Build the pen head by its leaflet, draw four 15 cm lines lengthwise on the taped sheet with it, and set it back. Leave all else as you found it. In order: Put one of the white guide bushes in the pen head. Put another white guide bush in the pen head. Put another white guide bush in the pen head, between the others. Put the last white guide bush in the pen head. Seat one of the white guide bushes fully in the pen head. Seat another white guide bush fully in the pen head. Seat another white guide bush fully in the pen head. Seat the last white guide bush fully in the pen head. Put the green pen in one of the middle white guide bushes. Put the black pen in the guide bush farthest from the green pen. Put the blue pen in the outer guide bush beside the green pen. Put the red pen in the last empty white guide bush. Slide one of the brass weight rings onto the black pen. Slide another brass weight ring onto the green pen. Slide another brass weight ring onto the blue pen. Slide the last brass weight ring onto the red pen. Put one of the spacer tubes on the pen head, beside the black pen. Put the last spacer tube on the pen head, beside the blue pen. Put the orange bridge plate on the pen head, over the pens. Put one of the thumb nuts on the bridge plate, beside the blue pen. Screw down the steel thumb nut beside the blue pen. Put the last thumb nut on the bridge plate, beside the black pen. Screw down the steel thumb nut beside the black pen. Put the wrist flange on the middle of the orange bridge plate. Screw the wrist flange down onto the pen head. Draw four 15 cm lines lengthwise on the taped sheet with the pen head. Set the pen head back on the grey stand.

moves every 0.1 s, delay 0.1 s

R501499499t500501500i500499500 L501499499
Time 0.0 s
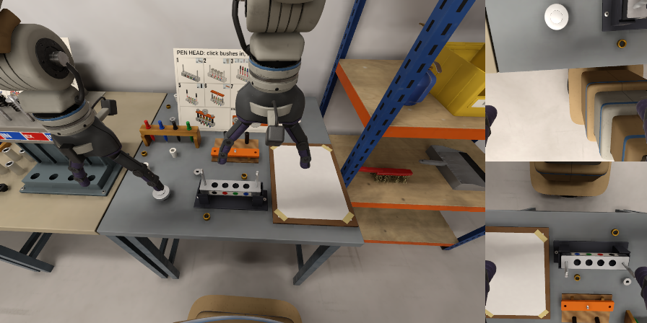C549 R509569312500600500400500507126t500426646i500574647e556490281 L441583309500600500600500494126t500575646i500426647e395496284 E504549

R509500498t500512500i500488500
R521502497
R536504496t500510499i500490499
R547506495t500507499i500490499
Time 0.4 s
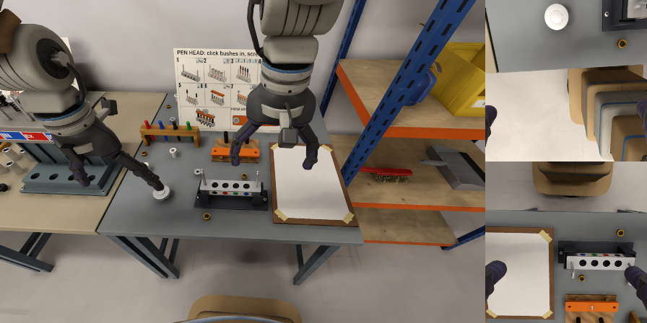C549 R515569311500600500400500506109t500437646i500562647e561490282 L441583309500600500600500494126t500575646i500426647e395496285 E504549

R553507494t500506500i500489500
R553507494t500506500i500488500
R554507494t500506500i500488500e546502493 L500498498
R554507494t500507500i500488500e545502489
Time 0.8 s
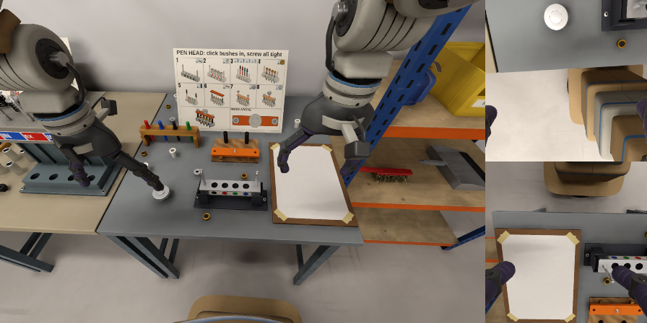C549 R535573310500600500400500506088t500445646i500550647e580491283 L440583309500600500600500494126t500575646i500426647e394496284 E504549

R540505495t500508500i500488500
R519502497t500508500i500488500
Rt500508500i500488500
Rt500508500i500489500
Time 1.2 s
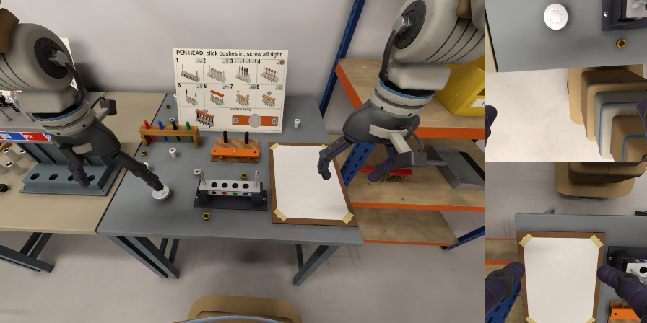C549 R548575309500600500400500506064t500454646i500535647e594492279 L440583309500600500600500494126t500575646i500426647e394496284 E504549

Rt500509500i500495500 L500499499
Rt500512500i500496500
R501498499t500512500
R501497498t500503500i500492499
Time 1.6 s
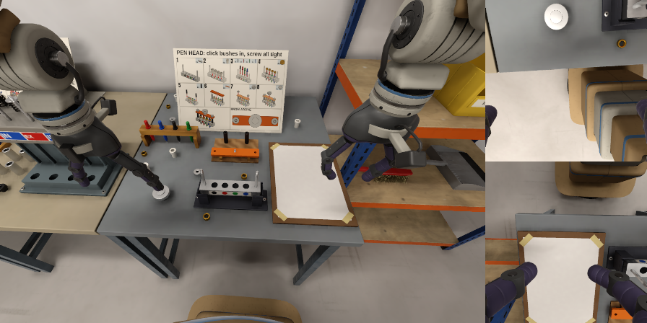C549 R548575309500600500400500506044t500467646i500528647e594492279 L440583309500600500600500494126t500575646i500426647e394496284 E504549

Rt500511497i500479494
Rt500505499i500494499
Rt500502500i500507501
Rt500497502i500512503
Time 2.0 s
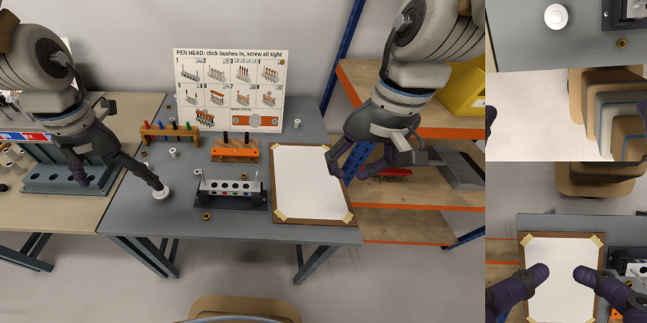C549 R549574308500600500400500506023t500476645i500515644e594491279 L440583309500600500600500494126t500575646i500426647e394496284 E504549

Rt500498501 B500500499
B502503493
B504507482
B507511469
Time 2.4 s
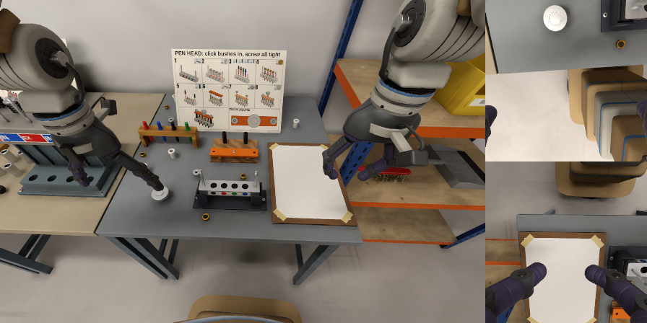C549 R548574309500600500400500506035t500474646i500525647e593492280 L440583309500600500600500494126t500575646i500426647e394496284 E504549

B511515456
B514519446
B516523437
B518526428
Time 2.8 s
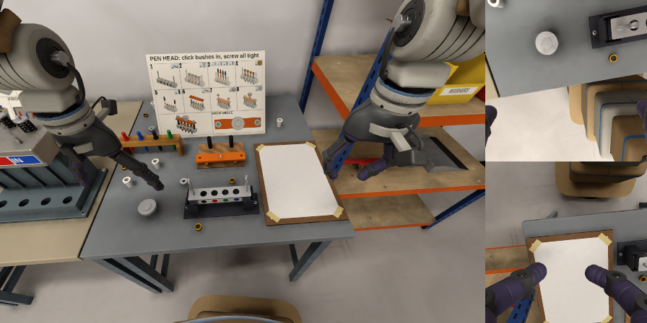C549 R549574309500600500400500506036t500474646i500526647e593492281 L440583309500600500600500494126t500575646i500426647e394496282 E504549

B519528422
B520528419
B521529417
B521529419
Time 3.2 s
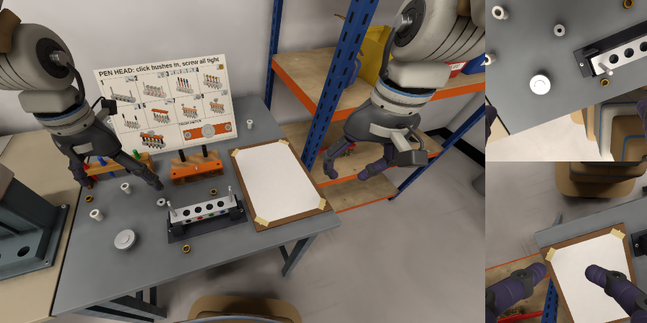C549 R549574309500600500400500506036t500474646i500526647e594492281 L440583309500600500600500494126t500575646i500426647e394496281 E504549

B520528422
B518525428
B516523434
B514520444
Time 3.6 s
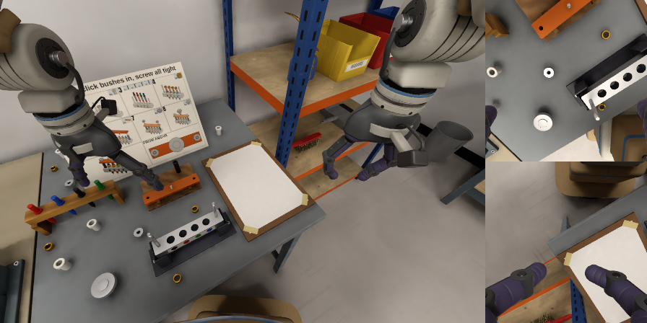C549 R549574308500600500400500506036t500474646i500526647e594491280 L441583309500600500600500494126t500575646i500426647e395496281 E504549

B512517454
B508512466
B505507479
hold
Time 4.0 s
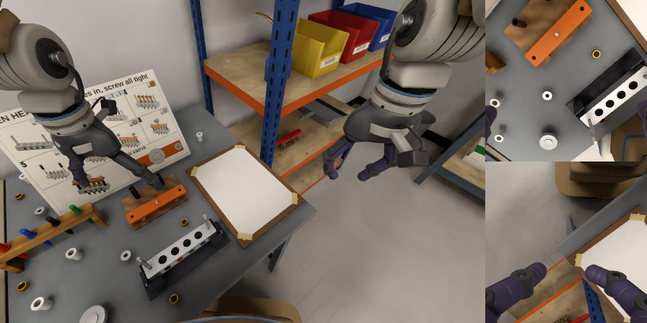C549 R549574308500600500400500506036t500474646i500526647e594491279 L441583308500600500600500494126t500575646i500426647e395496283 E504549

hold
hold
hold
L498499499500498500500t500499500i500501500
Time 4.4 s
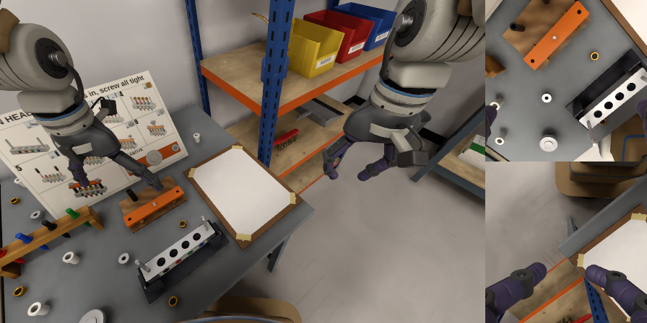C549 R549574308500600500400500506036t500474646i500526647e594491279 L440583309500600500600500494126t500575646i500426647e394496284 E504549

L489499499498490501500t500488500i500512500
L478499499497480502500
L469504500496472502500t500490500i500511500
L462510500497467503500t500493500i500511500
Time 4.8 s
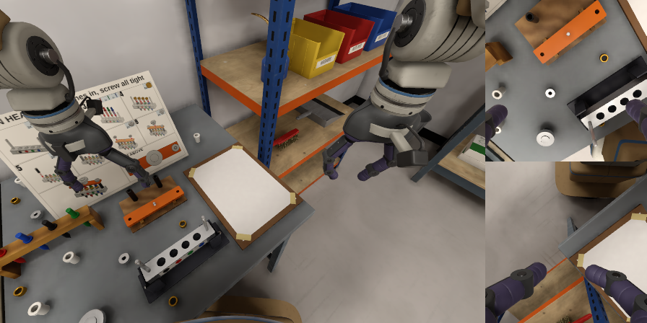C549 R549574308500600500400500506036t500474646i500526647e594492279 L434583309499600497599501512110t500563646i500437647e392497283 E504549

L458515500498464503500t500494500i500511500
L458516499499464503500t500494500i500511500
L458516499500464503500t500494500i500511500e478516487
L459515499501465503500t500493500i500511500
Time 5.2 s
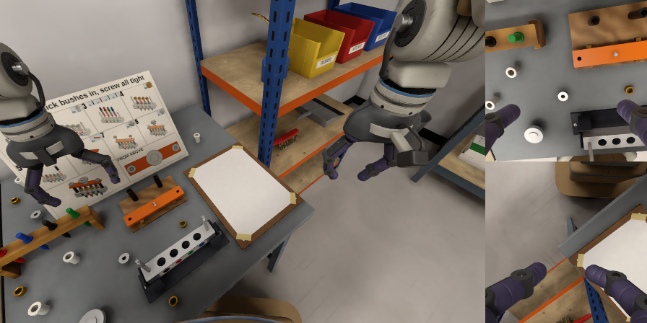C549 R549574308500600500400500506036t500474646i500526647e594491279 L417590309499600493581505559089t500555646i500450647e382505279 E504549

L459514499502465504500t500493500i500511500
L459515499503465504500t500492500i500511500
L457516500503465504500t500492500i500512500
L457516500503465504500t500492500i500512500
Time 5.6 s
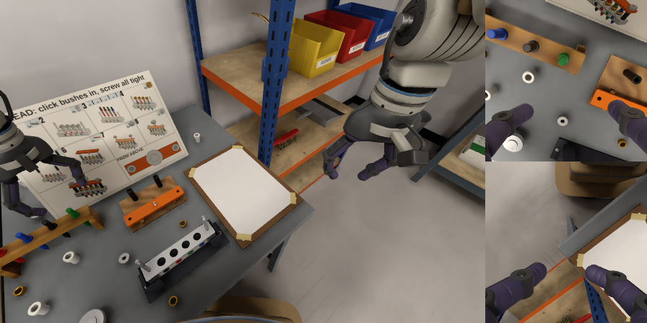C549 R549574308500600500400500506036t500474646i500526647e594491279 L400596309499600494542506591067t500546647i500463647e372512272 E504549

L456516499504465503500t500492500i500506500
L456516499504465503500t500489500i500505500
L456515499504466502500t500488500e488517483
L455515500504466501500t500497499i500507498e490516484
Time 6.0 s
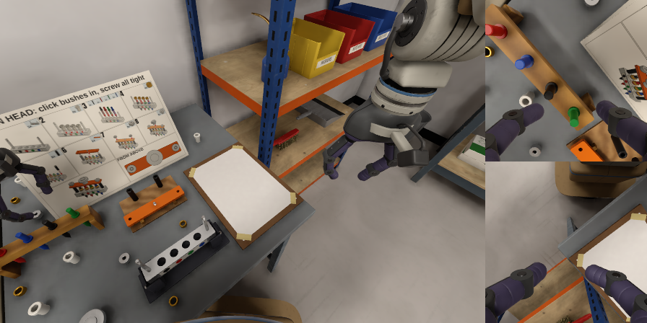C549 R549574308500600500400500506036t500474646i500526647e594491279 L382604309498600497493503600046t500534647i500472647e365521265 E504549

L454516502505466499500t500489497i500520494
L453517502506465498500t500495499i500506499
L454516504507466497500t500488498i500511497e493521487
L453515505508465496500t500502501i500489503e494519489
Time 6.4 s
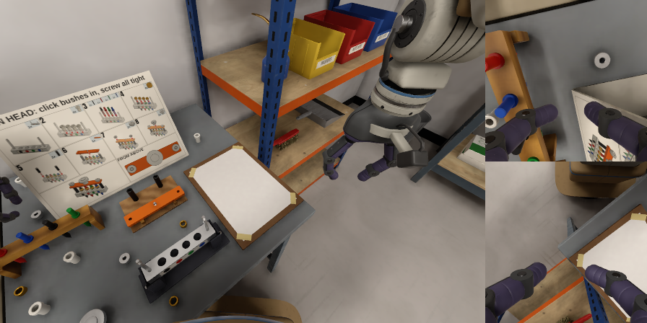C549 R549574308500600500400500506036t500474646i500526647e594492279 L363612310501600503446498584024t500525645i500484644e361529257 E504549

L452516507510465495500e497515492
L451515511512465495500e498510496
L452514516514466495500e500508501
L454512521515465495500e501507505
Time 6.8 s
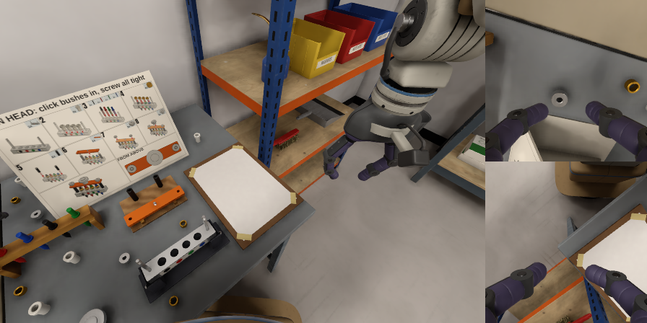C549 R549574309500600500400500506036t500474646i500526647e594492279 L343619314505598517412496547035t500527646i500475647e360536254 E504549

L460508530517466496500e503508508
L467504539519465497500e502508509
L478500547520466499500
L488496550520468501500
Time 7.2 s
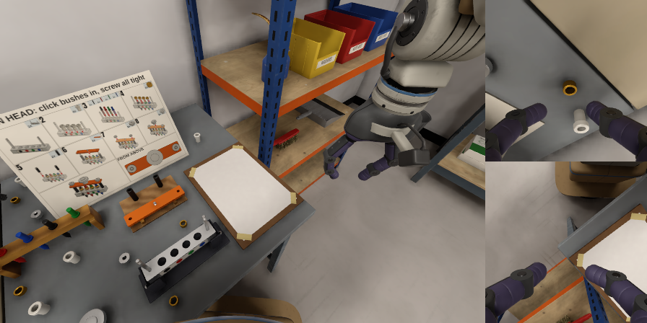C549 R549574309500600500400500506036t500474646i500526647e595492279 L326623327497592540400497498036t500527646i500474647e361539257 E504549

L494498546519472502500
L497501539516477502500
L499506527510486502500
L502508515
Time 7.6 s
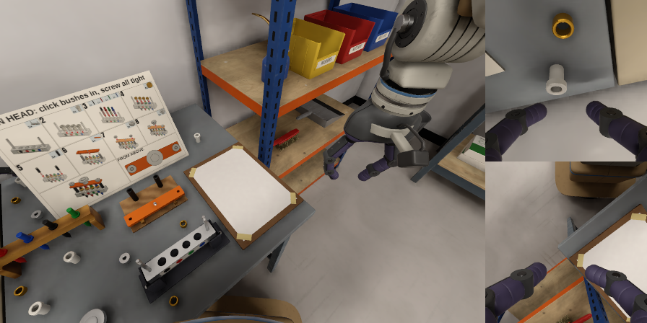C549 R549574308500600500400500507036t500474646i500526647e594492279 L322624344478581554408500461036t500527646i500474647e362541261 E504549

L502505507
hold
hold
hold
hold
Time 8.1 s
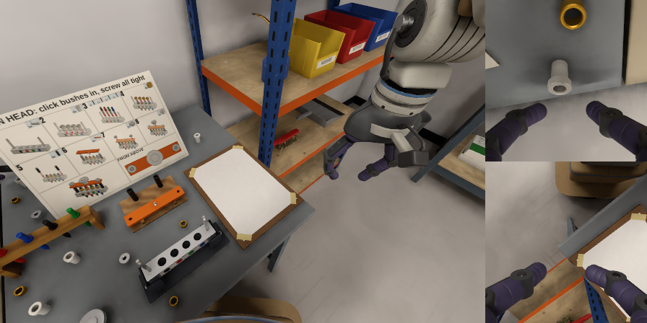C549 R549574308500600500400500506036t500474646i500526647e594492279 L322627347476580555408500460036t500527646i500474647e364543265 E504549

L502498499
L503503498
L505511496
L506517496
L505519497
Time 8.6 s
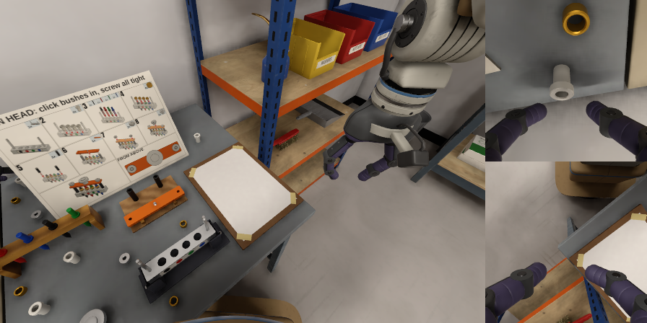C549 R549574308500600500400500506036t500474646i500526647e594492279 L323629347476580555408500460036t500527646i500474647e364544265 E504549

L503515498t500489500i500512500
L502507498
L501500498t500489500i500513500
Lt500498500i500504499
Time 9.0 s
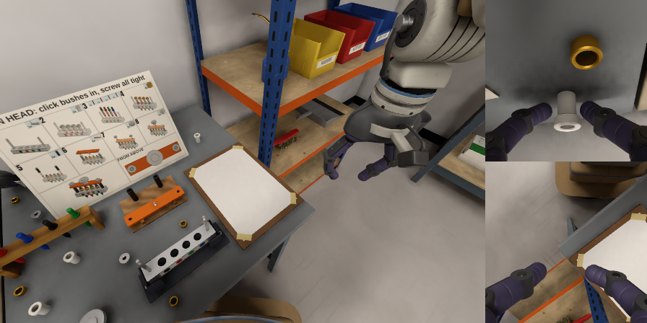C549 R549574308500600500400500506036t500474646i500526647e594492279 L324636346476580555408500460021t500519646i500482647e365548266 E504549

Lt500499499i500503498
Lt500497499i500505498
Lt500496499i500504499
hold
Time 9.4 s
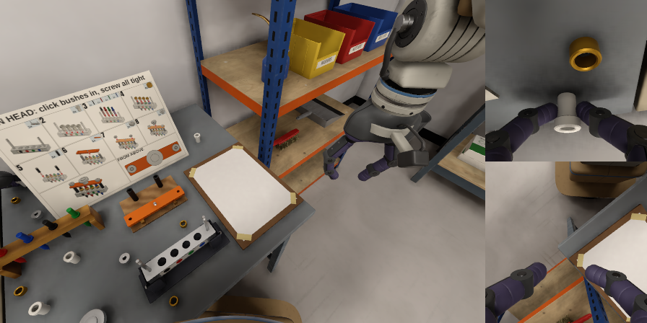C549 R549574308500600500400500506036t500474646i500526647e594492279 L324636346476580555408500460015t500517646i500485646e365548266 E504549

hold
L502496499
L502495499
hold
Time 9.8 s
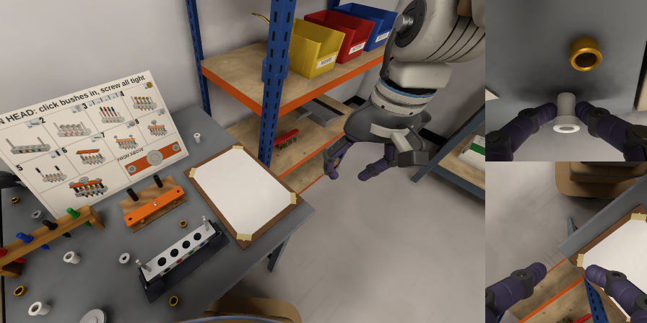C549 R549574308500600500400500506036t500474646i500526647e594492279 L324636346476580555408500460014t500516646i500485647e365548266 E504549

hold
hold
L502495499t500495498i500508497
L502490498t500494498i500509497
L503478497i500509497
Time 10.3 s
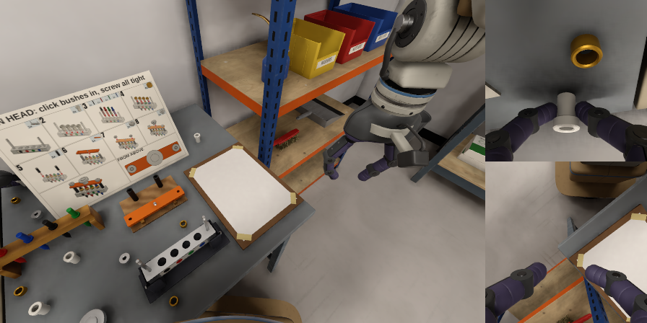C549 R549574308500600500400500506036t500474646i500526647e594492279 L324635346476580555408500460014t500516646i500485647e365547266 E504549

L505468494500502500500
L514461484495511501500
L524463473490522503500
L533470464486530504500
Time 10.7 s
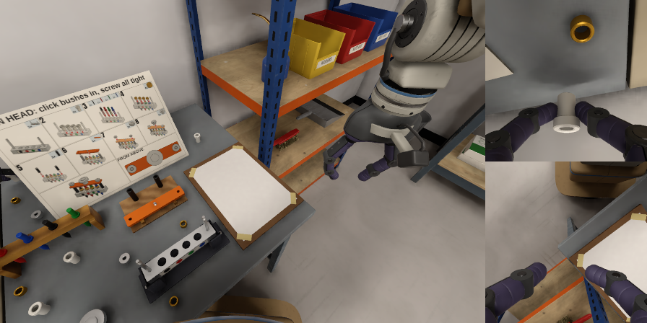C549 R549574308500600500400500506036t500474646i500526647e594492279 L327624343478581555406498465013t500515646i500486647e361542258 E504549

L537479461483533505500
L539484461481535506500
L539485464480536507500
L541486466479536507500
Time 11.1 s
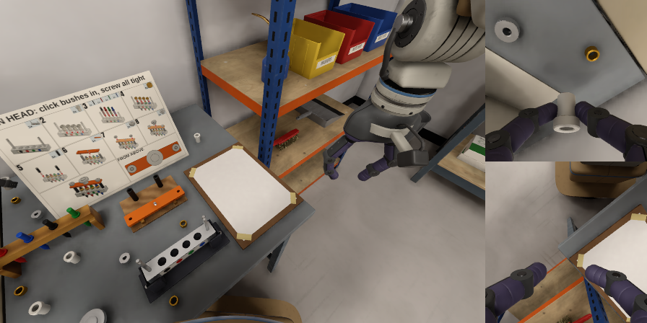C549 R549574309500600500400500506036t500474646i500526647e594492280 L341615329493590542401488510013t500515646i500486647e359539247 E504549

L541487471480534508500
L534491479483527506500
L525493486488520504500
L520495490490516503500e505492516
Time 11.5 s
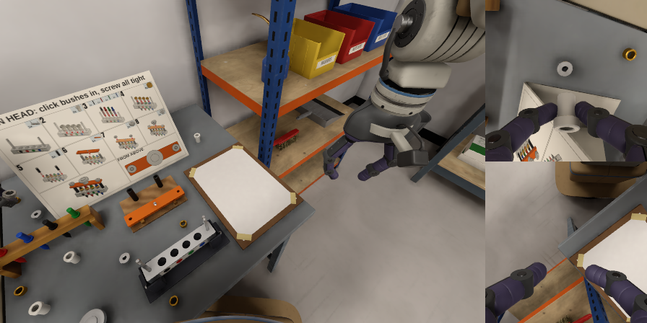C549 R549574309500600500400500507036t500474646i500526647e594492279 L356611317497598520418486556013t500515646i500486647e359537251 E504549

Re499499501 L519495490491515503500e505481516
L523494489490518504500e508473519
L531491484486525506500e511466524
L537489481484529507500e516467531
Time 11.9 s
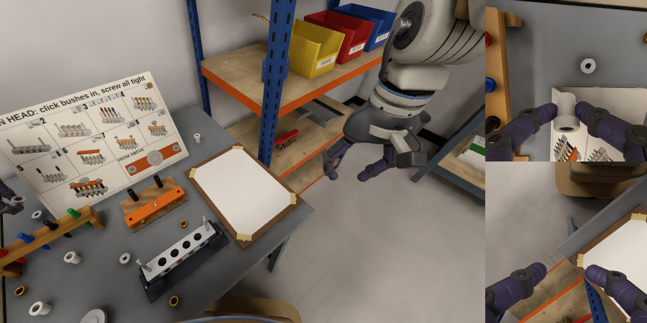C549 R549575309500600500400500507036t500474646i500526647e594492279 L365610313496600508434491574013t500515646i500486647e361532256 E504549

L541491482484531506500e520470535
L540493484485531504500e523474535
L539494485485531503500e526475535
L539494486486530501500
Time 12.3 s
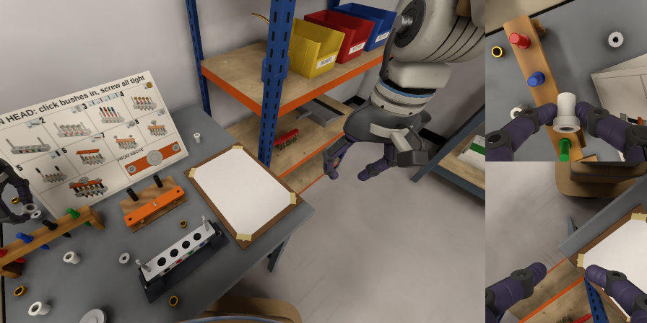C549 R549574309500600500400500507036t500474646i500526647e594491279 L379606306485599491471504596013t500515646i500486647e368519268 E504549

L539494487487530499500
L539494488487531497500
L538494489487531495500
L537495490487530493500
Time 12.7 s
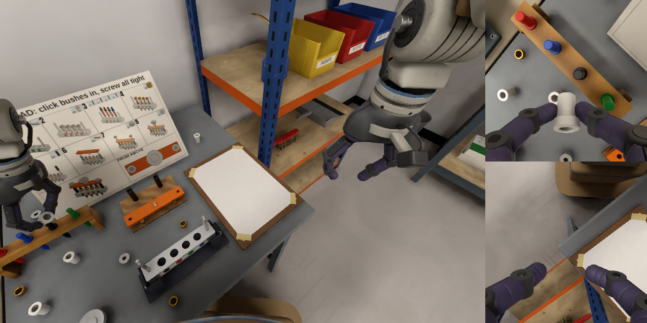C549 R549574308500600500400500506036t500474646i500526647e594491279 L394604301478596481514523596013t500515646i500486647e378512280 E504549

L536495490487531491500e525492519
L535495491487531490500
L535495491486532489500
L535496491485533488500
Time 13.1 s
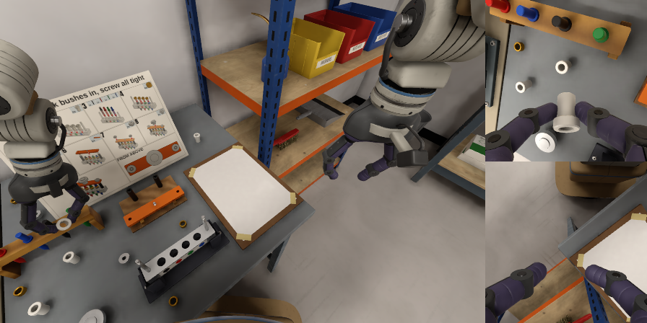C549 R549574308500600500400500506036t500474646i500526647e594491279 L408602297477594474555535576013t500515646i500486647e388508288 E504549

L533496491485532487500
L533495491485532487500
L532495492485533488500
L531496492485534488500e536497515
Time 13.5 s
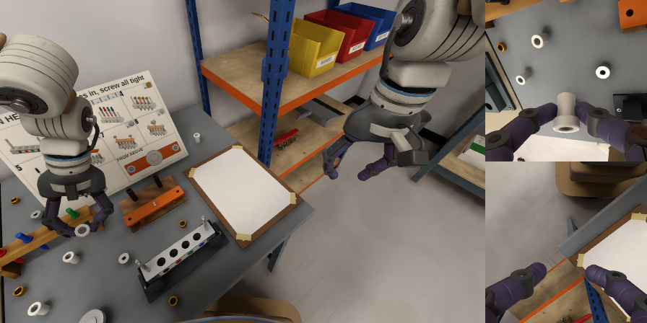C549 R549574308500600500400500506036t500474646i500526647e594491279 L421601293478591464588534534013t500515646i500486647e398507294 E504549

L531496492485534489500
L531495492485535490500
L531495491486535491500
L530496491487535492500
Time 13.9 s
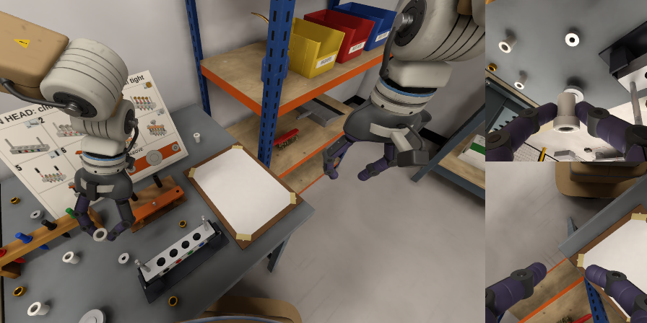C549 R549574308500600500400500506036t500474646i500526647e593491279 L434599290472586457596522481013t500515646i500486647e414506300 E504549

L529496491488535494500
L529497491489535495500
L528499491491535497500
L526503491494535498500
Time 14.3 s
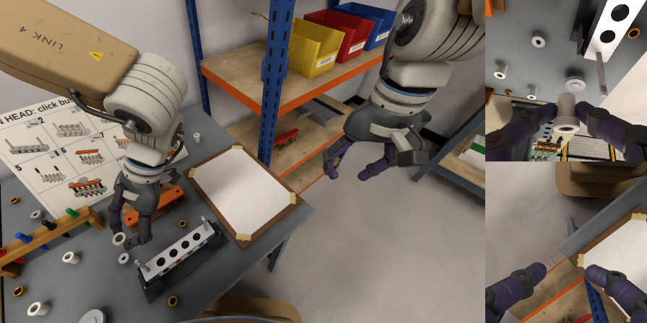C549 R548574308500600500400500506036t500474646i500526647e593491279 L445598287458582460575507434013t500515646i500486647e434505302 E504549

L524510491496536499500
L518517492497529500500
L512525495499517500500
L505527498
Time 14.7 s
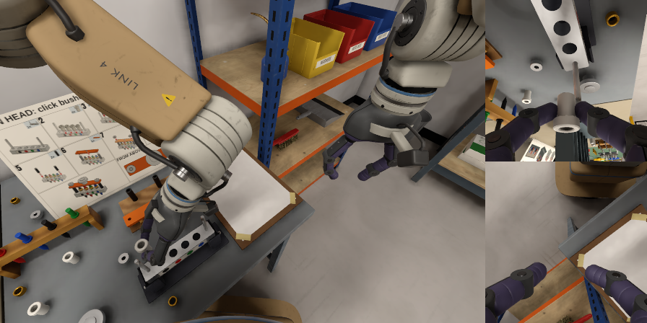C549 R548574308500600500400500506036t500474646i500526647e593491279 L455602285443579478536500407013t500515646i500486647e455507298 E504549

L501525499e506523507
L499519499e502521507
L499513499e502516504
L499506499e500507502
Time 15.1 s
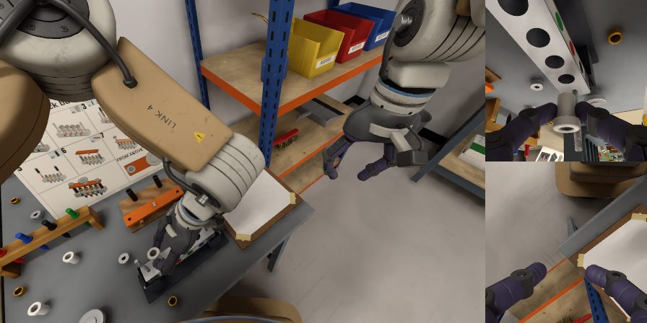C549 R548574308500600500400500506036t500474646i500526647e593491279 L456612284443579481532500405013t500515646i500486647e459517300 E504549

L499502499e501504500
Le500502500
hold
hold
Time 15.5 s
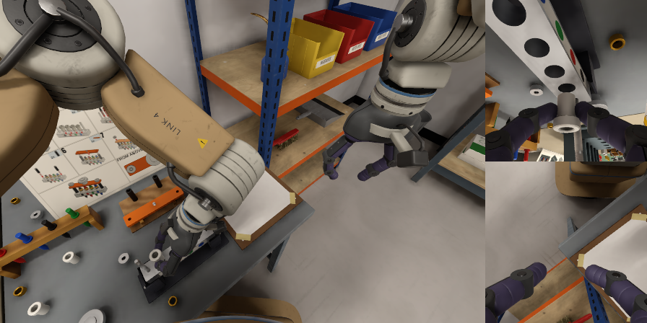C549 R548574308500600500400500506036t500474646i500526647e593491279 L456614284443580481532500405013t500515646i500486647e459518301 E504549

L499499499500500500500
hold
Le499506502
Le495511505
Le494514506
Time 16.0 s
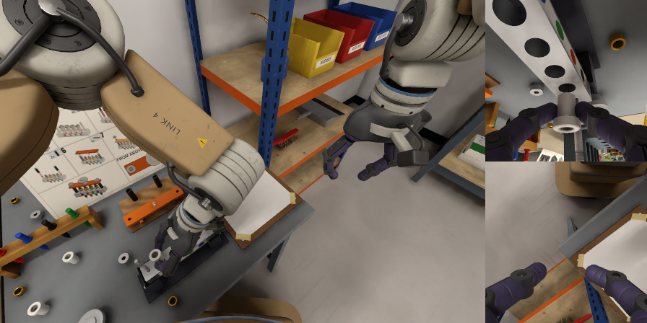C549 R548574308500600500400500506036t500474646i500526647e593491279 L456614284443580481532500405013t500515646i500486647e459519301 E504549

L499502498501500501500
L499504497502500502500
L499505497502500502500
L499504498
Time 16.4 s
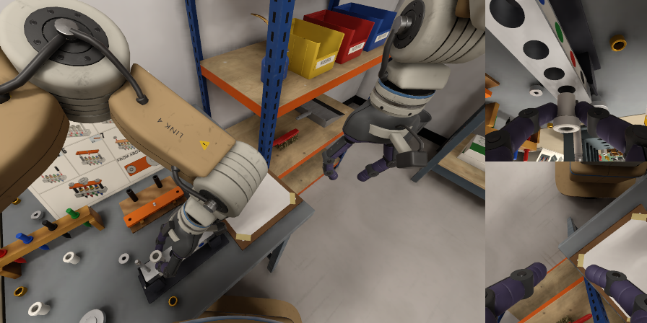C549 R548575308500600500400500506036t500474646i500526647e593492279 L456616284442579481532501405013t500515646i500486647e459524302 E504549

L499504499e505501497
L499504499e503501498
L499503499
L499503499t500495498i500506498
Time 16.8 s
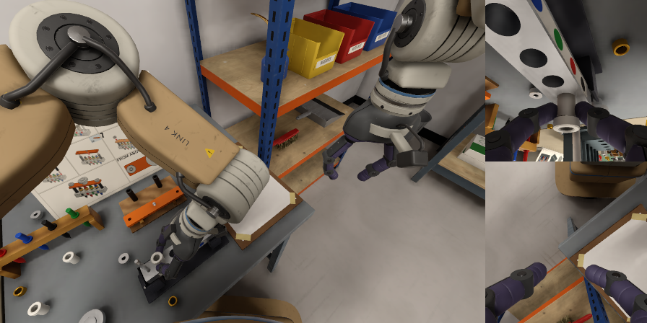C549 R548574308500600500400500507036t500474646i500526647e593491279 L456617284441579482532502405013t500515646i500486647e460524302 E504549

Lt500498500i500502500
Lt500501500i500499500
Lt500504500i500497500
Lt500506500i500496499
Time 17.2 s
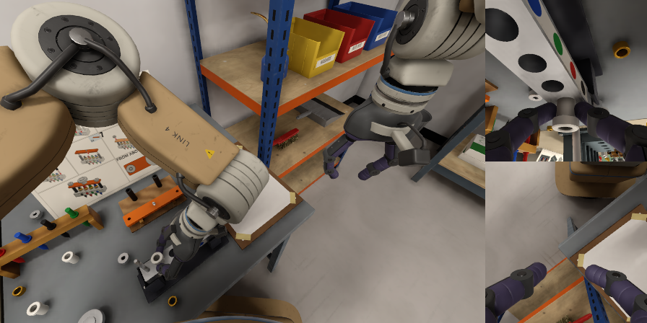C549 R548574308500600500400500506036t500474646i500526647e593491279 L456618284441579482532502405015t500515646i500484647e460525302 E504549

Lt500511500i500490499
Lt500510501i500492500
Lt500504500i500495500
hold
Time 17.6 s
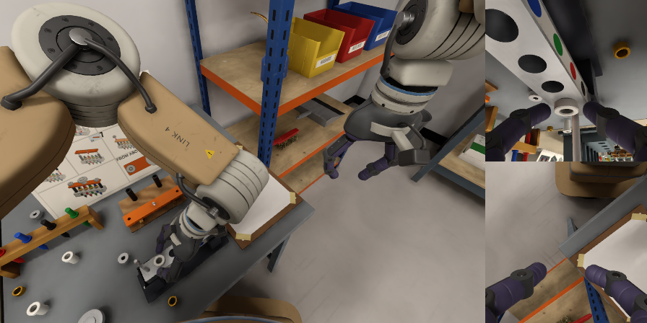C549 R548574308500600500400500506036t500474646i500526647e593491279 L456618284441579482532502405033t500526646i500476646e460525302 E504549

Lt500499500
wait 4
L497500499
hold
hold
hold
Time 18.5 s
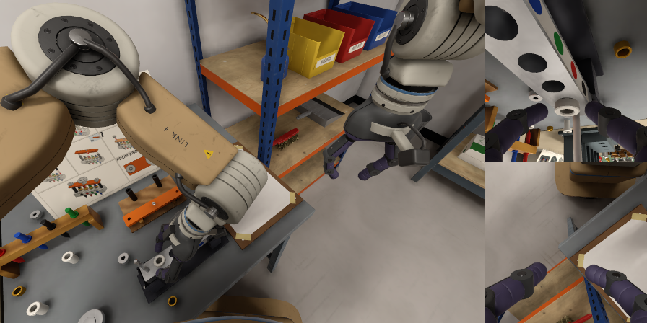C549 R548574308500600500400500506036t500474646i500526647e593491279 L456618284441579482532502405034t500526646i500475646e460525302 E504549

L499493499e501492498
L499486499t500501500i500499500e500484497
L497479503501499497500e490474498
L495475508503496493500e476466500
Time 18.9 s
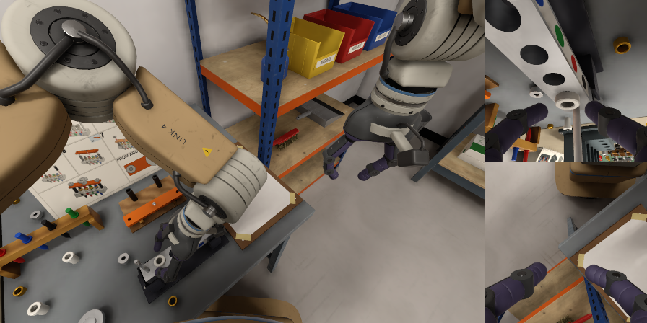C549 R548574308500600500400500506036t500474646i500526647e593491279 L456616284441579482532502405034t500526646i500475646e460522301 E504549

L491473517505492485500e449462504
L487474525508488478500e423463504
L484476528510486475500
L485476528512486475500
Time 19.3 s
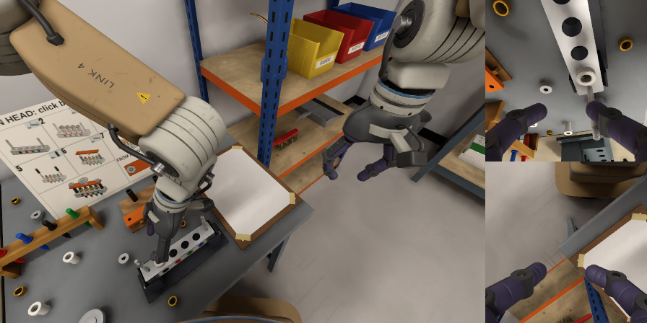C549 R548575308500600500400500506036t500474646i500526647e593492279 L453607291459590483542502409036t500527646i500474647e440508302 E504549

L487477525514486475500e413491481
L489481521514487478500e423501478
L493488512510491486500
L497495505
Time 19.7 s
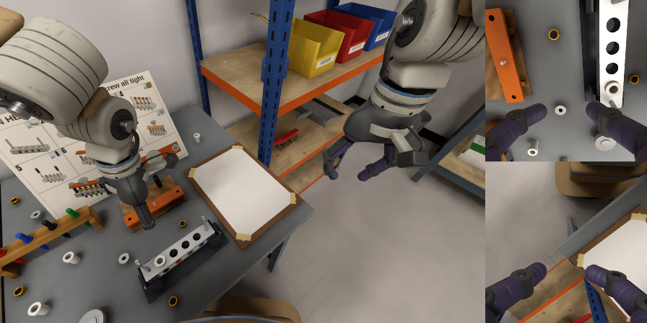C549 R549574308500600500400500506036t500474646i500526647e594491279 L449598302495600497559500419036t500527646i500474647e406502295 E504549

hold
L501499499
L501499498500500500500 B501500499
B506494491
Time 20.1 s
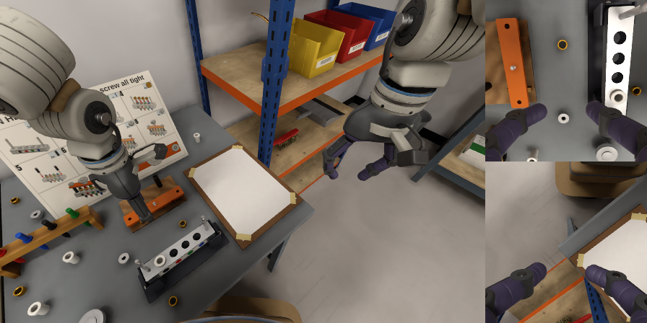C549 R549574308500600500400500507036t500474646i500526647e593491279 L448597303499600500562501421036t500527646i500474647e401503294 E504549

L500499499 B515484479
B524475469
B528471464
B527472465
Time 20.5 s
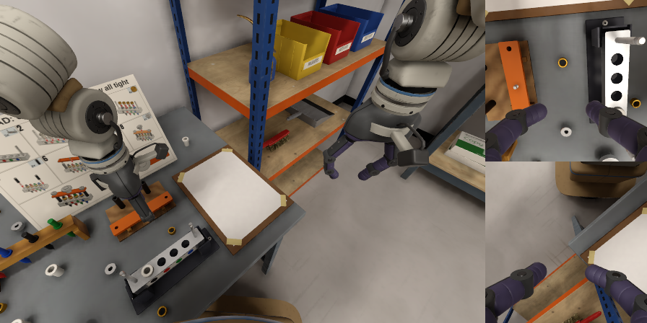C549 R549574309500600500400500506036t500474646i500526647e595492280 L449597304500600500562500421036t500527646i500474647e403503295 E504549

B520480474
B509491488
hold
hold
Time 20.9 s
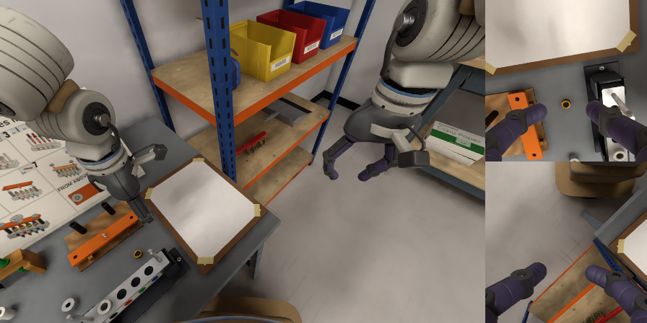C549 R548574308500600500400500506036t500474646i500526647e592491278 L448597303499600500562501421036t500527646i500474647e399503292 E504549

hold
hold
hold
hold
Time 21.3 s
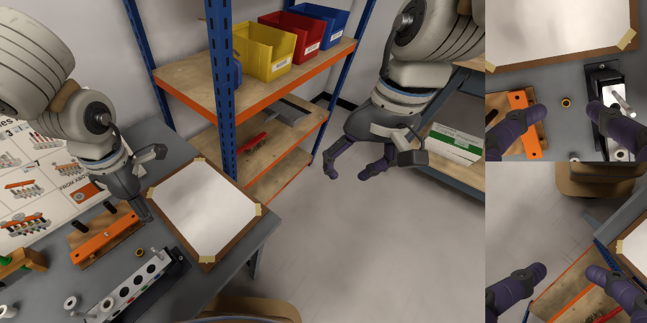C549 R549574308500600500400500507036t500474646i500526647e594491279 L448597303500600500562500421036t500527646i500474647e401503294 E504549

hold
hold
hold
hold
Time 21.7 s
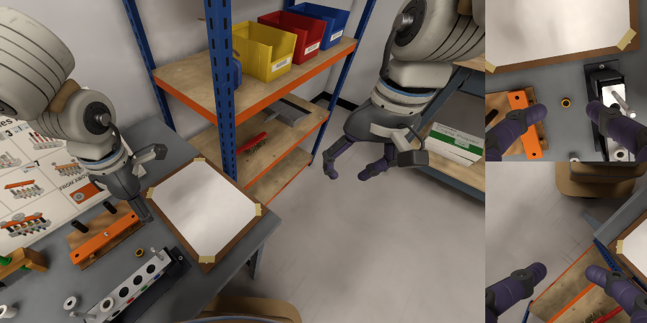C549 R549574308500600500400500506036t500474646i500526647e594491279 L448597303500600500562500421036t500527646i500474647e401503294 E504549

E510500
E536500
E569500
E598500
E608500
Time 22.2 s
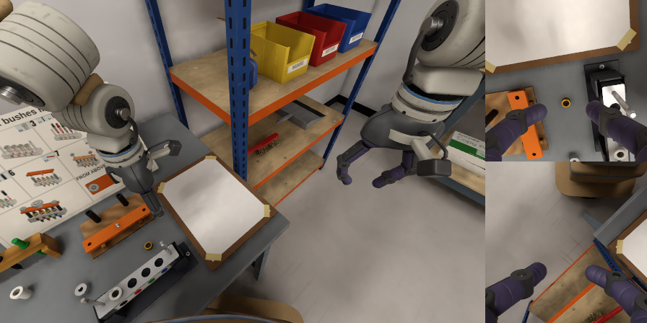C549 R557574302500600500402500518036t500474646i500526647e598491268 L457597309500600500552500415036t500527646i500474647e409503304 E510549

E599500
E569500
hold
hold
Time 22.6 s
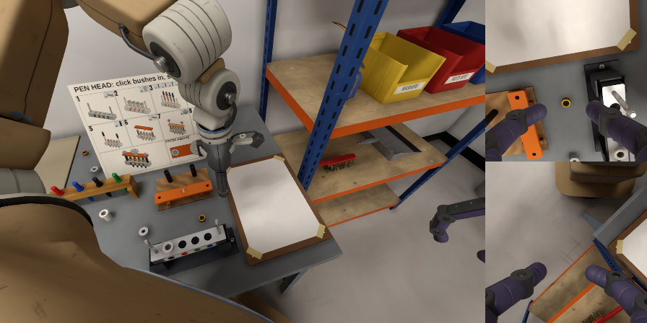C549 R580574274500600500417500555036t500474646i500526647e605491226 L491597320500600500514500401036t500527646i500474647e445503335 E534549

hold
hold
hold
hold
L505501506500487501500
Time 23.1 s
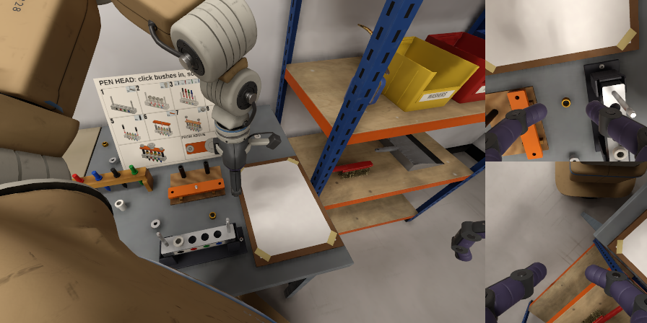C549 R583574270500600500420500560036t500474646i500526647e604491221 L496597320500600500509500400036t500527646i500474647e451503338 E537549

L511504514500474502500
L515506520499466503500
L516506521499464503500
L515506521499464502500
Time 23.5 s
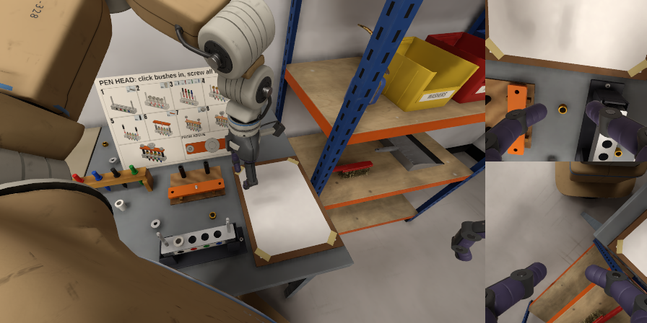C549 R583574270500600500420500560036t500474646i500526647e604491221 L500599327496600498545500410036t500527646i500474647e454505338 E537549

L515506521499463502500
L515506521498463502500
L515506522498463502500
L513507523498464501500
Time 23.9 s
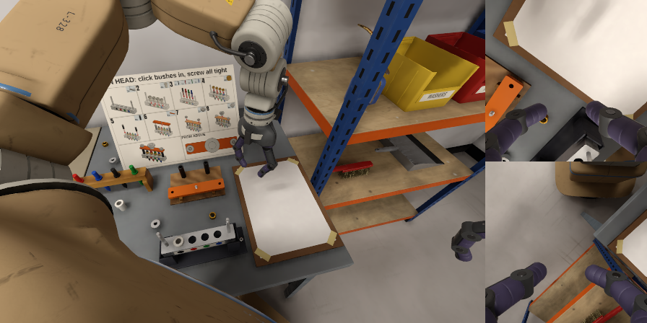C549 R582574270500600500420500560036t500474646i500526647e604491221 L507602336495600493584500446036t500527646i500474647e460511340 E537549

L512507523498463501500e509512502
L511507523498463500500
L511506523498463500500
L510507523498463499500
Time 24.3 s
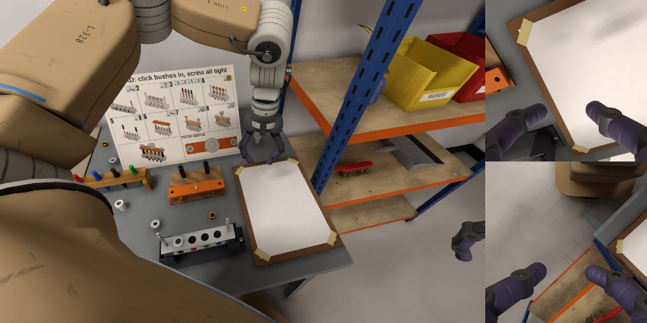C549 R582574270500600500420500560036t500474646i500526647e604491221 L512606345499599487600501495036t500527646i500474647e463516341 E537549

L510507525498463499500
L508507525498463499500
L507507524498463498500
L505507524498463498500
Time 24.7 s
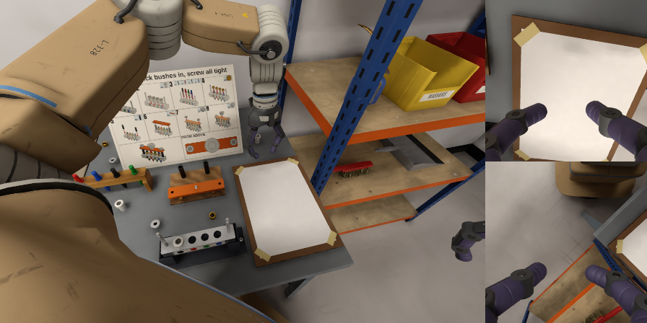C549 R582574270500600500420500560036t500474646i500526647e604491220 L516609356507599484588501547036t500527646i500474647e465522342 E537549

L504508525498463498500
L503508525499463497500
L502508525499463497500
L499507525500463497500
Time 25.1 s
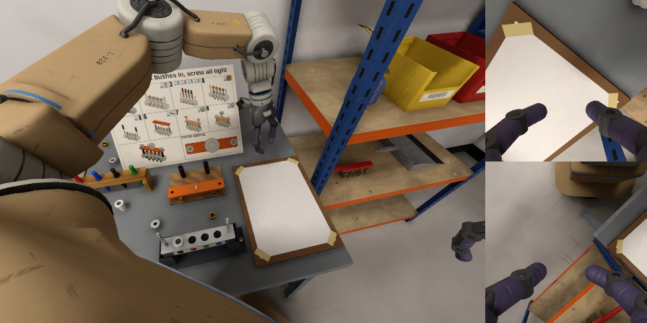C549 R582574270500600500420500560036t500474646i500526647e604491220 L518613367518598488552501585036t500527646i500474647e463529343 E537549

L498507525500463497500
L496508524500462496500
L495508524500462496500
L494507524501463497500
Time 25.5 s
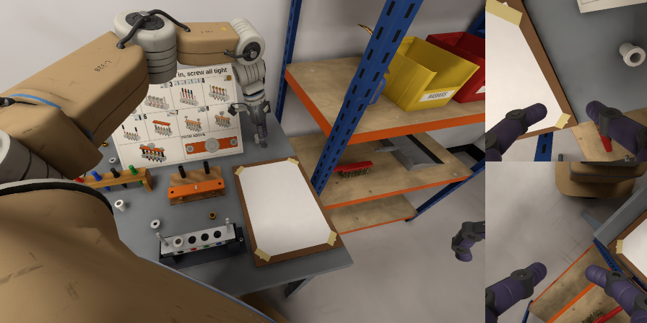C549 R582574270500600500420500560036t500474646i500526647e604491220 L518617378526597499502501600036t500527646i500474647e459535345 E537549

L495507524502463497500
L495508523502462497500
L495508523502462497500
L496508523502463497500
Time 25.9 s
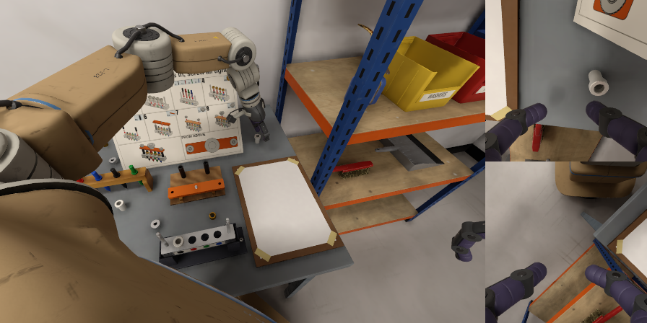C549 R582574270500600500420500560036t500474646i500526647e604491220 L516621389526595514450500587036t500527646i500474647e456540346 E537549

L496509522503465498500
L497509517503473498500
L497508511502483499500
L498504505501491500500
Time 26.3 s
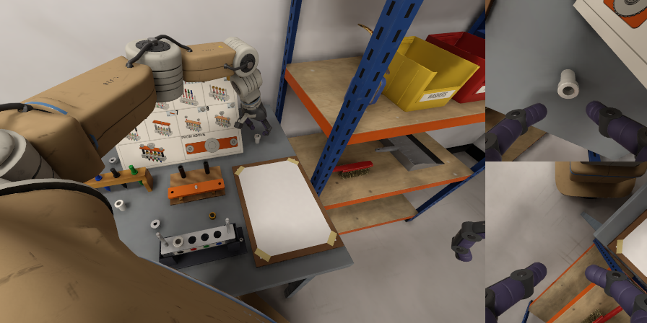C549 R582574270500600500420500560036t500474646i500526647e604491220 L514625398520594527418501558036t500527646i500474647e460544345 E537549

L499500500501497500500
L500498498
hold
L500500498
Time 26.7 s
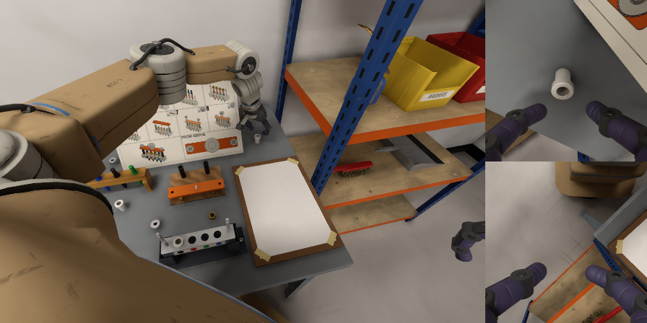C549 R582574270500600500420500560036t500474646i500526647e604491220 L514626399519594529416500554036t500527646i500474647e461545344 E537549

L499507496
L499515494
L499520495
L499519496t500494500i500506500
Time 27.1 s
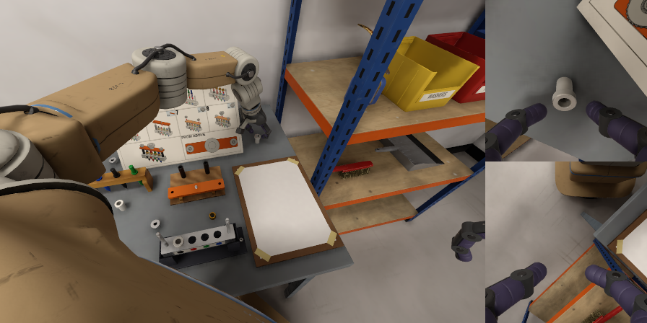C549 R582574270500600500420500560036t500474646i500526647e604491220 L514631398519594529416500554036t500527646i500474647e461547344 E537549

L499511497t500488500i500512500
L499504498t500488500i500512500
Lt500497500i500503500
Lt500498499i500504499
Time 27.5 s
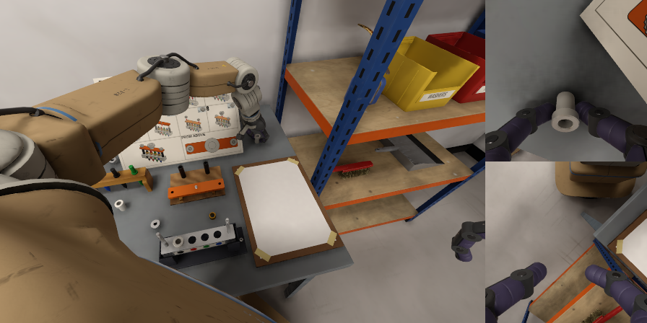C549 R582574270500600500420500560036t500474646i500526647e604491220 L513635398519594529416500554015t500516646i500484647e462551343 E537549

Lt500497499i500504499
L500498498
L500497498t500496499i500506498
L500495498t500495498i500508497
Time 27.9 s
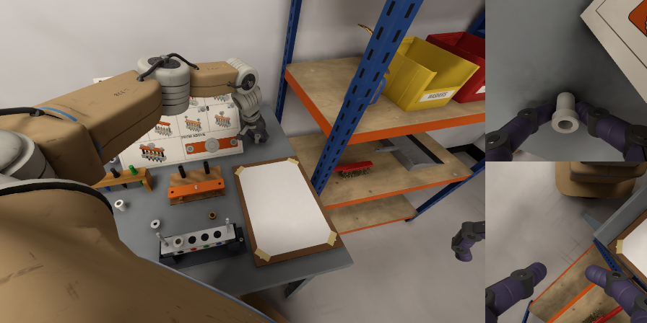C549 R582574270500600500420500560036t500474646i500526647e604491220 L514635398519594529416500554014t500515646i500484647e462551343 E537549

L499490498i500509497
L499479498t500495498
L499467498e499479504
L500454498
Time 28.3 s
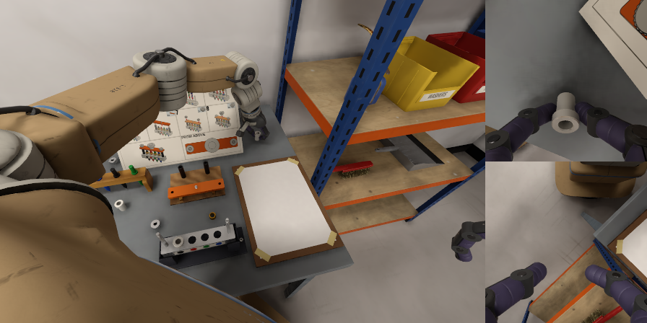C549 R582574270500600500420500560036t500474646i500526647e604491220 L514630398519594529416500554013t500515646i500485646e461549344 E537549

L499446497500502500500
L496446496500510501500
L494452492499520501500
L487462484499530500500
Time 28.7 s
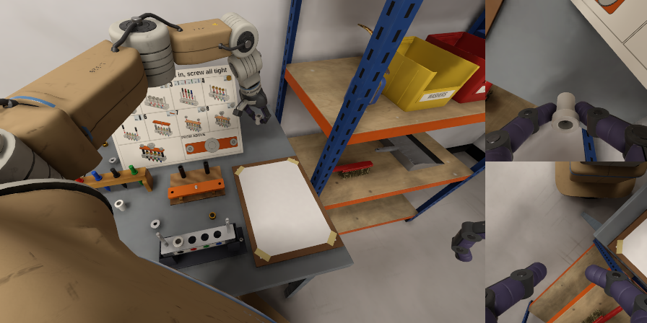C549 R582574270500600500420500560036t500474646i500526647e604491220 L513610397521594528421500561013t500515646i500485646e457537345 E537549

L480471476500536500500
L475482469500539500500
L473490466499540500500
L474495466499539500500e469491496
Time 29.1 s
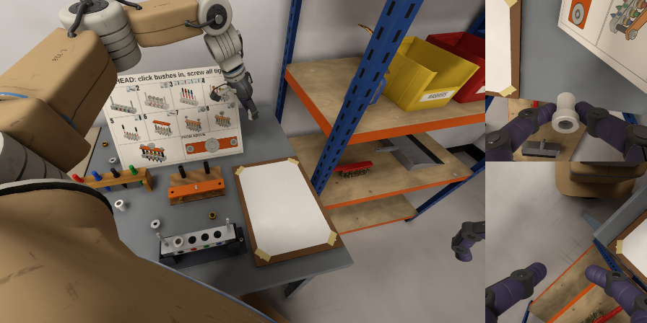C549 R582574270500600500420500560036t500474646i500526647e605491220 L506600387532594515460499592013t500515646i500485646e442530346 E537549

L473496465499540500500
L473496464499540500500
L474496464499540500500e484491495
L476496464499540501500e489489496
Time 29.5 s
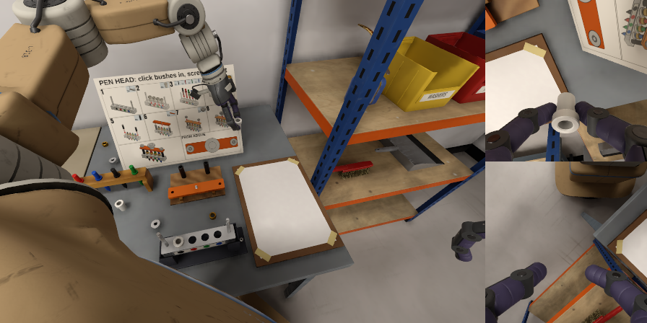C549 R583574270500600500420500560036t500474646i500526647e605491220 L495598373534594496514499599013t500515646i500485646e429528344 E537549

L477496463500540501500e492484495
L479497461499540500500e496486496
L481497461499539500500e498485496
L484497460499539500500e503488498
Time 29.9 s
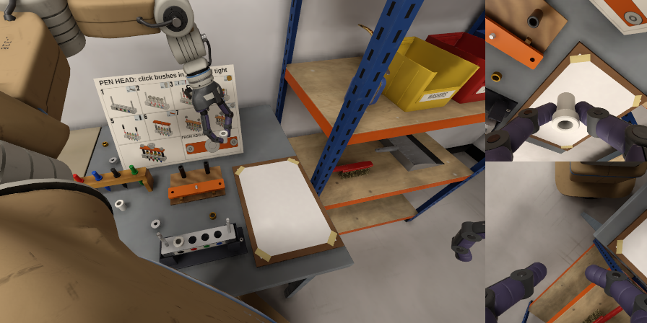C549 R583574270500600500420500560036t500474646i500526647e605491221 L486598358527594478564499577013t500515646i500485646e423523342 E537549

L486498458500540501500e506489499
L490499457500540501500
L494499456499540500500
L498500456499539500500
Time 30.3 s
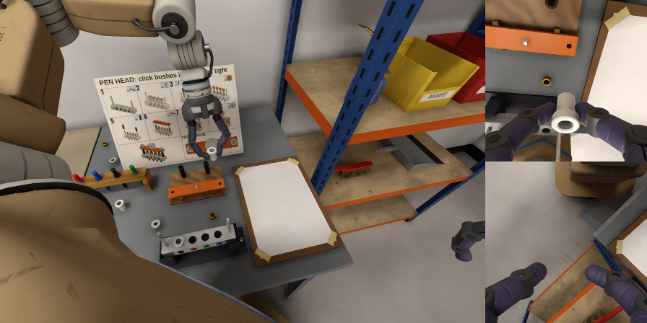C549 R583574270500600500420500560036t500474646i500526647e605491221 L480597341511594468595499531013t500515646i500485646e424518341 E537549

L501501455499539501500
L505501456499538501500
L508501455499539500500
L509502455500539500500e544489500
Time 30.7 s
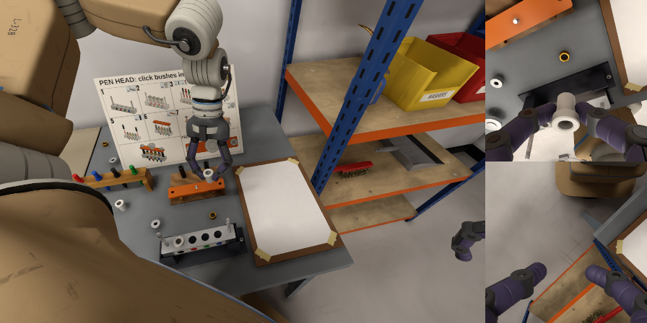C549 R583574270500600500420500560036t500474646i500526647e605491221 L480598323491594467597500476013t500515646i500485646e433515342 E537549

L510503456500539500500e550488497
L510507457499538500500
L509513460499536500500
L507520470499527499500
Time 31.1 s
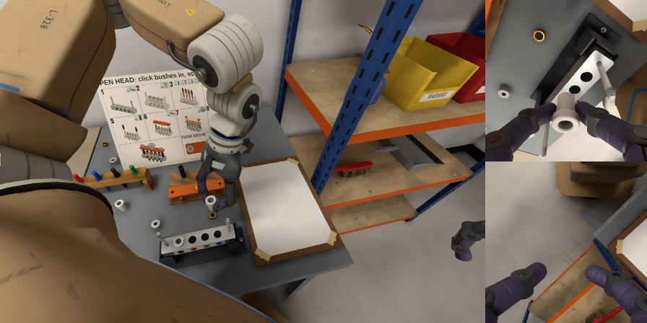C549 R583574270500600500420500560036t500474646i500526647e604491221 L484601306475594477570501429013t500515646i500485646e452511341 E537549

L504524481499516499500
L501524490
L499520496500502500500
L499514499
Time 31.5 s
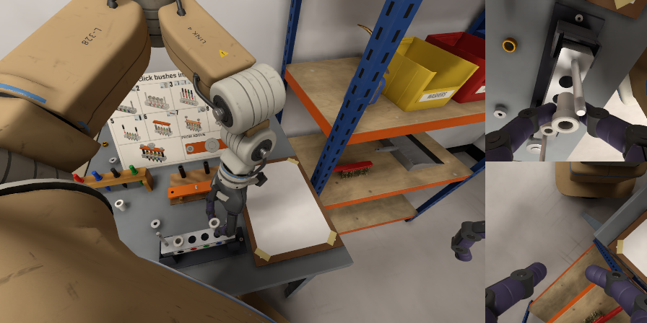C549 R582574270500600500420500560036t500474646i500526647e604491221 L485611300471594481554500416013t500515646i500485646e467517340 E537549

L500509499
L500504499500499499500
hold
hold
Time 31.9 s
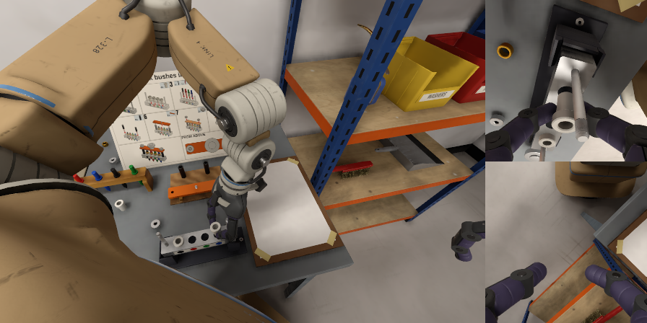C549 R582574270500600500420500560036t500474646i500526647e604491221 L485615300471594481554500416013t500515646i500485646e469520340 E537549

hold
L499499499
L499500499500500502500
L500501498501500505500
L501502497501500506500
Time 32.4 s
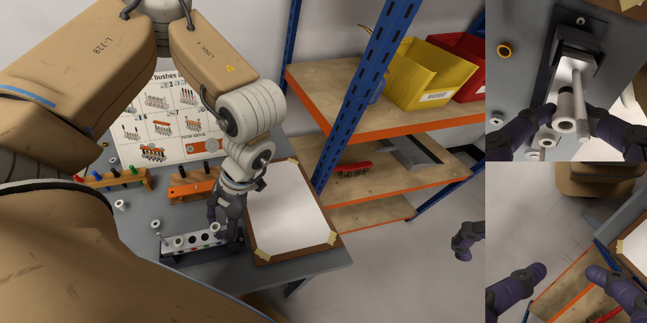C549 R583574270500600500420500560036t500474646i500526647e604491221 L485615299469593481554501416013t500515646i500485646e469521340 E537549

L501502498
L500502498
L499502499
L499502499
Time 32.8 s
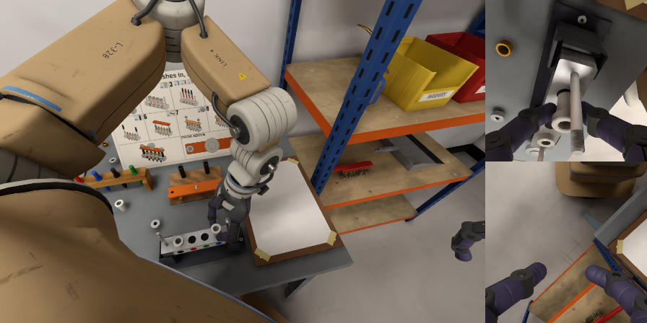C549 R582574270500600500420500560036t500474646i500526647e604491221 L485616299465592482554504416013t500515646i500485646e473522339 E537549

L499503499
L499504499
L499504499
L499503499t500497499i500504498
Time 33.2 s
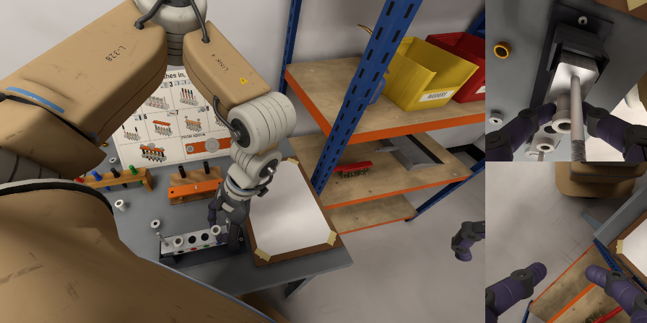C549 R582574270500600500420500560036t500474646i500526647e604491221 L485618299465592482554504416013t500515646i500485646e474523339 E537549

Lt500501500i500501500
Lt500503500i500498500
L499500500t500505501i500497500
Lt500511501i500491500
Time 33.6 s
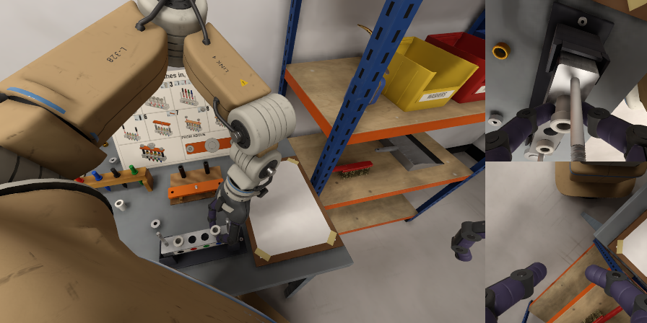C549 R582574270500600500420500560036t500474646i500526647e604491221 L485618299465592482554504416015t500515645i500483647e474524339 E537549

Lt500513501i500490499
L500500499t500513501i500493500
Lt500503500i500498500
Lt500499500
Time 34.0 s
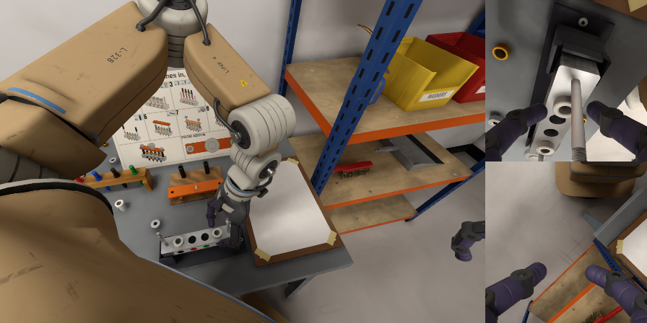C549 R582574270500600500420500560036t500474646i500526647e604491221 L485619299465592482554504416038t500528646i500474646e474524339 E537549

Lt500497500
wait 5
L500499498
hold
hold
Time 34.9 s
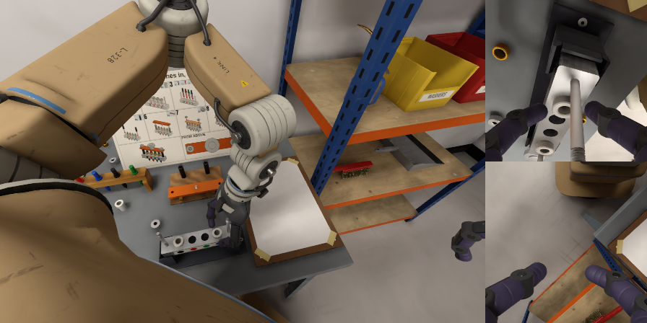C549 R582574270500600500420500560036t500474646i500526647e604491221 L485619299465592482554504416034t500526646i500475647e474524339 E537549

hold
L499492499
L499485499t500501500i500499500
L499478500
L499472501e491478498
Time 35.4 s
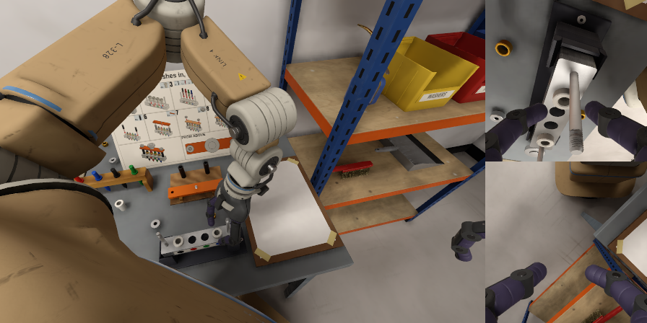C549 R582574270500600500420500560036t500474646i500526647e604491221 L485615299466592482554504416035t500526646i500475647e473522339 E537549

L497465509501500497500e479470498
L494462519503500494500
L490469531505500490500
L487480541507501488500
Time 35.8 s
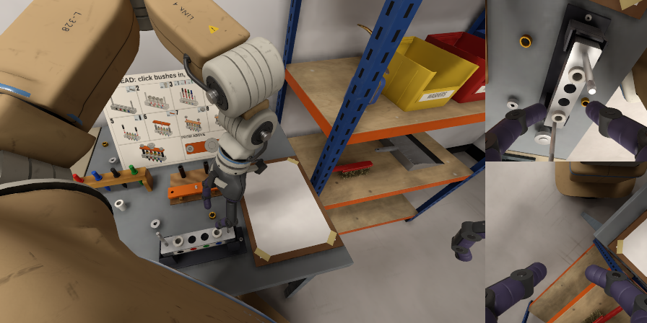C549 R582574270500600500420500560036t500474646i500526647e604491221 L484601305472595485554503416036t500526646i500474647e464511339 E537549

L487489546507501487500e446487500
L488493548507500487500e448492497
L490495548508500487500
L491497545508500488500
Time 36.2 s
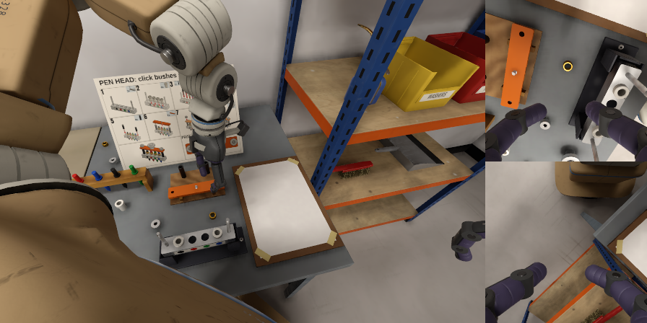C549 R583574270500600500420500560036t500474646i500526647e605491221 L480597324490599494554500416036t500526646i500474647e441505339 E537549

L494498529505500492500
hold
hold
L501498499
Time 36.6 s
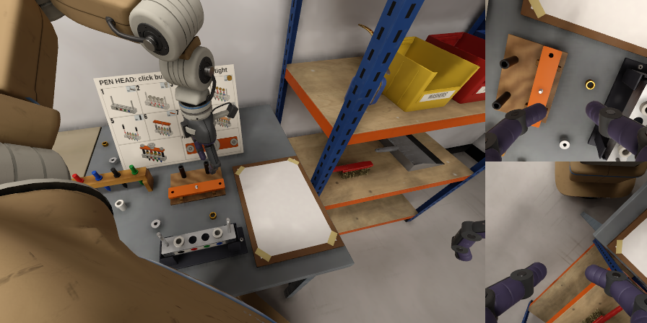C549 R583574270500600500420500560036t500474646i500526647e605491221 L478597334500600499554499416036t500526646i500474647e428508338 E537549

hold
L500499499501500500500
hold
hold
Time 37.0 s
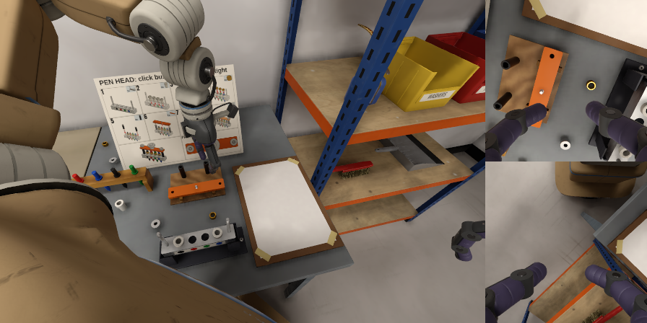C549 R583574270500600500420500560036t500474646i500526647e605491221 L478597335500600500554500416036t500526646i500474647e428508338 E537549

hold
hold
L500498498
L501498498
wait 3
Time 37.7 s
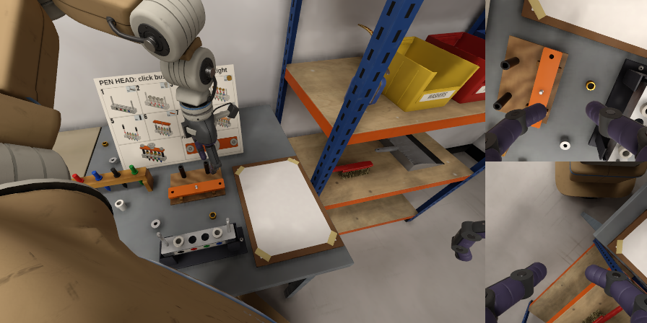C549 R583574270500600500420500560036t500474646i500526647e605491221 L478597334500600500554500416036t500526646i500474647e428508338 E537549

B499499503
B497497514
B494493529
B492489543
B489486556
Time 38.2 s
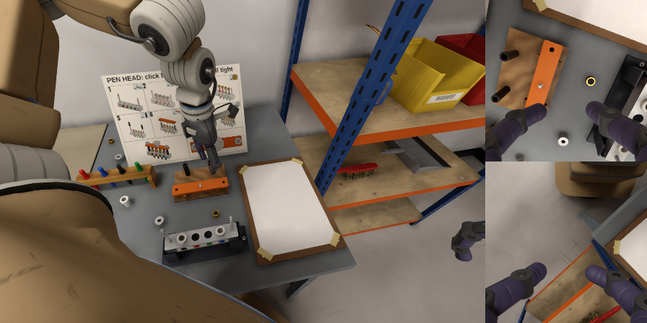C549 R582574270500600500420500560036t500474646i500526647e604491220 L478597334500600500554500416036t500526646i500474647e428508338 E537549

B487484565
B485481574
B485481576
B485481576
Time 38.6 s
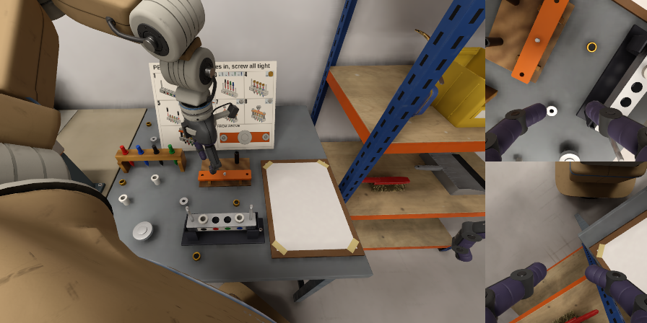C549 R583574270500600500420500560036t500474646i500526647e605491220 L478597334500600500554500416036t500526646i500474647e428508338 E537549

B486482572
B488484563
B489486554
B492490541
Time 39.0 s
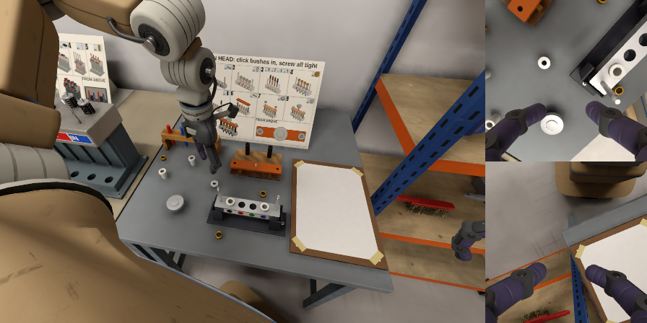C549 R583574270500600500420500560036t500474646i500526647e605491221 L479597335500600500554500416036t500526646i500474647e429508339 E537549

B495494525
hold
hold
hold
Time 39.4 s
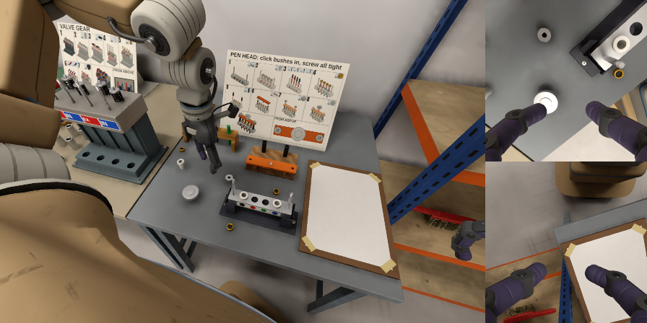C549 R583574270500600500420500560036t500474646i500526647e605491221 L479597335500600500554500416036t500526646i500474647e429508339 E537549

hold
L498503506500494500500
L496509516500486500500
L494516527500478500500
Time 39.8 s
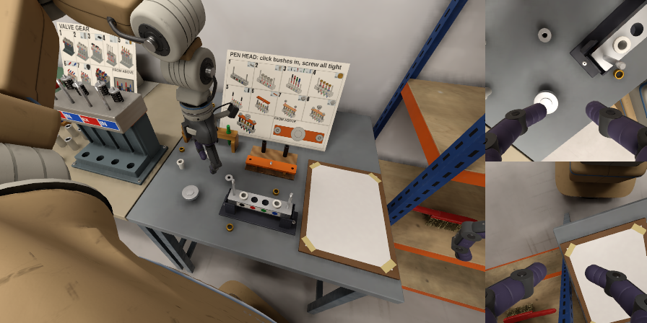C549 R583574270500600500420500560036t500474646i500526647e605491221 L478597336500600500556500417036t500526646i500474647e428509339 E537549

L493520534501472500500
L492523538501468500500
L492524541501466500500
L492524542501465500500
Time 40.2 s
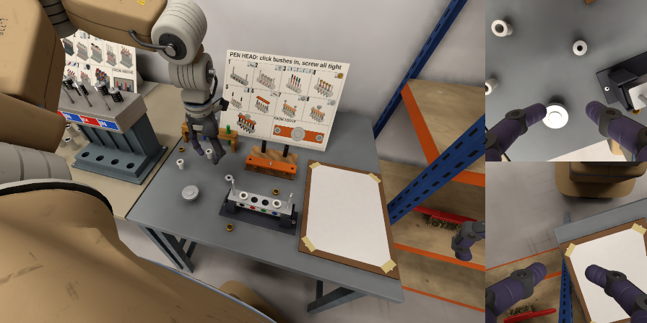C549 R583574270500600500420500560036t500474646i500526647e605491221 L476606349500600499582500443036t500526646i500474647e427515341 E537549

L492523542501465500500
L492523540501467500500
L493522537502469500500
L494519531502473500500
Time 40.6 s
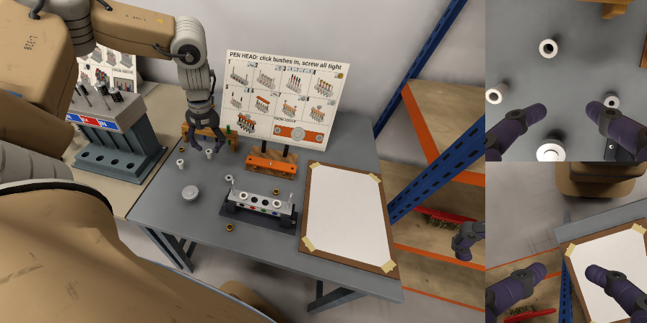C549 R583574270500600500420500560036t500474646i500526647e605491220 L472616366500600499599500489036t500526646i500474647e430523343 E537549

L496516525502478500500
L497513517501485500500
L498510510501492500500
L499505504501497500500
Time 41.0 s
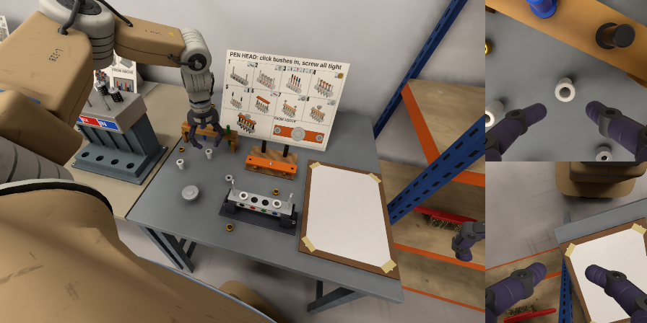C549 R583574270500600500420500560036t500474646i500526647e605491220 L470624377500600499598501521036t500526646i500474647e434529345 E537549

hold
hold
hold
hold
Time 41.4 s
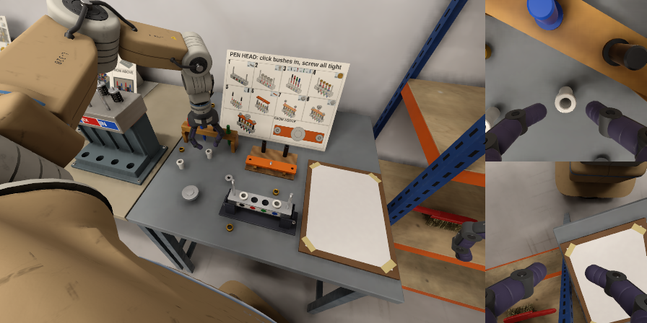C549 R583574270500600500420500560036t500474646i500526647e605491220 L470626379500600500597500523036t500526646i500474647e435530345 E537549

hold
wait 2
L500507497e501511502
L500517495e501518502
L499521495
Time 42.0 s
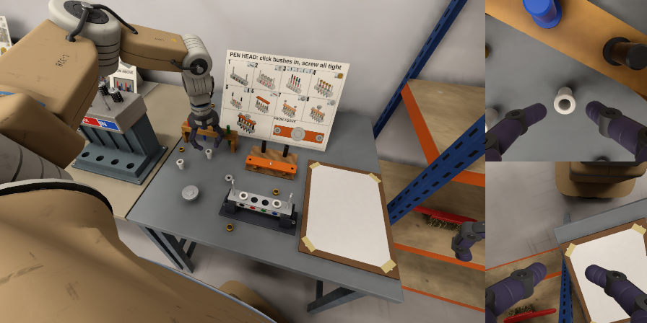C549 R583574270500600500420500560036t500474646i500526647e605491220 L470628379500600500597500523036t500526646i500474647e435531346 E537549

L499518497t500495500i500506500
L500511498t500489500i500512500
Lt500489500i500512500
L500500499t500492500
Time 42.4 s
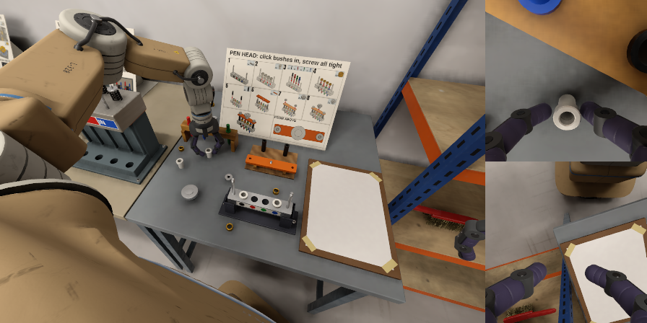C549 R582573270500600500420500560036t500474646i500526647e604491220 L470634378499600500597501523021t500519646i500481647e435535346 E537549

Lt500498500i500504499
Lt500499499
Lt500497499i500505498
L500497498t500495498i500506498
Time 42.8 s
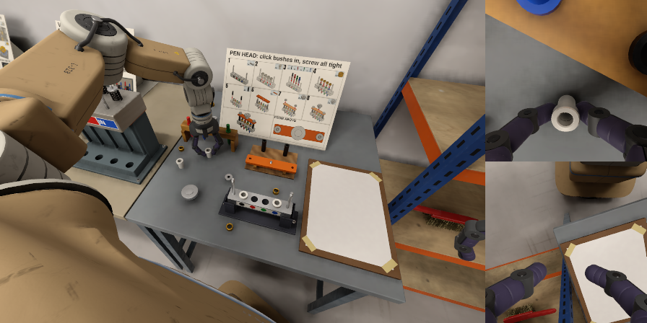C549 R582573270500600500420500560036t500474646i500526647e604491220 L470634378500600500597500523015t500516646i500485647e435536346 E537549

L500495498t500494498i500508497
L501491497500499499500t500494498i500509497
L507484493500496500500
L514477486500492500500
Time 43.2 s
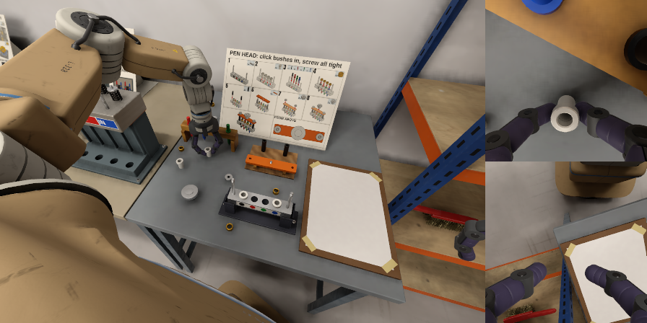C549 R582573270500600500420500560036t500474646i500526647e604491220 L470632377500600500597500524013t500515646i500485646e435535346 E537549

L523473477500485500500
L530473469500479500500
L536473464500476500500
L537474462500476500500e523484500
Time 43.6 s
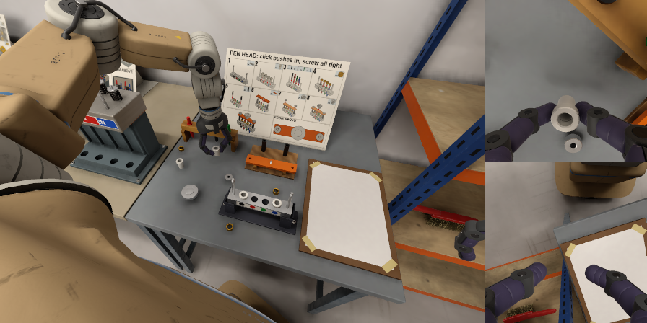C549 R583573270500600500420500560036t500474646i500526647e604491220 L480622368500600501589499546013t500515646i500485646e435531346 E537549

L536476461499476500500e529477498
L534478459499476500500e529479497
L531482457499477500500e529484496
L529485454499477500500e532484494
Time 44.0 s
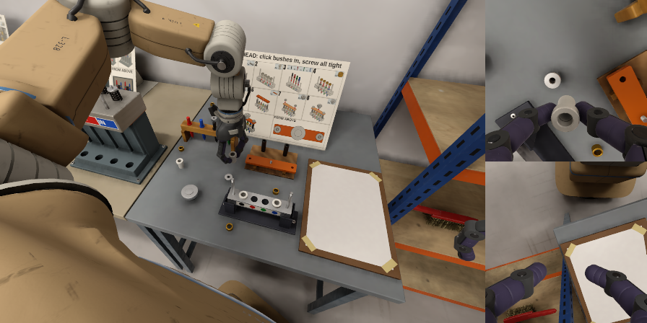C549 R582573270500600500420500560036t500474646i500526647e604491220 L495613352500600501568499573013t500515646i500485646e444523345 E537549

L524491455499478500500
L519496456499479500500
L514499461499482500500
L511501466499485500500e522498495
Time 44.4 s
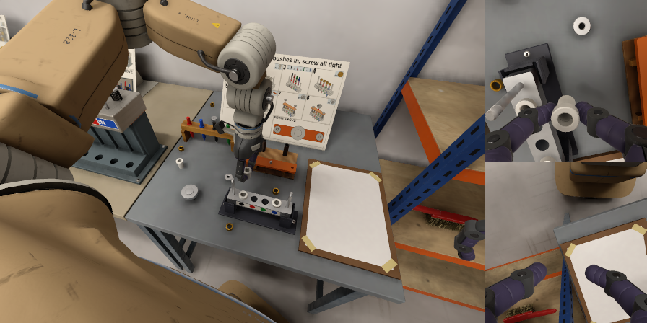C549 R582573270500600500420500560036t500474646i500526647e604491220 L504610334500600501544499590013t500515646i500485646e455519343 E537549

L509502472499488500500e519493494
L506504477499490500500
L504505485500494500500
L502505491
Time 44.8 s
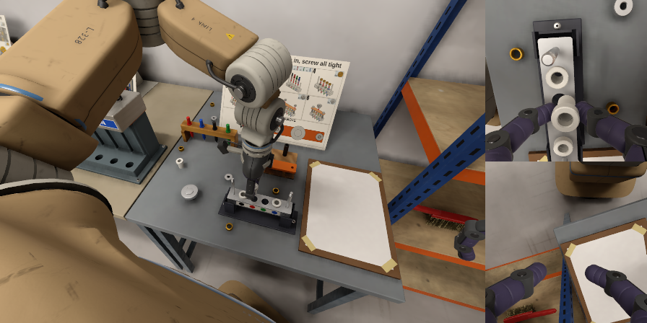C549 R582573270500600500420500560036t500474646i500526647e604491220 L507612324499600500528500596013t500515646i500485646e463517341 E537549

hold
L500500498499500499500
hold
hold
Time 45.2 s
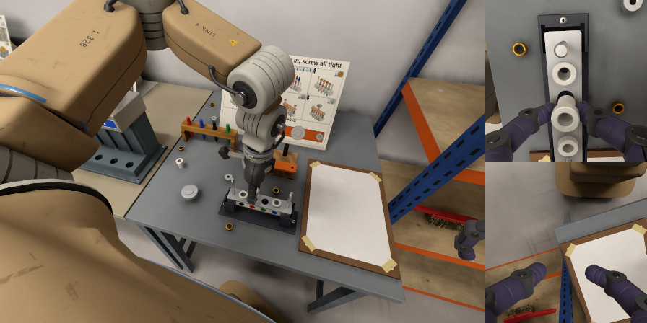C549 R582573270500600500420500560036t500474646i500526647e604491220 L508613322500600500528500596013t500515646i500485646e464518341 E537549

hold
L499499499
hold
L498500500
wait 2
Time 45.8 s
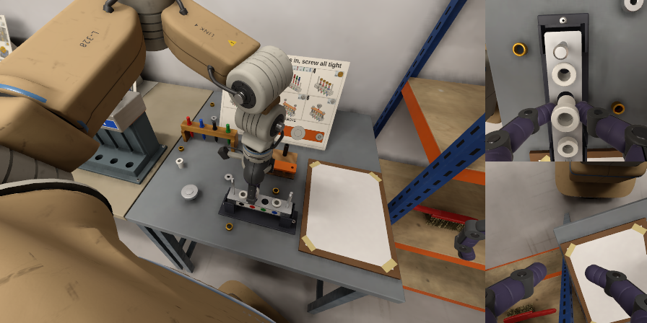C549 R582573270500600500420500560036t500474646i500526647e604491220 L508613323500600500528500596013t500515646i500485646e464519341 E537549

hold
L500500498499500502500
L500502498497500502500
L499503498
L499503499
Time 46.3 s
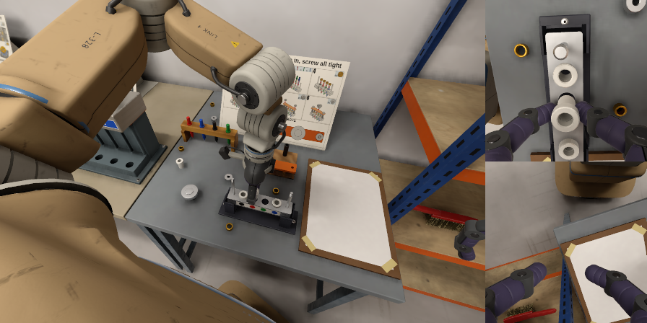C549 R582573270500600500420500560036t500474646i500526647e604491220 L508614322498600498528502596013t500515646i500485646e464519341 E537549

L499503499500500501500
L500504499
L500504499500500500500
L499503499t500496499i500506498
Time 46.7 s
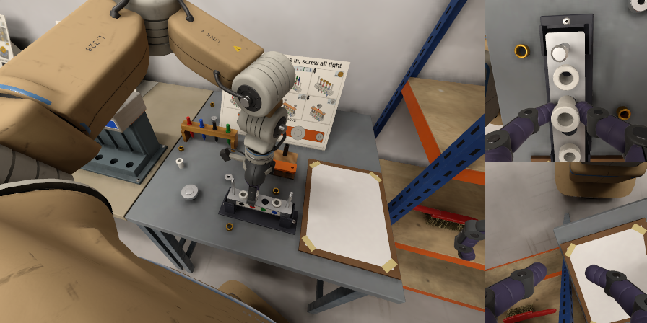C549 R582573270500600500420500560036t500474646i500526647e604491220 L508616322497600497528504596013t500515646i500485646e465521342 E537549

Lt500498499i500502499
Lt500501500i500499500
Lt500503500i500497500
Lt500505500i500495500
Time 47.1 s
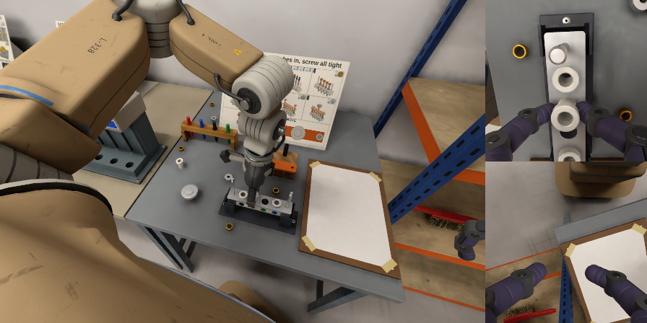C549 R582573270500600500420500560036t500474646i500526647e604491220 L507617322498600497528504596015t500516646i500485647e465522342 E537549

Lt500509500i500491500
hold
Lt500504500
hold
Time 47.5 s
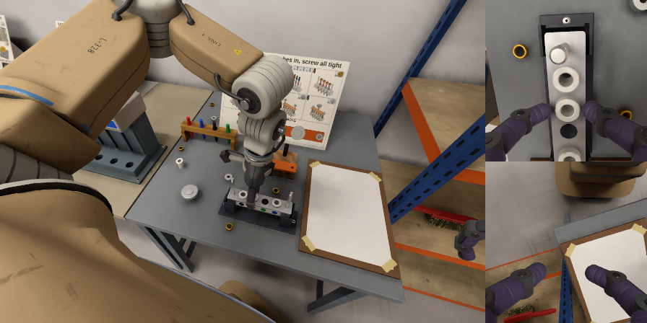C549 R582573270500600500420500560036t500474646i500526647e604491220 L507617322498600497528504596031t500525646i500477647e465521342 E537549

hold
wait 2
L500493499
L499487501t500501500i500499500
L497484512
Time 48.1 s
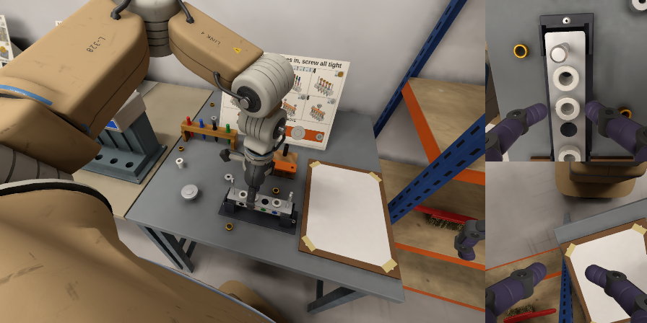C549 R582573270500600500420500560036t500474646i500526647e604491220 L508615322498600497528504596034t500525646i500475647e465521342 E537549

L495485525
L491491538
L487497546501500500500
L478502547e478500504
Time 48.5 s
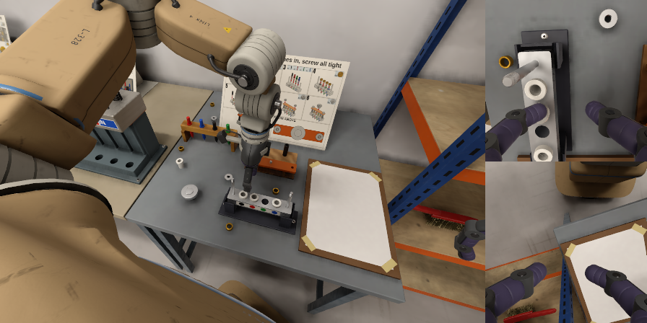C549 R582573270500600500420500560036t500474646i500526647e604491220 L505611334498600496528504596036t500526646i500474647e459518343 E537549

L470504543502500499500
L461506536
L454507529
L451508523
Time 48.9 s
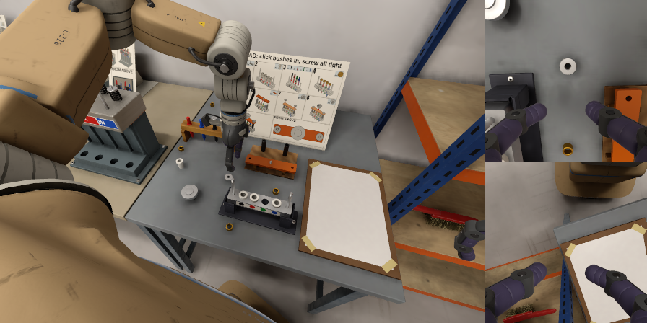C549 R582573270500600500420500560036t500474646i500526647e604491220 L492614351499600498528503596036t500526646i500474647e447519344 E537549

L450509519
L450509516502500500500
L449509514
L449508513
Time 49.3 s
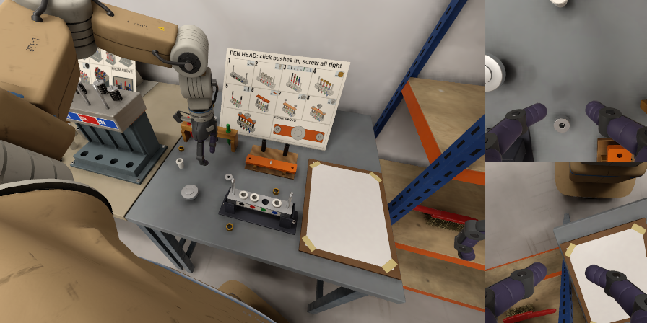C549 R582573270500600500420500560036t500474646i500526647e604491220 L471618360499600499528501596036t500526646i500474647e429523343 E537549

L451508512501500500500
L459507510
L466507508
L476507506
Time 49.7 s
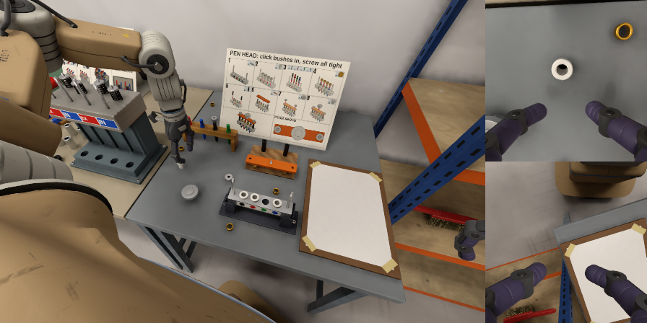C549 R583573270500600500420500560036t500474646i500526647e605491220 L453622365500600499528501596036t500526646i500474647e414527339 E537549

L485507503
L493504501501499500500
hold
L500498499501500500500
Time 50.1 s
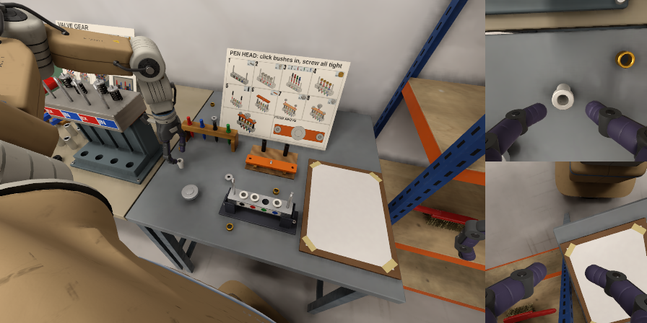C549 R583573270500600500420500560036t500474646i500526647e605491220 L447625366500600500527500596036t500526646i500474647e410530337 E537549

hold
L500500498e501504501
L500507497e502508502
L499516496e502514502
L499520497e503514503
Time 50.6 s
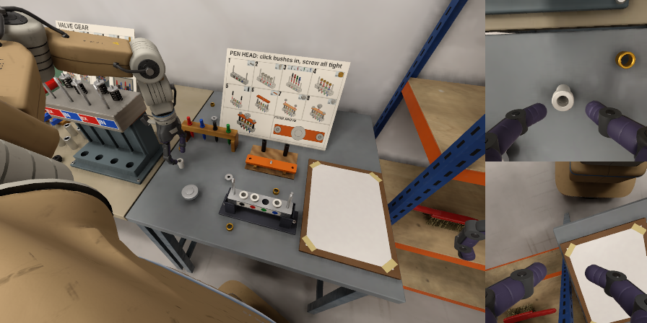C549 R583573270500600500420500560036t500474646i500526647e605491220 L447626366500600500528500596036t500526646i500474647e409532337 E537549

L499518498t500494500i500506500e503514502
L499510498t500488500i500512500
L500504498t500488500i500512500
Lt500497500i500503500
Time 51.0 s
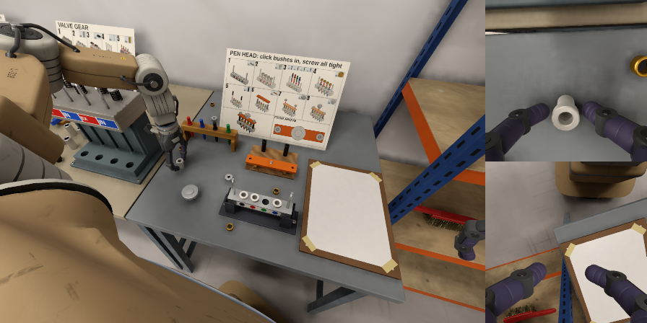C549 R583573270500600500420500560036t500474646i500526647e604491220 L447634366500600500528500596025t500521646i500479647e410536338 E537549

L500499499t500498499i500504499
Lt500497499i500505498
hold
hold
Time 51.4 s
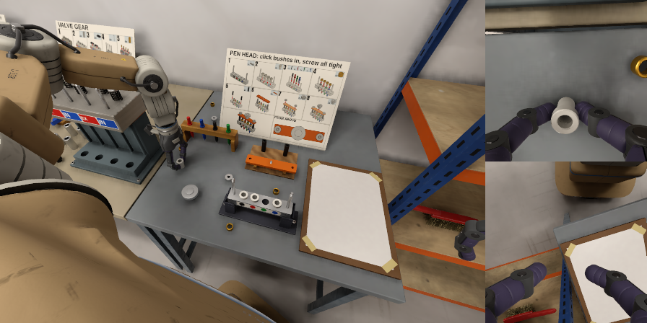C549 R583573270500600500420500560036t500474646i500526647e604491220 L447634366500600500528500596015t500515646i500484647e410537338 E537549

hold
L501497498
hold
hold
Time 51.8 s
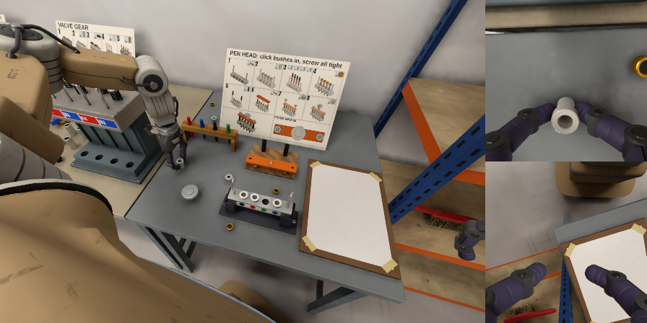C549 R583573270500600500420500560036t500474646i500526647e604491220 L447634366500600500528500596014t500515646i500484647e410537338 E537549

L500498498
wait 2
L501495499t500495498i500508498
L502492498t500494498i500509497
L511485494
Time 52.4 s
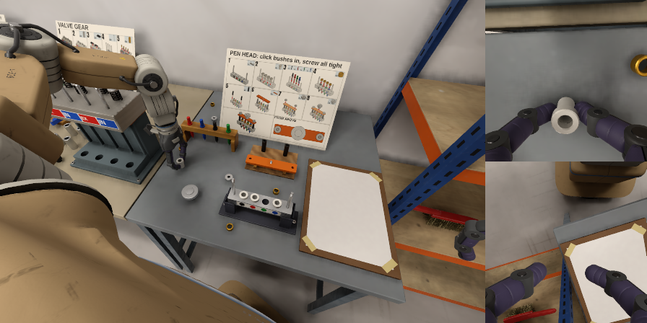C549 R583573270500600500420500560036t500474646i500526647e604491220 L447633366500600500528500596014t500515646i500485647e409536337 E537549

L522480490
L536476486
L544477482
L550477479
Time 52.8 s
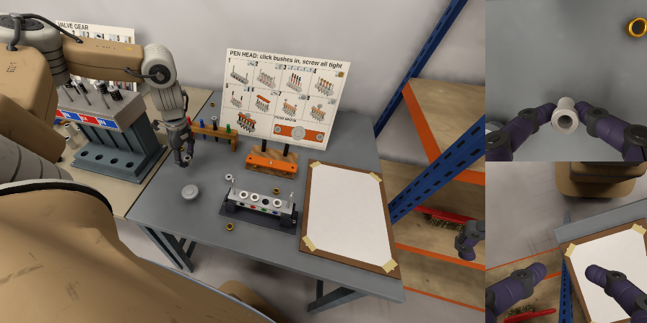C549 R583573270500600500420500560036t500474646i500526647e605491220 L457625362500600501528499596013t500515646i500485647e413534339 E537549

L551478478e540485513
L551478478e545479510
L549479478e544480507
L550480476e548479503
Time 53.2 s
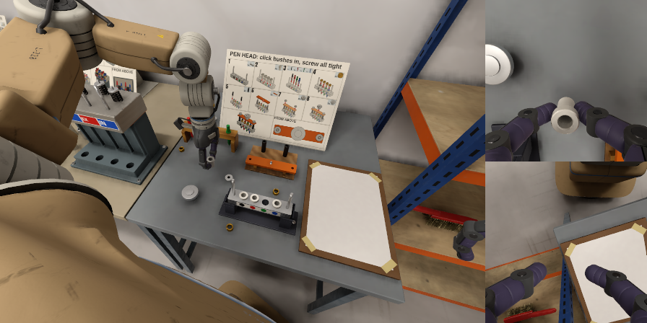C549 R583573270500600500420500560036t500474646i500526647e604490220 L478617353500600501528499596013t500515646i500485647e428528344 E537549

L549481474e547479500
L547484470e548484497
L544487467e545490495
L538492463
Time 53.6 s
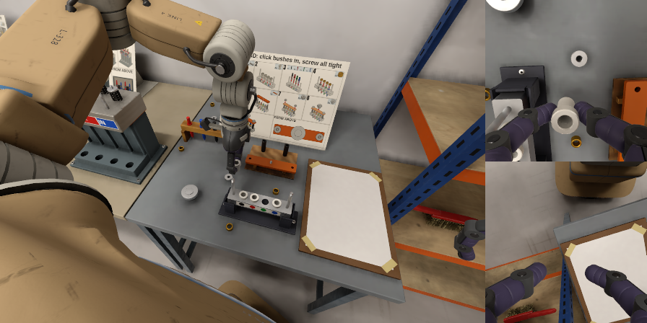C549 R582573270500600500420500560036t500474646i500526647e604491220 L498610342499600501528499596013t500515646i500485647e447519344 E537549

L532496463
L524500465
L519503468
L514504473
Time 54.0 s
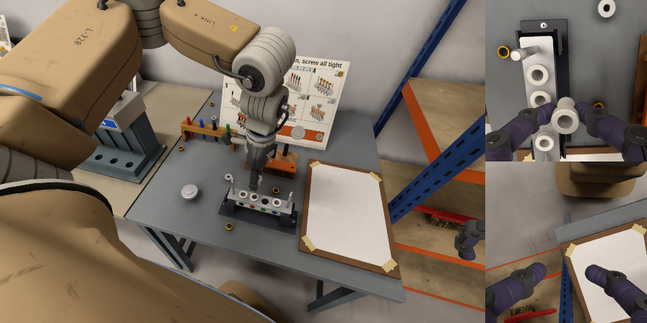C549 R582573270500600500420500560036t500474646i500526647e604491220 L510609328499600501528499596013t500515646i500485647e462518342 E537549

L511505479
L507506486
L504506492
hold
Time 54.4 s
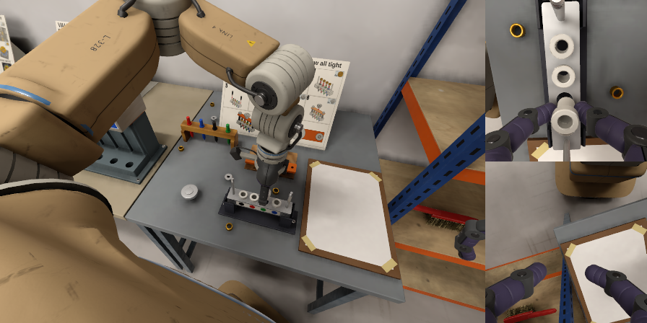C549 R582573270500600500420500560036t500474646i500526647e604491220 L514612321500600500528500596013t500515646i500485647e470520340 E537549

hold
L499499499
hold
hold
L499500500498500500500
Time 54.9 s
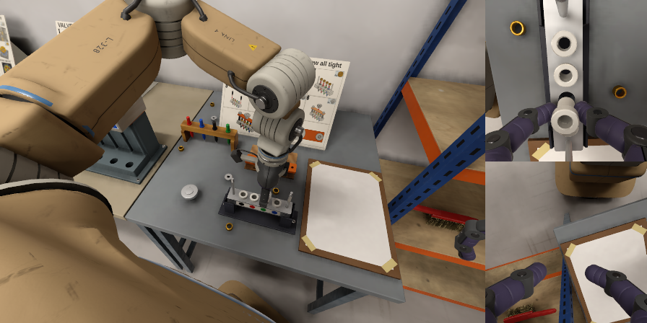C549 R582573270500600500420500560036t500474646i500526647e604491220 L515613320500600500528500596013t500515646i500485647e471521340 E537549

L499502500497500501500
L499503500
L499503499499500500500
L499503499
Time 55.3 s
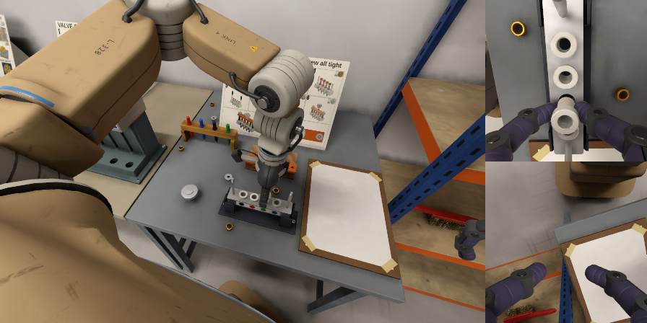C549 R582573270500600500420500560036t500474646i500526647e604491220 L515614320499600498528503596013t500515646i500485647e470522340 E537549

L499504499
L500504499
L500503499t500496498i500506498
L500501499t500498499i500502499
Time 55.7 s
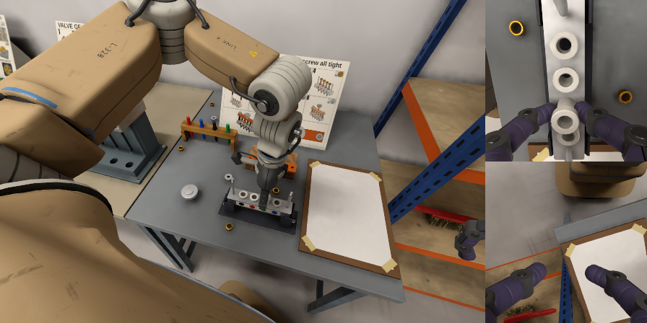C549 R582573270500600500420500560036t500474646i500526647e604491220 L515616320499600497527503596013t500515646i500485647e470523340 E537549

Lt500501500i500499500
L499499499t500503500i500497500
Lt500505500i500495500
Lt500510500i500491500
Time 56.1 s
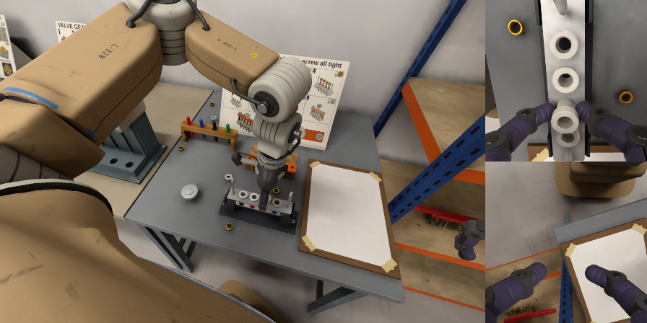C549 R582573270500600500420500560036t500474646i500526647e604491220 L515617320499600497527503596018t500517646i500483647e470524340 E537549

Lt500508500i500493500
hold
Lt500501500
hold
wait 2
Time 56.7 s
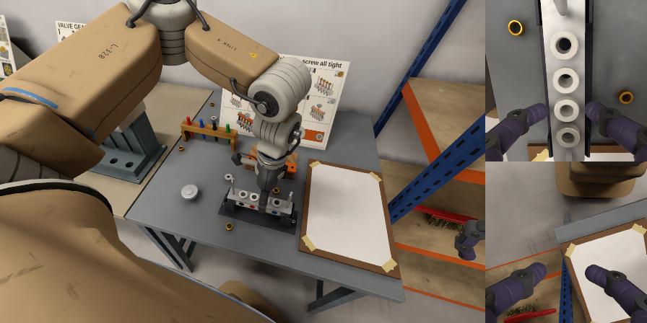C549 R582573270500600500420500560036t500474646i500526647e604491220 L514617321499600497527503596034t500526646i500475647e470524340 E537549

hold
hold
L499499500
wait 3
L499493499
L502488498t500494500i500505500
L514488494502500500500t500490500
L525492491503501499500t500495500i500505500
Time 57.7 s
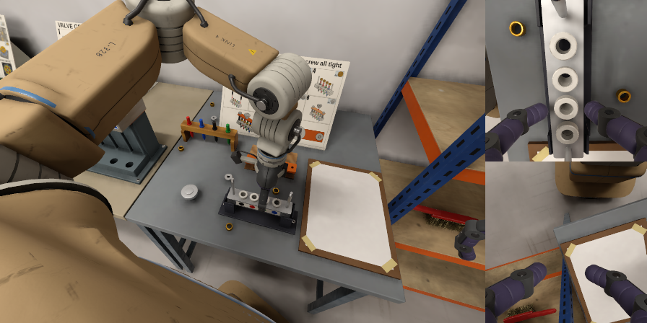C549 R582573270500600500420500560036t500474646i500526647e604491220 L515615321499600497527503596032t500524646i500476647e470523340 E537549

L520495492t500495500i500505500
L508497496i500505500
Lt500496499i500505498
L499499499t500496500i500505500
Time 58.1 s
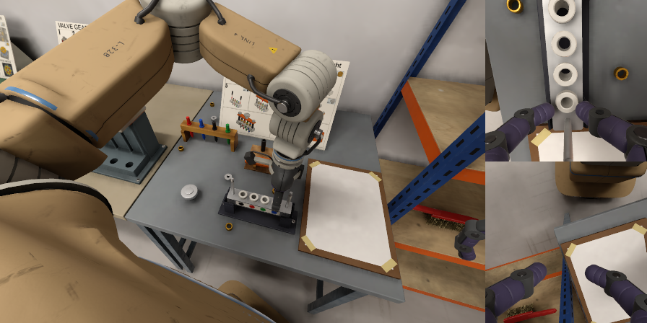C549 R582573270500600500420500560036t500474646i500526647e603491220 L522613318500600500528500596018t500516646i500482647e476521337 E537549

Lt500495500i500505500
hold
Lt500499499i500502499
Lt500494498i500509497
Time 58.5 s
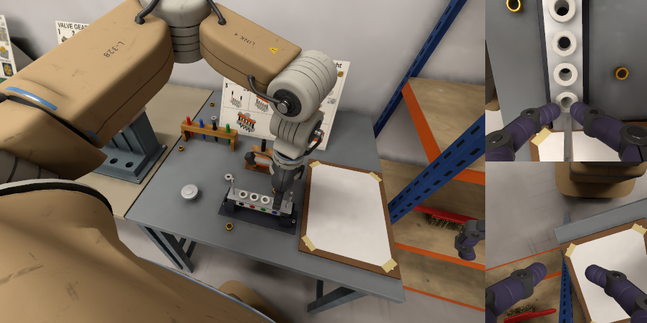C549 R582573270500600500420500560036t500474646i500526647e604491220 L522613318500600500528500596007t500511646i500488646e477521337 E537549

Lt500498499i500503499
Lt500494498i500509497
Lt500491496i500513494
Lt500501501i500500501
Lt500504502i500496502
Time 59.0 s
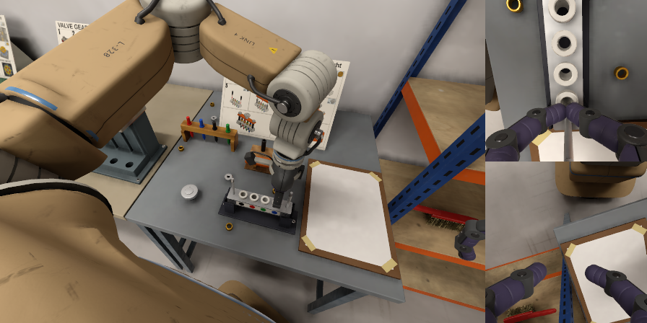C549 R582573270500600500420500560036t500474646i500526647e604491220 L522613318500600500528500596000t500506644i500494644e477521337 E537549

hold
hold
L499504500e503499498
L499510500e504505499
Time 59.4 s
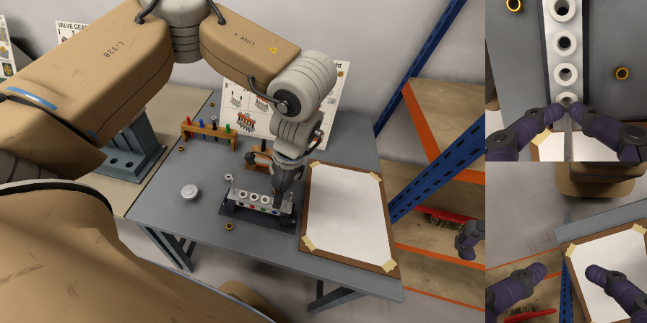C549 R582573270500600500420500560036t500474646i500526647e604491220 L522613318500600500528500596003t500510646i500491646e477521337 E537549

L499511500501500500500
L499510499
L498509499i500496502
L498506498
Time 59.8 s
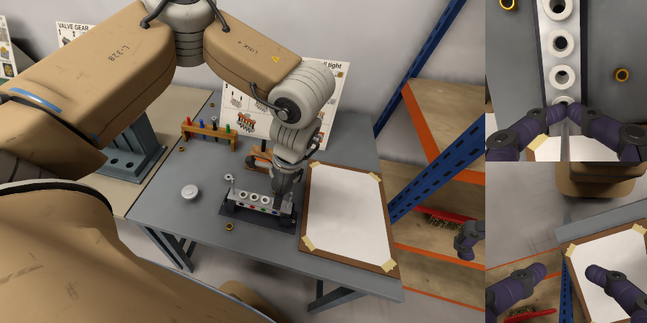C549 R582573270500600500420500560036t500474646i500526647e604491221 L522616319500600501528499596000t500508644i500494645e478523337 E537549

L498498497t500503502i500494503
L496490498t500504503
L484490502i500494503
L474494506t500501500i500497501
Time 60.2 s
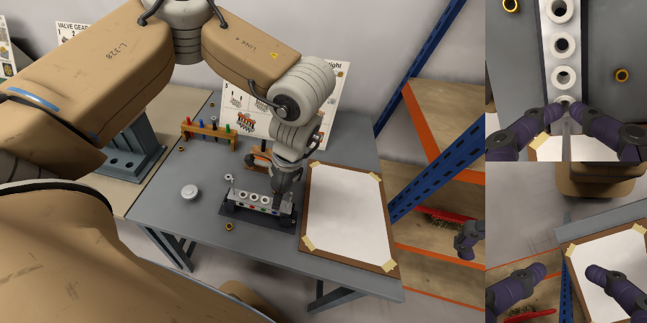C549 R582573270500600500420500560036t500474646i500526647e604491220 L521614319500600501528499596006t500511647i500489647e477522337 E537549

L479503505t500499499i500501499
L491508502i500502499
L499510500
L500510499
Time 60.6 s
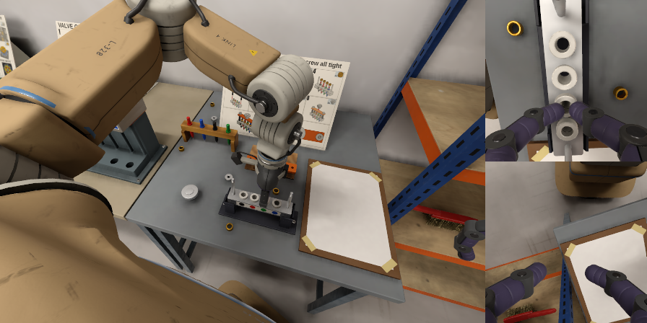C549 R582573270500600500420500560036t500474646i500526647e604491220 L515615321500600501528499596002t500511646i500492645e471522340 E537549

L499509498
L498506497i500495503
L498498497t500504502i500496502
L496490498t500500501i500502500
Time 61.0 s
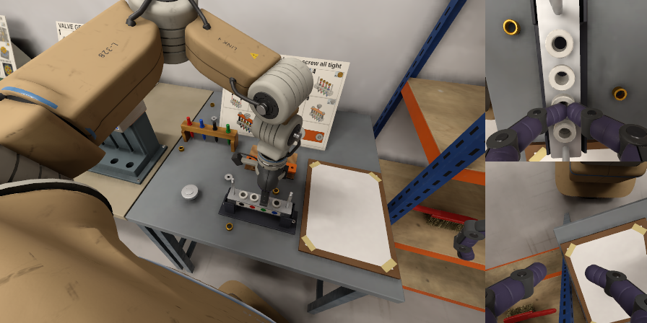C549 R582573270500600500420500560036t500474646i500526647e604491221 L515616321500600501528499596000t500509644i500494645e471523340 E537549

L485490503t500495498i500507497
L475494506t500500501i500497501
L479502505t500502501
L491508502
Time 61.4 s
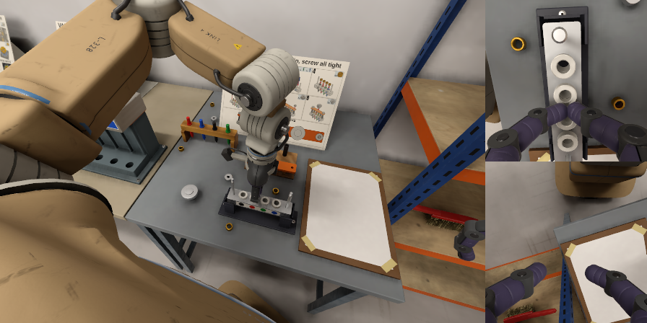C549 R582573270500600500420500560036t500474646i500526647e604491220 L508614322500600501528499596000t500509646i500493645e466521342 E537549

L499510500
L500510499e504505500
L499508498i500496502
L498504497i500493503
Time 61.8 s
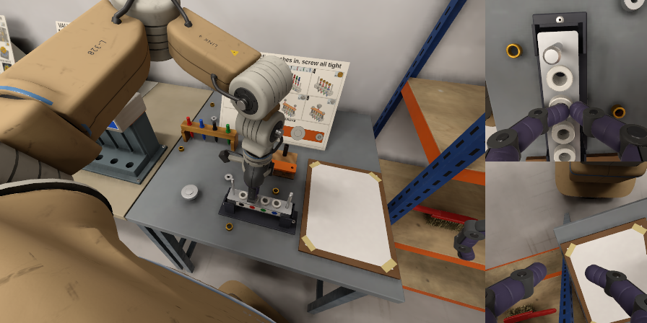C549 R582573270500600500420500560036t500474646i500526647e604491220 L508617323500600501528499596000t500513647i500496644e464523342 E537549

L498494497i500491504
L496486497t500496499i500489505
L485487501i500490505
L475494506
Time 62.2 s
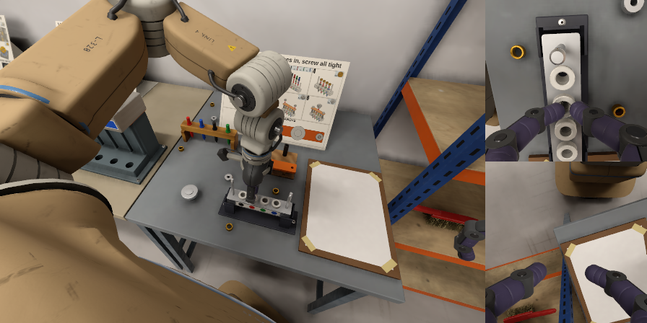C549 R582573270500600500420500560036t500474646i500526647e604491220 L507614323500600501528499596005t500511646i500489647e463521342 E537549

L479503505t500501500i500501499
L491508502t500501500i500504498
L499510500
L500510500i500503499
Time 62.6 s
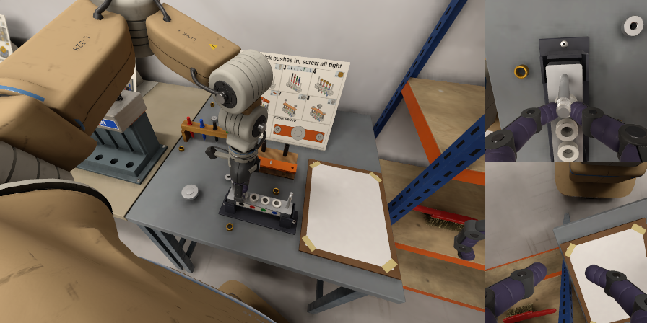C549 R582573270500600500420500560036t500474646i500526647e604491220 L500615325500600500528500596007t500511646i500487647e457522344 E537549

L500510500i500503499
L500508500t500496499i500508498
L500499500t500492497i500515495
L500492500t500488495i500521491
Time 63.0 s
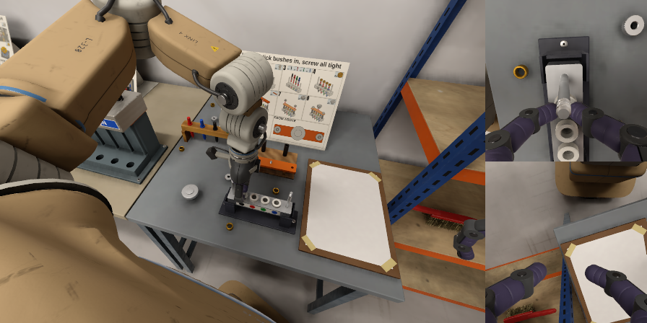C549 R583573270500600500420500560036t500474646i500526647e604491221 L501616325500600500528500596007t500510645i500486646e457523345 E537549

L500491500i500521491
Lt500493497i500514494
L499497498t500505502i500496502
hold
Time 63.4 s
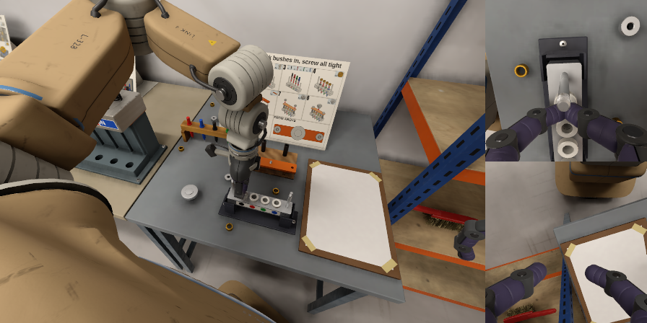C549 R582573270500600500420500560036t500474646i500526647e604491220 L500613325500600500528500596000t500506644i500494645e456521344 E537549

L502498498t500504502
L514498495
L524499491
L520504492e522501495
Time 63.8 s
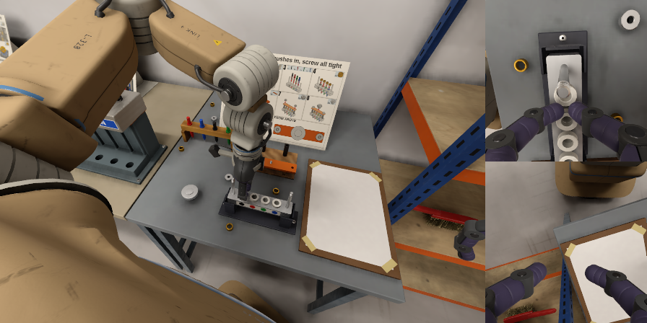C549 R582573270500600500420500560036t500474646i500526647e604491220 L504613324500600500528500596004t500510646i500490646e459521343 E537549

L508508496
L501512499
L499513499i500499501
L498513499
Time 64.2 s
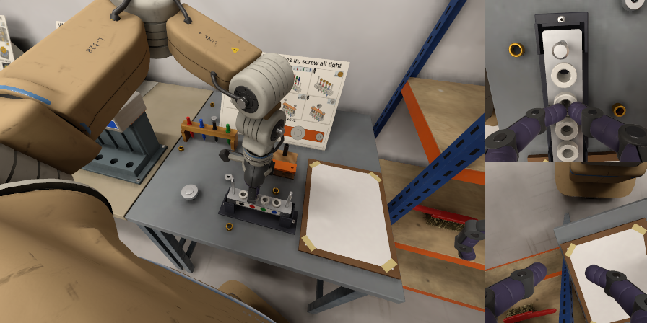C549 R582573270500600500420500560036t500474646i500526647e604491220 L508616323500600501528499596000t500510645i500493644e465522342 E537549

L497509497t500500501i500498501
L497499496t500497500i500503499
L497490496t500494498i500508497
L498489497t500492497i500509496
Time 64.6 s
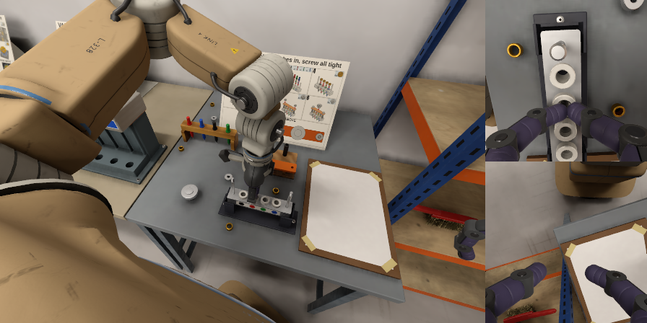C549 R582573270500600500420500560036t500474646i500526647e604491220 L508615323500600501528499596000t500508645i500494644e464522342 E537549

Lt500503501i500495502
hold
Li500496502
L499498501t500508501i500492502
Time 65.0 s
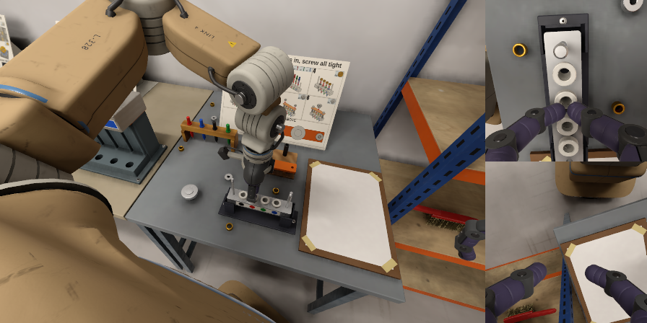C549 R582573270500600500420500560036t500474646i500526647e604491220 L508613322500600501528499596002t500510645i500491646e464520342 E537549

L496494509500499500500t500511501i500489501
L493491519499498499500t500509500
L489492533499496497500
L486495544499495496500
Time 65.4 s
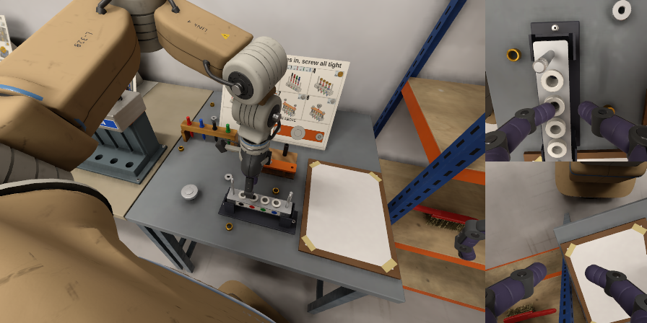C549 R582573270500600500420500560036t500474646i500526647e604491220 L506611328501600499527500596022t500520646i500481647e460520343 E537549

L483497551499494496500
L483497551500494496500e470502503
L483496552500494495500e475501501
L484495552500494495500
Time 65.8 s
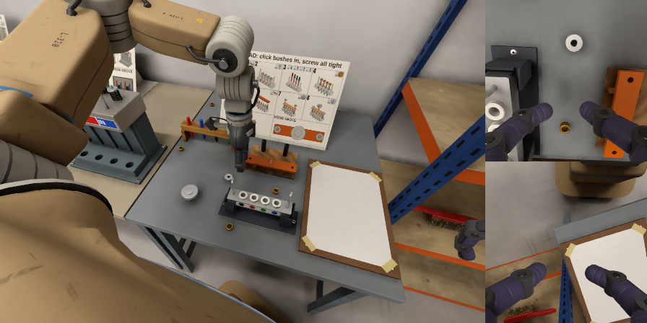C549 R582573270500600500420500560036t500474646i500526647e604491220 L500610349507600498518501598025t500521646i500480647e446521345 E537549

L483493554500494495500
L483492552500494496500
L484490550501494496500
L485490548501494496500
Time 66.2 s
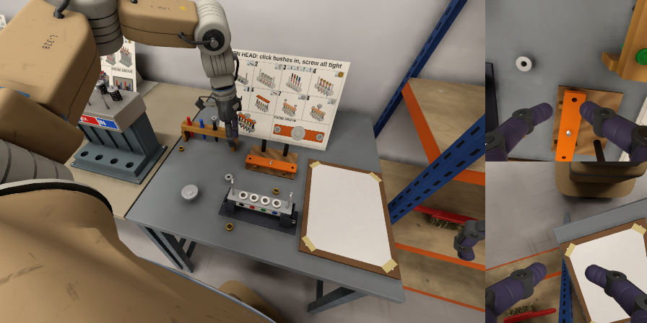C549 R582573270500600500420500560036t500474646i500526647e604491220 L493608371514599497510501599025t500521646i500480647e439522345 E537549

L487491543501495496500
L489494535501495497500
L492498525
L495501516501498499500
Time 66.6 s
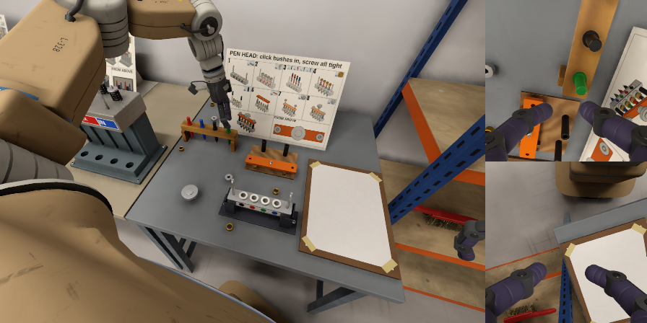C549 R582573270500600500420500560036t500474646i500526647e604491220 L488606388519598498503501600025t500521646i500480647e442523345 E537549

L498501507
hold
hold
hold
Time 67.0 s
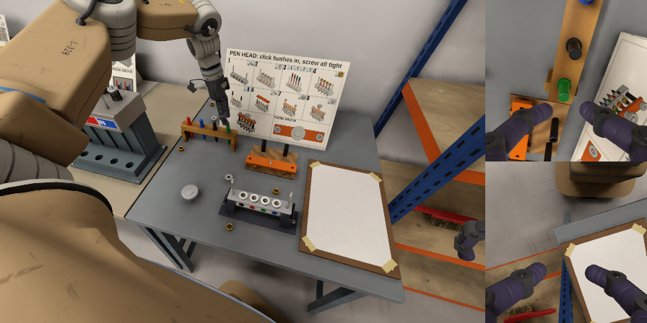C549 R582573269500600500420500560036t500474646i500526647e604491220 L487606391520598499502501600025t500521646i500480647e445524345 E537549

hold
hold
L501498496
hold
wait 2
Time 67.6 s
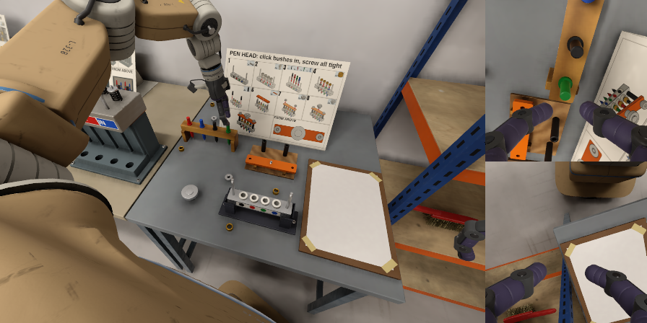C549 R582573270500600500420500560036t500474646i500526647e604491220 L487606391520598499502500600025t500521646i500480647e444524345 E537549

L500507498
L500516498
L499518498
L499514498t500495500i500506500
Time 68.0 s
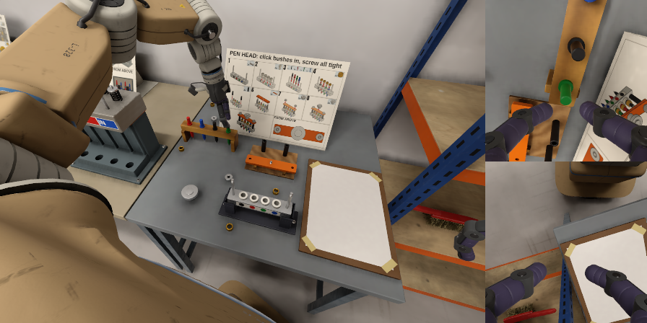C549 R582573270500600500420500560036t500474646i500526647e604491220 L487610391520598499502500600025t500521646i500480647e445526346 E537549

L499508498
L500502498t500495500i500506500
Lt500495500i500506499
Lt500495500i500506500
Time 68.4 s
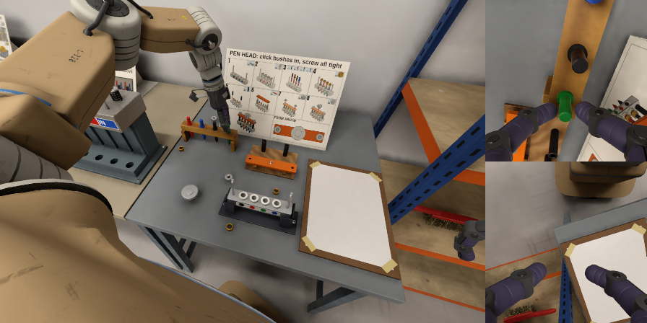C549 R582573270500600500420500560036t500474646i500526647e604491220 L487614391520598499502500600014t500516646i500485647e445529346 E537549

L500499498t500495500i500505500
Lt500498499i500504498
Lt500493496i500512494
Lt500489494i500518490
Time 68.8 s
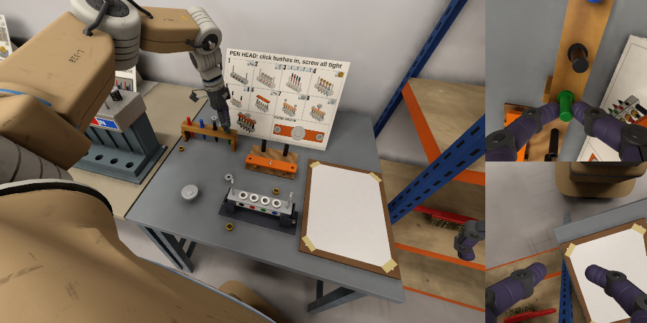C549 R582573270500600500420500560036t500474646i500526647e604491220 L487614391520598499502500600009t500513646i500488647e445529346 E537549

L500492498t500488494i500518491
L500480498t500488495i500518492
L500471498
L500467498
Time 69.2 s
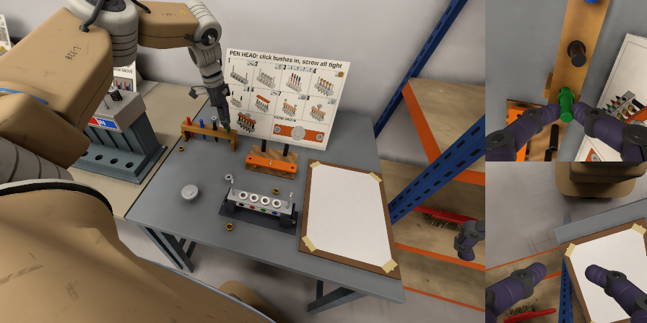C549 R582573269500600500420500560036t500474646i500526647e604491220 L487610391520598499502500600007t500512645i500489646e444527346 E537549

L500468498
L500468498
L503474491500501500500
L509483479500502500500
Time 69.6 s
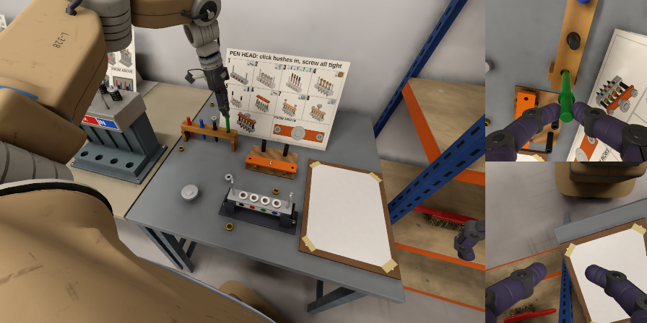C549 R582573270500600500420500560036t500474646i500526647e604491220 L487597391520598500502500600007t500512645i500489646e445520344 E537549

L514491465500503500500e487491497
L519494454500505500500
L522495448500506500500
L524496446499506500500
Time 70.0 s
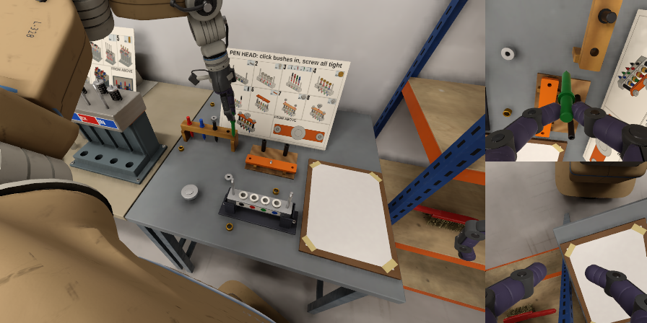C549 R582573269500600500420500560036t500474646i500526647e604491220 L493594376520598499508499600006t500512645i500489646e439516343 E537549

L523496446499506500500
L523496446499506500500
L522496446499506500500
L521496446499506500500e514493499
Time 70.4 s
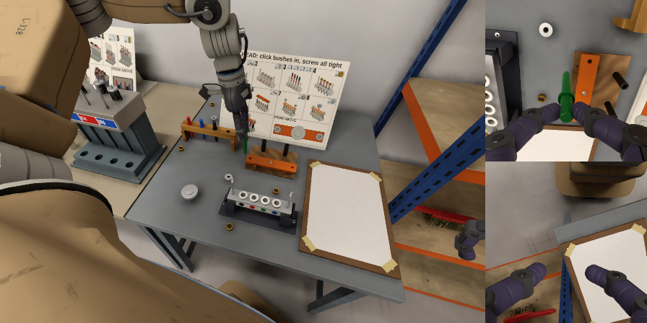C549 R582573270500600500420500560036t500474646i500526647e604491220 L503593355519598498515499599006t500512645i500489646e437515343 E537549

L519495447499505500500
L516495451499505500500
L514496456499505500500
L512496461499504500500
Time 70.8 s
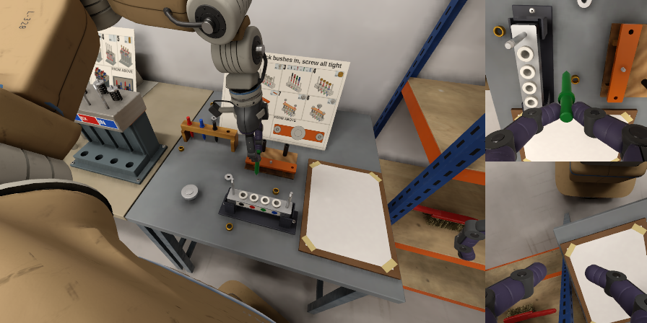C549 R582573270500600500420500560036t500474646i500526647e604491220 L510591335519598497523499597006t500512645i500489646e443512342 E537549

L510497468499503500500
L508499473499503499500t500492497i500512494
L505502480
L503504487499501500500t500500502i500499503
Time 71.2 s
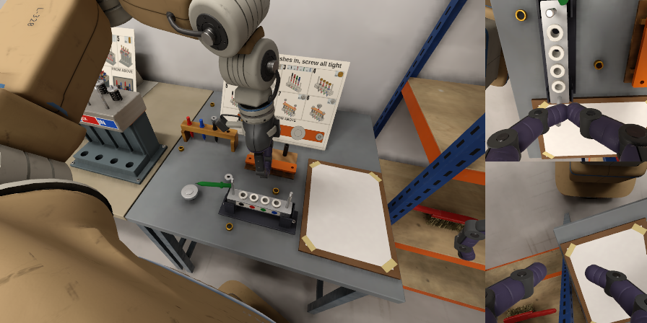C549 R582573270500600500420500560036t500474646i500526647e604491220 L514591323519598495527499596000t500507644i500496644e450511341 E537549

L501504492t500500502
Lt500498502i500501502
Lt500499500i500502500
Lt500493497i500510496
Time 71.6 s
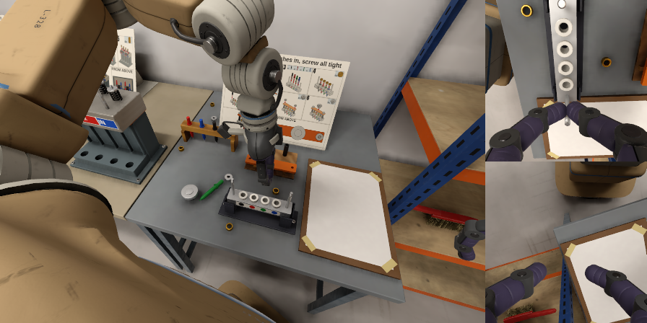C549 R582573270500600500420500560036t500474646i500526647e604491220 L515593320519598495527500596000t500508647i500493647e452511341 E537549

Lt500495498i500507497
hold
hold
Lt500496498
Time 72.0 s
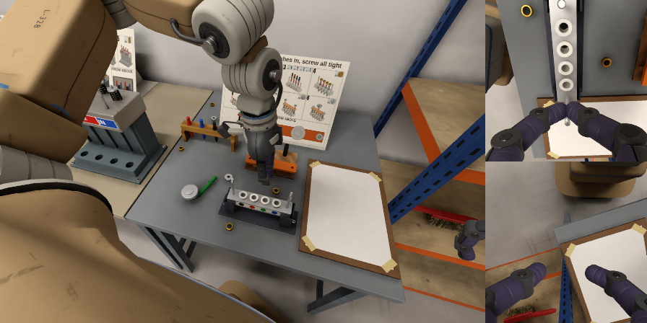C549 R582573270500600500420500560036t500474646i500526647e604491220 L515593320519598495527500596000t500507646i500495647e452511341 E537549

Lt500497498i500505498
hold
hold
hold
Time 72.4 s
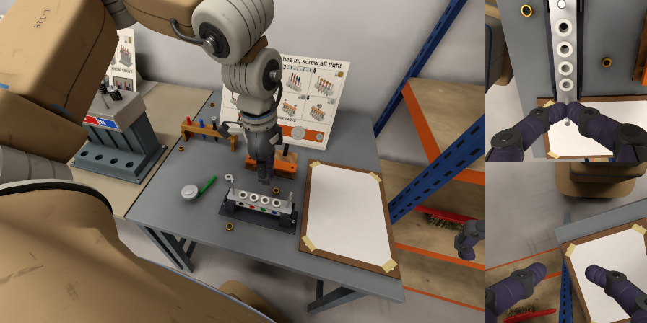C549 R582573270500600500420500560036t500474646i500526647e604491220 L514593320519598495527500596000t500508646i500495647e452511341 E537549

hold
L495503508500510500500t500497499i500504498
L490508519500522500500t500502499i500499499
L484514526500531500500t500510500i500490500
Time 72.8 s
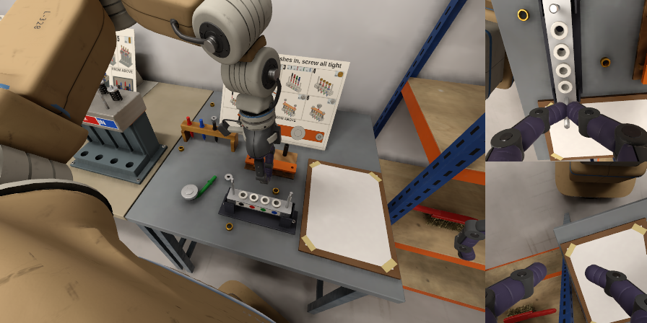C549 R582573270500600500420500560036t500474646i500526647e604491220 L513594323518598493536500593000t500508646i500494647e451512342 E537549

L479517528501536500500t500513500i500485500
L475520527501539500500
L473521524500540499500
L472522521500540499500e495506501
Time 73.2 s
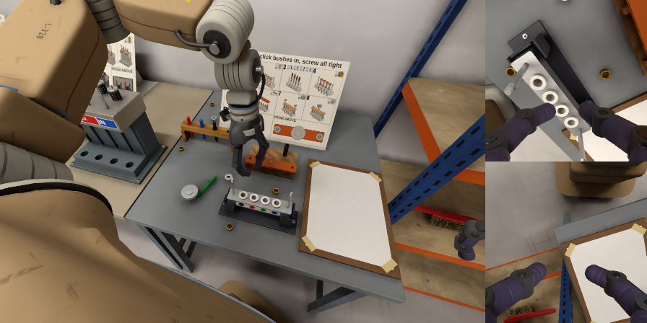C549 R582573270500600500420500560036t500474646i500526647e604491220 L505601334512598484577500564023t500520646i500481646e444517344 E537549

L472522519501539500500
L472522519502539500500i500501500
L471523518501540500500t500499500i500501500
L471524517501540500500
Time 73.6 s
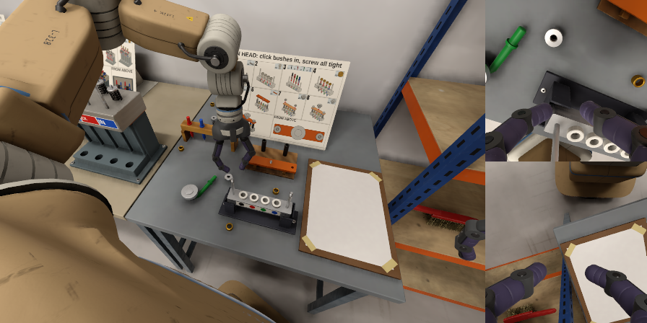C549 R582573270500600500420500560036t500474646i500526647e604491220 L493611342503598480599500513025t500521646i500480647e442520344 E537549

L471523516501539500500e503513503
L473522514501537500500
L476521512500533500500
L482518509500525500500e503513502
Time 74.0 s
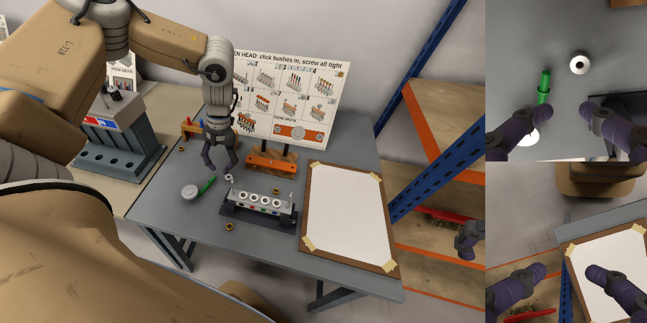C549 R582573270500600500420500560036t500474646i500526647e604491220 L481622349492598481592500460023t500520646i500480647e442524345 E537549

L490513506501514500500e501513502
L495507502501507500500
L498501500
hold
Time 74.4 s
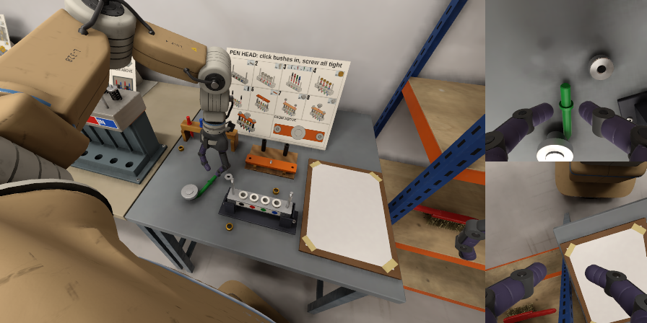C549 R582572270500600500420500560036t500474646i500526647e604490220 L477626352489598483582499443023t500520646i500480647e442528346 E537549

hold
hold
hold
L501498499
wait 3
L499510498
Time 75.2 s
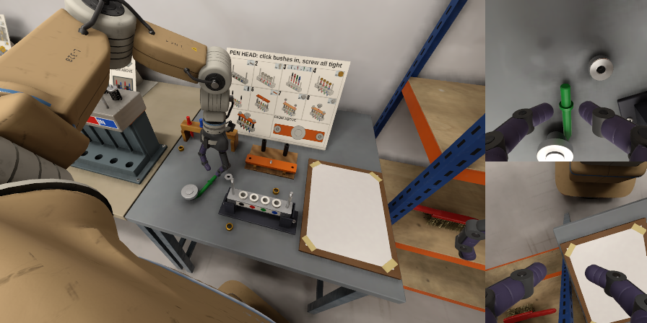C549 R582573270500600500420500560036t500474646i500526647e604490220 L477626352489598483583500444023t500520646i500480647e442528346 E537549

L499520498
L499521498e505518502
L500514498t500495500i500505500e502516501
L500508498
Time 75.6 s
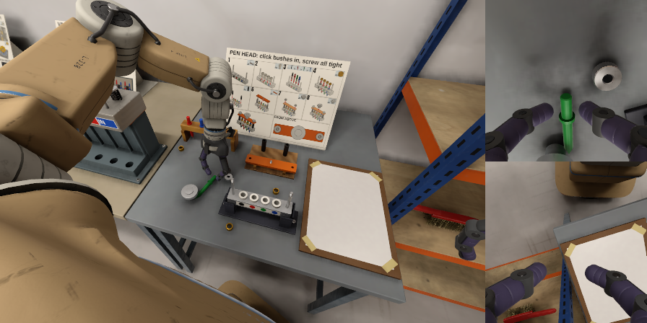C549 R582573270500600500420500560036t500474646i500526647e604490220 L477633352489598483583500444023t500520646i500480647e444532346 E537549

Lt500495500i500505500
L500499499t500495500i500505500
Lt500495500i500505500
Lt500495500i500505500
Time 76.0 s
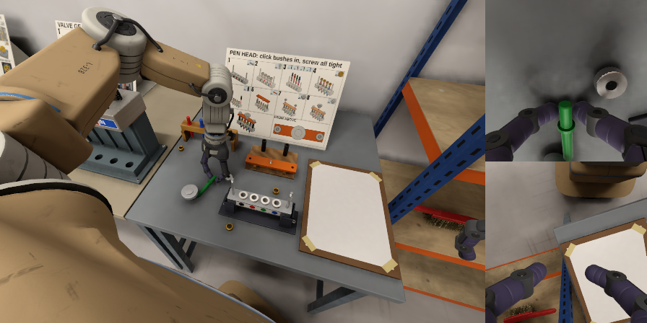C549 R582573270500600500420500560036t500474646i500526647e604491220 L477635352489598483583500444011t500514646i500486647e444535346 E537549

Lt500499499i500502499
Lt500500499
L502498501
L504496504
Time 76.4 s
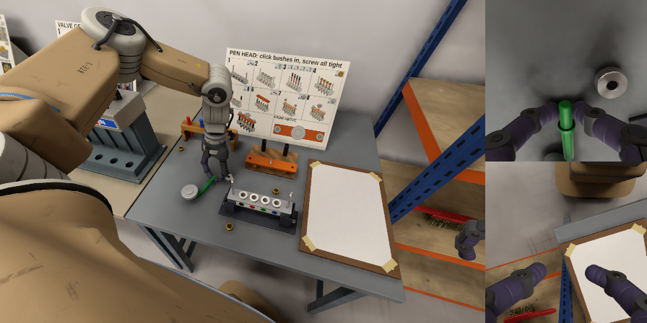C549 R582573270500600500420500560036t500474646i500526647e604491220 L477635352489598483583500444010t500513646i500487647e443535347 E537549

L506494507
L507492509
L507487509
L507483508
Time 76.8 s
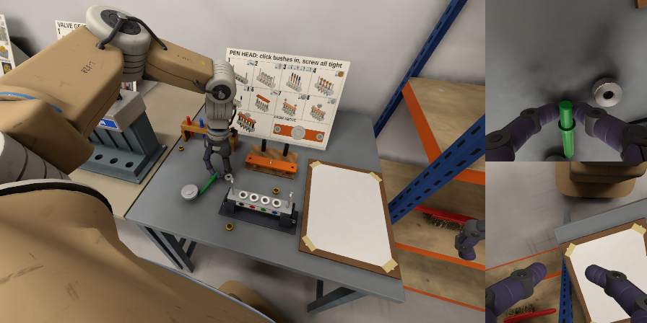C549 R582573270500600500420500560036t500474646i500526647e604491220 L479634355489598483583500444010t500513646i500487647e446534346 E537549

L505477506
L503473504
L500470500
L498470496
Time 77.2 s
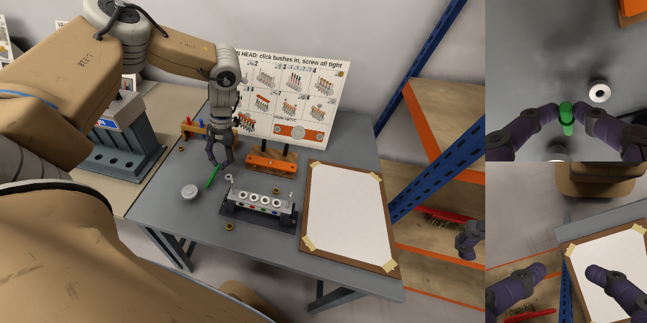C549 R582573270500600500420500560036t500474646i500526647e604490220 L481625358489598484583500444010t500513646i500487646e447529346 E537549

L496471492
L494474489500500501500e493483497
L493479488e494481496
L492484488
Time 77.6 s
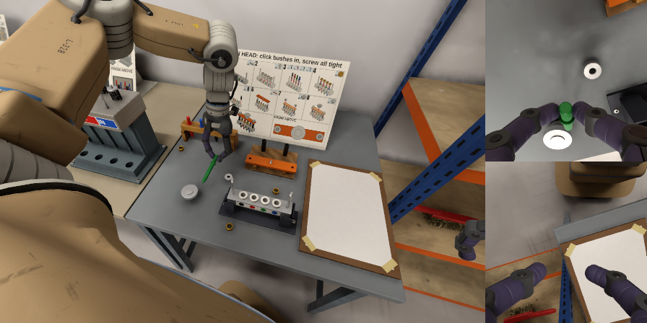C549 R582573270500600500420500560036t500474646i500526647e604491220 L480614356489598484583500444010t500513646i500487646e443523345 E537549

L493490489
L495493491
hold
hold
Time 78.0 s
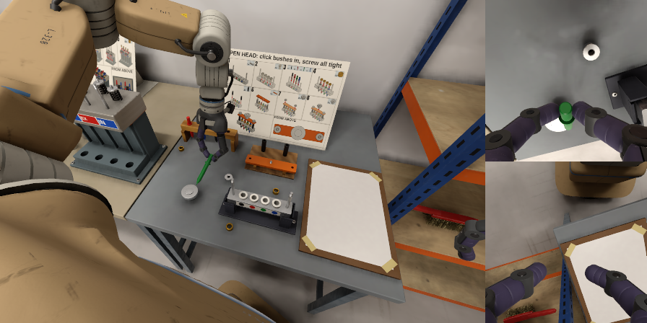C549 R582573270500600500420500560036t500474646i500526647e604491220 L477610352489598484583500444010t500513646i500487646e440519344 E537549

hold
Lt500496498i500506498
Lt500494498i500508497
hold
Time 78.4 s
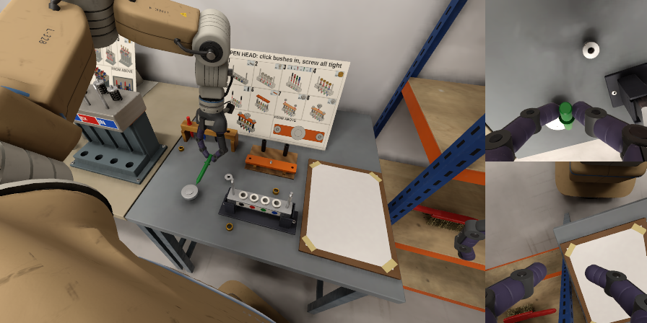C549 R582573270500600500420500560036t500474646i500526647e604491220 L477610352489598484583500444009t500513646i500487646e440519344 E537549

hold
L507494499501499499500t500496499i500506498
L517489500503497498500t500497499i500505498
L531488502507494496500t500498499i500504499
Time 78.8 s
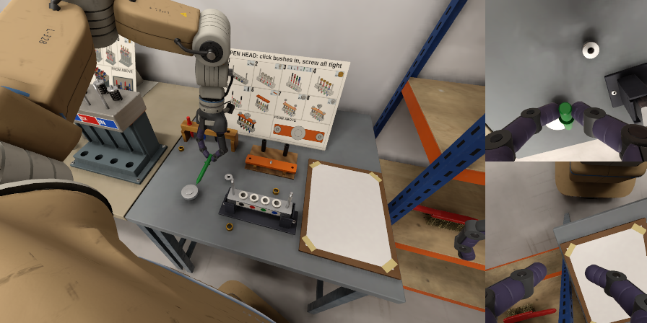C549 R582573270500600500420500560036t500474646i500526647e604491220 L478609352489598484583500444008t500512646i500488646e440518344 E537549

L542490502510491494500
L548490497512489493500
L548488490513489493500
L544486483513489493500
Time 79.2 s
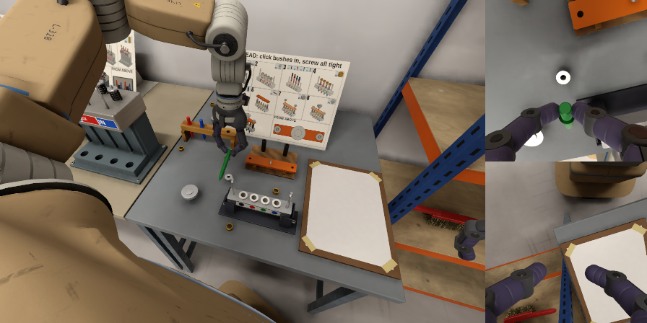C549 R582573270500600500420500560036t500474646i500526647e604491220 L493606353497600495589500454009t500513646i500487647e446517343 E537549

L538485478512490494500e529485491
L531486477511491496500e530481488
L526490478509492497500e530485488
L520497481506494497500
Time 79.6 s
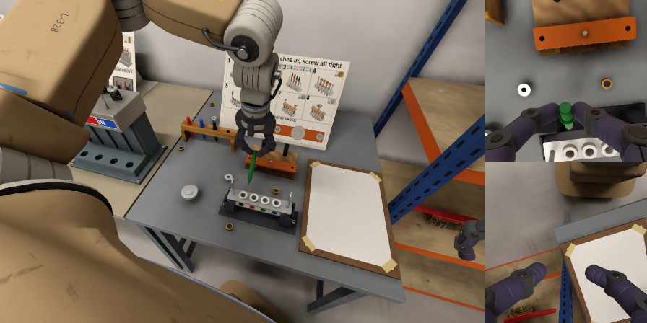C549 R582573270500600500420500560036t500474646i500526647e604491220 L510600346504599513594500467009t500513646i500487647e457511340 E537549

L515504486503497498500
L508508492
L503508495
L499504494
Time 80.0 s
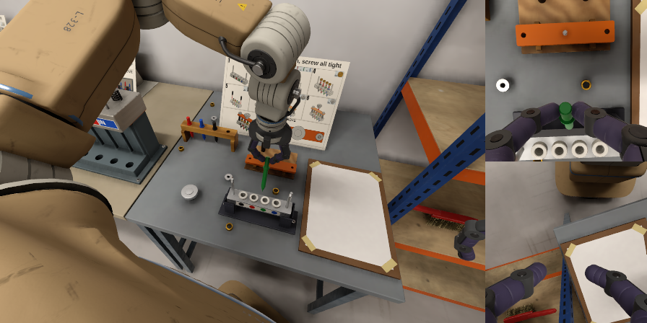C549 R582573270500600500420500560036t500474646i500526647e604491220 L516601341506598519596500472009t500513646i500487647e465510338 E537549

L497501491
L497497490
L497494490
L497493490
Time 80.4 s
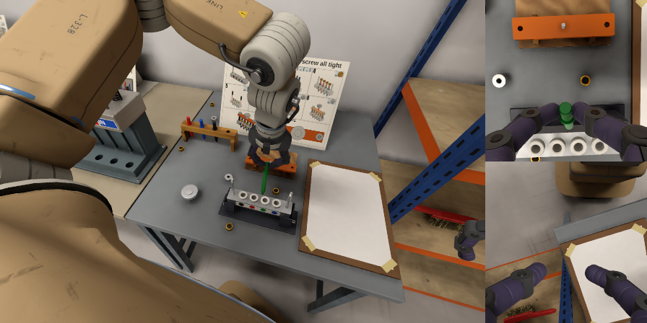C549 R582573270500600500420500560036t500474646i500526647e604491220 L516603338506598519596500472009t500513646i500487647e466511338 E537549

L496493490e502491495
L496494489e502489494
L496494489e503490494
L497495489
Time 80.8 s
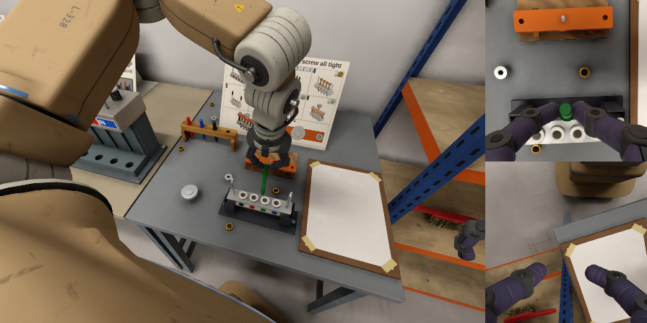C549 R582573270500600500420500560036t500474646i500526647e604491220 L515601334506598519596500472009t500513646i500487647e466507336 E537549

L497496489
L497497489
L496497489
L496497489
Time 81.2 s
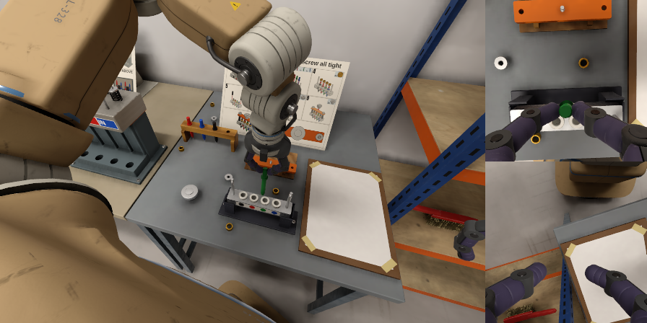C549 R582573270500600500420500560036t500474646i500526647e604491220 L514600330506598519596500472009t500513646i500487647e467505335 E537549

L496497489
L497498492497500502500
L498499495494500502500
L500499498491500502500
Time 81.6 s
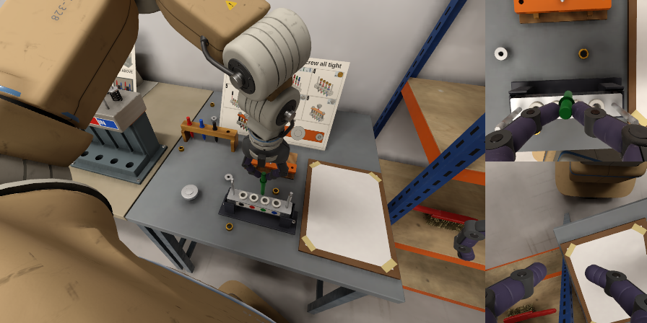C549 R582573270500600500420500560036t500474646i500526647e604491220 L513599326505598518596500472009t500513646i500487647e467505335 E537549

L500498500490500503500
L499498500491500503500
L499499500492500502500
L500499500495500501500
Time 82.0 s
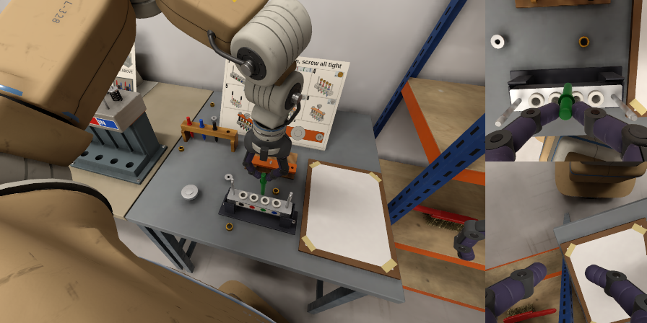C549 R582573270500600500420500560036t500474646i500526647e604491220 L512599326501600505596500472009t500513646i500487647e465506336 E537549

L500498500
L500491501
L500485503
L500487502
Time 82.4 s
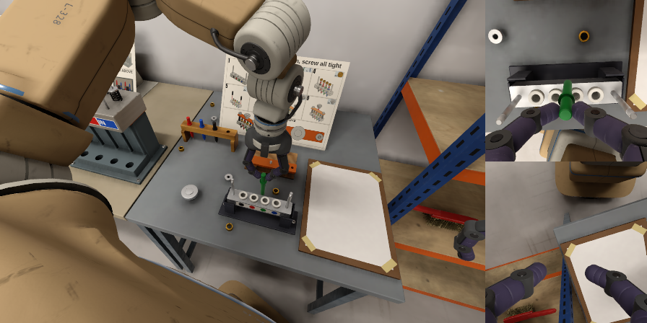C549 R582573270500600500420500560036t500474646i500526647e604491220 L513598326500600500596500472009t500513646i500487647e464507337 E537549

L500494500
hold
hold
hold
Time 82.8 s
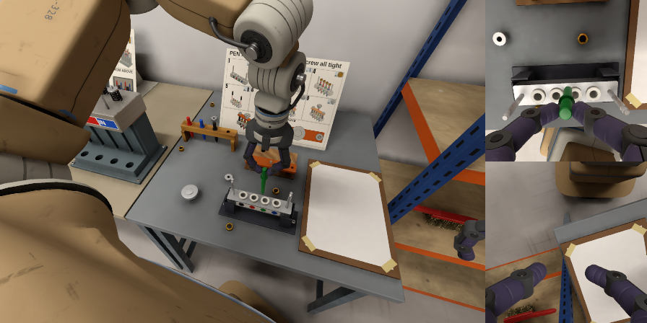C549 R582573270500600500420500560036t500474646i500526647e604491220 L513595327500600500596500472009t500513646i500487647e463505336 E537549

L499499499
L498499499
L498500500
hold
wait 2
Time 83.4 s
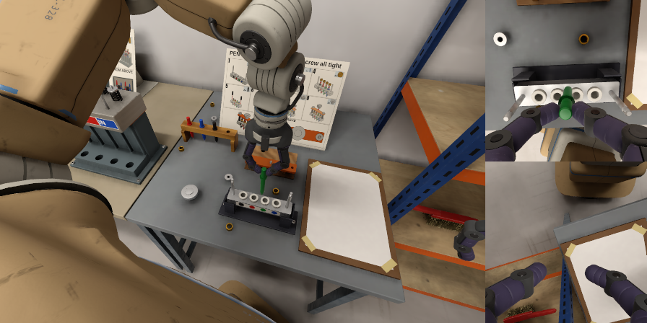C549 R582573270500600500420500560036t500474646i500526647e604491220 L513595327500600500596500472009t500513646i500487647e463505336 E537549

L499491497501505500500t500496498i500507497
L499484495502512500500t500495498i500508497
L499486494503523499500i500509496
L499492494504532497500
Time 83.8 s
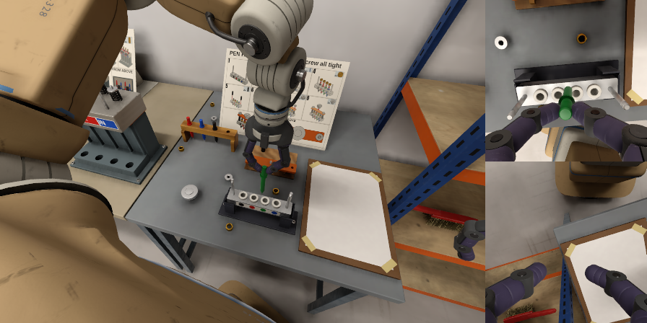C549 R582573270500600500420500560036t500474646i500526647e604491220 L512592326500600502594500465008t500512645i500488646e462503335 E537549

L499495494505536496500t500494498e492492497
L499496494504537496500t500492497i500511496e491493498
L498498493504538496500t500491497i500513495
L498499494503538495500t500490496i500515494
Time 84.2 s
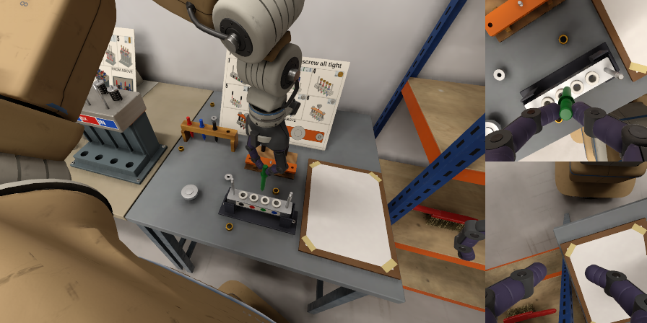C549 R582573270500600500420500560036t500474646i500526647e604491220 L513590324507600506566500425007t500512645i500488646e459499334 E537549

L498501494502537494500t500489495i500517492
L498502494501534494500t500488495i500518492
L499504495501525496500
L499505496500514497500
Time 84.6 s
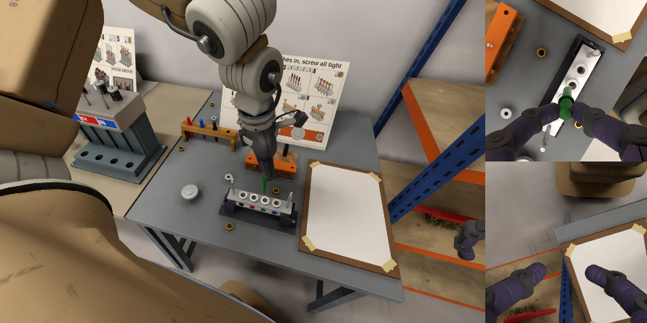C549 R582573270500600500420500560036t500474646i500526647e604491220 L512591322517598503520500402007t500511645i500488646e453501336 E537549

L500504497500505499500t500490496i500516493
Lt500494498i500510496
Lt500496498i500508497
L499498499500500500500t500495498
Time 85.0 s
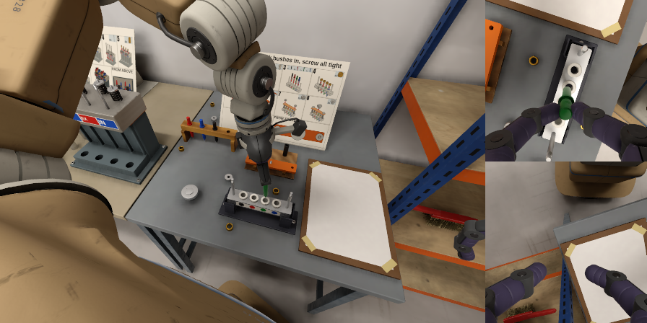C549 R582573270500600500420500560036t500474646i500526647e604491220 L512593321520598501507500400007t500512646i500488646e451503338 E537549

hold
L500499498500500501500
L503499497500500504500
L506500496500500507500
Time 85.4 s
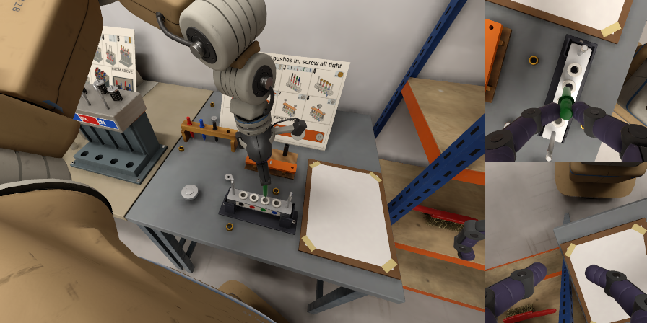C549 R582573270500600500420500560036t500474646i500526647e604491220 L512593321519598501507500400008t500512646i500488646e452503337 E537549

L505501496500500506500
L503501497
L500501499
L499502500
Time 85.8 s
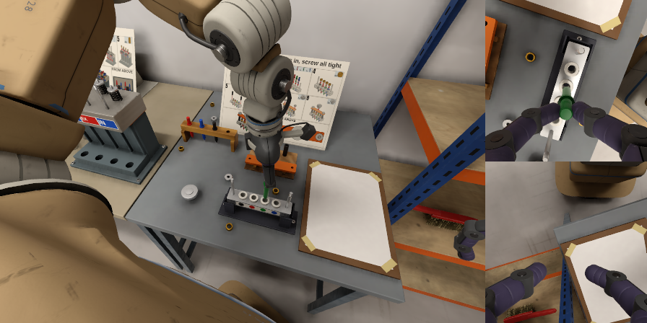C549 R582573270500600500420500560036t500474646i500526647e604491220 L514593320512599501507500400008t500512646i500488646e458502336 E537549

L499503499
L500504499
L500506499
L499509499
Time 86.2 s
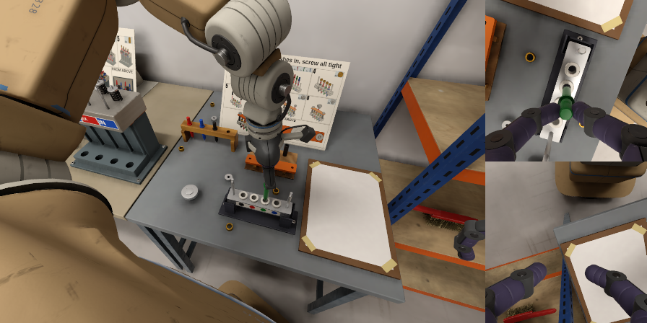C549 R582573270500600500420500560036t500474646i500526647e604491220 L514595320512599501507500400008t500512646i500488646e459503336 E537549

L499515499
L499519499e507510503
L500521499
L500520499
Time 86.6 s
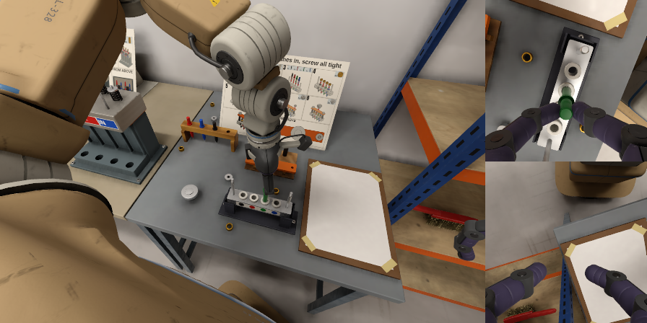C549 R582573270500600500420500560036t500474646i500526647e604491220 L514601320512599501507500400008t500512646i500488646e461507338 E537549

L499518499i500507497
L499515499
L499511499
L499506499t500496498i500506498
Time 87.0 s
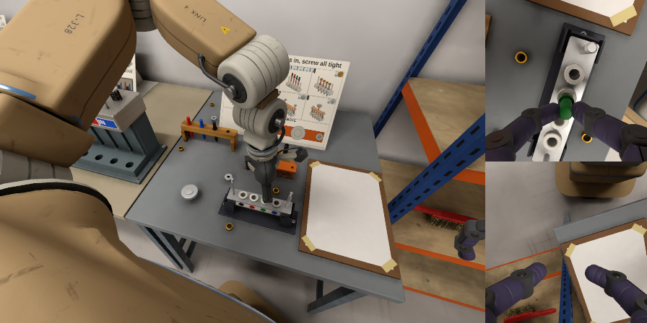C549 R582573270500600500420500560036t500474646i500526647e604491220 L514609320512599501507500400008t500512646i500488646e463511339 E537549

L499502499t500499499i500502499
Lt500501500i500499500
Lt500503500i500497500
L500499499t500505500i500495500
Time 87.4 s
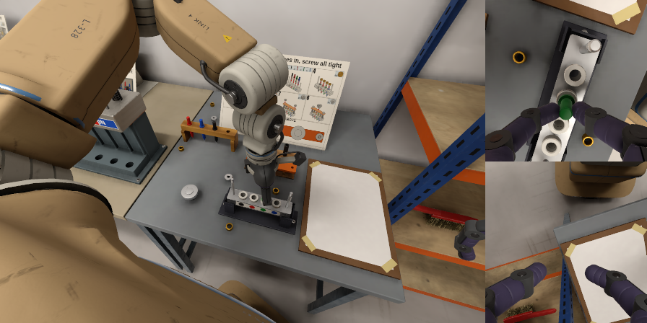C549 R582573270500600500420500560036t500474646i500526647e604491220 L514611320512599501507500400010t500513646i500487646e464513340 E537549

Lt500506500i500494500
Lt500504500i500496500
hold
hold
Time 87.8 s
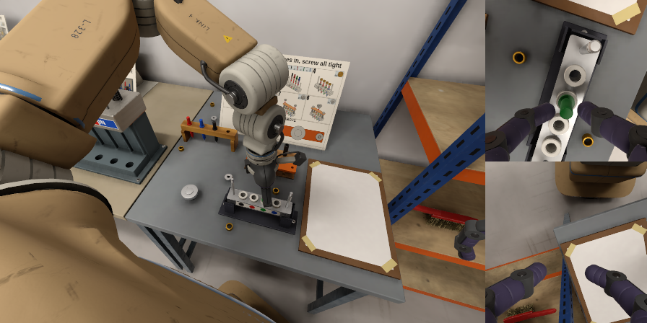C549 R582573270500600500420500560036t500474646i500526647e604491220 L514611320512599501507500400021t500519646i500481646e464513340 E537549

hold
L499489499
L499481500500499500500t500501500i500499500
L495479507500493501500
L491483516500485502500
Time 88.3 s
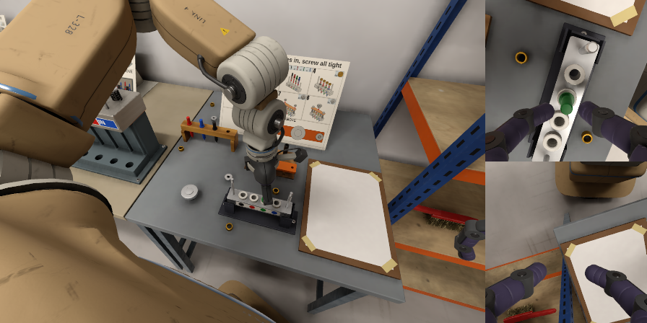C549 R582573270500600500420500560036t500474646i500526647e604491220 L514608321513599501508500400022t500520646i500481646e463511339 E537549

L488491523499475503500
L486498528499468504500
L486503529499464504500
L486504529499464503500e492505504
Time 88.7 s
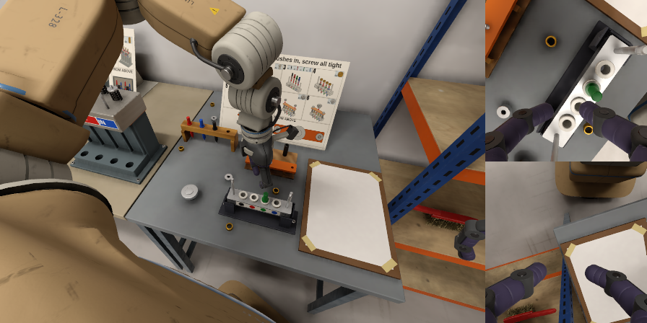C549 R582573270500600500420500560036t500474646i500526647e604491220 L510604330508600503539500408024t500520646i500480646e457509340 E537549

L485504528498464503500e491505504
L484503530498463503500
L484502529497464503500
L484501530497464502500
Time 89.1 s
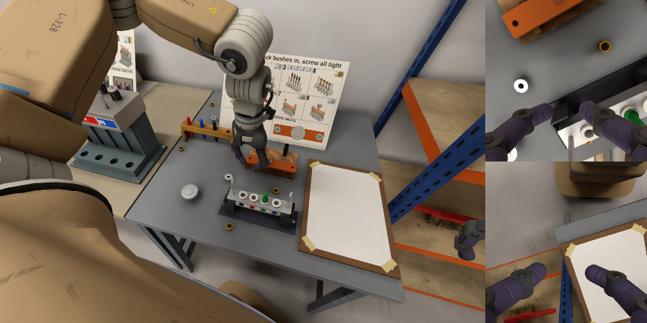C549 R582573270500600500420500560036t500474646i500526647e604491220 L504606342502600502580500439024t500520646i500480646e454512341 E537549

L484500529497464501500
L484500528497464501500
L484499529497464501500
L484499529497464500500
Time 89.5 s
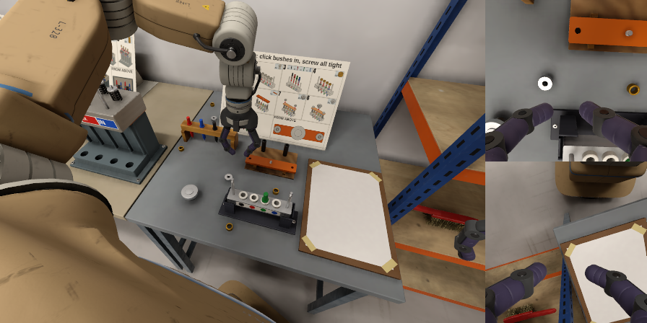C549 R582573270500600500420500560036t500474646i500526647e604491220 L497607354500600497599500488024t500520646i500480646e449516343 E537549

L484498529497464499500
L483497528497464499500
L482496528497463499500
L483497528498464499500
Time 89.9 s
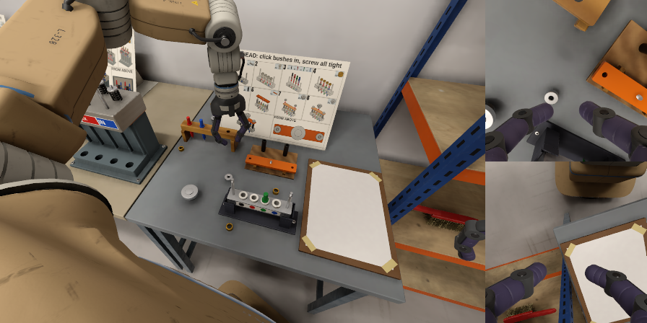C549 R582573270500600500420500560036t500474646i500526647e604491220 L490607367503600492592500538024t500520646i500480646e444519344 E537549

L483496528498464498500
L483496528498464497500
L483496528499464497500
L483496527499464497500
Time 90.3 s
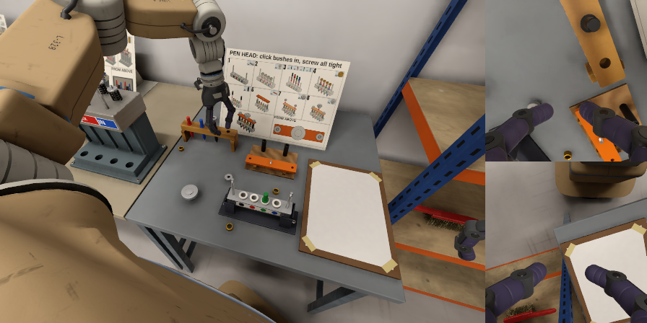C549 R582573270500600500420500560036t500474646i500526647e604491220 L483606379511599491561500579024t500520646i500480646e441523345 E537549

L483496526499464497500
L484498524500468497500
L488501519500477498500
L491503513501485499500
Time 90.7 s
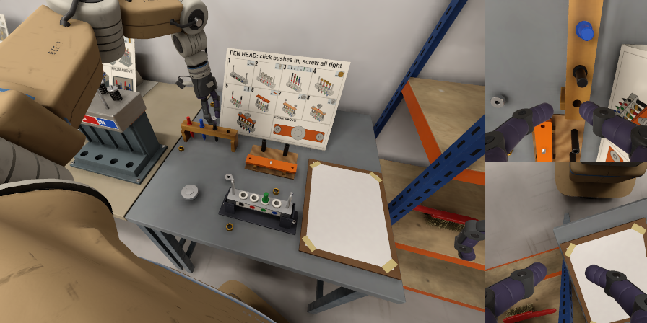C549 R582573270500600500420500560036t500474646i500526647e604491220 L477605390519598497515501599024t500520646i500480646e439526345 E537549

L497501505501493500500
L499499500501498500500
hold
hold
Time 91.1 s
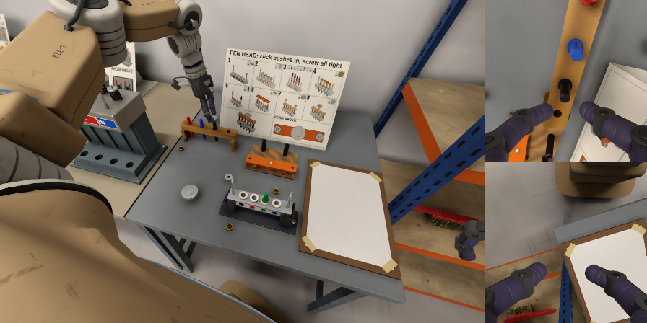C549 R582573269500600500420500560036t500474646i500526647e604491220 L475606394520598499501500600024t500520646i500480646e439527345 E537549

hold
hold
L502498497
hold
hold
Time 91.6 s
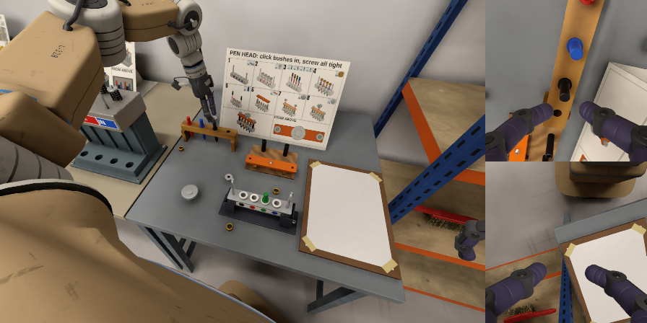C549 R582573269500600500420500560036t500474646i500526647e604491220 L475606394520598500502500600024t500520646i500480646e439527345 E537549

L500498497
hold
L500499497
L500507497
L500515498
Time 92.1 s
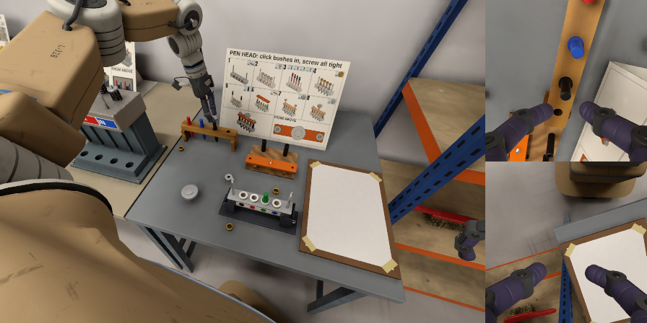C549 R582573270500600500420500560036t500474646i500526647e604491220 L475606394520598500502500600024t500520646i500480646e439527345 E537549

L500517498
L500514498t500496500i500504500
L499508497i500505500
L499503498t500496500
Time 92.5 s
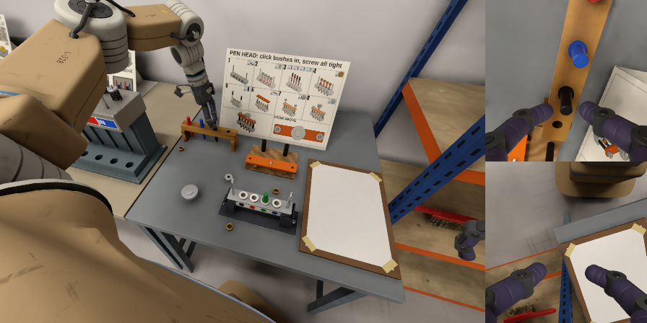C549 R582573270500600500420500560036t500474646i500526647e604491220 L475613394520598500502500600022t500520646i500481646e439531346 E537549

Lt500496500i500505500
Lt500496500i500505500
Lt500496500i500505500
Lt500496500i500502500
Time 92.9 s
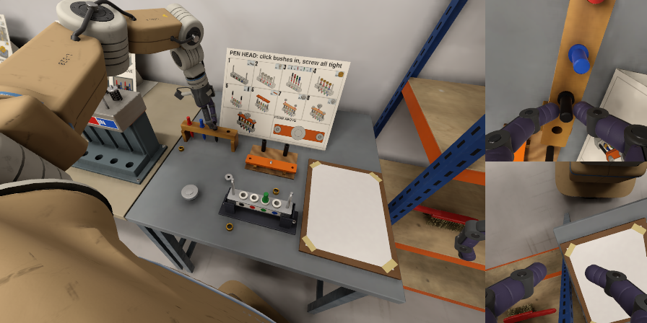C549 R582573269500600500420500560036t500474646i500526647e604491220 L475614394520598500502500600011t500514646i500487647e438531346 E537549

L500497497t500496498i500506497
L500488497t500492496i500514494
L500476498t500488494i500520490
L501469498
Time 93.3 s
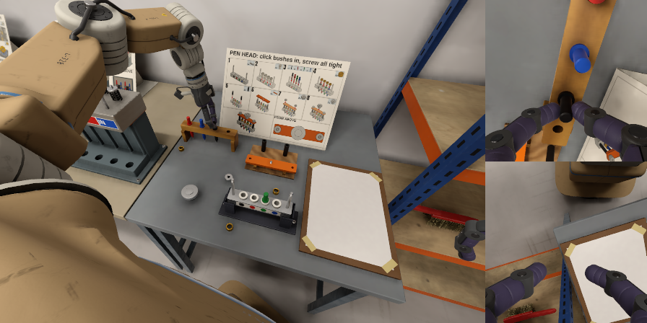C549 R582573269500600500420500560036t500474646i500526647e604491220 L475613394520598500502500600008t500512646i500488646e438531346 E537549

L501468498e507482498
L500469498i500518492e509480497
L500469496
L505478486499501500500
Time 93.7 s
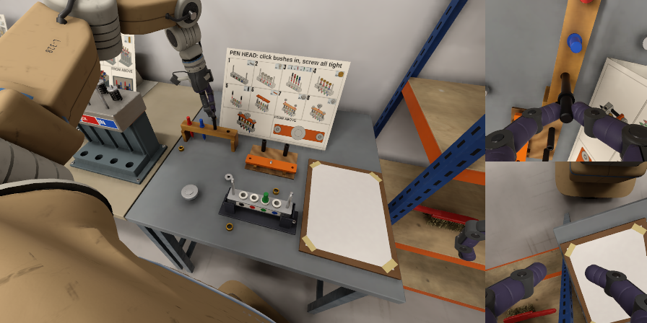C549 R582573269500600500420500560036t500474646i500526647e604491220 L475600394520598500502500600007t500512645i500489646e439523345 E537549

L510487474500503500500
L515493461500504500500e478492495
L519494452500505500500e480490494
L521496446499506500500e485494495
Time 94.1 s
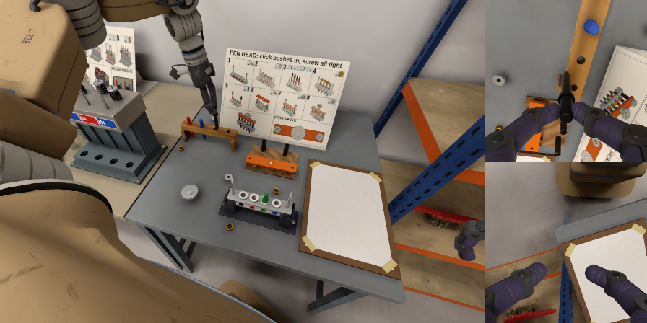C549 R582573269500600500420500560036t500474646i500526647e604491220 L479594386520598500505499600007t500512645i500489646e432519343 E537549

L522496446499506500500e491497497
L521496447499506500500
L521496446499506500500
L520496446499506500500e505492499
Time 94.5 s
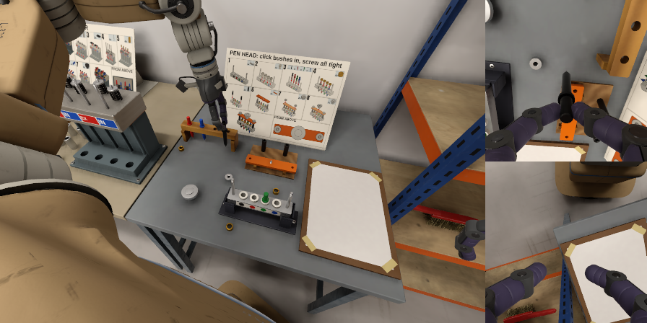C549 R583573270500600500420500560036t500474646i500526647e604491220 L487593365519598498513499599006t500512645i500489646e427516341 E537549

L518495447499506500500e508488498
L516495449499506499500e511489498
L514495453498505499500
L512496459498504500500
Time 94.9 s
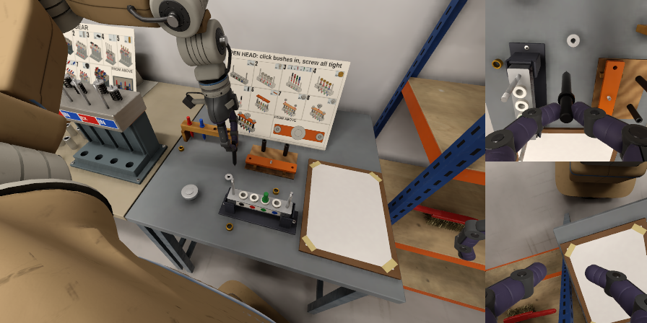C549 R582573270500600500420500560036t500474646i500526647e604491220 L495592344519598497521499598006t500512645i500489646e429513340 E537549

L511497464499504500500
L509498470499504500500
L507500476
L504502483
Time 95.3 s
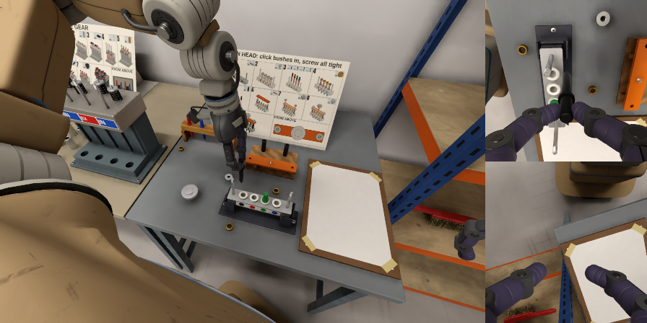C549 R582573270500600500420500560036t500474646i500526647e604491220 L499591329519598495526499596006t500512645i500489646e434510340 E537549

L502504489
L501503494
L501500497500501500500
hold
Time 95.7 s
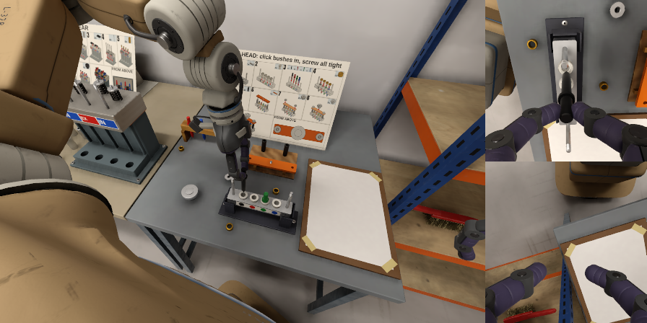C549 R582573270500600500420500560036t500474646i500526647e604491220 L500592324519598494527500596006t500512645i500489646e436510341 E537549

L500498499
hold
L499500499
L498502498499500500500
L498503498
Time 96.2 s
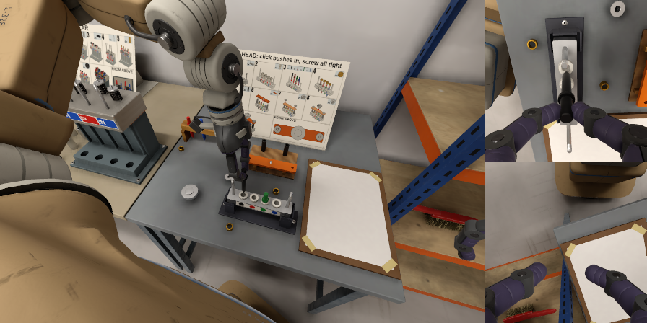C549 R582573270500600500420500560036t500474646i500526647e604491220 L500593324519598494528500596006t500512645i500489646e437510341 E537549

L499503499
L500503499
L500504498
L500506498
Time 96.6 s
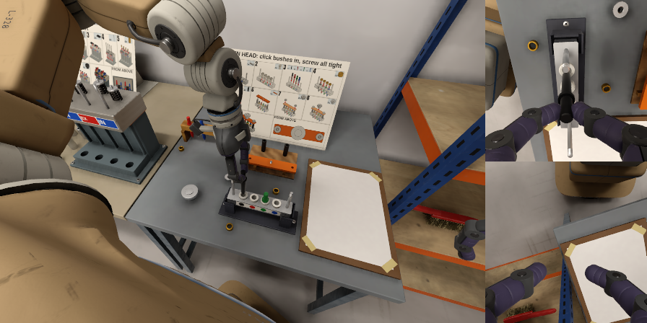C549 R582573270500600500420500560036t500474646i500526647e604491220 L500595324519598493528501596006t500512645i500489646e436512341 E537549

L500509499
L500514499
L499518499
L499521499
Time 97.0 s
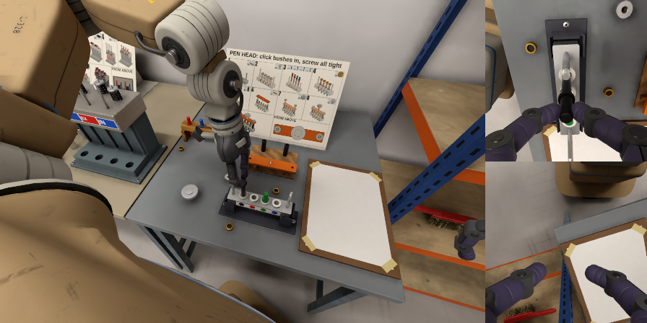C549 R582573270500600500420500560036t500474646i500526647e604491220 L500600324519598493528501596006t500512645i500489646e437514342 E537549

L500521499
L500518499e505509503
L500514499
L500511498
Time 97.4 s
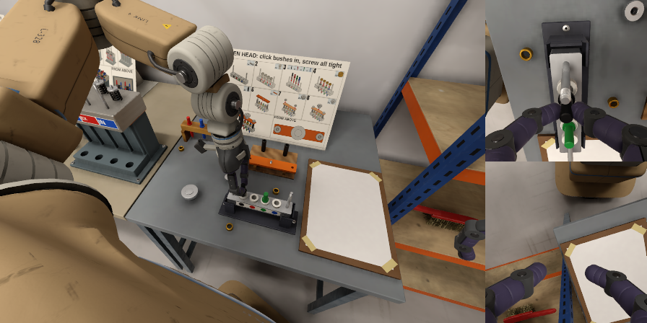C549 R582573270500600500420500560036t500474646i500526647e604491220 L500608324519598493528501596006t500512645i500489646e439519344 E537549

L500507498t500491496i500515494
L500503499t500496499i500506498
Lt500501500i500499500
Lt500503500i500497500
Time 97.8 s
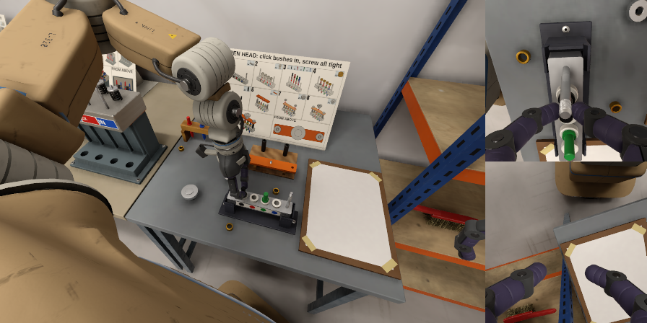C549 R582573270500600500420500560036t500474646i500526647e604491220 L500611324519598493528501596008t500513646i500488647e440521345 E537549

Lt500505500i500496500
Lt500506500i500494500
Lt500504500
hold
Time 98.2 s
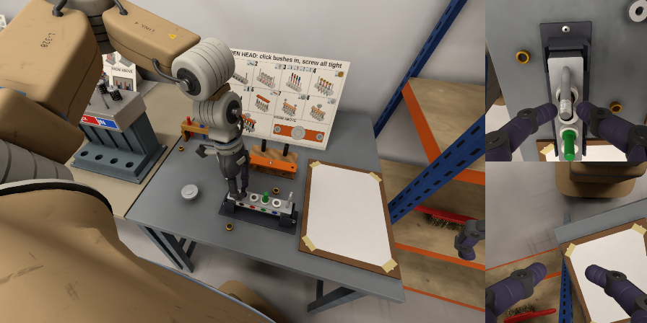C549 R582573270500600500420500560036t500474646i500526647e604491220 L500611324519598493528501596019t500519646i500483647e440521345 E537549

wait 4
L499499499
hold
L499499499
hold
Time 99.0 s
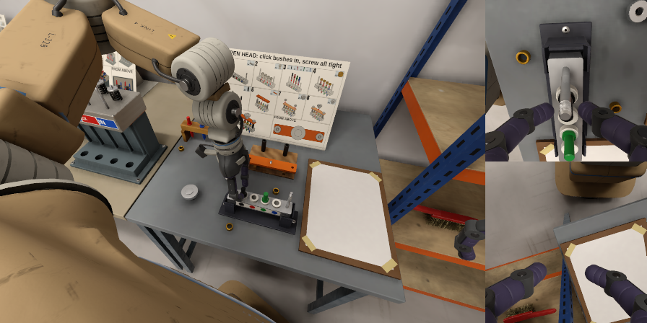C549 R582573270500600500420500560036t500474646i500526647e604491220 L500611324519598493528501596022t500519646i500481647e440522345 E537549

hold
L500489499
L500479501t500501501i500499500
L500472509500498500500
L501474521500495500500t500501500
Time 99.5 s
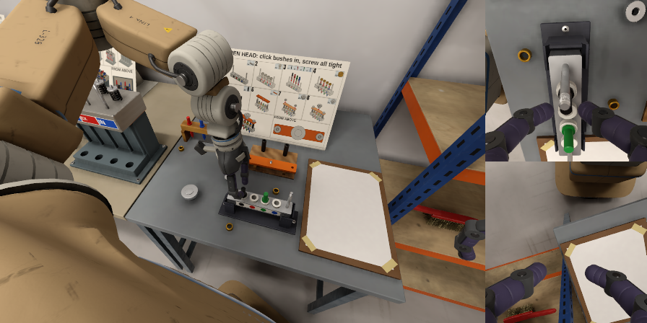C549 R582573270500600500420500560036t500474646i500526647e604491220 L500608325519598493528501596022t500520646i500481647e439519344 E537549

L502482537500491500500
L503490550501487500500
L499496555501485500500e498501500
L494498556501484500500e499501500
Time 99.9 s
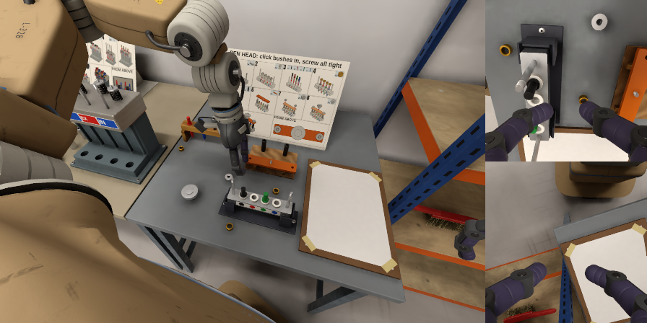C549 R582573270500600500420500560036t500474646i500526647e604491220 L501600339520598495516501599024t500521646i500480647e435517343 E537549

L485500553501484500500e496503500
L478501552501484500500
L471502549501484500500
L467502545502485501500
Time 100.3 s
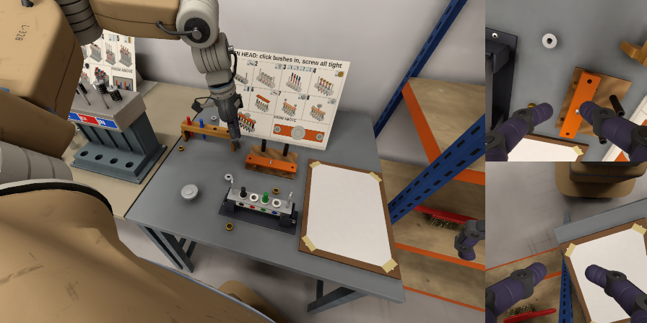C549 R582573270500600500420500560036t500474646i500526647e604491220 L495600362520598500494502600024t500521646i500480647e432518343 E537549

L462503542502485501500
L460503541501484500500
L459504539501484500500
L460503537501485501500
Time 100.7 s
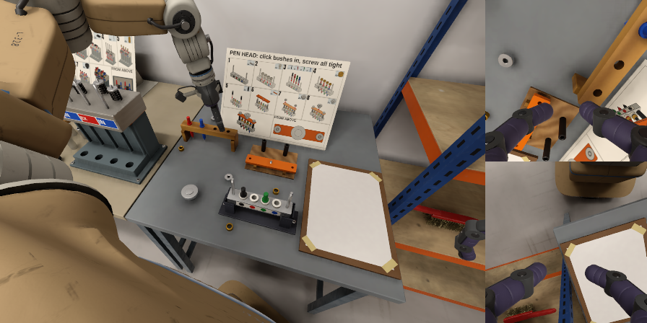C549 R582573270500600500420500560036t500474646i500526647e604491220 L481602380520598504472501596024t500521646i500480647e427521342 E537549

L465503532501487501500
L471504527502489501500
L481505518502493501500
L487505511501496501500
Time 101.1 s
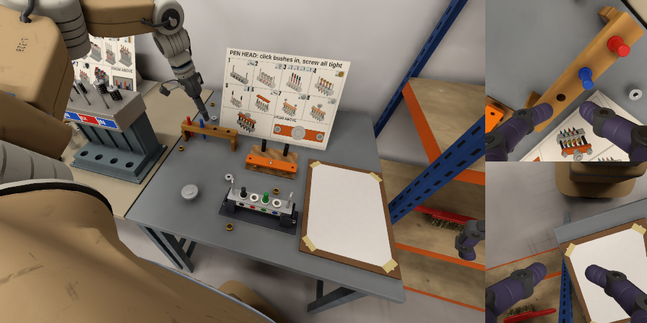C549 R583573270500600500420500560036t500474646i500526647e604491220 L466604394518598508455501589024t500521646i500480647e426524343 E537549

L494503504
L498500500501499500500
hold
hold
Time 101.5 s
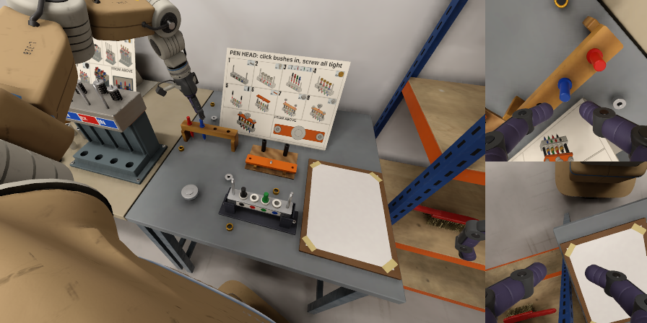C549 R583573269500600500420500560036t500474646i500526647e604491220 L463606398517598509452500588024t500521646i500480647e427525343 E537549

hold
hold
L501508498
L501516498
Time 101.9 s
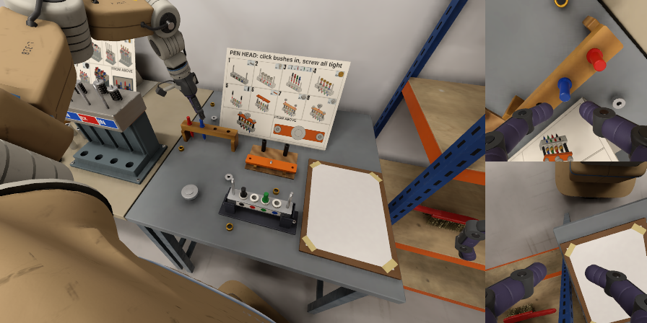C549 R583573270500600500420500560036t500474646i500526647e604491220 L463606398518598510452500587024t500521646i500480647e426525343 E537549

L500518498
L500513499t500495500i500505500
L500507498
L500502498i500505500
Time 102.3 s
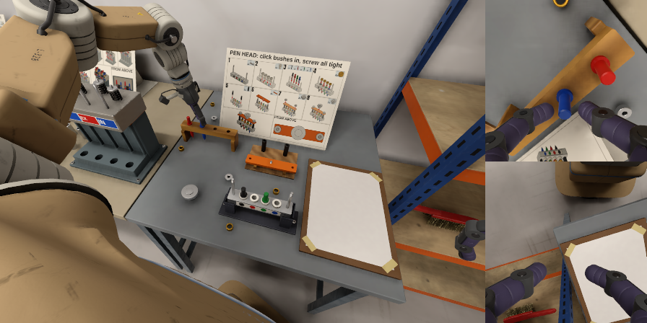C549 R583573269500600500420500560036t500474646i500526647e604491220 L463614398517598510452500587019t500518646i500482647e427528344 E537549

Lt500495500i500505500
Li500505500
Lt500495500i500505500
Lt500499500i500502499
Lt500495498i500509496
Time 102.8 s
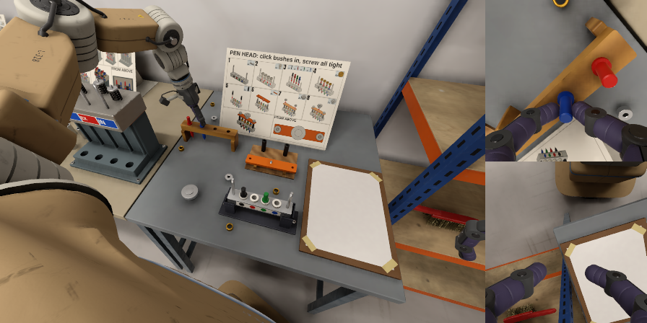C549 R583573270500600500420500560036t500474646i500526647e604491220 L463614398517598510452500587009t500513646i500487647e427529344 E537549

Lt500490495i500516492
L500492498t500487494i500519491
L500480498
L500471498
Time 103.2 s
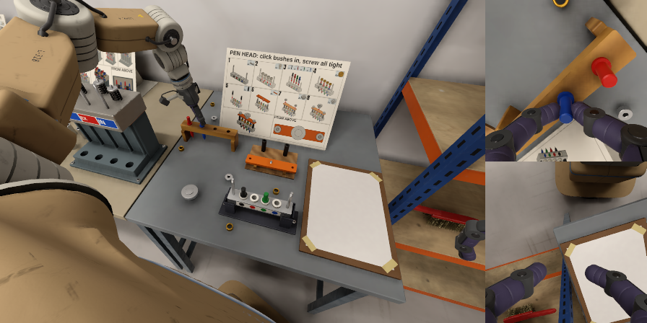C549 R583573269500600500420500560036t500474646i500526647e604491220 L463613398517598510452500587007t500512646i500488646e426529343 E537549

L500468498
L501469498
L501469498
L505473492500502500500
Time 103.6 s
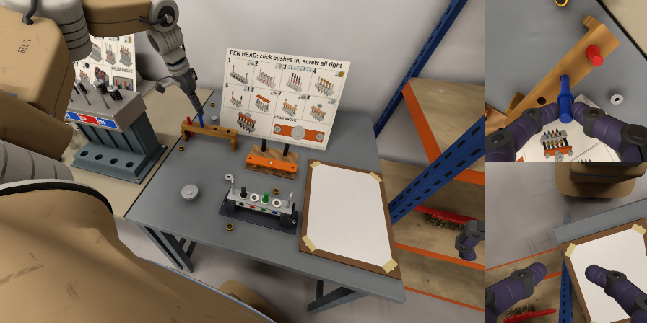C549 R583573269500600500420500560036t500474646i500526647e604491220 L463602398518598510452500587007t500512646i500489646e426523343 E537549

L513481481500505500500
L522488468499508500500
L529491459499511501500
L533491454500513500500e498491497
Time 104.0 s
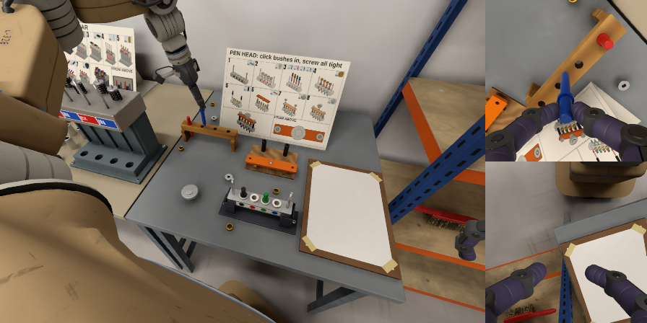C549 R583573269500600500420500560036t500474646i500526647e604491220 L468594391518598509457500590006t500512646i500489646e424519341 E537549

L535492452500514500500e502487497
L535492450499514500500e508489499
L536492450499514500500e512492501
L536492451499514500500e516492502
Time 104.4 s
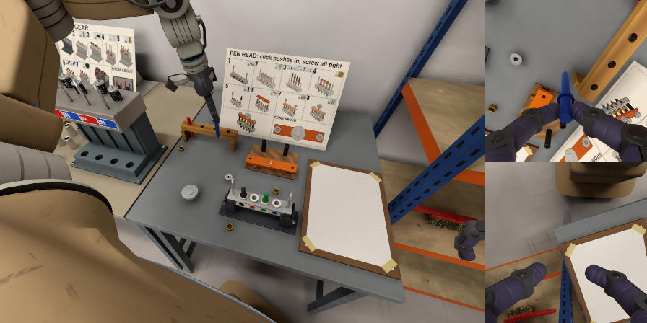C549 R583573270500600500420500560036t500474646i500526647e604491220 L482591373519598506475499597006t500512646i500489646e423516340 E537549

L535492452499514499500e520491502
L535492451499514499500e524490501
L535492452499514500500
L535492451499514500500
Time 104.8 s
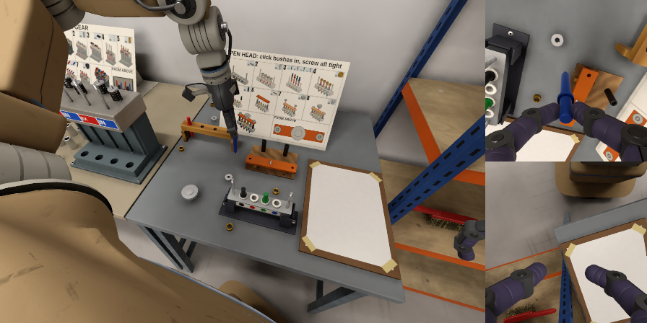C549 R582573270500600500420500560036t500474646i500526647e604491220 L496588353520598502494499600006t500512646i500489646e430512340 E537549

L536492451499514500500
L534493454499513500500
L531494456499512500500
L527497462499511499500e531493495
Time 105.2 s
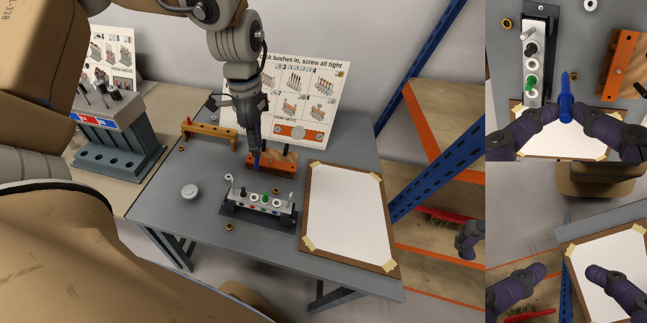C549 R582573270500600500420500560036t500474646i500526647e604491220 L510585334519598499513499599006t500512646i500489646e444507340 E537549

L523502466499510499500
L518508475499507499500
L511515483499504500500
L506516491
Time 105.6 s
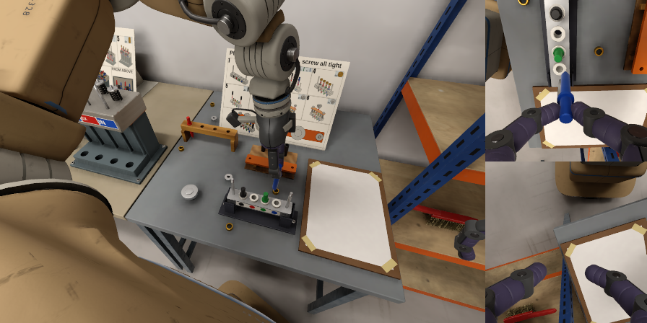C549 R582573270500600500420500560036t500474646i500526647e604491220 L520587321519598495527500596006t500512646i500489646e456505338 E537549

L502513496
L500507498
hold
hold
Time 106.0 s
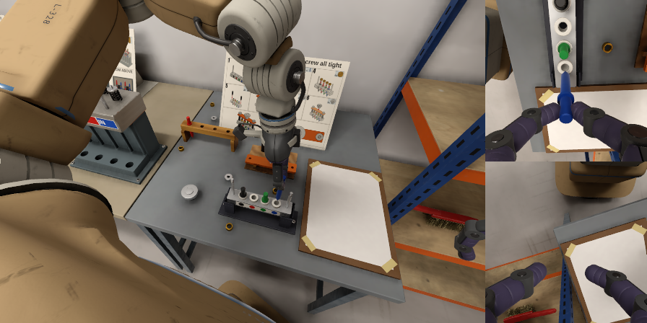C549 R582573270500600500420500560036t500474646i500526647e604491220 L522592318519598494528500596006t500512646i500489646e459509339 E537549

hold
L499501499
L498503499501500499500
L498504499
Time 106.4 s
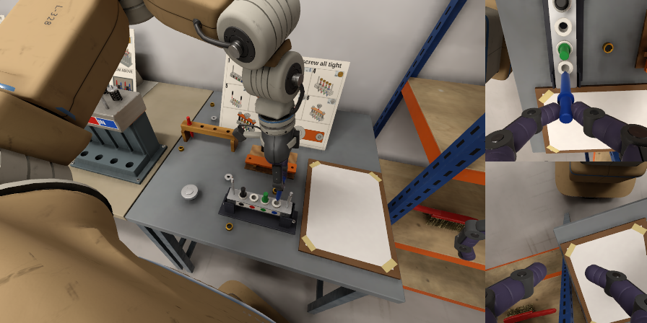C549 R582573270500600500420500560036t500474646i500526647e604491220 L522593318519598494528500596006t500512646i500489646e459509339 E537549

L499503499
L500503499
L500504499
L499506499
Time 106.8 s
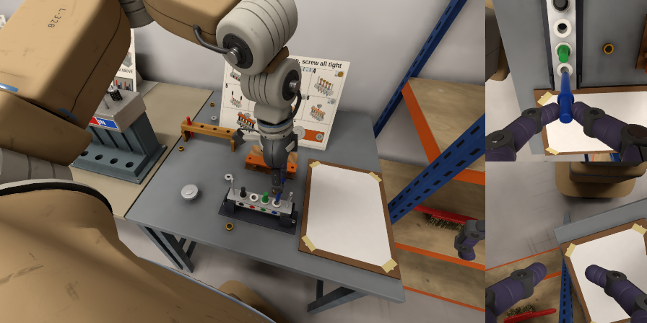C549 R582573270500600500420500560036t500474646i500526647e604491220 L522595319520598495528499596006t500512646i500489646e459510340 E537549

L499509499
L499514499
L499519499
L499521499
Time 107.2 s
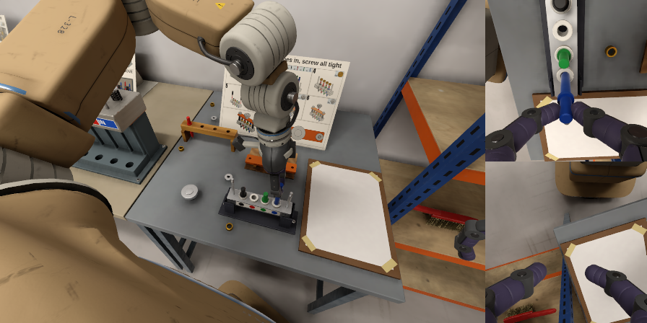C549 R582573270500600500420500560036t500474646i500526647e604491220 L522600319519598495528499596006t500512646i500489646e460513340 E537549

L499521499
L500518499e505510502
L500514499
L499510499
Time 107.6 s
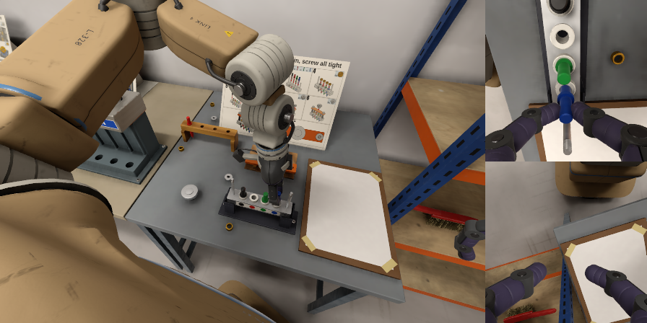C549 R582573270500600500420500560036t500474646i500526647e604491220 L522609318519598495528499596006t500512646i500489646e462519342 E537549

L499507499t500491496i500514495
L499503499t500497499i500505499
Lt500501500i500499500
Lt500503500i500497500
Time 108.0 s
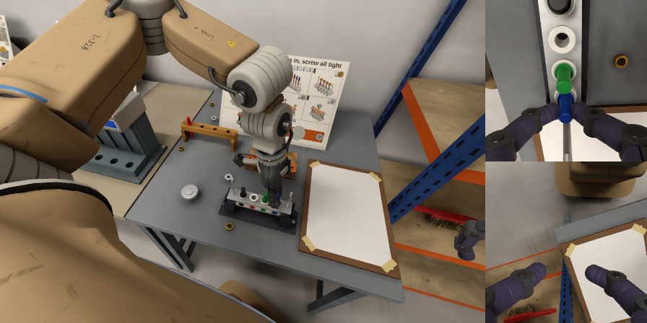C549 R582573270500600500420500560036t500474646i500526647e604491220 L522612318520598495528499596008t500512646i500488647e463521342 E537549

Lt500505499i500495499
Lt500506500i500494500
hold
hold
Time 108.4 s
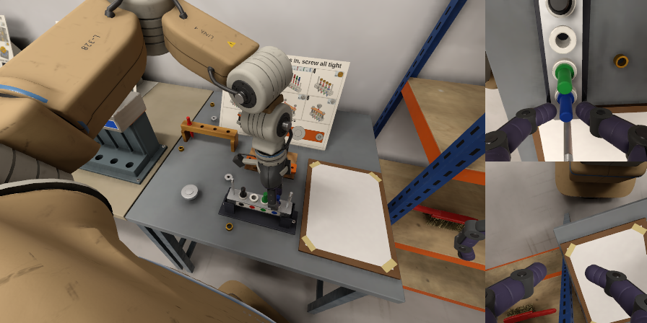C549 R582573270500600500420500560036t500474646i500526647e604491220 L522612318520598495528499596019t500518645i500483646e463521342 E537549

Li500499500
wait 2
L500489499
L498479501t500501500i500499500
L490478510500496500500
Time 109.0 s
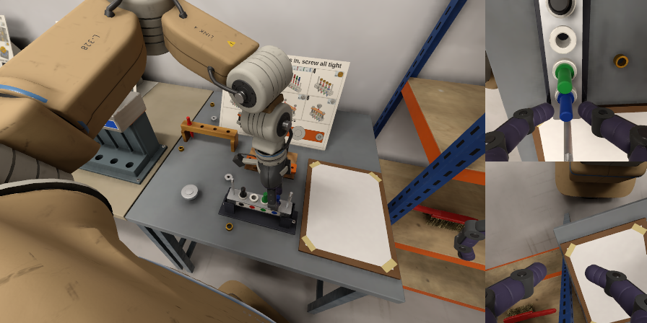C549 R582573270500600500420500560036t500474646i500526647e604491220 L522611318520598495528499596022t500519646i500481647e463520342 E537549

L481485520500493500500
L472492531500489500500
L465496539500486501500
L463498542500484500500e458503502
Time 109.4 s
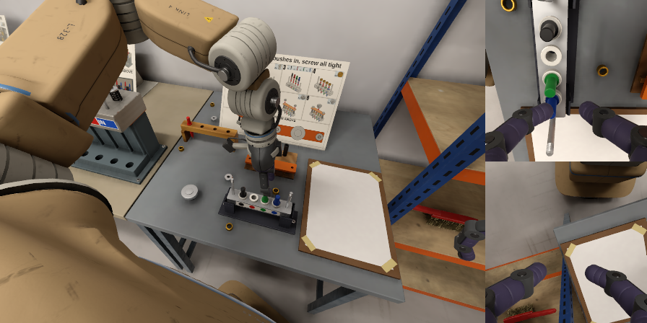C549 R582573270500600500420500560036t500474646i500526647e604491220 L515604326520598497519499598024t500520646i500480647e452517343 E537549

L463499542500484500500
L463499541500484500500
L463499541500484501500
L464498541500484501500
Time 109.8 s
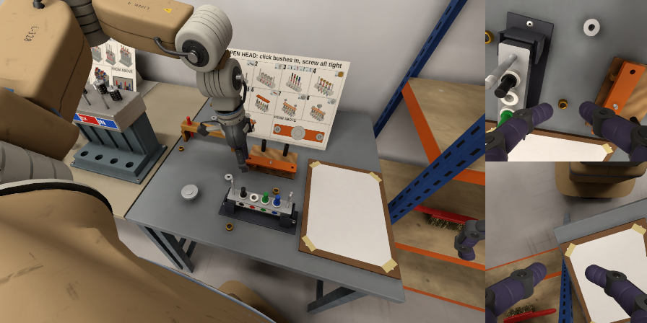C549 R582573270500600500420500560036t500474646i500526647e604491220 L500604344521598501497500600024t500520646i500480647e434519343 E537549

L464498541501484501500
L464498541501484500500e478503494
L465499540501484500500
L465499540501485500500
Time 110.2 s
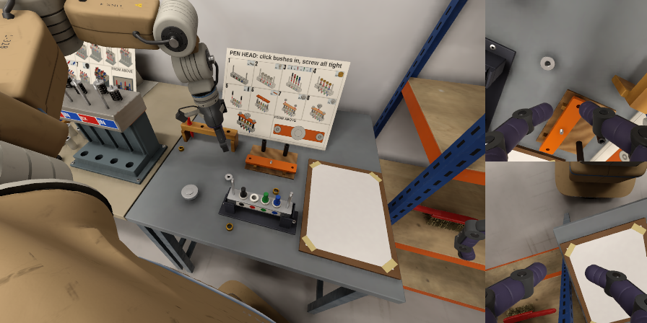C549 R582573270500600500420500560036t500474646i500526647e604491220 L485604362520598505474501596024t500520646i500480647e422522341 E537549

L464499541501484501500
L464499540501484501500
L464498541501484501500
L465498540501485501500
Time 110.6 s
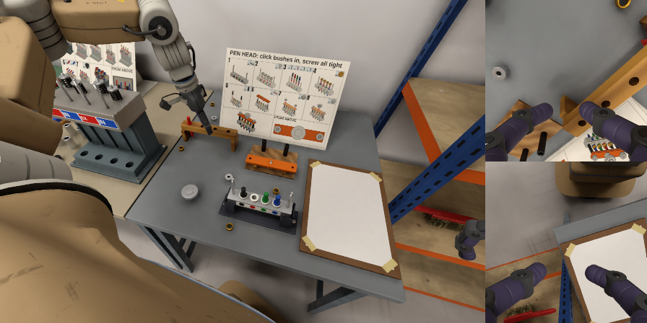C549 R583573270500600500420500560036t500474646i500526647e604491220 L470604379518598509453501588024t500520646i500480647e416524339 E537549

L467498538501485501500
L472499532501487501500
L478501526501489501500
L485502519501493500500
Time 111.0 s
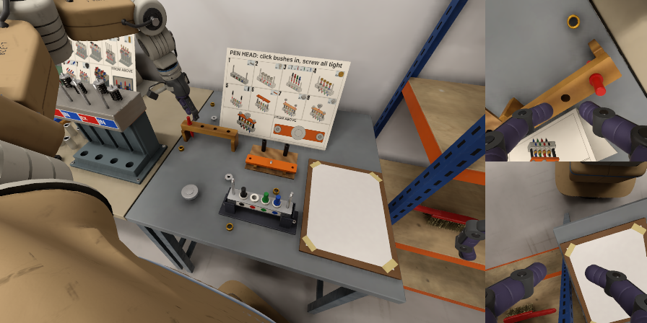C549 R583573270500600500420500560036t500474646i500526647e604491220 L456604395516598512436501577024t500520646i500480647e418525340 E537549

L490503512501496500500
L495502505
hold
hold
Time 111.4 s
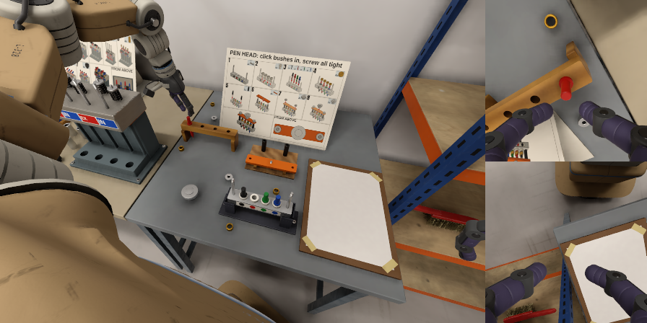C549 R583573269500600500420500560036t500474646i500526647e604491220 L451606401515598513431501572024t500520646i500480647e421526342 E537549

hold
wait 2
L501498498
L501498497
hold
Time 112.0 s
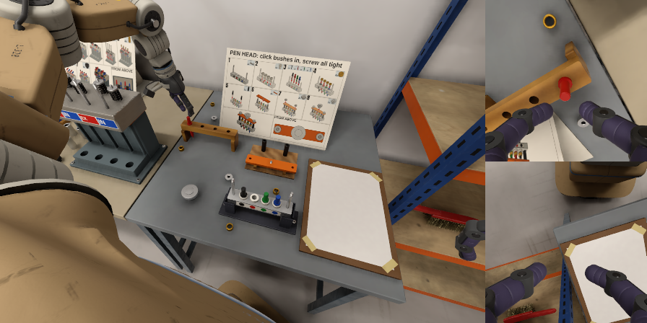C549 R583573270500600500420500560036t500474646i500526647e604491220 L451606401515598514431500572024t500520646i500480647e421526342 E537549

hold
hold
L500507498
L500515498
L500517499
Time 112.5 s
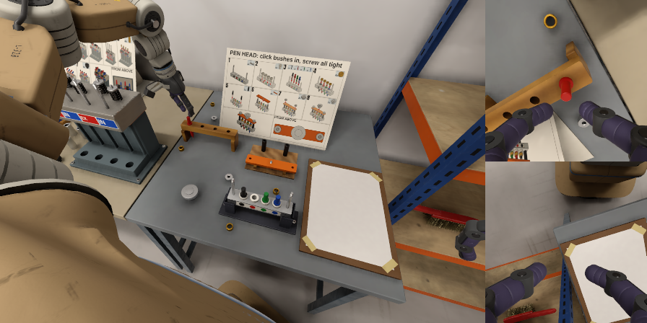C549 R583573270500600500420500560036t500474646i500526647e604491220 L451607401514598514431500572024t500520646i500480647e421527342 E537549

L500514499t500496500i500505500
L501507498
L501502498t500496500i500505500
Lt500496500i500505500
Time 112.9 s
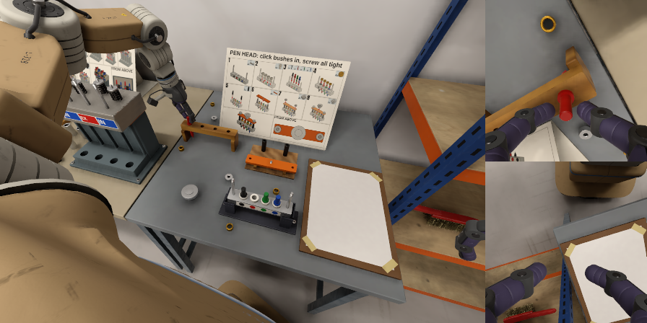C549 R583573269500600500420500560036t500474646i500526647e604491220 L451614401514598514431500572018t500517646i500483647e421530342 E537549

Lt500496500i500505500
Lt500496500i500505500
Lt500498500i500503500
L500496498t500496498i500507497
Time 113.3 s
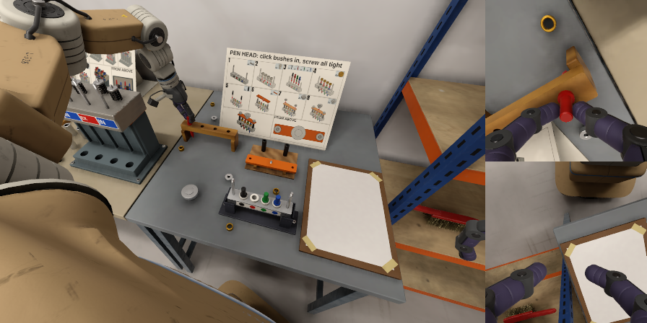C549 R583573269500600500420500560036t500474646i500526647e604491220 L451614401515598514431500572010t500514646i500487647e421530342 E537549

L500486498t500491496i500514493
L500475498t500488494i500520490
L500468498i500518491
L500468498t500488495i500518492
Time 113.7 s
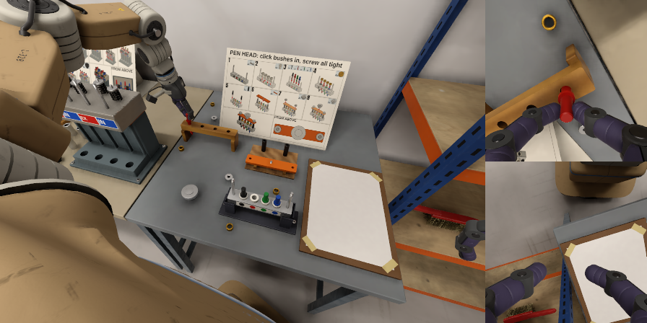C549 R583573269500600500420500560036t500474646i500526647e604491220 L451609401515598514431500572007t500512645i500489646e421528342 E537549

L500469498
L502470496
L508477487500504501500
L516485475500509501500
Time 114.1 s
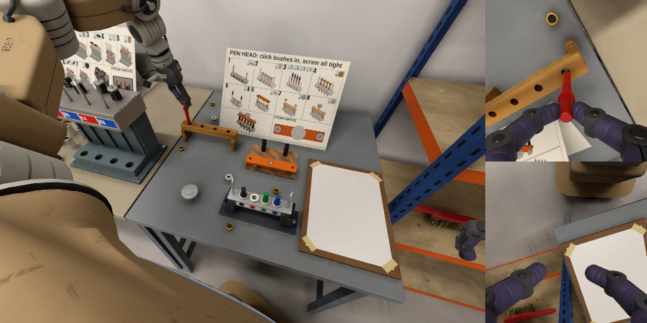C549 R583573270500600500420500560036t500474646i500526647e604491220 L451597401515598514431500572006t500512645i500489646e421522341 E537549

L525490463500513500500
L531491456499516500500e490493494
L534492452499518500500e494490495
L534492450499519500500e499491497
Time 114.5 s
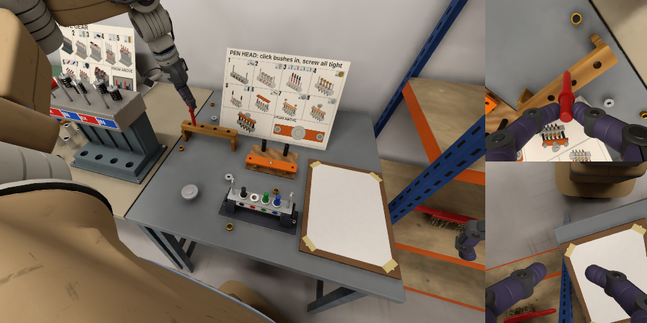C549 R583573269500600500420500560036t500474646i500526647e604491220 L461592388516598512443499582006t500512645i500489646e416520338 E537549

L534492450499519499500e503493499
L534492451499519499500e507489499
L534492451499519500500e512485500
L534492451499519500500
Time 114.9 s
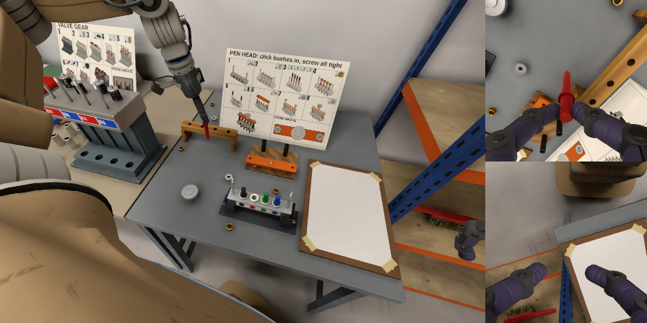C549 R583573270500600500420500560036t500474646i500526647e604491220 L474590369519598508467499594006t500512645i500489646e415516337 E537549

L535492450498519499500
L535492451498519499500
L535492452499519500500
L534492453499518500500
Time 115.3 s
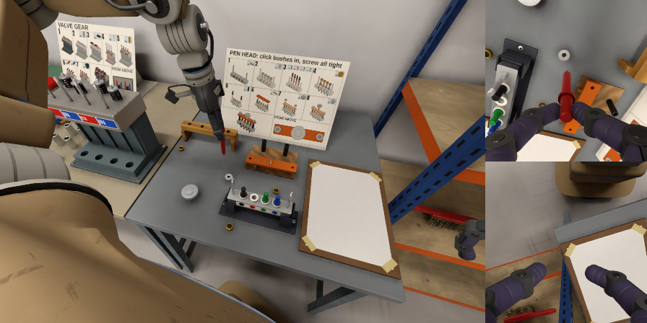C549 R583573270500600500420500560036t500474646i500526647e604491220 L488587350520598503493499600006t500512645i500489646e422511338 E537549

L532493455499517500500e531485501
L529495459499516499500
L525500464499514499500
L520506470498511500500
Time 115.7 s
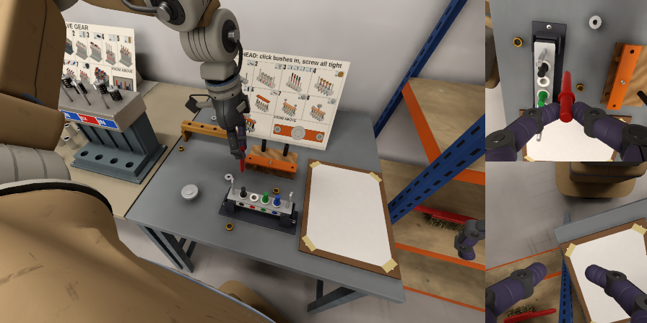C549 R582573270500600500420500560036t500474646i500526647e604491220 L501585332519598498517499599006t500512645i500489646e435505338 E537549

L514512478499507500500
L508516487
L504514493
L501510497
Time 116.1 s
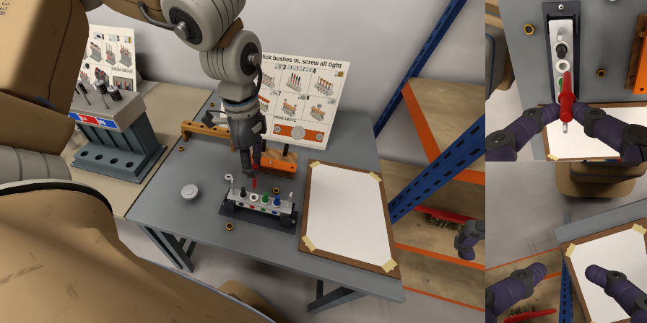C549 R582573270500600500420500560036t500474646i500526647e604491220 L507589323519598495527499596006t500512645i500489646e443506339 E537549

L500505498
hold
hold
hold
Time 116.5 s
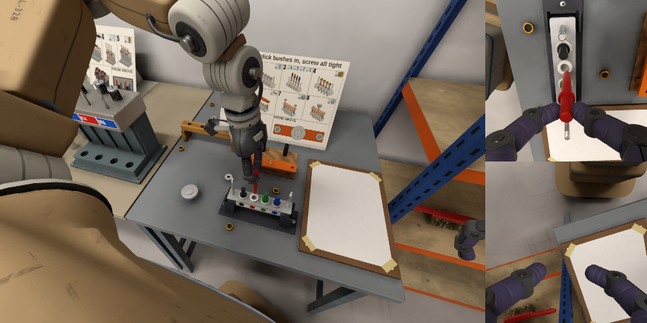C549 R582573270500600500420500560036t500474646i500526647e604491220 L508593323519598495527500596006t500512645i500489646e445508340 E537549

hold
hold
L499499500
hold
hold
L499498499
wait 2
L499501498499500500500
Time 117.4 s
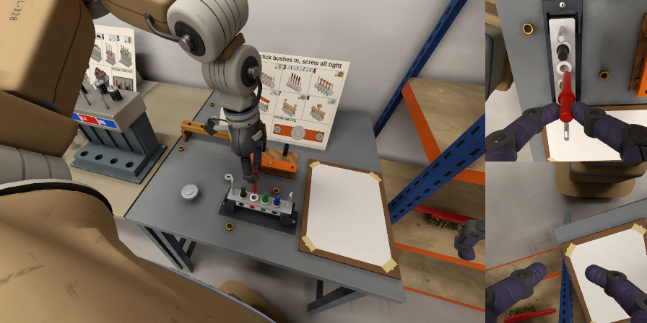C549 R582573270500600500420500560036t500474646i500526647e604491220 L507592323519598495527500596006t500512645i500489646e444508340 E537549

L499502497498500500500
L499503497498500500500
L500503498
L500503499
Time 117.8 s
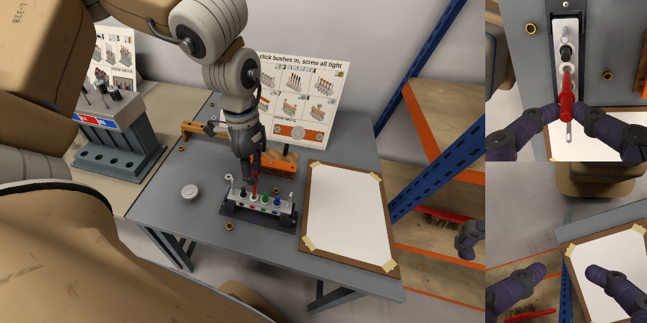C549 R582573270500600500420500560036t500474646i500526647e604491220 L507594322519598493527502596006t500512645i500489646e444509341 E537549

L500504499
L500506499
L500509499
L500515499
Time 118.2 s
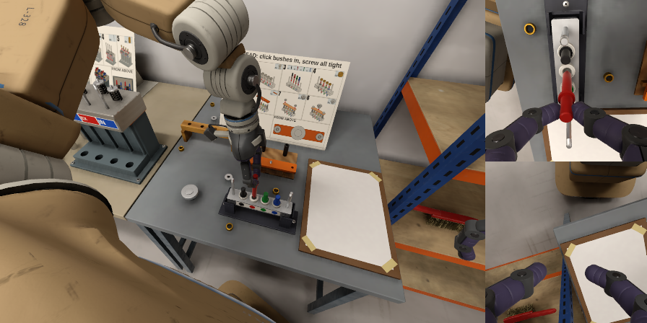C549 R582573270500600500420500560036t500474646i500526647e604491220 L507597322519598493527502596006t500512645i500489646e444510341 E537549

L499519499
L499521499
L500520499
L500518499
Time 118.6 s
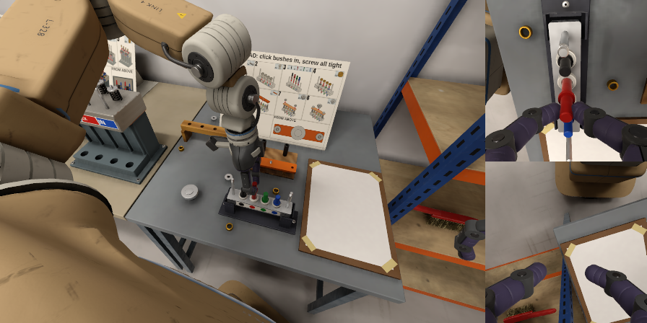C549 R582573270500600500420500560036t500474646i500526647e604491220 L507605322519598493527502596006t500512645i500489646e446515343 E537549

L499514498
L499510498
L500507499t500491497i500514494
L500503499t500497499i500505498
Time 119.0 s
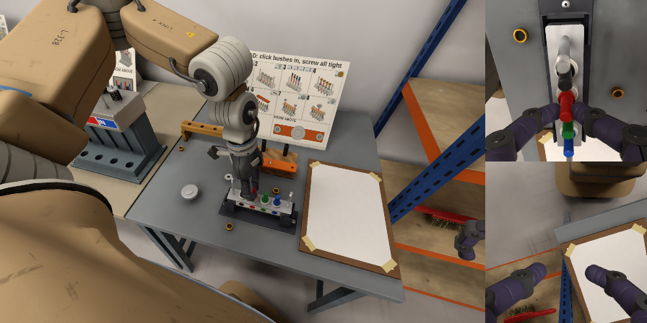C549 R582573270500600500420500560036t500474646i500526647e604491220 L507611322519598493527502596006t500512645i500489646e448520344 E537549

Lt500501500i500499500
Lt500503500i500497500
Lt500505500i500495500
Lt500506500i500493500
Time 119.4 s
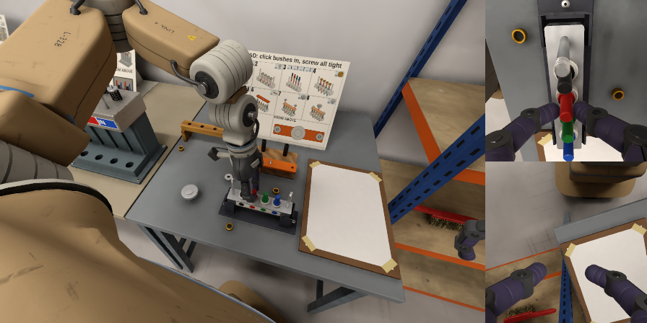C549 R582573270500600500420500560036t500474646i500526647e604491220 L507612322519598493527502596012t500515646i500487647e448521345 E537549

Lt500504500i500495500
hold
hold
hold
L500489499
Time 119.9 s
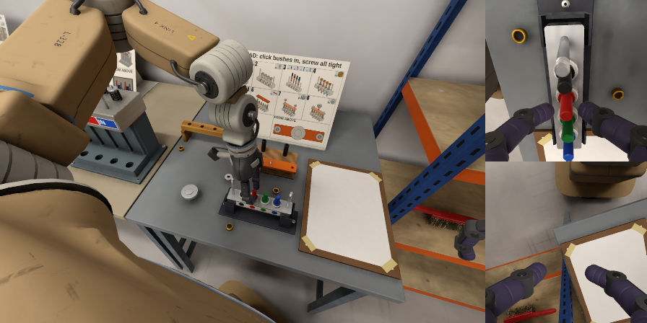C549 R582573270500600500420500560036t500474646i500526647e604491220 L507612322519598493527502596022t500520646i500481647e448521345 E537549

L501479501500499501500t500505500i500495500
L506477508501494502500
L514484517501488503500
L523500526501478505500
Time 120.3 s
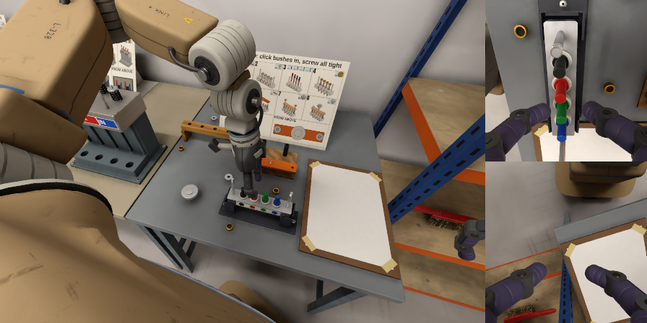C549 R582573270500600500420500560036t500474646i500526647e604491220 L509605325518598494522502598030t500524646i500477647e448517344 E537549

L528517530501471508500
L528532525501467509500e551517494
L526538518501468508500
L520537511500472507500
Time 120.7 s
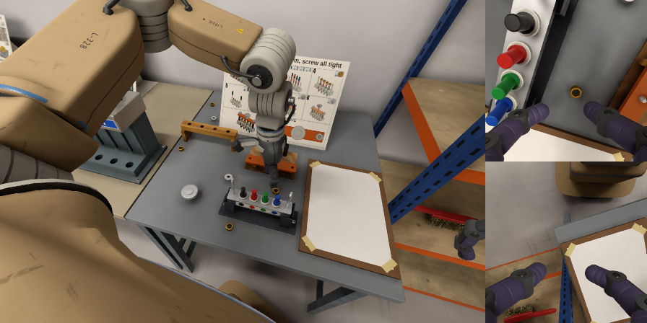C549 R582573270500600500420500560036t500474646i500526647e604491220 L519613336508600499482502598032t500524646i500476647e463519342 E537549

L516533507500476506500
L510525505500483503500
L505518503501490501500
L502510501
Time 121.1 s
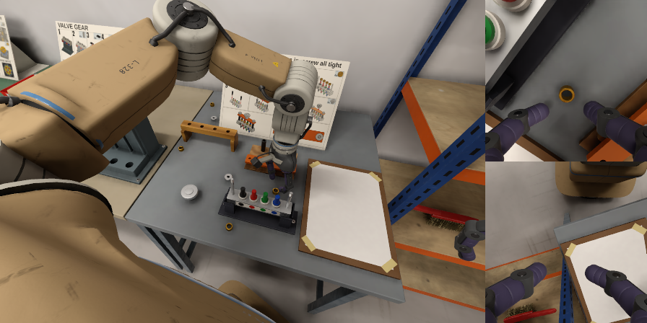C549 R582573270500600500420500560036t500474646i500526647e604491220 L525626339500600500453501588032t500524646i500476647e477529338 E537549

L500503499500499500500
L499499499500500500500
hold
L499500499
L499508499
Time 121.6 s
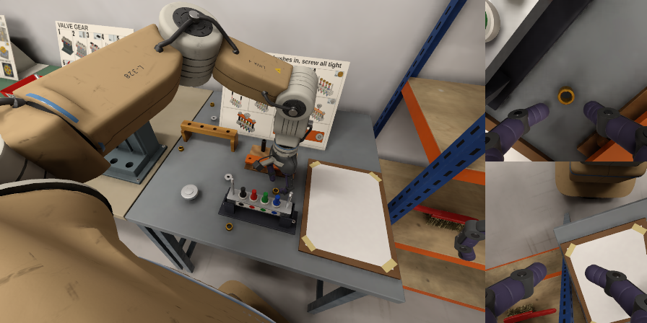C549 R582573270500600500420500560036t500474646i500526647e604491220 L526628340500600500451500587032t500524646i500476647e478532338 E537549

L499516499
L499517499
L499514499t500494500i500506500
L499508499t500488500i500512500
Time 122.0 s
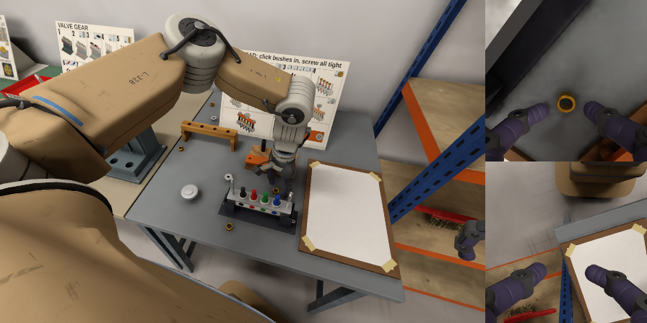C549 R582573270500600500420500560036t500474646i500526647e604491220 L526633339500600500452500587032t500524646i500476647e479535338 E537549

L499503499t500489500
Lt500497499i500506498
Lt500495497i500509496
Lt500493496i500513494
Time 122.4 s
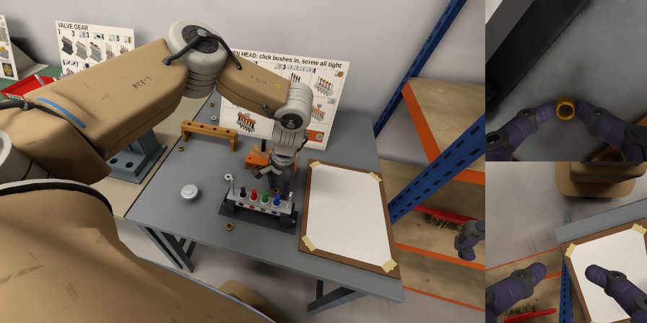C549 R582573270500600500420500560036t500474646i500526647e604491220 L526635339500600500452500587016t500516646i500483647e479537338 E537549

Lt500492497i500511496
Lt500492497i500512496
L500496499
L499491499
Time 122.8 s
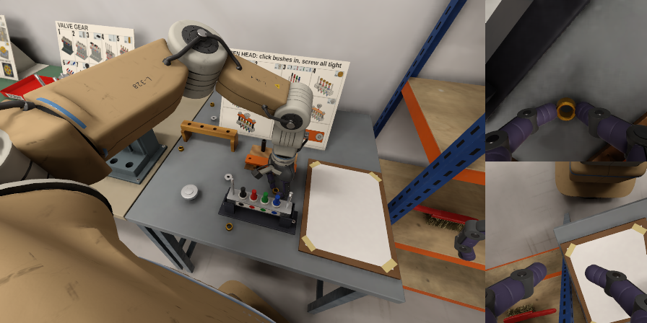C549 R582573270500600500420500560036t500474646i500526647e604491220 L526636339500600500452500587015t500516645i500485646e479537338 E537549

L496482499500503500500
L490473500500507500500
L480465502500516500500
L471460501500524500500e473466507
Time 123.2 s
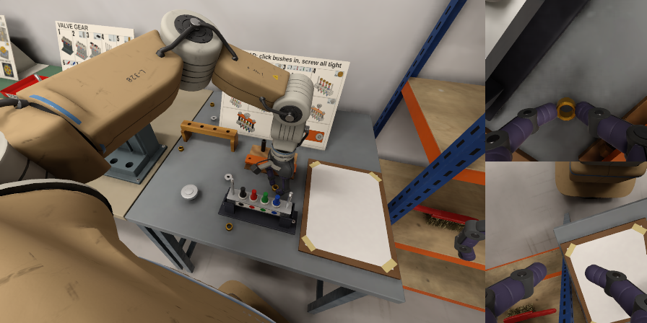C549 R582573270500600500420500560036t500474646i500526647e604491220 L524629340500600500456500590014t500516645i500485646e477533339 E537549

L466460497500527500500
L466462491500527501500
L470466483500526501500
L475470478499524501500
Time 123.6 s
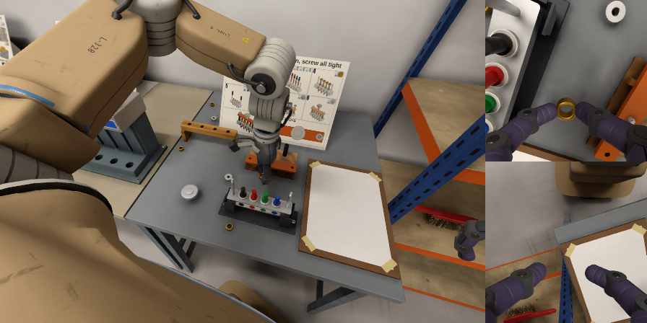C549 R582573270500600500420500560036t500474646i500526647e604491220 L512614339501600501489499599014t500516645i500485646e463519342 E537549

L481477476499521501500
L484482477499518501500
L487489478499513501500
L489496482500508501500
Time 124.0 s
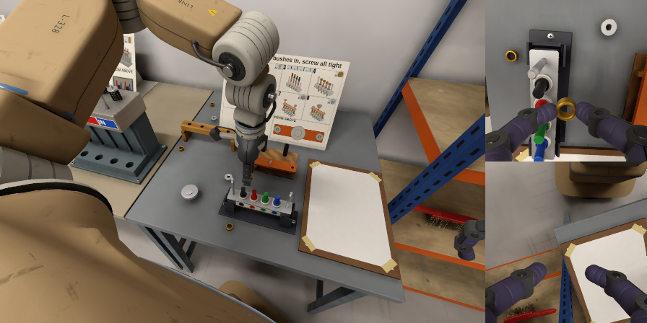C549 R582573270500600500420500560036t500474646i500526647e604491220 L504604330501600501520499598014t500516645i500485646e455512341 E537549

L493502488500504501500
L496505493
hold
hold
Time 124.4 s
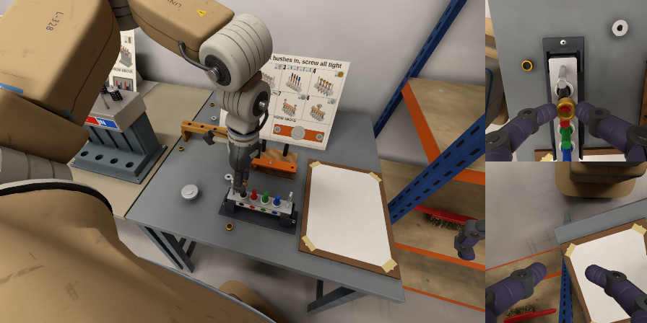C549 R582573270500600500420500560036t500474646i500526647e604491220 L500604325500600500528500596014t500516645i500485646e455512341 E537549

L500499499
hold
hold
L499501498499500500500
L499502498499500501500
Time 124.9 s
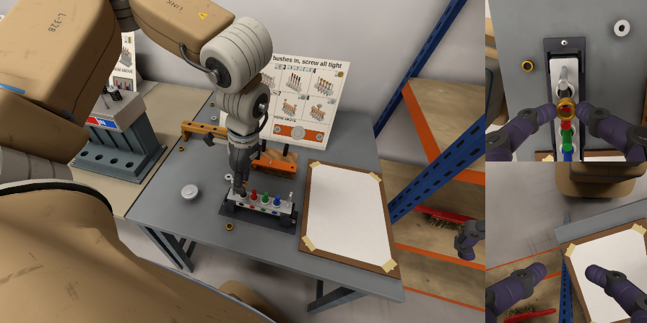C549 R582573270500600500420500560036t500474646i500526647e604491220 L500605325500600500528500596014t500516645i500485646e455512341 E537549

L499503498
L500503499
L500503499
L500504499
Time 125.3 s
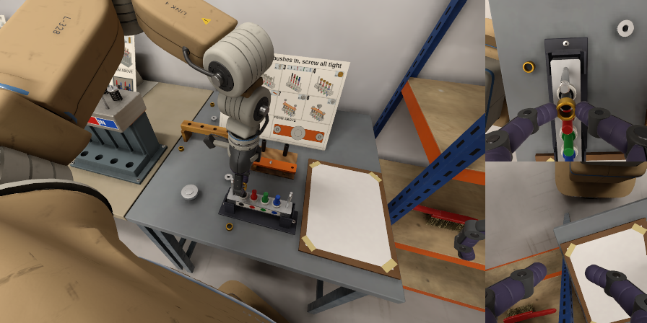C549 R582573270500600500420500560036t500474646i500526647e604491220 L500607324499600499528501596014t500516645i500485646e456513341 E537549

L499505499
L499507499e502503501
L499509499e503504501
L500510499
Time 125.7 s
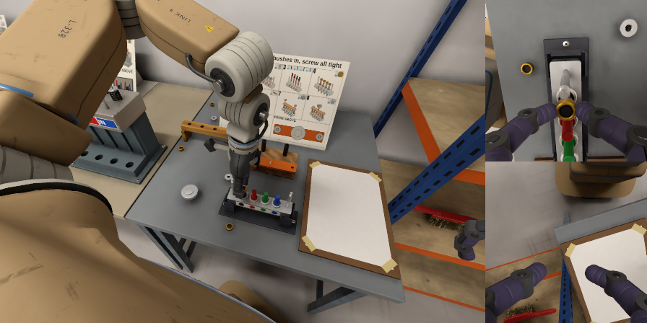C549 R582573270500600500420500560036t500474646i500526647e604491220 L500610324499600499528501596014t500516645i500485646e456515342 E537549

L500508499
L500506499t500494498i500509497
Lt500498499i500503499
Lt500501500i500499500
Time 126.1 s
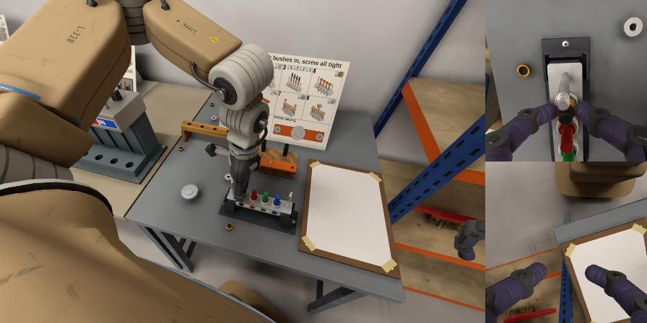C549 R582573270500600500420500560036t500474646i500526647e604491220 L500614324499600499528501596015t500516645i500485646e458517342 E537549

Lt500503500i500497500
Lt500505500i500495500
Lt500506500i500494500
Lt500504500
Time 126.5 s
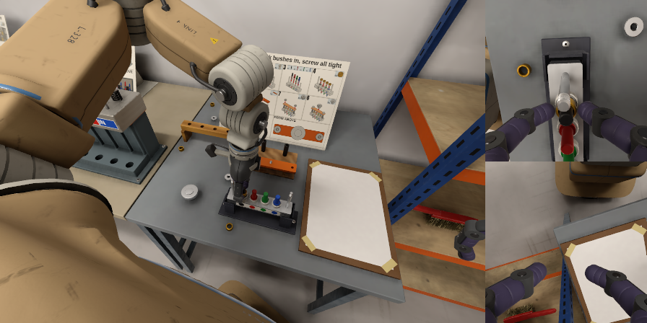C549 R582573270500600500420500560036t500474646i500526647e604491220 L500614324499600499528501596023t500520645i500481647e458517342 E537549

hold
hold
hold
L499486499t500500501
L499473499t500501501i500499500
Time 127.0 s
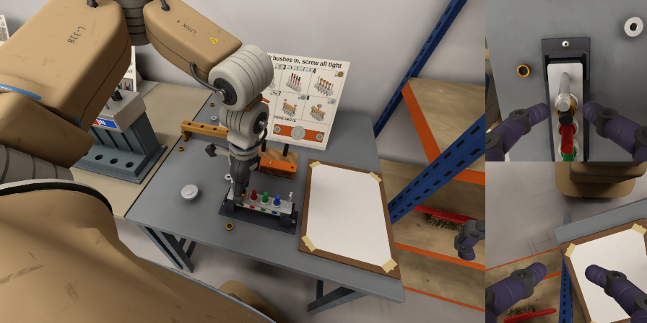C549 R582573270500600500420500560036t500474646i500526647e604491220 L500613324499600499528501596030t500523645i500477647e458517342 E537549

L499464500
L496463503500499500500t500501500
L485471514500492500500
L473484527500484500500
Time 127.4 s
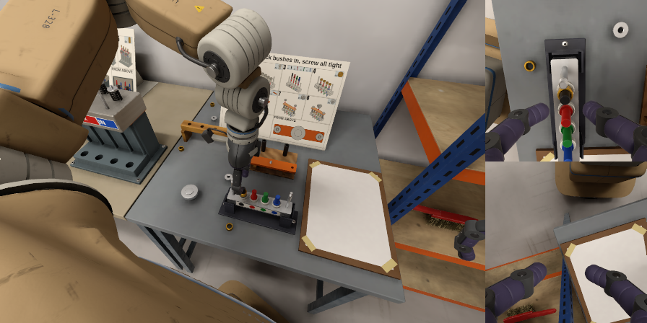C549 R582573270500600500420500560036t500474646i500526647e604491220 L500601325500600500527500596031t500524646i500476647e453509340 E537549

L466501535499479500500e461506503
L464513538500477500500
L463519539501476501500
L463520538501476501500
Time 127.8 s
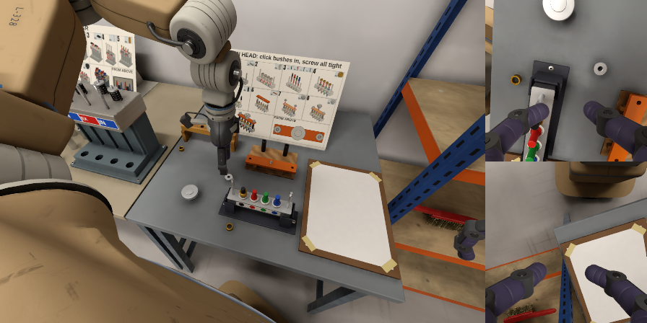C549 R582573270500600500420500560036t500474646i500526647e604491220 L488600338501600499501501600032t500524646i500476647e437511341 E537549

L463519537501476501500
L463519538501476500500
L463520538501476500500
L463520538501475500500
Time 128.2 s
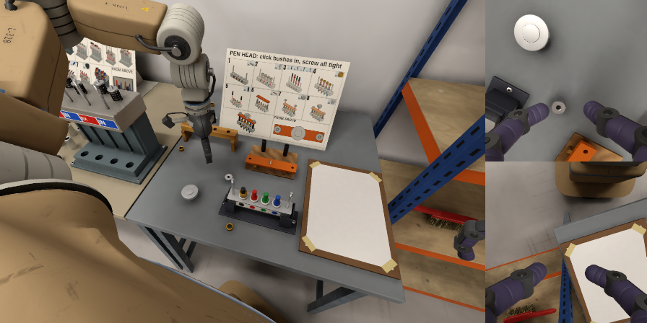C549 R582573270500600500420500560036t500474646i500526647e604491220 L473609354500600498467502594032t500524646i500476647e424520341 E537549

L464519537502475501500e490512499
L464519538502476501500e495510500
L466519538502477501500e499514502
L467518536501477500500e500518503
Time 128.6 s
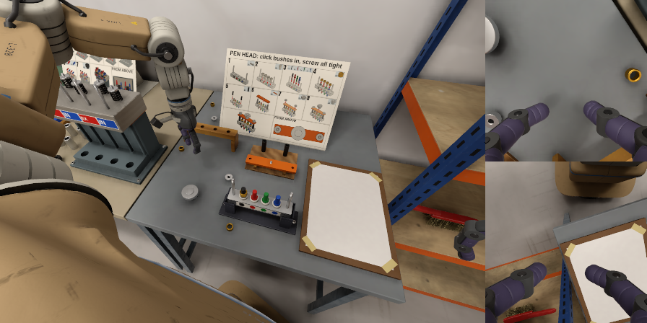C549 R583573270500600500420500560036t500474646i500526647e604491220 L458617370500600499437501578032t500524646i500476647e419525341 E537549

L471516531501480500500e504516504
L476514525502484501500e506516505
L485511516502489501500
L491509509501494501500
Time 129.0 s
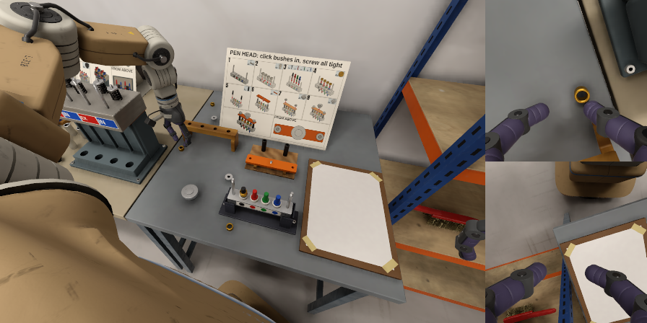C549 R583573270500600500420500560036t500474646i500526647e604491220 L445625383500600499418501557032t500524646i500476647e419532342 E537549

L497505504501498500500
hold
hold
hold
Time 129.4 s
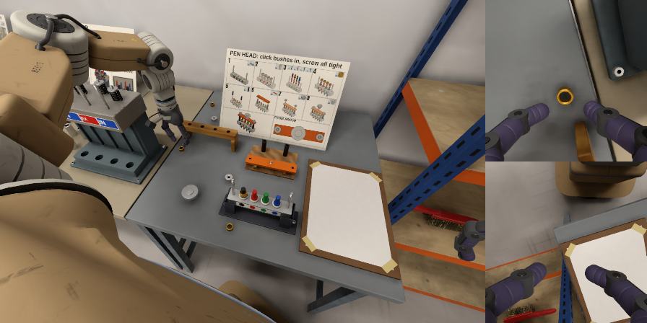C549 R583573270500600500420500560036t500474646i500526647e605491220 L443628386500600500415500552032t500524646i500476647e420535342 E537549

hold
hold
L501498498
hold
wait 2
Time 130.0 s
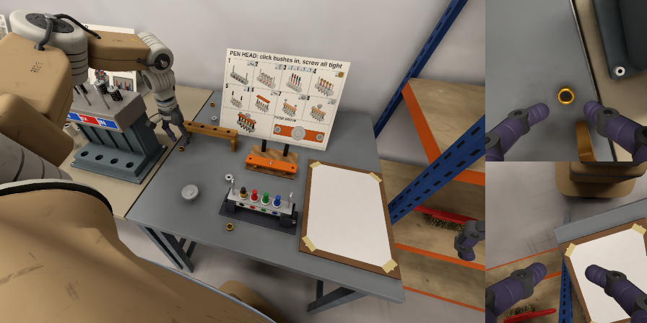C549 R583573270500600500420500560036t500474646i500526647e605491220 L443628386500600500415500552032t500524646i500476647e420534342 E537549

L500507498
L500516498
L500518498
L500513499t500494500i500506500
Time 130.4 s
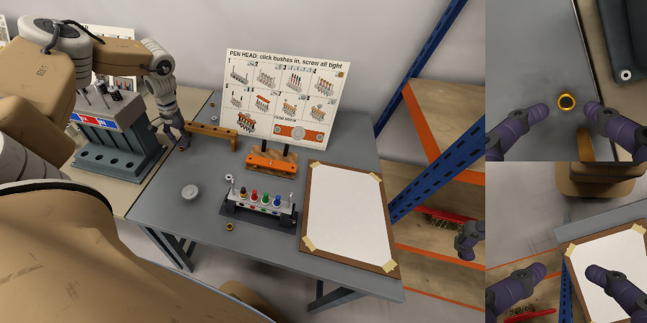C549 R583573270500600500420500560036t500474646i500526647e605491220 L443633386500600500415500552032t500524646i500476647e421536343 E537549

L500507498i500504500
L500502498t500495498i500507498
Lt500495500i500505500
Lt500496500i500504500
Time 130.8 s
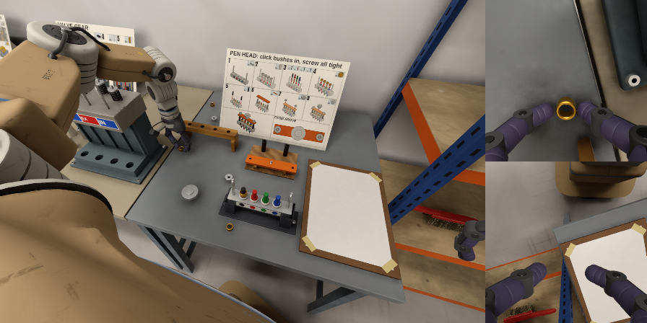C549 R583573270500600500420500560036t500474646i500526647e605491220 L443636386500600500415500552020t500518645i500482646e422538343 E537549

Li500503501
Lt500499499i500503499
Lt500496498i500508497
L500496499t500493497i500512495
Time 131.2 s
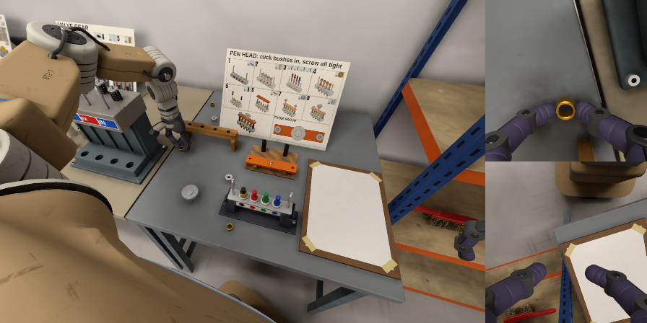C549 R583573270500600500420500560036t500474646i500526647e604491220 L443636386500600500415500552017t500517646i500484647e422538343 E537549

L502492497t500492497
L509486492500503500500t500491497i500512496e498499500
L518482486500508500500e498496500
L529481478500514500500t500492497e501491500
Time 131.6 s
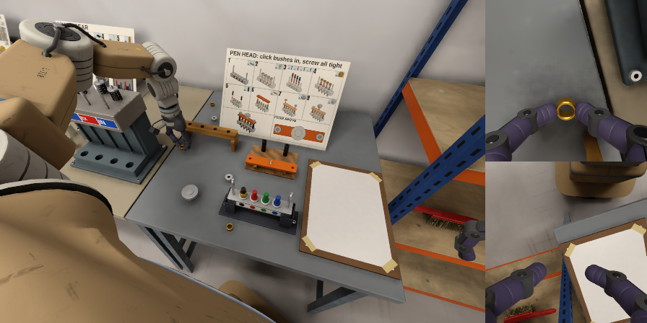C549 R583573269500600500420500560036t500474646i500526647e604490220 L445632384500600500416500555014t500516645i500485646e421537342 E537549

L539481473500518500500i500512495e508488502
L544481469500520500500e513488503
L544482469500520500500e518490504
L542483469499520500500e521490505
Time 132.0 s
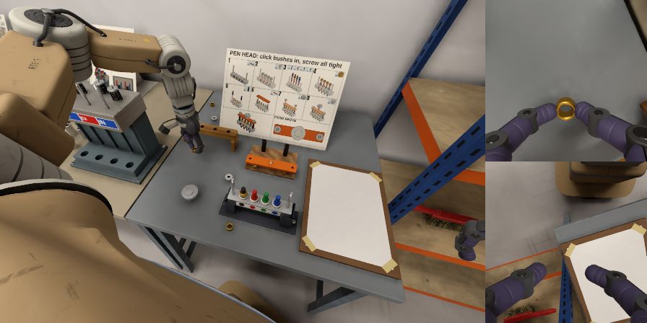C549 R583573270500600500420500560036t500474646i500526647e604491220 L461625374500600501433499574014t500515645i500485646e422533343 E537549

L543483468499520500500
L542483468499520500500
L543482467499521500500
L540482466499520500500e533484502
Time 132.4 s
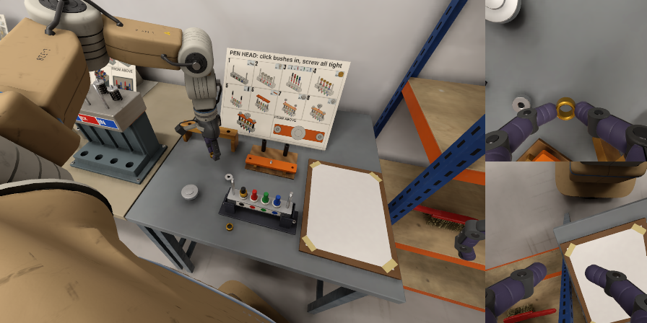C549 R582573270500600500420500560036t500474646i500526647e604491220 L478618361500600501457499590014t500515645i500485646e430529345 E537549

L539482465500520500500e534481500
L538481463500521500500e536477497
L537481462499520500500e537479495
L534482462499519500500
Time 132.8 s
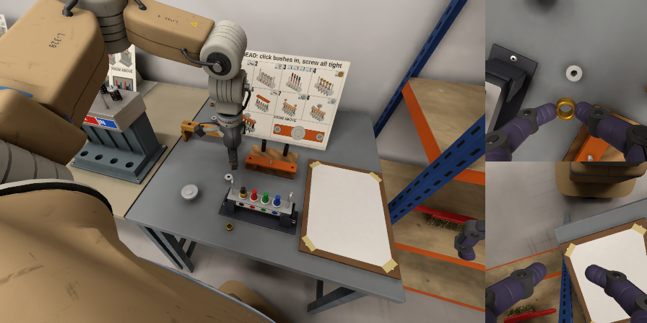C549 R582573270500600500420500560036t500474646i500526647e604491220 L494612348500600501484499599014t500515645i500485646e444521345 E537549

L532482460499520499500
L527483462499518499500
L524484465500516500500
L520487469500514500500
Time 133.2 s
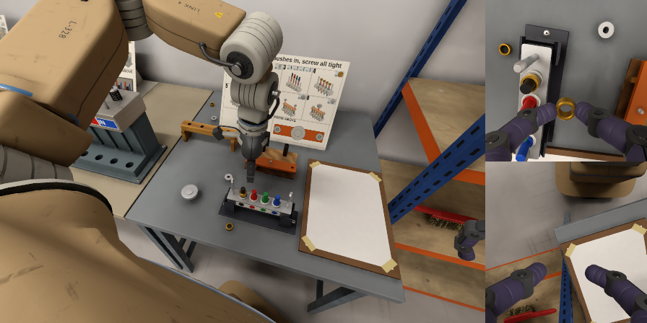C549 R582573270500600500420500560036t500474646i500526647e604491220 L507605332500600500511500599014t500515645i500485646e456515342 E537549

L518490473499512500500
L514496479499509500500
L511502483500506500500
L506506489
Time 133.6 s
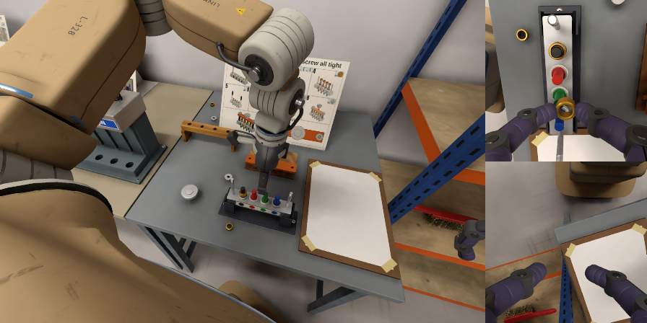C549 R582573270500600500420500560036t500474646i500526647e604491220 L514602322500600500526500596014t500515645i500485646e466512339 E537549

L503506494
L500503498499500499500
hold
hold
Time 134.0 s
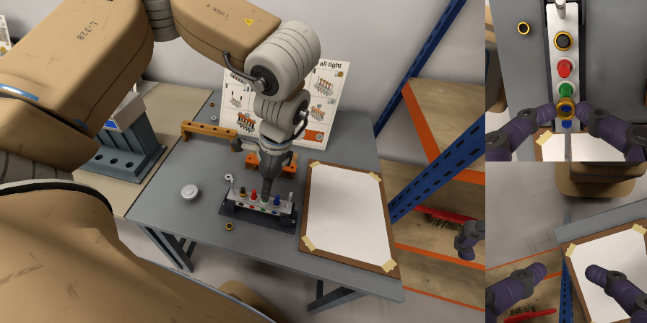C549 R582573270500600500420500560036t500474646i500526647e604491220 L515605320500600500528500596014t500515645i500485646e469514338 E537549

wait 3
L499499500
L498499500
hold
hold
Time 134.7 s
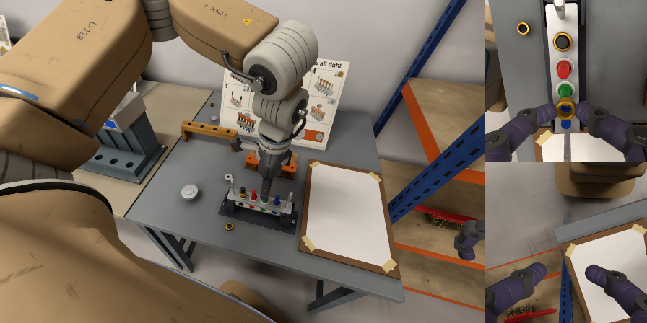C549 R582573270500600500420500560036t500474646i500526647e604491220 L515605321500600500528500596014t500515645i500485646e468514338 E537549

hold
L499501499500500501500
L499503498
L500504498
L500503499
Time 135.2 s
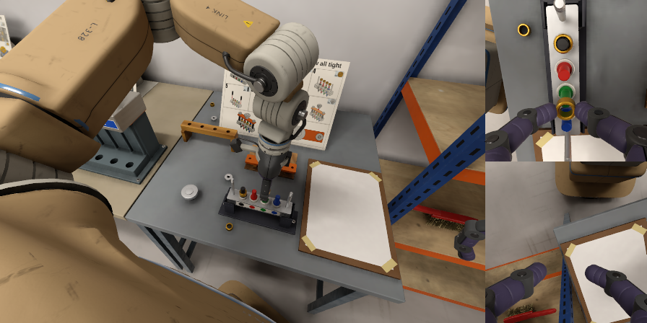C549 R582573270500600500420500560036t500474646i500526647e604491220 L515606320500600500528501596014t500515645i500485646e469515338 E537549

L499503499
L499504499
L499506499
L499507499e504503499
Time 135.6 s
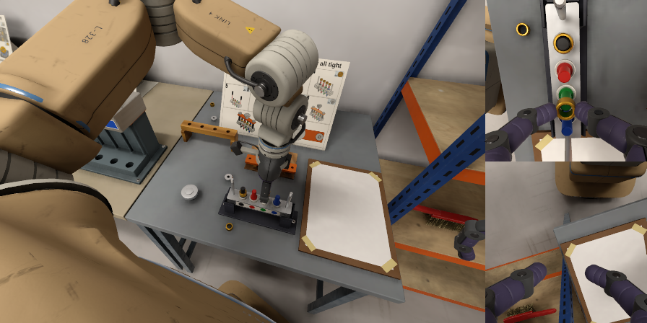C549 R582573270500600500420500560036t500474646i500526647e604491220 L515608320499600500528501596014t500515645i500485646e470516339 E537549

L499509499
L500509499
L500508499
L499506499t500494498i500509497
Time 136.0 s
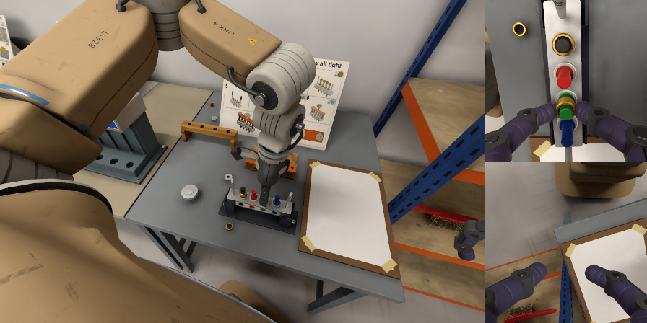C549 R582573270500600500420500560036t500474646i500526647e604491220 L515612320499600500528501596014t500515645i500485646e471518339 E537549

L499503499t500498499i500503499
Lt500501500i500499500
Lt500503500i500497500
Lt500505500i500495500
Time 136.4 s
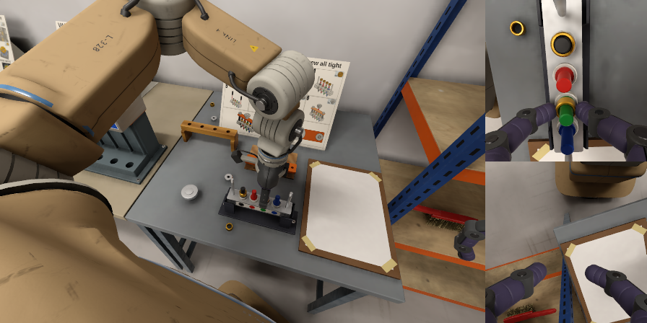C549 R582573270500600500420500560036t500474646i500526647e604491220 L515614320499600500528501596016t500516646i500484646e471519339 E537549

Lt500506500i500494500
Li500496500
hold
hold
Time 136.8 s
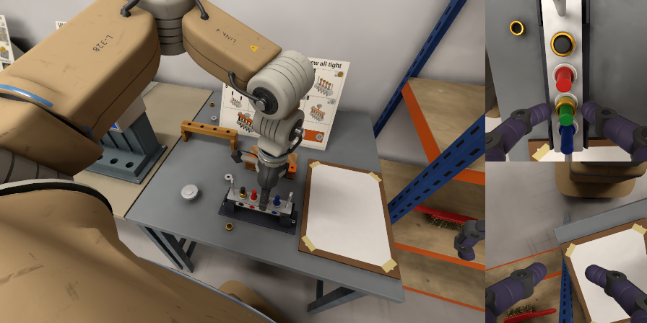C549 R582573270500600500420500560036t500474646i500526647e604491220 L515614320500600500528501596028t500523646i500478646e471519339 E537549

hold
L499486499
L498474498501499500500t500501500i500499500
L492471493500494500500
L484478487500488500500i500499500
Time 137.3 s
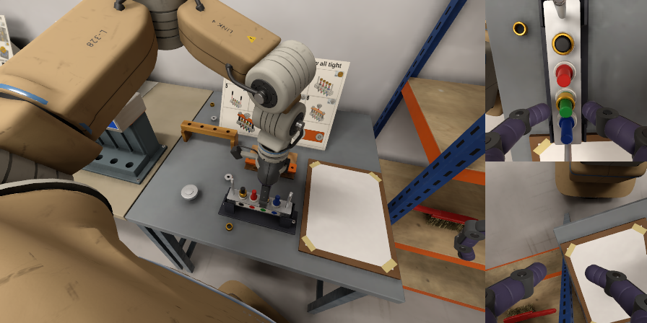C549 R582573270500600500420500560036t500474646i500526647e604491220 L515609320500600500527500596029t500523646i500478646e470516339 E537549

L476490480500476500500
L470502476500466500500e491493500
L468513477499461501500e494498501
L469519481499459501500e495506504
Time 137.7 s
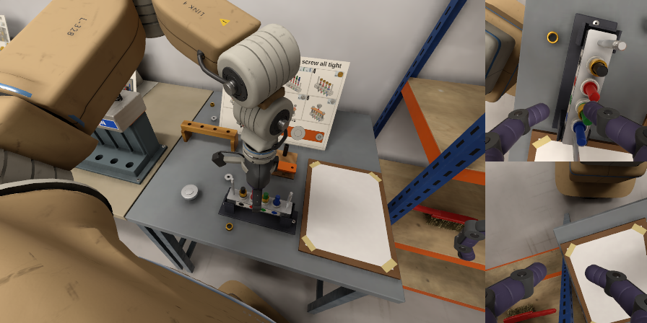C549 R582573270500600500420500560036t500474646i500526647e604491220 L506604313500600501497499600031t500524646i500477646e465512339 E537549

L473526488499460500500
L477531495500459500500
L482533501500461500500
L486533505500465500500
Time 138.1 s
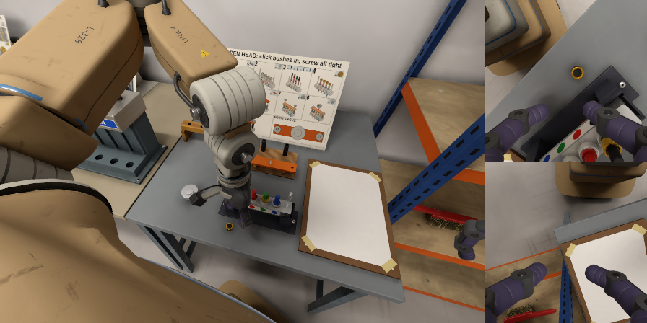C549 R582573270500600500420500560036t500474646i500526647e604491220 L495615308500600500442500582031t500524646i500477646e463518342 E537549

L490528505500473500500
L494519503500484500500
L498509501501493500500
hold
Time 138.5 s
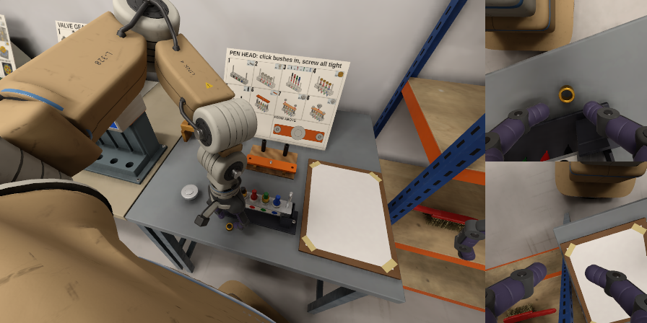C549 R582573270500600500420500560036t500474646i500526647e604491220 L491627310500600500415500553031t500524646i500477646e461529344 E537549

L500499499500500500500
hold
hold
L500507499
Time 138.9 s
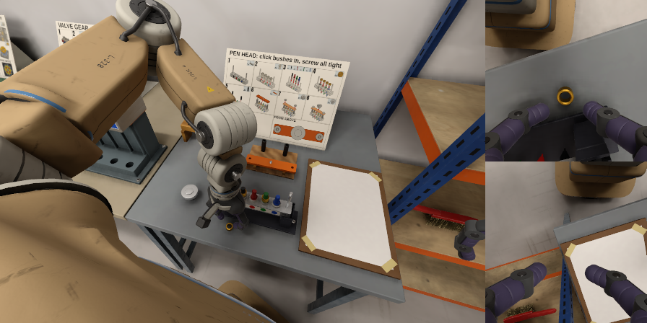C549 R582573270500600500420500560036t500474646i500526647e604491220 L491628311499600500414500552031t500524646i500477646e461530344 E537549

L500516499
L499518499
L499514499t500495500i500505500
L499508499t500489500i500512500
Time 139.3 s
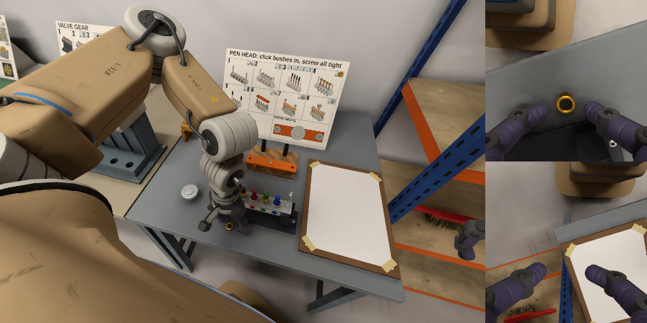C549 R582573270500600500420500560036t500474646i500526647e604491220 L491633311499600500414500552031t500524646i500477646e462535345 E537549

L500503499t500489500
Lt500498500i500505499
Lt500496498i500508497
Lt500492496i500512494
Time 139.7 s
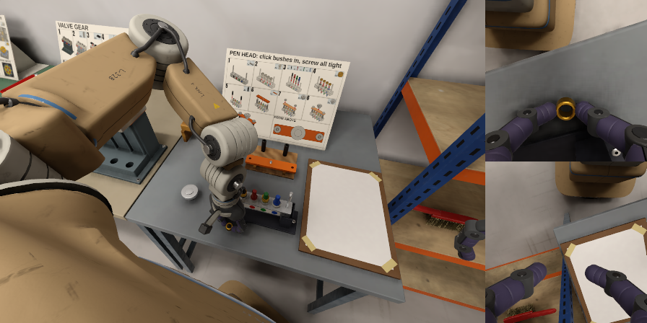C549 R582573270500600500420500560036t500474646i500526647e604491220 L491636311499600500414500552016t500516646i500484647e462537345 E537549

Li500511495
Lt500491497i500512496
L500496498
L501491498500501500500i500512496
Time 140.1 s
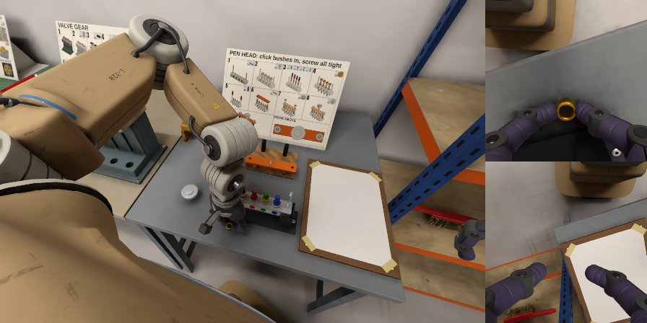C549 R582573270500600500420500560036t500474646i500526647e604491220 L491636311499600500414500552014t500516645i500485646e462537345 E537549

L507482498500508500500
L514474497500518500500
L522469495500528500500
L529465493500535500500
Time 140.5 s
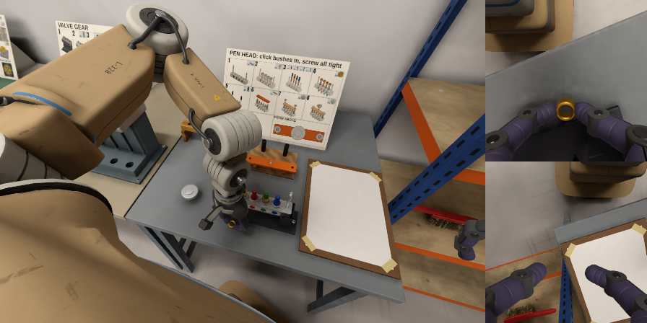C549 R582573270500600500420500560036t500474646i500526647e604491220 L494630310500600500421500561014t500515645i500485646e464532344 E537549

L533464493500538500500
L534464495500539500500
L532466500500538500500
L531467505500538500500
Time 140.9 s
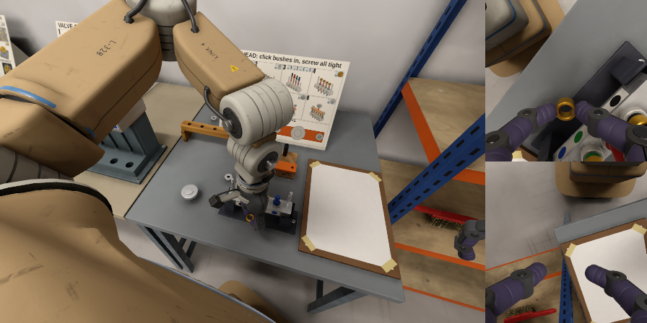C549 R582573270500600500420500560036t500474646i500526647e604491220 L506616308500600500462500592014t500515645i500485646e472521339 E537549

L526473512500534500500
L523479518500531499500e503484492
L517487520500525499500
L513494518500519499500
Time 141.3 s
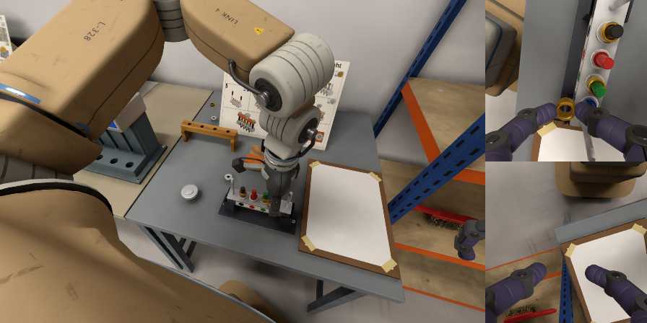C549 R582573270500600500420500560036t500474646i500526647e604491220 L518605313500600500510500599014t500515645i500485646e474512335 E537549

L507501512501510500500
L503505506501504500500
L501504502
hold
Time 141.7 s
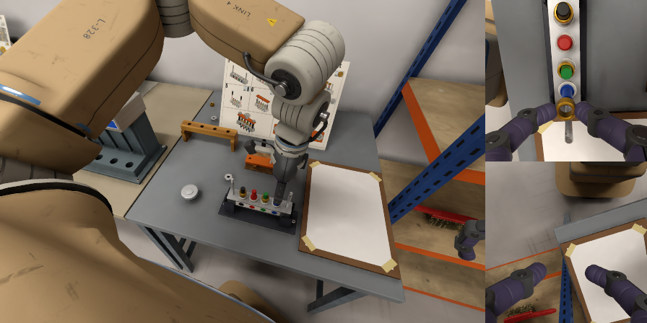C549 R582573270500600500420500560036t500474646i500526647e604491220 L522604318500600500528500596014t500515645i500485646e475512334 E537549

hold
hold
L499500499500500500500
L499502499500500501500
L499503499
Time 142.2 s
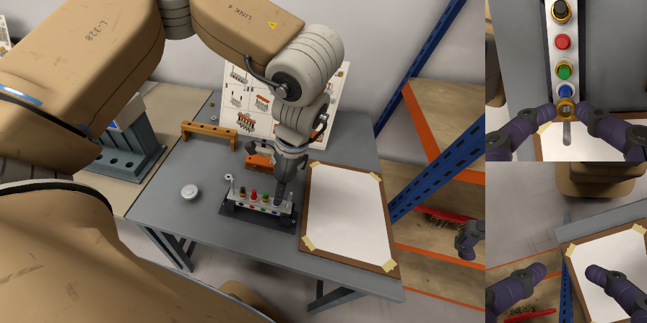C549 R582573270500600500420500560036t500474646i500526647e604491220 L522605318500600500528500596014t500515645i500485646e476512334 E537549

L499503499
L499503499
L499504499
L499506499
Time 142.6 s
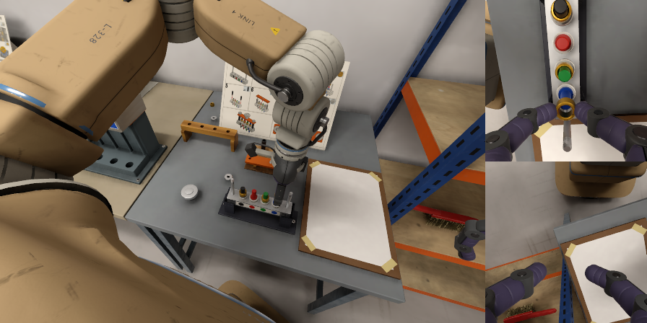C549 R582573270500600500420500560036t500474646i500526647e604491220 L522607318499600500528500596014t500515645i500485646e477513334 E537549

L499507499
L499509499
L499510500
L499509499
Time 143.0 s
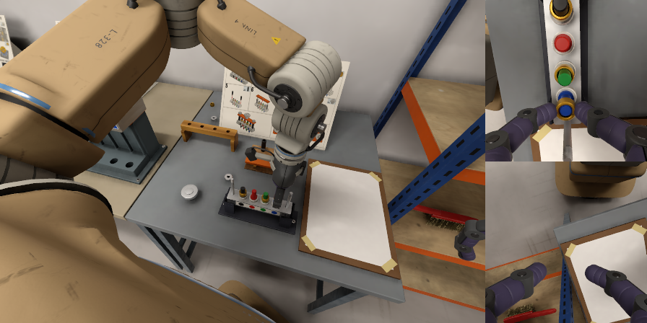C549 R582573270500600500420500560036t500474646i500526647e604491220 L522610318499600500528500596014t500515645i500485646e477516335 E537549

L499506499t500494498i500510497
Lt500498499i500503499
Lt500501500i500499500
Lt500503500i500497500
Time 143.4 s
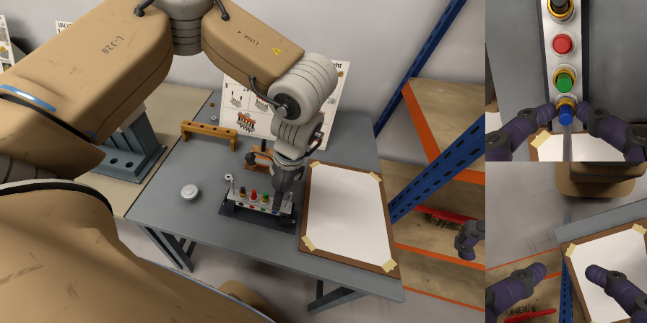C549 R582573270500600500420500560036t500474646i500526647e604491220 L522613318499600500528500596015t500516646i500484647e478518335 E537549

Lt500505500i500495500
L499499499499500500500t500506500i500494500
hold
L499499499500500500500i500498500
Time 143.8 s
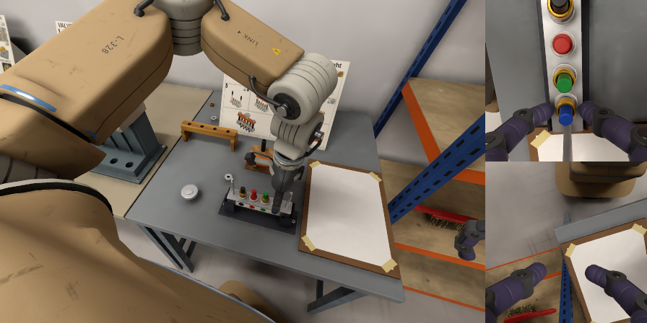C549 R582573270500600500420500560036t500474646i500526647e604491220 L522613318499600500528501596025t500521646i500479647e478518335 E537549

hold
hold
L500486500
L499474500t500501501i500499500
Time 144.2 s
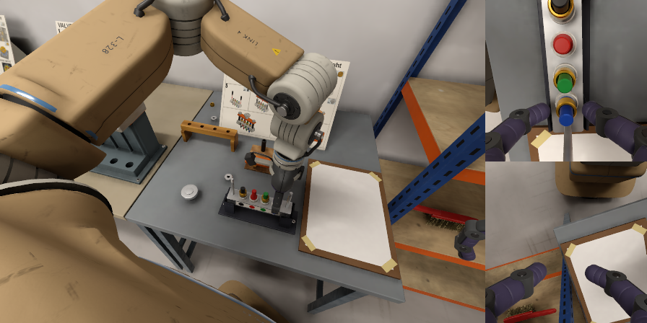C549 R582573270500600500420500560036t500474646i500526647e604491220 L522613318499600499528501596029t500523646i500477647e478518335 E537549

L495470502
L488473505t500501500
L477477511500500500500
L467479518e463485508
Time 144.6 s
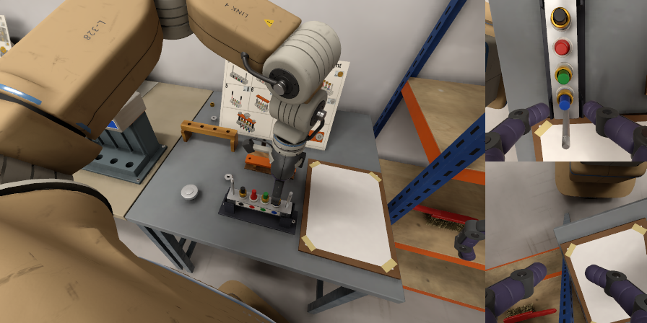C549 R582573270500600500420500560036t500474646i500526647e604491220 L520603320499600500528501596031t500524646i500477647e473512335 E537549

L461483522500500499500
L461486521
L474491513
L490496504
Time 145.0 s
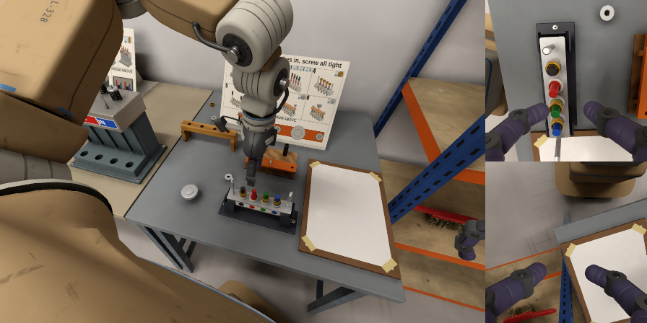C549 R582573270500600500420500560036t500474646i500526647e604491220 L506596328501600500528500596031t500524646i500476647e456507339 E537549

hold
hold
hold
hold
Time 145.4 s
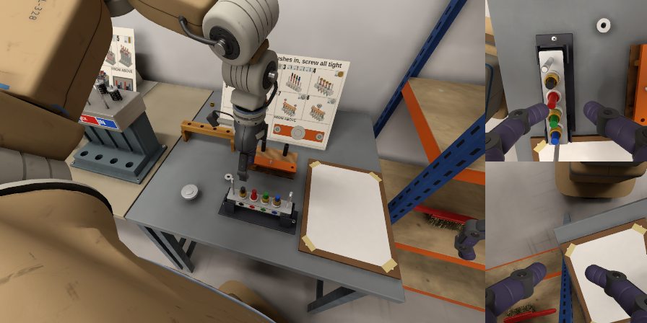C549 R582573270500600500420500560036t500474646i500526647e604491220 L503595329500600500528500596031t500524646i500476647e453507339 E537549

R499497499e502502503 L499497499
R499491499e507503506 L500491499e501503504
R500483499e509501508 L500482499501500500500e501502507
R500476499e508496508 L500475499e501498507
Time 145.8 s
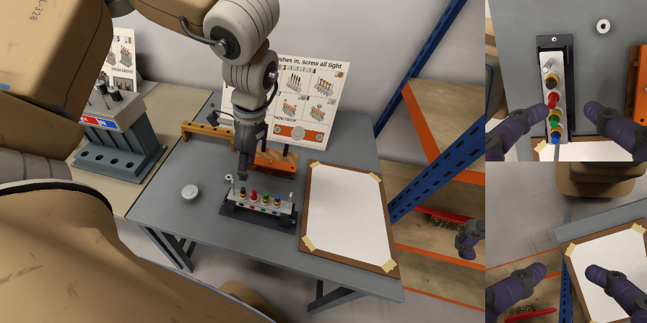C549 R582573270500600500420500560036t500474646i500526647e605492221 L503595329500600500528500596031t500524646i500476647e453508340 E537549

R499471499e504489506 L499471499e501493505
R499473498e501484504 L499473499e502490503
R499477498e499481503 L500478499e502487502
R499478499e499480502 L500478499e502483500
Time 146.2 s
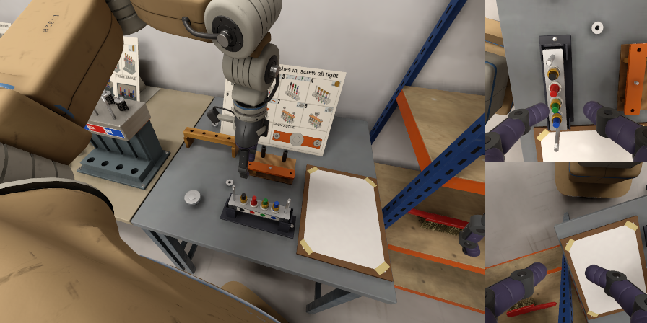C549 R583571270500600500420500560036t500474646i500526647e608497223 L504593330500600500528500596031t500524646i500476647e454514342 E537549

R499478499e499479502 L500478499e502480500
R499479499e499479502 L500478498e502479500
R500481499e500480502 L500481498e502480500
R500488499e501487502 L499488498e502487500
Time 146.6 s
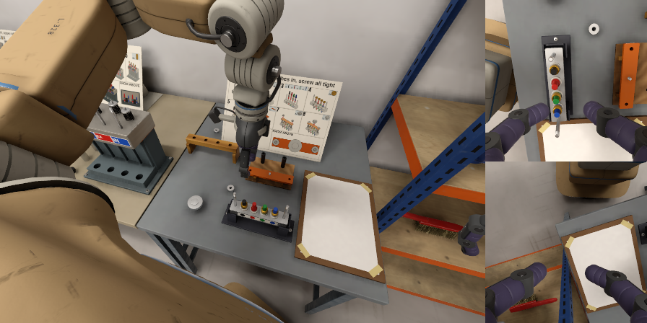C549 R583571271500600500420500560036t500474646i500526647e608497224 L504594330500600500528500596031t500524646i500476647e454515343 E537549

hold
hold
hold
hold
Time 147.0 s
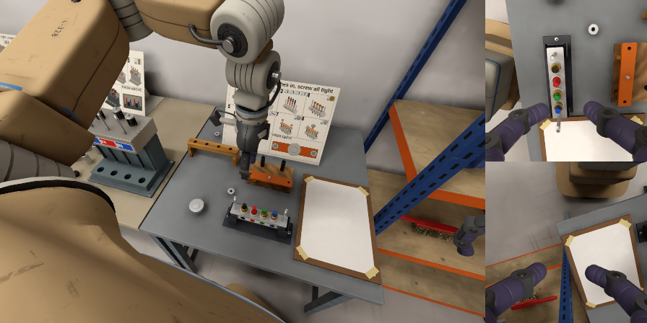C549 R583573271500600500420500560036t500474646i500526647e608498224 L504596330500600500528500596031t500524646i500476647e455516343 E537549

hold
B500502496
B502509484
B505519468
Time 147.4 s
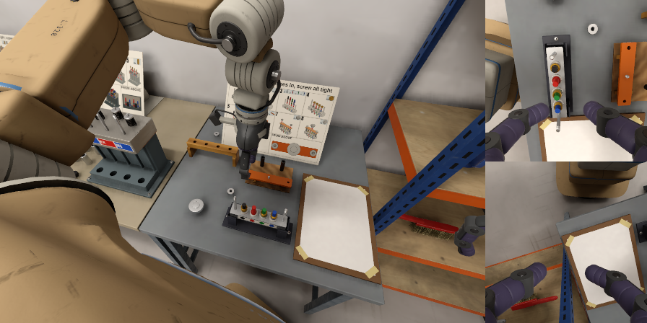C549 R583573271500600500420500560036t500474646i500526647e608498225 L504596331500600501528499596031t500524646i500476647e454516343 E537549

B507529452
B509536440
B510540432
L499499499 B511541430
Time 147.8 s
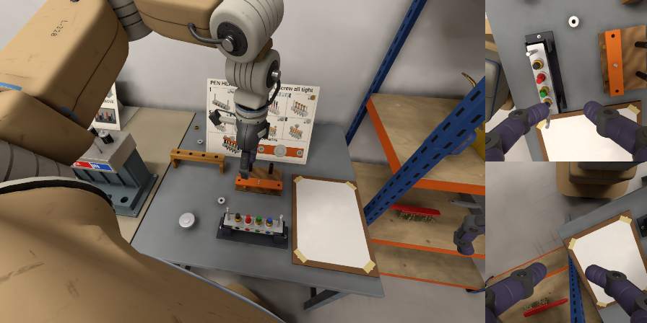C549 R583573271500600500420500560036t500474646i500526647e610498226 L504596331500600500528500596031t500524646i500476647e453516341 E537549

R500499498 B510540431
B509535441
L501498498500500500500 B507529452
B505520467
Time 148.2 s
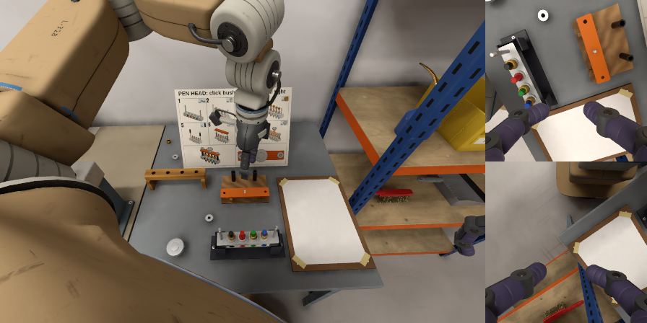C549 R583573271500600500420500560036t500474646i500526647e610498225 L504596330500600500528500596031t500524646i500476647e454516341 E537549

B502509485
hold
hold
hold
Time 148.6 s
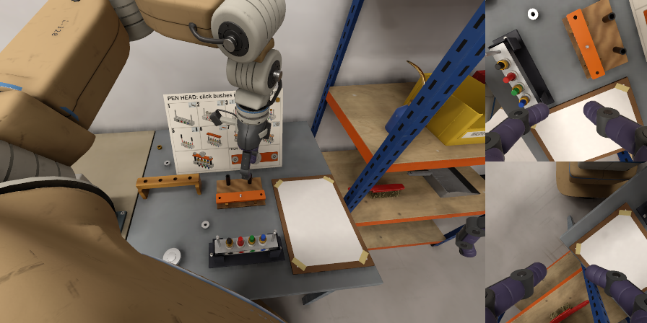C549 R584573271500600500420500560036t500474646i500526647e609498224 L505596330500600500528500596031t500524646i500476647e455516343 E537549

hold
L489504505500494499500e489500501
L479508510500488498500e475499502
L467514516501482497500e461499502
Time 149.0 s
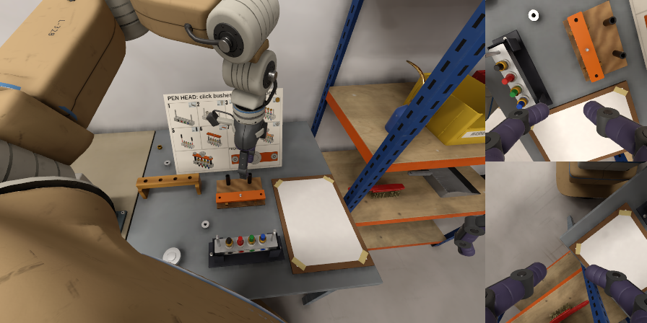C549 R583573271500600500420500560036t500474646i500526647e608498224 L502597332501600500523500597031t500524646i500476647e453516343 E537549

L460517520501478496500e454498499
L454521523502475495500e449501496
L453521524503475495500e448511495
L454521523503476496500
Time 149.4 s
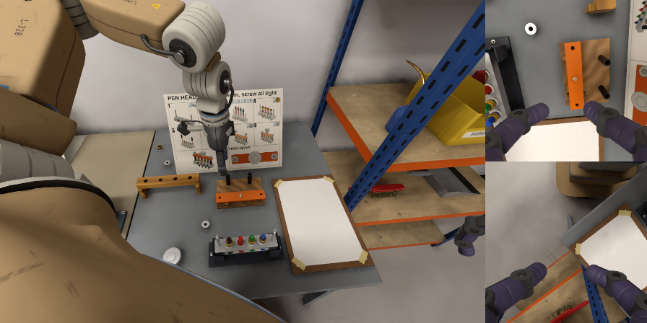C549 R583573271500600500420500560036t500474646i500526647e608498224 L485605341506600503491497600032t500524646i500476647e434516343 E537549

L455521523503476496500
L454521523504476496500
L454521523505476496500
L454521523505477496500
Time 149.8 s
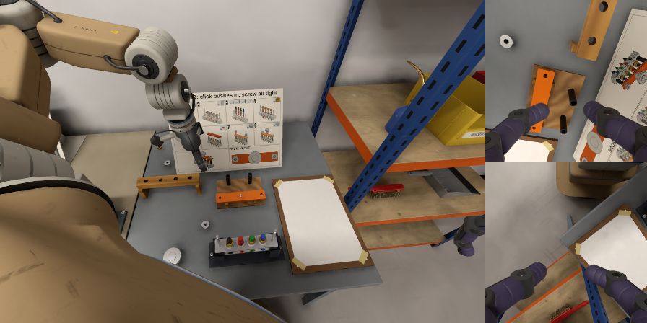C549 R584573271500600500420500560036t500474646i500526647e609498224 L467615351511599510458495590032t500524646i500476647e413526338 E537549

L455521523505477495500
L454521524505477495500
L455520524506478496500
L456520525506478496500
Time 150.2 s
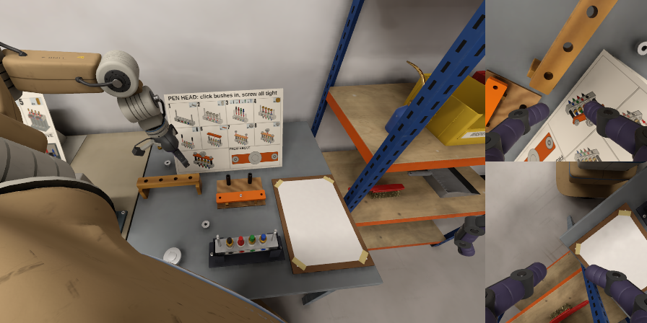C549 R584573271500600500420500560036t500474646i500526647e609498224 L448624362512597520431494572032t500524646i500476647e396536328 E537549

R501499498 L456521526506478495500
L457520527506479495500
L458520528506479496500
L459520531507479496500
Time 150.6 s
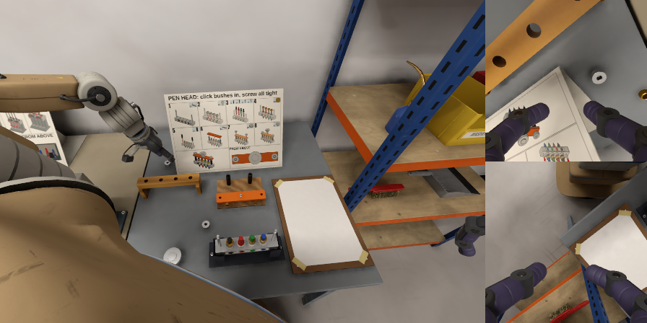C549 R584573271500600500420500560036t500474646i500526647e609498224 L430633373511595530412495547032t500524646i500476647e388542319 E537549

L460519533507480497500
L465518536507481497500
L471517540506481497500
Re499500501 L480514546506481497500e528508529
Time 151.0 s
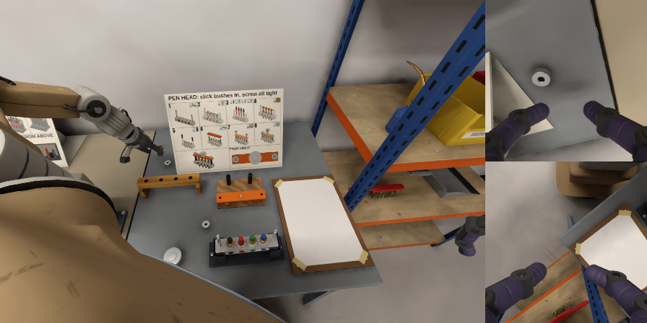C549 R584573271500600500420500560036t500474646i500526647e609498224 L414642387505592540402497519032t500524646i500476647e389542320 E537549

L490511548506482498500
L498512542505484498500
L503510536505487499500
L504509523504492499500
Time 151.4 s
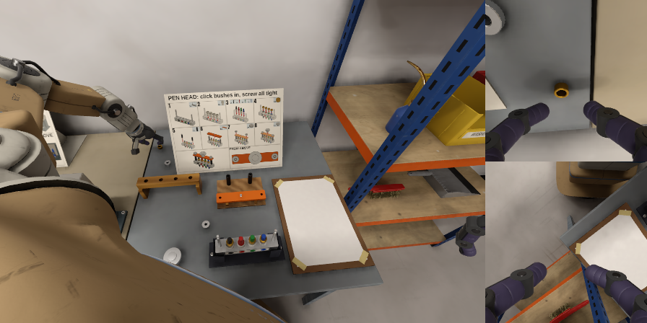C549 R584573271500600500420500560036t500474646i500526647e609498224 L408648405497589546400499495032t500524646i500476647e401546331 E537549

L505509513
L504505505501499500500
hold
hold
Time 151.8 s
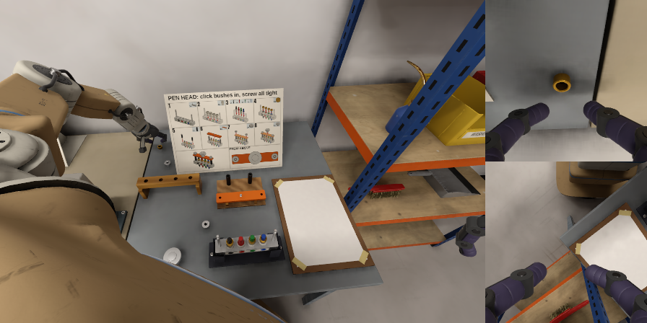C549 R584573271500600500420500560036t500474646i500526647e609498224 L408651411495588547401500490032t500524646i500476647e408551335 E537549

hold
hold
hold
L502498498
L503497498
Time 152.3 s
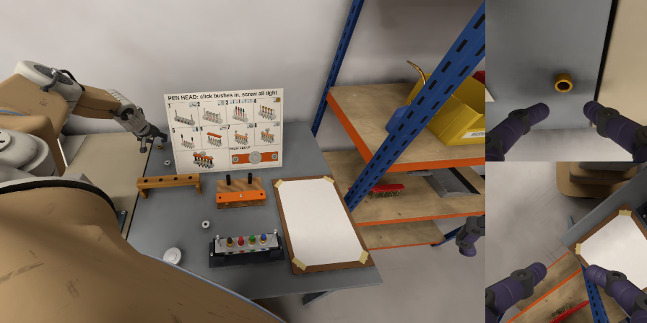C549 R584573271500600500420500560036t500474646i500526647e609498224 L409651411495588548401500490032t500524646i500476647e408551335 E537549

hold
hold
hold
L500507498
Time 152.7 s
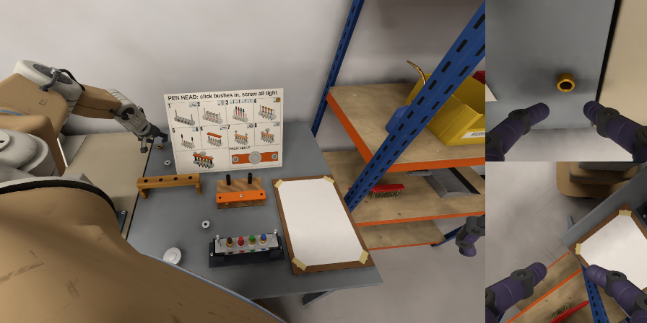C549 R584573271500600500420500560036t500474646i500526647e609498224 L409651411495588548401500490032t500524646i500476647e408551336 E537549

L500516498
L500518498
L501513498t500494500i500507500
L500507498t500488500i500512500
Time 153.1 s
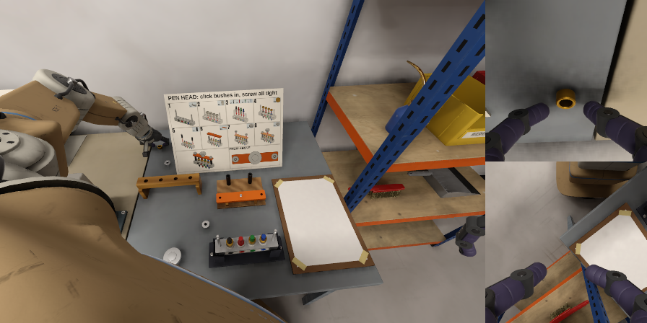C549 R584573271500600500420500560036t500474646i500526647e609498224 L409658411495588547401500490031t500524646i500477647e412556336 E537549

L500502498t500493500i500506499
Lt500496499i500507498
Lt500494497i500512495
Lt500492497i500514495
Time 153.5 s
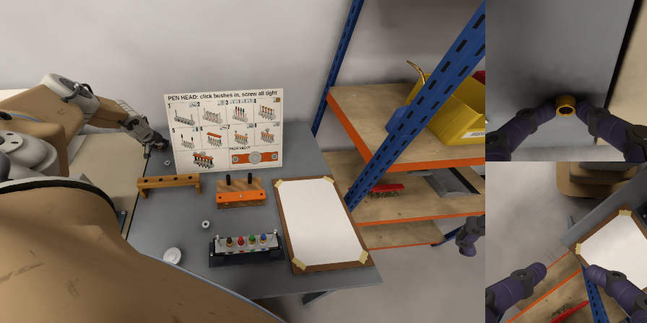C549 R584573271500600500420500560036t500474646i500526647e609498224 L409659411495588548401500490016t500516646i500484646e413558336 E537549

Lt500492497
hold
L501496498
L501492496500502499500
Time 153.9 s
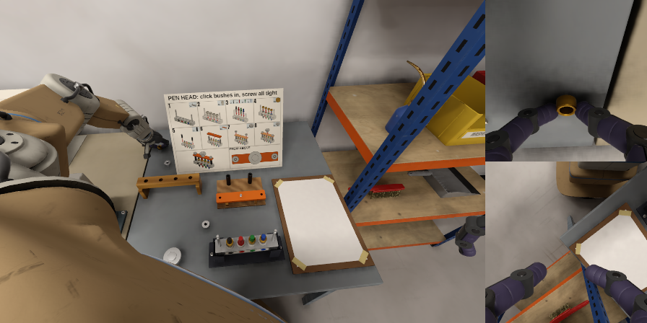C549 R584573271500600500420500560036t500474646i500526647e609498224 L409659411495588548401500490014t500516646i500485646e413558336 E537549

L503484489500509500500t500493498i500510497
L508479479500519500500t500496499i500506499
L512478468500529500500i500505499
L514480462500536499500i500507497
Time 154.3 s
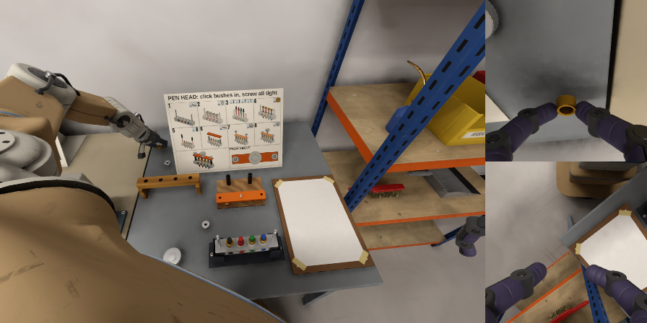C549 R584573271500600500420500560036t500474646i500526647e609498224 L412654405503588548400499507015t500516646i500485647e406552334 E537549

L516481460500540499500t500495498i500509497
L517481461500541499500t500494497i500510496
L518482461500540499500t500493497i500511496
L518483461499540499500t500492497i500512495
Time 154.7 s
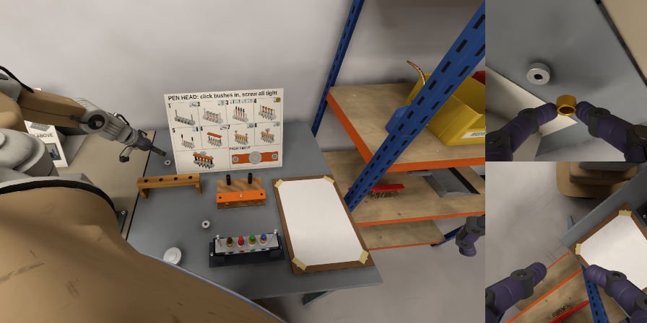C549 R584573271500600500420500560036t500474646i500526647e609498224 L419647390527588539418499558014t500516645i500485646e393544324 E537549

L520483462500541499500
L521483463500541499500t500492497
L524485464499541500500
L525486464499540500500
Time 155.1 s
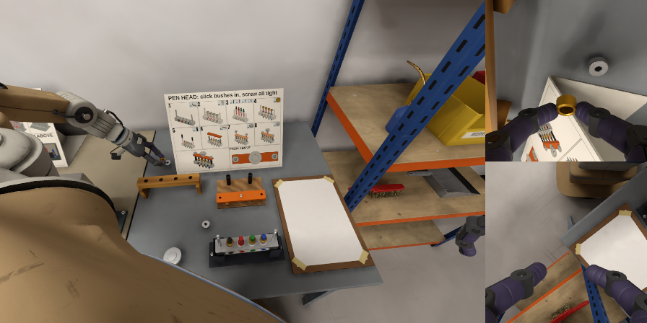C549 R584573271500600500420500560036t500474646i500526647e609498224 L427641374544588519462499593014t500516645i500486646e387541318 E537549

L528487465499540500500
L528488466499540500500
L530488466499541500500
L531488467499540499500
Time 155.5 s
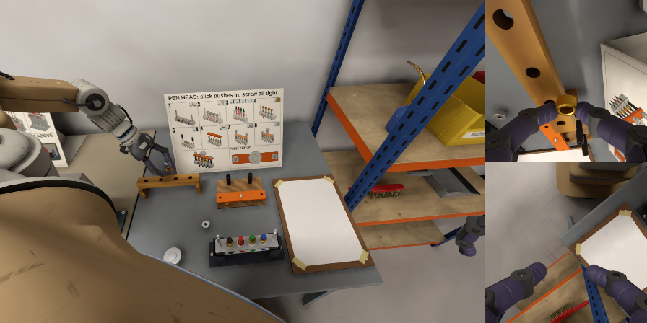C549 R584573271500600500420500560036t500474646i500526647e609498224 L438636360547588492517500598014t500516645i500486646e389541321 E537549

L533489467499540499500
L533490468499540500500
L533491468500540501500e533499529
L534491468500540500500
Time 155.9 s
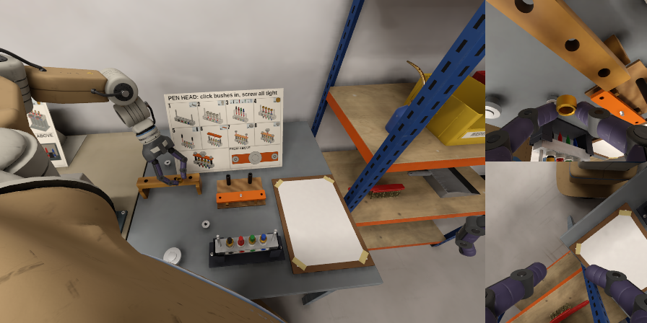C549 R584573271500600500420500560036t500474646i500526647e609498224 L451633347536588468567500574014t500516645i500486646e397542329 E537549

L535490468500541500500
L535491469499540500500t500493498i500510497
L536492469499539500500t500496499i500506499
L536492468499539500500t500497499i500504499e561492522
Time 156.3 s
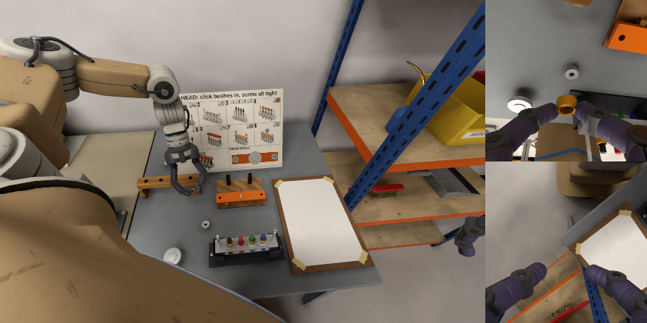C549 R584573271500600500420500560036t500474646i500526647e609498224 L464630334513588454597500526014t500516646i500485646e413542339 E537549

L536492468500539500500i500505498e567487518
L535492468500539500500e572486512
L536492467500539500500e576488503
L535492468500539500500e579485496
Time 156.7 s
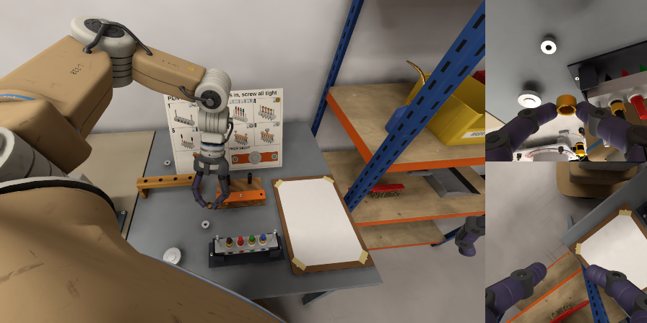C549 R584573271500600500420500560036t500474646i500526647e608498224 L478627321486588454595500470015t500516646i500485647e439537347 E537549

L534492468500539500500e580485486
L534492468500538500500
L531495470500534500500
L527498473500529500500e558493471
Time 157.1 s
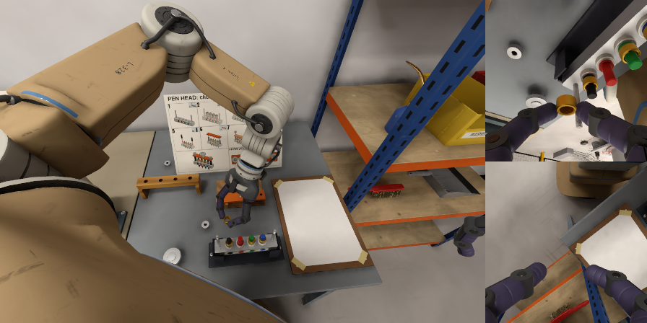C549 R583573271500600500420500560036t500474646i500526647e608498224 L491625309464588468566500425015t500516646i500485646e470532342 E537549

L520503480500521499500e544493471
L513507486500512499500
L507509492500506499500
L502508497
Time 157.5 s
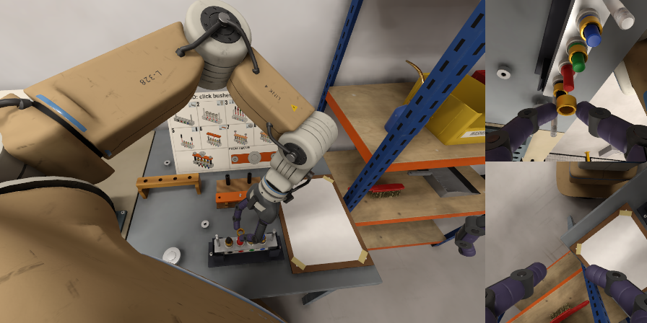C549 R583573271500600500420500560036t500474646i500526647e608498224 L499626302457588479544500410015t500516646i500485646e488530332 E537549

L500504499
hold
hold
hold
hold
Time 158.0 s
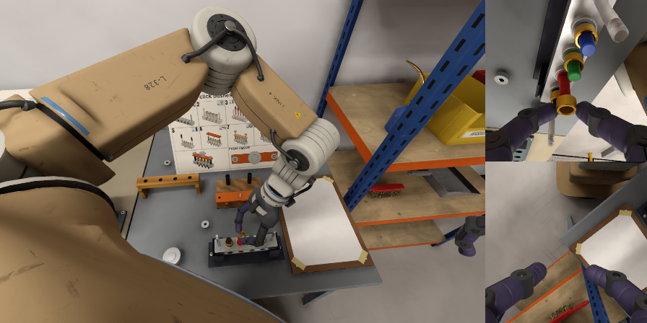C549 R583573271500600500420500560036t500474646i500526647e608498224 L500628302457588480543500410015t500516646i500485646e490532331 E537549

L498499500
L497499500
L497500500
hold
L498499499
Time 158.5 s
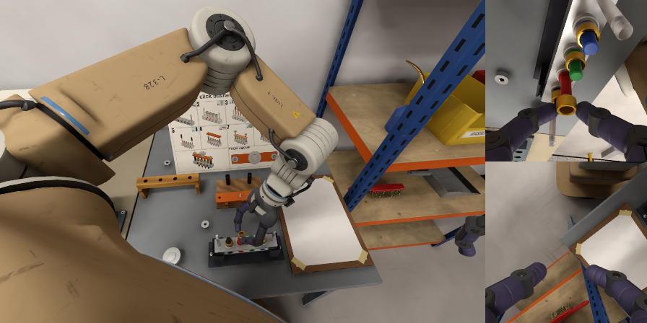C549 R583573271500600500420500560036t500474646i500526647e608498224 L499629302457588480543500410015t500516646i500485646e490532331 E537549

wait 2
L498499499
L496500498
L496502498
L498503499
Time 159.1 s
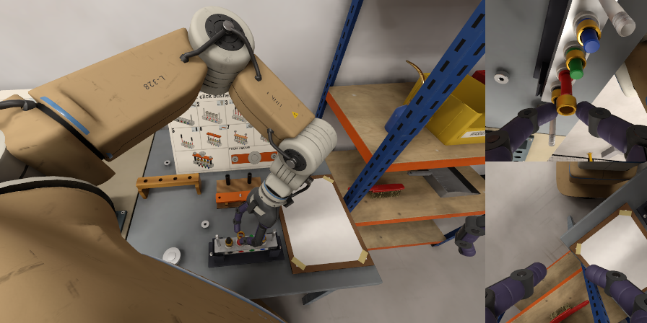C549 R583573271500600500420500560036t500474646i500526647e608498224 L498629302457588480543500410015t500516646i500485646e489532331 E537549

L499503499
L499503499
L499505499501500499500
L499507499
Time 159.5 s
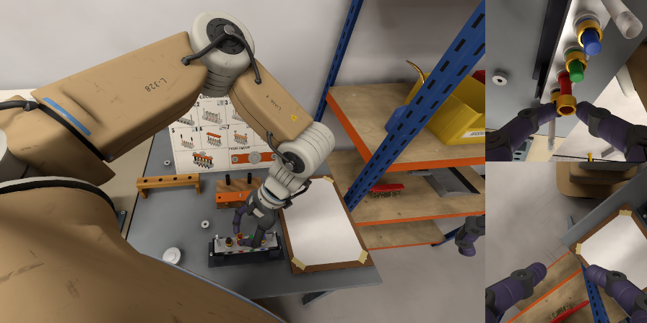C549 R583573271500600500420500560036t500474646i500526647e608498224 L498630301457588480543500410015t500516646i500485646e490533331 E537549

L498509499
L499510500500500500500
L499509500
L499507499i500505499
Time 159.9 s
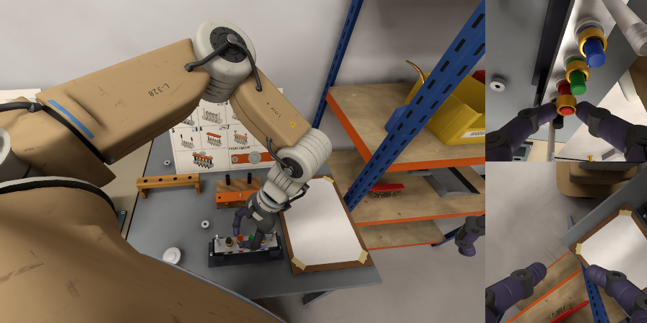C549 R583573271500600500420500560036t500474646i500526647e608498224 L498634301457588480543501410015t500516646i500485646e490536331 E537549

L499504499t500498499i500502499
Lt500501500i500499500
Lt500503500i500498500
Lt500505500i500496500
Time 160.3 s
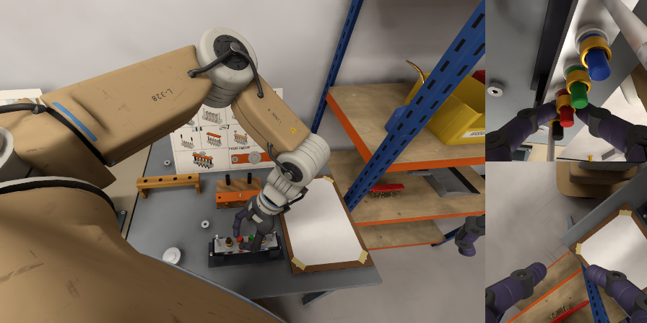C549 R583573271500600500420500560036t500474646i500526647e608498224 L498637301457588480543500410017t500517646i500484647e491538331 E537549

Lt500506500i500494500
Lt500504500
hold
hold
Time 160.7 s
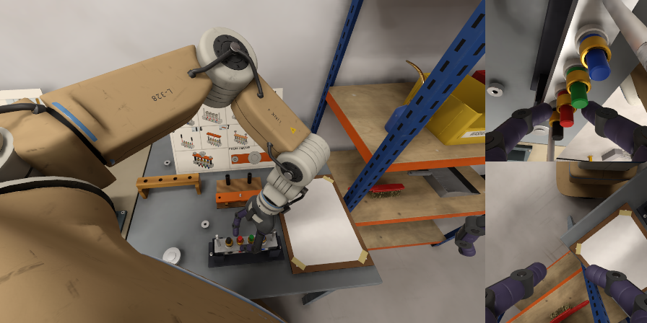C549 R583573271500600500420500560036t500474646i500526647e608498224 L498637301457588480543500410028t500523646i500479647e491538331 E537549

hold
L499486499
L498474501500499500500i500502499
L495469508500493500500t500499500i500501500
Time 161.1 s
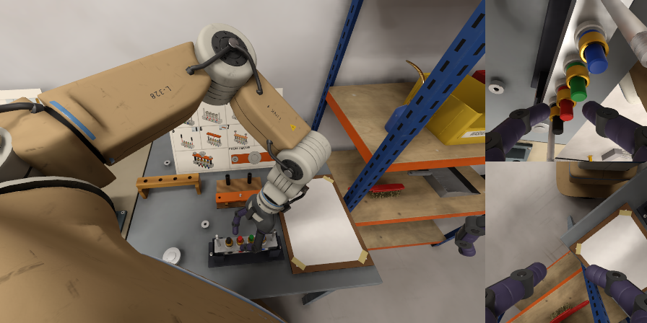C549 R583573271500600500420500560036t500474646i500526647e608498224 L498633301458588480543500410029t500523646i500477647e490537331 E537549

L491474518501485499500
L489485532501476498500
L487496543501469498500
L486505548501465498500
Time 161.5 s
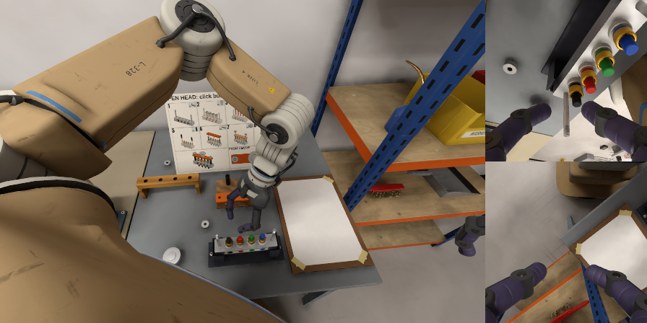C549 R583573271500600500420500560036t500474646i500526647e608498224 L495625311466589471565500424028t500522646i500478647e479529338 E537549

L487509547502465498500
L488511548503464499500
L490512546504465499500
L491513546504465499500
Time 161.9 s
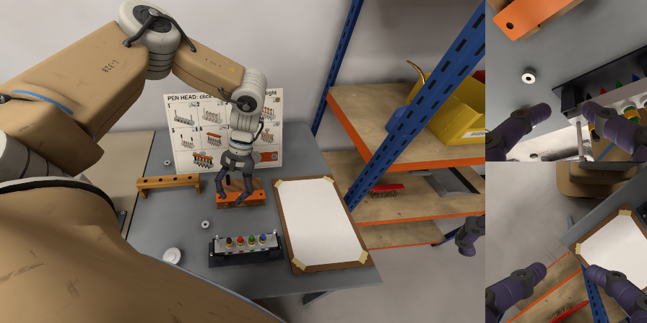C549 R583573271500600500420500560036t500474646i500526647e608498224 L491629331485591461594500465028t500522646i500478647e460533345 E537549

L491514546504465500500
L491513544504466500500
L491513542504467500500
L492512538503470500500
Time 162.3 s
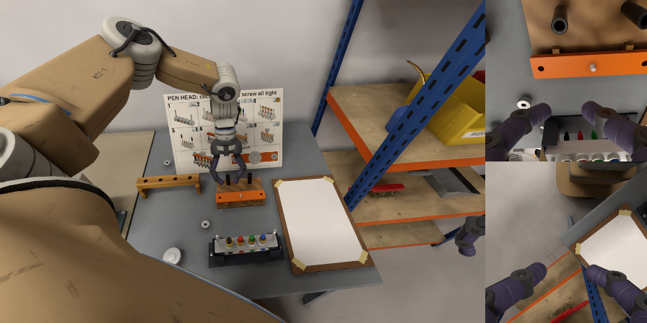C549 R583573271500600500420500560036t500474646i500526647e608498224 L488635350505593463599501514028t500522646i500478647e449538347 E537549

L494511530503475500500
L497510521503483501500
L498508512502490501500
L500504504501496500500
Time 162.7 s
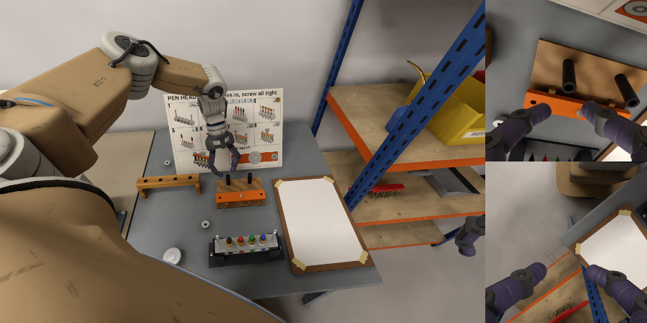C549 R584573271500600500420500560036t500474646i500526647e609498224 L486641362515594468590501544028t500522646i500478647e446544347 E537549

hold
L500498499
hold
L500499498
L500507498
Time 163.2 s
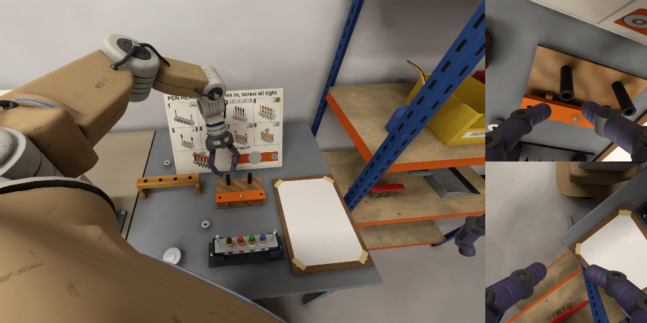C549 R583573271500600500420500560036t500474646i500526647e608498224 L486642363516594469589500546028t500522646i500478647e446545347 E537549

L501515498
L501517498
L500513498t500496500i500505500
L500507498
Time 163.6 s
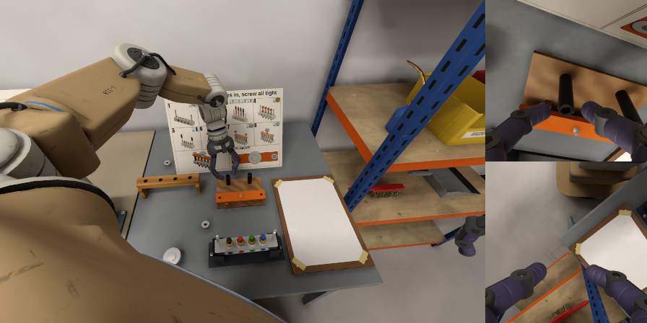C549 R583573271500600500420500560036t500474646i500526647e608498224 L486648363516594469589500546027t500522646i500478647e448548346 E537549

L500502498t500496501i500506500
Lt500496501i500506500
Lt500495500i500506500
Lt500494500i500506500
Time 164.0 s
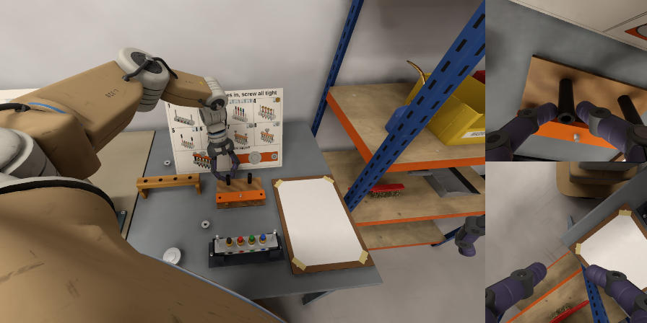C549 R583573271500600500420500560036t500474646i500526647e608498224 L486649363516594469589500546015t500517647i500485647e449550346 E537549

Lt500498499i500502499
Lt500496498i500507497
Lt500493496i500512494
Lt500491496i500514494
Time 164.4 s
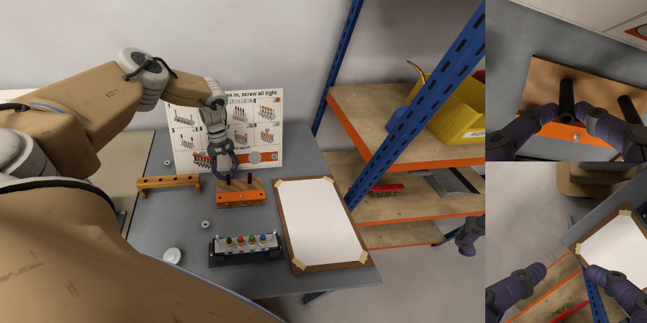C549 R583573271500600500420500560036t500474646i500526647e608498224 L486649363516594469589500546011t500515646i500487647e449550346 E537549

L501498497
hold
hold
hold
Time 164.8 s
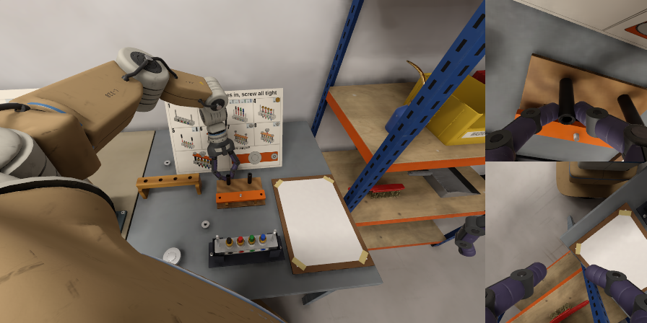C549 R583573271500600500420500560036t500474646i500526647e608498224 L486649363516594469589500546010t500514646i500488646e449550346 E537549

L500489498
L500481496500502500500
L499477486500510500500
L499478474500521500500
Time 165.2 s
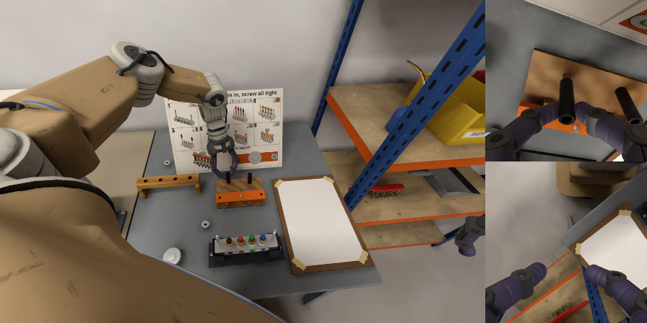C549 R583573271500600500420500560036t500474646i500526647e608498224 L486645362515594469590500544010t500514646i500488646e447547346 E537549

L499478464500531500500
L499478458500536500500
L498477454499540500500
L498477453499541500500
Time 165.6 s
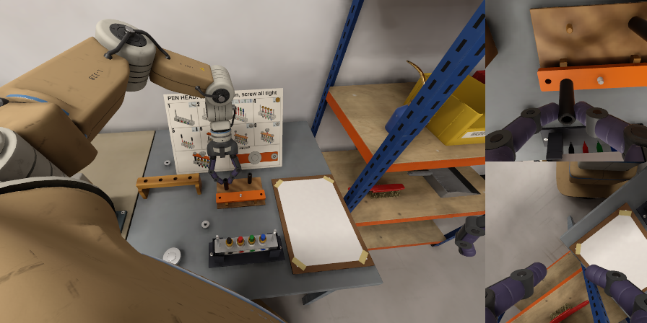C549 R584573271500600500420500560036t500474646i500526647e608498224 L486636347501594466600499501010t500514646i500488646e446539347 E537549

L498477454499540501500
L498477454500540501500
L499476454500540501500
L500476453499540500500
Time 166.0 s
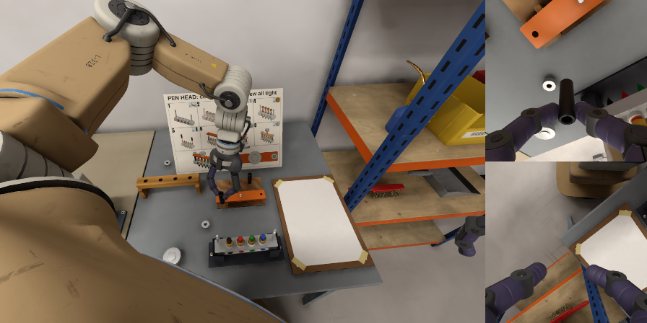C549 R583573271500600500420500560036t500474646i500526647e608498224 L484628329482594472585500447010t500514646i500488646e451531346 E537549

L500476454499540501500
L501476455499539501500e538479488
L502477461499535501500e539479484
L502479466499530501500
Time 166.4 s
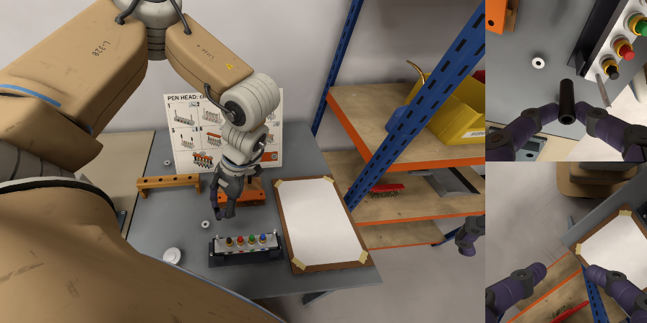C549 R583573271500600500420500560036t500474646i500526647e608498224 L484618312470594486544501410010t500514646i500488646e464523343 E537549

L501483471499525501500
L501488476499520500500
L501494483499512500500
L500499488
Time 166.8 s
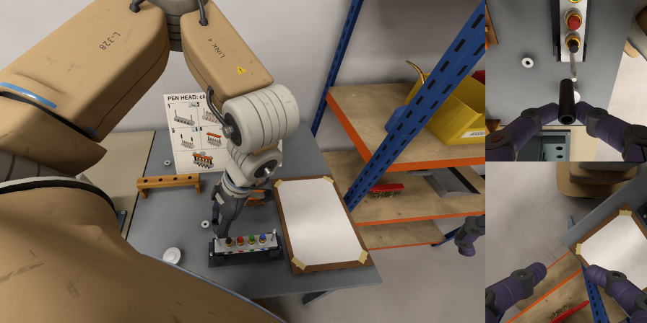C549 R583573271500600500420500560036t500474646i500526647e608498224 L485612302466594496511500401010t500514646i500488646e476517337 E537549

hold
L499500497500500500500
L499499499
hold
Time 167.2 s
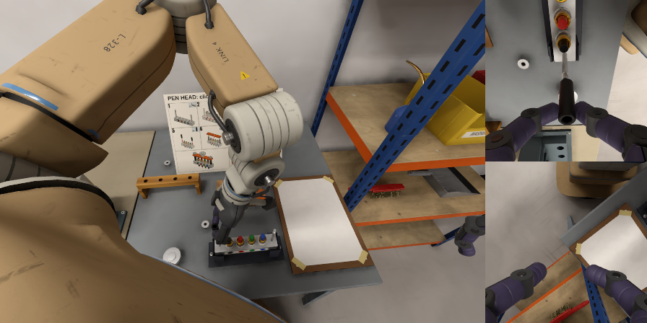C549 R584573271500600500420500560036t500474646i500526647e608498224 L485613300466594497509500400010t500514646i500488646e479517335 E537549

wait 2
L499499500
hold
L499499500
L499499500
hold
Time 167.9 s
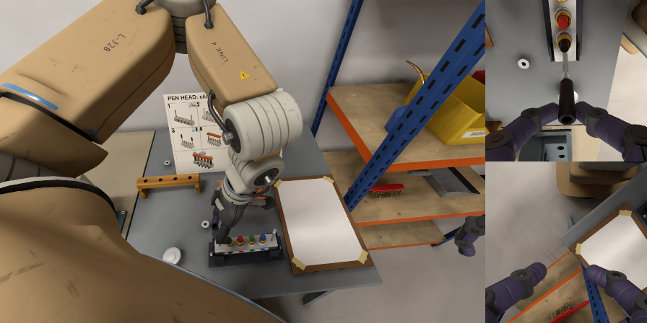C549 R583573271500600500420500560036t500474646i500526647e608498224 L485613300466594497510500400010t500514646i500488646e479517335 E537549

hold
L499501499
L499504499
L499504499
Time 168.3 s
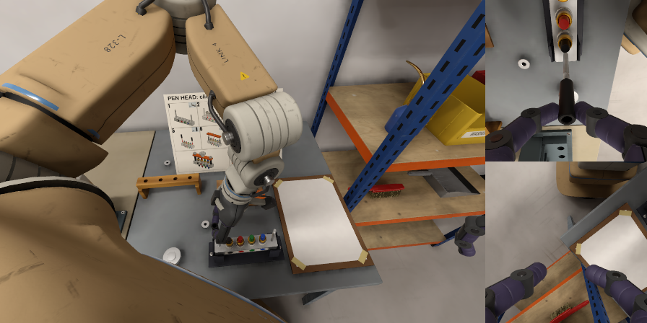C549 R583573271500600500420500560036t500474646i500526647e608498224 L485613300466594497510500400010t500514646i500488646e479517335 E537549

L499503499
L499503499
L499505499
L499507499
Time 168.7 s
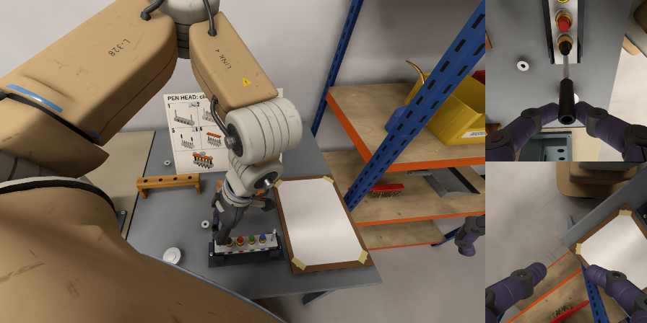C549 R583573271500600500420500560036t500474646i500526647e608498224 L485615300466594497510500400010t500514646i500488646e479519336 E537549

L499509499
L499514499
L499519499
L499521499
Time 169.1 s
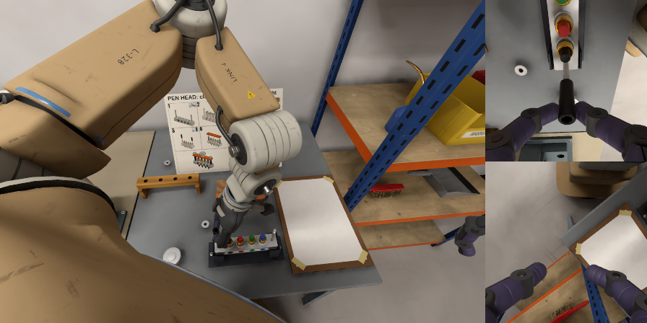C549 R583573271500600500420500560036t500474646i500526647e608498224 L485621300466594497510500400010t500514646i500488646e481523336 E537549

L499521499501500499500
L499518499
L499515499
L499510499
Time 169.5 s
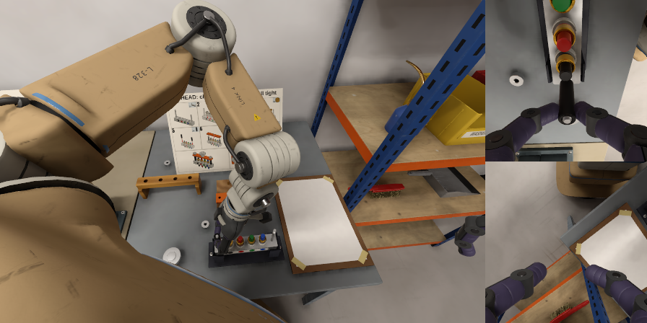C549 R583573271500600500420500560036t500474646i500526647e608498224 L485629300466594497510501400010t500514646i500488646e483531336 E537549

L499507499500500500500t500494498i500510496
Lt500498499i500503499
Lt500501500i500499500
Lt500503500i500497500
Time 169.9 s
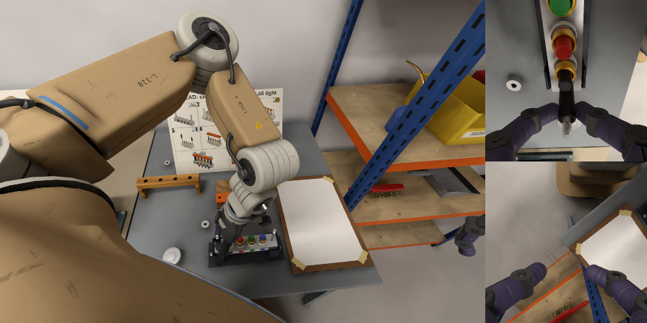C549 R583573271500600500420500560036t500474646i500526647e608498224 L484632300466594497510500400011t500515646i500487646e484534336 E537549

Lt500505500i500495500
L500499500t500507500i500492500
Lt500504500i500494500
hold
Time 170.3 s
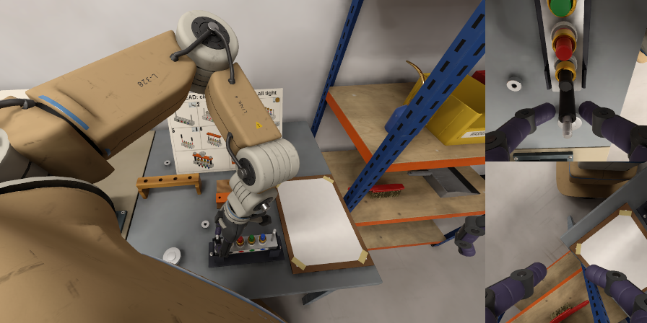C549 R583573271500600500420500560036t500474646i500526647e608498224 L485632300466594497510501400024t500521646i500481647e484534336 E537549

L499499499i500499500
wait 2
L499489499
L499478500t500501500i500499500
L501468503
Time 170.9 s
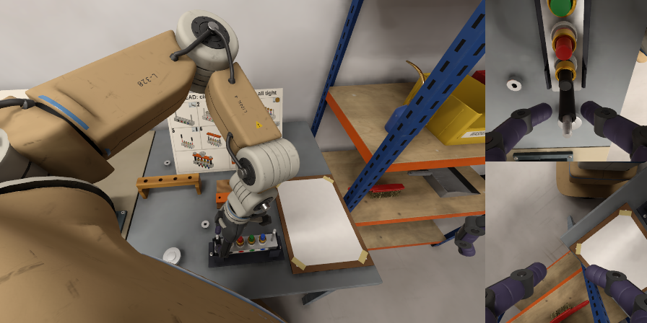C549 R583573271500600500420500560036t500474646i500526647e608498224 L485631300466594497510501400026t500522646i500479647e484533336 E537549

L504467509500498500500e488469502
L511480524500489497500
L517498539501479494500
L518511549502473492500
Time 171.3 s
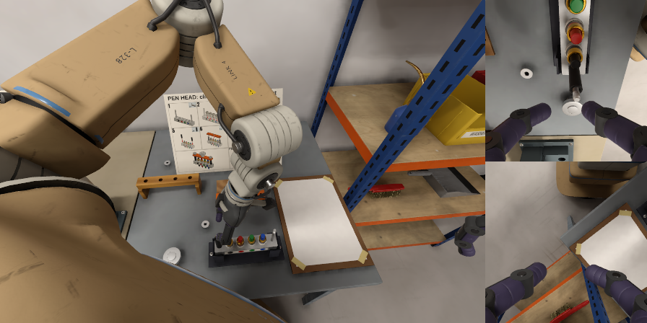C549 R583573271500600500420500560036t500474646i500526647e608498225 L487620305468595495516501401028t500523646i500478647e478522338 E537549

L517517551503472492500
L516519552504472492500
L515519551506472493500
L513518551507472493500
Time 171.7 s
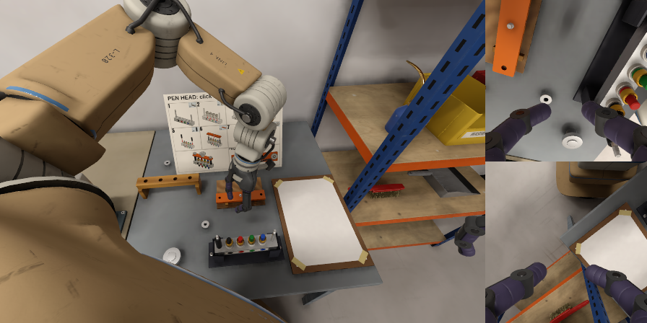C549 R584573271500600500420500560036t500474646i500526647e608498224 L495626325482598488552499415028t500523646i500478647e465527343 E537549

L514517552507472493500
L514516551507472494500
L514516550508473495500
L512515543508477496500
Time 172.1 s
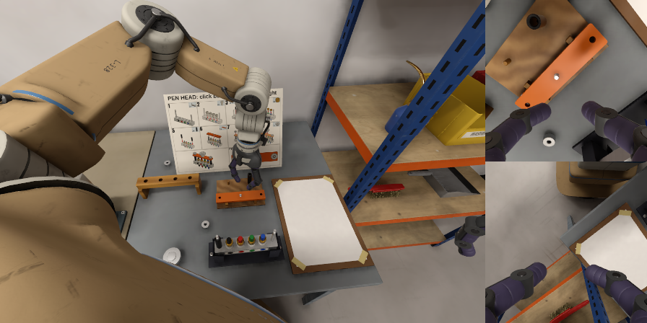C549 R583573271500600500420500560036t500474646i500526647e608498224 L501634347494599491581500442028t500523646i500478647e461533345 E537549

L510514535507480497500
L507512523505486498500
L505510514504492499500
L503505506502497499500
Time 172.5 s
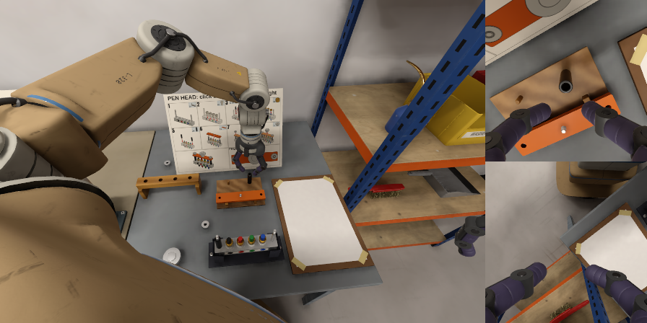C549 R583573271500600500420500560036t500474646i500526647e608498224 L505640362499600498594500467028t500523646i500478647e464539344 E537549

L501501501
hold
hold
hold
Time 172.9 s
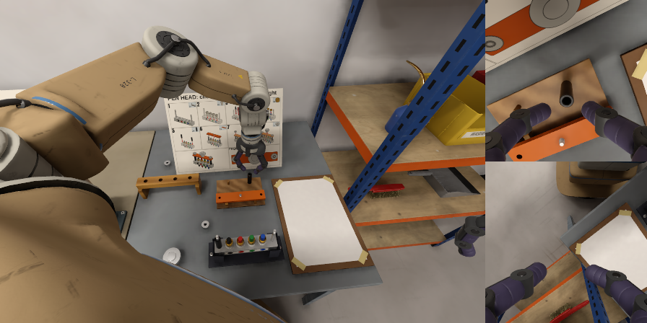C549 R583573271500600500420500560036t500474646i500526647e608498224 L506642364500600499595500470028t500523646i500478647e465541344 E537549

hold
hold
L500498498
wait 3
L500507498
L500516498
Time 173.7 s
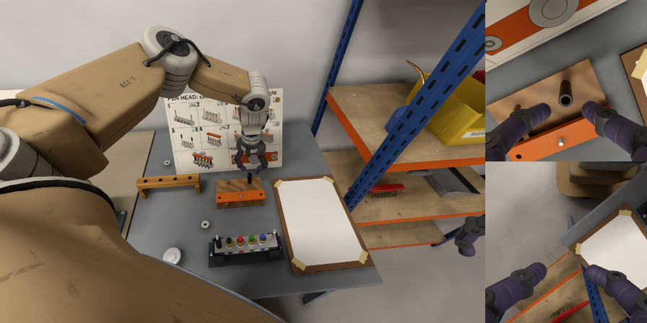C549 R583573271500600500420500560036t500474646i500526647e608498224 L506641364500600500595500470028t500523646i500478647e465541344 E537549

L499518498
L499513499t500495500i500505500
L499508499
Lt500495500i500505500
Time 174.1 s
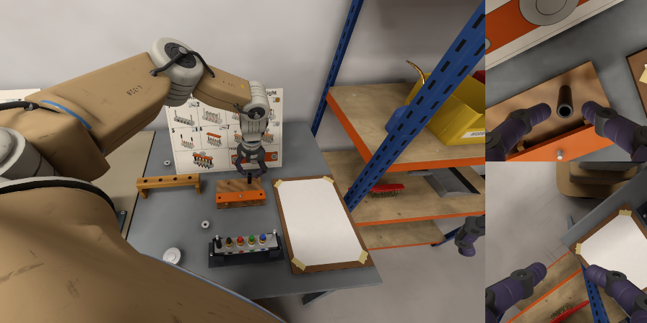C549 R583573271500600500420500560036t500474646i500526647e608498224 L506648364500600499595500470026t500522646i500479647e467545343 E537549

Lt500495500i500505500
L499499498t500495500i500505500
Lt500495500i500505500
Lt500499500i500501500
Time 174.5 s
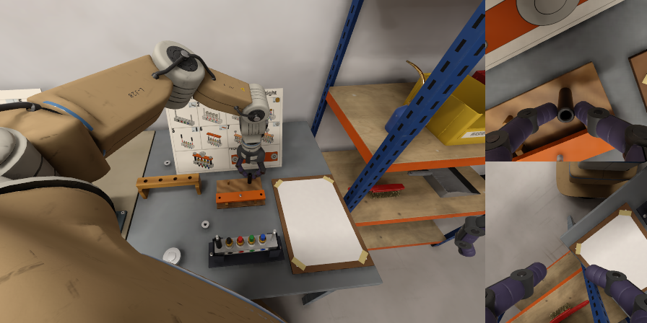C549 R583573271500600500420500560036t500474646i500526647e608498224 L506649364500600500595500470013t500515646i500485647e467546343 E537549

L499497499t500497499i500506498
L499490499t500494497i500511495
L500482497500501500500t500492496i500514494
L502478488500505500500
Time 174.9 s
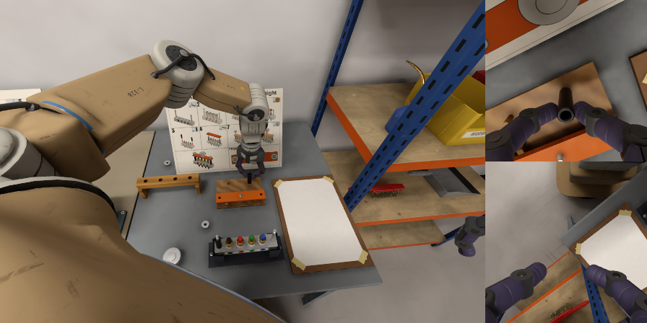C549 R583573271500600500420500560036t500474646i500526647e608498224 L506648364500600500595500470011t500514646i500486647e467545343 E537549

L504479477500511500500t500491497
L507478466500518500500
L510477457500523500500e505479499
L511476452500526500500
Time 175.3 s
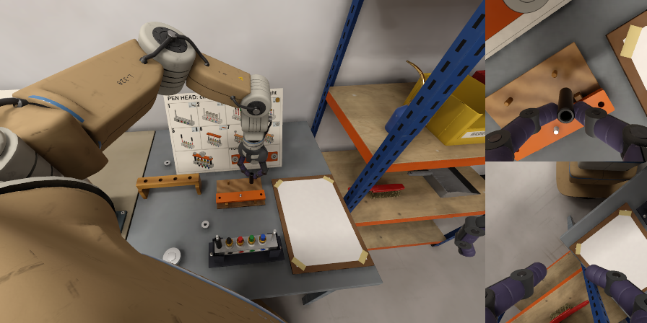C549 R583573271500600500420500560036t500474646i500526647e608498224 L508640356500600500590500456010t500513646i500487646e464539344 E537549

L511475451500527501500
L510475451499526501500
L510474452499526501500
L510474454499525500500
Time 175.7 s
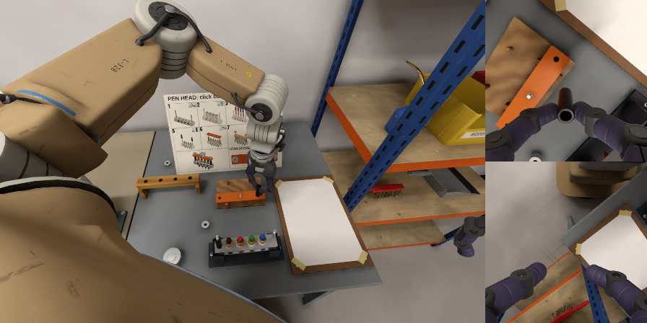C549 R583573271500600500420500560036t500474646i500526647e608498224 L513630337500600501567500426010t500513646i500487646e468530343 E537549

L509475456499525500500
L509475458499524500500
L508478463500521501500
L507480467500518501500
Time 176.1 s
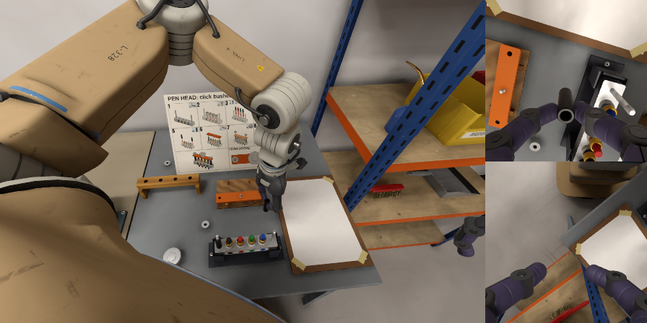C549 R583573271500600500420500560036t500474646i500526647e608498224 L517620319501600500538500407010t500513646i500487646e475523339 E537549

L506482471499516500500
L505486477499513500500
L503490481500510500500
L502495486500506500500
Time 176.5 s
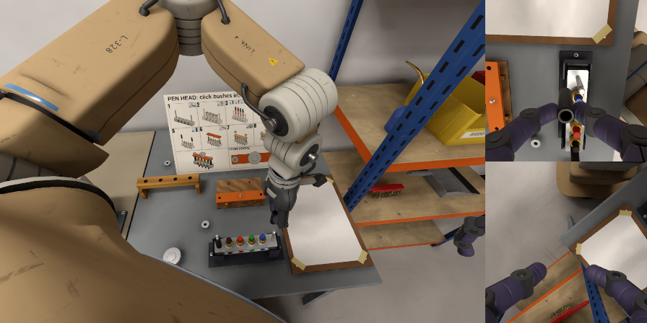C549 R583573271500600500420500560036t500474646i500526647e608498224 L520614308500600500515500401010t500513646i500487646e481517334 E537549

L501499490
L500501495
hold
hold
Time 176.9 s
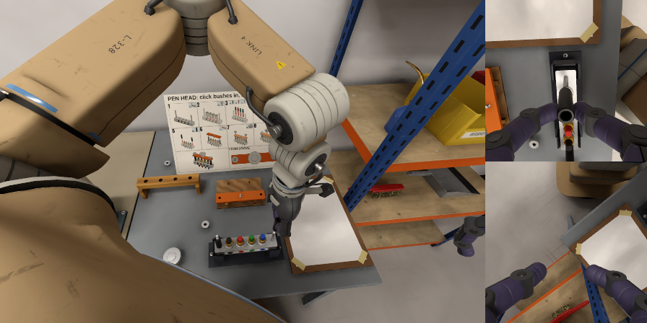C549 R583573271500600500420500560036t500474646i500526647e608498224 L520613303500600500509500400010t500513646i500487646e484517332 E537549

hold
hold
hold
L498499500
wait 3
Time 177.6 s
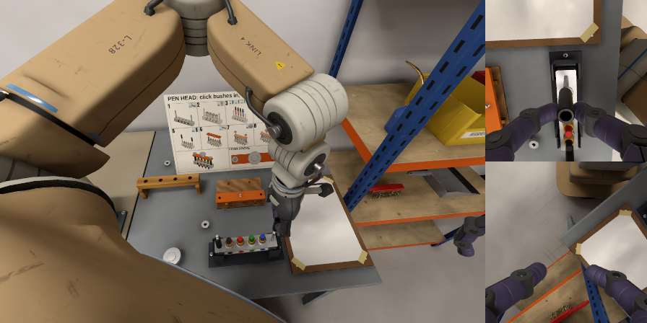C549 R583573271500600500420500560036t500474646i500526647e608498224 L520613304500600500510500400010t500513646i500487646e483517332 E537549

L499500499499500500500e499499500
L498502499498500500500
L498503499
L498503500
L499503500
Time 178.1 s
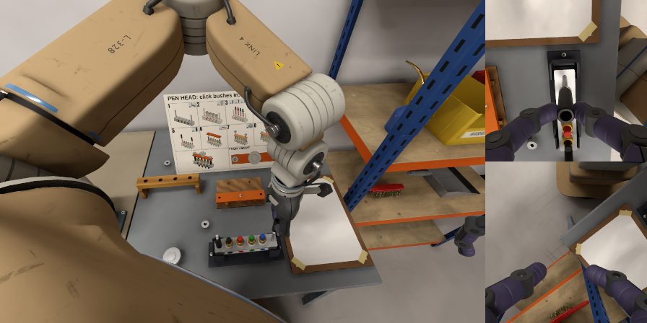C549 R583573271500600500420500560036t500474646i500526647e608498224 L520614303500600498510498400010t500513646i500487646e483517333 E537549

L499504499
L499506499
L499509499
L499515499
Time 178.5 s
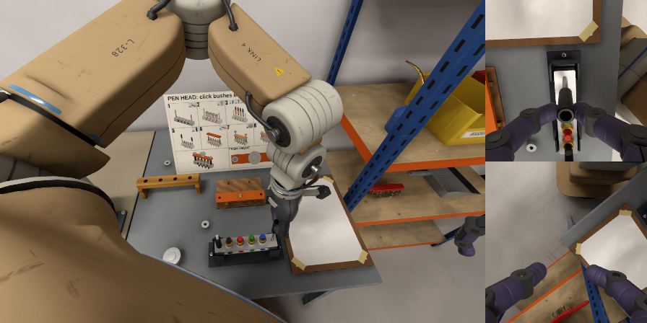C549 R583573271500600500420500560036t500474646i500526647e608498224 L520616304500600498510498400010t500513646i500487646e483519333 E537549

L499519499
L499521499
L499521499
L499518500
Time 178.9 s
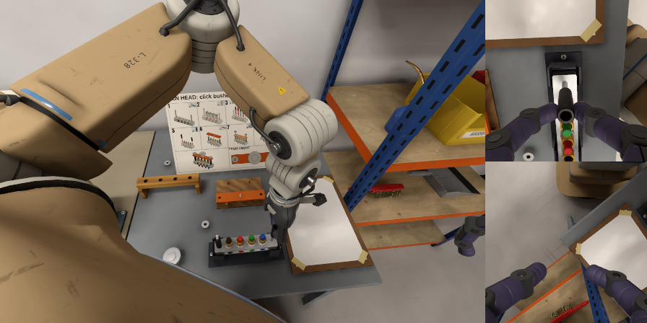C549 R583573271500600500420500560036t500474646i500526647e608498224 L520624303500600498510498400010t500513646i500487646e485524333 E537549

L499514499
L499510499
L499507499t500493497i500509497
Lt500498499i500503499
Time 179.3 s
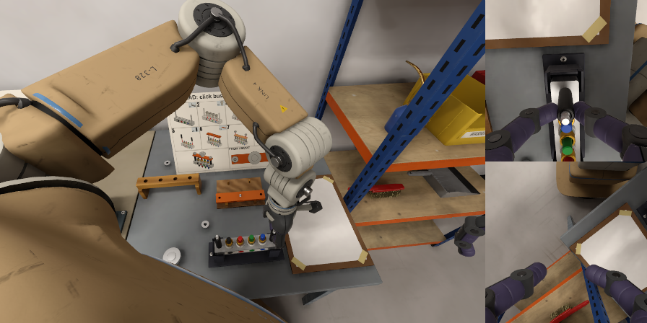C549 R583573271500600500420500560036t500474646i500526647e608498224 L520631303500600498510498400010t500513646i500487646e487530333 E537549

Lt500501500i500499500
Lt500503500i500497500
Lt500505500i500495500
Lt500507500i500493500
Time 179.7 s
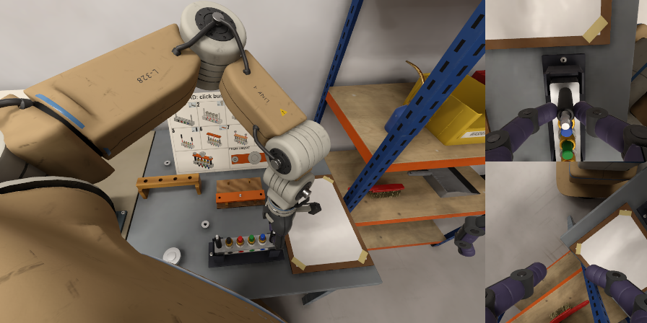C549 R583573271500600500420500560036t500474646i500526647e608498224 L520632303500600498510498400014t500515646i500485647e487531333 E537549

Li500495500
Li500498500
hold
hold
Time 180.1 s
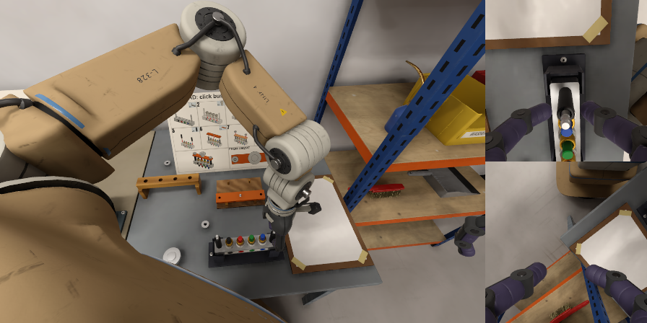C549 R583573271500600500420500560036t500474646i500526647e608498224 L520632303500600498510498400026t500522646i500479647e487530333 E537549

L499490500
L497481500500498500500t500506500i500494500
L490481500500490500500t500511500i500489500
L482488501500480500500
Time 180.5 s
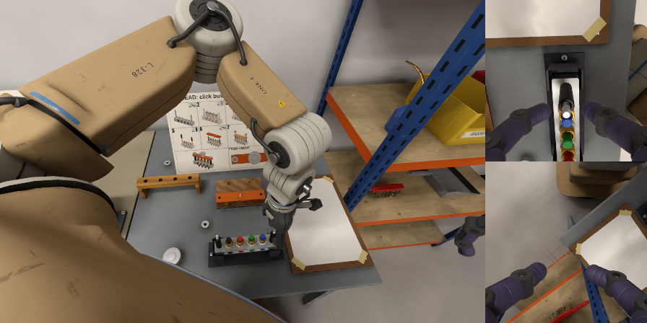C549 R583573271500600500420500560036t500474646i500526647e608498224 L519627304500600499512498401032t500525646i500476647e486528334 E537549

L476495503500470500500
L474500504500464500500
L474503506500462500500e481504510
L476505509500461501500
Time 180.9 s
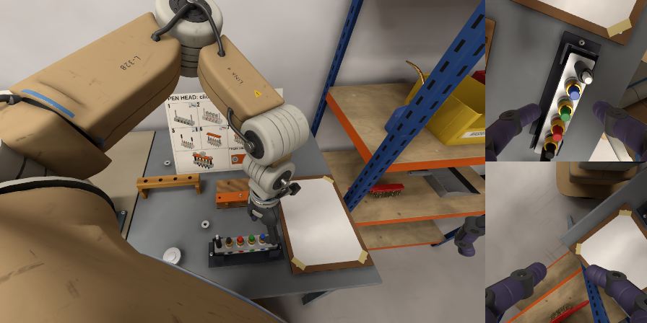C549 R583573271500600500420500560036t500474646i500526647e608498224 L510626305501600499553498415048t500533646i500468647e479527338 E537549

L480506513500461501500
L483506517500462501500
L487507520501462500500
L490508522501461500500
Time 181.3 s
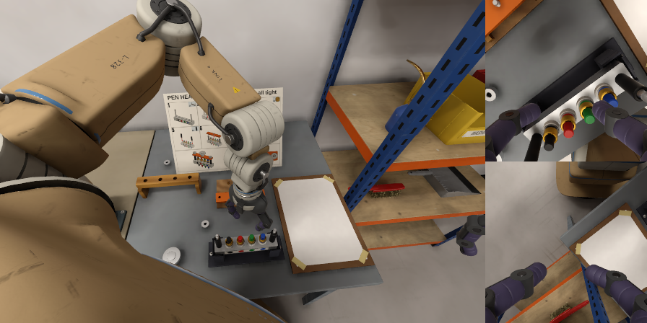C549 R583572271500600500420500560036t500474646i500526647e608497224 L502628311501600499590499456048t500533646i500468647e470529342 E537549

L493508522500462500500
L494508523500462500500e484505505
L496507523500462500500e487505503
L497507524501461501500
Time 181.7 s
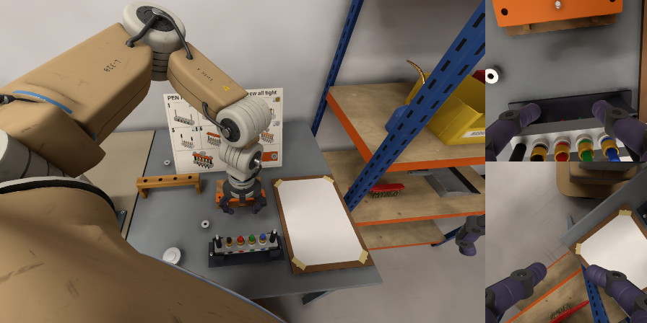C549 R584573271500600500420500560036t500474646i500526647e608498224 L500633321501600500600499510048t500533646i500468647e462533345 E537549

L497507523500462500500
L498506524500462500500
L498507524500462500500
L498508524501461500500
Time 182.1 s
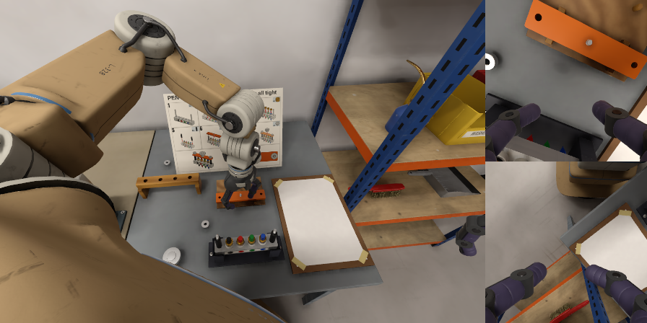C549 R583572271500600500420500560036t500474646i500526647e608498224 L499636331500600499580500560048t500533646i500468647e457536346 E537549

L498508523501462500500
L498509522500462500500
L498511521500462500500e498510500
L499513519501463500500e501511499
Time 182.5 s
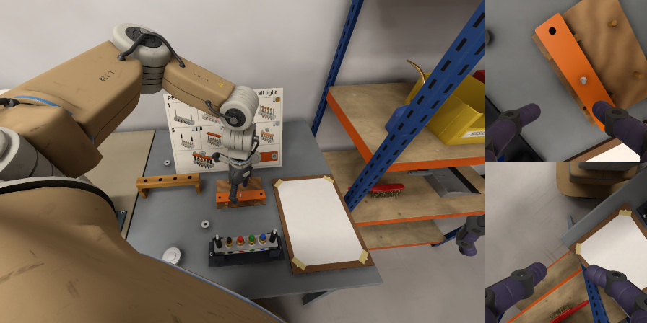C549 R583572271500600500420500560036t500474646i500526647e608498224 L498640341500600499536501593048t500533646i500468647e453540346 E537549

L499514513501467500500e503512499
L500513507501474500500
L499508502500485500500
hold
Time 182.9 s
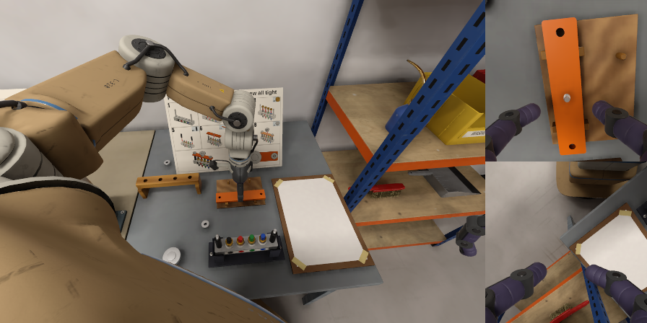C549 R583572271500600500420500560036t500474646i500526647e608497224 L498646346499600500493500600048t500533646i500468647e454545346 E537549

hold
hold
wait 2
L501498499
hold
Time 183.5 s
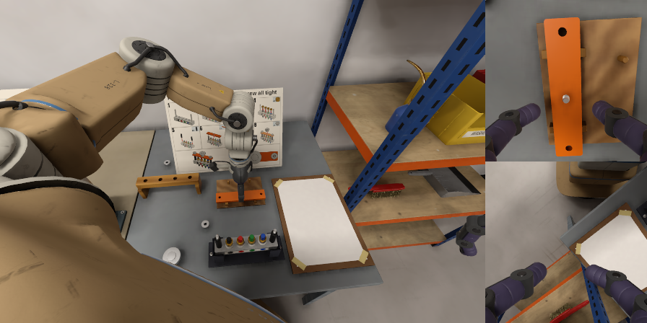C549 R583572271500600500420500560036t500474646i500526647e608497224 L498646346500600500492500600048t500533646i500468647e453545346 E537549

hold
hold
L500509498
L500519498501499500500
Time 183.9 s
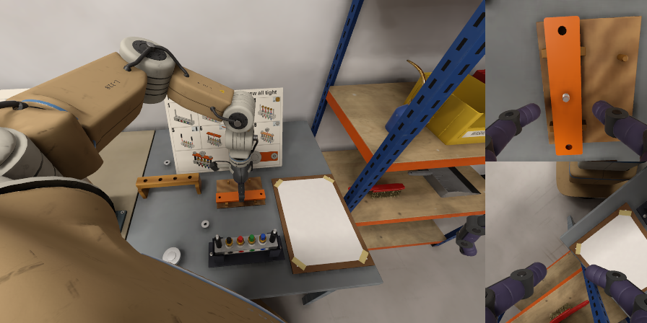C549 R583572271500600500420500560036t500474646i500526647e608497224 L498646347500600500492500600048t500533646i500468647e454545346 E537549

L500522499
L500517499t500494500i500506500
L499511499t500488500i500512500
Lt500494500i500505500
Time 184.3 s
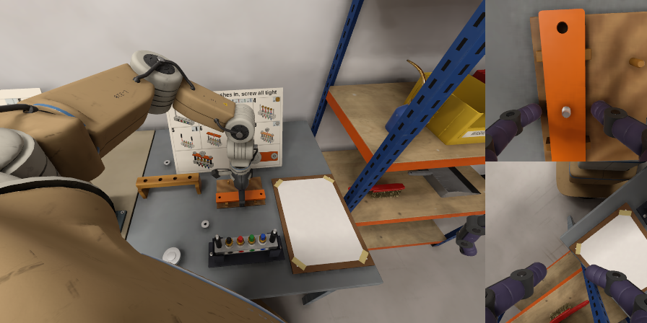C549 R583572271500600500420500560036t500474646i500526647e608497224 L498655346499600500491500600042t500530646i500471647e456551345 E537549

L499500499t500493498i500511497
Lt500485494i500524491
Lt500475489i500536483
Li500536483
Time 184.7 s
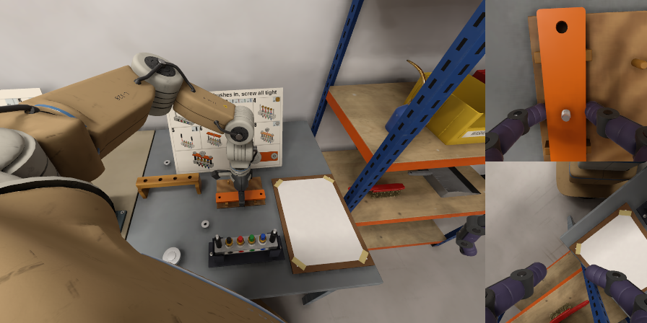C549 R583572271500600500420500560036t500474646i500526647e608497224 L498656346500600500491500600030t500524645i500477646e456552345 E537549

L500497499t500475490
L500493499i500536483
L500488497
L500482491
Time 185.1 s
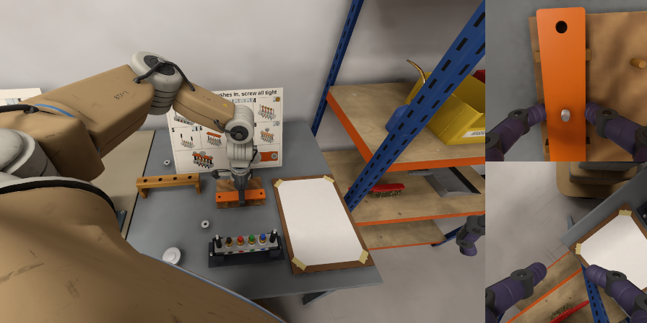C549 R583572271500600500420500560036t500474646i500526647e608497224 L498654346500600500491500600029t500523645i500477646e456551345 E537549

L501476483
L501471472
L501468464
L502466460
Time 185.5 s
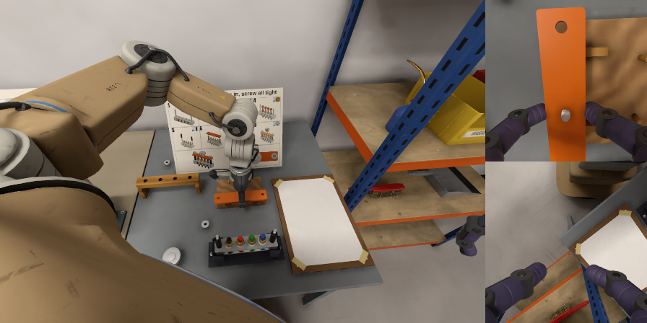C549 R583572271500600500420500560036t500474646i500526647e608497224 L498645338500600501491499600029t500523645i500477646e454547346 E537549

L503466462
L504468466e516480498
Re500499502 L504470470e517472497
Re500500500 L504472474499500500500e516473496
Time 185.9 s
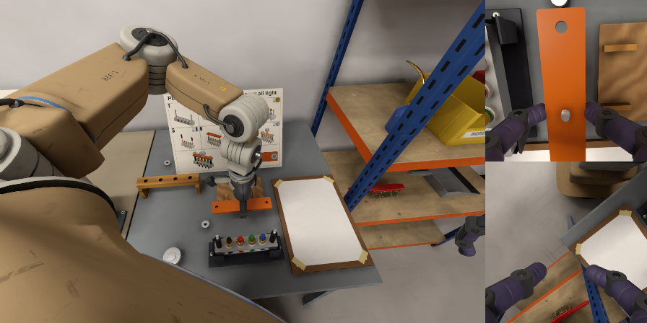C549 R584573271500600500420500560036t500474646i500526647e608498224 L500633324500600501491499600029t500523645i500477646e457541346 E537549

L503476477e515476495
L502480481e514478494
L501485484e511483495
L501491488
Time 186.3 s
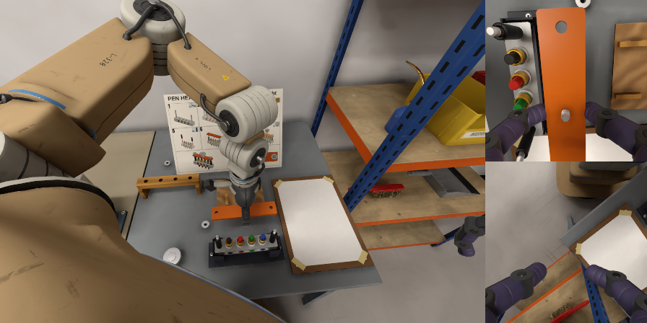C549 R584573271500600500420500560036t500474646i500526647e608498224 L501624316500600501491499600029t500523645i500477646e464530344 E537549

L501495491
hold
L500499497
hold
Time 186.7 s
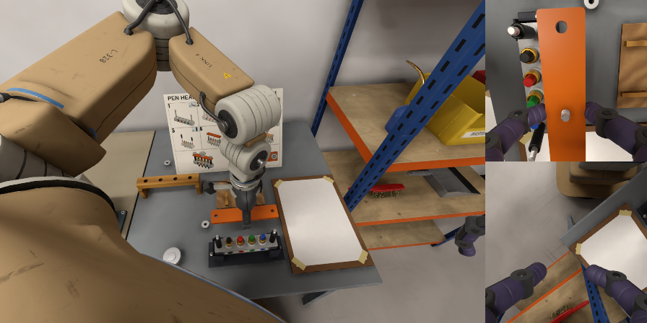C549 R583573271500600500420500560036t500474646i500526647e608498224 L501622313500600500491500600029t500523645i500477646e466528343 E537549

hold
L501499485499500501500
L502500472
L502500471500500501500
L501501478
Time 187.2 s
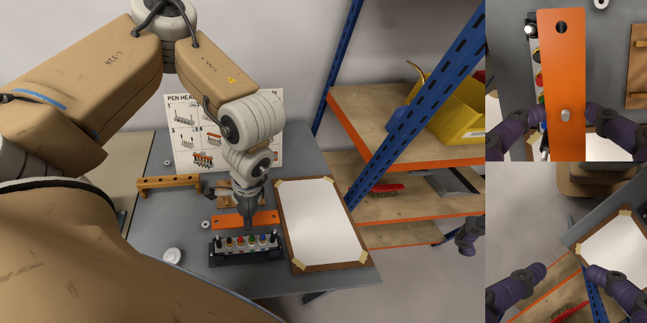C549 R583573271500600500420500560036t500474646i500526647e608497224 L502623307499600499491501600029t500523645i500477646e471528342 E537549

L501501487
L500501495
L499501498
L498502499
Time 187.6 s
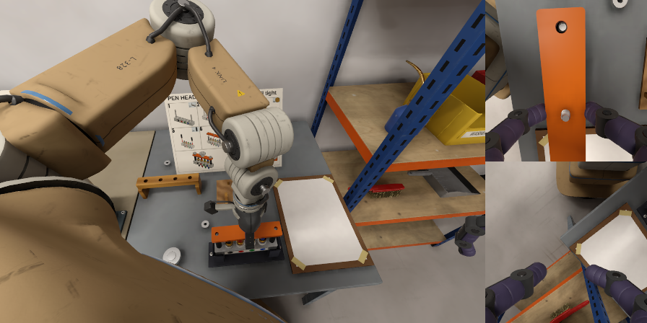C549 R583573271500600500420500560036t500474646i500526647e608497224 L502623302499600500490500600029t500523645i500477646e476529340 E537549

L499503499
L499503499
L500505499
L499507499
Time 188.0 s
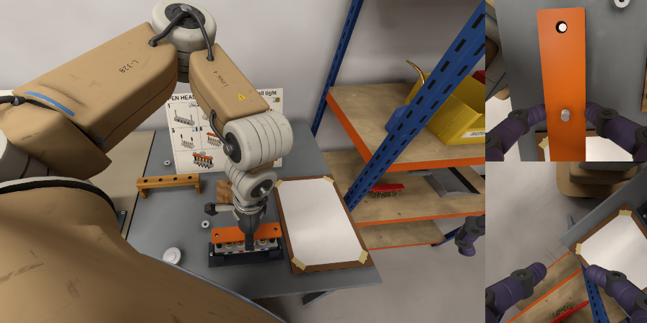C549 R583573271500600500420500560036t500474646i500526647e608498224 L502625301499600499491500600029t500523645i500477646e476531340 E537549

L499507499
L499506499t500481493i500528488
L500502499t500494498i500510497
Lt500501500i500499500
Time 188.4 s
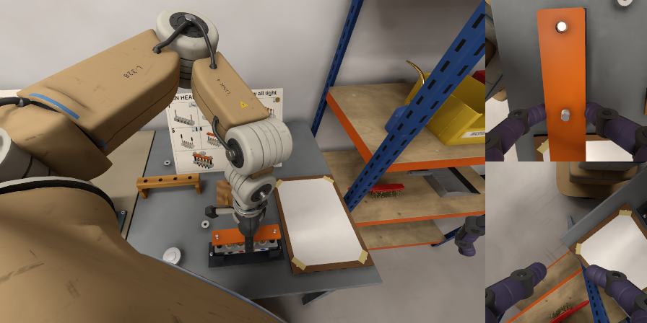C549 R583573271500600500420500560036t500474646i500526647e608498224 L502628302499600500490500600030t500523645i500477646e477534340 E537549

Lt500503500i500497500
Lt500504500i500495500
Lt500506500i500494500
hold
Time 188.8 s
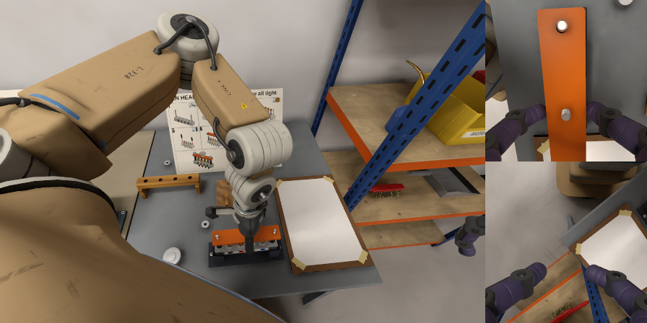C549 R583573271500600500420500560036t500474646i500526647e608497224 L502629302499600500491500600037t500527645i500474646e477534340 E537549

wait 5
L499499499
hold
L498499499
hold
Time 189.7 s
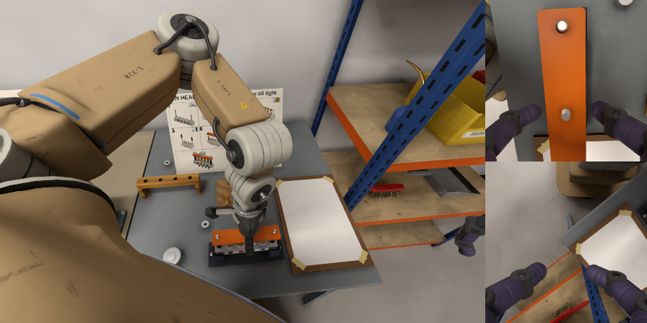C549 R583573271500600500420500560036t500474646i500526647e608498224 L502629302499600500491500600046t500531645i500469646e477534340 E537549

hold
hold
L500492499
L499484500t500496500i500504500
L494475505t500495499i500509498
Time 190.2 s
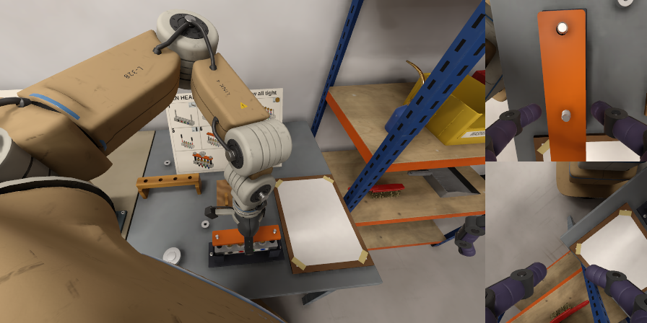C549 R583573271500600500420500560036t500474646i500526647e608498224 L502628301499600499490500600046t500531645i500469646e476533340 E537549

L488472512500499500500t500497500i500503500
L477480524500498499500t500493499i500511498
L468493534500497498500t500501501i500499501e442494516
L463502540500497497500t500501501i500497501e434502512
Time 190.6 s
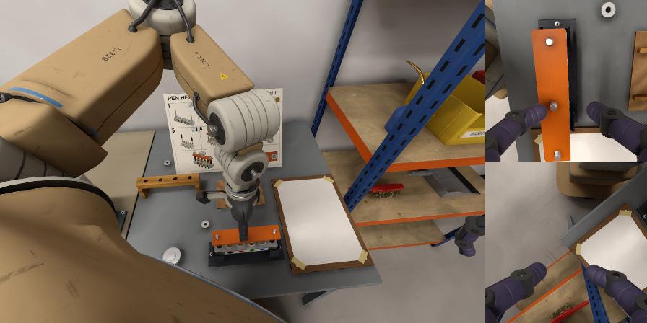C549 R583573271500600500420500560036t500474646i500526647e608498224 L497619307500600500489500599034t500526645i500476645e466526343 E537549

L462505541501496497500t500503501
L462505540501496497500
L462505540501496498500
L462505540501497498500
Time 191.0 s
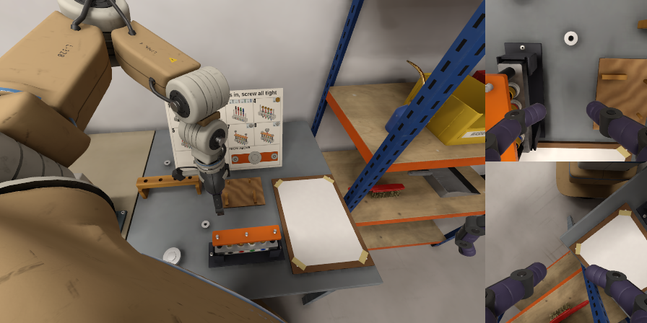C549 R584573271500600500420500560036t500474646i500526647e608497224 L483620323504600500484501599037t500527646i500473646e438528346 E537549

L463504539502497498500
L463504539502496497500
L462503539502496497500
L462502538501497498500
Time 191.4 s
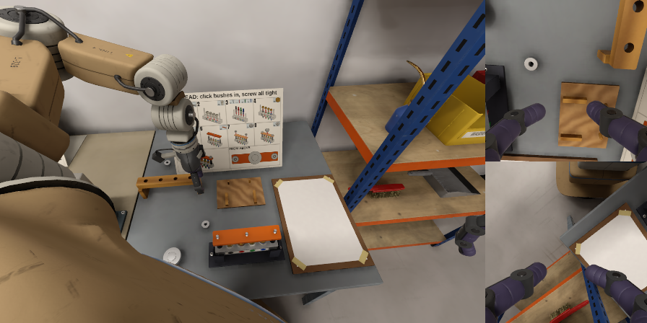C549 R584573271500600500420500560036t500474646i500526647e609497224 L468623340508600501479501598038t500527646i500473646e413533339 E537549

L463502538501497498500
L463502539502496498500
L462501539502496498500
L463500538502497498500
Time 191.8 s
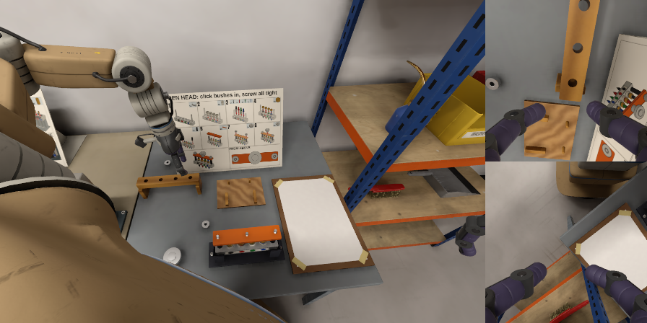C549 R584573271500600500420500560036t500474646i500526647e609498224 L452624357512599502474501597038t500527646i500473646e400536331 E537549

L463500538502497498500
L462500538502496498500
L463502538502496498500e505497505
L465510536502497498500
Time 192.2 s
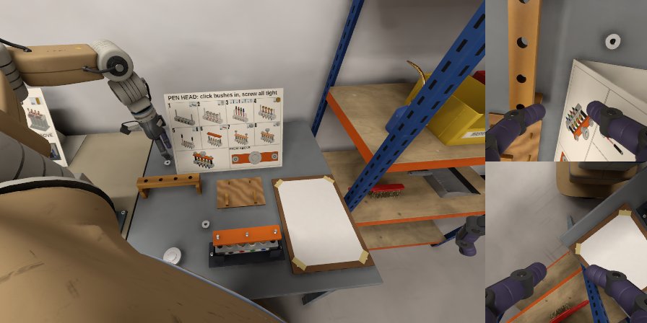C549 R584573271500600500420500560036t500474646i500526647e609498224 L436625373516599504469501595038t500527646i500473646e397538329 E537549

L470519532503497498500
L480533520
L492541509502498500500
L499542501501499500500
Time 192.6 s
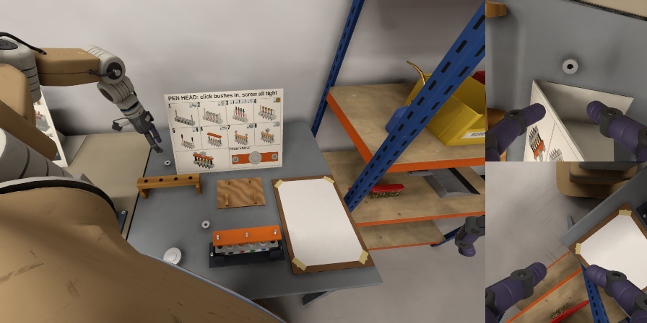C549 R584573271500600500420500560036t500474646i500526647e609498224 L424634386519598506466501594038t500527646i500473646e402539333 E537549

L502535499
L502525498
L502517498
L502507498
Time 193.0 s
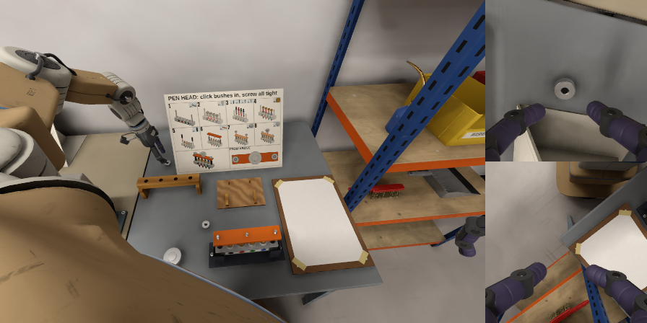C549 R584573271500600500420500560036t500474646i500526647e609498224 L423649387519598506465501594038t500527646i500473646e408546336 E537549

hold
hold
hold
hold
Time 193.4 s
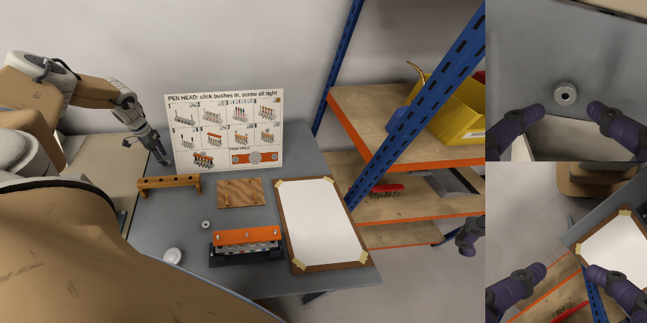C549 R584573271500600500420500560036t500474646i500526647e609498224 L423651387519598507465500594038t500527646i500473646e408547336 E537549

hold
L501498498
L502498498
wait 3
L500506498
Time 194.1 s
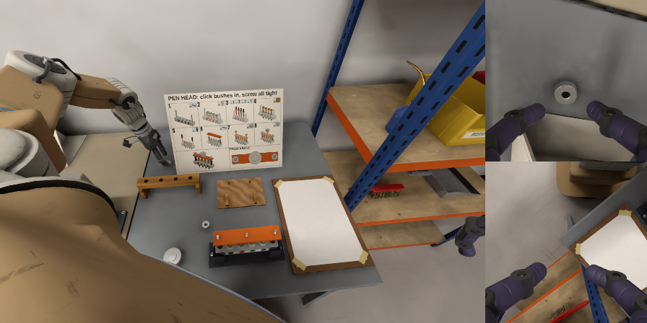C549 R584573271500600500420500560036t500474646i500526647e609498224 L423651387519598507465500594038t500527646i500473646e408547336 E537549

L500515498
L500517499
L500513499t500494500i500506500
L500507498t500488500i500512500
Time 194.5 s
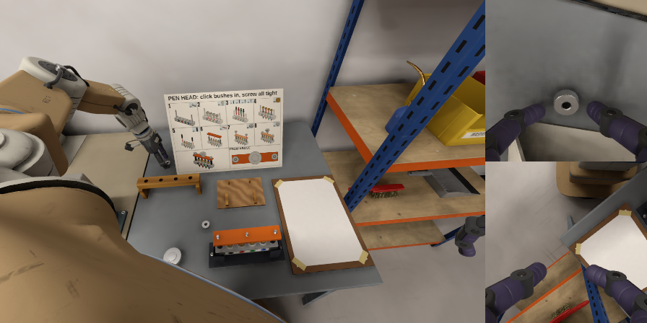C549 R584573271500600500420500560036t500474646i500526647e609498224 L423657387519598506465501594038t500527646i500473646e412552337 E537549

L500502498t500489500i500512500
Lt500497499i500505499
Lt500496498i500508497
Lt500493497i500512495
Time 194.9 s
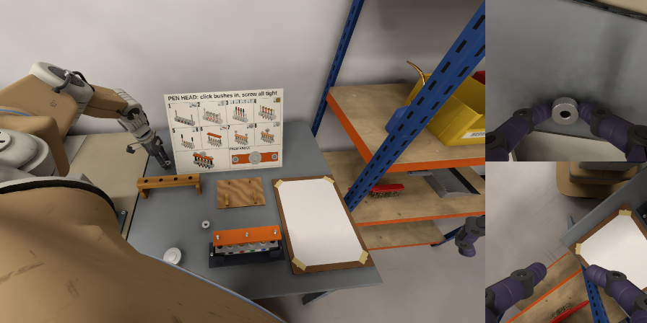C549 R584573271500600500420500560036t500474646i500526647e609498224 L423659387519598507465500594022t500519646i500480647e412553337 E537549

Lt500492497
L501497498t500491497i500512496
L501495498
L500490499
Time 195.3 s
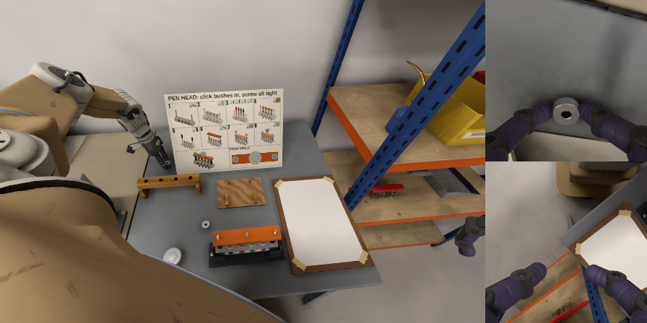C549 R584573271500600500420500560036t500474646i500526647e609498224 L423659387519598507465500594021t500519646i500482646e412553337 E537549

L500478499
L500466498
L500454498
L501445497
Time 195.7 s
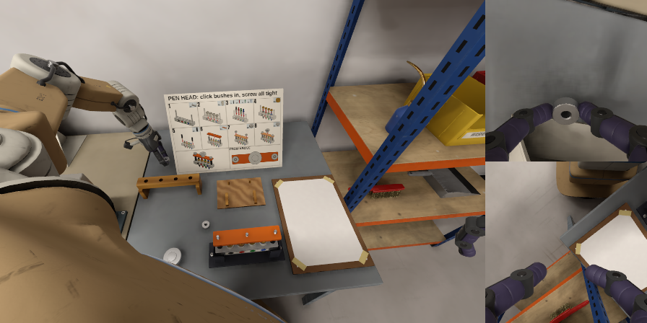C549 R584573271500600500420500560036t500474646i500526647e609498224 L423652387519598507465500594021t500519646i500481646e408548336 E537549

L505443494499501500500
L512445489499502500500
L524459479499503500500
L535475469499503500500
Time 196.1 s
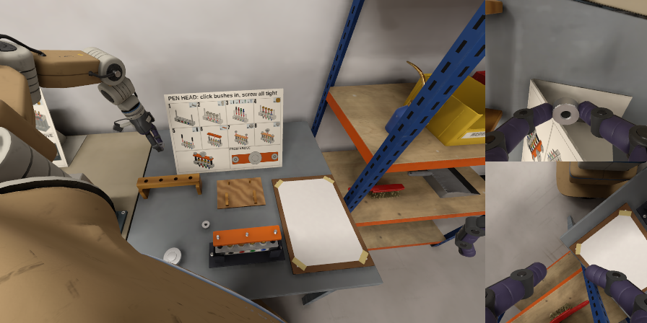C549 R584573271500600500420500560036t500474646i500526647e609498224 L426630385519598508466499594021t500519646i500481646e400539331 E537549

L541487464499503500500
L544493462499504500500
L545495461499504500500
L545496461499503499500
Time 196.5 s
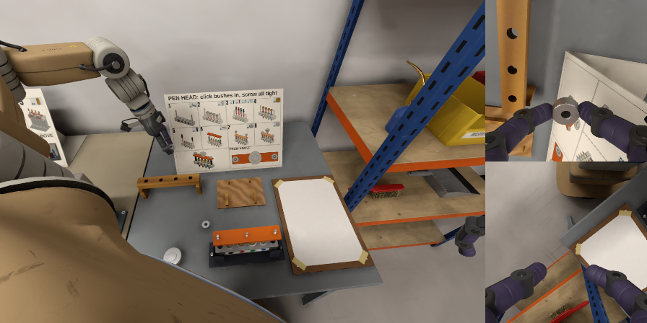C549 R584573271500600500420500560036t500474646i500526647e609498224 L441623372518598507470499595021t500519646i500481646e396538328 E537549

L545496460499503499500
Re498500502 L545496460499504499500e519493515
L546496461499504500500
L544495462500503500500
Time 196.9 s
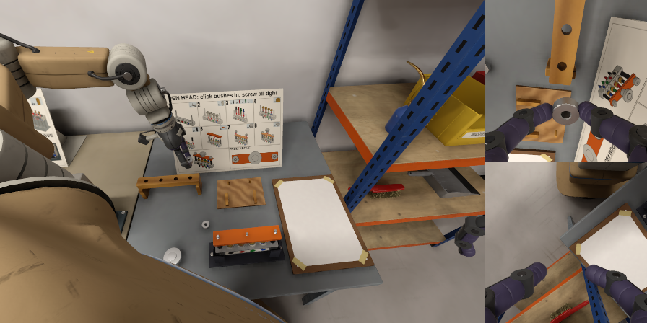C549 R584573271500600500420500560036t500474646i500526647e609498224 L459622357519598506475499597021t500519646i500481646e400536332 E537549

L545496460499503499500
L544496461499503499500
L545496461499504499500
L545496462500504500500e557491519
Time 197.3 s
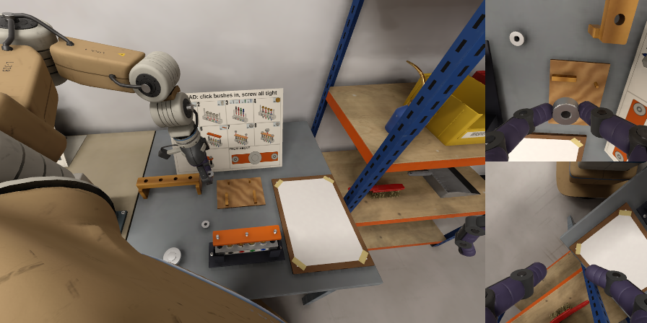C549 R584573271500600500420500560036t500474646i500526647e609497224 L477621342519598505479499598021t500519646i500481646e414534340 E537549

L544496462500503500500e561490515
L544495461500503500500e564492510
L543495462499503499500e562495503
L543496462499504499500
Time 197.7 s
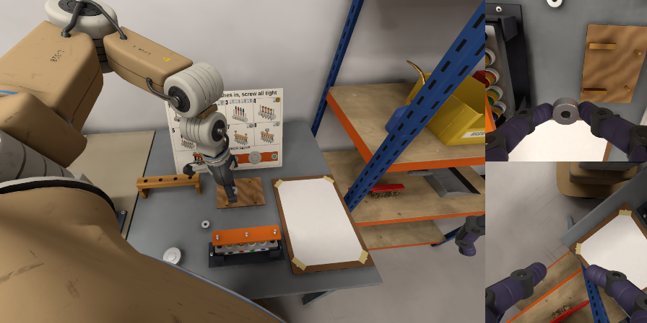C549 R584573271500600500420500560036t500474646i500526647e608497224 L495620327519598504483499599021t500519646i500481646e439530346 E537549

L540496465
L535497469500503500500
L530497473
L527498476500502500500
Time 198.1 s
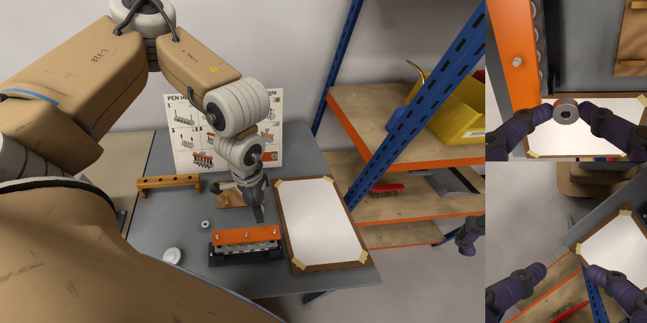C549 R583573271500600500420500560036t500474646i500526647e608497224 L512619313519598503488500599021t500519646i500481646e463529344 E537549

L521500481
L516501485500502499500
L510503490
L505504494
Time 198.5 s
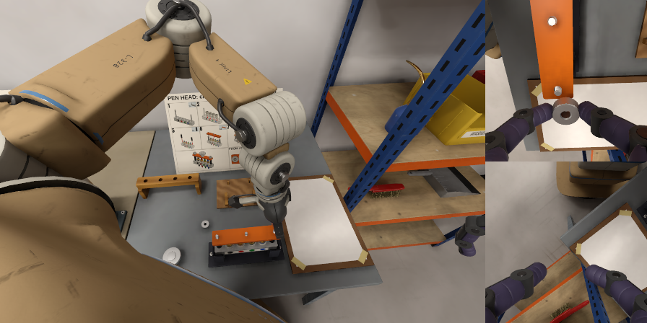C549 R583573271500600500420500560036t500474646i500526647e608497224 L521619305519598502490500599021t500519646i500481646e476529340 E537549

hold
L500500499
hold
hold
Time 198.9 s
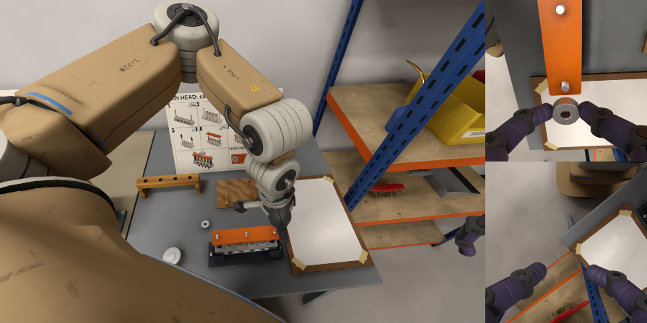C549 R583573271500600500420500560036t500474646i500526647e608497224 L523621304520598502491500600021t500519646i500481646e478531339 E537549

hold
hold
L498499499
L497499499
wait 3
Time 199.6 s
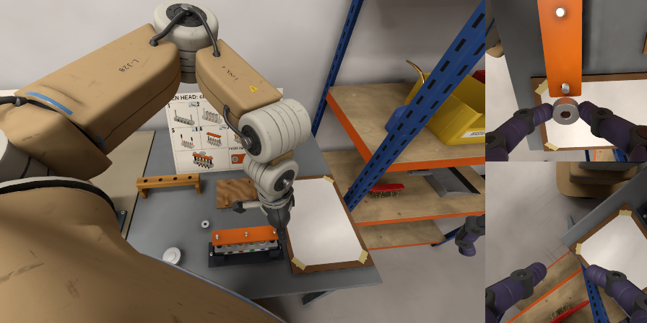C549 R583573271500600500420500560036t500474646i500526647e608497224 L522621304520598502491500600021t500519646i500481646e478531339 E537549

L495500499
L491501498
L492502499
L496502499
L498502499
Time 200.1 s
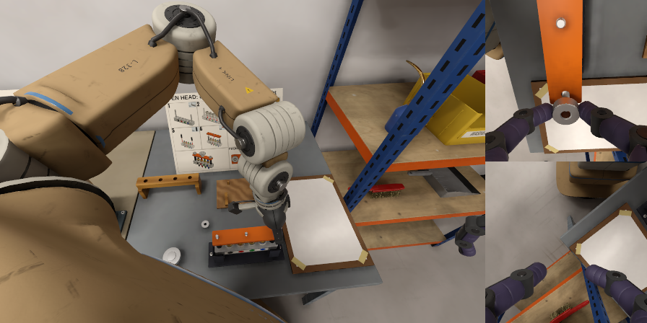C549 R583573271500600500420500560036t500474646i500526647e608497224 L520621304520598502491500600021t500519646i500481646e476531340 E537549

L499502499e500498500
L499502499e500499500
L499503499
L499502499
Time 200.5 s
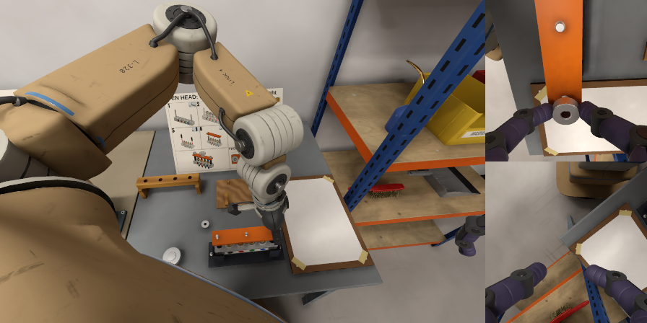C549 R583573271500600500420500560036t500474646i500526647e608497224 L520623304520598502491500600021t500519646i500481646e477531339 E537549

L499501499
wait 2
Lt500493498i500509497
Lt500498499i500503499
Lt500501500i500499500
Lt500503500i500497500
Lt500505500i500495500
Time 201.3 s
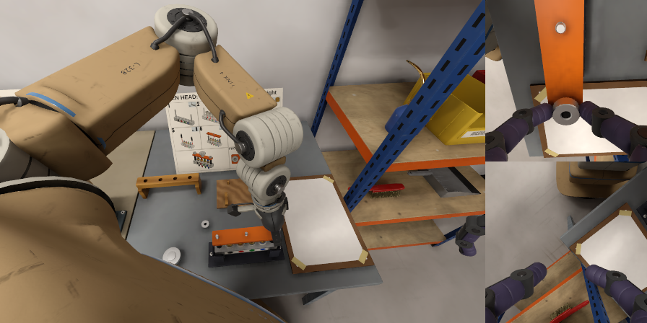C549 R583573271500600500420500560036t500474646i500526647e608497224 L520624303520598502491500600023t500520646i500480646e477532339 E537549

hold
L500499500
hold
L499499499500496500500t500501500
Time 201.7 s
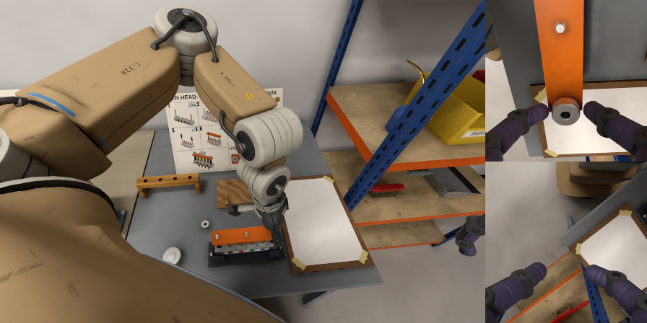C549 R583573271500600500420500560036t500474646i500526647e608497224 L520624304520598502491500600032t500524646i500476646e477532339 E537549

L499499498499478503500i500499500
L500498498498458505500e523491486
L502498499497447506500e524487485
L501498499496445506500
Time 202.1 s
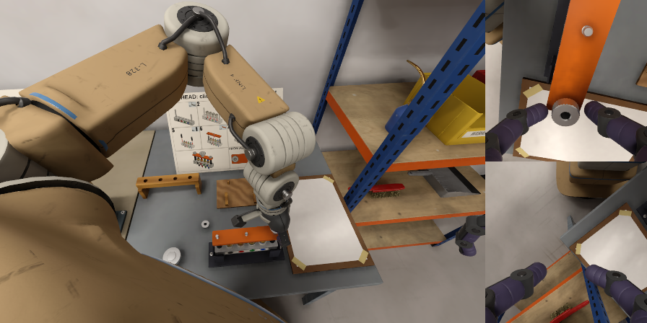C549 R583573271500600500420500560036t500474646i500526647e608497224 L520624303514599507453500588034t500525646i500475646e481531337 E537549

L500498499495445505500e511493492
L499498499494444504500t500496500i500504500e505495496
L500498500494444502500
L500498500493448501500t500496500i500504500
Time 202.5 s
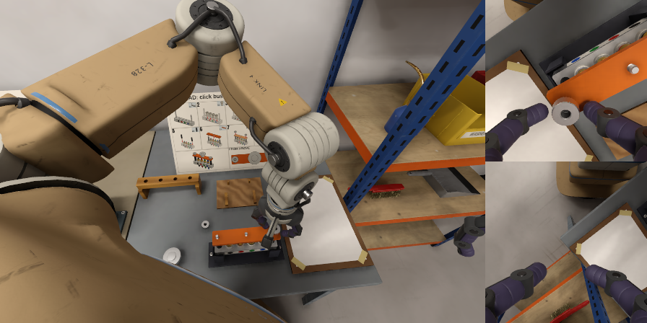C549 R583573271500600500420500560036t500474646i500526647e608498224 L520624303502600505405500530030t500523646i500477646e487528333 E537549

L499499500495467500500t500496500i500504500
L499499500498486500500t500496500i500504500
Lt500495500i500504500
L499499499t500498499i500503499
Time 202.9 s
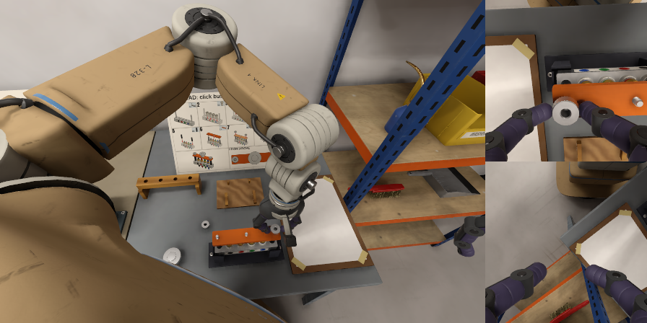C549 R583573271500600500420500560036t500474646i500526647e608498224 L520624303500600500401500490023t500520646i500480647e485531335 E537549

L499499499500504500500t500495498i500507497
L499499499500522500500t500492497i500512496e501494499
L499499499500542500500t500492497i500512496
L499498499500553500500t500491497i500513496
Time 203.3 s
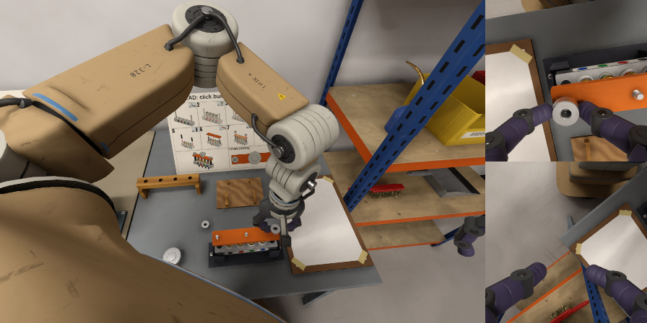C549 R583573271500600500420500560036t500474646i500526647e608498224 L520624303500600500400500509021t500519646i500481646e485530335 E537549

L499498499500555500500
L500499499500555500500e503490496
L500499500500555500500
L499498499500554500500
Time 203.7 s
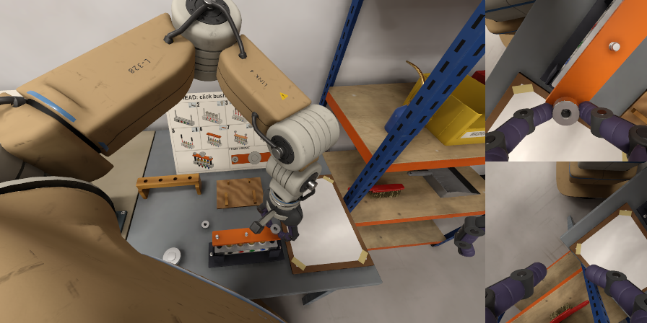C549 R583573271500600500420500560036t500474646i500526647e608497224 L520624303500600500436500577020t500519646i500482646e486526333 E537549

L499498499500555500500
L500499499500554499500
L500499499500555499500e503490495
L499499499500554500500
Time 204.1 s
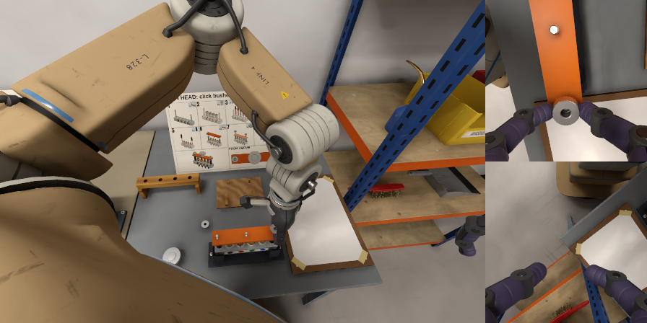C549 R583573271500600500420500560036t500474646i500526647e608497224 L520624303500600500508500600021t500519646i500482646e486523332 E537549

L499498499500556500500
L499499499500555500500
L499499499500554500500
L499498499500555500500
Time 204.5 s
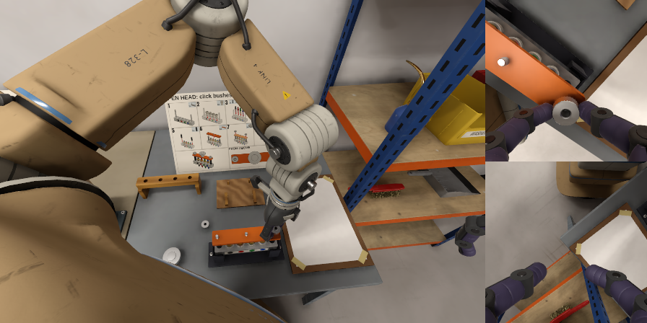C549 R583573271500600500420500560036t500474646i500526647e608497224 L520624303500600500576500565021t500519646i500482646e488520330 E537549

L499499499500555500500e503491495
L499499499500556499500
L499498499500555499500
L499499499500555500500
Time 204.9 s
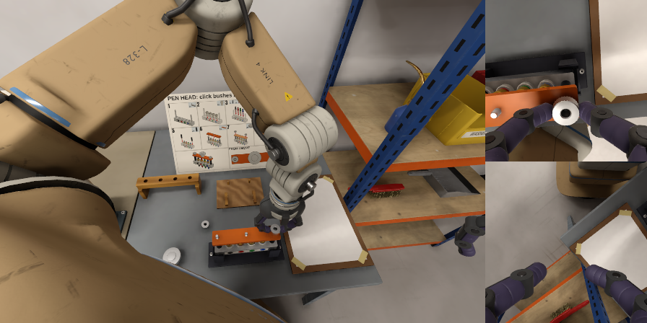C549 R583573271500600500420500560036t500474646i500526647e608497224 L520624303500600500600500493021t500519646i500482646e489517328 E537549

L499499499500555500500e504492493
L499499499500554500500
L498498499500556500500e501497498
L498498499500556500500
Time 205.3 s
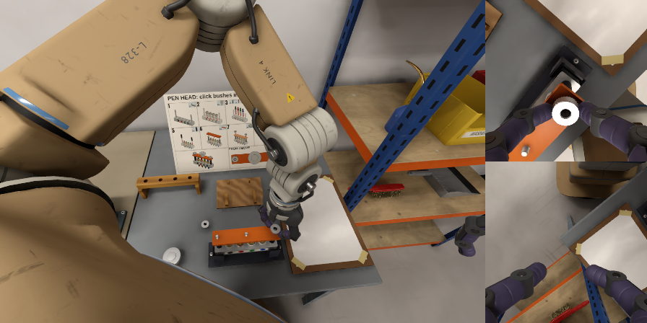C549 R583573271500600500420500560036t500474646i500526647e608497224 L520624303500600500566500425021t500518646i500481646e490513326 E537549

L498499499500554500500
L499499499500554500500e499500501
L499499499500554500500e497504505
L499499500499556500500
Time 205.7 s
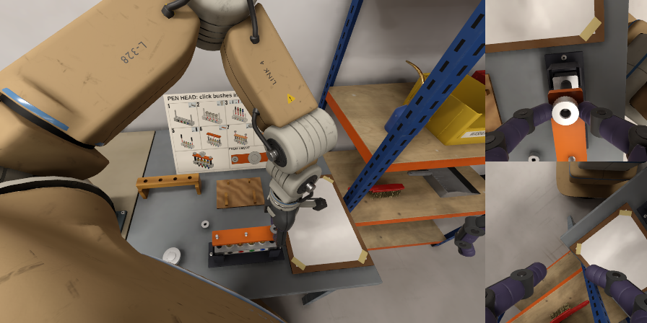C549 R583573271500600500420500560036t500474646i500526647e608497224 L520624303500600500494500400021t500518646i500481646e491513325 E537549

L498499500500552500500
L499499500500532500500
L499498500500513500500
hold
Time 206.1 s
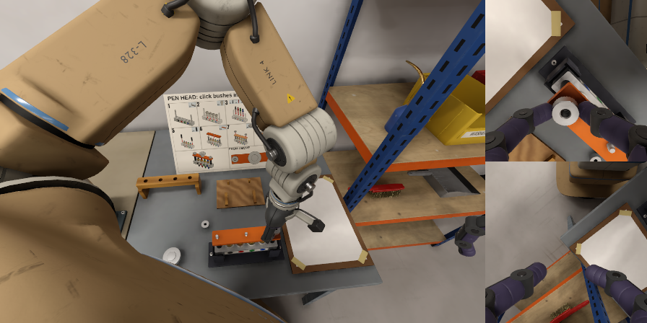C549 R583573271500600500420500560036t500474646i500526647e608497224 L520624303500600500440500420021t500518646i500481646e491512325 E537549

hold
L499499499
hold
Lt500496499i500506498
Lt500501500i500501500
Lt500502500i500498500
Lt500504500i500496500
Lt500506500i500495500
Li500495500
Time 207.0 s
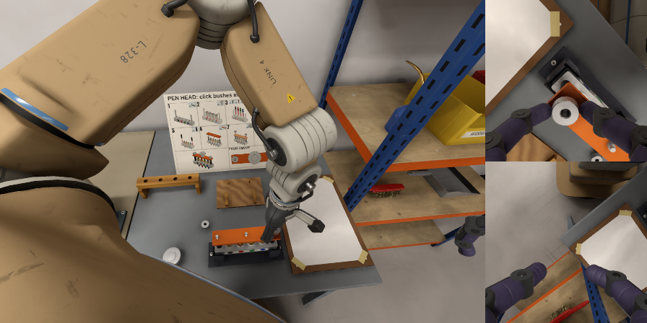C549 R583573271500600500420500560036t500474646i500526647e608497224 L520624303500600500440500420027t500522646i500478647e491512325 E537549

Li500498500
hold
L499499500500488500500
L499499500500467500500
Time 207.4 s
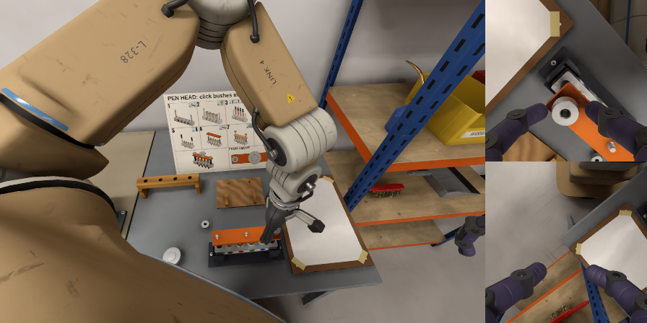C549 R583573271500600500420500560036t500474646i500526647e608497224 L520624303500600500441500420034t500526646i500475647e491512325 E537549

L499499500500450500500
L498499499500445500500e497506505
L499499499500444500500
L499498499501445500500
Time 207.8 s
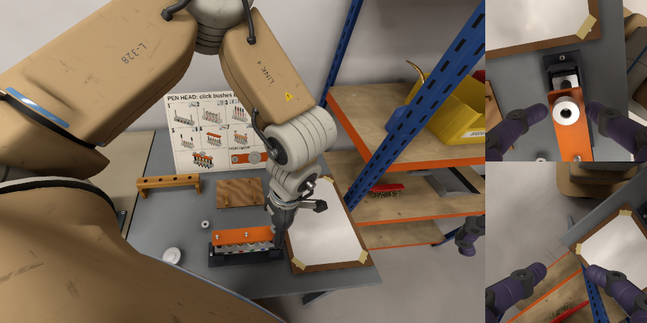C549 R583573271500600500420500560036t500474646i500526647e608497224 L520624303500600499506499400034t500526646i500475647e489515327 E537549

L499498499501444500500
L499499499500444500500
L499500499500444499500
L499499500500443500500e498507504
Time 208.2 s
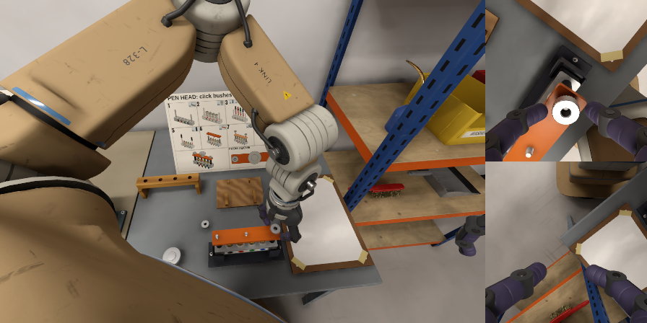C549 R583573271500600500420500560036t500474646i500526647e608497224 L520624303500600500576500435034t500526646i500475647e488518329 E537549

L499499499500444500500
L499499499500443500500
L499499499501445500500
L499499500500444500500
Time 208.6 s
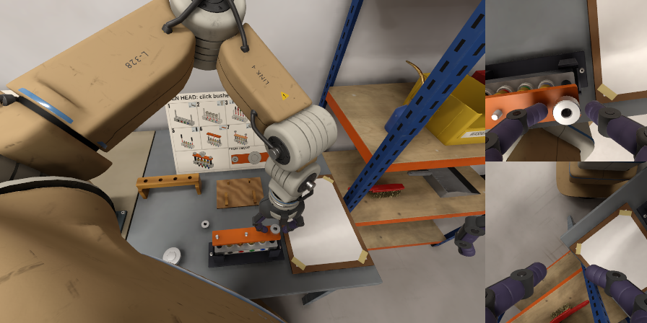C549 R583573271500600500420500560036t500474646i500526647e608497224 L520624303500600500600500510034t500526646i500475647e487521331 E537549

L499499500500444500500
L499499499500443500500e499507502
L499498499500443500500
L499499499500443500500
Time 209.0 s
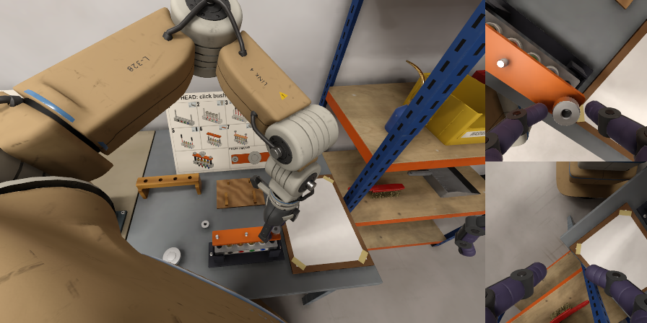C549 R583573271500600500420500560036t500474646i500526647e608497224 L520624303500600500562500578034t500526646i500475647e486525333 E537549

L499499499500444500500
L499499500500444500500
L499499499500444500500e499506502
L499499499500443500500
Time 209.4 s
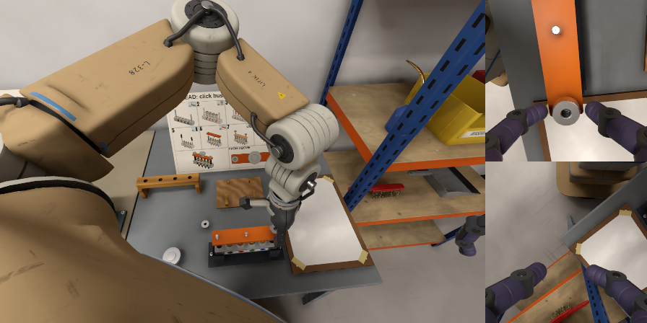C549 R583573271500600500420500560036t500474646i500526647e608497224 L520624303500600500487500599034t500526646i500475647e485529334 E537549

L499499499500444500500
L499499499500444500500e500499500
L499499499500444500500t500495500i500505500
L499498499500443500500e500500500
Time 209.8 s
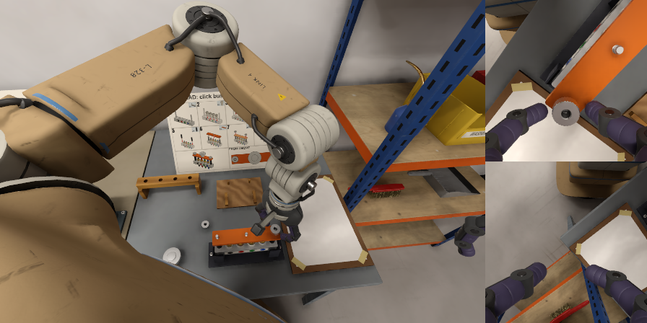C549 R583573271500600500420500560036t500474646i500526647e608497224 L520624303500600500420500560034t500526646i500475647e485530334 E537549

L499499500500455500500t500495500i500505500
L499499500500476500500t500495500i500505500
L499499499t500495500i500505500
Lt500499499i500502499
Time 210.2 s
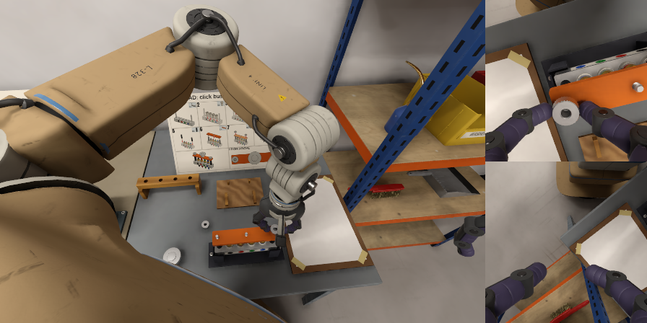C549 R583573271500600500420500560036t500474646i500526647e608498224 L520624303500600500401500512023t500520646i500480647e485531335 E537549

Lt500496498i500507497
L499499499500513500500t500493497i500512496
L499499499500534500500t500491497i500513495
L499498499500550500500
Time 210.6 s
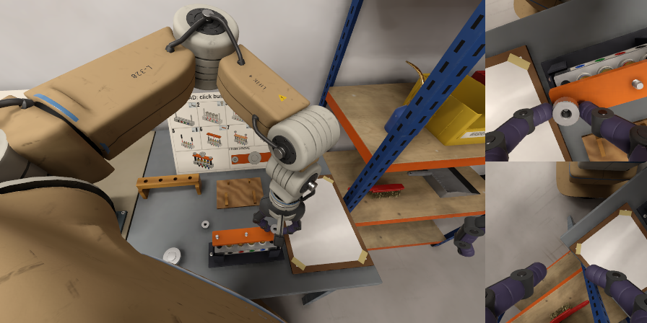C549 R583573271500600500420500560036t500474646i500526647e608498224 L520625303500600500403500524021t500519646i500481646e485531335 E537549

L499498499500555500500e502491497
L499499499500557500500
L499498499500557500500
L499498499500556500500
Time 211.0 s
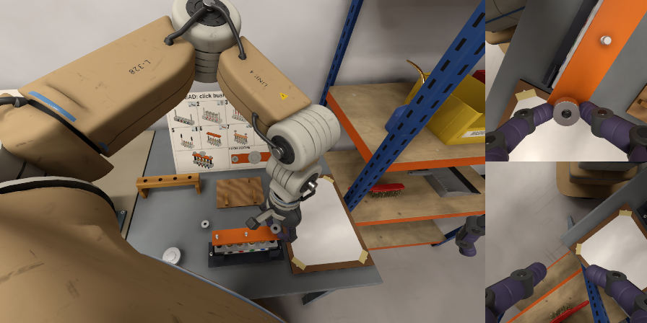C549 R583573271500600500420500560036t500474646i500526647e608497224 L520624303500600500449500586021t500519646i500482646e486527333 E537549

L499499499500556500500e503491496
L499498499500556500500
L500498499500557500500
L500498499500558500500
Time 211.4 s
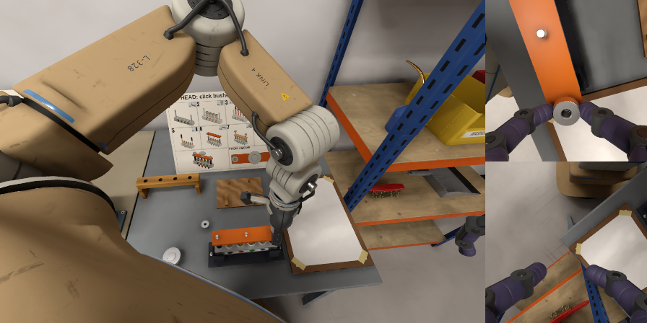C549 R583573271500600500420500560036t500474646i500526647e608497224 L520624303500600500525500597021t500519646i500482646e487524332 E537549

L499499499500557500500e502492497
L499499499500556500500
L499498499500558500500
L499498499500556500500e502490495
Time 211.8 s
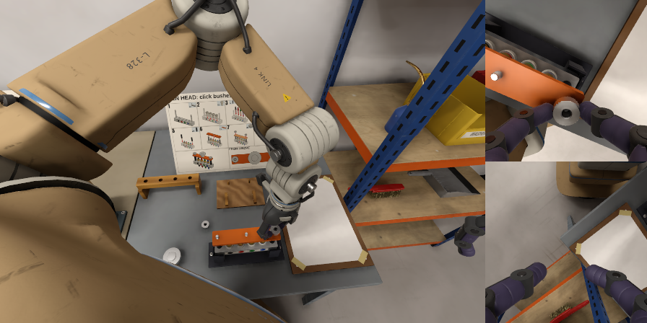C549 R583573271500600500420500560036t500474646i500526647e608497224 L520624303500600500588500547021t500519646i500482646e488521331 E537549

L499498499500556500500
L499498499500556500500
L499498499499557500500
L499499499499558500500e503491494
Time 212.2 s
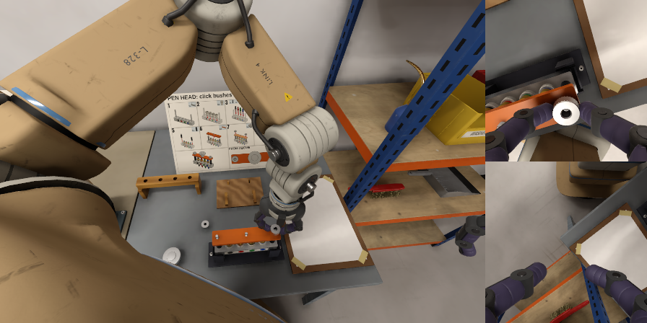C549 R583573271500600500420500560036t500474646i500526647e608497224 L520624303500600500596500471021t500519646i500482646e489517329 E537549

L499499499500557500500
L499498499500556499500
L499498499500556500500
L499499499500556500500e500499500
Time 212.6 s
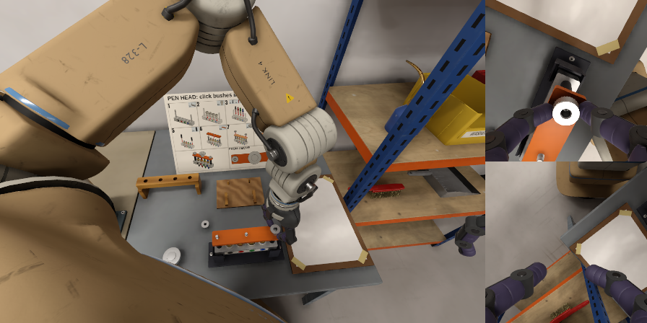C549 R583573271500600500420500560036t500474646i500526647e608497224 L520624303500600500545500411021t500519646i500482646e490514326 E537549

L499499499500558500500
L498499500500557500500
L498498500500556500500
L499498499500544500500
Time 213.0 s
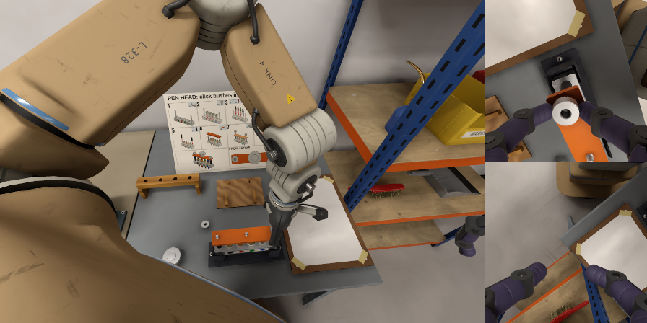C549 R583573271500600500420500560036t500474646i500526647e608497224 L520624303500600500466500406021t500519646i500481646e491513325 E537549

L499498499500523500500
hold
hold
Lt500494498i500510497
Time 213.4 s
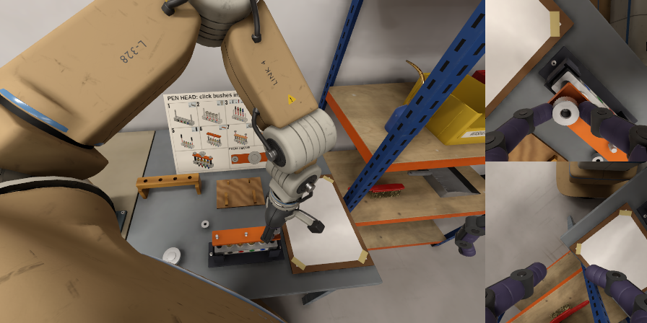C549 R583573271500600500420500560036t500474646i500526647e608497224 L520624303500600500439500421021t500519646i500481646e491511324 E537549

Lt500498499i500503499
Lt500501500i500499500
Lt500503500i500497500
Lt500505500i500496500
hold
Lt500503500
hold
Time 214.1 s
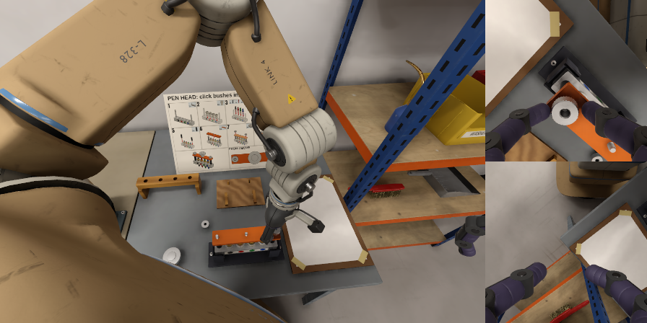C549 R583573271500600500420500560036t500474646i500526647e608497224 L520624303500600500439500420031t500524646i500477647e491511324 E537549

L499499500500497500500t500501500i500499500
L499499499500478500500
L499499499500457500500i500499500
L499499499500446500500
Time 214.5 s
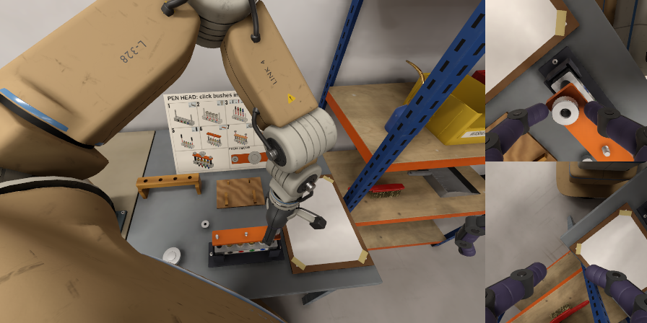C549 R583573271500600500420500560036t500474646i500526647e608497224 L520624303500600500457500410033t500525646i500476647e491512324 E537549

L499499500500445500500
L498499500500444500500
L498499499501444500500e498507505
L499499499501443500500
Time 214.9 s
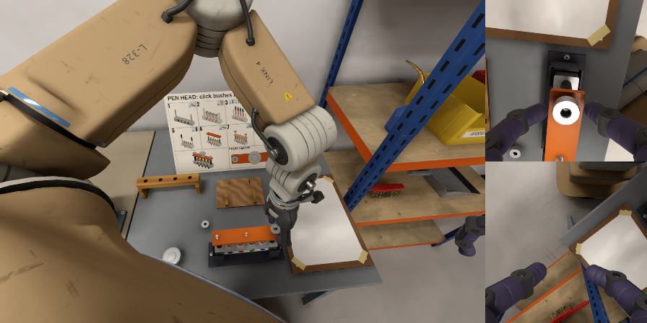C549 R583573271500600500420500560036t500474646i500526647e608497224 L520624303500600499534499406033t500525646i500475647e489516328 E537549

L500499499500443500500
L499499499500443500500
L499499500500443500500e498508504
L499499499501443500500
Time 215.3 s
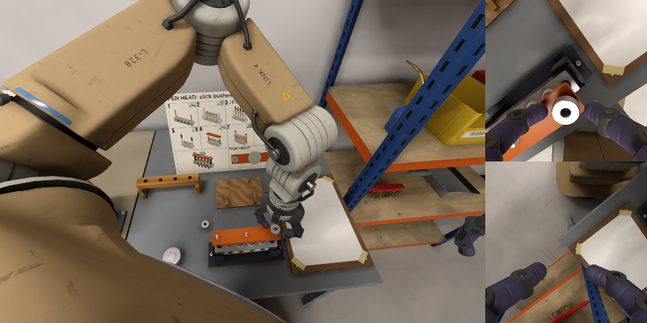C549 R583573271500600500420500560036t500474646i500526647e608497224 L520624303500600500591500460033t500525646i500475647e488519330 E537549

L499499499501444500500
L499499499500443500500
L499499499500443500500
L499499500500443500500e498507503
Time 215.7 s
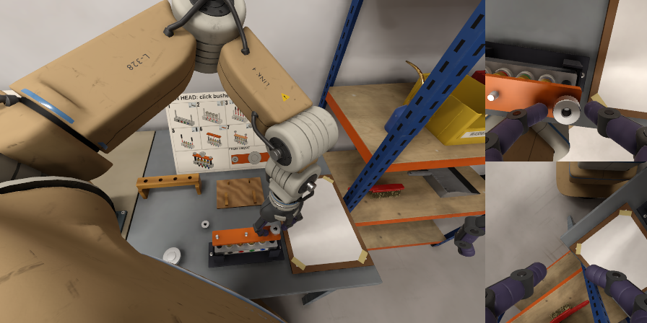C549 R583573271500600500420500560036t500474646i500526647e608497224 L520624303500600500592500538033t500525646i500475647e487523332 E537549

L499499499500444500500
L499498499500443500500
L499498499500443500500
L499499500500443500500
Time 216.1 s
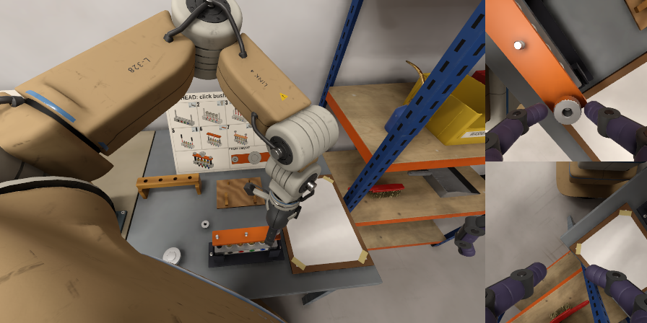C549 R583573271500600500420500560036t500474646i500526647e608497224 L520624303500600500537500593033t500525646i500475647e486526333 E537549

L499499500500443500500e499507501
L499499499500443500500
L499499499500443500500
L499499499500443500500
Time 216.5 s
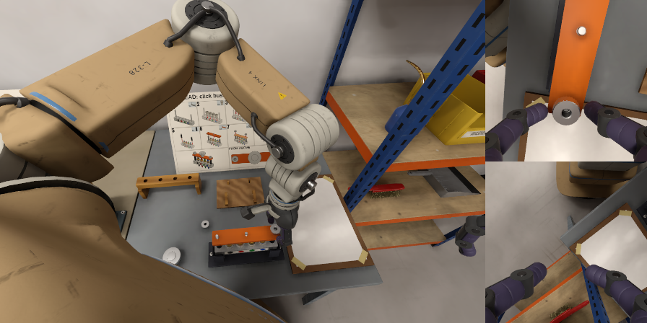C549 R583573271500600500420500560036t500474646i500526647e608497224 L520624303500600500458500591033t500525646i500475647e485529334 E537549

L499499500500444500500t500496500i500505500e500502500
L499499499500444500500
L499499499500447500500t500496500i500505500e501495499
L499499499500465500500t500496500i500505500
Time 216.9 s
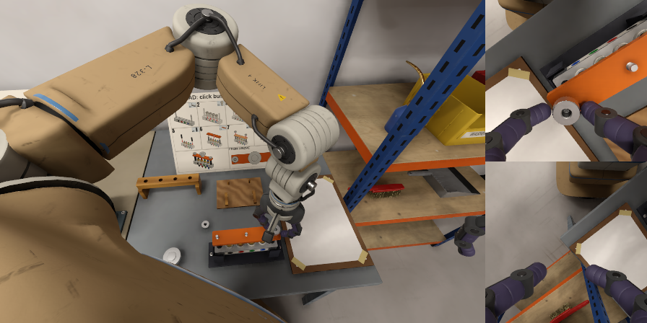C549 R583573271500600500420500560036t500474646i500526647e608497224 L520625303500600500406500533026t500522646i500479647e485531335 E537549

Lt500496500i500505500
L499499499500498500500t500499500i500501500
Lt500497499i500506498
L499499499500504500500t500494498i500511496
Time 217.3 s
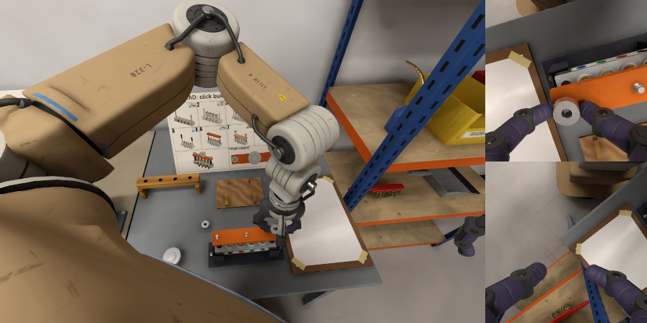C549 R583573271500600500420500560036t500474646i500526647e608497224 L520624303500600500401500513023t500520646i500481647e485530334 E537549

L499499499500522500500t500492497i500514495e501494499
L499499499500543500500t500492497i500513495
L499498499500554500500t500491497i500513495
L499498500500557500500
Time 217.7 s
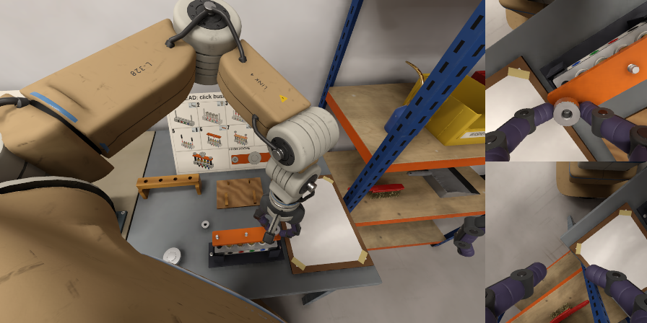C549 R583573271500600500420500560036t500474646i500526647e608498224 L520625303500600500413500550021t500519646i500482646e486528334 E537549

L499499500500557500500e501490498
L499499500500558500500
L499498499500557500500
L499498499500556500500
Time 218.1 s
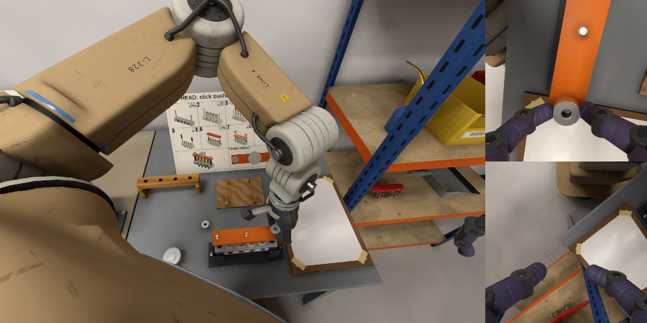C549 R583573271500600500420500560036t500474646i500526647e608498224 L520625303500600500477500597021t500519646i500482646e487525333 E537549

L499499499500557500500e503490495
L500499499500557500500
L500498499500557499500
L500498499500557499500
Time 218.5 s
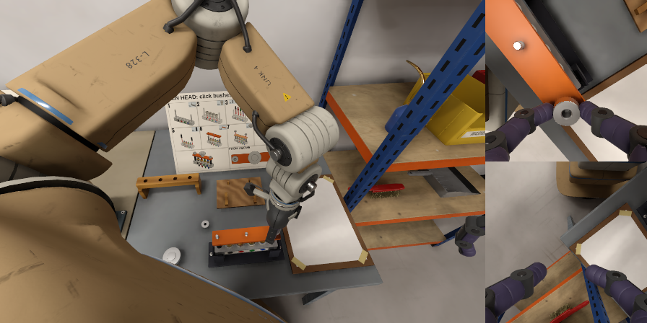C549 R583573271500600500420500560036t500474646i500526647e608497224 L520624303499600500553500585021t500519646i500482646e488521330 E537549

L499499499500557500500
L500499499500557500500e504491494
L499498499500557500500
L499498499500557500500
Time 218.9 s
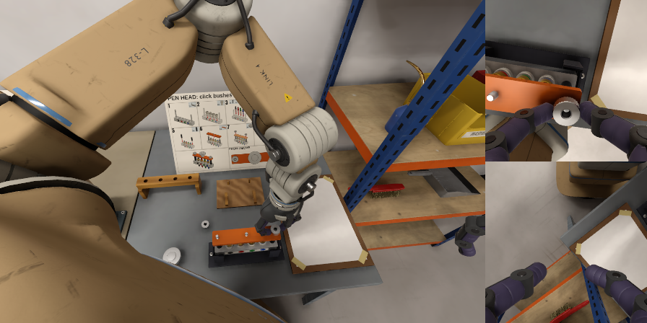C549 R583573271500600500420500560036t500474646i500526647e608497224 L520625303500600500598500520021t500519646i500482646e489518329 E537549

L499499499500557500500
L499499499500556500500e503491494
L499498499500558499500
L499498499500557500500e500498499
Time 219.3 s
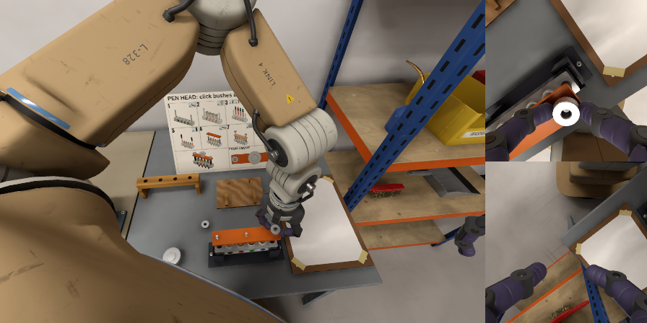C549 R583573271500600500420500560036t500474646i500526647e608497224 L520625303500600500582500443021t500519646i500482646e490515326 E537549

L499499499500557500500
L499499499500557500500
L499498499500557500500e499502502
L499499499500557500500
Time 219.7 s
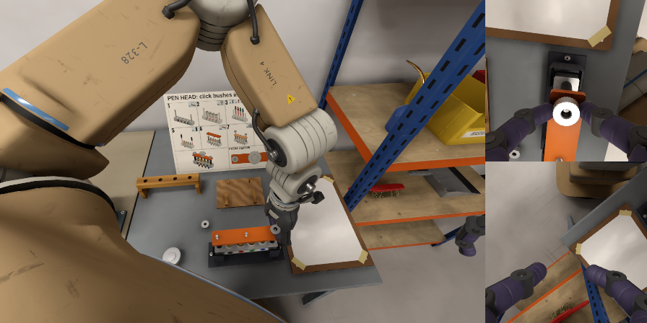C549 R583573271500600500420500560036t500474646i500526647e608497224 L520624303500600500515500401021t500519646i500482646e491513325 E537549

L498499499500556500500
L498498499500553500500
L498498499500534500500
L499498499500514500500
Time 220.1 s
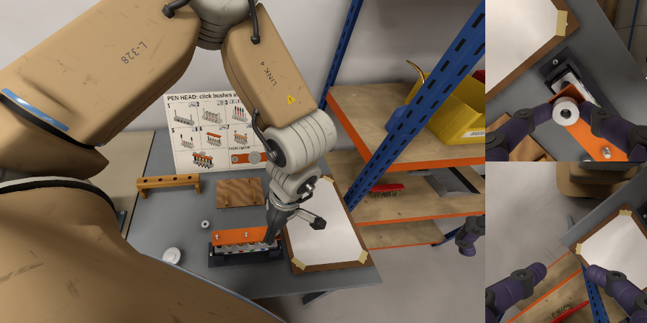C549 R583573271500600500420500560036t500474646i500526647e608497224 L520624303500600500444500417021t500519646i500481646e491512324 E537549

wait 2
Lt500494498i500510497
Lt500498499i500504499
Lt500501500i500499500
Lt500503500i500497500
Lt500505500i500495500
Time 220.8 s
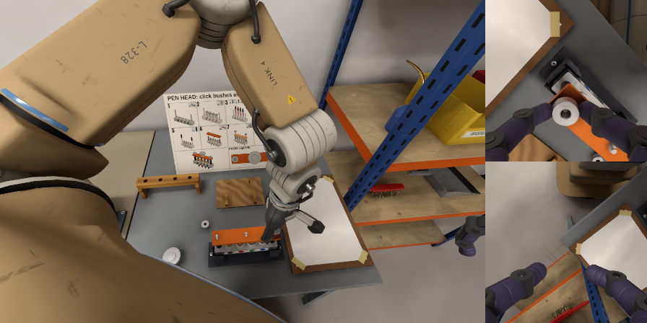C549 R583573271500600500420500560036t500474646i500526647e608497224 L520624303500600500439500421023t500519646i500480647e491512324 E537549

L499499500t500505500i500495499
hold
Li500499500
L499499499500497500500
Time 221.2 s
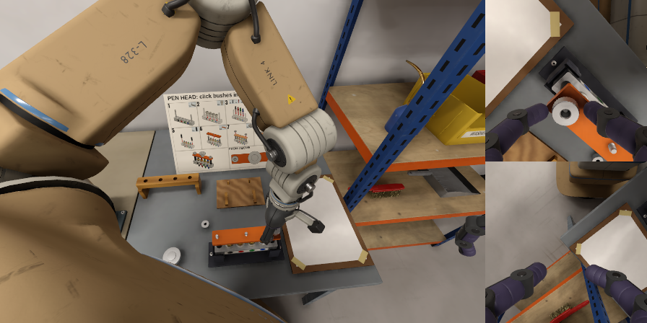C549 R583573271500600500420500560036t500474646i500526647e608497224 L520624303500600500439500421033t500525646i500475646e491512324 E537549

L499499499500478500500
L499499499500457500500
L499499500500446500500e497507506
L498499500500444500500
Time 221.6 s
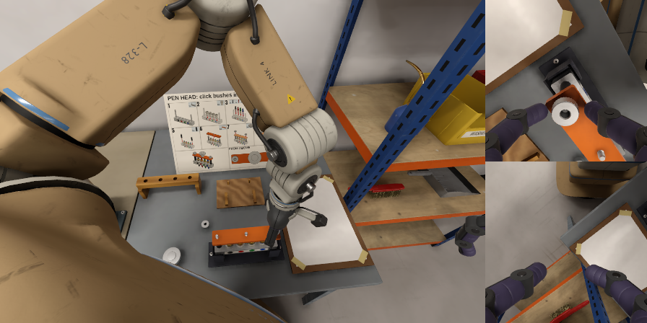C549 R583573271500600500420500560036t500474646i500526647e608497224 L520624303500600500466500406034t500525646i500475647e490514326 E537549

L499498499500444500500
L499499499500444500500
L499499499500443500500
L499499500501443500500e498507505
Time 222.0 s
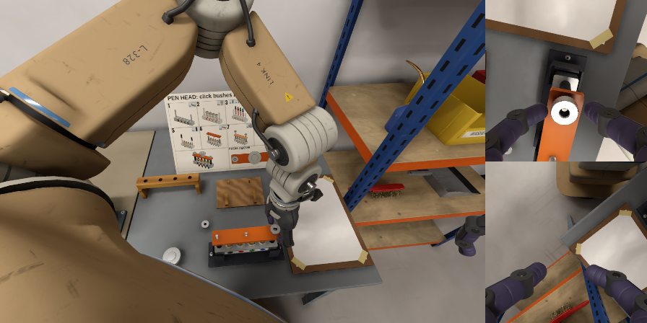C549 R583573271500600500420500560036t500474646i500526647e608497224 L520624303500600499543500410034t500525646i500475647e489517328 E537549

L499499500501444500500
L499499499501442500500
L499499499500444500500
L499499499500443500500e497506504
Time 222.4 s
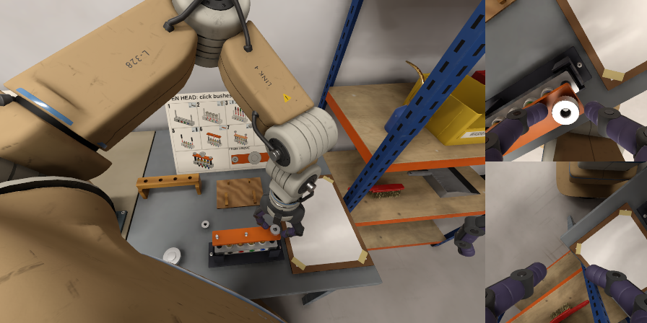C549 R583573271500600500420500560036t500474646i500526647e608497224 L520625303500600500595500469034t500525646i500475647e488520330 E537549

L499499499500443500500
L499499499500443500500
L499499500500444500500
L499499500500444500500
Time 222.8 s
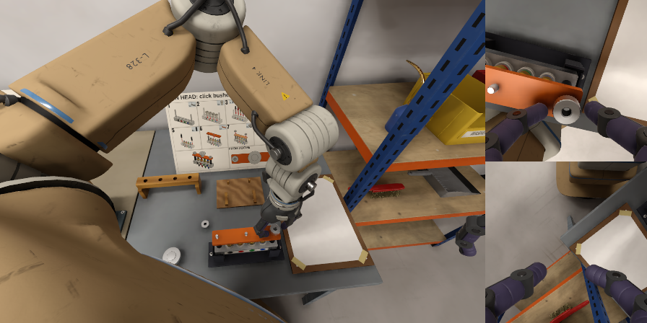C549 R583573271500600500420500560036t500474646i500526647e608497224 L520624303500600500588500547034t500525646i500475647e487523332 E537549

L499499499501443500500
L499499499500442500500e499507502
L499498499500444500500
L499499499500443500500
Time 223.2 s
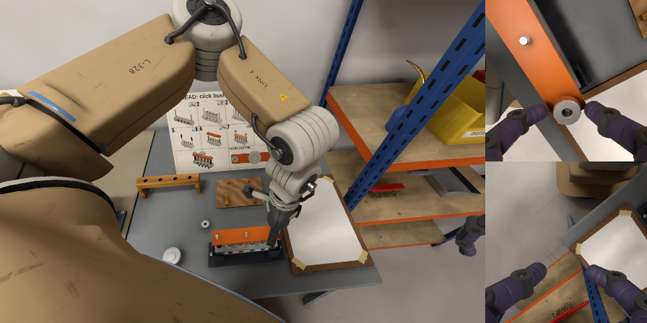C549 R583573271500600500420500560036t500474646i500526647e608497224 L520624303500600500528500596034t500525646i500475647e486527333 E537549

L499499499500444500500
L499499500500444500500
L499499499500444500500e498506503
L499499499500443500500t500496500i500505500e501496499
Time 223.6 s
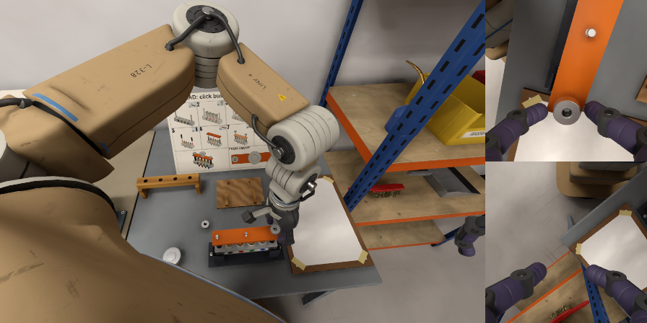C549 R583573271500600500420500560036t500474646i500526647e608497224 L520624303500600500450500586034t500525646i500475647e485531335 E537549

L499499499500443500500
L499499499500447500500t500496500i500505500
L499499499500466500500t500496500i500505500e499504501
L499498500500486500500t500496500i500505500
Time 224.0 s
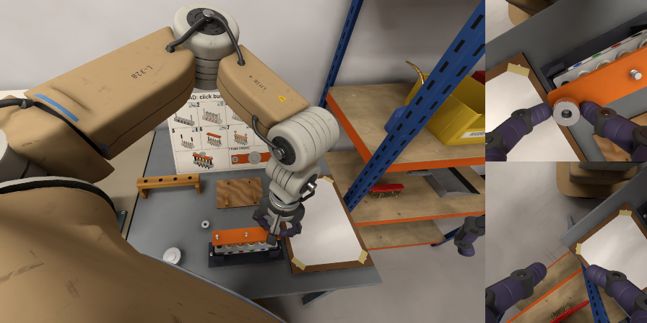C549 R583573271500600500420500560036t500474646i500526647e608498224 L520625303500600500403500525025t500521646i500480647e485532335 E537549

Lt500499500i500501500
Lt500497499i500506498
L499499499500504500500t500494497i500511495
L499499499500522500500t500491497i500514495
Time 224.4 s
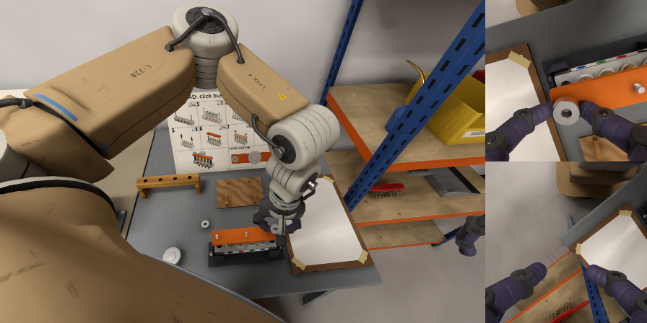C549 R583573271500600500420500560036t500474646i500526647e608497224 L520624303500600500401500513023t500520646i500481647e485531335 E537549

L499499499500543500500t500492497
L499498499500555500500t500491497e501491499
L499498500500557500500
L499499500500556500500
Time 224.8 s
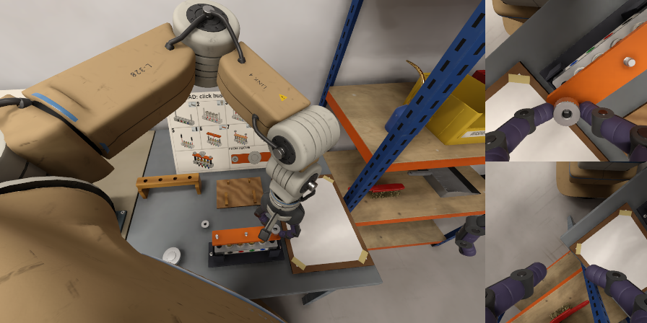C549 R583573271500600500420500560036t500474646i500526647e608497224 L520624303500600500420500560021t500519646i500482646e485529334 E537549

L499499500500557500500e503491496
L499498499500556499500
L499498499500556499500
L499499499500557500500
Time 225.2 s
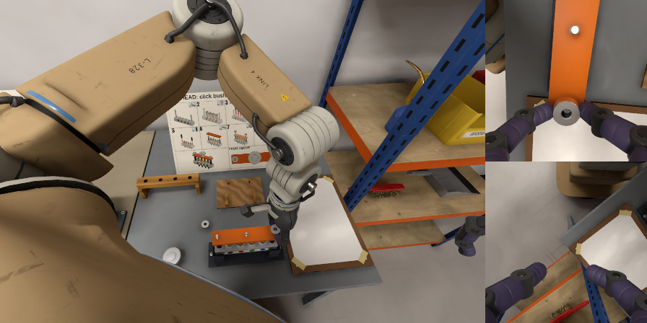C549 R583573271500600500420500560036t500474646i500526647e608497224 L520625303500600500486500599021t500519646i500482646e486526333 E537549

L500499499500558500500e504491495
L500498499500557500500
L499498499500557500500
L499499499500556500500
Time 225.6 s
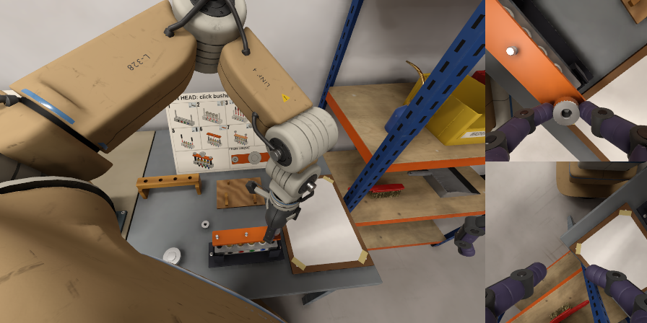C549 R583573271500600500420500560036t500474646i500526647e608497224 L520625303500600500562500578021t500519646i500482647e487522331 E537549

L499499499500557499500
L499498499500556499500e503490494
L499498499500557500500
L499499499500556500500
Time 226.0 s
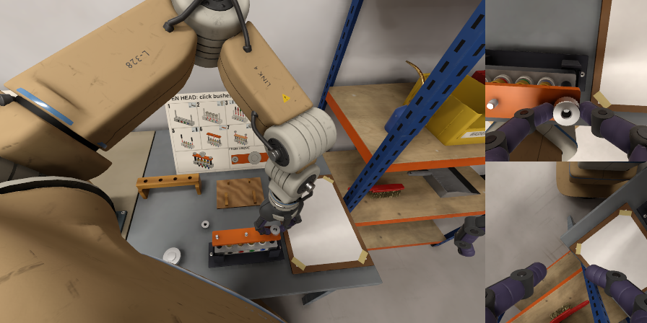C549 R583573271500600500420500560036t500474646i500526647e608498224 L520625303500600500600500509021t500519646i500482647e488519330 E537549

L499499499500556500500
L499498499500558500500
L499498499500556500500e503491493
L499499499500557500500
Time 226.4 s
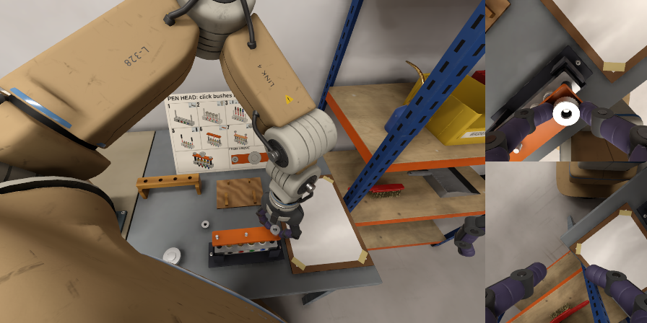C549 R583573271500600500420500560036t500474646i500526647e608497224 L520625303500600500576500435021t500519646i500482647e490516327 E537549

L499499499500557500500e500499500
L499498499500557500500
L499499499500557500500
L499499499500557500500
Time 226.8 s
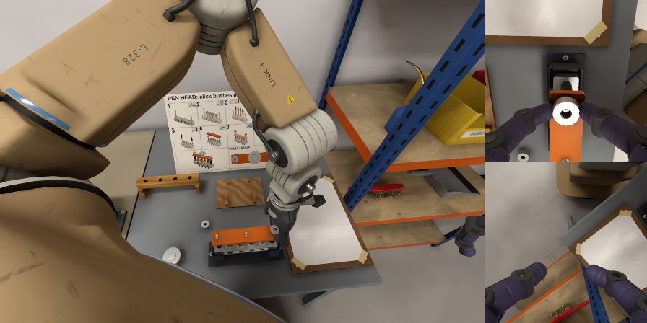C549 R583573271500600500420500560036t500474646i500526647e608497224 L520625303500600500506500400021t500519646i500482647e491514326 E537549

L498498499499553500500
L498498499499534500500
hold
hold
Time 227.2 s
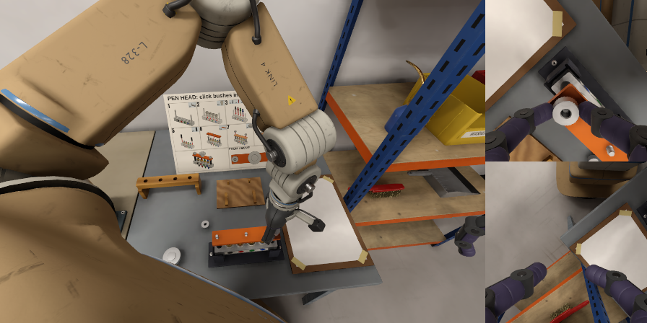C549 R583573271500600500420500560036t500474646i500526647e608497224 L520625303500600500441500419021t500519646i500481647e491512324 E537549

L499499499500500500500
hold
Lt500494498i500510496
Lt500498499i500504499
Lt500501500i500499500
Lt500503500i500497500
Lt500505500i500495500
Lt500506500i500495500
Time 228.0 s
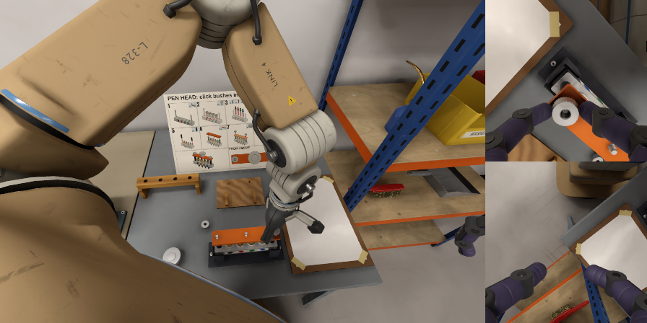C549 R583573271500600500420500560036t500474646i500526647e608497224 L520625303500600500439500421025t500520646i500479647e491512324 E537549

Lt500503500
hold
L499498500500496500500
L499498500500478500500
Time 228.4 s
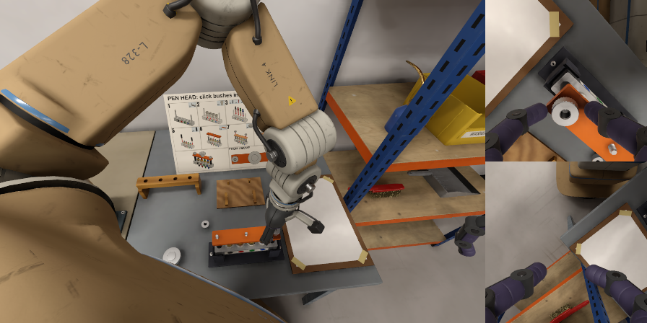C549 R583573271500600500420500560036t500474646i500526647e608497224 L520625303500600500439500421034t500525646i500475647e491512324 E537549

L499499499500457500500i500501499
L499499499501446500500e498507505
L499499500501445500500
L499499500500444500500t500501500
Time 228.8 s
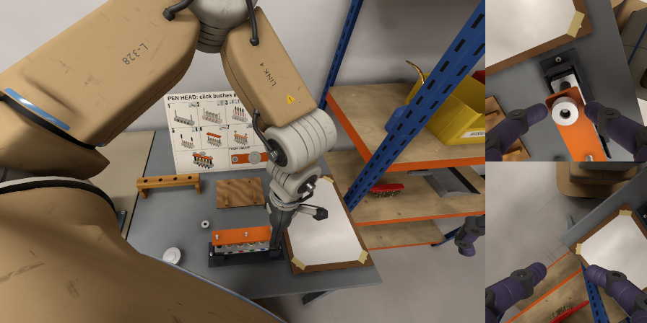C549 R583573271500600500420500560036t500474646i500526647e608497224 L520625303500600500486500401033t500525646i500475646e490514326 E537549

L499499499500443499500
L498499499500443500500e498506504
L498499499500444500500
L499499499500443500500
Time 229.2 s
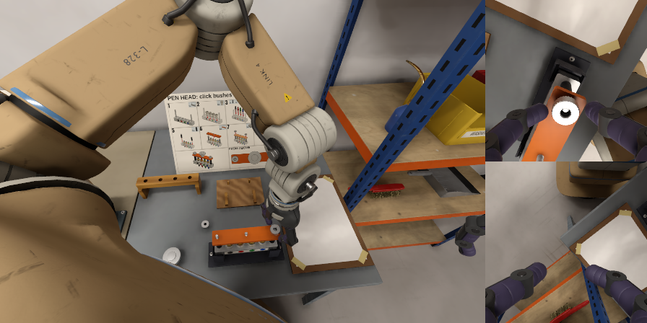C549 R583573271500600500420500560036t500474646i500526647e608497224 L520625303500600500561500421034t500526646i500476646e489517328 E537549

L499499499501444500500
L499499500501444500500
L499499499500443500500
L500499499500444500500
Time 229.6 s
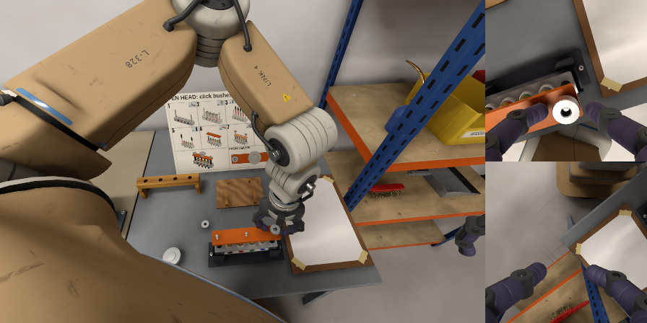C549 R583573271500600500420500560036t500474646i500526647e608497224 L520625303500600500599500489034t500526646i500476646e488520330 E537549

L499499499500444500500e498508504
L499499500500444500500
L499498499500443500500
L499499499500444500500
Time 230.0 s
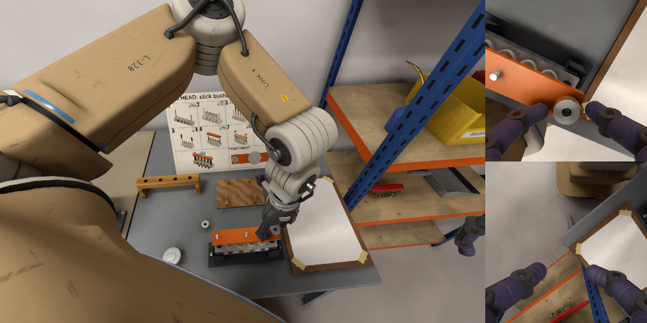C549 R583573271500600500420500560036t500474646i500526647e608497224 L520625303500600500577500564034t500526646i500476646e487524332 E537549

L499499499500443500500e498507503
L499499500500443500500
L499499499500444500500
L499499499500444500500
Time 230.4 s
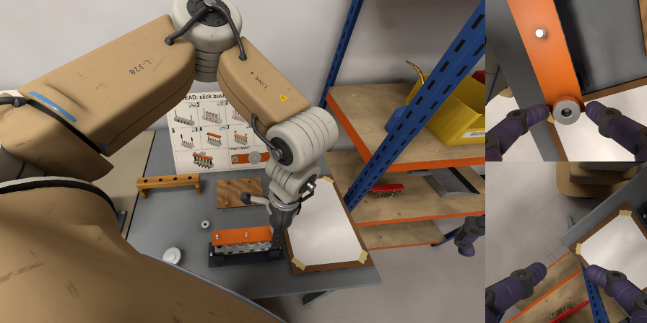C549 R583573271500600500420500560036t500474646i500526647e608497224 L520625303500600500506500600034t500526646i500476646e486528334 E537549

L499499499500444500500e500506500
L499499499500443500500
L499498500500444500500t500496500i500504500
L499499500500443500500e499499501
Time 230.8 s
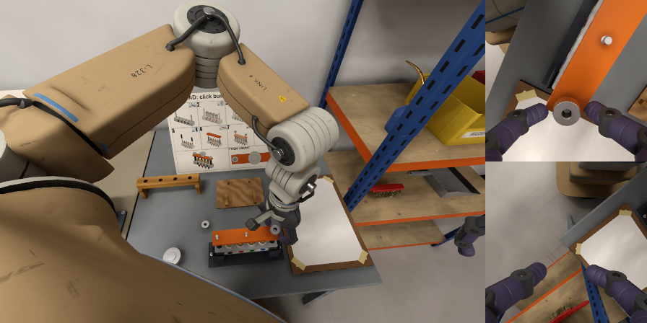C549 R583573271500600500420500560036t500474646i500526647e608497224 L520625303500600500433500574034t500526646i500476646e485531334 E537549

L499499500500447500500t500496500
L499498499500467500500t500496500i500504500
L499498499500486500500t500496500
L499499499t500496500i500504500
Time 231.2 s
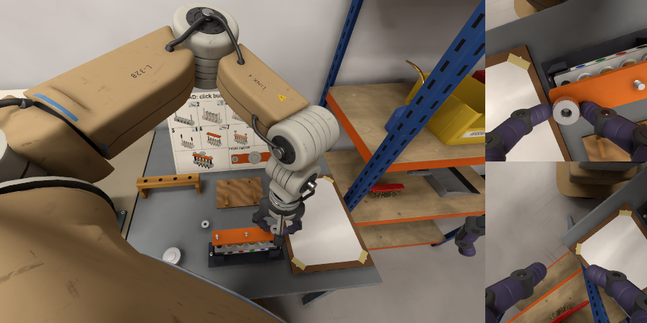C549 R583573271500600500420500560036t500474646i500526647e608497224 L520625303500600500401500515025t500521646i500480646e485531335 E537549

Lt500499499i500502499
L499499499500504500500t500496498i500507497
L499499499500522500500t500493497i500512496
L499499499500541500500t500492497e501492499
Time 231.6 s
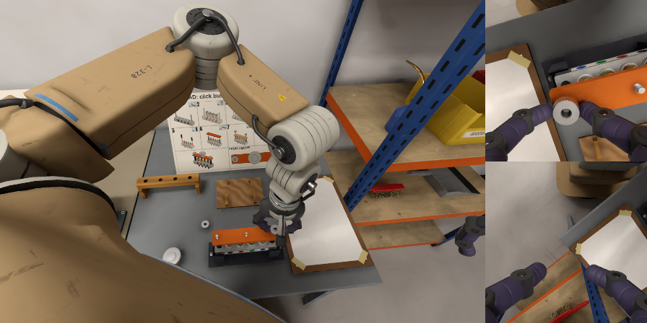C549 R583573271500600500420500560036t500474646i500526647e608497224 L520625303500600500401500514023t500520645i500481646e485531335 E537549

L499499499500551500500t500492498
L499499499500552500500
L499499499500553500500
L499499499500553500500e503491496
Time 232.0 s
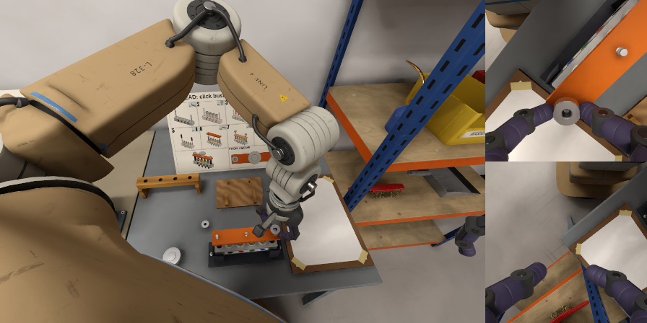C549 R583573271500600500420500560036t500474646i500526647e608497224 L520625303500600500430500571021t500519646i500482646e486528334 E537549

L499499499500553500500
L499499499500553500500
L499499499500553500500
L499499499500553500500e502492497
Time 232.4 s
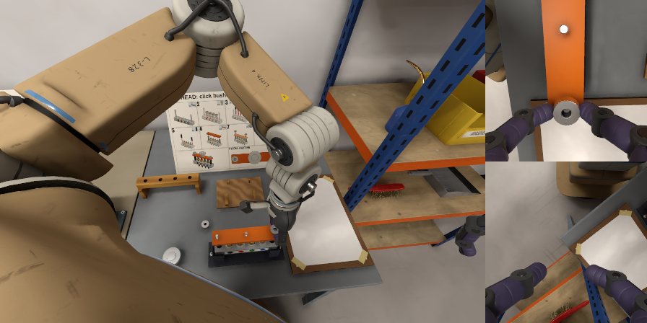C549 R583573271500600500420500560036t500474646i500526647e608497224 L520625303500600500498500600021t500519646i500482646e487525332 E537549

L499499499500553500500
L499499499500553500500
L499499499500554500500
L499499499500554500500e503491495
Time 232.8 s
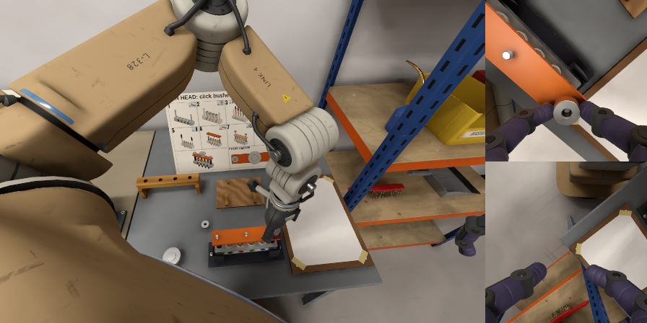C549 R583573271500600500420500560036t500474646i500526647e608497224 L520625303500600500567500574021t500519646i500482646e488522331 E537549

L499499499500553500500
L500499499500553500500
L499499499499553500500
L499499499499553500500e502493496
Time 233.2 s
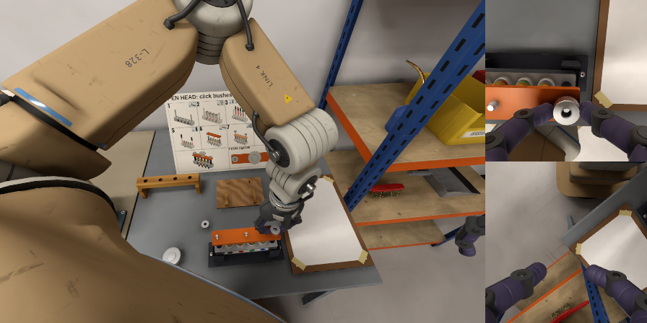C549 R583573271500600500420500560036t500474646i500526647e608497224 L520625303500600500600500507021t500519646i500482646e489518329 E537549

L499499499500554500500
L499499499500550499500
L499499499500531499500
L499499499500513500500
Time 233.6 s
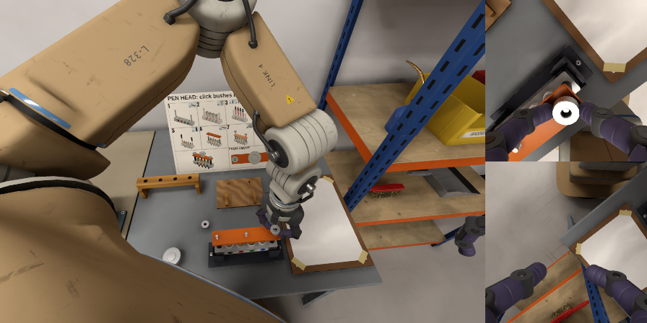C549 R583573271500600500420500560036t500474646i500526647e608497224 L520625303500600500578500438021t500519646i500482646e490515327 E537549

hold
hold
Lt500494498i500509497
Lt500498499i500503499
Lt500501500i500499500
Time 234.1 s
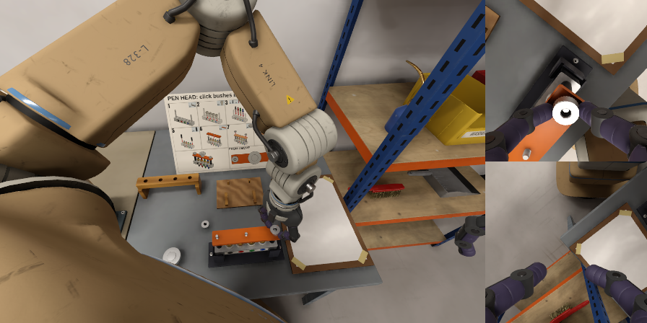C549 R583573271500600500420500560036t500474646i500526647e608497224 L520625303500600500571500429022t500519646i500481646e490515327 E537549

Lt500503500i500497500
Lt500505500i500496500
hold
Lt500503500
Li500498500
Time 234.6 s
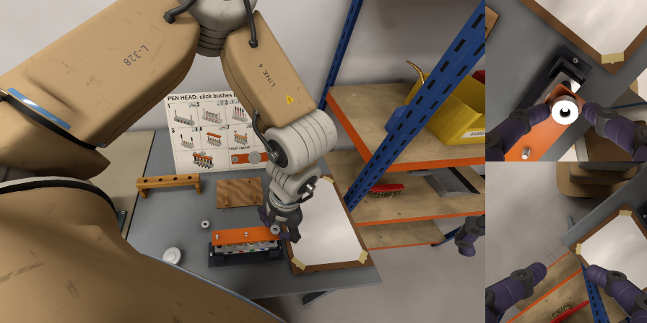C549 R583573271500600500420500560036t500474646i500526647e608497224 L520625303500600500571500430031t500524646i500477646e490515327 E537549

hold
Lt500501500
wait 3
L499499499500497500500
L499499499500481500500
L499499499500463500500e498505504
L499499500500453499500
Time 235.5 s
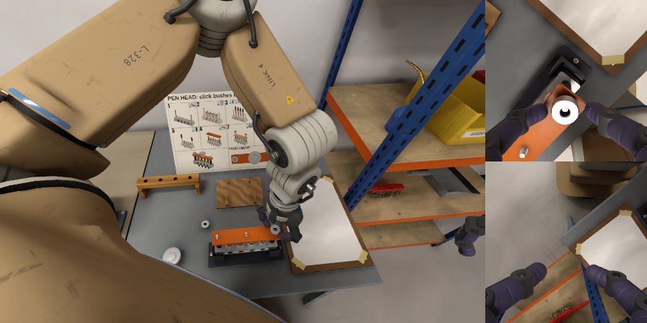C549 R583573271500600500420500560036t500474646i500526647e608497224 L520625303500600500578500437034t500526646i500475646e490516327 E537549

L499498500500451499500t500496500i500504500
L499499499500451500500e498506504
L499499499500454501500t500496500i500504500
L499499499500471500500t500496500i500504500
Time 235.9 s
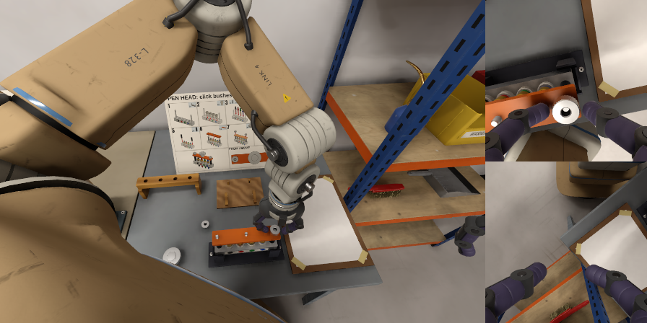C549 R583573271500600500420500560036t500474646i500526647e608497224 L520625303500600500600500500029t500523646i500478646e489518329 E537549

L499499499500488500500t500496500i500504500
Lt500499500i500504500
Lt500496499i500507498
L499499499500504500500t500484494i500523490
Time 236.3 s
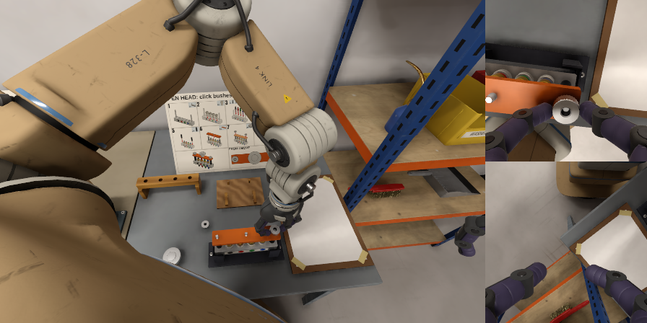C549 R583573271500600500420500560036t500474646i500526647e608497224 L520625303500600500596500526023t500520646i500481647e488519329 E537549

L499499499500523500500t500473487i500537479
L499499500500544500500t500470484i500540475
L498498500501556500500t500473486i500538478
L498498500500558499500t500473486i500539477e503490493
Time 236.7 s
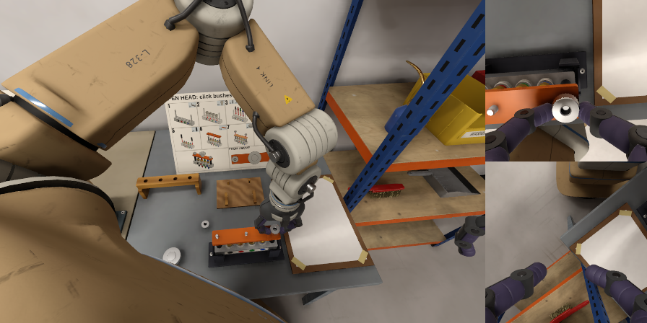C549 R583573271500600500420500560036t500474646i500526647e608497224 L520625303500600500600500496018t500517645i500483646e489518329 E537549

L499499500500558499500t500472485i500541475
L499498500500559500500
L499498500500558500500t500475487i500538478e501497498
L500498500500554500500t500477489i500534481e499501502
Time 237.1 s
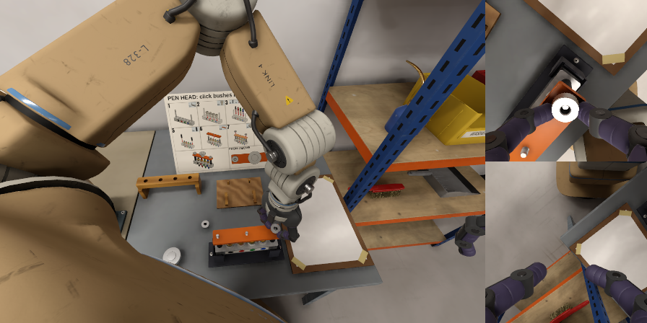C549 R583573271500600500420500560036t500474646i500526647e608497224 L520625303500600500565500424017t500517645i500483646e490515326 E537549

L500498500500535499500i500536481
L501498500500515499500t500474487i500539477
Lt500473486i500541475
hold
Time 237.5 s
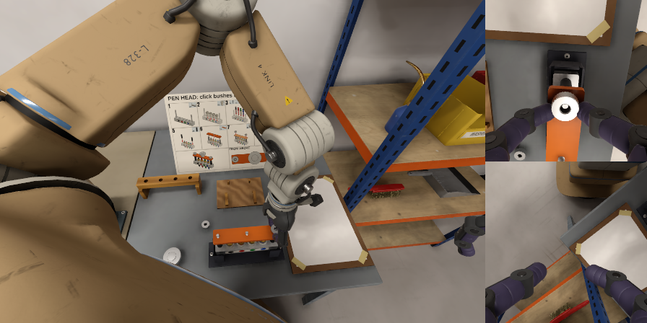C549 R584573271500600500420500560036t500474646i500526647e608497224 L520625303500600500519500402017t500517645i500483646e490515326 E537549

L501498499500501500500
L501498499500508500500
L502498499500514499500
L502498499500512499500
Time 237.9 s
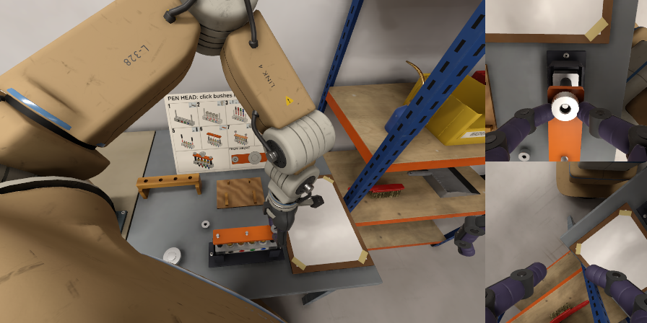C549 R584573271500600500420500560036t500474646i500526647e608498224 L519625304499600500512500401017t500517645i500483646e490515326 E537549

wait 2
Lt500479490i500532483
Lt500493497i500512496
Lt500501500i500499500
Lt500503500i500497500
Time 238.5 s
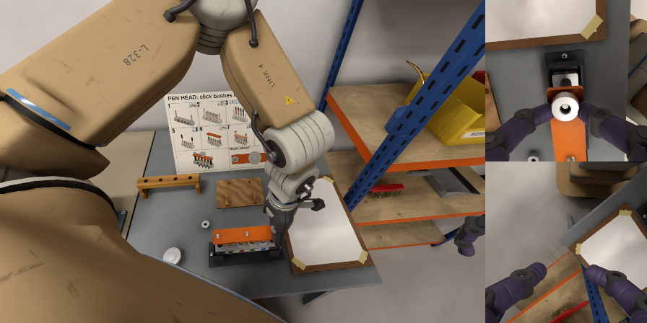C549 R584573271500600500420500560036t500474646i500526647e608497224 L520625304500600500504500400019t500518645i500482646e491514326 E537549

Lt500504500i500496500
L499499499t500508500i500494500
Lt500506501i500494500
Lt500504501i500496500
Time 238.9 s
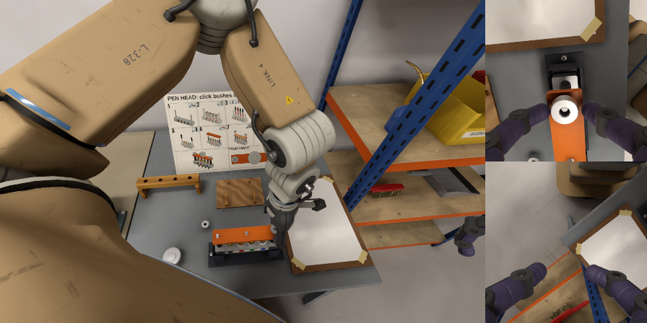C549 R583573271500600500420500560036t500474646i500526647e608497224 L520625303500600500504500400032t500524645i500476646e490514326 E537549

hold
hold
L499491499
L498483501t500501500
L492479508500497500500
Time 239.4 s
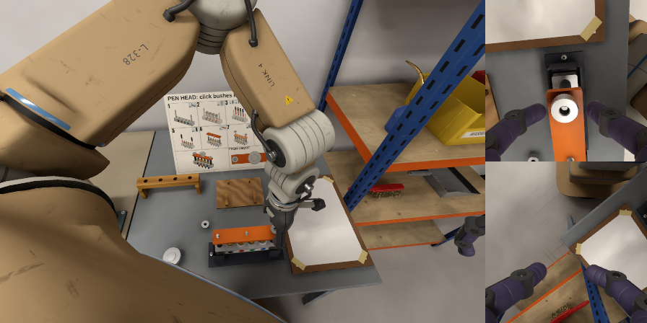C549 R583573271500600500420500560036t500474646i500526647e608497224 L520624303500600500504500400037t500527646i500473646e490514326 E537549

L485482518500494500500
L475489531500490500500e465499523
L467495541500487500500e453509532
L463500545499485500500e445518534
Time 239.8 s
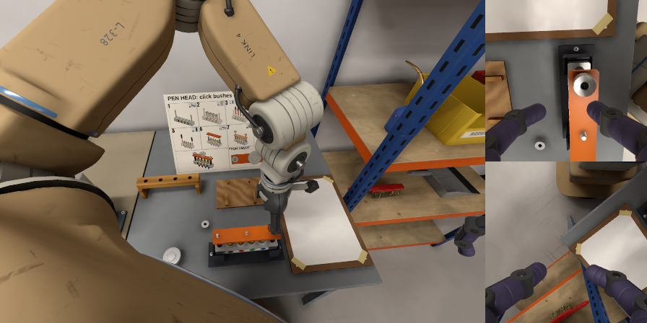C549 R583573271500600500420500560036t500474646i500526647e608497224 L514617311500600500512500401038t500528646i500473646e480509331 E537549

L464501545500484500500e446521528
L464503547500484501500e448524522
L468503543501485501500e455517514
L479502526501490501500
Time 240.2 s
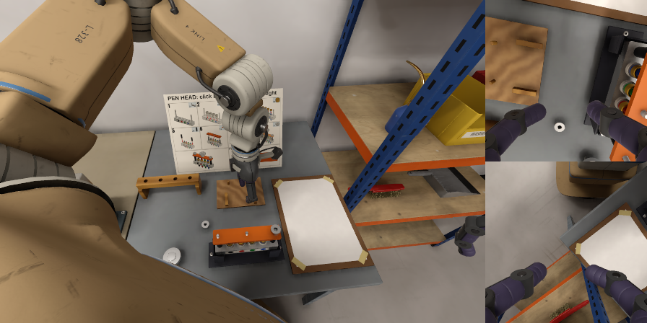C549 R584573271500600500420500560036t500474646i500526647e608497224 L500618330501600499534499406038t500528646i500473646e457517343 E537549

L491500509
hold
hold
hold
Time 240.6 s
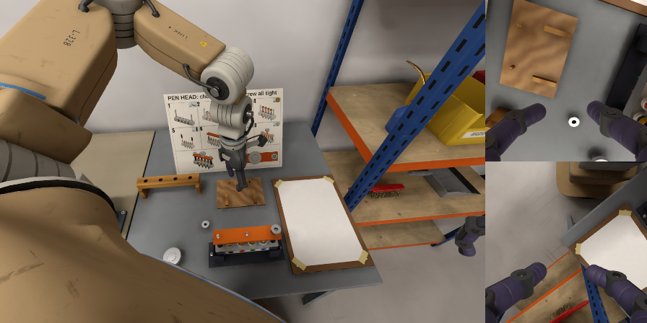C549 R584573271500600500420500560036t500474646i500526647e608497224 L495619337500600500542500409038t500528646i500473646e450519344 E537549

hold
L501498499
hold
hold
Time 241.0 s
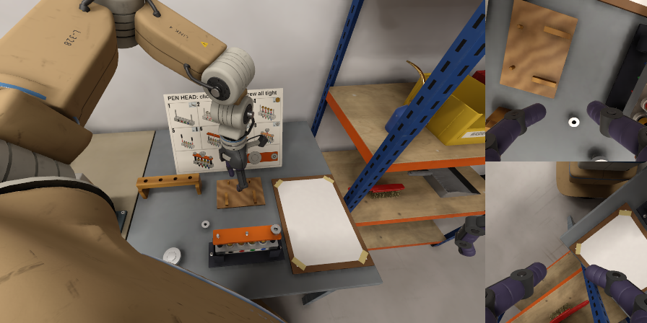C549 R584573271500600500420500560036t500474646i500526647e608497224 L495619337500600500542500409038t500528646i500473646e451519344 E537549

hold
L500499498
B501492508
B502477522
L502498498 B504461538
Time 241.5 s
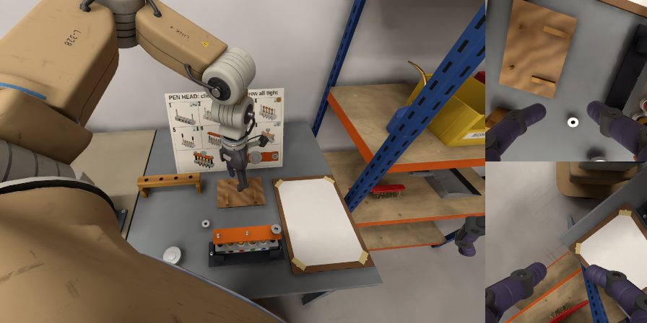C549 R584573271500600500420501560036t500474646i500526647e608497223 L496619336500600500542500409038t500528646i500473646e452519345 E537549

B505450548
B506445553
B506446553
B506453546
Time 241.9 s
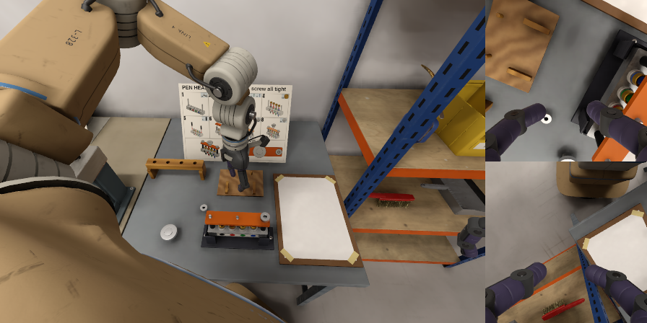C549 R584573271500600500420500560036t500474646i500526647e606498223 L495619337500600500542500409038t500528646i500473646e451519347 E537549

B504465534
B502480519
hold
hold
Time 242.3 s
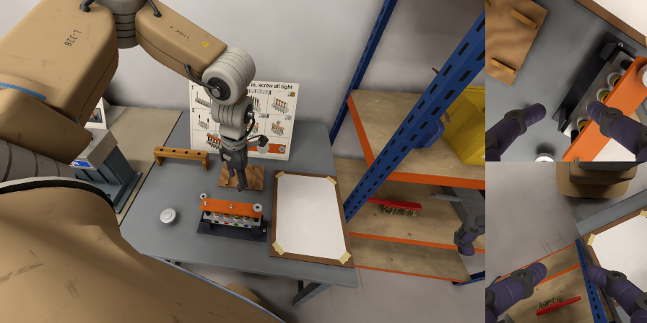C549 R583573271500600500420500560036t500474646i500526647e606497225 L494619337500600500542500409038t500528646i500473646e449519345 E537549

hold
hold
L496503500500486500500
R500499498 L490508502500471500500
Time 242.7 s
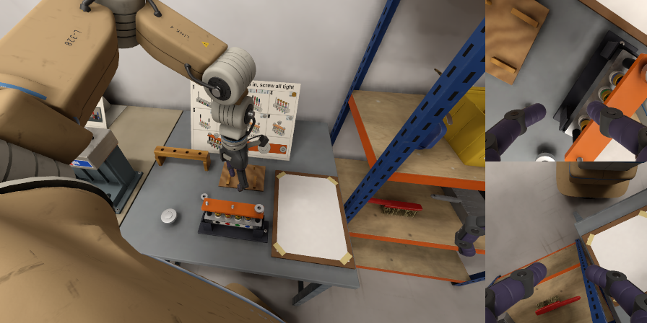C549 R584573271500600500420500560036t500474646i500526647e608497224 L495619337500600500543500410038t500528646i500473646e451519344 E537549

L487513503500464500500
L487516503500463500500
L487518504501462500500e490522504
L488517504501462500500e490523503
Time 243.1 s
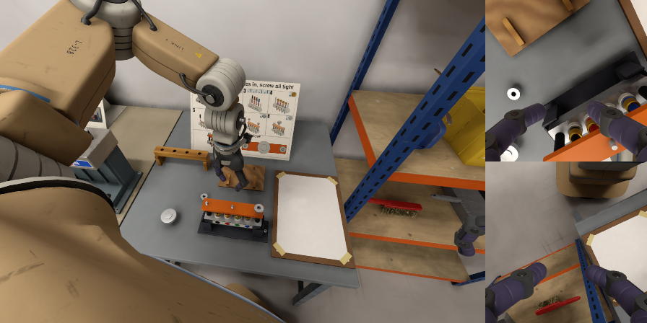C549 R583573271500600500420500560036t500474646i500526647e608497224 L490625338500600499582500443038t500528646i500473646e447524346 E537549

L488517503500462500500
L486517503500461500500
L485515504501462500500
L485515504501462500500
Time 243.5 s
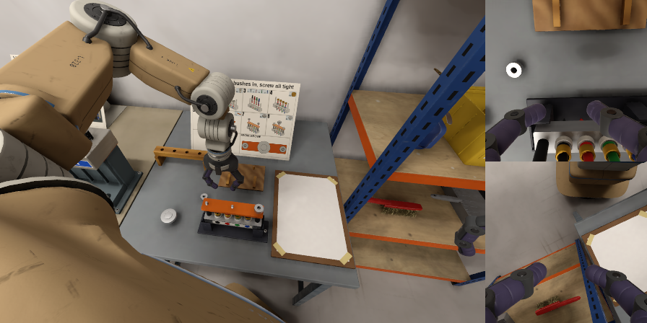C549 R583573271500600500420500560036t500474646i500526647e608497224 L485633340500600500600500495038t500528646i500473646e441532347 E537549

L485514504500462500500
L484514505500462500500
L483513505500462500500
L483512505500462500500e487508498
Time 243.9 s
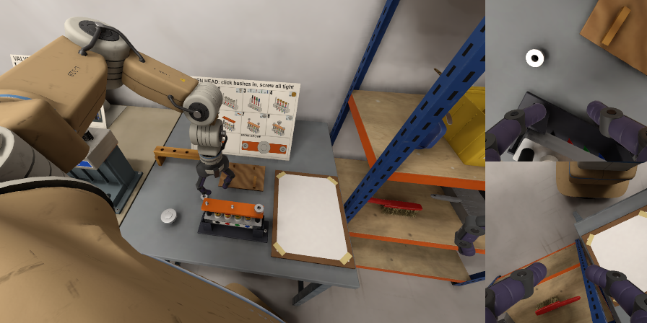C549 R583573271500600500420500560036t500474646i500526647e608497224 L478639343500600500588500548038t500528646i500473646e435538346 E537549

L483511505500462500500
L483512505501462500500
L482513505501462500500
L483513505500463500500
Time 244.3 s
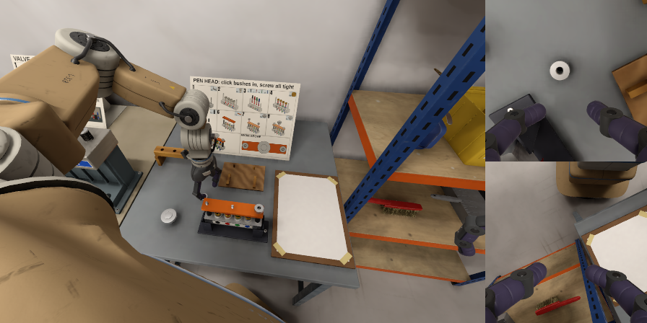C549 R583573271500600500420500560036t500474646i500526647e608497224 L471645346500600500551500586038t500528646i500473646e429542345 E537549

L487512504500471500500
L490511502500480500500
L495506500501489500500
L498501499
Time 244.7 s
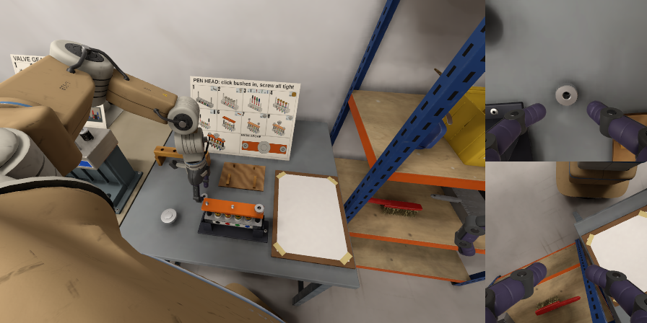C549 R583573271500600500420500560036t500474646i500526647e608497224 L466651347500600499515501599038t500528646i500473646e424546344 E537549

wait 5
L500498498
hold
hold
hold
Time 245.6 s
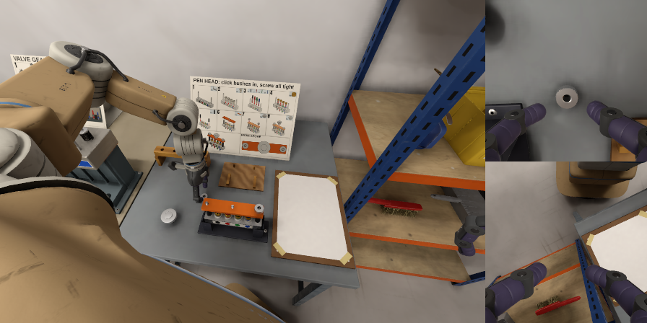C549 R583573271500600500420500560036t500474646i500526647e608497224 L466651347500600500514500599038t500528646i500473646e424546343 E537549

L500507499
L500515499
L500517499
L500513499500500500500t500494500i500505500
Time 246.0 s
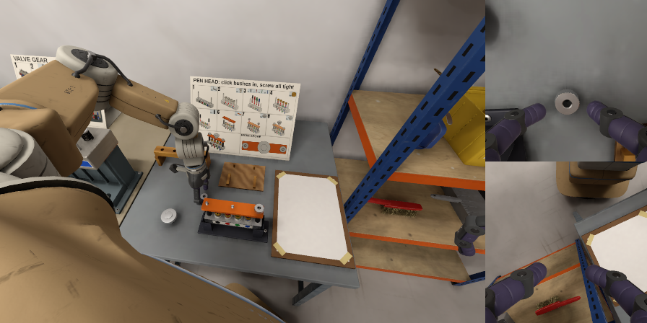C549 R583573271500600500420500560036t500474646i500526647e608497224 L466655347500600500514500599038t500528646i500473646e425548344 E537549

L500508499t500488500i500511500
L500503499t500489500i500511500
Lt500497499i500505499
Lt500496498i500507497
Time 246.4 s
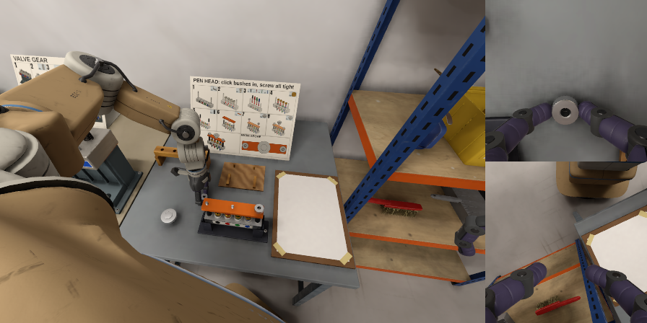C549 R583573271500600500420500560036t500474646i500526647e608497224 L466658347500600500514500599022t500519647i500480647e426550343 E537549

Lt500493496i500511495
hold
R500501498 Lt500491497i500512496
R501509498e501502501 L500495499i500511497e504496502
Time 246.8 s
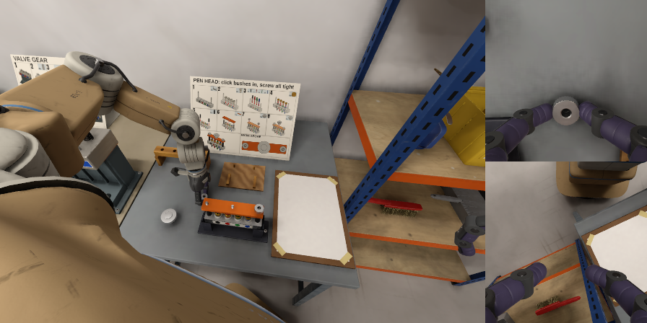C549 R583573271500600500420500560036t500474646i500526647e608497224 L466659347500600500514500599021t500519645i500482646e426551343 E537549

R501519498e501503502 L501491498500499500500
R501531498e502505504 L502483498500495500500t500492498
R500538498e501507507 L503477497500489500500
R500543497e502512510 L506475496500478500500
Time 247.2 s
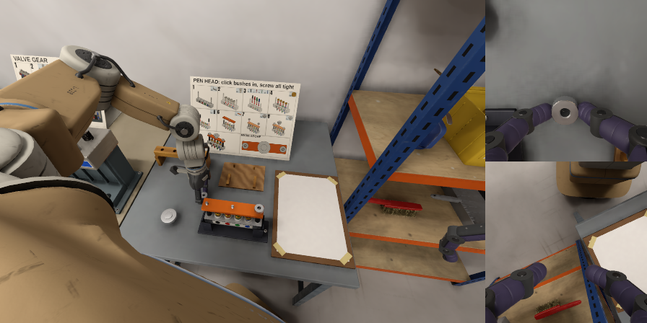C549 R584583271500600499420500560036t500474646i500526647e609499225 L466654347500600500509500600021t500518646i500481646e426548344 E537549

R500542497e505518511 L508477494500468500500
R501526498e504513507 L509478494500464501500
Re502507503 L510479493499462501500
R500499498 L510479492500462500500
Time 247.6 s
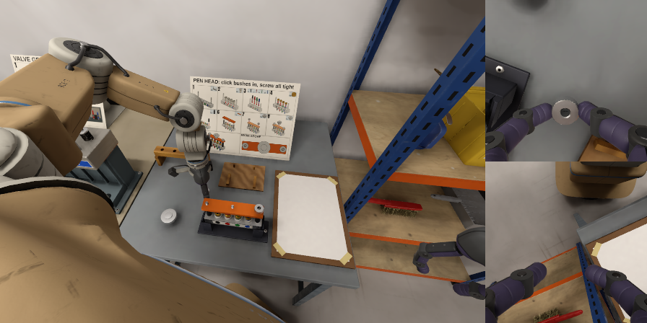C549 R584597271500600499420500560036t500474646i500526647e610504229 L469645345500600500466500594021t500518646i500481646e425545344 E537549

L508479491500462500500
L506479490500463500500
R500499499 L506479489499462500500
L505479488500462500500
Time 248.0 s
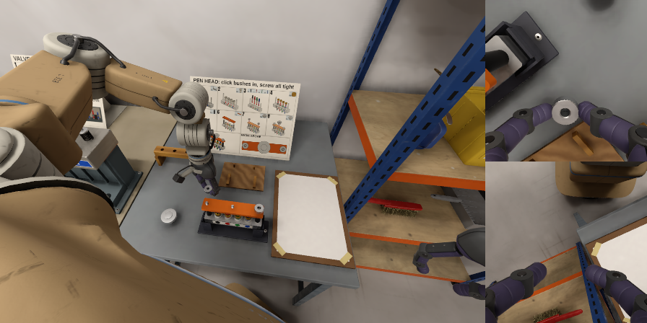C549 R584596271500600500420500560036t500474646i500526647e610504228 L473637342501600500422500563021t500518646i500481646e426542344 E537549

L503480487500462500500e503491501
L501480485500462500500e505484502
Re500502501 L500480485499462500500e505483501
Re500503501 L500481485499463500500e504483501
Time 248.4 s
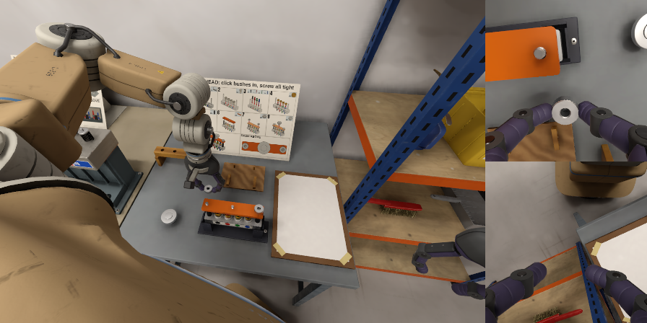C549 R584597271500600500420500560036t500474646i500526647e610504229 L474630337501600501401501514021t500518646i500481646e426538345 E537549

L500481485499462500500e504483500
L499481484500462500500e504482500
L498482484500463501500e506483500
L498484483499469501500
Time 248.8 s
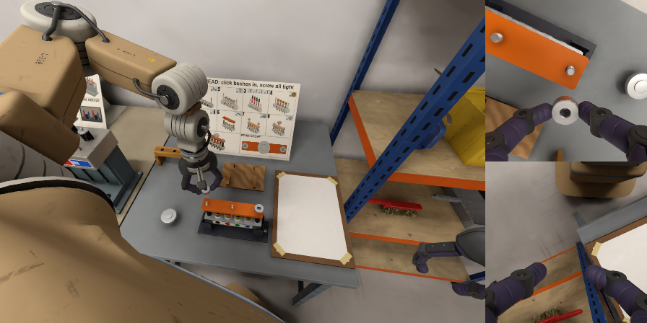C549 R584597271500600500420500560036t500474646i500526647e610504229 L473622331501600501408501461021t500518646i500481646e427531344 E537549

L498489483499478500500
L499497488500488500500
L500504493500495500500
hold
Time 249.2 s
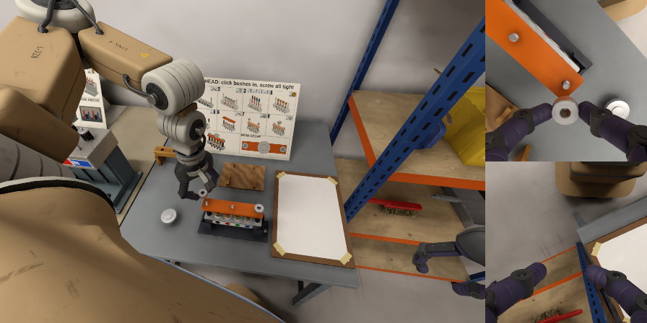C549 R584597271500600500420500560036t500474646i500526647e610504229 L473620326500600501422501438021t500518646i500481646e428528345 E537549

Li500513495
hold
hold
L504500494
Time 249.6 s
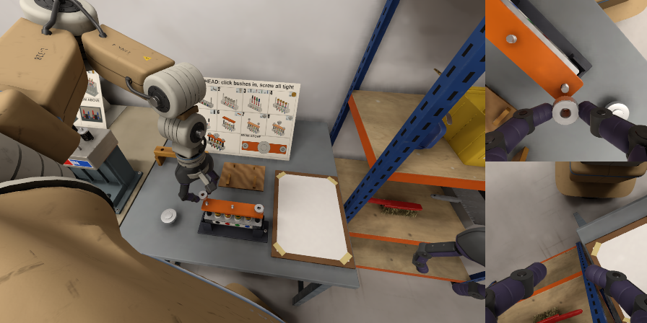C549 R584597271500600500420500560036t500474646i500526647e610504229 L473620326500600500422500437020t500518646i500481646e429529345 E537549

L507501490
L506501491
L503501495
L501502497
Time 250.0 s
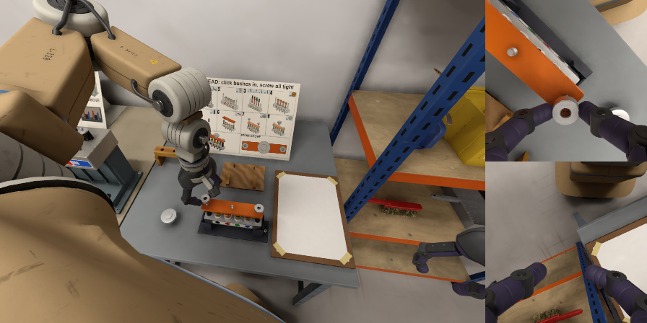C549 R584597271500600500420500560036t500474646i500526647e610504229 L475621323500600500422500438020t500518646i500481646e432529345 E537549

L500502498
L500502499
L500503499
hold
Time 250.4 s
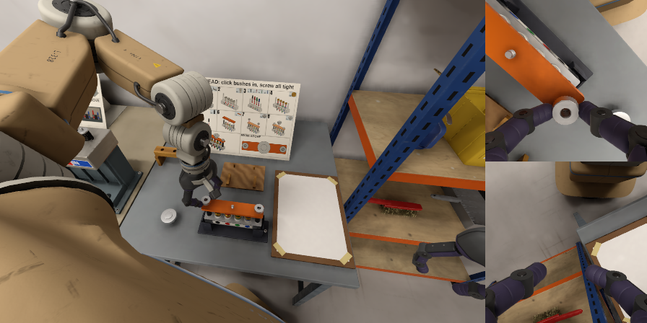C549 R584597271500600500420500560036t500474646i500526647e610504229 L475623323500600500422500438020t500518646i500481646e433530346 E537549

L500501498
hold
hold
hold
L500499499500523500500
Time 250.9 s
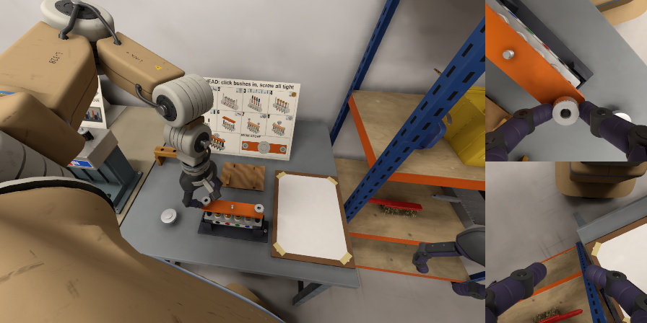C549 R584597271500600500420500560036t500474646i500526647e610504229 L475624323500600500422500438020t500518646i500481646e433531346 E537549

L500499499500545500500e500499500
L500499499500555500500t500492497i500512496
L501499499500557500500
L501499499500557500500
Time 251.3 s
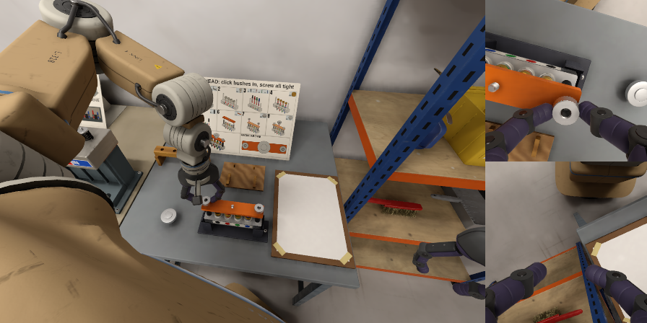C549 R584596271500600500420500560036t500474646i500526647e610504229 L475623323500600500400500493020t500518646i500482646e433530346 E537549

L501499499500557500500e501498501
L501499499500558500500
L501499498500558500500
L501499498500558499500
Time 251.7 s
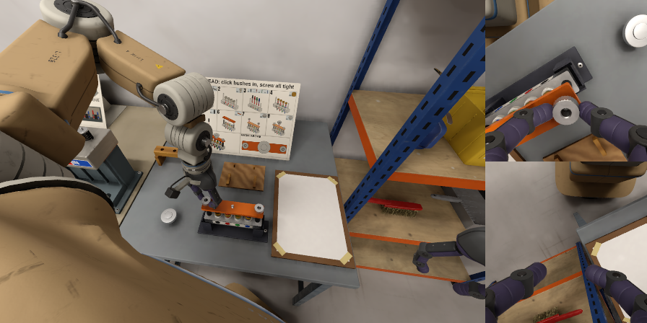C549 R584596271500600500420500560036t500474646i500526647e610504229 L475624323500600499426500568020t500519646i500482646e433530346 E537549

L501499498500558499500e502498500
L501499498501557500500
L501499498501557500500
L501499498500557500500
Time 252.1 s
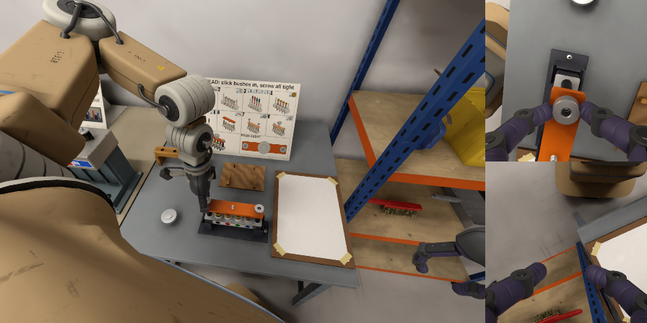C549 R584597271500600500420500560036t500474646i500526647e610505229 L475624323500600500499500600020t500519646i500482646e434530346 E537549

L501499498500557500500
L501499498500557500500e504499500
L500499497500557500500
L500498497500557500500
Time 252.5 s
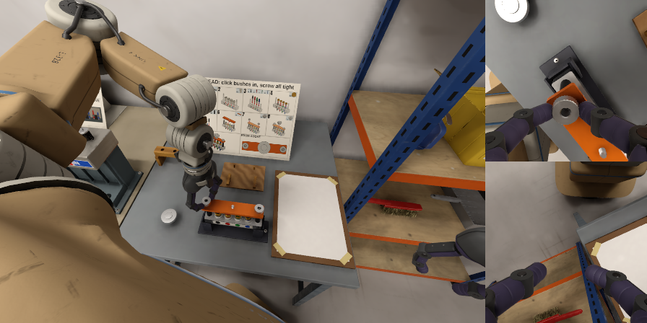C549 R584597271500600500420500560036t500474646i500526647e610505229 L475624323499600500573501569020t500519646i500482646e435531346 E537549

L500499497500557500500
L500499498500557500500e502498500
L500499498500558500500
L500499498500557500500
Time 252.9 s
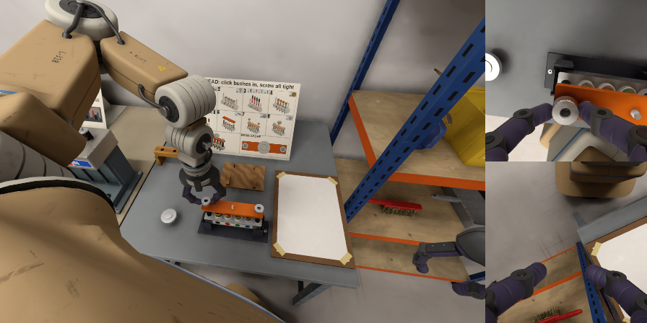C549 R584597271500600500420500560036t500474646i500526647e610504229 L475624323499600500600501496020t500518646i500481646e435530346 E537549

L500499498500558500500
L500499498500557500500
L500499498500557500500e498499501
L499499498500558500500
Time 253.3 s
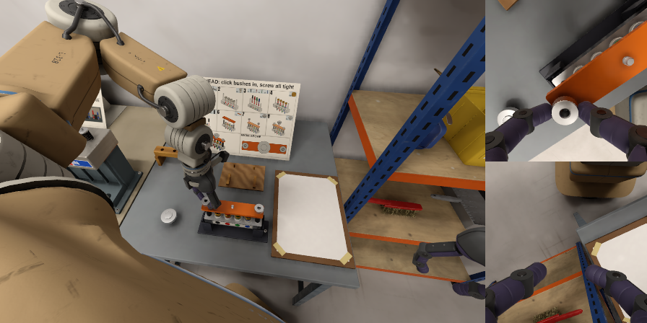C549 R584596271500600500420500560036t500474646i500526647e610504229 L475624323500600501565501424021t500518646i500481646e435531346 E537549

L499499499500557500500
L500499499500558500500
L500499499500554500500e499499500
L500499499500535500500
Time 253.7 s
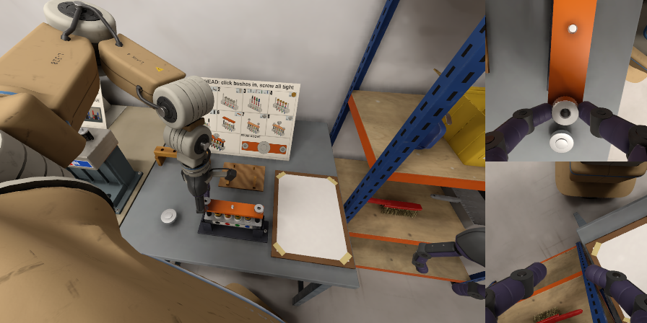C549 R584597271500600500420500560036t500474646i500526647e610505229 L475624323500600501489501401020t500518646i500481646e434531346 E537549

L500498499500513500500
hold
hold
Lt500494498i500509497
Lt500498499i500503499
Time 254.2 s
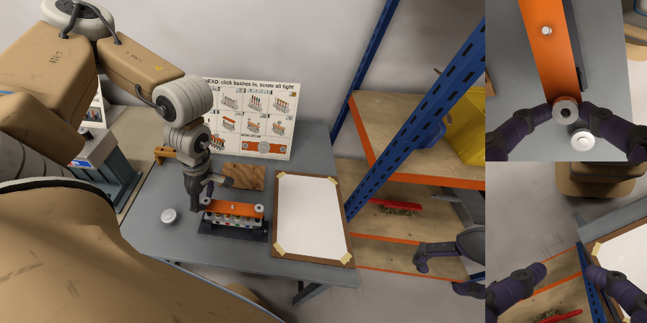C549 R584596271500600500420500560036t500474646i500526647e610504229 L475624323500600500469500405021t500519646i500481646e434531346 E537549

Lt500501500i500499500
Lt500503500i500497500
Lt500505500i500495500
Li500496500
Lt500503500
L500499498t500502500
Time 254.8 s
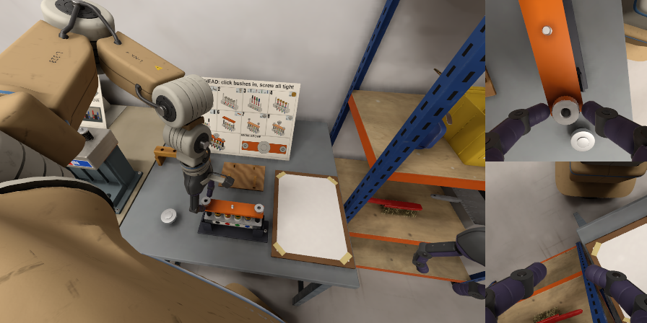C549 R584596271500600500420500560036t500474646i500526647e610504229 L475624323500600500469500405030t500523646i500476646e434531346 E537549

L500499498500496500500
L500499499500477500500
L500499499500457500500
L500499499500445500500
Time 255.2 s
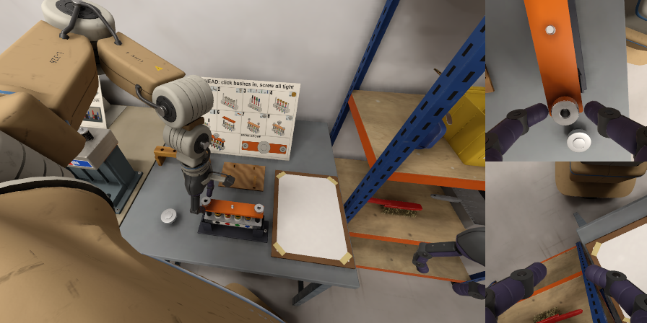C549 R584596271500600500420500560036t500474646i500526647e610504229 L475624323500600500481500402033t500525646i500476646e434531346 E537549

L500498498500443500500e503497500
L500498498500442500500
L500498498500443500500
L500499499500443500500
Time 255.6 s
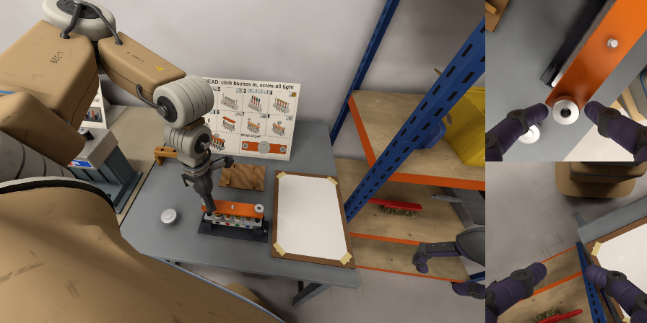C549 R584597271500600500420500560036t500474646i500526647e610505229 L475624323500600500557500418033t500525646i500475646e434531346 E537549

L500499499500443500500
L500499499500441500500e504498499
L500499499500441501500
L500498498500443500500
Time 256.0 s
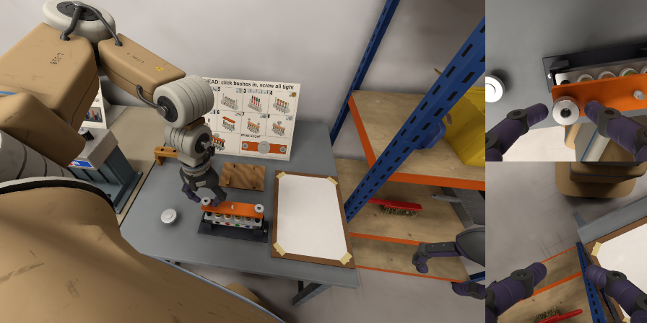C549 R584597271500600500420500560036t500474646i500526647e610504229 L475624323500600500599500486033t500525646i500475646e434531346 E537549

L500498498500442500500
L500498499500442500500
L500499499500442500500e501498500
L500499498500442500500
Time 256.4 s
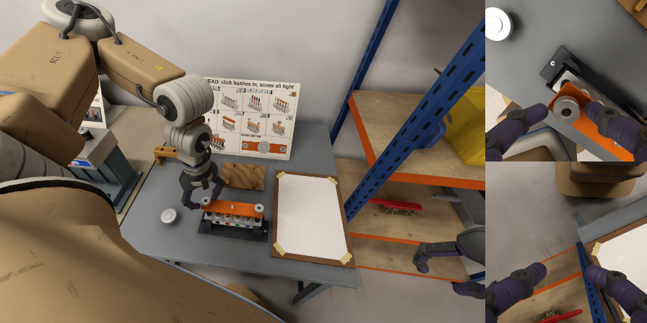C549 R584596271500600500420500560036t500474646i500526647e610504229 L475624323500600500578500562033t500525646i500475646e434531346 E537549

L500498498500442500500
L500498499500442501500
L500499499500443500500
L500499499500442500500e503499499
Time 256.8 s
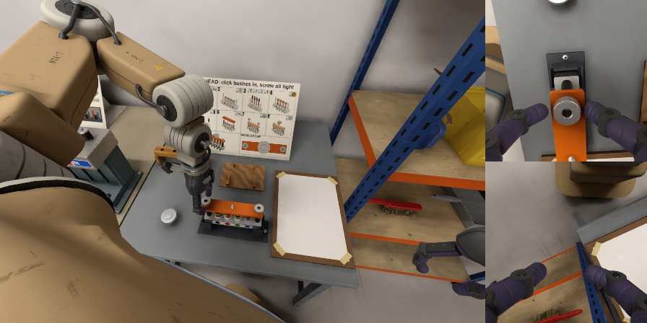C549 R584597271500600500420500560036t500474646i500526647e610504229 L475624323500600500507500600033t500525646i500475646e434531346 E537549

L500499498500443500500
L501498498500443500500
L500498498500443500500
L500498499500442500500e500500500
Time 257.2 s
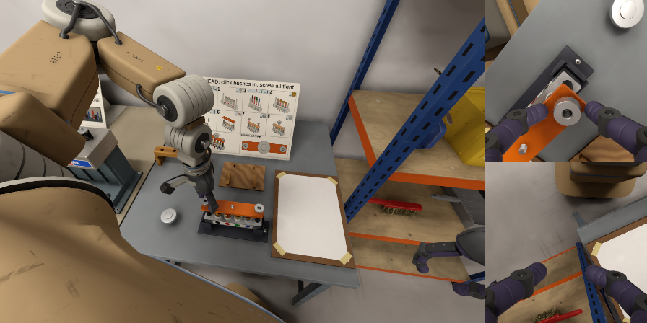C549 R584596271500600500420500560036t500474646i500526647e610504229 L475624323500600500432500573033t500525646i500475646e434531346 E537549

L500499499500443500500
L500499499500442500500
L500499499500443500500t500496500i500504500e501498500
L500498499500443500500
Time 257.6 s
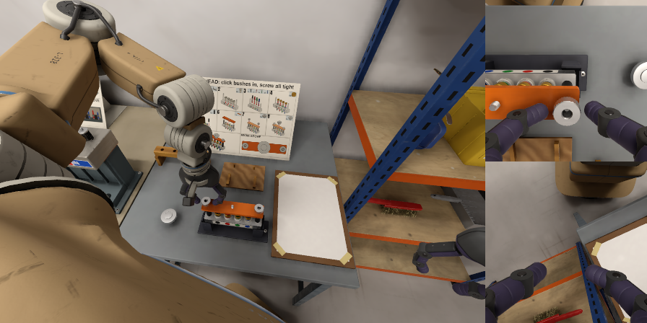C549 R584597271500600500420500560036t500474646i500526647e610504229 L475624323500600500400500499033t500525646i500475646e434531346 E537549

L500498498500446500500t500496500i500504500
L500498498500465500500t500496500i500504500
L500499498500485500500t500496500i500504500
L500499499t500496500i500504500
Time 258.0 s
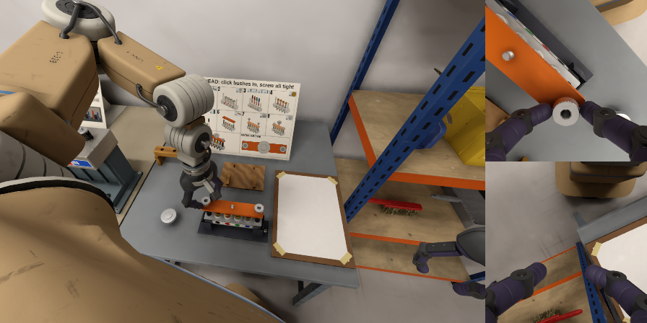C549 R584596271500600500420500560036t500474646i500526647e610504229 L475624323500600500424500435024t500521646i500480646e434531346 E537549

Lt500498499i500503499
L500499499500504500500t500495498i500508497
L500499499500523500500t500492497i500512496
L500499499500544500500i500512496e502498500
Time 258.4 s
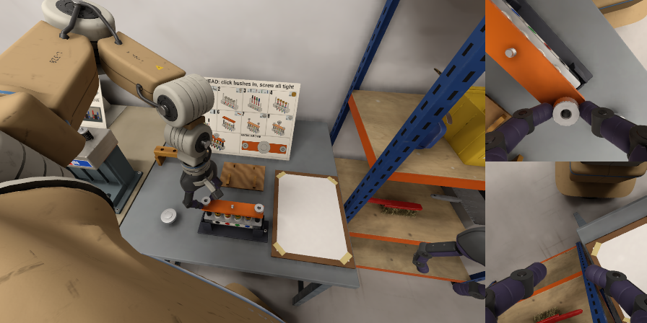C549 R584596271500600500420500560036t500474646i500526647e610504229 L475624323500600500424500435022t500519646i500481646e434531346 E537549

L500498498501555500500t500491497i500512496
L500498498501558500500
L500499499500557500500
L500499499500558500500
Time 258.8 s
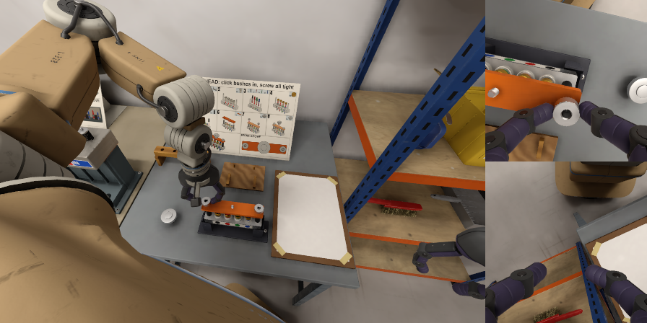C549 R584597271500600500420500560036t500474646i500526647e610504229 L475624323500600500400500499021t500519646i500482646e434531346 E537549

L500498499500558500500e500499500
L501498498500558500500
L501499498500559500500
L501499498500558500500e503499500
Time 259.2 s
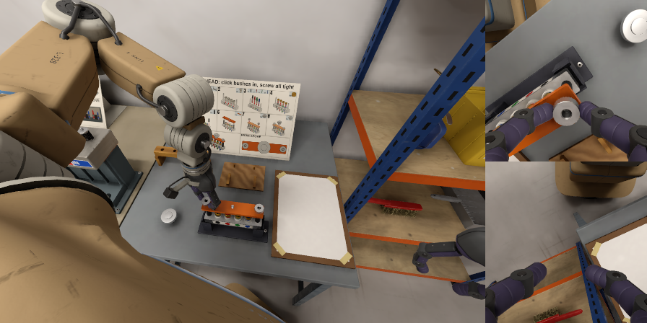C549 R584596271500600500420500560036t500474646i500526647e610504229 L475624323500600500431500573021t500519646i500482646e434531346 E537549

L500498498500558500500
L501498498500558500500
L501499498500558500500
L501499498500557500500e502497501
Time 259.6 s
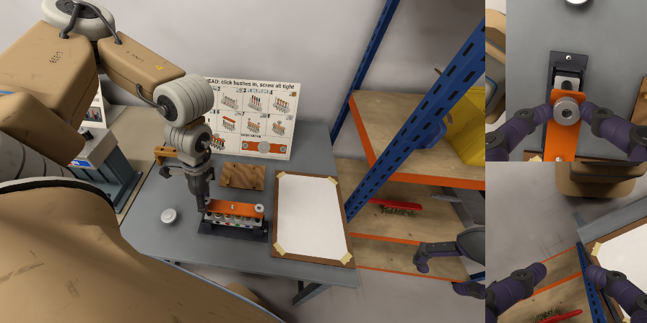C549 R584596271500600500420500560036t500474646i500526647e610504229 L475624323500600500507500600021t500519646i500482646e434531346 E537549

L501498498500558500500
L501498498500557500500
L500499498500558499500
L500499499500559499500
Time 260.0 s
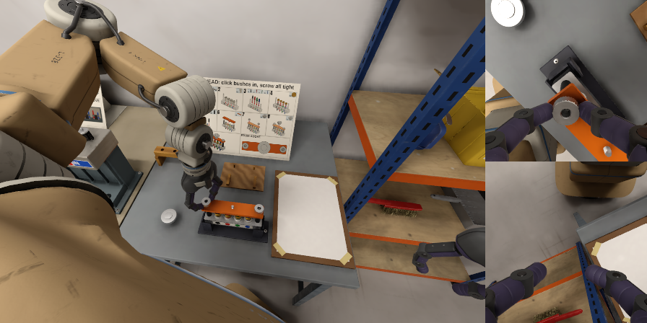C549 R584597271500600500420500560036t500474646i500526647e610505229 L475624323499600500577501563021t500519646i500482646e435531346 E537549

L500498498500559500500e502499500
L501498498501558500500
L501499498500558500500
L500499499500558500500e501498500
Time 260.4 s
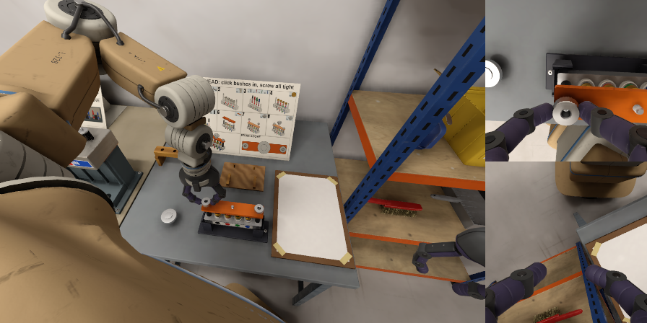C549 R584597271500600500420500560036t500474646i500526647e610504229 L475624323500600500599500486021t500519646i500481646e434531346 E537549

L500498499500557500500
L500498499500558500500
L500499499500558500500
L500499499500559500500
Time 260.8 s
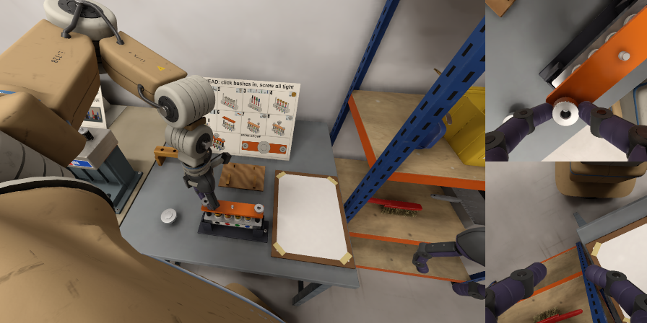C549 R584597271500600500420500560036t500474646i500526647e610504229 L475624323500600500557500418021t500518646i500481646e434531346 E537549

L500498499500558500500e498499501
L500498499500553500500
L500499499500535500500
hold
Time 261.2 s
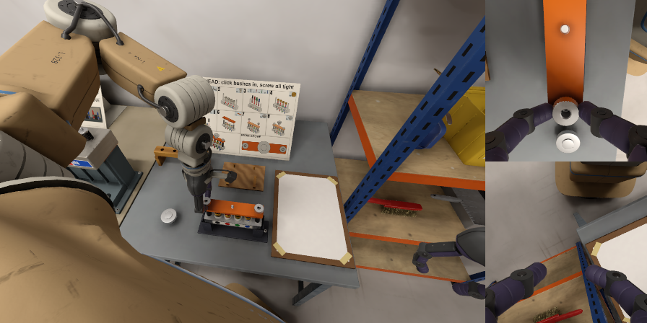C549 R584597271500600500420500560036t500474646i500526647e610504229 L475624323500600500481500402021t500518646i500481646e434531346 E537549

hold
L500498499500500500500
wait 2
Lt500494498i500510497
Lt500498499i500503499
Lt500501500i500499500
Lt500503500i500497500
Lt500505500i500495500
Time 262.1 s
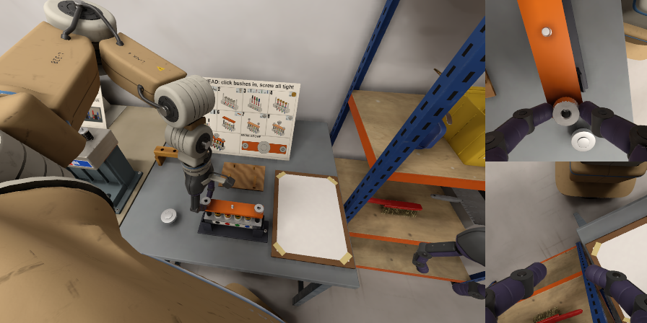C549 R584597271500600500420500560036t500474646i500526647e610504229 L475624323500600500468500405023t500520646i500480646e434531346 E537549

hold
Lt500503500
hold
L500499498500496500500t500501500i500499500
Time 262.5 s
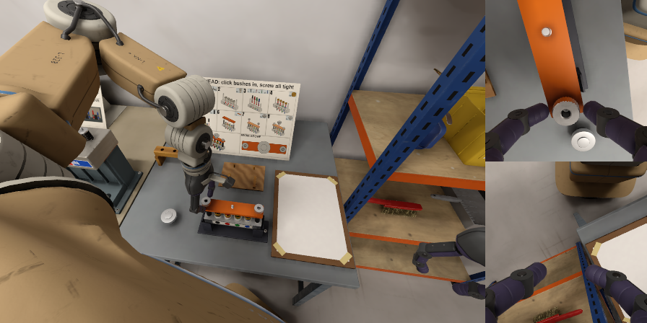C549 R584597271500600500420500560036t500474646i500526647e610504229 L475624323500600500468500405032t500524646i500476646e434531346 E537549

L500499498500477500500
L500499498500457500500e501499500
L500498499500445500500
L500498499501443500500
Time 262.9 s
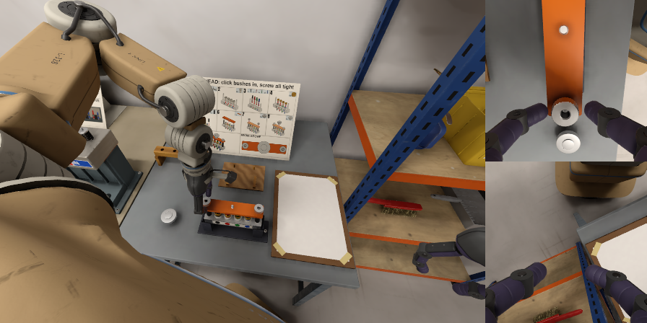C549 R584597271500600500420500560036t500474646i500526647e610504229 L475624323500600500498500400034t500525646i500475646e434531346 E537549

L500499499501442500500e500499501
L500499498500443500500
L500498498500442500500
L500498499500441500500
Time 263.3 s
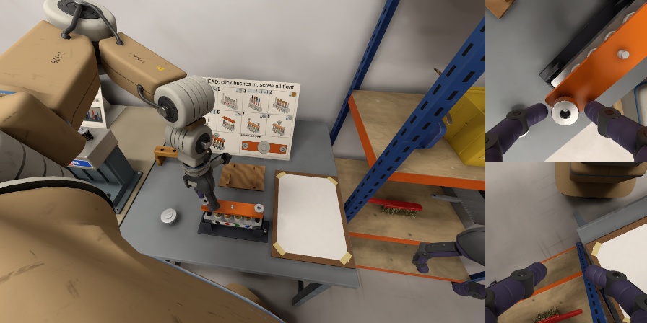C549 R584596271500600500420500560036t500474646i500526647e610504229 L475624323500600500571500430034t500525646i500475646e434531346 E537549

L500499499500443500500e501497500
L500499499500442500500
L500498498501443500500
L499499498500442501500
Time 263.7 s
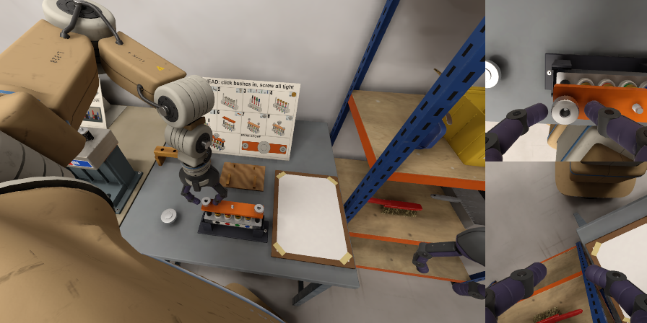C549 R584597271500600500420500560036t500474646i500526647e610504229 L475624323500600500600500505034t500525646i500475646e434530346 E537549

L500499499500442500500
L500498499500443500500
L500498498500441500500e501497500
L500499498500441500500
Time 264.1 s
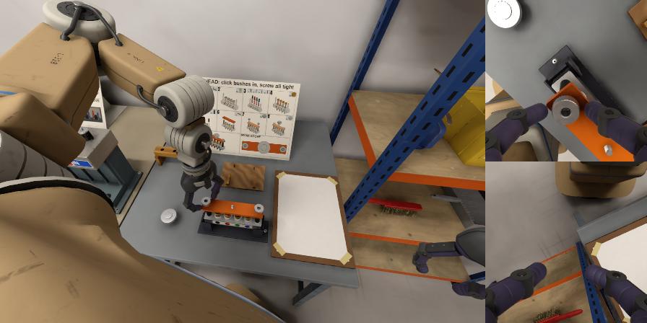C549 R584597271500600500420500560036t500474646i500526647e610504229 L475624323500600500565500576034t500525646i500475646e433532346 E537549

L500499499500442500500
L500498499500443500500
L500498499500441500500
L500499498500441500500e503498500
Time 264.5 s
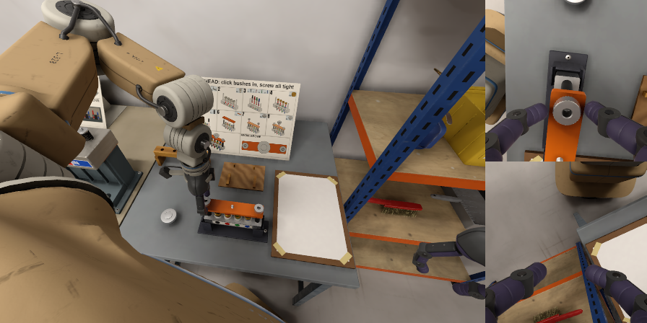C549 R584596271500600500420500560036t500474646i500526647e610504229 L475624323500600500488500599034t500525646i500475646e433531346 E537549

L500499498500442500500
L501498499500443500500
L500499499500443500500
L500499499500443500500
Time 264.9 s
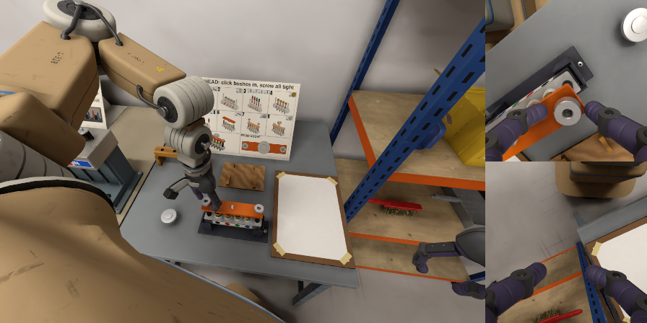C549 R584597271500600500420500560036t500474646i500526647e610505229 L475624323500600500418500558034t500525646i500475646e434531346 E537549

L500499498500442500500e500498501
L500498498500443500500t500495500i500505500
L500498498500442500500
L500498499500446500500t500495500i500505500
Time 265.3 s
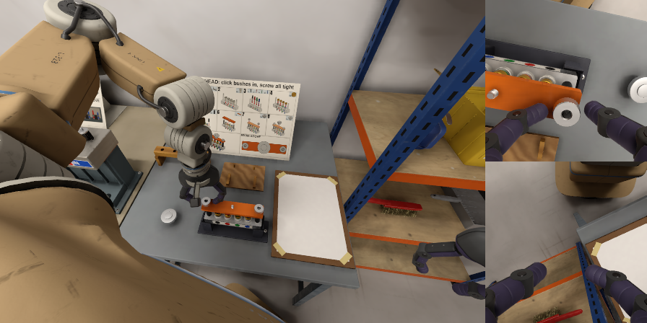C549 R584597271500600500420500560036t500474646i500526647e610504229 L475624323500600500402500480032t500524646i500476646e434531346 E537549

L500499499500465500500t500495500i500505500
L500499499500486500500t500500501i500505500
Lt500499499i500502499
Lt500495498i500506498
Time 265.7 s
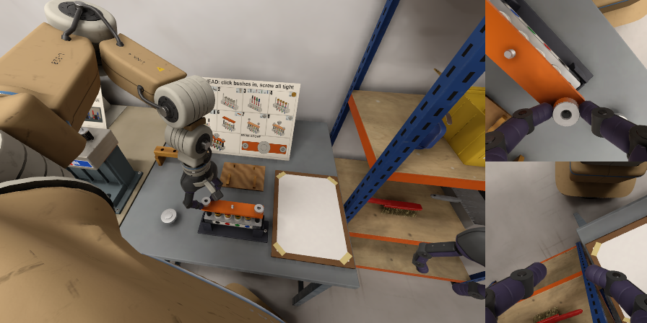C549 R584597271500600500420500560036t500474646i500526647e610504229 L475624323500600500425500434023t500520647i500481647e434531346 E537549

Lt500491497i500511496
Lt500491497i500512496
L499498498500512500500t500491497i500513496
L500498498500534500500e502496500
L500499499500550500500
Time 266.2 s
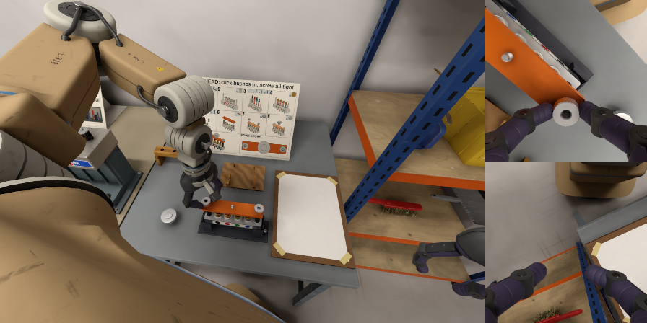C549 R584597271500600500420500560036t500474646i500526647e610504229 L475624323500600500417500444021t500519646i500481647e434532346 E537549

L500499499500557500500i500513495
L500498499500557500500
L500498499500558500500
L500499499500558500500e502497500
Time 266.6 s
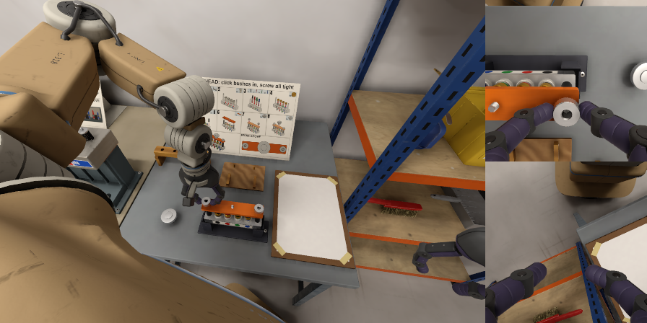C549 R584597271500600500420500560036t500474646i500526647e610504229 L475624323500600500402500520021t500519646i500482646e434531346 E537549

L500499499500558500500
L501498499500557500500
L500498498500558500500
L501499498500557500500
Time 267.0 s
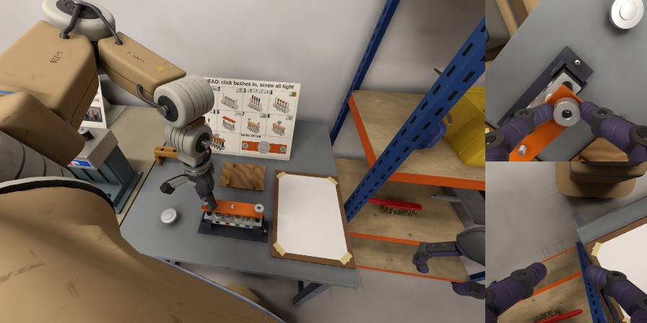C549 R584596271500600500420500560036t500474646i500526647e610504229 L475624323500600499448500585021t500519646i500482646e434531346 E537549

L501499498500557499500e500499500
L501498498500558499500
L501498498501558500500
L501499498501558500500
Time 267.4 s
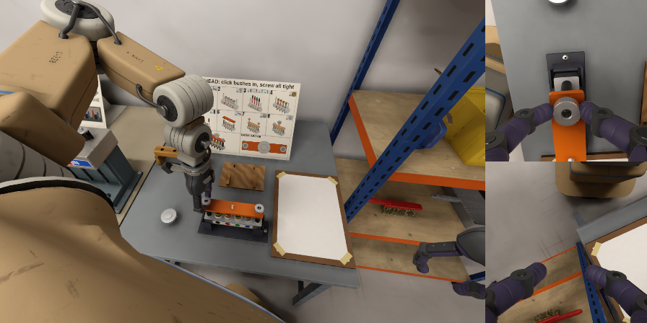C549 R584596271500600500420500560036t500474646i500526647e610504229 L475624323500600499526501597021t500519646i500482646e434531346 E537549

L501498499500559500500
L501498499500558500500e501499500
L501499498500558500500
L501498498500558500500
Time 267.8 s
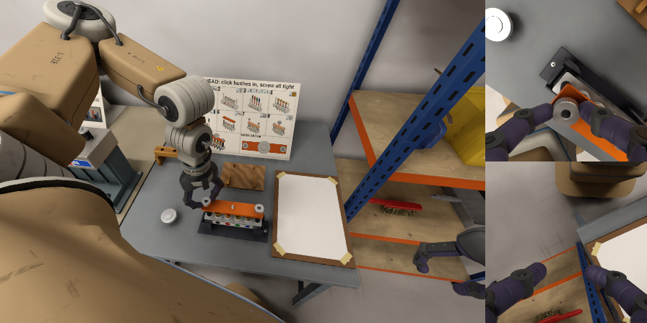C549 R584596271500600500420500560036t500474646i500526647e610504229 L475624323500600500589500546021t500519646i500482646e434531346 E537549

L501498498500558500500e502499500
L500499498500558500500
L500498498500558500500
L500498498500558500500e501500500
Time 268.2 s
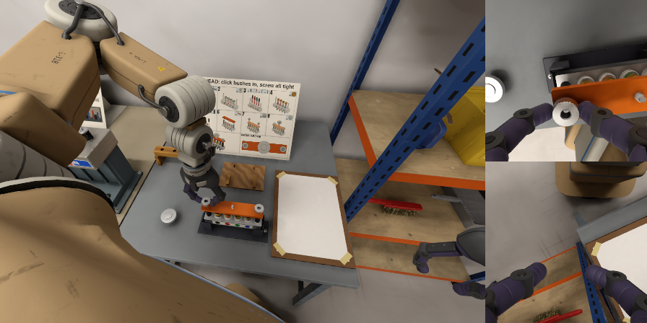C549 R584596271500600500420500560036t500474646i500526647e610504229 L475624323499600500594500465021t500518646i500481646e435531346 E537549

L500499498500557500500
L500499498500558500500
L500498498500557500500e498499501
L499498499500558500500
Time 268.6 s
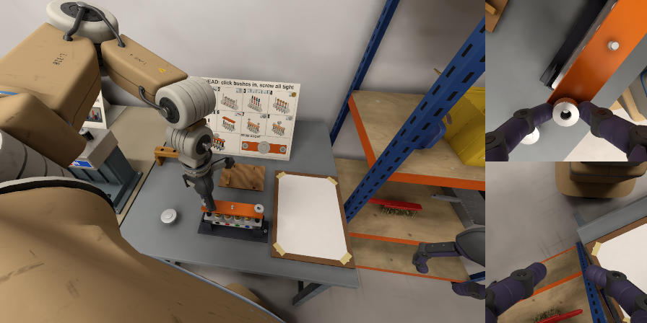C549 R584597271500600500420500560036t500474646i500526647e610504229 L475625323500600500539500408021t500518646i500481646e434532346 E537549

L500499499500558500500
L500499499500545500500e501497500
L500498499500523500500
hold
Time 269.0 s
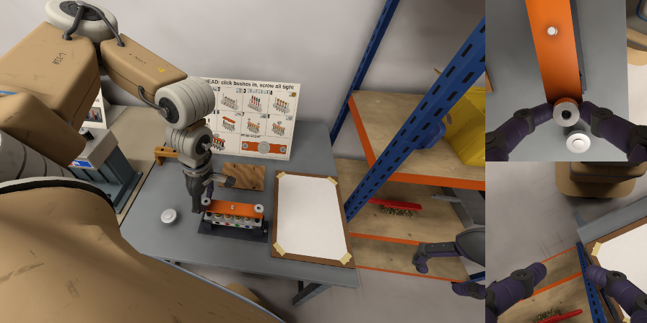C549 R584597271500600500420500560036t500474646i500526647e610504229 L475625323500600500471500404021t500519646i500482646e434531346 E537549

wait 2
Lt500496498i500507498
Lt500499500i500501500
Lt500502500i500498500
Lt500504500i500496500
Lt500504500i500495500
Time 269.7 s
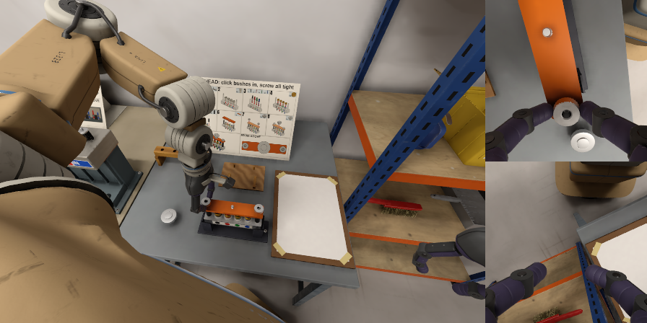C549 R584597271500600500420500560036t500474646i500526647e610504229 L475625323500600500469500405024t500521646i500480646e435530346 E537549

Lt500503500
Lt500502500
hold
L500499498500488500500t500501500
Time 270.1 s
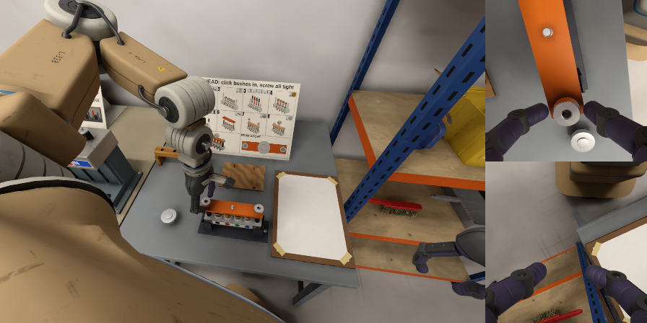C549 R584597271500600500420500560036t500474646i500526647e610504229 L475625323500600500469500405032t500525646i500476647e435530346 E537549

L500499498500466500500
L499499499500449500500
L499498499500443500500
L500498499500441500500
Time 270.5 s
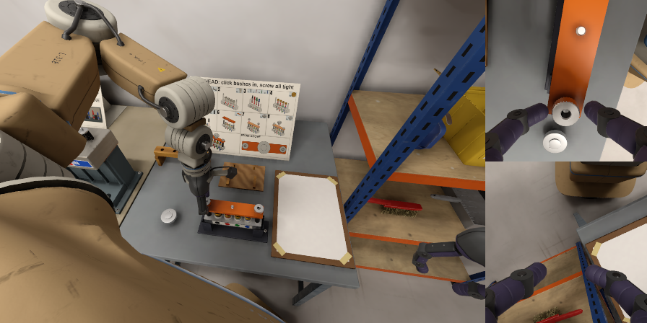C549 R584597271500600500420500560036t500474646i500526647e610504229 L475625323500600500518500402033t500525646i500476647e434531346 E537549

L501499498500442500500e503498500
L500499498501442500500
L500498499501443500500
L500498499500443500500
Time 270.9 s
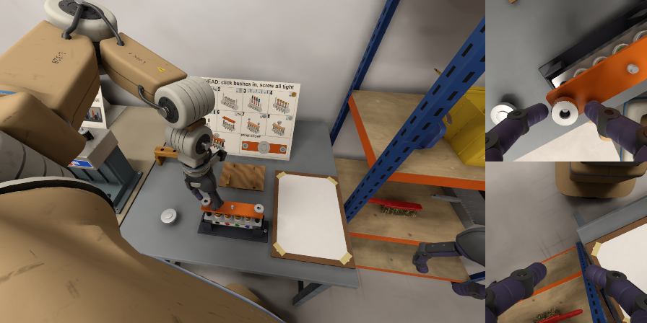C549 R584597271500600500420500560036t500474646i500526647e610504229 L475625323500600500585500447033t500525646i500476647e434531346 E537549

L500499499500442500500
L500499498500443500500e502499500
L500499498500442500500
L500498498500442500500
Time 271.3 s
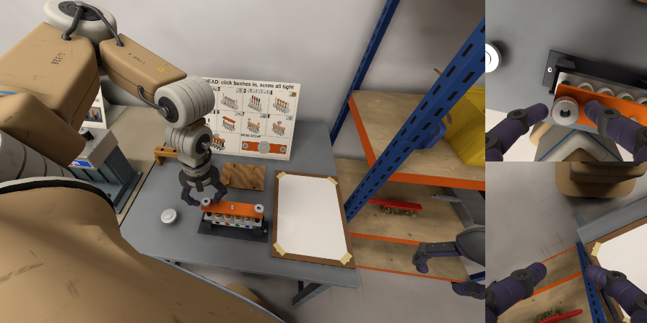C549 R584597271500600500420500560036t500474646i500526647e610504229 L475625323500600500597500526033t500525646i500476647e434531346 E537549

L500498499500442500500
L500499499500442500500e501498500
L500499499500442500500
L500498499500443500500
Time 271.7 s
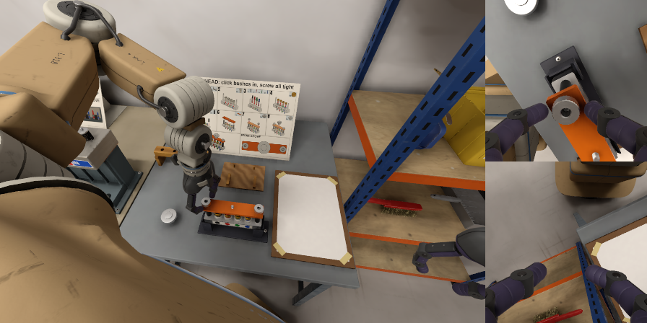C549 R584597271500600500420500560036t500474646i500526647e610504229 L475625323500600500546500589033t500525646i500476647e434531346 E537549

L500498498500442500500
L500499498500442500500
L500499498500442500500e503498500
L500499499500442500500
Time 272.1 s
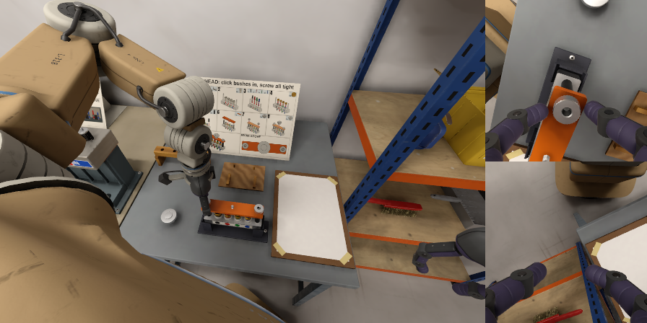C549 R584597271500600500420500560036t500474646i500526647e610504229 L475625323500600500466500594033t500525646i500476647e434532346 E537549

L500498499500443500500
L500498499500442500500
L500499498500441500500
L500499498500442500500e500499501
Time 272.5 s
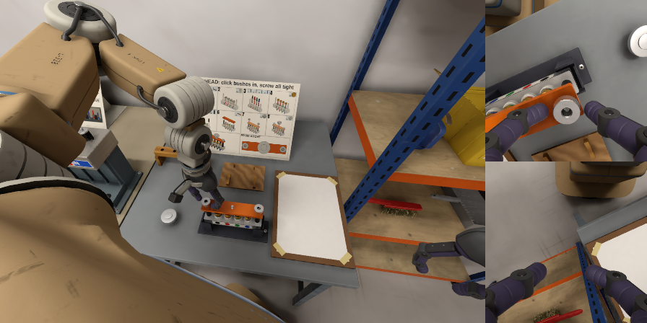C549 R584597271500600500420500560036t500474646i500526647e610505229 L475625323500600500409500540033t500525646i500476647e434531346 E537549

L500499499500441500500
L500498499500443500500t500495500i500505500
L500498498500443500500e501500500
L500499498500455500500t500495500i500505500
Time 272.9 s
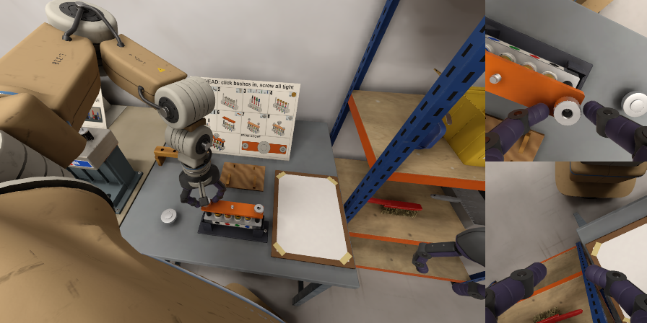C549 R584597271500600500420500560036t500474646i500526647e610504229 L475625323500600500408500460029t500523646i500478647e434532346 E537549

L500499499500476500500t500495500i500505500
L500498499500493499500t500500499i500505500
Lt500498499i500503499
L500499499500500500500t500494498i500508497
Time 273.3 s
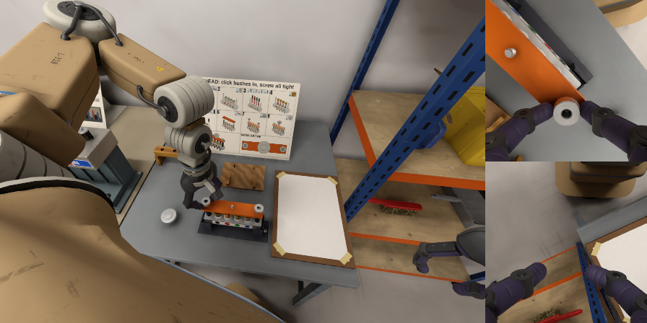C549 R584596271500600500420500560036t500474646i500526647e610504229 L475624323500600500425500433023t500521646i500481647e434531346 E537549

L500499498500512500500t500490497i500512495
L500499498500534500500e502498500
L500498499500552500500t500490497i500512495
L500498499501558500500t500491497
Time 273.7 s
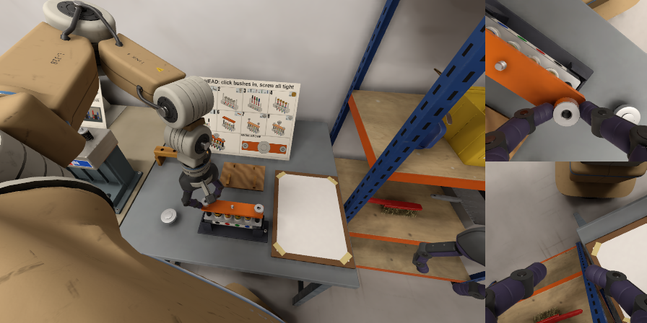C549 R584596271500600500420500560036t500474646i500526647e610504229 L475625323500600500409500459021t500519646i500482646e434531346 E537549

L500498499501558500500
L500498498500557500500e501499500
L500499498500558500500
L501498499500557500500
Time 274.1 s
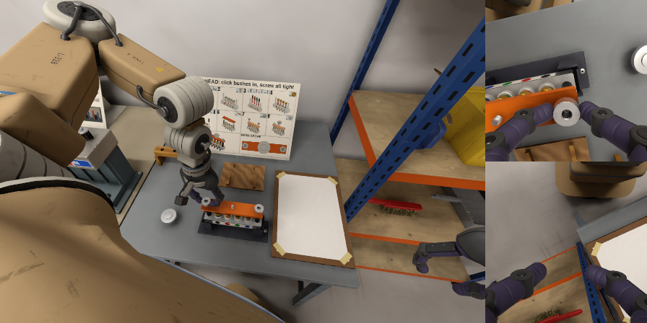C549 R584596271500600500420500560036t500474646i500526647e610504229 L475624323500600500408500538021t500519646i500482646e434531346 E537549

L501498499500559500500
L501498498500558500500e503499500
L500498498500558500500
L501498498501559500500
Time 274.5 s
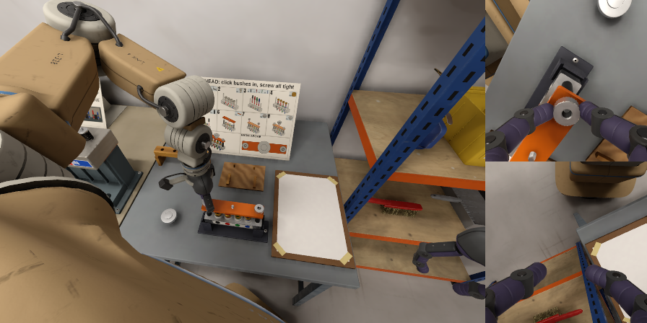C549 R584596271500600500420500560036t500474646i500526647e610504229 L475625323500600499466501594021t500519646i500482646e434532346 E537549

L501499498501557500500e502499501
L500498498500558500500
L500498498500557500500
L501498498500558500500e500499501
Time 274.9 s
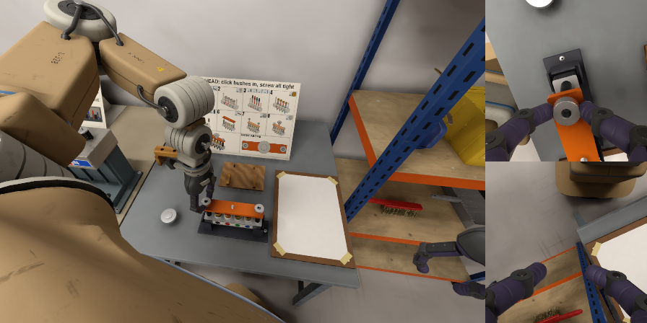C549 R584596271500600500420500560036t500474646i500526647e610504229 L475624323500600500546500589021t500519646i500482646e434531346 E537549

L501498498500557500500
L501498499500559500500
L500498498500559500500e501499500
L500498498500558500500
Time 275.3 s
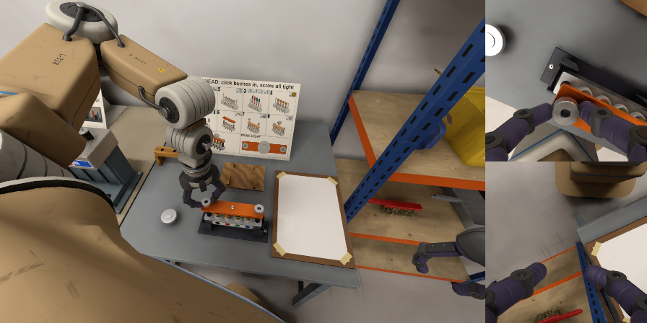C549 R584597271500600500420500560036t500474646i500526647e610504229 L475625323500600500596500526021t500518646i500481646e434532346 E537549

L500498498500557500500
L500498499500558500500
L500499499500557500500e499498501
L500499499500557500500
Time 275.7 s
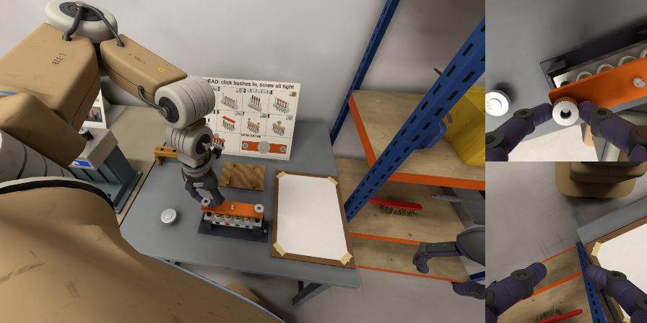C549 R584596271500600500420500560036t500474646i500526647e610504229 L475625323500600500585500448021t500519646i500481646e434532346 E537549

L500498499500558500500
L500498499500557500500
L500498499500559500500e501500500
L499498499500557500500
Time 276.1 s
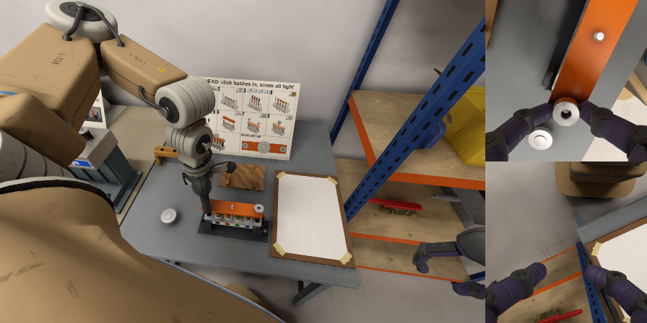C549 R584596271500600500420500560036t500474646i500526647e610504229 L475625323500600500520500402021t500519646i500481646e434532346 E537549

L500498499500546500500
L500498498500523500500
hold
hold
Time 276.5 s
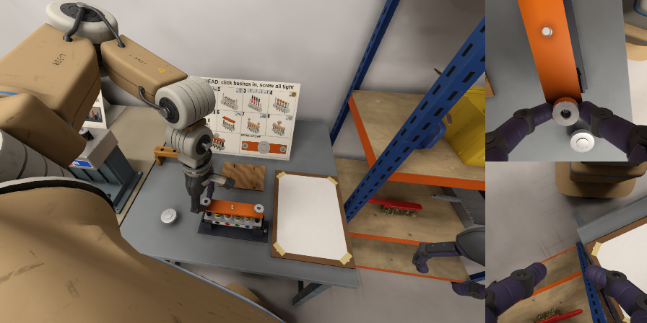C549 R584597271500600500420500560036t500474646i500526647e610504229 L475625323500600500468500405021t500519646i500481646e434532346 E537549

Lt500494498i500510497
Lt500498499i500503499
Lt500501500i500499500
Lt500503500i500497500
L500499499t500505500i500496500
hold
Lt500503500
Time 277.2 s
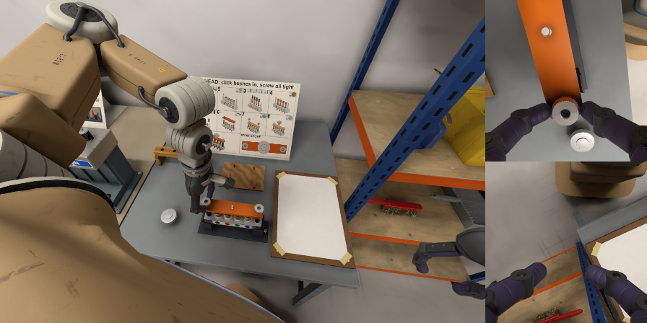C549 R584597271500600500420500560036t500474646i500526647e610504229 L475625323500600500469500405027t500522646i500478646e434532346 E537549

hold
L500498499500497500500t500501500i500499500
L500498499500479500500i500499500e501496500
L500498499500460500500
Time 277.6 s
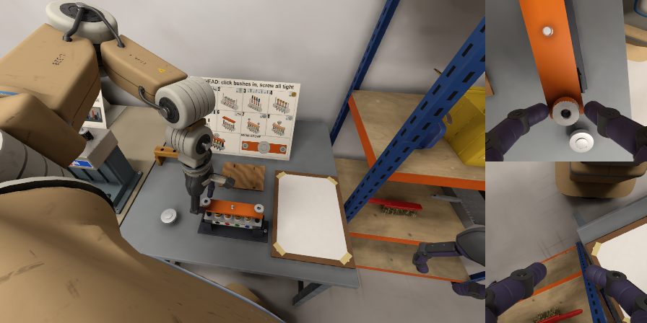C549 R584597271500600500420500560036t500474646i500526647e610504229 L475625323500600500473500404033t500525646i500476647e434532346 E537549

L500499498501449500500
L500499498501446500500
L500499498500446500500
L500498499500447500500e500499500
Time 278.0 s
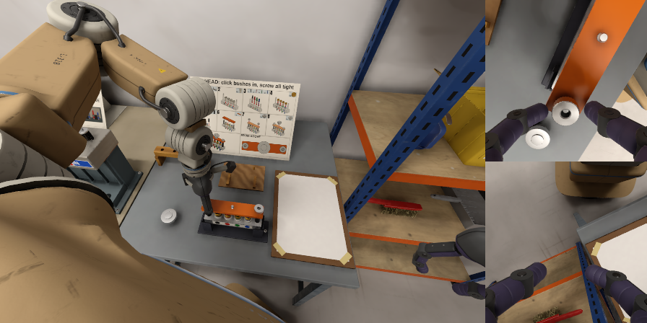C549 R584597271500600500420500560036t500474646i500526647e610504229 L475625323500600500543500410033t500525646i500475647e435532346 E537549

L500498499500447500500
L500498499501447500500
L500499498501447500500e501498501
L500499498500447500500
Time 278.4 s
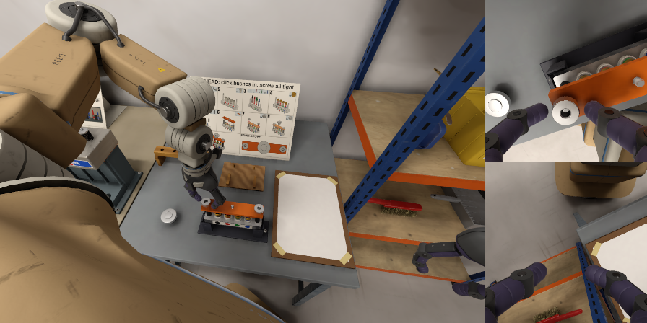C549 R584597271500600500420500560036t500474646i500526647e610504229 L475625323500600500593500464033t500525646i500475647e434532346 E537549

L500499499500447500500
L500498499500446500500
L500498499500446500500e500498500
L500499498500447500500
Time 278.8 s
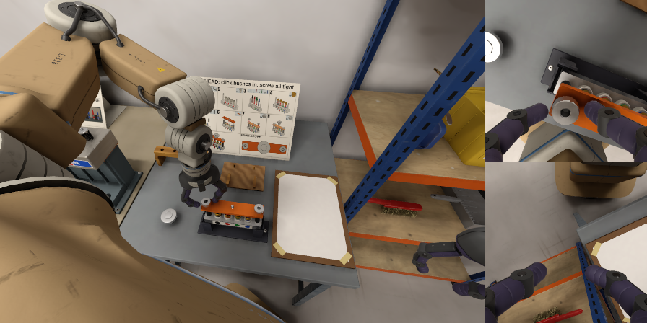C549 R584597271500600500420500560036t500474646i500526647e610504229 L475625323500600500592500538033t500525646i500475647e434532346 E537549

L500499499500447500500
L500499499500447500500
L500498499500446500500
L500498498500447500500e504498499
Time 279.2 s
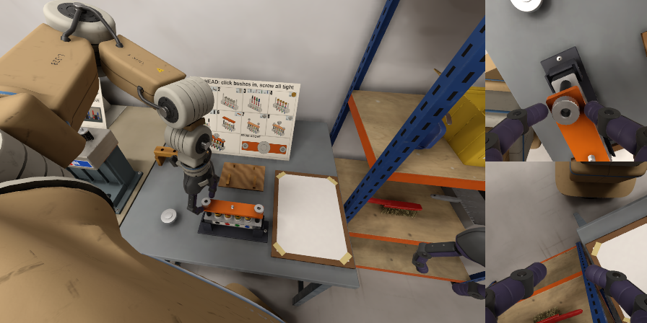C549 R584597271500600500420500560036t500474646i500526647e610504229 L475625323500600499541500591033t500525646i500475647e433532346 E537549

L500498498500446501500
L500499499500447500500t500496500i500505500
L500499499500446500500
L500499499500451500500t500496500i500505500
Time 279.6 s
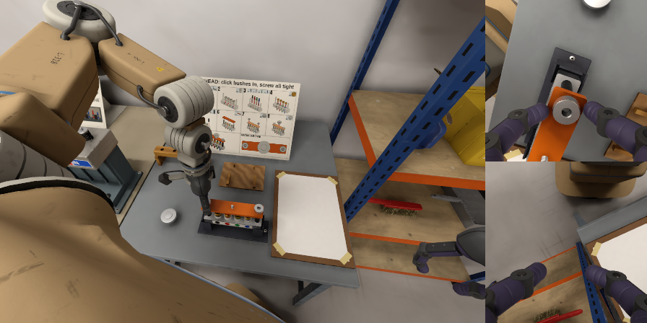C549 R584596271500600500420500560036t500474646i500526647e610504229 L475625323500600500467500594029t500523646i500477647e434531346 E537549

L500498498500467500500t500496500i500505500
Lt500496500i500505500
Lt500499500i500502500
Lt500489496i500517493
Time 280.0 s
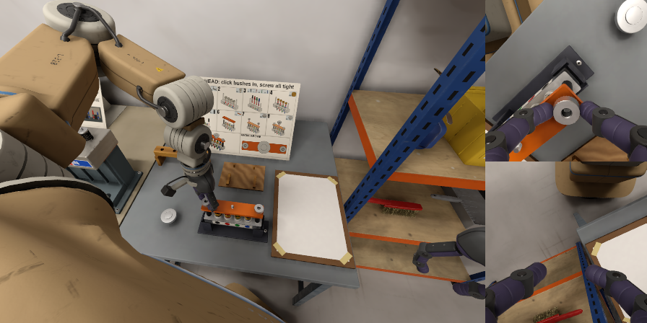C549 R584596271500600500420500560036t500474646i500526647e610504229 L475624323500600500434500575023t500520646i500481647e433532346 E537549

L500499499500504500500t500477489i500532482
L500499499500522500500t500470484i500541474e502497500
L500498498500543500500
L500498498500555500500t500471485i500541475
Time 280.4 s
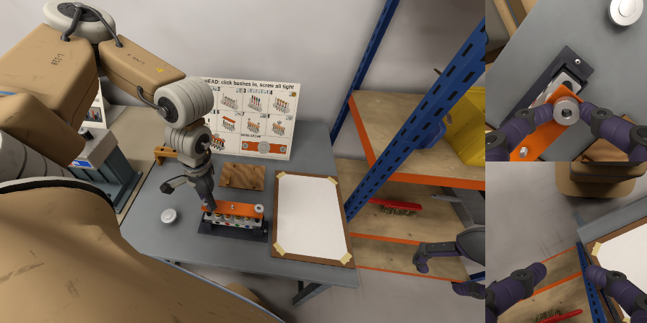C549 R584597271500600500420500560036t500474646i500526647e610505229 L475625323500600499450501587019t500518645i500483646e433532346 E537549

L500498498501556500500
L501498498501556500500e503497501
L501498498500557500500
L500498499500557500500
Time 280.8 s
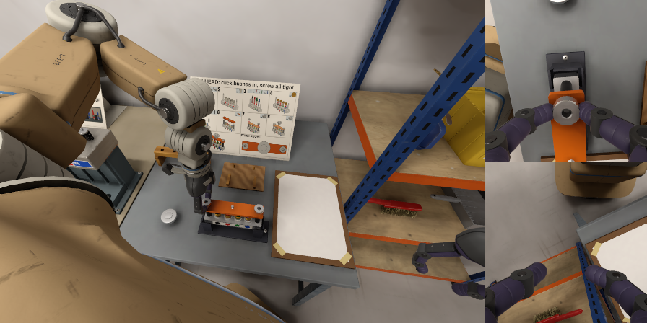C549 R584597271500600500420500560036t500474646i500526647e610505229 L475625323500600500527500596018t500518645i500483646e434532346 E537549

L500498499500557500500
L500498499501557500500
L500498498501556500500e501498501
L500498498500556500500
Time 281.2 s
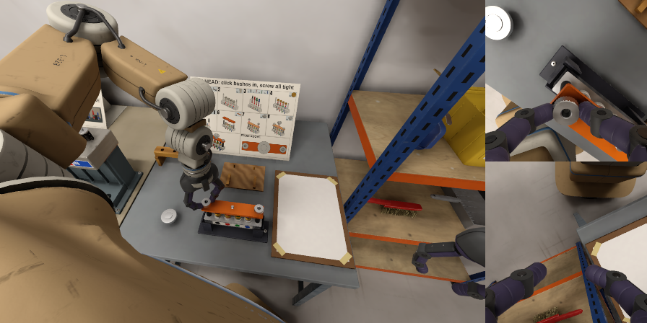C549 R584597271500600500420500560036t500474646i500526647e610505229 L475625323500600500588500547018t500518645i500483646e434532346 E537549

L500498498500557500500
L500498498500558500500
L500498499500557500500e501498500
L500498499500558500500
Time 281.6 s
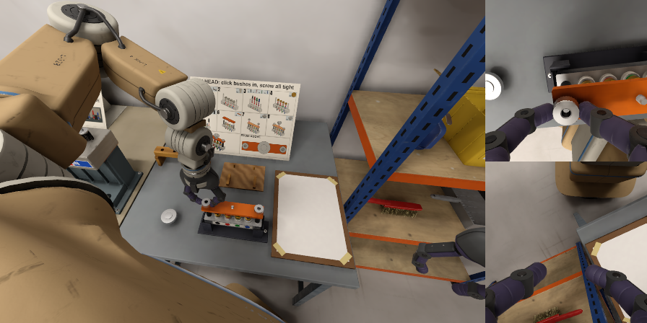C549 R584597271500600500420500560036t500474646i500526647e610505229 L475625323500600500595500469018t500518645i500483646e434532346 E537549

L500498499500556500500
L500498498500557500500
L500498498500553500500e501500500
L500498498500535500500
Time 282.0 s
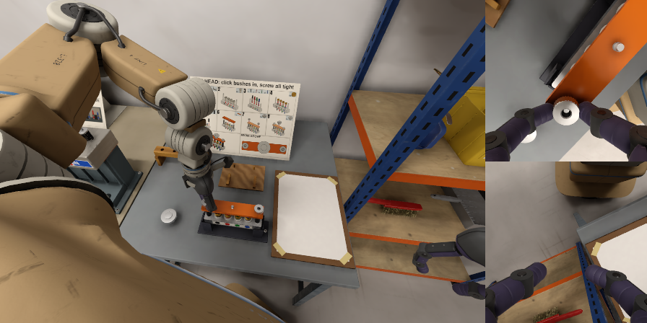C549 R584597271500600500420500560036t500474646i500526647e610504229 L475625323500600500545500410019t500518645i500483646e434532346 E537549

L500498499500515499500
hold
hold
L503498498500508500500
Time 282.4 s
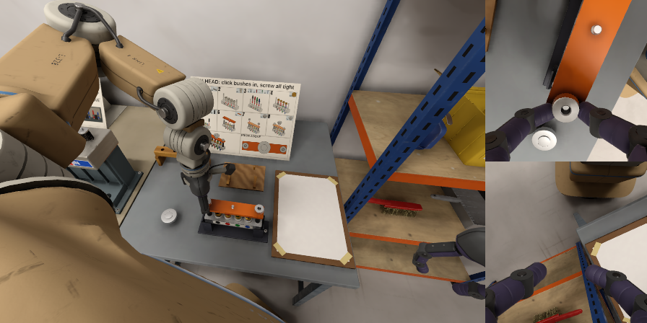C549 R584597271500600500420500560036t500474646i500526647e610504229 L474625323500600500524500403018t500517645i500483646e434532346 E537549

L502498498500514500500
L503498498500512500500
hold
hold
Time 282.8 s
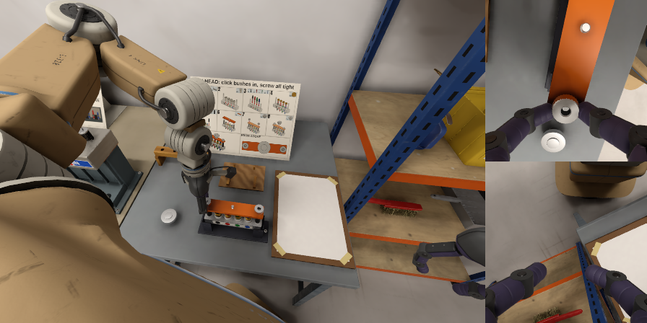C549 R584597271500600500420500560036t500474646i500526647e610504229 L475625323499600500511500401018t500517645i500483646e434532346 E537549

hold
Lt500485494i500523490
Lt500500499i500501500
Lt500502500i500498500
Lt500504500i500497500
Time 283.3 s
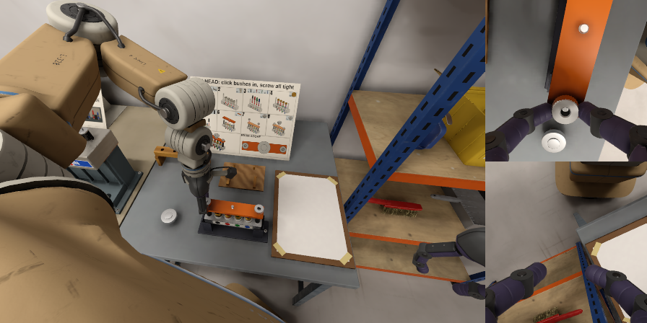C549 R584597271500600500420500560036t500474646i500526647e610504229 L475625323500600500510500401021t500519645i500481647e434532346 E537549

Lt500506501i500495500
Li500495500
hold
Li500499500
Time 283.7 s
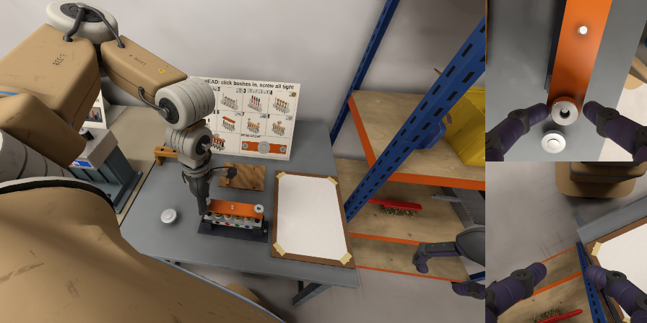C549 R584597271500600500420500560036t500474646i500526647e610504229 L475625323500600500510500401032t500524646i500476647e434532346 E537549

Lt500501500
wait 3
L500499499500498500500
L500499499500488500500
L500498499500477500500t500495500i500505500e501496500
L501498499500471500500
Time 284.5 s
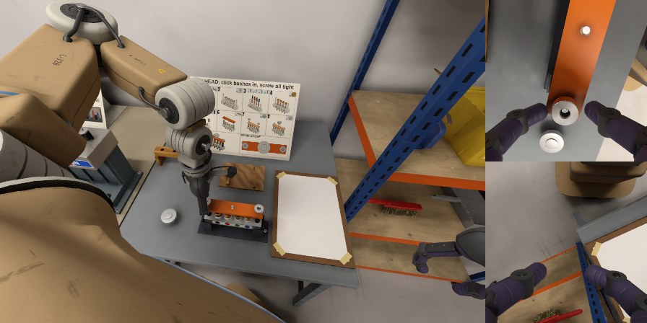C549 R584597271500600500420500560036t500474646i500526647e610504229 L475625323500600500517500401034t500526646i500475647e434532346 E537549

L501498499500472500500t500495500i500505500
L501498499500481500500t500495500i500505500
Lt500495500i500501500
Lt500499500i500501500
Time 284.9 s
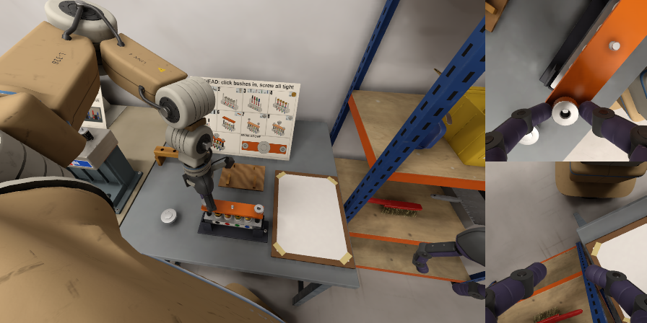C549 R584597271500600500420500560036t500474646i500526647e610504229 L475625323500600500551500414024t500520646i500480647e434531346 E537549

Lt500490496i500518493
L500499499501502500500t500479490i500534483
L500499499501509500500t500471484i500543473
L500498498500515500500i500542474
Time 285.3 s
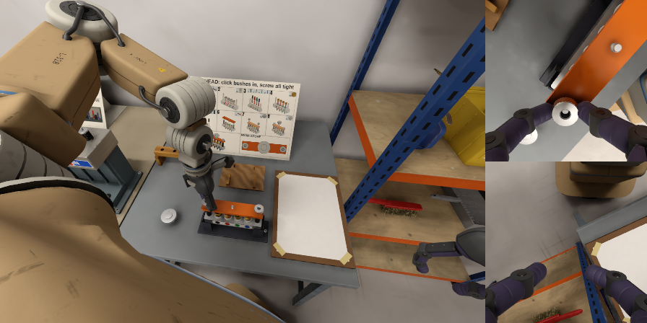C549 R584597271500600500420500560036t500474646i500526647e610504229 L475625323500600500550500413019t500517646i500482646e434531346 E537549

L500498498500512500500t500471484
L500498498500506500500
Lt500472485
Lt500477489i500535481
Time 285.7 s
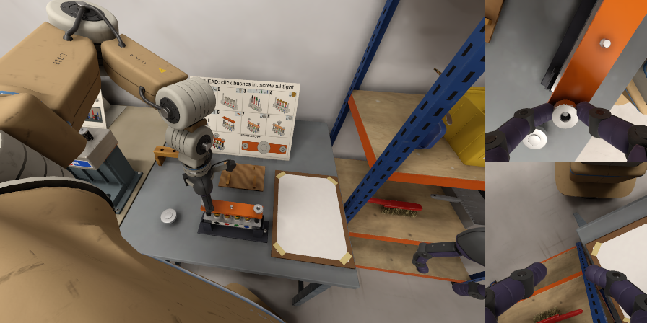C549 R584597271500600500420500560036t500474646i500526647e610504229 L475625323500600500537500407018t500516645i500482646e434531346 E537549

L499498498500501500500t500482492i500529486
L499498498500508500500i500528487
L500498499500514500500t500487495i500521492
L500498499500511500500t500484493i500525489
Lt500481491i500529486
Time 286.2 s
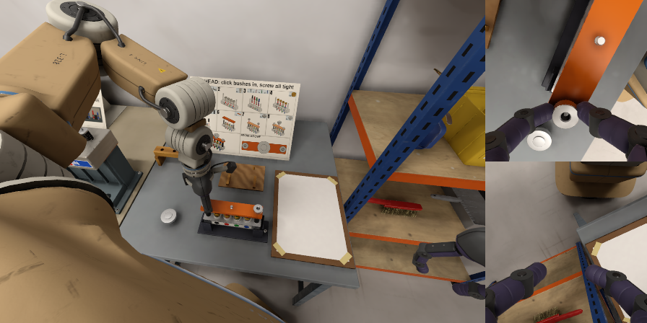C549 R584597271500600500420500560036t500474646i500526647e610504229 L475625323500600500528500404018t500517645i500482646e434532346 E537549

Lt500478489i500532483
Lt500475487i500536480
Lt500480491i500530486
Lt500493498i500511497
Lt500501500i500499500
Lt500503500i500497500
Lt500505500i500495500
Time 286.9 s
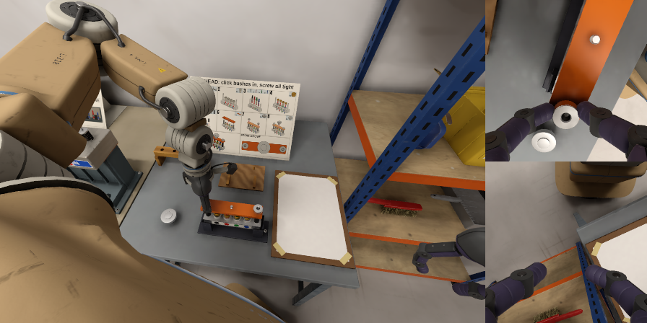C549 R584597271500600500420500560036t500474646i500526647e610504229 L475625323500600500525500403020t500518646i500482647e434532346 E537549

Lt500506500i500494500
Lt500505500
hold
Li500499500
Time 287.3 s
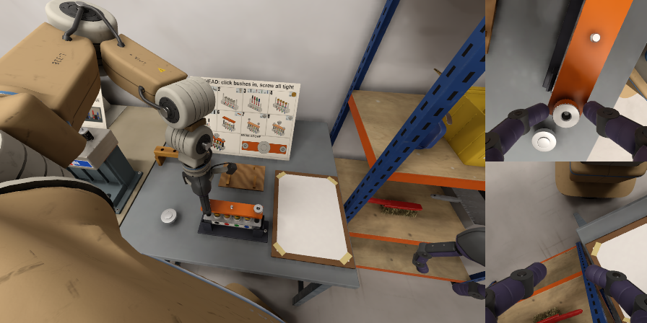C549 R584597271500600500420500560036t500474646i500526647e610504229 L475625323500600500524500403033t500525646i500476647e434532346 E537549

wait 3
L500499498500498500500
L499499498500488500500
L499499498500477500500t500496500i500505500
L498498498500471500500
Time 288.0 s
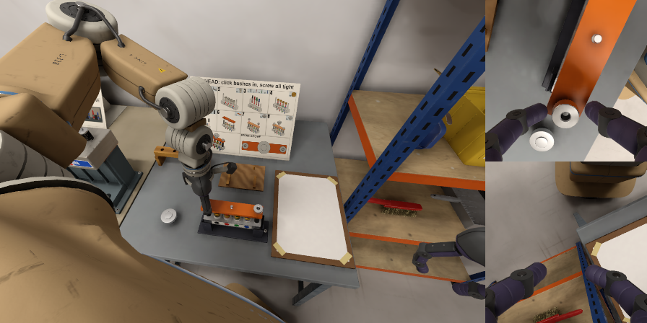C549 R584597271500600500420500560036t500474646i500526647e610504229 L475625323500600500531500405034t500526646i500475647e434532346 E537549

L498498498500471500500t500496500i500505500e502497499
L499498498500481500500t500496500i500505500
Lt500496500i500505500
Lt500496501i500501500
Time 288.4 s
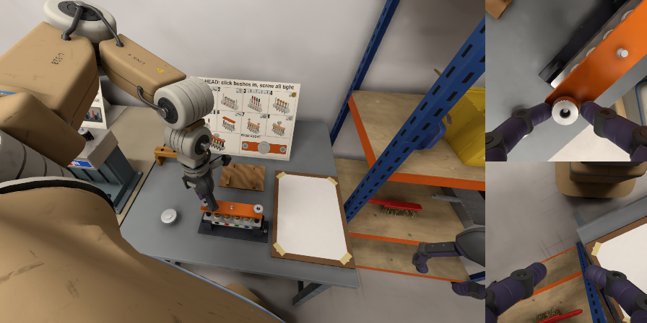C549 R584597271500600500420500560036t500474646i500526647e610505229 L475625323500600500562500422025t500521646i500479647e434531346 E537549

Lt500501500i500502499
L500499498501502500500t500490496i500519493
L500499499501509500500t500479490i500534483
L500499498500515500500t500471484i500543473
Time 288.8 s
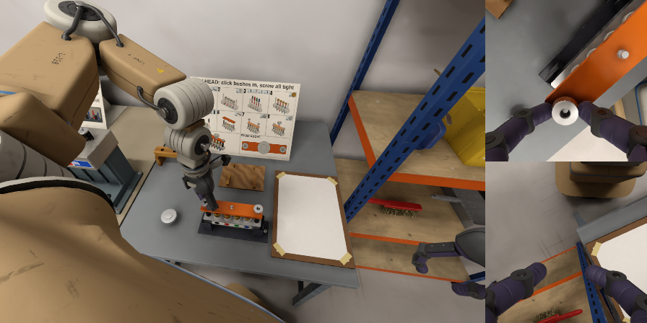C549 R584597271500600500420500560036t500474646i500526647e610505229 L475625323500600500561500421020t500518645i500481647e434531346 E537549

L500499498500512500500i500542474
L500498498500506500500
Lt500472485
hold
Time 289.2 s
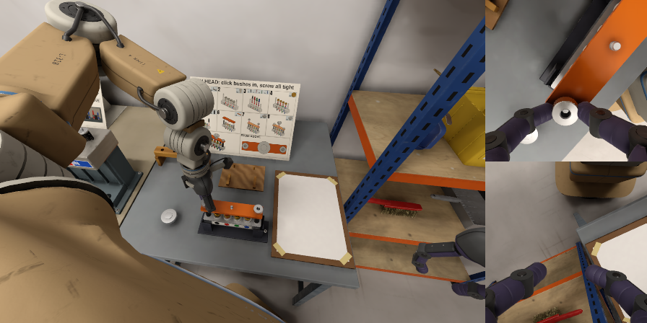C549 R584597271500600500420500560036t500474646i500526647e610505229 L474625323500600500550500413018t500517645i500482646e434532346 E537549

L500498498500501500500
L500498498500508500500
L500498498500514500500
L500498498500512500500
hold
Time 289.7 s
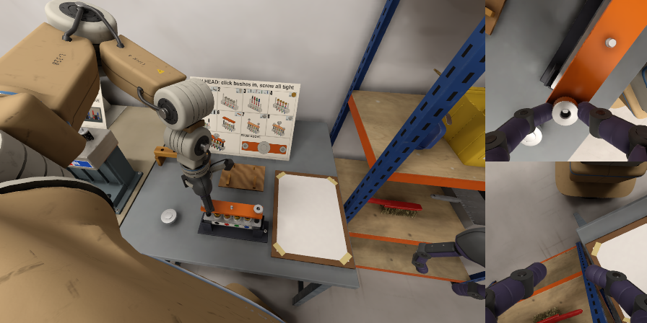C549 R584597271500600500420500560036t500474646i500526647e610505229 L474625323500600500542500409018t500517645i500482646e434532346 E537549

hold
L500498499500509500500
L500498499500515500500
L500498498500512500500
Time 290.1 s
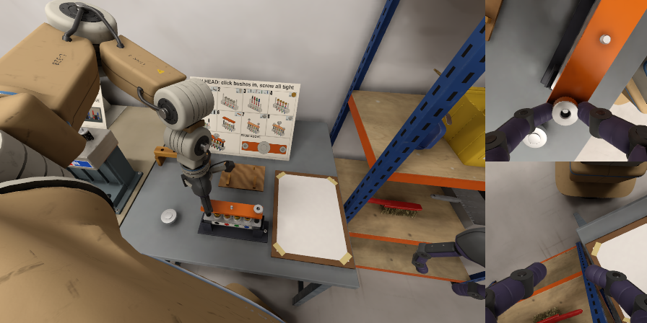C549 R584597271500600500420500560036t500474646i500526647e610505229 L474625323500600500535500406018t500517645i500482646e434532346 E537549

L500498498500506500500
hold
hold
L500498498500509500500
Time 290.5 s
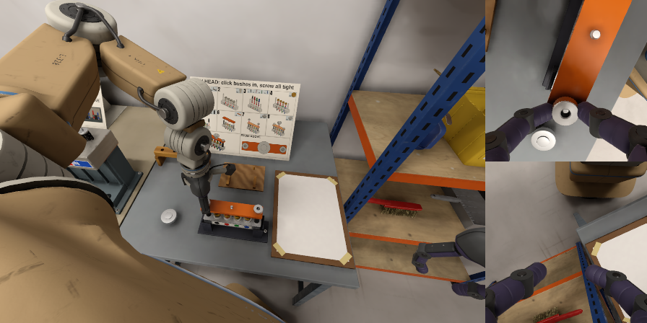C549 R584597271500600500420500560036t500474646i500526647e610505229 L474625323500600500525500403018t500517645i500482646e434532346 E537549

L500498498500515500500
L500498498500512500500
L500498498500506500500
hold
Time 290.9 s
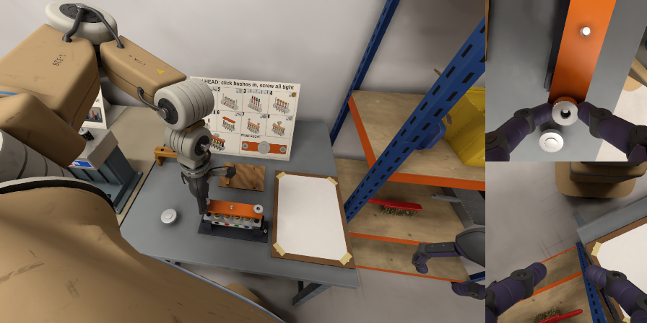C549 R584597271500600500420500560036t500474646i500526647e610505229 L474625323500600500512500401018t500517645i500482646e434532346 E537549

hold
L500498498500509500500
L500498498500515500500
L500498498500513500500
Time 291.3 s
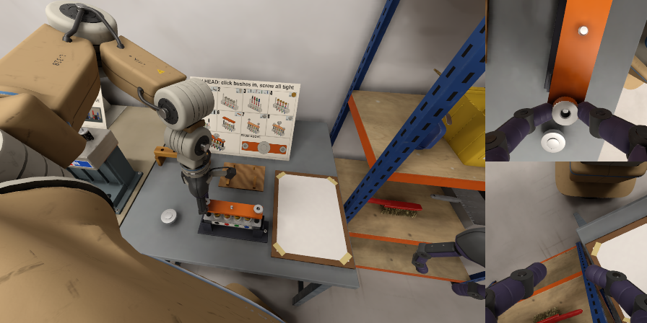C549 R584597271500600500420500560036t500474646i500526647e610505229 L474625323500600500508500400019t500517645i500482646e434532346 E537549

hold
hold
L502498499
Lt500479490i500533483
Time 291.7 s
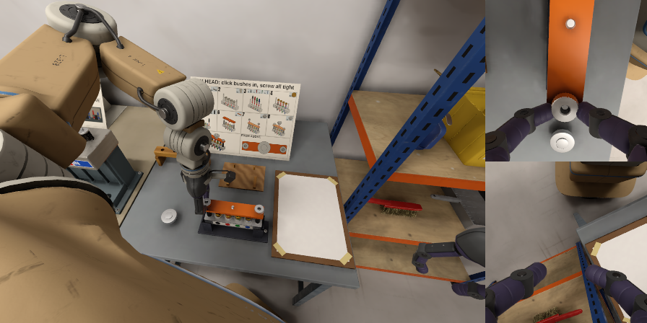C549 R584597271500600500420500560036t500474646i500526647e610505229 L474625323500600500496500400018t500517645i500482646e434532346 E537549

Lt500492497i500512496
Lt500501500i500499500
Lt500503500i500497500
Lt500504500i500496500
Lt500508501i500493500
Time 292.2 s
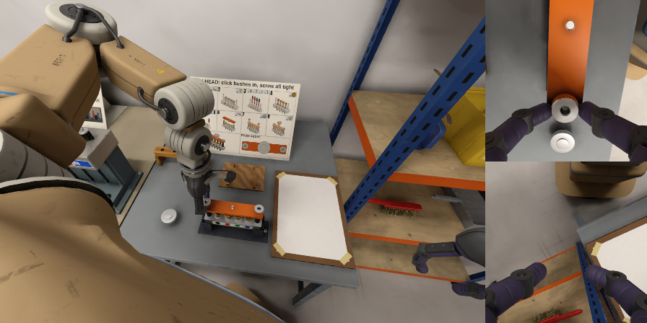C549 R584597271500600500420500560036t500474646i500526647e610505229 L474625323500600500496500400024t500520645i500479647e434532346 E537549

Lt500508501
Lt500504501i500496500
Lt500501500i500499500
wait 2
L500491499
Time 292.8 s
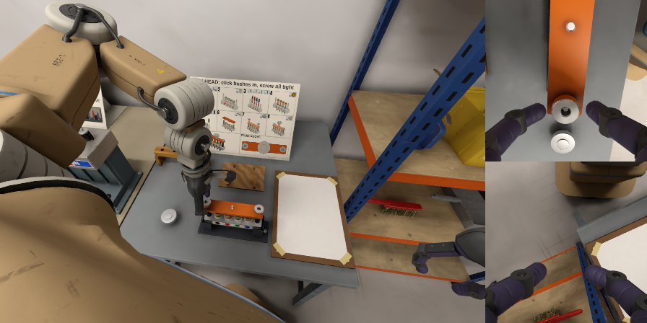C549 R584597271500600500420500560036t500474646i500526647e610505229 L474625323500600500496500400037t500527646i500473647e434532346 E537549

L499483499500498500500t500506500i500494500
L494481503500490500500t500513500i500488500e489486496
L490484508500481500500
L486488512500471500500
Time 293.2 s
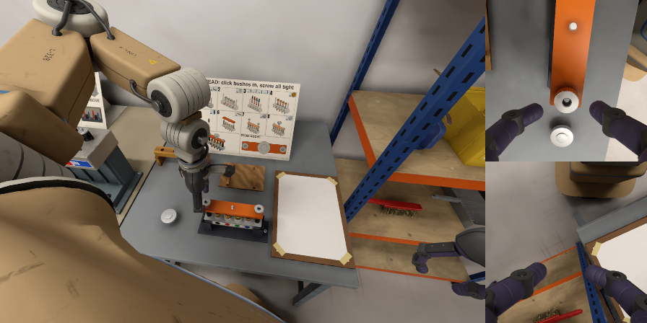C549 R584597271500600500420500560036t500474646i500526647e610505229 L473620323500600500502500400048t500533646i500468647e431529345 E537549

L483493514500465500500
L481498514500462500500
L480502511500462501500
L480507508501461501500
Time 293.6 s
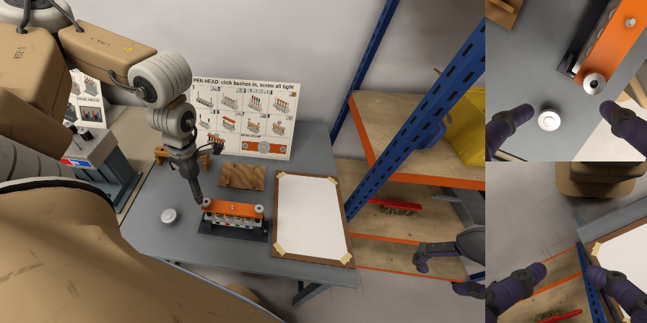C549 R584597271500600500420500560036t500474646i500526647e610504229 L467617329501600500546499411061t500539646i500462647e420528342 E537549

L481510504501462501500e482507494
L482513501500462500500e484509492
L482515499500461500500e484510492
L483516497501462500500e486511493
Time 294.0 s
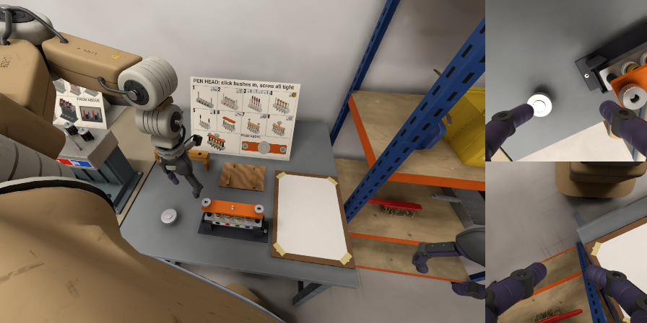C549 R584597271500600500420500560036t500474646i500526647e610504229 L459622332500600500586500449061t500540646i500462647e411532339 E537549

L484516496501461500500e489510494
L485517495500461500500e490510494
L485517494500462500500e489508494
L486517494500462500500
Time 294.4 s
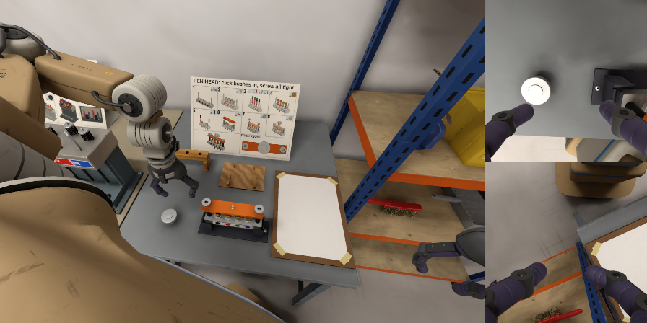C549 R584597271500600500420500560036t500474646i500526647e610505229 L452630331500600500600500502061t500540646i500462647e405536335 E537549

L486517494501462500500
L486517494501462500500
L486517494500462500500
L486517494500462500500e490510491
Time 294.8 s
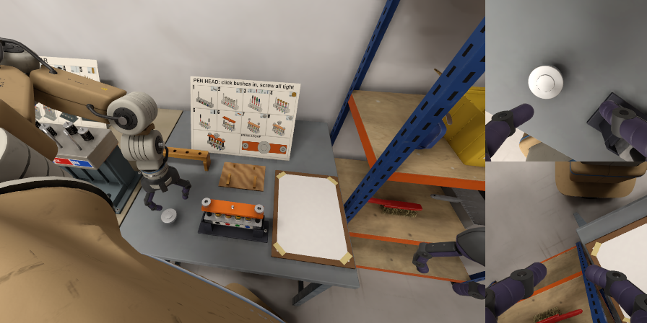C549 R584597271500600500420500560036t500474646i500526647e610504229 L446637329500600500584500554061t500540646i500462647e401540332 E537549

L487518495500463500500e491510492
L489517495500470500500
L493513497501481500500
L497507498501490500500
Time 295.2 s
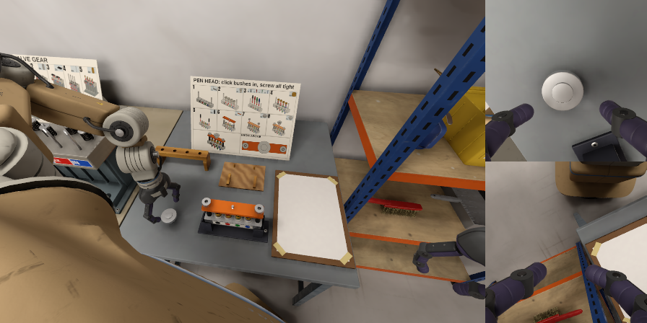C549 R584596271500600500420500560036t500474646i500526647e610504229 L441645328500600499547501588061t500540646i500462647e397543329 E537549

hold
hold
L500498498
L500500498
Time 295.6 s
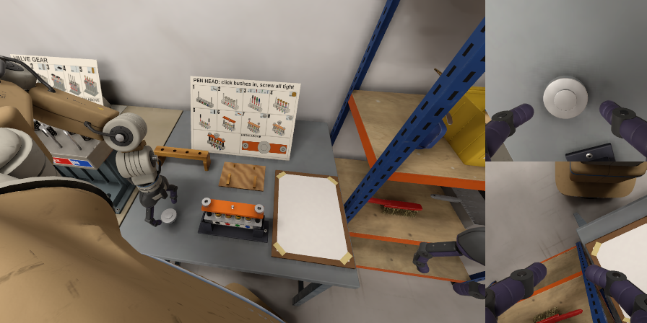C549 R584596271500600500420500560036t500474646i500526647e610504229 L440647327500600500539500592061t500540646i500462647e397544329 E537549

L500507498
L500514499
L500516499
L500512499t500494500i500506500
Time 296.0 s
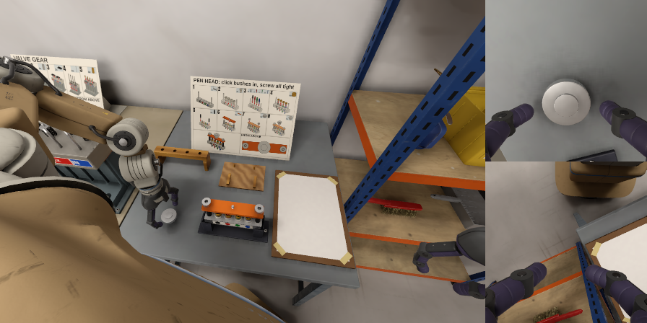C549 R584596271500600500420500560036t500474646i500526647e610504229 L440651327500600500539500592061t500540646i500462647e399545330 E537549

L500507498t500488500i500512500
L500503498t500495500i500504500
Lt500496500i500507499
L500499499t500492498i500513497
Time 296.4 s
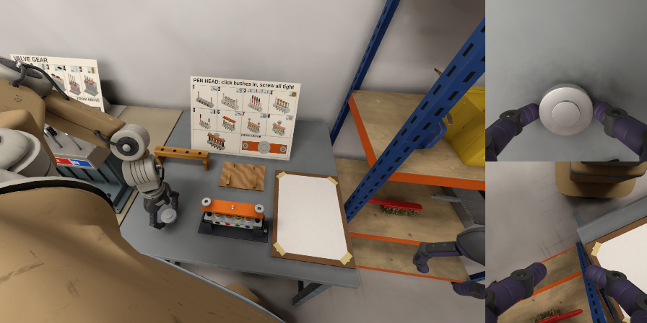C549 R584596271500600500420500560036t500474646i500526647e610504229 L440654327500600500539500592048t500532646i500468647e400546331 E537549

Lt500487497i500520495
Lt500487497
L500498499t500486497i500520495
L500495499
L501491499500498500500
L506484502500487500500i500520494
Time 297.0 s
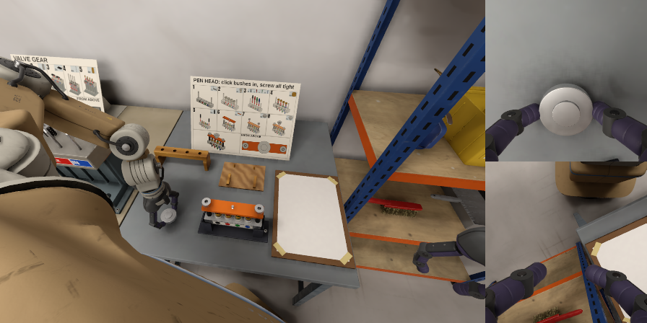C549 R584596271500600500420500560036t500474646i500526647e610504229 L440654327500600500539500592044t500530646i500470646e400546331 E537549

L512478507500475501500
L517474511501467501500
L521473514501464502500
L523473515501462502500
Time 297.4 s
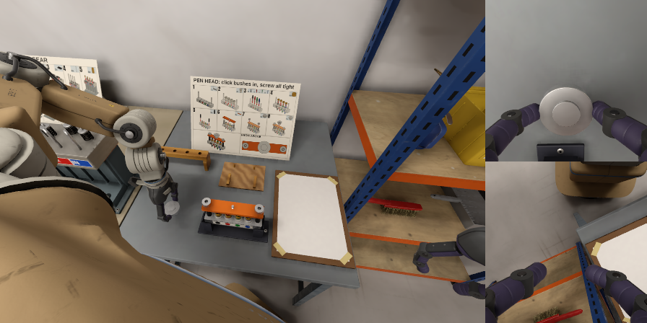C549 R584596271500600500420500560036t500474646i500526647e610504229 L445645331499600500505500600044t500530646i500470646e401544332 E537549

L524474515501462501500
L524475513501463501500
L524475511501462501500
L526475508501462500500
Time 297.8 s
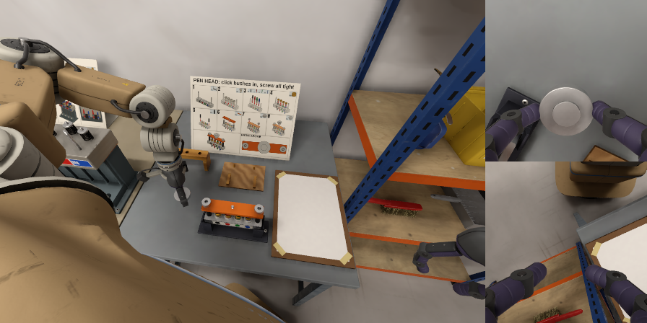C549 R584596271500600500420500560036t500474646i500526647e610504229 L455635337497600501453498588043t500530646i500470646e409542337 E537549

L528476504501462500500e528483514
Re500500501 L529477499501463500500e533476513
L530478495501462500500e535476511
L530481489501462499500e533481508
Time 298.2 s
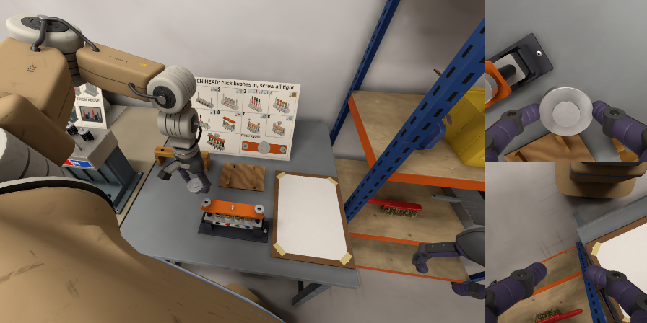C549 R584597271500600500420500560036t500474646i500526647e610504229 L466626339497600501415497552043t500530646i500470646e419535342 E537549

L530482485501462499500e532483507
L528484482500462499500e531487505
L528485480500462498500e530488503
L527487480500464498500e531485501
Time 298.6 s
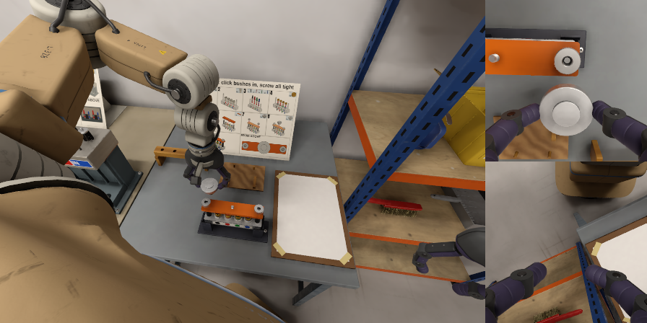C549 R584597271500600500420500560036t500474646i500526647e610504229 L478620333498600500400498500043t500530646i500470646e432528345 E537549

L525488481500466499500e530485500
L522490484500470499500e527491499
L518494486500477499500e520498500
L512498490500486499500e514500500
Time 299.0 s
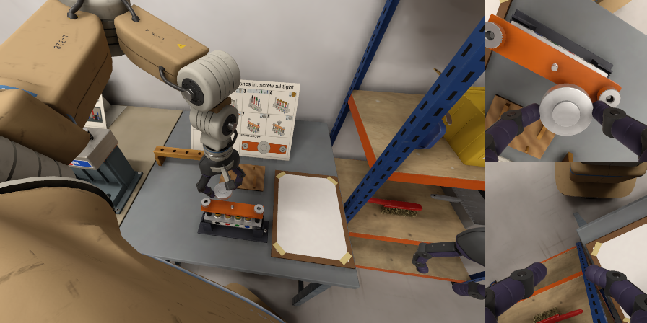C549 R584597271500600500420500560036t500474646i500526647e610504229 L488616326499600501410499457043t500530646i500470646e444523346 E537549

L507502493e510501500
L503502496
hold
hold
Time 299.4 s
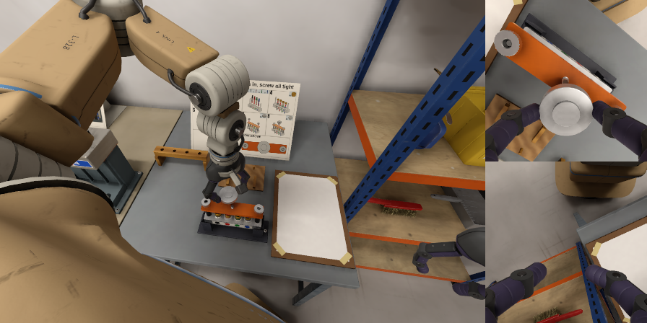C549 R584596271500600500420500560036t500474646i500526647e610504229 L491617324500600500414500449043t500530646i500470646e449522345 E537549

hold
L503499493
L507501487
L506502488
L503502494
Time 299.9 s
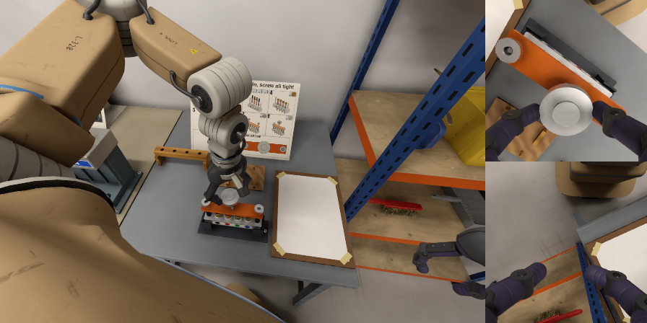C549 R584596271500600500420500560036t500474646i500526647e610504229 L492617322500600500414500449043t500530646i500470646e452523345 E537549

L501502497
L500502499
L499502499
L499502499
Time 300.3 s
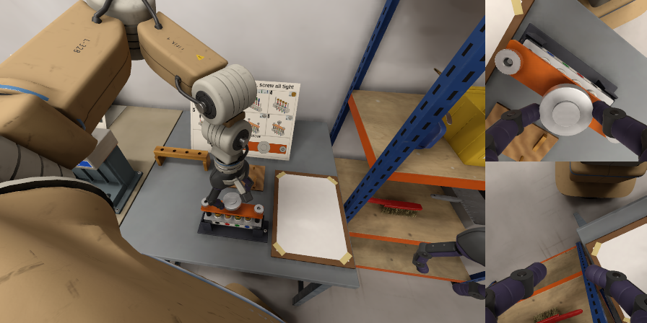C549 R584596271500600500420500560036t500474646i500526647e610504229 L493619320500600500414500450043t500530646i500470646e454524345 E537549

L499502499
L500501499
hold
hold
L500500499500523500500
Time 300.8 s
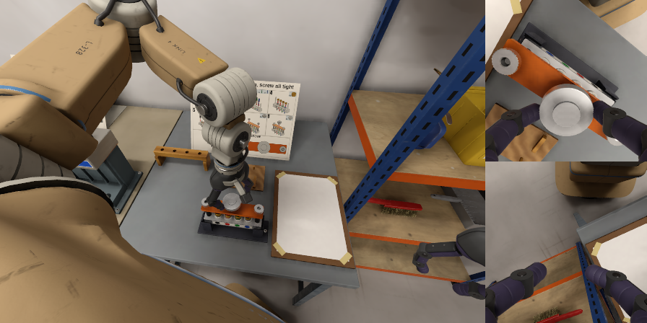C549 R584596271500600500420500560036t500474646i500526647e610504229 L493620321500600500414500450043t500531646i500471646e454525345 E537549

L500500498500545500500
L501499498500556500500e503498499
L501499498500558500500
L501500498500558500500
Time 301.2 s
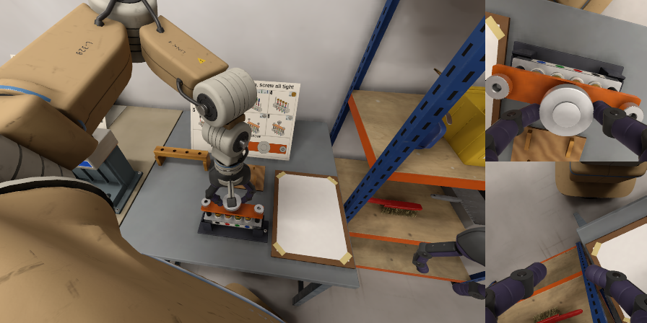C549 R584596271500600500420500560036t500474646i500526647e610504229 L493620320500600500400500497043t500531646i500471646e454525345 E537549

L500500498500558499500e501498499
L500499498500558499500
L500499498500558500500
L500500497500557500500
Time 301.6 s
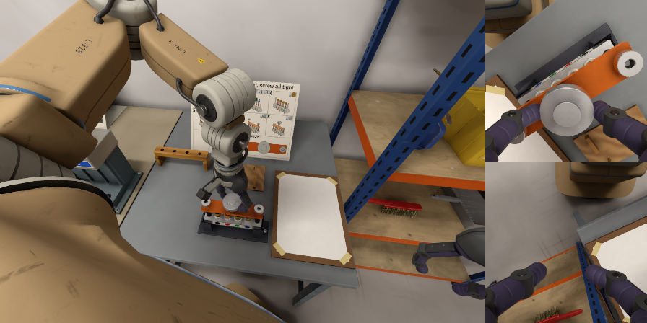C549 R584597271500600500420500560036t500474646i500526647e610505229 L493620320501600500430500571043t500531646i500471646e454524345 E537549

L500500497500558500500
L500499498500558500500e503497498
L500499498500557500500
L500499497500558500500
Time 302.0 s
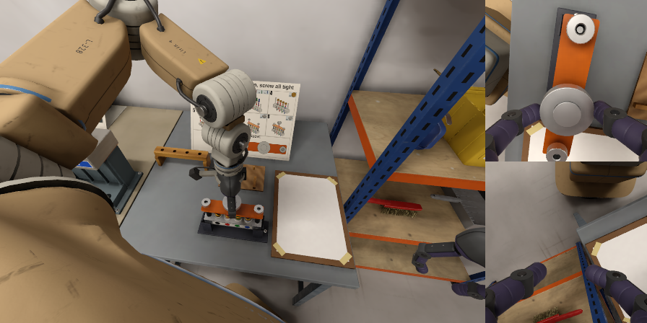C549 R584597271500600500420500560036t500474646i500526647e610504229 L493620320500600500503500600043t500531646i500471646e455523345 E537549

L500499497500558500500
L500500498500558500500e501498500
L500500498500557500500
L499499498500557500500
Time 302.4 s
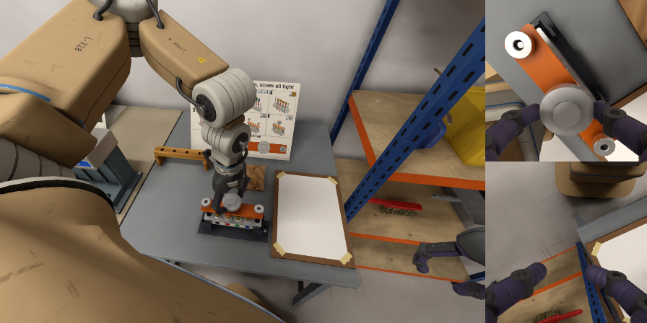C549 R584596271500600500420500560036t500474646i500526647e610504229 L493620320500600500576500566043t500531646i500471646e455522345 E537549

L499499498500558500500e500498500
L499500498500557500500
L500500498500557500500
L500499499500558500500e502499499
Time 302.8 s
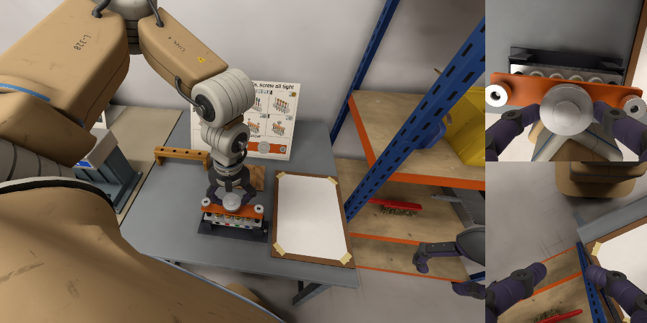C549 R584597271500600500420500560036t500474646i500526647e610504229 L493620320500600500600500491043t500531646i500471646e455521344 E537549

L499499499500557500500
L499500499500558500500
L499500499500557501500e505497498
L500499499500557500500
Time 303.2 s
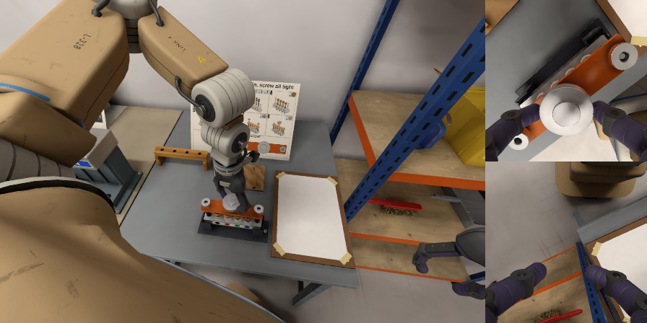C549 R584597271500600500420500560036t500474646i500526647e610504229 L493620320500600500561500421043t500531646i500471646e455521344 E537549

L500499499500557500500
L500500499500557500500
L500500499500554500500
L500499499500534500500e502498499
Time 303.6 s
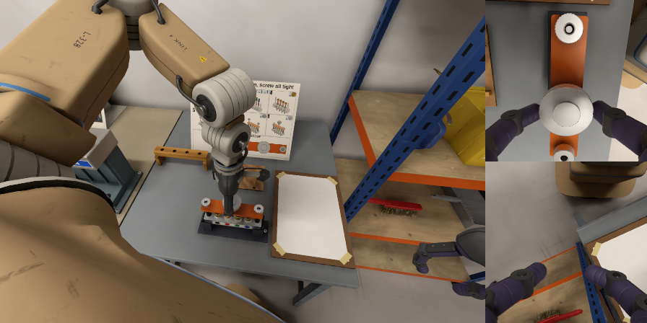C549 R584597271500600500420500560036t500474646i500526647e610504229 L493620320500600500484500401043t500530646i500471646e456519344 E537549

L500499499500514500500
hold
hold
Lt500489498i500515497
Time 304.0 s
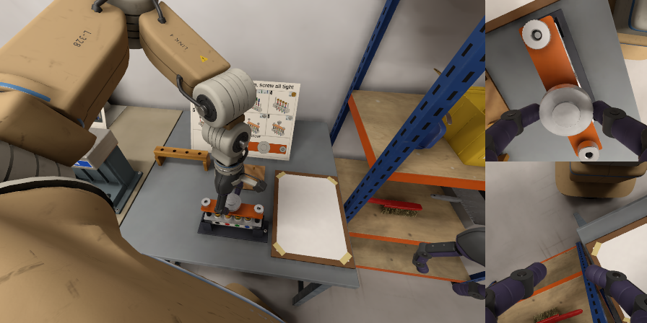C549 R584597271500600500420500560036t500474646i500526647e610504229 L493620320500600500454500411043t500531646i500471646e456519344 E537549

Lt500496499i500505499
Lt500501500i500499500
Lt500503500i500497500
Lt500505500i500496500
Lt500506500i500494500
L499499499t500504500i500496500
hold
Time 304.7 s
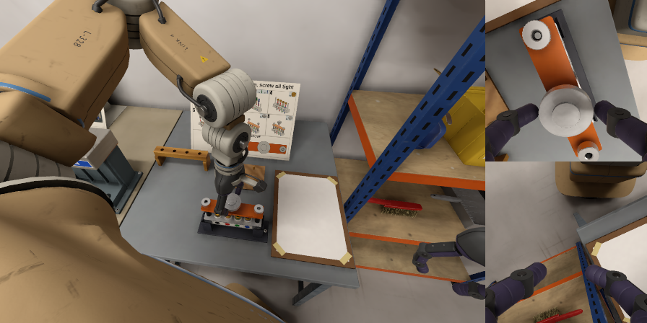C549 R584597271500600500420500560036t500474646i500526647e610504229 L493620320500600500454500411054t500536646i500466646e456519344 E537549

L499499499500496500500
L500499499500477500500
L500499499500456500500
L500499499501444500500e502502500
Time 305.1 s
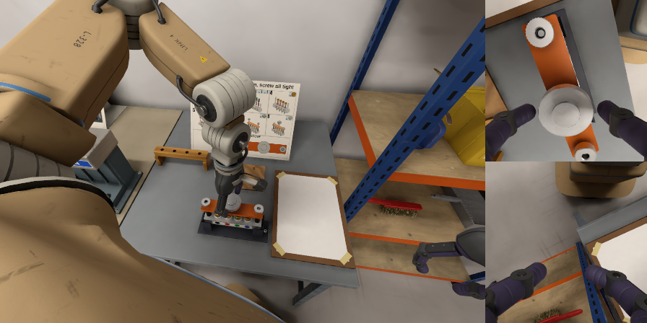C549 R584597271500600500420500560036t500474646i500526647e610504229 L493620320500600500466500406057t500537646i500464646e456519344 E537549

L499499499501441500500
L500498498500441500500
L500498498500441500500
L500498499500442500500e500501500
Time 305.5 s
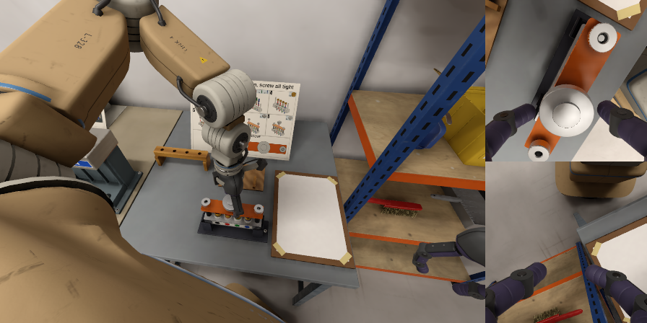C549 R584597271500600500420500560036t500474646i500526647e610504229 L493620320500600500545500411057t500537646i500464646e455520344 E537549

L499499499500441500500
L499499499500441500500
L500499499500442500500
L500498499501441500500e501501500
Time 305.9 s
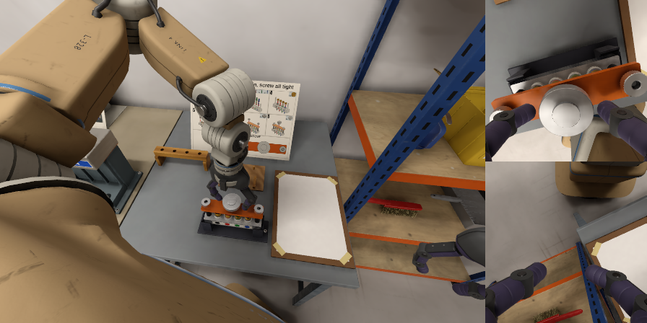C549 R584597271500600500420500560036t500474646i500526647e610504229 L493620320500600499596500473057t500537646i500464646e455521345 E537549

L500499498501441500500
L500499498500440500500
L500499498500442500500e500502501
L499498499500442500500
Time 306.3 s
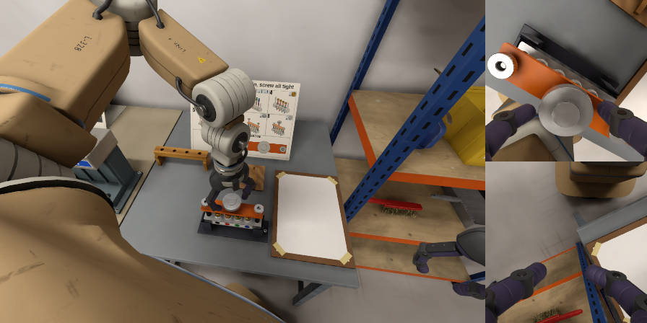C549 R584596271500600500420500560036t500474646i500526647e610504229 L493620320500600500584500554057t500537646i500464646e454522345 E537549

L499498499500442500500
L500498499500441500500
L500499499500441500500e501501500
L500499499500442500500
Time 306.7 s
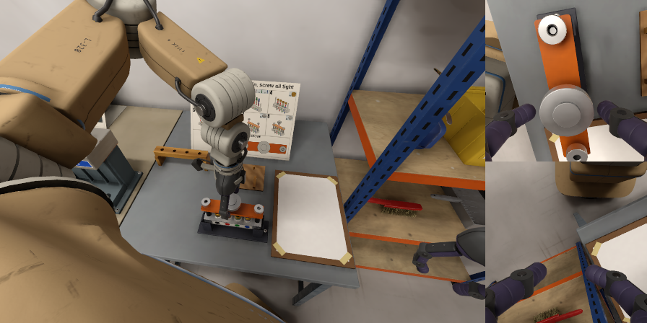C549 R584596271500600500420500560036t500474646i500526647e610504229 L493620320500600500517500599057t500537646i500464646e454523345 E537549

L500499499500441500500
L500499498500441500500
L499498499500441500500e500501500
L499498499500441500500
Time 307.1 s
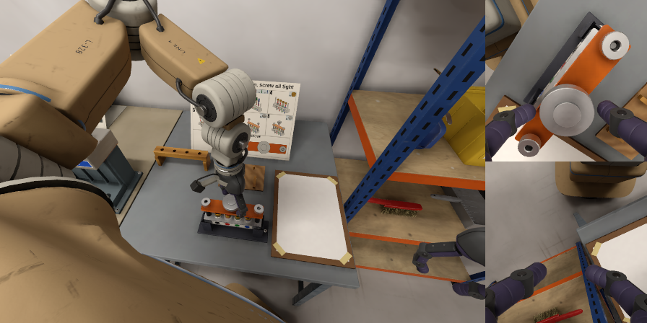C549 R584596271500600500420500560036t500474646i500526647e610504229 L493620320500600500439500579057t500537646i500464646e454524345 E537549

L500498499500441500500
L500499498500441500500e500502501
L500499498500442500500t500495500i500505500
L500499499500443500500
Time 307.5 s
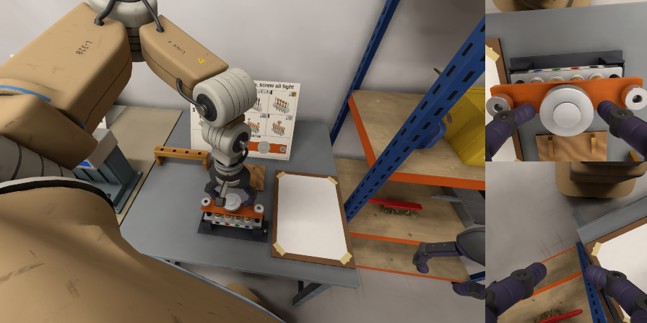C549 R584596271500600500420500560036t500474646i500526647e610504229 L493620320500600500400500506057t500537646i500464646e454525345 E537549

L500499499500446499500t500495500i500505500
L499499499500464499500t500495500i500505500e500500499
L500498499500485500500t500495500i500505500
L500498499500497500500t500498500i500503500
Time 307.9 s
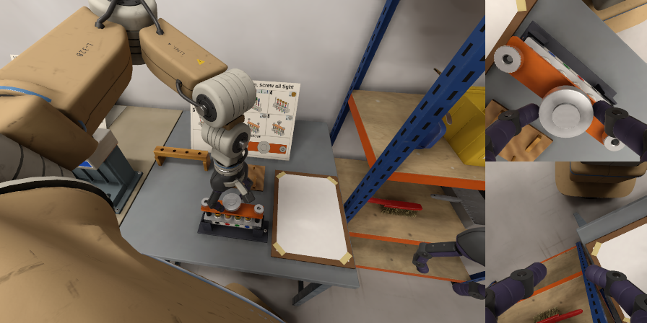C549 R584596271500600500420500560036t500474646i500526647e610504229 L493620320500600500420500441047t500532646i500468646e454526345 E537549

Lt500493498i500511497
L499499499500504500500t500488496i500518495
L500499498500523500500t500486496i500520494
L500498498500545500500t500486497i500520495
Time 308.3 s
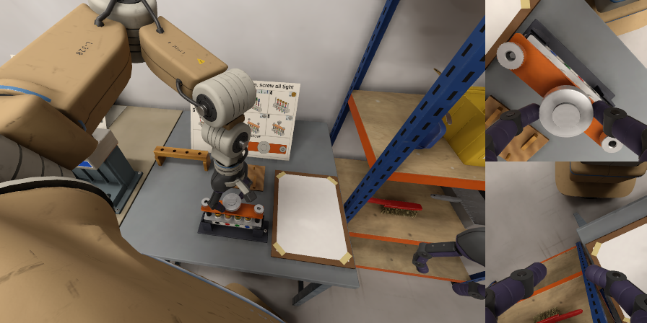C549 R584597271500600500420500560036t500474646i500526647e610504229 L493620320500600500420500440045t500531646i500470646e454525345 E537549

L500498499500557500500t500486497
L500498499500559500500e500497500
L500498499500559500500
L500498498500558500500
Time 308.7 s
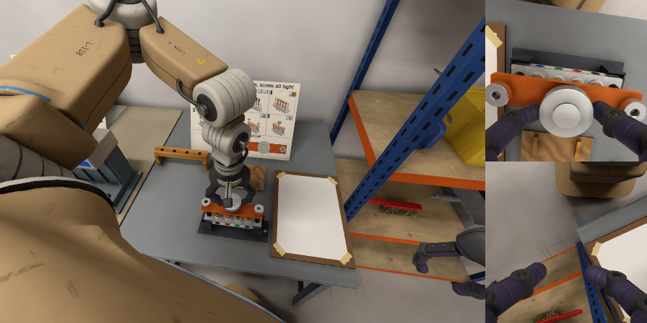C549 R584597271500600500420500560036t500474646i500526647e610504229 L493620320500600500400500507044t500531646i500470646e454525345 E537549

L500498498500559500500e501497500
L500498499500559500500
L500498499500560500500
L500499498500558500500e503497499
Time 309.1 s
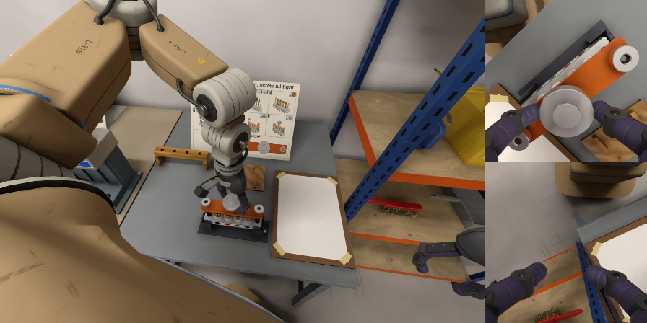C549 R584597271500600500420500560036t500474646i500526647e610504229 L493620320500600499439500579044t500531646i500471646e454524345 E537549

L500499498500557499500
L500498498500559499500
L500498498500559500500
L501499498501560500500e504497499
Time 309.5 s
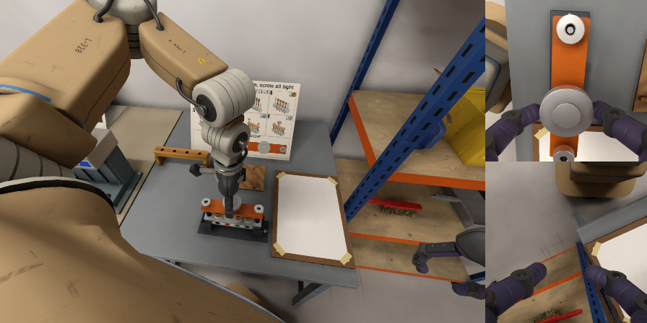C549 R584597271500600500420500560036t500474646i500526647e610504229 L493620320500600499516501599044t500531646i500471646e454523345 E537549

L501499498500560500500
L500498498500559500500
L500498498500559500500
L500499498500559500500e502496499
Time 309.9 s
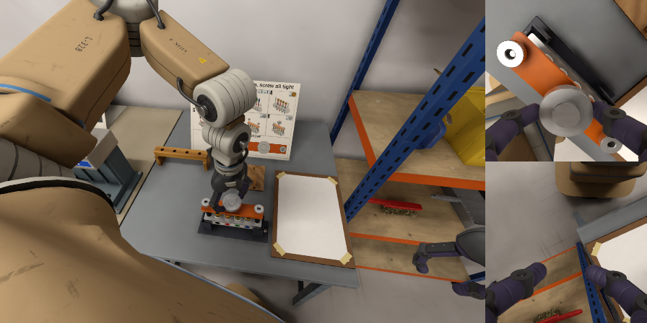C549 R584597271500600500420500560036t500474646i500526647e610504229 L493620320500600500584500554044t500531646i500470646e455522345 E537549

L500499498500559500500
L500498498500559500500
L500498499500558500500
L500499499500559500500e501498500
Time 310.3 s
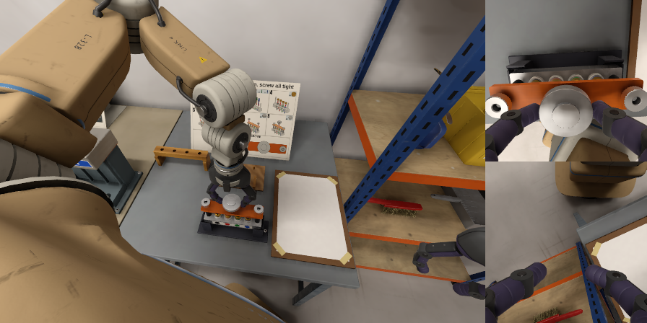C549 R584596271500600500420500560036t500474646i500526647e610504229 L493620320500600500597500474044t500530646i500470646e455521344 E537549

L500499499500559500500
L500499499500558500500
L500499498500559500500e500496500
L499498498500559500500
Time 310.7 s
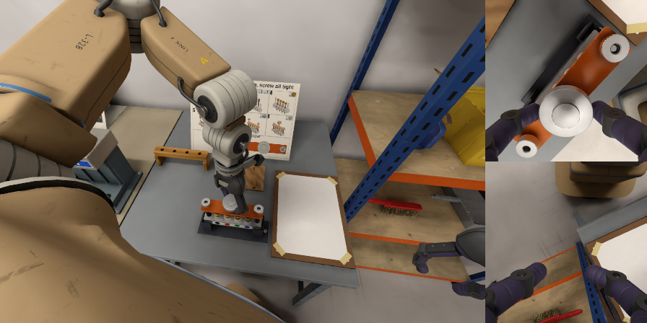C549 R584597271500600500420500560036t500474646i500526647e610504229 L493620320500600500546500411044t500530646i500470646e456521344 E537549

L499498498500560500500
L500499499500555500500
L500499499500536500500
L499498498500514500500
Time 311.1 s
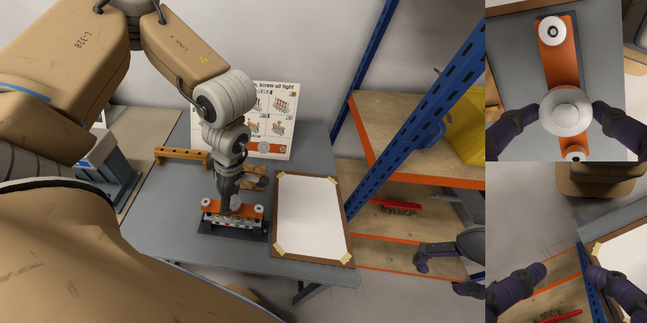C549 R583596271500600500420500560036t500474646i500526647e610504229 L493620320500600500466500406044t500530646i500470647e456519344 E537549

hold
L500499499
hold
hold
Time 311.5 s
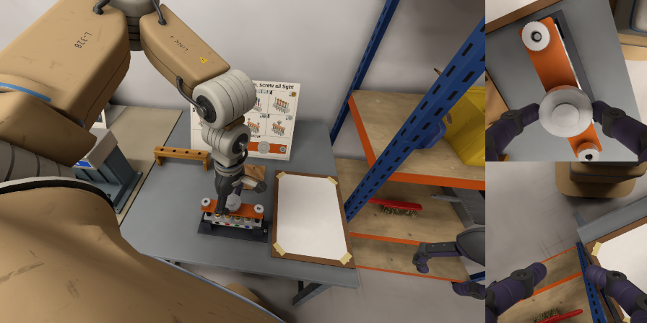C549 R584596271500600500420500560036t500474646i500526647e610504229 L493620320500600500454500411044t500530646i500470647e456520344 E537549

Lt500490497i500516496
Lt500497499i500505499
Lt500501500i500499500
Lt500503500i500497500
Lt500505500i500495500
Lt500506500i500494500
Lt500504500i500496500
hold
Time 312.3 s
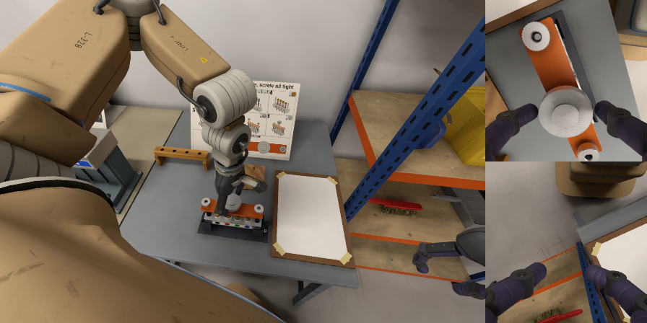C549 R584597271500600500420500560036t500474646i500526647e610504229 L493620320500600500454500411055t500536646i500465647e456520344 E537549

L499498499500496500500
L499498499500477500500e500498500
L500499499500456500500
L500499499500444500500
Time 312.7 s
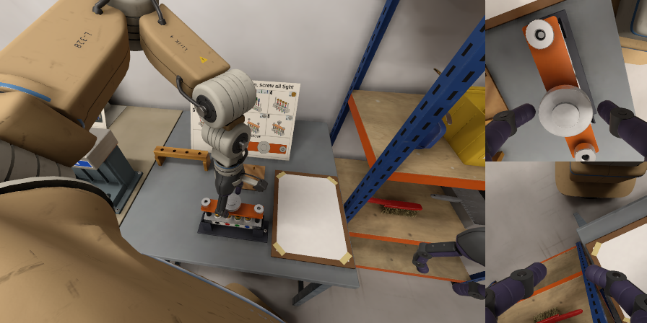C549 R584597271500600500420500560036t500474646i500526647e610504229 L493620320500600500466500406058t500538646i500463647e456519344 E537549

L500499498500441500500
L499498499500442500500e499500500
L499498499500441500500
L500498499501442500500
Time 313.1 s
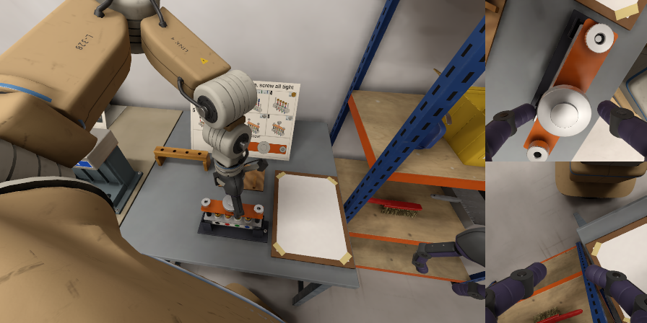C549 R584597271500600500420500560036t500474646i500526647e610504229 L493620320500600500545500410058t500538646i500463647e456520344 E537549

L500499498501443500500
L500499499500441500500
L500499499500441500500e499501501
L499499499500441500500
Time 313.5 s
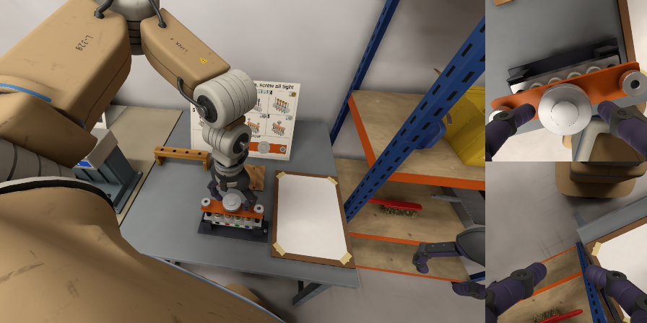C549 R584597271500600500420500560036t500474646i500526647e610504229 L493620320500600500596500472058t500538646i500463647e455522345 E537549

L499499498500442500500
L500499498500441500500
L500499499500441500500e502501499
L500498500501442500500
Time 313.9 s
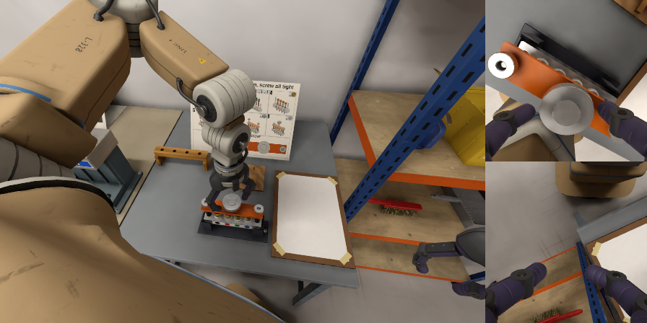C549 R584597271500600500420500560036t500474646i500526647e610504229 L493620320500600499585500553058t500538646i500463647e455523345 E537549

L500498499500442500500
L500498498500442500500
L499499499500442500500
L499499499500441500500e500501500
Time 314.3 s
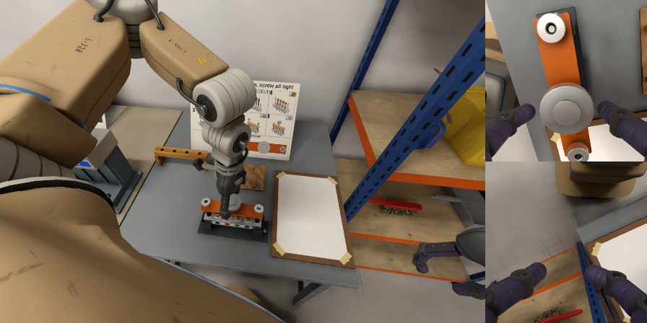C549 R584597271500600500420500560036t500474646i500526647e610504229 L493620320500600500518500598058t500538646i500463647e454523345 E537549

L500499499500442500500
L500499499500442500500
L500499499500441500500
L499498499500442500500e498501501
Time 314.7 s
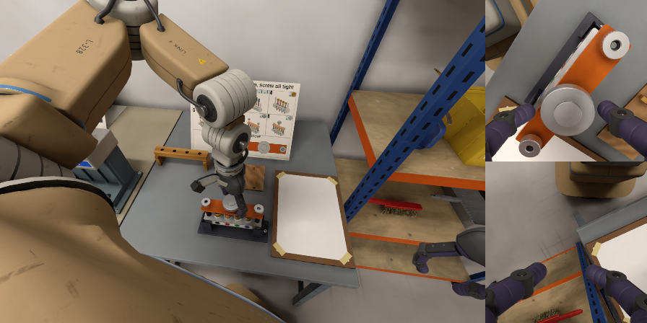C549 R584597271500600500420500560036t500474646i500526647e610504229 L493620320500600500439500580058t500538646i500463647e454524345 E537549

L499498498500442500500
L500499498500442500500
L500499499500441500500t500495500i500505500
L500499499500441500500e499501501
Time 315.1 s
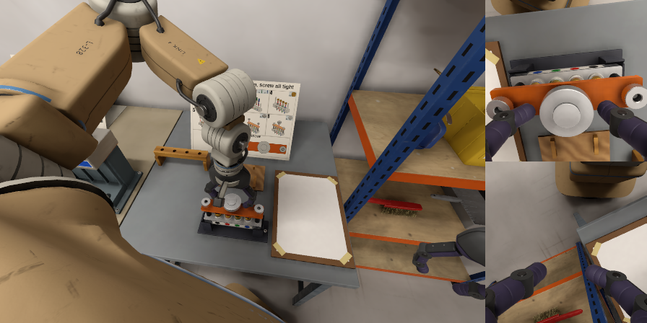C549 R584596271500600500420500560036t500474646i500526647e610504229 L493620320500600500400500510058t500538646i500463647e454525345 E537549

L500499499500446500500t500495500i500505500
L500498499500464500500t500495500i500505500
L499499499500485500500t500495500i500505500
Lt500501500i500501500
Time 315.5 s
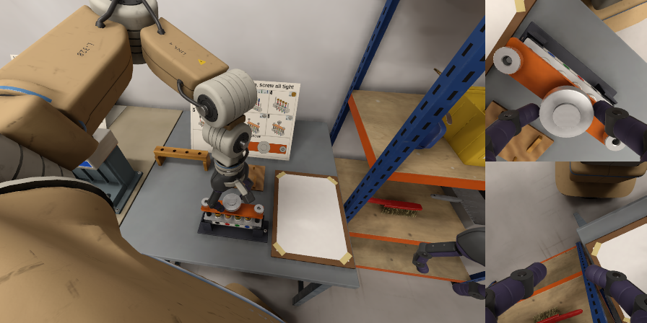C549 R584596271500600500420500560036t500474646i500526647e610504229 L493620320500600500419500442048t500532646i500468647e454526346 E537549

Lt500495499i500507498
Lt500490497i500515496
Lt500486496i500521494
Li500520495
Lt500486497i500520495
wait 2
L499499499500523500500
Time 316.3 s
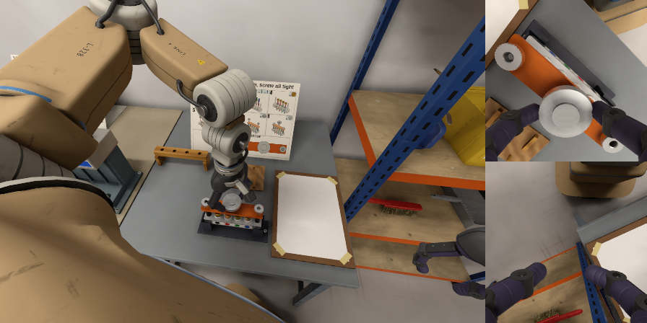C549 R584596271500600500420500560036t500474646i500526647e610504229 L493620320500600500420500440044t500530646i500470646e454526346 E537549

L499499499500546500500e500497500
L500499499500558500500
L500499499500559500500
L500499499500559500500
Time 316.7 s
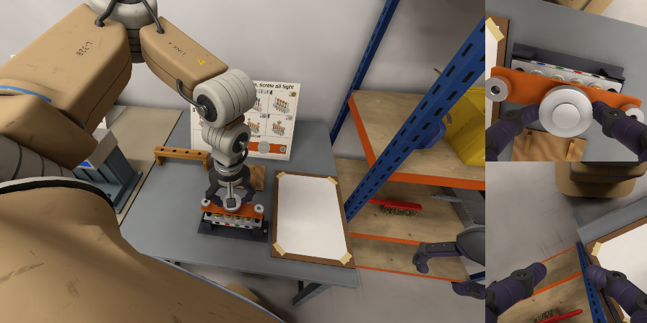C549 R584596271500600500420500560036t500474646i500526647e610504229 L493620320500600500400500498043t500530646i500470646e454525345 E537549

L500499499500558500500e501497500
L500499498500558500500
L500499498500559499500
L500499498500559499500e501497499
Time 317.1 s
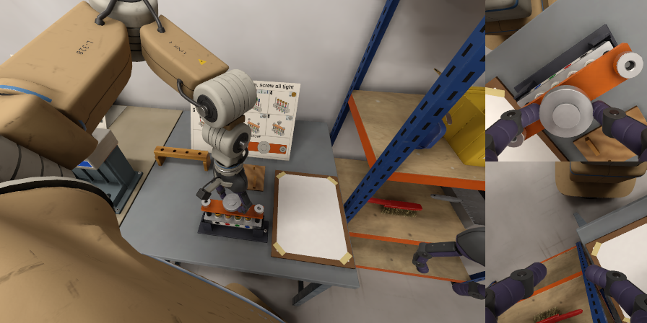C549 R584597271500600500420500560036t500474646i500526647e610504229 L493620320500600500430500572043t500530646i500470646e454524345 E537549

L500499498500559500500
L500499498500559500500
L500499498500558500500
L500499498500558500500
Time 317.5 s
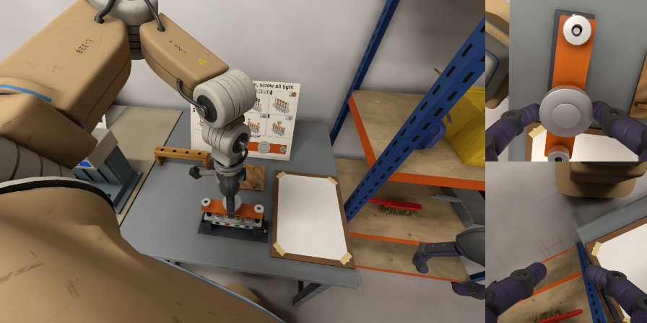C549 R584597271500600500420500560036t500474646i500526647e610504229 L493621320500600500507500600043t500530646i500470646e454523345 E537549

L500499498500559500500e504497498
L500499498500559500500
L500499498500559500500
L500499498500558500500
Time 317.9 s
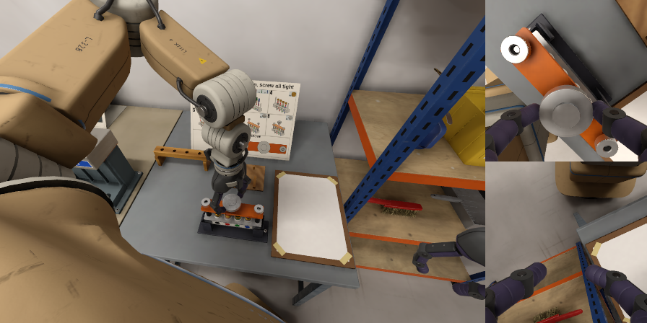C549 R584596271500600500420500560036t500474646i500526647e610504229 L493620320500600500578500562043t500530646i500470646e455522345 E537549

L500499498500559500500e501497500
L500499498500559500500
L500499499500559500500
L499499499500558500500e501498499
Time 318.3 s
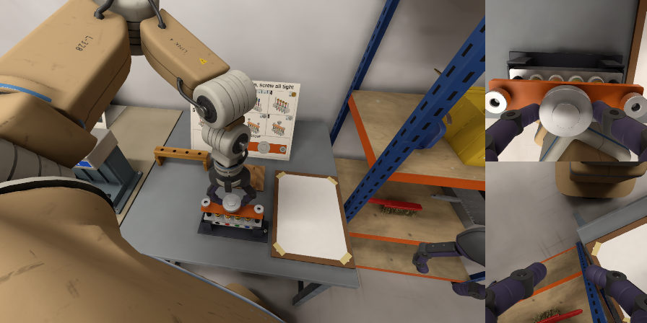C549 R584597271500600500420500560036t500474646i500526647e610504229 L493621320500600500599500484043t500530646i500470646e455522344 E537549

L499499499500559500500
L499499498500558500500
L499499499500558500500
L499499499500559500500e503497498
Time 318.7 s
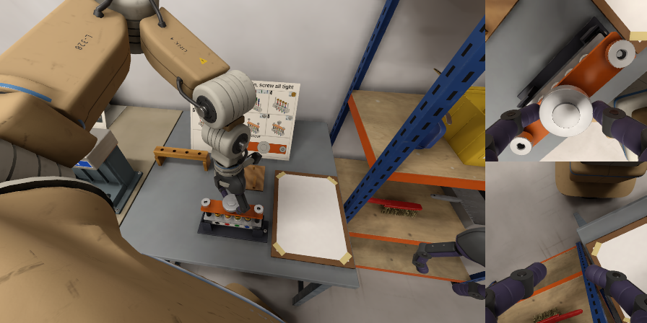C549 R583597271500600500420500560036t500474646i500526647e610504229 L493621320500600500555500416043t500530646i500470646e455521344 E537549

L499499499500559500500
L499499498500558500500
L499499499500555500500
L499499499500535500500
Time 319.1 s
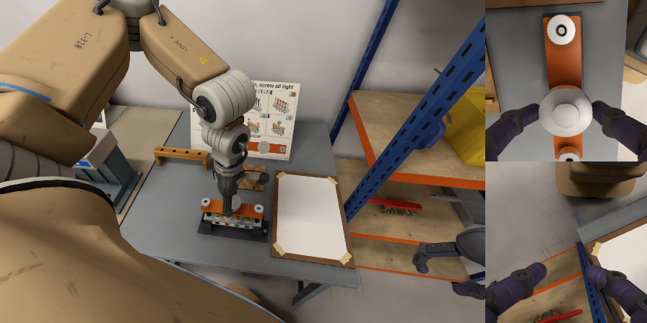C549 R583597271500600500420500560036t500474646i500526647e610504229 L493621320500600500476500403043t500530646i500470646e456520344 E537549

L499499499500515500500
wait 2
Lt500490497i500516496
Lt500497499i500505499
Lt500501500i500499500
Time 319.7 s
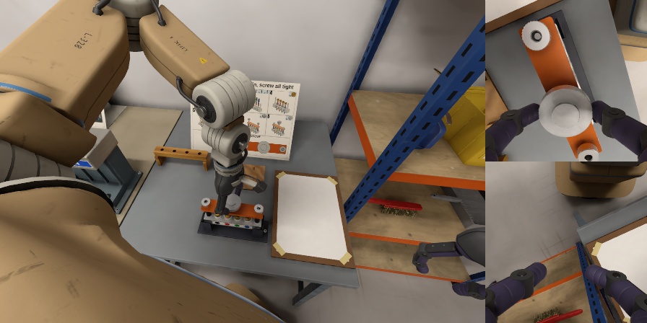C549 R584597271500600500420500560036t500474646i500526647e610504229 L493621320500600500455500411045t500531646i500469647e456520344 E537549

Lt500503500i500497500
Lt500505500i500495500
Lt500507500i500494500
Lt500504500i500496500
hold
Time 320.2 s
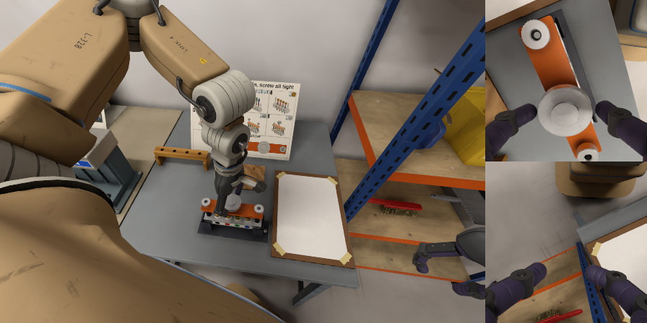C549 R584597271500600500420500560036t500474646i500526647e610504229 L493621320500600500455500411057t500537646i500464647e456520344 E537549

L500499499500496500500
L500499499500477500500e502499499
L500499499500456500500
L500498498500444500500
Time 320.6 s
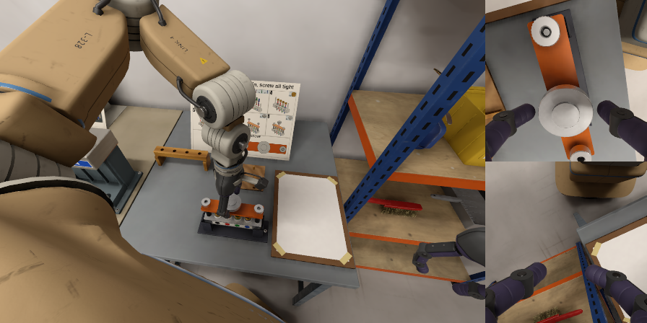C549 R584597271500600500420500560036t500474646i500526647e610504229 L493621320500600500474500403058t500537646i500463646e456520344 E537549

L500498498500441500500
L499499499500442500500e502502499
L499499499501441500500
L500498499501441500500
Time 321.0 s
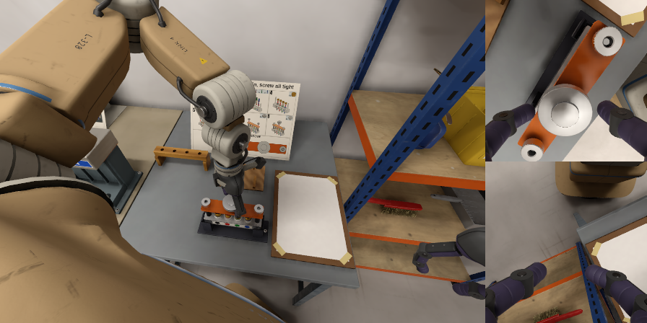C549 R584596271500600500420500560036t500474646i500526647e610504229 L493621320500600500554500416058t500537646i500463646e456521344 E537549

L500498499500441500500
L500499499500441500500
L499499499500442500500e500502500
L500499499500442500500
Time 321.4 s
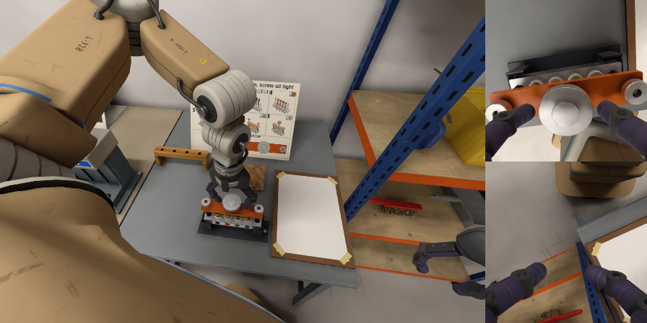C549 R584597271500600500420500560036t500474646i500526647e610504229 L493621320500600500599500483058t500537646i500463646e455522345 E537549

L500498499500441500500
L500499498500442500500
L499499498500442500500e501501500
L499499499500442500500
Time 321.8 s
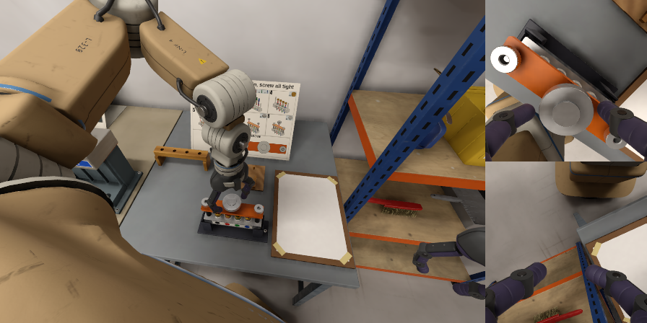C549 R584596271500600500420500560036t500474646i500526647e610504229 L493621320500600500578500562058t500537646i500463646e455523345 E537549

L500498499500442500500
L500499499500442500500
L500499499500441500500
L500499499500442500500e502500499
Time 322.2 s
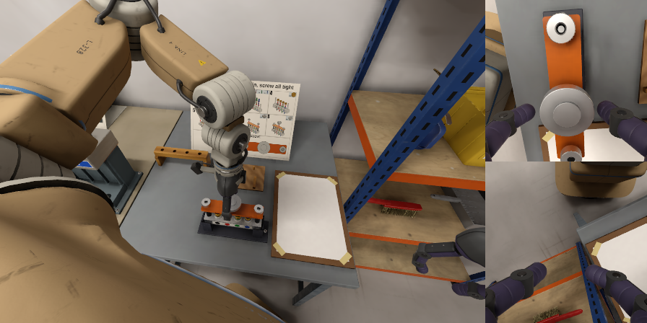C549 R584597271500600500420500560036t500474646i500526647e610505229 L493621320500600500507500600058t500537646i500463646e454524345 E537549

L499498499500442500500
L499498499500441500500
L500499499500442500500
L500499499500442500500
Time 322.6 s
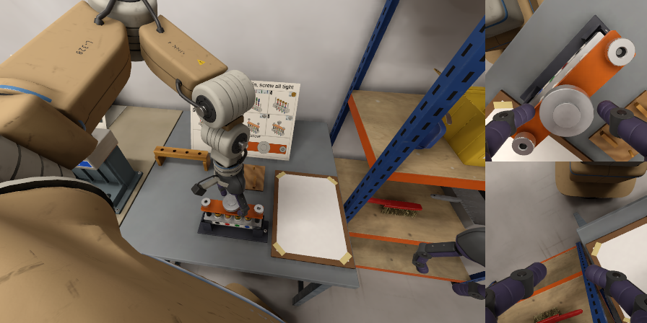C549 R584597271500600500420500560036t500474646i500526647e610504229 L493621320500600500431500572058t500537646i500463646e454524345 E537549

L500499498500441500500e500501501
L499499498500442500500
L500498499500442500500t500495500i500505500
L500498499500441500500
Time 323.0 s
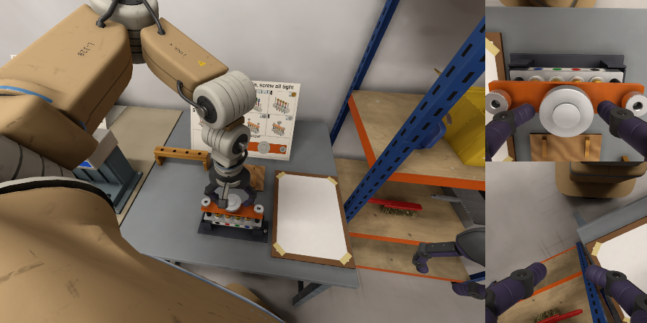C549 R584597271500600500420500560036t500474646i500526647e610504229 L493621320500600500400500497058t500537646i500463646e454525345 E537549

L499499499500446500500t500495500i500505500e500501500
L499499499500466500500t500495500i500505500
L500499499500486500500t500495500i500505500
Lt500498500i500503500
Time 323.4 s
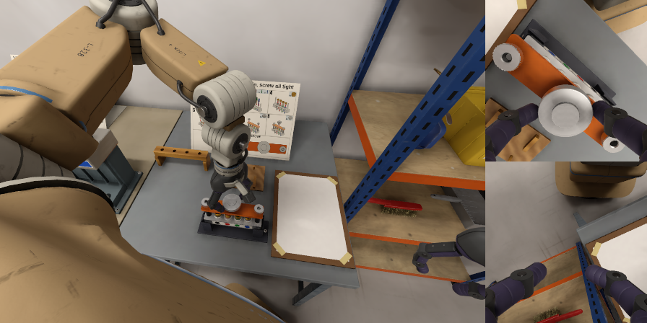C549 R584597271500600500420500560036t500474646i500526647e610504229 L493621320500600500420500440047t500531646i500468647e454526346 E537549

Lt500494499i500510498
L500498499500504499500t500488497i500518495
L500498499500524499500t500486496i500520494
L500499498500545500500t500485496i500521494
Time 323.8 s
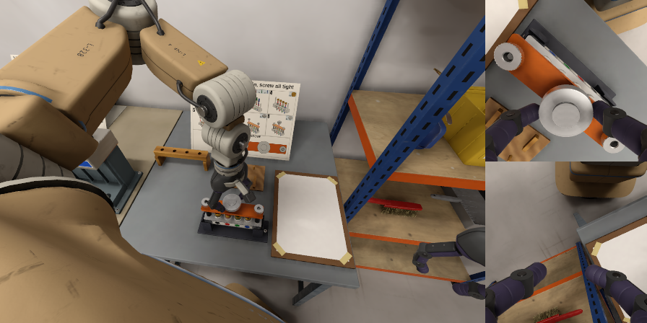C549 R584597271500600500420500560036t500474646i500526647e610504229 L493621320500600500418500443044t500531646i500470646e453526346 E537549

L500499498500556500500e503497499
L500498498500558500500
L500498499500559500500
L500499498500559500500
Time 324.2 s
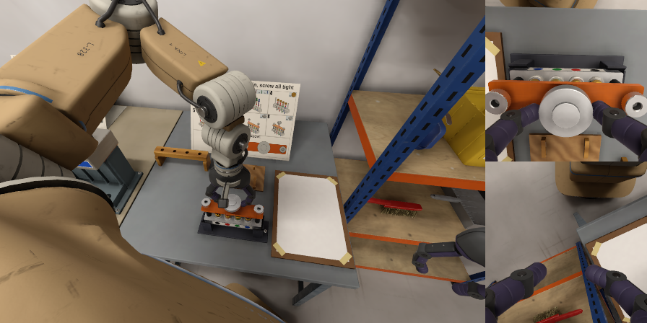C549 R584597271500600500420500560036t500474646i500526647e610504229 L493621320500600500402500518044t500530646i500470646e454525345 E537549

L500498498500558500500
L500498498500559500500e502496499
L500499498500559500500
L500498498500558500500
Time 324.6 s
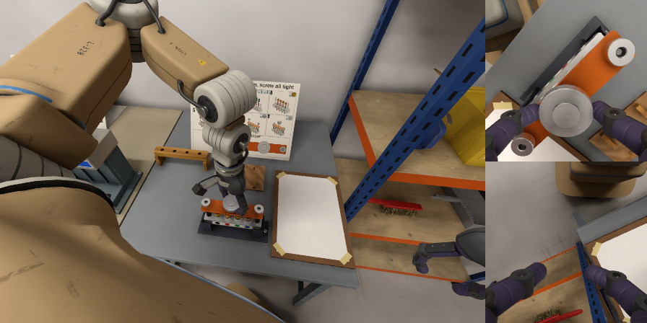C549 R584596271500600500420500560036t500474646i500526647e610504229 L493621320500600499447500585044t500530646i500470646e454525345 E537549

L500498499500559499500e502497498
L500499499500559499500
L500499498500559500500
L499498498500559500500
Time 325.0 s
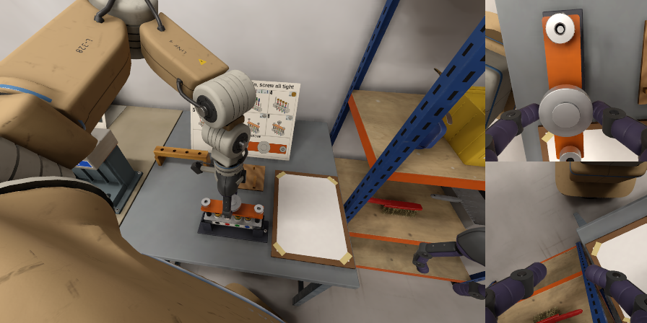C549 R584596271500600500420500560036t500474646i500526647e610504229 L493621320500600500527500596044t500530646i500470646e454523345 E537549

L499498498500558500500
L499499498500558500500e502496499
L499499498500560500500
L500498499500559500500
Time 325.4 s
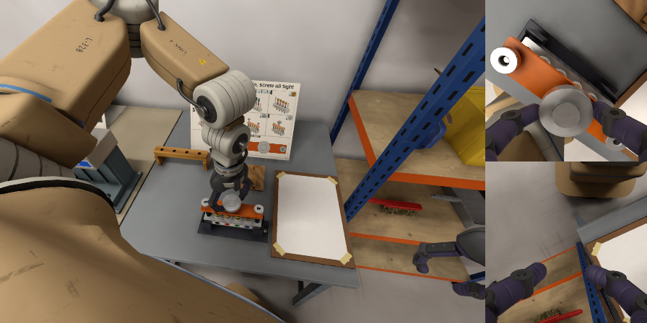C549 R583596271500600500420500560036t500474646i500526647e610504229 L493621320500600500590500544044t500530646i500470646e455523345 E537549

L499498499500558500500
L499499499500558500500e502497499
L499499499500559500500
L500498499500558500500
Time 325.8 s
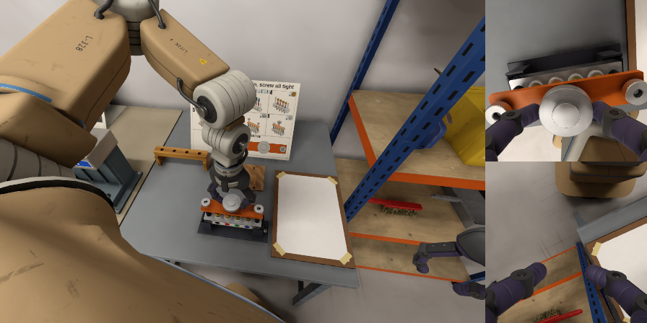C549 R583596271500600500420500560036t500474646i500526647e610504229 L493621320500600500593500463044t500530646i500470646e455522344 E537549

L499498499500558500500
L499499499500558500500e502497499
L499499499500558500500
L500498499500559500500
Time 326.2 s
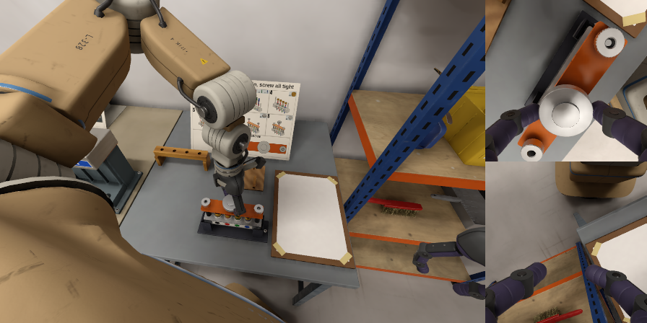C549 R583596271500600500420500560036t500474646i500526647e610504229 L493621320500600500536500407044t500530646i500470646e456521344 E537549

L500498499500558499500
L500498499500554499500e501497499
L499499499500535500500
L500499499500515500500
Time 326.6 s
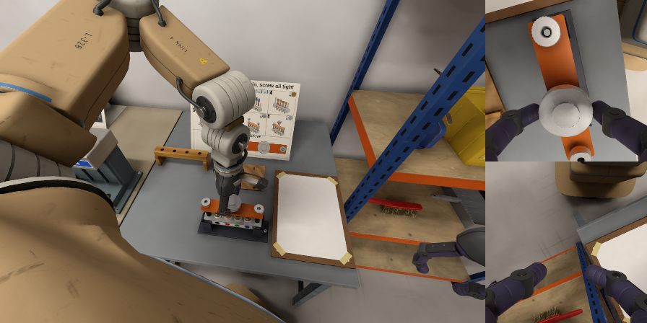C549 R584597271500600500420500560036t500474646i500526647e610505229 L493621320500600500460500408044t500530646i500470646e456520344 E537549

L500498498500503500500
hold
Lt500489497i500515496
Lt500496499i500505499
Lt500501500i500499500
Lt500503500i500497500
Lt500505500i500496500
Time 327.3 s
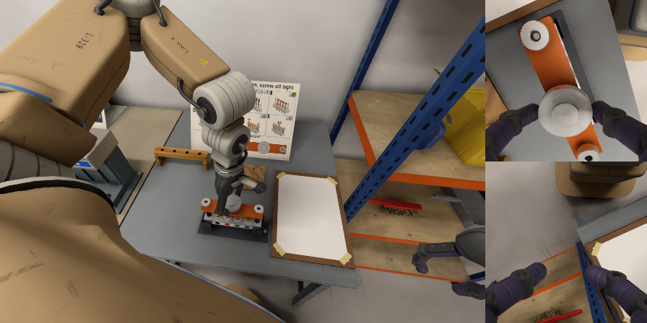C549 R584597271500600500420500560036t500474646i500526647e610504229 L493621320500600500454500411046t500531646i500468646e456520344 E537549

Lt500506500i500495500
hold
Lt500502500i500498500
L499499499500496500500
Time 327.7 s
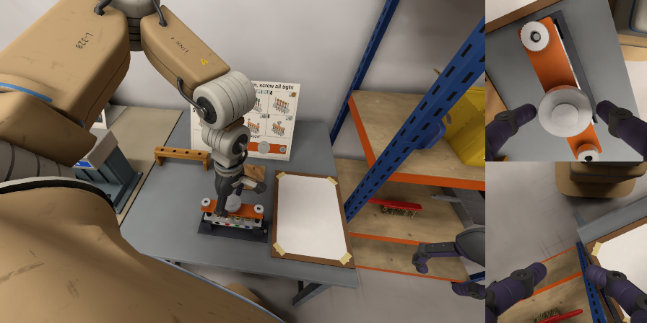C549 R584597271500600500420500560036t500474646i500526647e610504229 L493621320500600500454500411057t500537646i500464646e456520344 E537549

L499499499500477500500
L500499499500456500500
L500499499500444500500
L499499499500441500500e501500499
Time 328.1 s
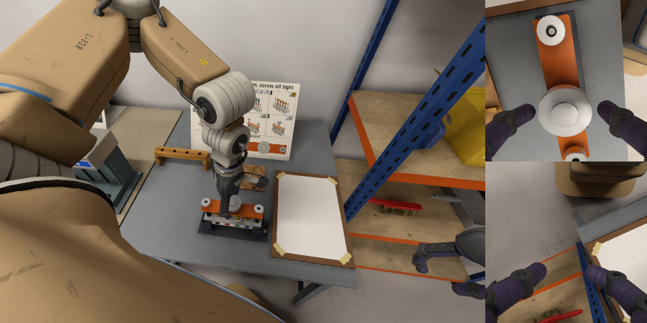C549 R584597271500600500420500560036t500474646i500526647e610504229 L493621320500600500483500401058t500537646i500463646e456520344 E537549

L499498499501442500500
L500498499501442500500
L500498499500442500500
L499499499500441500500
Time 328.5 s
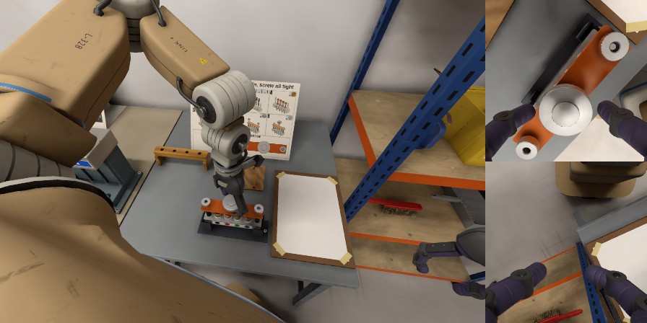C549 R584596271500600500420500560036t500474646i500526647e610504229 L493621320500600500561500421058t500537646i500463646e456520344 E537549

L499499499500442500500
L500499498500441500500t500495500i500505500e500502501
L500499498500441500500
L500499499500445500500t500495500i500505500
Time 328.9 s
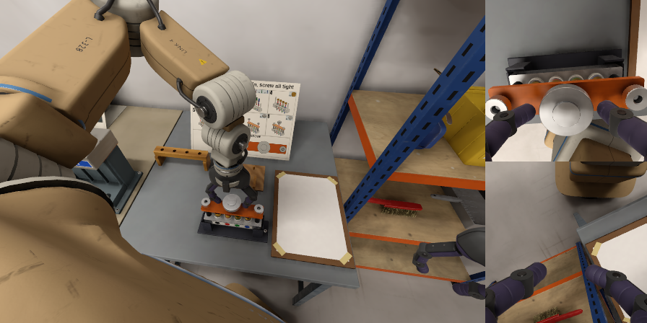C549 R584596271500600500420500560036t500474646i500526647e610504229 L493621320500600500600500493056t500536646i500464646e455522345 E537549

L499499499500464500500t500495500i500505500
Lt500495500i500505500
Lt500499500i500501500
Lt500490498i500514497
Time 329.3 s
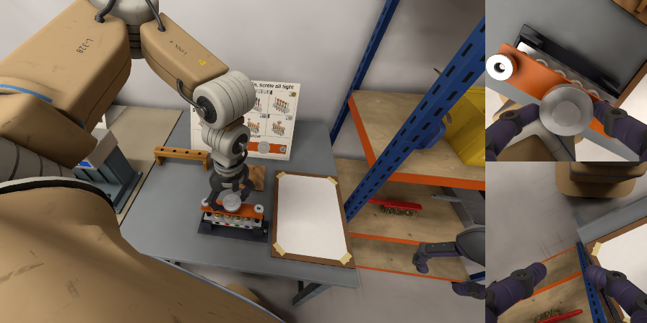C549 R584597271500600500420500560036t500474646i500526647e610504229 L493621320500600500590500544046t500532646i500469647e455523345 E537549

L499498499500503500500t500480494i500528491
L499499499500520500500t500472490i500538484e502497499
L499499499500538500500
L499498499500548500500t500471490i500537484
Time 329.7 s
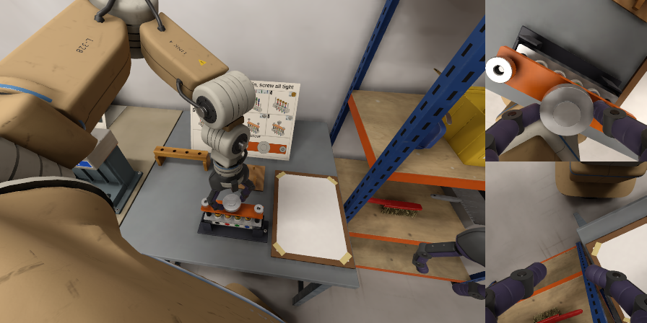C549 R584597271500600500420500560036t500474646i500526647e610504229 L493621320500600500594500534043t500531646i500471646e455523345 E537549

L499498499500551500500t500472490
L499499499500550500500
L499499499501550500500e502496499
L499499499500551500500
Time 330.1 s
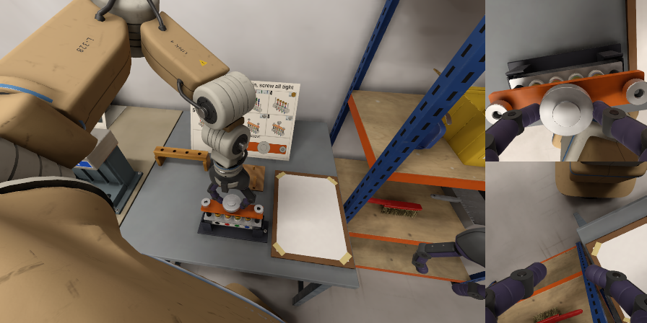C549 R583597271500600500420500560036t500474646i500526647e610504229 L492621320500600500594500465042t500530646i500471646e455522345 E537549

L499499499500552500500
L499499499500550500500
L499499499500550500500e502496499
L500499499500551500500
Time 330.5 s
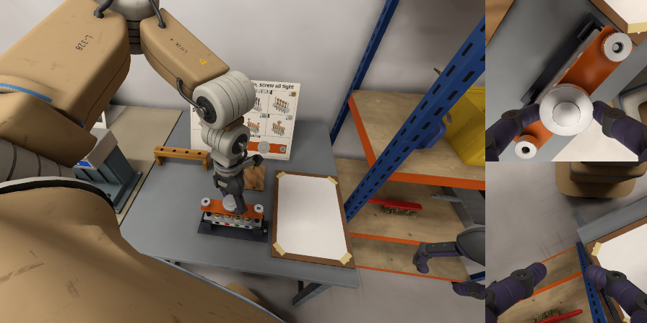C549 R583596271500600500420500560036t500474646i500526647e610504229 L492621320500600500548500412042t500530646i500471646e455521344 E537549

L500499499500547500500
L499499499500531500500
hold
hold
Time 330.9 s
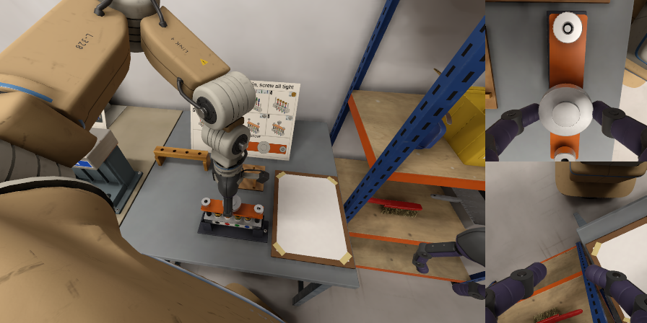C549 R584597271500600500420500560036t500474646i500526647e610504229 L492621321500600500489500401042t500530646i500471646e456520344 E537549

hold
L500499498500510500500
L500499498500518500500
L500499498500515500500
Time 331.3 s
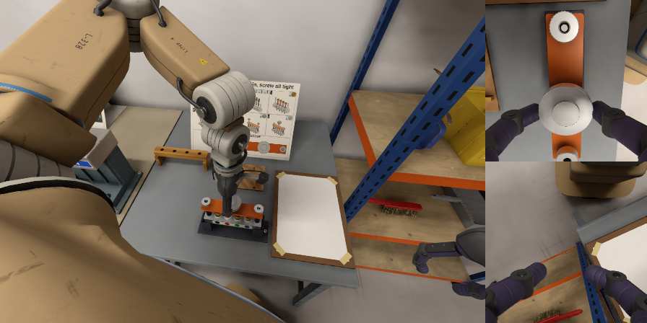C549 R584597271500600500420500560036t500474646i500526647e610504229 L492621321500600500484500401042t500530646i500471646e456520344 E537549

hold
L502499498500503499500
hold
hold
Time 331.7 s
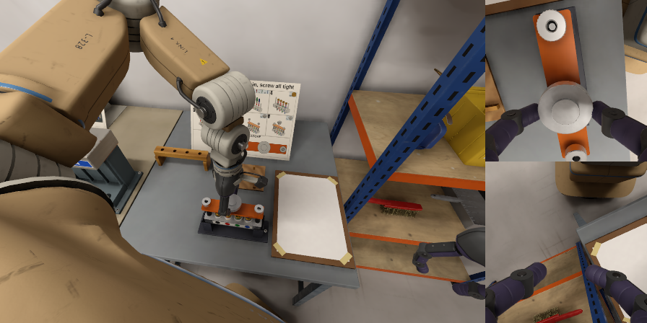C549 R584597271500600500420500560036t500474646i500526647e610504229 L492621321500600500473500404042t500529646i500471646e456520344 E537549

Lt500479494i500530490
Lt500493499i500511498
Lt500501500i500499500
Lt500503500i500497500
Lt500505500i500496500
Lt500507500i500494500
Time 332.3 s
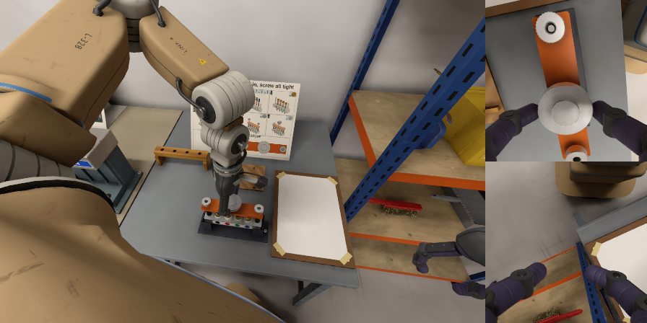C549 R584597271500600500420500560036t500474646i500526647e610504229 L492621321500600500471500404047t500532646i500468647e456520344 E537549

Lt500505500
Li500497500
hold
L500498499500496500500
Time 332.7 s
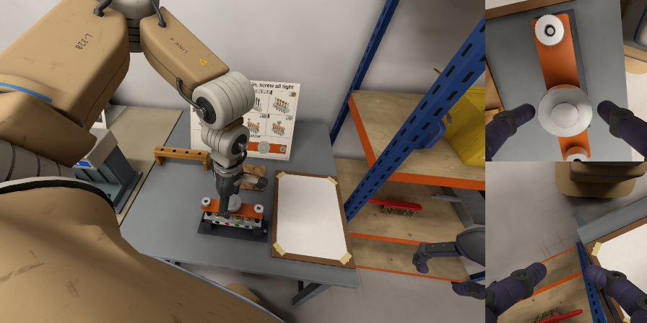C549 R584597271500600500420500560036t500474646i500526647e610504229 L493621320500600500471500404058t500538646i500463647e456520344 E537549

L500498499500493500500t500495500i500505500
L500498499500491500500
L500498499500491500500t500495500i500505500
Lt500495500i500505500
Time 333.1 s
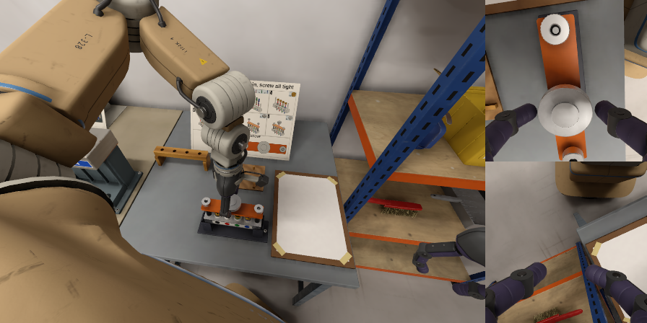C549 R584597271500600500420500560036t500474646i500526647e610504229 L493621320500600500479500402052t500534646i500466647e456520344 E537549

Lt500495500i500505500
Lt500500501i500501500
Lt500491498i500515497
Lt500480494i500529490
Lt500471489i500541482
L499498498
L499497499t500471489i500541482
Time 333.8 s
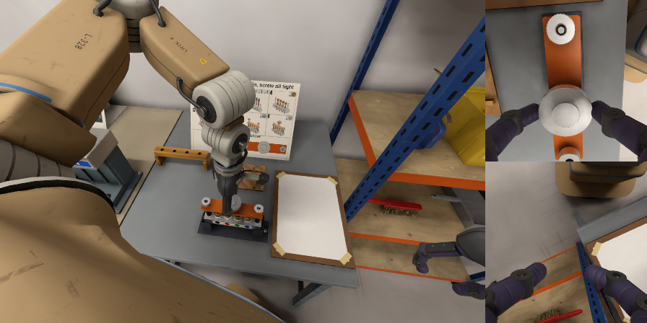C549 R584597271500600500420500560036t500474646i500526647e610504229 L493621320500600500483500401043t500529646i500470646e455520344 E537549

L500496499
L500495499
L500494499
L500488498
L500482498
L500475498
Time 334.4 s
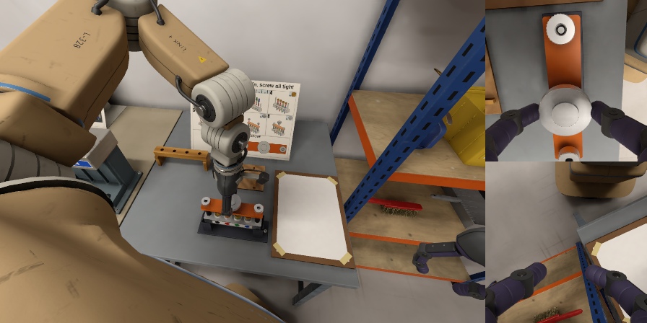C549 R583597271500600500420500560036t500474646i500526647e610504228 L493620320500600500483500401042t500529646i500470646e455519344 E537549

L500470499
L500466499e492477492
L501469499e494479492
L504480499e500488494
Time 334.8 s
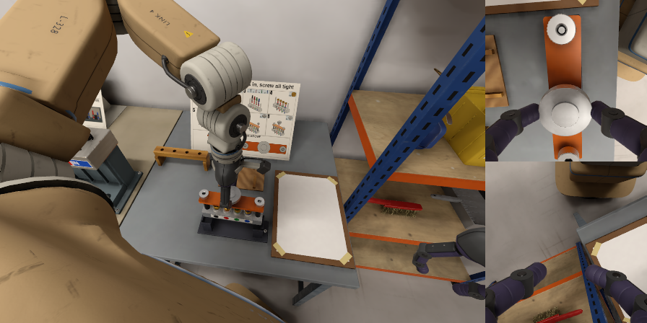C549 R583597271500600500420500560036t500474646i500526647e610504228 L493609320500600500483500401042t500529646i500470646e452512342 E537549

L506491500e505498497
L510496503e509501498
L515497505e512500498
L522497507e519500496
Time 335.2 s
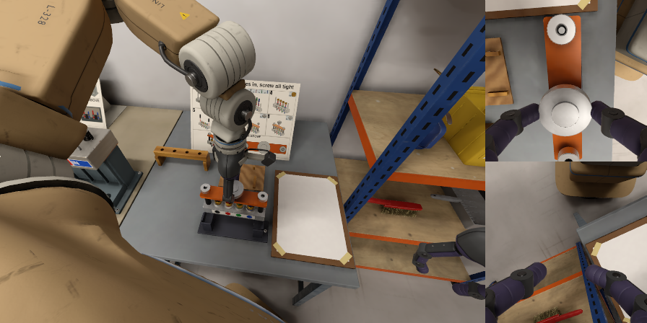C549 R584597271500600500420500560036t500474646i500526647e610504229 L495605321500600500483500401042t500529646i500470646e452509341 E537549

L528496508e522501496
L535496510e528502494
L540496512e532502492
L543496514e535503490
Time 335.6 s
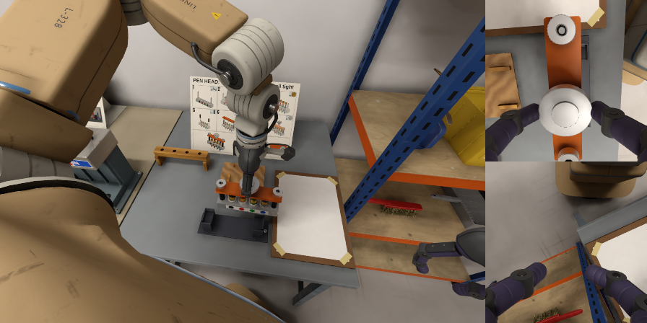C549 R584597271500600500420500560036t500474646i500526647e610504229 L506605325500600500483500401042t500529646i500470646e461509339 E537549

L545496515e537505488
L546496516501499499500e539507485
L545497515e540508482
L544499515e542511479
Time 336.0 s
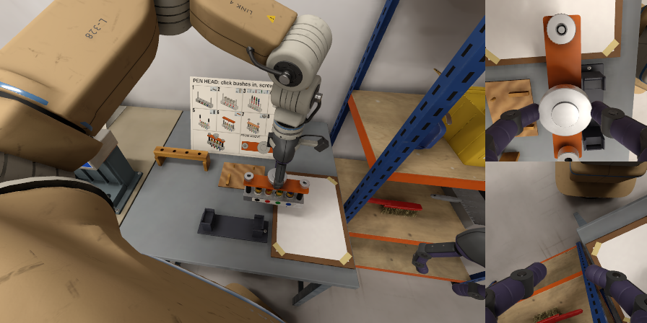C549 R583597271500600500420500560036t500474646i500526647e610504229 L524606332499600499484499401042t500529646i500470646e475511335 E537549

L542504514e542516477
L536514513e540523477
L530522511e536528477
L524522508501500499500e531528478
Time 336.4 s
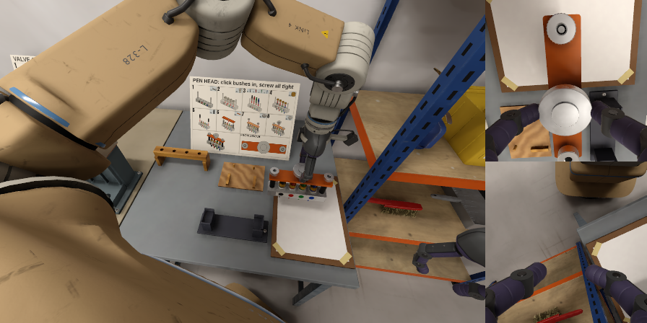C549 R583597271500600500420500560036t500474646i500526647e609504228 L542609338499600499484499401042t500529646i500470646e491518326 E537549

L518517506e523524481
L511509504e516517486
L506505503e510512490
L502500501e506507494
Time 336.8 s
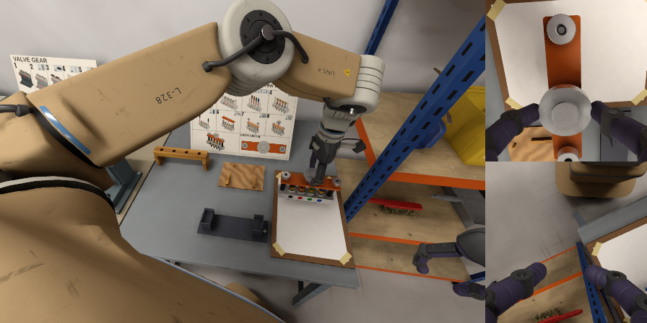C549 R583596271500600500420500560036t500474646i500526647e609504228 L550618341499600499484499401042t500529646i500470646e501527319 E537549

L499499500e503505496
L498501499e503506498
L498505499e503509497
L497506499e503509498
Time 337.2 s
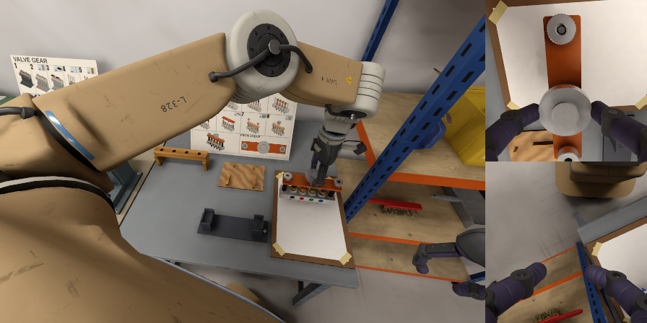C549 R583597271500600500420500560036t500474646i500526647e609504228 L552620341500600500484500401042t500529646i500470646e502529317 E537549

L497504499e503508498
L497503499e502507498
L498501499e502505498
L498499499e502504498
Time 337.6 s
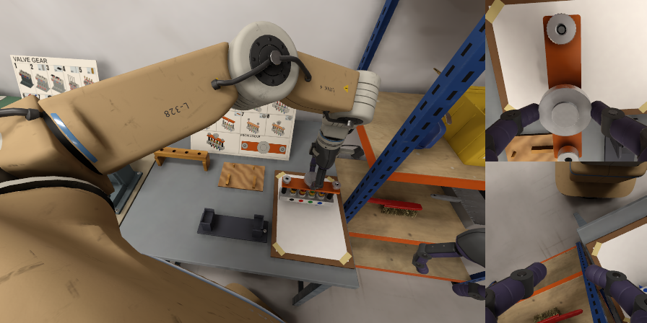C549 R583597271500600500420500560036t500474646i500526647e609504228 L552623341500600500484500401042t500529646i500470646e503532317 E537549

Le502503498
hold
hold
hold
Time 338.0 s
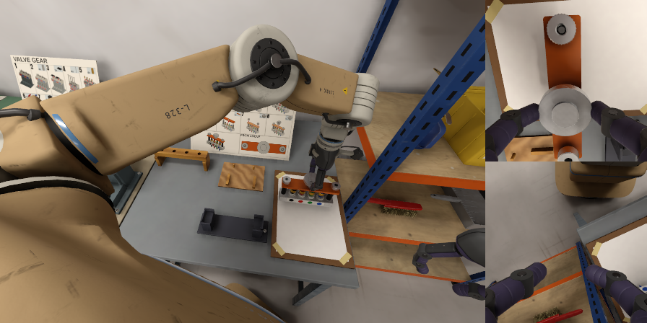C549 R583597271500600500420500560036t500474646i500526647e609504228 L552624341500600500484500401042t500529646i500470646e503533317 E537549

hold
L496496499
L495496499
hold
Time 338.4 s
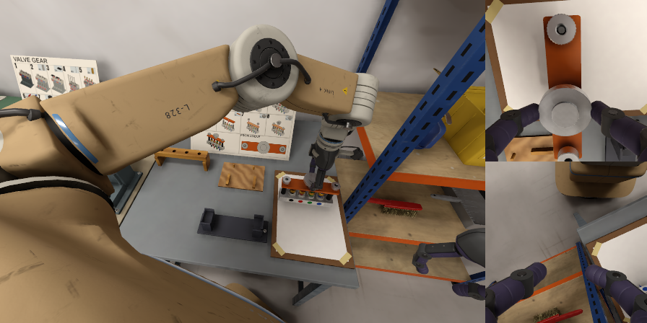C549 R583597271500600500420500560036t500474646i500526647e609504228 L552624341500600500484500401042t500529646i500470646e502532318 E537549

hold
hold
L498496499
hold
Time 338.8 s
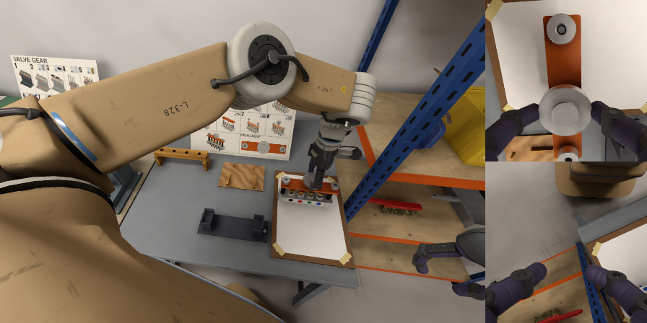C549 R583597271500600500420500560036t500474646i500526647e609504228 L551624341500600500484500401042t500529646i500470646e502532318 E537549

hold
L497496494
L496496489
L496496483
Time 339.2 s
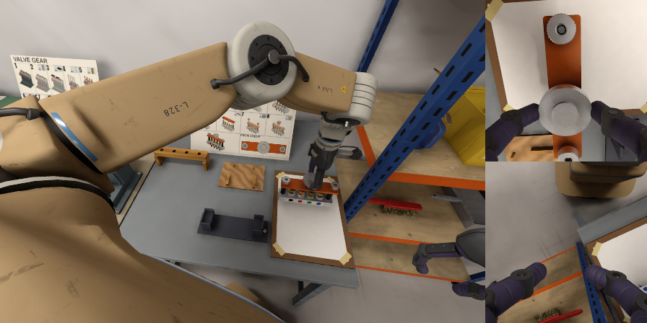C549 R583597271500600500420500560036t500474646i500526647e609504228 L551624341500600500484500401042t500529646i500470646e502532318 E537549

L495496480
L494496475
L493496471
L494496469
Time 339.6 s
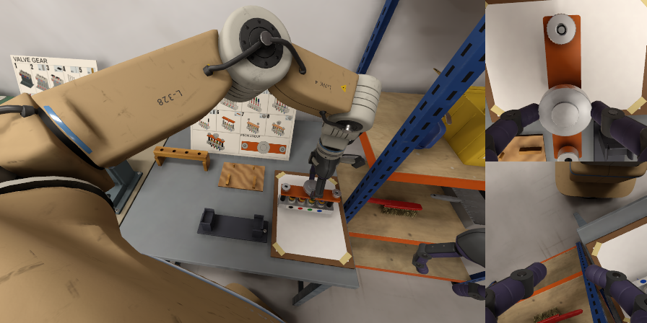C549 R583597271500600500420500560036t500474646i500526647e609504228 L550624333500600500484501401042t500529646i500470646e500529320 E537549

L494496469
L494497469
L494497468
L494496469
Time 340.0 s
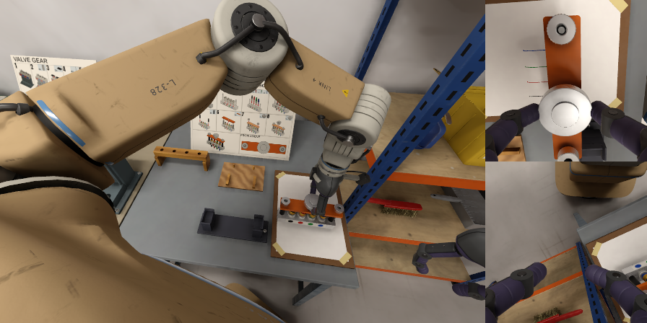C549 R583597271500600500420500560036t500474646i500526647e609504229 L548624321500600501484501401042t500529646i500470646e499526321 E537549

L494496471
L495496474
L496497478
L496497483
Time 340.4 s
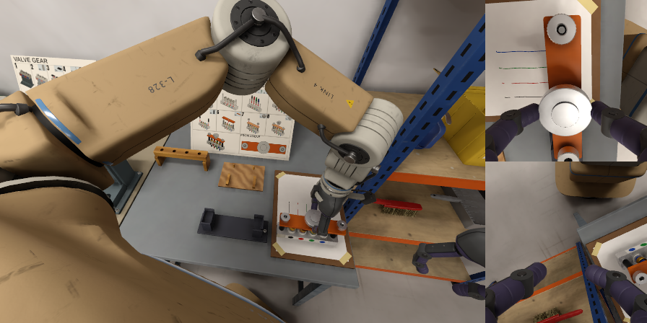C549 R583597271500600500420500560036t500474646i500526647e609504229 L546624309500600500484500401042t500529646i500470646e500525319 E537549

L497497489
L498496494
hold
hold
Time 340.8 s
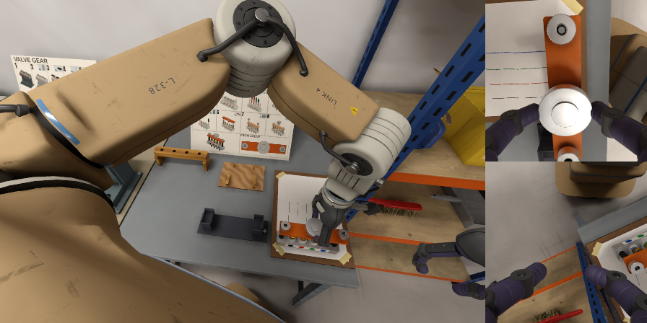C549 R583597271500600500420500560036t500474646i500526647e609504229 L546624304500600500484500401042t500529646i500470646e501525318 E537549

hold
hold
hold
L499496500
hold
hold
L499497500
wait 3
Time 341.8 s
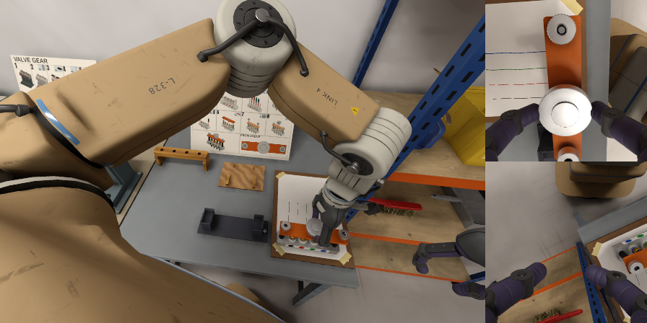C549 R583597271500600500420500560036t500474646i500526647e609504229 L546624304500600500484500401042t500529646i500470646e501525318 E537549

L499492499
L499486499
L498478499
L498472500
L498464500
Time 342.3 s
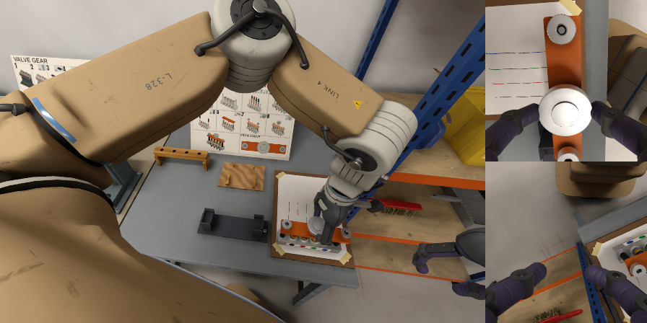C549 R583597271500600500420500560036t500474646i500526647e609504229 L546620304500600500484500401042t500529646i500470646e500523318 E537549

L497461500
L494468500
L491478502
L484488504
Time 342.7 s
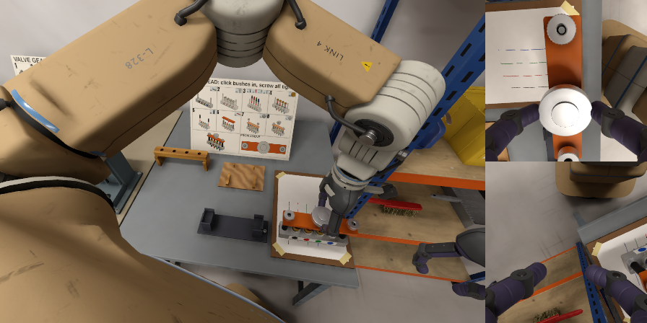C549 R583597271500600500420500560036t500474646i500526647e609504229 L545607304501600500484500401042t500529646i500470646e497514319 E537549

L477494507
L468497509
L460496511
L451496514
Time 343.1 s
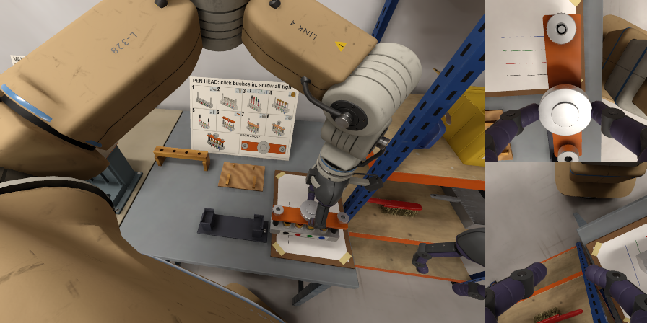C549 R583597271500600500420500560036t500474646i500526647e609504229 L537605307500600500484500401042t500529646i500470646e490511324 E537549

L446497516
L444497516
L444496516e453496519
L450496514e456496514
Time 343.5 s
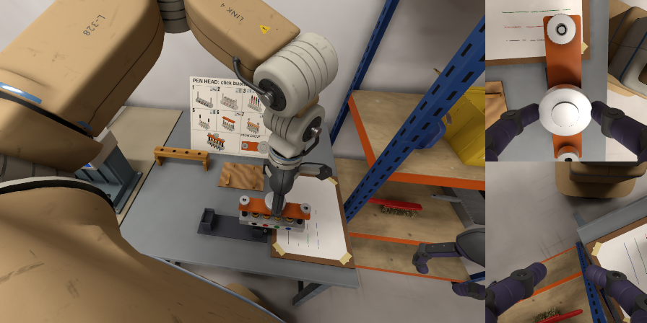C549 R583597271500600500420500560036t500474646i500526647e610504229 L516605313501600500484500401042t500529646i500470646e473510335 E537549

L455496512e458498511
L465497509e466500508
L474497507e476502504
L482502504e486505503
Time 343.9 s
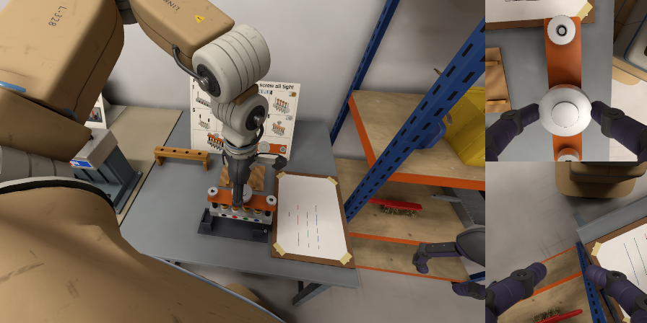C549 R584597271500600500420500560036t500474646i500526647e610504228 L498605319501600500484500401042t500529646i500470646e456509340 E537549

L489506502e494507503
L494506500e499506502
L498502500e500504501
R500499498 L499506499e503506501
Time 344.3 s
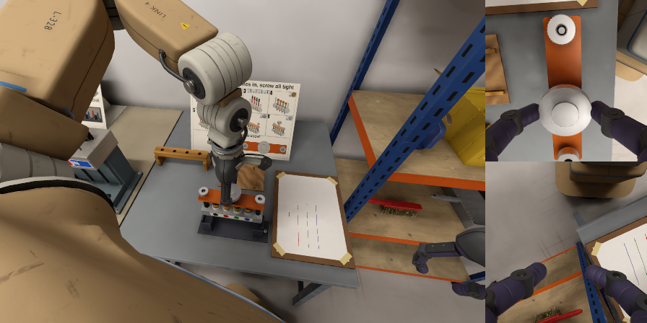C549 R584597271500600500420500560036t500474646i500526647e610504229 L493609320500600500484500401042t500529646i500470646e451512342 E537549

L500511499e506510502
L500513498e506511503
L500512498e505512503
L500510498e505509502
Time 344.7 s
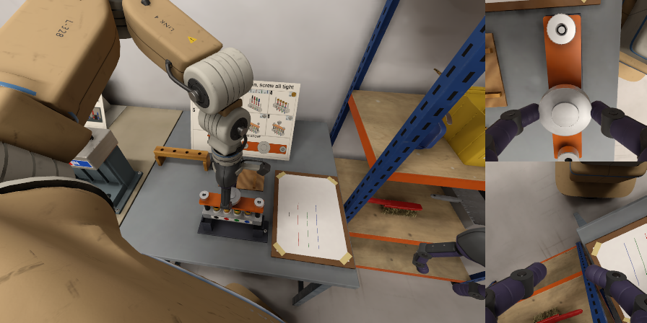C549 R584597271500600500420500560036t500474646i500526647e610504228 L492614321500600500484500401042t500529646i500470646e453515343 E537549

L500507499e504507501
L500505499e502504501
L499504498e503506500
L500502498e501504501
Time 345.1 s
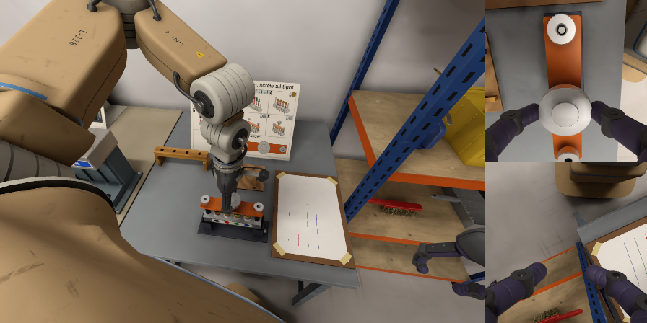C549 R584597271500600500420500560036t500474646i500526647e610504228 L492619321500600500484500401042t500529646i500470646e455519344 E537549

L499504499t500478492i500532488e501503501
Lt500492498i500512497
Lt500501500i500499500
Lt500503500i500497500
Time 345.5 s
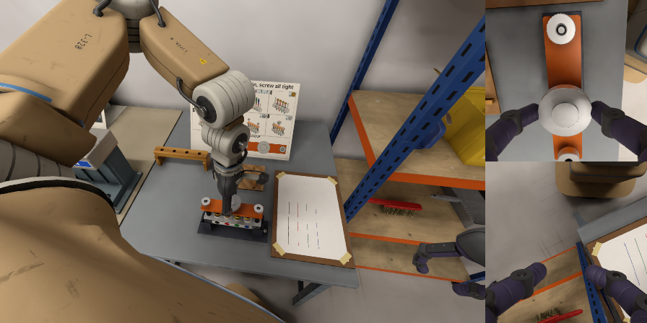C549 R583597271500600500420500560036t500474646i500526647e610504229 L493621321500600500484500401043t500530646i500470646e455520344 E537549

Lt500504500i500495500
Lt500511500i500489500
Li500492500
Lt500506500
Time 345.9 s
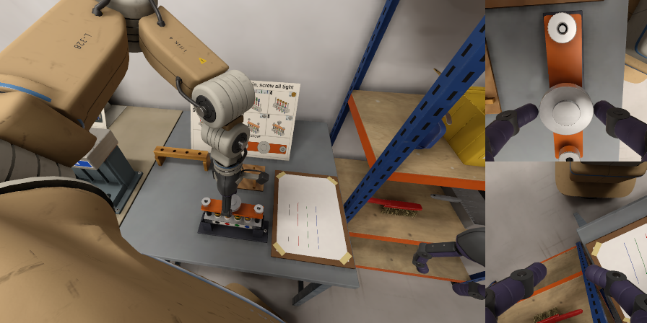C549 R584597271500600500420500560036t500474646i500526647e610504229 L493621321500600500484500401055t500536646i500464647e455520344 E537549

hold
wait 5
L500499498
hold
hold
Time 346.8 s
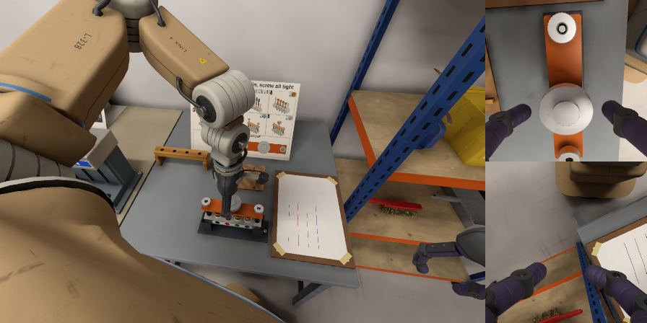C549 R584597271500600500420500560036t500474646i500526647e610504229 L493621321500600500484500401066t500542646i500459646e455520344 E537549

L500498498
hold
L500496499
L500486499
L499476501500499500500
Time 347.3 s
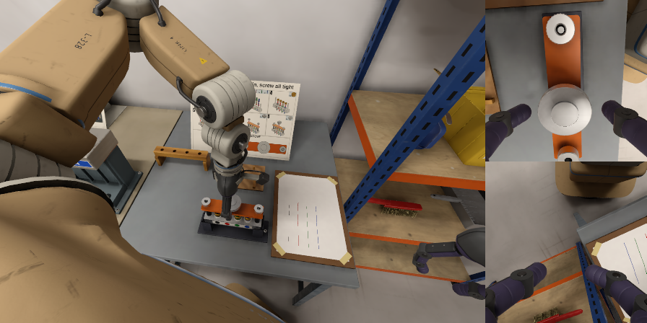C549 R584597271500600500420500560036t500474646i500526647e610504229 L493620320500600500484500401066t500542646i500459646e456520344 E537549

L496478511500493500500
L492487524500484500500
L488497537500474500500
L486502544500466500500
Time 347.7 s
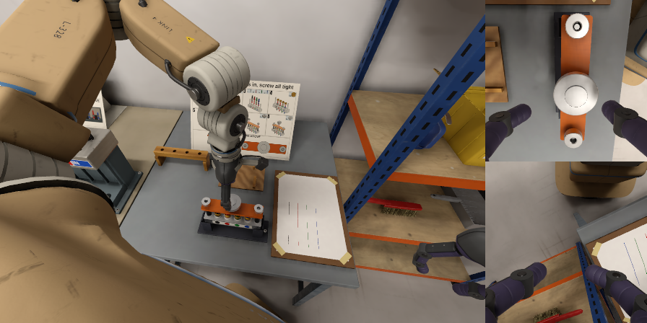C549 R584597271500600500420500560036t500474646i500526647e610504229 L491613325500600500494500400066t500542646i500459646e449515344 E537549

L485505547500463501500
L485505547501463501500
L486506545501464500500e488507501
L487506542501466500500
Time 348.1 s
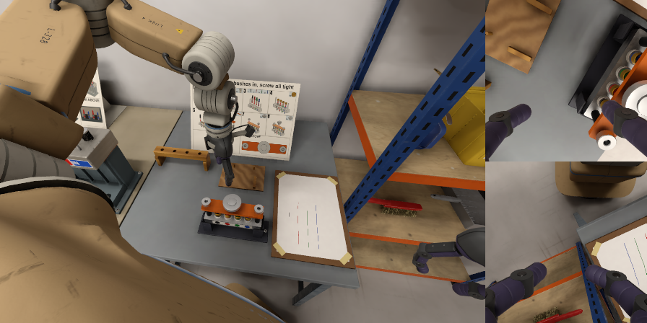C549 R584597271500600500420500560036t500474646i500526647e610504229 L486615344500600499543499410066t500542646i500459646e439519344 E537549

L490507534501472500500
L492507524501479500500
L496504512501489500500
hold
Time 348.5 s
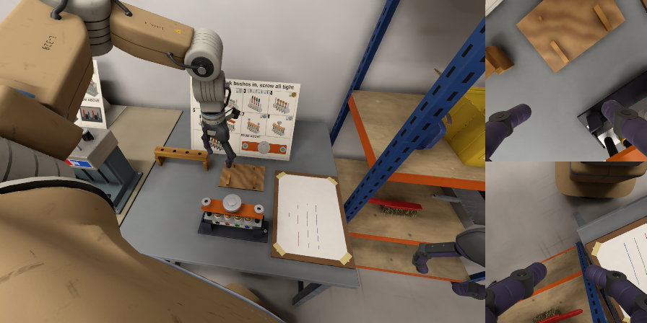C549 R584597271500600500420500560036t500474646i500526647e610504229 L481619359500600499575499434066t500542646i500459646e436523345 E537549

hold
hold
hold
hold
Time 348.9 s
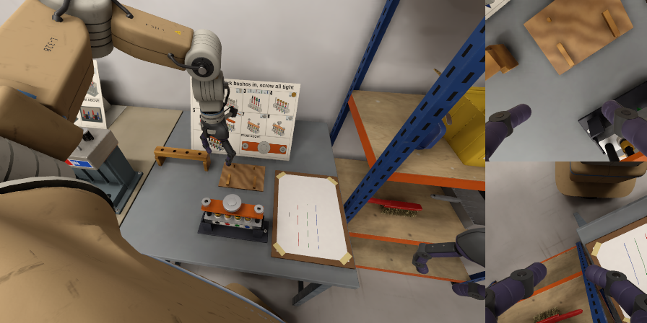C549 R584597271500600500420500560036t500474646i500526647e610504229 L481619360500600500577500437066t500542646i500459646e436523345 E537549

L501498498
hold
L501498498
hold
hold
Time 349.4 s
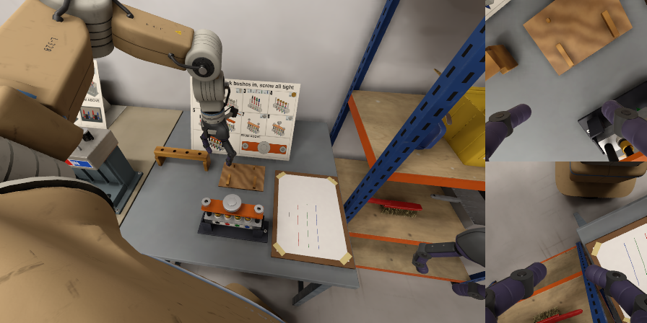C549 R584597271500600500420500560036t500474646i500526647e610504229 L481619360500600500577500436066t500542646i500459646e436523345 E537549

hold
hold
hold
hold
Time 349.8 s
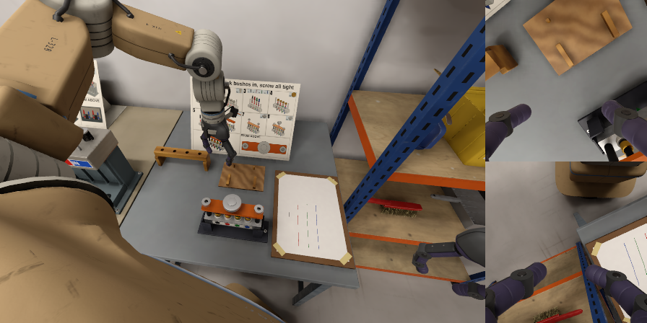C549 R584597271500600500420500560036t500474646i500526647e610504229 L481619360500600500577500436066t500542646i500459646e436523345 E537549

hold
hold
hold
hold
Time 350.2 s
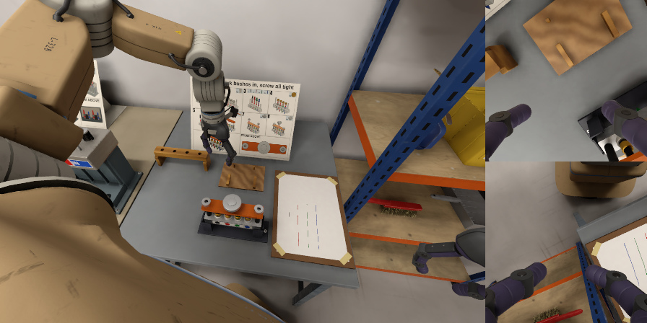C549 R584597271500600500420500560036t500474646i500526647e610504229 L481619360500600500577500436066t500542646i500459646e436523345 E537549

done
